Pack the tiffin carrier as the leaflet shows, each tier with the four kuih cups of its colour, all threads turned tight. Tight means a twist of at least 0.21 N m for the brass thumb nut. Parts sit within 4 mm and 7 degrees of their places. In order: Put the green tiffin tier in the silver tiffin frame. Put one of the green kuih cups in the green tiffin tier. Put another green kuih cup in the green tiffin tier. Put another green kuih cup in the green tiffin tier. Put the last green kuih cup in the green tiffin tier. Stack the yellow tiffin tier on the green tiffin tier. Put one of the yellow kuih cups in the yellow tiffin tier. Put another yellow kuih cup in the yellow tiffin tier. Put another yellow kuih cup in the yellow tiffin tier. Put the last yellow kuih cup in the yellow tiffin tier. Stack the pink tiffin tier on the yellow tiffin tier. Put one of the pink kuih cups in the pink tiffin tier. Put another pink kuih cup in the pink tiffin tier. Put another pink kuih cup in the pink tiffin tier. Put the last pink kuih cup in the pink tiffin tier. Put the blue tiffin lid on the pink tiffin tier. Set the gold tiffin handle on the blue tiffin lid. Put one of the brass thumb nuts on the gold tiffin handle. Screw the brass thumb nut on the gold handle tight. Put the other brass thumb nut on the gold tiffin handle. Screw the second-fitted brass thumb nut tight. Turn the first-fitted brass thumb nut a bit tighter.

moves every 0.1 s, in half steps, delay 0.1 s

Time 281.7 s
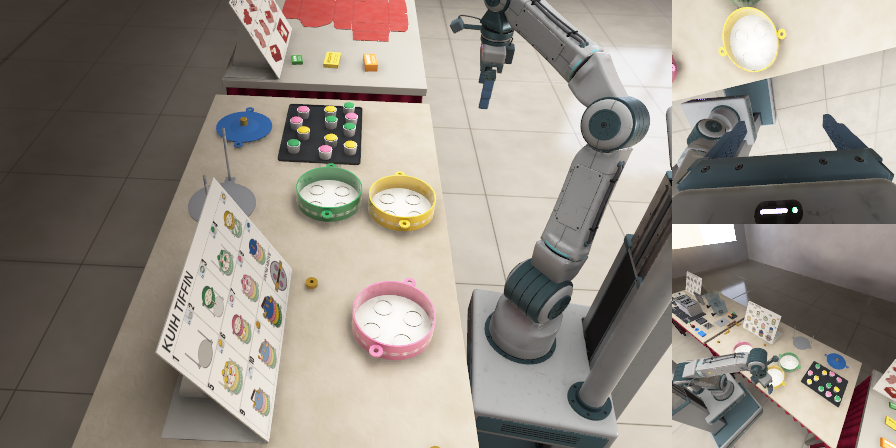C543 R589669542500600500519500598110e632644473

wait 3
Re501494497
Re503488497
R500502500e505484496
Re507484495
Re507480495
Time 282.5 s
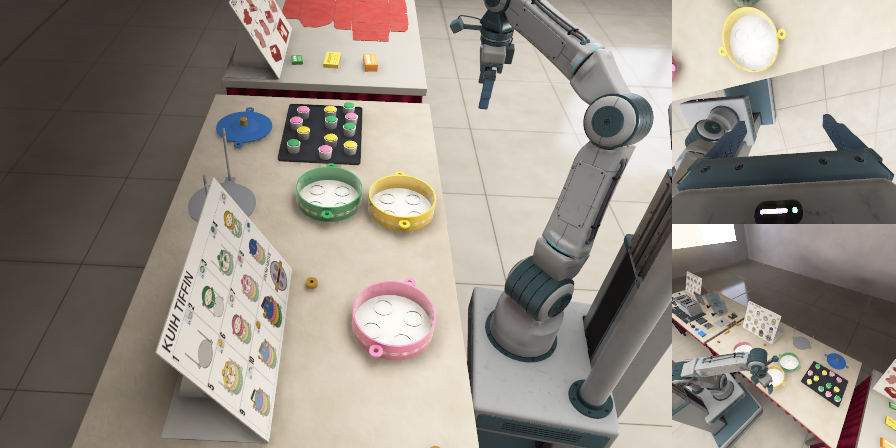C543 R589669542500600499519500598110e633642473

Re506478493
Re506474493
Re507472495
Re509470495
Re509468496
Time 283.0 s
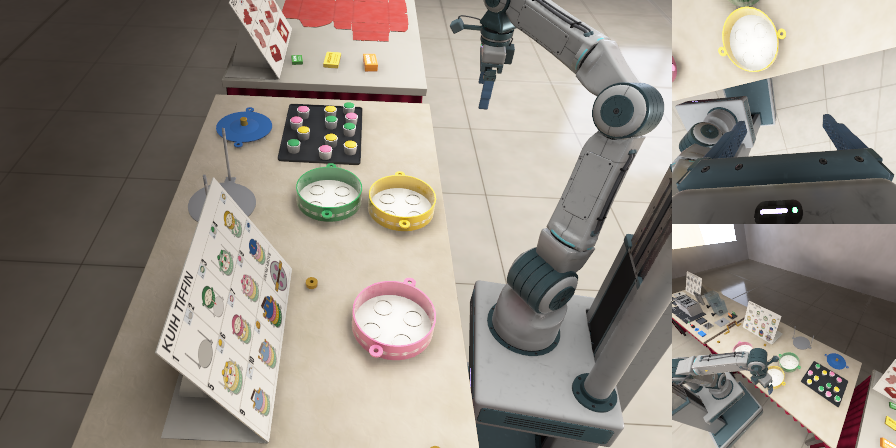C543 R589669542500600499519500598110e634635471

Re509466496
Re509464496
Re510462498
Re510460498
Re510460498
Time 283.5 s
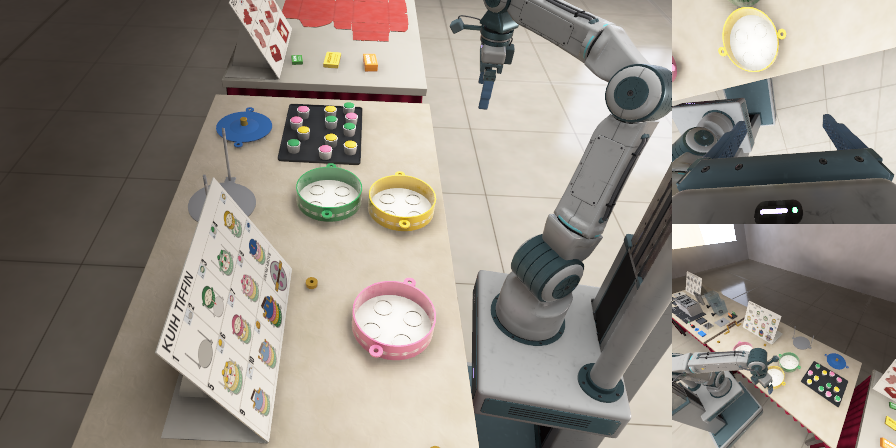C543 R589669542500600499519501598110e637626470

Re509460501
Re509460501
Re507460502
Re505460502
Re505460502
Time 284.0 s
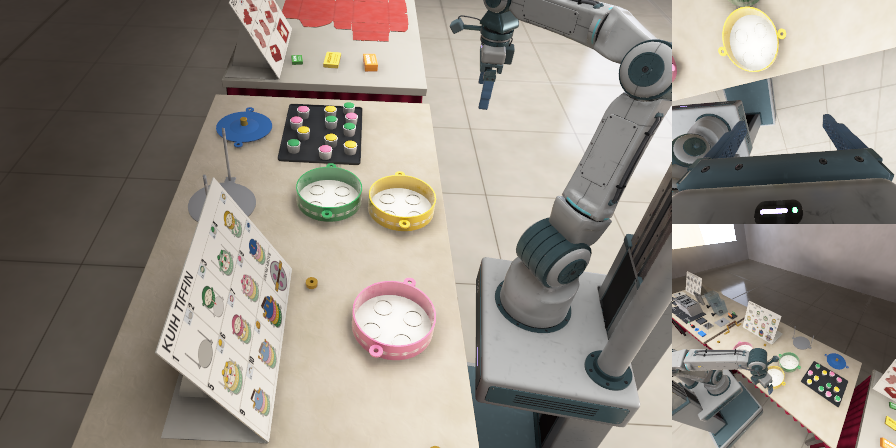C543 R589669542500600499519501598110e639616470

Re505460502
Re504460505
Re504460505
Re502460506
Re502460506
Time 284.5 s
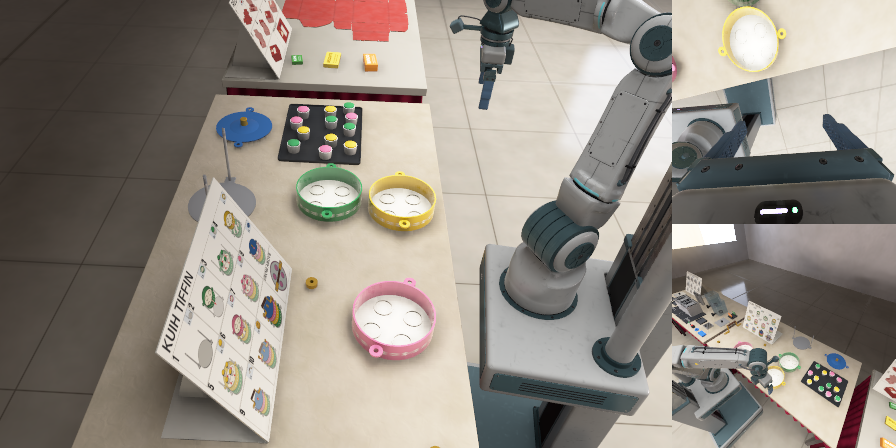C543 R589669542500600499519501598110e640605471

Re503460507
Re502460510
R501500502e502460510
Re500460511
Re502460510
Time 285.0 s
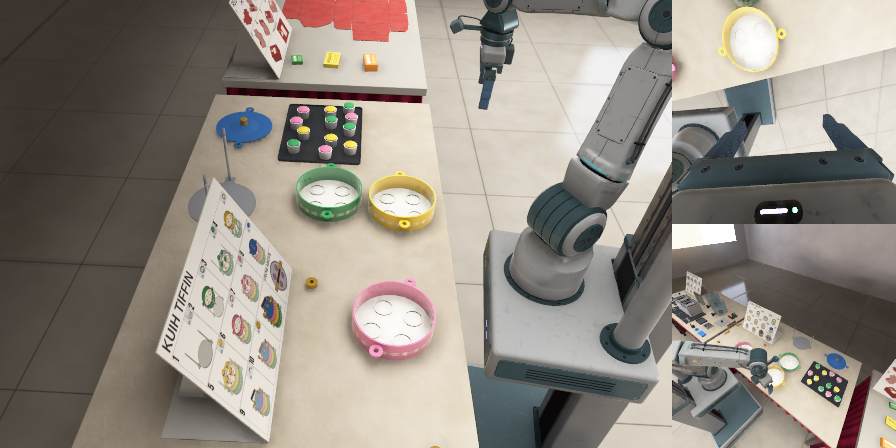C543 R589669542500600499519501598110e641594473

Re502460512
Re501460513
R500498500e501462514
Re501464514
Re501470513
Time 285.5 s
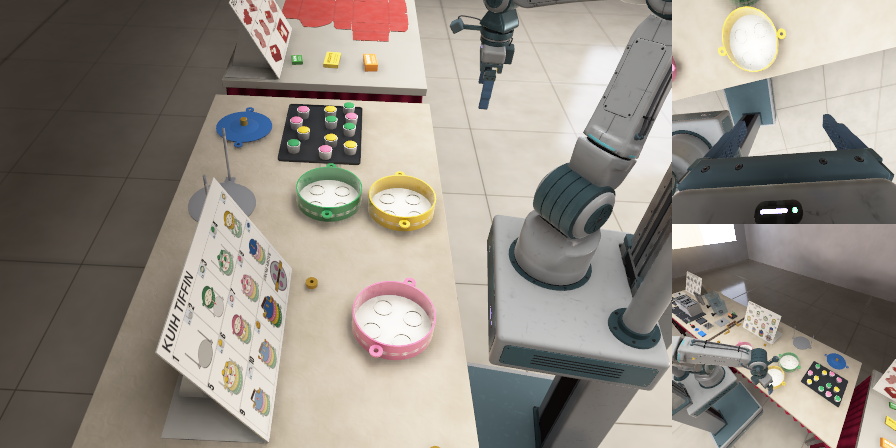C543 R589669542500600499519501598110e641584477

Re502476512
Re502478510
R500498500e501480508
Re501484508
Re501486508
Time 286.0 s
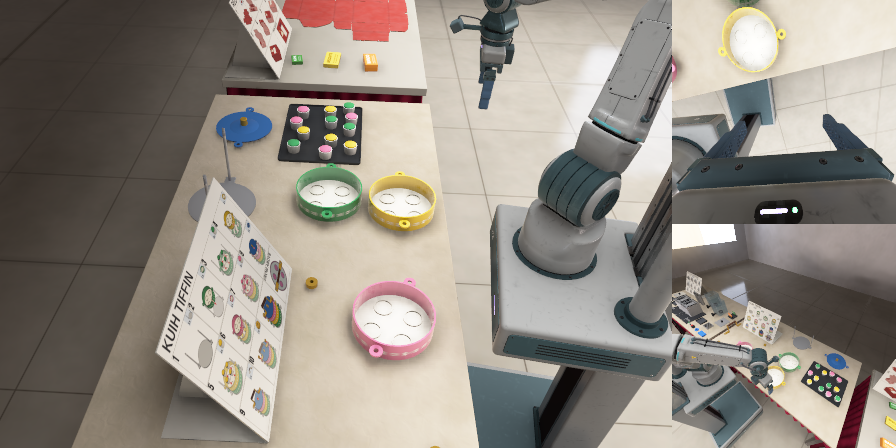C543 R589669542500600499519501598110e642577480

R500498500
Re500490504
hold
hold
hold
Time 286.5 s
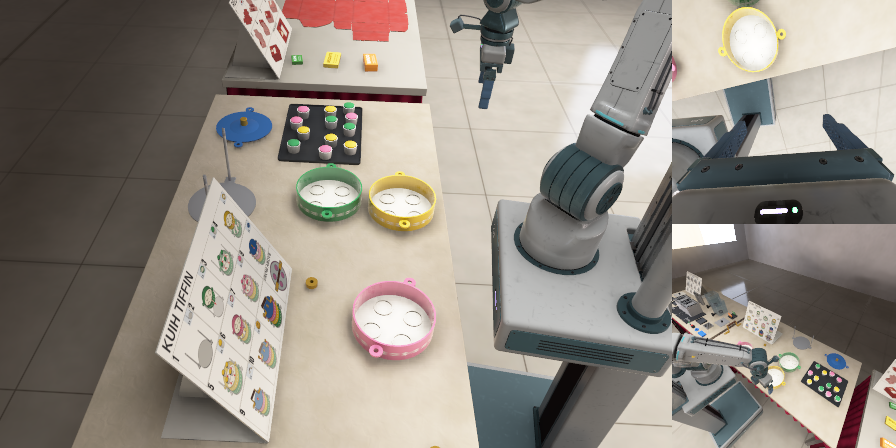C543 R589669542500600499519501598110e642574482

hold
R500476500
R500454500
R500444500
R500450500
R500470500
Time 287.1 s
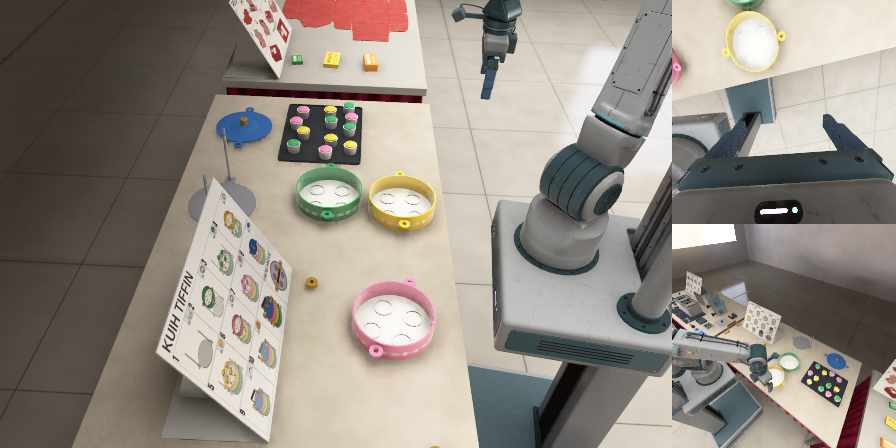C543 R589661542500600500519500598110e641573478

hold
hold
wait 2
R500498500
R502494499503500501500
R502490499
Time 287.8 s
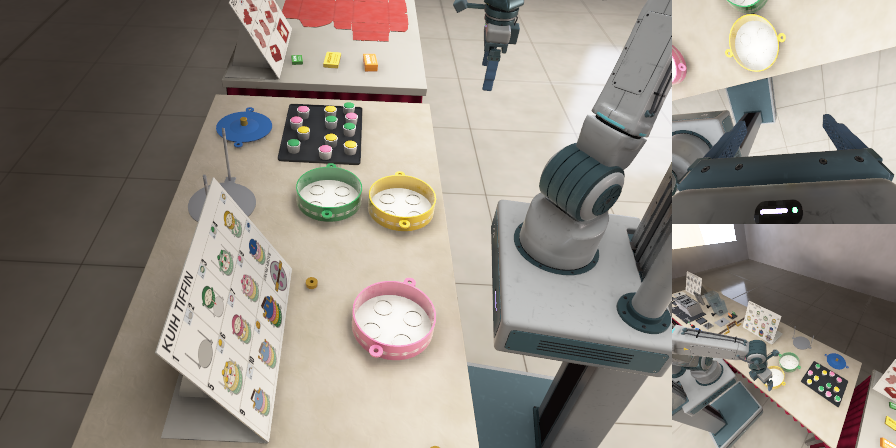C543 R589658542500600499519500598110e641573476

R504486499503500501500
R504482499503500501500e497492482
R506480498505502502500e496490474
R503478497507502502500e495490472
R505476496507500502500e495492470
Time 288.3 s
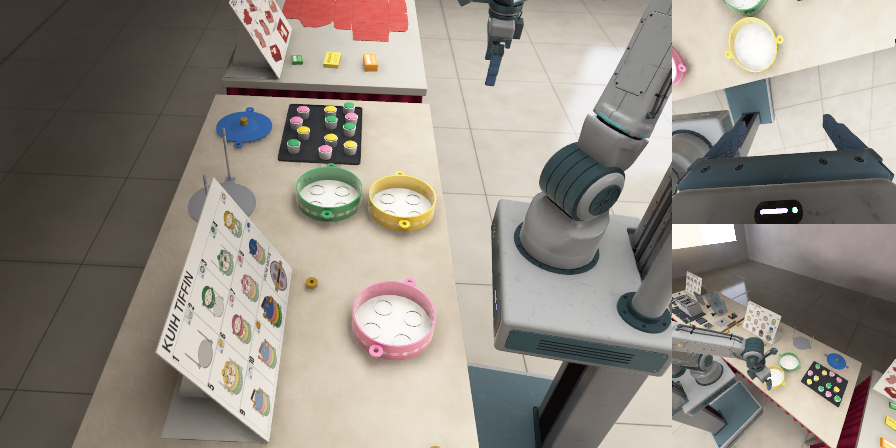C543 R590654542499600503519497598110e641571472

R506474498507500502500e491490467
R505474496507502502500e487490466
R502474495506502500500e484490465
R502476495506500500500e481490467
R502478495506500498500e476490466
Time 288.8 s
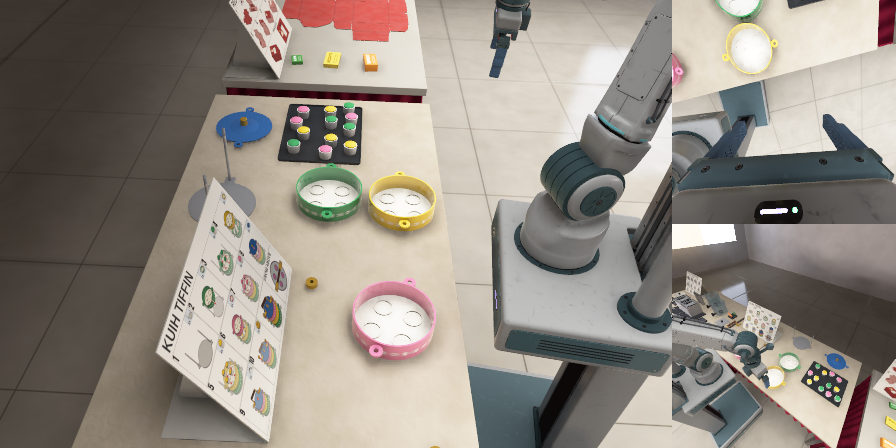C543 R591647541498600509520491597110e638568463

R500480496506500498500e472490468
R498484494506500498500e469492471
R498488494503500497500e466492474
R499492496e464492480
R496498500501500497500e463494482
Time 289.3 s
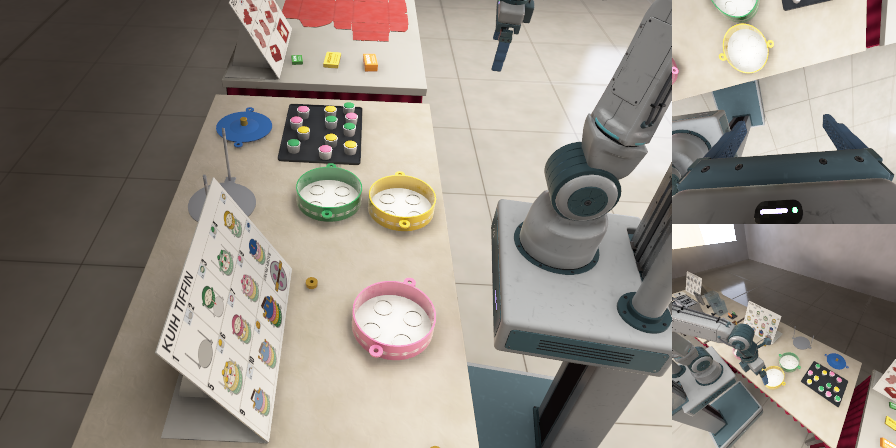C543 R591642539500599514520486597110e631566455

R496502500500500496500e463494487
R496506500e463496493
R494510502499498496500e463496497
R494516502497498497500e465498503
R495518504495500498500e467498509
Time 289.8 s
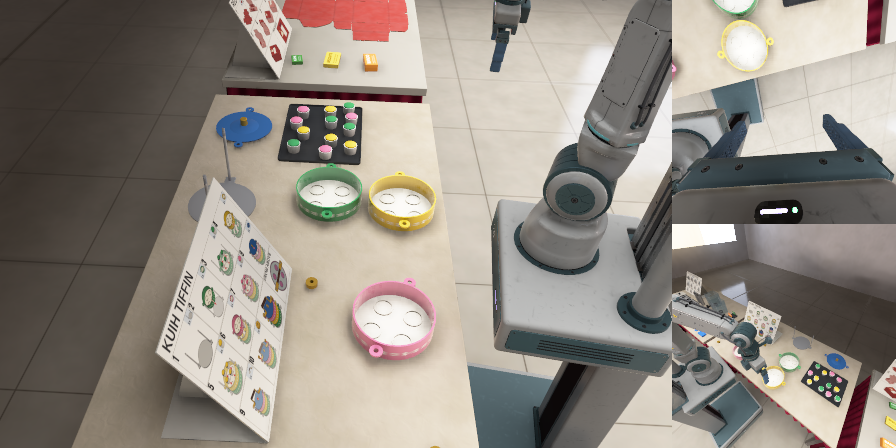C543 R590643539502599514519485597110e622565452

R497520503495500498500e470498512
R498522505495500498500e473500513
R500524504494500500500e476502516
R500524504492500501500
R500522504492500501500
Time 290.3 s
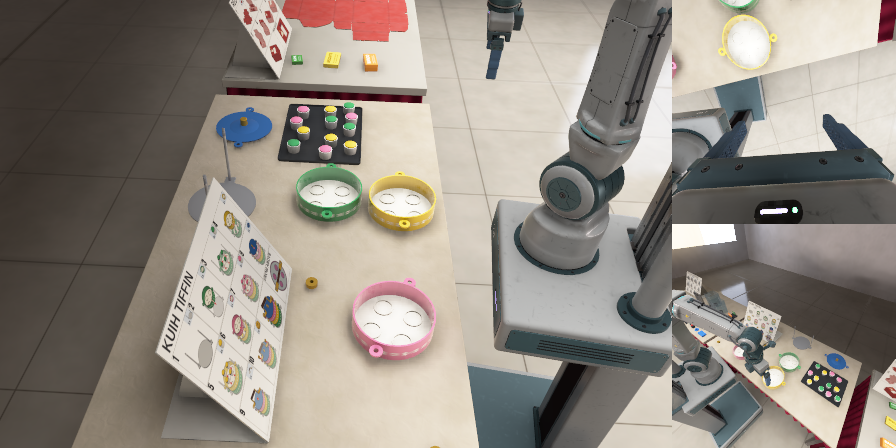C543 R589648540504599509519490598110e614565455

R500522504494500502500
R500522504494500502500
R501520502494500502500
R499516503494500502500
R499514503495500504500
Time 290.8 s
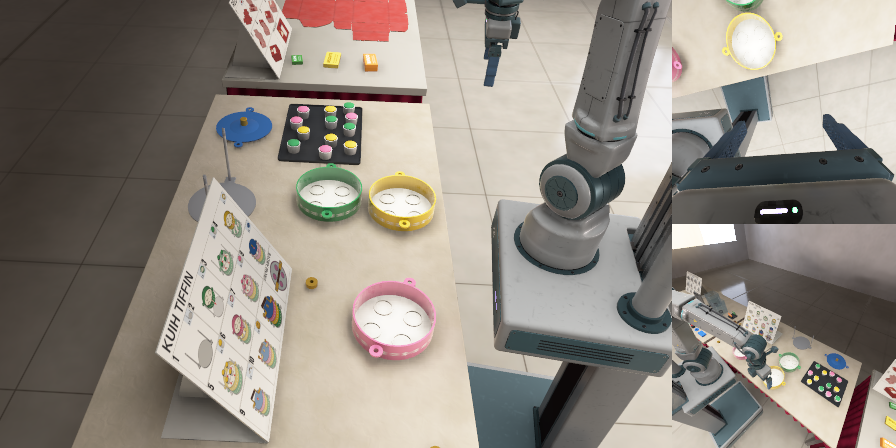C543 R589654541502600503519496598110e610565460

R501512502497500503500e503500514
R501510502
R503510501498500501500
hold
R498502501498500501500
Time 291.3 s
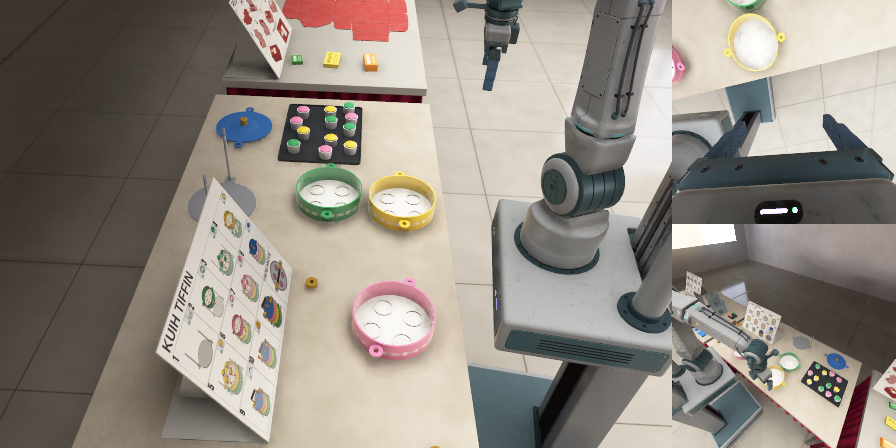C543 R589657542500600500519500598110e610565463

hold
hold
R476514499500510500460
R447530497500520500460
R414548495500530500460
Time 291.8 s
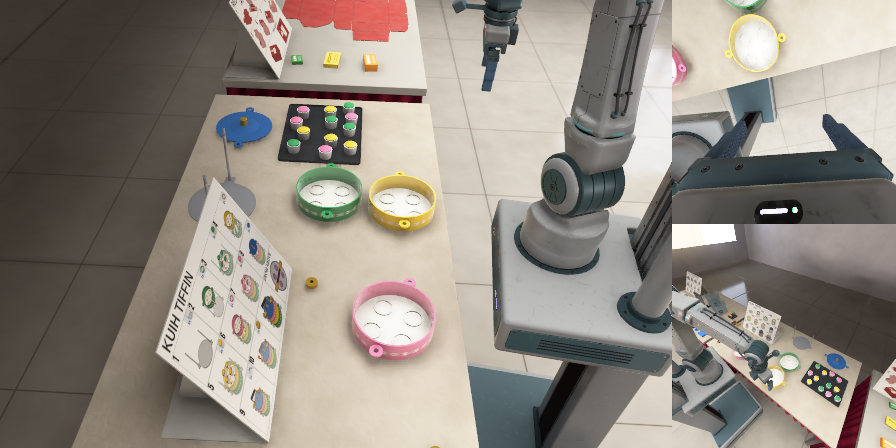C543 R588659542500600500521500598096e609565464

R395562496500538500460
R384568494501544502500
R381568493503544501500
R381568493503544501500
R381568493501544502500
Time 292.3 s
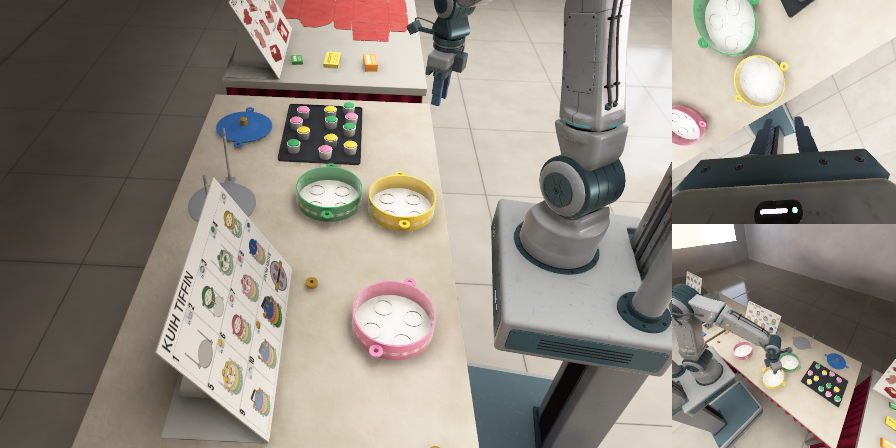C543 R561674540500600500553500585030e598569476

R382568494501544502500
R382568494501544502500
R381568493501544502500
R382568494501544502500e412558532
R382568494500544500500e411564526
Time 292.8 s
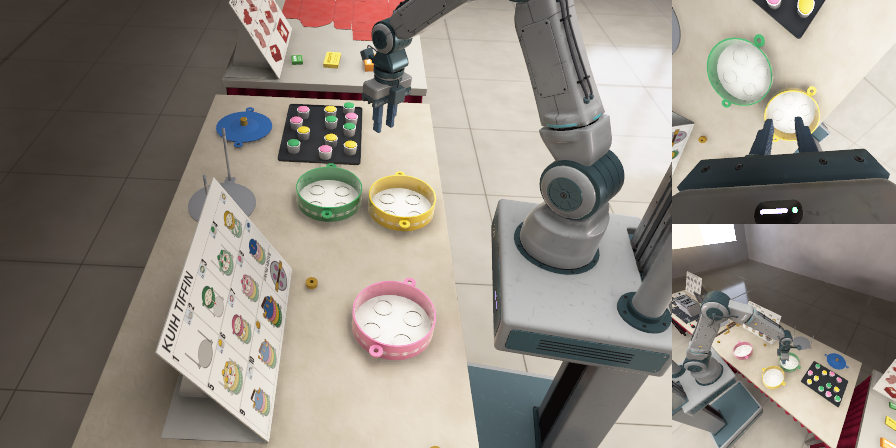C543 R529693539500600500582500557030e577580488

R382568494501544502500
R379568493501544502500
R381568493501544502500
R382568494501544502500
R389566496503542501500
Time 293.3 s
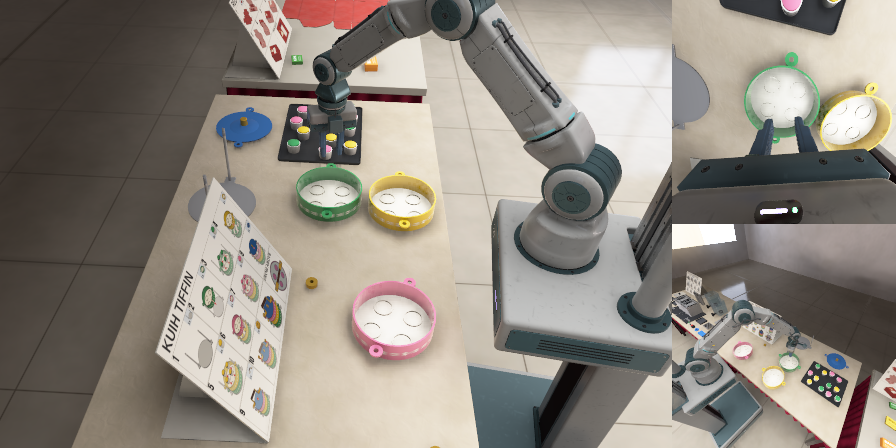C543 R498711537500600500598500520030e553600492

R418562498501530502500
R450552498501518502500
R477528502501510502500
hold
hold
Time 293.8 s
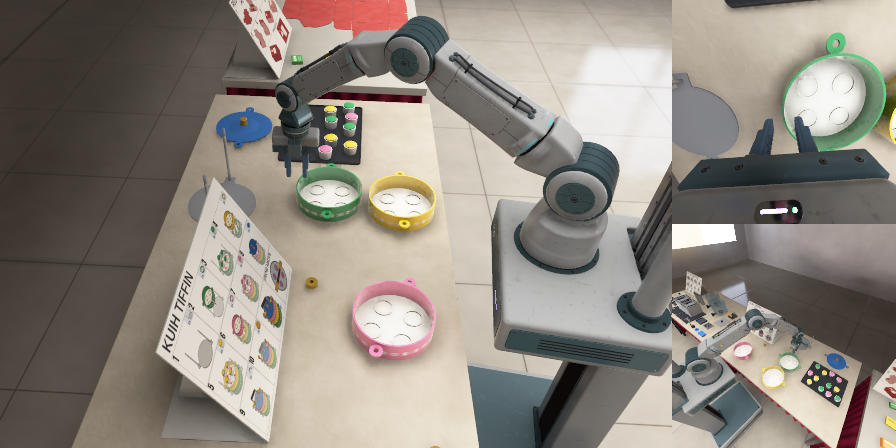C543 R479725536500600500600500495030e538619491

hold
R501500502
R500504500
R503526501
R503546501
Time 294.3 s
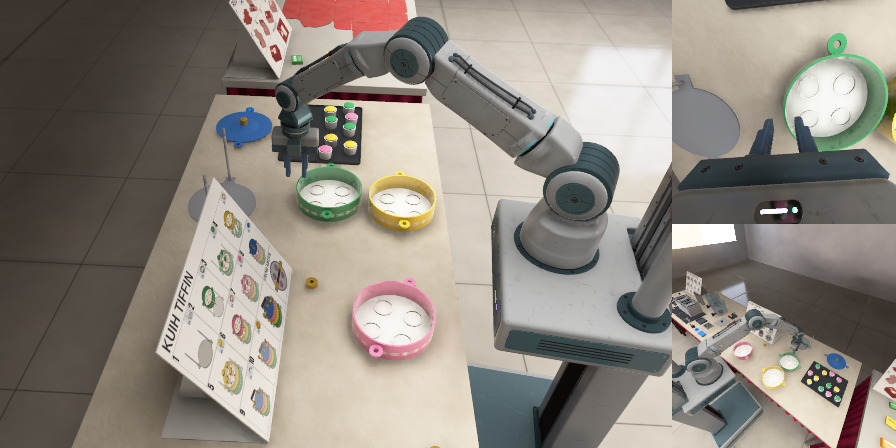C543 R479725536500600500600500495030e538619491

R501552502499500498500
R500544500
R500534500
R500528500
R500520500
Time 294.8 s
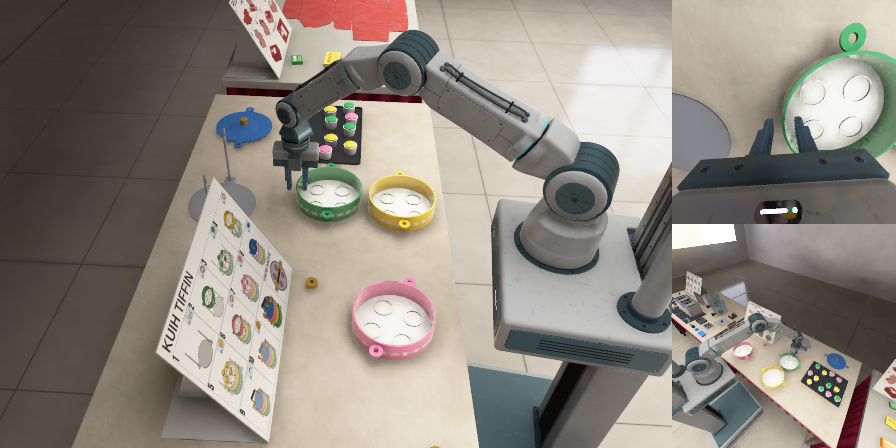C543 R480737536501600500600499495030e536626493

R500512500
R500504500
hold
hold
R500500500500500500470
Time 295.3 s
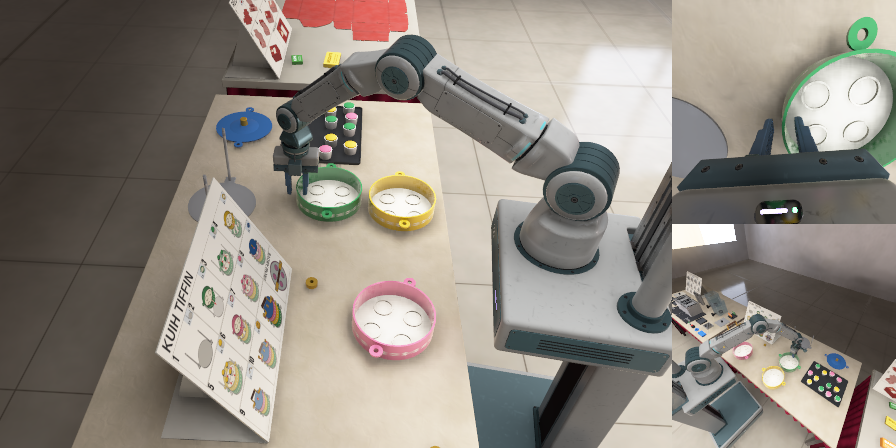C543 R480740536500600500600500495030e535628494

hold
hold
hold
R501486497
R500460496
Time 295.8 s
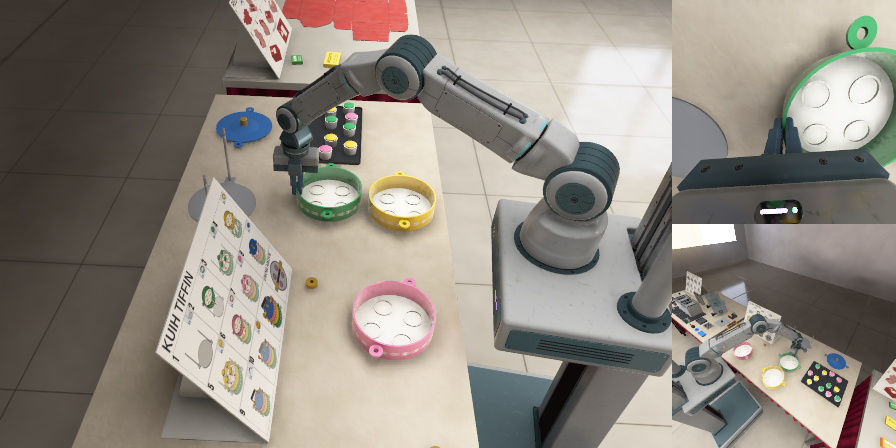C543 R480740536500600500600500495004e535628494

R503426486500498500500
R507400469500494500500
R511406444499490498500
R512436420501486497500
R517468399501484497500
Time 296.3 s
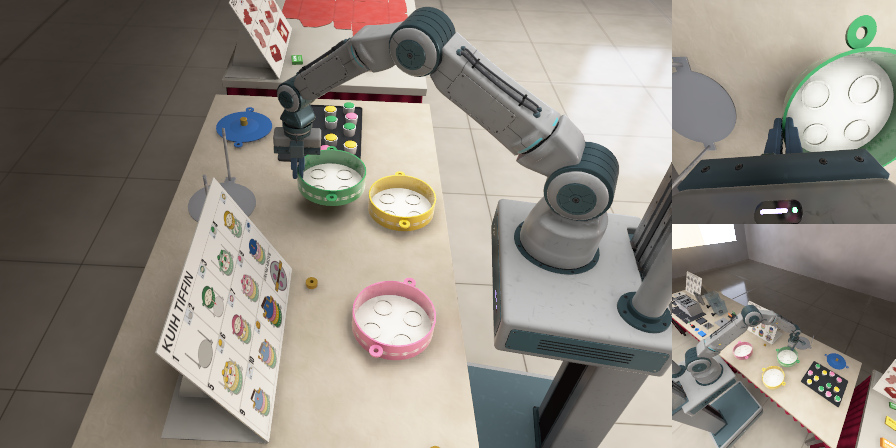C543 R481720527499600500600501500004e540613488

R519486383499482498500
R522494374499480498500
R521498372499478498500
R519506390499482496500
R514516421499486496500
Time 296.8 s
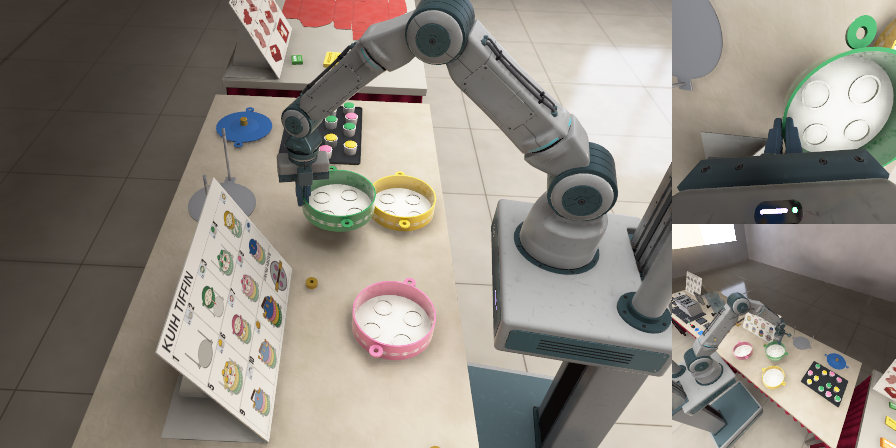C543 R486718496499600500598501518004e544599471

R509520456499492498500
hold
hold
R501498502501500497500
hold
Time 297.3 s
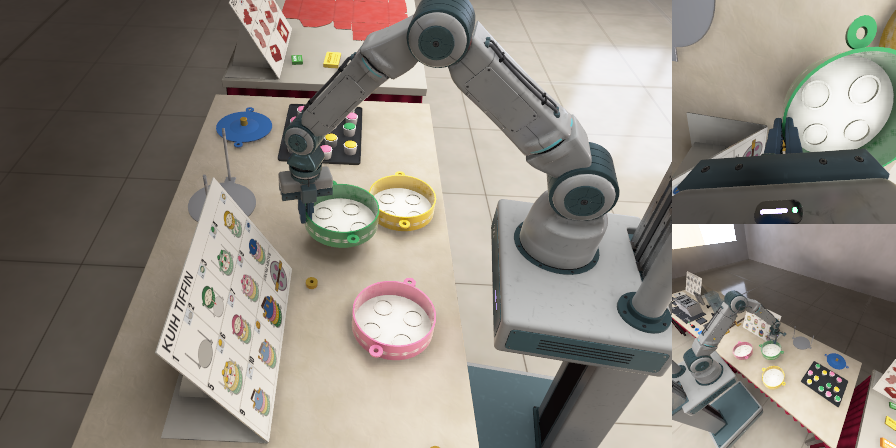C543 R487721488500600500597500523004e543598467

hold
B497500497
B488500490
B475500478
B461501467
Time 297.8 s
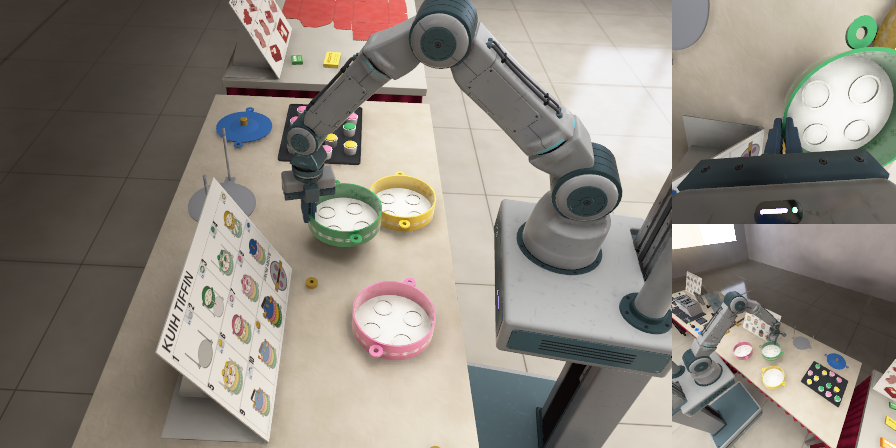C543 R491721490500600500598499521004e545598467

R505496502 B450502457
B442503450
B438503447
B436503448
B438503450
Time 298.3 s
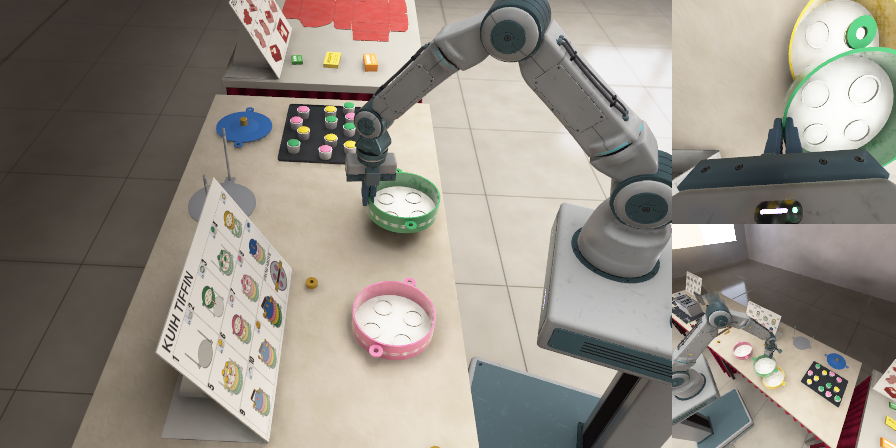C543 R528721506500600500600500504004e575598473

B443503452
B450502458
B460501468
B473501479
B487500489
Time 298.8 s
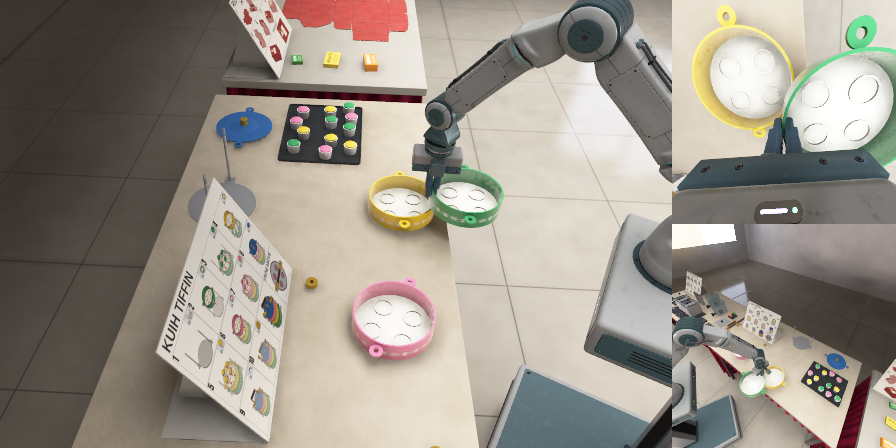C543 R564721513500600500599500489004e608598474

R496500501 B501500495
B515500490
B529500479
B541499466
B550498458
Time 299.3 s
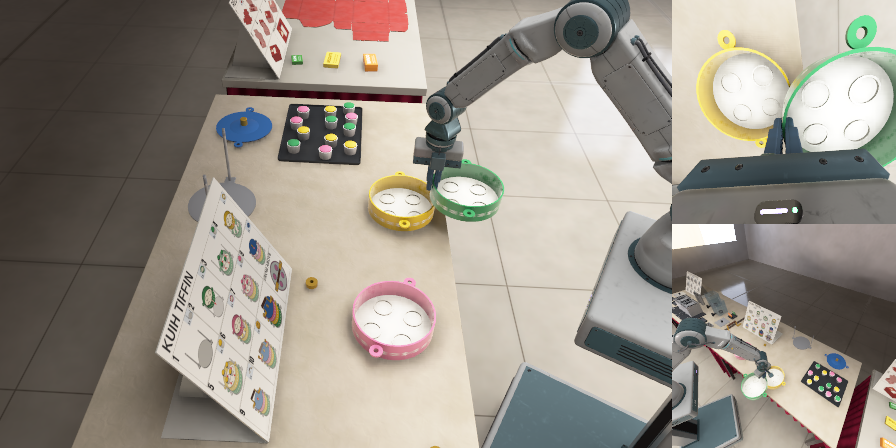C543 R563721522500600501599500484004e607598478

R501500501 B558498452
B563497451
R501500501 B565497449
B564497450
B560497454
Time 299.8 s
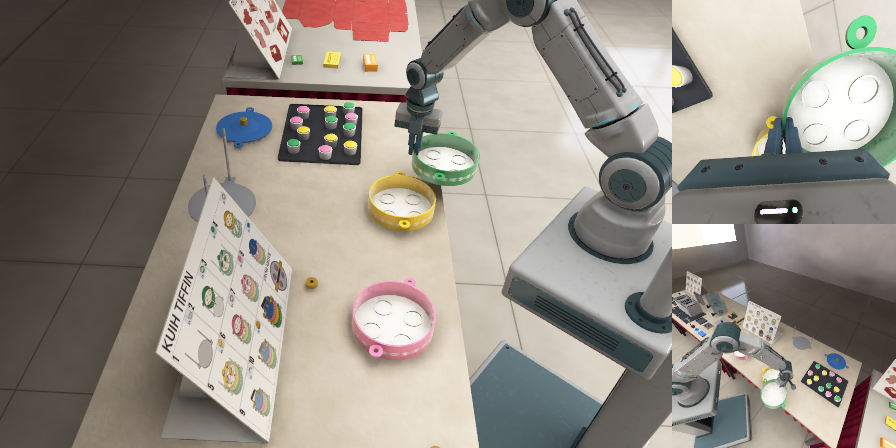C543 R556721561500600500594500467004e593598508

B553498459
R501496498 B544498467
B533499476
B520499485
R500496496 B509500497
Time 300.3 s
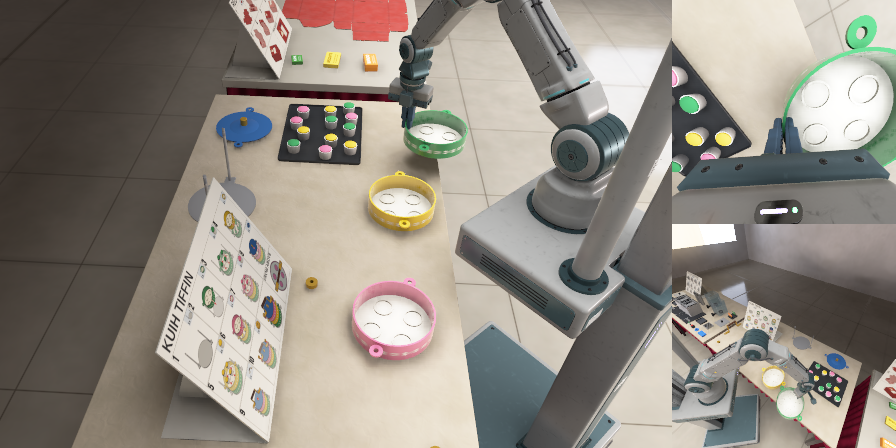C543 R554721590500600500589500455004e584598536

R500496496 B509500510
B519500523
B533501537
R495502501 B545502549
B554503558
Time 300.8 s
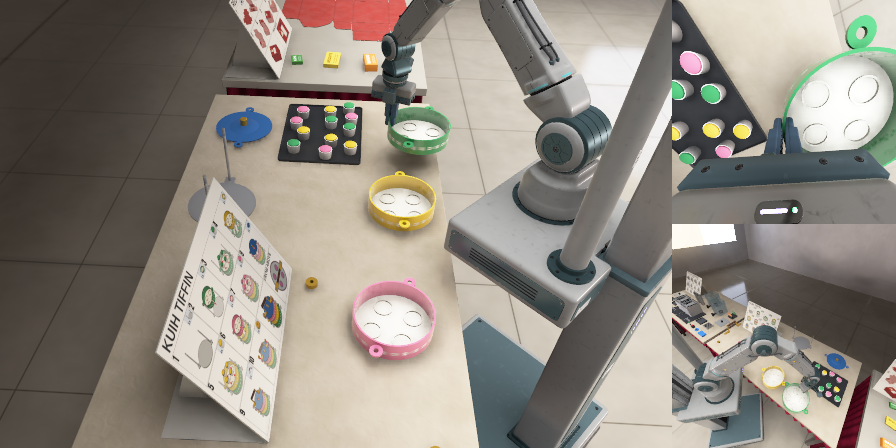C543 R539721591500600500592500461004e574598540

B560503563
B564504567
B565504569
B564504567
R500498497 B559503561
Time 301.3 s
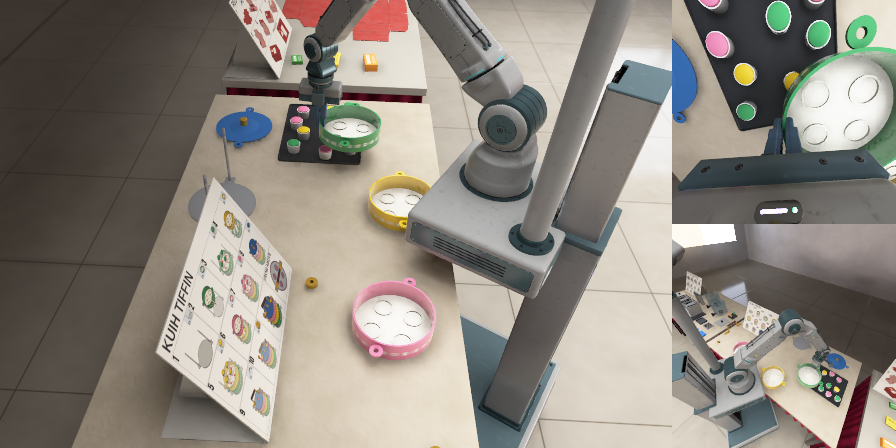C543 R488721587500600500599500484004e536598546

R501498499 B551503553
B541502543
R504496499 B530501530
B517501516
R505496504
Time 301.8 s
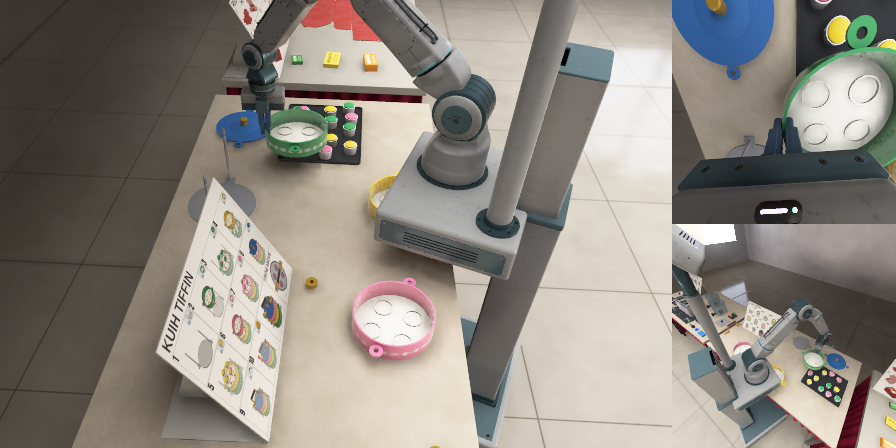C543 R455721577500600500600500501004e506598544

hold
hold
hold
hold
hold
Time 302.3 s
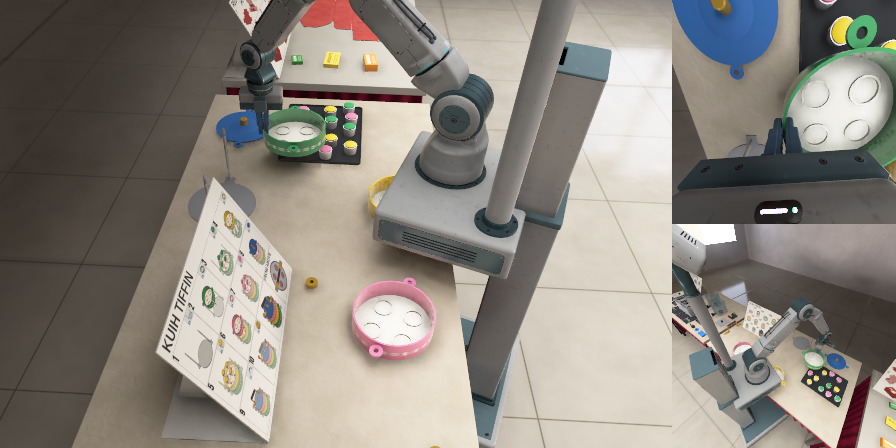C543 R455721578500600500600500501004e505598544

R489478488
R475454473499502498500
R459426457
R448410448502504499500
R444400441502504499500
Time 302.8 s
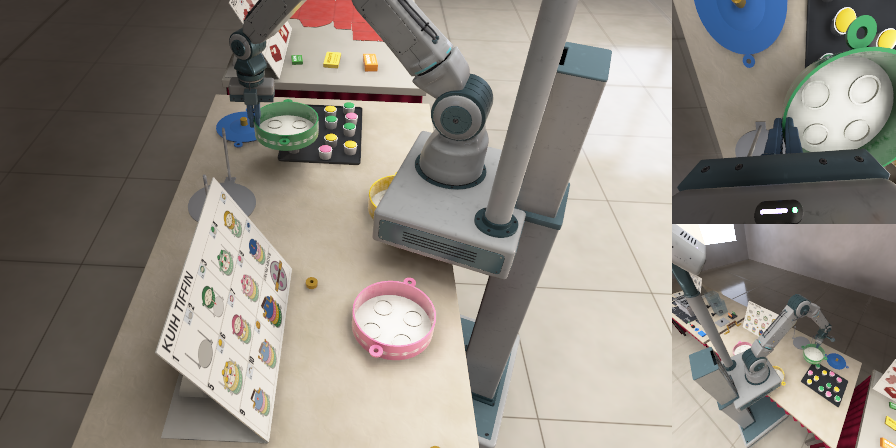C543 R448710571500600500600500500004e506595539

R442402438
R438418436500502500500
R433440432499504498500
R422468420499506498500
R414492411500506500500
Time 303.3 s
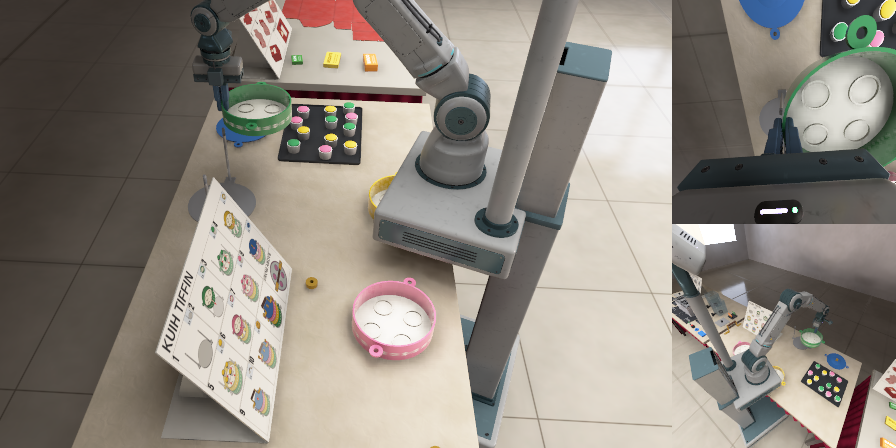C543 R431689554501600500600499496004e506591528

R412504408500506500500
R416506414500504500500
R435514435
R459522457500502500500
R482516481
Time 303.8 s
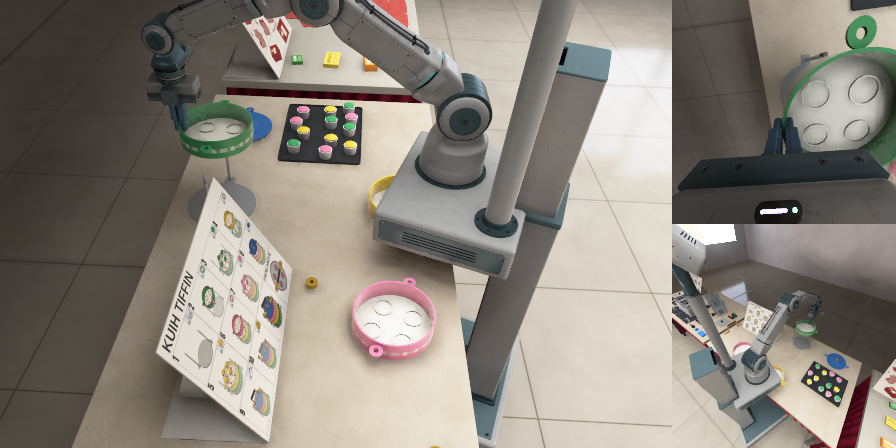C543 R411691533501600500600499492004e493603518

R495504496
hold
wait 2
R502498499
R503498501
hold
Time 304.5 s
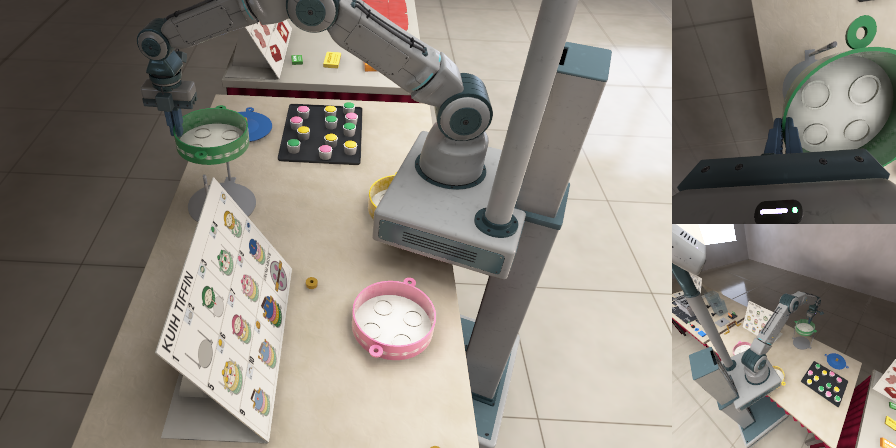C543 R409693531500600500600500491004e491606517

hold
hold
R502526499
R500554500
R500564500
R501554502
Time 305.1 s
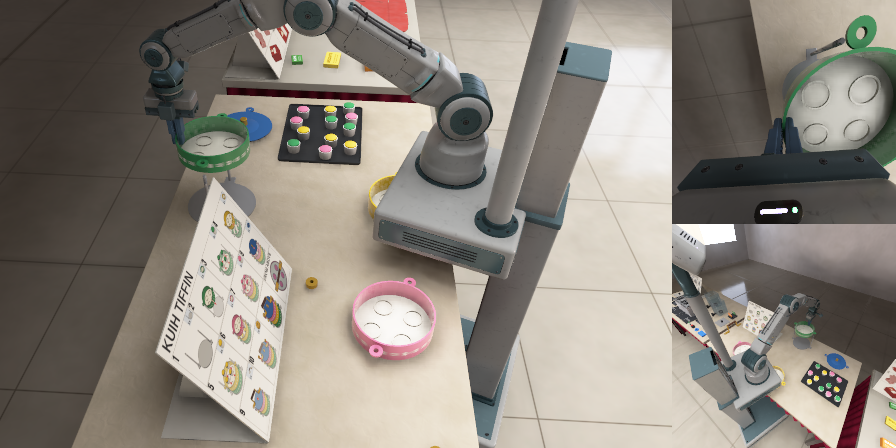C543 R409700531500600500600500491004e490608517

R503536501
R503524501
hold
R502502499
hold
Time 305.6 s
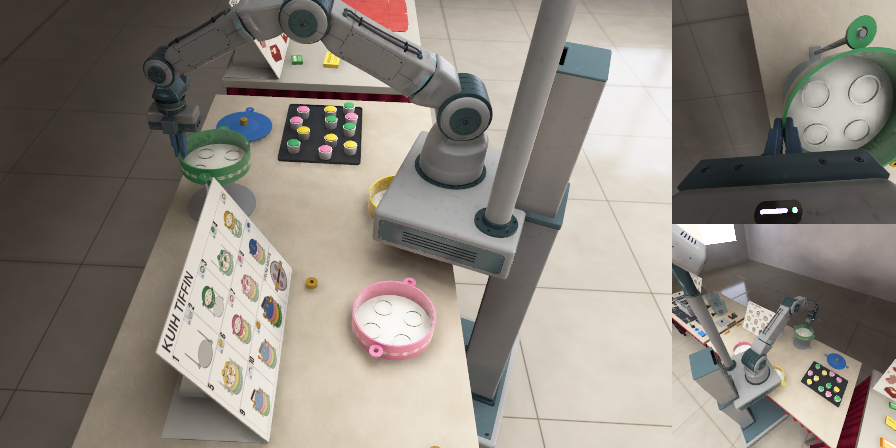C543 R409708532500600500600500491004e488612517

hold
R500508500
R500518500
R502522499
R503520501
R503510501
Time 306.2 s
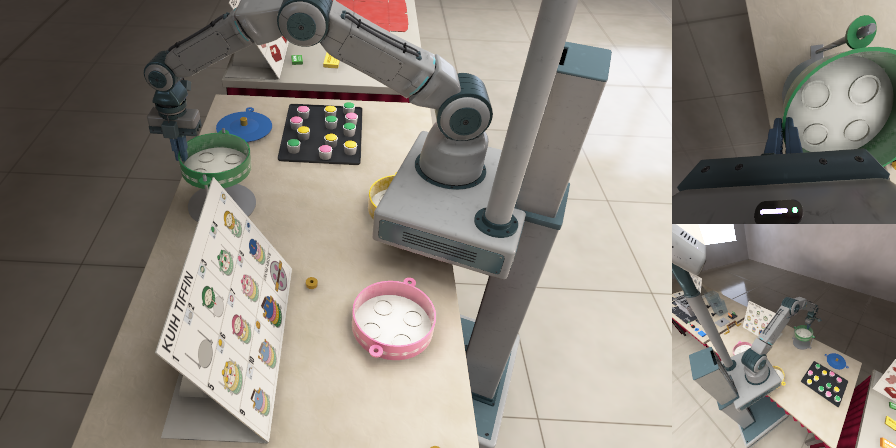C543 R409711531500600500600500491004e487614517

hold
R500498500
hold
R500502500
R502520499
R502542499
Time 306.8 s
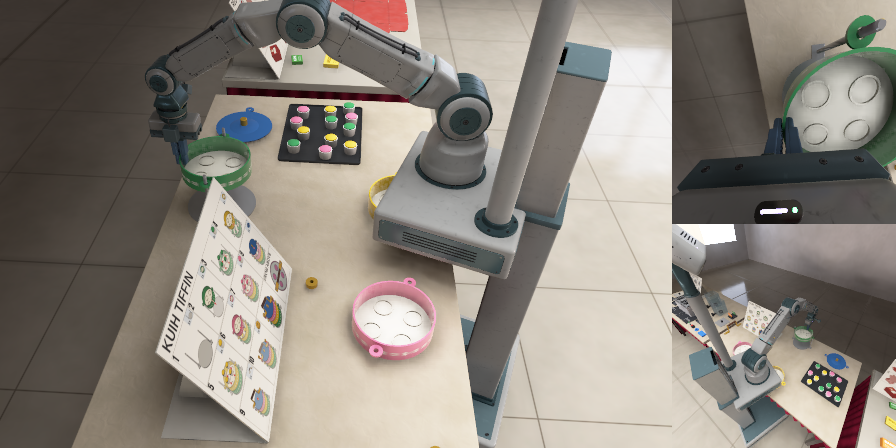C543 R409714531500600500600500491004e486614517

R500562500
R501568502
R503568501
R502562499
R500550500
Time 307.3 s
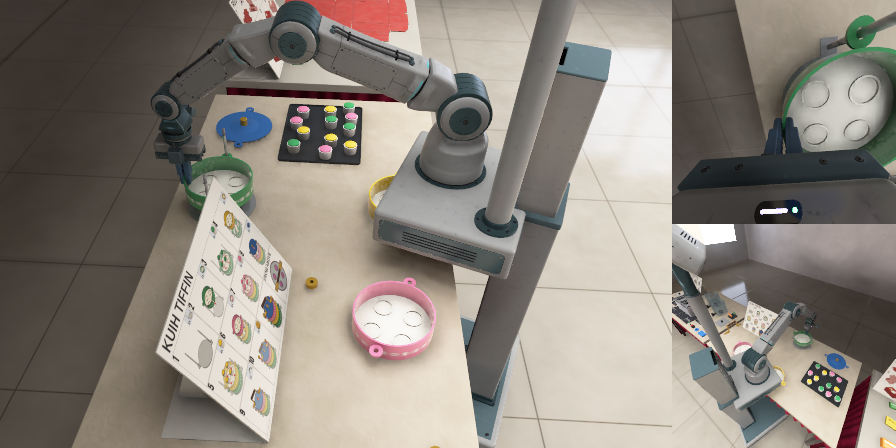C543 R409731531500600500600500491004e482623518

R501538502
R503524501
R502512499
R500504500
hold
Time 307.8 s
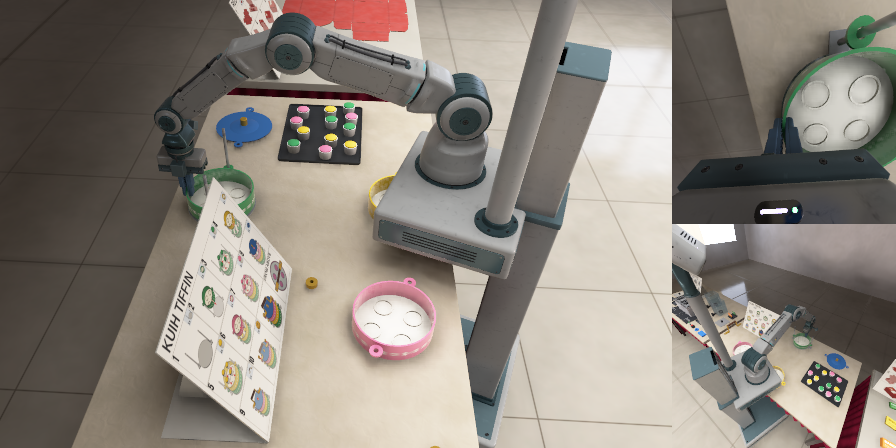C543 R409739531500600500600500491004e480629518

hold
R502498499
R502500499500500500540
hold
hold
hold
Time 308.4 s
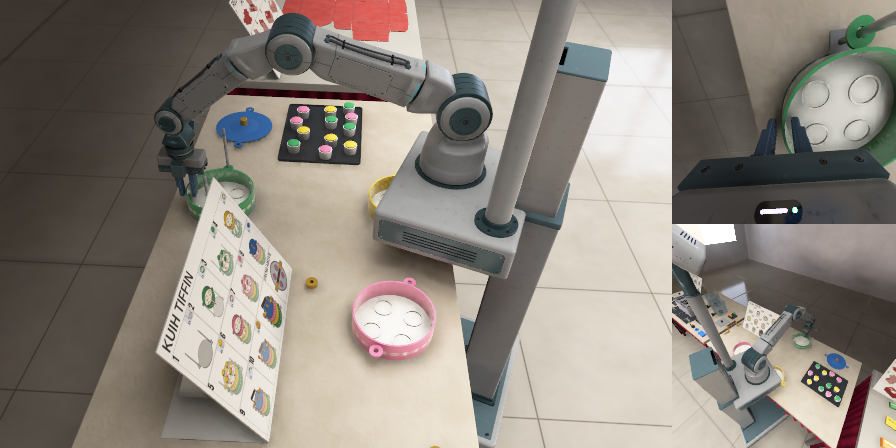C543 R409739531500600500600500491036e480629518

R501496502
R504474502500502500500
R508446509500504500500
R526420524500508500500
R546404544500514500500
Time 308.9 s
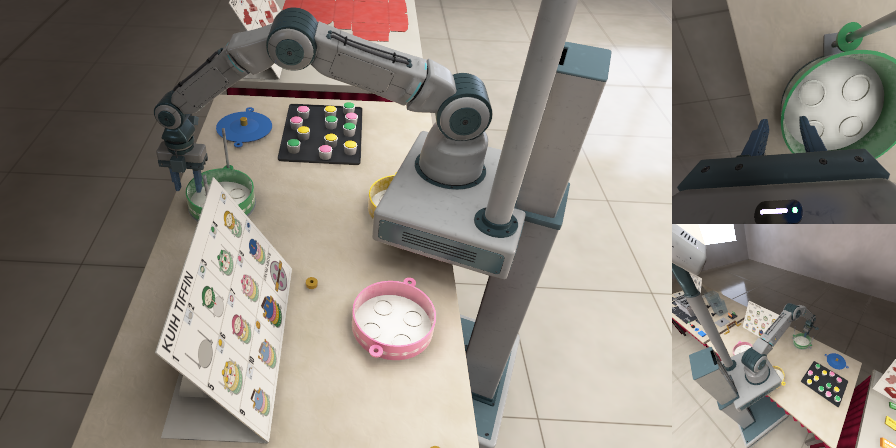C543 R410733532500600500599500490044e481625518

R559400556500518500500
R566402559500520500500
R567404561499522498500e563416525
R568408563499522498500
R568426565499522498500
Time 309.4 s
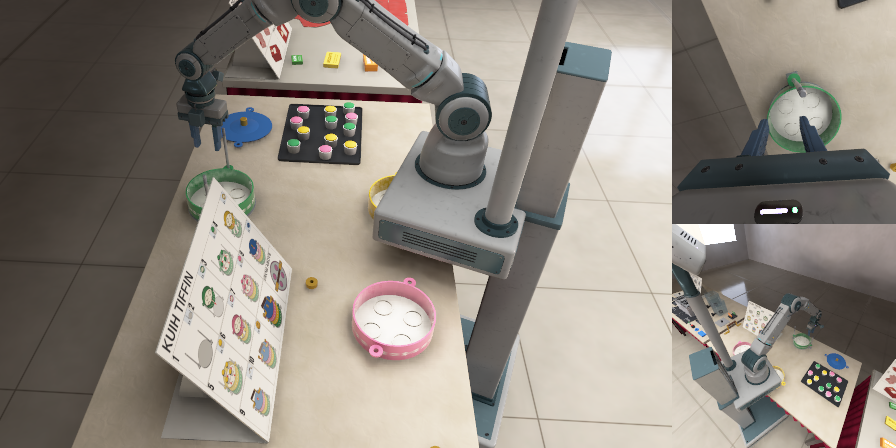C543 R425708546500600500597500474044e495601523

R571452566499524498500
R574498568499524498500
R579538575500526500500
R580562576500526500500
R579568575500526500500
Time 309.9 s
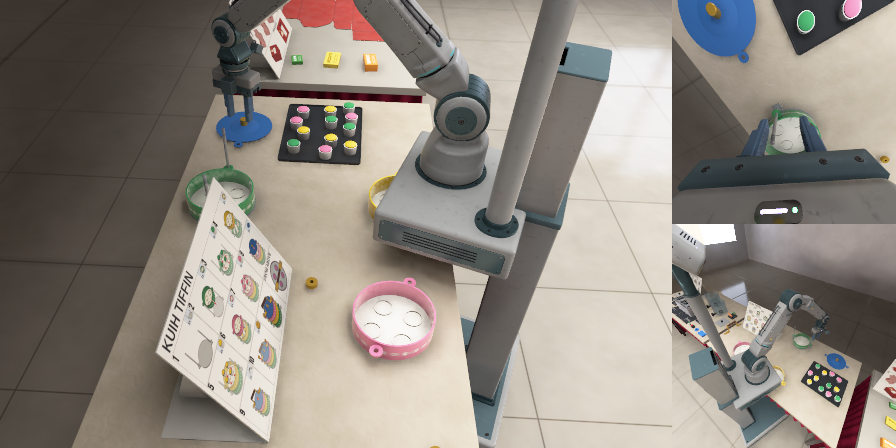C543 R444701564500600500589500453044e507591529

R580572576502526499500
R580572576502526499500
R579572575500526500500
R576570570500524500500
R556562551500518500500
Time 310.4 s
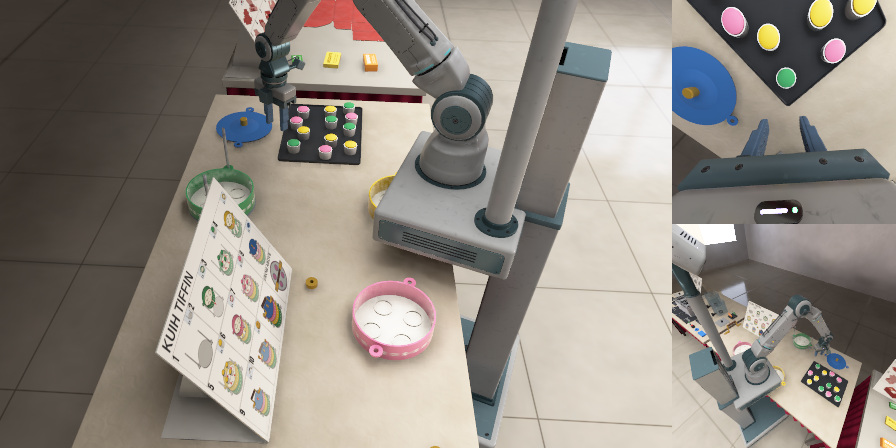C543 R466720584500600500575500434044e507595542

R532550529500510500500
R513530513
hold
hold
hold
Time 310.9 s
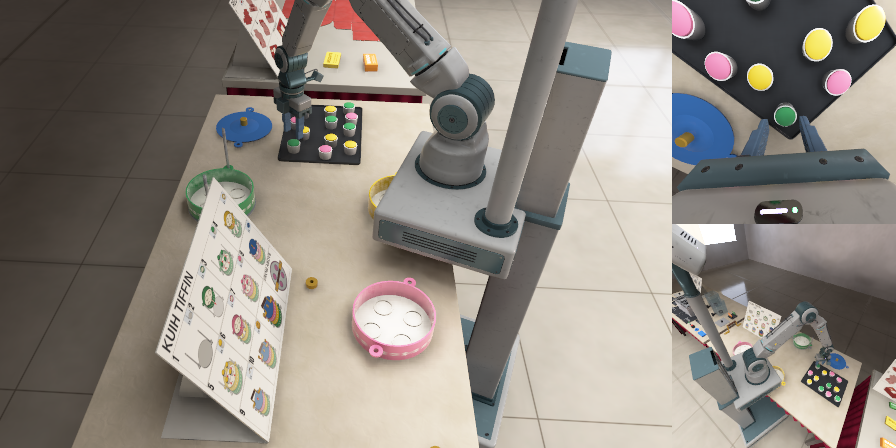C543 R474731592500600500569500427044e506601551

hold
R501522497500502500505
R501542494
R502548496
R502540499
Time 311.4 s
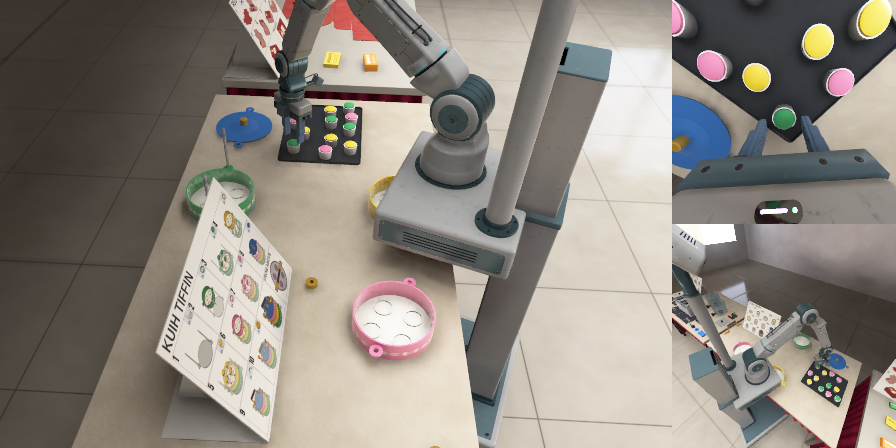C543 R474735591500600500568500427049e504603552

R500528500
R500516500
R500506500
hold
hold
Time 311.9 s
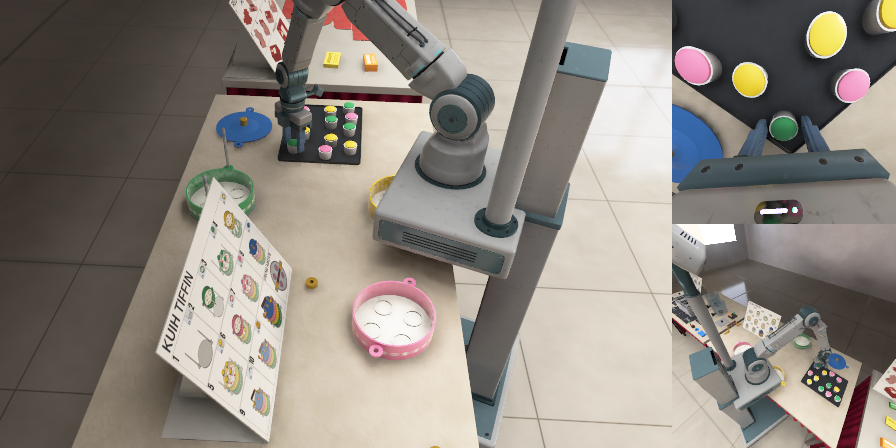C543 R474742591500600500568500427049e502608554

R500500500500500500460
R500500500500500500460
R500500500500500500460
R500500500500500500490
R499486498500500500490
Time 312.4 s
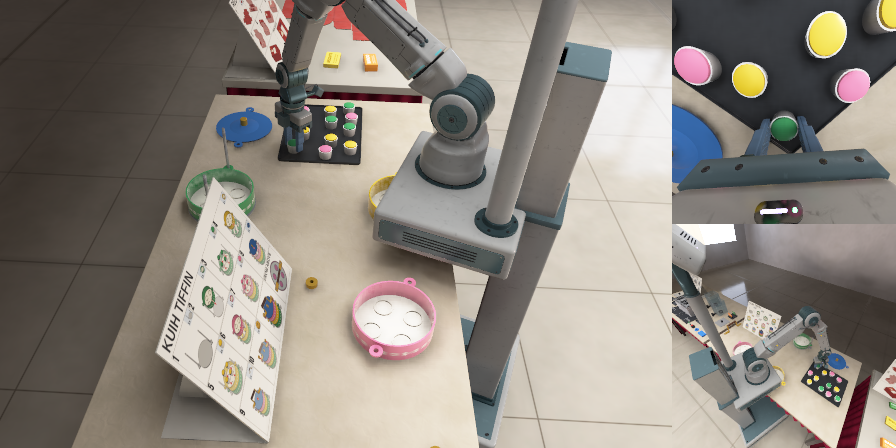C543 R474742591500600500568500427038e502608554

R497462495500500500490
R487444480
R473440456500502500500
R455448429500504500500
R440458407500506500500
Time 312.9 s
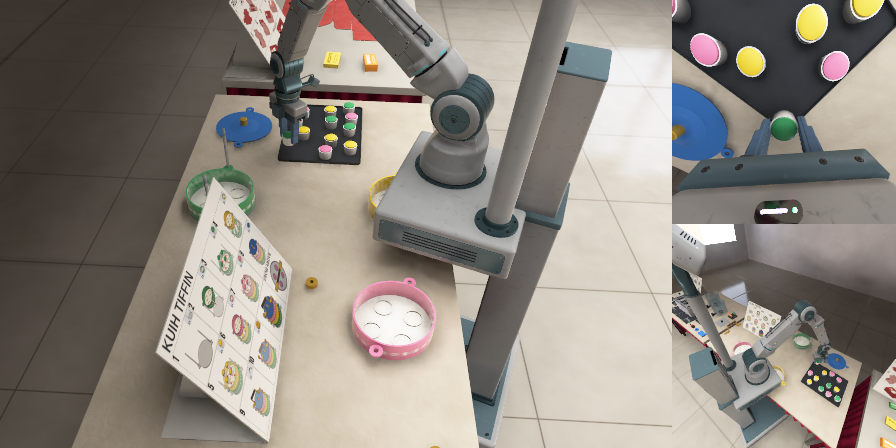C543 R470730584499600500567500426038e504601548

R433464396499506498500e485482421
R432464394499506498500e488486421
R432466394500506500500e489490423
R432468394500506500500
R434480397500504500500
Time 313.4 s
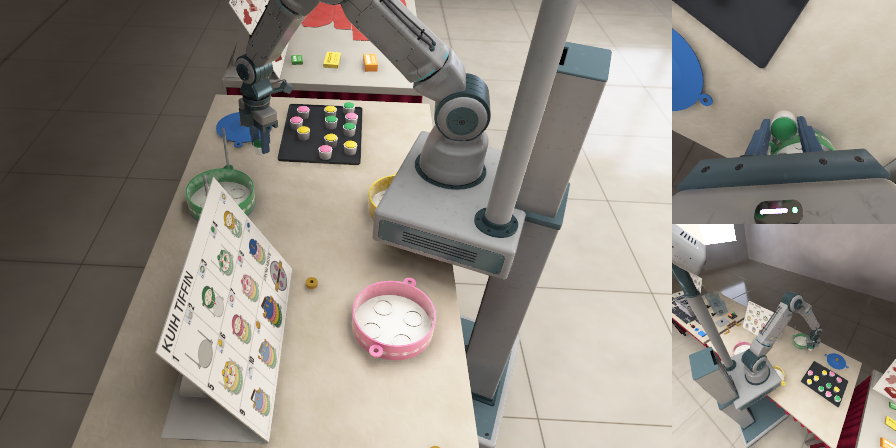C543 R452721557500600500563500422038e500596527

R439502406500504500500
R453524426500504500500
R470540455
R485536481
R497520495
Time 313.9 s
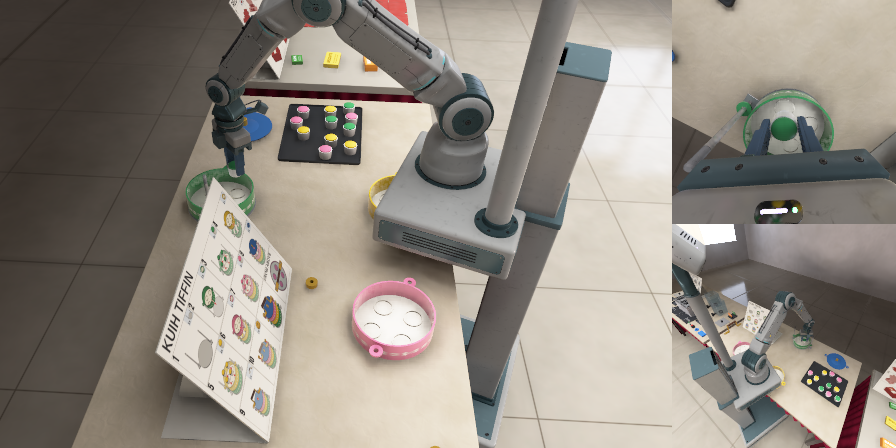C543 R440725538501600500560500420038e495601513

hold
hold
R499498498
R499514498
R499540498
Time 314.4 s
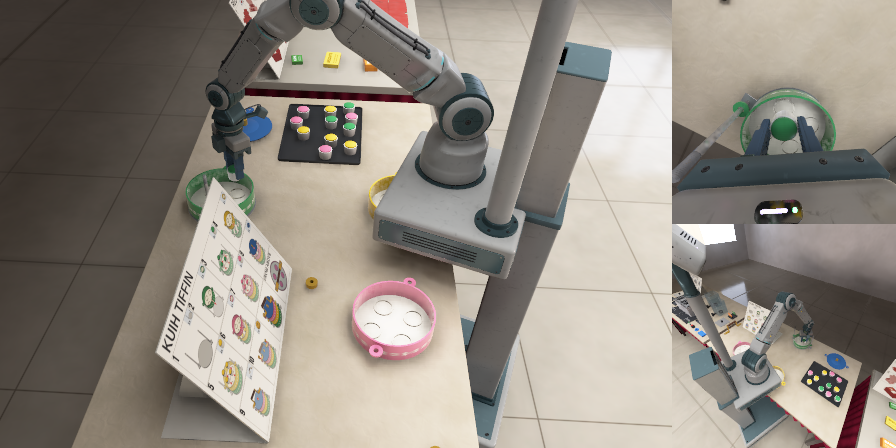C543 R439726538500600500560500420038e494603513

R500558500
R500556500
R501540502
R501524502
R500514500
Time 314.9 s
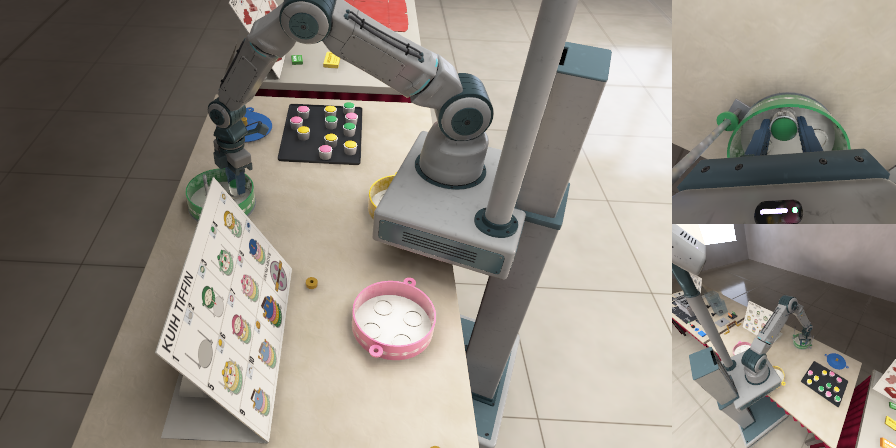C543 R439739538500600500560500420038e488610514

hold
hold
R500500500500502500512
hold
R500500500500500500500
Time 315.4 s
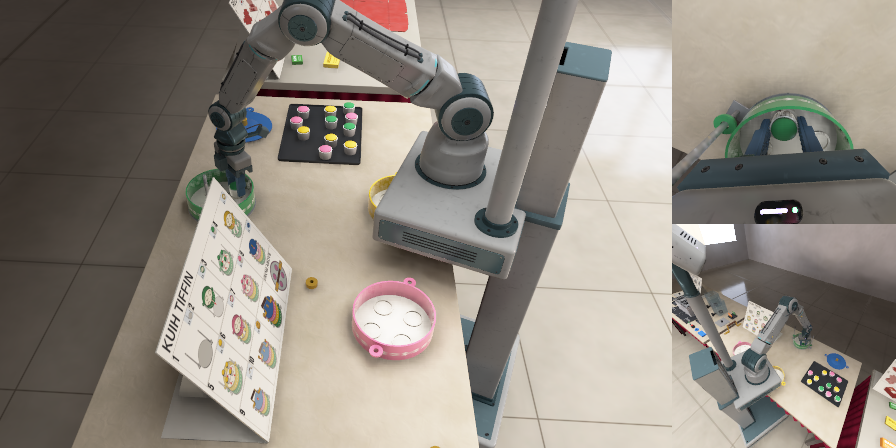C543 R439740538500600500560500420049e488611514

hold
R501496502
R502474503
R503444505
R507410507
R512392514
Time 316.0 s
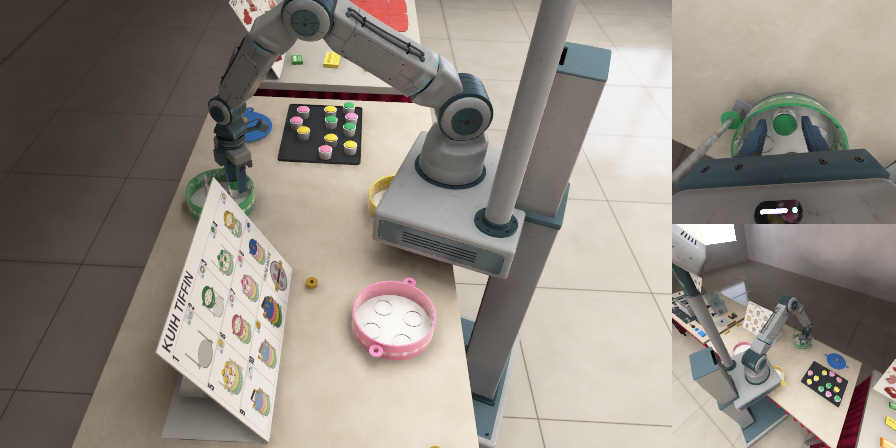C543 R440734538500600500560500420050e490608514

R517402525500498500500
R526428538
R542468563
R559498585500498500500
R571514602500496500500
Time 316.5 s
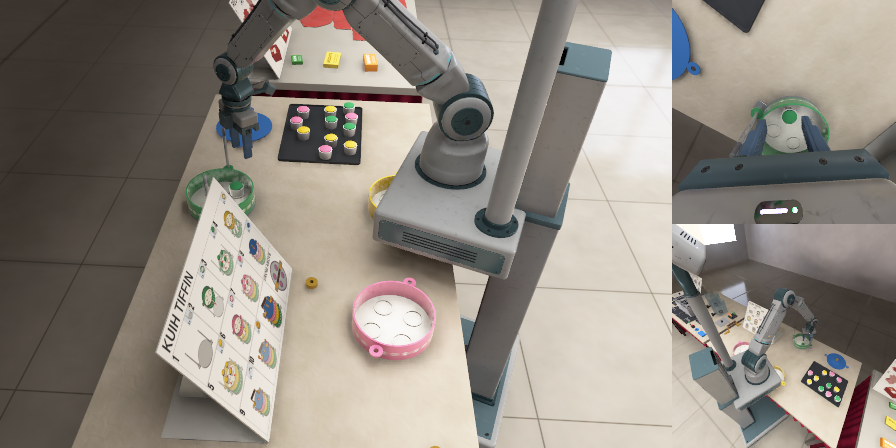C543 R446714547500600500561500421050e501594516

R573518605e518494574
R573520605500496500500
R573518605500496500500
R575518604500496500500
R575518604500496500500
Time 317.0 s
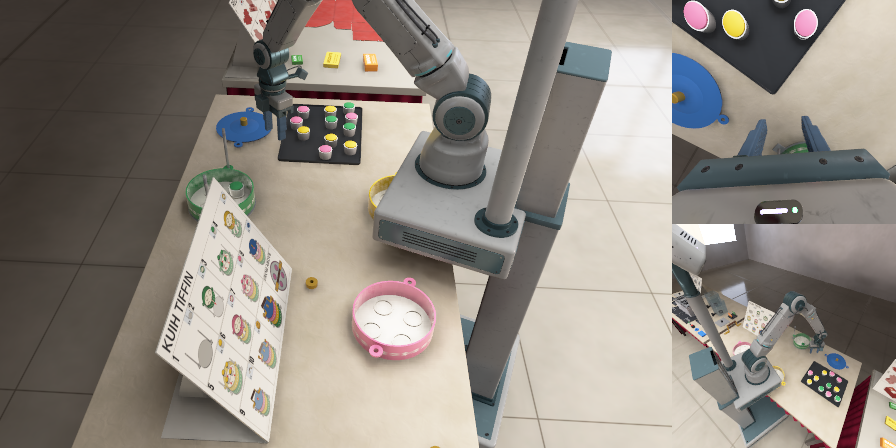C543 R465718574499600500564500423050e506592535

R573520605
R573520605502496499500
R573518605
R575518604500496500500
R573520602500496500500
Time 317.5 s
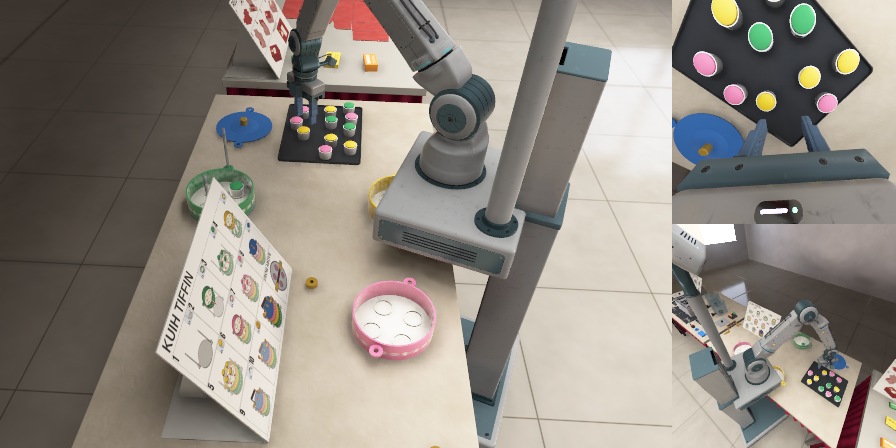C543 R485723602500600500566500425050e513596554

R568520599
R552526574500498500500
R534530547
R514522522
hold
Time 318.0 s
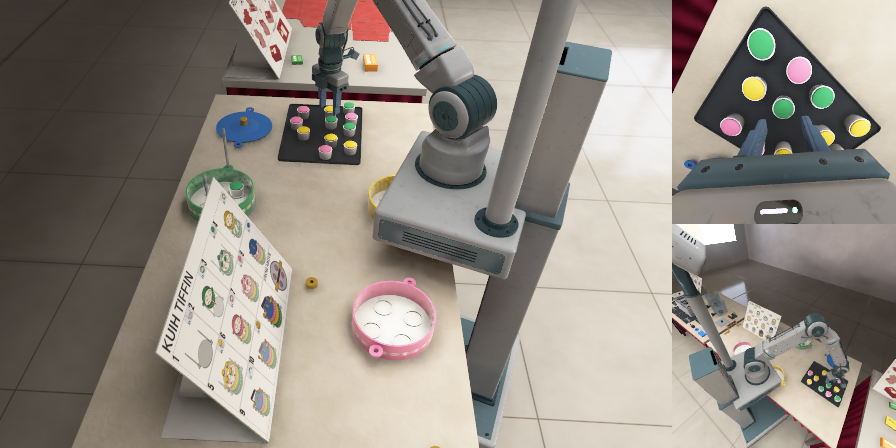C543 R500730623500600499568500427050e520603571

hold
hold
R502522499
R503542498
R503548498
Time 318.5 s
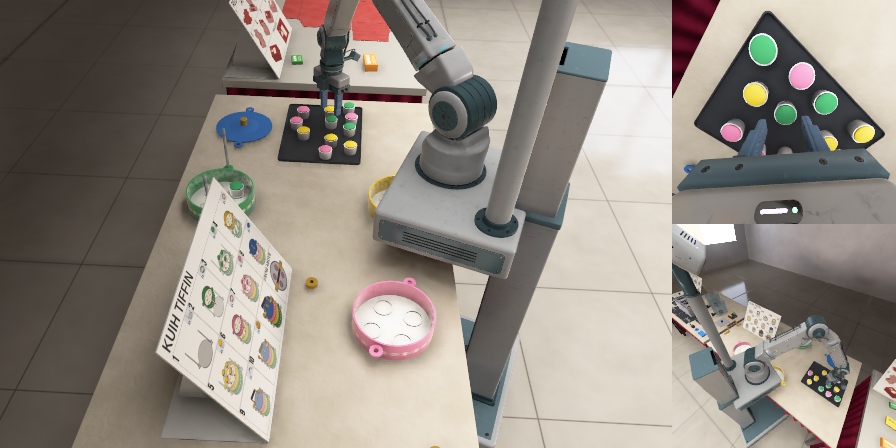C543 R501732624500600500568500427050e519605572

R502540499
R500528500
R500518500
hold
hold
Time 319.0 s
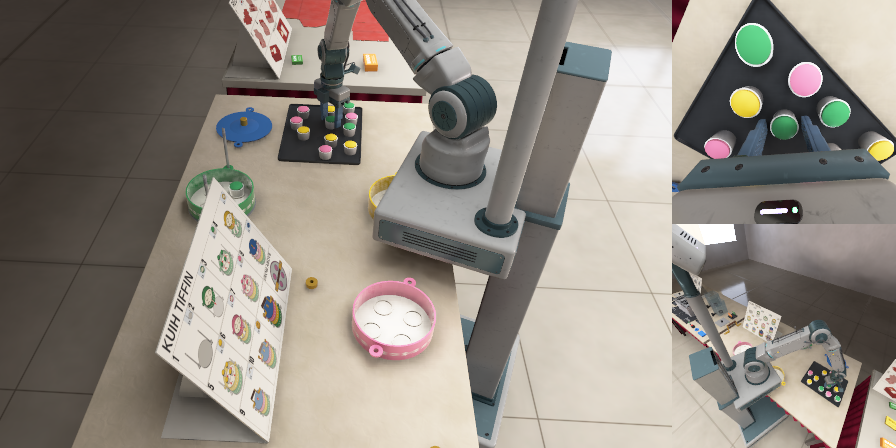C543 R501742624500600499568500427050e518611576

hold
R500500500502498499460
R500500500502498499460
R500500500500500500462
hold
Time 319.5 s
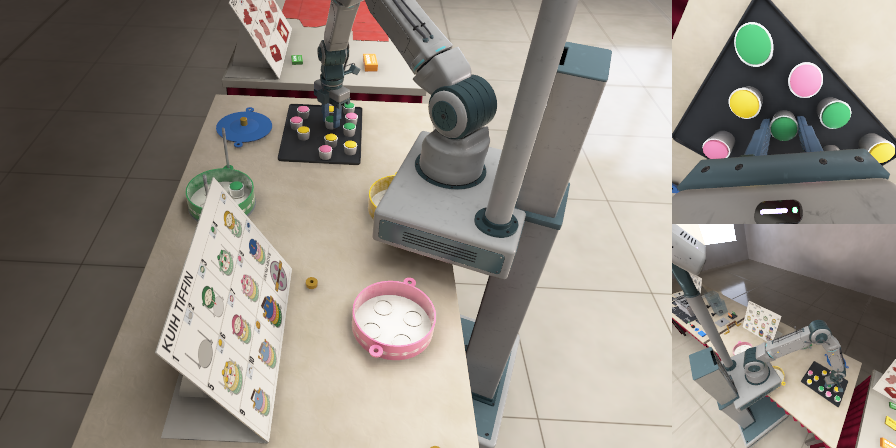C543 R501742624500600500569500427038e517611576

R498484497
R494456494500498500500
R480436477500488500500
R458434451500474500500
R435438428500462500500e493450442
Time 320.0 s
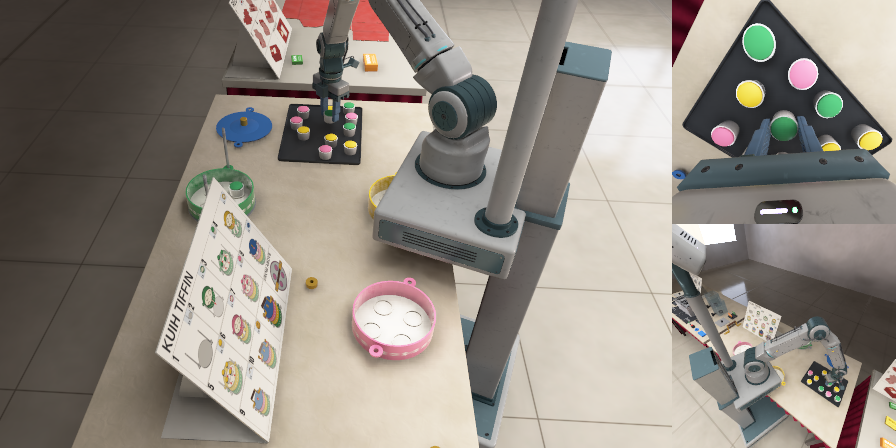C543 R499734622500600500571500429038e518606572

R420442414499454498500e489454437
R414446408499452498500
R412446405500450500500
R411446403500450500500
R414446404500450500500
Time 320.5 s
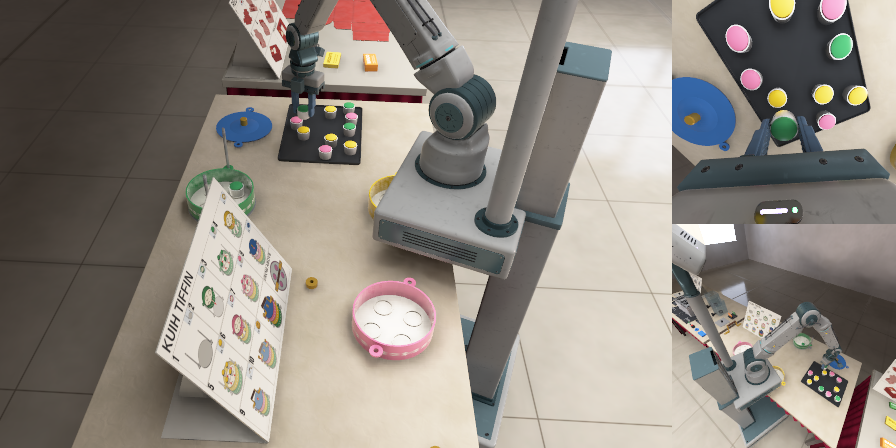C543 R479719600500600500593500463038e515594555

R413448406500450500500
R413448406500450500500
R412446405498450501500
R414446404498450501500
R412448405500450500500
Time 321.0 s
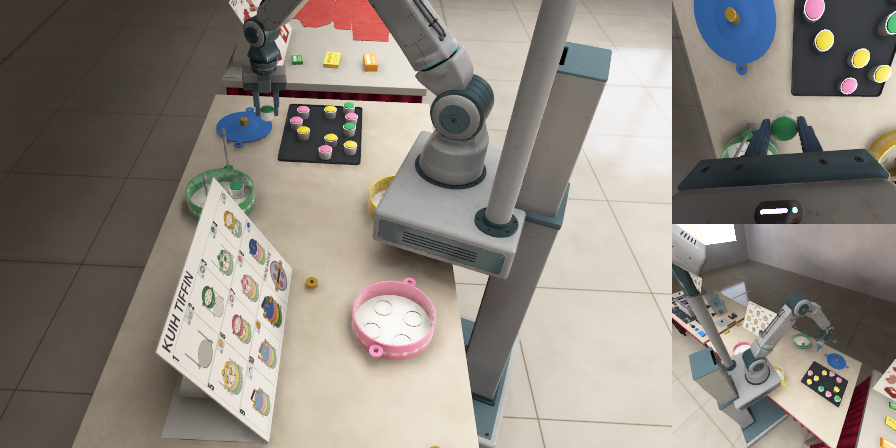C543 R456705575500600500600500509038e513588540

R412452405500450500500
R413466406500450500500
R418484410500452500500
R431520426500460500500
R451564449500474500500
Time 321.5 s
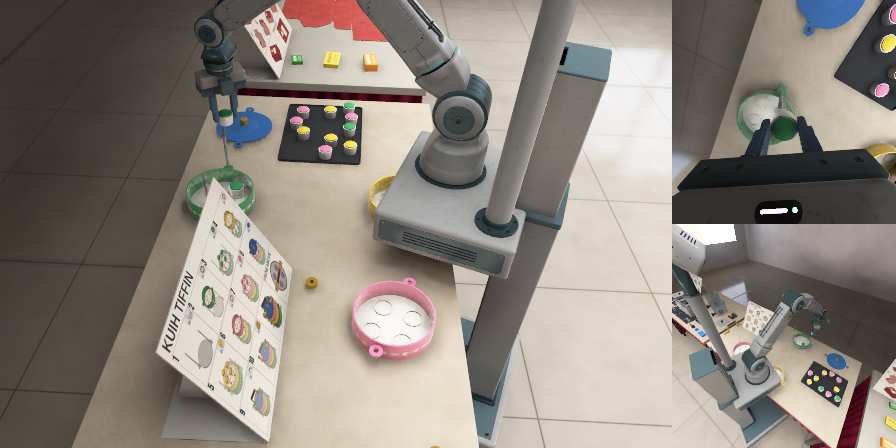C543 R433694550500600500585500552037e506591531

R468602466498482501500
R475622473498486501500
R479614480500488500500
R487592484501492502500
R494556494
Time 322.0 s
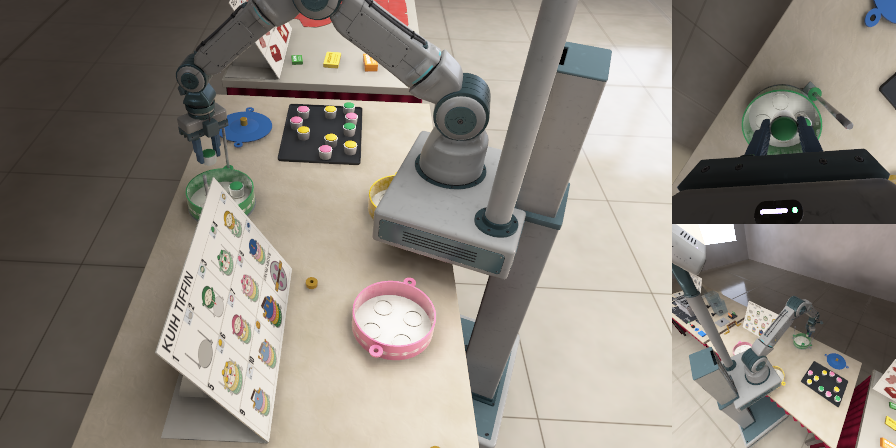C543 R423719540501600500574499567037e492607529

R499524498
hold
hold
hold
R501528502e493518512
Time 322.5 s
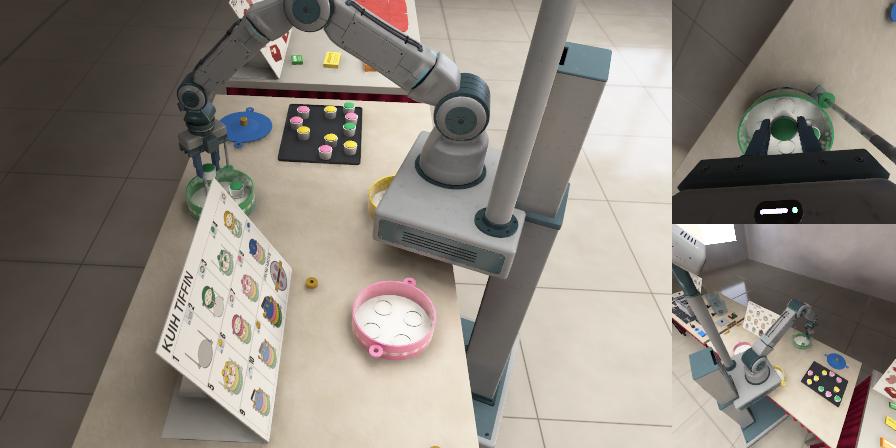C543 R422727539500600500573500568037e489612529

R501554502e484534513
R500562500e480538506
R500548500
R502532499
R500518500
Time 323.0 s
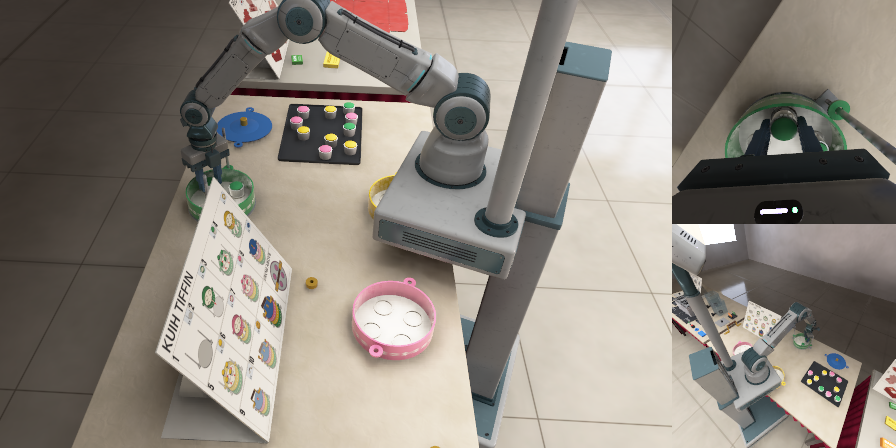C543 R422739539500600500573500568037e486619531

R500506500
hold
hold
hold
R500502500499500498512
hold
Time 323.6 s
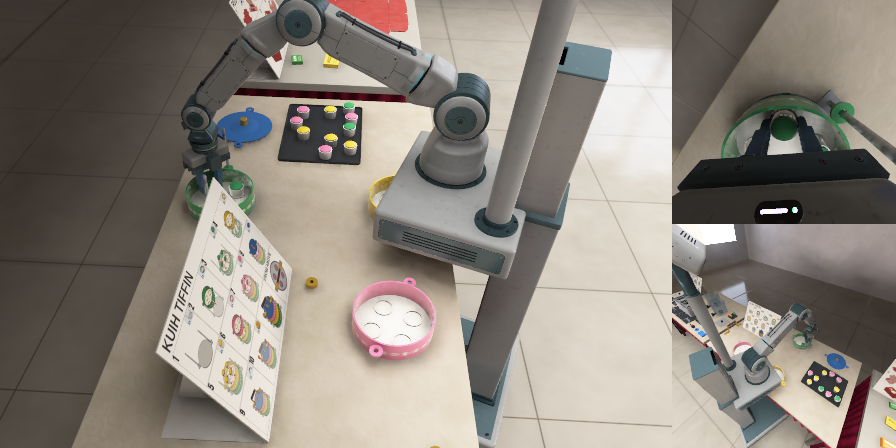C543 R422740539500600500573500568037e485620531

hold
hold
R501484502
R504456502
R506422506
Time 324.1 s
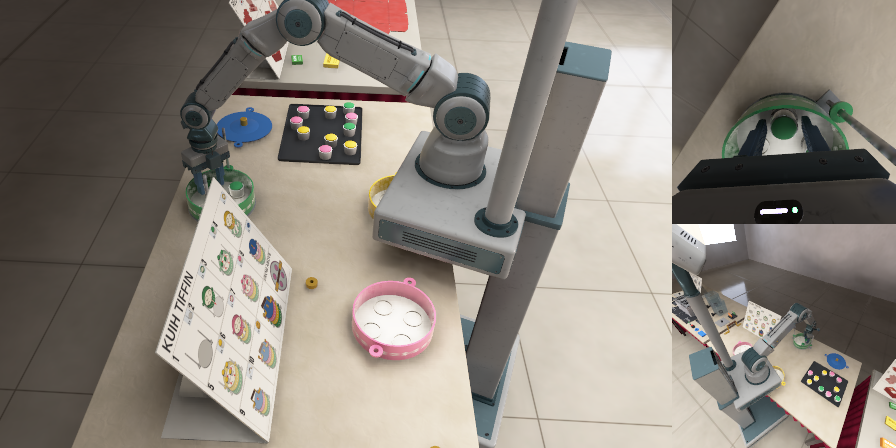C543 R422738539501600500573500568049e485620531

R511390509
R515372512
R516364513
R519372514
R520384515
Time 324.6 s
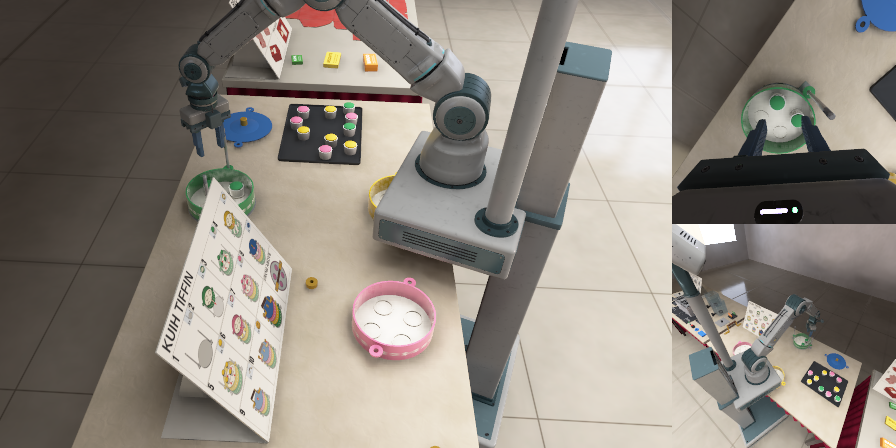C543 R426707542500600500573500568049e496602531

R536418529
R558468548
R578510566
R590532577
R598540581
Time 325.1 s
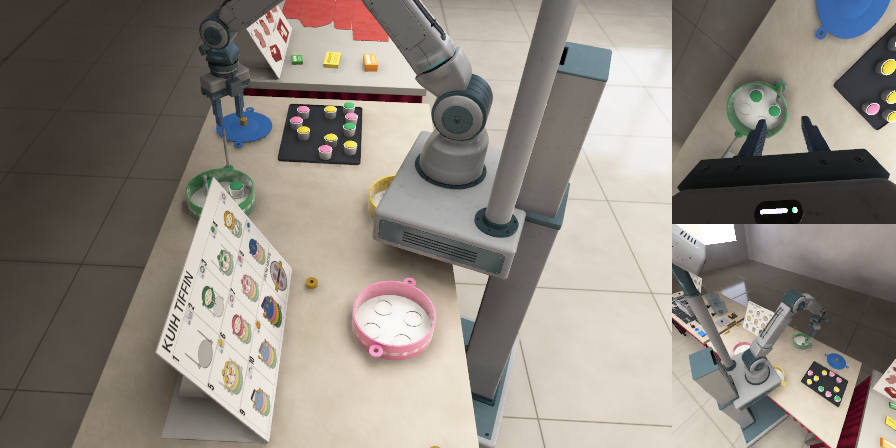C543 R440696553500600500573500568049e509589534

R602542584
R602542584
R601540582
R601542582
R601542582
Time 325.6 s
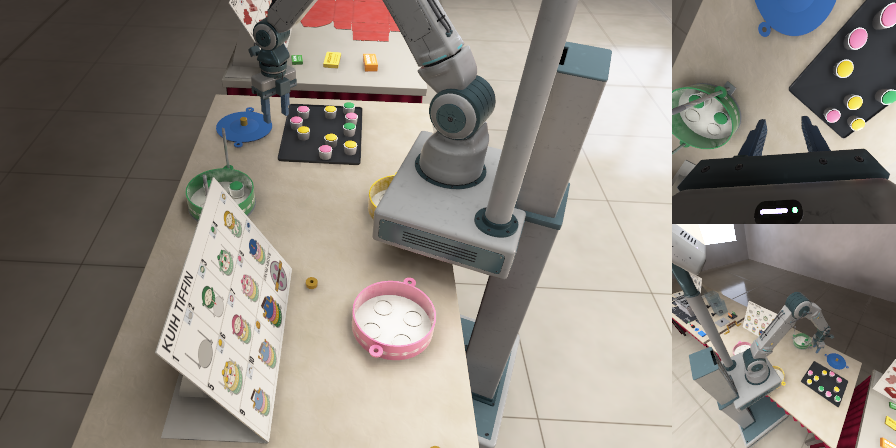C543 R467707575500600500573500568049e519585544

R601542582
R601540582
R601540582
R601542582
R598542581
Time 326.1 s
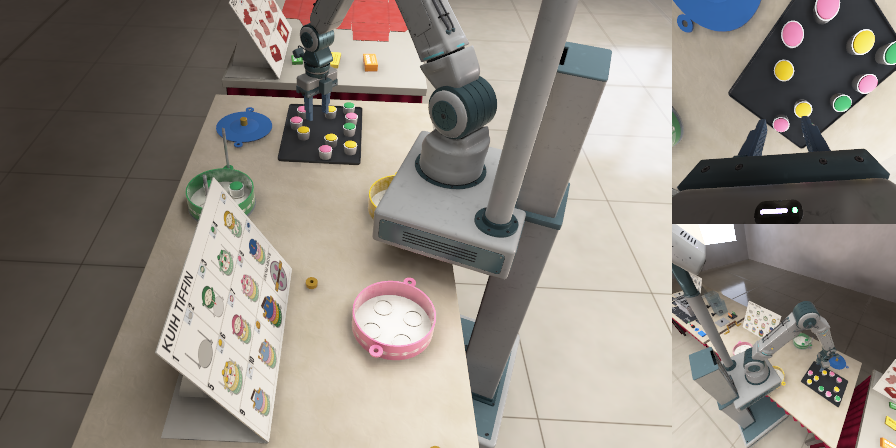C543 R494718597500600499573500568049e528587559

R598542581e552526566
R584542569
R558542548
R531534525
R511518509
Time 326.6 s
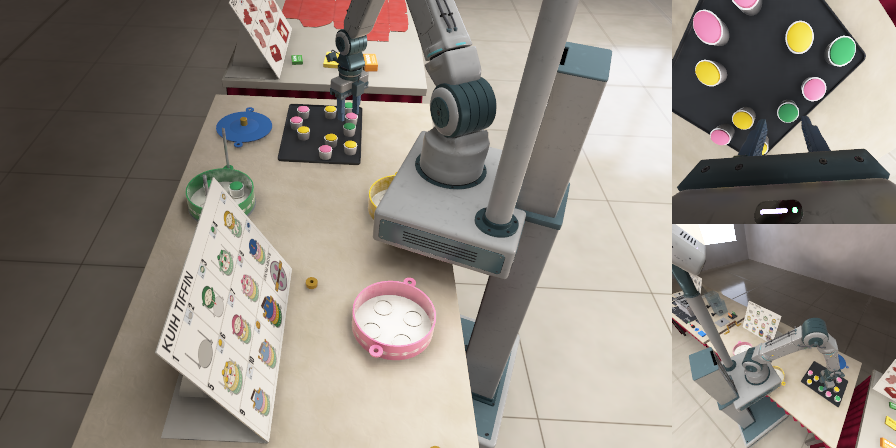C543 R515730613500600499573500568049e539595575

hold
R500498500
hold
R500510500
R500532500
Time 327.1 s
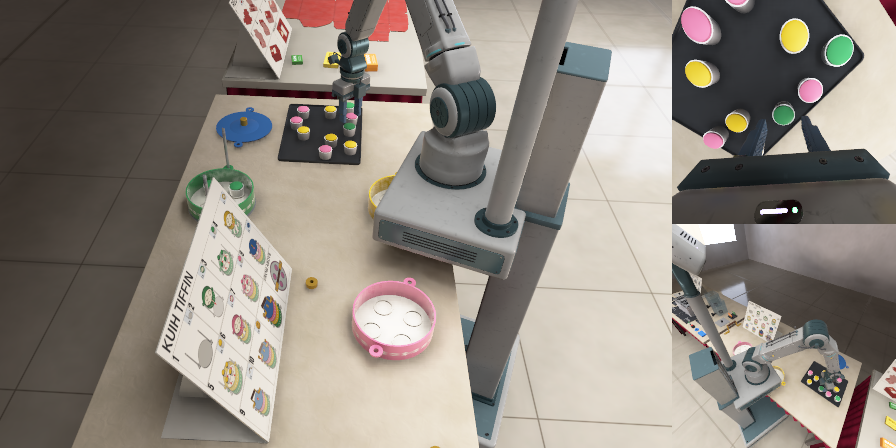C543 R515731614500600500573500568049e539596577

R500546500
R498546501
R499534498501498502500
R499522498
R502512499
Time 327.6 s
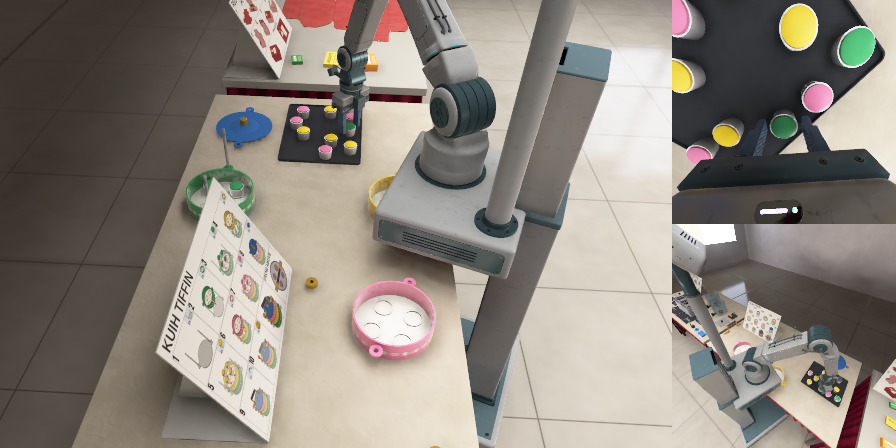C543 R515741614500600500573500569049e536603581

hold
R500500500
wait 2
R500500500500500500460
R500500500500500500460
R500500500500500500460
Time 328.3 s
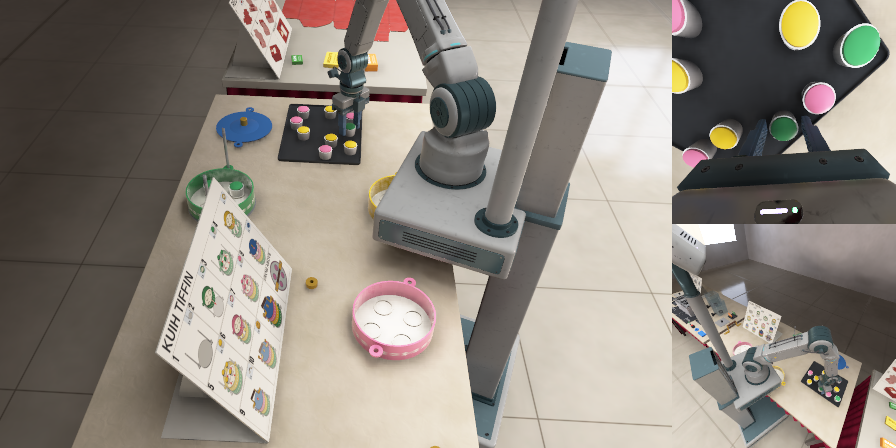C543 R515742614500600500573500569046e536604582

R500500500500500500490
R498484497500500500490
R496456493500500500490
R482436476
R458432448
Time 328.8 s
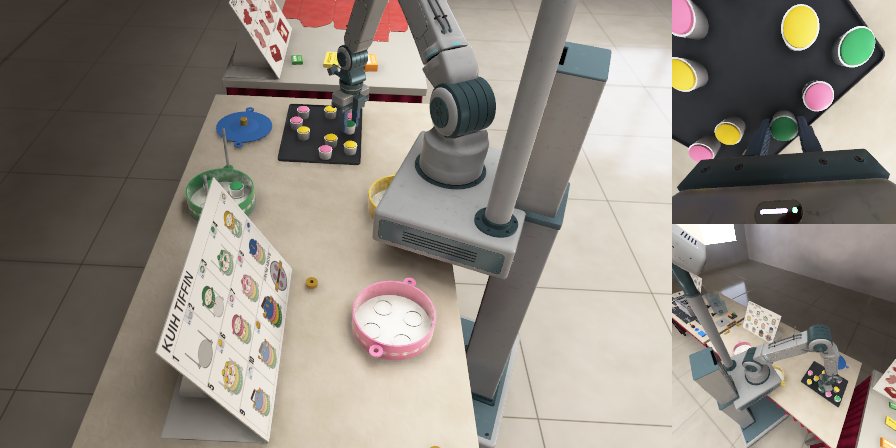C543 R515738613500600500573500569037e537601580

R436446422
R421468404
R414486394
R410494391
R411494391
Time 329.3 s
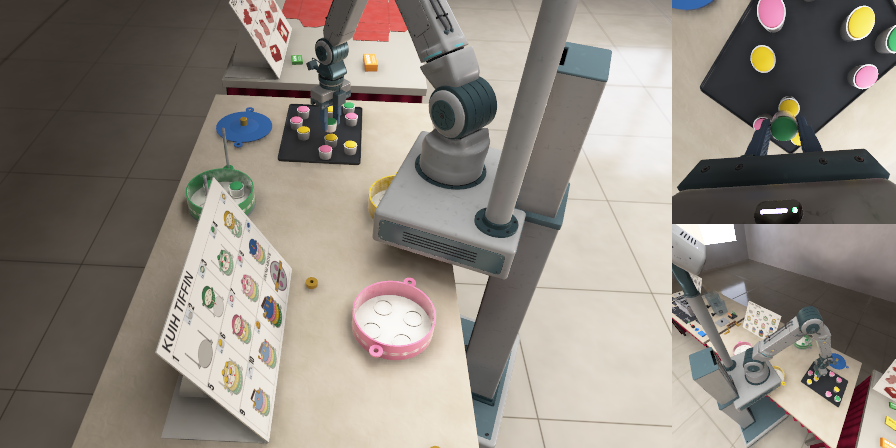C543 R498726593500600500573500569038e528591563

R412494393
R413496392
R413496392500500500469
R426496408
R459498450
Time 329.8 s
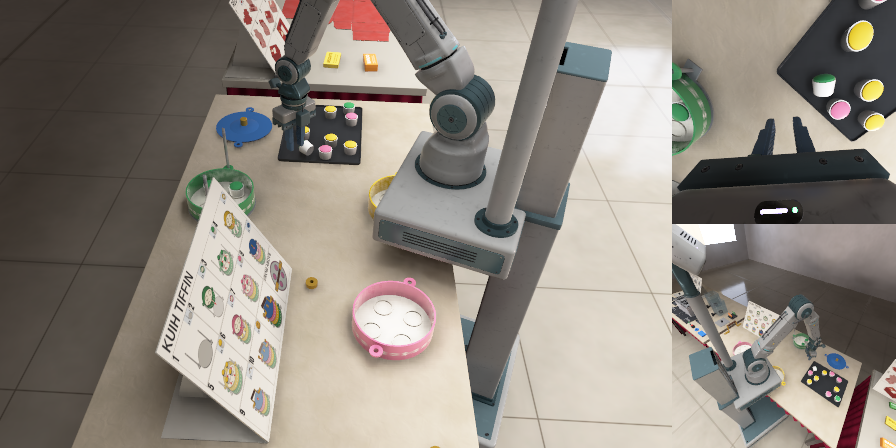C543 R474725565500600500573500569010e513590544

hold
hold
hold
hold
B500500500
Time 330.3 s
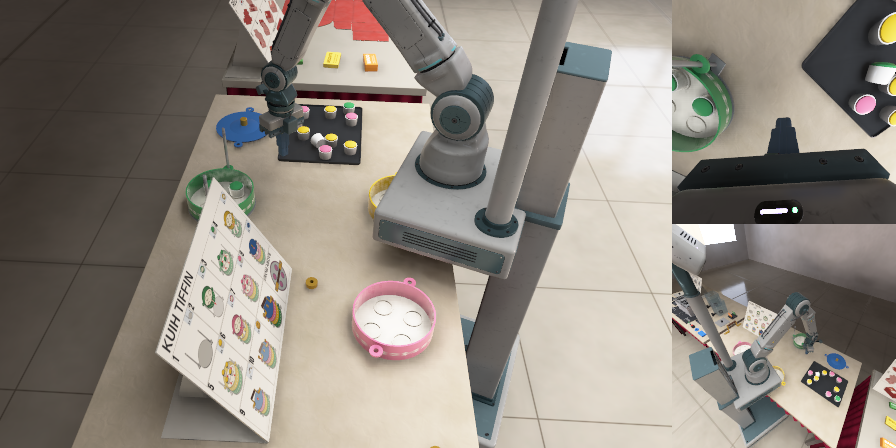C543 R469725558500600500573500569000e510591540

R503500505500496500540
R517502522500482500540
R536502546500464500540
R556504573500444500500
R570504590500426500500
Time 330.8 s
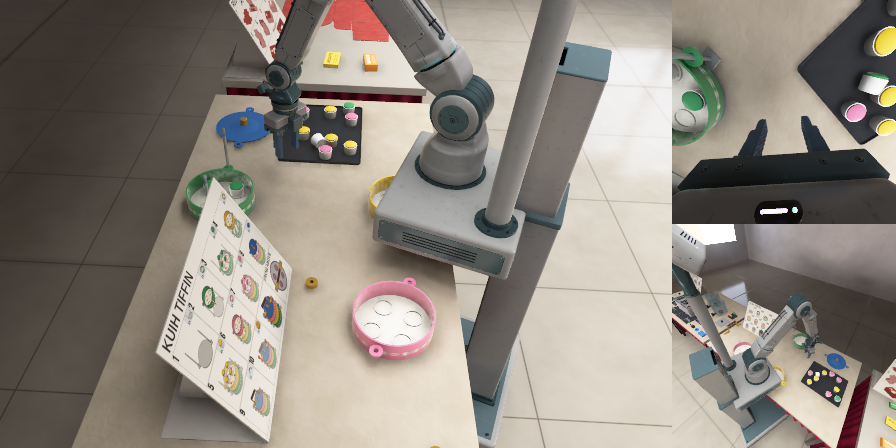C543 R473725563500600500563500578049e513590544

R580506598500418500500
R581506600500418500500
R578508599500420500500
R572510594500424500500
R554520570500442500500
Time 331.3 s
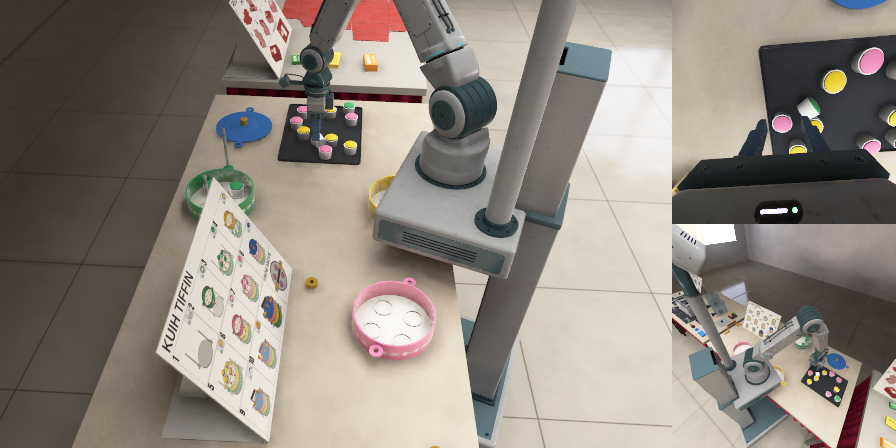C543 R493727588500600500497500600049e530591566

R533524543500464500500
R514518517502484499500
hold
R502500499500500500500
hold
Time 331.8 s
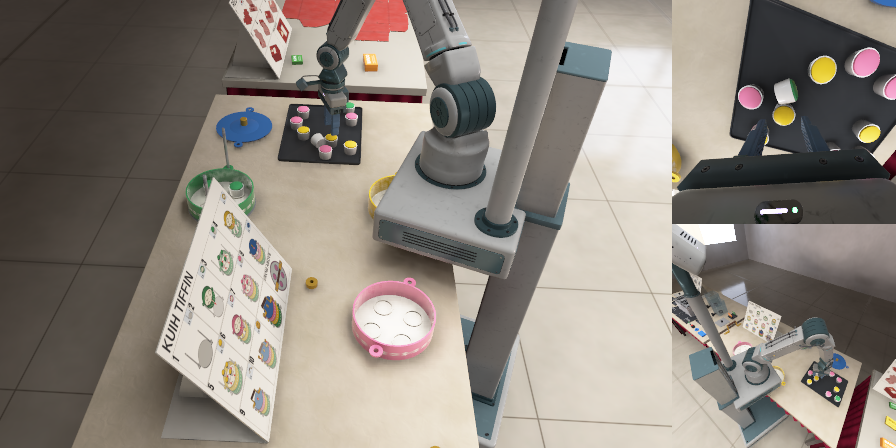C543 R501731598500600500467500594049e537595575

hold
hold
hold
R497500499
hold
hold
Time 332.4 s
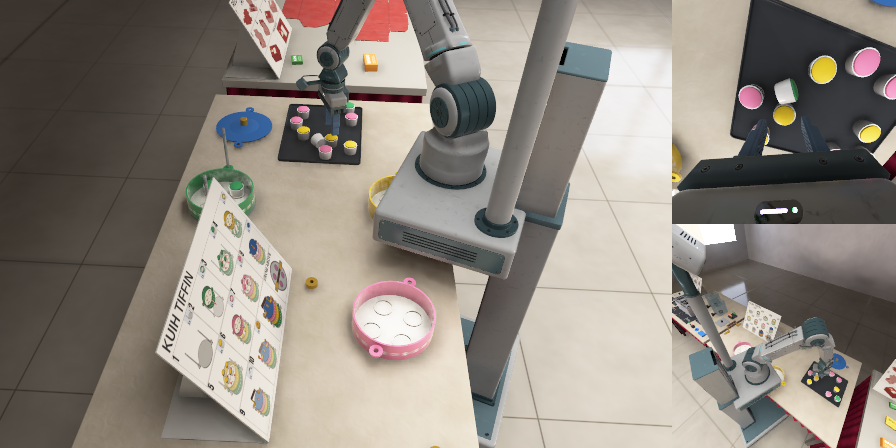C543 R501731598500600500467500594049e538595575

hold
R500522500
R500544500
R500550500
R501540502
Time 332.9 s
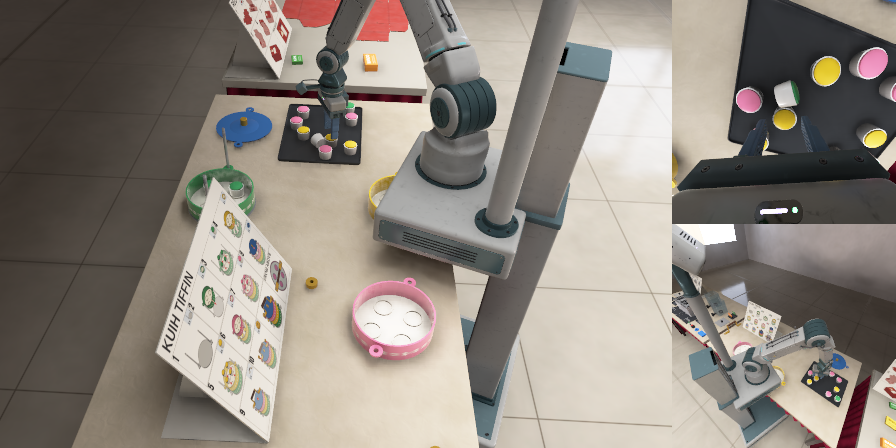C543 R501735598500600500467500594049e535599577

R500526500
R500516500
R500508500
hold
hold
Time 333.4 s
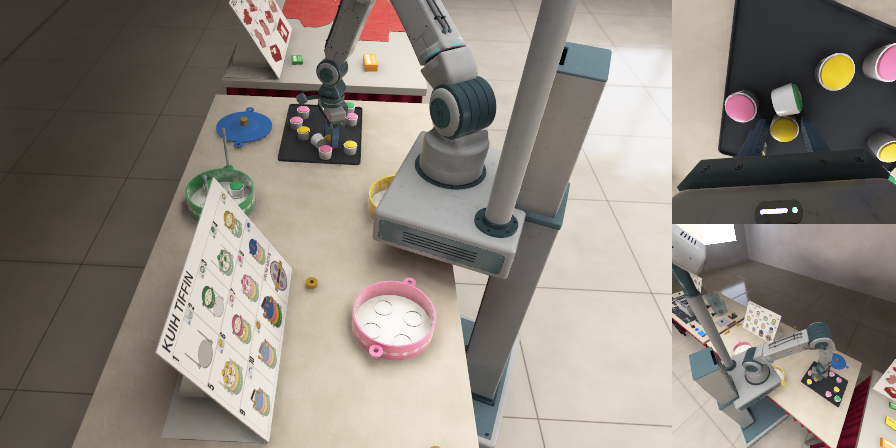C543 R501742598500600500467500594049e532603579

hold
R500500500500500500460
R500500500500500500460
R500500500500500500460
R500500500500500500490
R504496502500500500490
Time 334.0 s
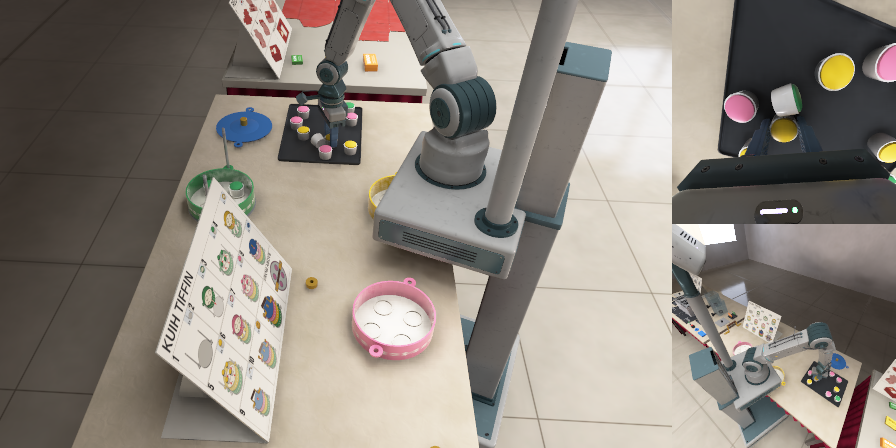C543 R501742598500600500467500594037e532603579

R506490506500500500490
R516486516
R526486528
R536492539
R539502544
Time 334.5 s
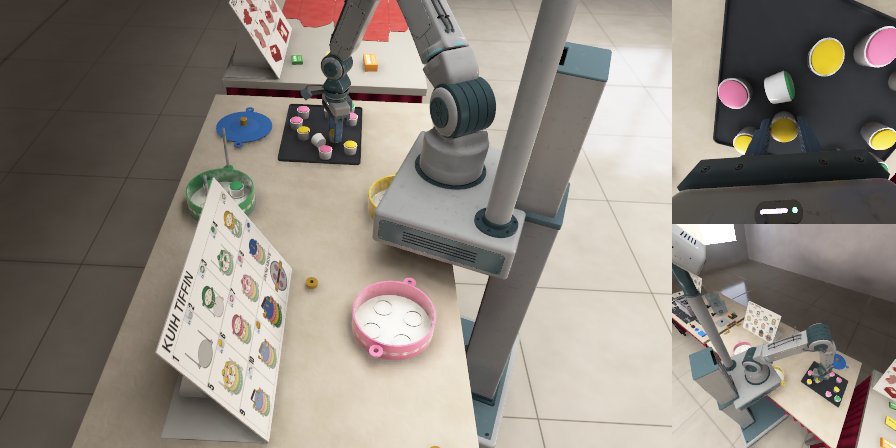C543 R505739603500600500467500594037e536602580

R532510534
R519512521
R508510509
R502506503
hold
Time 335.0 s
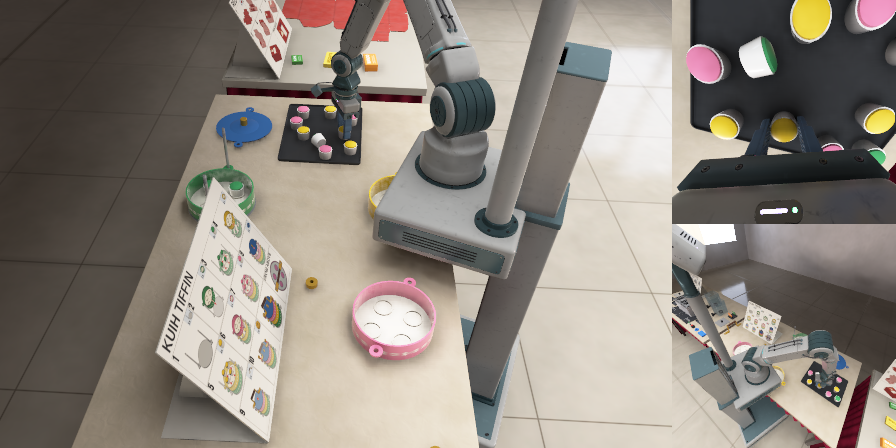C543 R511742609500600500467500594037e542604585

hold
hold
R502500499500500500519
hold
R500500500
hold
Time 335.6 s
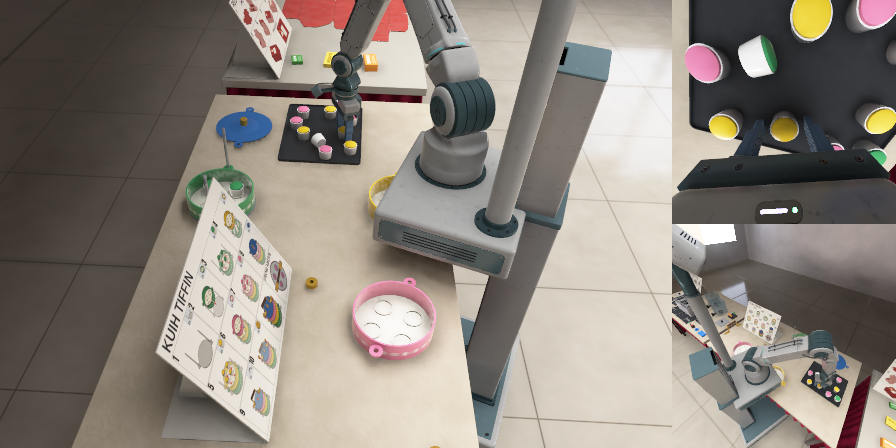C543 R511742609500600500467500594056e541604585

R500488500
R500464500
R499442498
R499432498499502498500
R495440496495512496500
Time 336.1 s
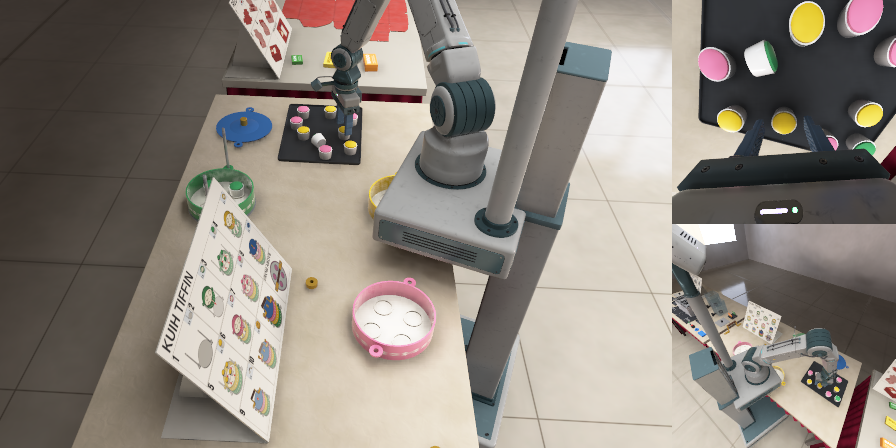C543 R511735609500600500467500594056e544600582

R487460492487528492500
R479478487481542486500
R474492483477550480500
R473498482477554477500
R473500482479556473500
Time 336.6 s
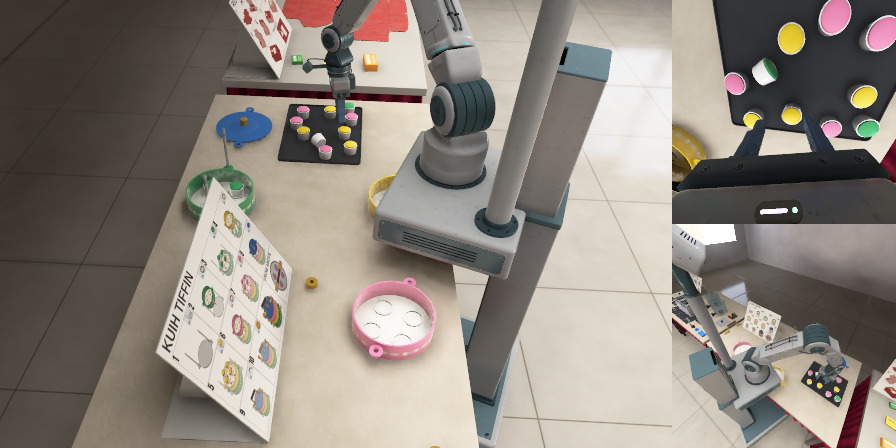C543 R507726606508599486495514599056e543598580

R473498482480554470500
R473496482481552467500
R473498482484552465500
R473498482484550462500e457550512
R473496482487548458500
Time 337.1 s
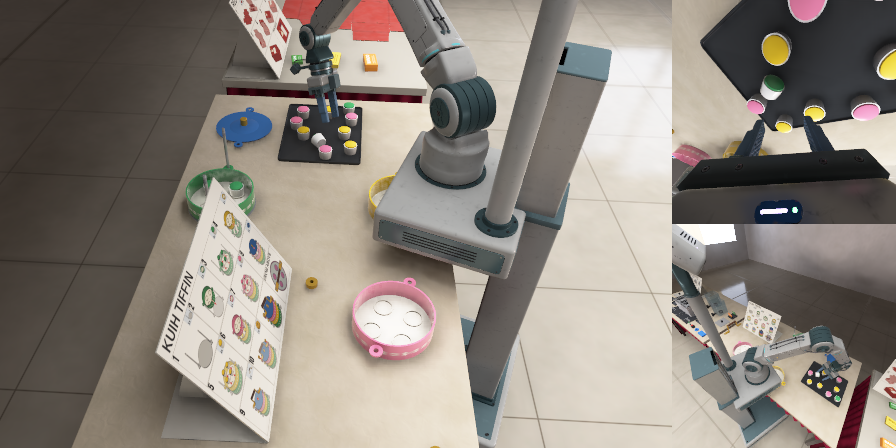C543 R500725602522590462548524584056e531608582

R474496483488548457500
R474500483491544458500
R478508486490538461500
R483522489492526470500
R491538494496514483500
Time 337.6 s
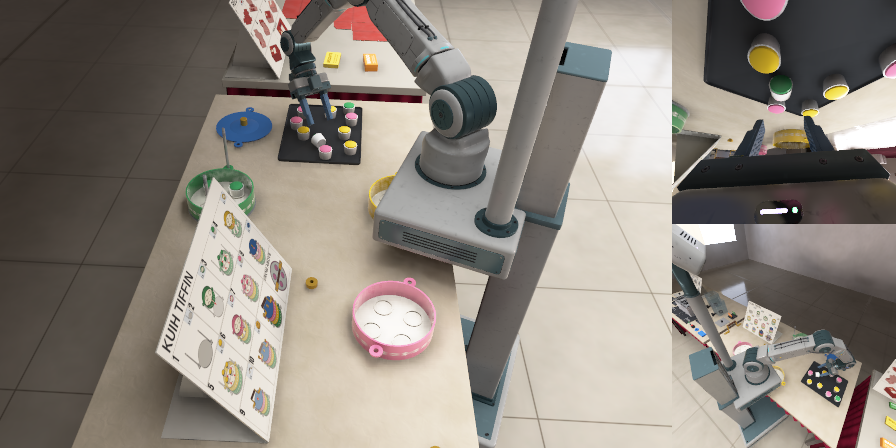C543 R493725597533574442584506555056e519623584

R498536497
R500518500
R500504500
hold
hold
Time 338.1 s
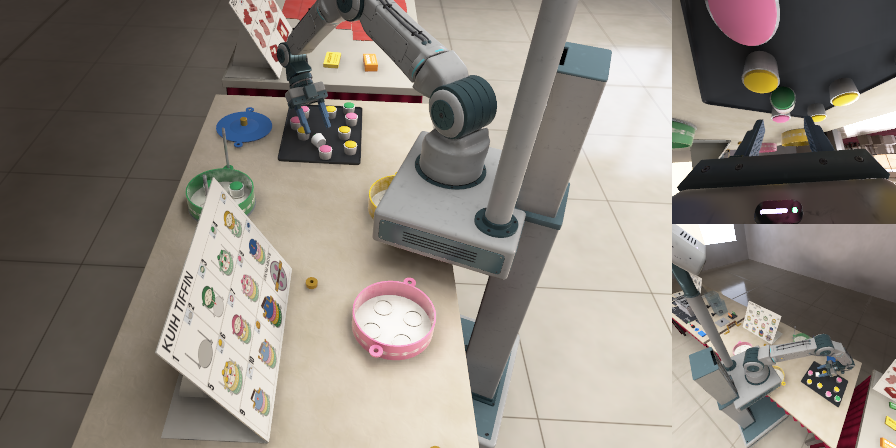C543 R492731597535571438587500549056e516630585

R500520500
R500540500
R500546500
R500538500
R500526500
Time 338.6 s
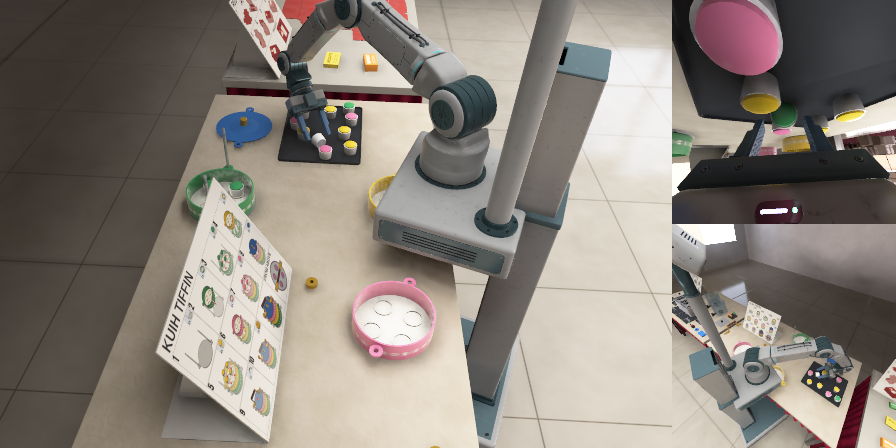C543 R492738597535571438587500549056e515635586

R500516500
R500508500
hold
hold
R500500500500500500460
R500500500500500500460
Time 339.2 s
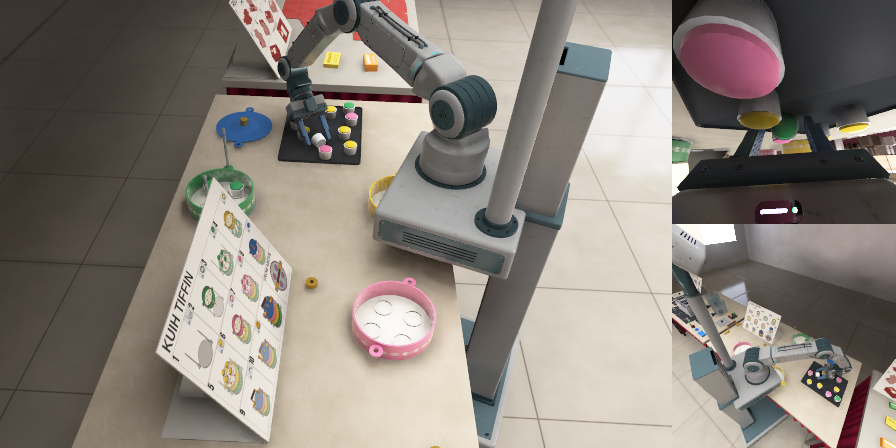C543 R492741597535571438587500549056e514638587

R500500500500500500460
R500500500500500500490
R500496500500500500490
R500474500500500500490
R499452498
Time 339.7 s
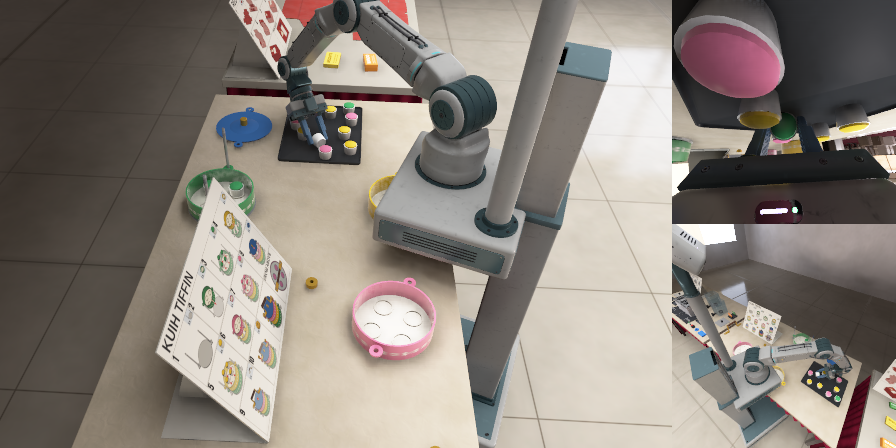C543 R492741597535571438587500549037e514638587

R499442496498496504500
R499444488493488512500
R498462479487474523500
R496484469482462534500
R494496463479456541500
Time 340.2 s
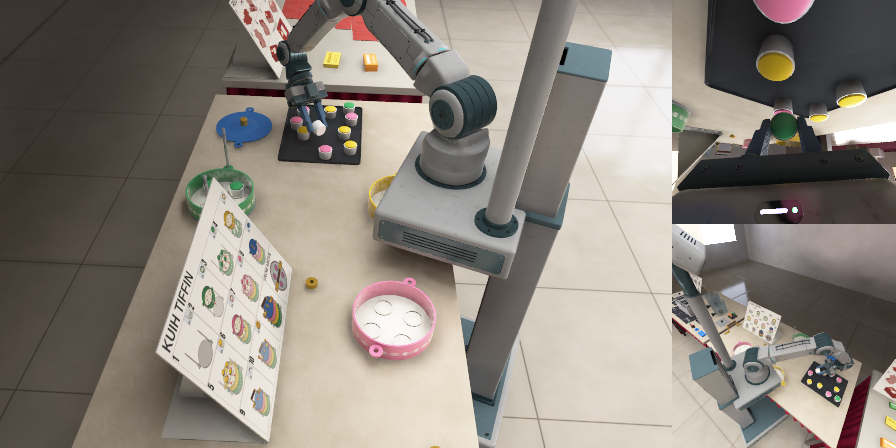C543 R492729593534571438579514560037e517627585

R495500460478456543500
R495500460478454543500
R495500460478454543500
R492500460478452543500e528492513
R495500460480452545500e527496515
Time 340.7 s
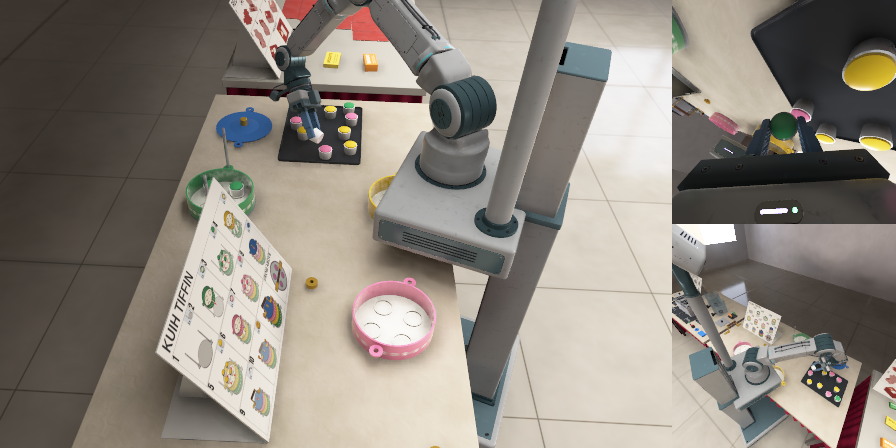C543 R490729583532572438535551578037e522623586

R495500460480454545500
R495500460480454545500
R495500460481452544500
R495498460480452542500
R493498461481454544500
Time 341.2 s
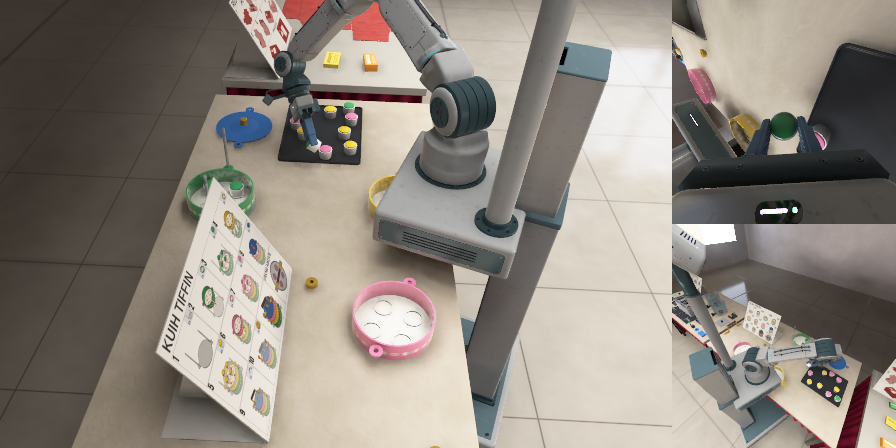C543 R489729572529573439476568570037e529622590

R493500461481454544500
R495500460481452544500
R495500460483452543500
R495500460484452544500
R495500460482452546500
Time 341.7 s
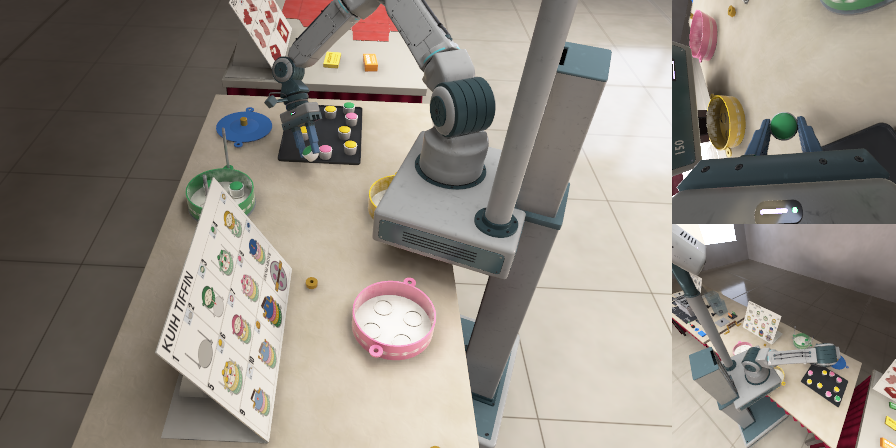C543 R487729562527574438426556536037e534624593

R495500460481452544500
R493500461483452543500
R495500460484452544500
R495502460486452543500
R495508465488458539500e513532516
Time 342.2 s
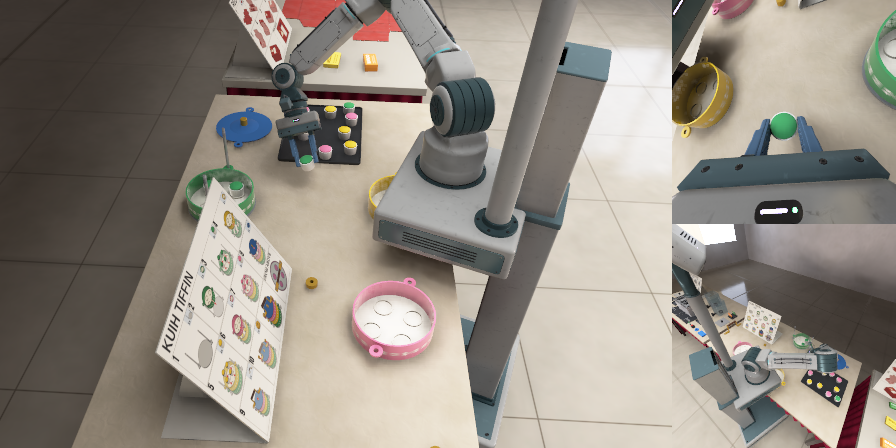C543 R486729551524575438403522490037e538629597

R494516470489464534500
R498530482493478522500
R499542491497490509500
R499544498
R499538498
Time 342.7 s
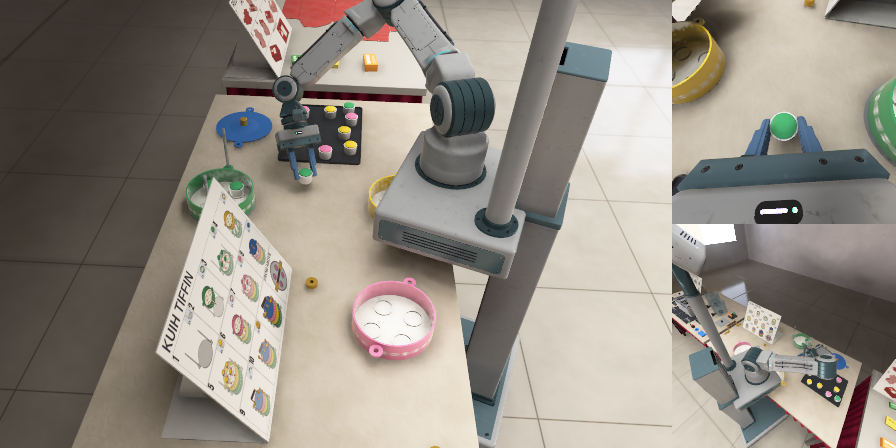C543 R485736545522575438406500467037e539637600

R500528500
R500522500500500500500
R501514502
R501508502
hold
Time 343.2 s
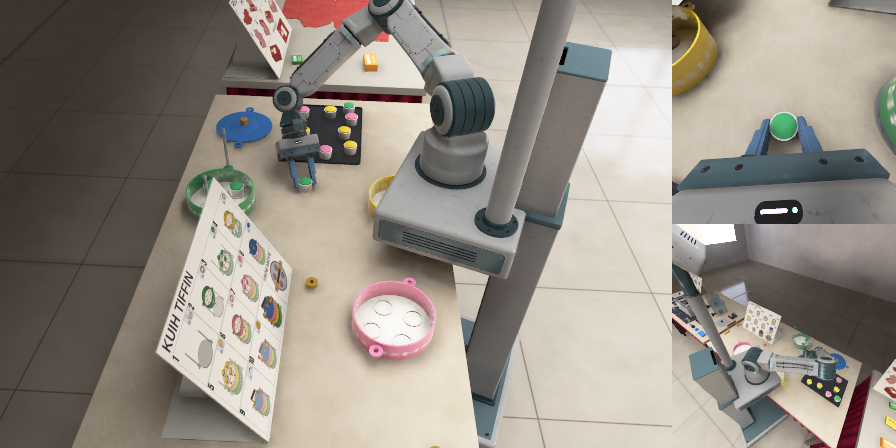C543 R485742545522575438406500467037e537643600

hold
R500504500500500500519
hold
hold
hold
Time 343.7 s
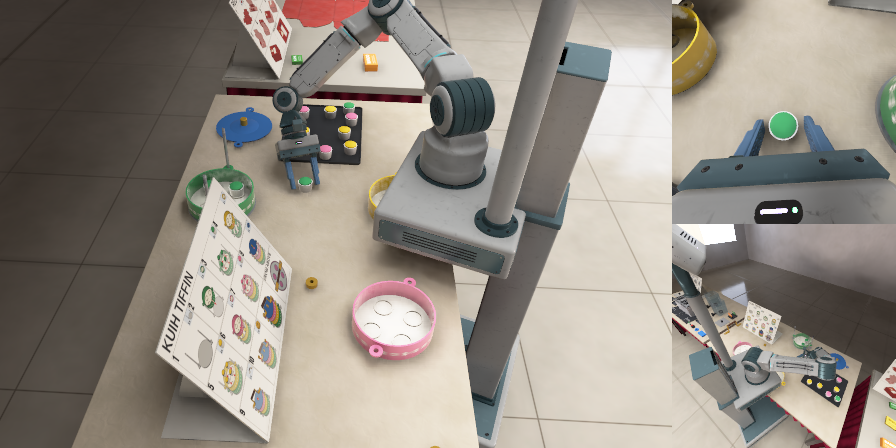C543 R485743546522575438406500467056e537643600

R502486499
R500464500
R500450500507500503500
R501454502519500507500
R501468502534500511500
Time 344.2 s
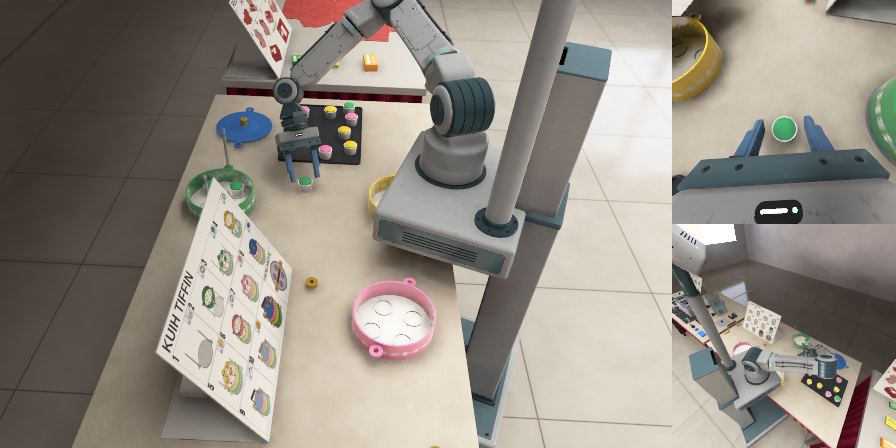C543 R485735545521578441406500467056e538638600

R499486503546500515500
R498496504553498518500
R498498504557498520500
R498496504554500519500
R499494503547500517500
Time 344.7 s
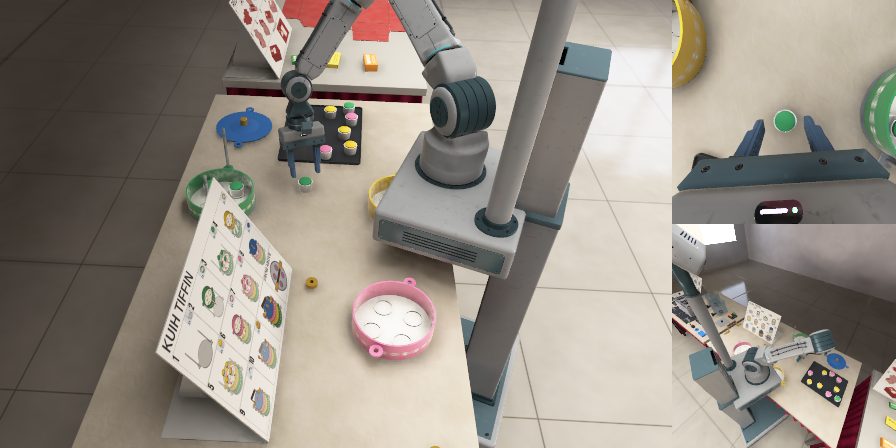C543 R485733547508598481406501467056e531609584

R498494501532500512500
R498496501516500506500
hold
hold
R500500500500500500500
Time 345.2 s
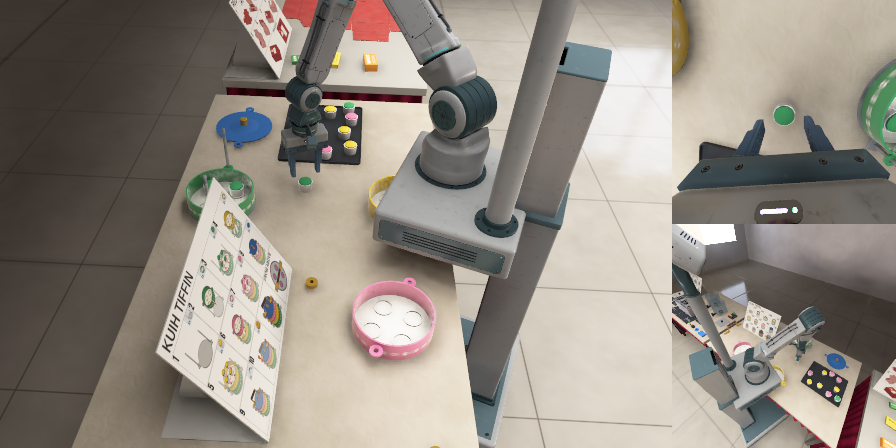C543 R484732547501600500406501467056e521595564

R500512500500500500493
R499534503e478524507
R499546503
R500544500
R500532500
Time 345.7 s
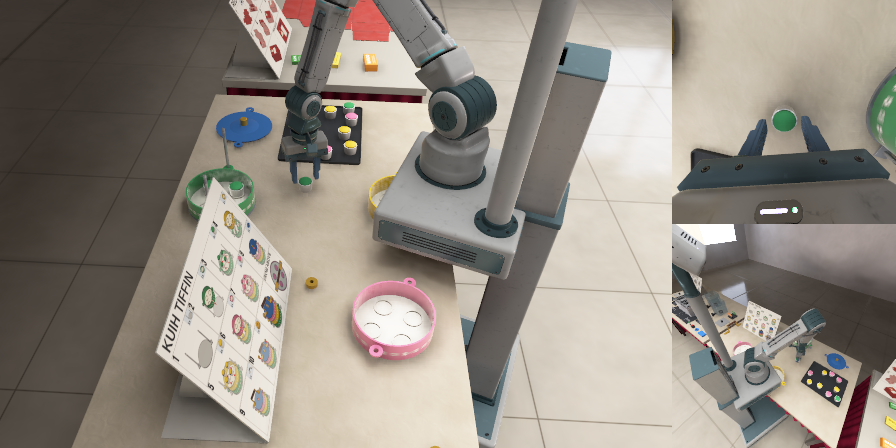C543 R484739548501600500406501467049e518600565

R500522500
R500512500
R500504500
hold
hold
hold
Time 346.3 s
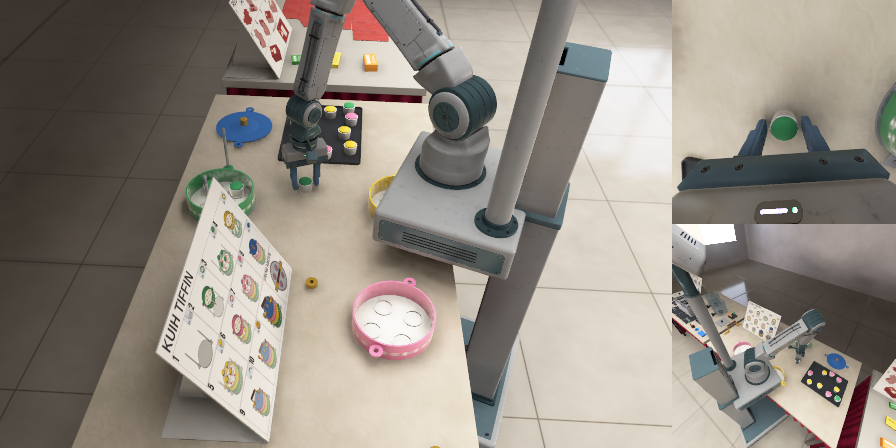C543 R484743547501600500406501467049e513603564

R500500500500500500460
R500500500500500500460
R500500500500500500462
hold
R500496500
R496476498
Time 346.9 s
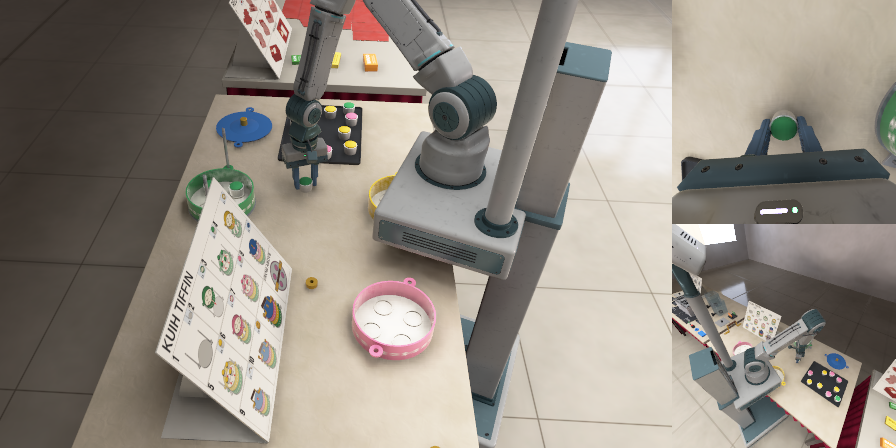C543 R484743547501600500406501467037e513603564

R488452493500496500500
R468442481500492500500
R443446468500486500500
R417454452500478500500
R402460443500474500500
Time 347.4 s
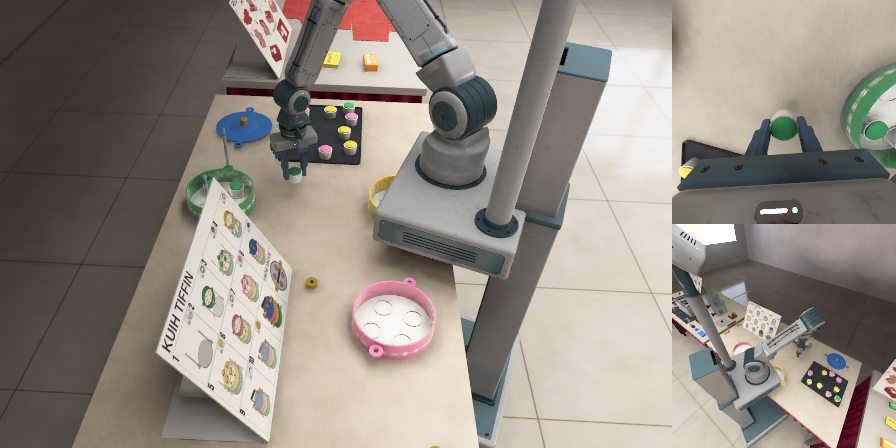C543 R475731543501600501408501460037e518598564

R396468438498472501500
R393474437498472501500
R391484438500472500500
R398494441500474500500
R421508454500480500500
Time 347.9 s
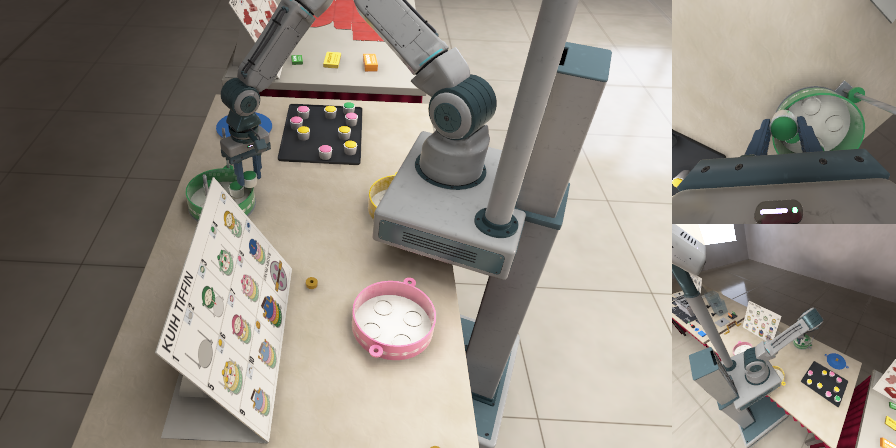C543 R447724526501600500422501438037e506606559

R449518471501486502500e463542488
R477516487e482526498
Re496508501
hold
hold
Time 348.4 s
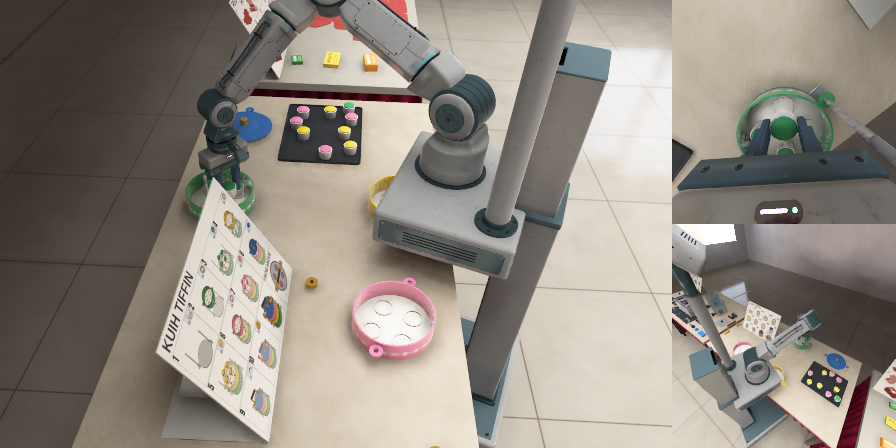C543 R438727521500600501427501431037e498615556

hold
hold
hold
R501500502
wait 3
R500526500
R500554500
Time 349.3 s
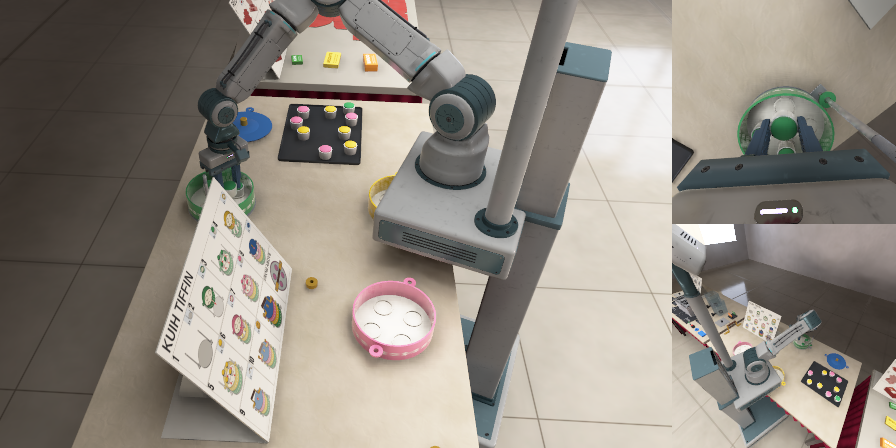C543 R438727521500600501427501431037e498615556

R500562500
R498548501
R500530500
R500518500
R500508500
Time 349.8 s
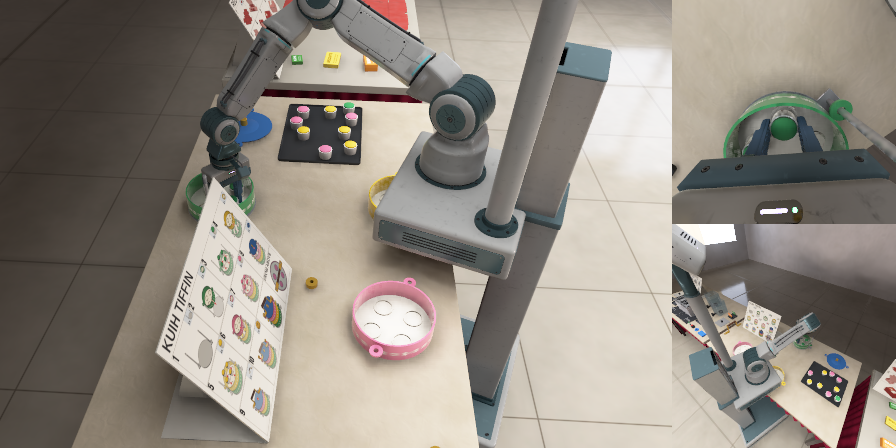C543 R438739521501600501427501431037e493623555

hold
hold
R500500500500500500512
hold
hold
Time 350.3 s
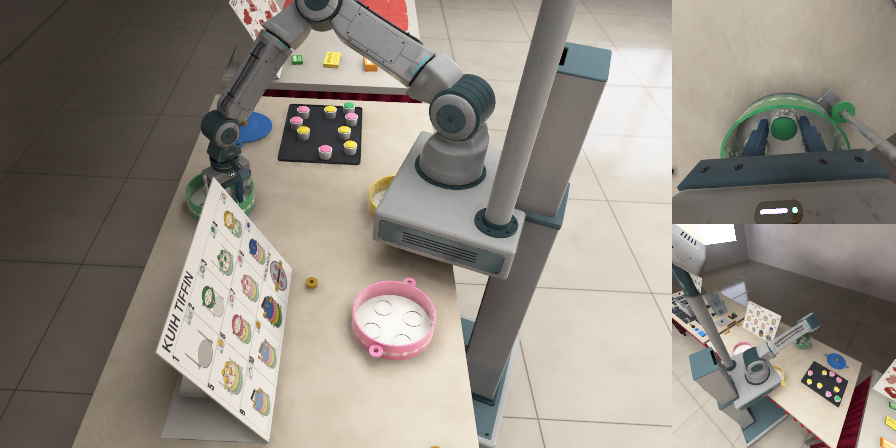C543 R438740521500600501427501431049e493623555

hold
R501484502
R503456505500502500500
R511432517498506501500
R523420535498514501500
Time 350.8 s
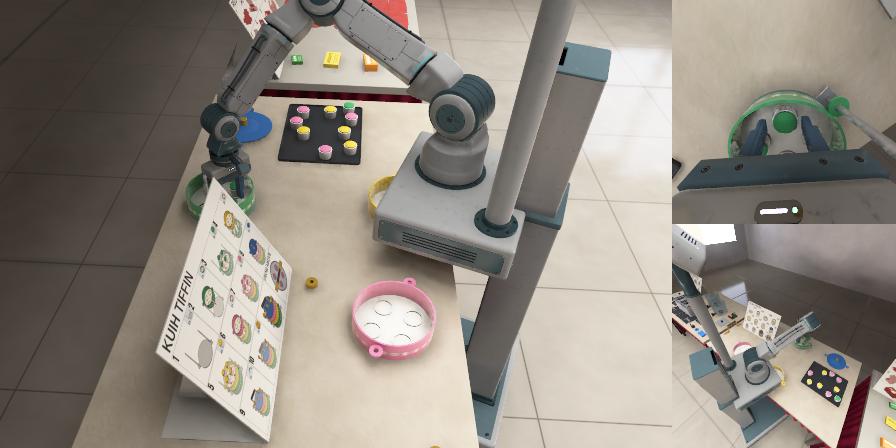C543 R438734522500600501427500432049e495620556

R539434563500524500500
R555464589499534498500
R568492609499542498500
R572502618500546500500e567472549
R575504619502546499500
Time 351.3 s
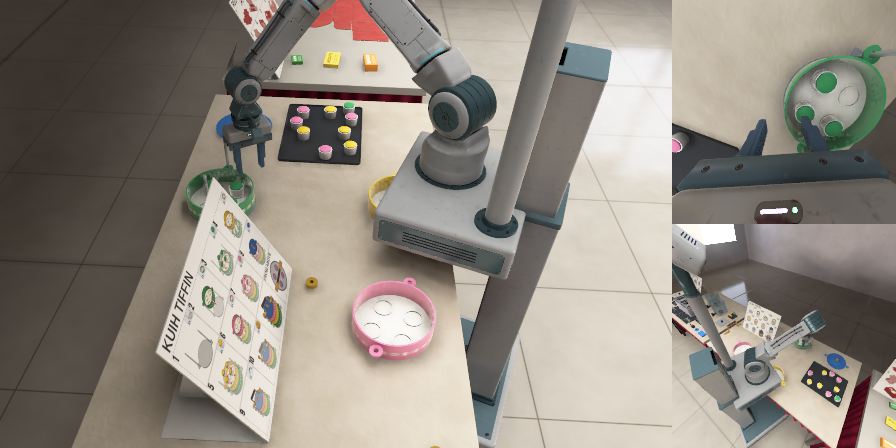C543 R452724543500600500410500456049e510606564

R575504619499546498500
R575506619499546498500
R573504620500546500500
R575504619502546499500
R572504618502546499500
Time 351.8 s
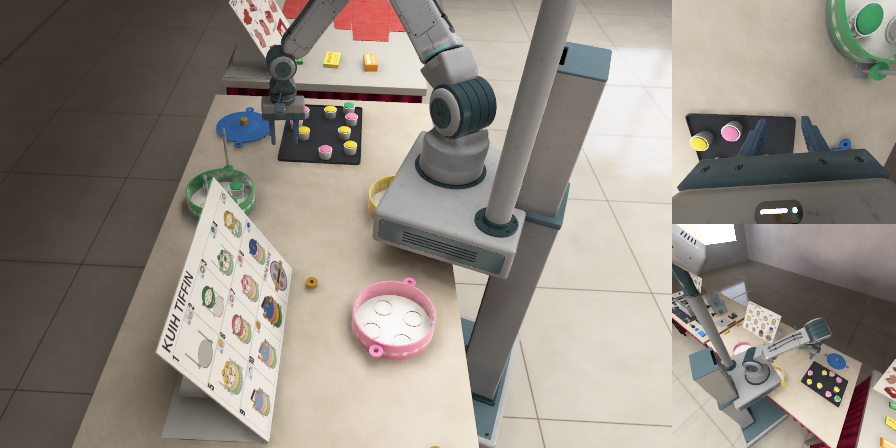C543 R471725574500600500400500497049e528601575

R573504620500546500500
R573504620500546500500e565508536
R575504619500546500500
R575504619500546500500
R575504619502546499500
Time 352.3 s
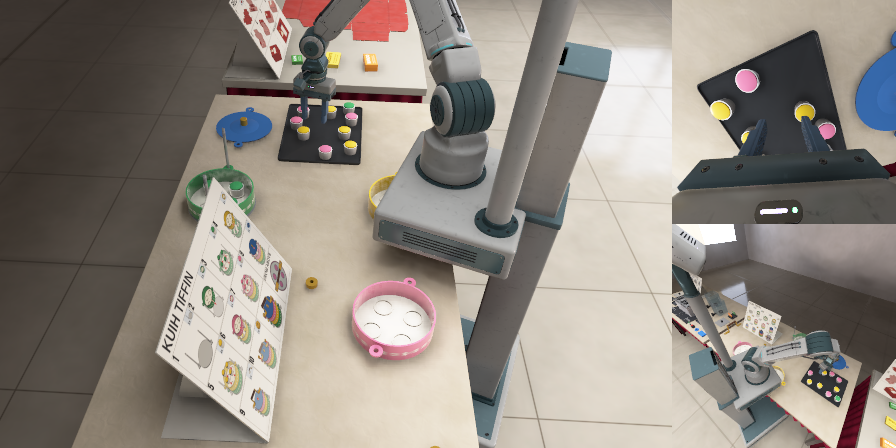C543 R491726606500600500408500539049e545602584

R572504618502546499500
R572506618500544500500
R573506617500544500500
R562512600500540500500
R543522572502528499500
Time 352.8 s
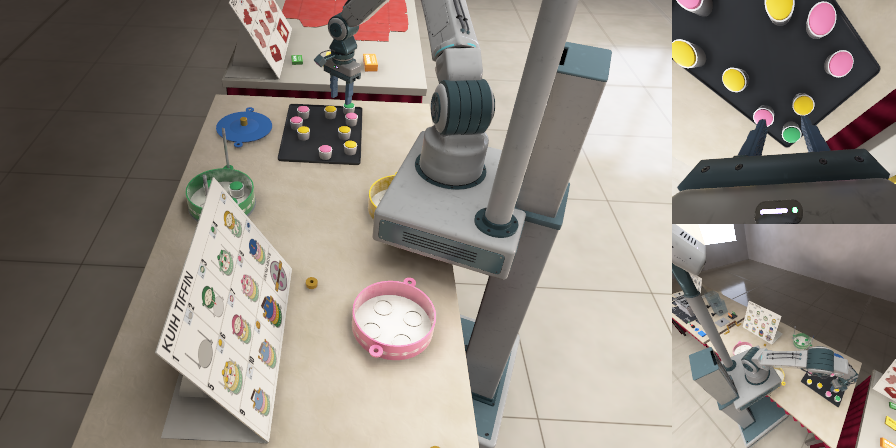C543 R510727637500600499431500573049e557608592

R525524541502516499500
R511512517
hold
hold
R497500499
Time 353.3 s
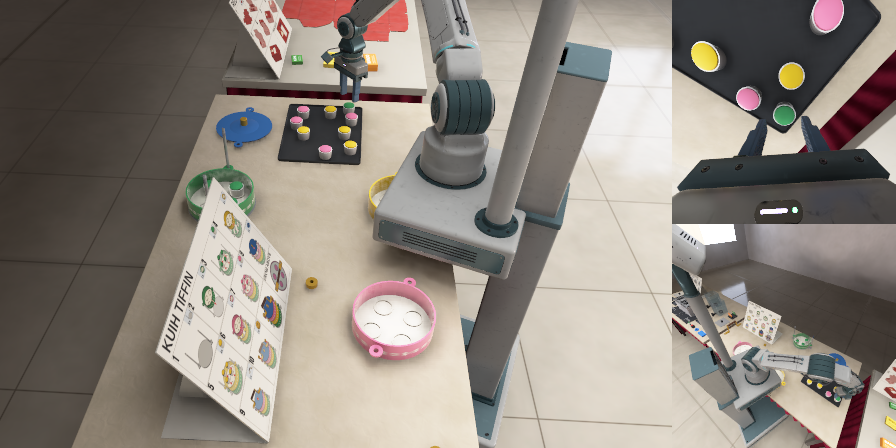C543 R515731644500600500439500580049e559614595

R498512501
R500532500
R500546500e499532517
R500546500e501532516
R500534500e498524511
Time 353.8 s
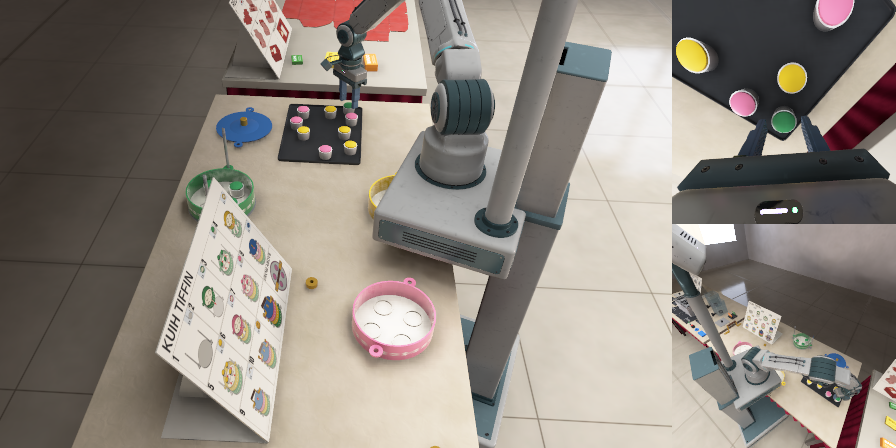C543 R515738644501600500439501579049e558618597

R500522500e496514505
R500512500e497506502
hold
hold
hold
R500500500500500500460
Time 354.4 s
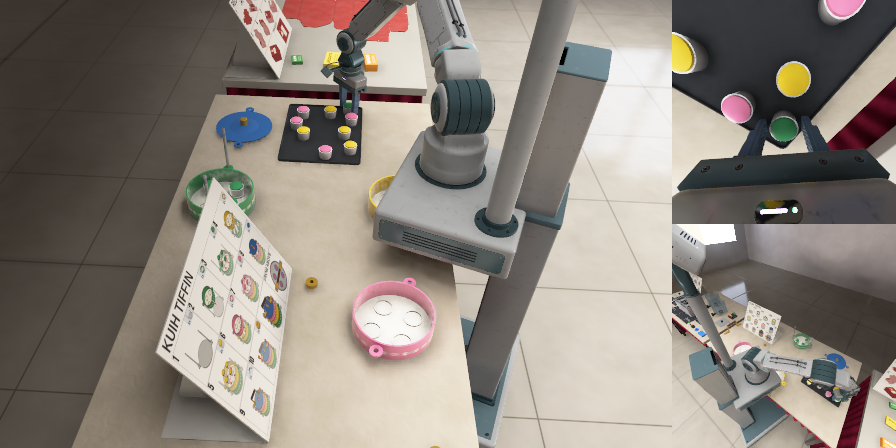C543 R515742644500600500439500579049e558621599

R500500500500500500460
R500500500500500500463
hold
R498484497
R497458495
R484434480
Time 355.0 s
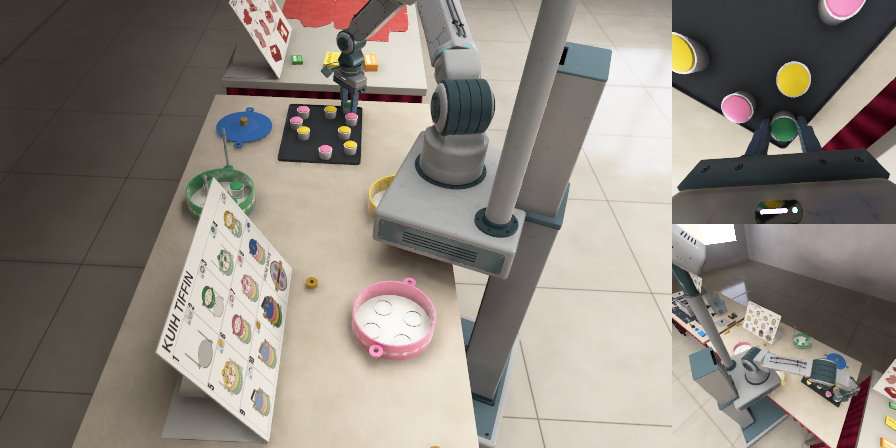C543 R515741644500600500439500579037e558621599

R465424451
R443430425
R429446408
R423458400
R421462396
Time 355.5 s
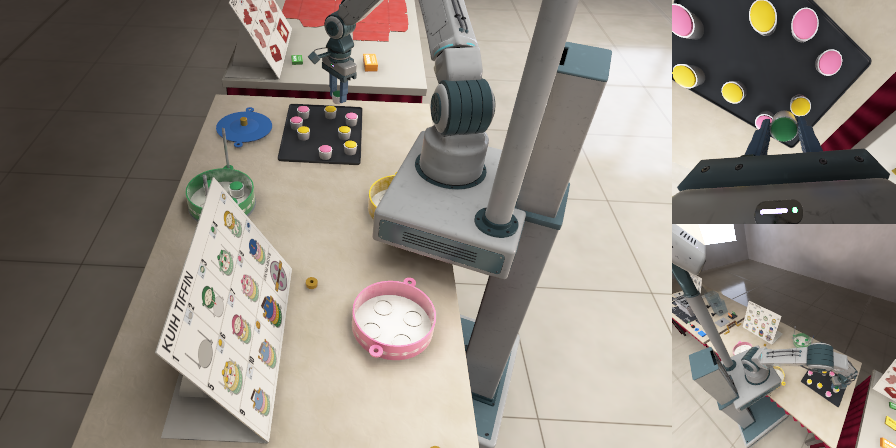C543 R504724630500600500439500579037e553605589

R423464395
R423464395
R422464398
R421464396e460476455
R421464396
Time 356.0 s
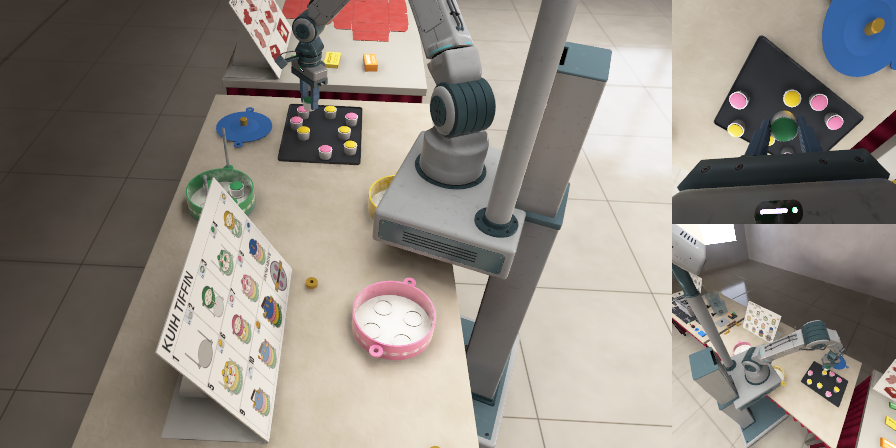C543 R483714603500600500439500579037e540595576

R422462398
R422464398
R421464396
R421464396
R422462398
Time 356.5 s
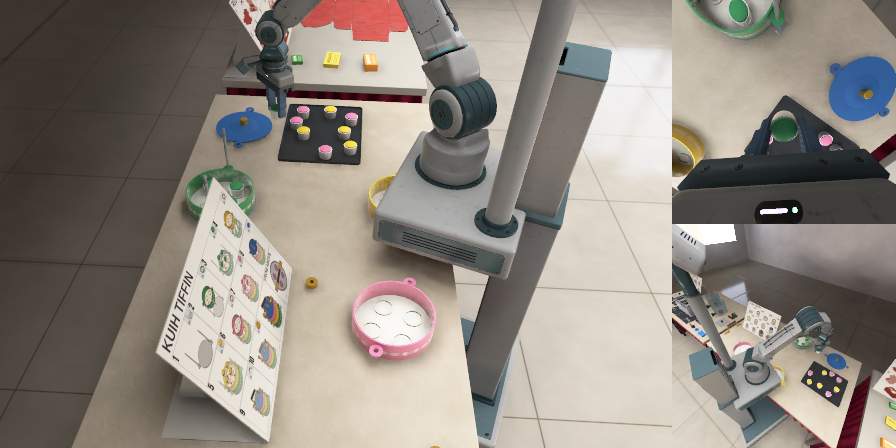C543 R462705576501600500439500579037e529590563

R422464398
R423468400
R427490405
R434524412e440534475
R439556420
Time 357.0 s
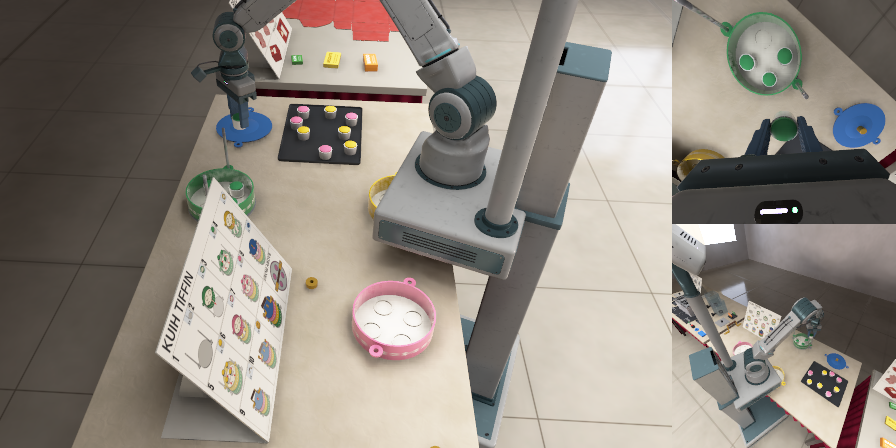C543 R442697549501600500439500579037e516591551

R439578423
R439586420
R440590422
R450582437
R467568457
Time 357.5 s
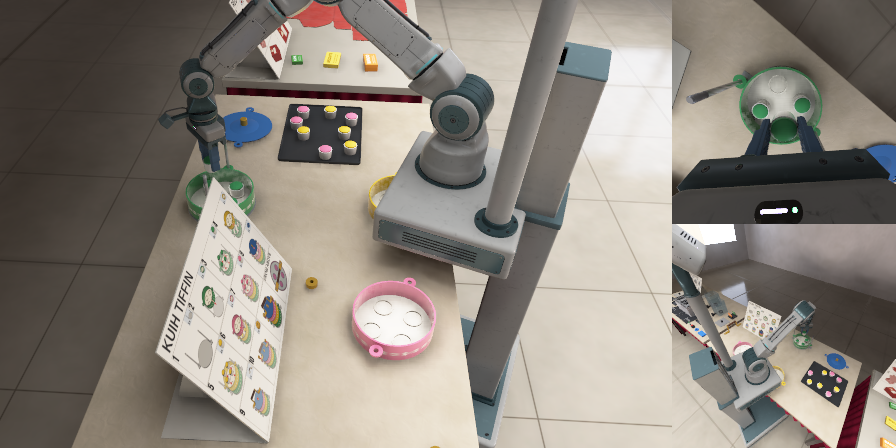C543 R426717528501600500439501579037e496608543

R484544480
R496518493
hold
hold
hold
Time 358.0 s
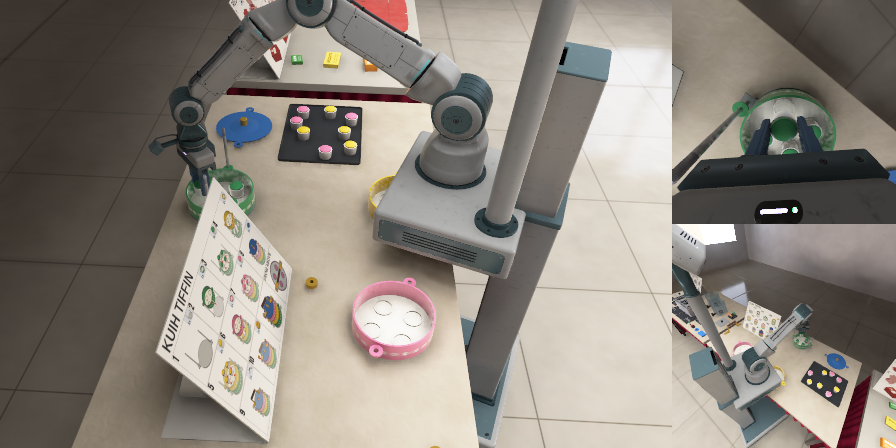C543 R421727522501600500439500579037e489616539

R500528500
R500554500
R501562502
R501548502
R502532499
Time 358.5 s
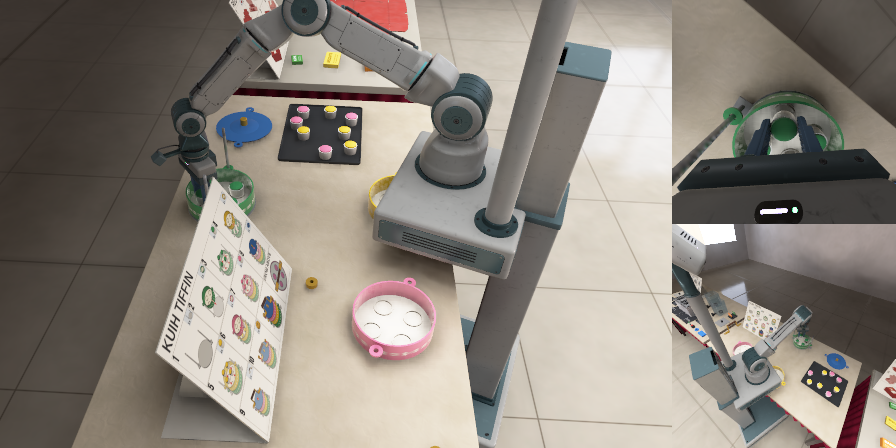C543 R421736522501600500439500579037e487621538

R500520500
R500508500
hold
hold
R500500500500500500512
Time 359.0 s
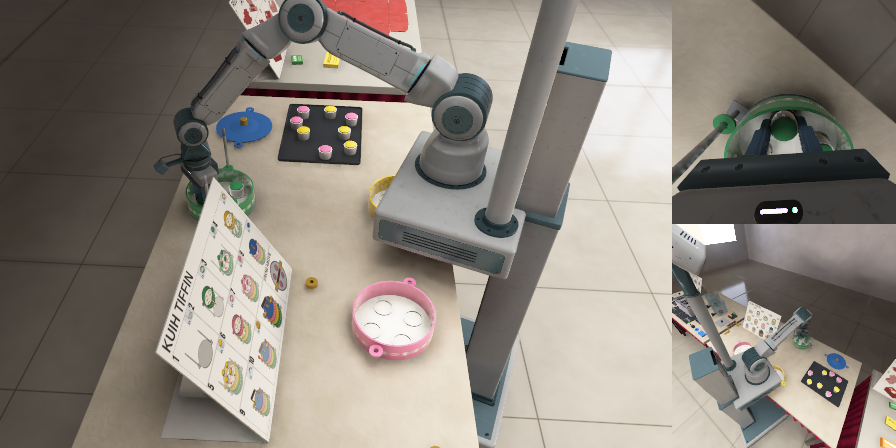C543 R421740522500600500439500579037e485624538

hold
hold
hold
R503486501
R504460502
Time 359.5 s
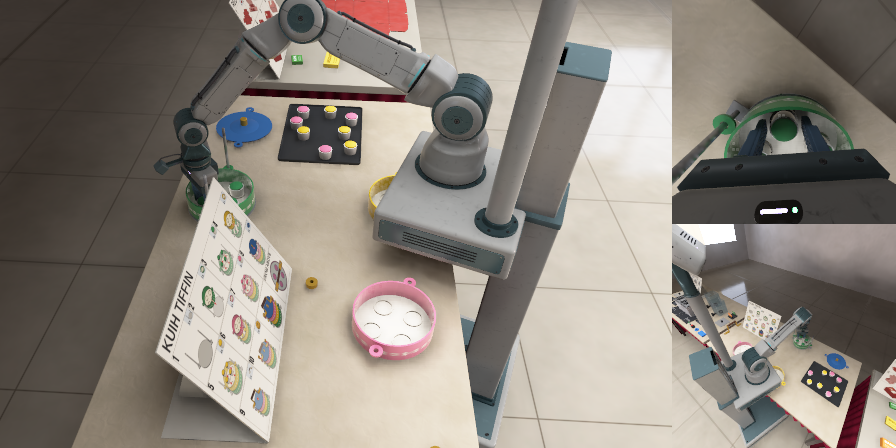C543 R421740522501600500439500579049e485624538

R509424503500502500500
R516396506e542430513
R526392509500504500500e551424514
R538414513500504500500
R561452519500506500500
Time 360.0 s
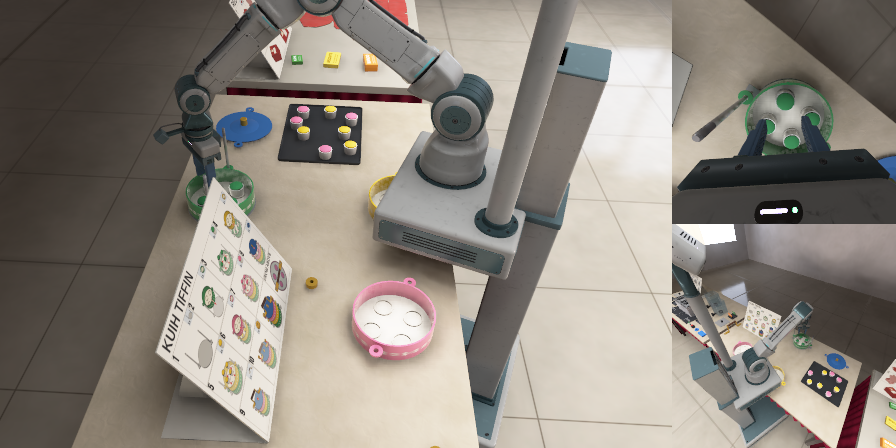C543 R425718524500600500441500581049e493610540

R589494529500510500500
R609522538499512498500
R619532541499514498500
R622534541500514500500
R620534540500512500500
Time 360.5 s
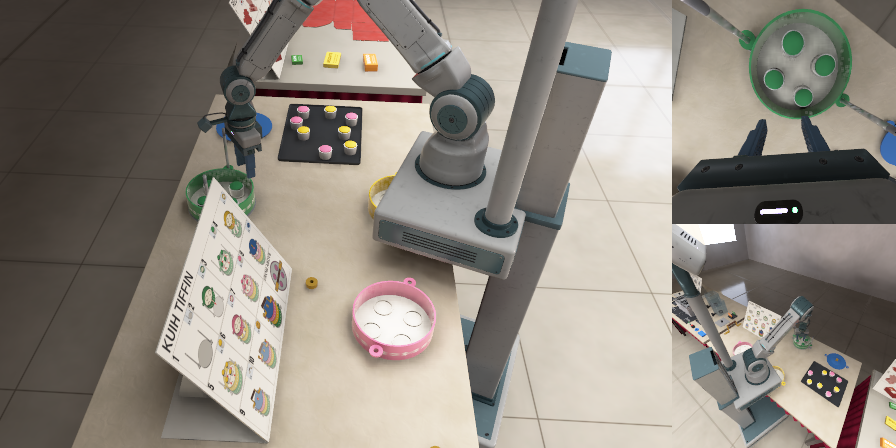C543 R451719532500600500449500586049e507596544

R602536533499510498500
R569540524501508497500
R538532513
R515516504500502500500
hold
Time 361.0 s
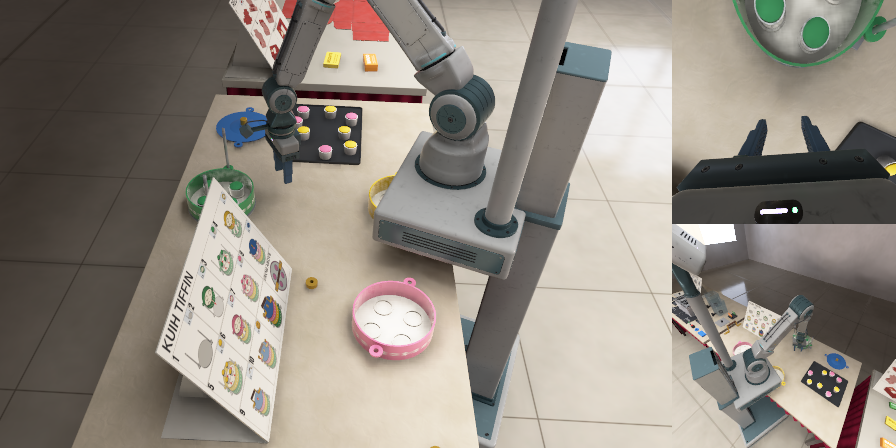C543 R471728538500600500456500590049e512592545

hold
hold
R500500500
B499500501
B491500509
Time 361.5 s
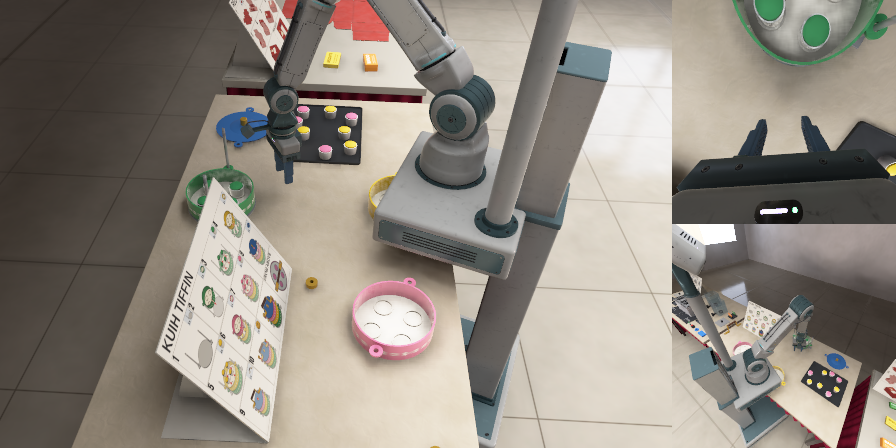C543 R471728538500600500456500590049e512592545

B477500523
R502498496 B462499540
R504496495 B450498552
B444497558
B444497556
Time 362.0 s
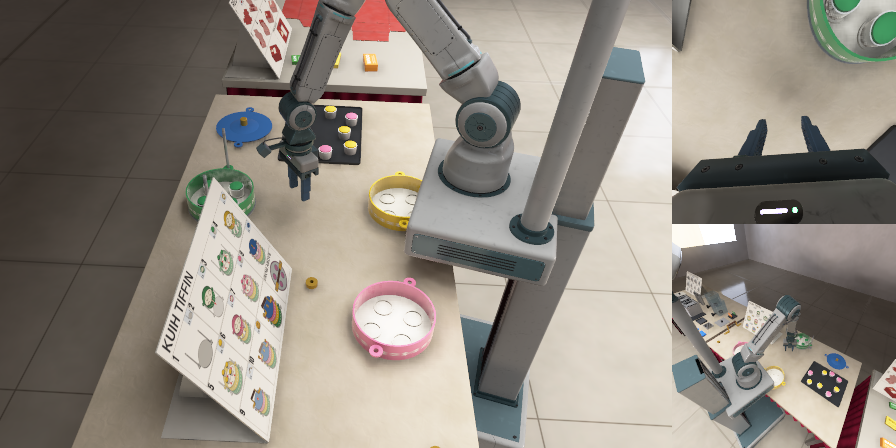C543 R484728518500600500445500584049e521592533

R500500500 B450498550
B461498537
B476499523
R497502503
R497502505
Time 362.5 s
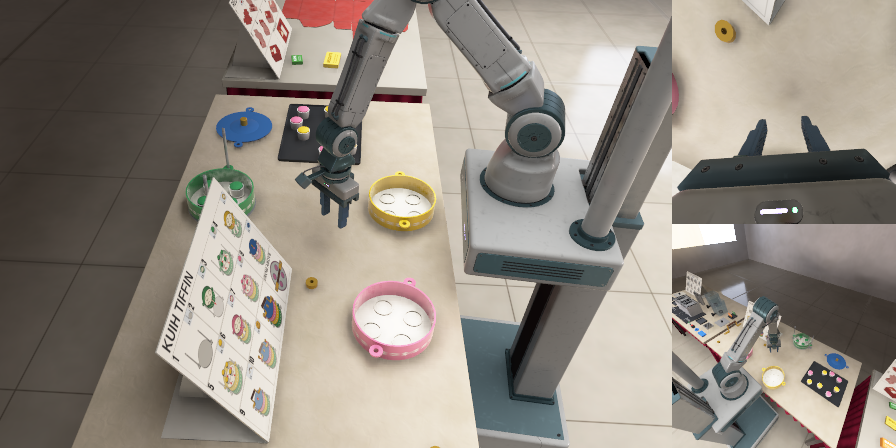C543 R504728497500600500434499575049e540592514

hold
hold
hold
hold
R505498509500518500481
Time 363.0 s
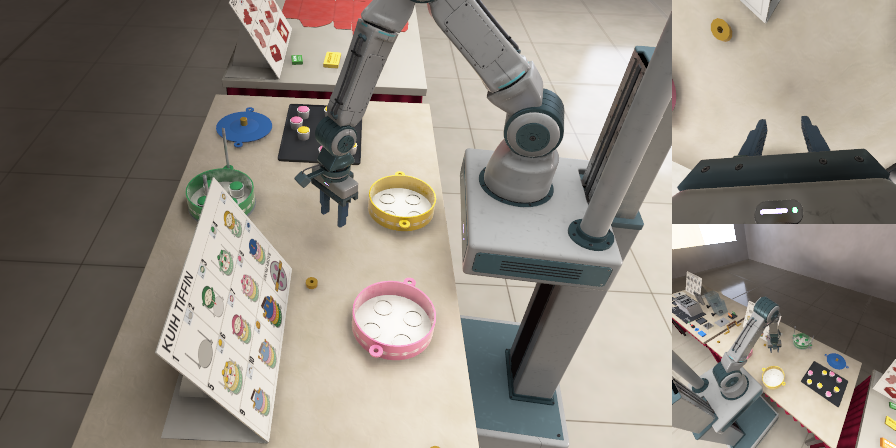C543 R503728498500600500434500575049e540592515

R515496518500540500500
R522494528500564500500
R529494536500582500500
R531492540500590500500
R533492542500592500500
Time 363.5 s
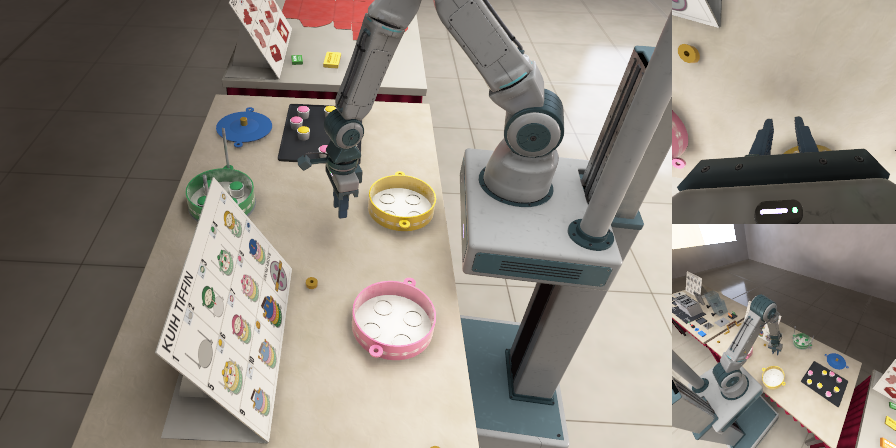C543 R508727505500600500480500598030e543589513

R531490542500592500500
R531490542500590500500
R531492542500590500500
R533492542499592498500
R531492542499592498500
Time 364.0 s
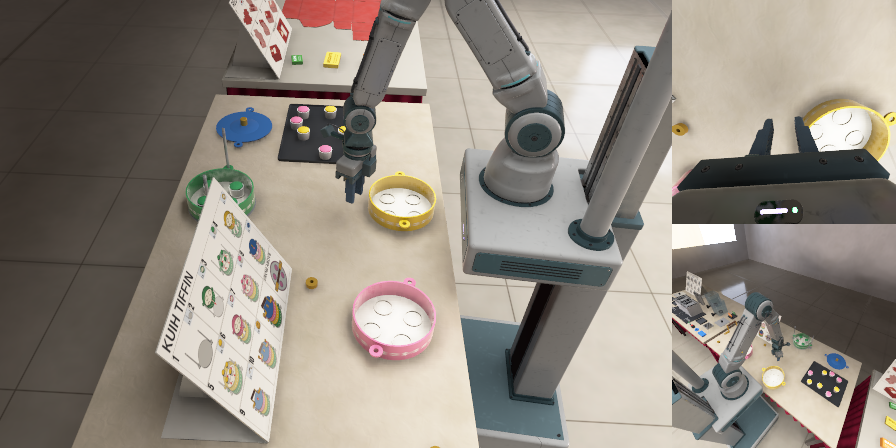C543 R516725516500600500561500580030e548584512

R531492542500590500500
R531494540500590500500
R530496538500586500500
R525508530500566500500
R515518520500544500500
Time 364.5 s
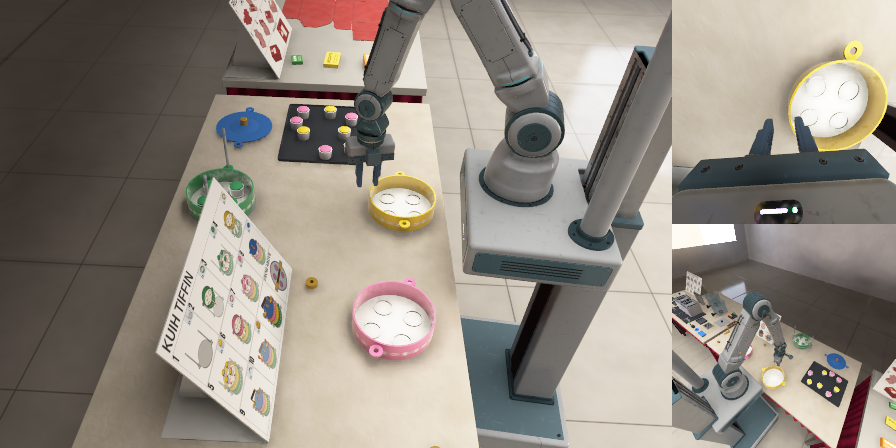C543 R525723526500600500599500511030e552582513

R508516510500522500500
hold
hold
R499500498
hold
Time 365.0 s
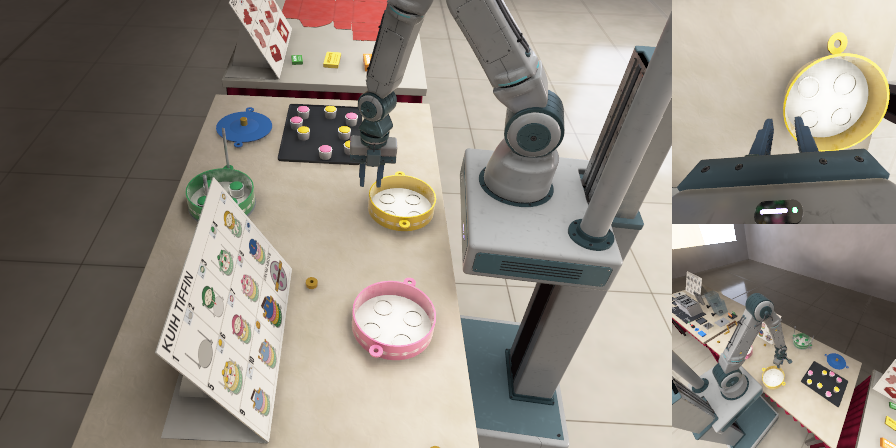C543 R526726528500600500600500496030e550583515

hold
hold
R499500498
hold
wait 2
R501528502
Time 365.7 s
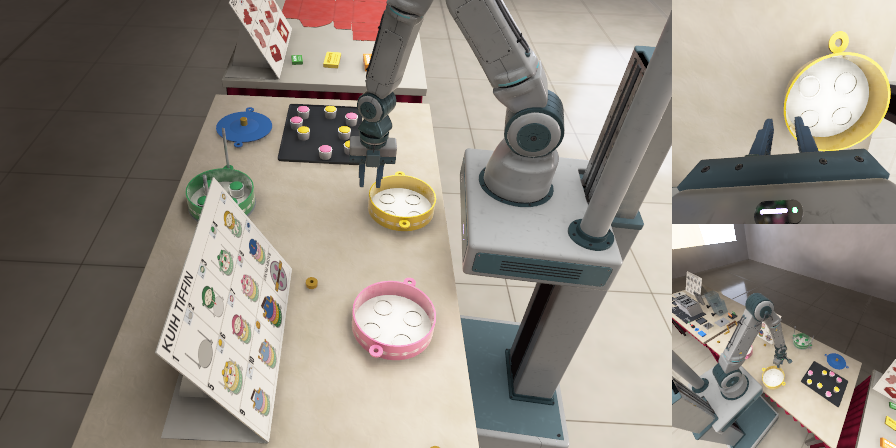C543 R526726528500600500600500497030e550583514

R501554502
R501562502
R500550500
R501534497
R500522500
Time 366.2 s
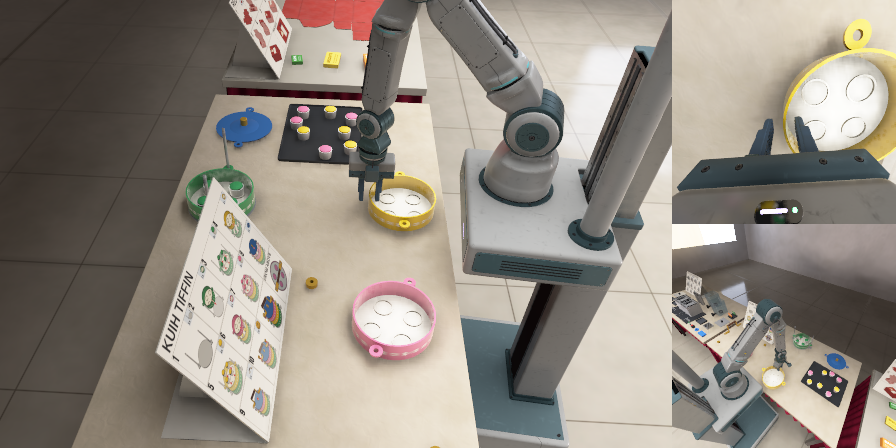C543 R526738528500600500600500497030e541592520

hold
hold
R500500500
hold
R500500500500500500470
hold
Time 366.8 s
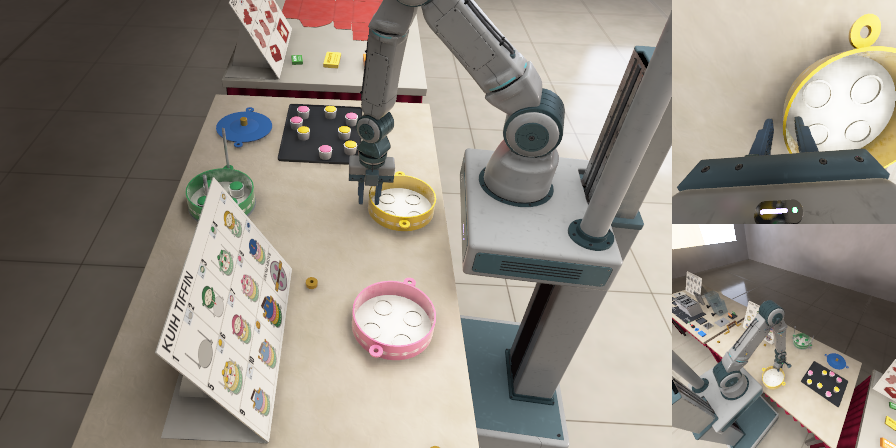C543 R526740528500600500600500497030e539595521

hold
hold
R500496500
R497474499500498500500
R494450500500492500500
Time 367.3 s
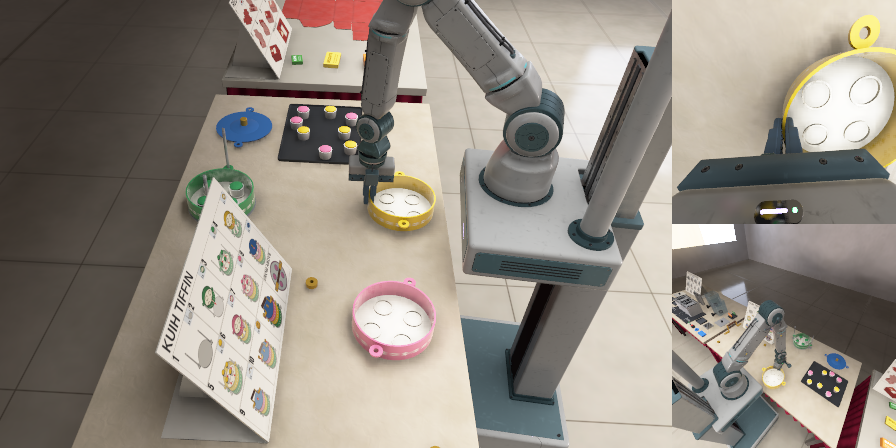C543 R526739528500600500600500497004e539594521

R479438501501474497500
R462438500501454497500
R445444500499436498500e531474492
R437448500500424500500
R432452504500418500500
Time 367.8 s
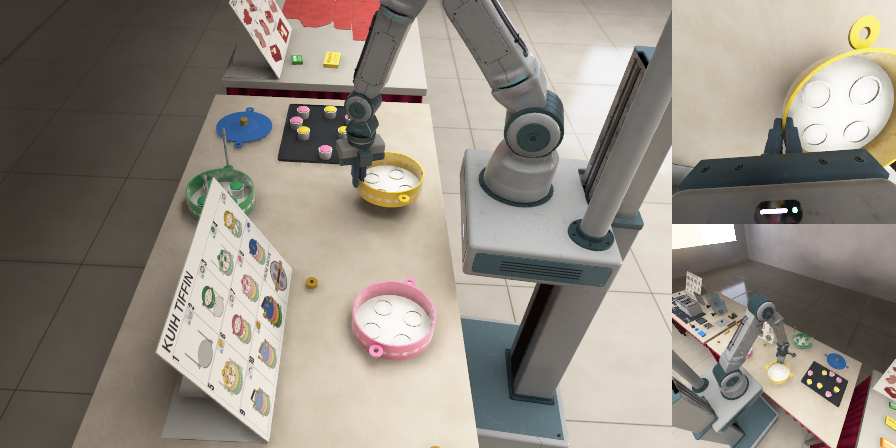C543 R517724528500600500594500535004e548585515

R430452500500418500500
R430454500500420500500
R433452502500420500500
R432452500501420497500
R430454500502420499500
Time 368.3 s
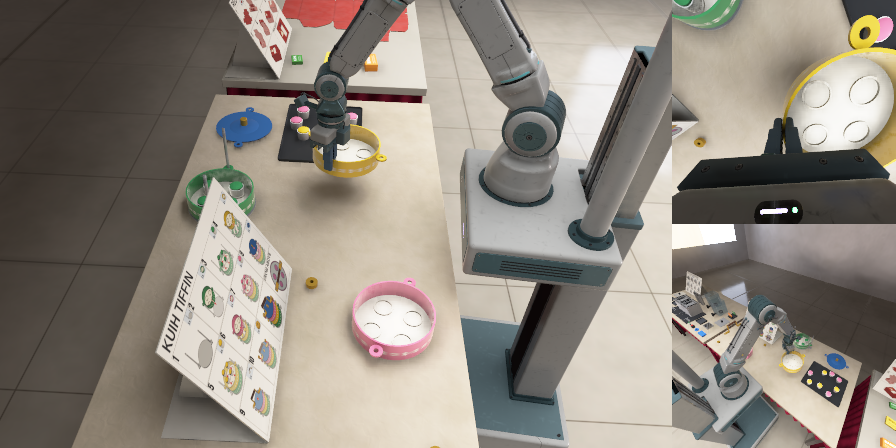C543 R498712528500600500544500590004e552583520

R430454500500418500500
R433452502500418500500
R433452502502420499500
R432454498502420499500
R430454500501418502500
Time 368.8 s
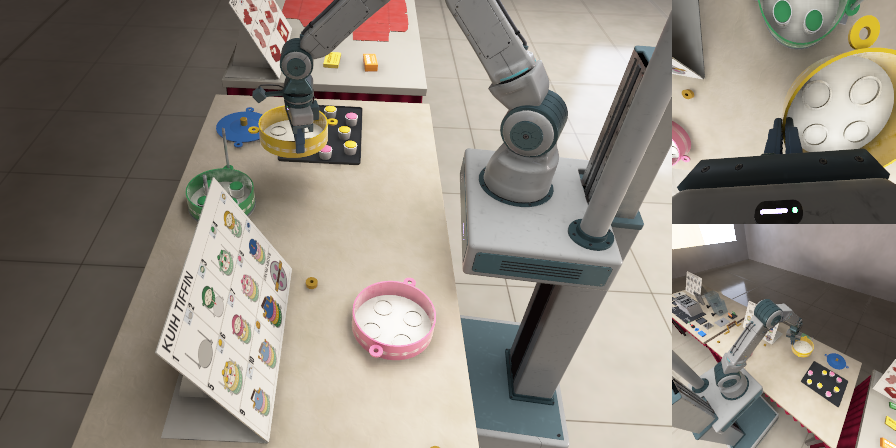C543 R480700528501600500470501595004e550587526

R430456500501418502500
R429466503501416502500
R428478499503414501500
R428488499503416501500
R432492500501420502500
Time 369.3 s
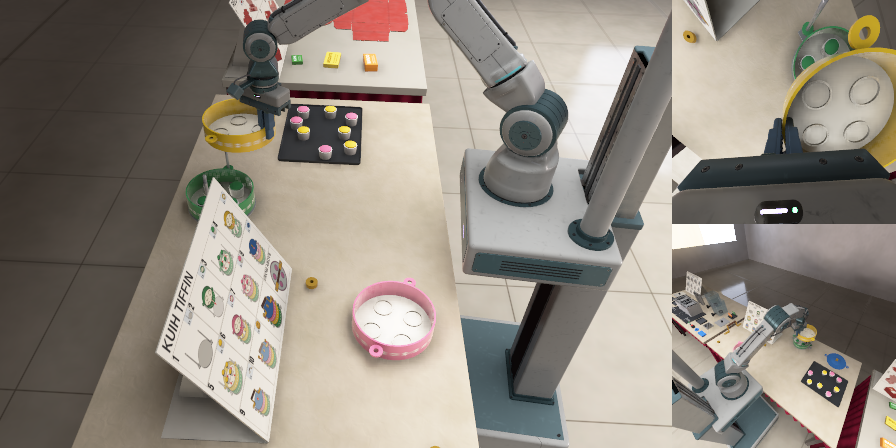C543 R461691528501600500412501547004e543596532

R448506501501438502500
R465518501501460502500
R483514499501480502500
R496504499
hold
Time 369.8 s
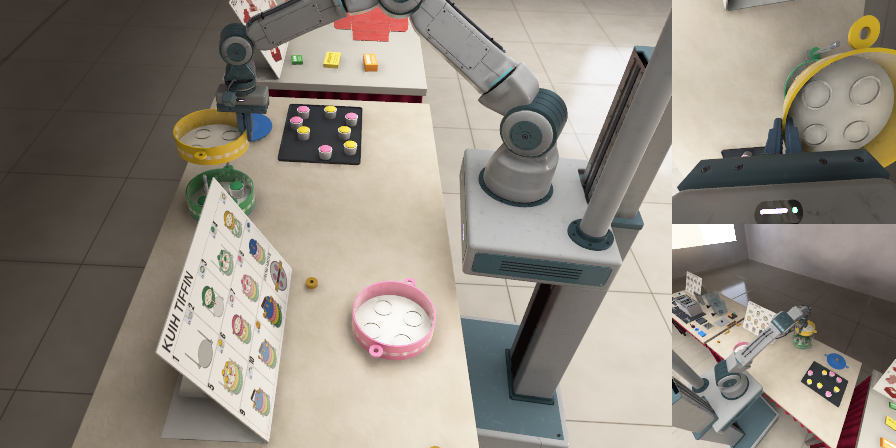C543 R451693528501600500400501507004e534607534

hold
hold
hold
R500526500501500504500e495510510
R498554501
R498564501
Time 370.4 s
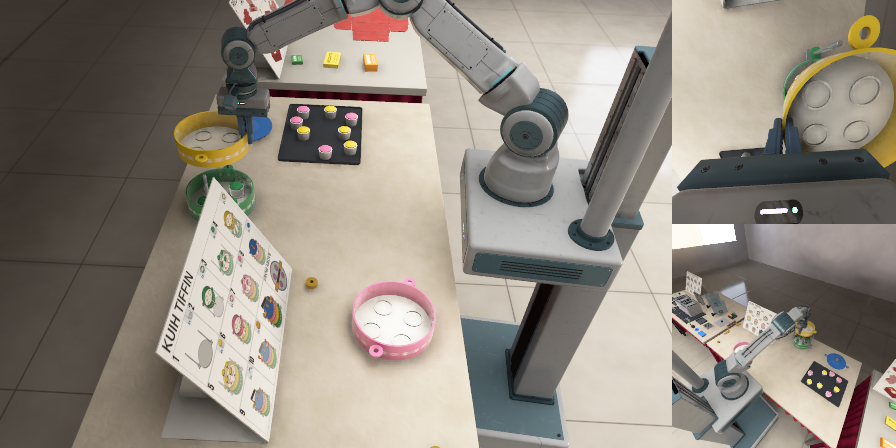C543 R451697528500600501400500507004e534608534

R500552500
R502536499499498503500
R500524500
R501510502
hold
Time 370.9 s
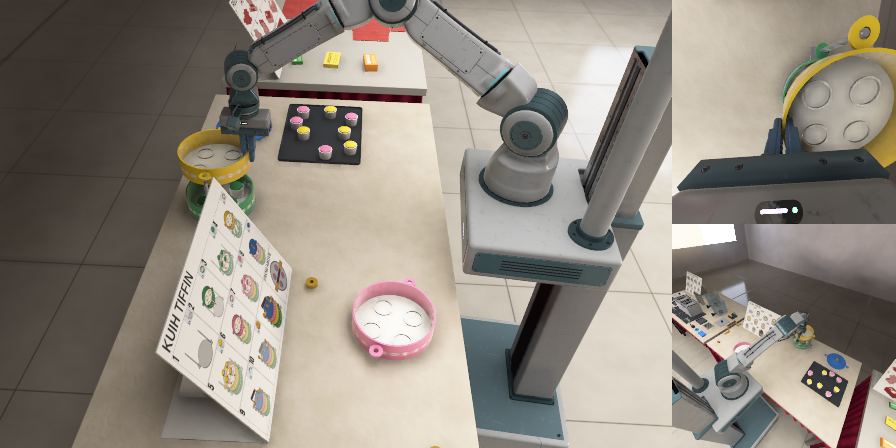C543 R451709528500600500400500506004e531613536

hold
R500498500
R498500501
R500508500
R500518500
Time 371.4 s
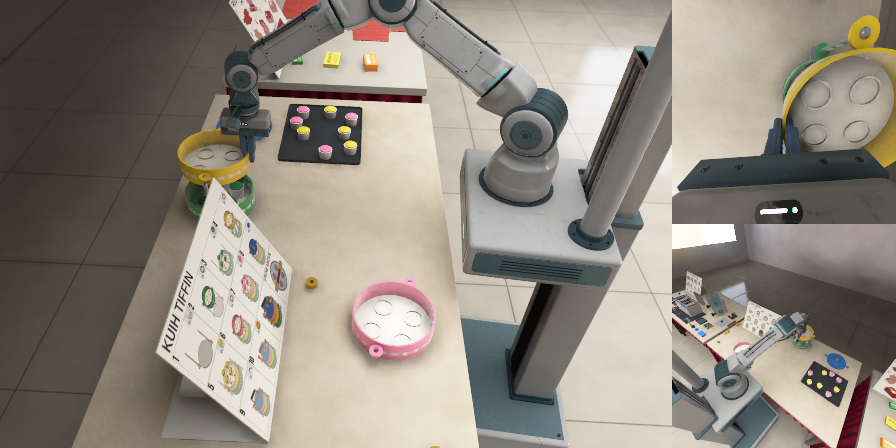C543 R451709529500600500400500506004e531613536

R500522500
R500520500
R500510500
hold
hold
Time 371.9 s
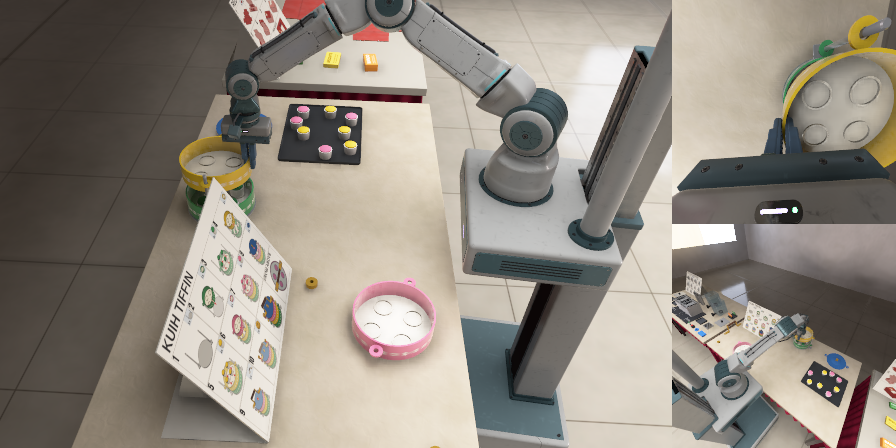C543 R451714529500600500400500506004e529616536

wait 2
R499528498
R499556498
R500562500
R498548501
R501532502
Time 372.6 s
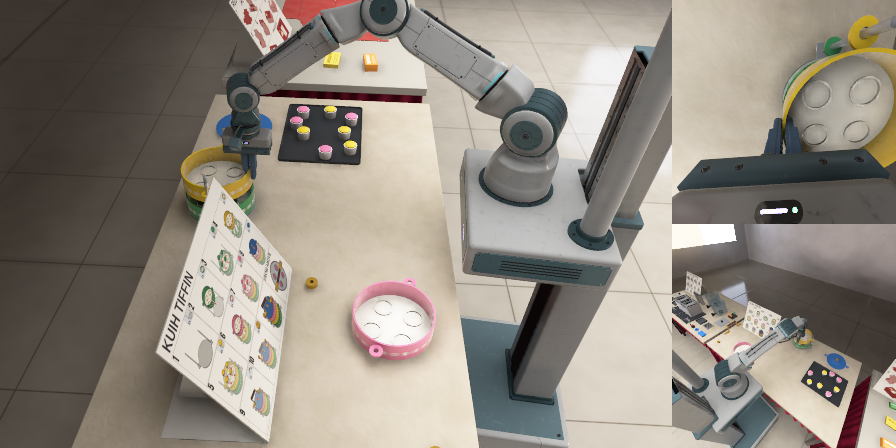C543 R451723528500600500400500506004e527620537

R500518500
R500506500
hold
R500500500
hold
R500502500500500500540
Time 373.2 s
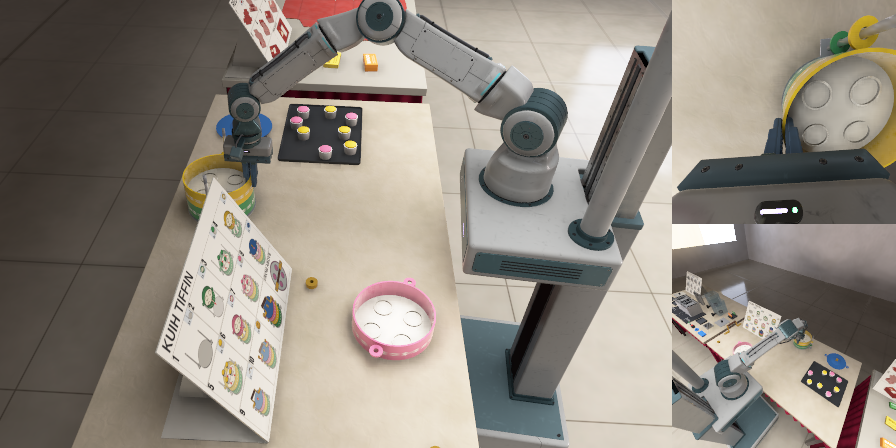C543 R451728528500600500400500506004e526623537

hold
hold
hold
R501494502
R501472504
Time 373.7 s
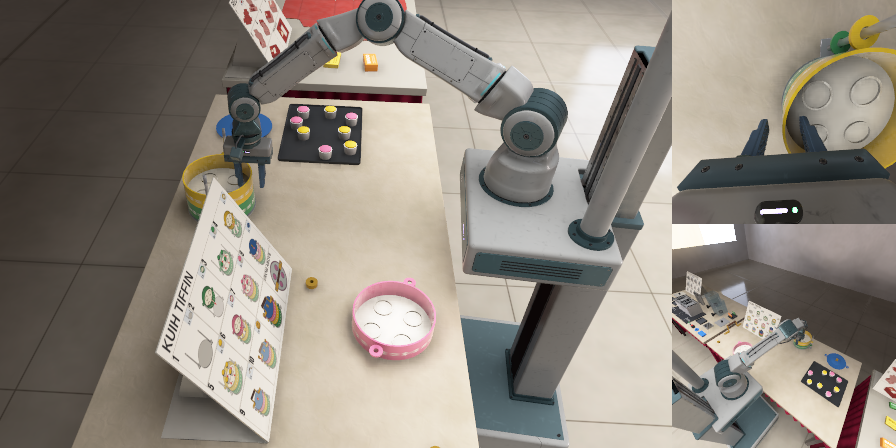C543 R451728528500600500400500506044e526623537

R504446507500502500500
R514432523500506500500
R526438544500510500500
R540470573500516500500
R553506594500520500500
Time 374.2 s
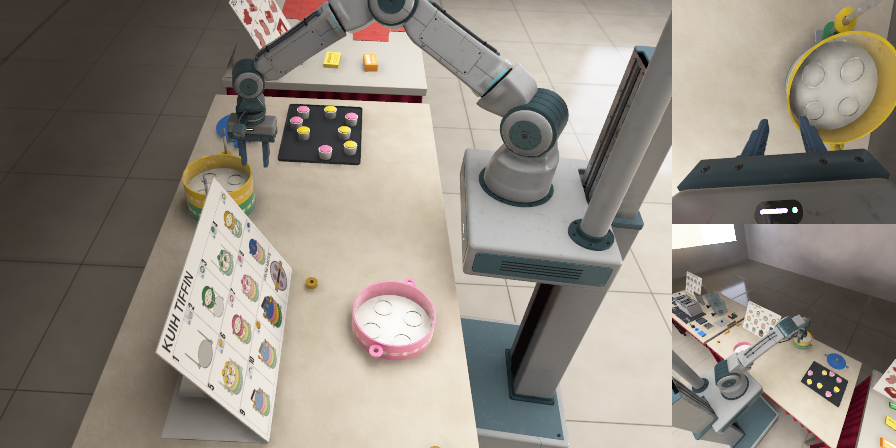C543 R455714535500600500401500512044e531615539

R560528608499522498500
R561534612499524498500e539504559
R563536612500524500500e539508559
R561536606500522500500
R544538580500516500500
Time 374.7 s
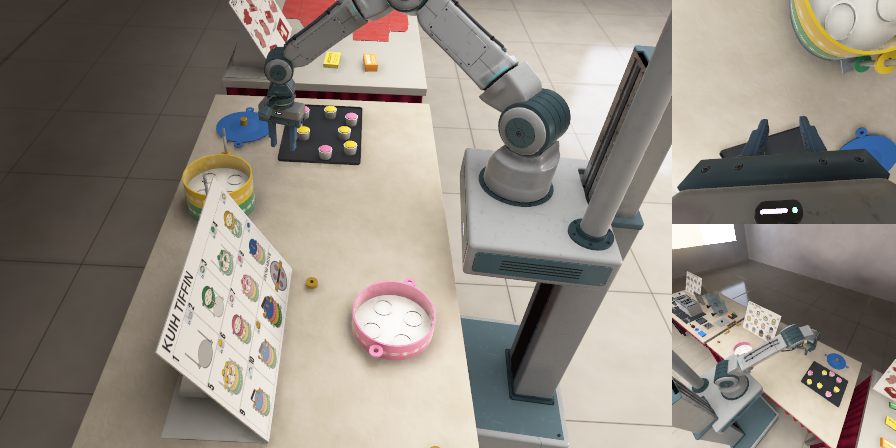C543 R471722564500600500405500532044e541613552

R528538550500510500500
R512526521
hold
hold
hold
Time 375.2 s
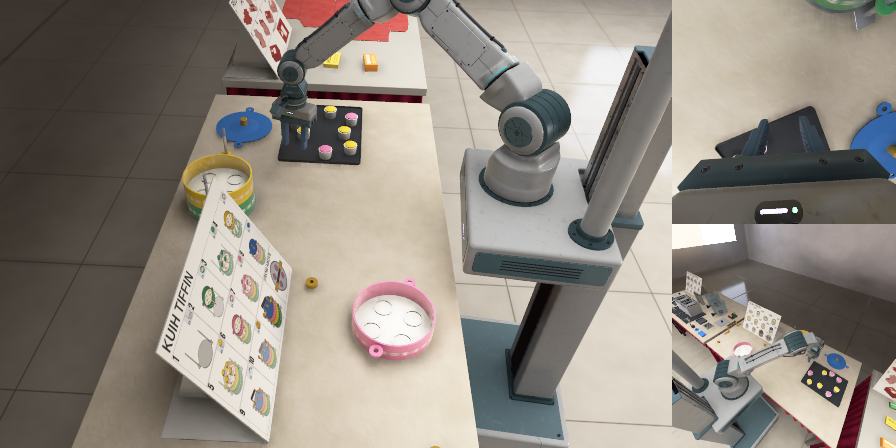C543 R476728573500600500408500538044e545616558

B501500500
B509500509
B522500524
R496502499 B531501539
B528502543
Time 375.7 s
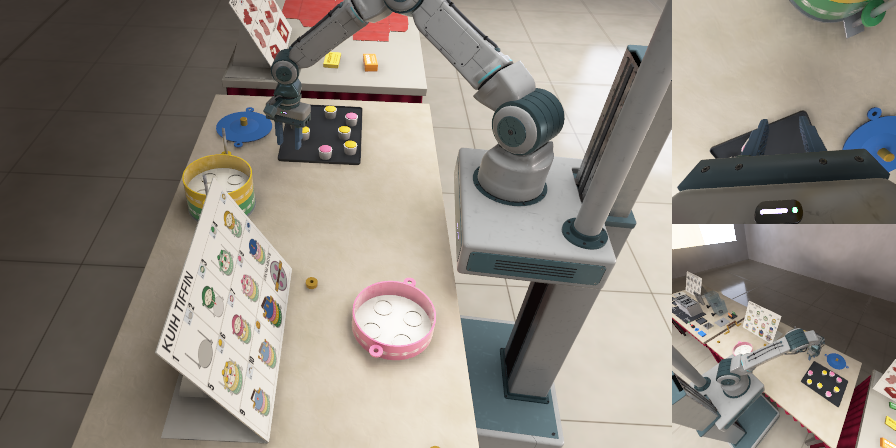C543 R469728571500600500407500536044e540616558

B515501529
hold
R507498504500502500500
hold
hold
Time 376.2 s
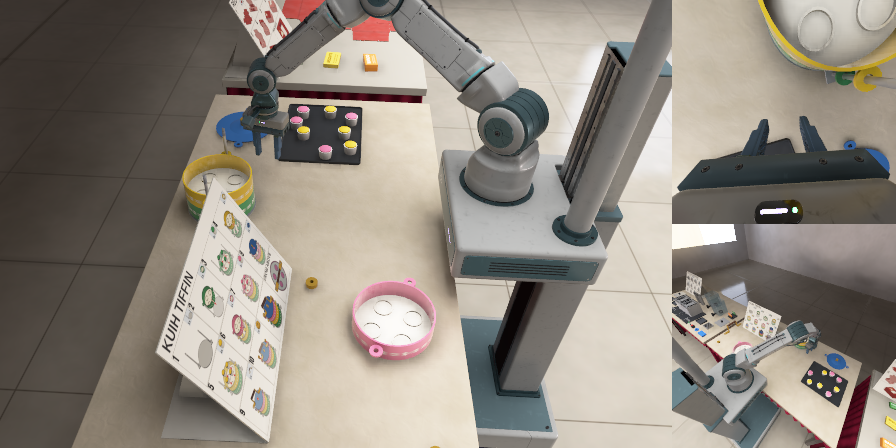C543 R459728561500600500405500530044e528616552

hold
R500498500
hold
hold
hold
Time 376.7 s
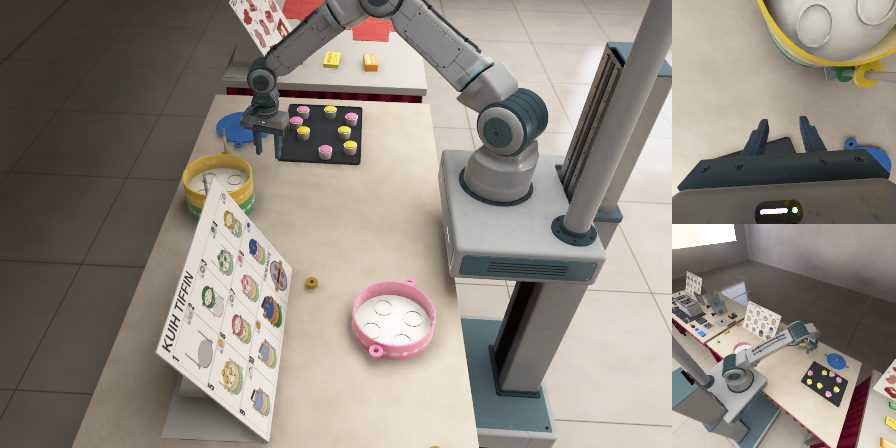C543 R459728562500600500405500531044e528616553

R512500524500502500505 B500500500
R523498550500506500500
R537498582500510500500
R546498602500512500500
R553498615500514500500
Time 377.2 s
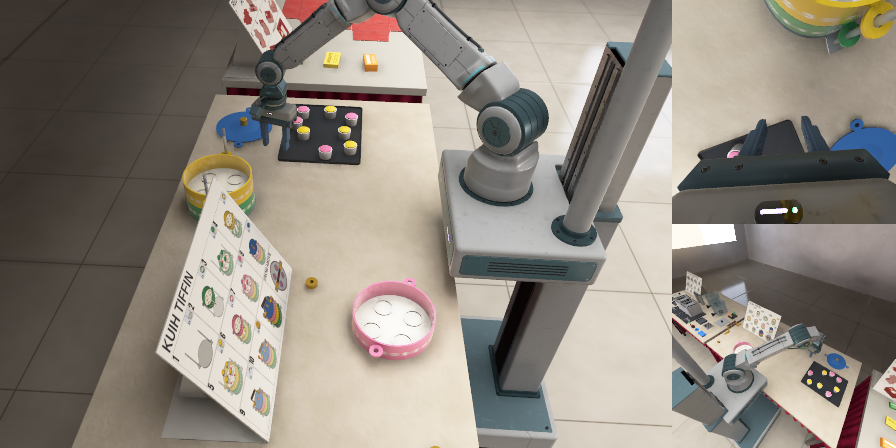C543 R465728574500600500407500536049e532616557

R554498617500514500500
R553498615500514500500
R549502607500512500500
R539512581500510500500
R523522552
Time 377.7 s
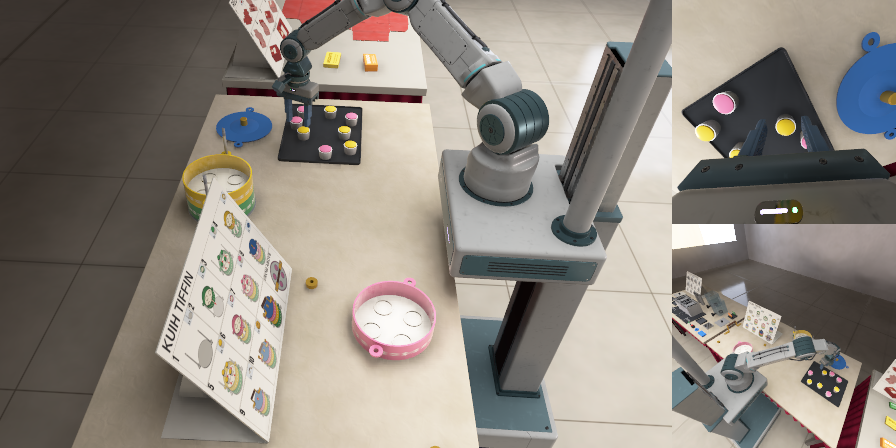C543 R478728604500600499412500547049e542620569

R510516524502502500500
R504506509
hold
hold
R500522498
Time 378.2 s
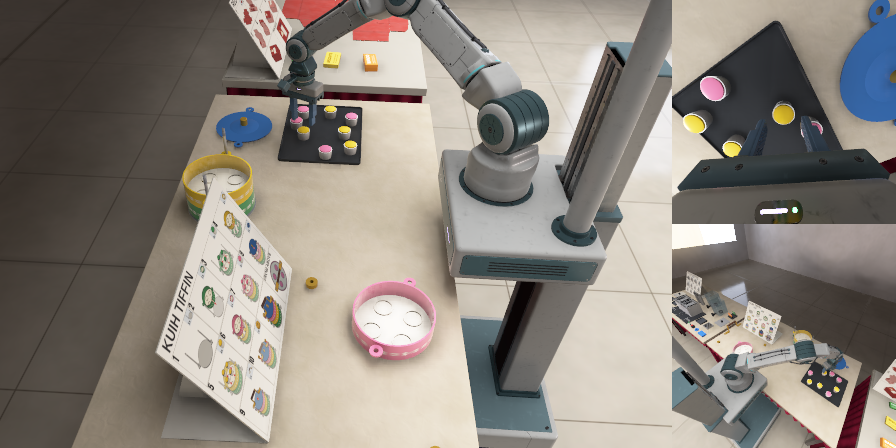C543 R480731608500600500412500548049e544624572

R501542498
R501550498
R500540500
R500528500
R500518500
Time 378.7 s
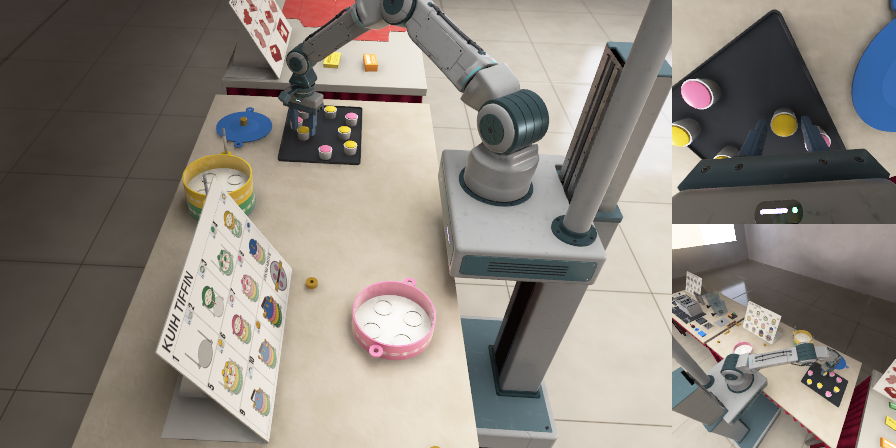C543 R481740608500600500412500548049e542629573

hold
hold
hold
hold
R500500500500500500460
R500500500500500500460
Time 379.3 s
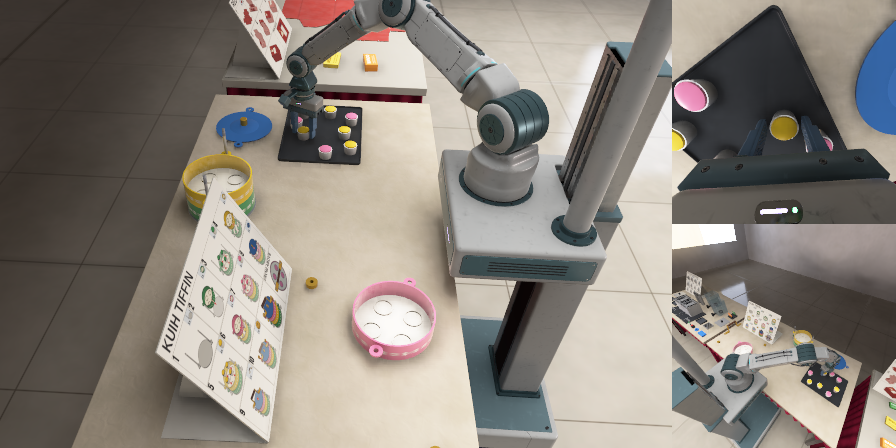C543 R481742608500600500412500548049e541631573

R500500500500500500460
R500500500500500500490
R500496498500500500490
R497474497500502500490
R493450489
R481440466500506500500
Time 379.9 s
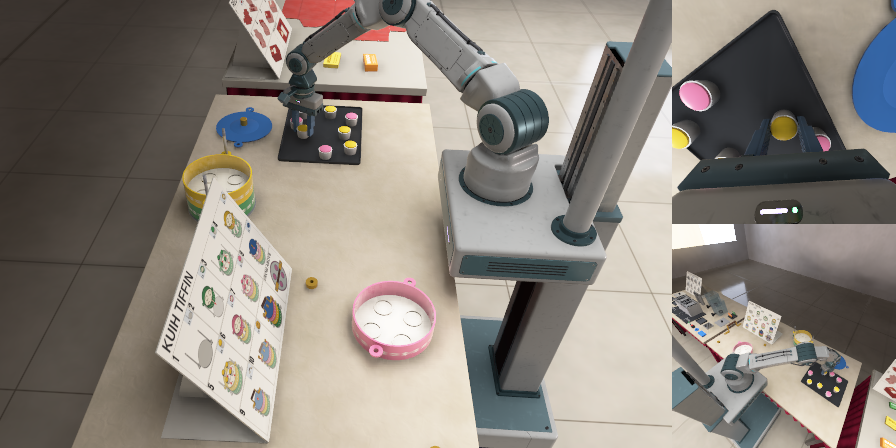C543 R480738608500600500413500549038e542629573

R466446438500510500500
R450452414500514500500e473460459
R440458398500516500500
R438464392500518500500
R436464390500518500500
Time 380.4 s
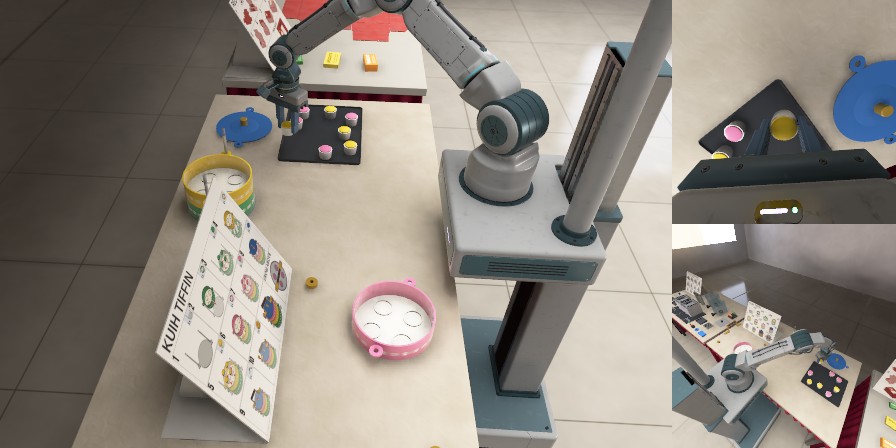C543 R469725588500600501419500558038e537618563

R438464392498518499500
R438462392498518499500
R436464392500520500500
R436466390500520500500
R438472392500518500500
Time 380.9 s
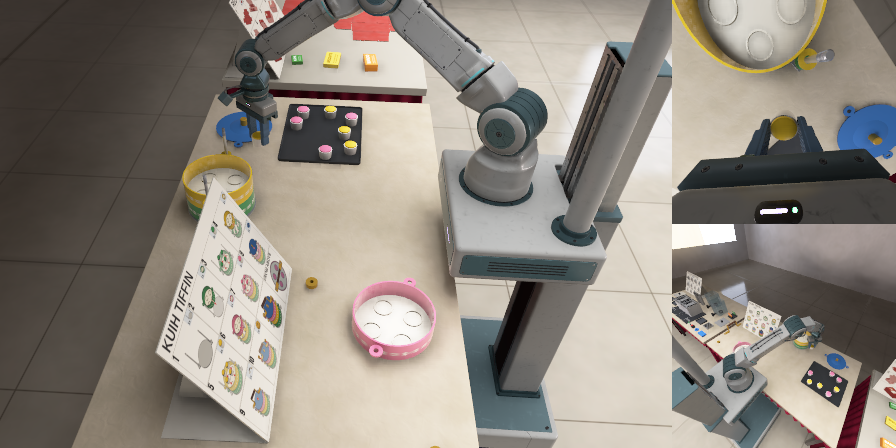C543 R452716559501600500430500572038e526612546

R440482398500516500500
R453500419500514500500
R468516446498510500500
R486514475499504502500
hold
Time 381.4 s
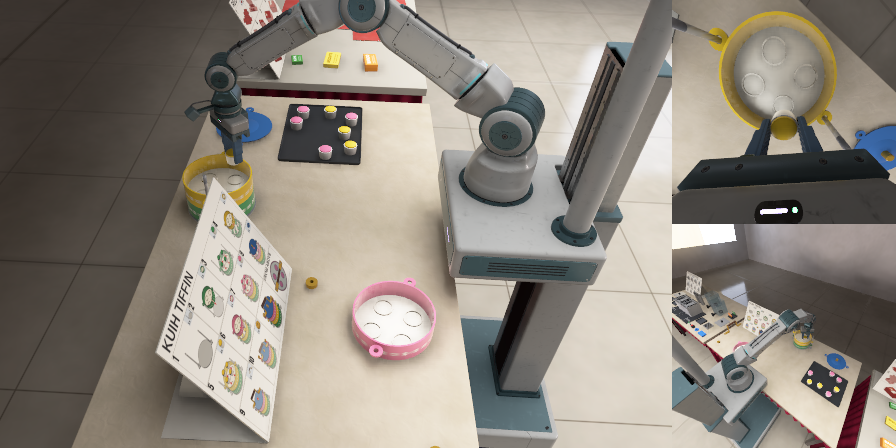C543 R439715538501600500440501580038e517615533

hold
hold
hold
hold
R500528502
R500554502
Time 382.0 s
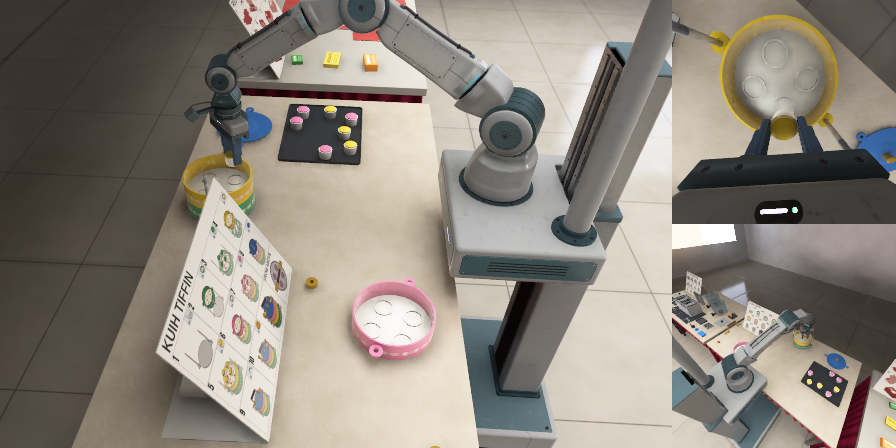C543 R439715538500600500440500580038e517615532

R500562500
R500548500
R500532500
R500520500
Re498508507
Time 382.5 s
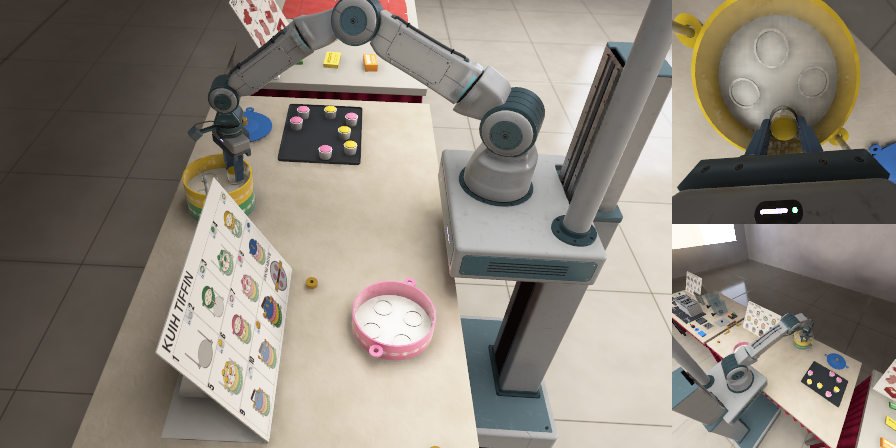C543 R439728538500600500440500580038e513622533

hold
hold
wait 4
R502500501
hold
hold
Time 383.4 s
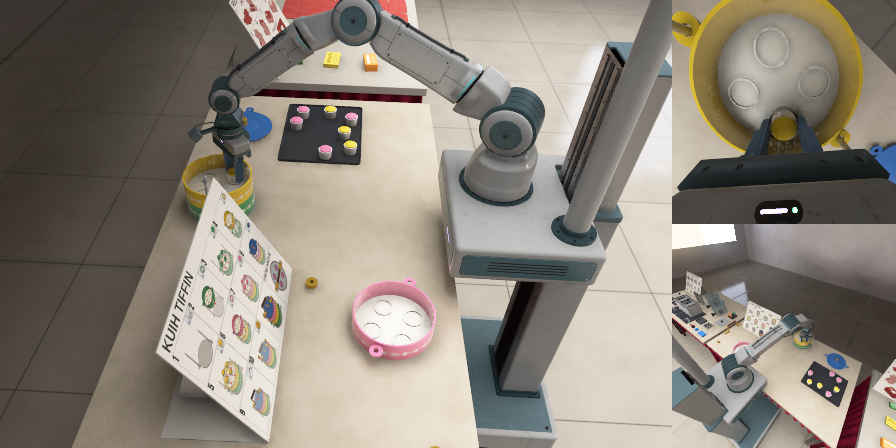C543 R439729538500600500439500580038e513622534

hold
R500502500500500500512
hold
hold
hold
R500494500
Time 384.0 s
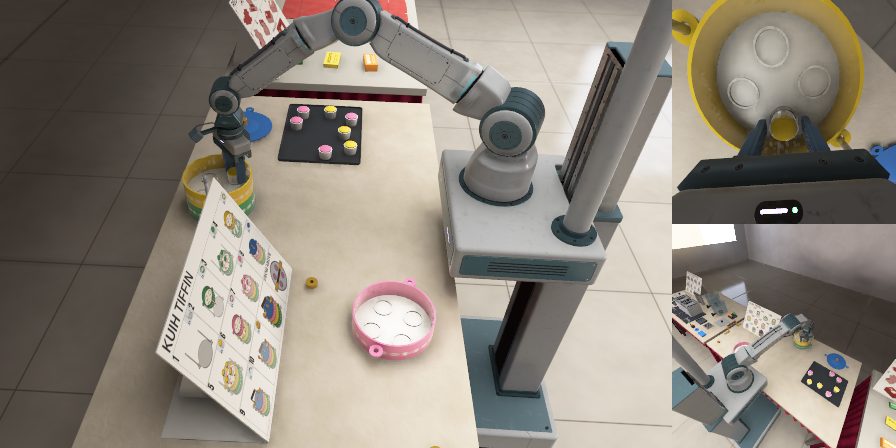C543 R440729538500600500440500580050e513623534

R502472501
R507444504
R517424512
R532426521
R559458539
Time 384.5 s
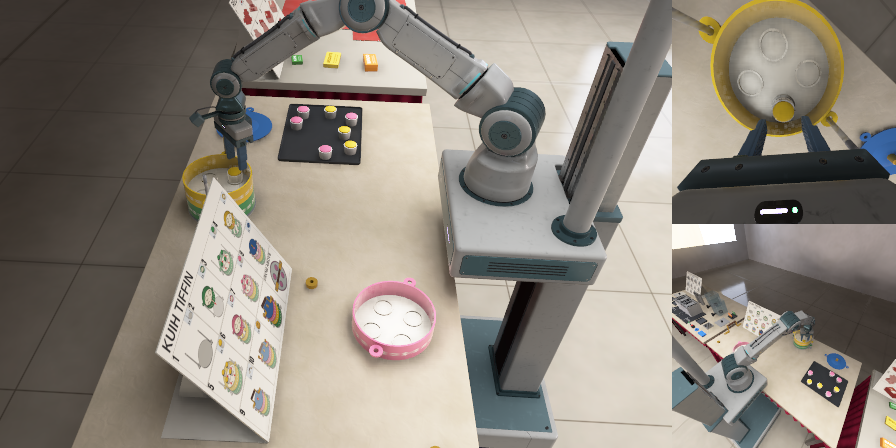C543 R442717540500600500439500580050e517616534

R584494557
R600516572
R605520575
R609522574
R609522574
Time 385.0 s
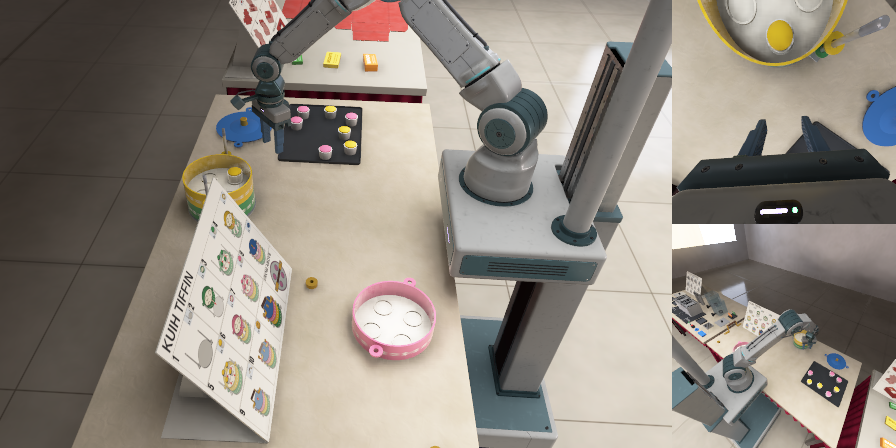C543 R466717556500600500440500580050e531603543

R609524576
R609522576
R609522576
R608522576
R607524574
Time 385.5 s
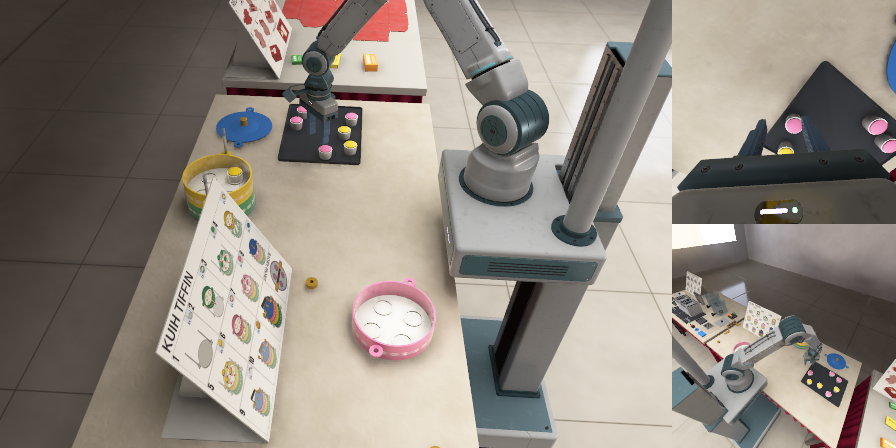C543 R495723576500600500440500580050e547598554

R602524570e558504543
R579530553e542512537
R550534535e519518528
R520522516e504514516
R508508506e501504504
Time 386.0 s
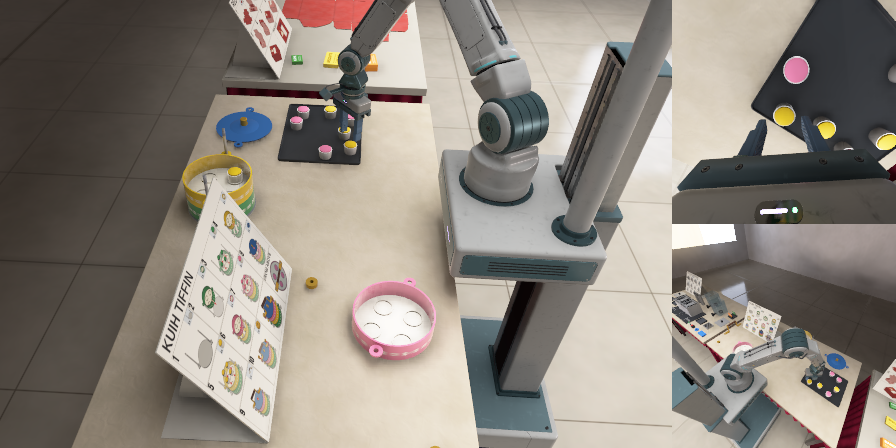C543 R515730590500600499440500580050e559599564

R502500500e498500499
Re498500499
hold
hold
R500522500
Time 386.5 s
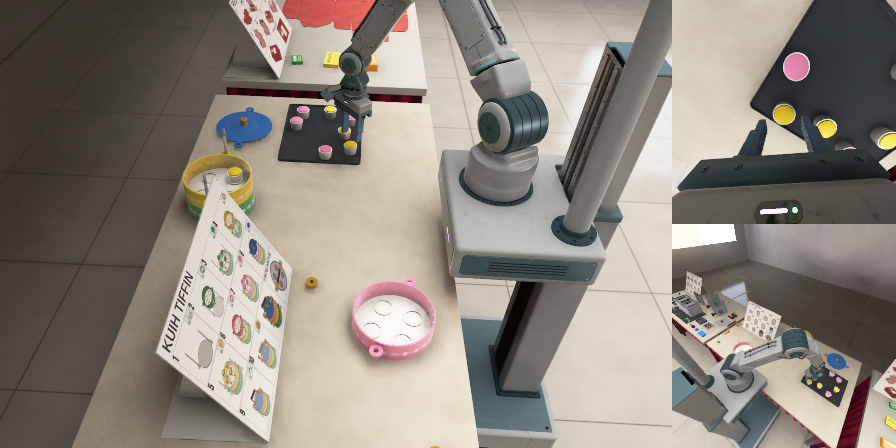C543 R516731590500600500440500580050e559600564

R500544500
R498550500
R498540500
R500526498
R500516498
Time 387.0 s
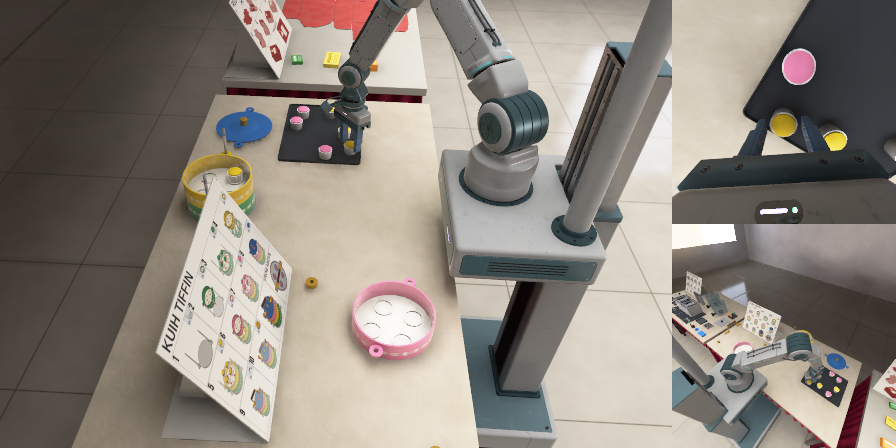C543 R516741590500600500440500580050e555606567

R500508500
hold
hold
hold
R502500500502500500460
R502500500500500500460
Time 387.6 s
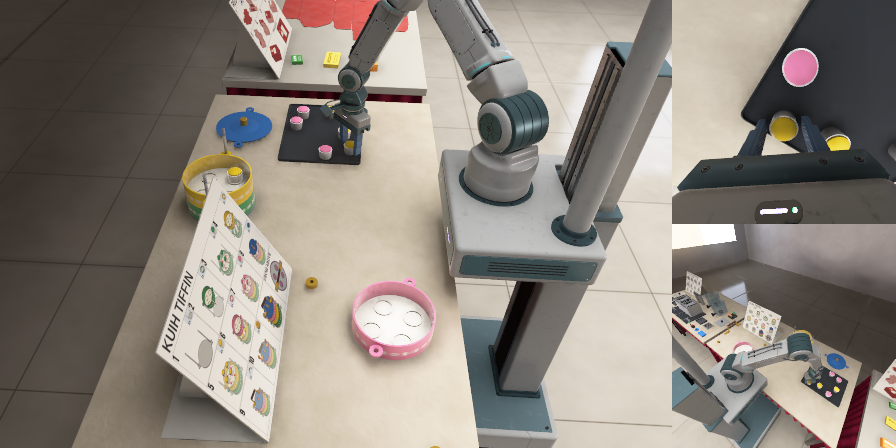C543 R516742590500600500440500580050e554607568

R500498500500500500460
R500500500500500500490
R498484499500500498490
R495458495500500498490
R478438485
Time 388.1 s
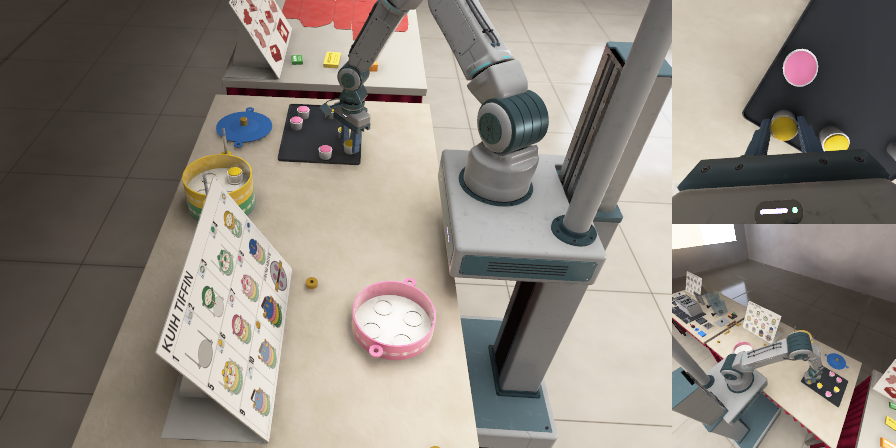C543 R515740590501600500440501580037e554607567

R452432464
R424442445
R405456431
R394466423
R390470422
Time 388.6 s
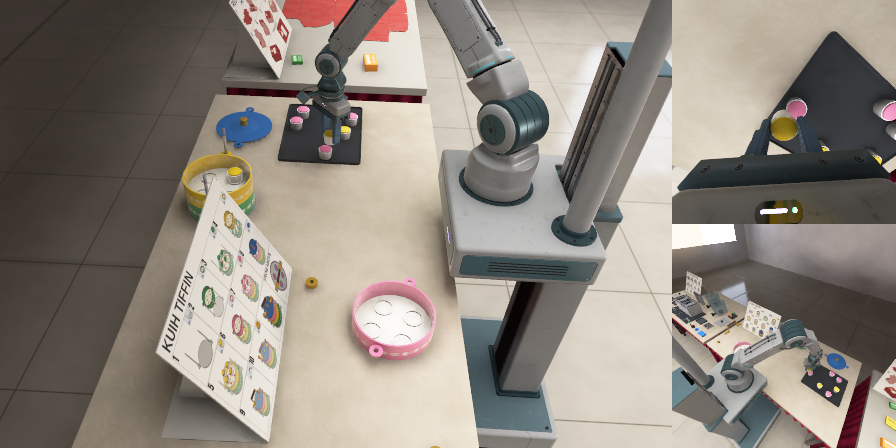C543 R498725577501600500440501580037e550598557

R390472420e447508460
R392472420e447514462
R392472422500500502500
R392472420
R390474420
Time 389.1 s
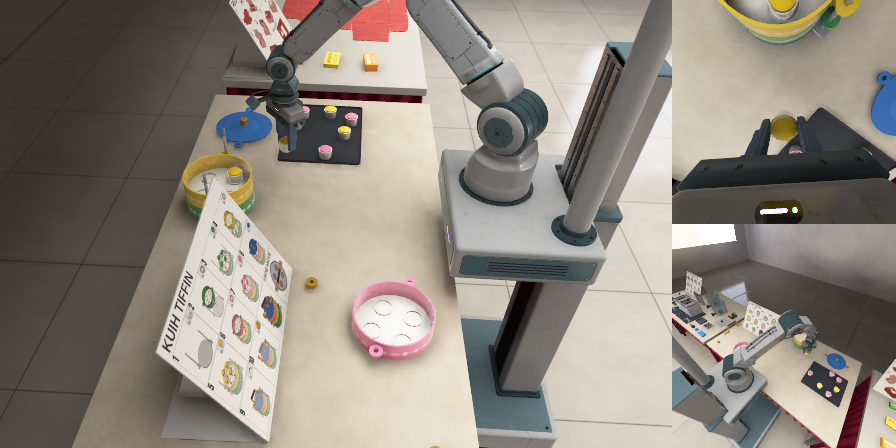C543 R469718557501600500440500580037e535601545

R390476420
R392482422
R392488420
R390494420
R390496420
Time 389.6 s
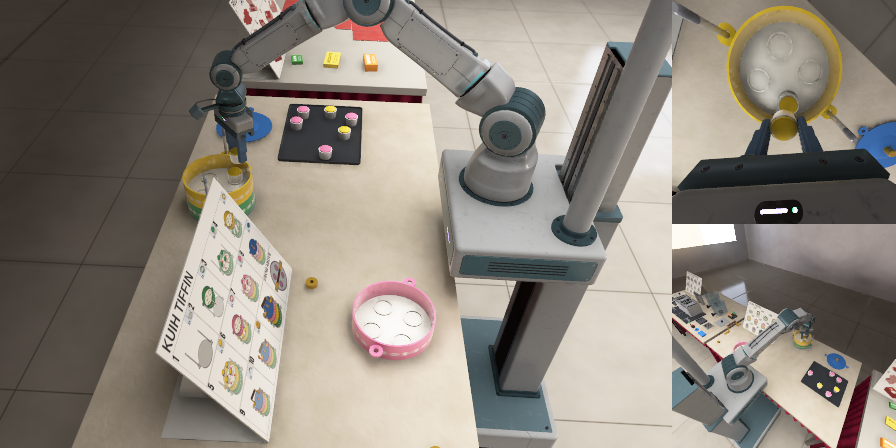C543 R440713535501600500440500580037e519611533

R407504432
R432516451
R460518473
R483510490
hold
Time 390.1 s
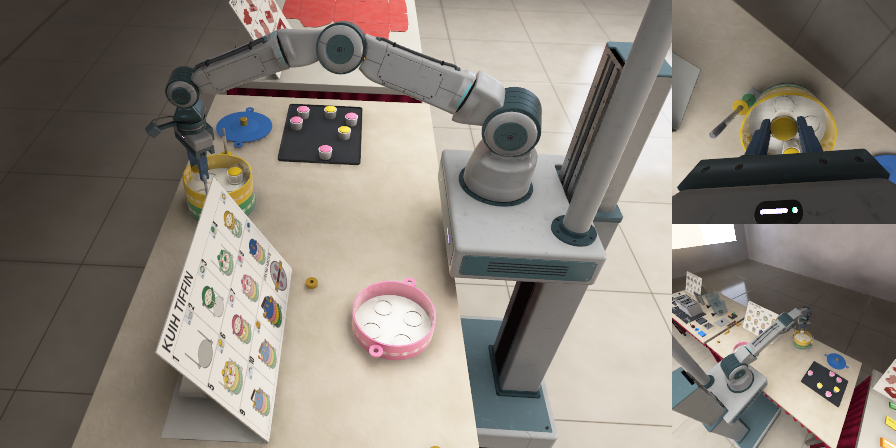C543 R421715522501600500440500580037e505631520

hold
hold
R502528501
R503554503
R502562501
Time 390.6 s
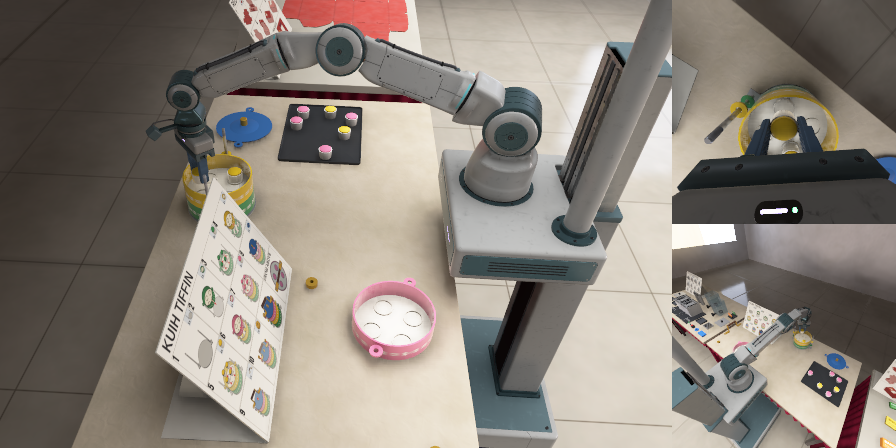C543 R421719522500600500440500580037e505632520

R500548500
R500532500
R500518500
R500508500
hold
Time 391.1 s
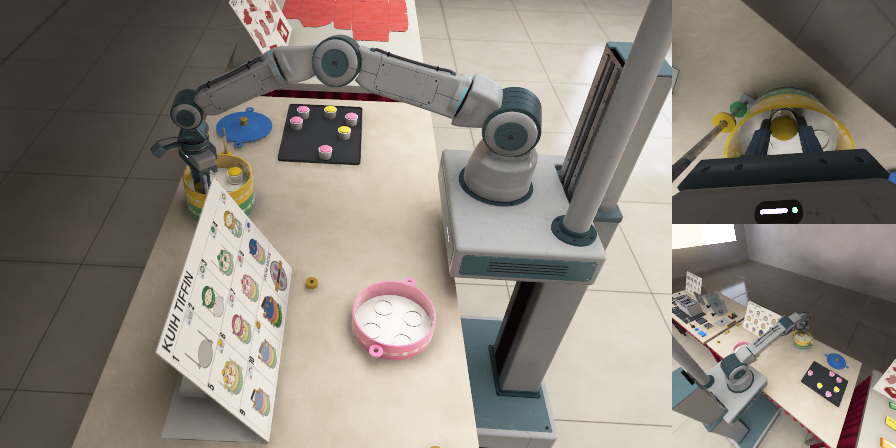C543 R421729522500600500440500580037e503638520

hold
R500500500500500500512
hold
hold
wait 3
R500486502
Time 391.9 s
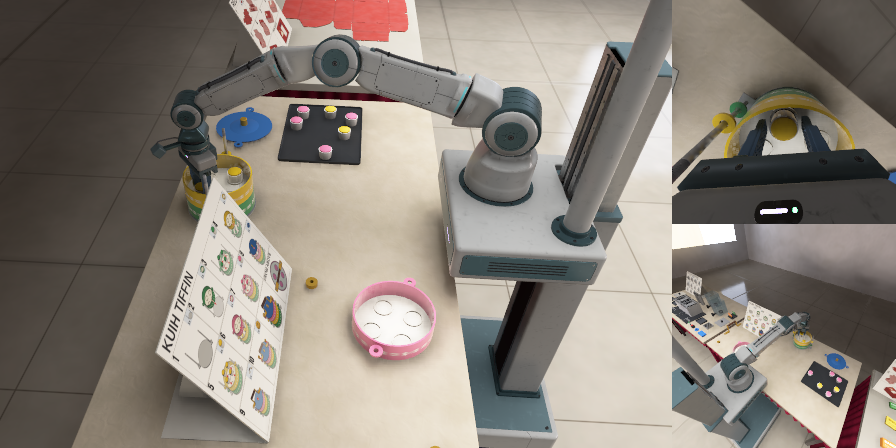C543 R421729522500600500440500580049e503638520

R503460505
R516444517
R537446532500502500500
R559460555
R579476579500502498500e553426563
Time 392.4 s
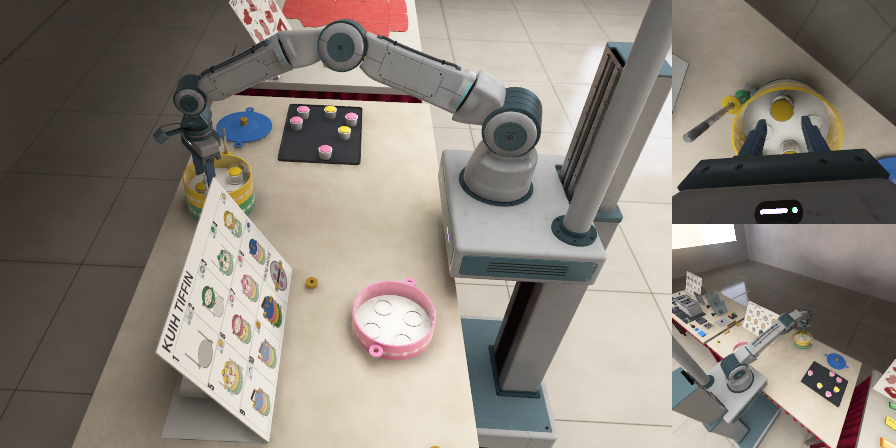C543 R425720525500600501440499580049e507629523

R590490591498504499500
R595498594
R595504592500504500500
R595508592
R595512592500502498500
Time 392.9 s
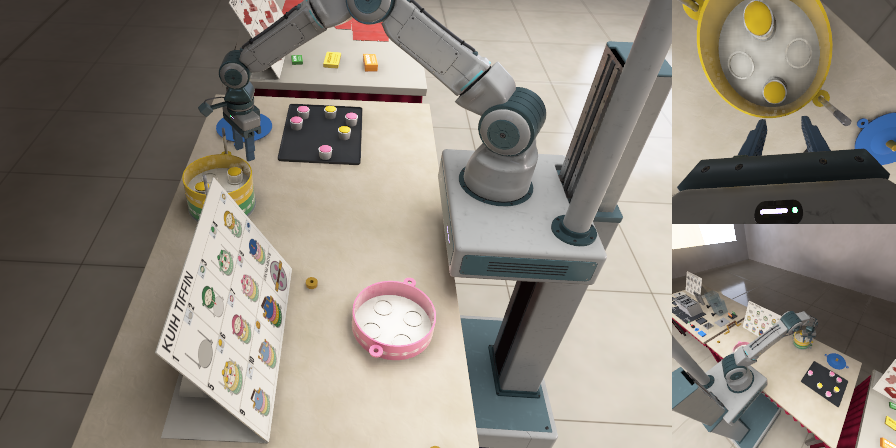C543 R448717548500600500442500582049e522611539

R595516594500504498500
R595516592
R595516592500504500500
R593516592
R593516592500504500500
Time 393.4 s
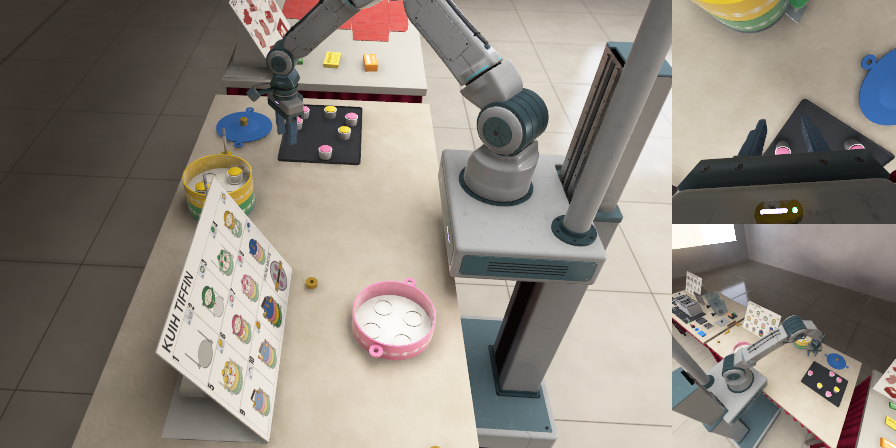C543 R474721573500600500445500583049e537605552

R595516592
R595516592500502500500
R595516592500504498500
R591516591
R577522578502502500500
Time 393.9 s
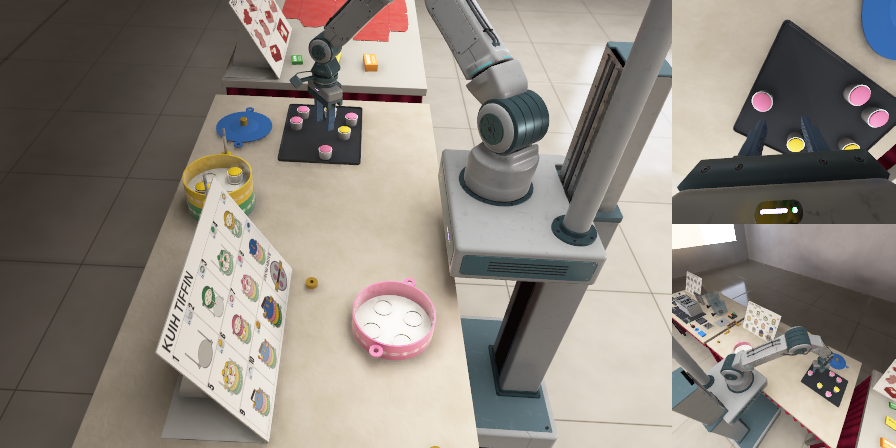C543 R499725597500600499447501585049e552605564

R557530554
R532526529500502500500
R511514512
hold
hold
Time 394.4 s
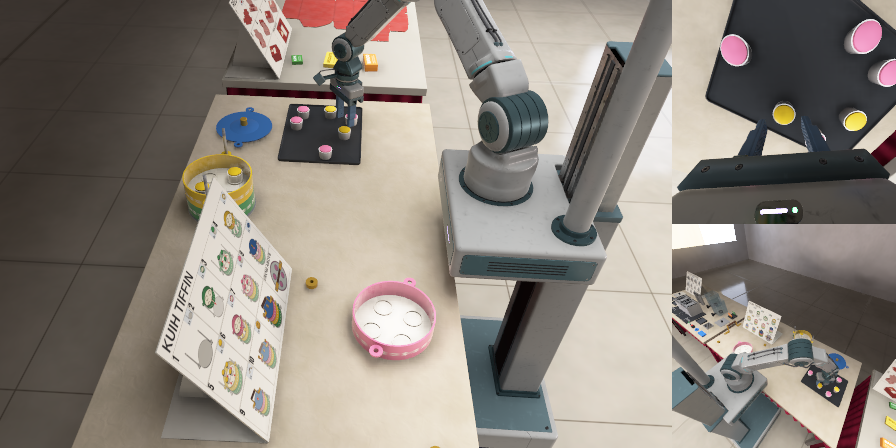C543 R512731610500600499449501586049e559609571

hold
hold
hold
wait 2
R500522498
R500542498
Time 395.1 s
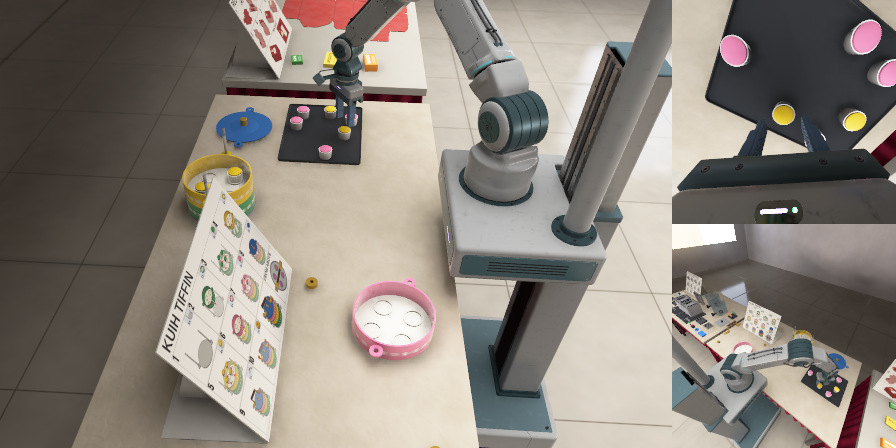C543 R511731610500600500449500586049e558609571

R500548498
R500540500
R500528500
R500518500
Re503506505
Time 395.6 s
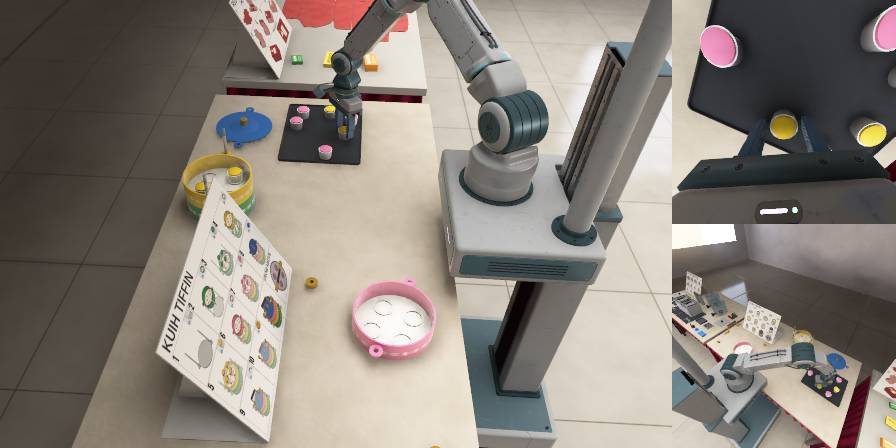C543 R511741609500600500449501586049e555615574

hold
hold
hold
R500500500500500500460
R500500500500500500460
R500500500500500500460
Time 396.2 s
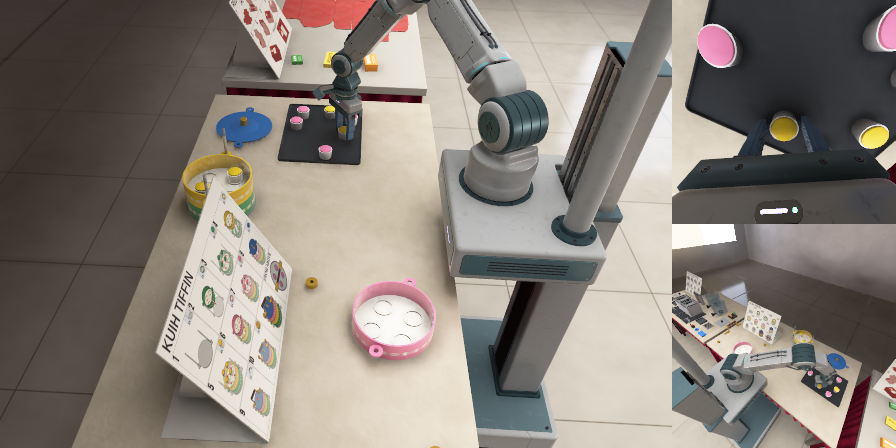C543 R511742609500600500449501586048e556616575

R500500500500500500490
R500496500500500500490
R497472497500502500490
R487444491500504500500
R464432470500516500500
R438434449500528500500
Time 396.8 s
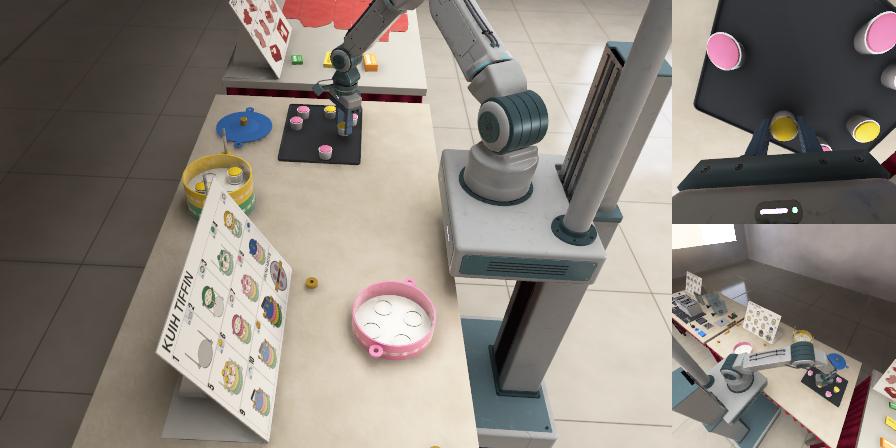C543 R510736609500600500450500587038e557612573

R415440432500536500500
R405444425500540500500
R402448421500542498500
R400448420500544500500
R400446420500544500500
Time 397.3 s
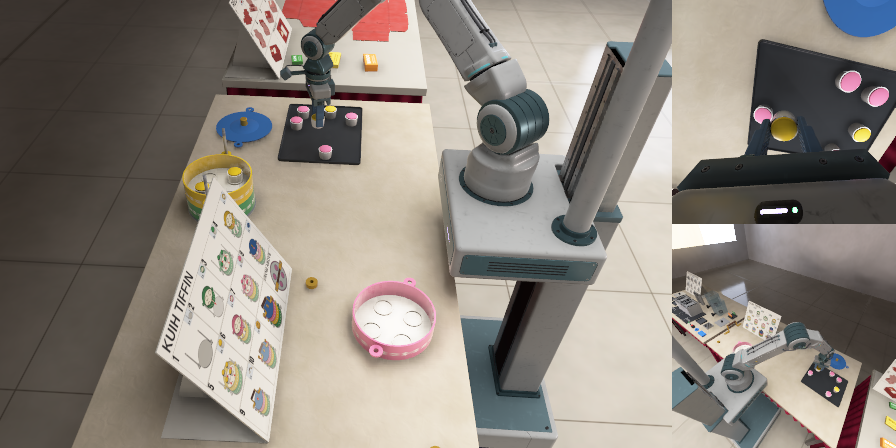C543 R489720592501600500480500598038e544603558

R400446420500544500500
R400448422500544500500
R400448420500544500500
R400446420500544500500
R400446420500544500500
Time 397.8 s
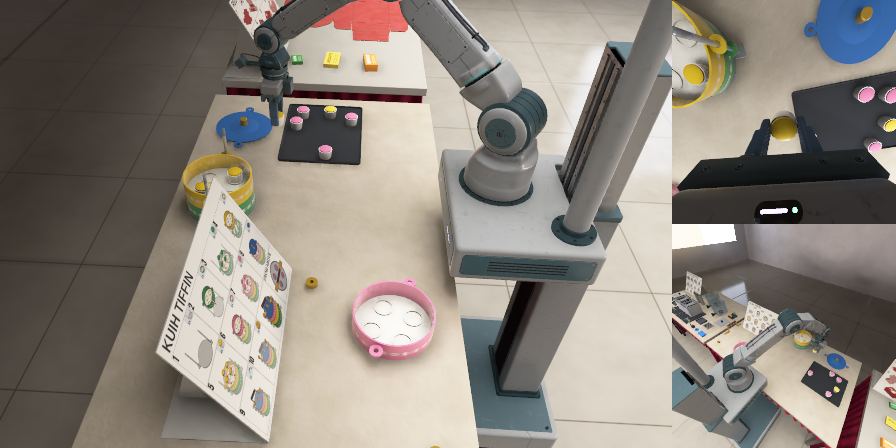C543 R462706571501600500521500598038e530602541

R400450420500544502500
R400456422500544502500
R405480425498540500500
R413512431498538500500
R426558444500532500500
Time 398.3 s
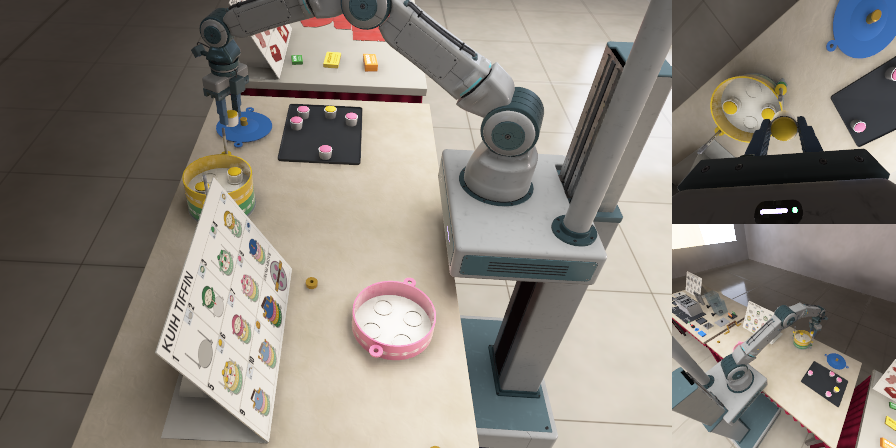C543 R436695550501600500557500582038e516611526

R441590455500526502500
R462592470500516502500
R480572486500508502500
R493538496
hold
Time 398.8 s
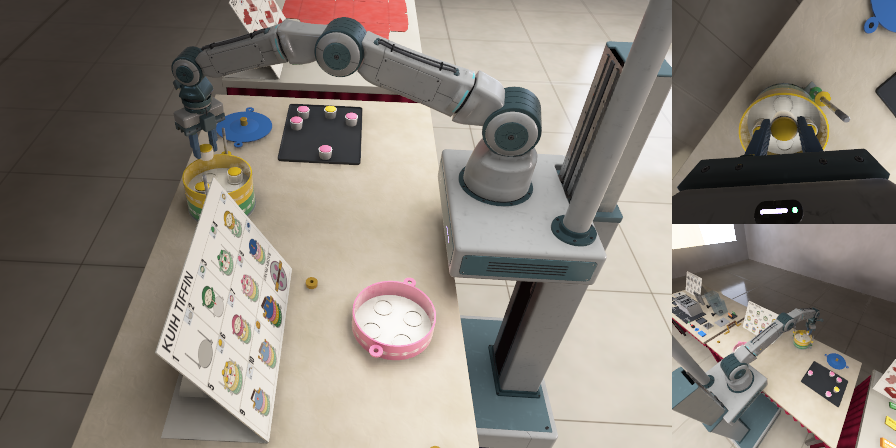C543 R422713539500600500573500569038e505632520

R500500500500500500500
hold
hold
R500526500
R502552500
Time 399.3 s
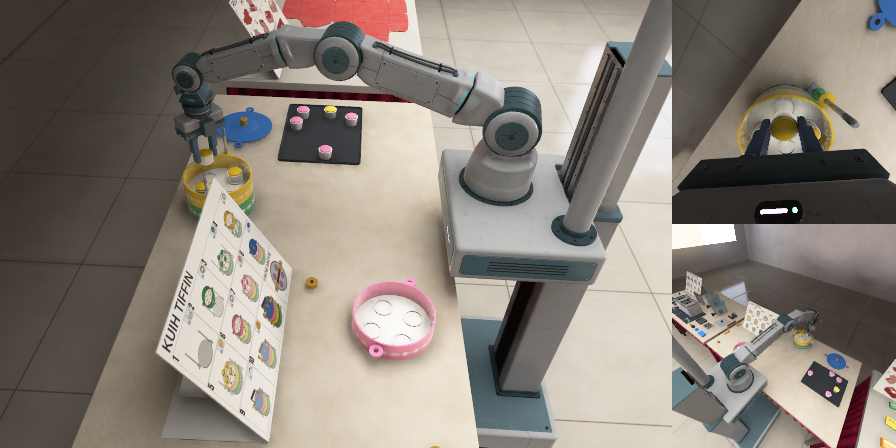C543 R422715539500600500573500569038e505633520

R502562500
R500550500
R500532500
R500518500
R500508500
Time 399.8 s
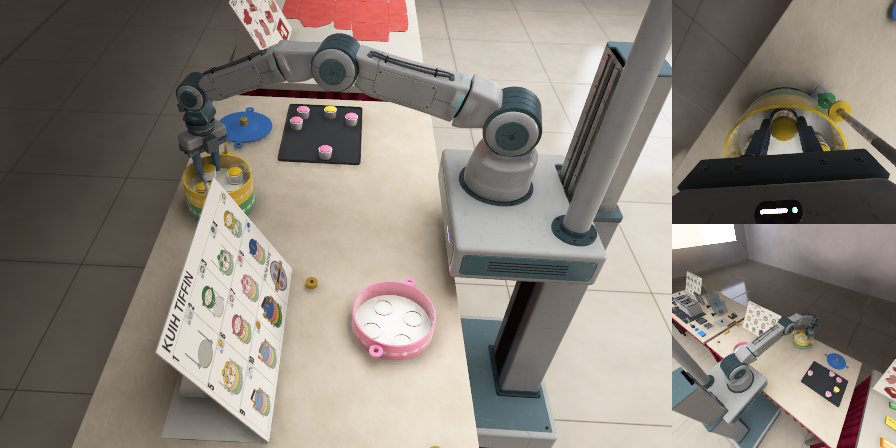C543 R422728539501600500573500569038e503640521

hold
hold
R500500500500500500512
hold
hold
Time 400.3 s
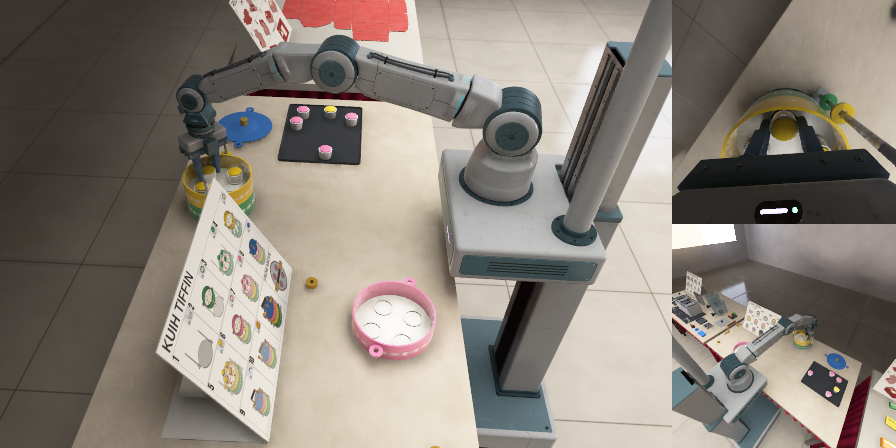C543 R422729539500600500573500569050e503641521

hold
R500496502
R503472503
R505442505
R508406508
R512382514e523432511
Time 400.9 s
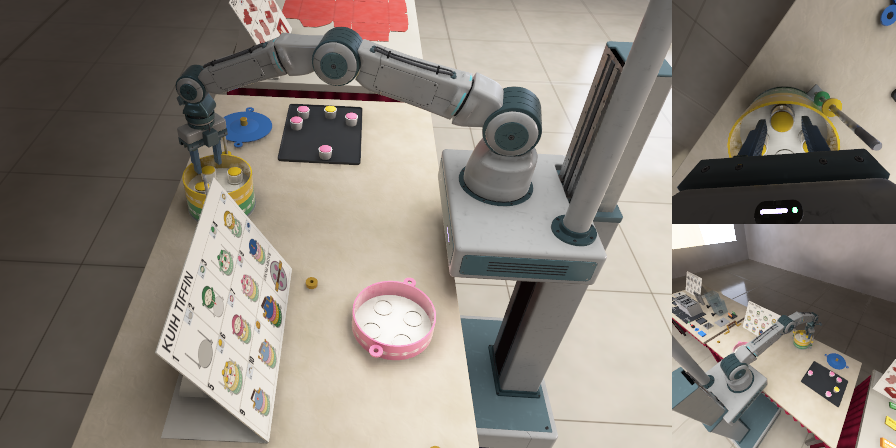C543 R423721540500600500573500569050e504636521

R513372517
R518380522
R527418535
R542462553
R560504578
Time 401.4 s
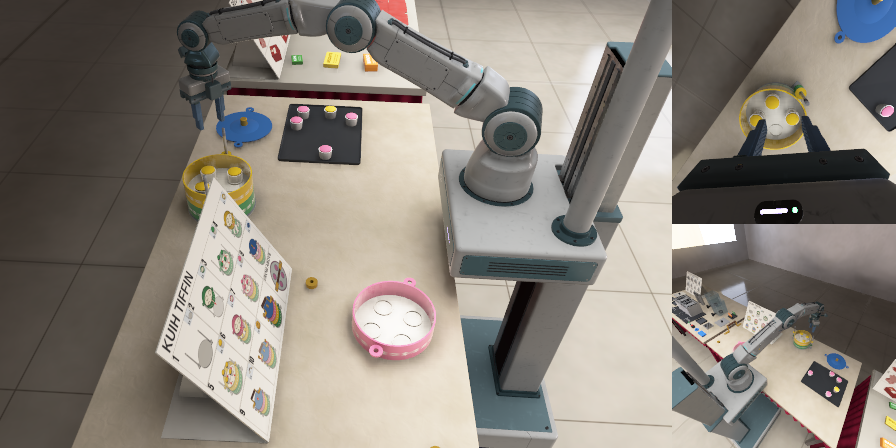C543 R428693546500600500573500569050e511619523

R573526593
R578538600
R579538602
R579540602
R578540600
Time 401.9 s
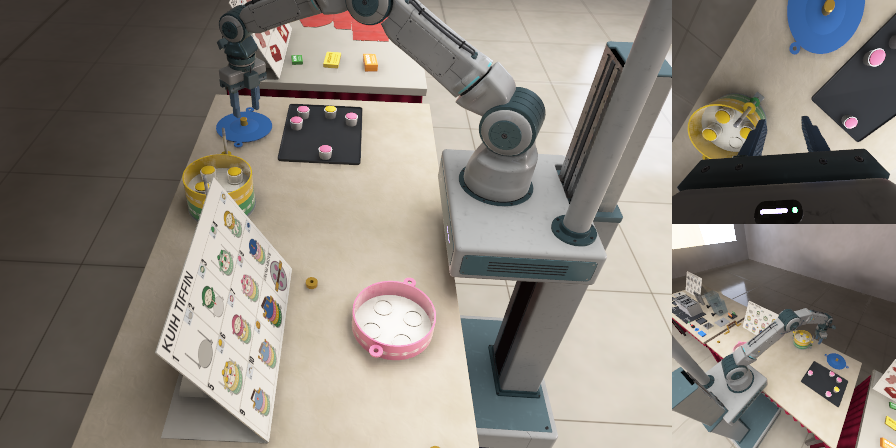C543 R448701571500600500573500569050e521610535

R578540600
R579538602
R581540602
R581540602
R579540602
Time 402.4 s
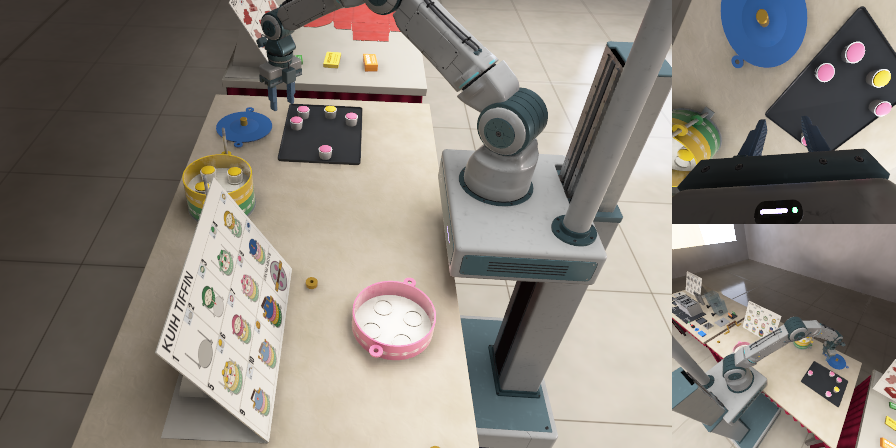C543 R469711598500600499573500569050e530611550

R579538602
R579540602
R579538602
R578540600
R574540593
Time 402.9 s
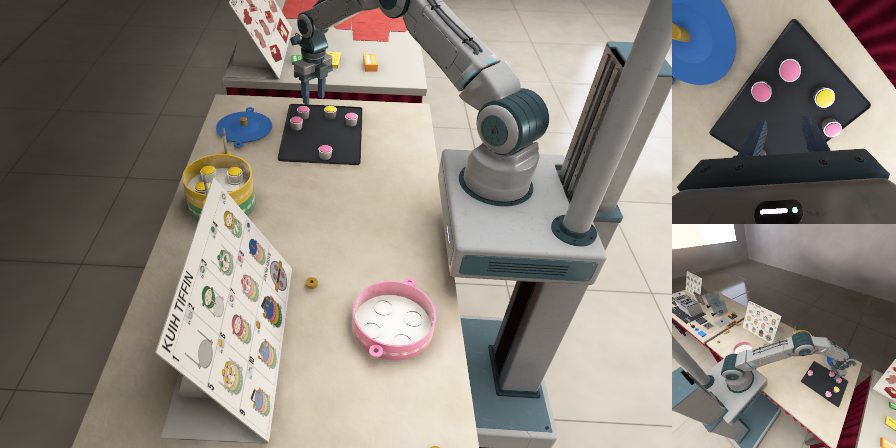C543 R490722625500600499573500569050e539619565

R557542570
R534540545
R513526519
R504508507
R500498500
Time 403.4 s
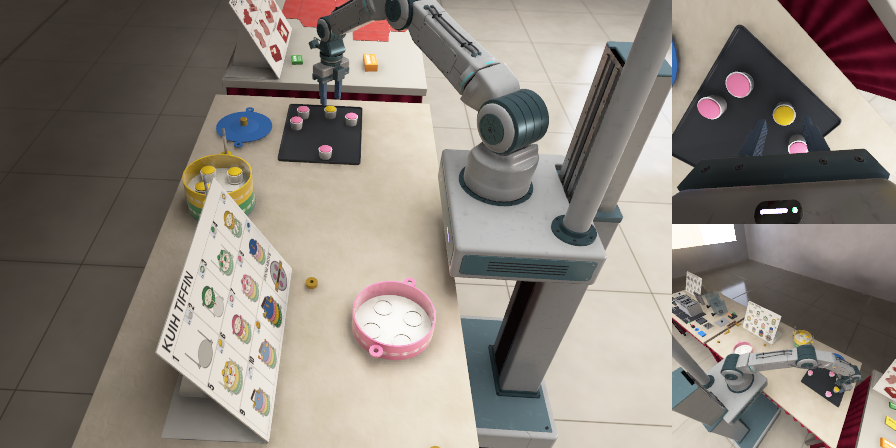C543 R500731639500600499573500569050e544631575

hold
R500504500
R500522500
R501542498
R500548498
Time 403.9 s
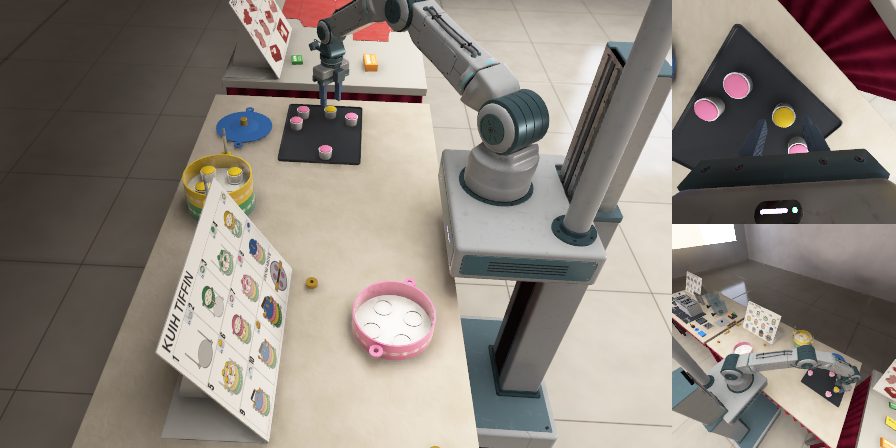C543 R501734639500600500573500569050e544632575

R500540500e502526508
R500526500e504518507
R500516500
R500508500
hold
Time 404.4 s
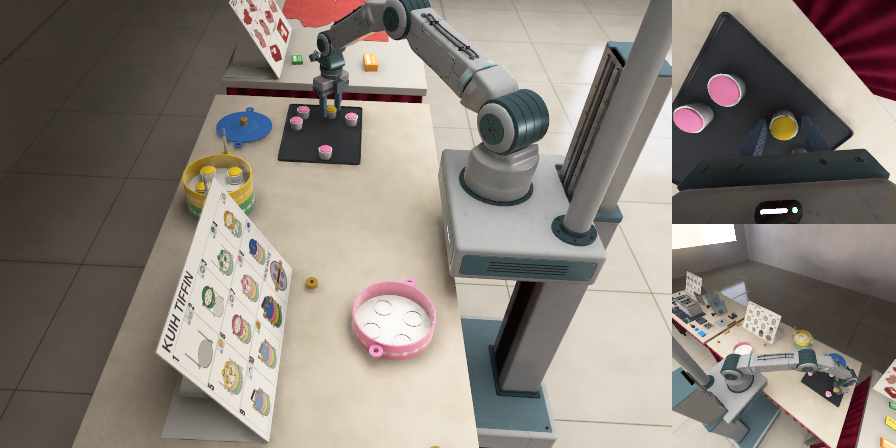C543 R500742639500600500573500569050e544638577

hold
hold
R500500500500502500460
R500500500500502500460
R500500498500500500460
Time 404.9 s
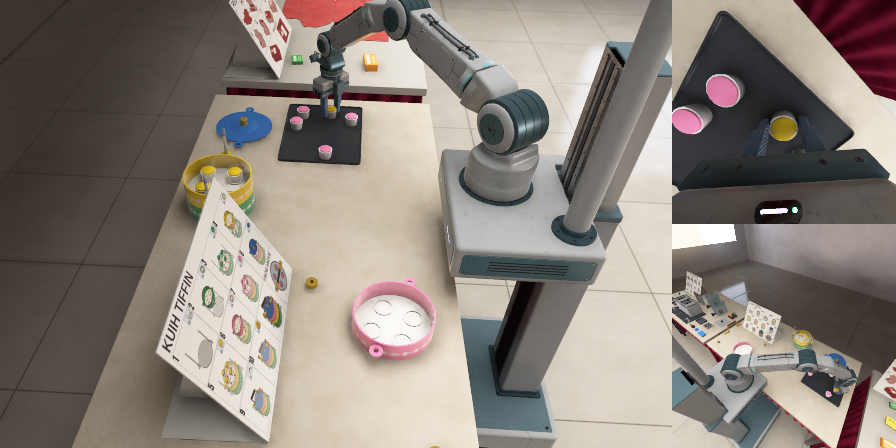C543 R501742639500600500573500568038e544638577

R500500498500500500490
R500494498500500500490
R497472497500500500490
R493446489
R480440462
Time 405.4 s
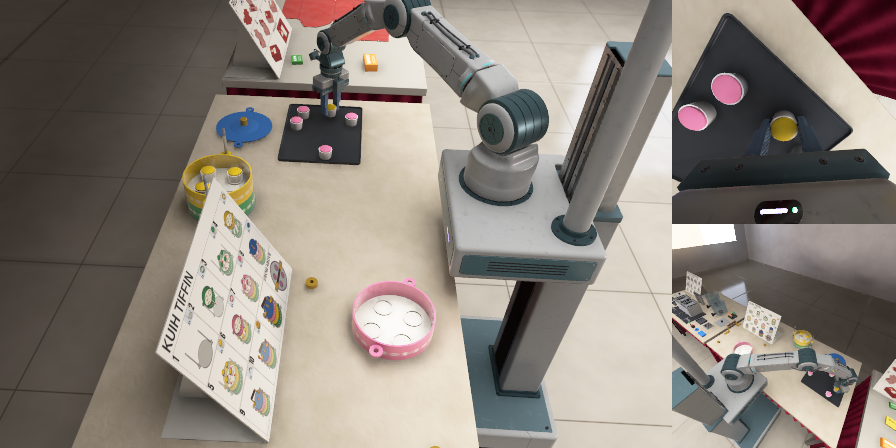C543 R500738638500600500573500568037e544636577

R464450431
R447464402
R439470385
R437474378
R437476378
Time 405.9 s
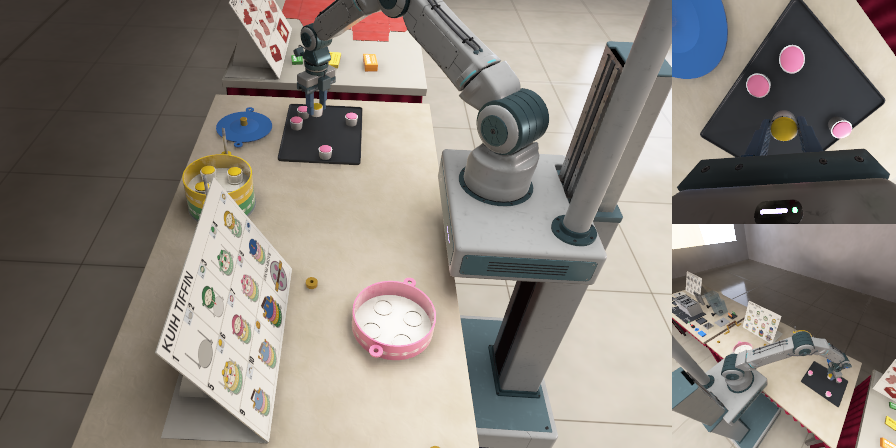C543 R488727615500600500573500568037e539619565

R437476380
R437476380
R437476378
R437476378
R435474378
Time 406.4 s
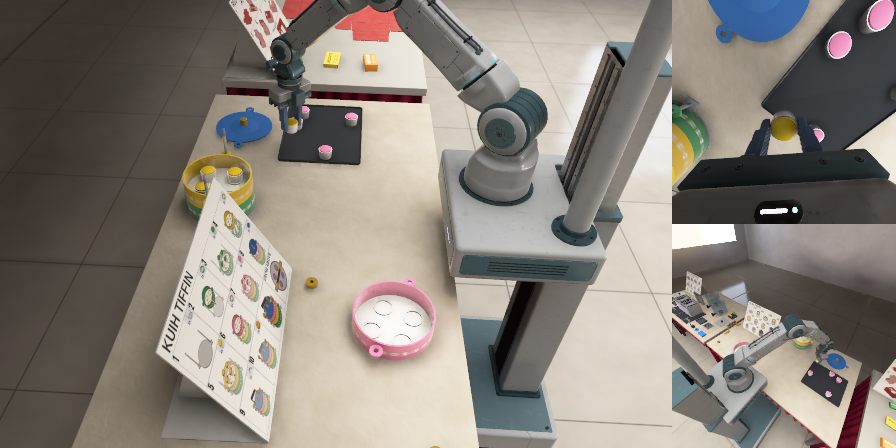C543 R471721583500600500573500568037e530608547

R437476378
R435474378e476490438
R437476378
R435480380
R435484378
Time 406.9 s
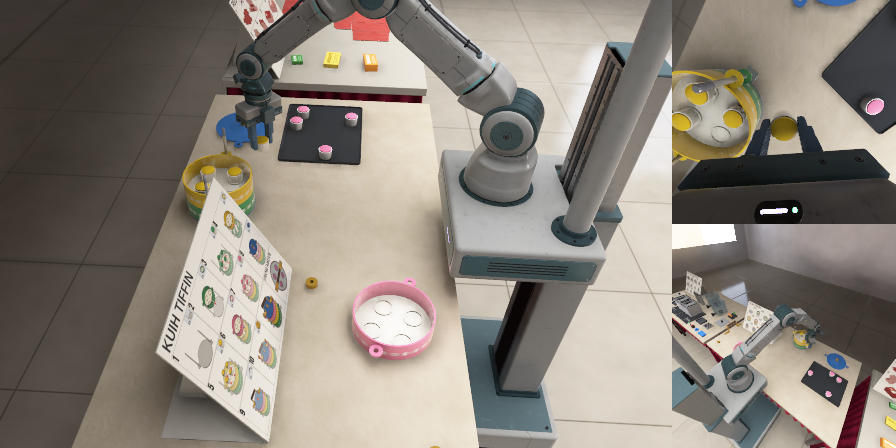C543 R454715551500600500573500568037e522605530

R437488378
R441494385
R453506411
R469518440
R485516471
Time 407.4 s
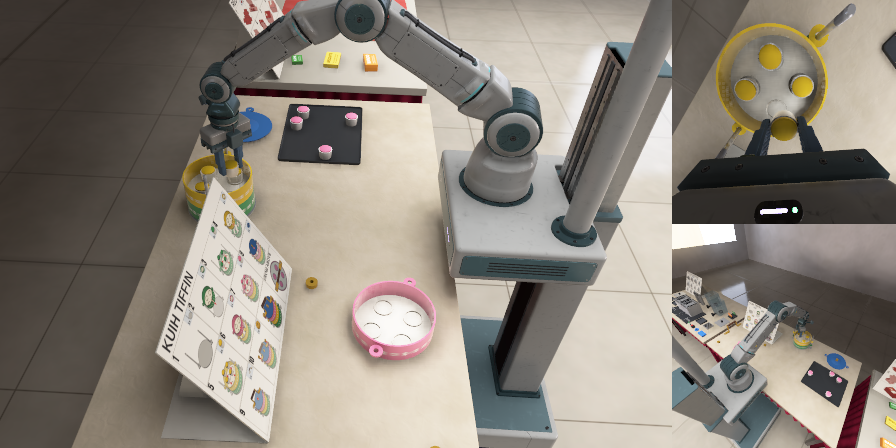C543 R439714523501600500573499568037e514609513

hold
hold
hold
hold
hold
R500528500
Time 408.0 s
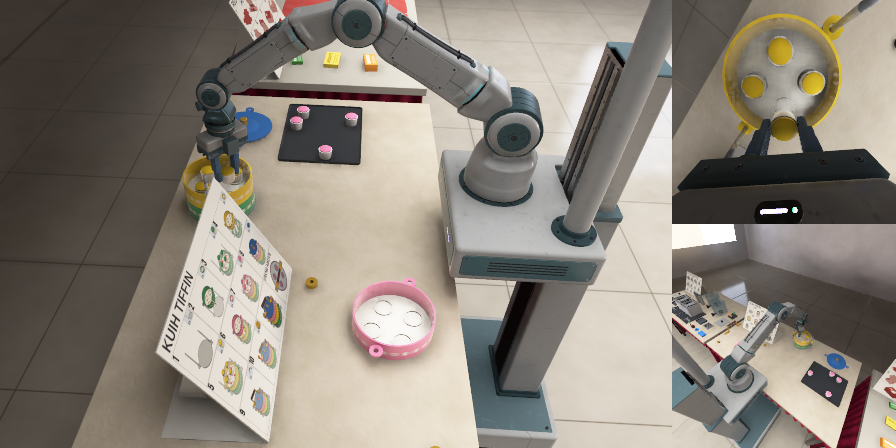C543 R438715521500600500573500568037e513611512

R498554500
R498562500
R500548500
R502532500
R500518498
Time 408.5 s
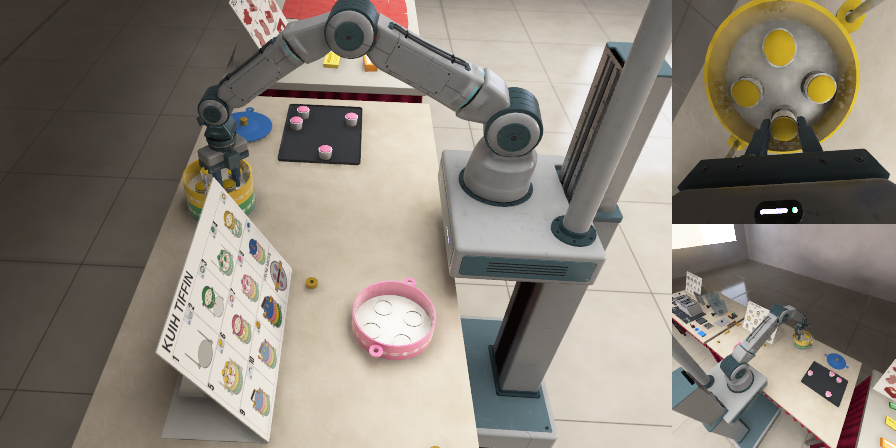C543 R438726521501600500573500568037e509617512

R500508500
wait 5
R502502500
hold
hold
hold
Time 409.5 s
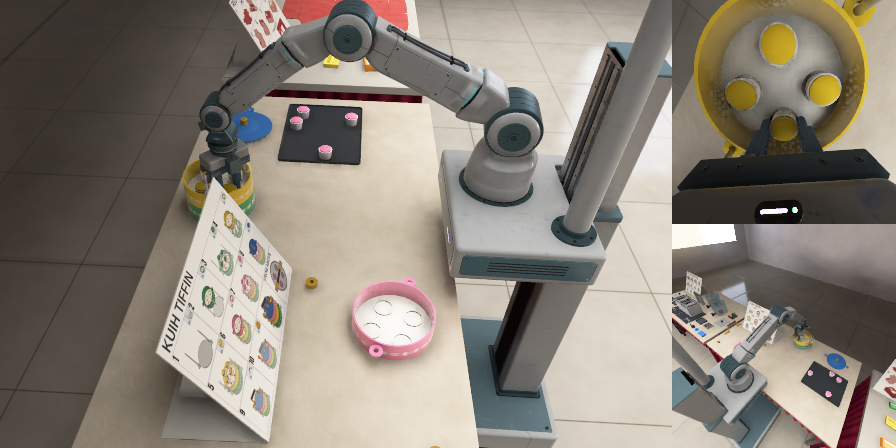C543 R438729521500600500573500568037e509619512

R500502500500498500512
hold
hold
hold
R501484498500502500500
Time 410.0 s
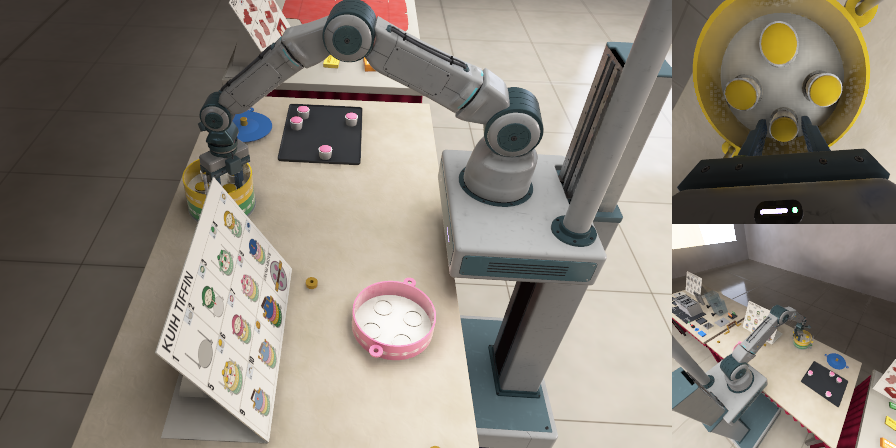C543 R438729521500600500573500569049e509619512

R503458495
R512432489500506500500
R525420477500514500500
R544436454500524500500
R566470432500536500500
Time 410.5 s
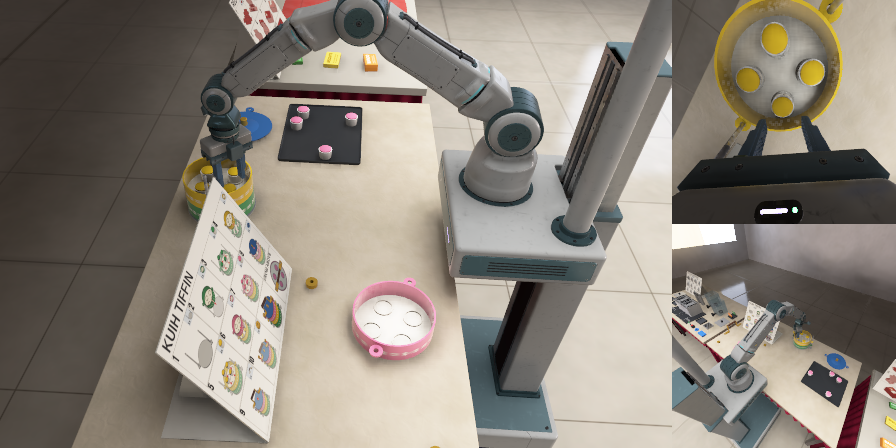C543 R442715517500600500578500563049e513609510

R582498416500544498500
R592510407500548498500
R595514402500548500500
R595514402502548500500e540460437
R595512402500546498500e540466437
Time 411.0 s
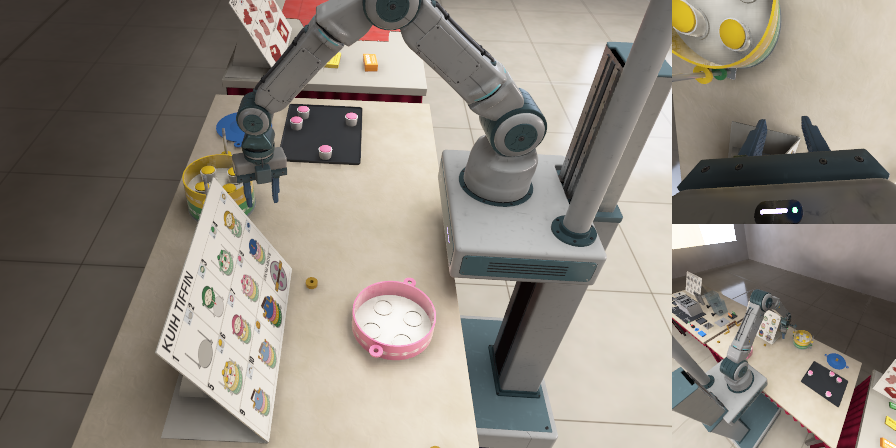C543 R464715493499600500596501526049e525594494

R596514404500544498500e541472434
R595514402500542500500
R595514402500540500500
R595512402500538498500
R596512404500536498500
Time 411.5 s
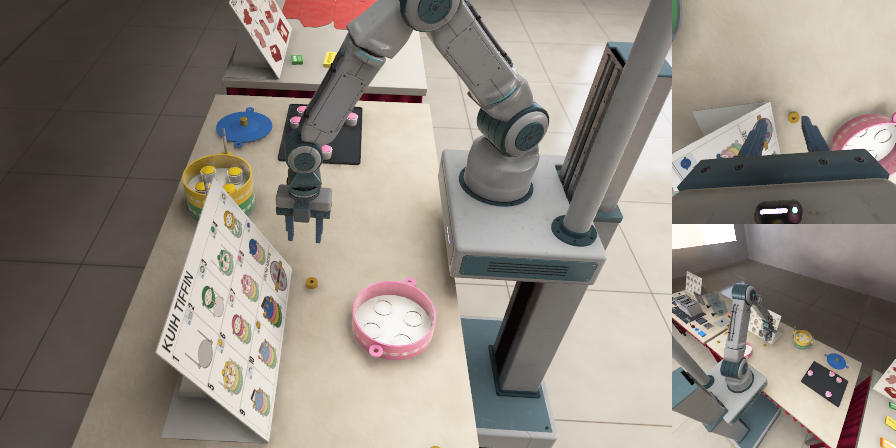C543 R490719468500600500599500487049e536587476

R594512405500534500500
R594514405500532500500
R581520418500526500500
R557528440500518498500
R531526468500510498500
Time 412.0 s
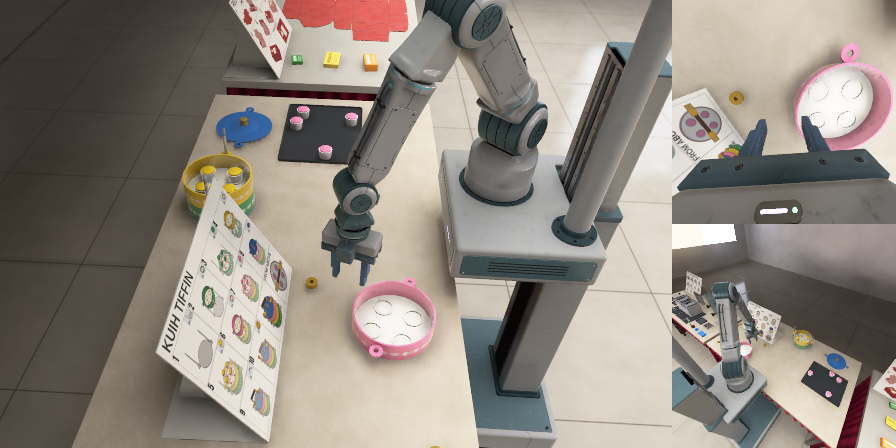C543 R513723444500600500592500460049e549585458

R511514487
hold
hold
hold
hold
R500528500500500500481
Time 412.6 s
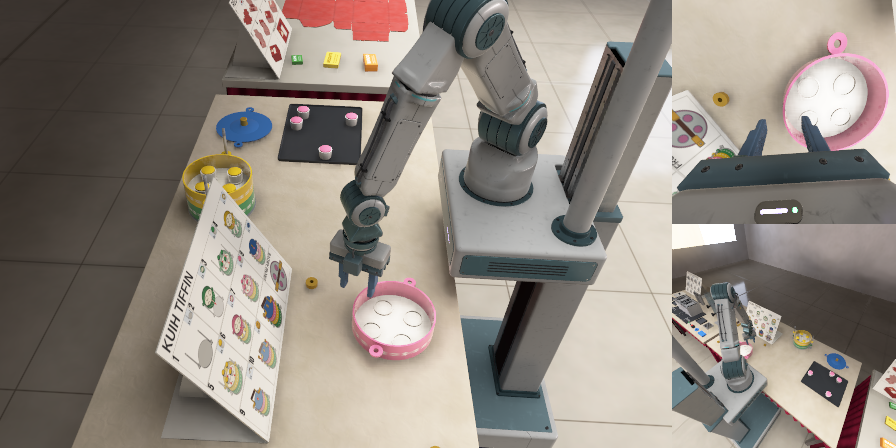C543 R515726441500600500590500457049e550587454

R500554500
R498562500
R500550500
R500534502
R500522502
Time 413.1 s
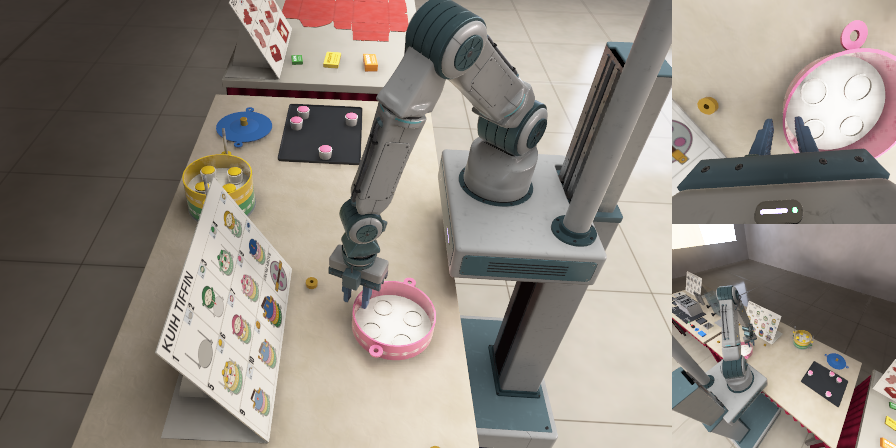C543 R515737441501600500590500457030e542595451

hold
R500502500
hold
hold
R500500500500500500470
hold
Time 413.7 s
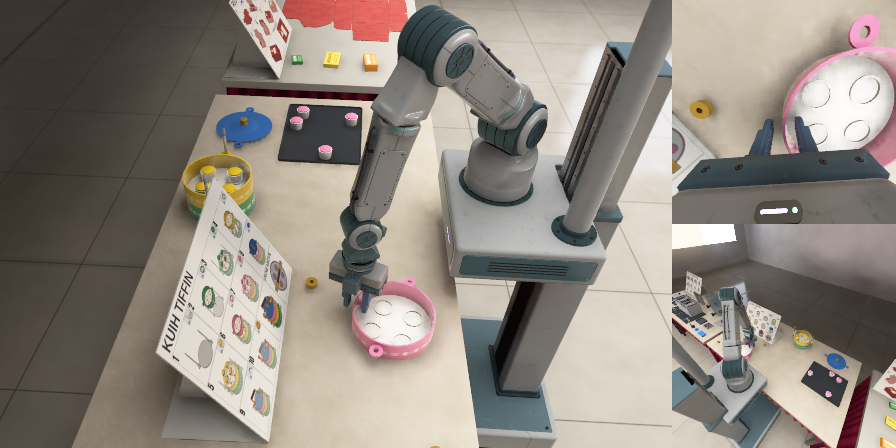C543 R515740441500600500591500457030e540597450

hold
hold
R499486502
R497462505500496500500
R491442515500482500500
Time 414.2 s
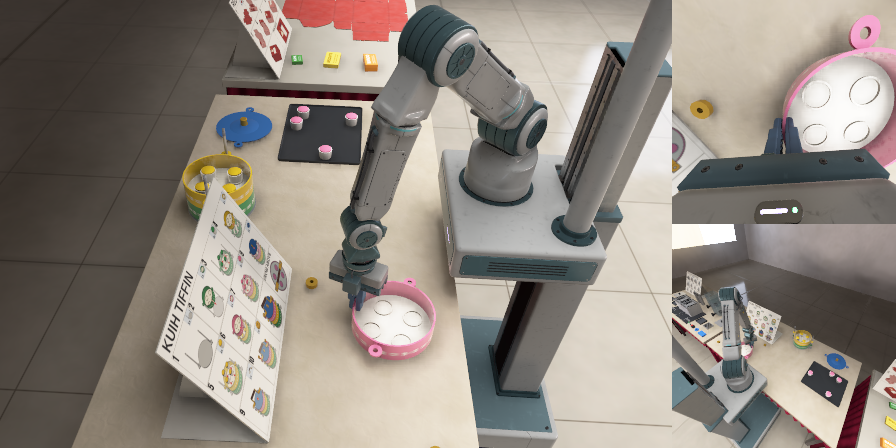C543 R515739441500600500591500458004e540597450

R479438532500464500500
R463446550500446498500
R452456563500428498500
R447462571498418499500e470480594
R446464573498416499500e472482595
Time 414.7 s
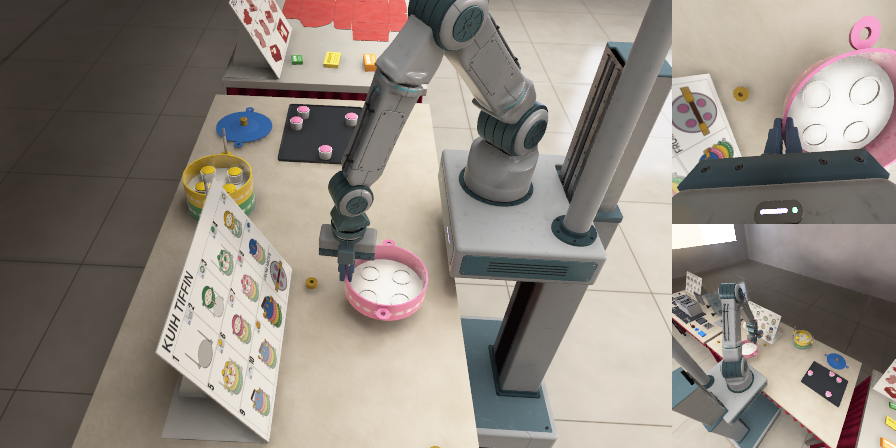C543 R508726451500600501600500496004e543587463

R445462576500416498500e479486590
R446462573500416500500e484490586
R446462573500416500500
R446464575500416498500
R446464573501416498500
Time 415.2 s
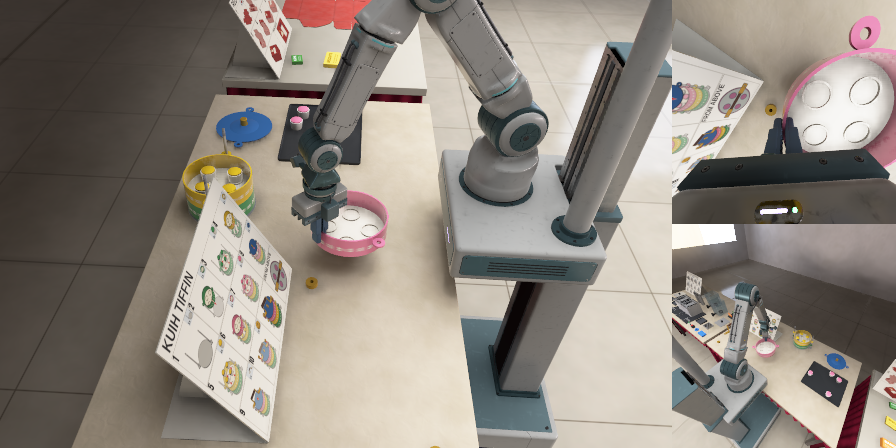C543 R494716471500600500573500568004e538583487

R446464573502416500500
R446462573500416500500
R446462575500416500500
R445464576502414500500
R446464573502414500500
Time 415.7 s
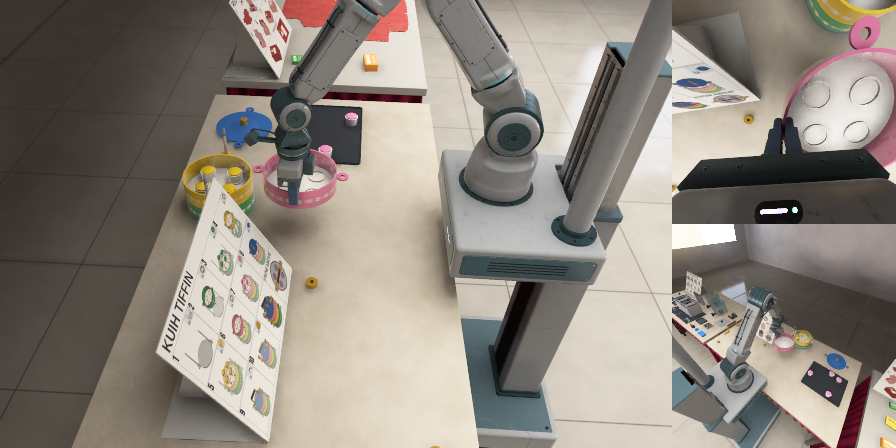C543 R479706490500600499504501600004e537583507

R446464573502416500500
R446462575502416500500
R446462573502414501500
R446464573500414502500
R446466573500416502500
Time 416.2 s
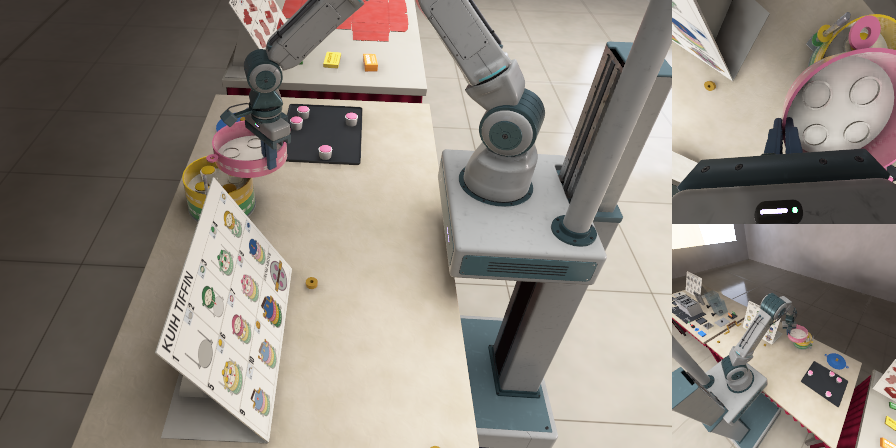C543 R465697510501600500431501573004e535588523

R445472576502416501500e485540557
R452486563502428501500
R466504546500448502500
R480510526500470502500
R492506510500486502500
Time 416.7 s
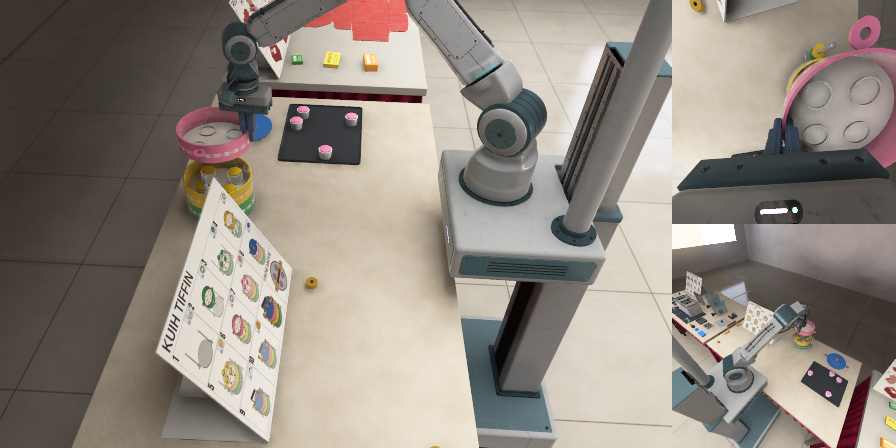C543 R452692527501600499401501513004e532598536

hold
hold
hold
hold
R500528500501500504500
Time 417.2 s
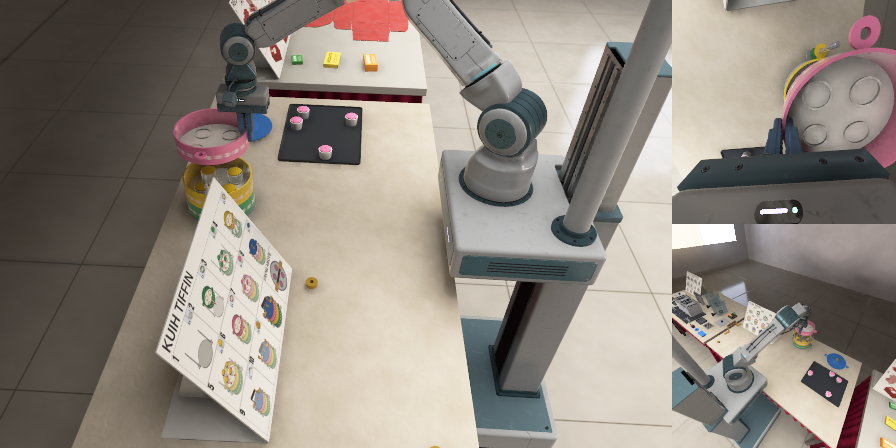C543 R451693528501600500400501507004e531600537

R500556500501498504500
R500564500
R498552500
R500536500
R502524500
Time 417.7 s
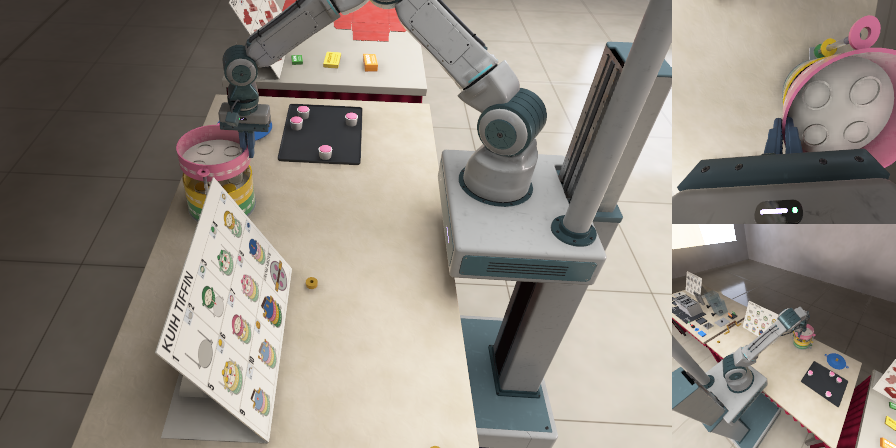C543 R451706528500600500400500506004e527604538

hold
R500502500
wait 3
R500496500
hold
R500494500
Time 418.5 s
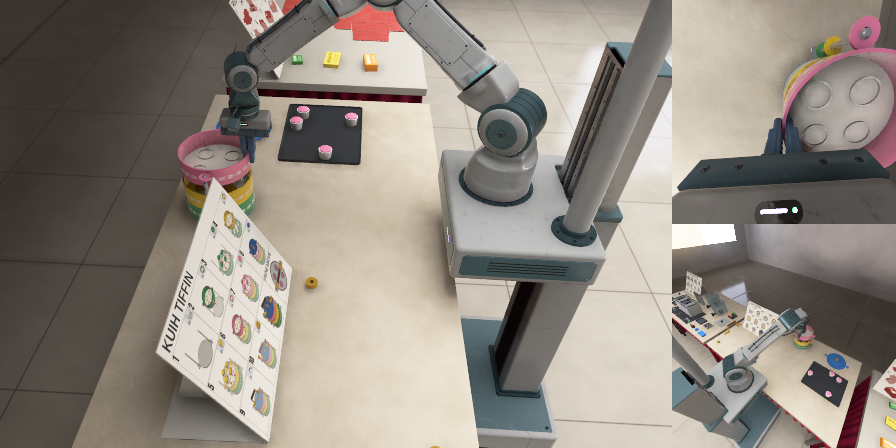C543 R451709528500600500400500506004e526606539

hold
hold
hold
R498508500
R498518500
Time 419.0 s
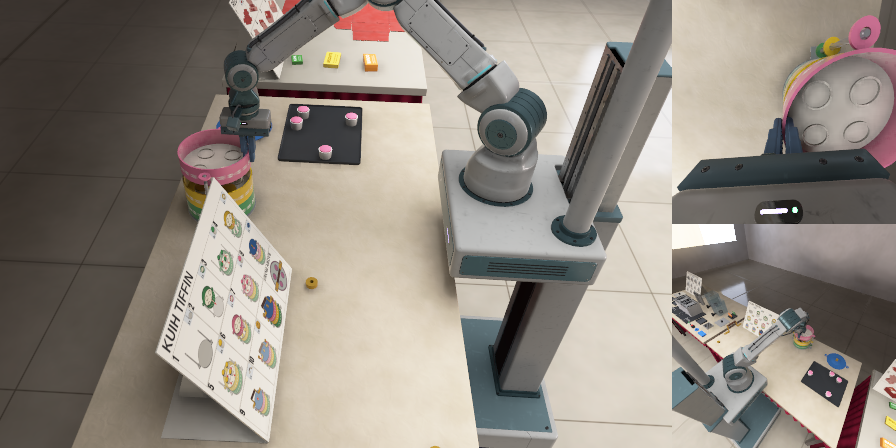C543 R451708528500600500400500506004e526605539

R500524500
R500520500
R500510500
R500502500
hold
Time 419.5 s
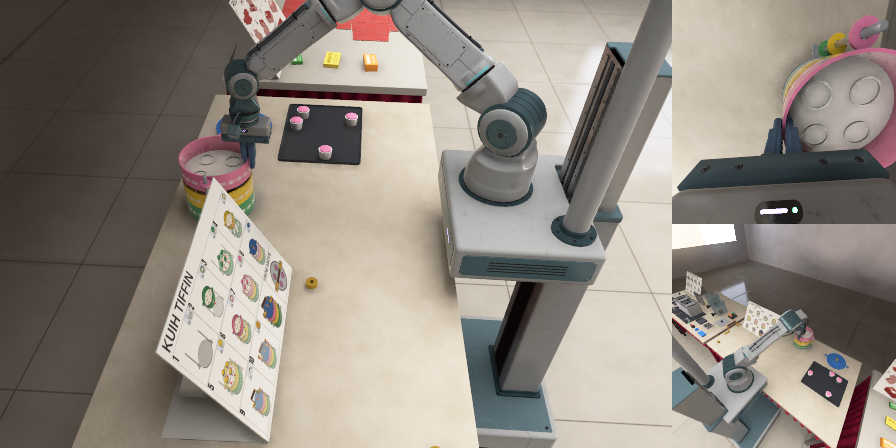C543 R451713528500600500400500506004e525608539

hold
R500506500
R500514500
R500514500
R500506500
hold
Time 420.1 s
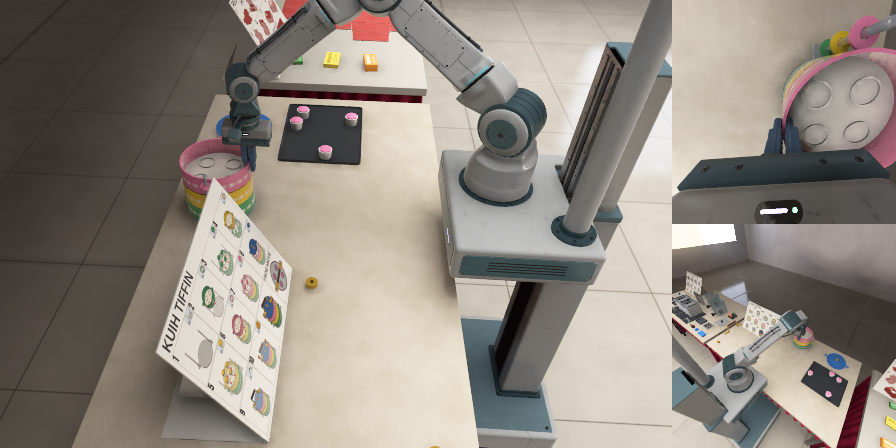C543 R451716528500600500400500506004e524609539

hold
hold
hold
R500500500
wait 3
R500500500500500500540
hold
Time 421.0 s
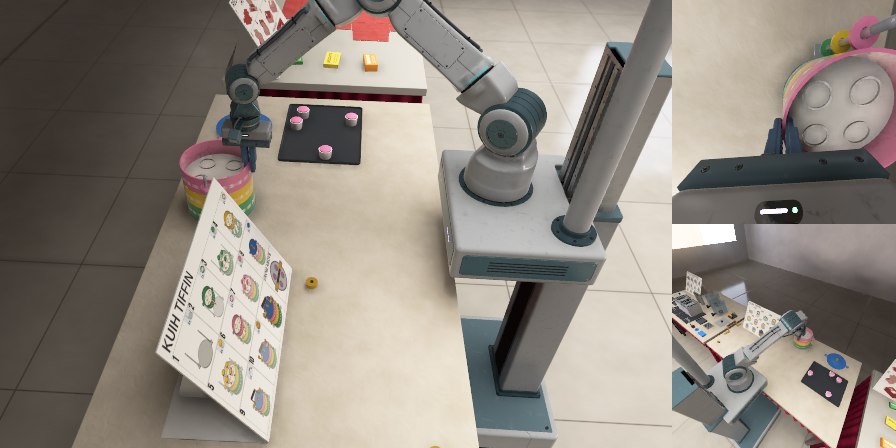C543 R451716528500600500400500506005e524609539

hold
hold
R502486500
R502460501
R515438511500504500500
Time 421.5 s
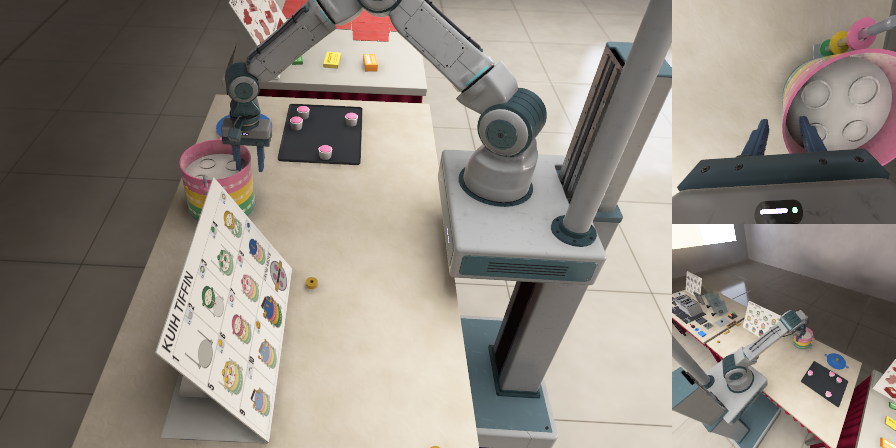C543 R451714528500600500400500506044e524609539

R532430523500508500500
R555454538500512500500
R575498552500516500500e554464526
R590536562500518498500e550476535
R597554567500520498500e546482534
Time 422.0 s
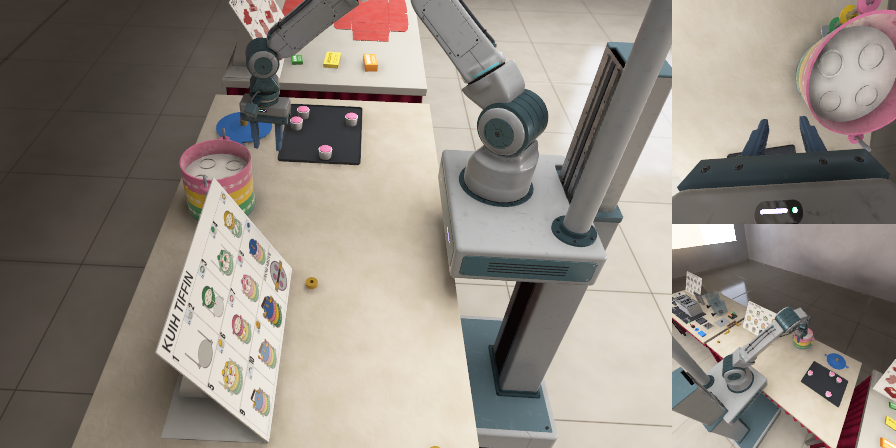C543 R465705537500600500401500516044e536597542

R599558566500522500500e543488531
R599560566500522500500
R584556555500518500500
R557552539500512500500
R531538519500506498500
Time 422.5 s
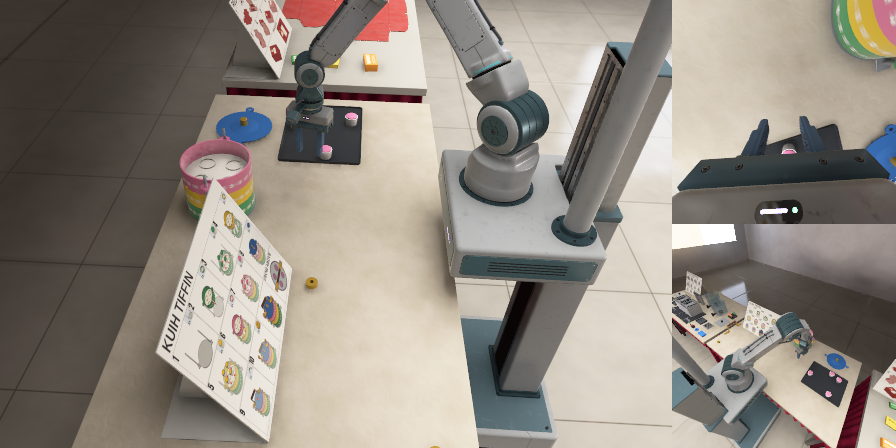C543 R489720554500600500406500534044e546595550

R512518507
R502504501
hold
hold
B504500500
B516500500
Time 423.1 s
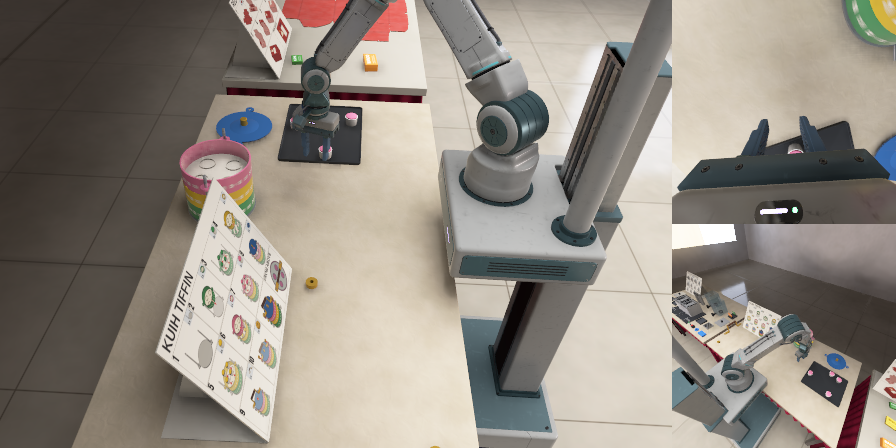C543 R491724555500600500406500535044e546597552

B531500500
B545500500
B553500500
B555500500
B549500500
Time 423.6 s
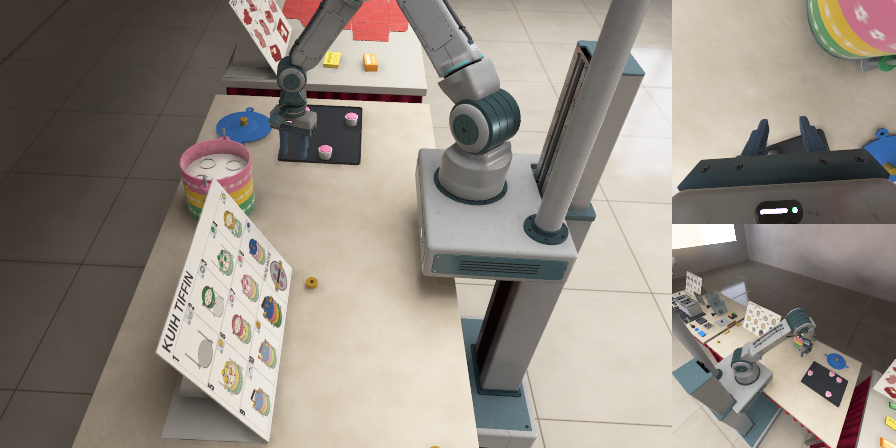C543 R474724556500600500406500535044e528597553

B538500500
B522500500
hold
hold
hold
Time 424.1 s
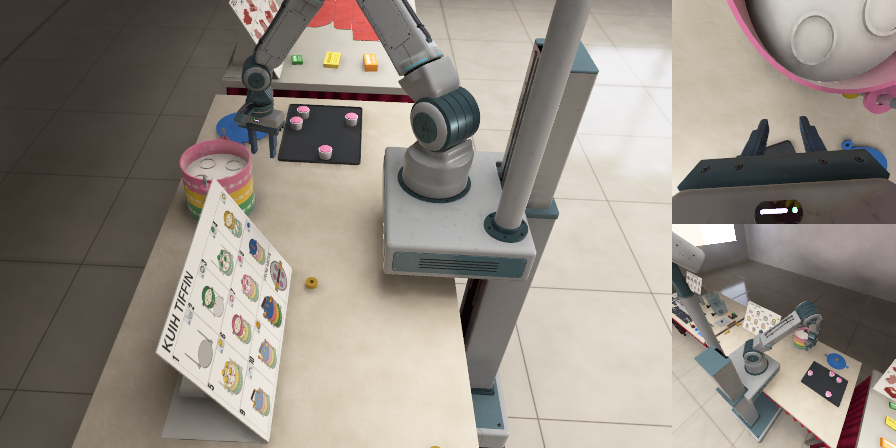C543 R457724557501600500406501535044e511597554

hold
hold
hold
E499500
E484503
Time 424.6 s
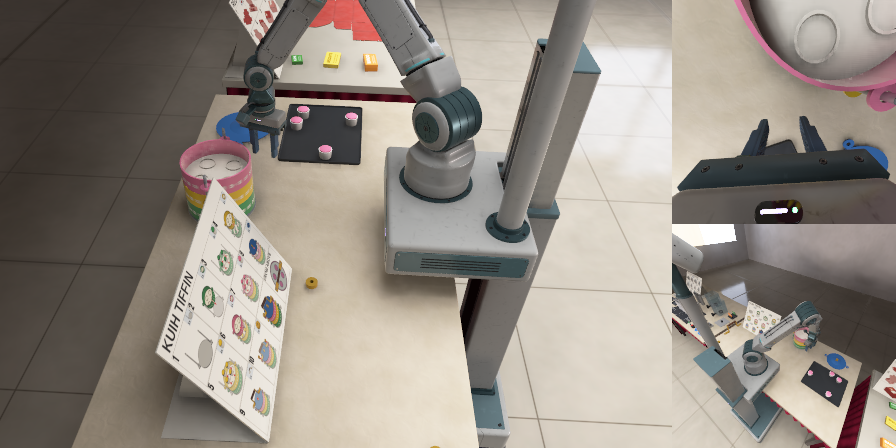C543 R457724557500600500406500535044e512597554

E459508
E435512
E429513
E446510
hold
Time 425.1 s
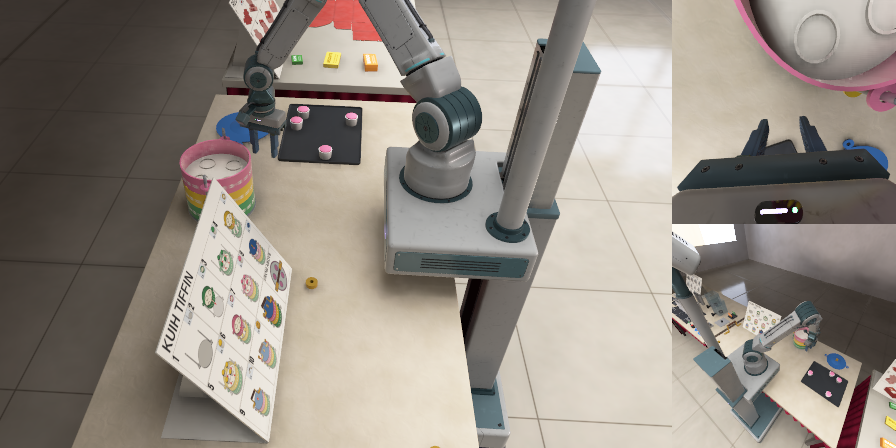C543 R457724557500600500406500535044e512597554

hold
hold
hold
hold
hold
R520502513500506500505
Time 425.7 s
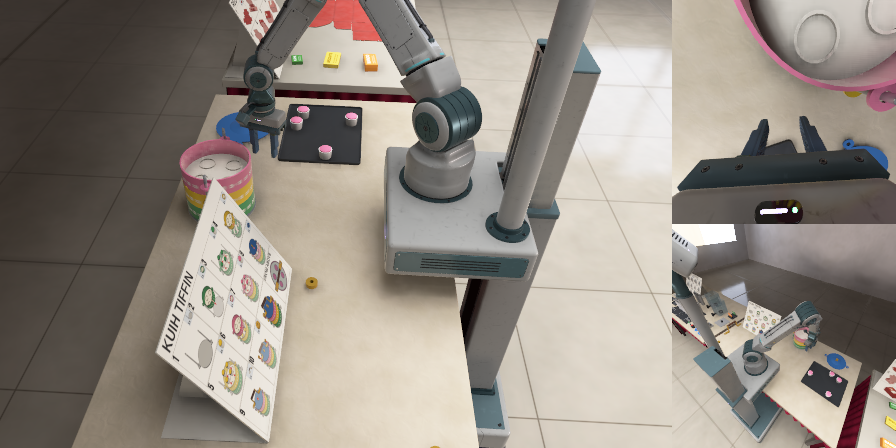C543 R457724557500600500406500535044e512597554

R542504530500514500500
R570504548500522500500
R589506560500530500500
R598506566500532500500
R600506569500534500500
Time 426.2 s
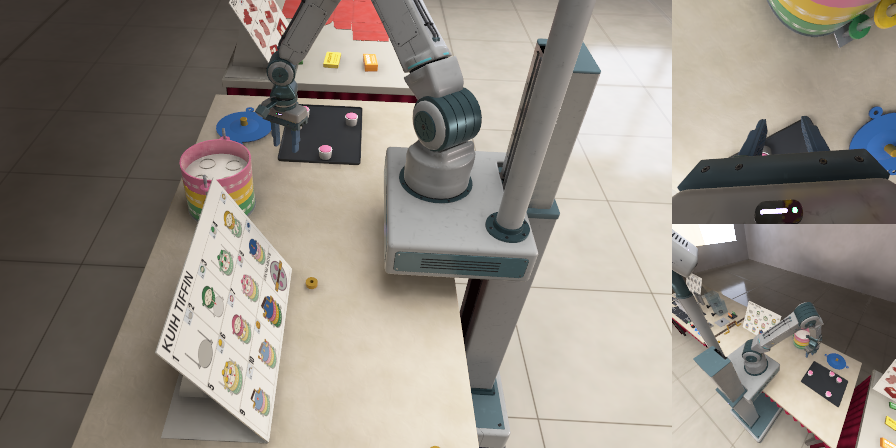C543 R473725568500600500414500552049e519594556

R599508568500534500500
R593512562500530500500
R569520546500522500500
R542526530500514500500
R520518513
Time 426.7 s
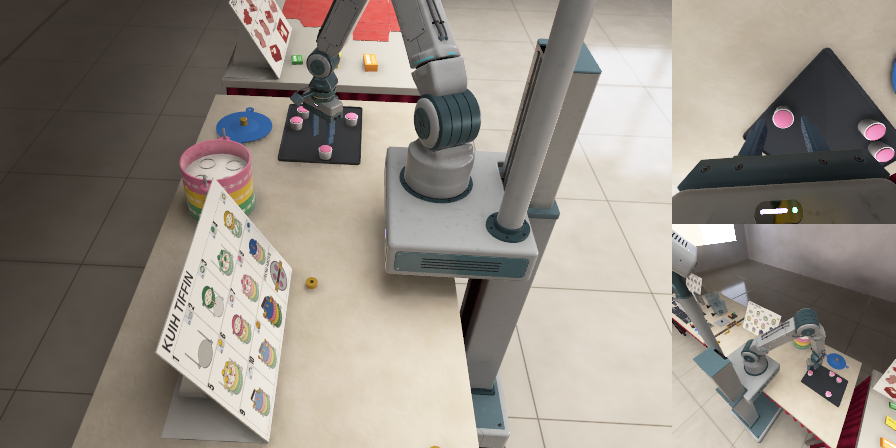C543 R496729583500600500430500572049e532593562

R508506505502502499500
hold
hold
R499522498
R499544498
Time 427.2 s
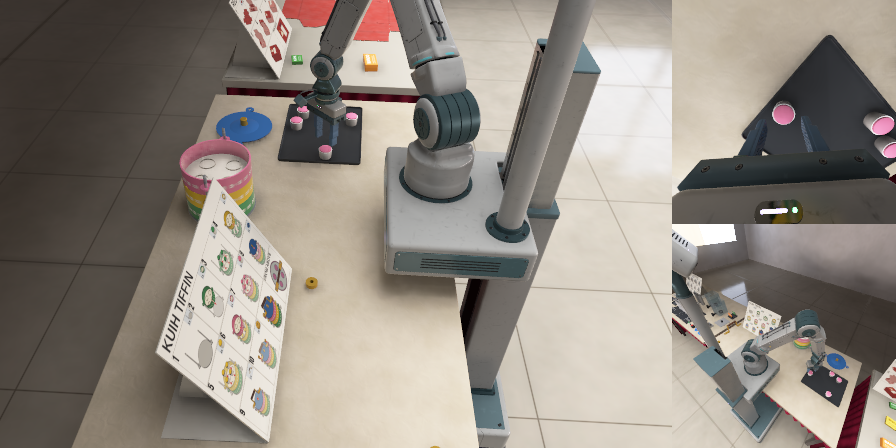C543 R498731584500600500432500573049e532594564

R497550499
R498540501
R502526499
R502516499
R500508500
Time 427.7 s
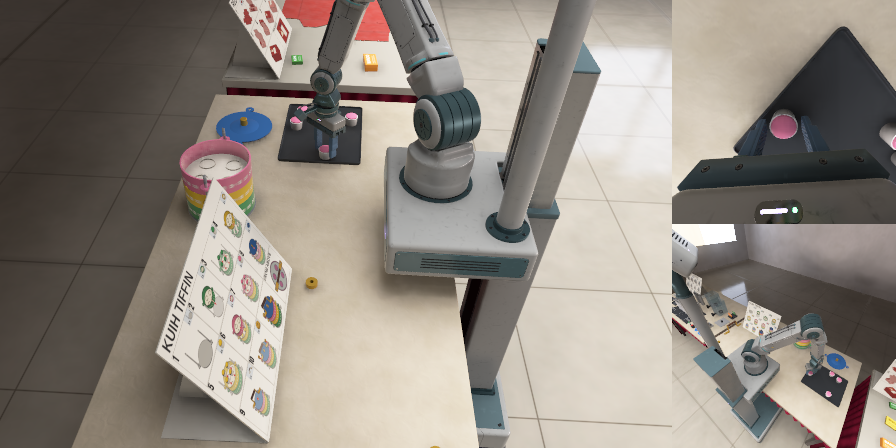C543 R497741584500600500431500573049e526601567

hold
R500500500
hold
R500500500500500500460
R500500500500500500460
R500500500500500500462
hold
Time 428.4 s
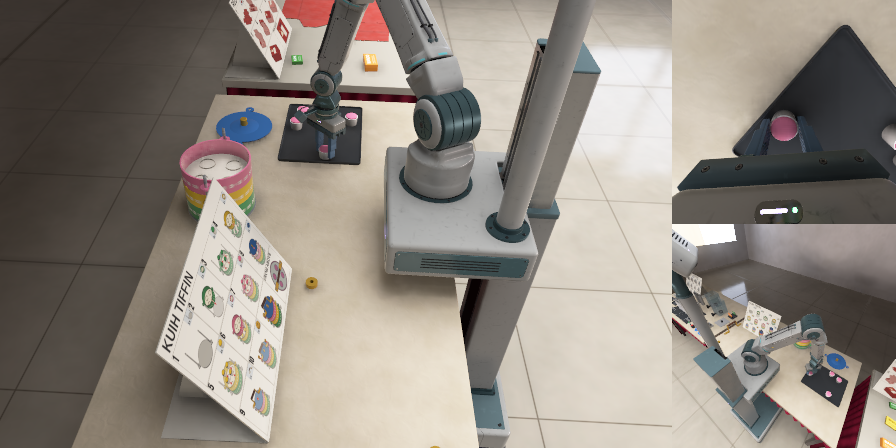C543 R497742584500600500432500573038e525601568

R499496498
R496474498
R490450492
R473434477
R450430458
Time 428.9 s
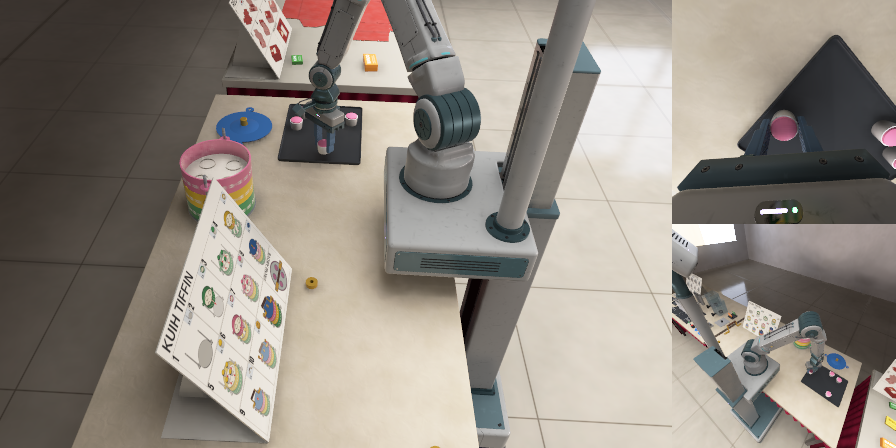C543 R496735582500600500432500573039e527598565

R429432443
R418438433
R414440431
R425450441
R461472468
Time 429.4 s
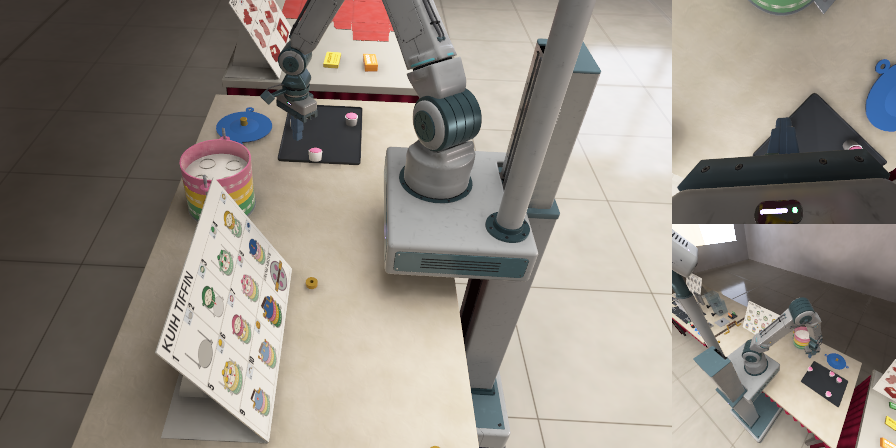C543 R476718567500600501431500573000e524588552

R490494492
hold
R504502502498500501540
R515510512493500500540
R528522530487500501540
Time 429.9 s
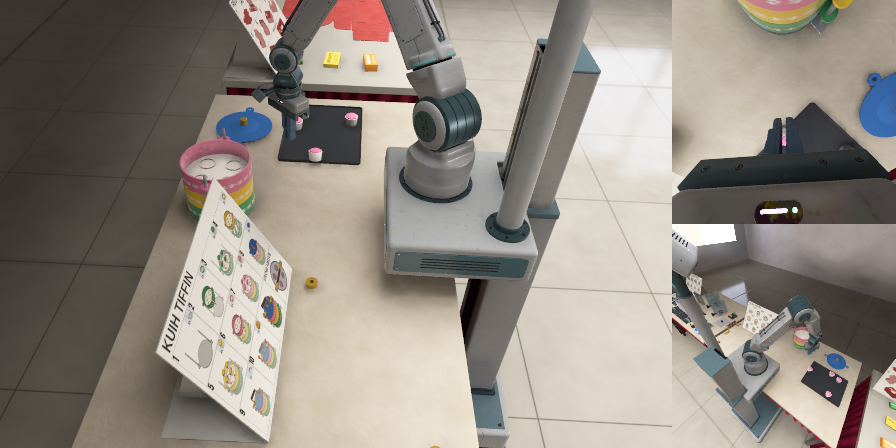C543 R474716565500600500431500573021e523586549

R539534544479500501513
R548540550475500502500
R551542551473500503500
R550540549476500503500
R541532543481500503500
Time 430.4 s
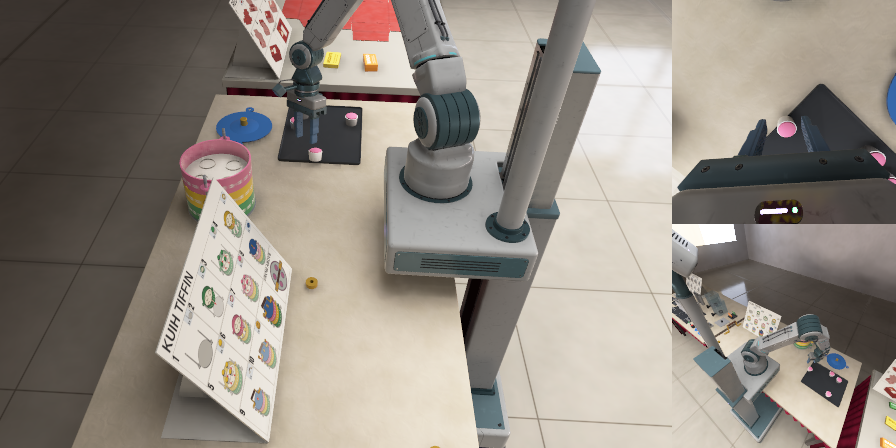C543 R485726576499598479431514571049e534597567

R529524531485500502500
R517512515491500501500
R506504506
R500500500
hold
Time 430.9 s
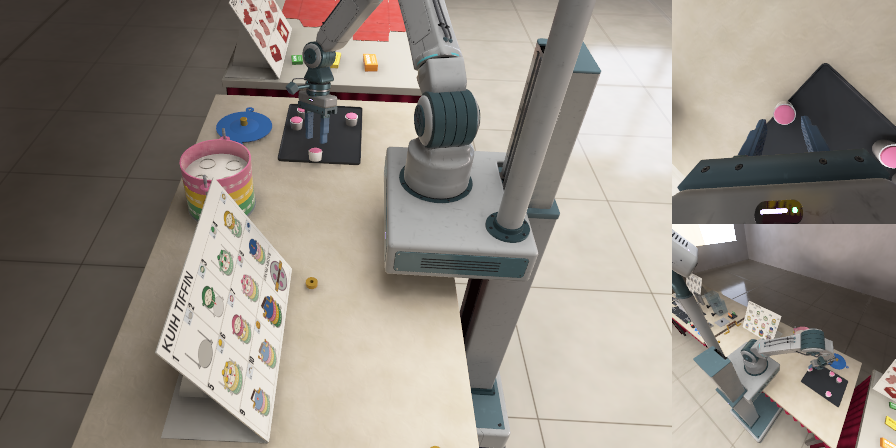C543 R491730582498595470431520570049e542605577

R499504498
R498522494497500499500
R498540489494500499500
R497544488496502500500
R499538487
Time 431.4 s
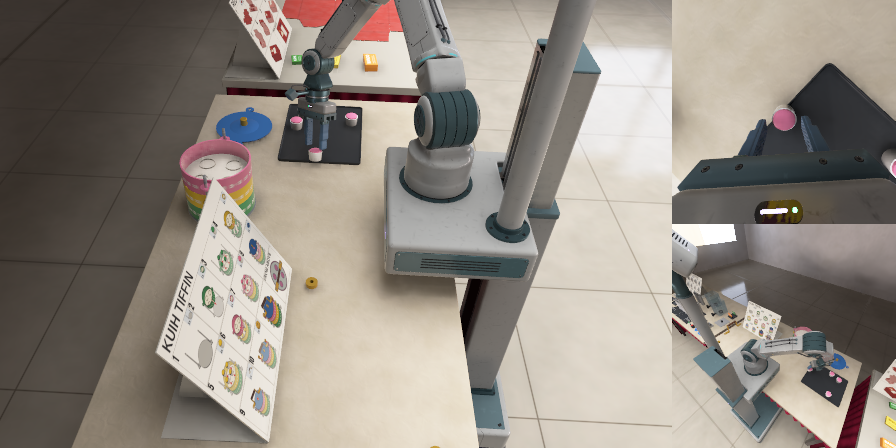C543 R490736581498595468431522569049e540609579

R500528488
R498518494
R499510498
hold
hold
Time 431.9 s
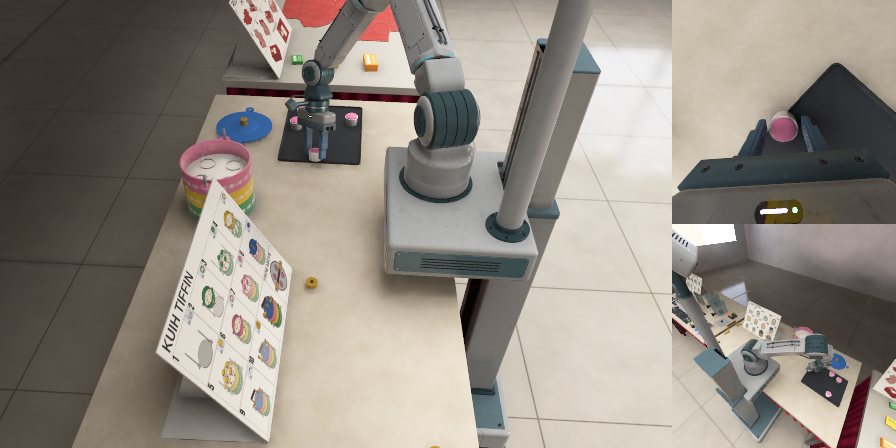C543 R490741579497595468432522570049e538613581

R500498500500500500460
R500498500500500500460
R500500500500500500461
hold
hold
R499482498
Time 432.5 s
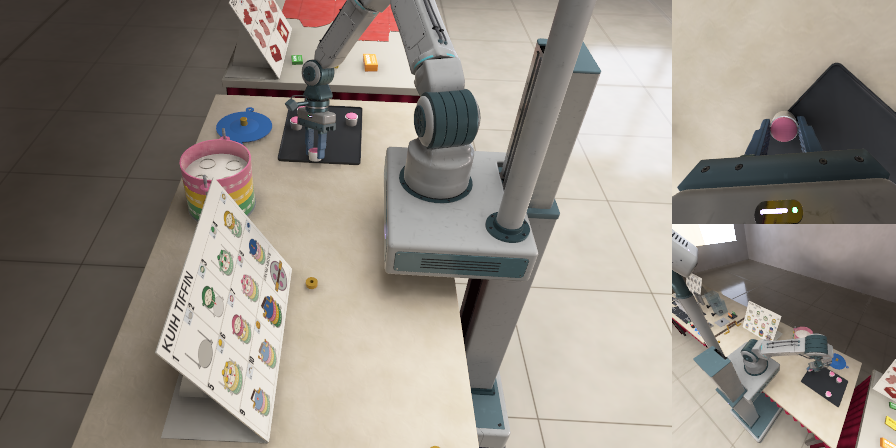C543 R490741579497595468432522570038e538613581

R494456494
R477434479504500500500
R453424459509498499500
R431422442513498499500
R418426433515500498500
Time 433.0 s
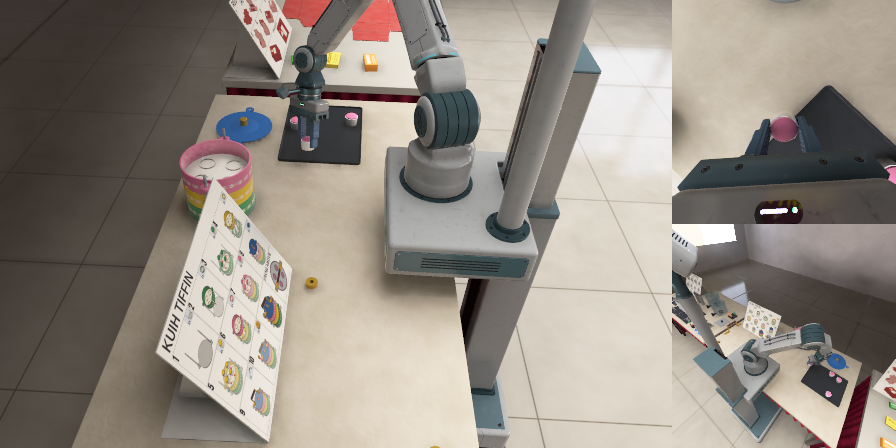C543 R483727573498596472431519570038e537603574

R413428429516500499500
R414428427516500499500
R415428428515500498500
R413430429515500498500
R409442427516500499500
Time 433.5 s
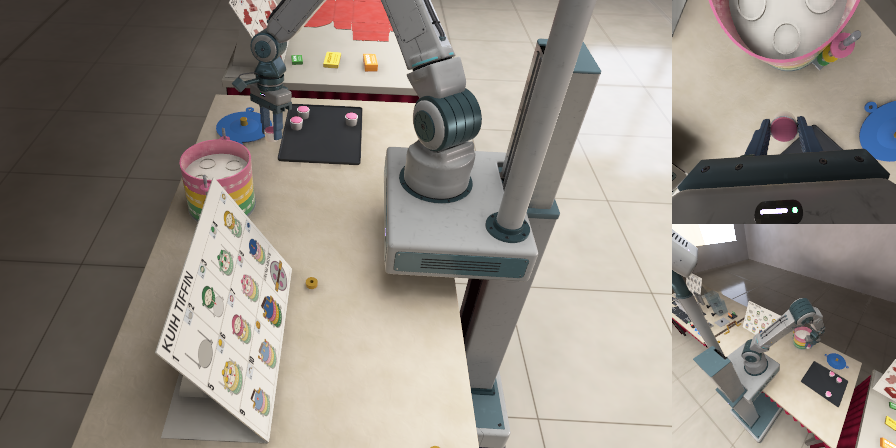C543 R460708554500599487432509572038e523589552

R407462424516500499500
R420488432516500499500
R441512452512500500500
R467518474e468518490
R487510491e487510501
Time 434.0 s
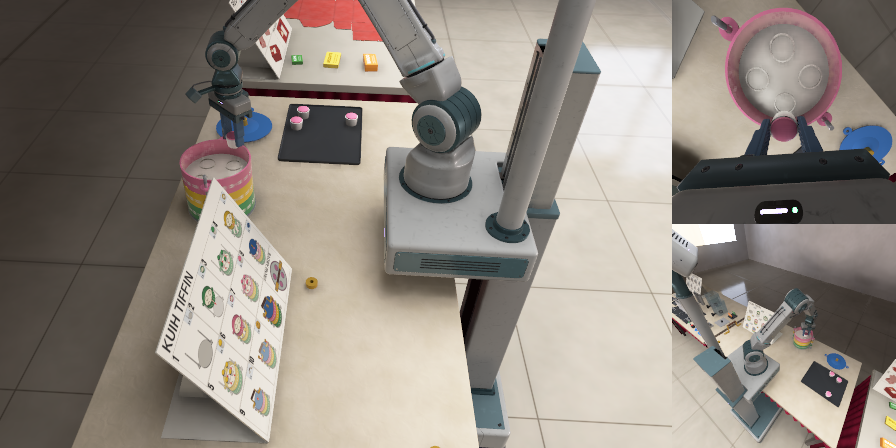C543 R440703538501600500432501573038e509588537

Re498502504
hold
hold
R500518500502500499500
R500544500
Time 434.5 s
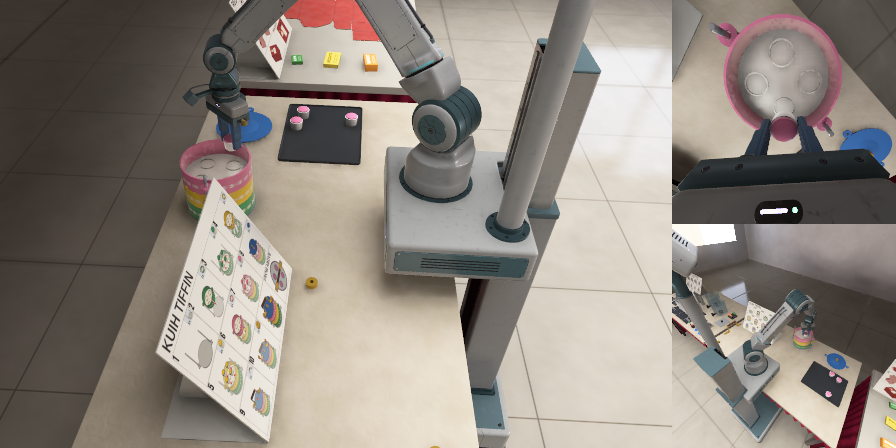C543 R440704538500600500432500573038e507589537

R500558500
R500554500
R501538502
R502524499
R500512500
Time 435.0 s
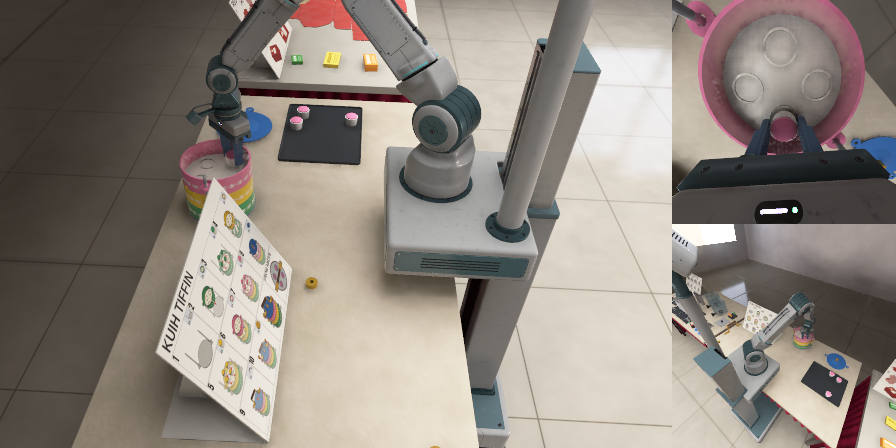C543 R440716538501600500432500573038e501595538

hold
R500502500
hold
R502500499500500500512
hold
R500500500
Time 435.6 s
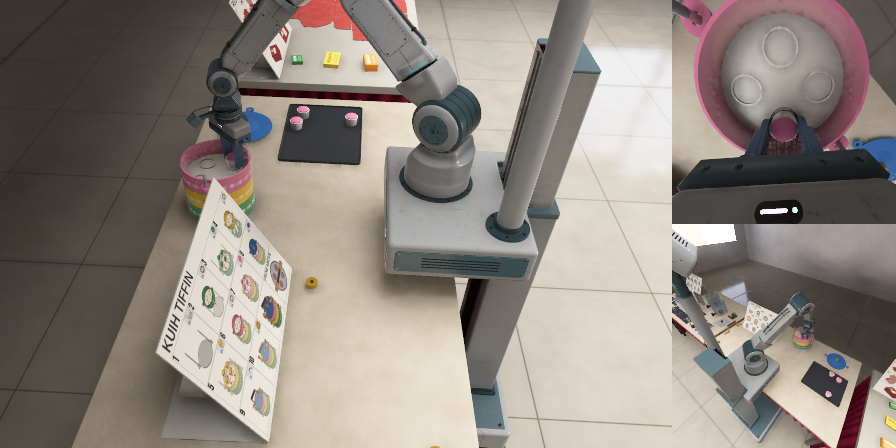C543 R440717538501600500432500573045e500595538

hold
hold
R501482502
R503456505
R508432516
R513422532
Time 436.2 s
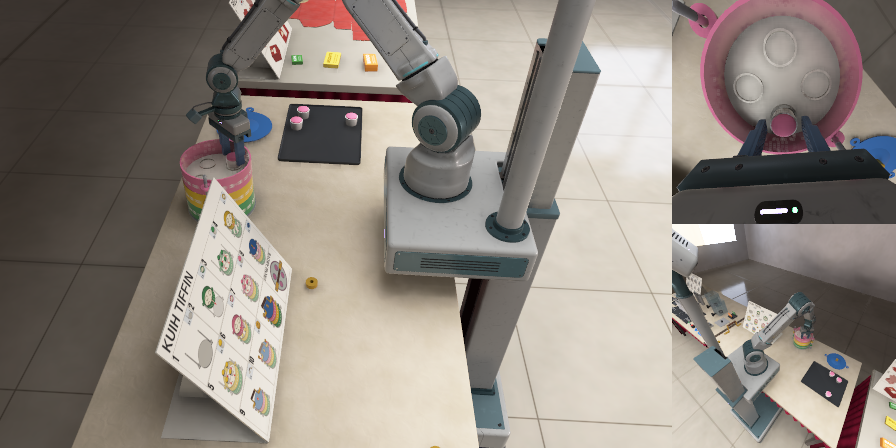C543 R440713538501600500432500573050e503593538

R523448559
R534490585
R543524605
R547538617e528524563
R549540620
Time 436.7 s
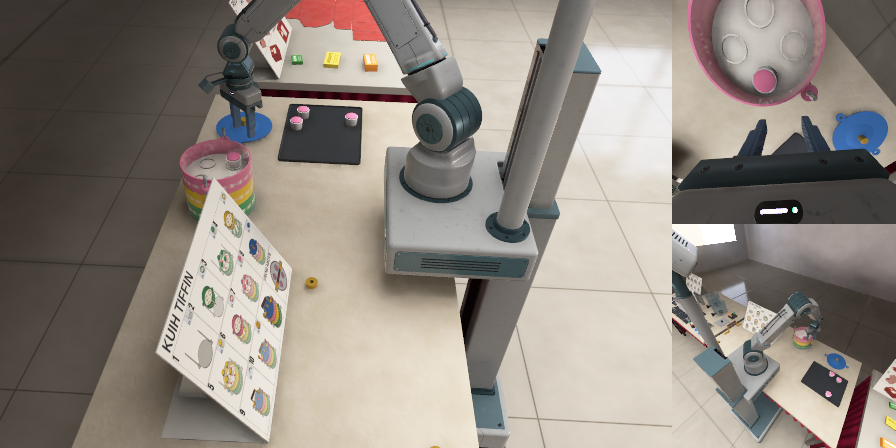C543 R447705555501600500432500573050e513589544

R549540620
R548540618
R548542618
R550540620
R550540620
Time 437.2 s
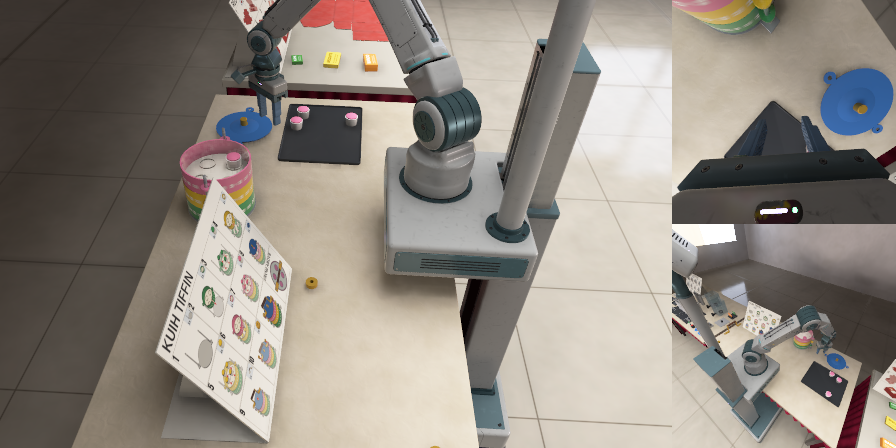C543 R460716587501600500432501573050e519598561

R548540618
R547542617
R540542598
R528542567
R514532534
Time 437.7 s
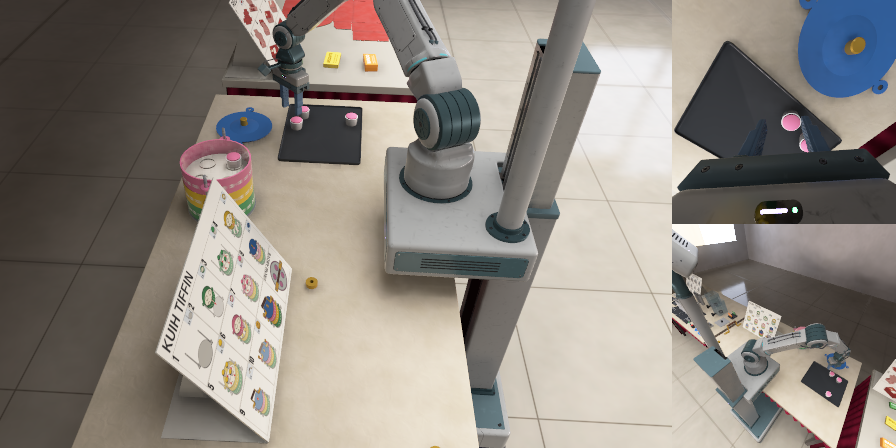C543 R473727617501600499432501573050e526612576

R505514511
hold
hold
hold
R500500500
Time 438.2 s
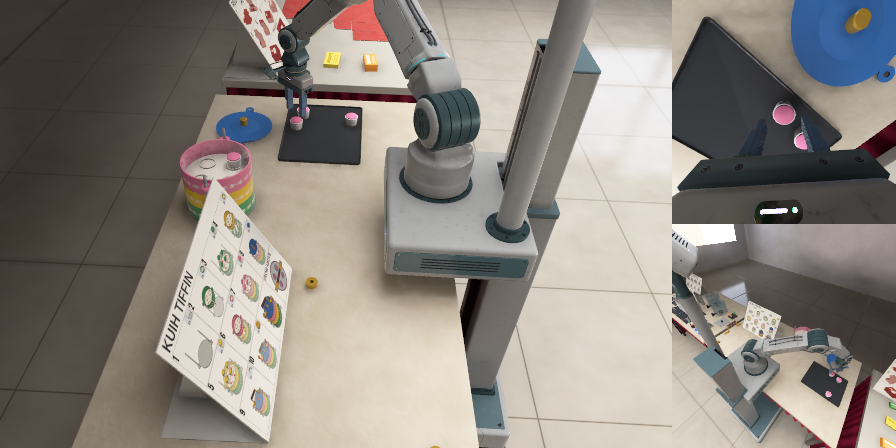C543 R475731622501600500432500573050e527616578

R500506500
R500524500
R499542498
R500546500
R500540500
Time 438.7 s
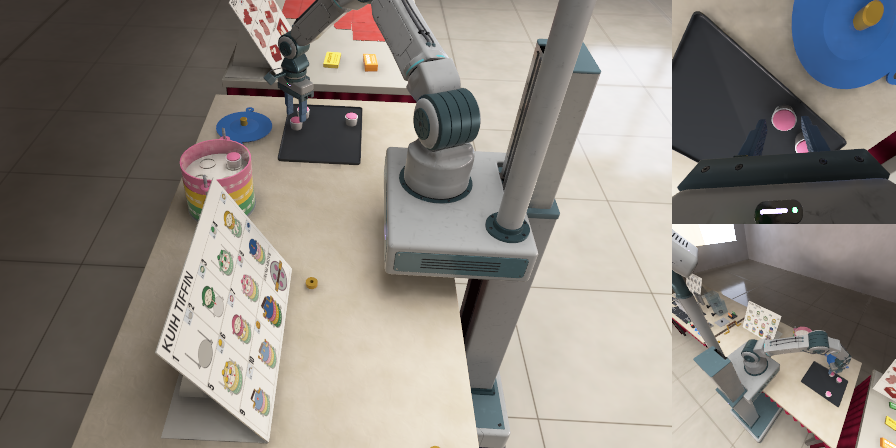C543 R474737621501600500432501573050e525619579

R500528500
R500516500
R500506500
hold
hold
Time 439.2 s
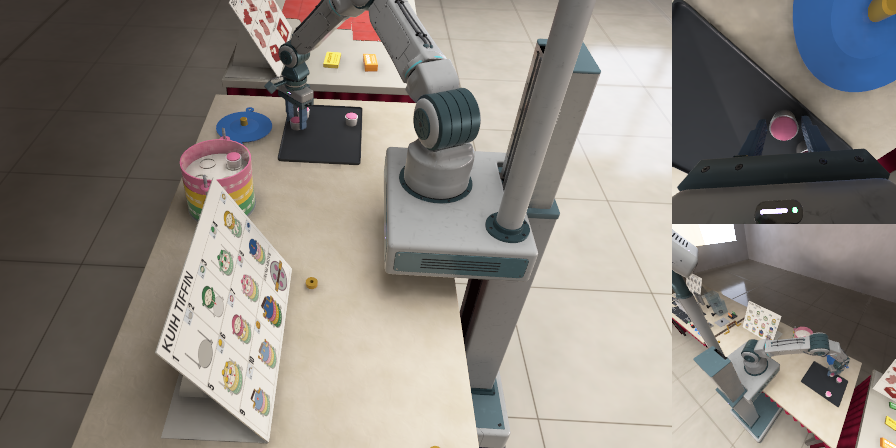C543 R475742622501600500432500573050e524623581

R500500500500500500460
R500500500500500500460
R500500500500500500460
R499500498500500500490
R499494498500500500490
R497472495500500500490
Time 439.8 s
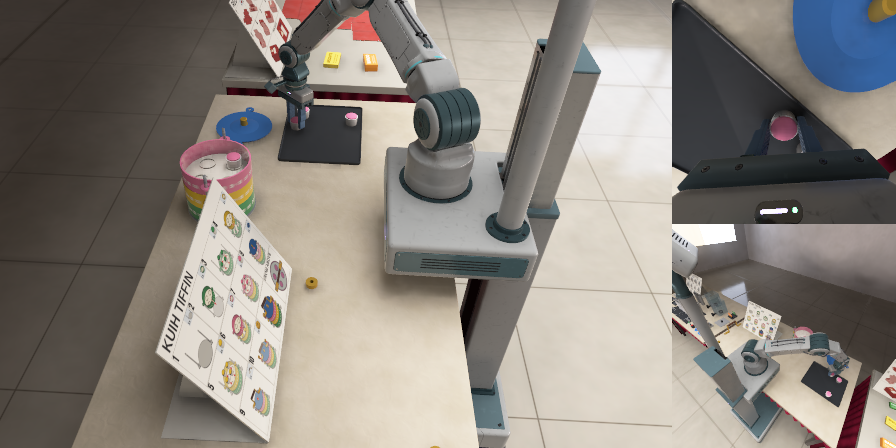C543 R474742621501600500432500573038e524623581

R493448488
R482432464e507448477
R468430438
R457434416
R449438404
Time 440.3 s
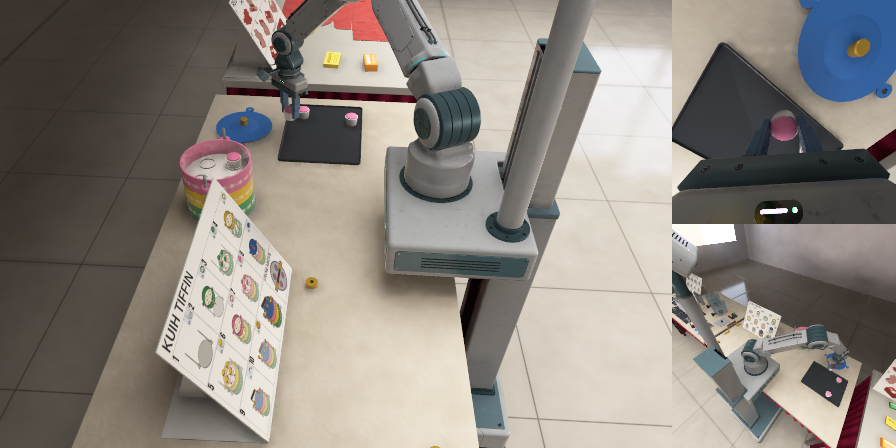C543 R469727612500600500432500573038e525613576

R447438401
R447438401
R449440400
R448440398
R447440401
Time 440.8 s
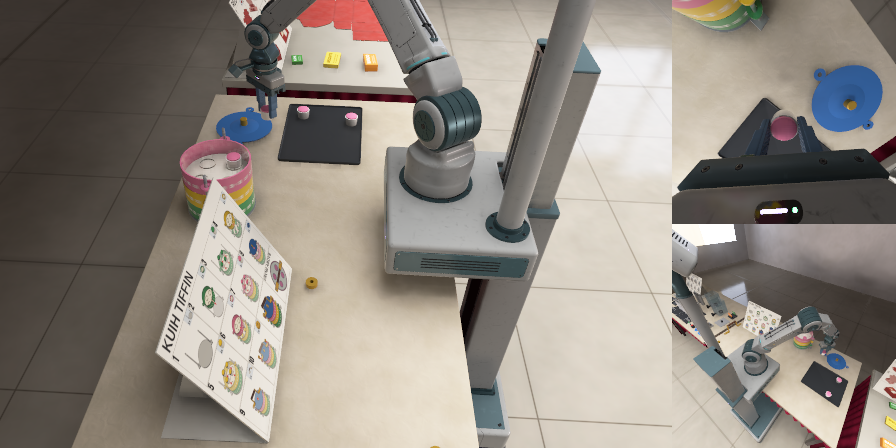C543 R456711586500600500432500573038e518598561

R447440401
R449440400
R448444398
R444464396
R443486394e465502463
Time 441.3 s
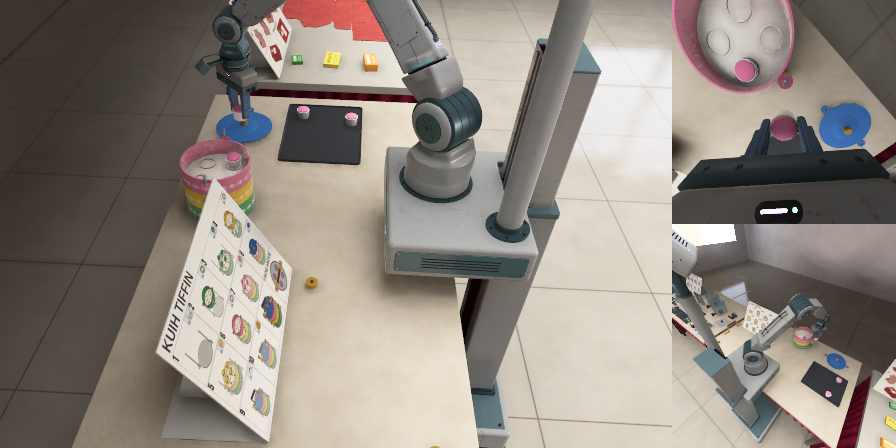C543 R441696559500600500432500573038e514589545

R441506391
R441516391
R442522390
R446526399
R461530427
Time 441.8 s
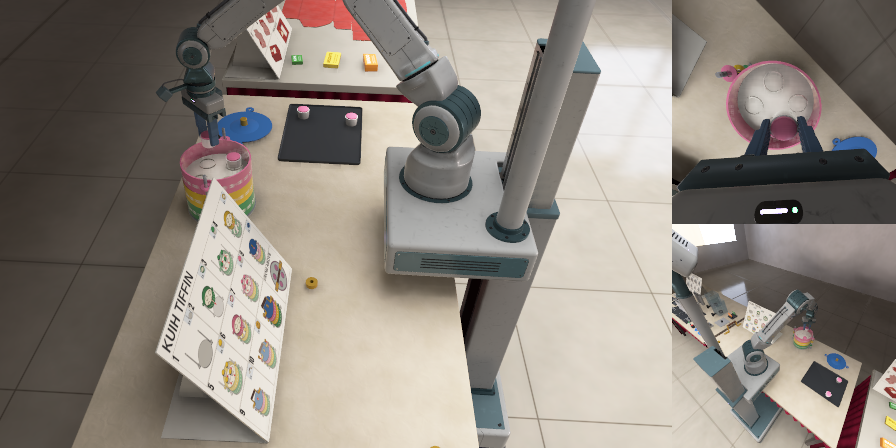C543 R426699530501600500432500573038e501593535

R477530456
R490518480
hold
R501500502
hold
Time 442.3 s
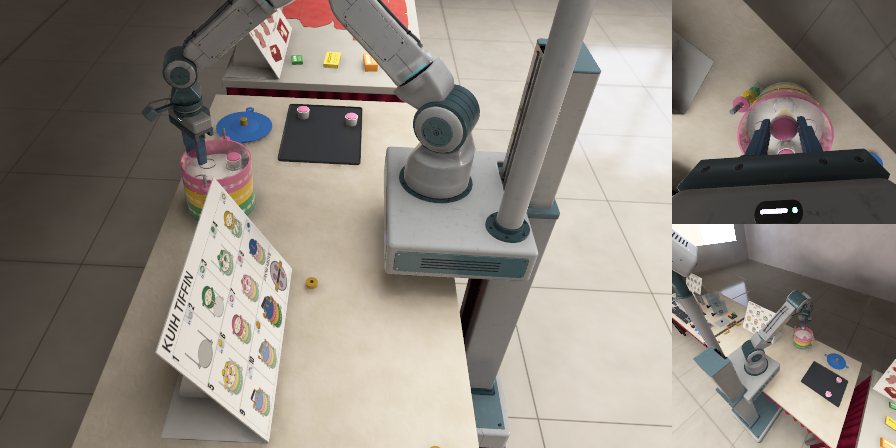C543 R421704522501600500432500573038e494597530

hold
R500504500
R500528500
R500552500
R500558500
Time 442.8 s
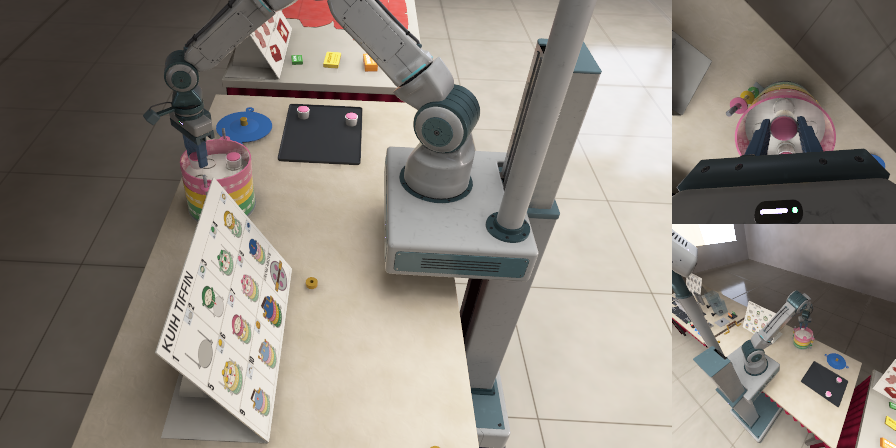C543 R421708522501600500432500573038e493598530

R500548500
R502532499
R502520499
R500508500
hold
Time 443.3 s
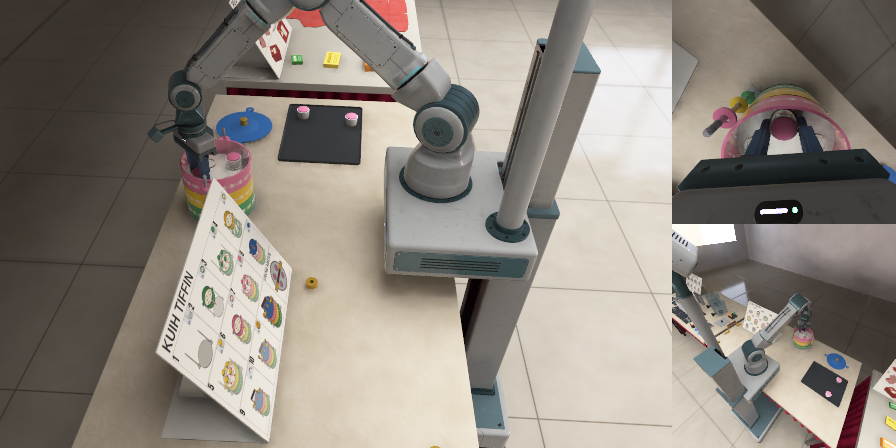C543 R421717522501600500432500573038e489603531

hold
R500502500500500500512
hold
hold
hold
R501484502
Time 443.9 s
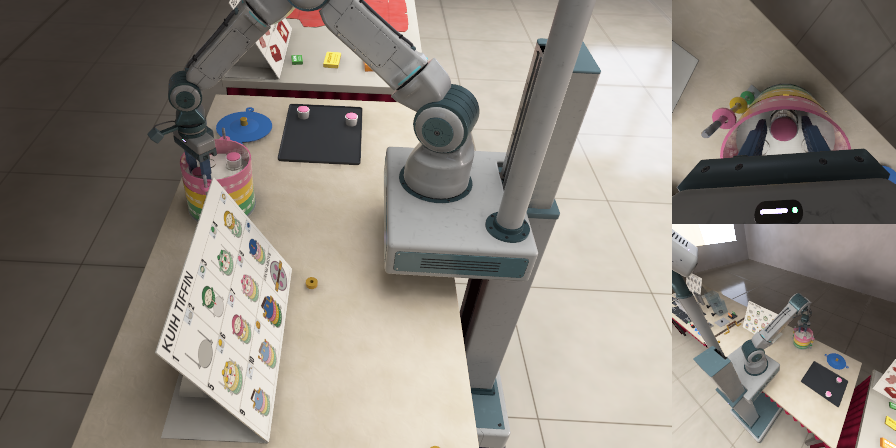C543 R421718522501600500432500573050e489604531

R502460503
R509440518500506500500
R521432541500514500500
R534434569500522500500
R545442590500530500500e560462531
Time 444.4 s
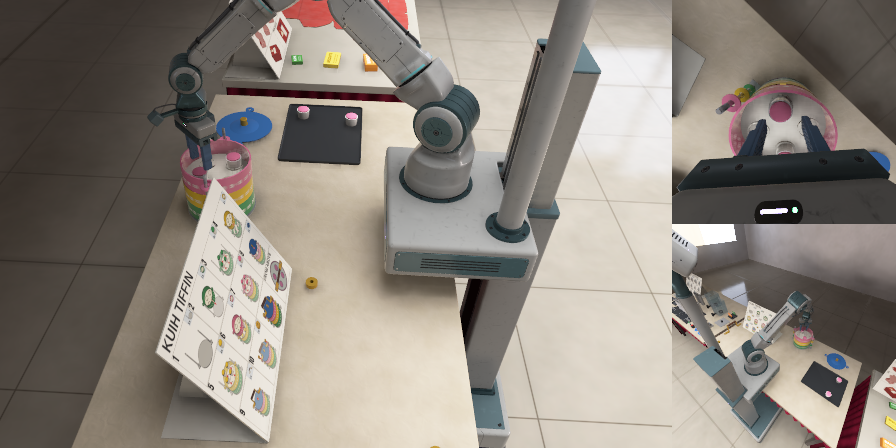C543 R423707526500600500435500576050e495597531

R552460605500536500500e556470536
R556482611500538500500
R555502614500538500500
R556522611499538498500
R554532612500538500500
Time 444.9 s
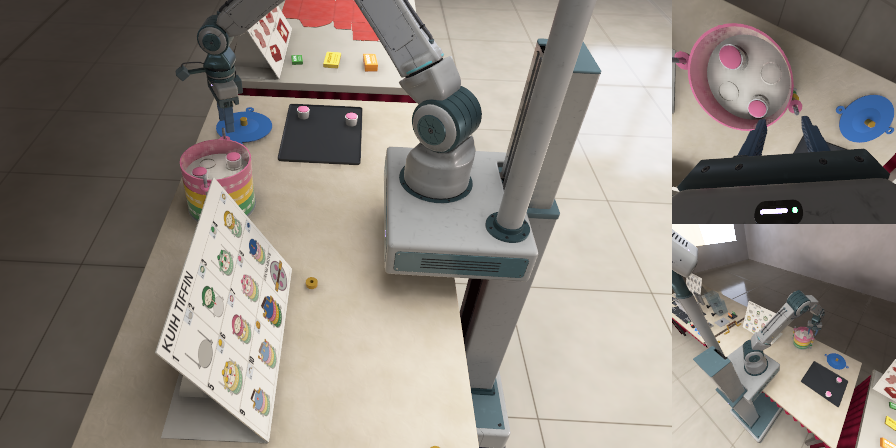C543 R437699553500600500462500593050e508590540

R553538611500536500500
R555540610500536500500
R555540610500536500500
R555538610502538499500
R555538610502538499500
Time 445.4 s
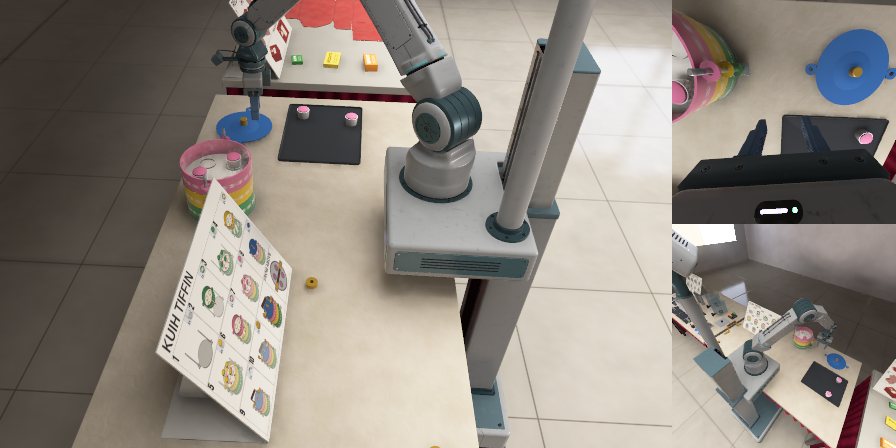C543 R452708582500600500496500600050e513594552

R555538610500536500500
R555538610500536500500
R555538610500538500500
R553538611503538501500e521550555
R555538610503536501500
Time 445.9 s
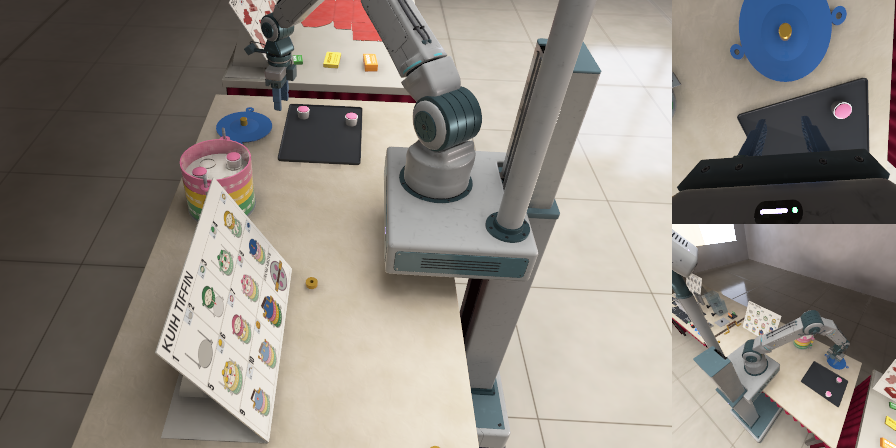C543 R466718611501600499530501595050e516605565

R553538606500536500500
R544540588500530500500
R531542561500520500500
R516532533501510502500
hold
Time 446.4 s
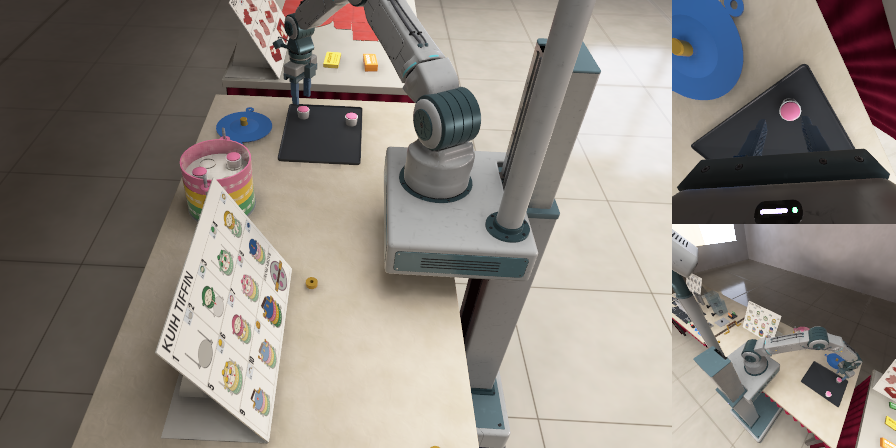C543 R478729636500600499555501583050e520620578

R501502502502502499500
hold
hold
R500522500
R500542500
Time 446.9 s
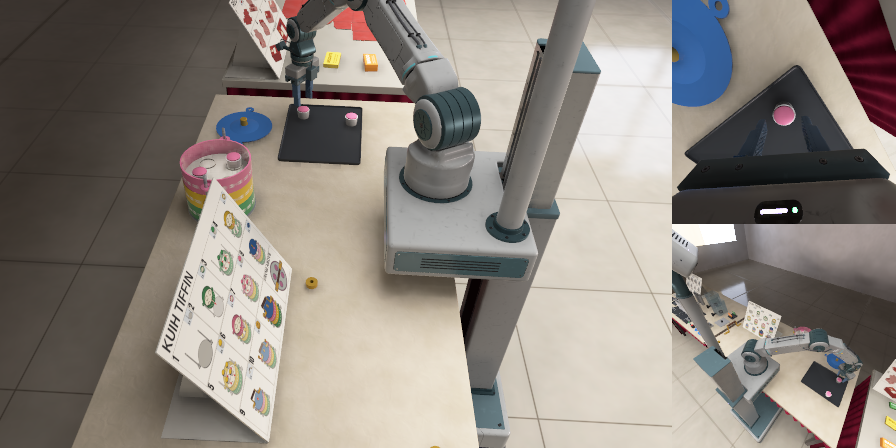C543 R479731637501600500557500582050e520622578

R500548500
R500540500
R500528500
R500518500
R500508500
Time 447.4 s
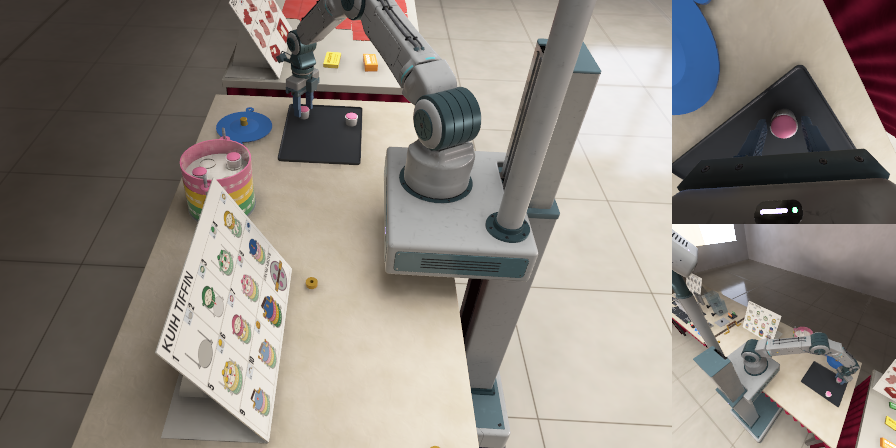C543 R479741637501600500557500582050e519628581

hold
hold
R499500498500500500460
R499500498500500500460
R500500500500500500461
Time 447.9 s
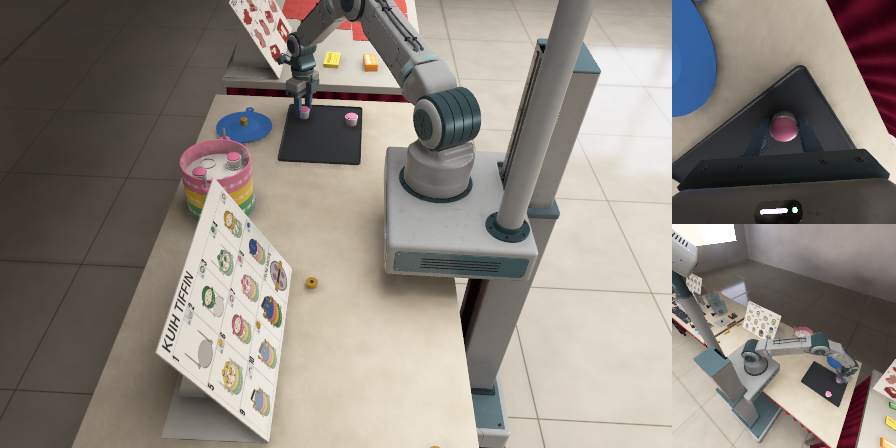C543 R479742637501600500557500582038e518629581

hold
R500494500
R498474497
R494450487
R480436465500502500500
R467434440
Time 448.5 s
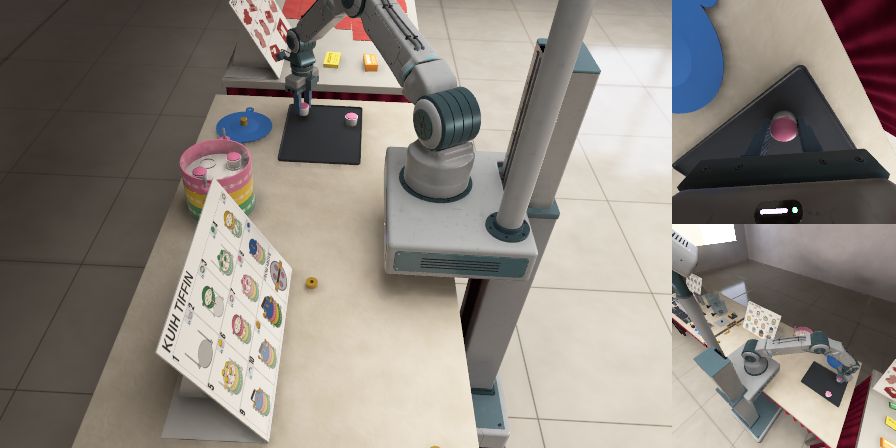C543 R479737637500600500557500582038e519625579

R452440417500504500500
R445444405500506500500
R441448398500506500500
R442448397500506500500
R442448397497506499500
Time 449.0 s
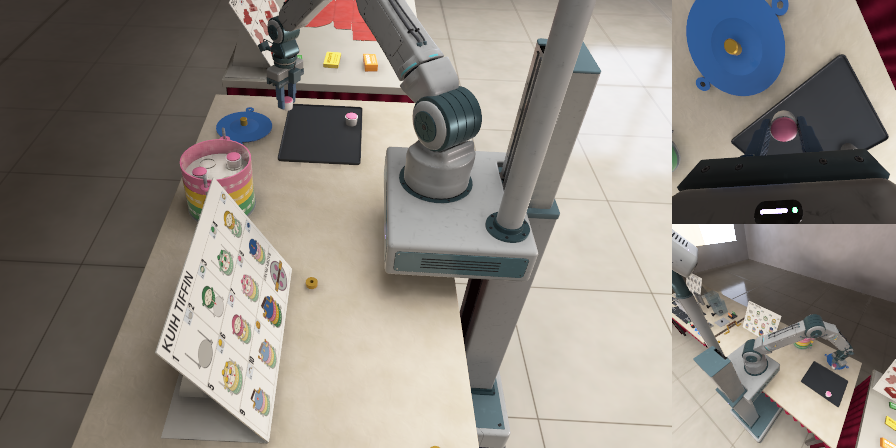C543 R466721615500600501561499579038e513607565

R443448399497506499500
R442448397500506500500
R442448397500506500500
R442448397500506500500e487468442
R442450400499506498500
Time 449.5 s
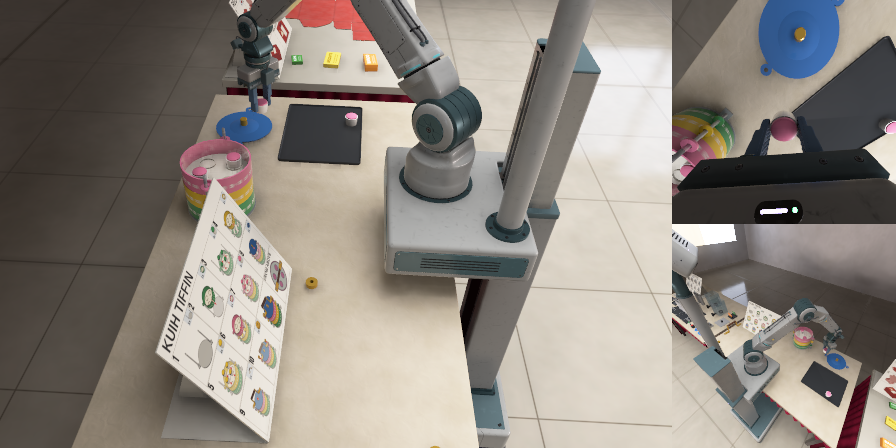C543 R451708588500600501565500576038e507595547

R442448400500506500500
R440450396498506501500
R440466394498506501500
R439484392500508500500
R440510394500506500500
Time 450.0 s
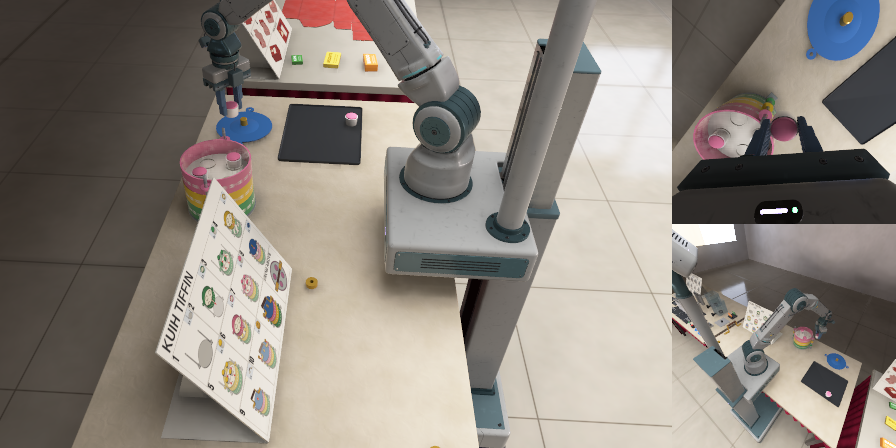C543 R435695561500600500569500572038e504590532

R444530403500506500500
R459542431
R476542458
R491528482498502501500
hold
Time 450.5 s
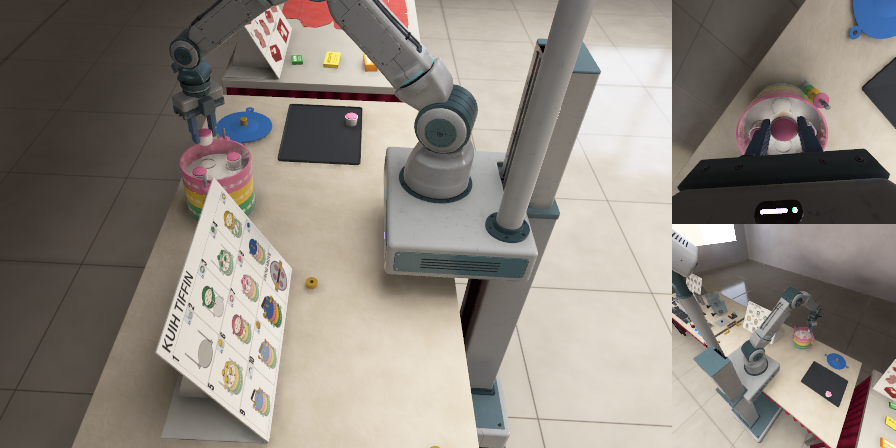C543 R423702540501600501573499569038e494595523

hold
hold
R500528500
R500554500
R500562500
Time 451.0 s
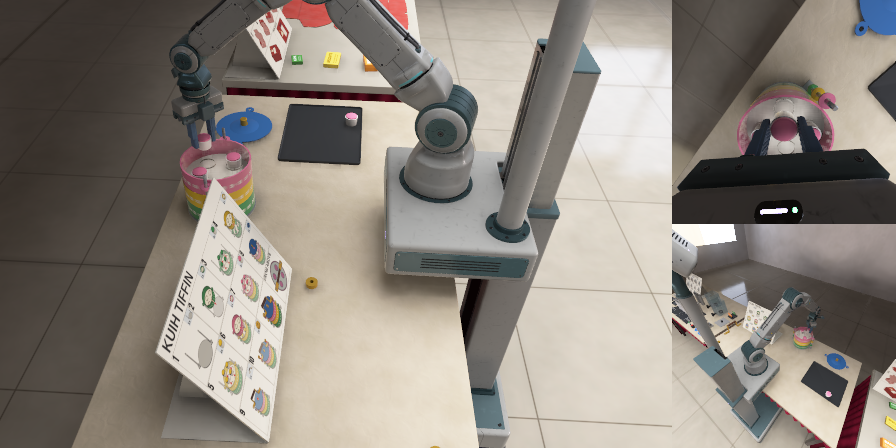C543 R422706539500600500573500568038e492596523

R500548500
R503530501
R501518502
R500508500
hold
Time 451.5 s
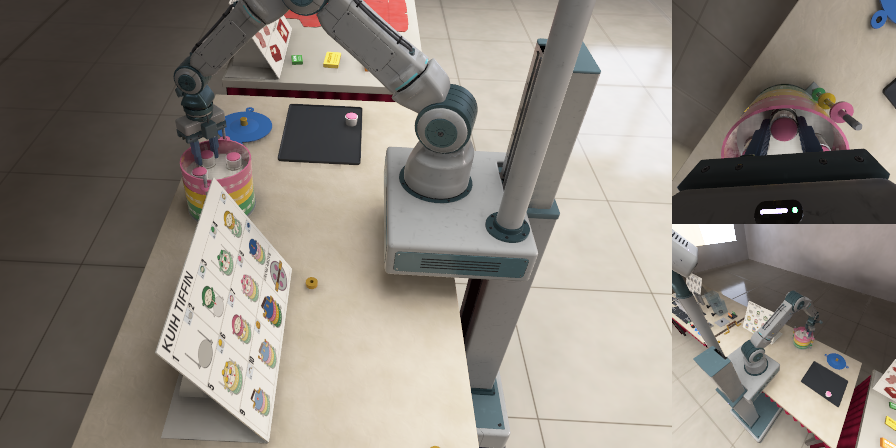C543 R423717539500600500573500568038e488602524

hold
hold
R500500500500500500512
hold
hold
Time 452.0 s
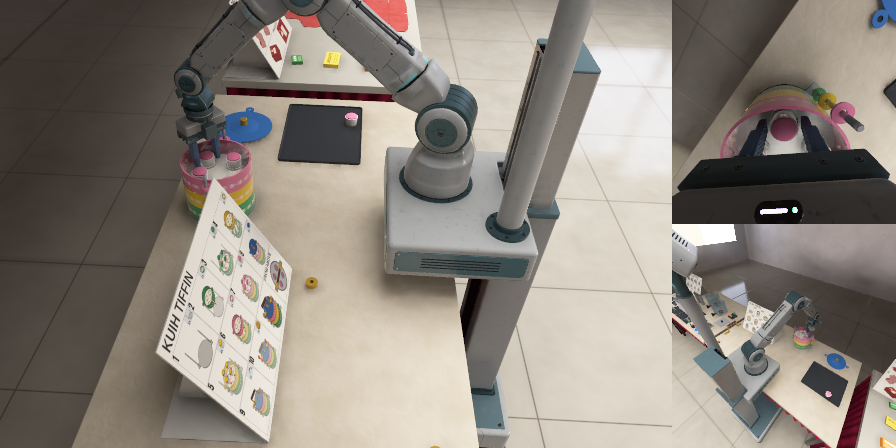C543 R423717539500600500573500568050e488602524

hold
R501484502
R503458505
R511424510e536460505
R521398518
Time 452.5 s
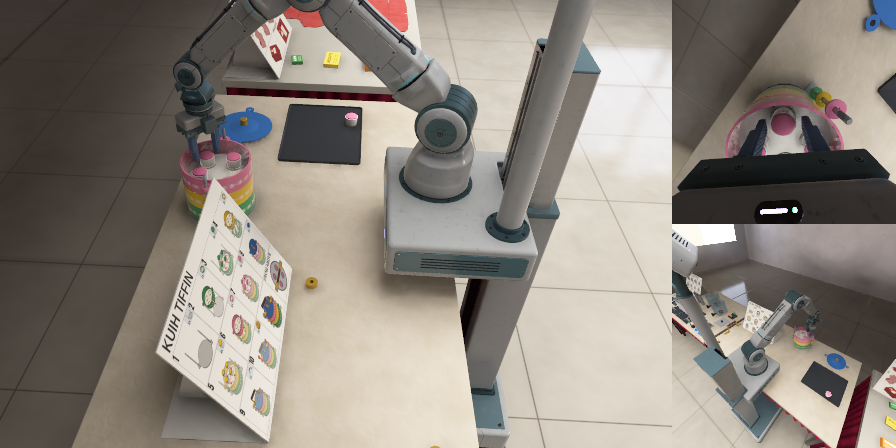C543 R423712539500600500573500568050e490600524

R534404531
R549438545
R565480563
R582510581
R592526591
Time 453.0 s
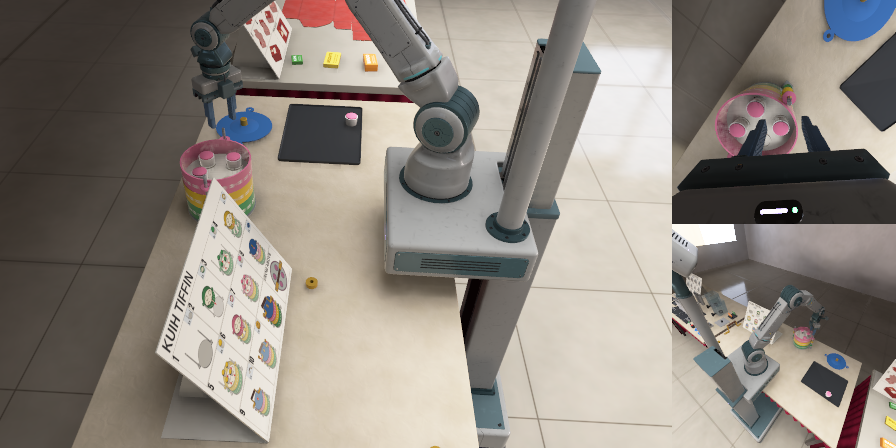C543 R436696551500600500573500568050e503588527

R595534591
R595536591
R597538590
R595538591
R595538591
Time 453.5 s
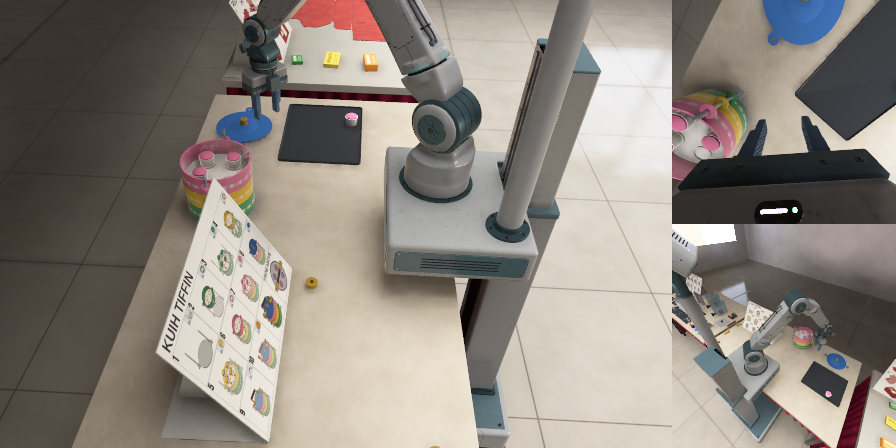C543 R461705575500600500573500568050e513586538

R595538591
R595538591
R595538591
R595538591
R595538591
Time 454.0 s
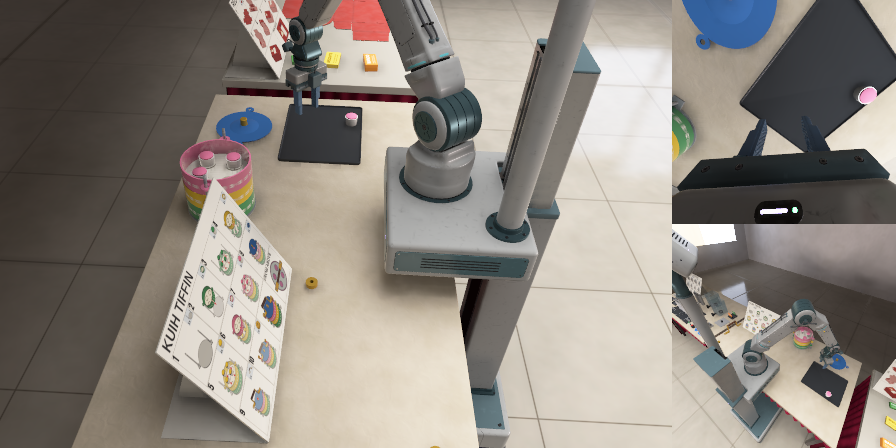C543 R486715599500600500573500568050e522590553

R595536591
R594538590e554538563
R594538590
R581540577
R555542553
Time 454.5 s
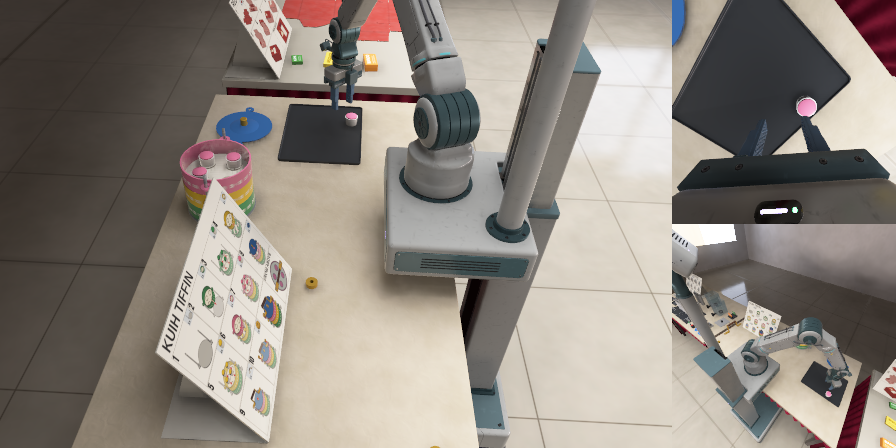C543 R512725623500600499573500568050e535599570

R529534527
R511516510
hold
hold
hold
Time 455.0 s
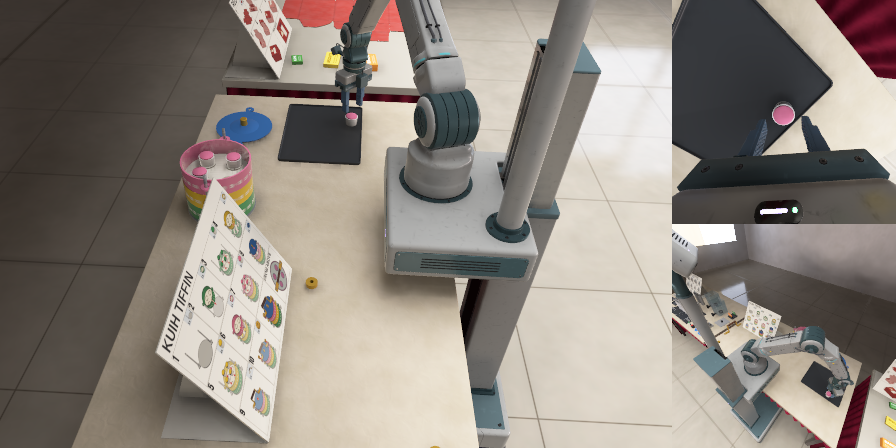C543 R517731628500600500573500568050e539605576

hold
R500522500
R500542500
R500550500
R500540500
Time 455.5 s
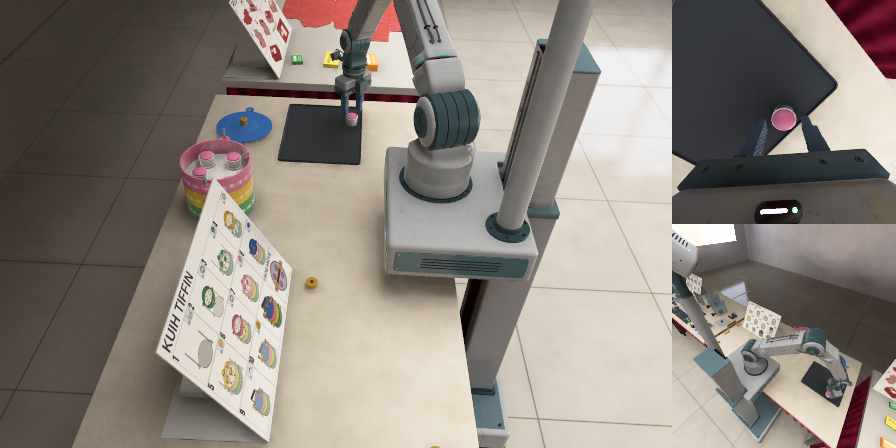C543 R517736629500600500573500568050e538608578

R500528500
R500516500
R500508500
hold
hold
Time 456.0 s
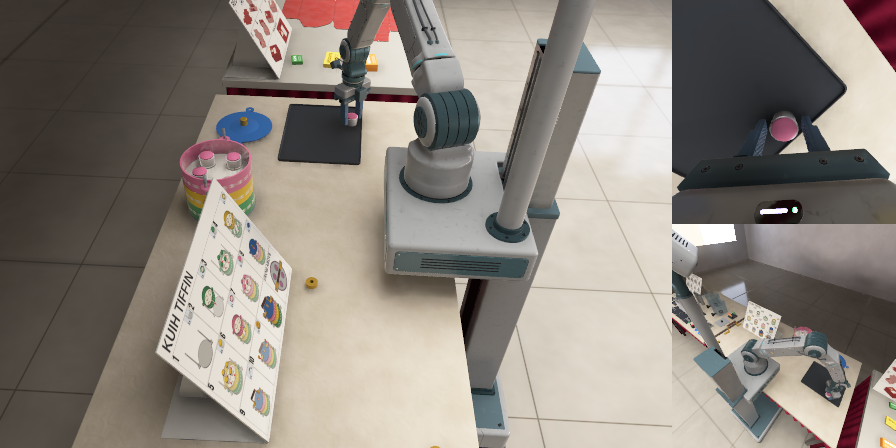C543 R517742628500600500573500568050e537613580

hold
R500498500500500500460
R500498500500500500460
R500500500500500500460
R500500500500500500490
R499486498500500500490
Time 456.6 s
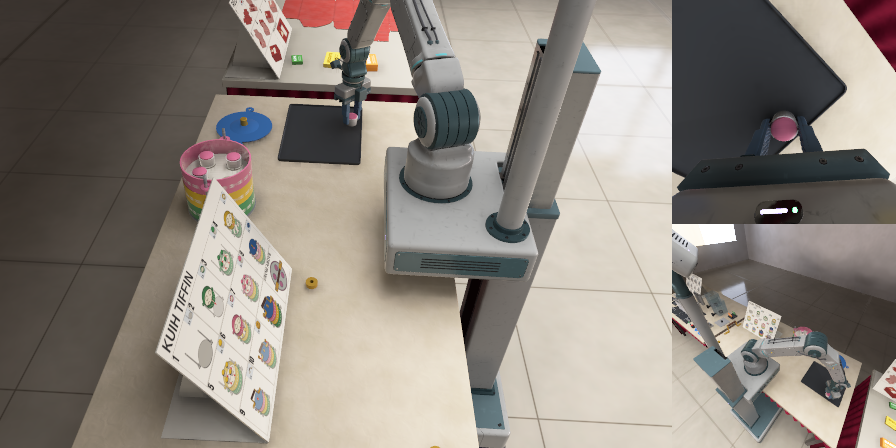C543 R517742628500600500573500568037e537613580

R497462495500500500490
R486444481
R471442457
R450448432
R436456413
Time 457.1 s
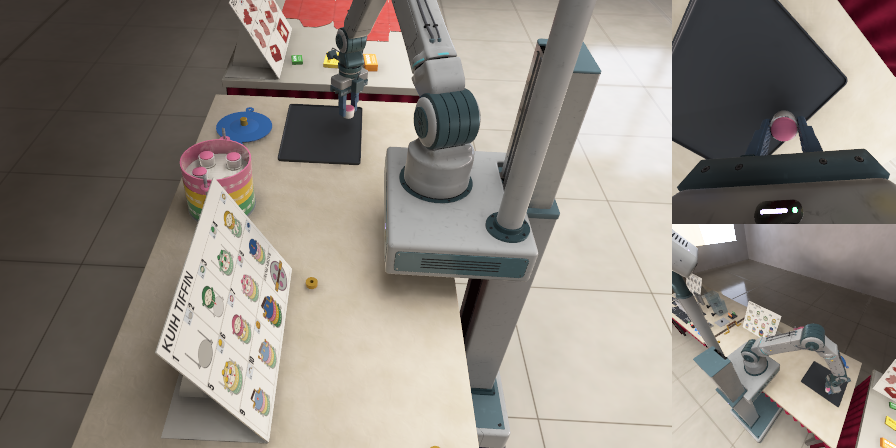C543 R513731622500600500573500568037e536604575

R428462401
R427464399
R427464399
R427464399
R427464399
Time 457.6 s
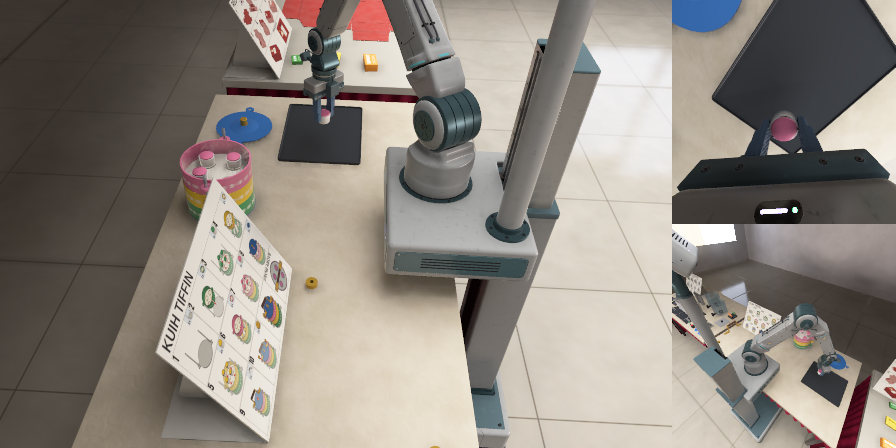C543 R494721597500600500573500568037e526592558

R427464399
R427464399
R427464399
R427464399
R427464399
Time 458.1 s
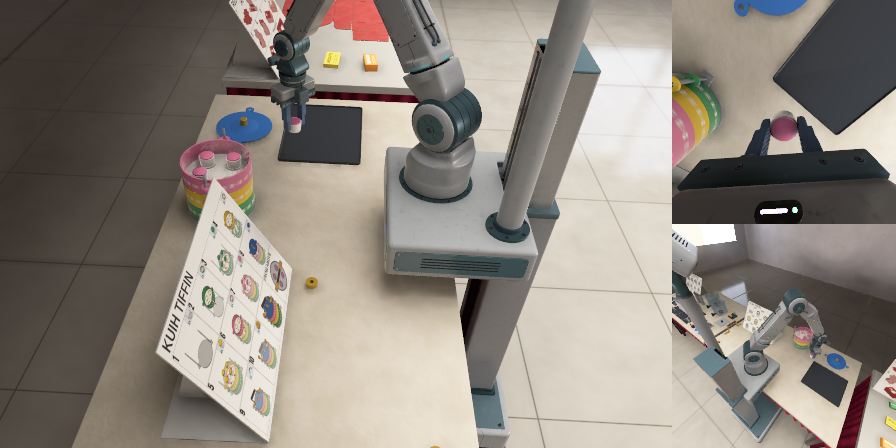C543 R474711570500600500573500568037e518584539

R427464399e484486449
R426464400
R426470400
R426478398
R426486398
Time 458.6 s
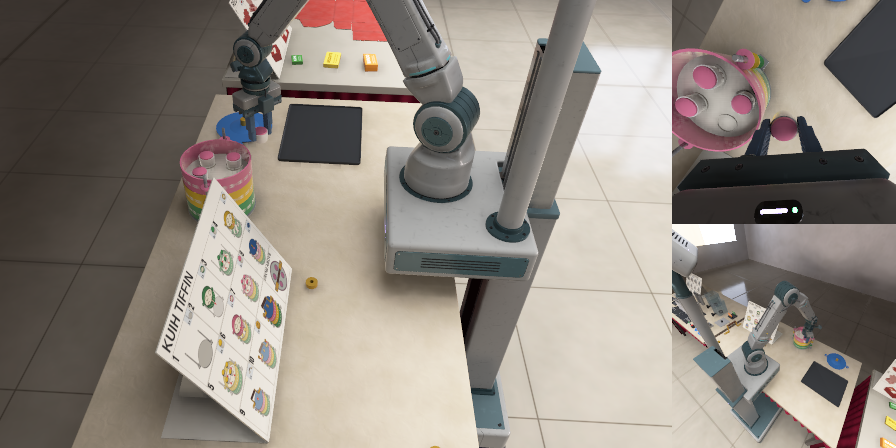C543 R455703543500600500573500568037e513580524

R426490398
R436502413
R454516439
R474518467
R490510488
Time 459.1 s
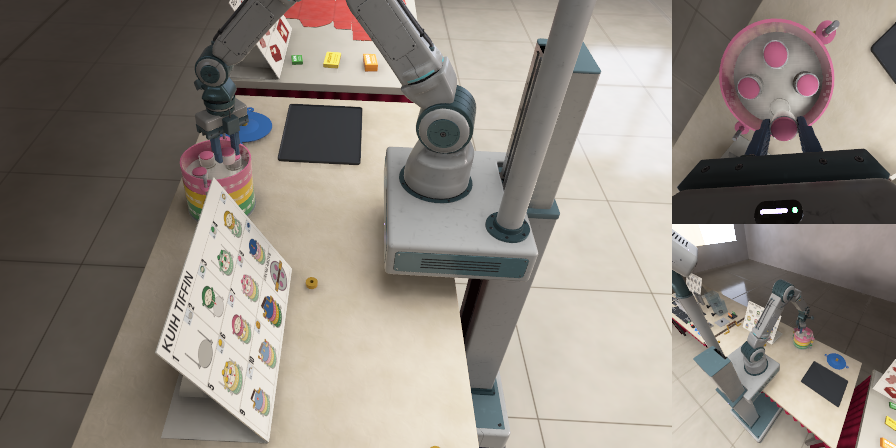C543 R439703522501600500573499568037e503584514

hold
hold
hold
hold
R502528499
R502554499
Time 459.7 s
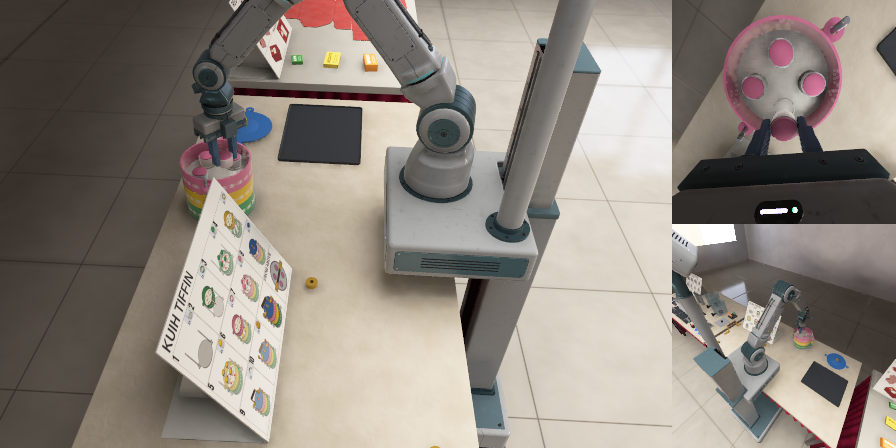C543 R438704521500600500573500568037e502585513

R500562500
R498548501
R501532502
R500518500
R500508500
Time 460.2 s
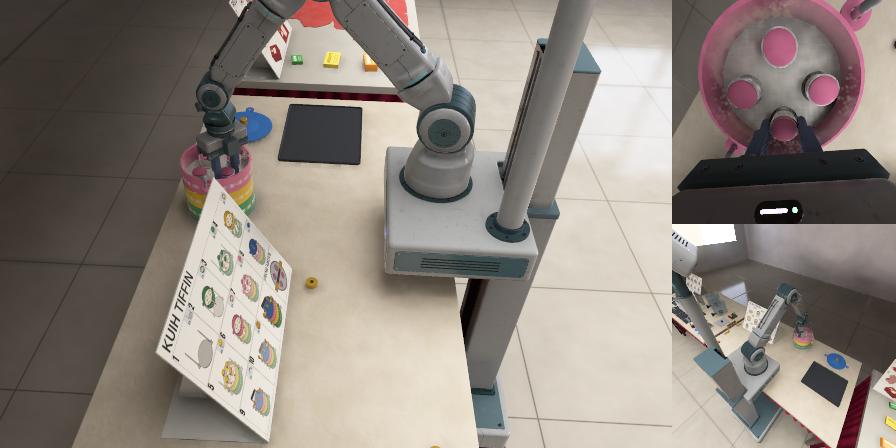C543 R438716521500600500573500568037e495591514

hold
hold
R500502500500500500512
hold
hold
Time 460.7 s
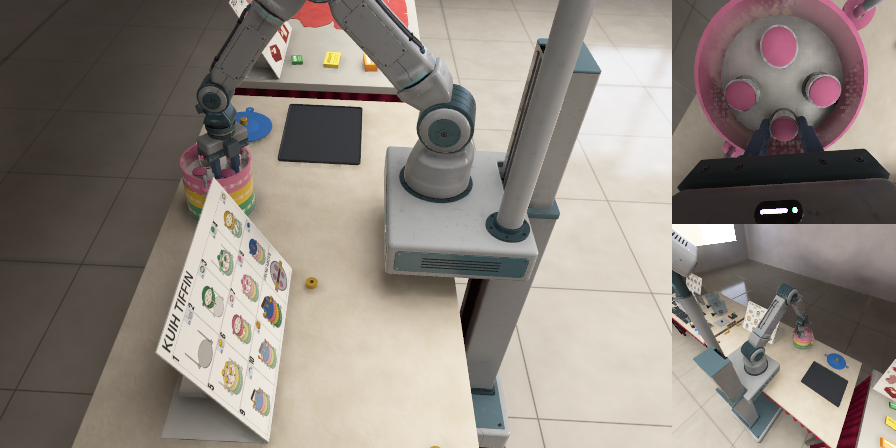C543 R438717521500600500573500568050e494592514

hold
R500486500500498500500
R500462504
R500442519500496500500
R499436543500492500500
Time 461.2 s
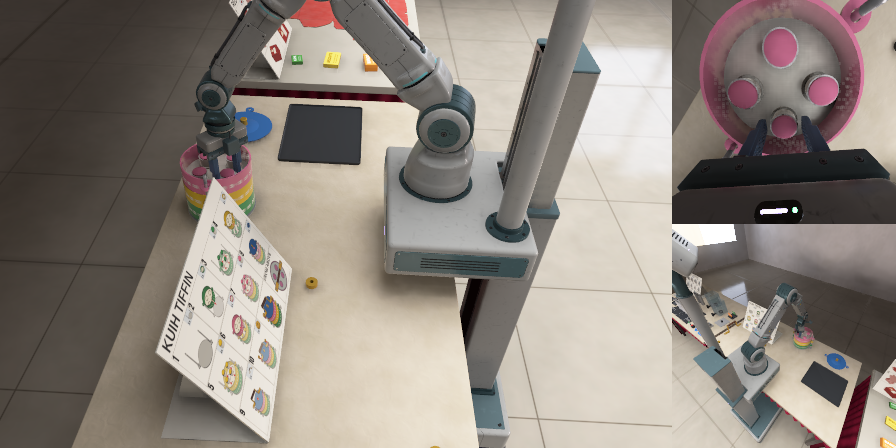C543 R438714521500600500572500569049e496590514

R496444573500484500500
R496456602500478500500
R496466621500474500500
R494470626500474500500e513514570
R493480627500472500500
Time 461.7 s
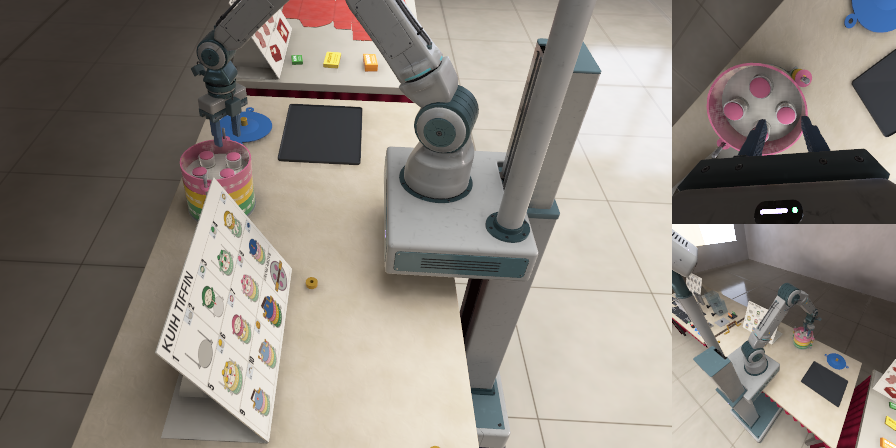C543 R437701542500600500561500579049e503587524

R494496629500472500500
R494520626500474500500
R496542621500474500500
R495556616502474499500
R496560614502476499500
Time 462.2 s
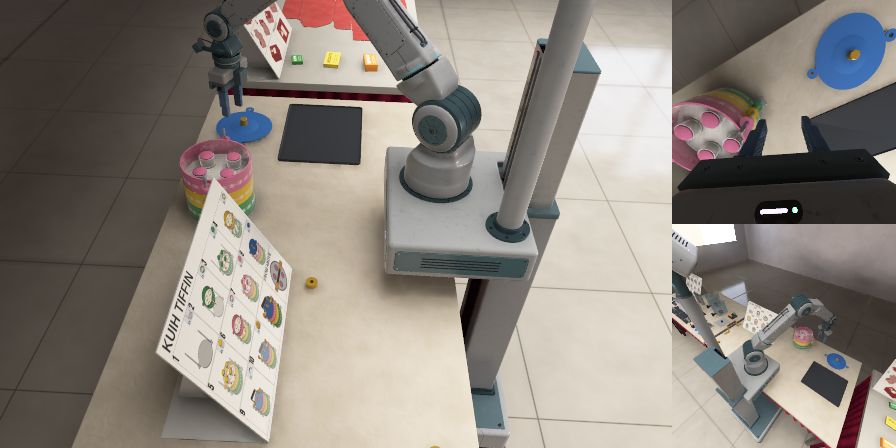C543 R436702575500600499539501592049e503597543

R493562613501476502500
R494562615501476502500
R496562614501476502500
R495562612501476502500
R495560593501480502500
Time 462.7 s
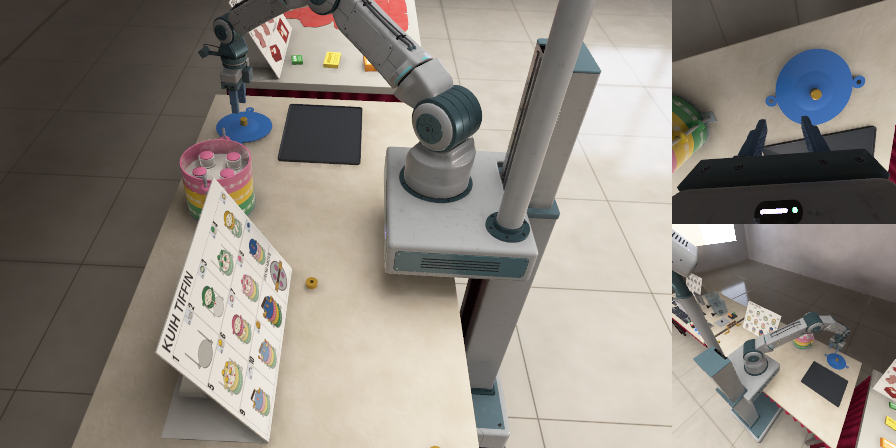C543 R435718606501600499517500598049e499619562

R496554561503486501500
R498538530503492501500
R496516509
hold
hold
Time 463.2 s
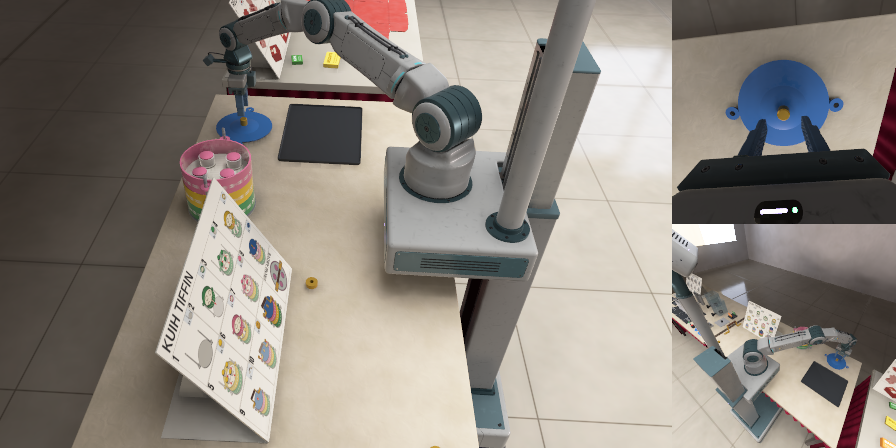C543 R434730621500600500506500600049e497638569

hold
R500500500
R500504500500500500495
R500522500
R499540498
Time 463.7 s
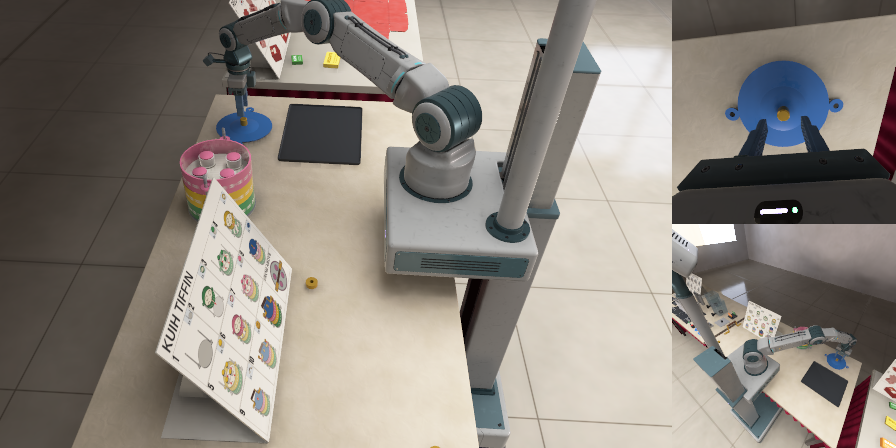C543 R434730621500600500506500600044e497638569

R500546500
R500540500
R500528500
R500516500
R500506500
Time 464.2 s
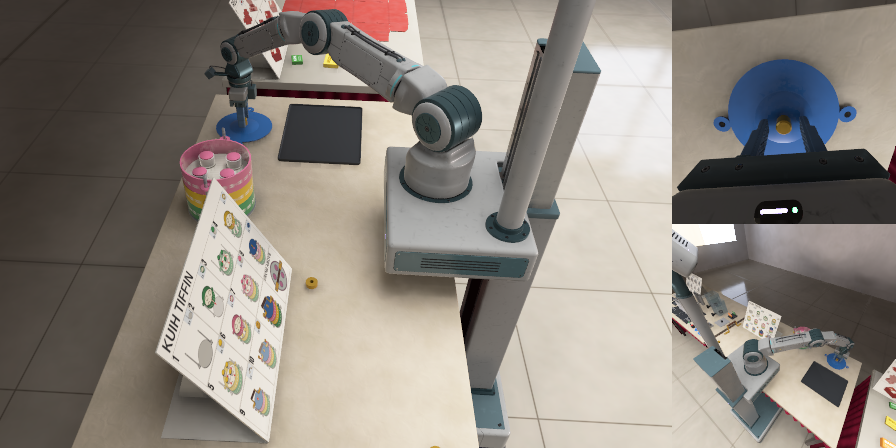C543 R434740620500600500506500600044e495645569

hold
hold
R500500500500500500460
R500500500500500500460
R500500500500500500460
R500500500500500500490
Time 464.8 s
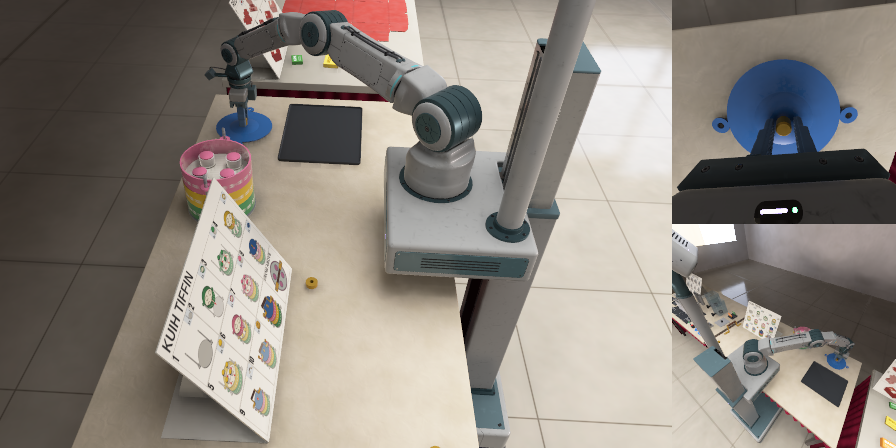C543 R434741620500600500506500600022e495645569

R501486497500500500490
R500464493500500500490
R496434479
R495412454
R489400434
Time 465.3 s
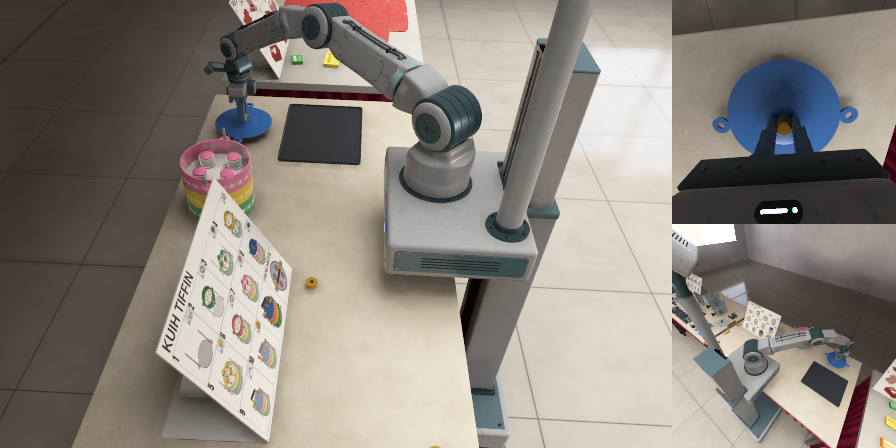C543 R434734619500600500506500600022e496639568

R489400422e511404465
R488404418
R488404418
R487404416
R489404415
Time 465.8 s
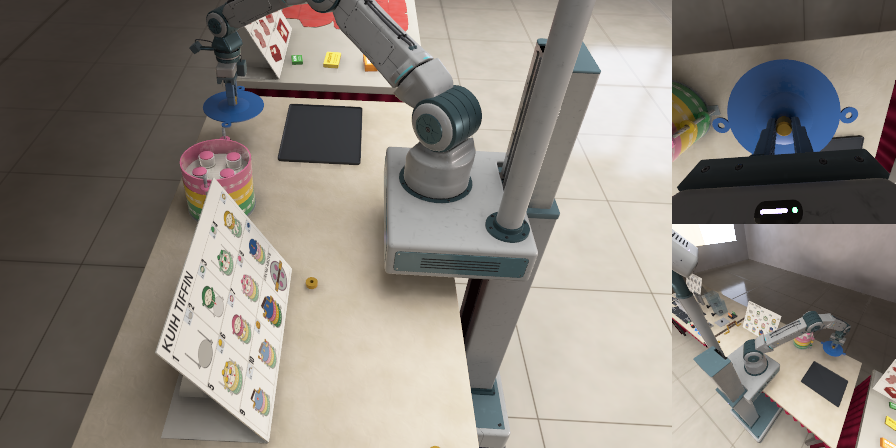C543 R431709599500600501506499600022e499613558

R489420410499502498500
R486442403
R483468390
R482484381
R483494379
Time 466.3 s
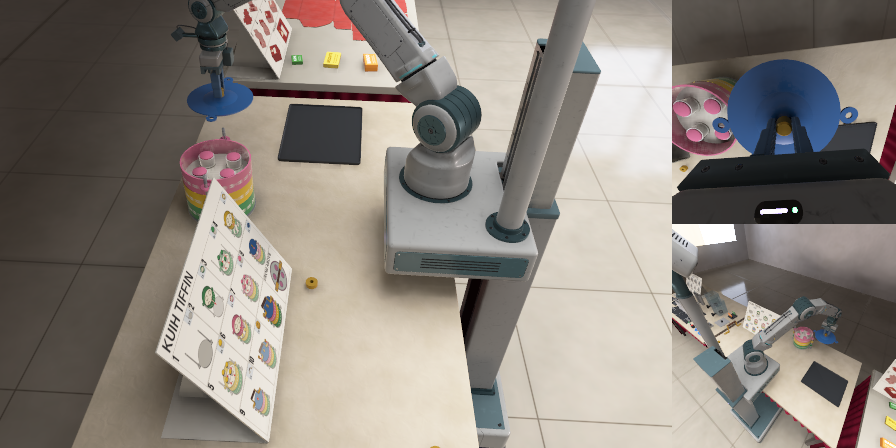C543 R427691574500600500507500600022e501597543

R482496381
R487504400
R490516428
R494520461
R498510485
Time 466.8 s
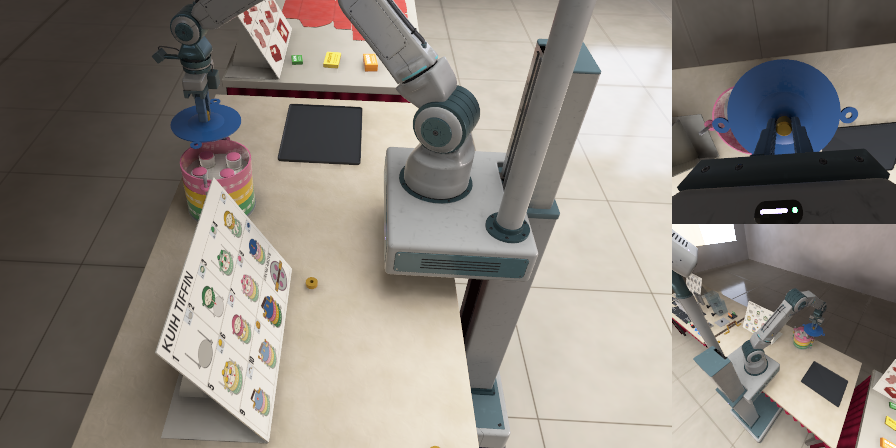C543 R423692546501600501507499600022e499593531

R501500497
hold
hold
R513504473
R529508444
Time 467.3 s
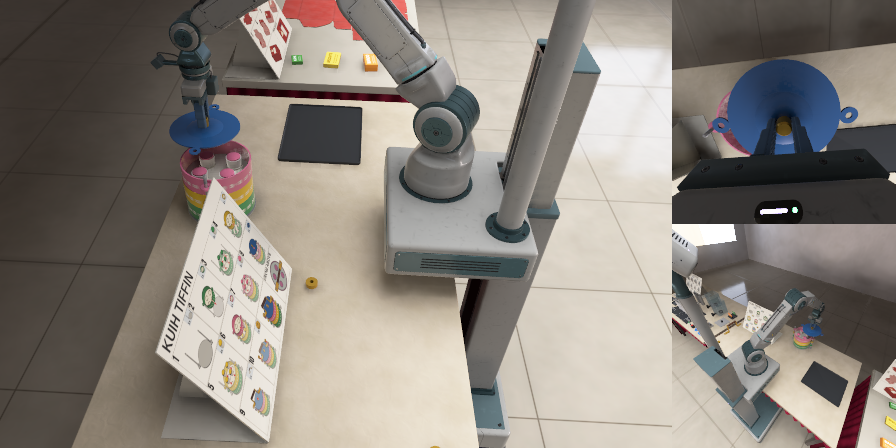C543 R423694544501600500507500600022e499593530

R532508435
R527508445
R520510464
R514512477
R507516489
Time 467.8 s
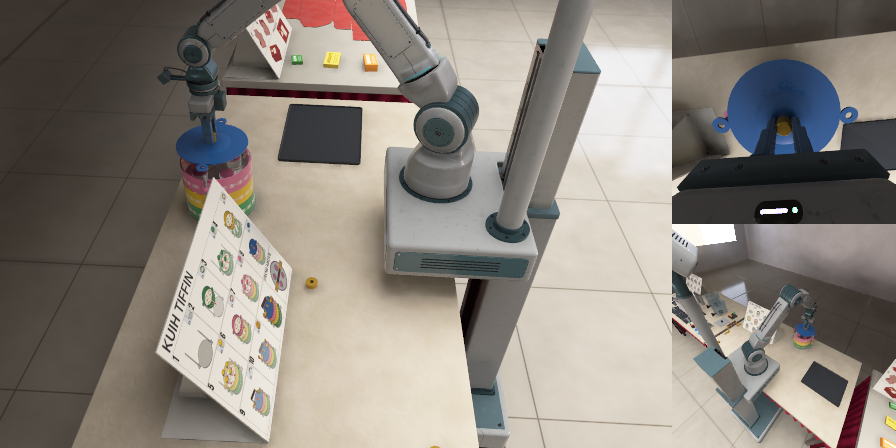C543 R429697531500600500507500600022e501588524

R501520497
R500518500e494508509
R502512499
hold
R500502500
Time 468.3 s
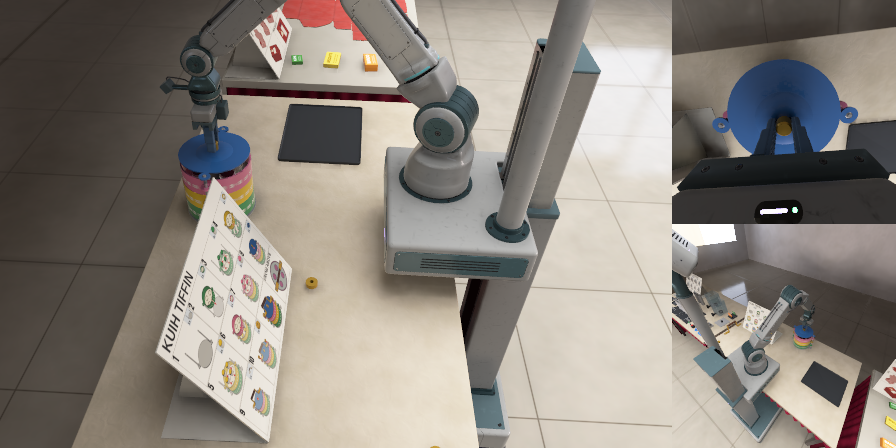C543 R430701530501600500507500600022e500590525

hold
hold
R500506500
R500516500
R500522500
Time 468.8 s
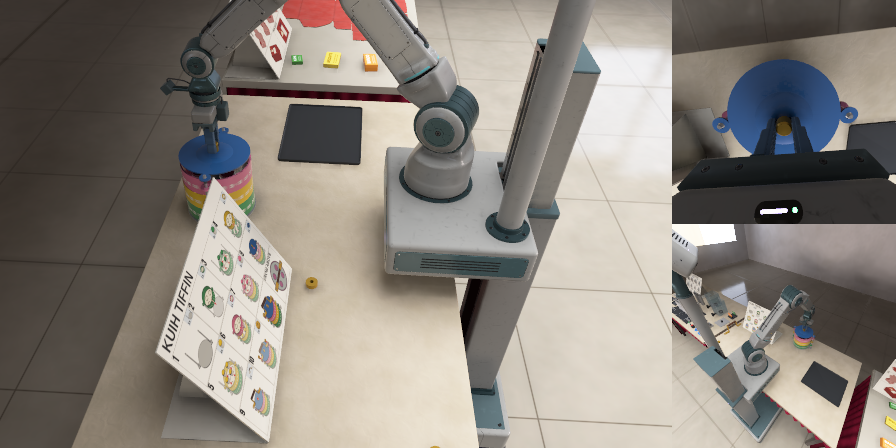C543 R430702530500600500507500600022e500590525

R500518500
R500510500
hold
hold
R500502500500500500523
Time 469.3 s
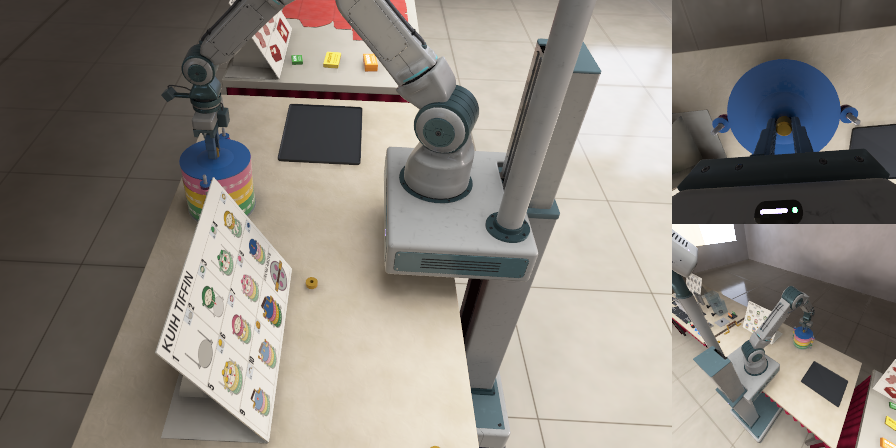C543 R430706530501600500507500600022e498592525

hold
hold
hold
R502486499
R502458496
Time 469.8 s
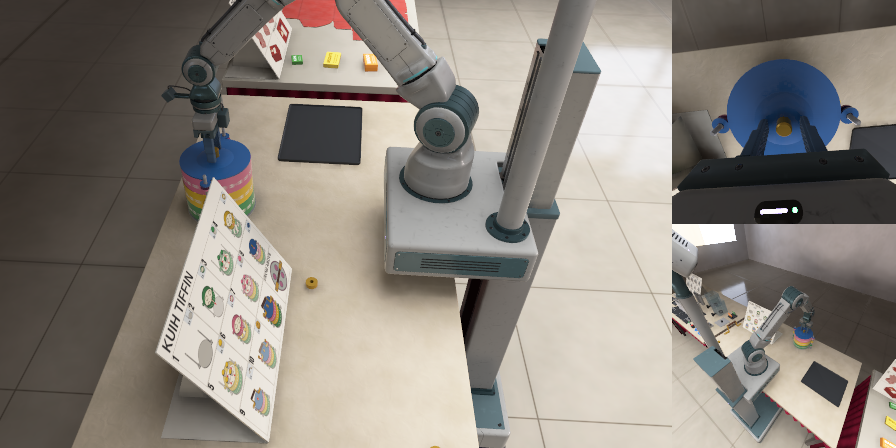C543 R430706530501600500507500600045e498592525

R508436476
R519428448
R531430417
R537434397
R541438389
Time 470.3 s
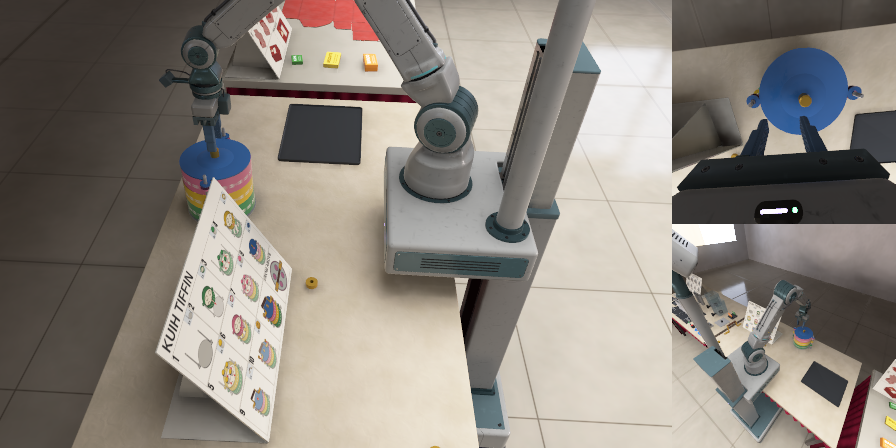C543 R435689517500600500507500600045e506583519

R542440386
R541442385
R541444385
R543464384
R544494382
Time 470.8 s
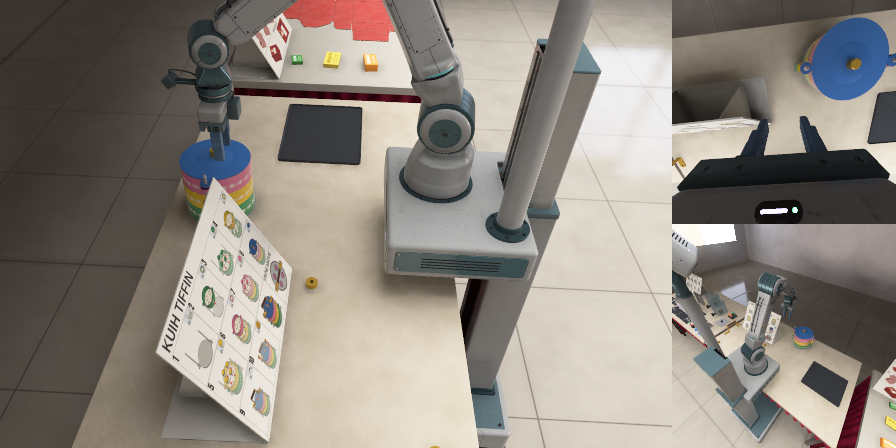C543 R445674486500600501507499600045e519574505

R543522381
R542536379
R542540379498498501500e479512466
R543542381
R545542380
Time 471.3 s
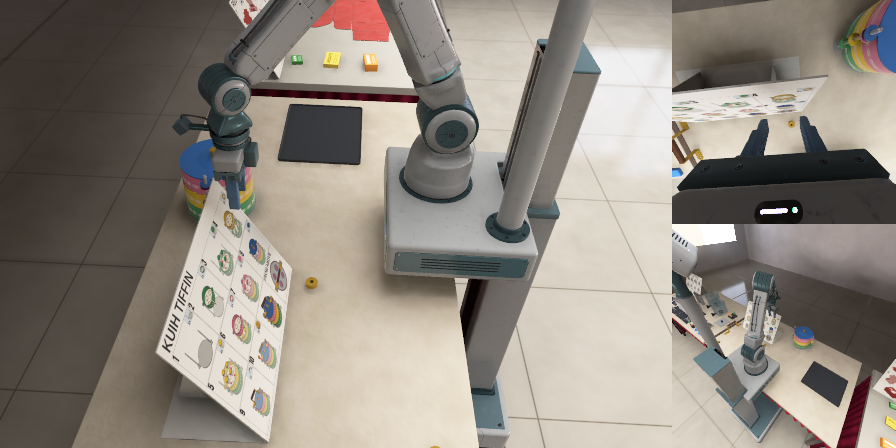C543 R457681454500600501506499600045e519574495

R544542378
R544540378
R545540380
R545540380
R544542378
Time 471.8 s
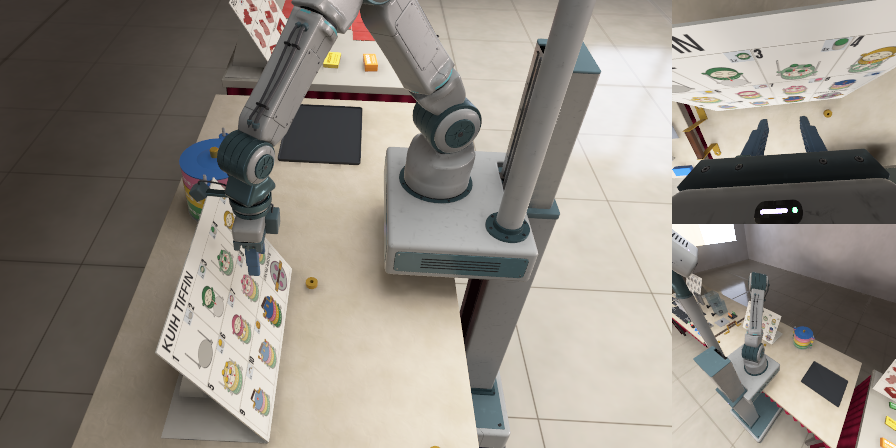C543 R469692422500600501506499600045e512580480

R542542379
R542542379
R544540378
R545540380500498500500
R545540380e497564417
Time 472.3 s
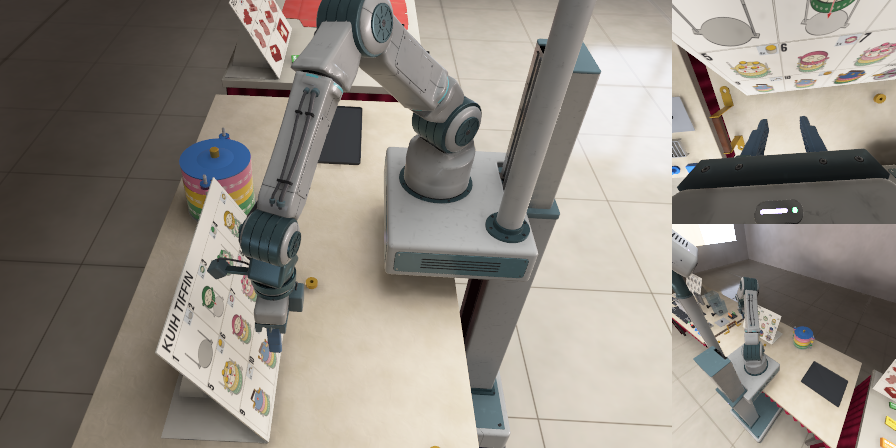C543 R480703390500600501506499600045e509592457

R545542380
R542542379
R543542381
R536542399
R526544432
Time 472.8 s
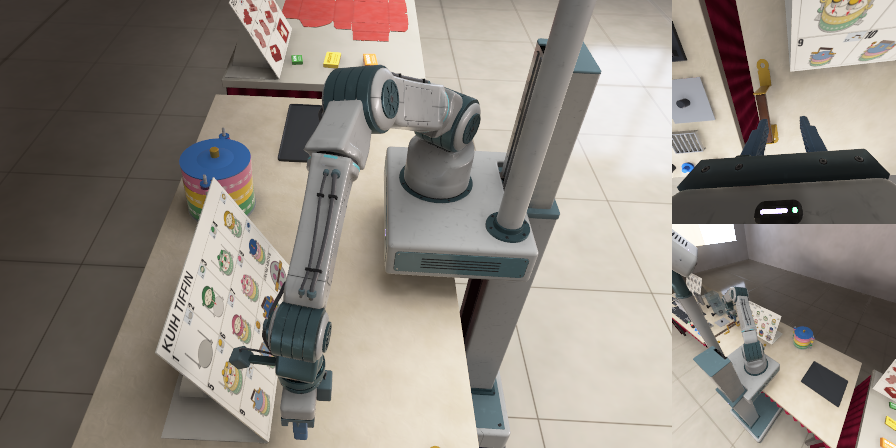C543 R491714358500600501505499600045e511612434

R513534464
R503516486
hold
hold
hold
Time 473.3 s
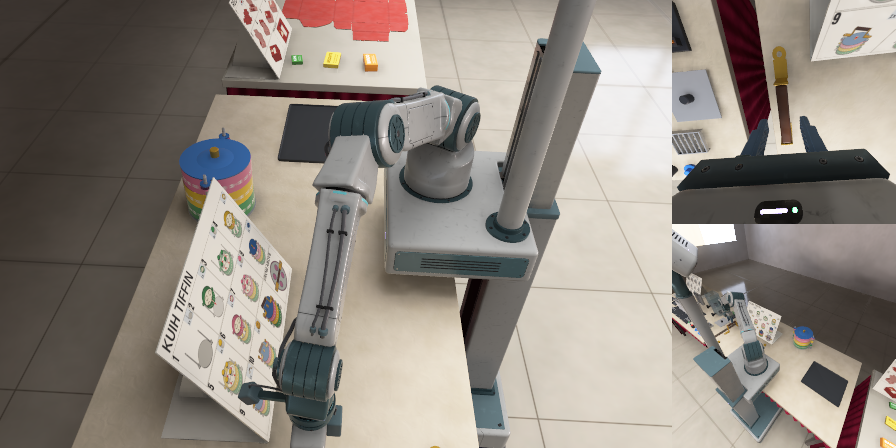C543 R494720351500600501505499600045e514622426

hold
R500520500
R500540500
R501548502
R500540500
R501526502
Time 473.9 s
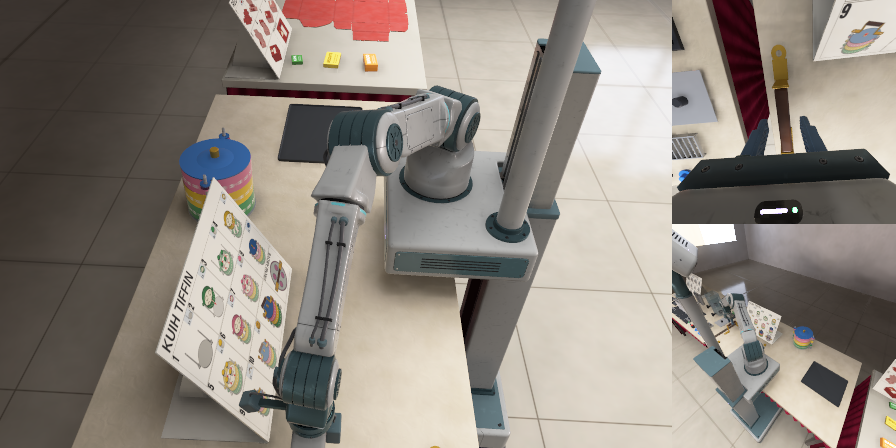C543 R494727351500600501505499600045e513625425

R500516500
R500506500
hold
hold
R498500501497498499460
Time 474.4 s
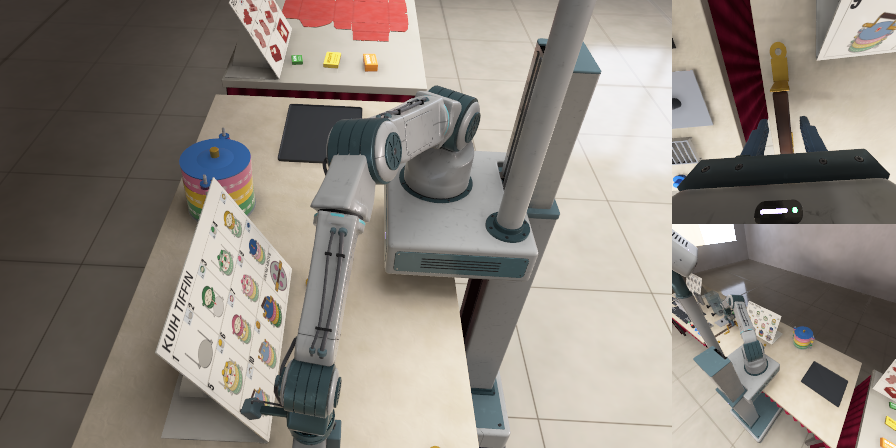C543 R494731351500600501505499600045e513628424

R498500501499498498460
R500500500500500500460
hold
R501494502
R498472508
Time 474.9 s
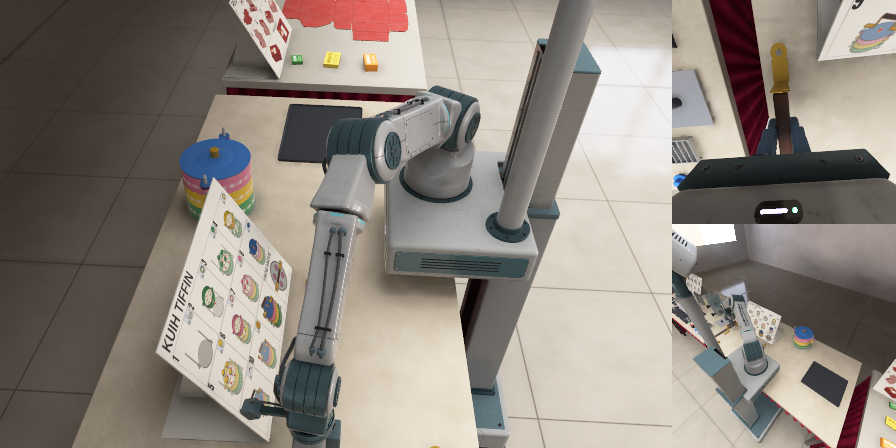C543 R494731351500600500505500600018e513628424

R496440512500498500500
R492406524500492500500
R488382538500490500500e494418554
R485370547500490500500
R483372551500488500500
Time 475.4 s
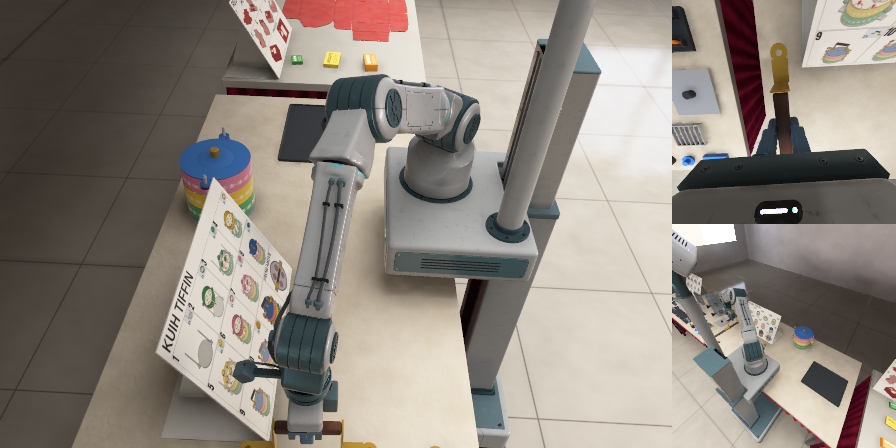C543 R492710357500600500500500600018e512614432

R478388566502482499500
R472408586502478499500
R464422605502474499500
R461432614502472499500
R462436616502472499500
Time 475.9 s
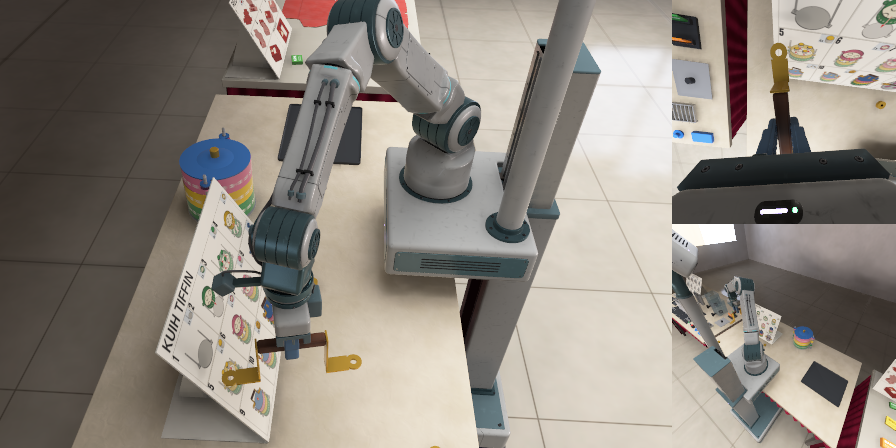C543 R485684378500600500481500598018e512593452

R461438619502472499500
R461436619500470500500
R461436619500470500500
R460438620502470499500
R460444620502470499500
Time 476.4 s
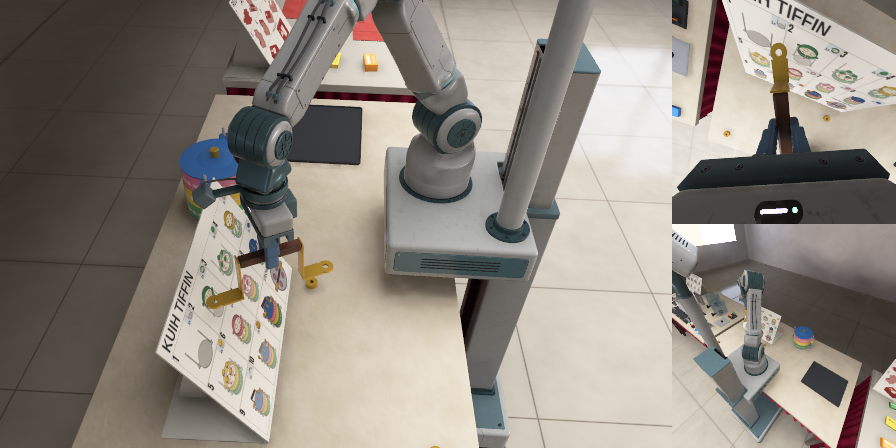C543 R475668409500600499455501590018e518578477

R457458624502470499500e532472570
R458472628500468500500
R456486629500468500500
R456492629503468501500
R456494629503468501500
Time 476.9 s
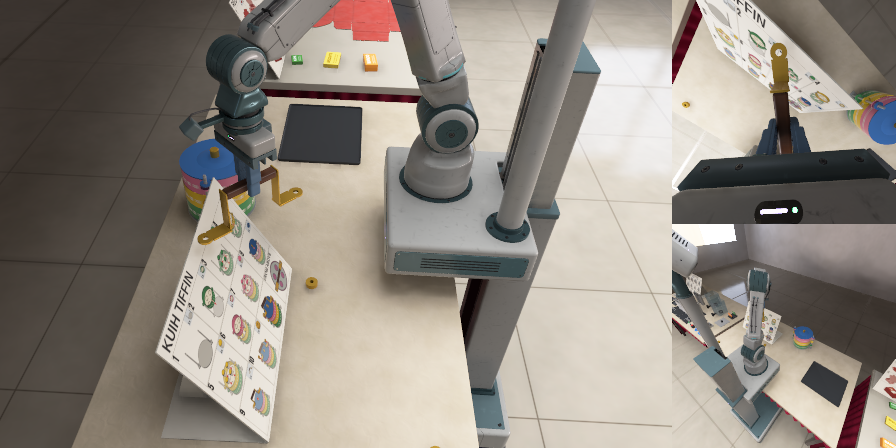C543 R464660442500600499432501573018e527570494

R455494632500466500500
R455494632500466500500
R457494631500468500500
R456496629502468499500
R456496629503468501500
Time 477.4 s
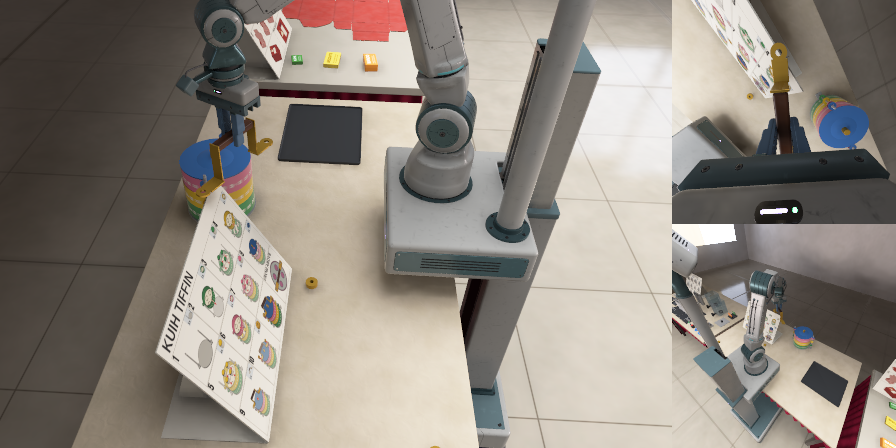C543 R452658477501600499413501550018e530569503

R458500628501468502500
R460510624500468500500
R464538615500470500500
R463566606500474500500
R467584598501476502500e450534560
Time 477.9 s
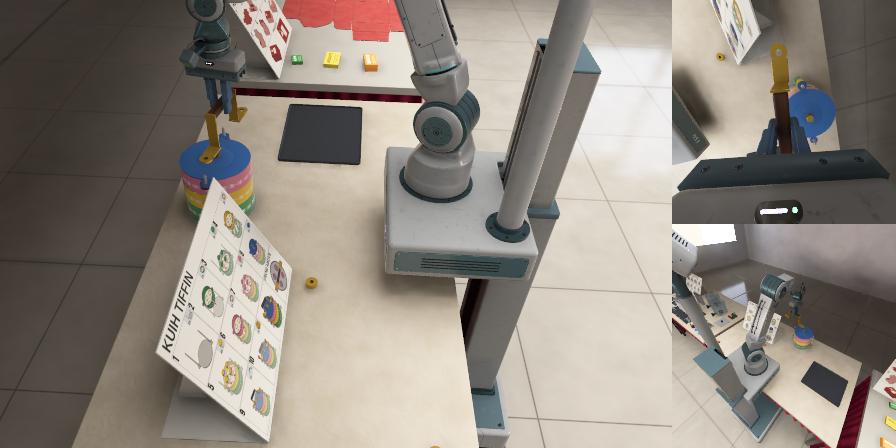C543 R442663509501600499403501523018e524572514

R469586590501476502500
R478576566501482502500
R487558539501490502500
R495532515
R499510503
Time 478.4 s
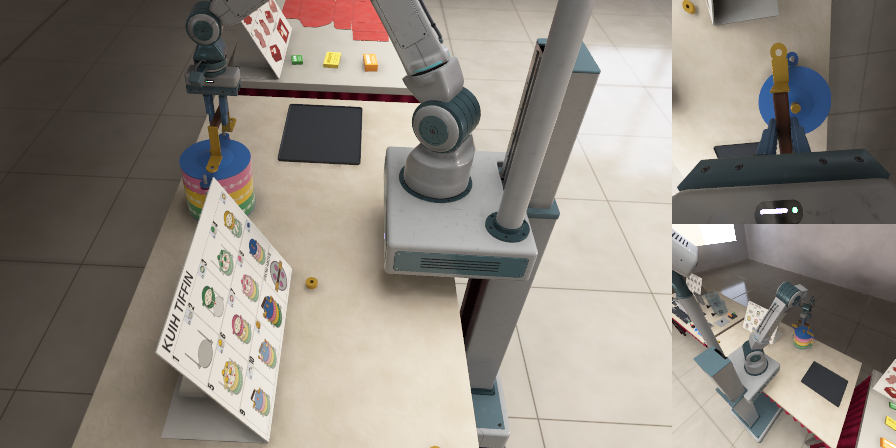C543 R436683527500600500400500507018e513581527

R500500500500500500500
hold
R496500500
R478510507
R462522515
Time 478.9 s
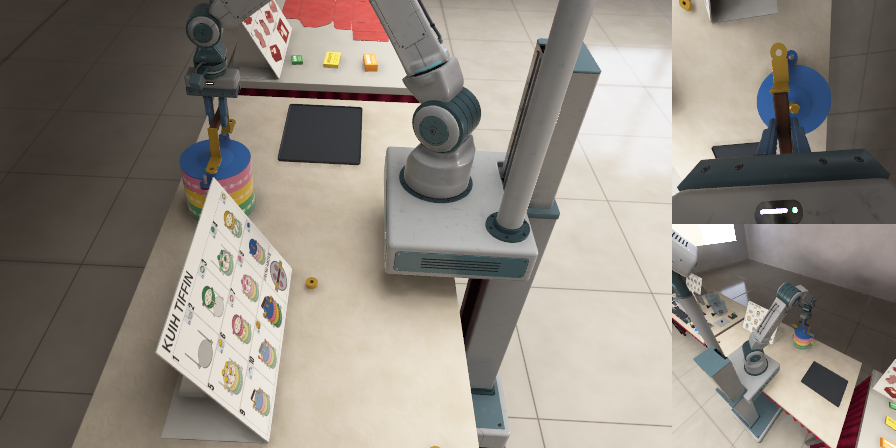C543 R435683528500600500400500507018e512581527

R470528512
R489526505
R500518500
R502512499
R500506500
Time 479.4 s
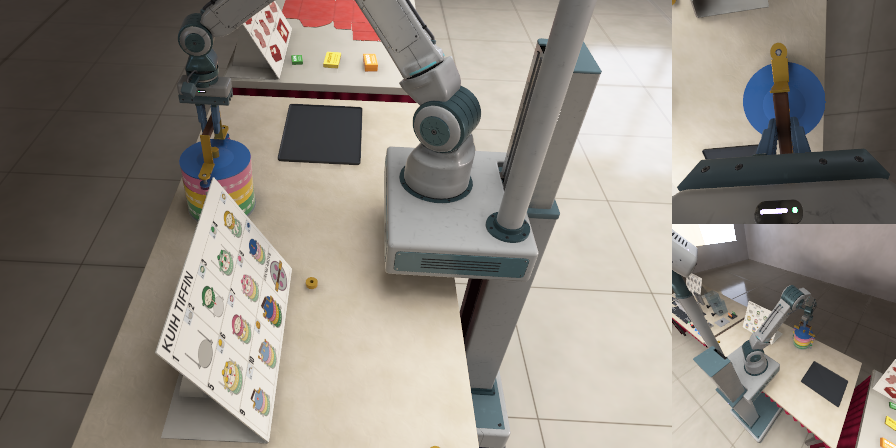C543 R430689529500600500400500507018e506586530

hold
hold
R500508500
R500516500
R500518500
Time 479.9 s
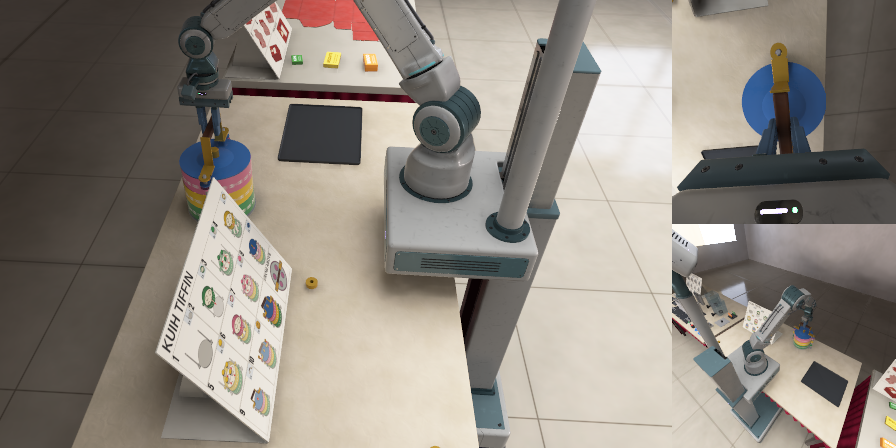C543 R430691529500600500400500507018e506587530

R500514500
R500508500
hold
hold
R500500500500500500527
hold
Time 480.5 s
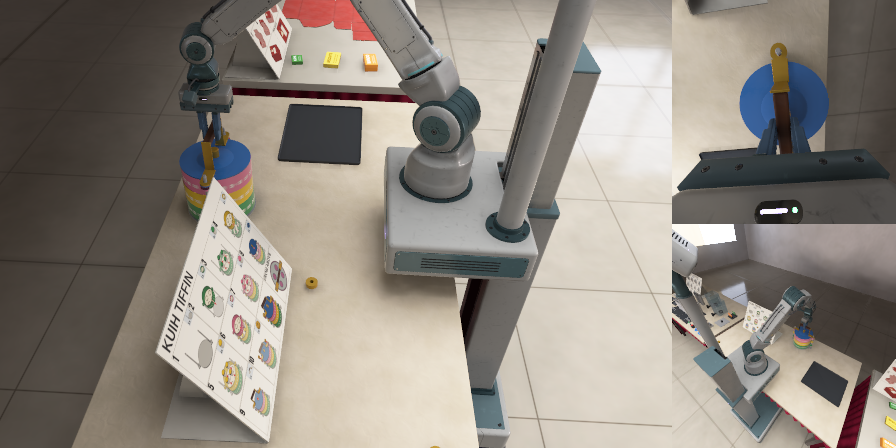C543 R430694529500600500400500507018e504588530

hold
hold
R502486499
R504462495500498500500
R514446484500496500500
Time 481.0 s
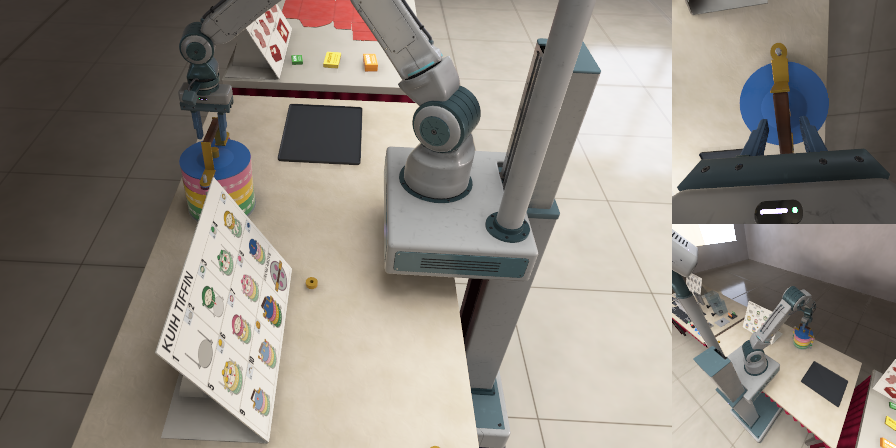C543 R430693529500600500400500507045e505588530

R531444466500494500500
R550460445500492500500
R569486421500488500500
R577518412500486500500
R575548413499484498500
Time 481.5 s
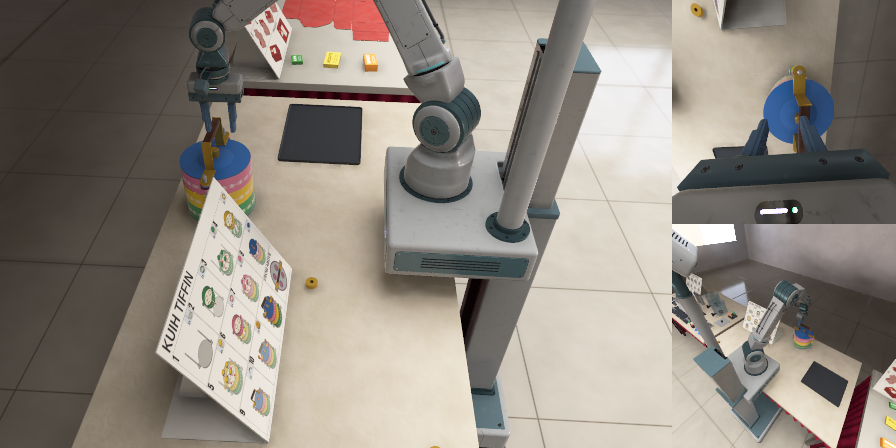C543 R440682518500600500400500501045e515578523

R574566418499486498500
R570574420499486498500
R570572420500486500500
R570572420500486500500
R570572420500486500500
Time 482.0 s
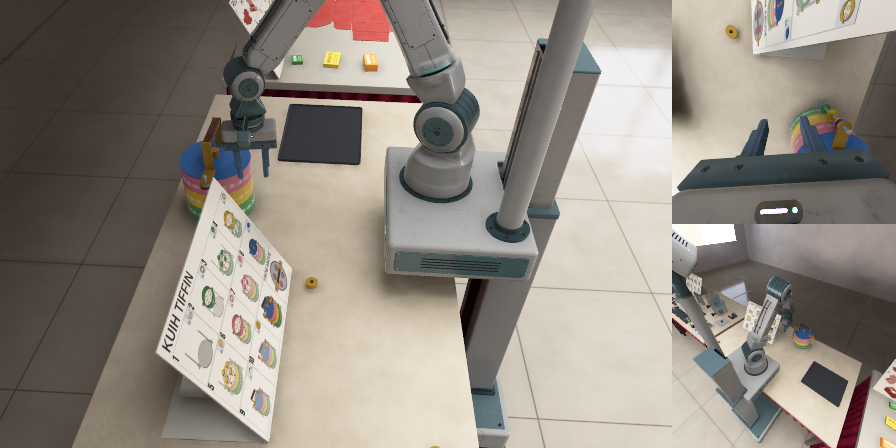C543 R460699496500600500401500487045e516576515

R570574420500486500500
R570572420500488500500
R572572419500488500500
R570572420500486500500
R569572421499486498500
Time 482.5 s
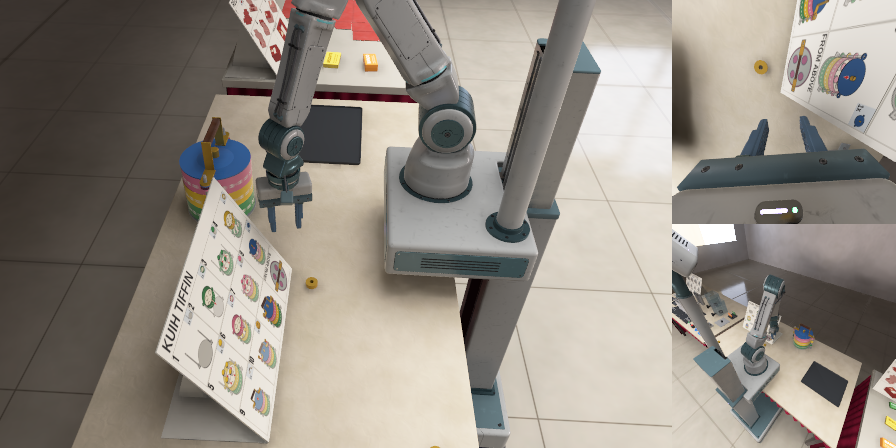C543 R478718475500600501403500476045e507580500

R557568436499490498500
R537558458500492500500
R521540480
R507518493
hold
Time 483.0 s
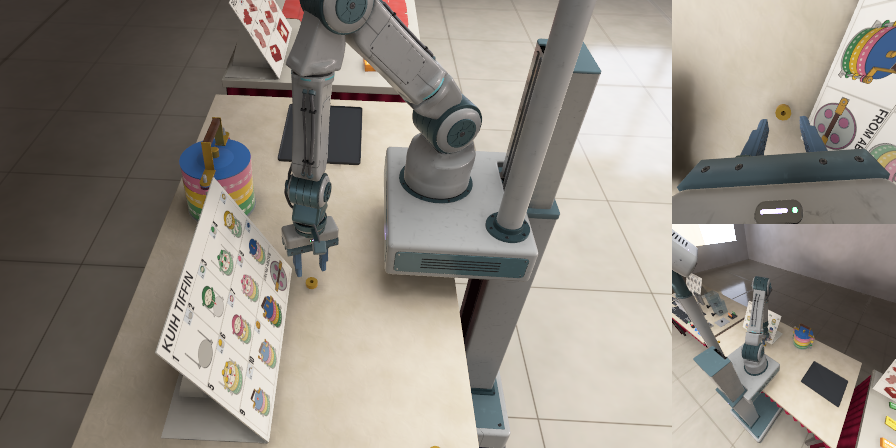C543 R491734460500600501406501467045e501589474

hold
R500498500
R500510500500504500497
R500528500500514500500
R500540500500516500500
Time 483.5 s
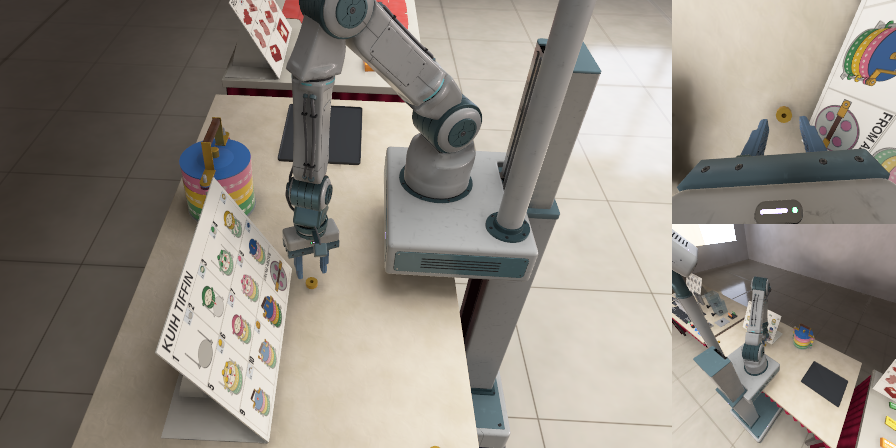C543 R491736460500600500405500468042e501590472

R500540500
R500530500
R500520500
R500510500
hold
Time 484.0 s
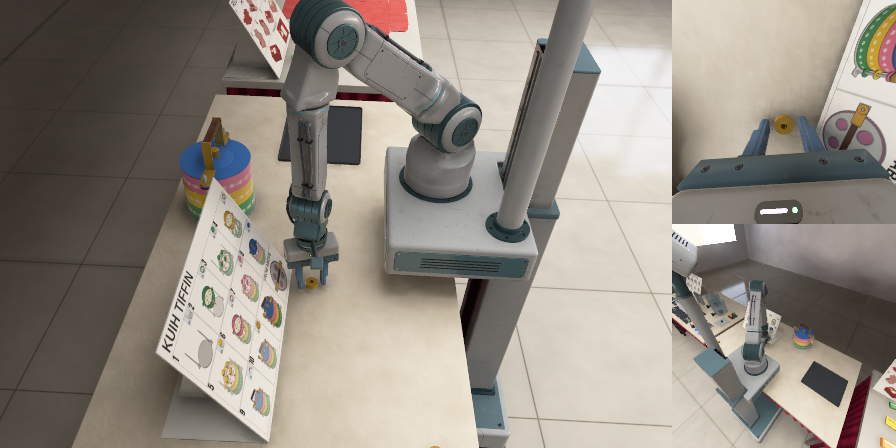C543 R491744460500600500403501475042e498598463

hold
R500500500500500500460
hold
hold
hold
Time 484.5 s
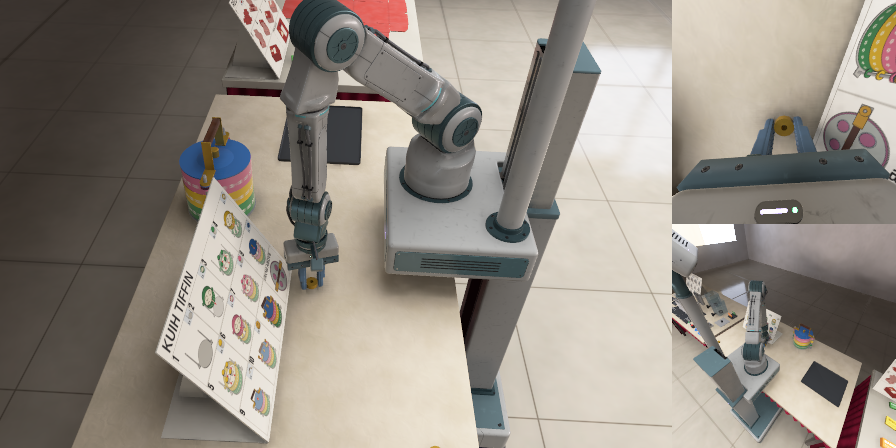C543 R491745460500600500403500475027e498598462

R499494503
R496472505500498500500
R491444508500494500500
R473424521500486500500
R455414533500478500500
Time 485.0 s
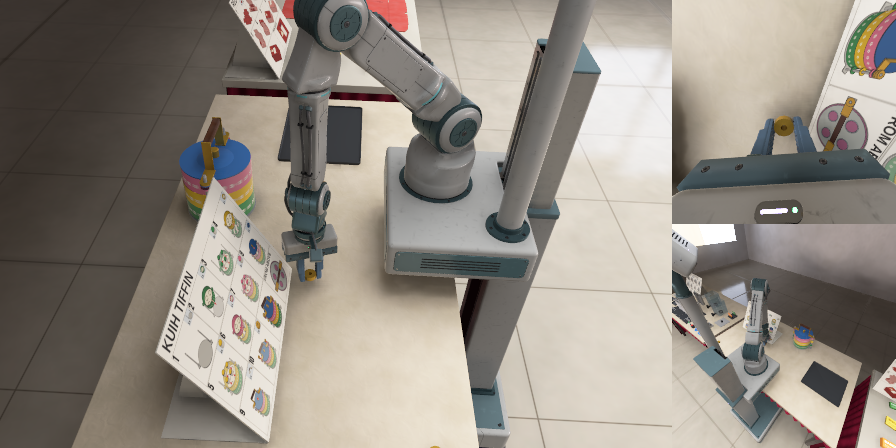C543 R489737461500600501404500472027e499593469

R444410542500472500500
R442410546500468500500
R438410548499464498500
R430406551499460498500e547474593
R424404555499456498500e546480577
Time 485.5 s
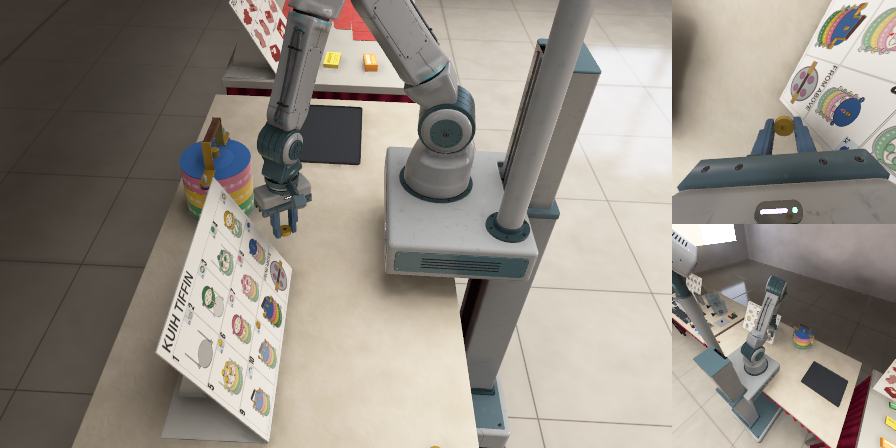C543 R474713473500600501416501446027e506581504

R421410559500450500500
R413426564500444500500
R401454572500436500500
R394476579499428498500
R390486581498424501500
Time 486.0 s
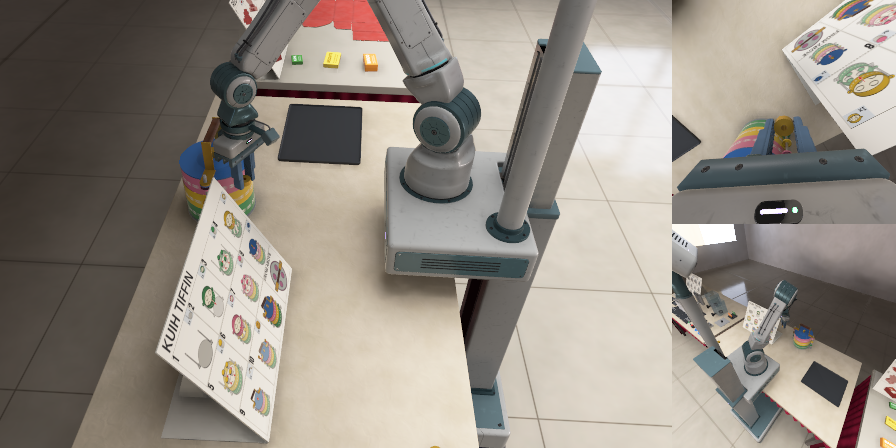C543 R451694490501600501454501411027e512580523

R400494574498432501500
R428510555501448502500
R455518533501466502500
R480512513501484502500
R495504503
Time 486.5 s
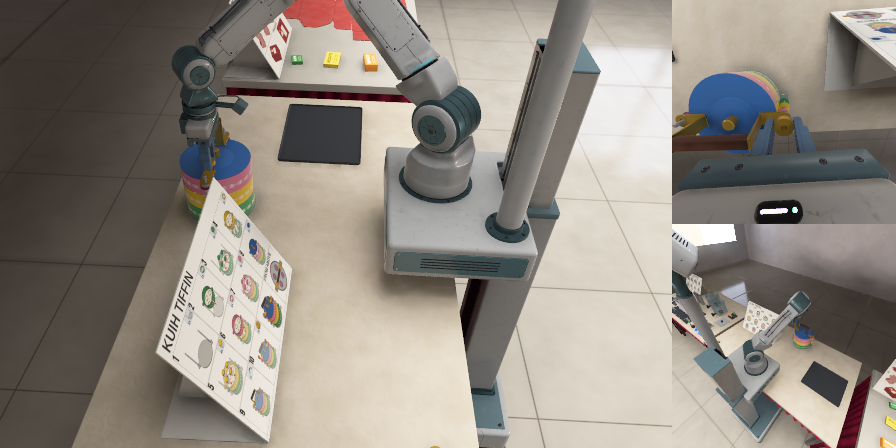C543 R432695505501600500500500400027e502594537

hold
hold
R488516500500472500500
R477532500500446500500
R480536498499458498500
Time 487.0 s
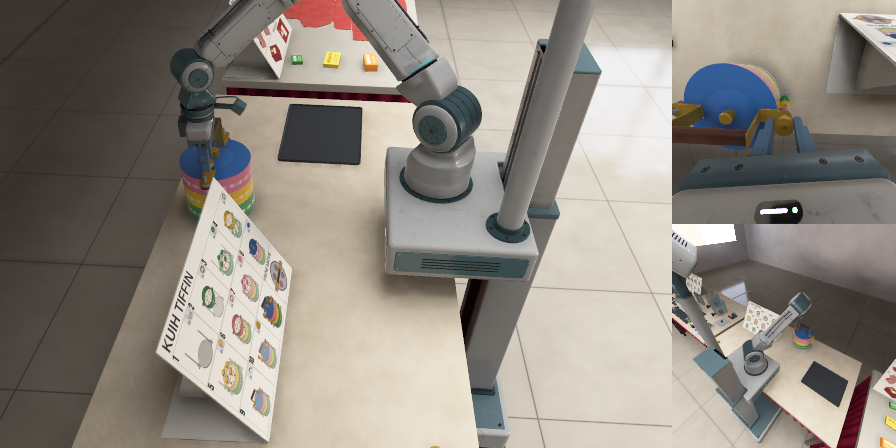C543 R430698505500600501514501401027e500596538

R492526498
R502514499
R502508499
R500504500
hold
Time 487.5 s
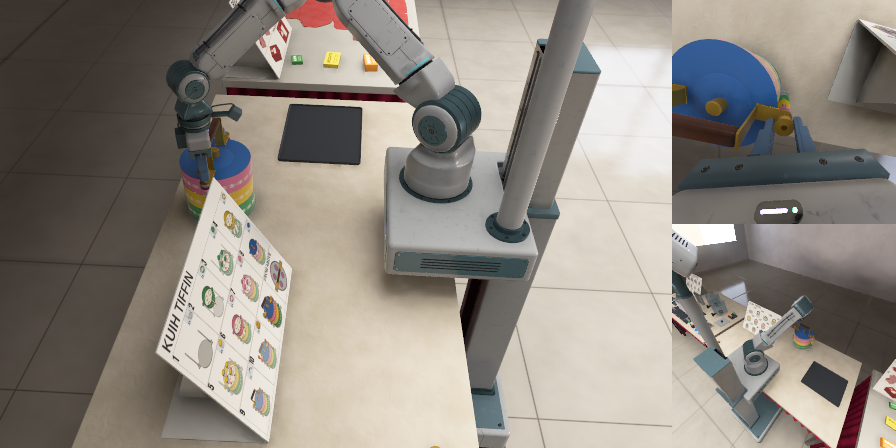C543 R429703505501600500526500403027e496601540

hold
R500508500
R500516500
R500514500
R501508502500508500500
R501502502500546500500
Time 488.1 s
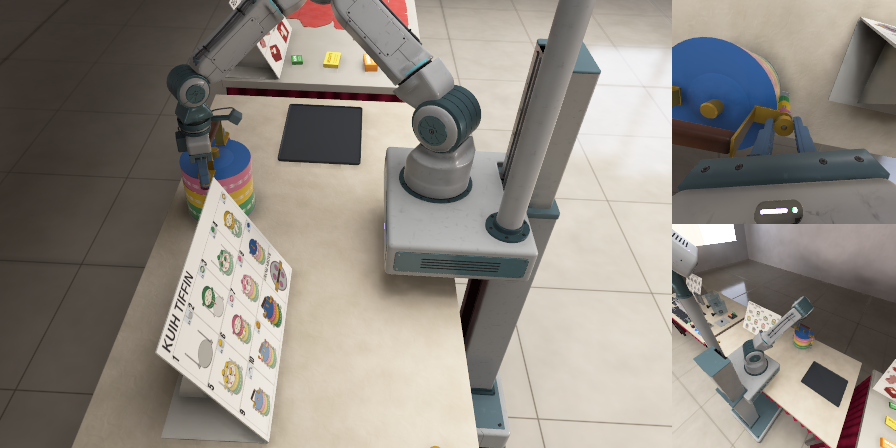C543 R428705505501600500526500403027e495602540

R500502500500590500500
R498502501501612502500
R498500501501616502500
R498500501500616500500
R498500501500616500500
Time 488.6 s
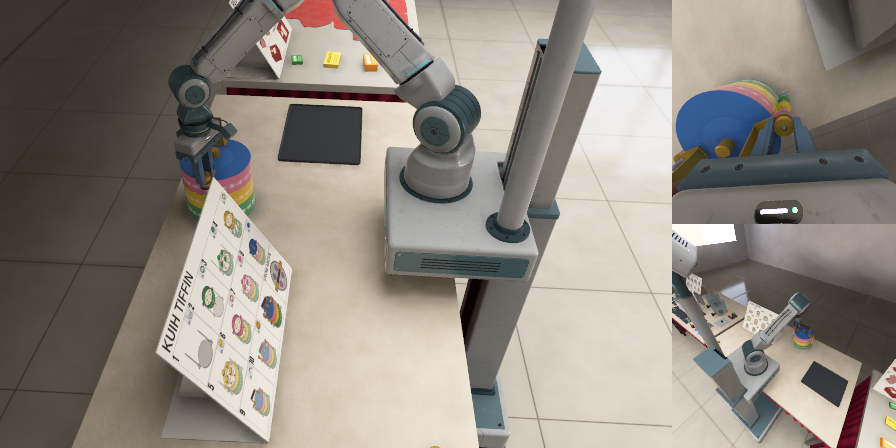C543 R429706505500600500453500412026e495597533

R498500501502614499500
R499500503502614499500
R501500502500616500500
R501500502502616499500
R501500502502616499500
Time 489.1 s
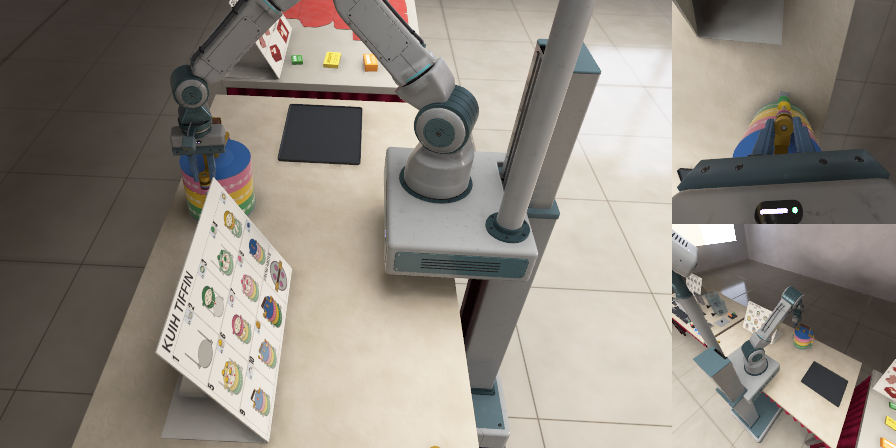C543 R428706505500600499400500498026e496593522

R501500502500616500500
R501500502500616500500
R501500502502616499500
R501500502499616498500
R501500502500614500500
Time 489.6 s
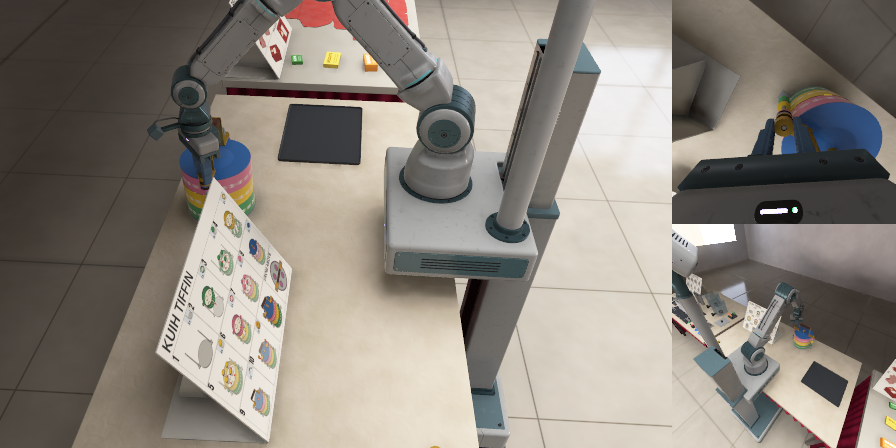C543 R428706505500600500450500587026e495590511

R503500501500614500500e499498468
R503500501499616498500
R503500501499616498500
R502500499500616500500
R502500499500616500500
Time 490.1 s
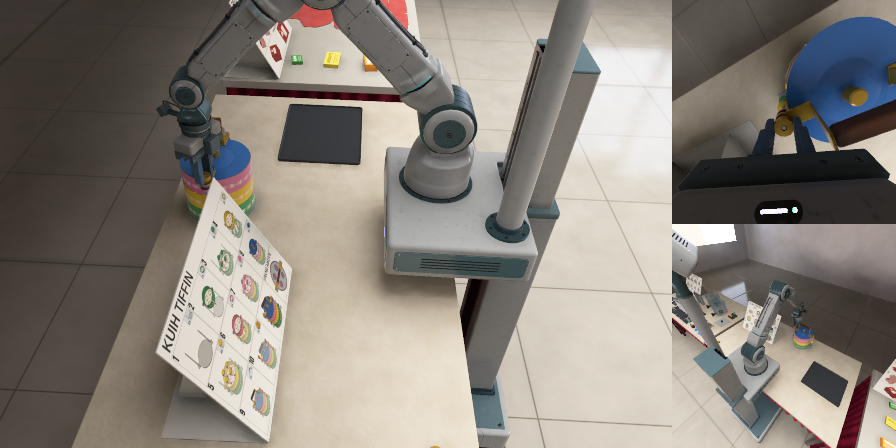C543 R428706505500600500552500586026e495590502

R502500499499614498500
R502500499499614498500
R502500499500616500500
R500500500500616500500
R500500500500614500500
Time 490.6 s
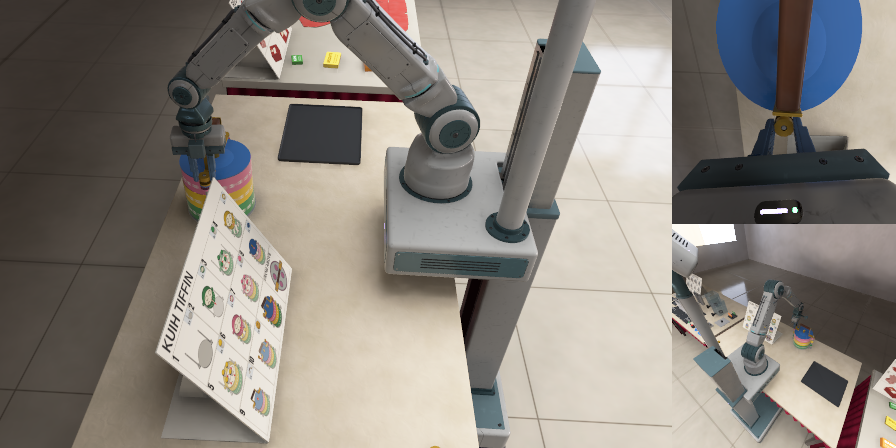C543 R428706505500600500600500497026e495591491

R500500500500614500500
R500500500500616500500
R500500500500616500500
R500500500500608500500
R500500500500568500500
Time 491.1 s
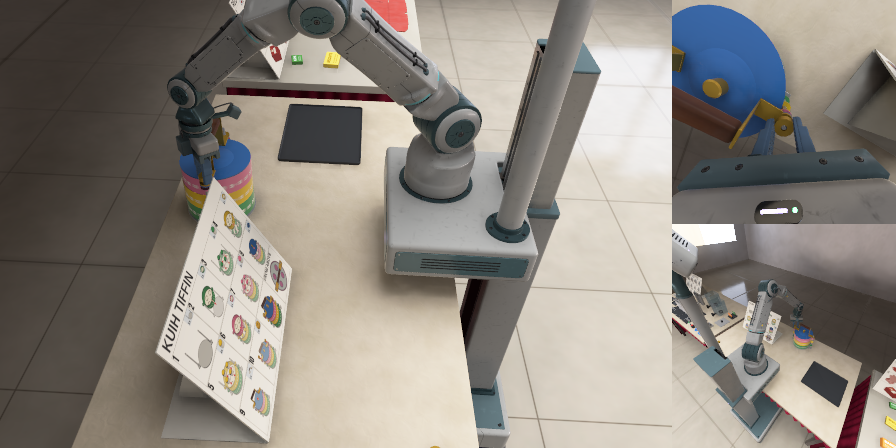C543 R428706505500600500546500411026e494594481

R500500500500526500500
hold
hold
R500500500500498500512
hold
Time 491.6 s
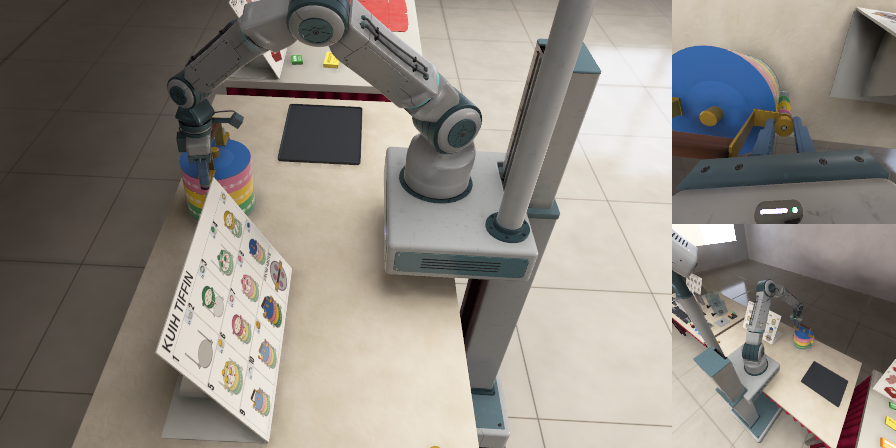C543 R428706505500600500517500401026e494595477

hold
R500500500
R500500500499494498500
R500500500499454498500
R500502500500412500500
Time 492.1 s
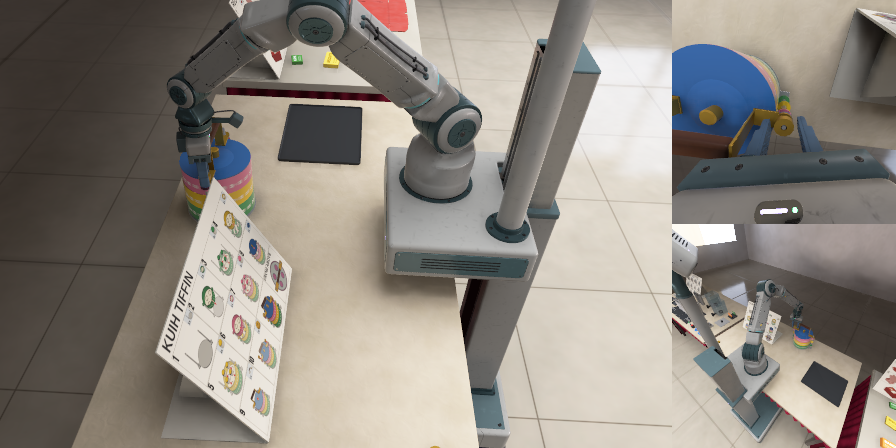C543 R428706505500600500519500402038e494595478

R501500502501390502500
R500498500500386500500
R500498500500386500500
R498500501500386500500
R501500502500386500500
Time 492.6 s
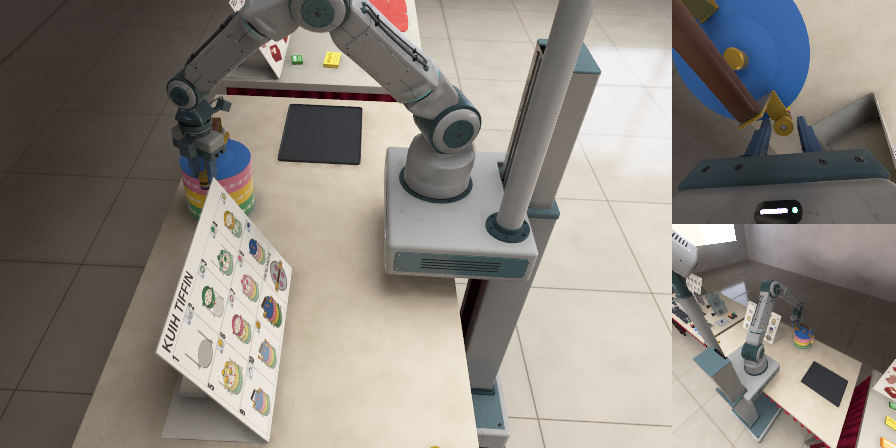C543 R428706505500600500590500457038e494592487

R500500500499386498500
R500500500499386498500
R500498500498386501500
R500498500498386501500
R500500500500388500500
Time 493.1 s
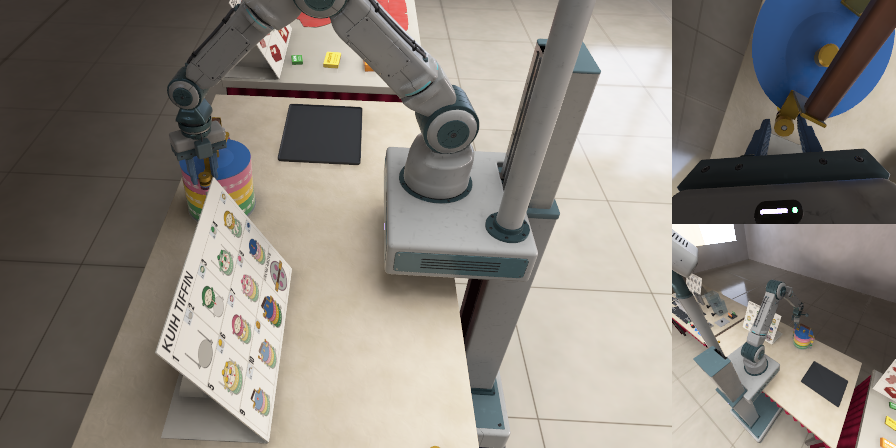C543 R428706505500600500582500557038e495590497

R500500500500388500500
R500500500500386500500
R501500502500386500500
R500500500500386500500
R500500500500386500500
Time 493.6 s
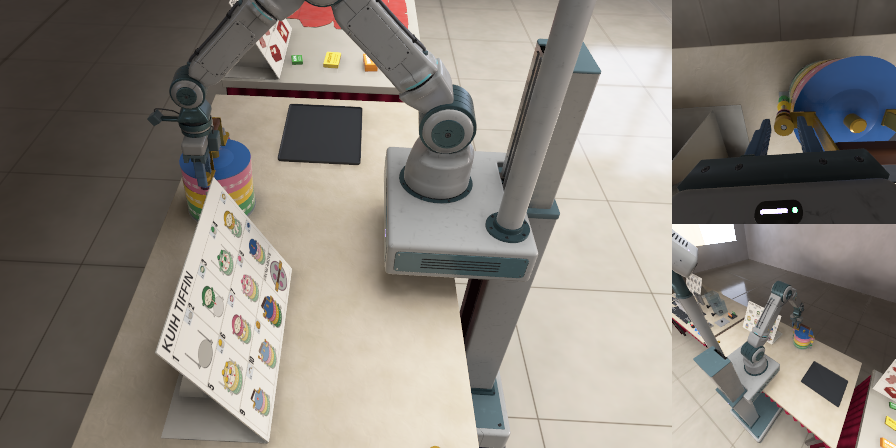C543 R428706505500600500492500600038e495590507

R500500500500386500500e500506545
R500500500500386500500
R500500500500388500500
R500500500500388500500
R500500500500386500500
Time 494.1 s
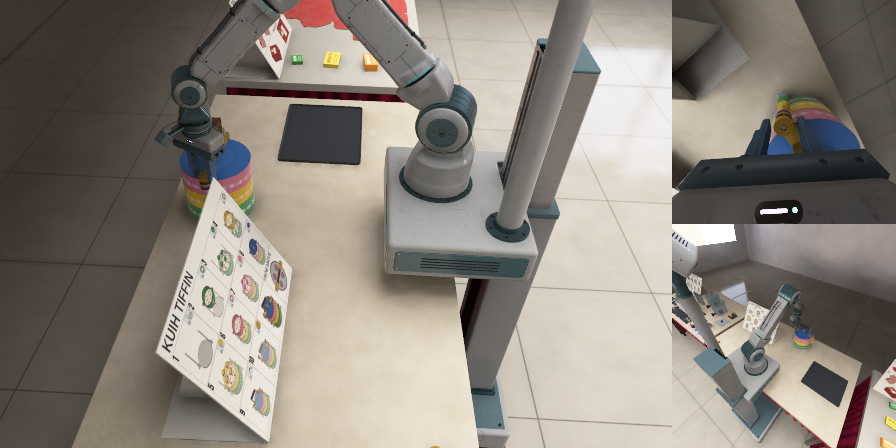C543 R428706505500600500410500543038e495592518

R501500502500386500500
R501500502500386500500
R500500500500386500500
R500500500500386500500
R500500500500386500500
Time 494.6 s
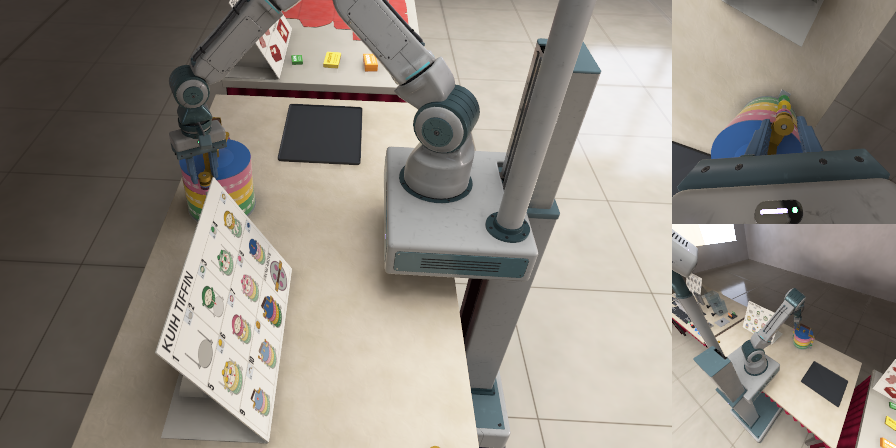C543 R428706505500600500418501443038e495595528

R500500500500386500500
R500500500500386500500
R500500500499394498500
R500500500500434500500
R500500500500476500500
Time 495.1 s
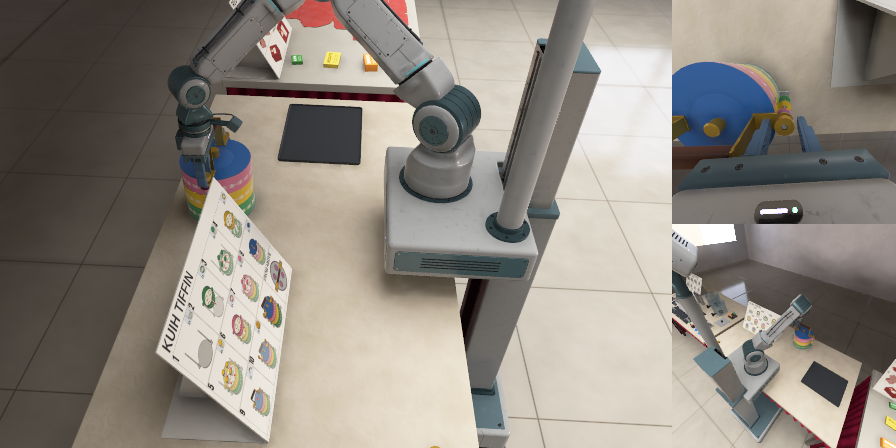C543 R428706505501600500507500400038e495601538

hold
hold
R500500500500500500463
hold
hold
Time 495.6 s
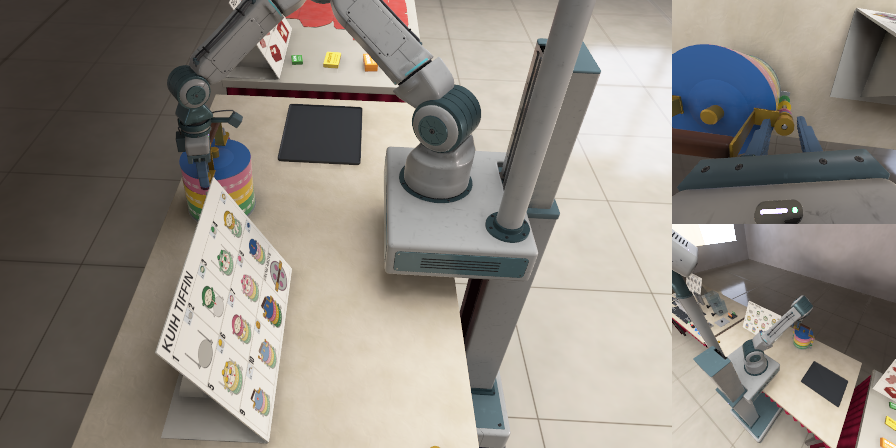C543 R428706505501600500518500402025e495601539

hold
R501500502500508500500
R500500500500548500500
R502500499500590500500
R502500499500612500500e502480470
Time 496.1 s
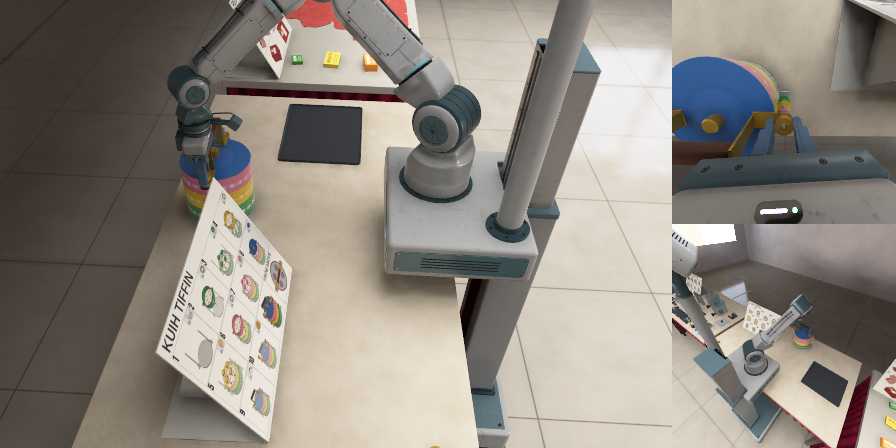C543 R428706505501600500495500400026e495601538

R502500499500616500500
R502500499500616500500
R502500499500616500500
R502500499500616500500
R502500499500616500500
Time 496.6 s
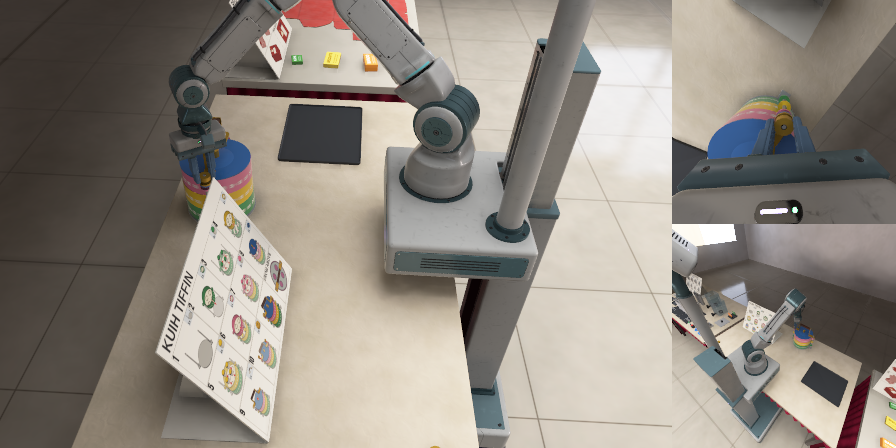C543 R428706505501600500410500456026e495595528

R502500499500616500500
R502500499500614500500
R502500499500614500500
R502500499500616500500
R502500499500616500500
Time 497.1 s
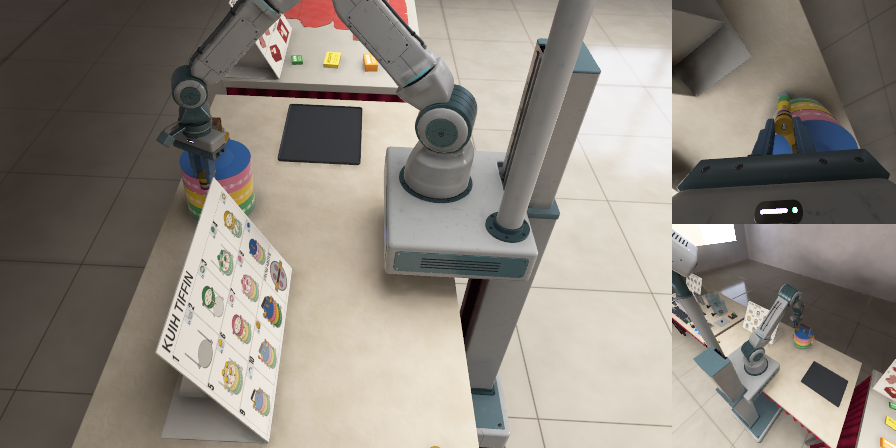C543 R428706505500600500418500557026e495591517

R502500499500616500500
R502500499500616500500
R502500499500614500500
R502500499500614500500
R502500499500616500500
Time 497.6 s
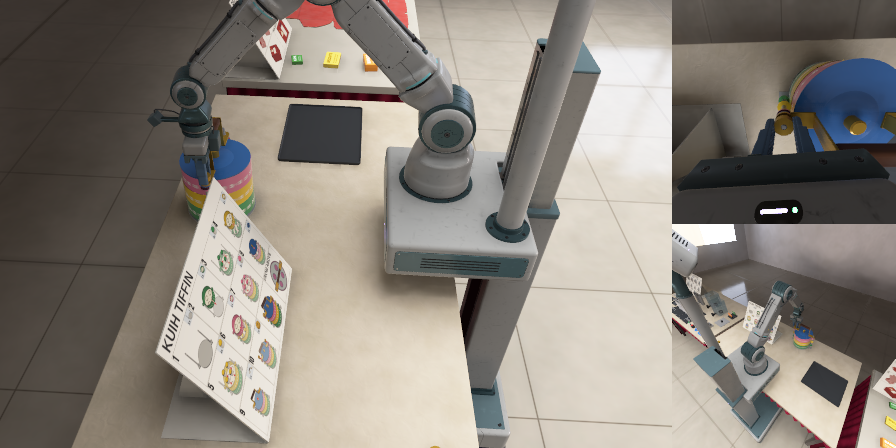C543 R428706505500600500509500600026e495590507

R502500499499616498500
R502500499499616498500
R502500499500616500500
R502500499500614500500
R502500499500614500500
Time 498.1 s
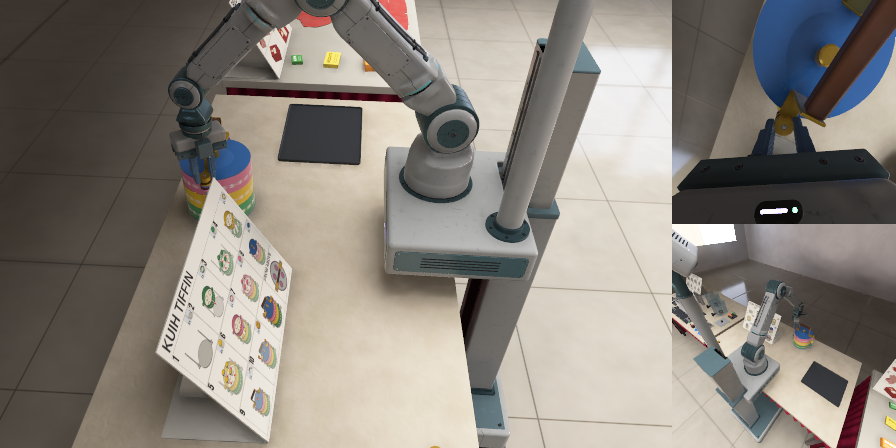C543 R428706505500600500592500540026e495590496

R502500499500616500500
R502500499499616498500
R502500499499616498500
R502500499500616500500
R503500501500614500500
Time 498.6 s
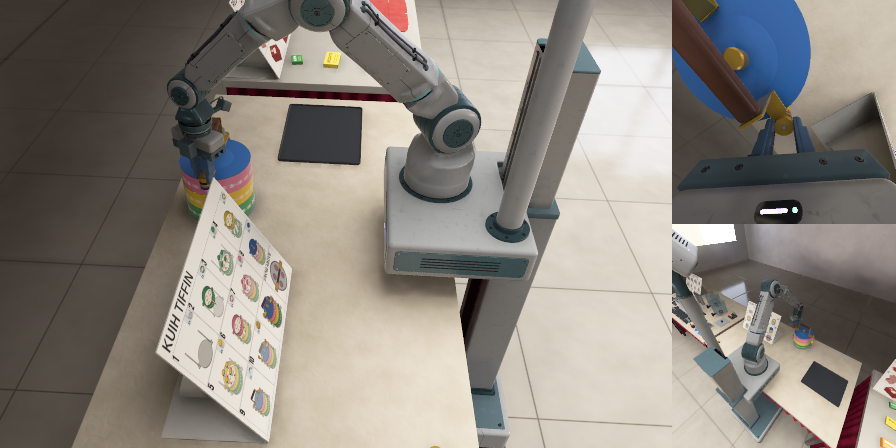C543 R428706505500600500579500439026e494592486

R503500501500614500500
R502500499500608500500
R502500499499570498500
hold
hold
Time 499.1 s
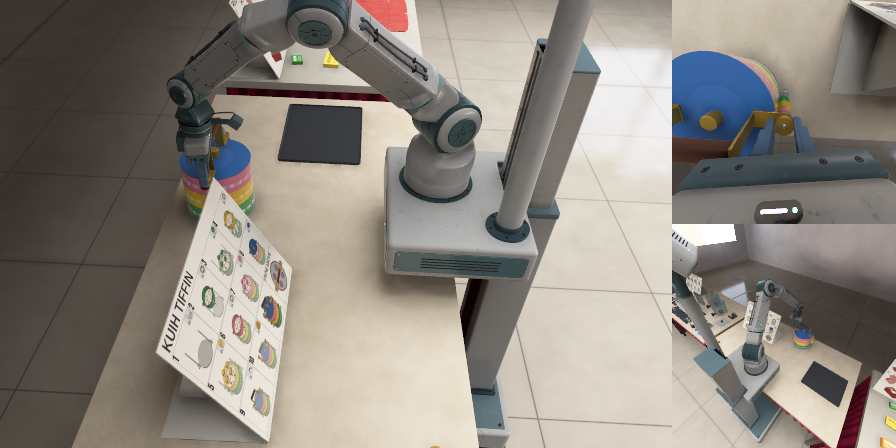C543 R428706505500600500508500400026e494595476

hold
R502500499500500500512
hold
hold
R501500502
R501500502500474500500
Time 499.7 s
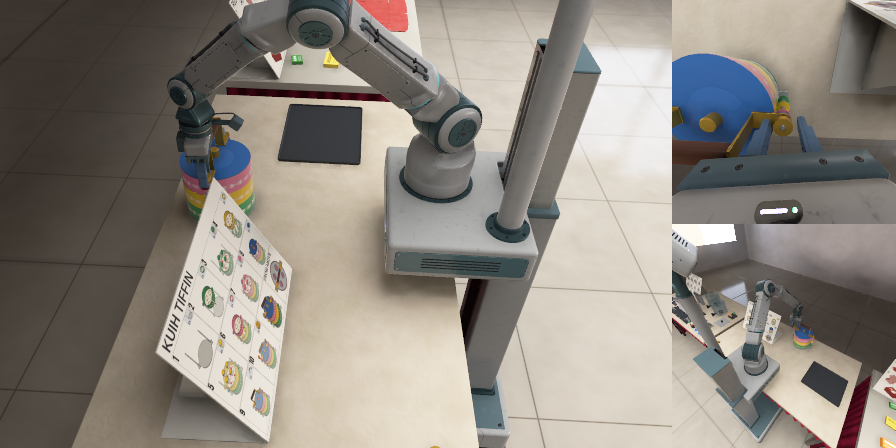C543 R428706505500600500508500400038e494595476

R500500500500430500500
R500500500500398500500
R498500501500388500500
R500498500500386500500
R500498500500386500500
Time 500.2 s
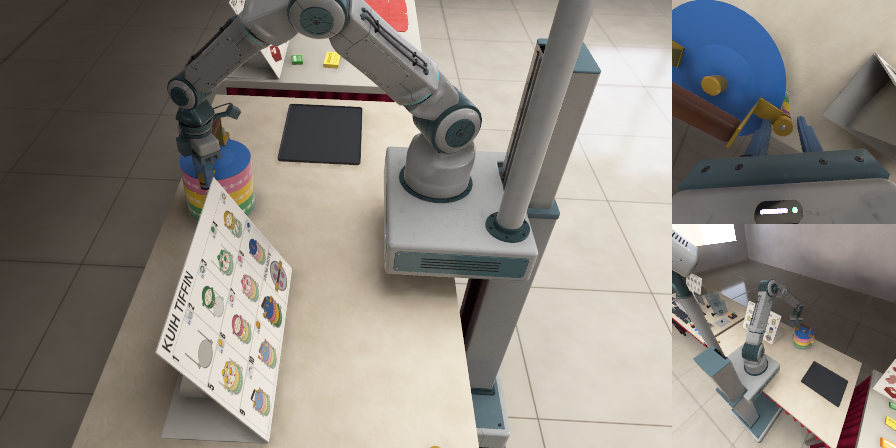C543 R428706505500600500566500425038e494593483

R500500500500386500500e503490546
R501500502500386500500
R501500502500386500500
R500500500500386500500
R500500500500386500500
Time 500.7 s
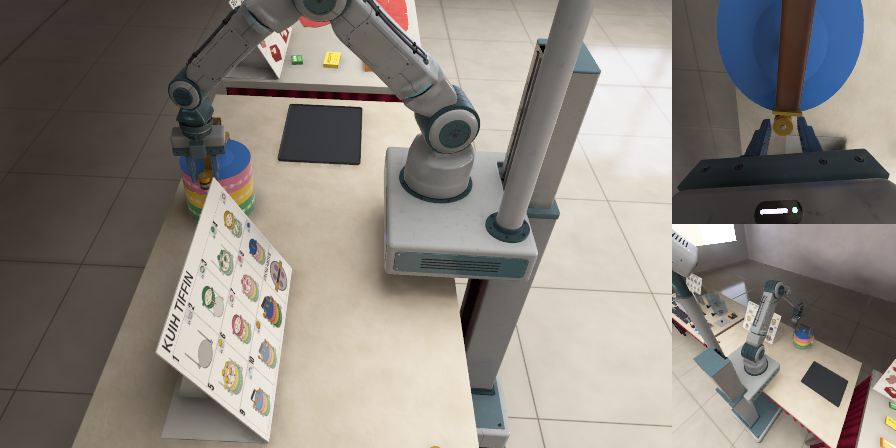C543 R429706505500600500598500520038e495590494

R500498500500386500500
R500498500500386500500
R500500500500388500500
R500502500500388500500
R500500500500386500500
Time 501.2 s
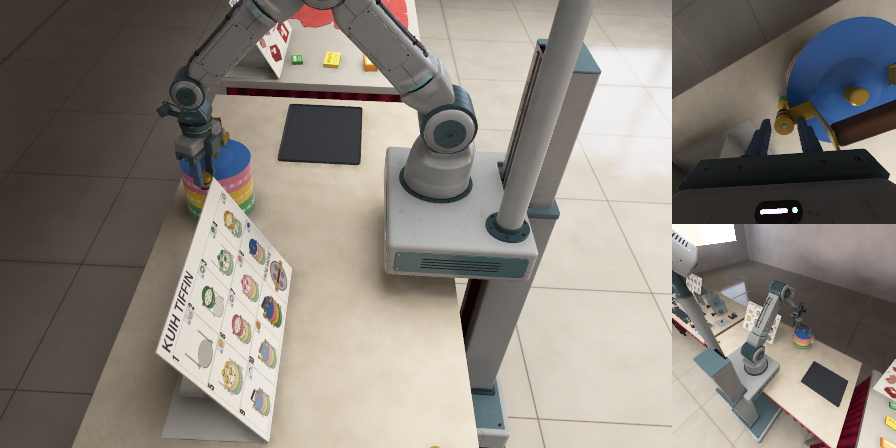C543 R429706505500600500531500595038e495590504

R500500500500386500500
R500500500502386499500
R500500500502386499500
R500498500500386500500
R501500502500388500500
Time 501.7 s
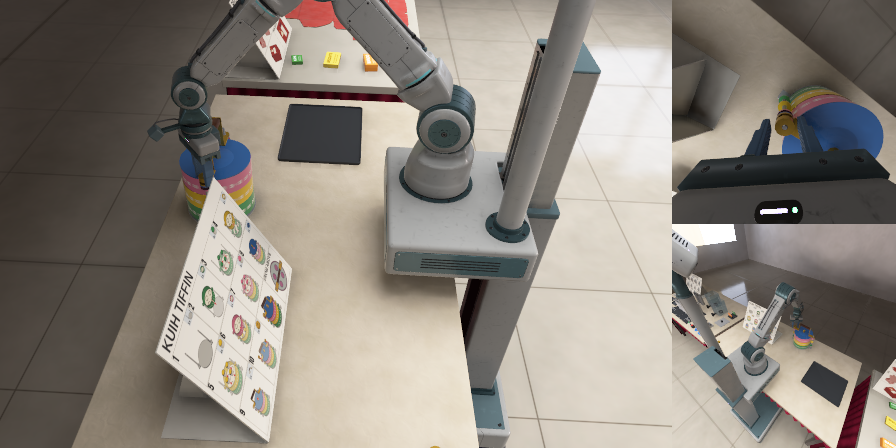C543 R429706505500600501433500574038e495591513

R501500502500386500500
R500500500499386498500
R500500500500386500500
R500502500500386500500
R500500500500386500500
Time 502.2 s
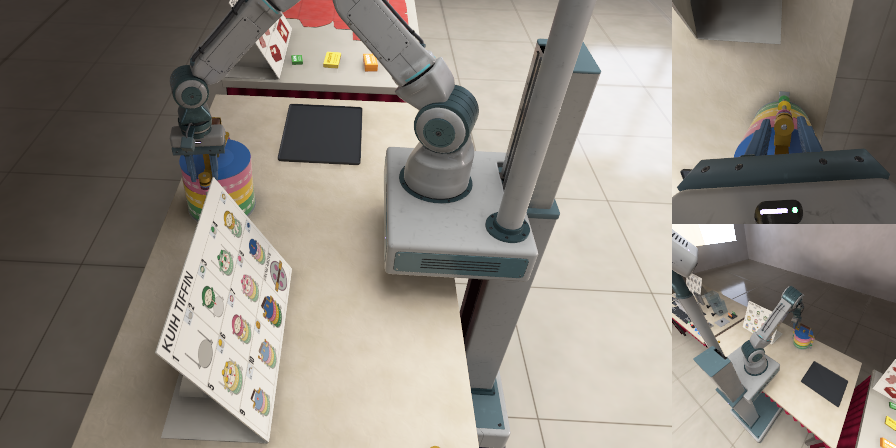C543 R429706505500600500402500479038e495593524

R500500500500388500500
R500500500500388500500e499522548
R500500500500386500500
R498500501500386500500
R500500500500412500500
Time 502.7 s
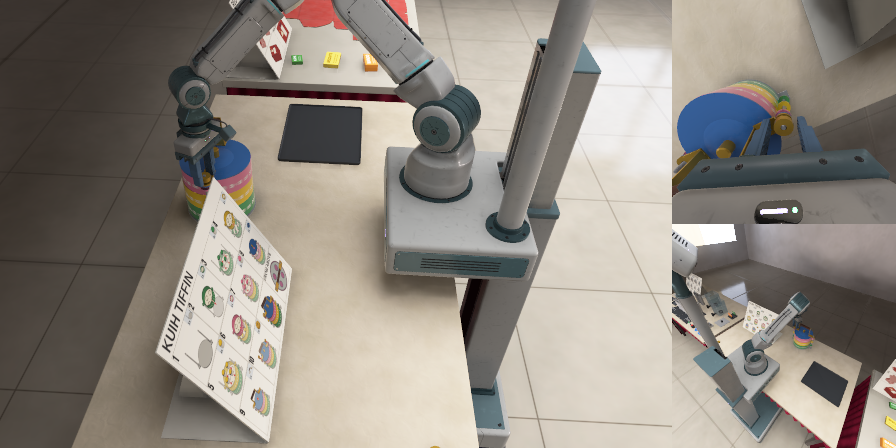C543 R429706505500600501469501405038e495599535

R500500500500456500500
R502500499
hold
hold
R500500500500500500463
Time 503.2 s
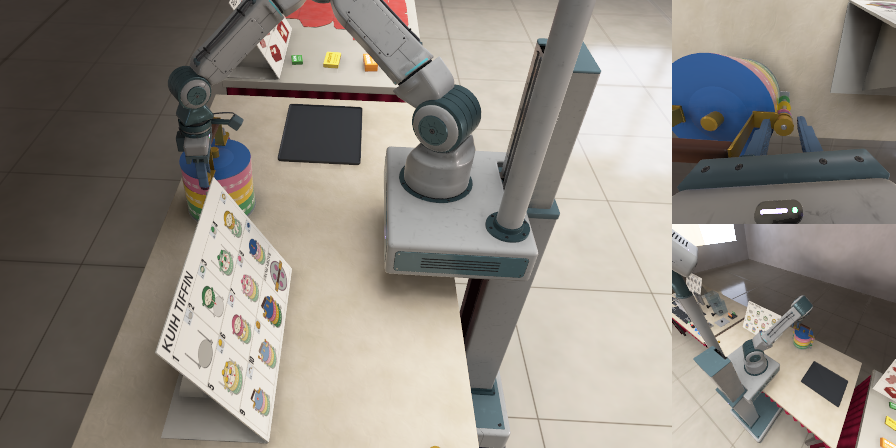C543 R429706505500600501509501400038e495601539

hold
hold
R500500500
R500500500497526499500
R500500500497570499500
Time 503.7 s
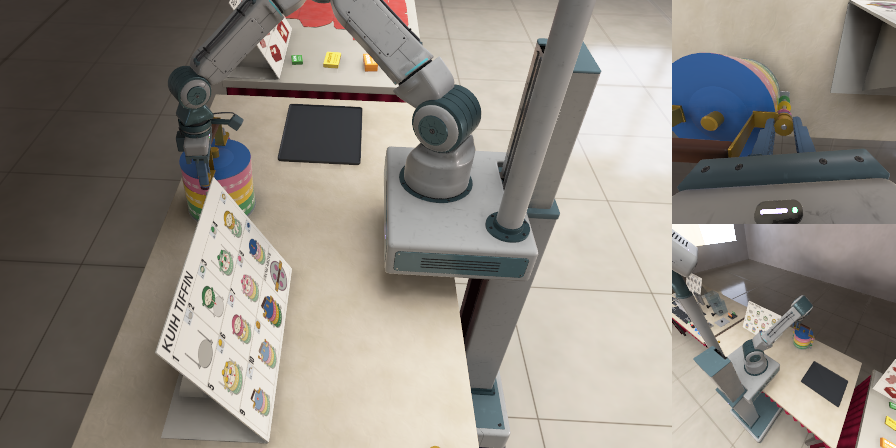C543 R429706505500600501509501400026e495601539

R500500500500604500500
R500500500500614500500
R500500500500616500500
R500500500500616500500
R500500500500616500500
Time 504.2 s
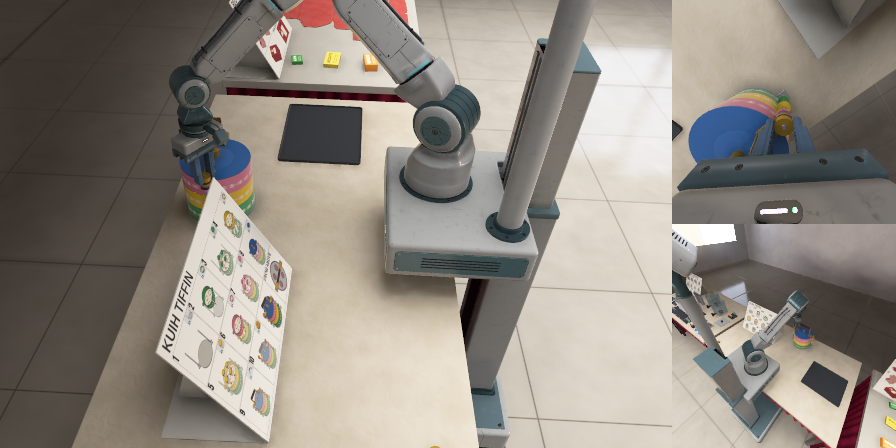C543 R429706505500600500430500429026e495596530

R500500500500614500500
R500500500502614499500
R500500500502616499500
R500500500500616500500
R502500499500616500500
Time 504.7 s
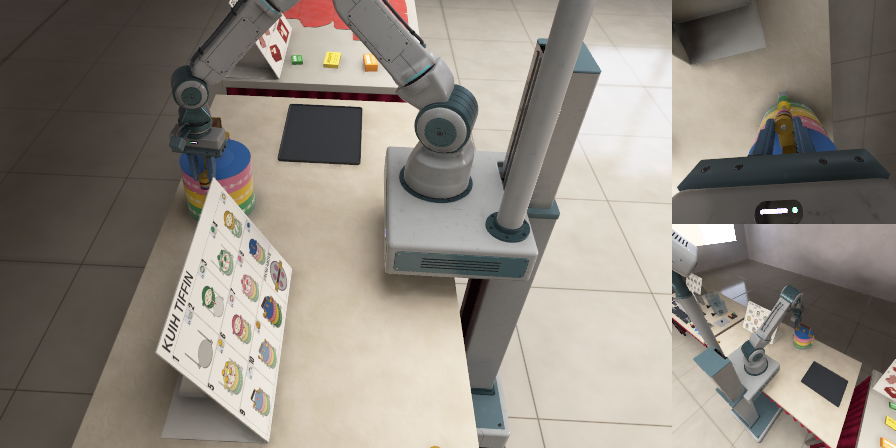C543 R428706505500600500404500526026e495592519

R502500499500616500500
R502500499500616500500
R502500499500614500500
R502500499500614500500
R502500499499616498500
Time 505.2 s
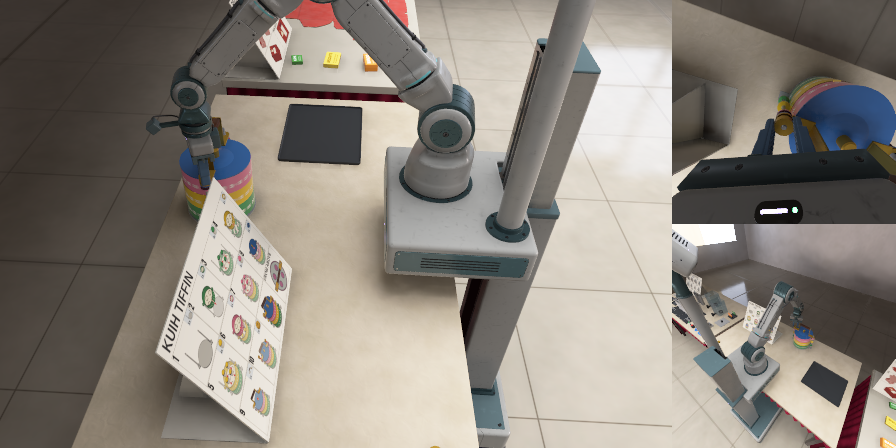C543 R428706505500600500476500597026e495590509

R502500499499616498500
R502500499500616500500
R502500499500614500500
R502500499500614500500
R502500499500616500500
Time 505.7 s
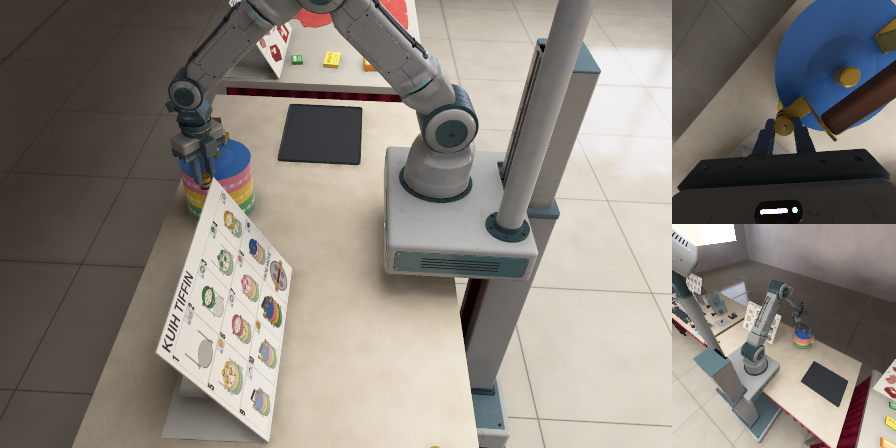C543 R428706505500600500573500568026e495590498

R502500499500616500500
R502500499500616500500
R502500499500616500500e499508468
R502500499500616500500
R502500499500614500500
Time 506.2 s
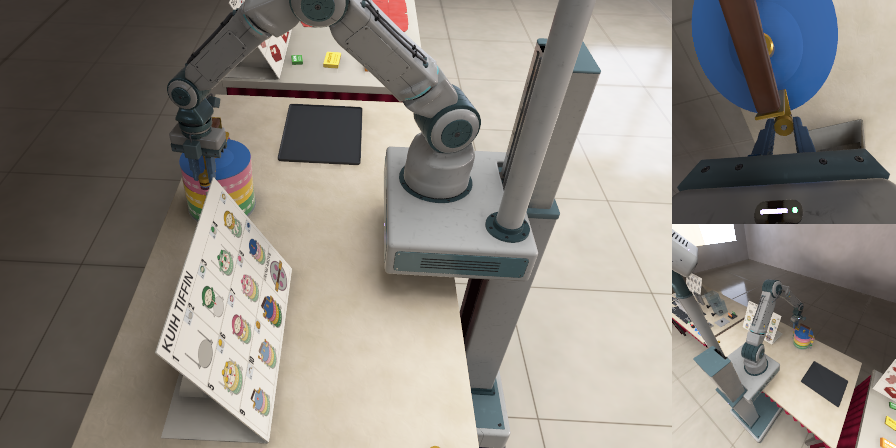C543 R428706505500600500595500469026e494591488

R502500499500614500500
R502500499500616500500
R502500499500616500500
R502500499500590500500
R502500499500544500500
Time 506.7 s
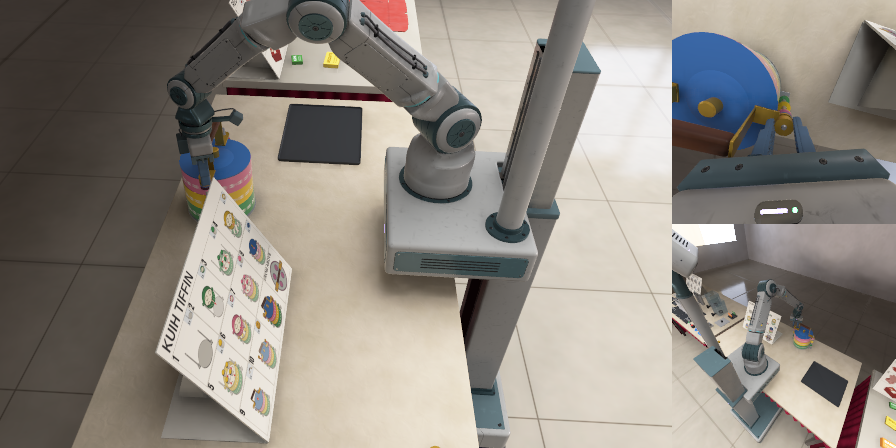C543 R428706505500600500520500402026e494595478

R502500499500512500500
hold
hold
R502500499500498500512
hold
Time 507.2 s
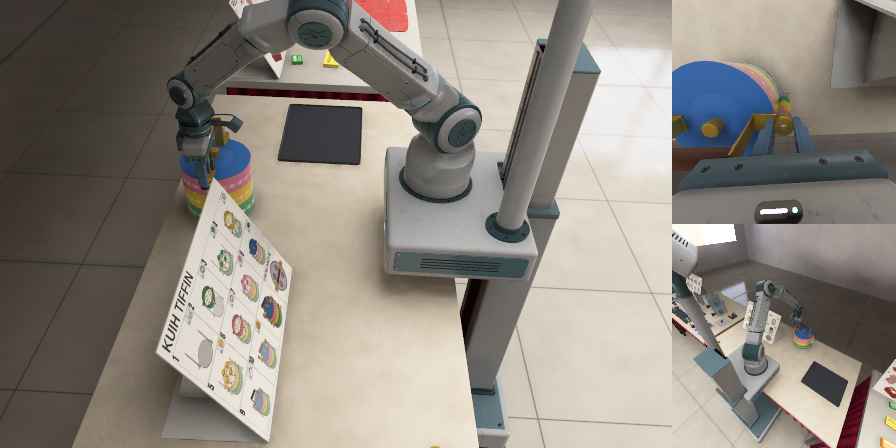C543 R428706505500600500499500400026e494596476

hold
hold
R498500501500474500500
R500500500500430500500
R501500502500396500500
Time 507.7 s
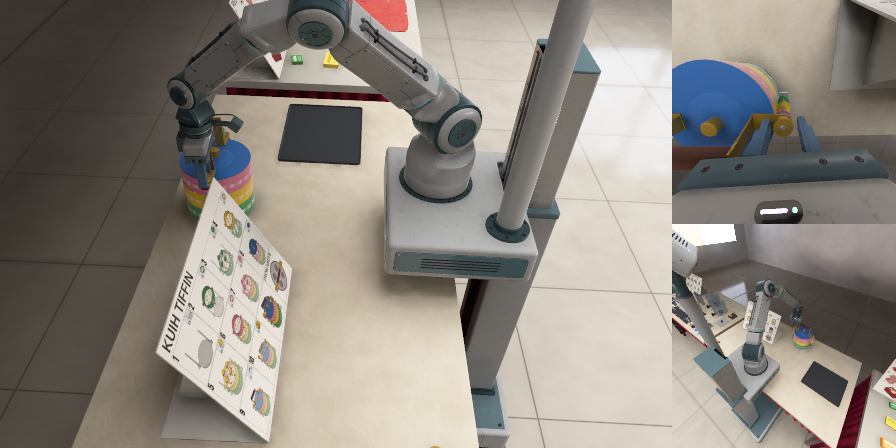C543 R429706505500600500507500400038e494595477

R501500502500384500500
R498500501500384500500
R500500500500384500500
R500500500500384500500
R500498500500384500500
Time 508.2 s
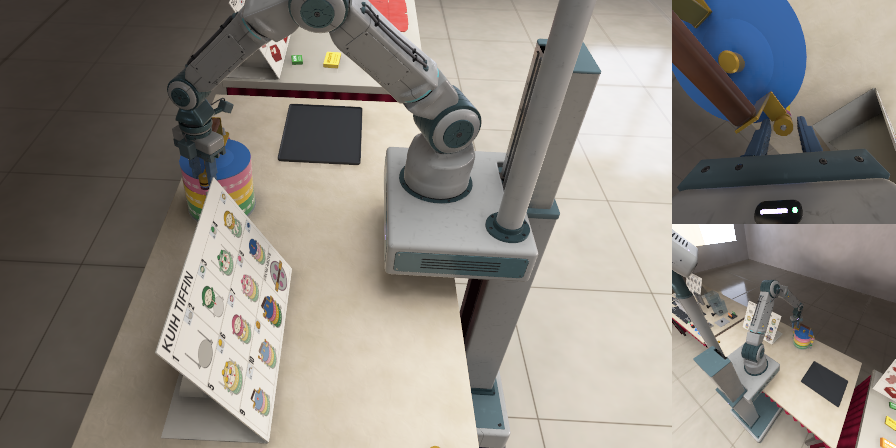C543 R429706505500600500588500453038e494592487

R500500500499384498500
R500500500499382498500
R500500500500382500500
R500498500500384500500
R500500500500384500500
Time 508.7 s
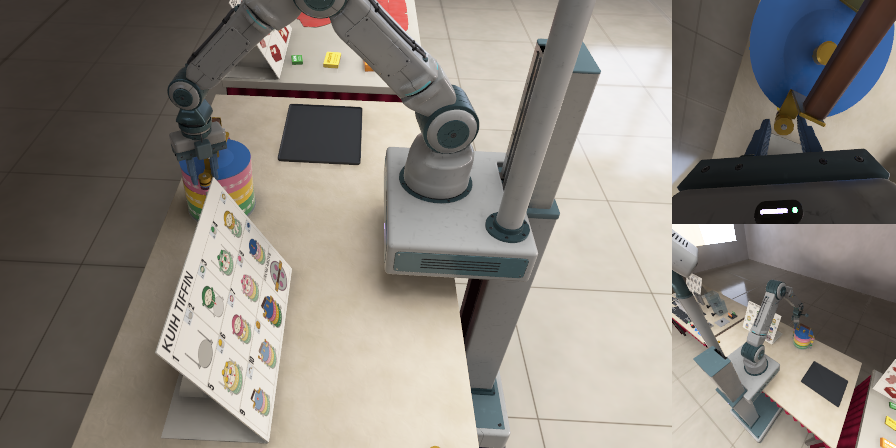C543 R429706505500600500583500556038e495590497

R499500503500384500500
R501500502500384500500
R500500500500384500500
R500500500500384500500
R500500500500384500500
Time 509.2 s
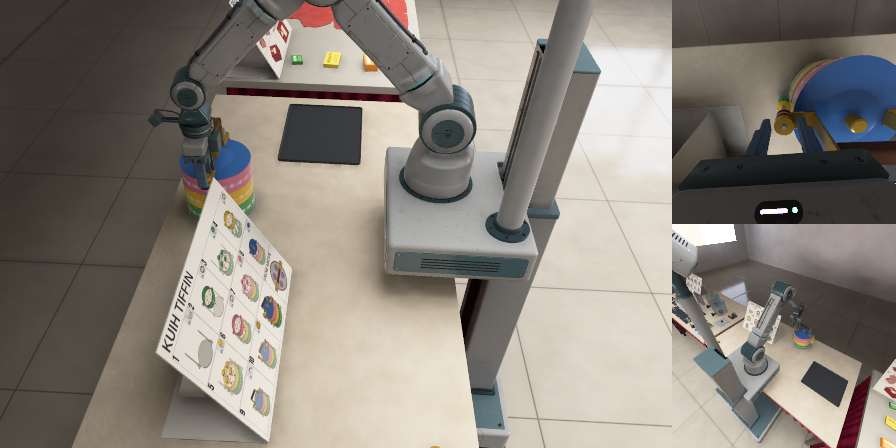C543 R429706505500600501491499600038e495590507

R500500500499384498500
R500500500500384500500
R500500500500384500500
R502500499500384500500
R500500500500410500500e498512539
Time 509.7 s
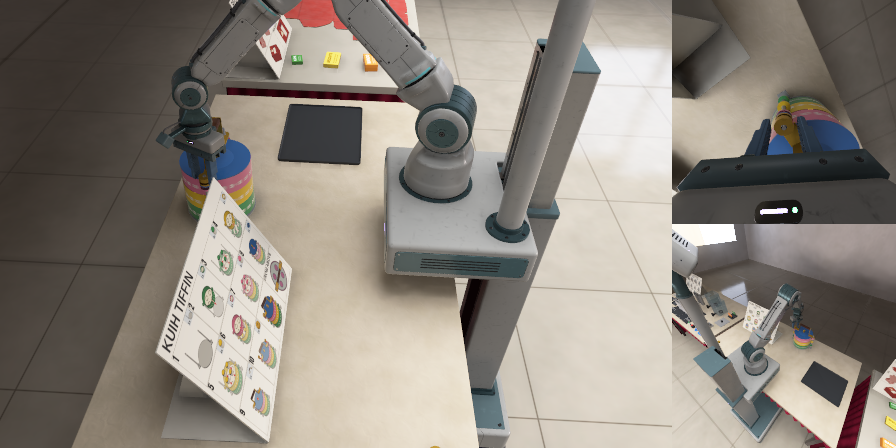C543 R429706505500600500408500540038e495592517

R500500500500454500500
hold
R500500500
hold
R500500500500502500463
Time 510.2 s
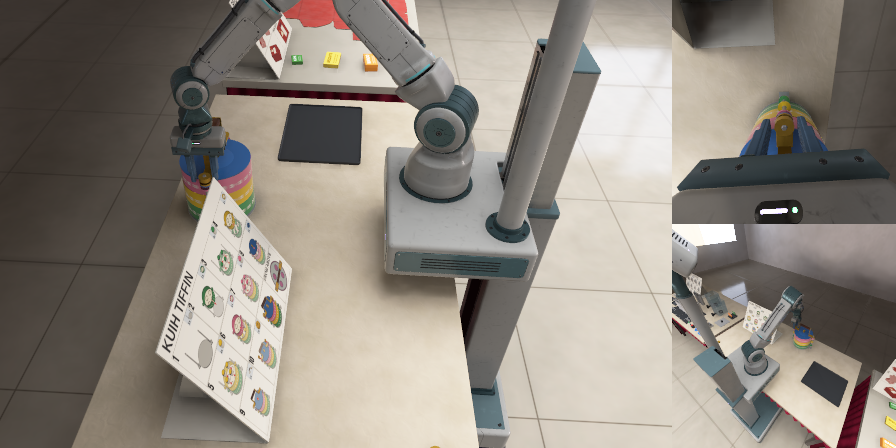C543 R429706505500600500400500499038e495593523

R500500500
R500500500500500500500
hold
R500500500500524500500
R500500500500570500500
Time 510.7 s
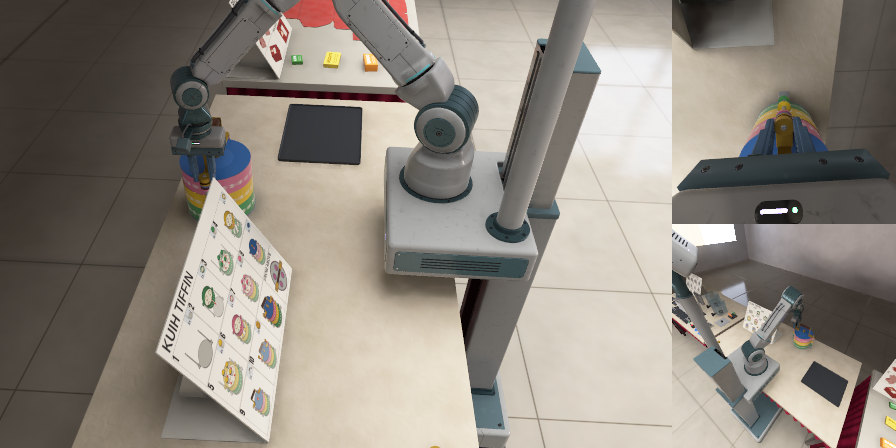C543 R428706505500600500400500500026e495593522

R500500500500602500500
R500500500500612500500
R500500500500614500500
R502500499500614500500
R502500499500614500500
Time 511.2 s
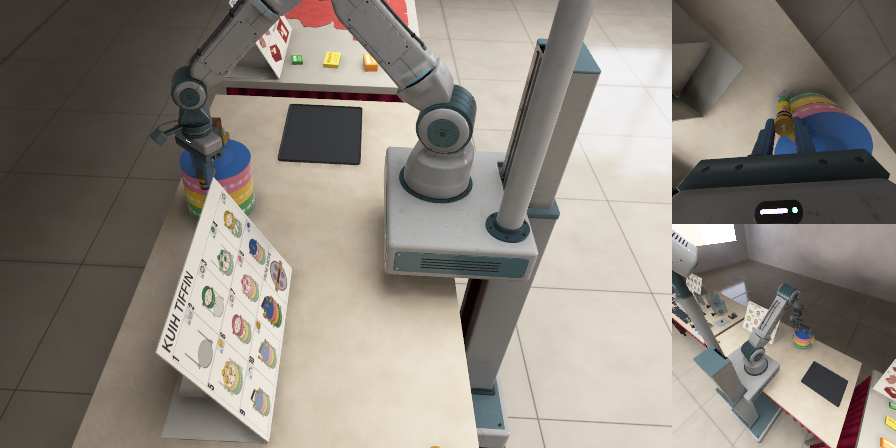C543 R428706505500600500434500575026e495591514

R502500499500614500500
R502500499500614500500
R502500499500614500500
R502500499500614500500
R502500499500614500500
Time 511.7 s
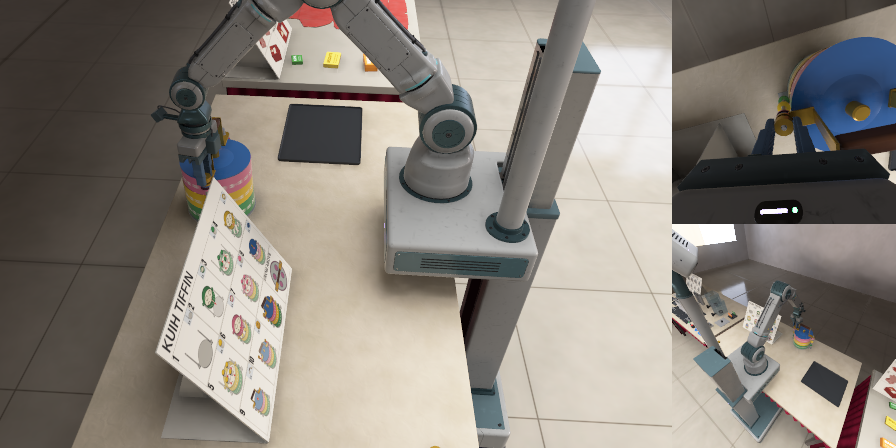C543 R428706505500600500532500595026e495590503

R502500499500614500500
R502500499500614500500
R502500499500614500500
R502500499500614500500
R502500499500614500500
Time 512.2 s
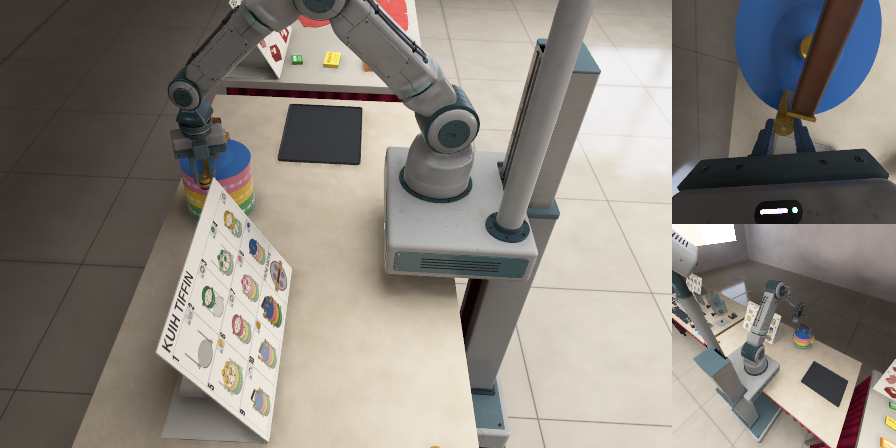C543 R428706505500600500598500519026e495591493

R502500499500614500500
R502500499500614500500
R502500499500614500500
R502500499500612500500
R502500499500612500500
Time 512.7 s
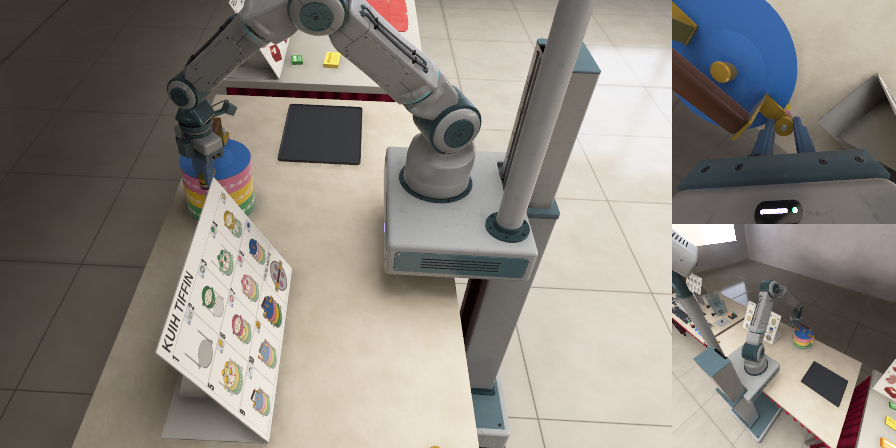C543 R428706505500600500566500424026e494593483

R502500499500614500500
R502502499500614500500
R502500499500590500500
R500500500500544500500
hold
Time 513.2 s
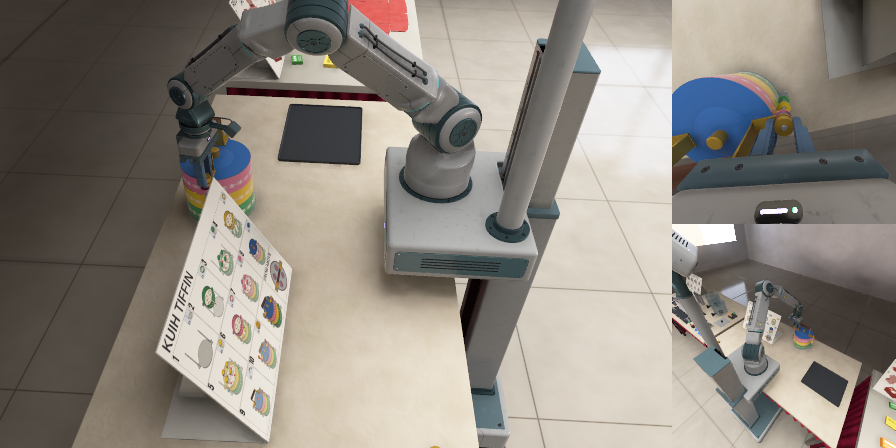C543 R428706505500600500474500403026e493597473

hold
R500500500500500500517
hold
hold
hold
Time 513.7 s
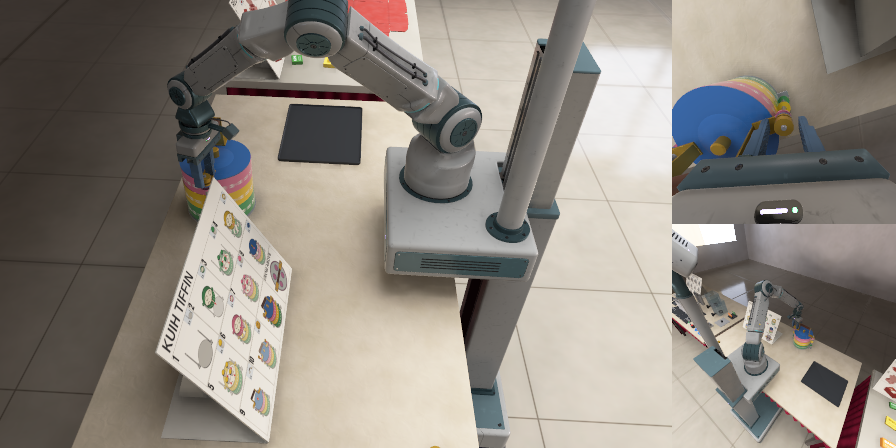C543 R428706505500600500469500405043e493598472

R502496499
R503472498e512496481
R509442492500496500500e528484473
R526418467500486500500
R544406446500478500500
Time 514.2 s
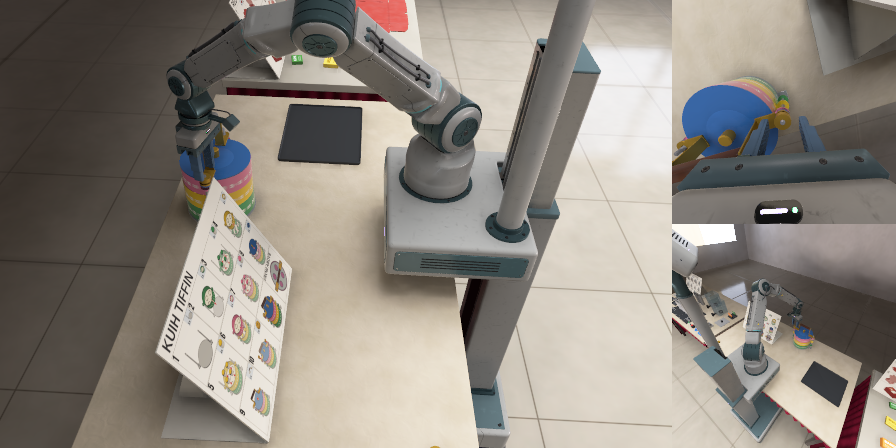C543 R430698503500600500471500404043e496596469

R559402432500470500500
R564408425499466498500
R565428424501466497500
R567454422502464499500
R573492414502458499500
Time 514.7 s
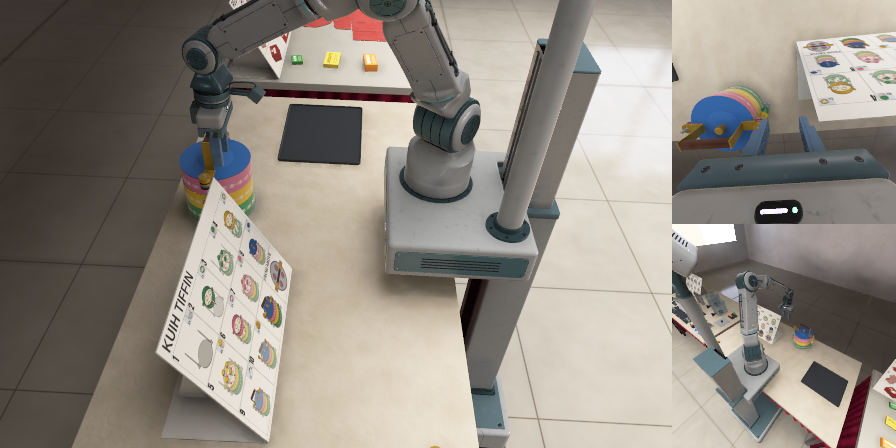C543 R445676485500600500499500400043e520579468

R580526405499454498500
R582544401499450498500
R582548401500448500500
R584546400500446500500
R582546401500446500500
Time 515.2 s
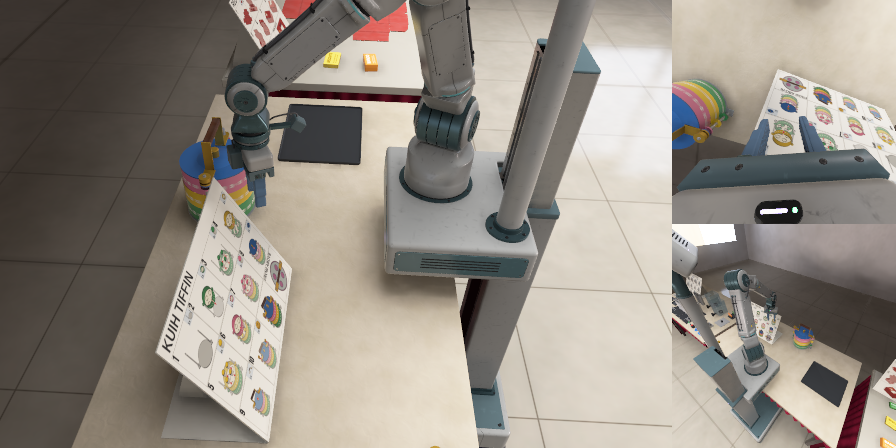C543 R466684459500600500542500409043e536573468

R582548401499444498500
R583548403499444498500
R585548402499444498500
R584548400500444500500
R584546400500444500500
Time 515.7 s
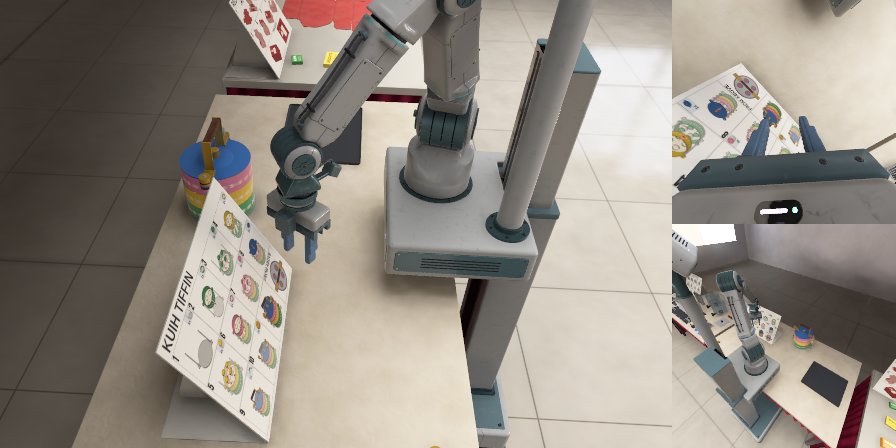C543 R488697433500600500582500442043e542574462

R582546401497444499500
R582548401497446499500
R582548401499448498500
R584546400500448500500
R582546401498450501500
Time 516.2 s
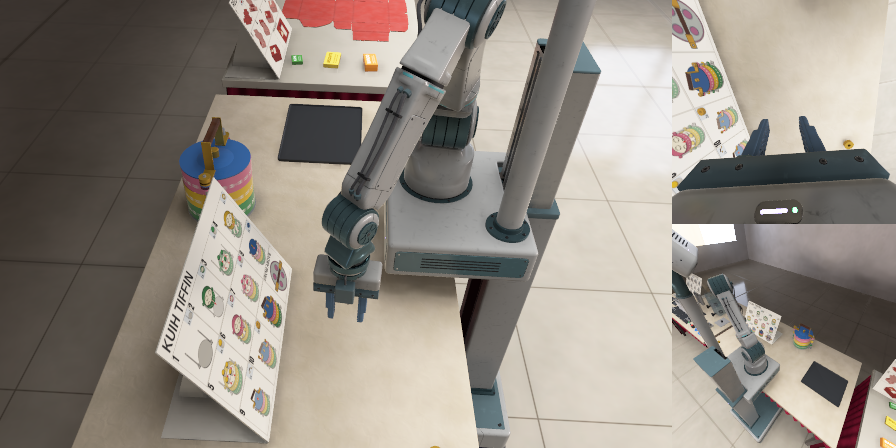C543 R510709406500600501599500489043e547581448

R583546403497452499500
R582548401499454498500
R582548401500456500500
R584548400500456500500
R583546403497458499500
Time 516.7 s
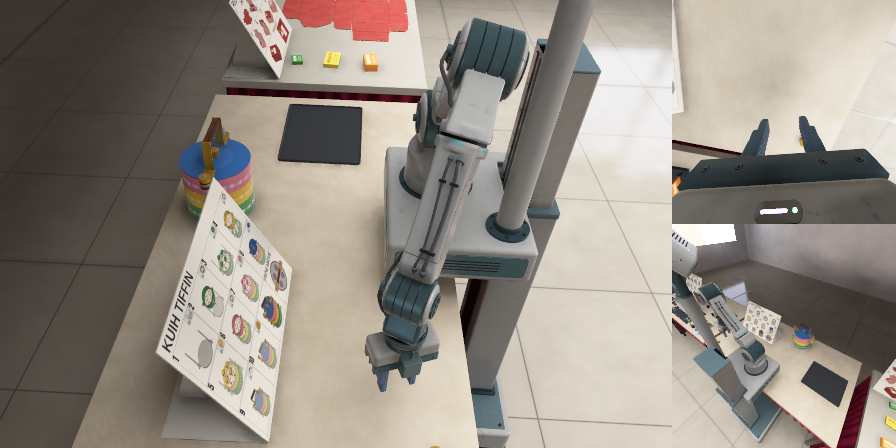C543 R532722380500600501595500532043e554594432

R577548409497462499500
R558548431497472499500
R536544456500484500500
R513526480500492500500
R503508493
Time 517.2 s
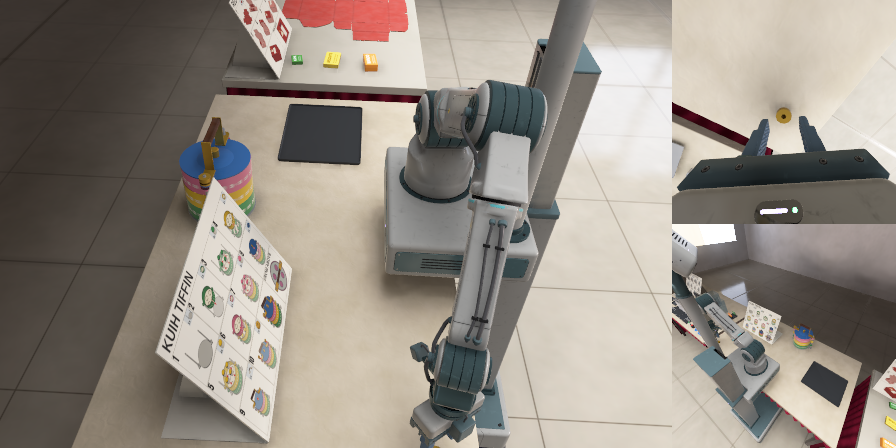C543 R547734362500600501583499555043e561610419

hold
hold
hold
R500518500498488501500
R501538502498478501500
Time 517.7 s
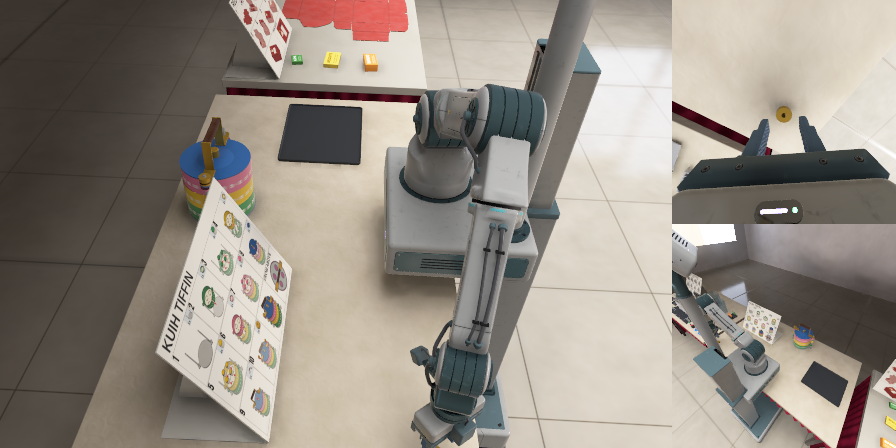C543 R547735361500600500582500557043e561611419

R499544503500482500500
R498536501
R498524501
R500514500
R500506500
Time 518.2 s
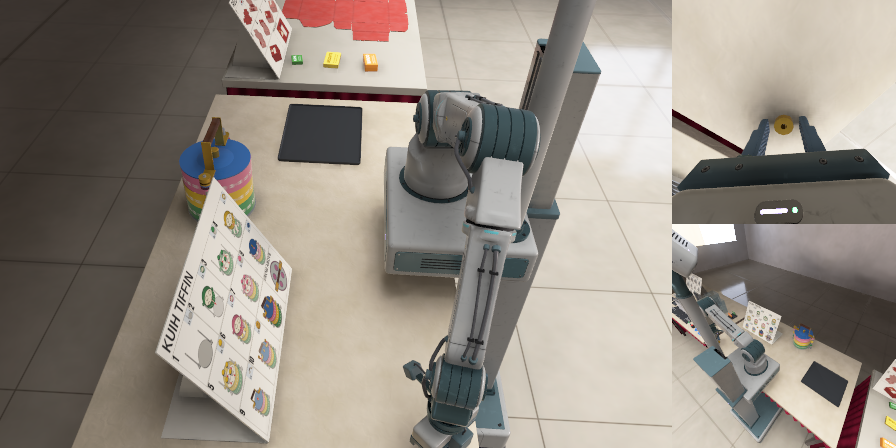C543 R547744362500600500576500565043e560616415

hold
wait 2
R500500500500500500460
R500500500500500500460
R500500500500500500460
R500500500500500500490
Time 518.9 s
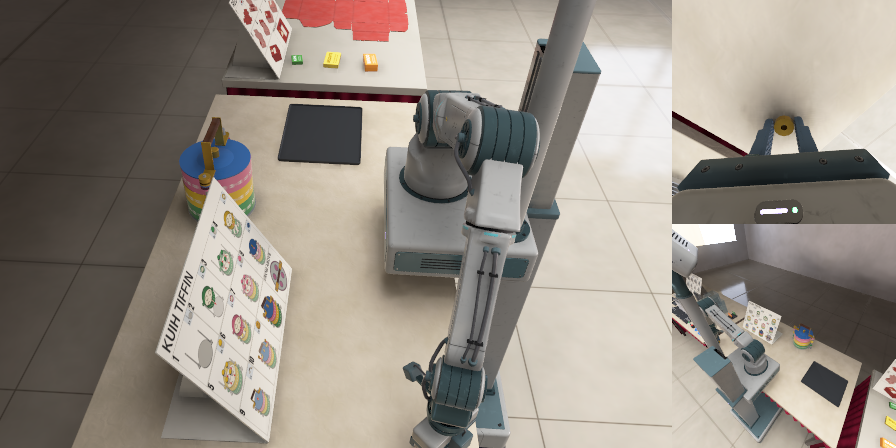C543 R547745361500600500576500565027e560617415

R499484503500498500490
R497458507500496500490
R486442523499488498500
R470442550500472500500
R452450577500454500500
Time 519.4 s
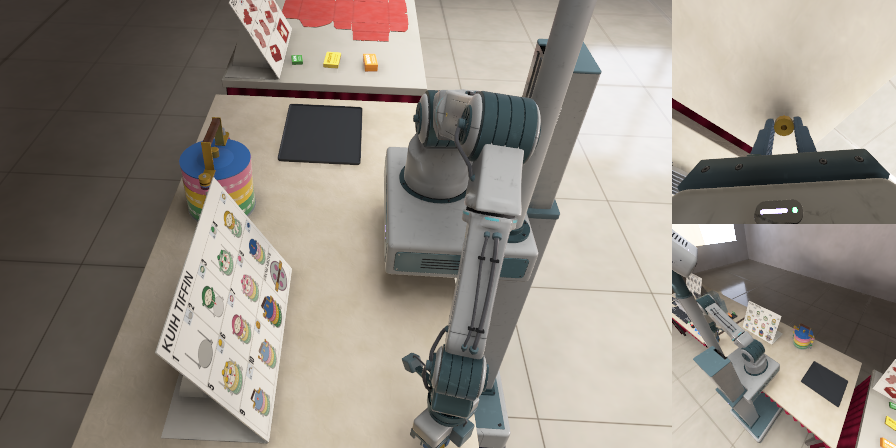C543 R546738363500600500573500568027e558611418

R441458598500442500500
R434462610502438499500
R434464613502438499500
R433466611502440499500
R433466611501442502500
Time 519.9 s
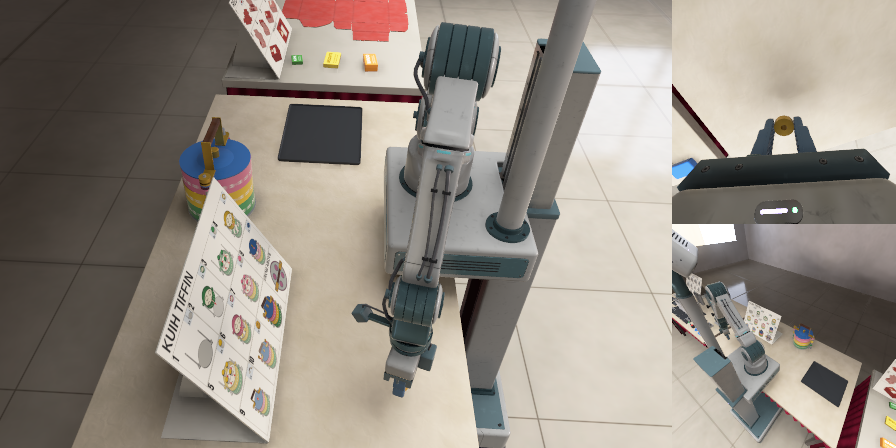C543 R531726389500600500531500595027e543593434

R432466614501444502500
R434464613502446499500
R433464611502448499500
R433466611500452500500
R434466613500454500500
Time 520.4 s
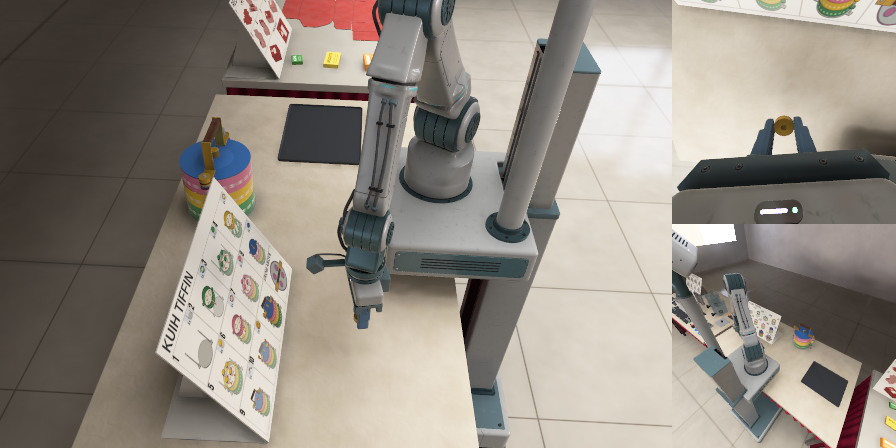C543 R514717418500600500481500598027e529581457

R432466614503456501500
R431466612503458501500
R433466611500458500500
R434464613500460500500
R434464613500460500500
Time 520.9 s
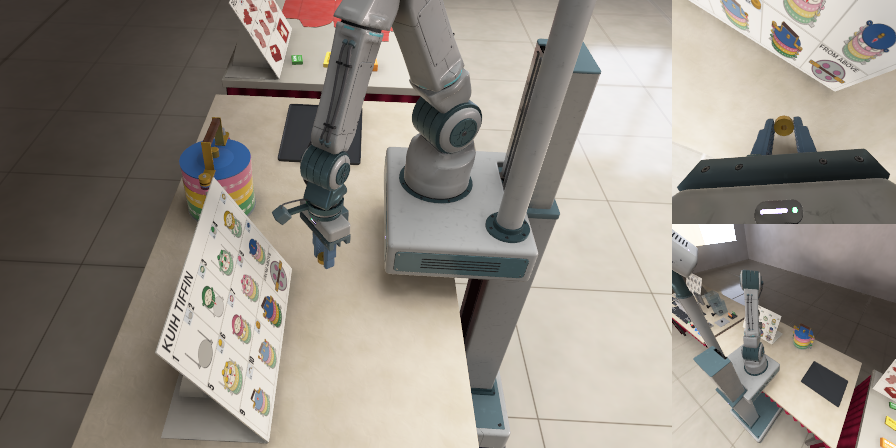C543 R496708448500600500444500583027e524573482

R433466611503460501500
R431466612503460501500
R431466612500460500500
R434466613500458500500
R434466613501456502500
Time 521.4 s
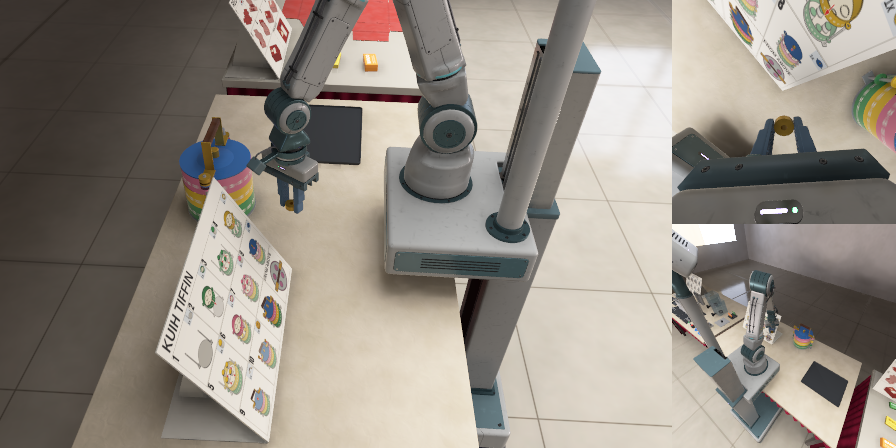C543 R478699478501600500418501557027e527570500

R433466611501454502500
R433466611501450502500
R431466612502448499500
R431466612502446499500
R433466611501444502500
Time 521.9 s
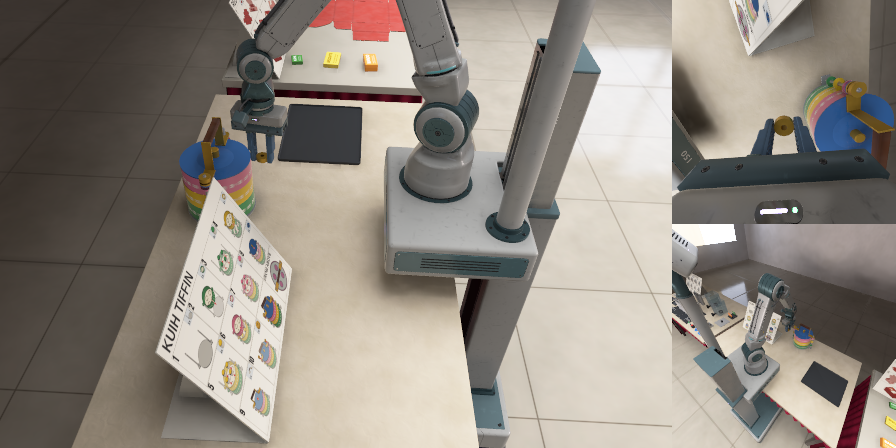C543 R461690507500600500401501517027e525572513

R434466613501442502500
R434464613501440502500
R433470608500440500500
R438478600500440500500
R450506586501450502500e469544564
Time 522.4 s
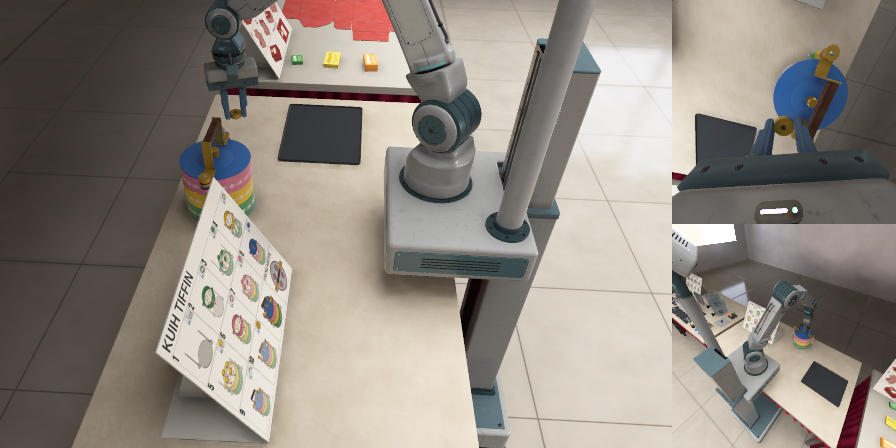C543 R443681537501600500407500464027e519578529

R463546561501464502500
R477570535501478502500
R487570517500488500500
R496550505
R500524500
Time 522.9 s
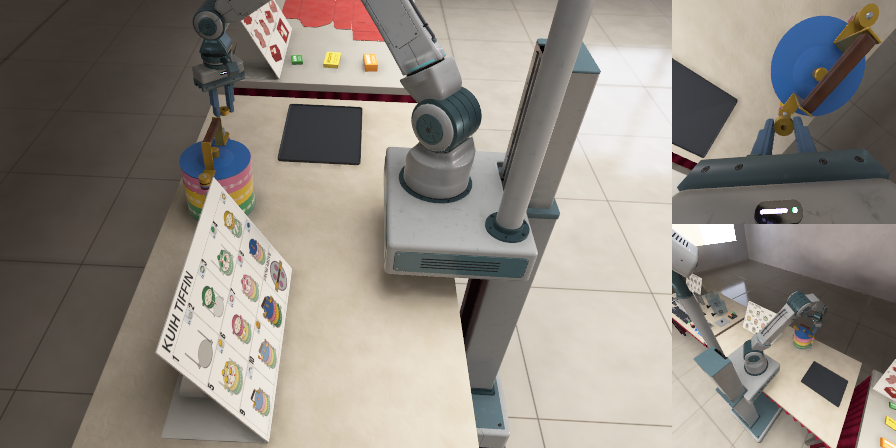C543 R434692552501600500421500438027e510590541

R502506499501500502500
hold
R500498500
R497502502500484500500
R493508507500454500500
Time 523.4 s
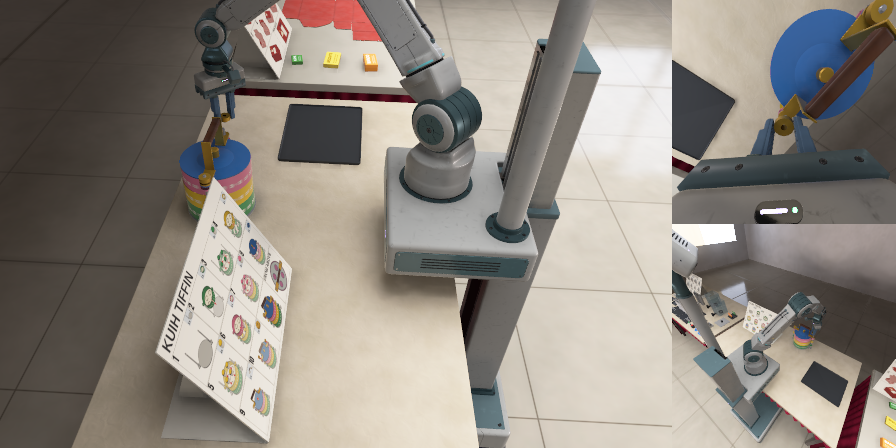C543 R434695552500600500422500438027e509591542

R492512510500436500500
R493514511500438500500
R494514509500450500500
R494512506500466500500
R497516502500482500500
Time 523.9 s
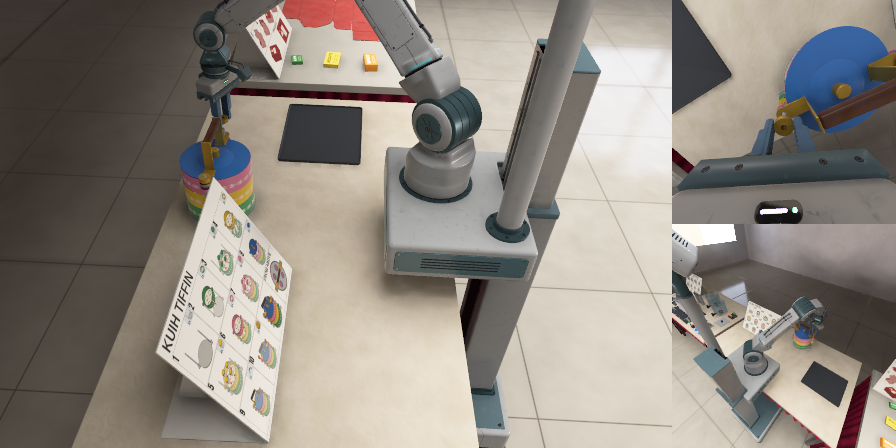C543 R432698554500600500459500409027e508595548

R500518500500492500500
R502518499
R500512500
R500506500
hold
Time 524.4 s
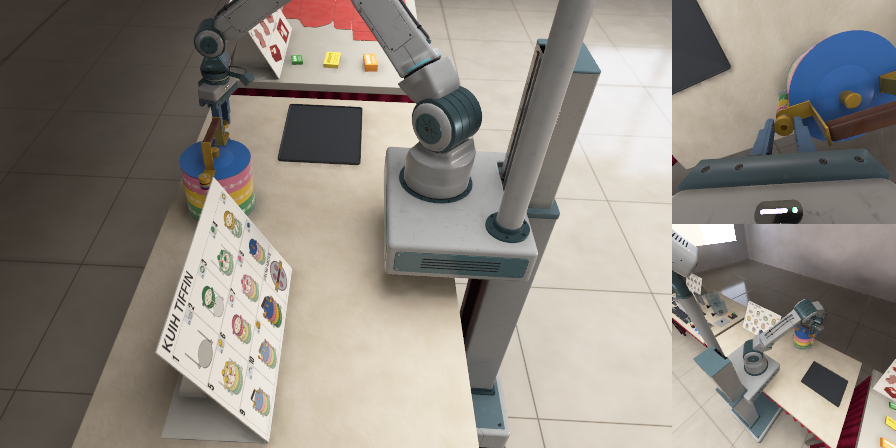C543 R432702554500600500467500406027e507598549

hold
R500500500
hold
R500504500
R500512500
R500514500
R500510500
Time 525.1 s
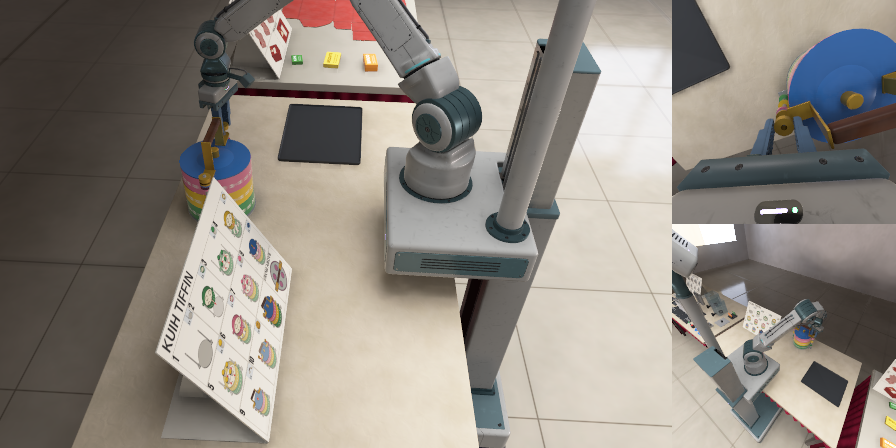C543 R432704554500600500467500406027e506598550

R500504500500526500500
R500502500500570500500
R500500500500602500500
R500498500500614500500
R500498500500616500500
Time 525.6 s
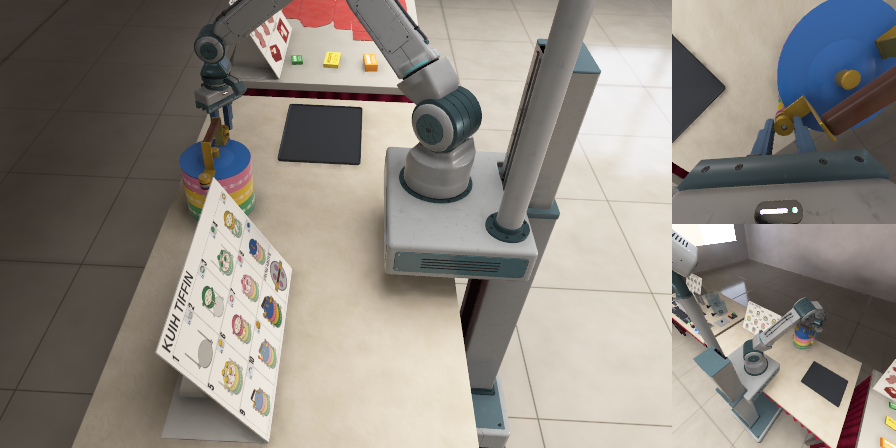C543 R432705554500600500430500428027e504597546

R500498500500616500500
R501498502500616500500
R501498502500616500500
R501498502502616499500
R503498501502616499500
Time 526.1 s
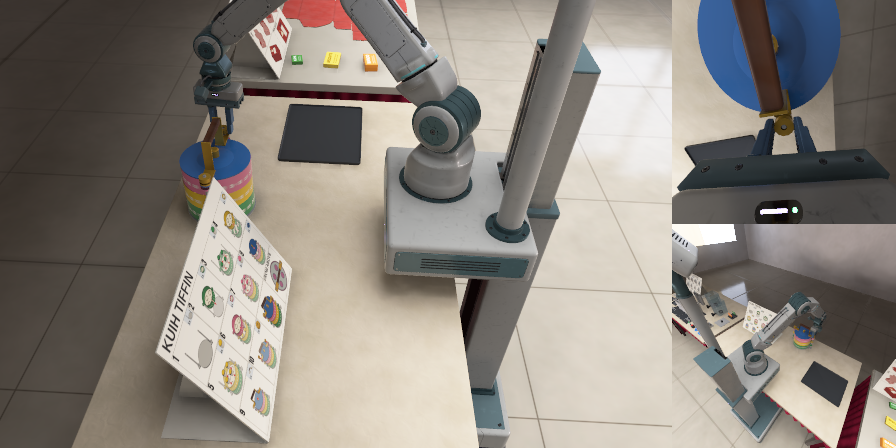C543 R432705554500600500404500527027e501595537

R503498501500614500500
R502498499500614500500
R502498499500616500500
R502498499499616498500
R502498499499616498500
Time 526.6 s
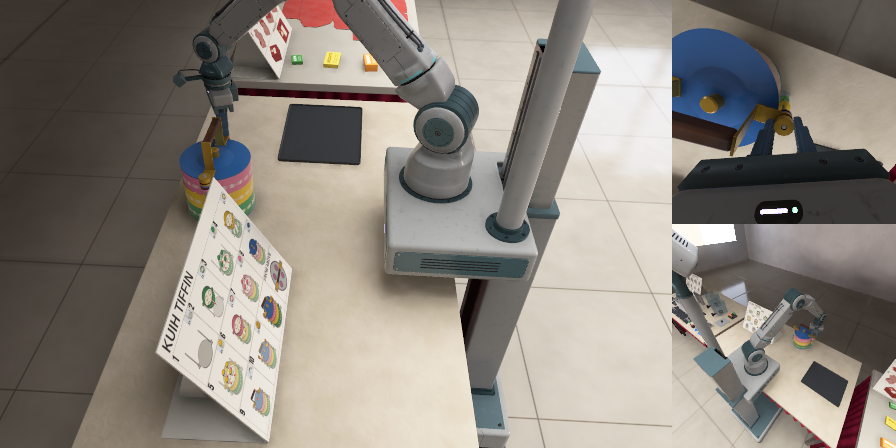C543 R432705554500600500476500597027e497593527

R502498499499616498500
R502500499500616500500
R502500499500614500500
R502500499500614500500
R502500499499616498500
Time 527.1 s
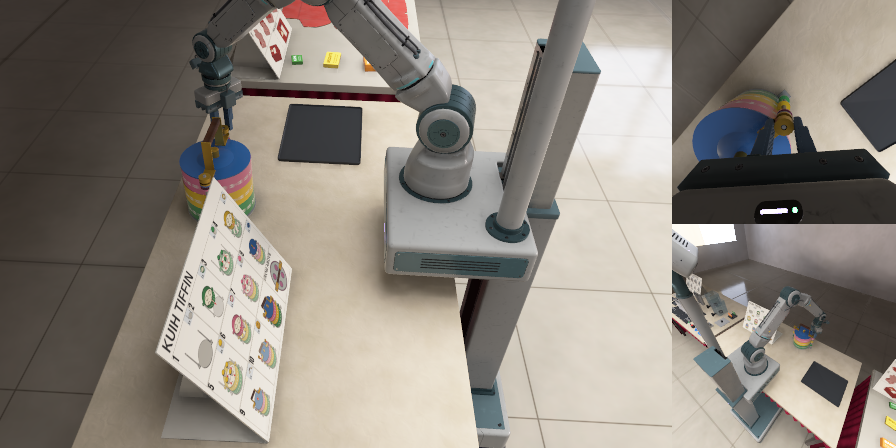C543 R432705554500600500573500568027e493594518

R502500499499616498500
R502500499500616500500
R502500499500616500500
R502500499500614500500
R502500499500614500500
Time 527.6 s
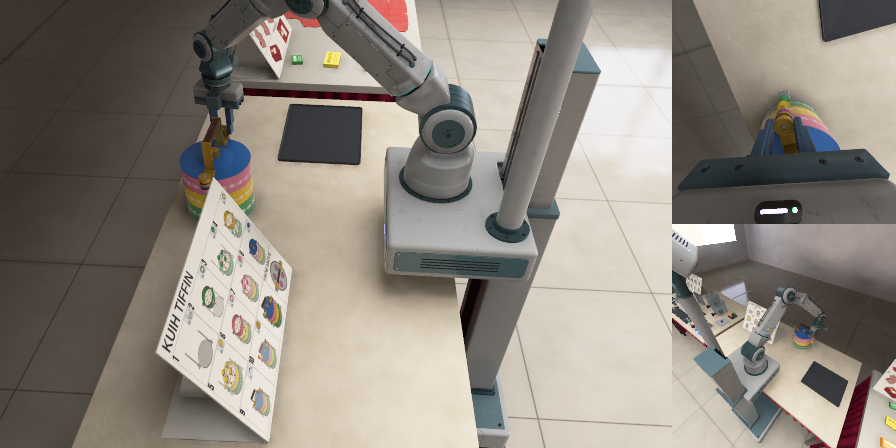C543 R432705554500600500595500469027e489597509

R500500500499616498500
R500500500499616498500
R500500500500616500500
R500500500500616500500
R500500500500616500500
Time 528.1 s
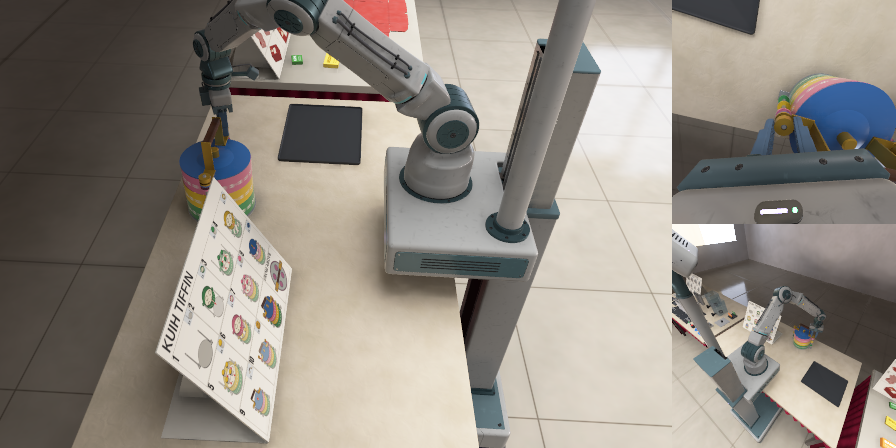C543 R432705554500600500519500402027e485601500

R500500500502590499500
R500498500502544499500
hold
R500498500500500500500
hold
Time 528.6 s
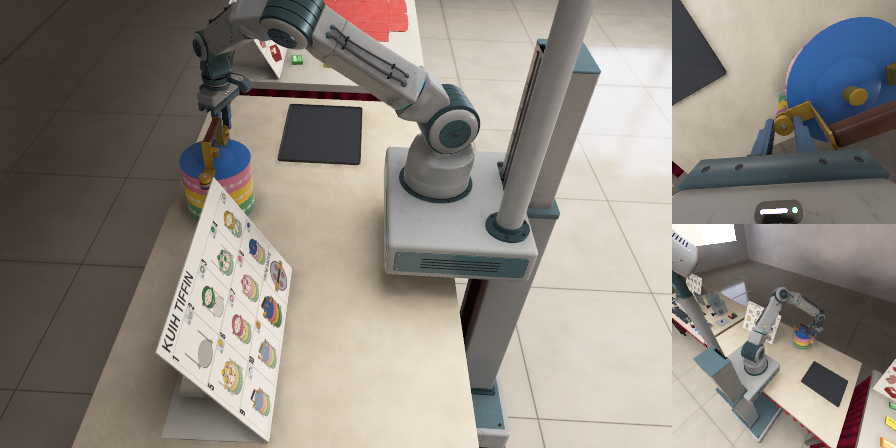C543 R432705554500600500458500409027e482605495

R500500500500500500510
hold
hold
hold
R500500500500474500500
R502500499500428500500e508488516
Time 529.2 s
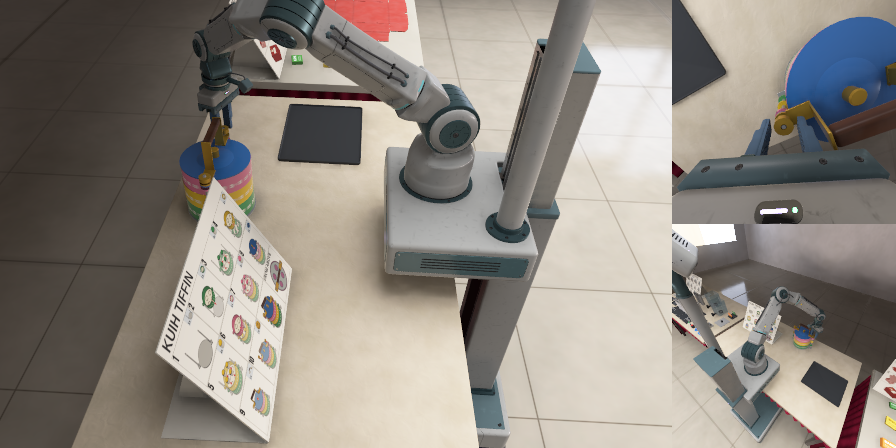C543 R432705554500600500460500408037e482605495

R501498502500394500500
R501498502500382500500
R500500500500380500500
R500500500500382500500
R500500500500382500500
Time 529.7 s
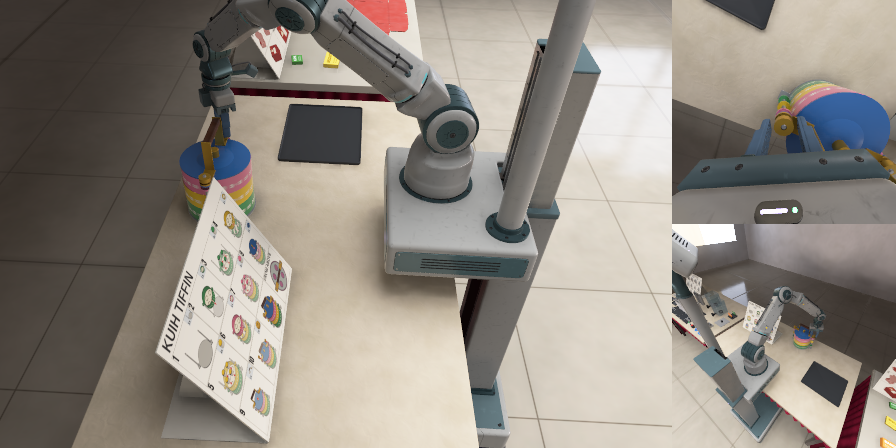C543 R432705554500600500554500416037e486600502

R500498500500382500500
R500498500500382500500
R500500500499382498500
R500500500499380498500
R500498500500380500500
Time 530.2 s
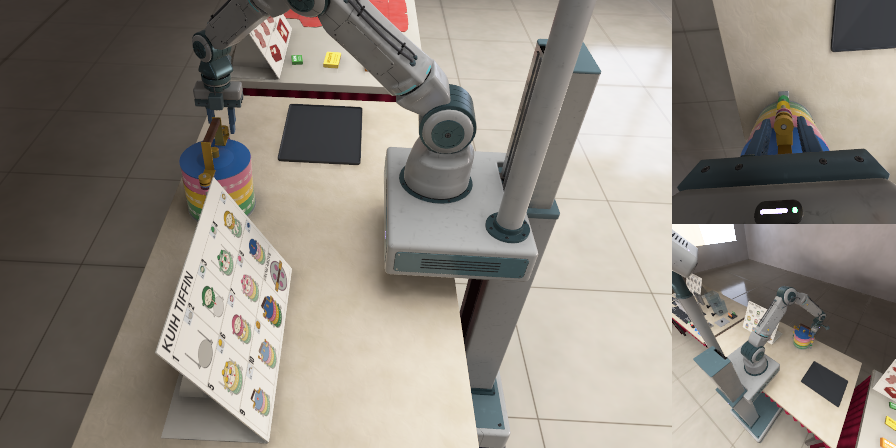C543 R432705554501600500600499508037e490596511

R503498501498382501500
R502500499498382501500
R500500500500382500500
R500500500500382500500
R500500500500382500500
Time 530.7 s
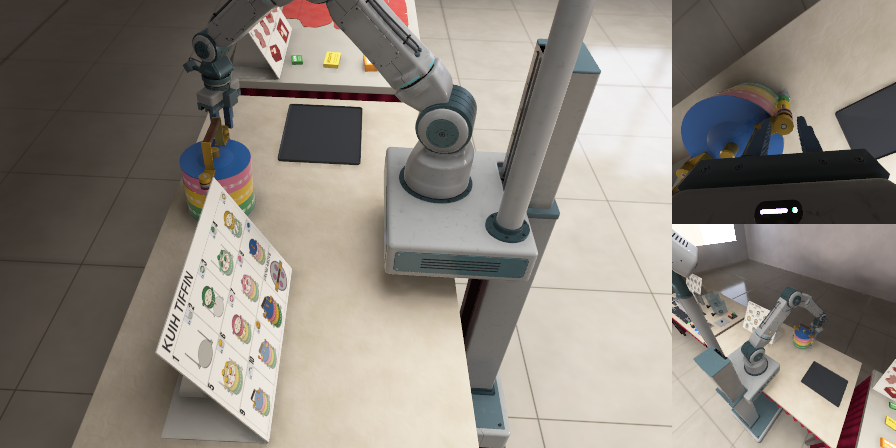C543 R432705554500600500538500592037e494594521

R501500502500382500500
R500500500500382500500
R500500500500382500500
R500500500500382500500
R500500500500382500500
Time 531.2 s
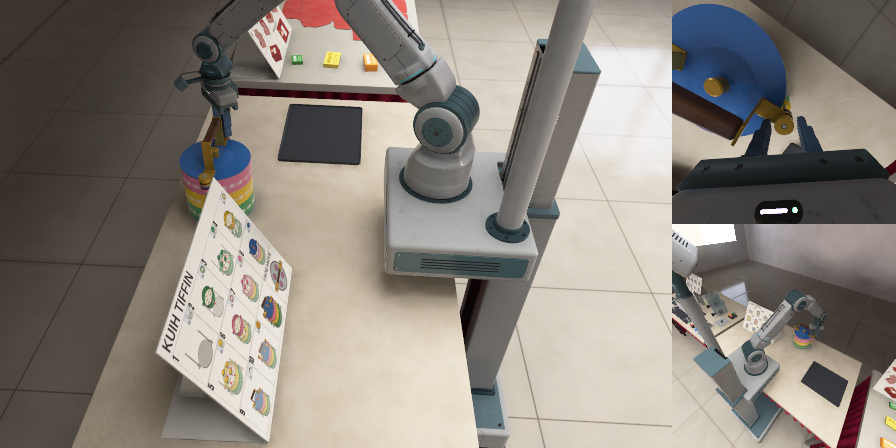C543 R432705554500600500436500577037e498594531

R500500500500380500500
R500500500500380500500
R500500500500408500500
R500500500500454500500
hold
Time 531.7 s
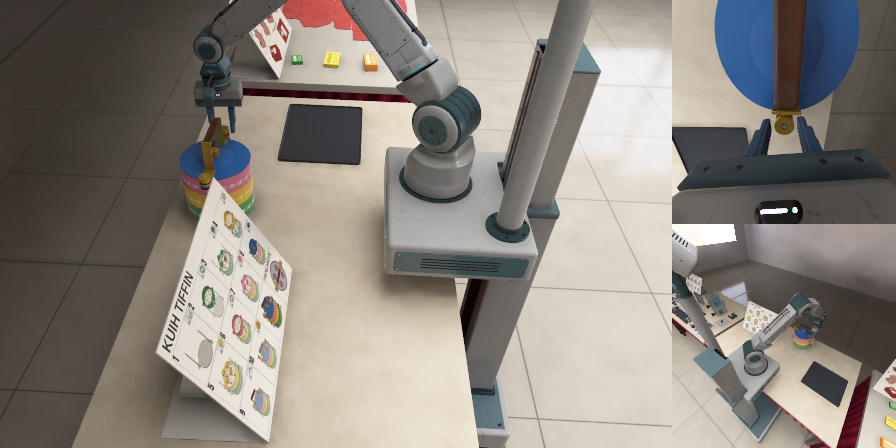C543 R432705554500600500400500492037e502595540

hold
R500500500500502500463
hold
hold
hold
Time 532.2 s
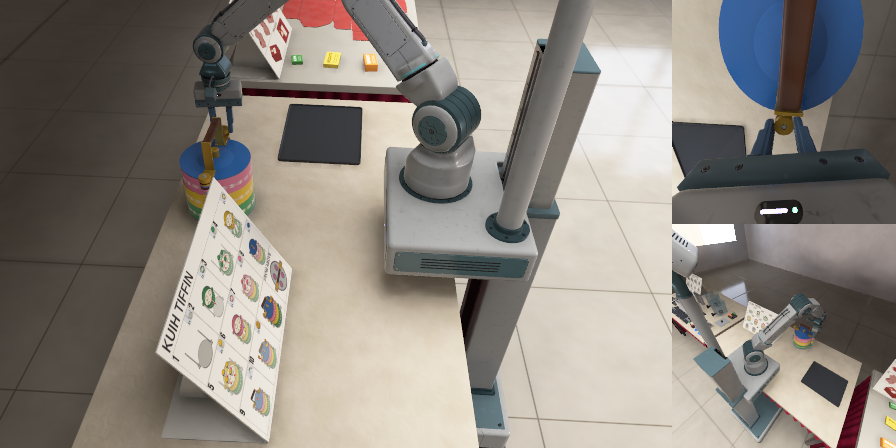C543 R432705554500600500400501490027e502595540

R502500499500508500500
R502500499498548501500
R502500499498590501500
R502500499500612500500
R502500499502618499500
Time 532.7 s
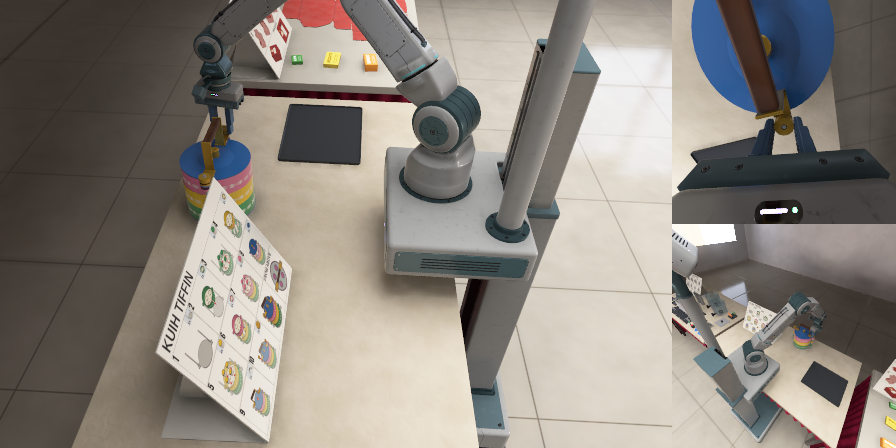C543 R432705554500600500406500533027e501595538

R502500499500618500500
R502500499500618500500
R502500499499618498500
R502500499499618498500
R502500499500616500500
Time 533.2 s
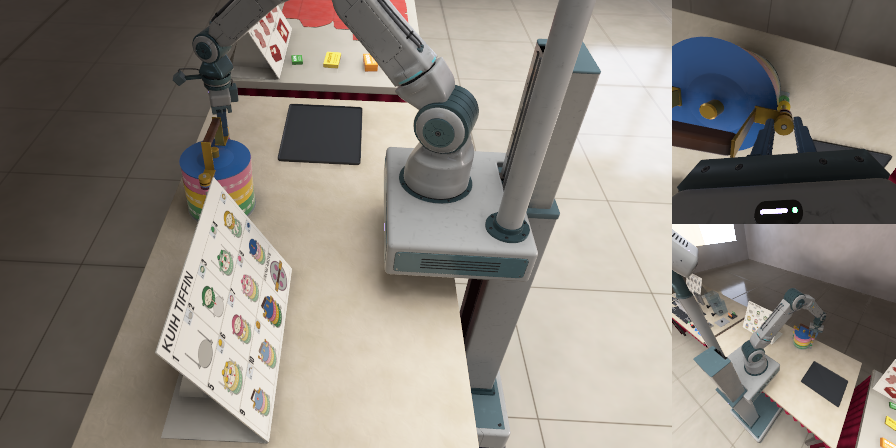C543 R432705554500600500485500599027e497594528

R502500499500616500500
R502500499499616498500
R502500499499618498500
R500500500500618500500
R501500502500616500500e481508458
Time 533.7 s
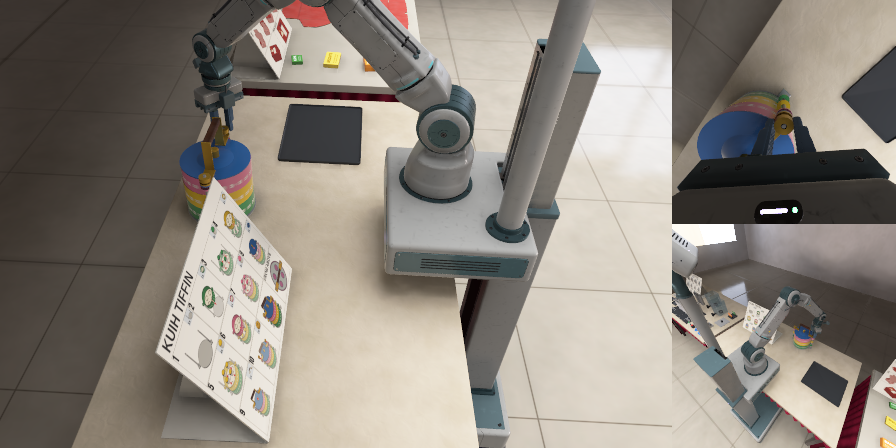C543 R432705554500600500580500560026e493594519

R501500502500616500500
R501500502502616499500
R501500502502616499500
R503500501502618499500
R503500501502618499500
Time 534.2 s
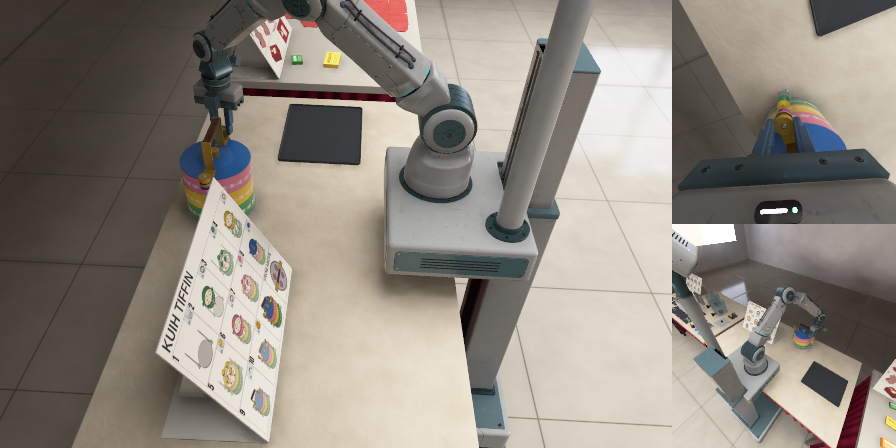C543 R432705554500600500591500459026e488597508

R503500501500616500500
R503500501499616498500
R503500501499616498500
R504500500499618498500
R504500500501618497500
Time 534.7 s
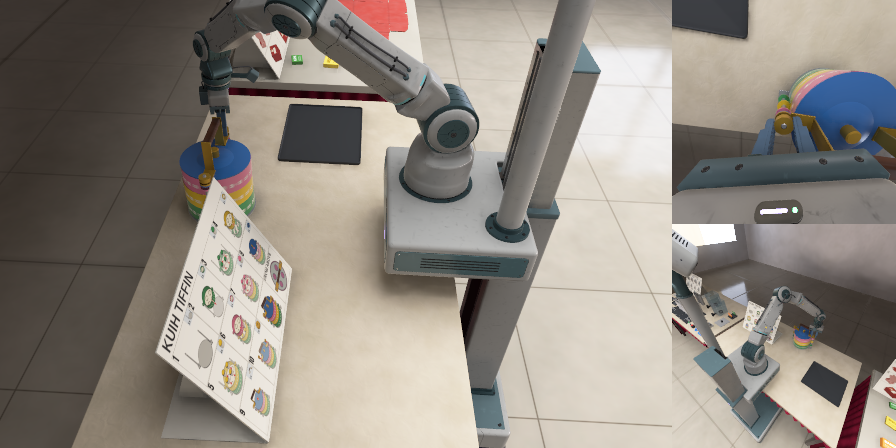C543 R432705554499600500507500400026e484602499

R504500500499616498500
R504500500499608498500
R503500498499570498500
hold
R503500498
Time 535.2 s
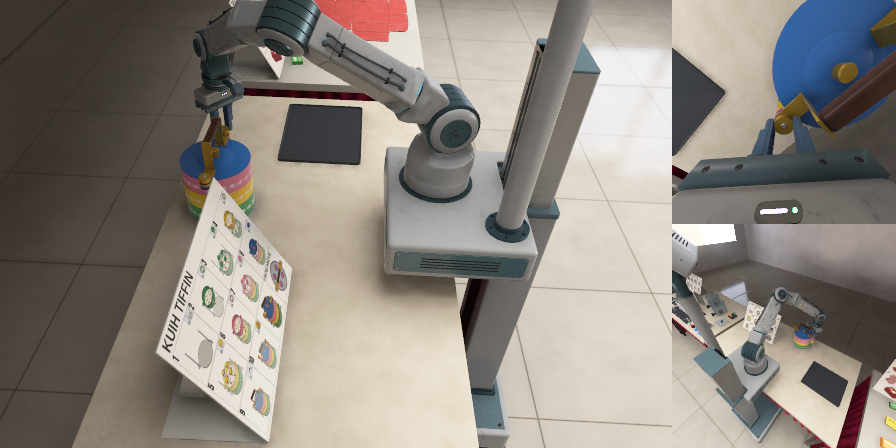C543 R432705555499600500430499429026e481607492

hold
R503500498499500498512
hold
hold
R500500500500498500500
R500500500500490500500
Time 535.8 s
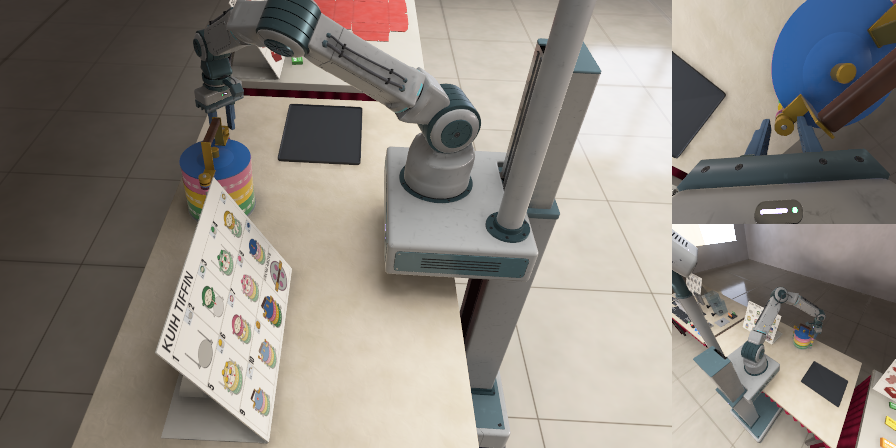C543 R432705554500600500430499429038e481607492

R500500500500452500500
R500502500500410500500
R501500502500390500500
R501498502500386500500
R500498500500384500500
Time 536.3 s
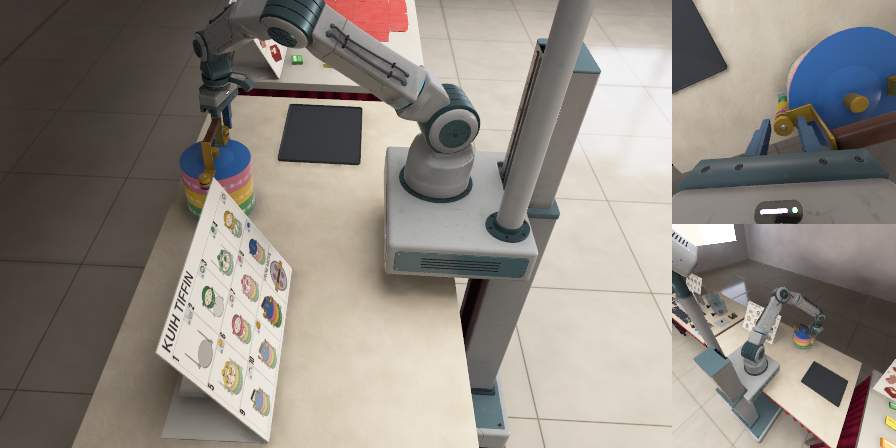C543 R432706554500600500477500403038e483604496

R500500500500384500500
R500500500500384500500
R500500500500386500500
R500500500498386501500
R500500500498386501500
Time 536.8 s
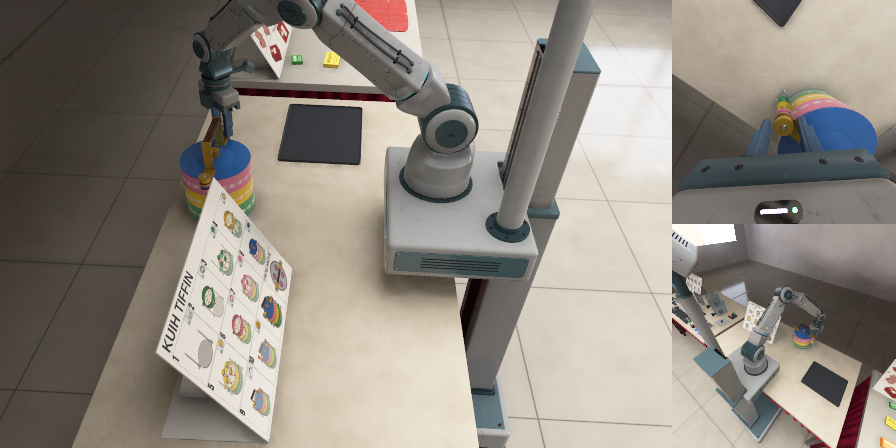C543 R432706554500600500574500432038e487598505

R500498500500384500500
R500500500500384500500
R500500500500386500500
R501500502500386500500
R500500500500386500500
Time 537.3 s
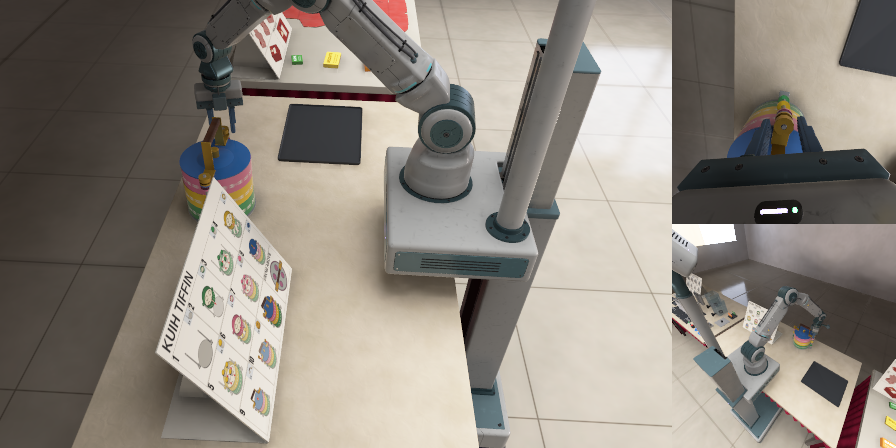C543 R432706554500600500595500531038e491595515

R500500500500386500500
R500498500500384500500
R500498500500384500500e513498528
R500500500500386500500
R500502500500386500500
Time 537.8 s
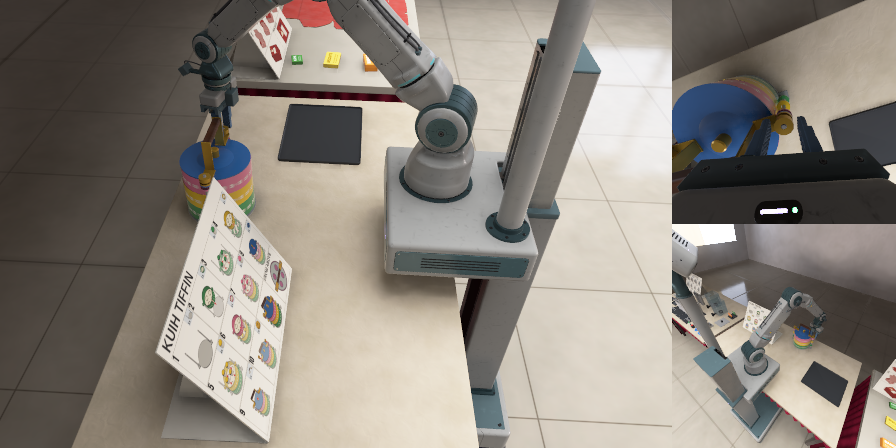C543 R432705554500600500520500598038e495594523

R500500500500386500500
R500500500500386500500
R500500500500384500500
R500500500500384500500
R501500502500386500500
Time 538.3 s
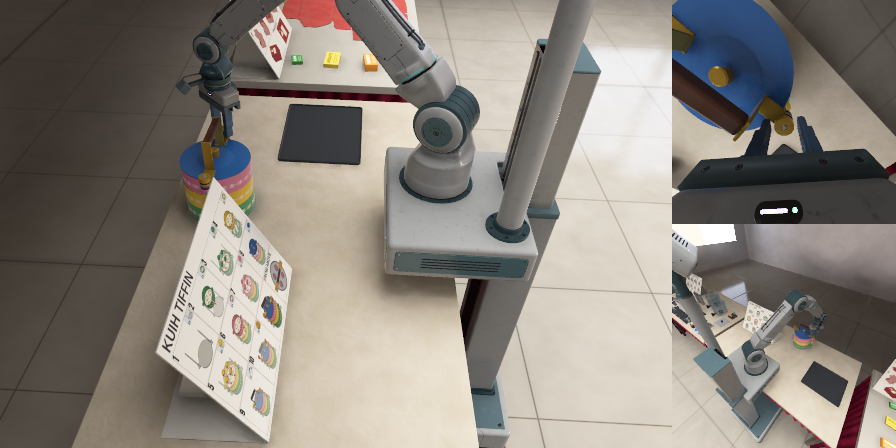C543 R432706554500600500424500565038e499594533

R500500500500394500500
R500500500500432500500
R500500500500474500500
hold
hold
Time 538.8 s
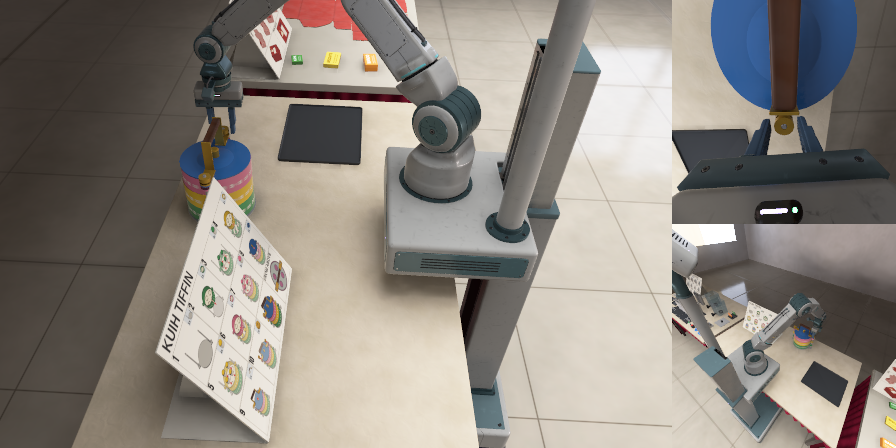C543 R432706554500600500400500498038e501595539

R500500500500502500463
hold
R500500500500500500500
hold
R500500500500508500500
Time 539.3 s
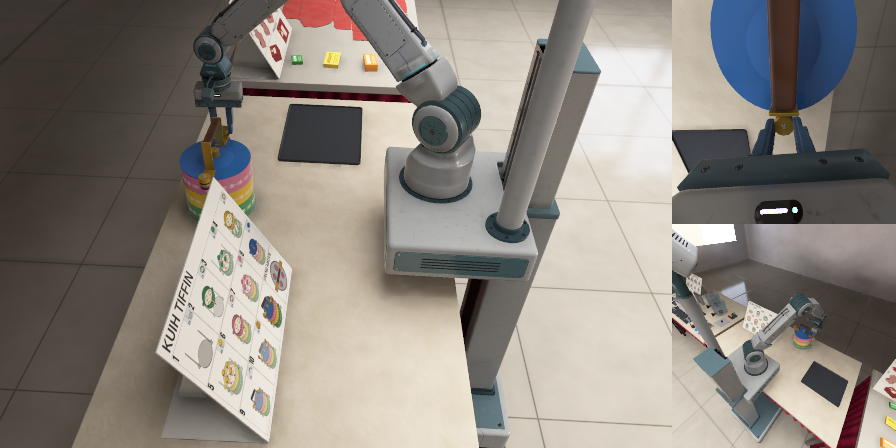C543 R432706554500600500400500499026e501595539

R502500499500548500500
R502500499500590500500
R502500499500610500500
R502500499500614500500
R500500500500616500500
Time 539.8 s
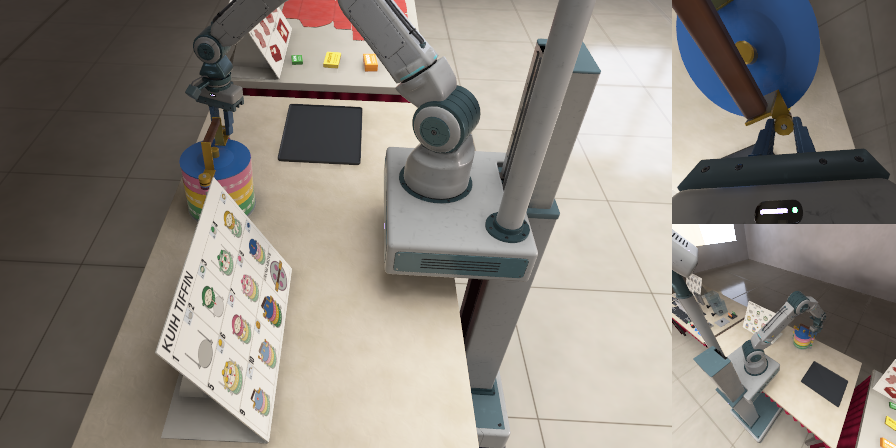C543 R432706554500600500414500550026e499594534

R500500500500616500500
R500500500500616500500
R500500500500616500500
R500500500500616500500
R500500500500616500500
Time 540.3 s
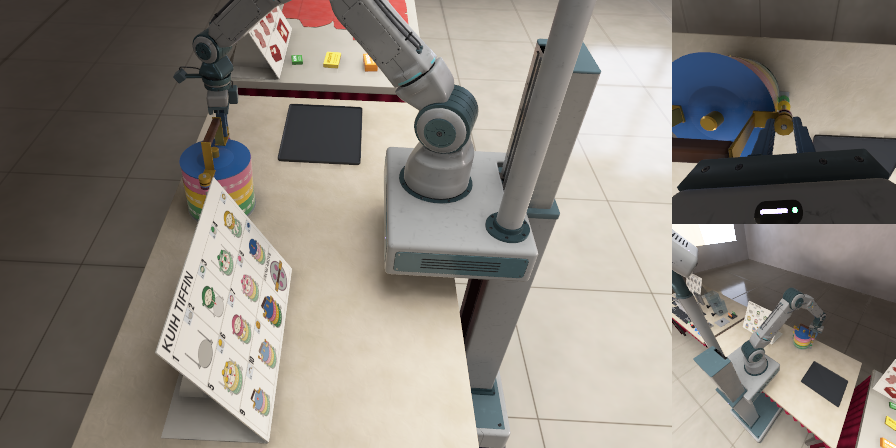C543 R432706554500600500502500600026e496594525

R500500500500614500500
R500500500500614500500
R500500500500616500500
R500500500500616500500
R502500499500616500500
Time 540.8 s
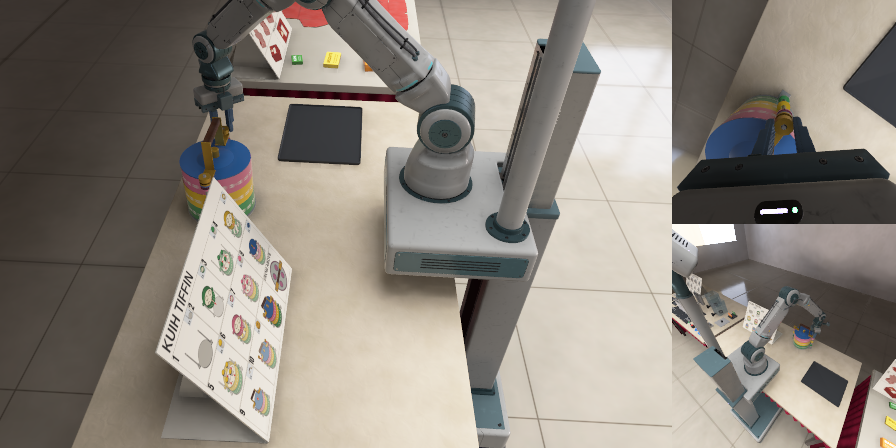C543 R432706554500600500588500547026e492595516

R502500499500616500500
R502500499500614500500
R502500499500614500500
R502500499500616500500
R502500499500616500500
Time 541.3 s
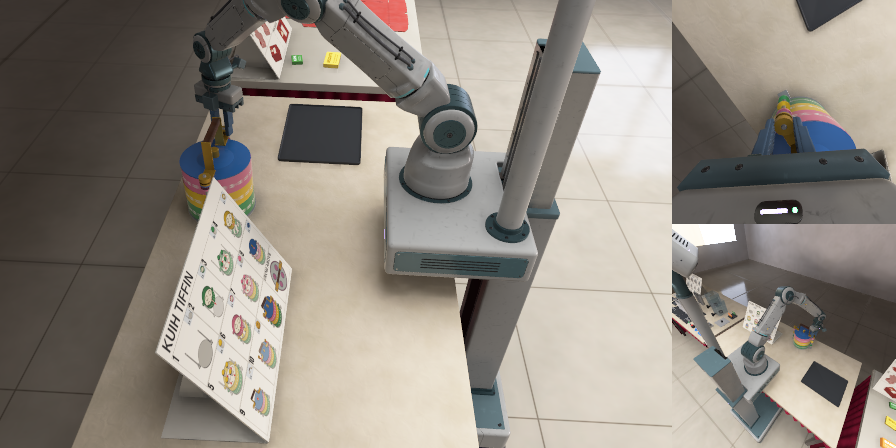C543 R432706554500600500584500446026e488598506

R502500499499616498500
R502500499499614498500
R502500499500614500500
R502500499500616500500
R502500499499616498500
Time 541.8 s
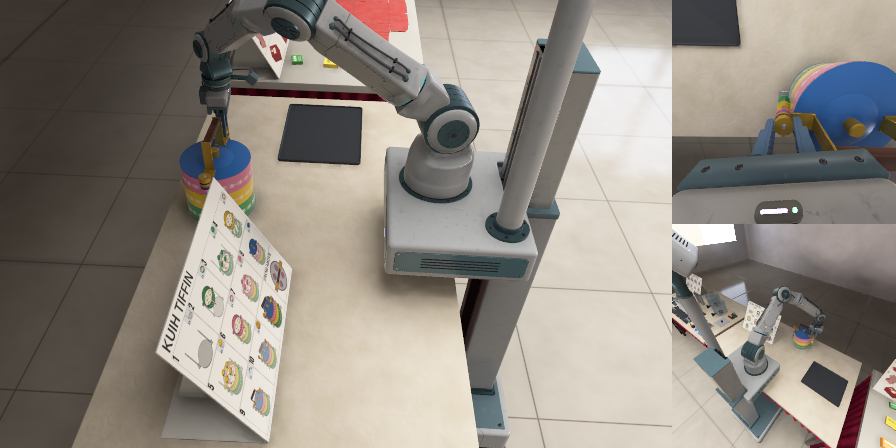C543 R432706554499600500494500400026e483603498

R502500499499608498500e481530467
R502500499500568500500
R502500499500526500500
hold
hold
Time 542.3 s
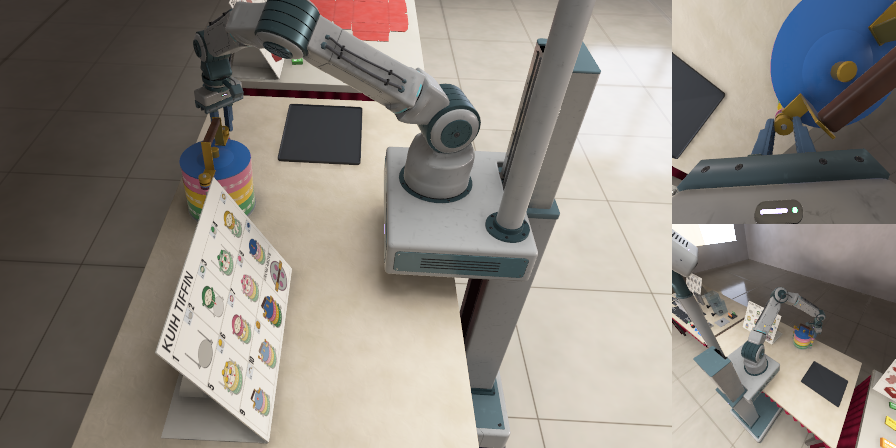C543 R432706554499600500429499430026e480608491

R502500499499498498512
hold
hold
hold
R501500502500492500500
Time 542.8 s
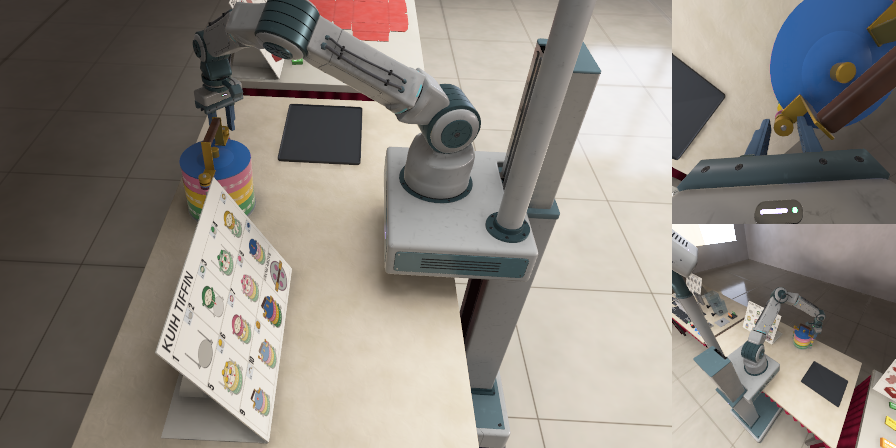C543 R432706554500600499429500430038e480608491

R500500500501454502500
R500500500501410502500
R500498500500388500500
R500498500500386500500
R500500500500386500500
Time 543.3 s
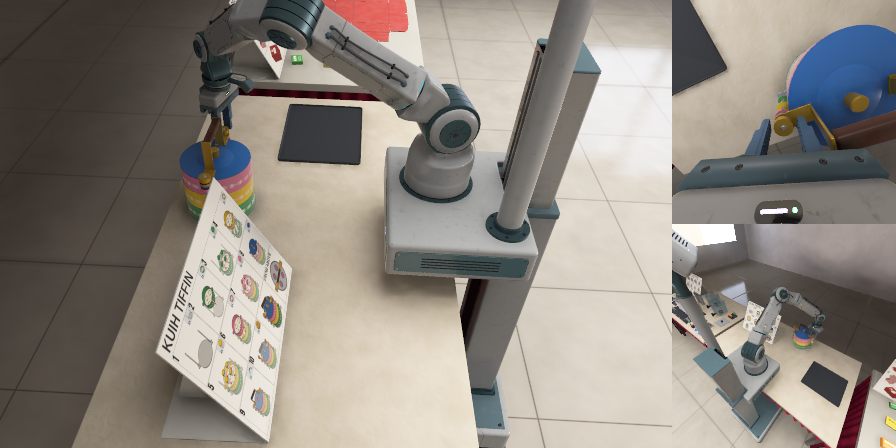C543 R432706554500600500475500403038e482604496

R502500499500384500500
R500500500500384500500
R500500500500386500500
R500498500500386500500
R501500502500384500500
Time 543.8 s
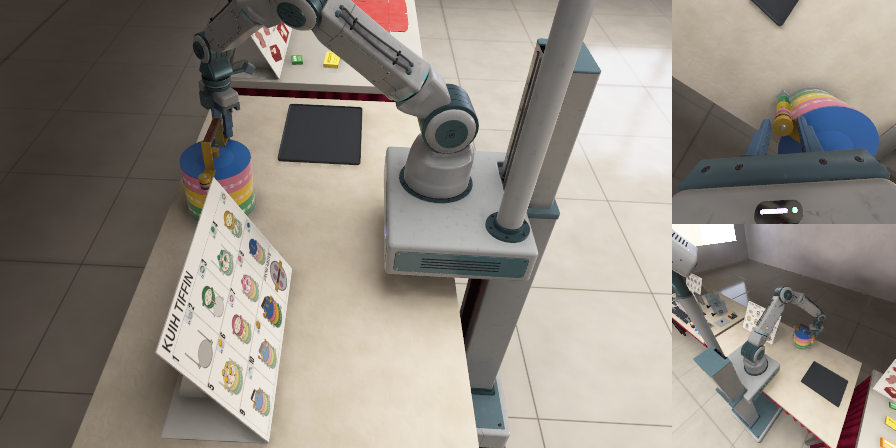C543 R432706554500600500572500431038e487599505

R500500500500384500500
R500500500500386500500
R500498500500386500500
R500498500499386498500
R500500500499386498500
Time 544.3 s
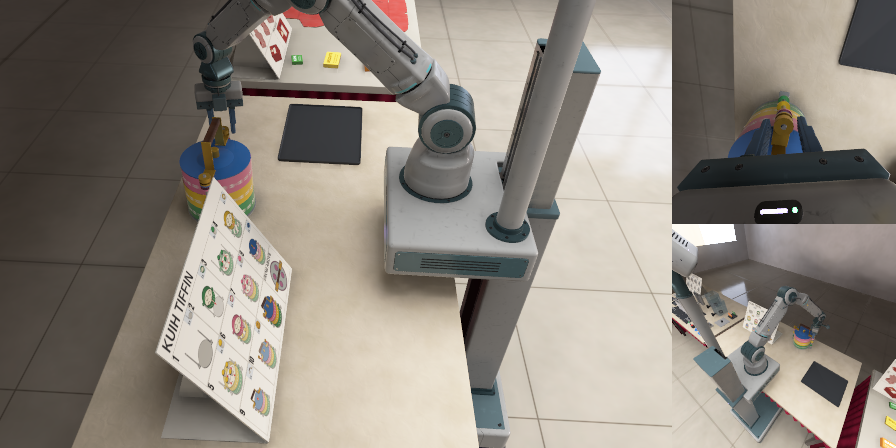C543 R432706554500600500596500529038e491595514

R500500500500384500500
R500500500500384500500
R500500500500386500500
R500500500500386500500
R500500500500386500500
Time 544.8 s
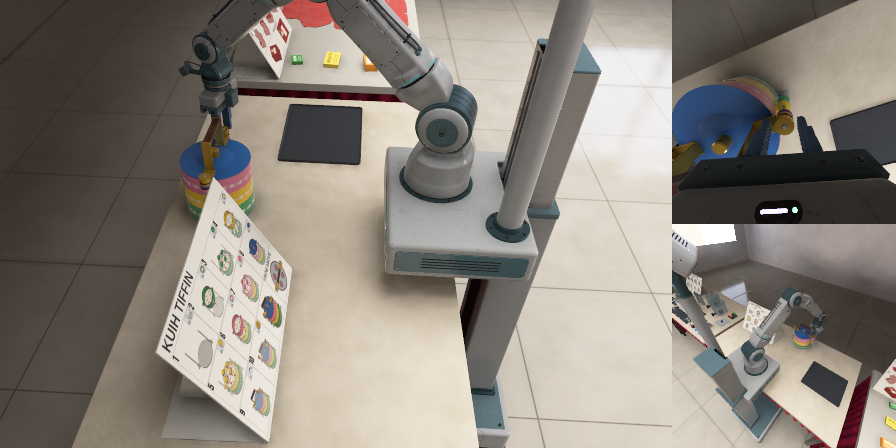C543 R432706554500600500522500598038e495594523

R500500500500386500500
R500500500500384500500
R501500502499384498500
R501500502499386498500
R500500500500386500500
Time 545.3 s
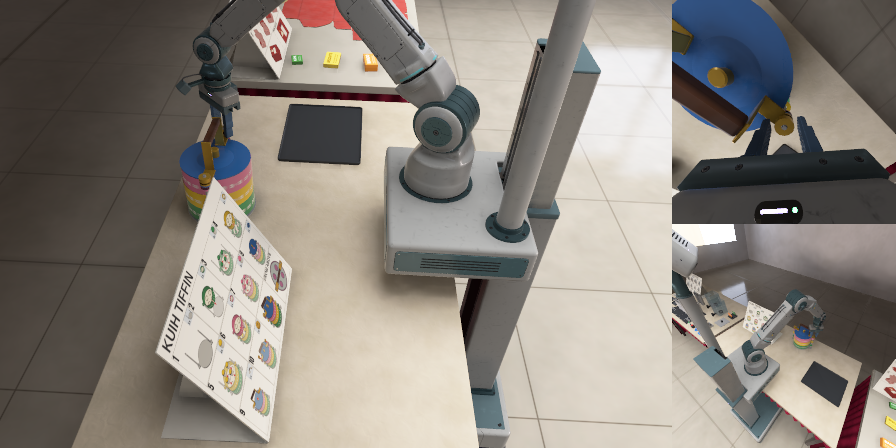C543 R432706554500600500425500567038e499594533

R500500500498394501500
R500500500498432501500
R500500500500474500500
hold
hold
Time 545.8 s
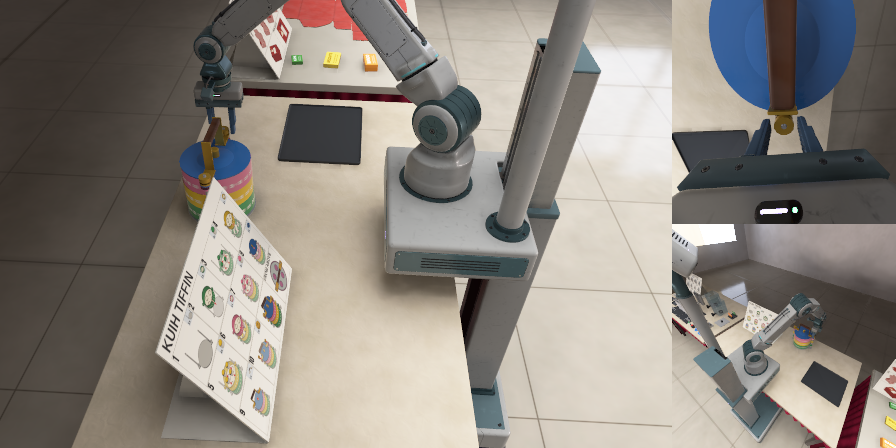C543 R432706555500600500400500500038e501595540

R500500500500502500463
hold
hold
hold
R500500500500508500500
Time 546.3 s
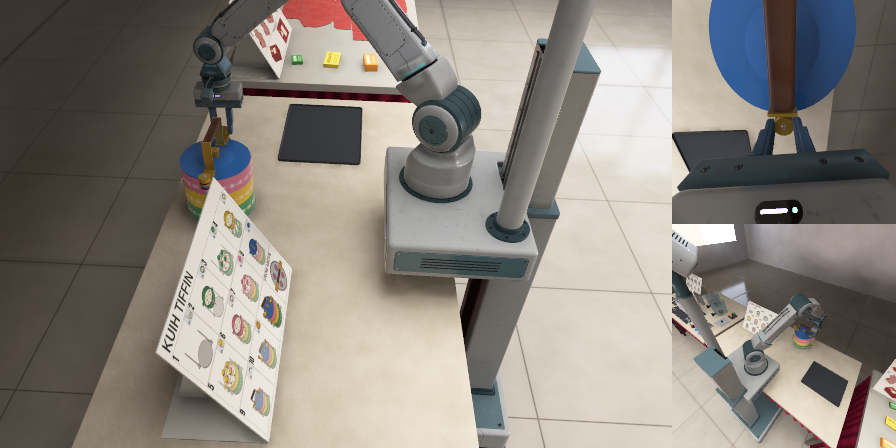C543 R432706554500600500400500501026e501595540

R500500500500546500500
R502500499500590500500
R501500497500612500500
R501500497500614500500
R502500499500614500500
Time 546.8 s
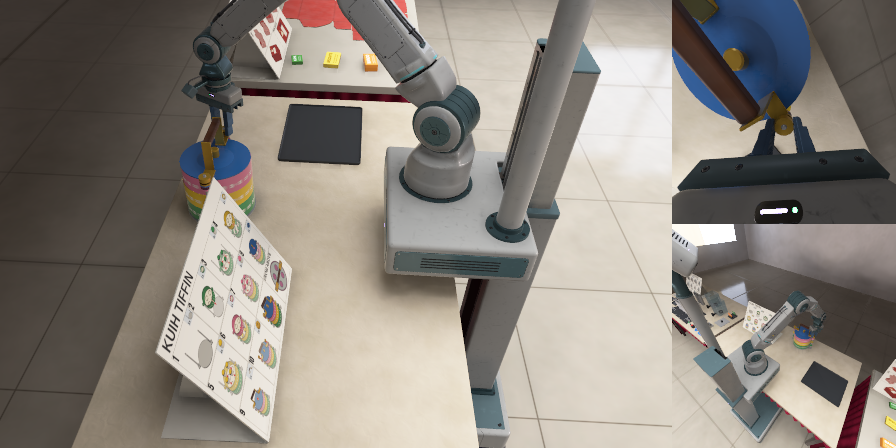C543 R432706554500600500421500561026e499594535

R502500499500616500500
R502500499500616500500
R502500499500616500500
R502500499500616500500e481502455
R501500497500614500500
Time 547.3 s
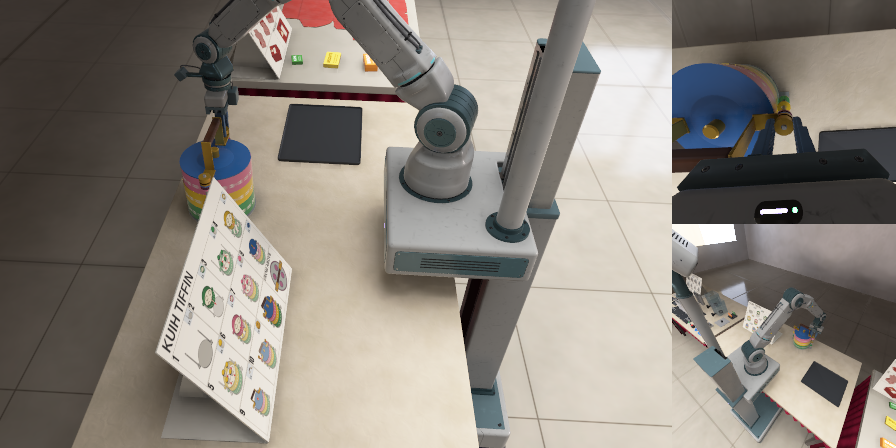C543 R432706554500600500514500599026e496594525

R501500497499614498500
R501500497499616498500
R501500497500616500500
R502500499500614500500
R502500499499614498500
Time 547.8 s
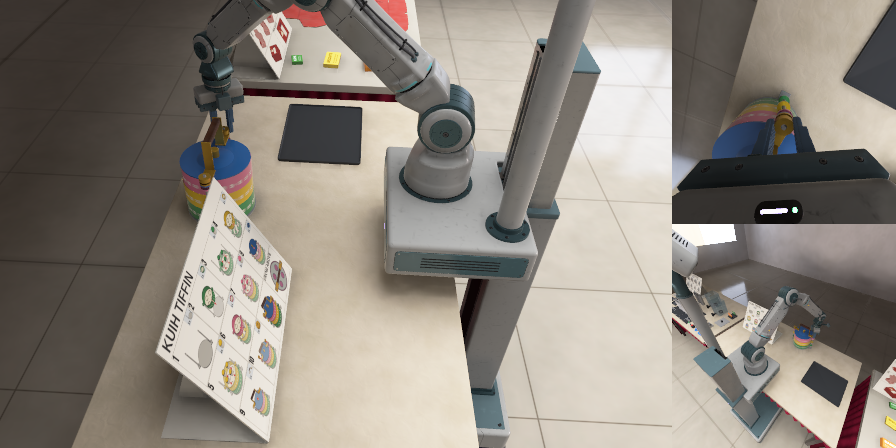C543 R432706554500600500593500536026e491595515

R502500499499616498500
R501500497500616500500
R501500497500614500500
R501500497500614500500
R501500497499616498500
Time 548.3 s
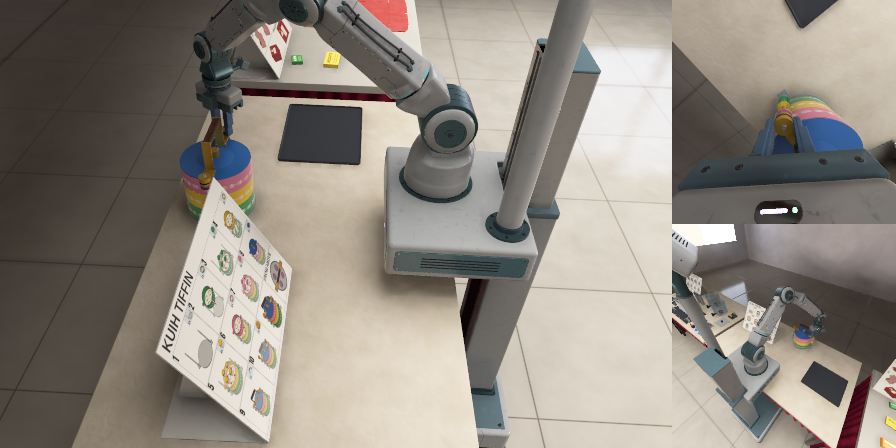C543 R432706554500600500577500437026e487598506

R501500497499616498500
R501500497499616498500
R501500497500614500500
R501500497500614500500
R502502499499616498500
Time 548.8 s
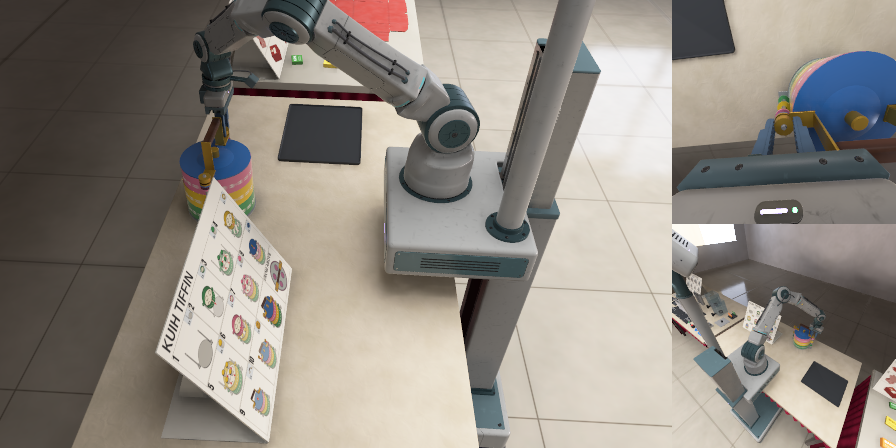C543 R432706554499600500482500402026e483603497

R502500499499608498500
R501500497499568498500
hold
R501500497500504500500
hold
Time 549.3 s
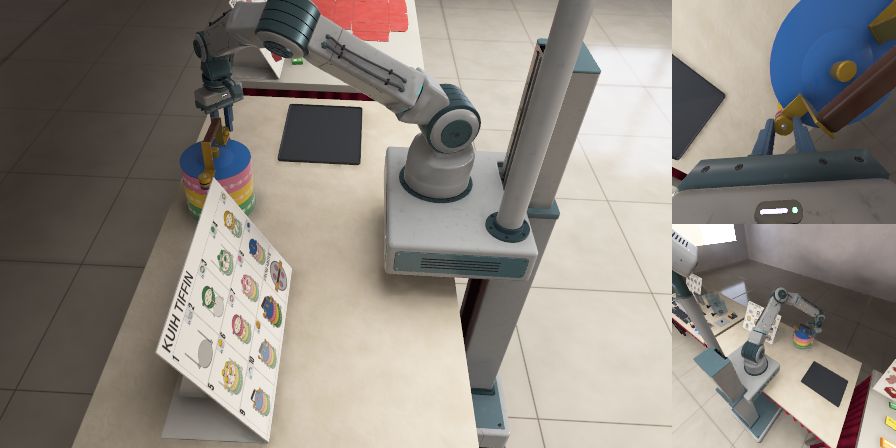C543 R432706554499600500428500431026e480608492

hold
R501500497499498498512
hold
R502500499500498500500
R501500502
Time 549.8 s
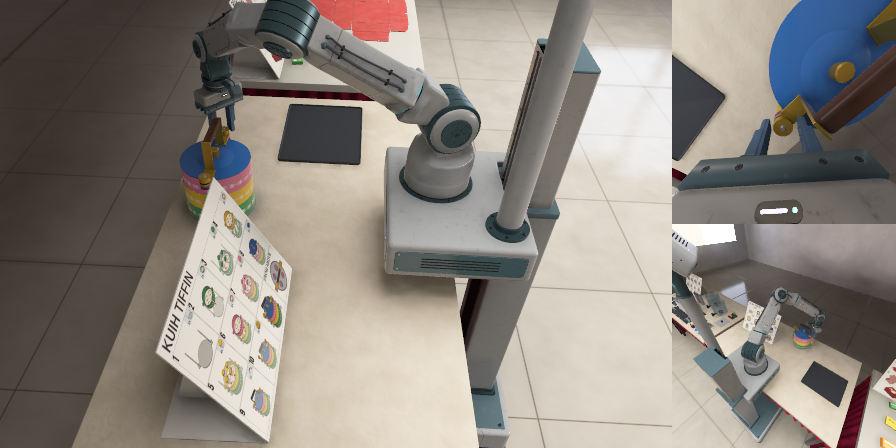C543 R432706554500600500428500431038e480608491

R501500502500492500500
R500500500500452500500
R500500500500410500500
R501500502500388500500
R500500500500384500500
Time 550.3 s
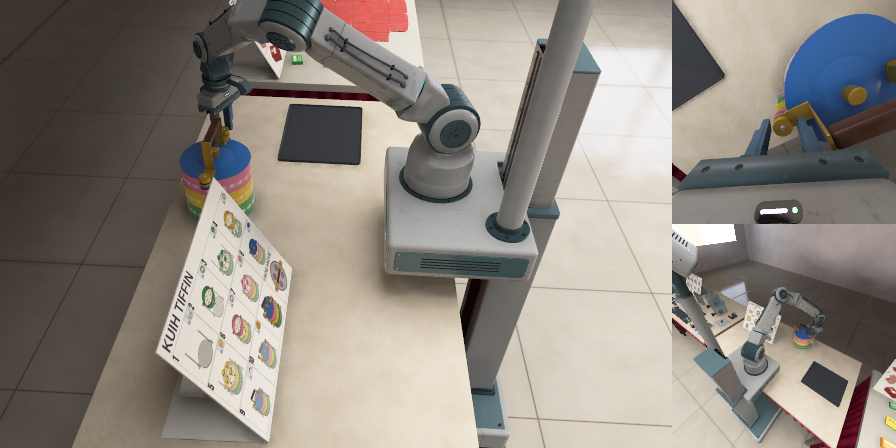C543 R432706554500600500465500406038e482606494

R500500500500382500500e514480529
R500500500500382500500
R500500500500384500500
R500498500500384500500
R500498500500384500500
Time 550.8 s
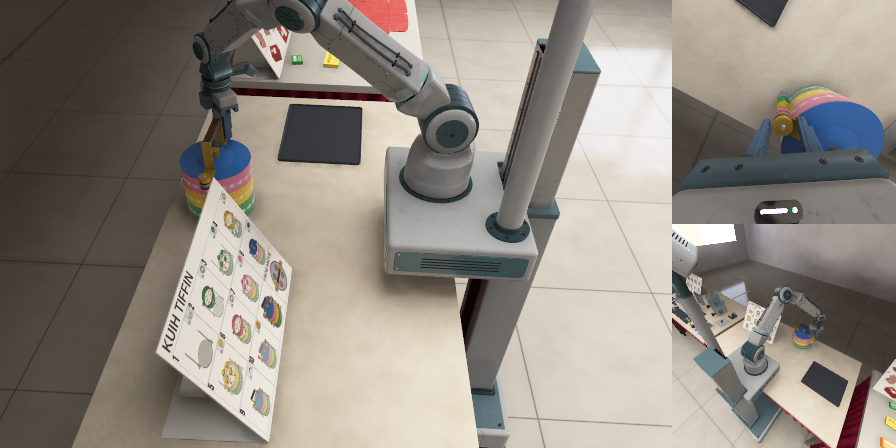C543 R432706554500600500565500424038e485600502

R500500500498384501500
R500500500498384501500
R501500502500384500500
R500500500500384500500
R500500500500384500500
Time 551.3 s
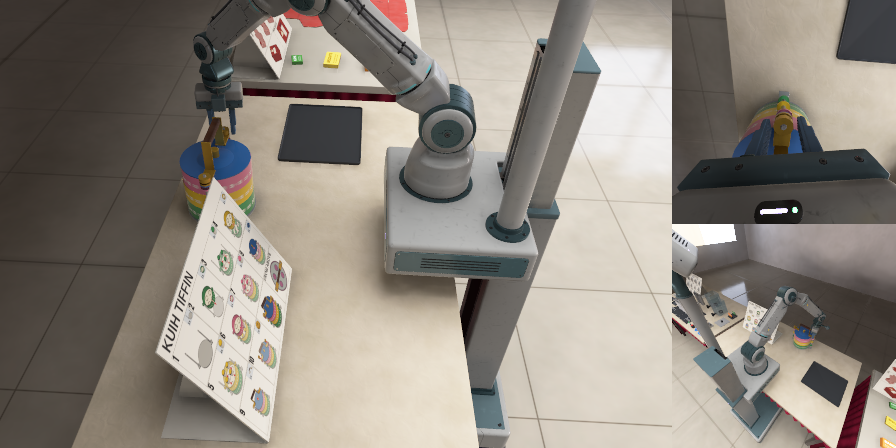C543 R432706554500600500598500521038e490596512

R500500500500384500500
R500500500500384500500
R500498500500382500500
R500498500500382500500
R500500500500384500500
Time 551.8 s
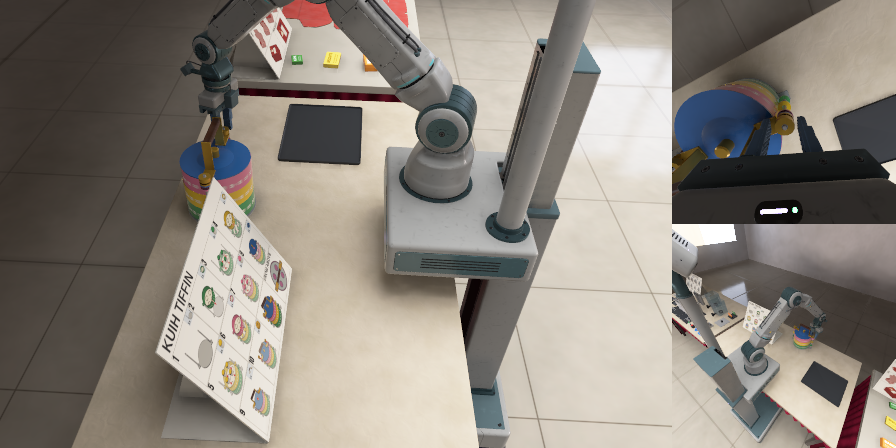C543 R432706554500600500528500596038e494594522

R500500500500384500500
R500500500500384500500
R501500502500392500500
R500500500500432500500
R500500500500474500500
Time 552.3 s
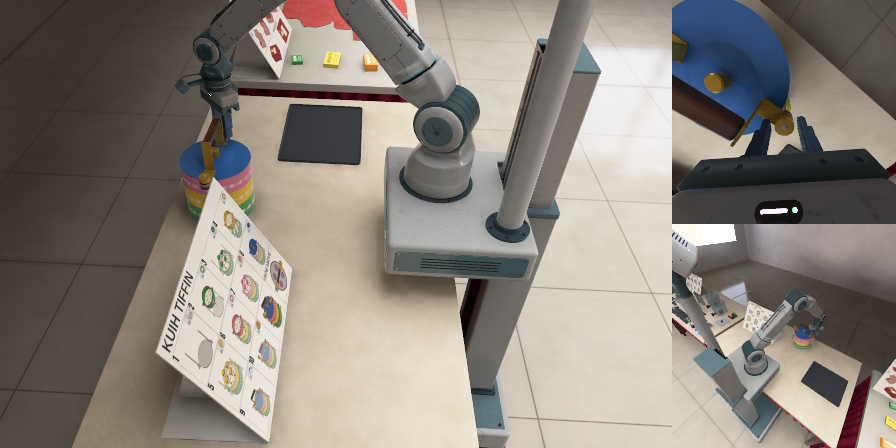C543 R432706554500600500433500575038e498594531

hold
hold
R500500500500502500463
hold
hold
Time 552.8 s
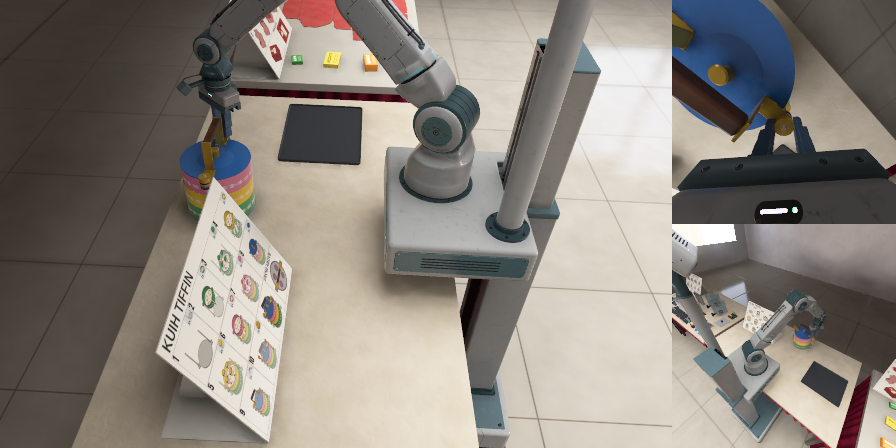C543 R432706554500600500430500572026e498594532

hold
R502500499500508500500
R502500499500548500500
R500500500500590500500
R500500500500612500500
R500500500500618500500
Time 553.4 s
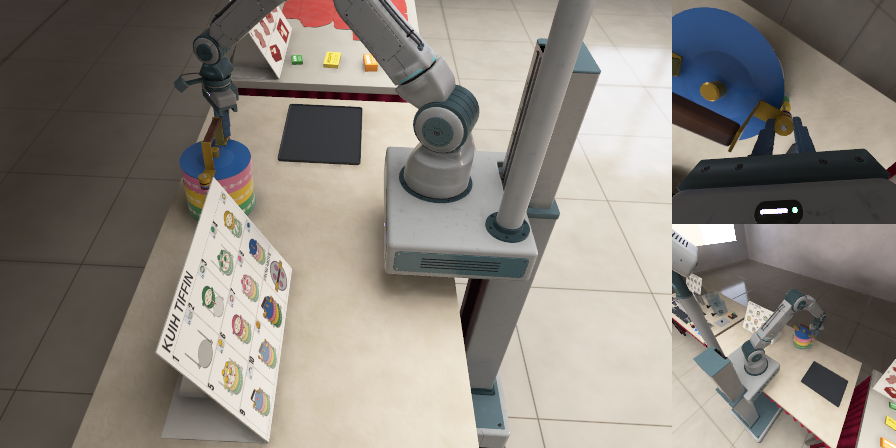C543 R432706554500600500458500591026e497594529

R502500499500618500500
R502500499500618500500
R502500499500618500500
R502500499500616500500
R502500499500616500500
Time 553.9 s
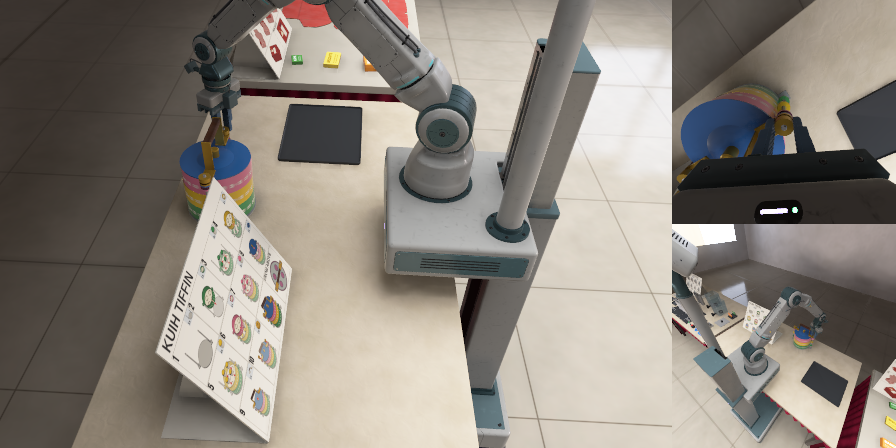C543 R432706554500600500560500580026e493594520

R502500499500618500500
R502500499500618500500
R502500499500618500500
R501500497500616500500e481516458
R501500497500616500500
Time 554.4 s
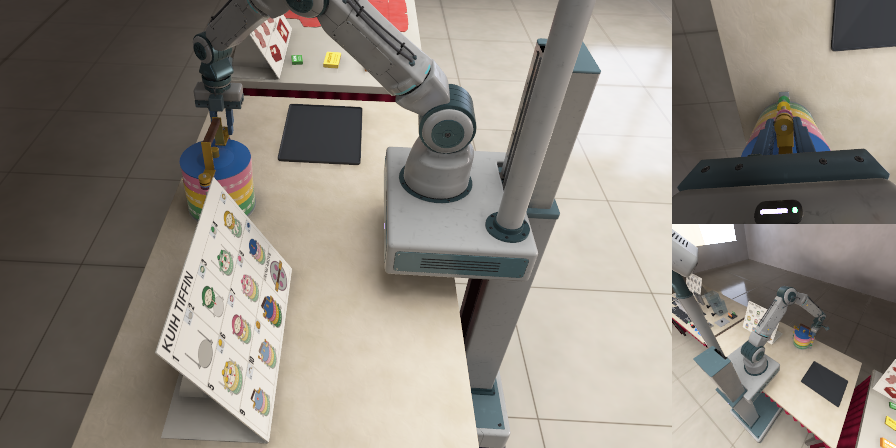C543 R432706554500600500599500485026e489597510

R501500497500618500500
R502500499500614500500
R502500499500594500500
R502500499500570500500
R502500499500540500500
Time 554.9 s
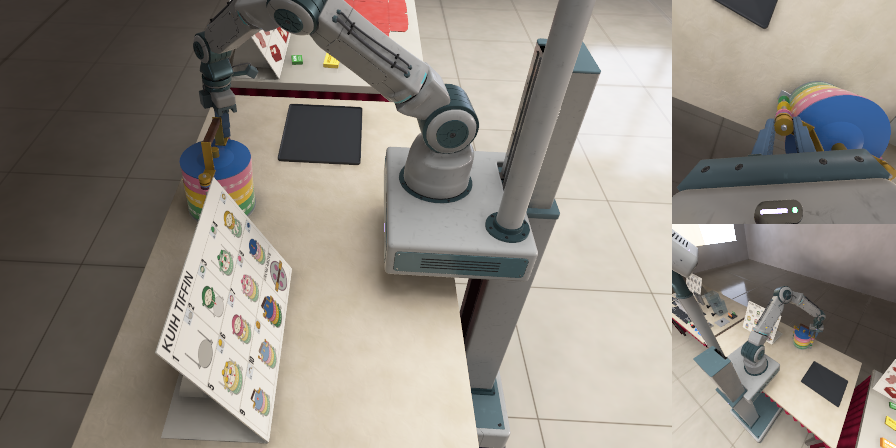C543 R432706554500600500541500409026e485601501

hold
hold
R502500499499500498510
hold
hold
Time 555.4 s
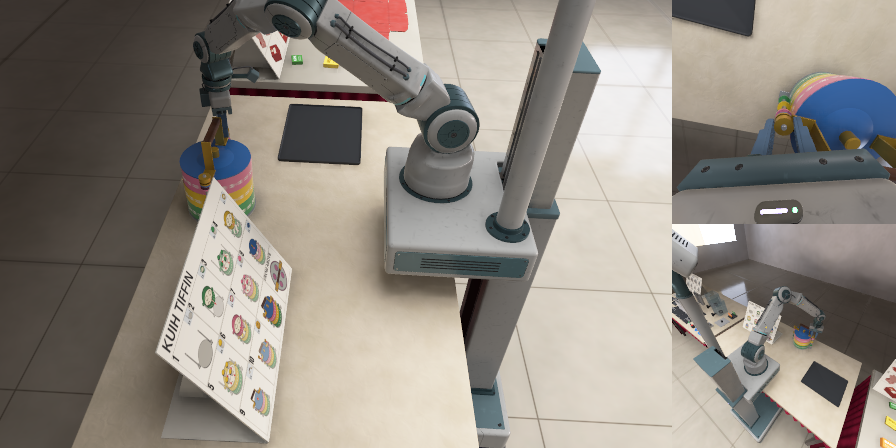C543 R432706554500600500525500403034e484602500

hold
R500496500
R499474498
R499444498500496500500
R499408494500490500500
R501386490500484500500
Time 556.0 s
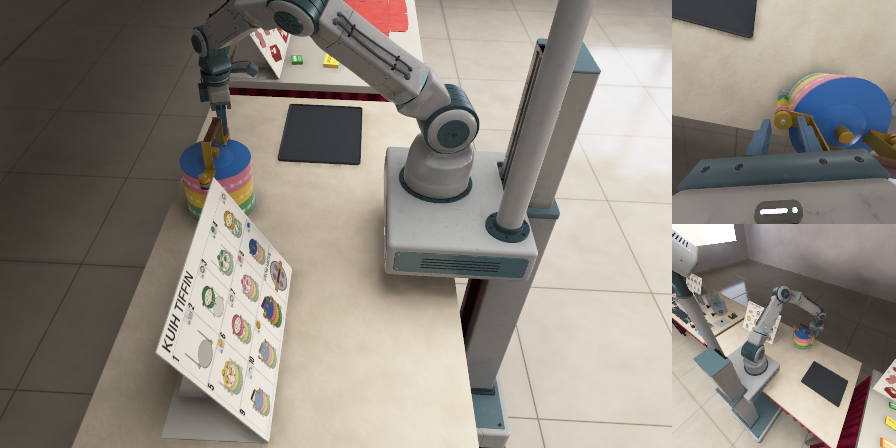C543 R432701554500600500526500403037e486599499

R500394486500478500500
R500420477500466500500
R498456463500446500500
R495482451500426500500
R496498441500414500500
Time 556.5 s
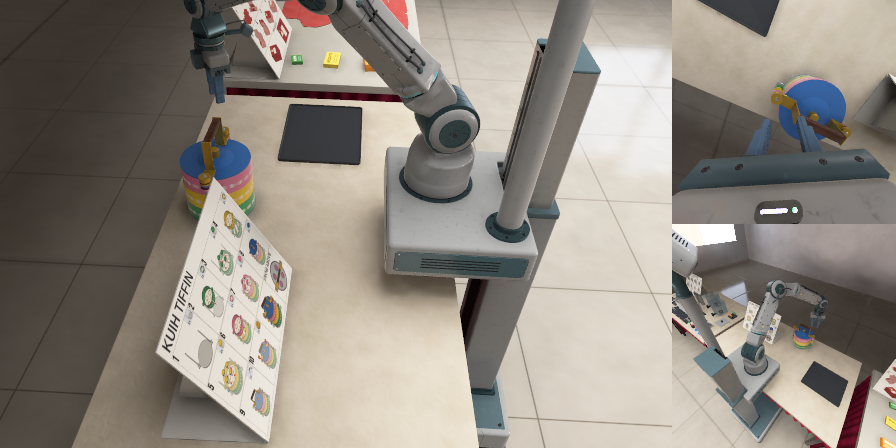C543 R432678549500600500552500415037e497589497

R495502439500410500500
R497500438499408498500
R497500438500408500500
R497500438500410500500
R497500438500410500500
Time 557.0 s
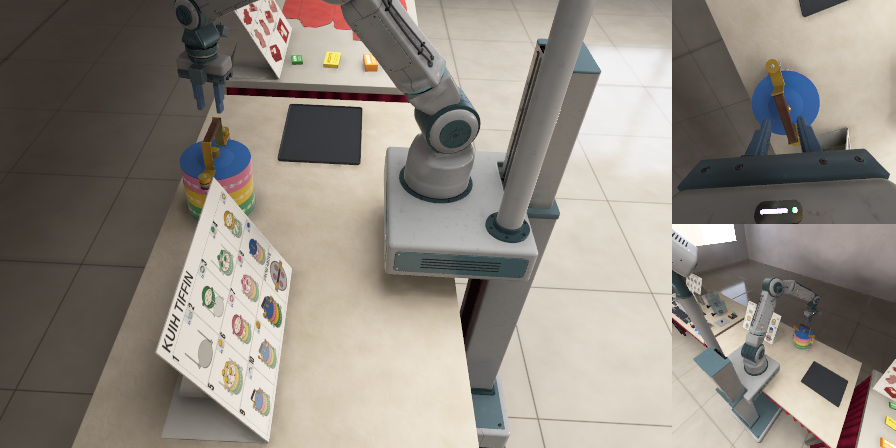C543 R431678533500600500598500480037e503584496

R495500439500408500500
R495500439499408498500
R495500439499408498500
R496502441500410500500
R496508446500418500500
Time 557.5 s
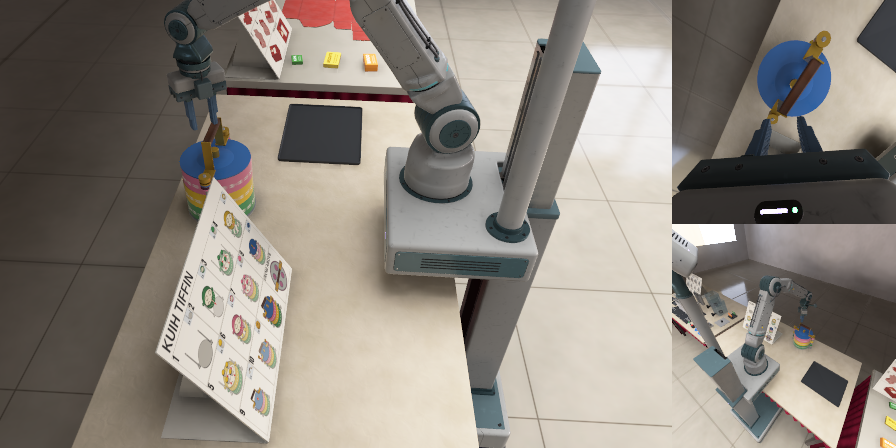C543 R429678516500600500580500560037e506581495

R498520452500430500500
R498554466500450500500e480514491
R499584479498468501500e466524491
R499586491500484500500e465528496
R500566496500492500500e471524499
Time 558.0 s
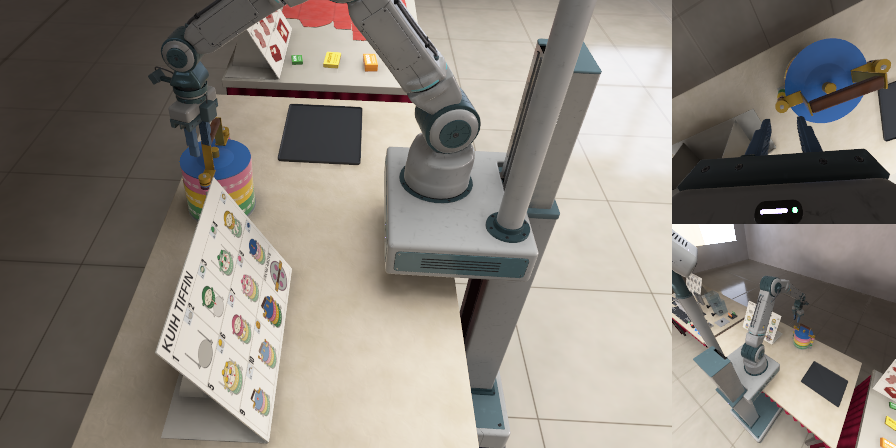C543 R429688505500600500535500594037e503584494

R501536497
hold
hold
hold
R499518503
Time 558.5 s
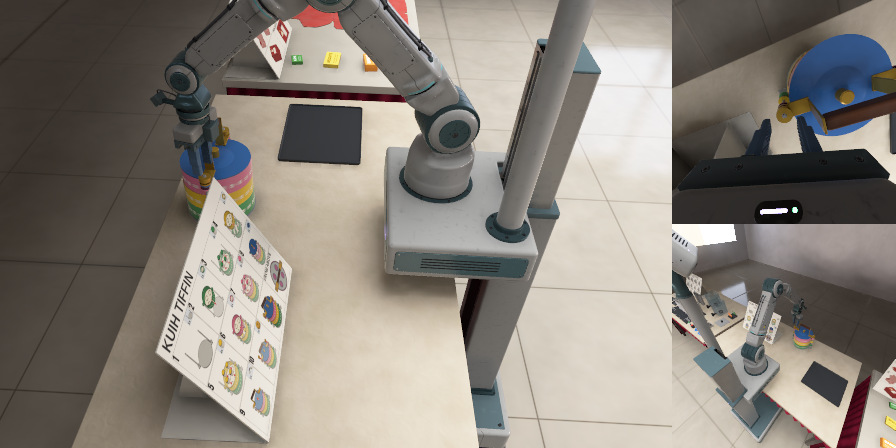C543 R429697505500600500532500595037e499587494

R499534503
R499540503
R500532500
R502522499
R502514499
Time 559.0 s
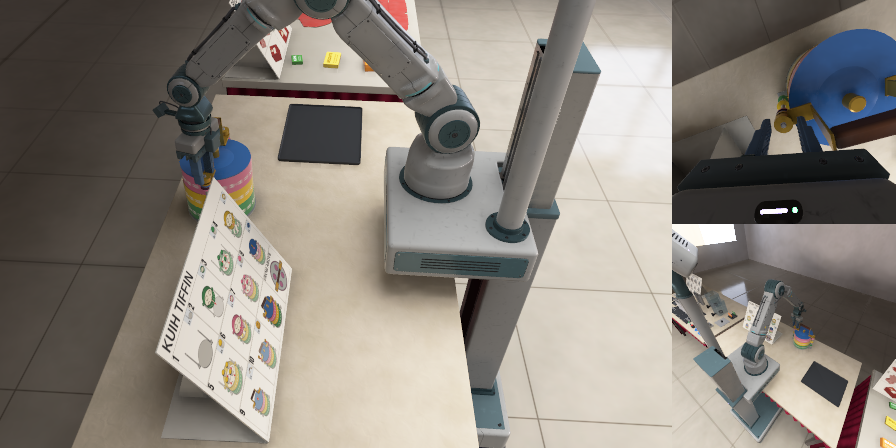C543 R428705505500600500532500595037e495590494

hold
hold
hold
R500500500500500500463
hold
hold
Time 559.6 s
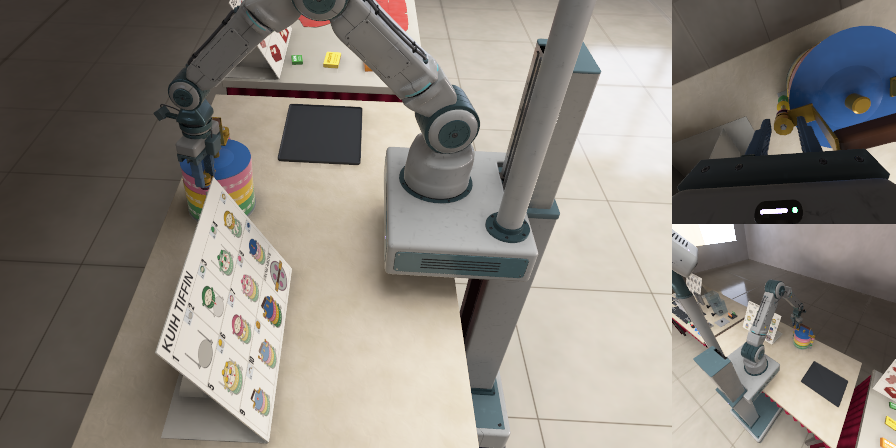C543 R429706505500600500532500595036e495591494

hold
R500500500500524500500
R498500501500568500500
R498500501500600500500
R499500503500612500500
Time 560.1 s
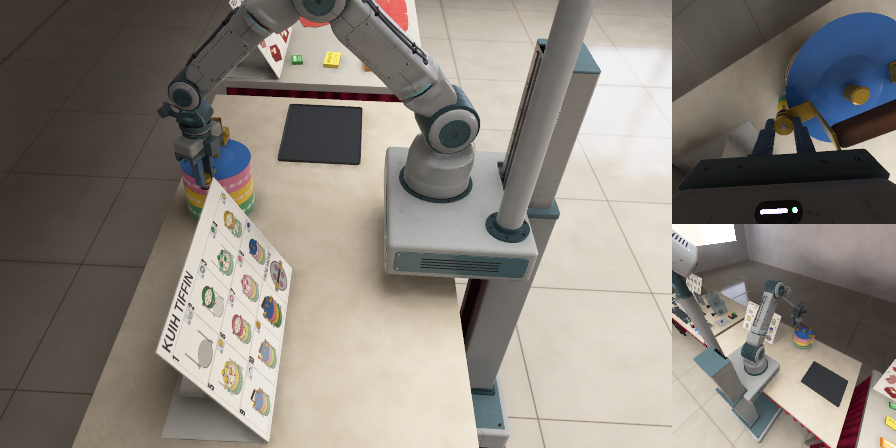C543 R429706505500600500552500586026e494591492

R501500502500614500500
R501500502500614500500
R501500502500614500500
R501500502500614500500
R501500502502602499500
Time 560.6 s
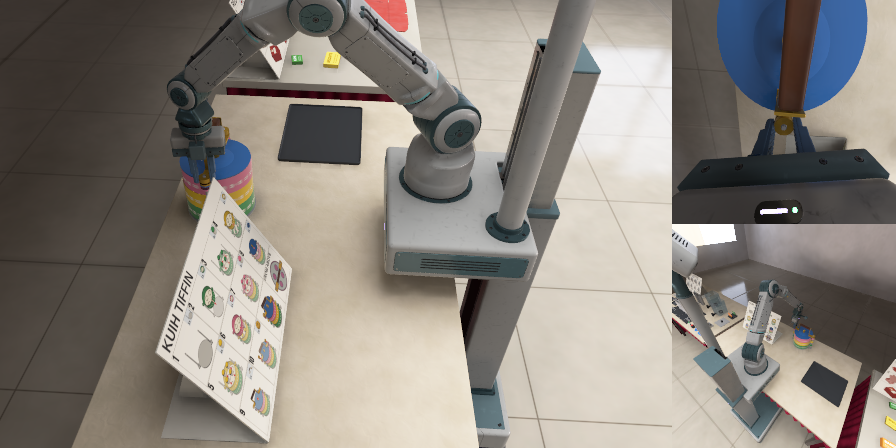C543 R428706505500600499600500500026e494593482

R501500502502580499500
R501500502500552500500
R501500502500526500500
hold
hold
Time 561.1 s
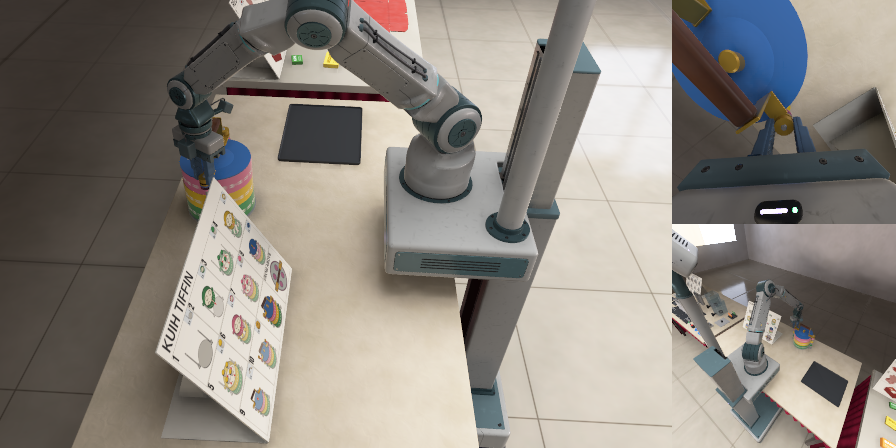C543 R428706505500600500582500443026e493596476

R501500502500532500500
R501500502500558500500
R500500500500546500500
hold
hold
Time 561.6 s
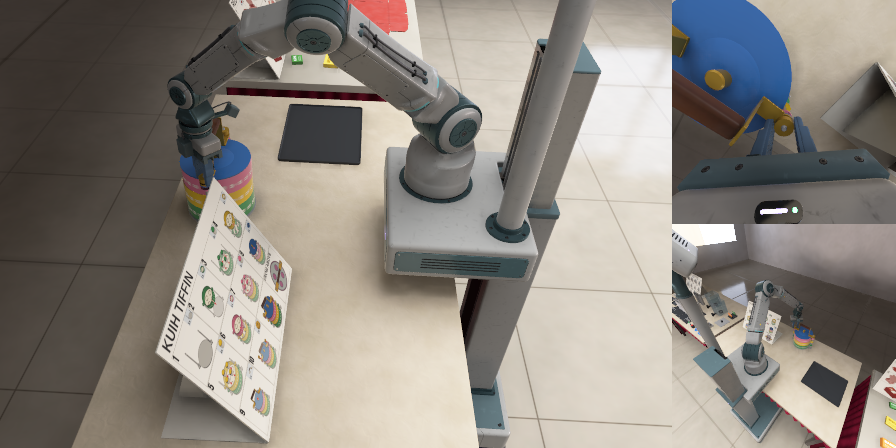C543 R428706505500600500564500423028e493597474

hold
R500500500500502500523
hold
hold
hold
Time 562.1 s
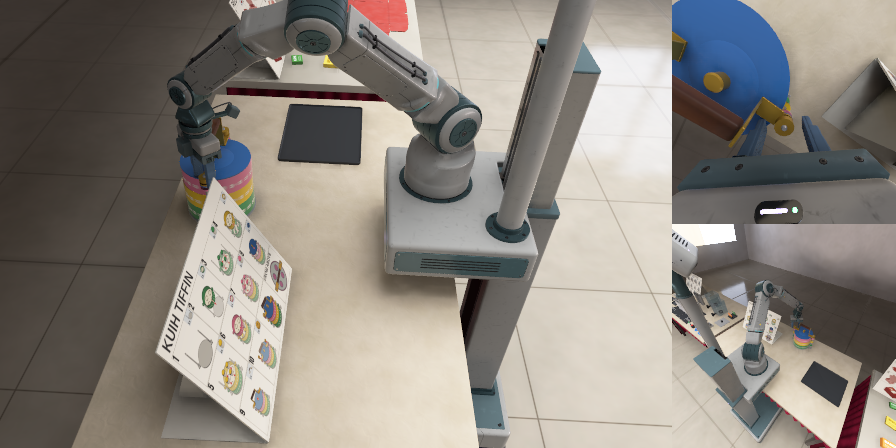C543 R428706505500600499562500422050e493597474

R500484500
R501456502
R500420500
R502390499e543460497
R500388500
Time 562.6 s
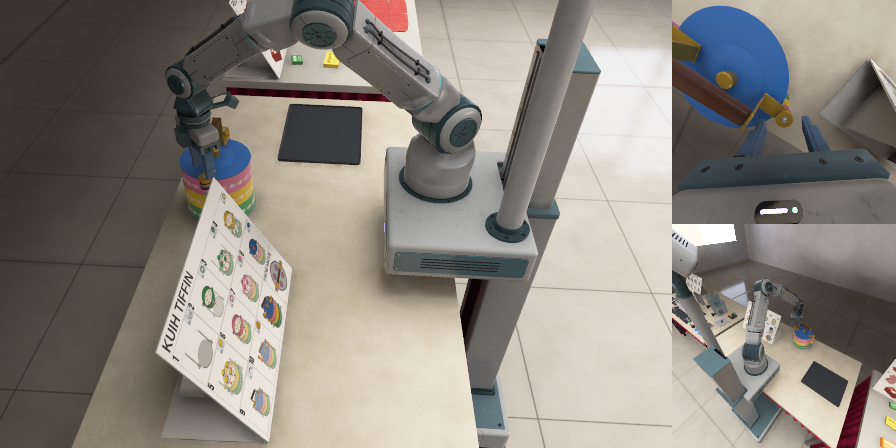C543 R428698505500600499562500422050e497593474

R500408500
R500442500
R501476502
R500496500
hold
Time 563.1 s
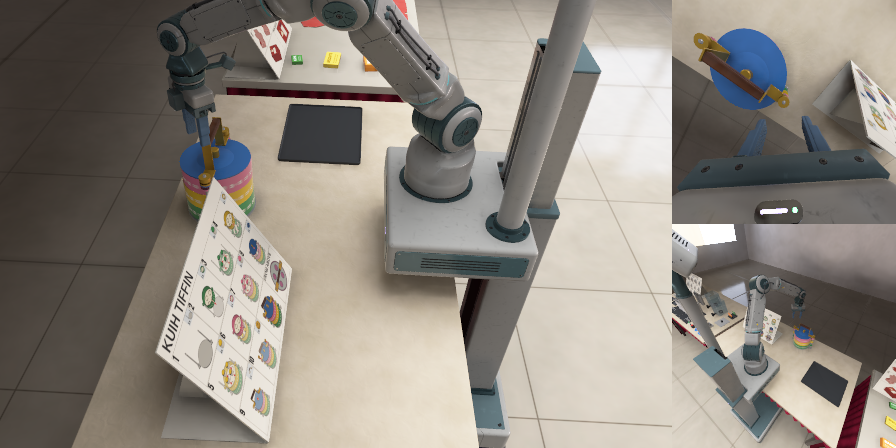C543 R429678505500600499562500422050e505586474

hold
hold
hold
hold
hold
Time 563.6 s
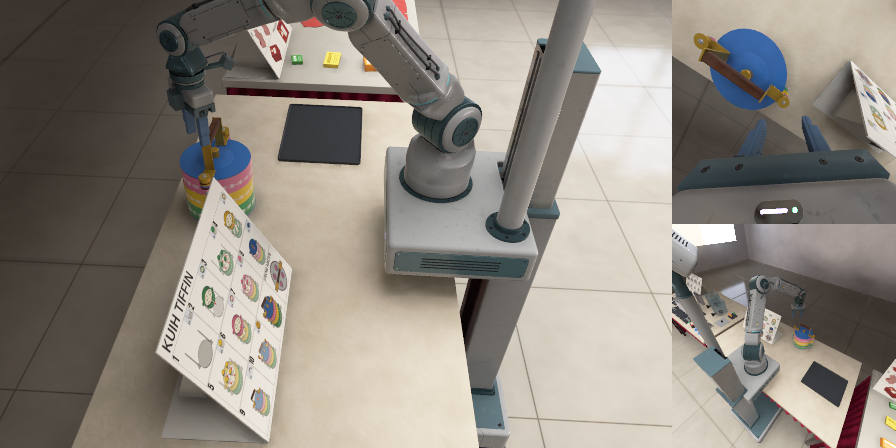C543 R429678505500600499562500422050e504587474

hold
hold
hold
hold
hold
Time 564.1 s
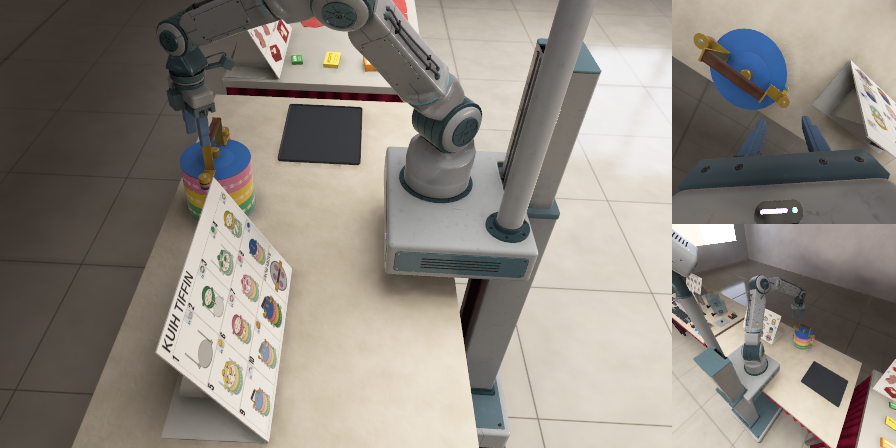C543 R429678505500600499562500422050e504587474

done
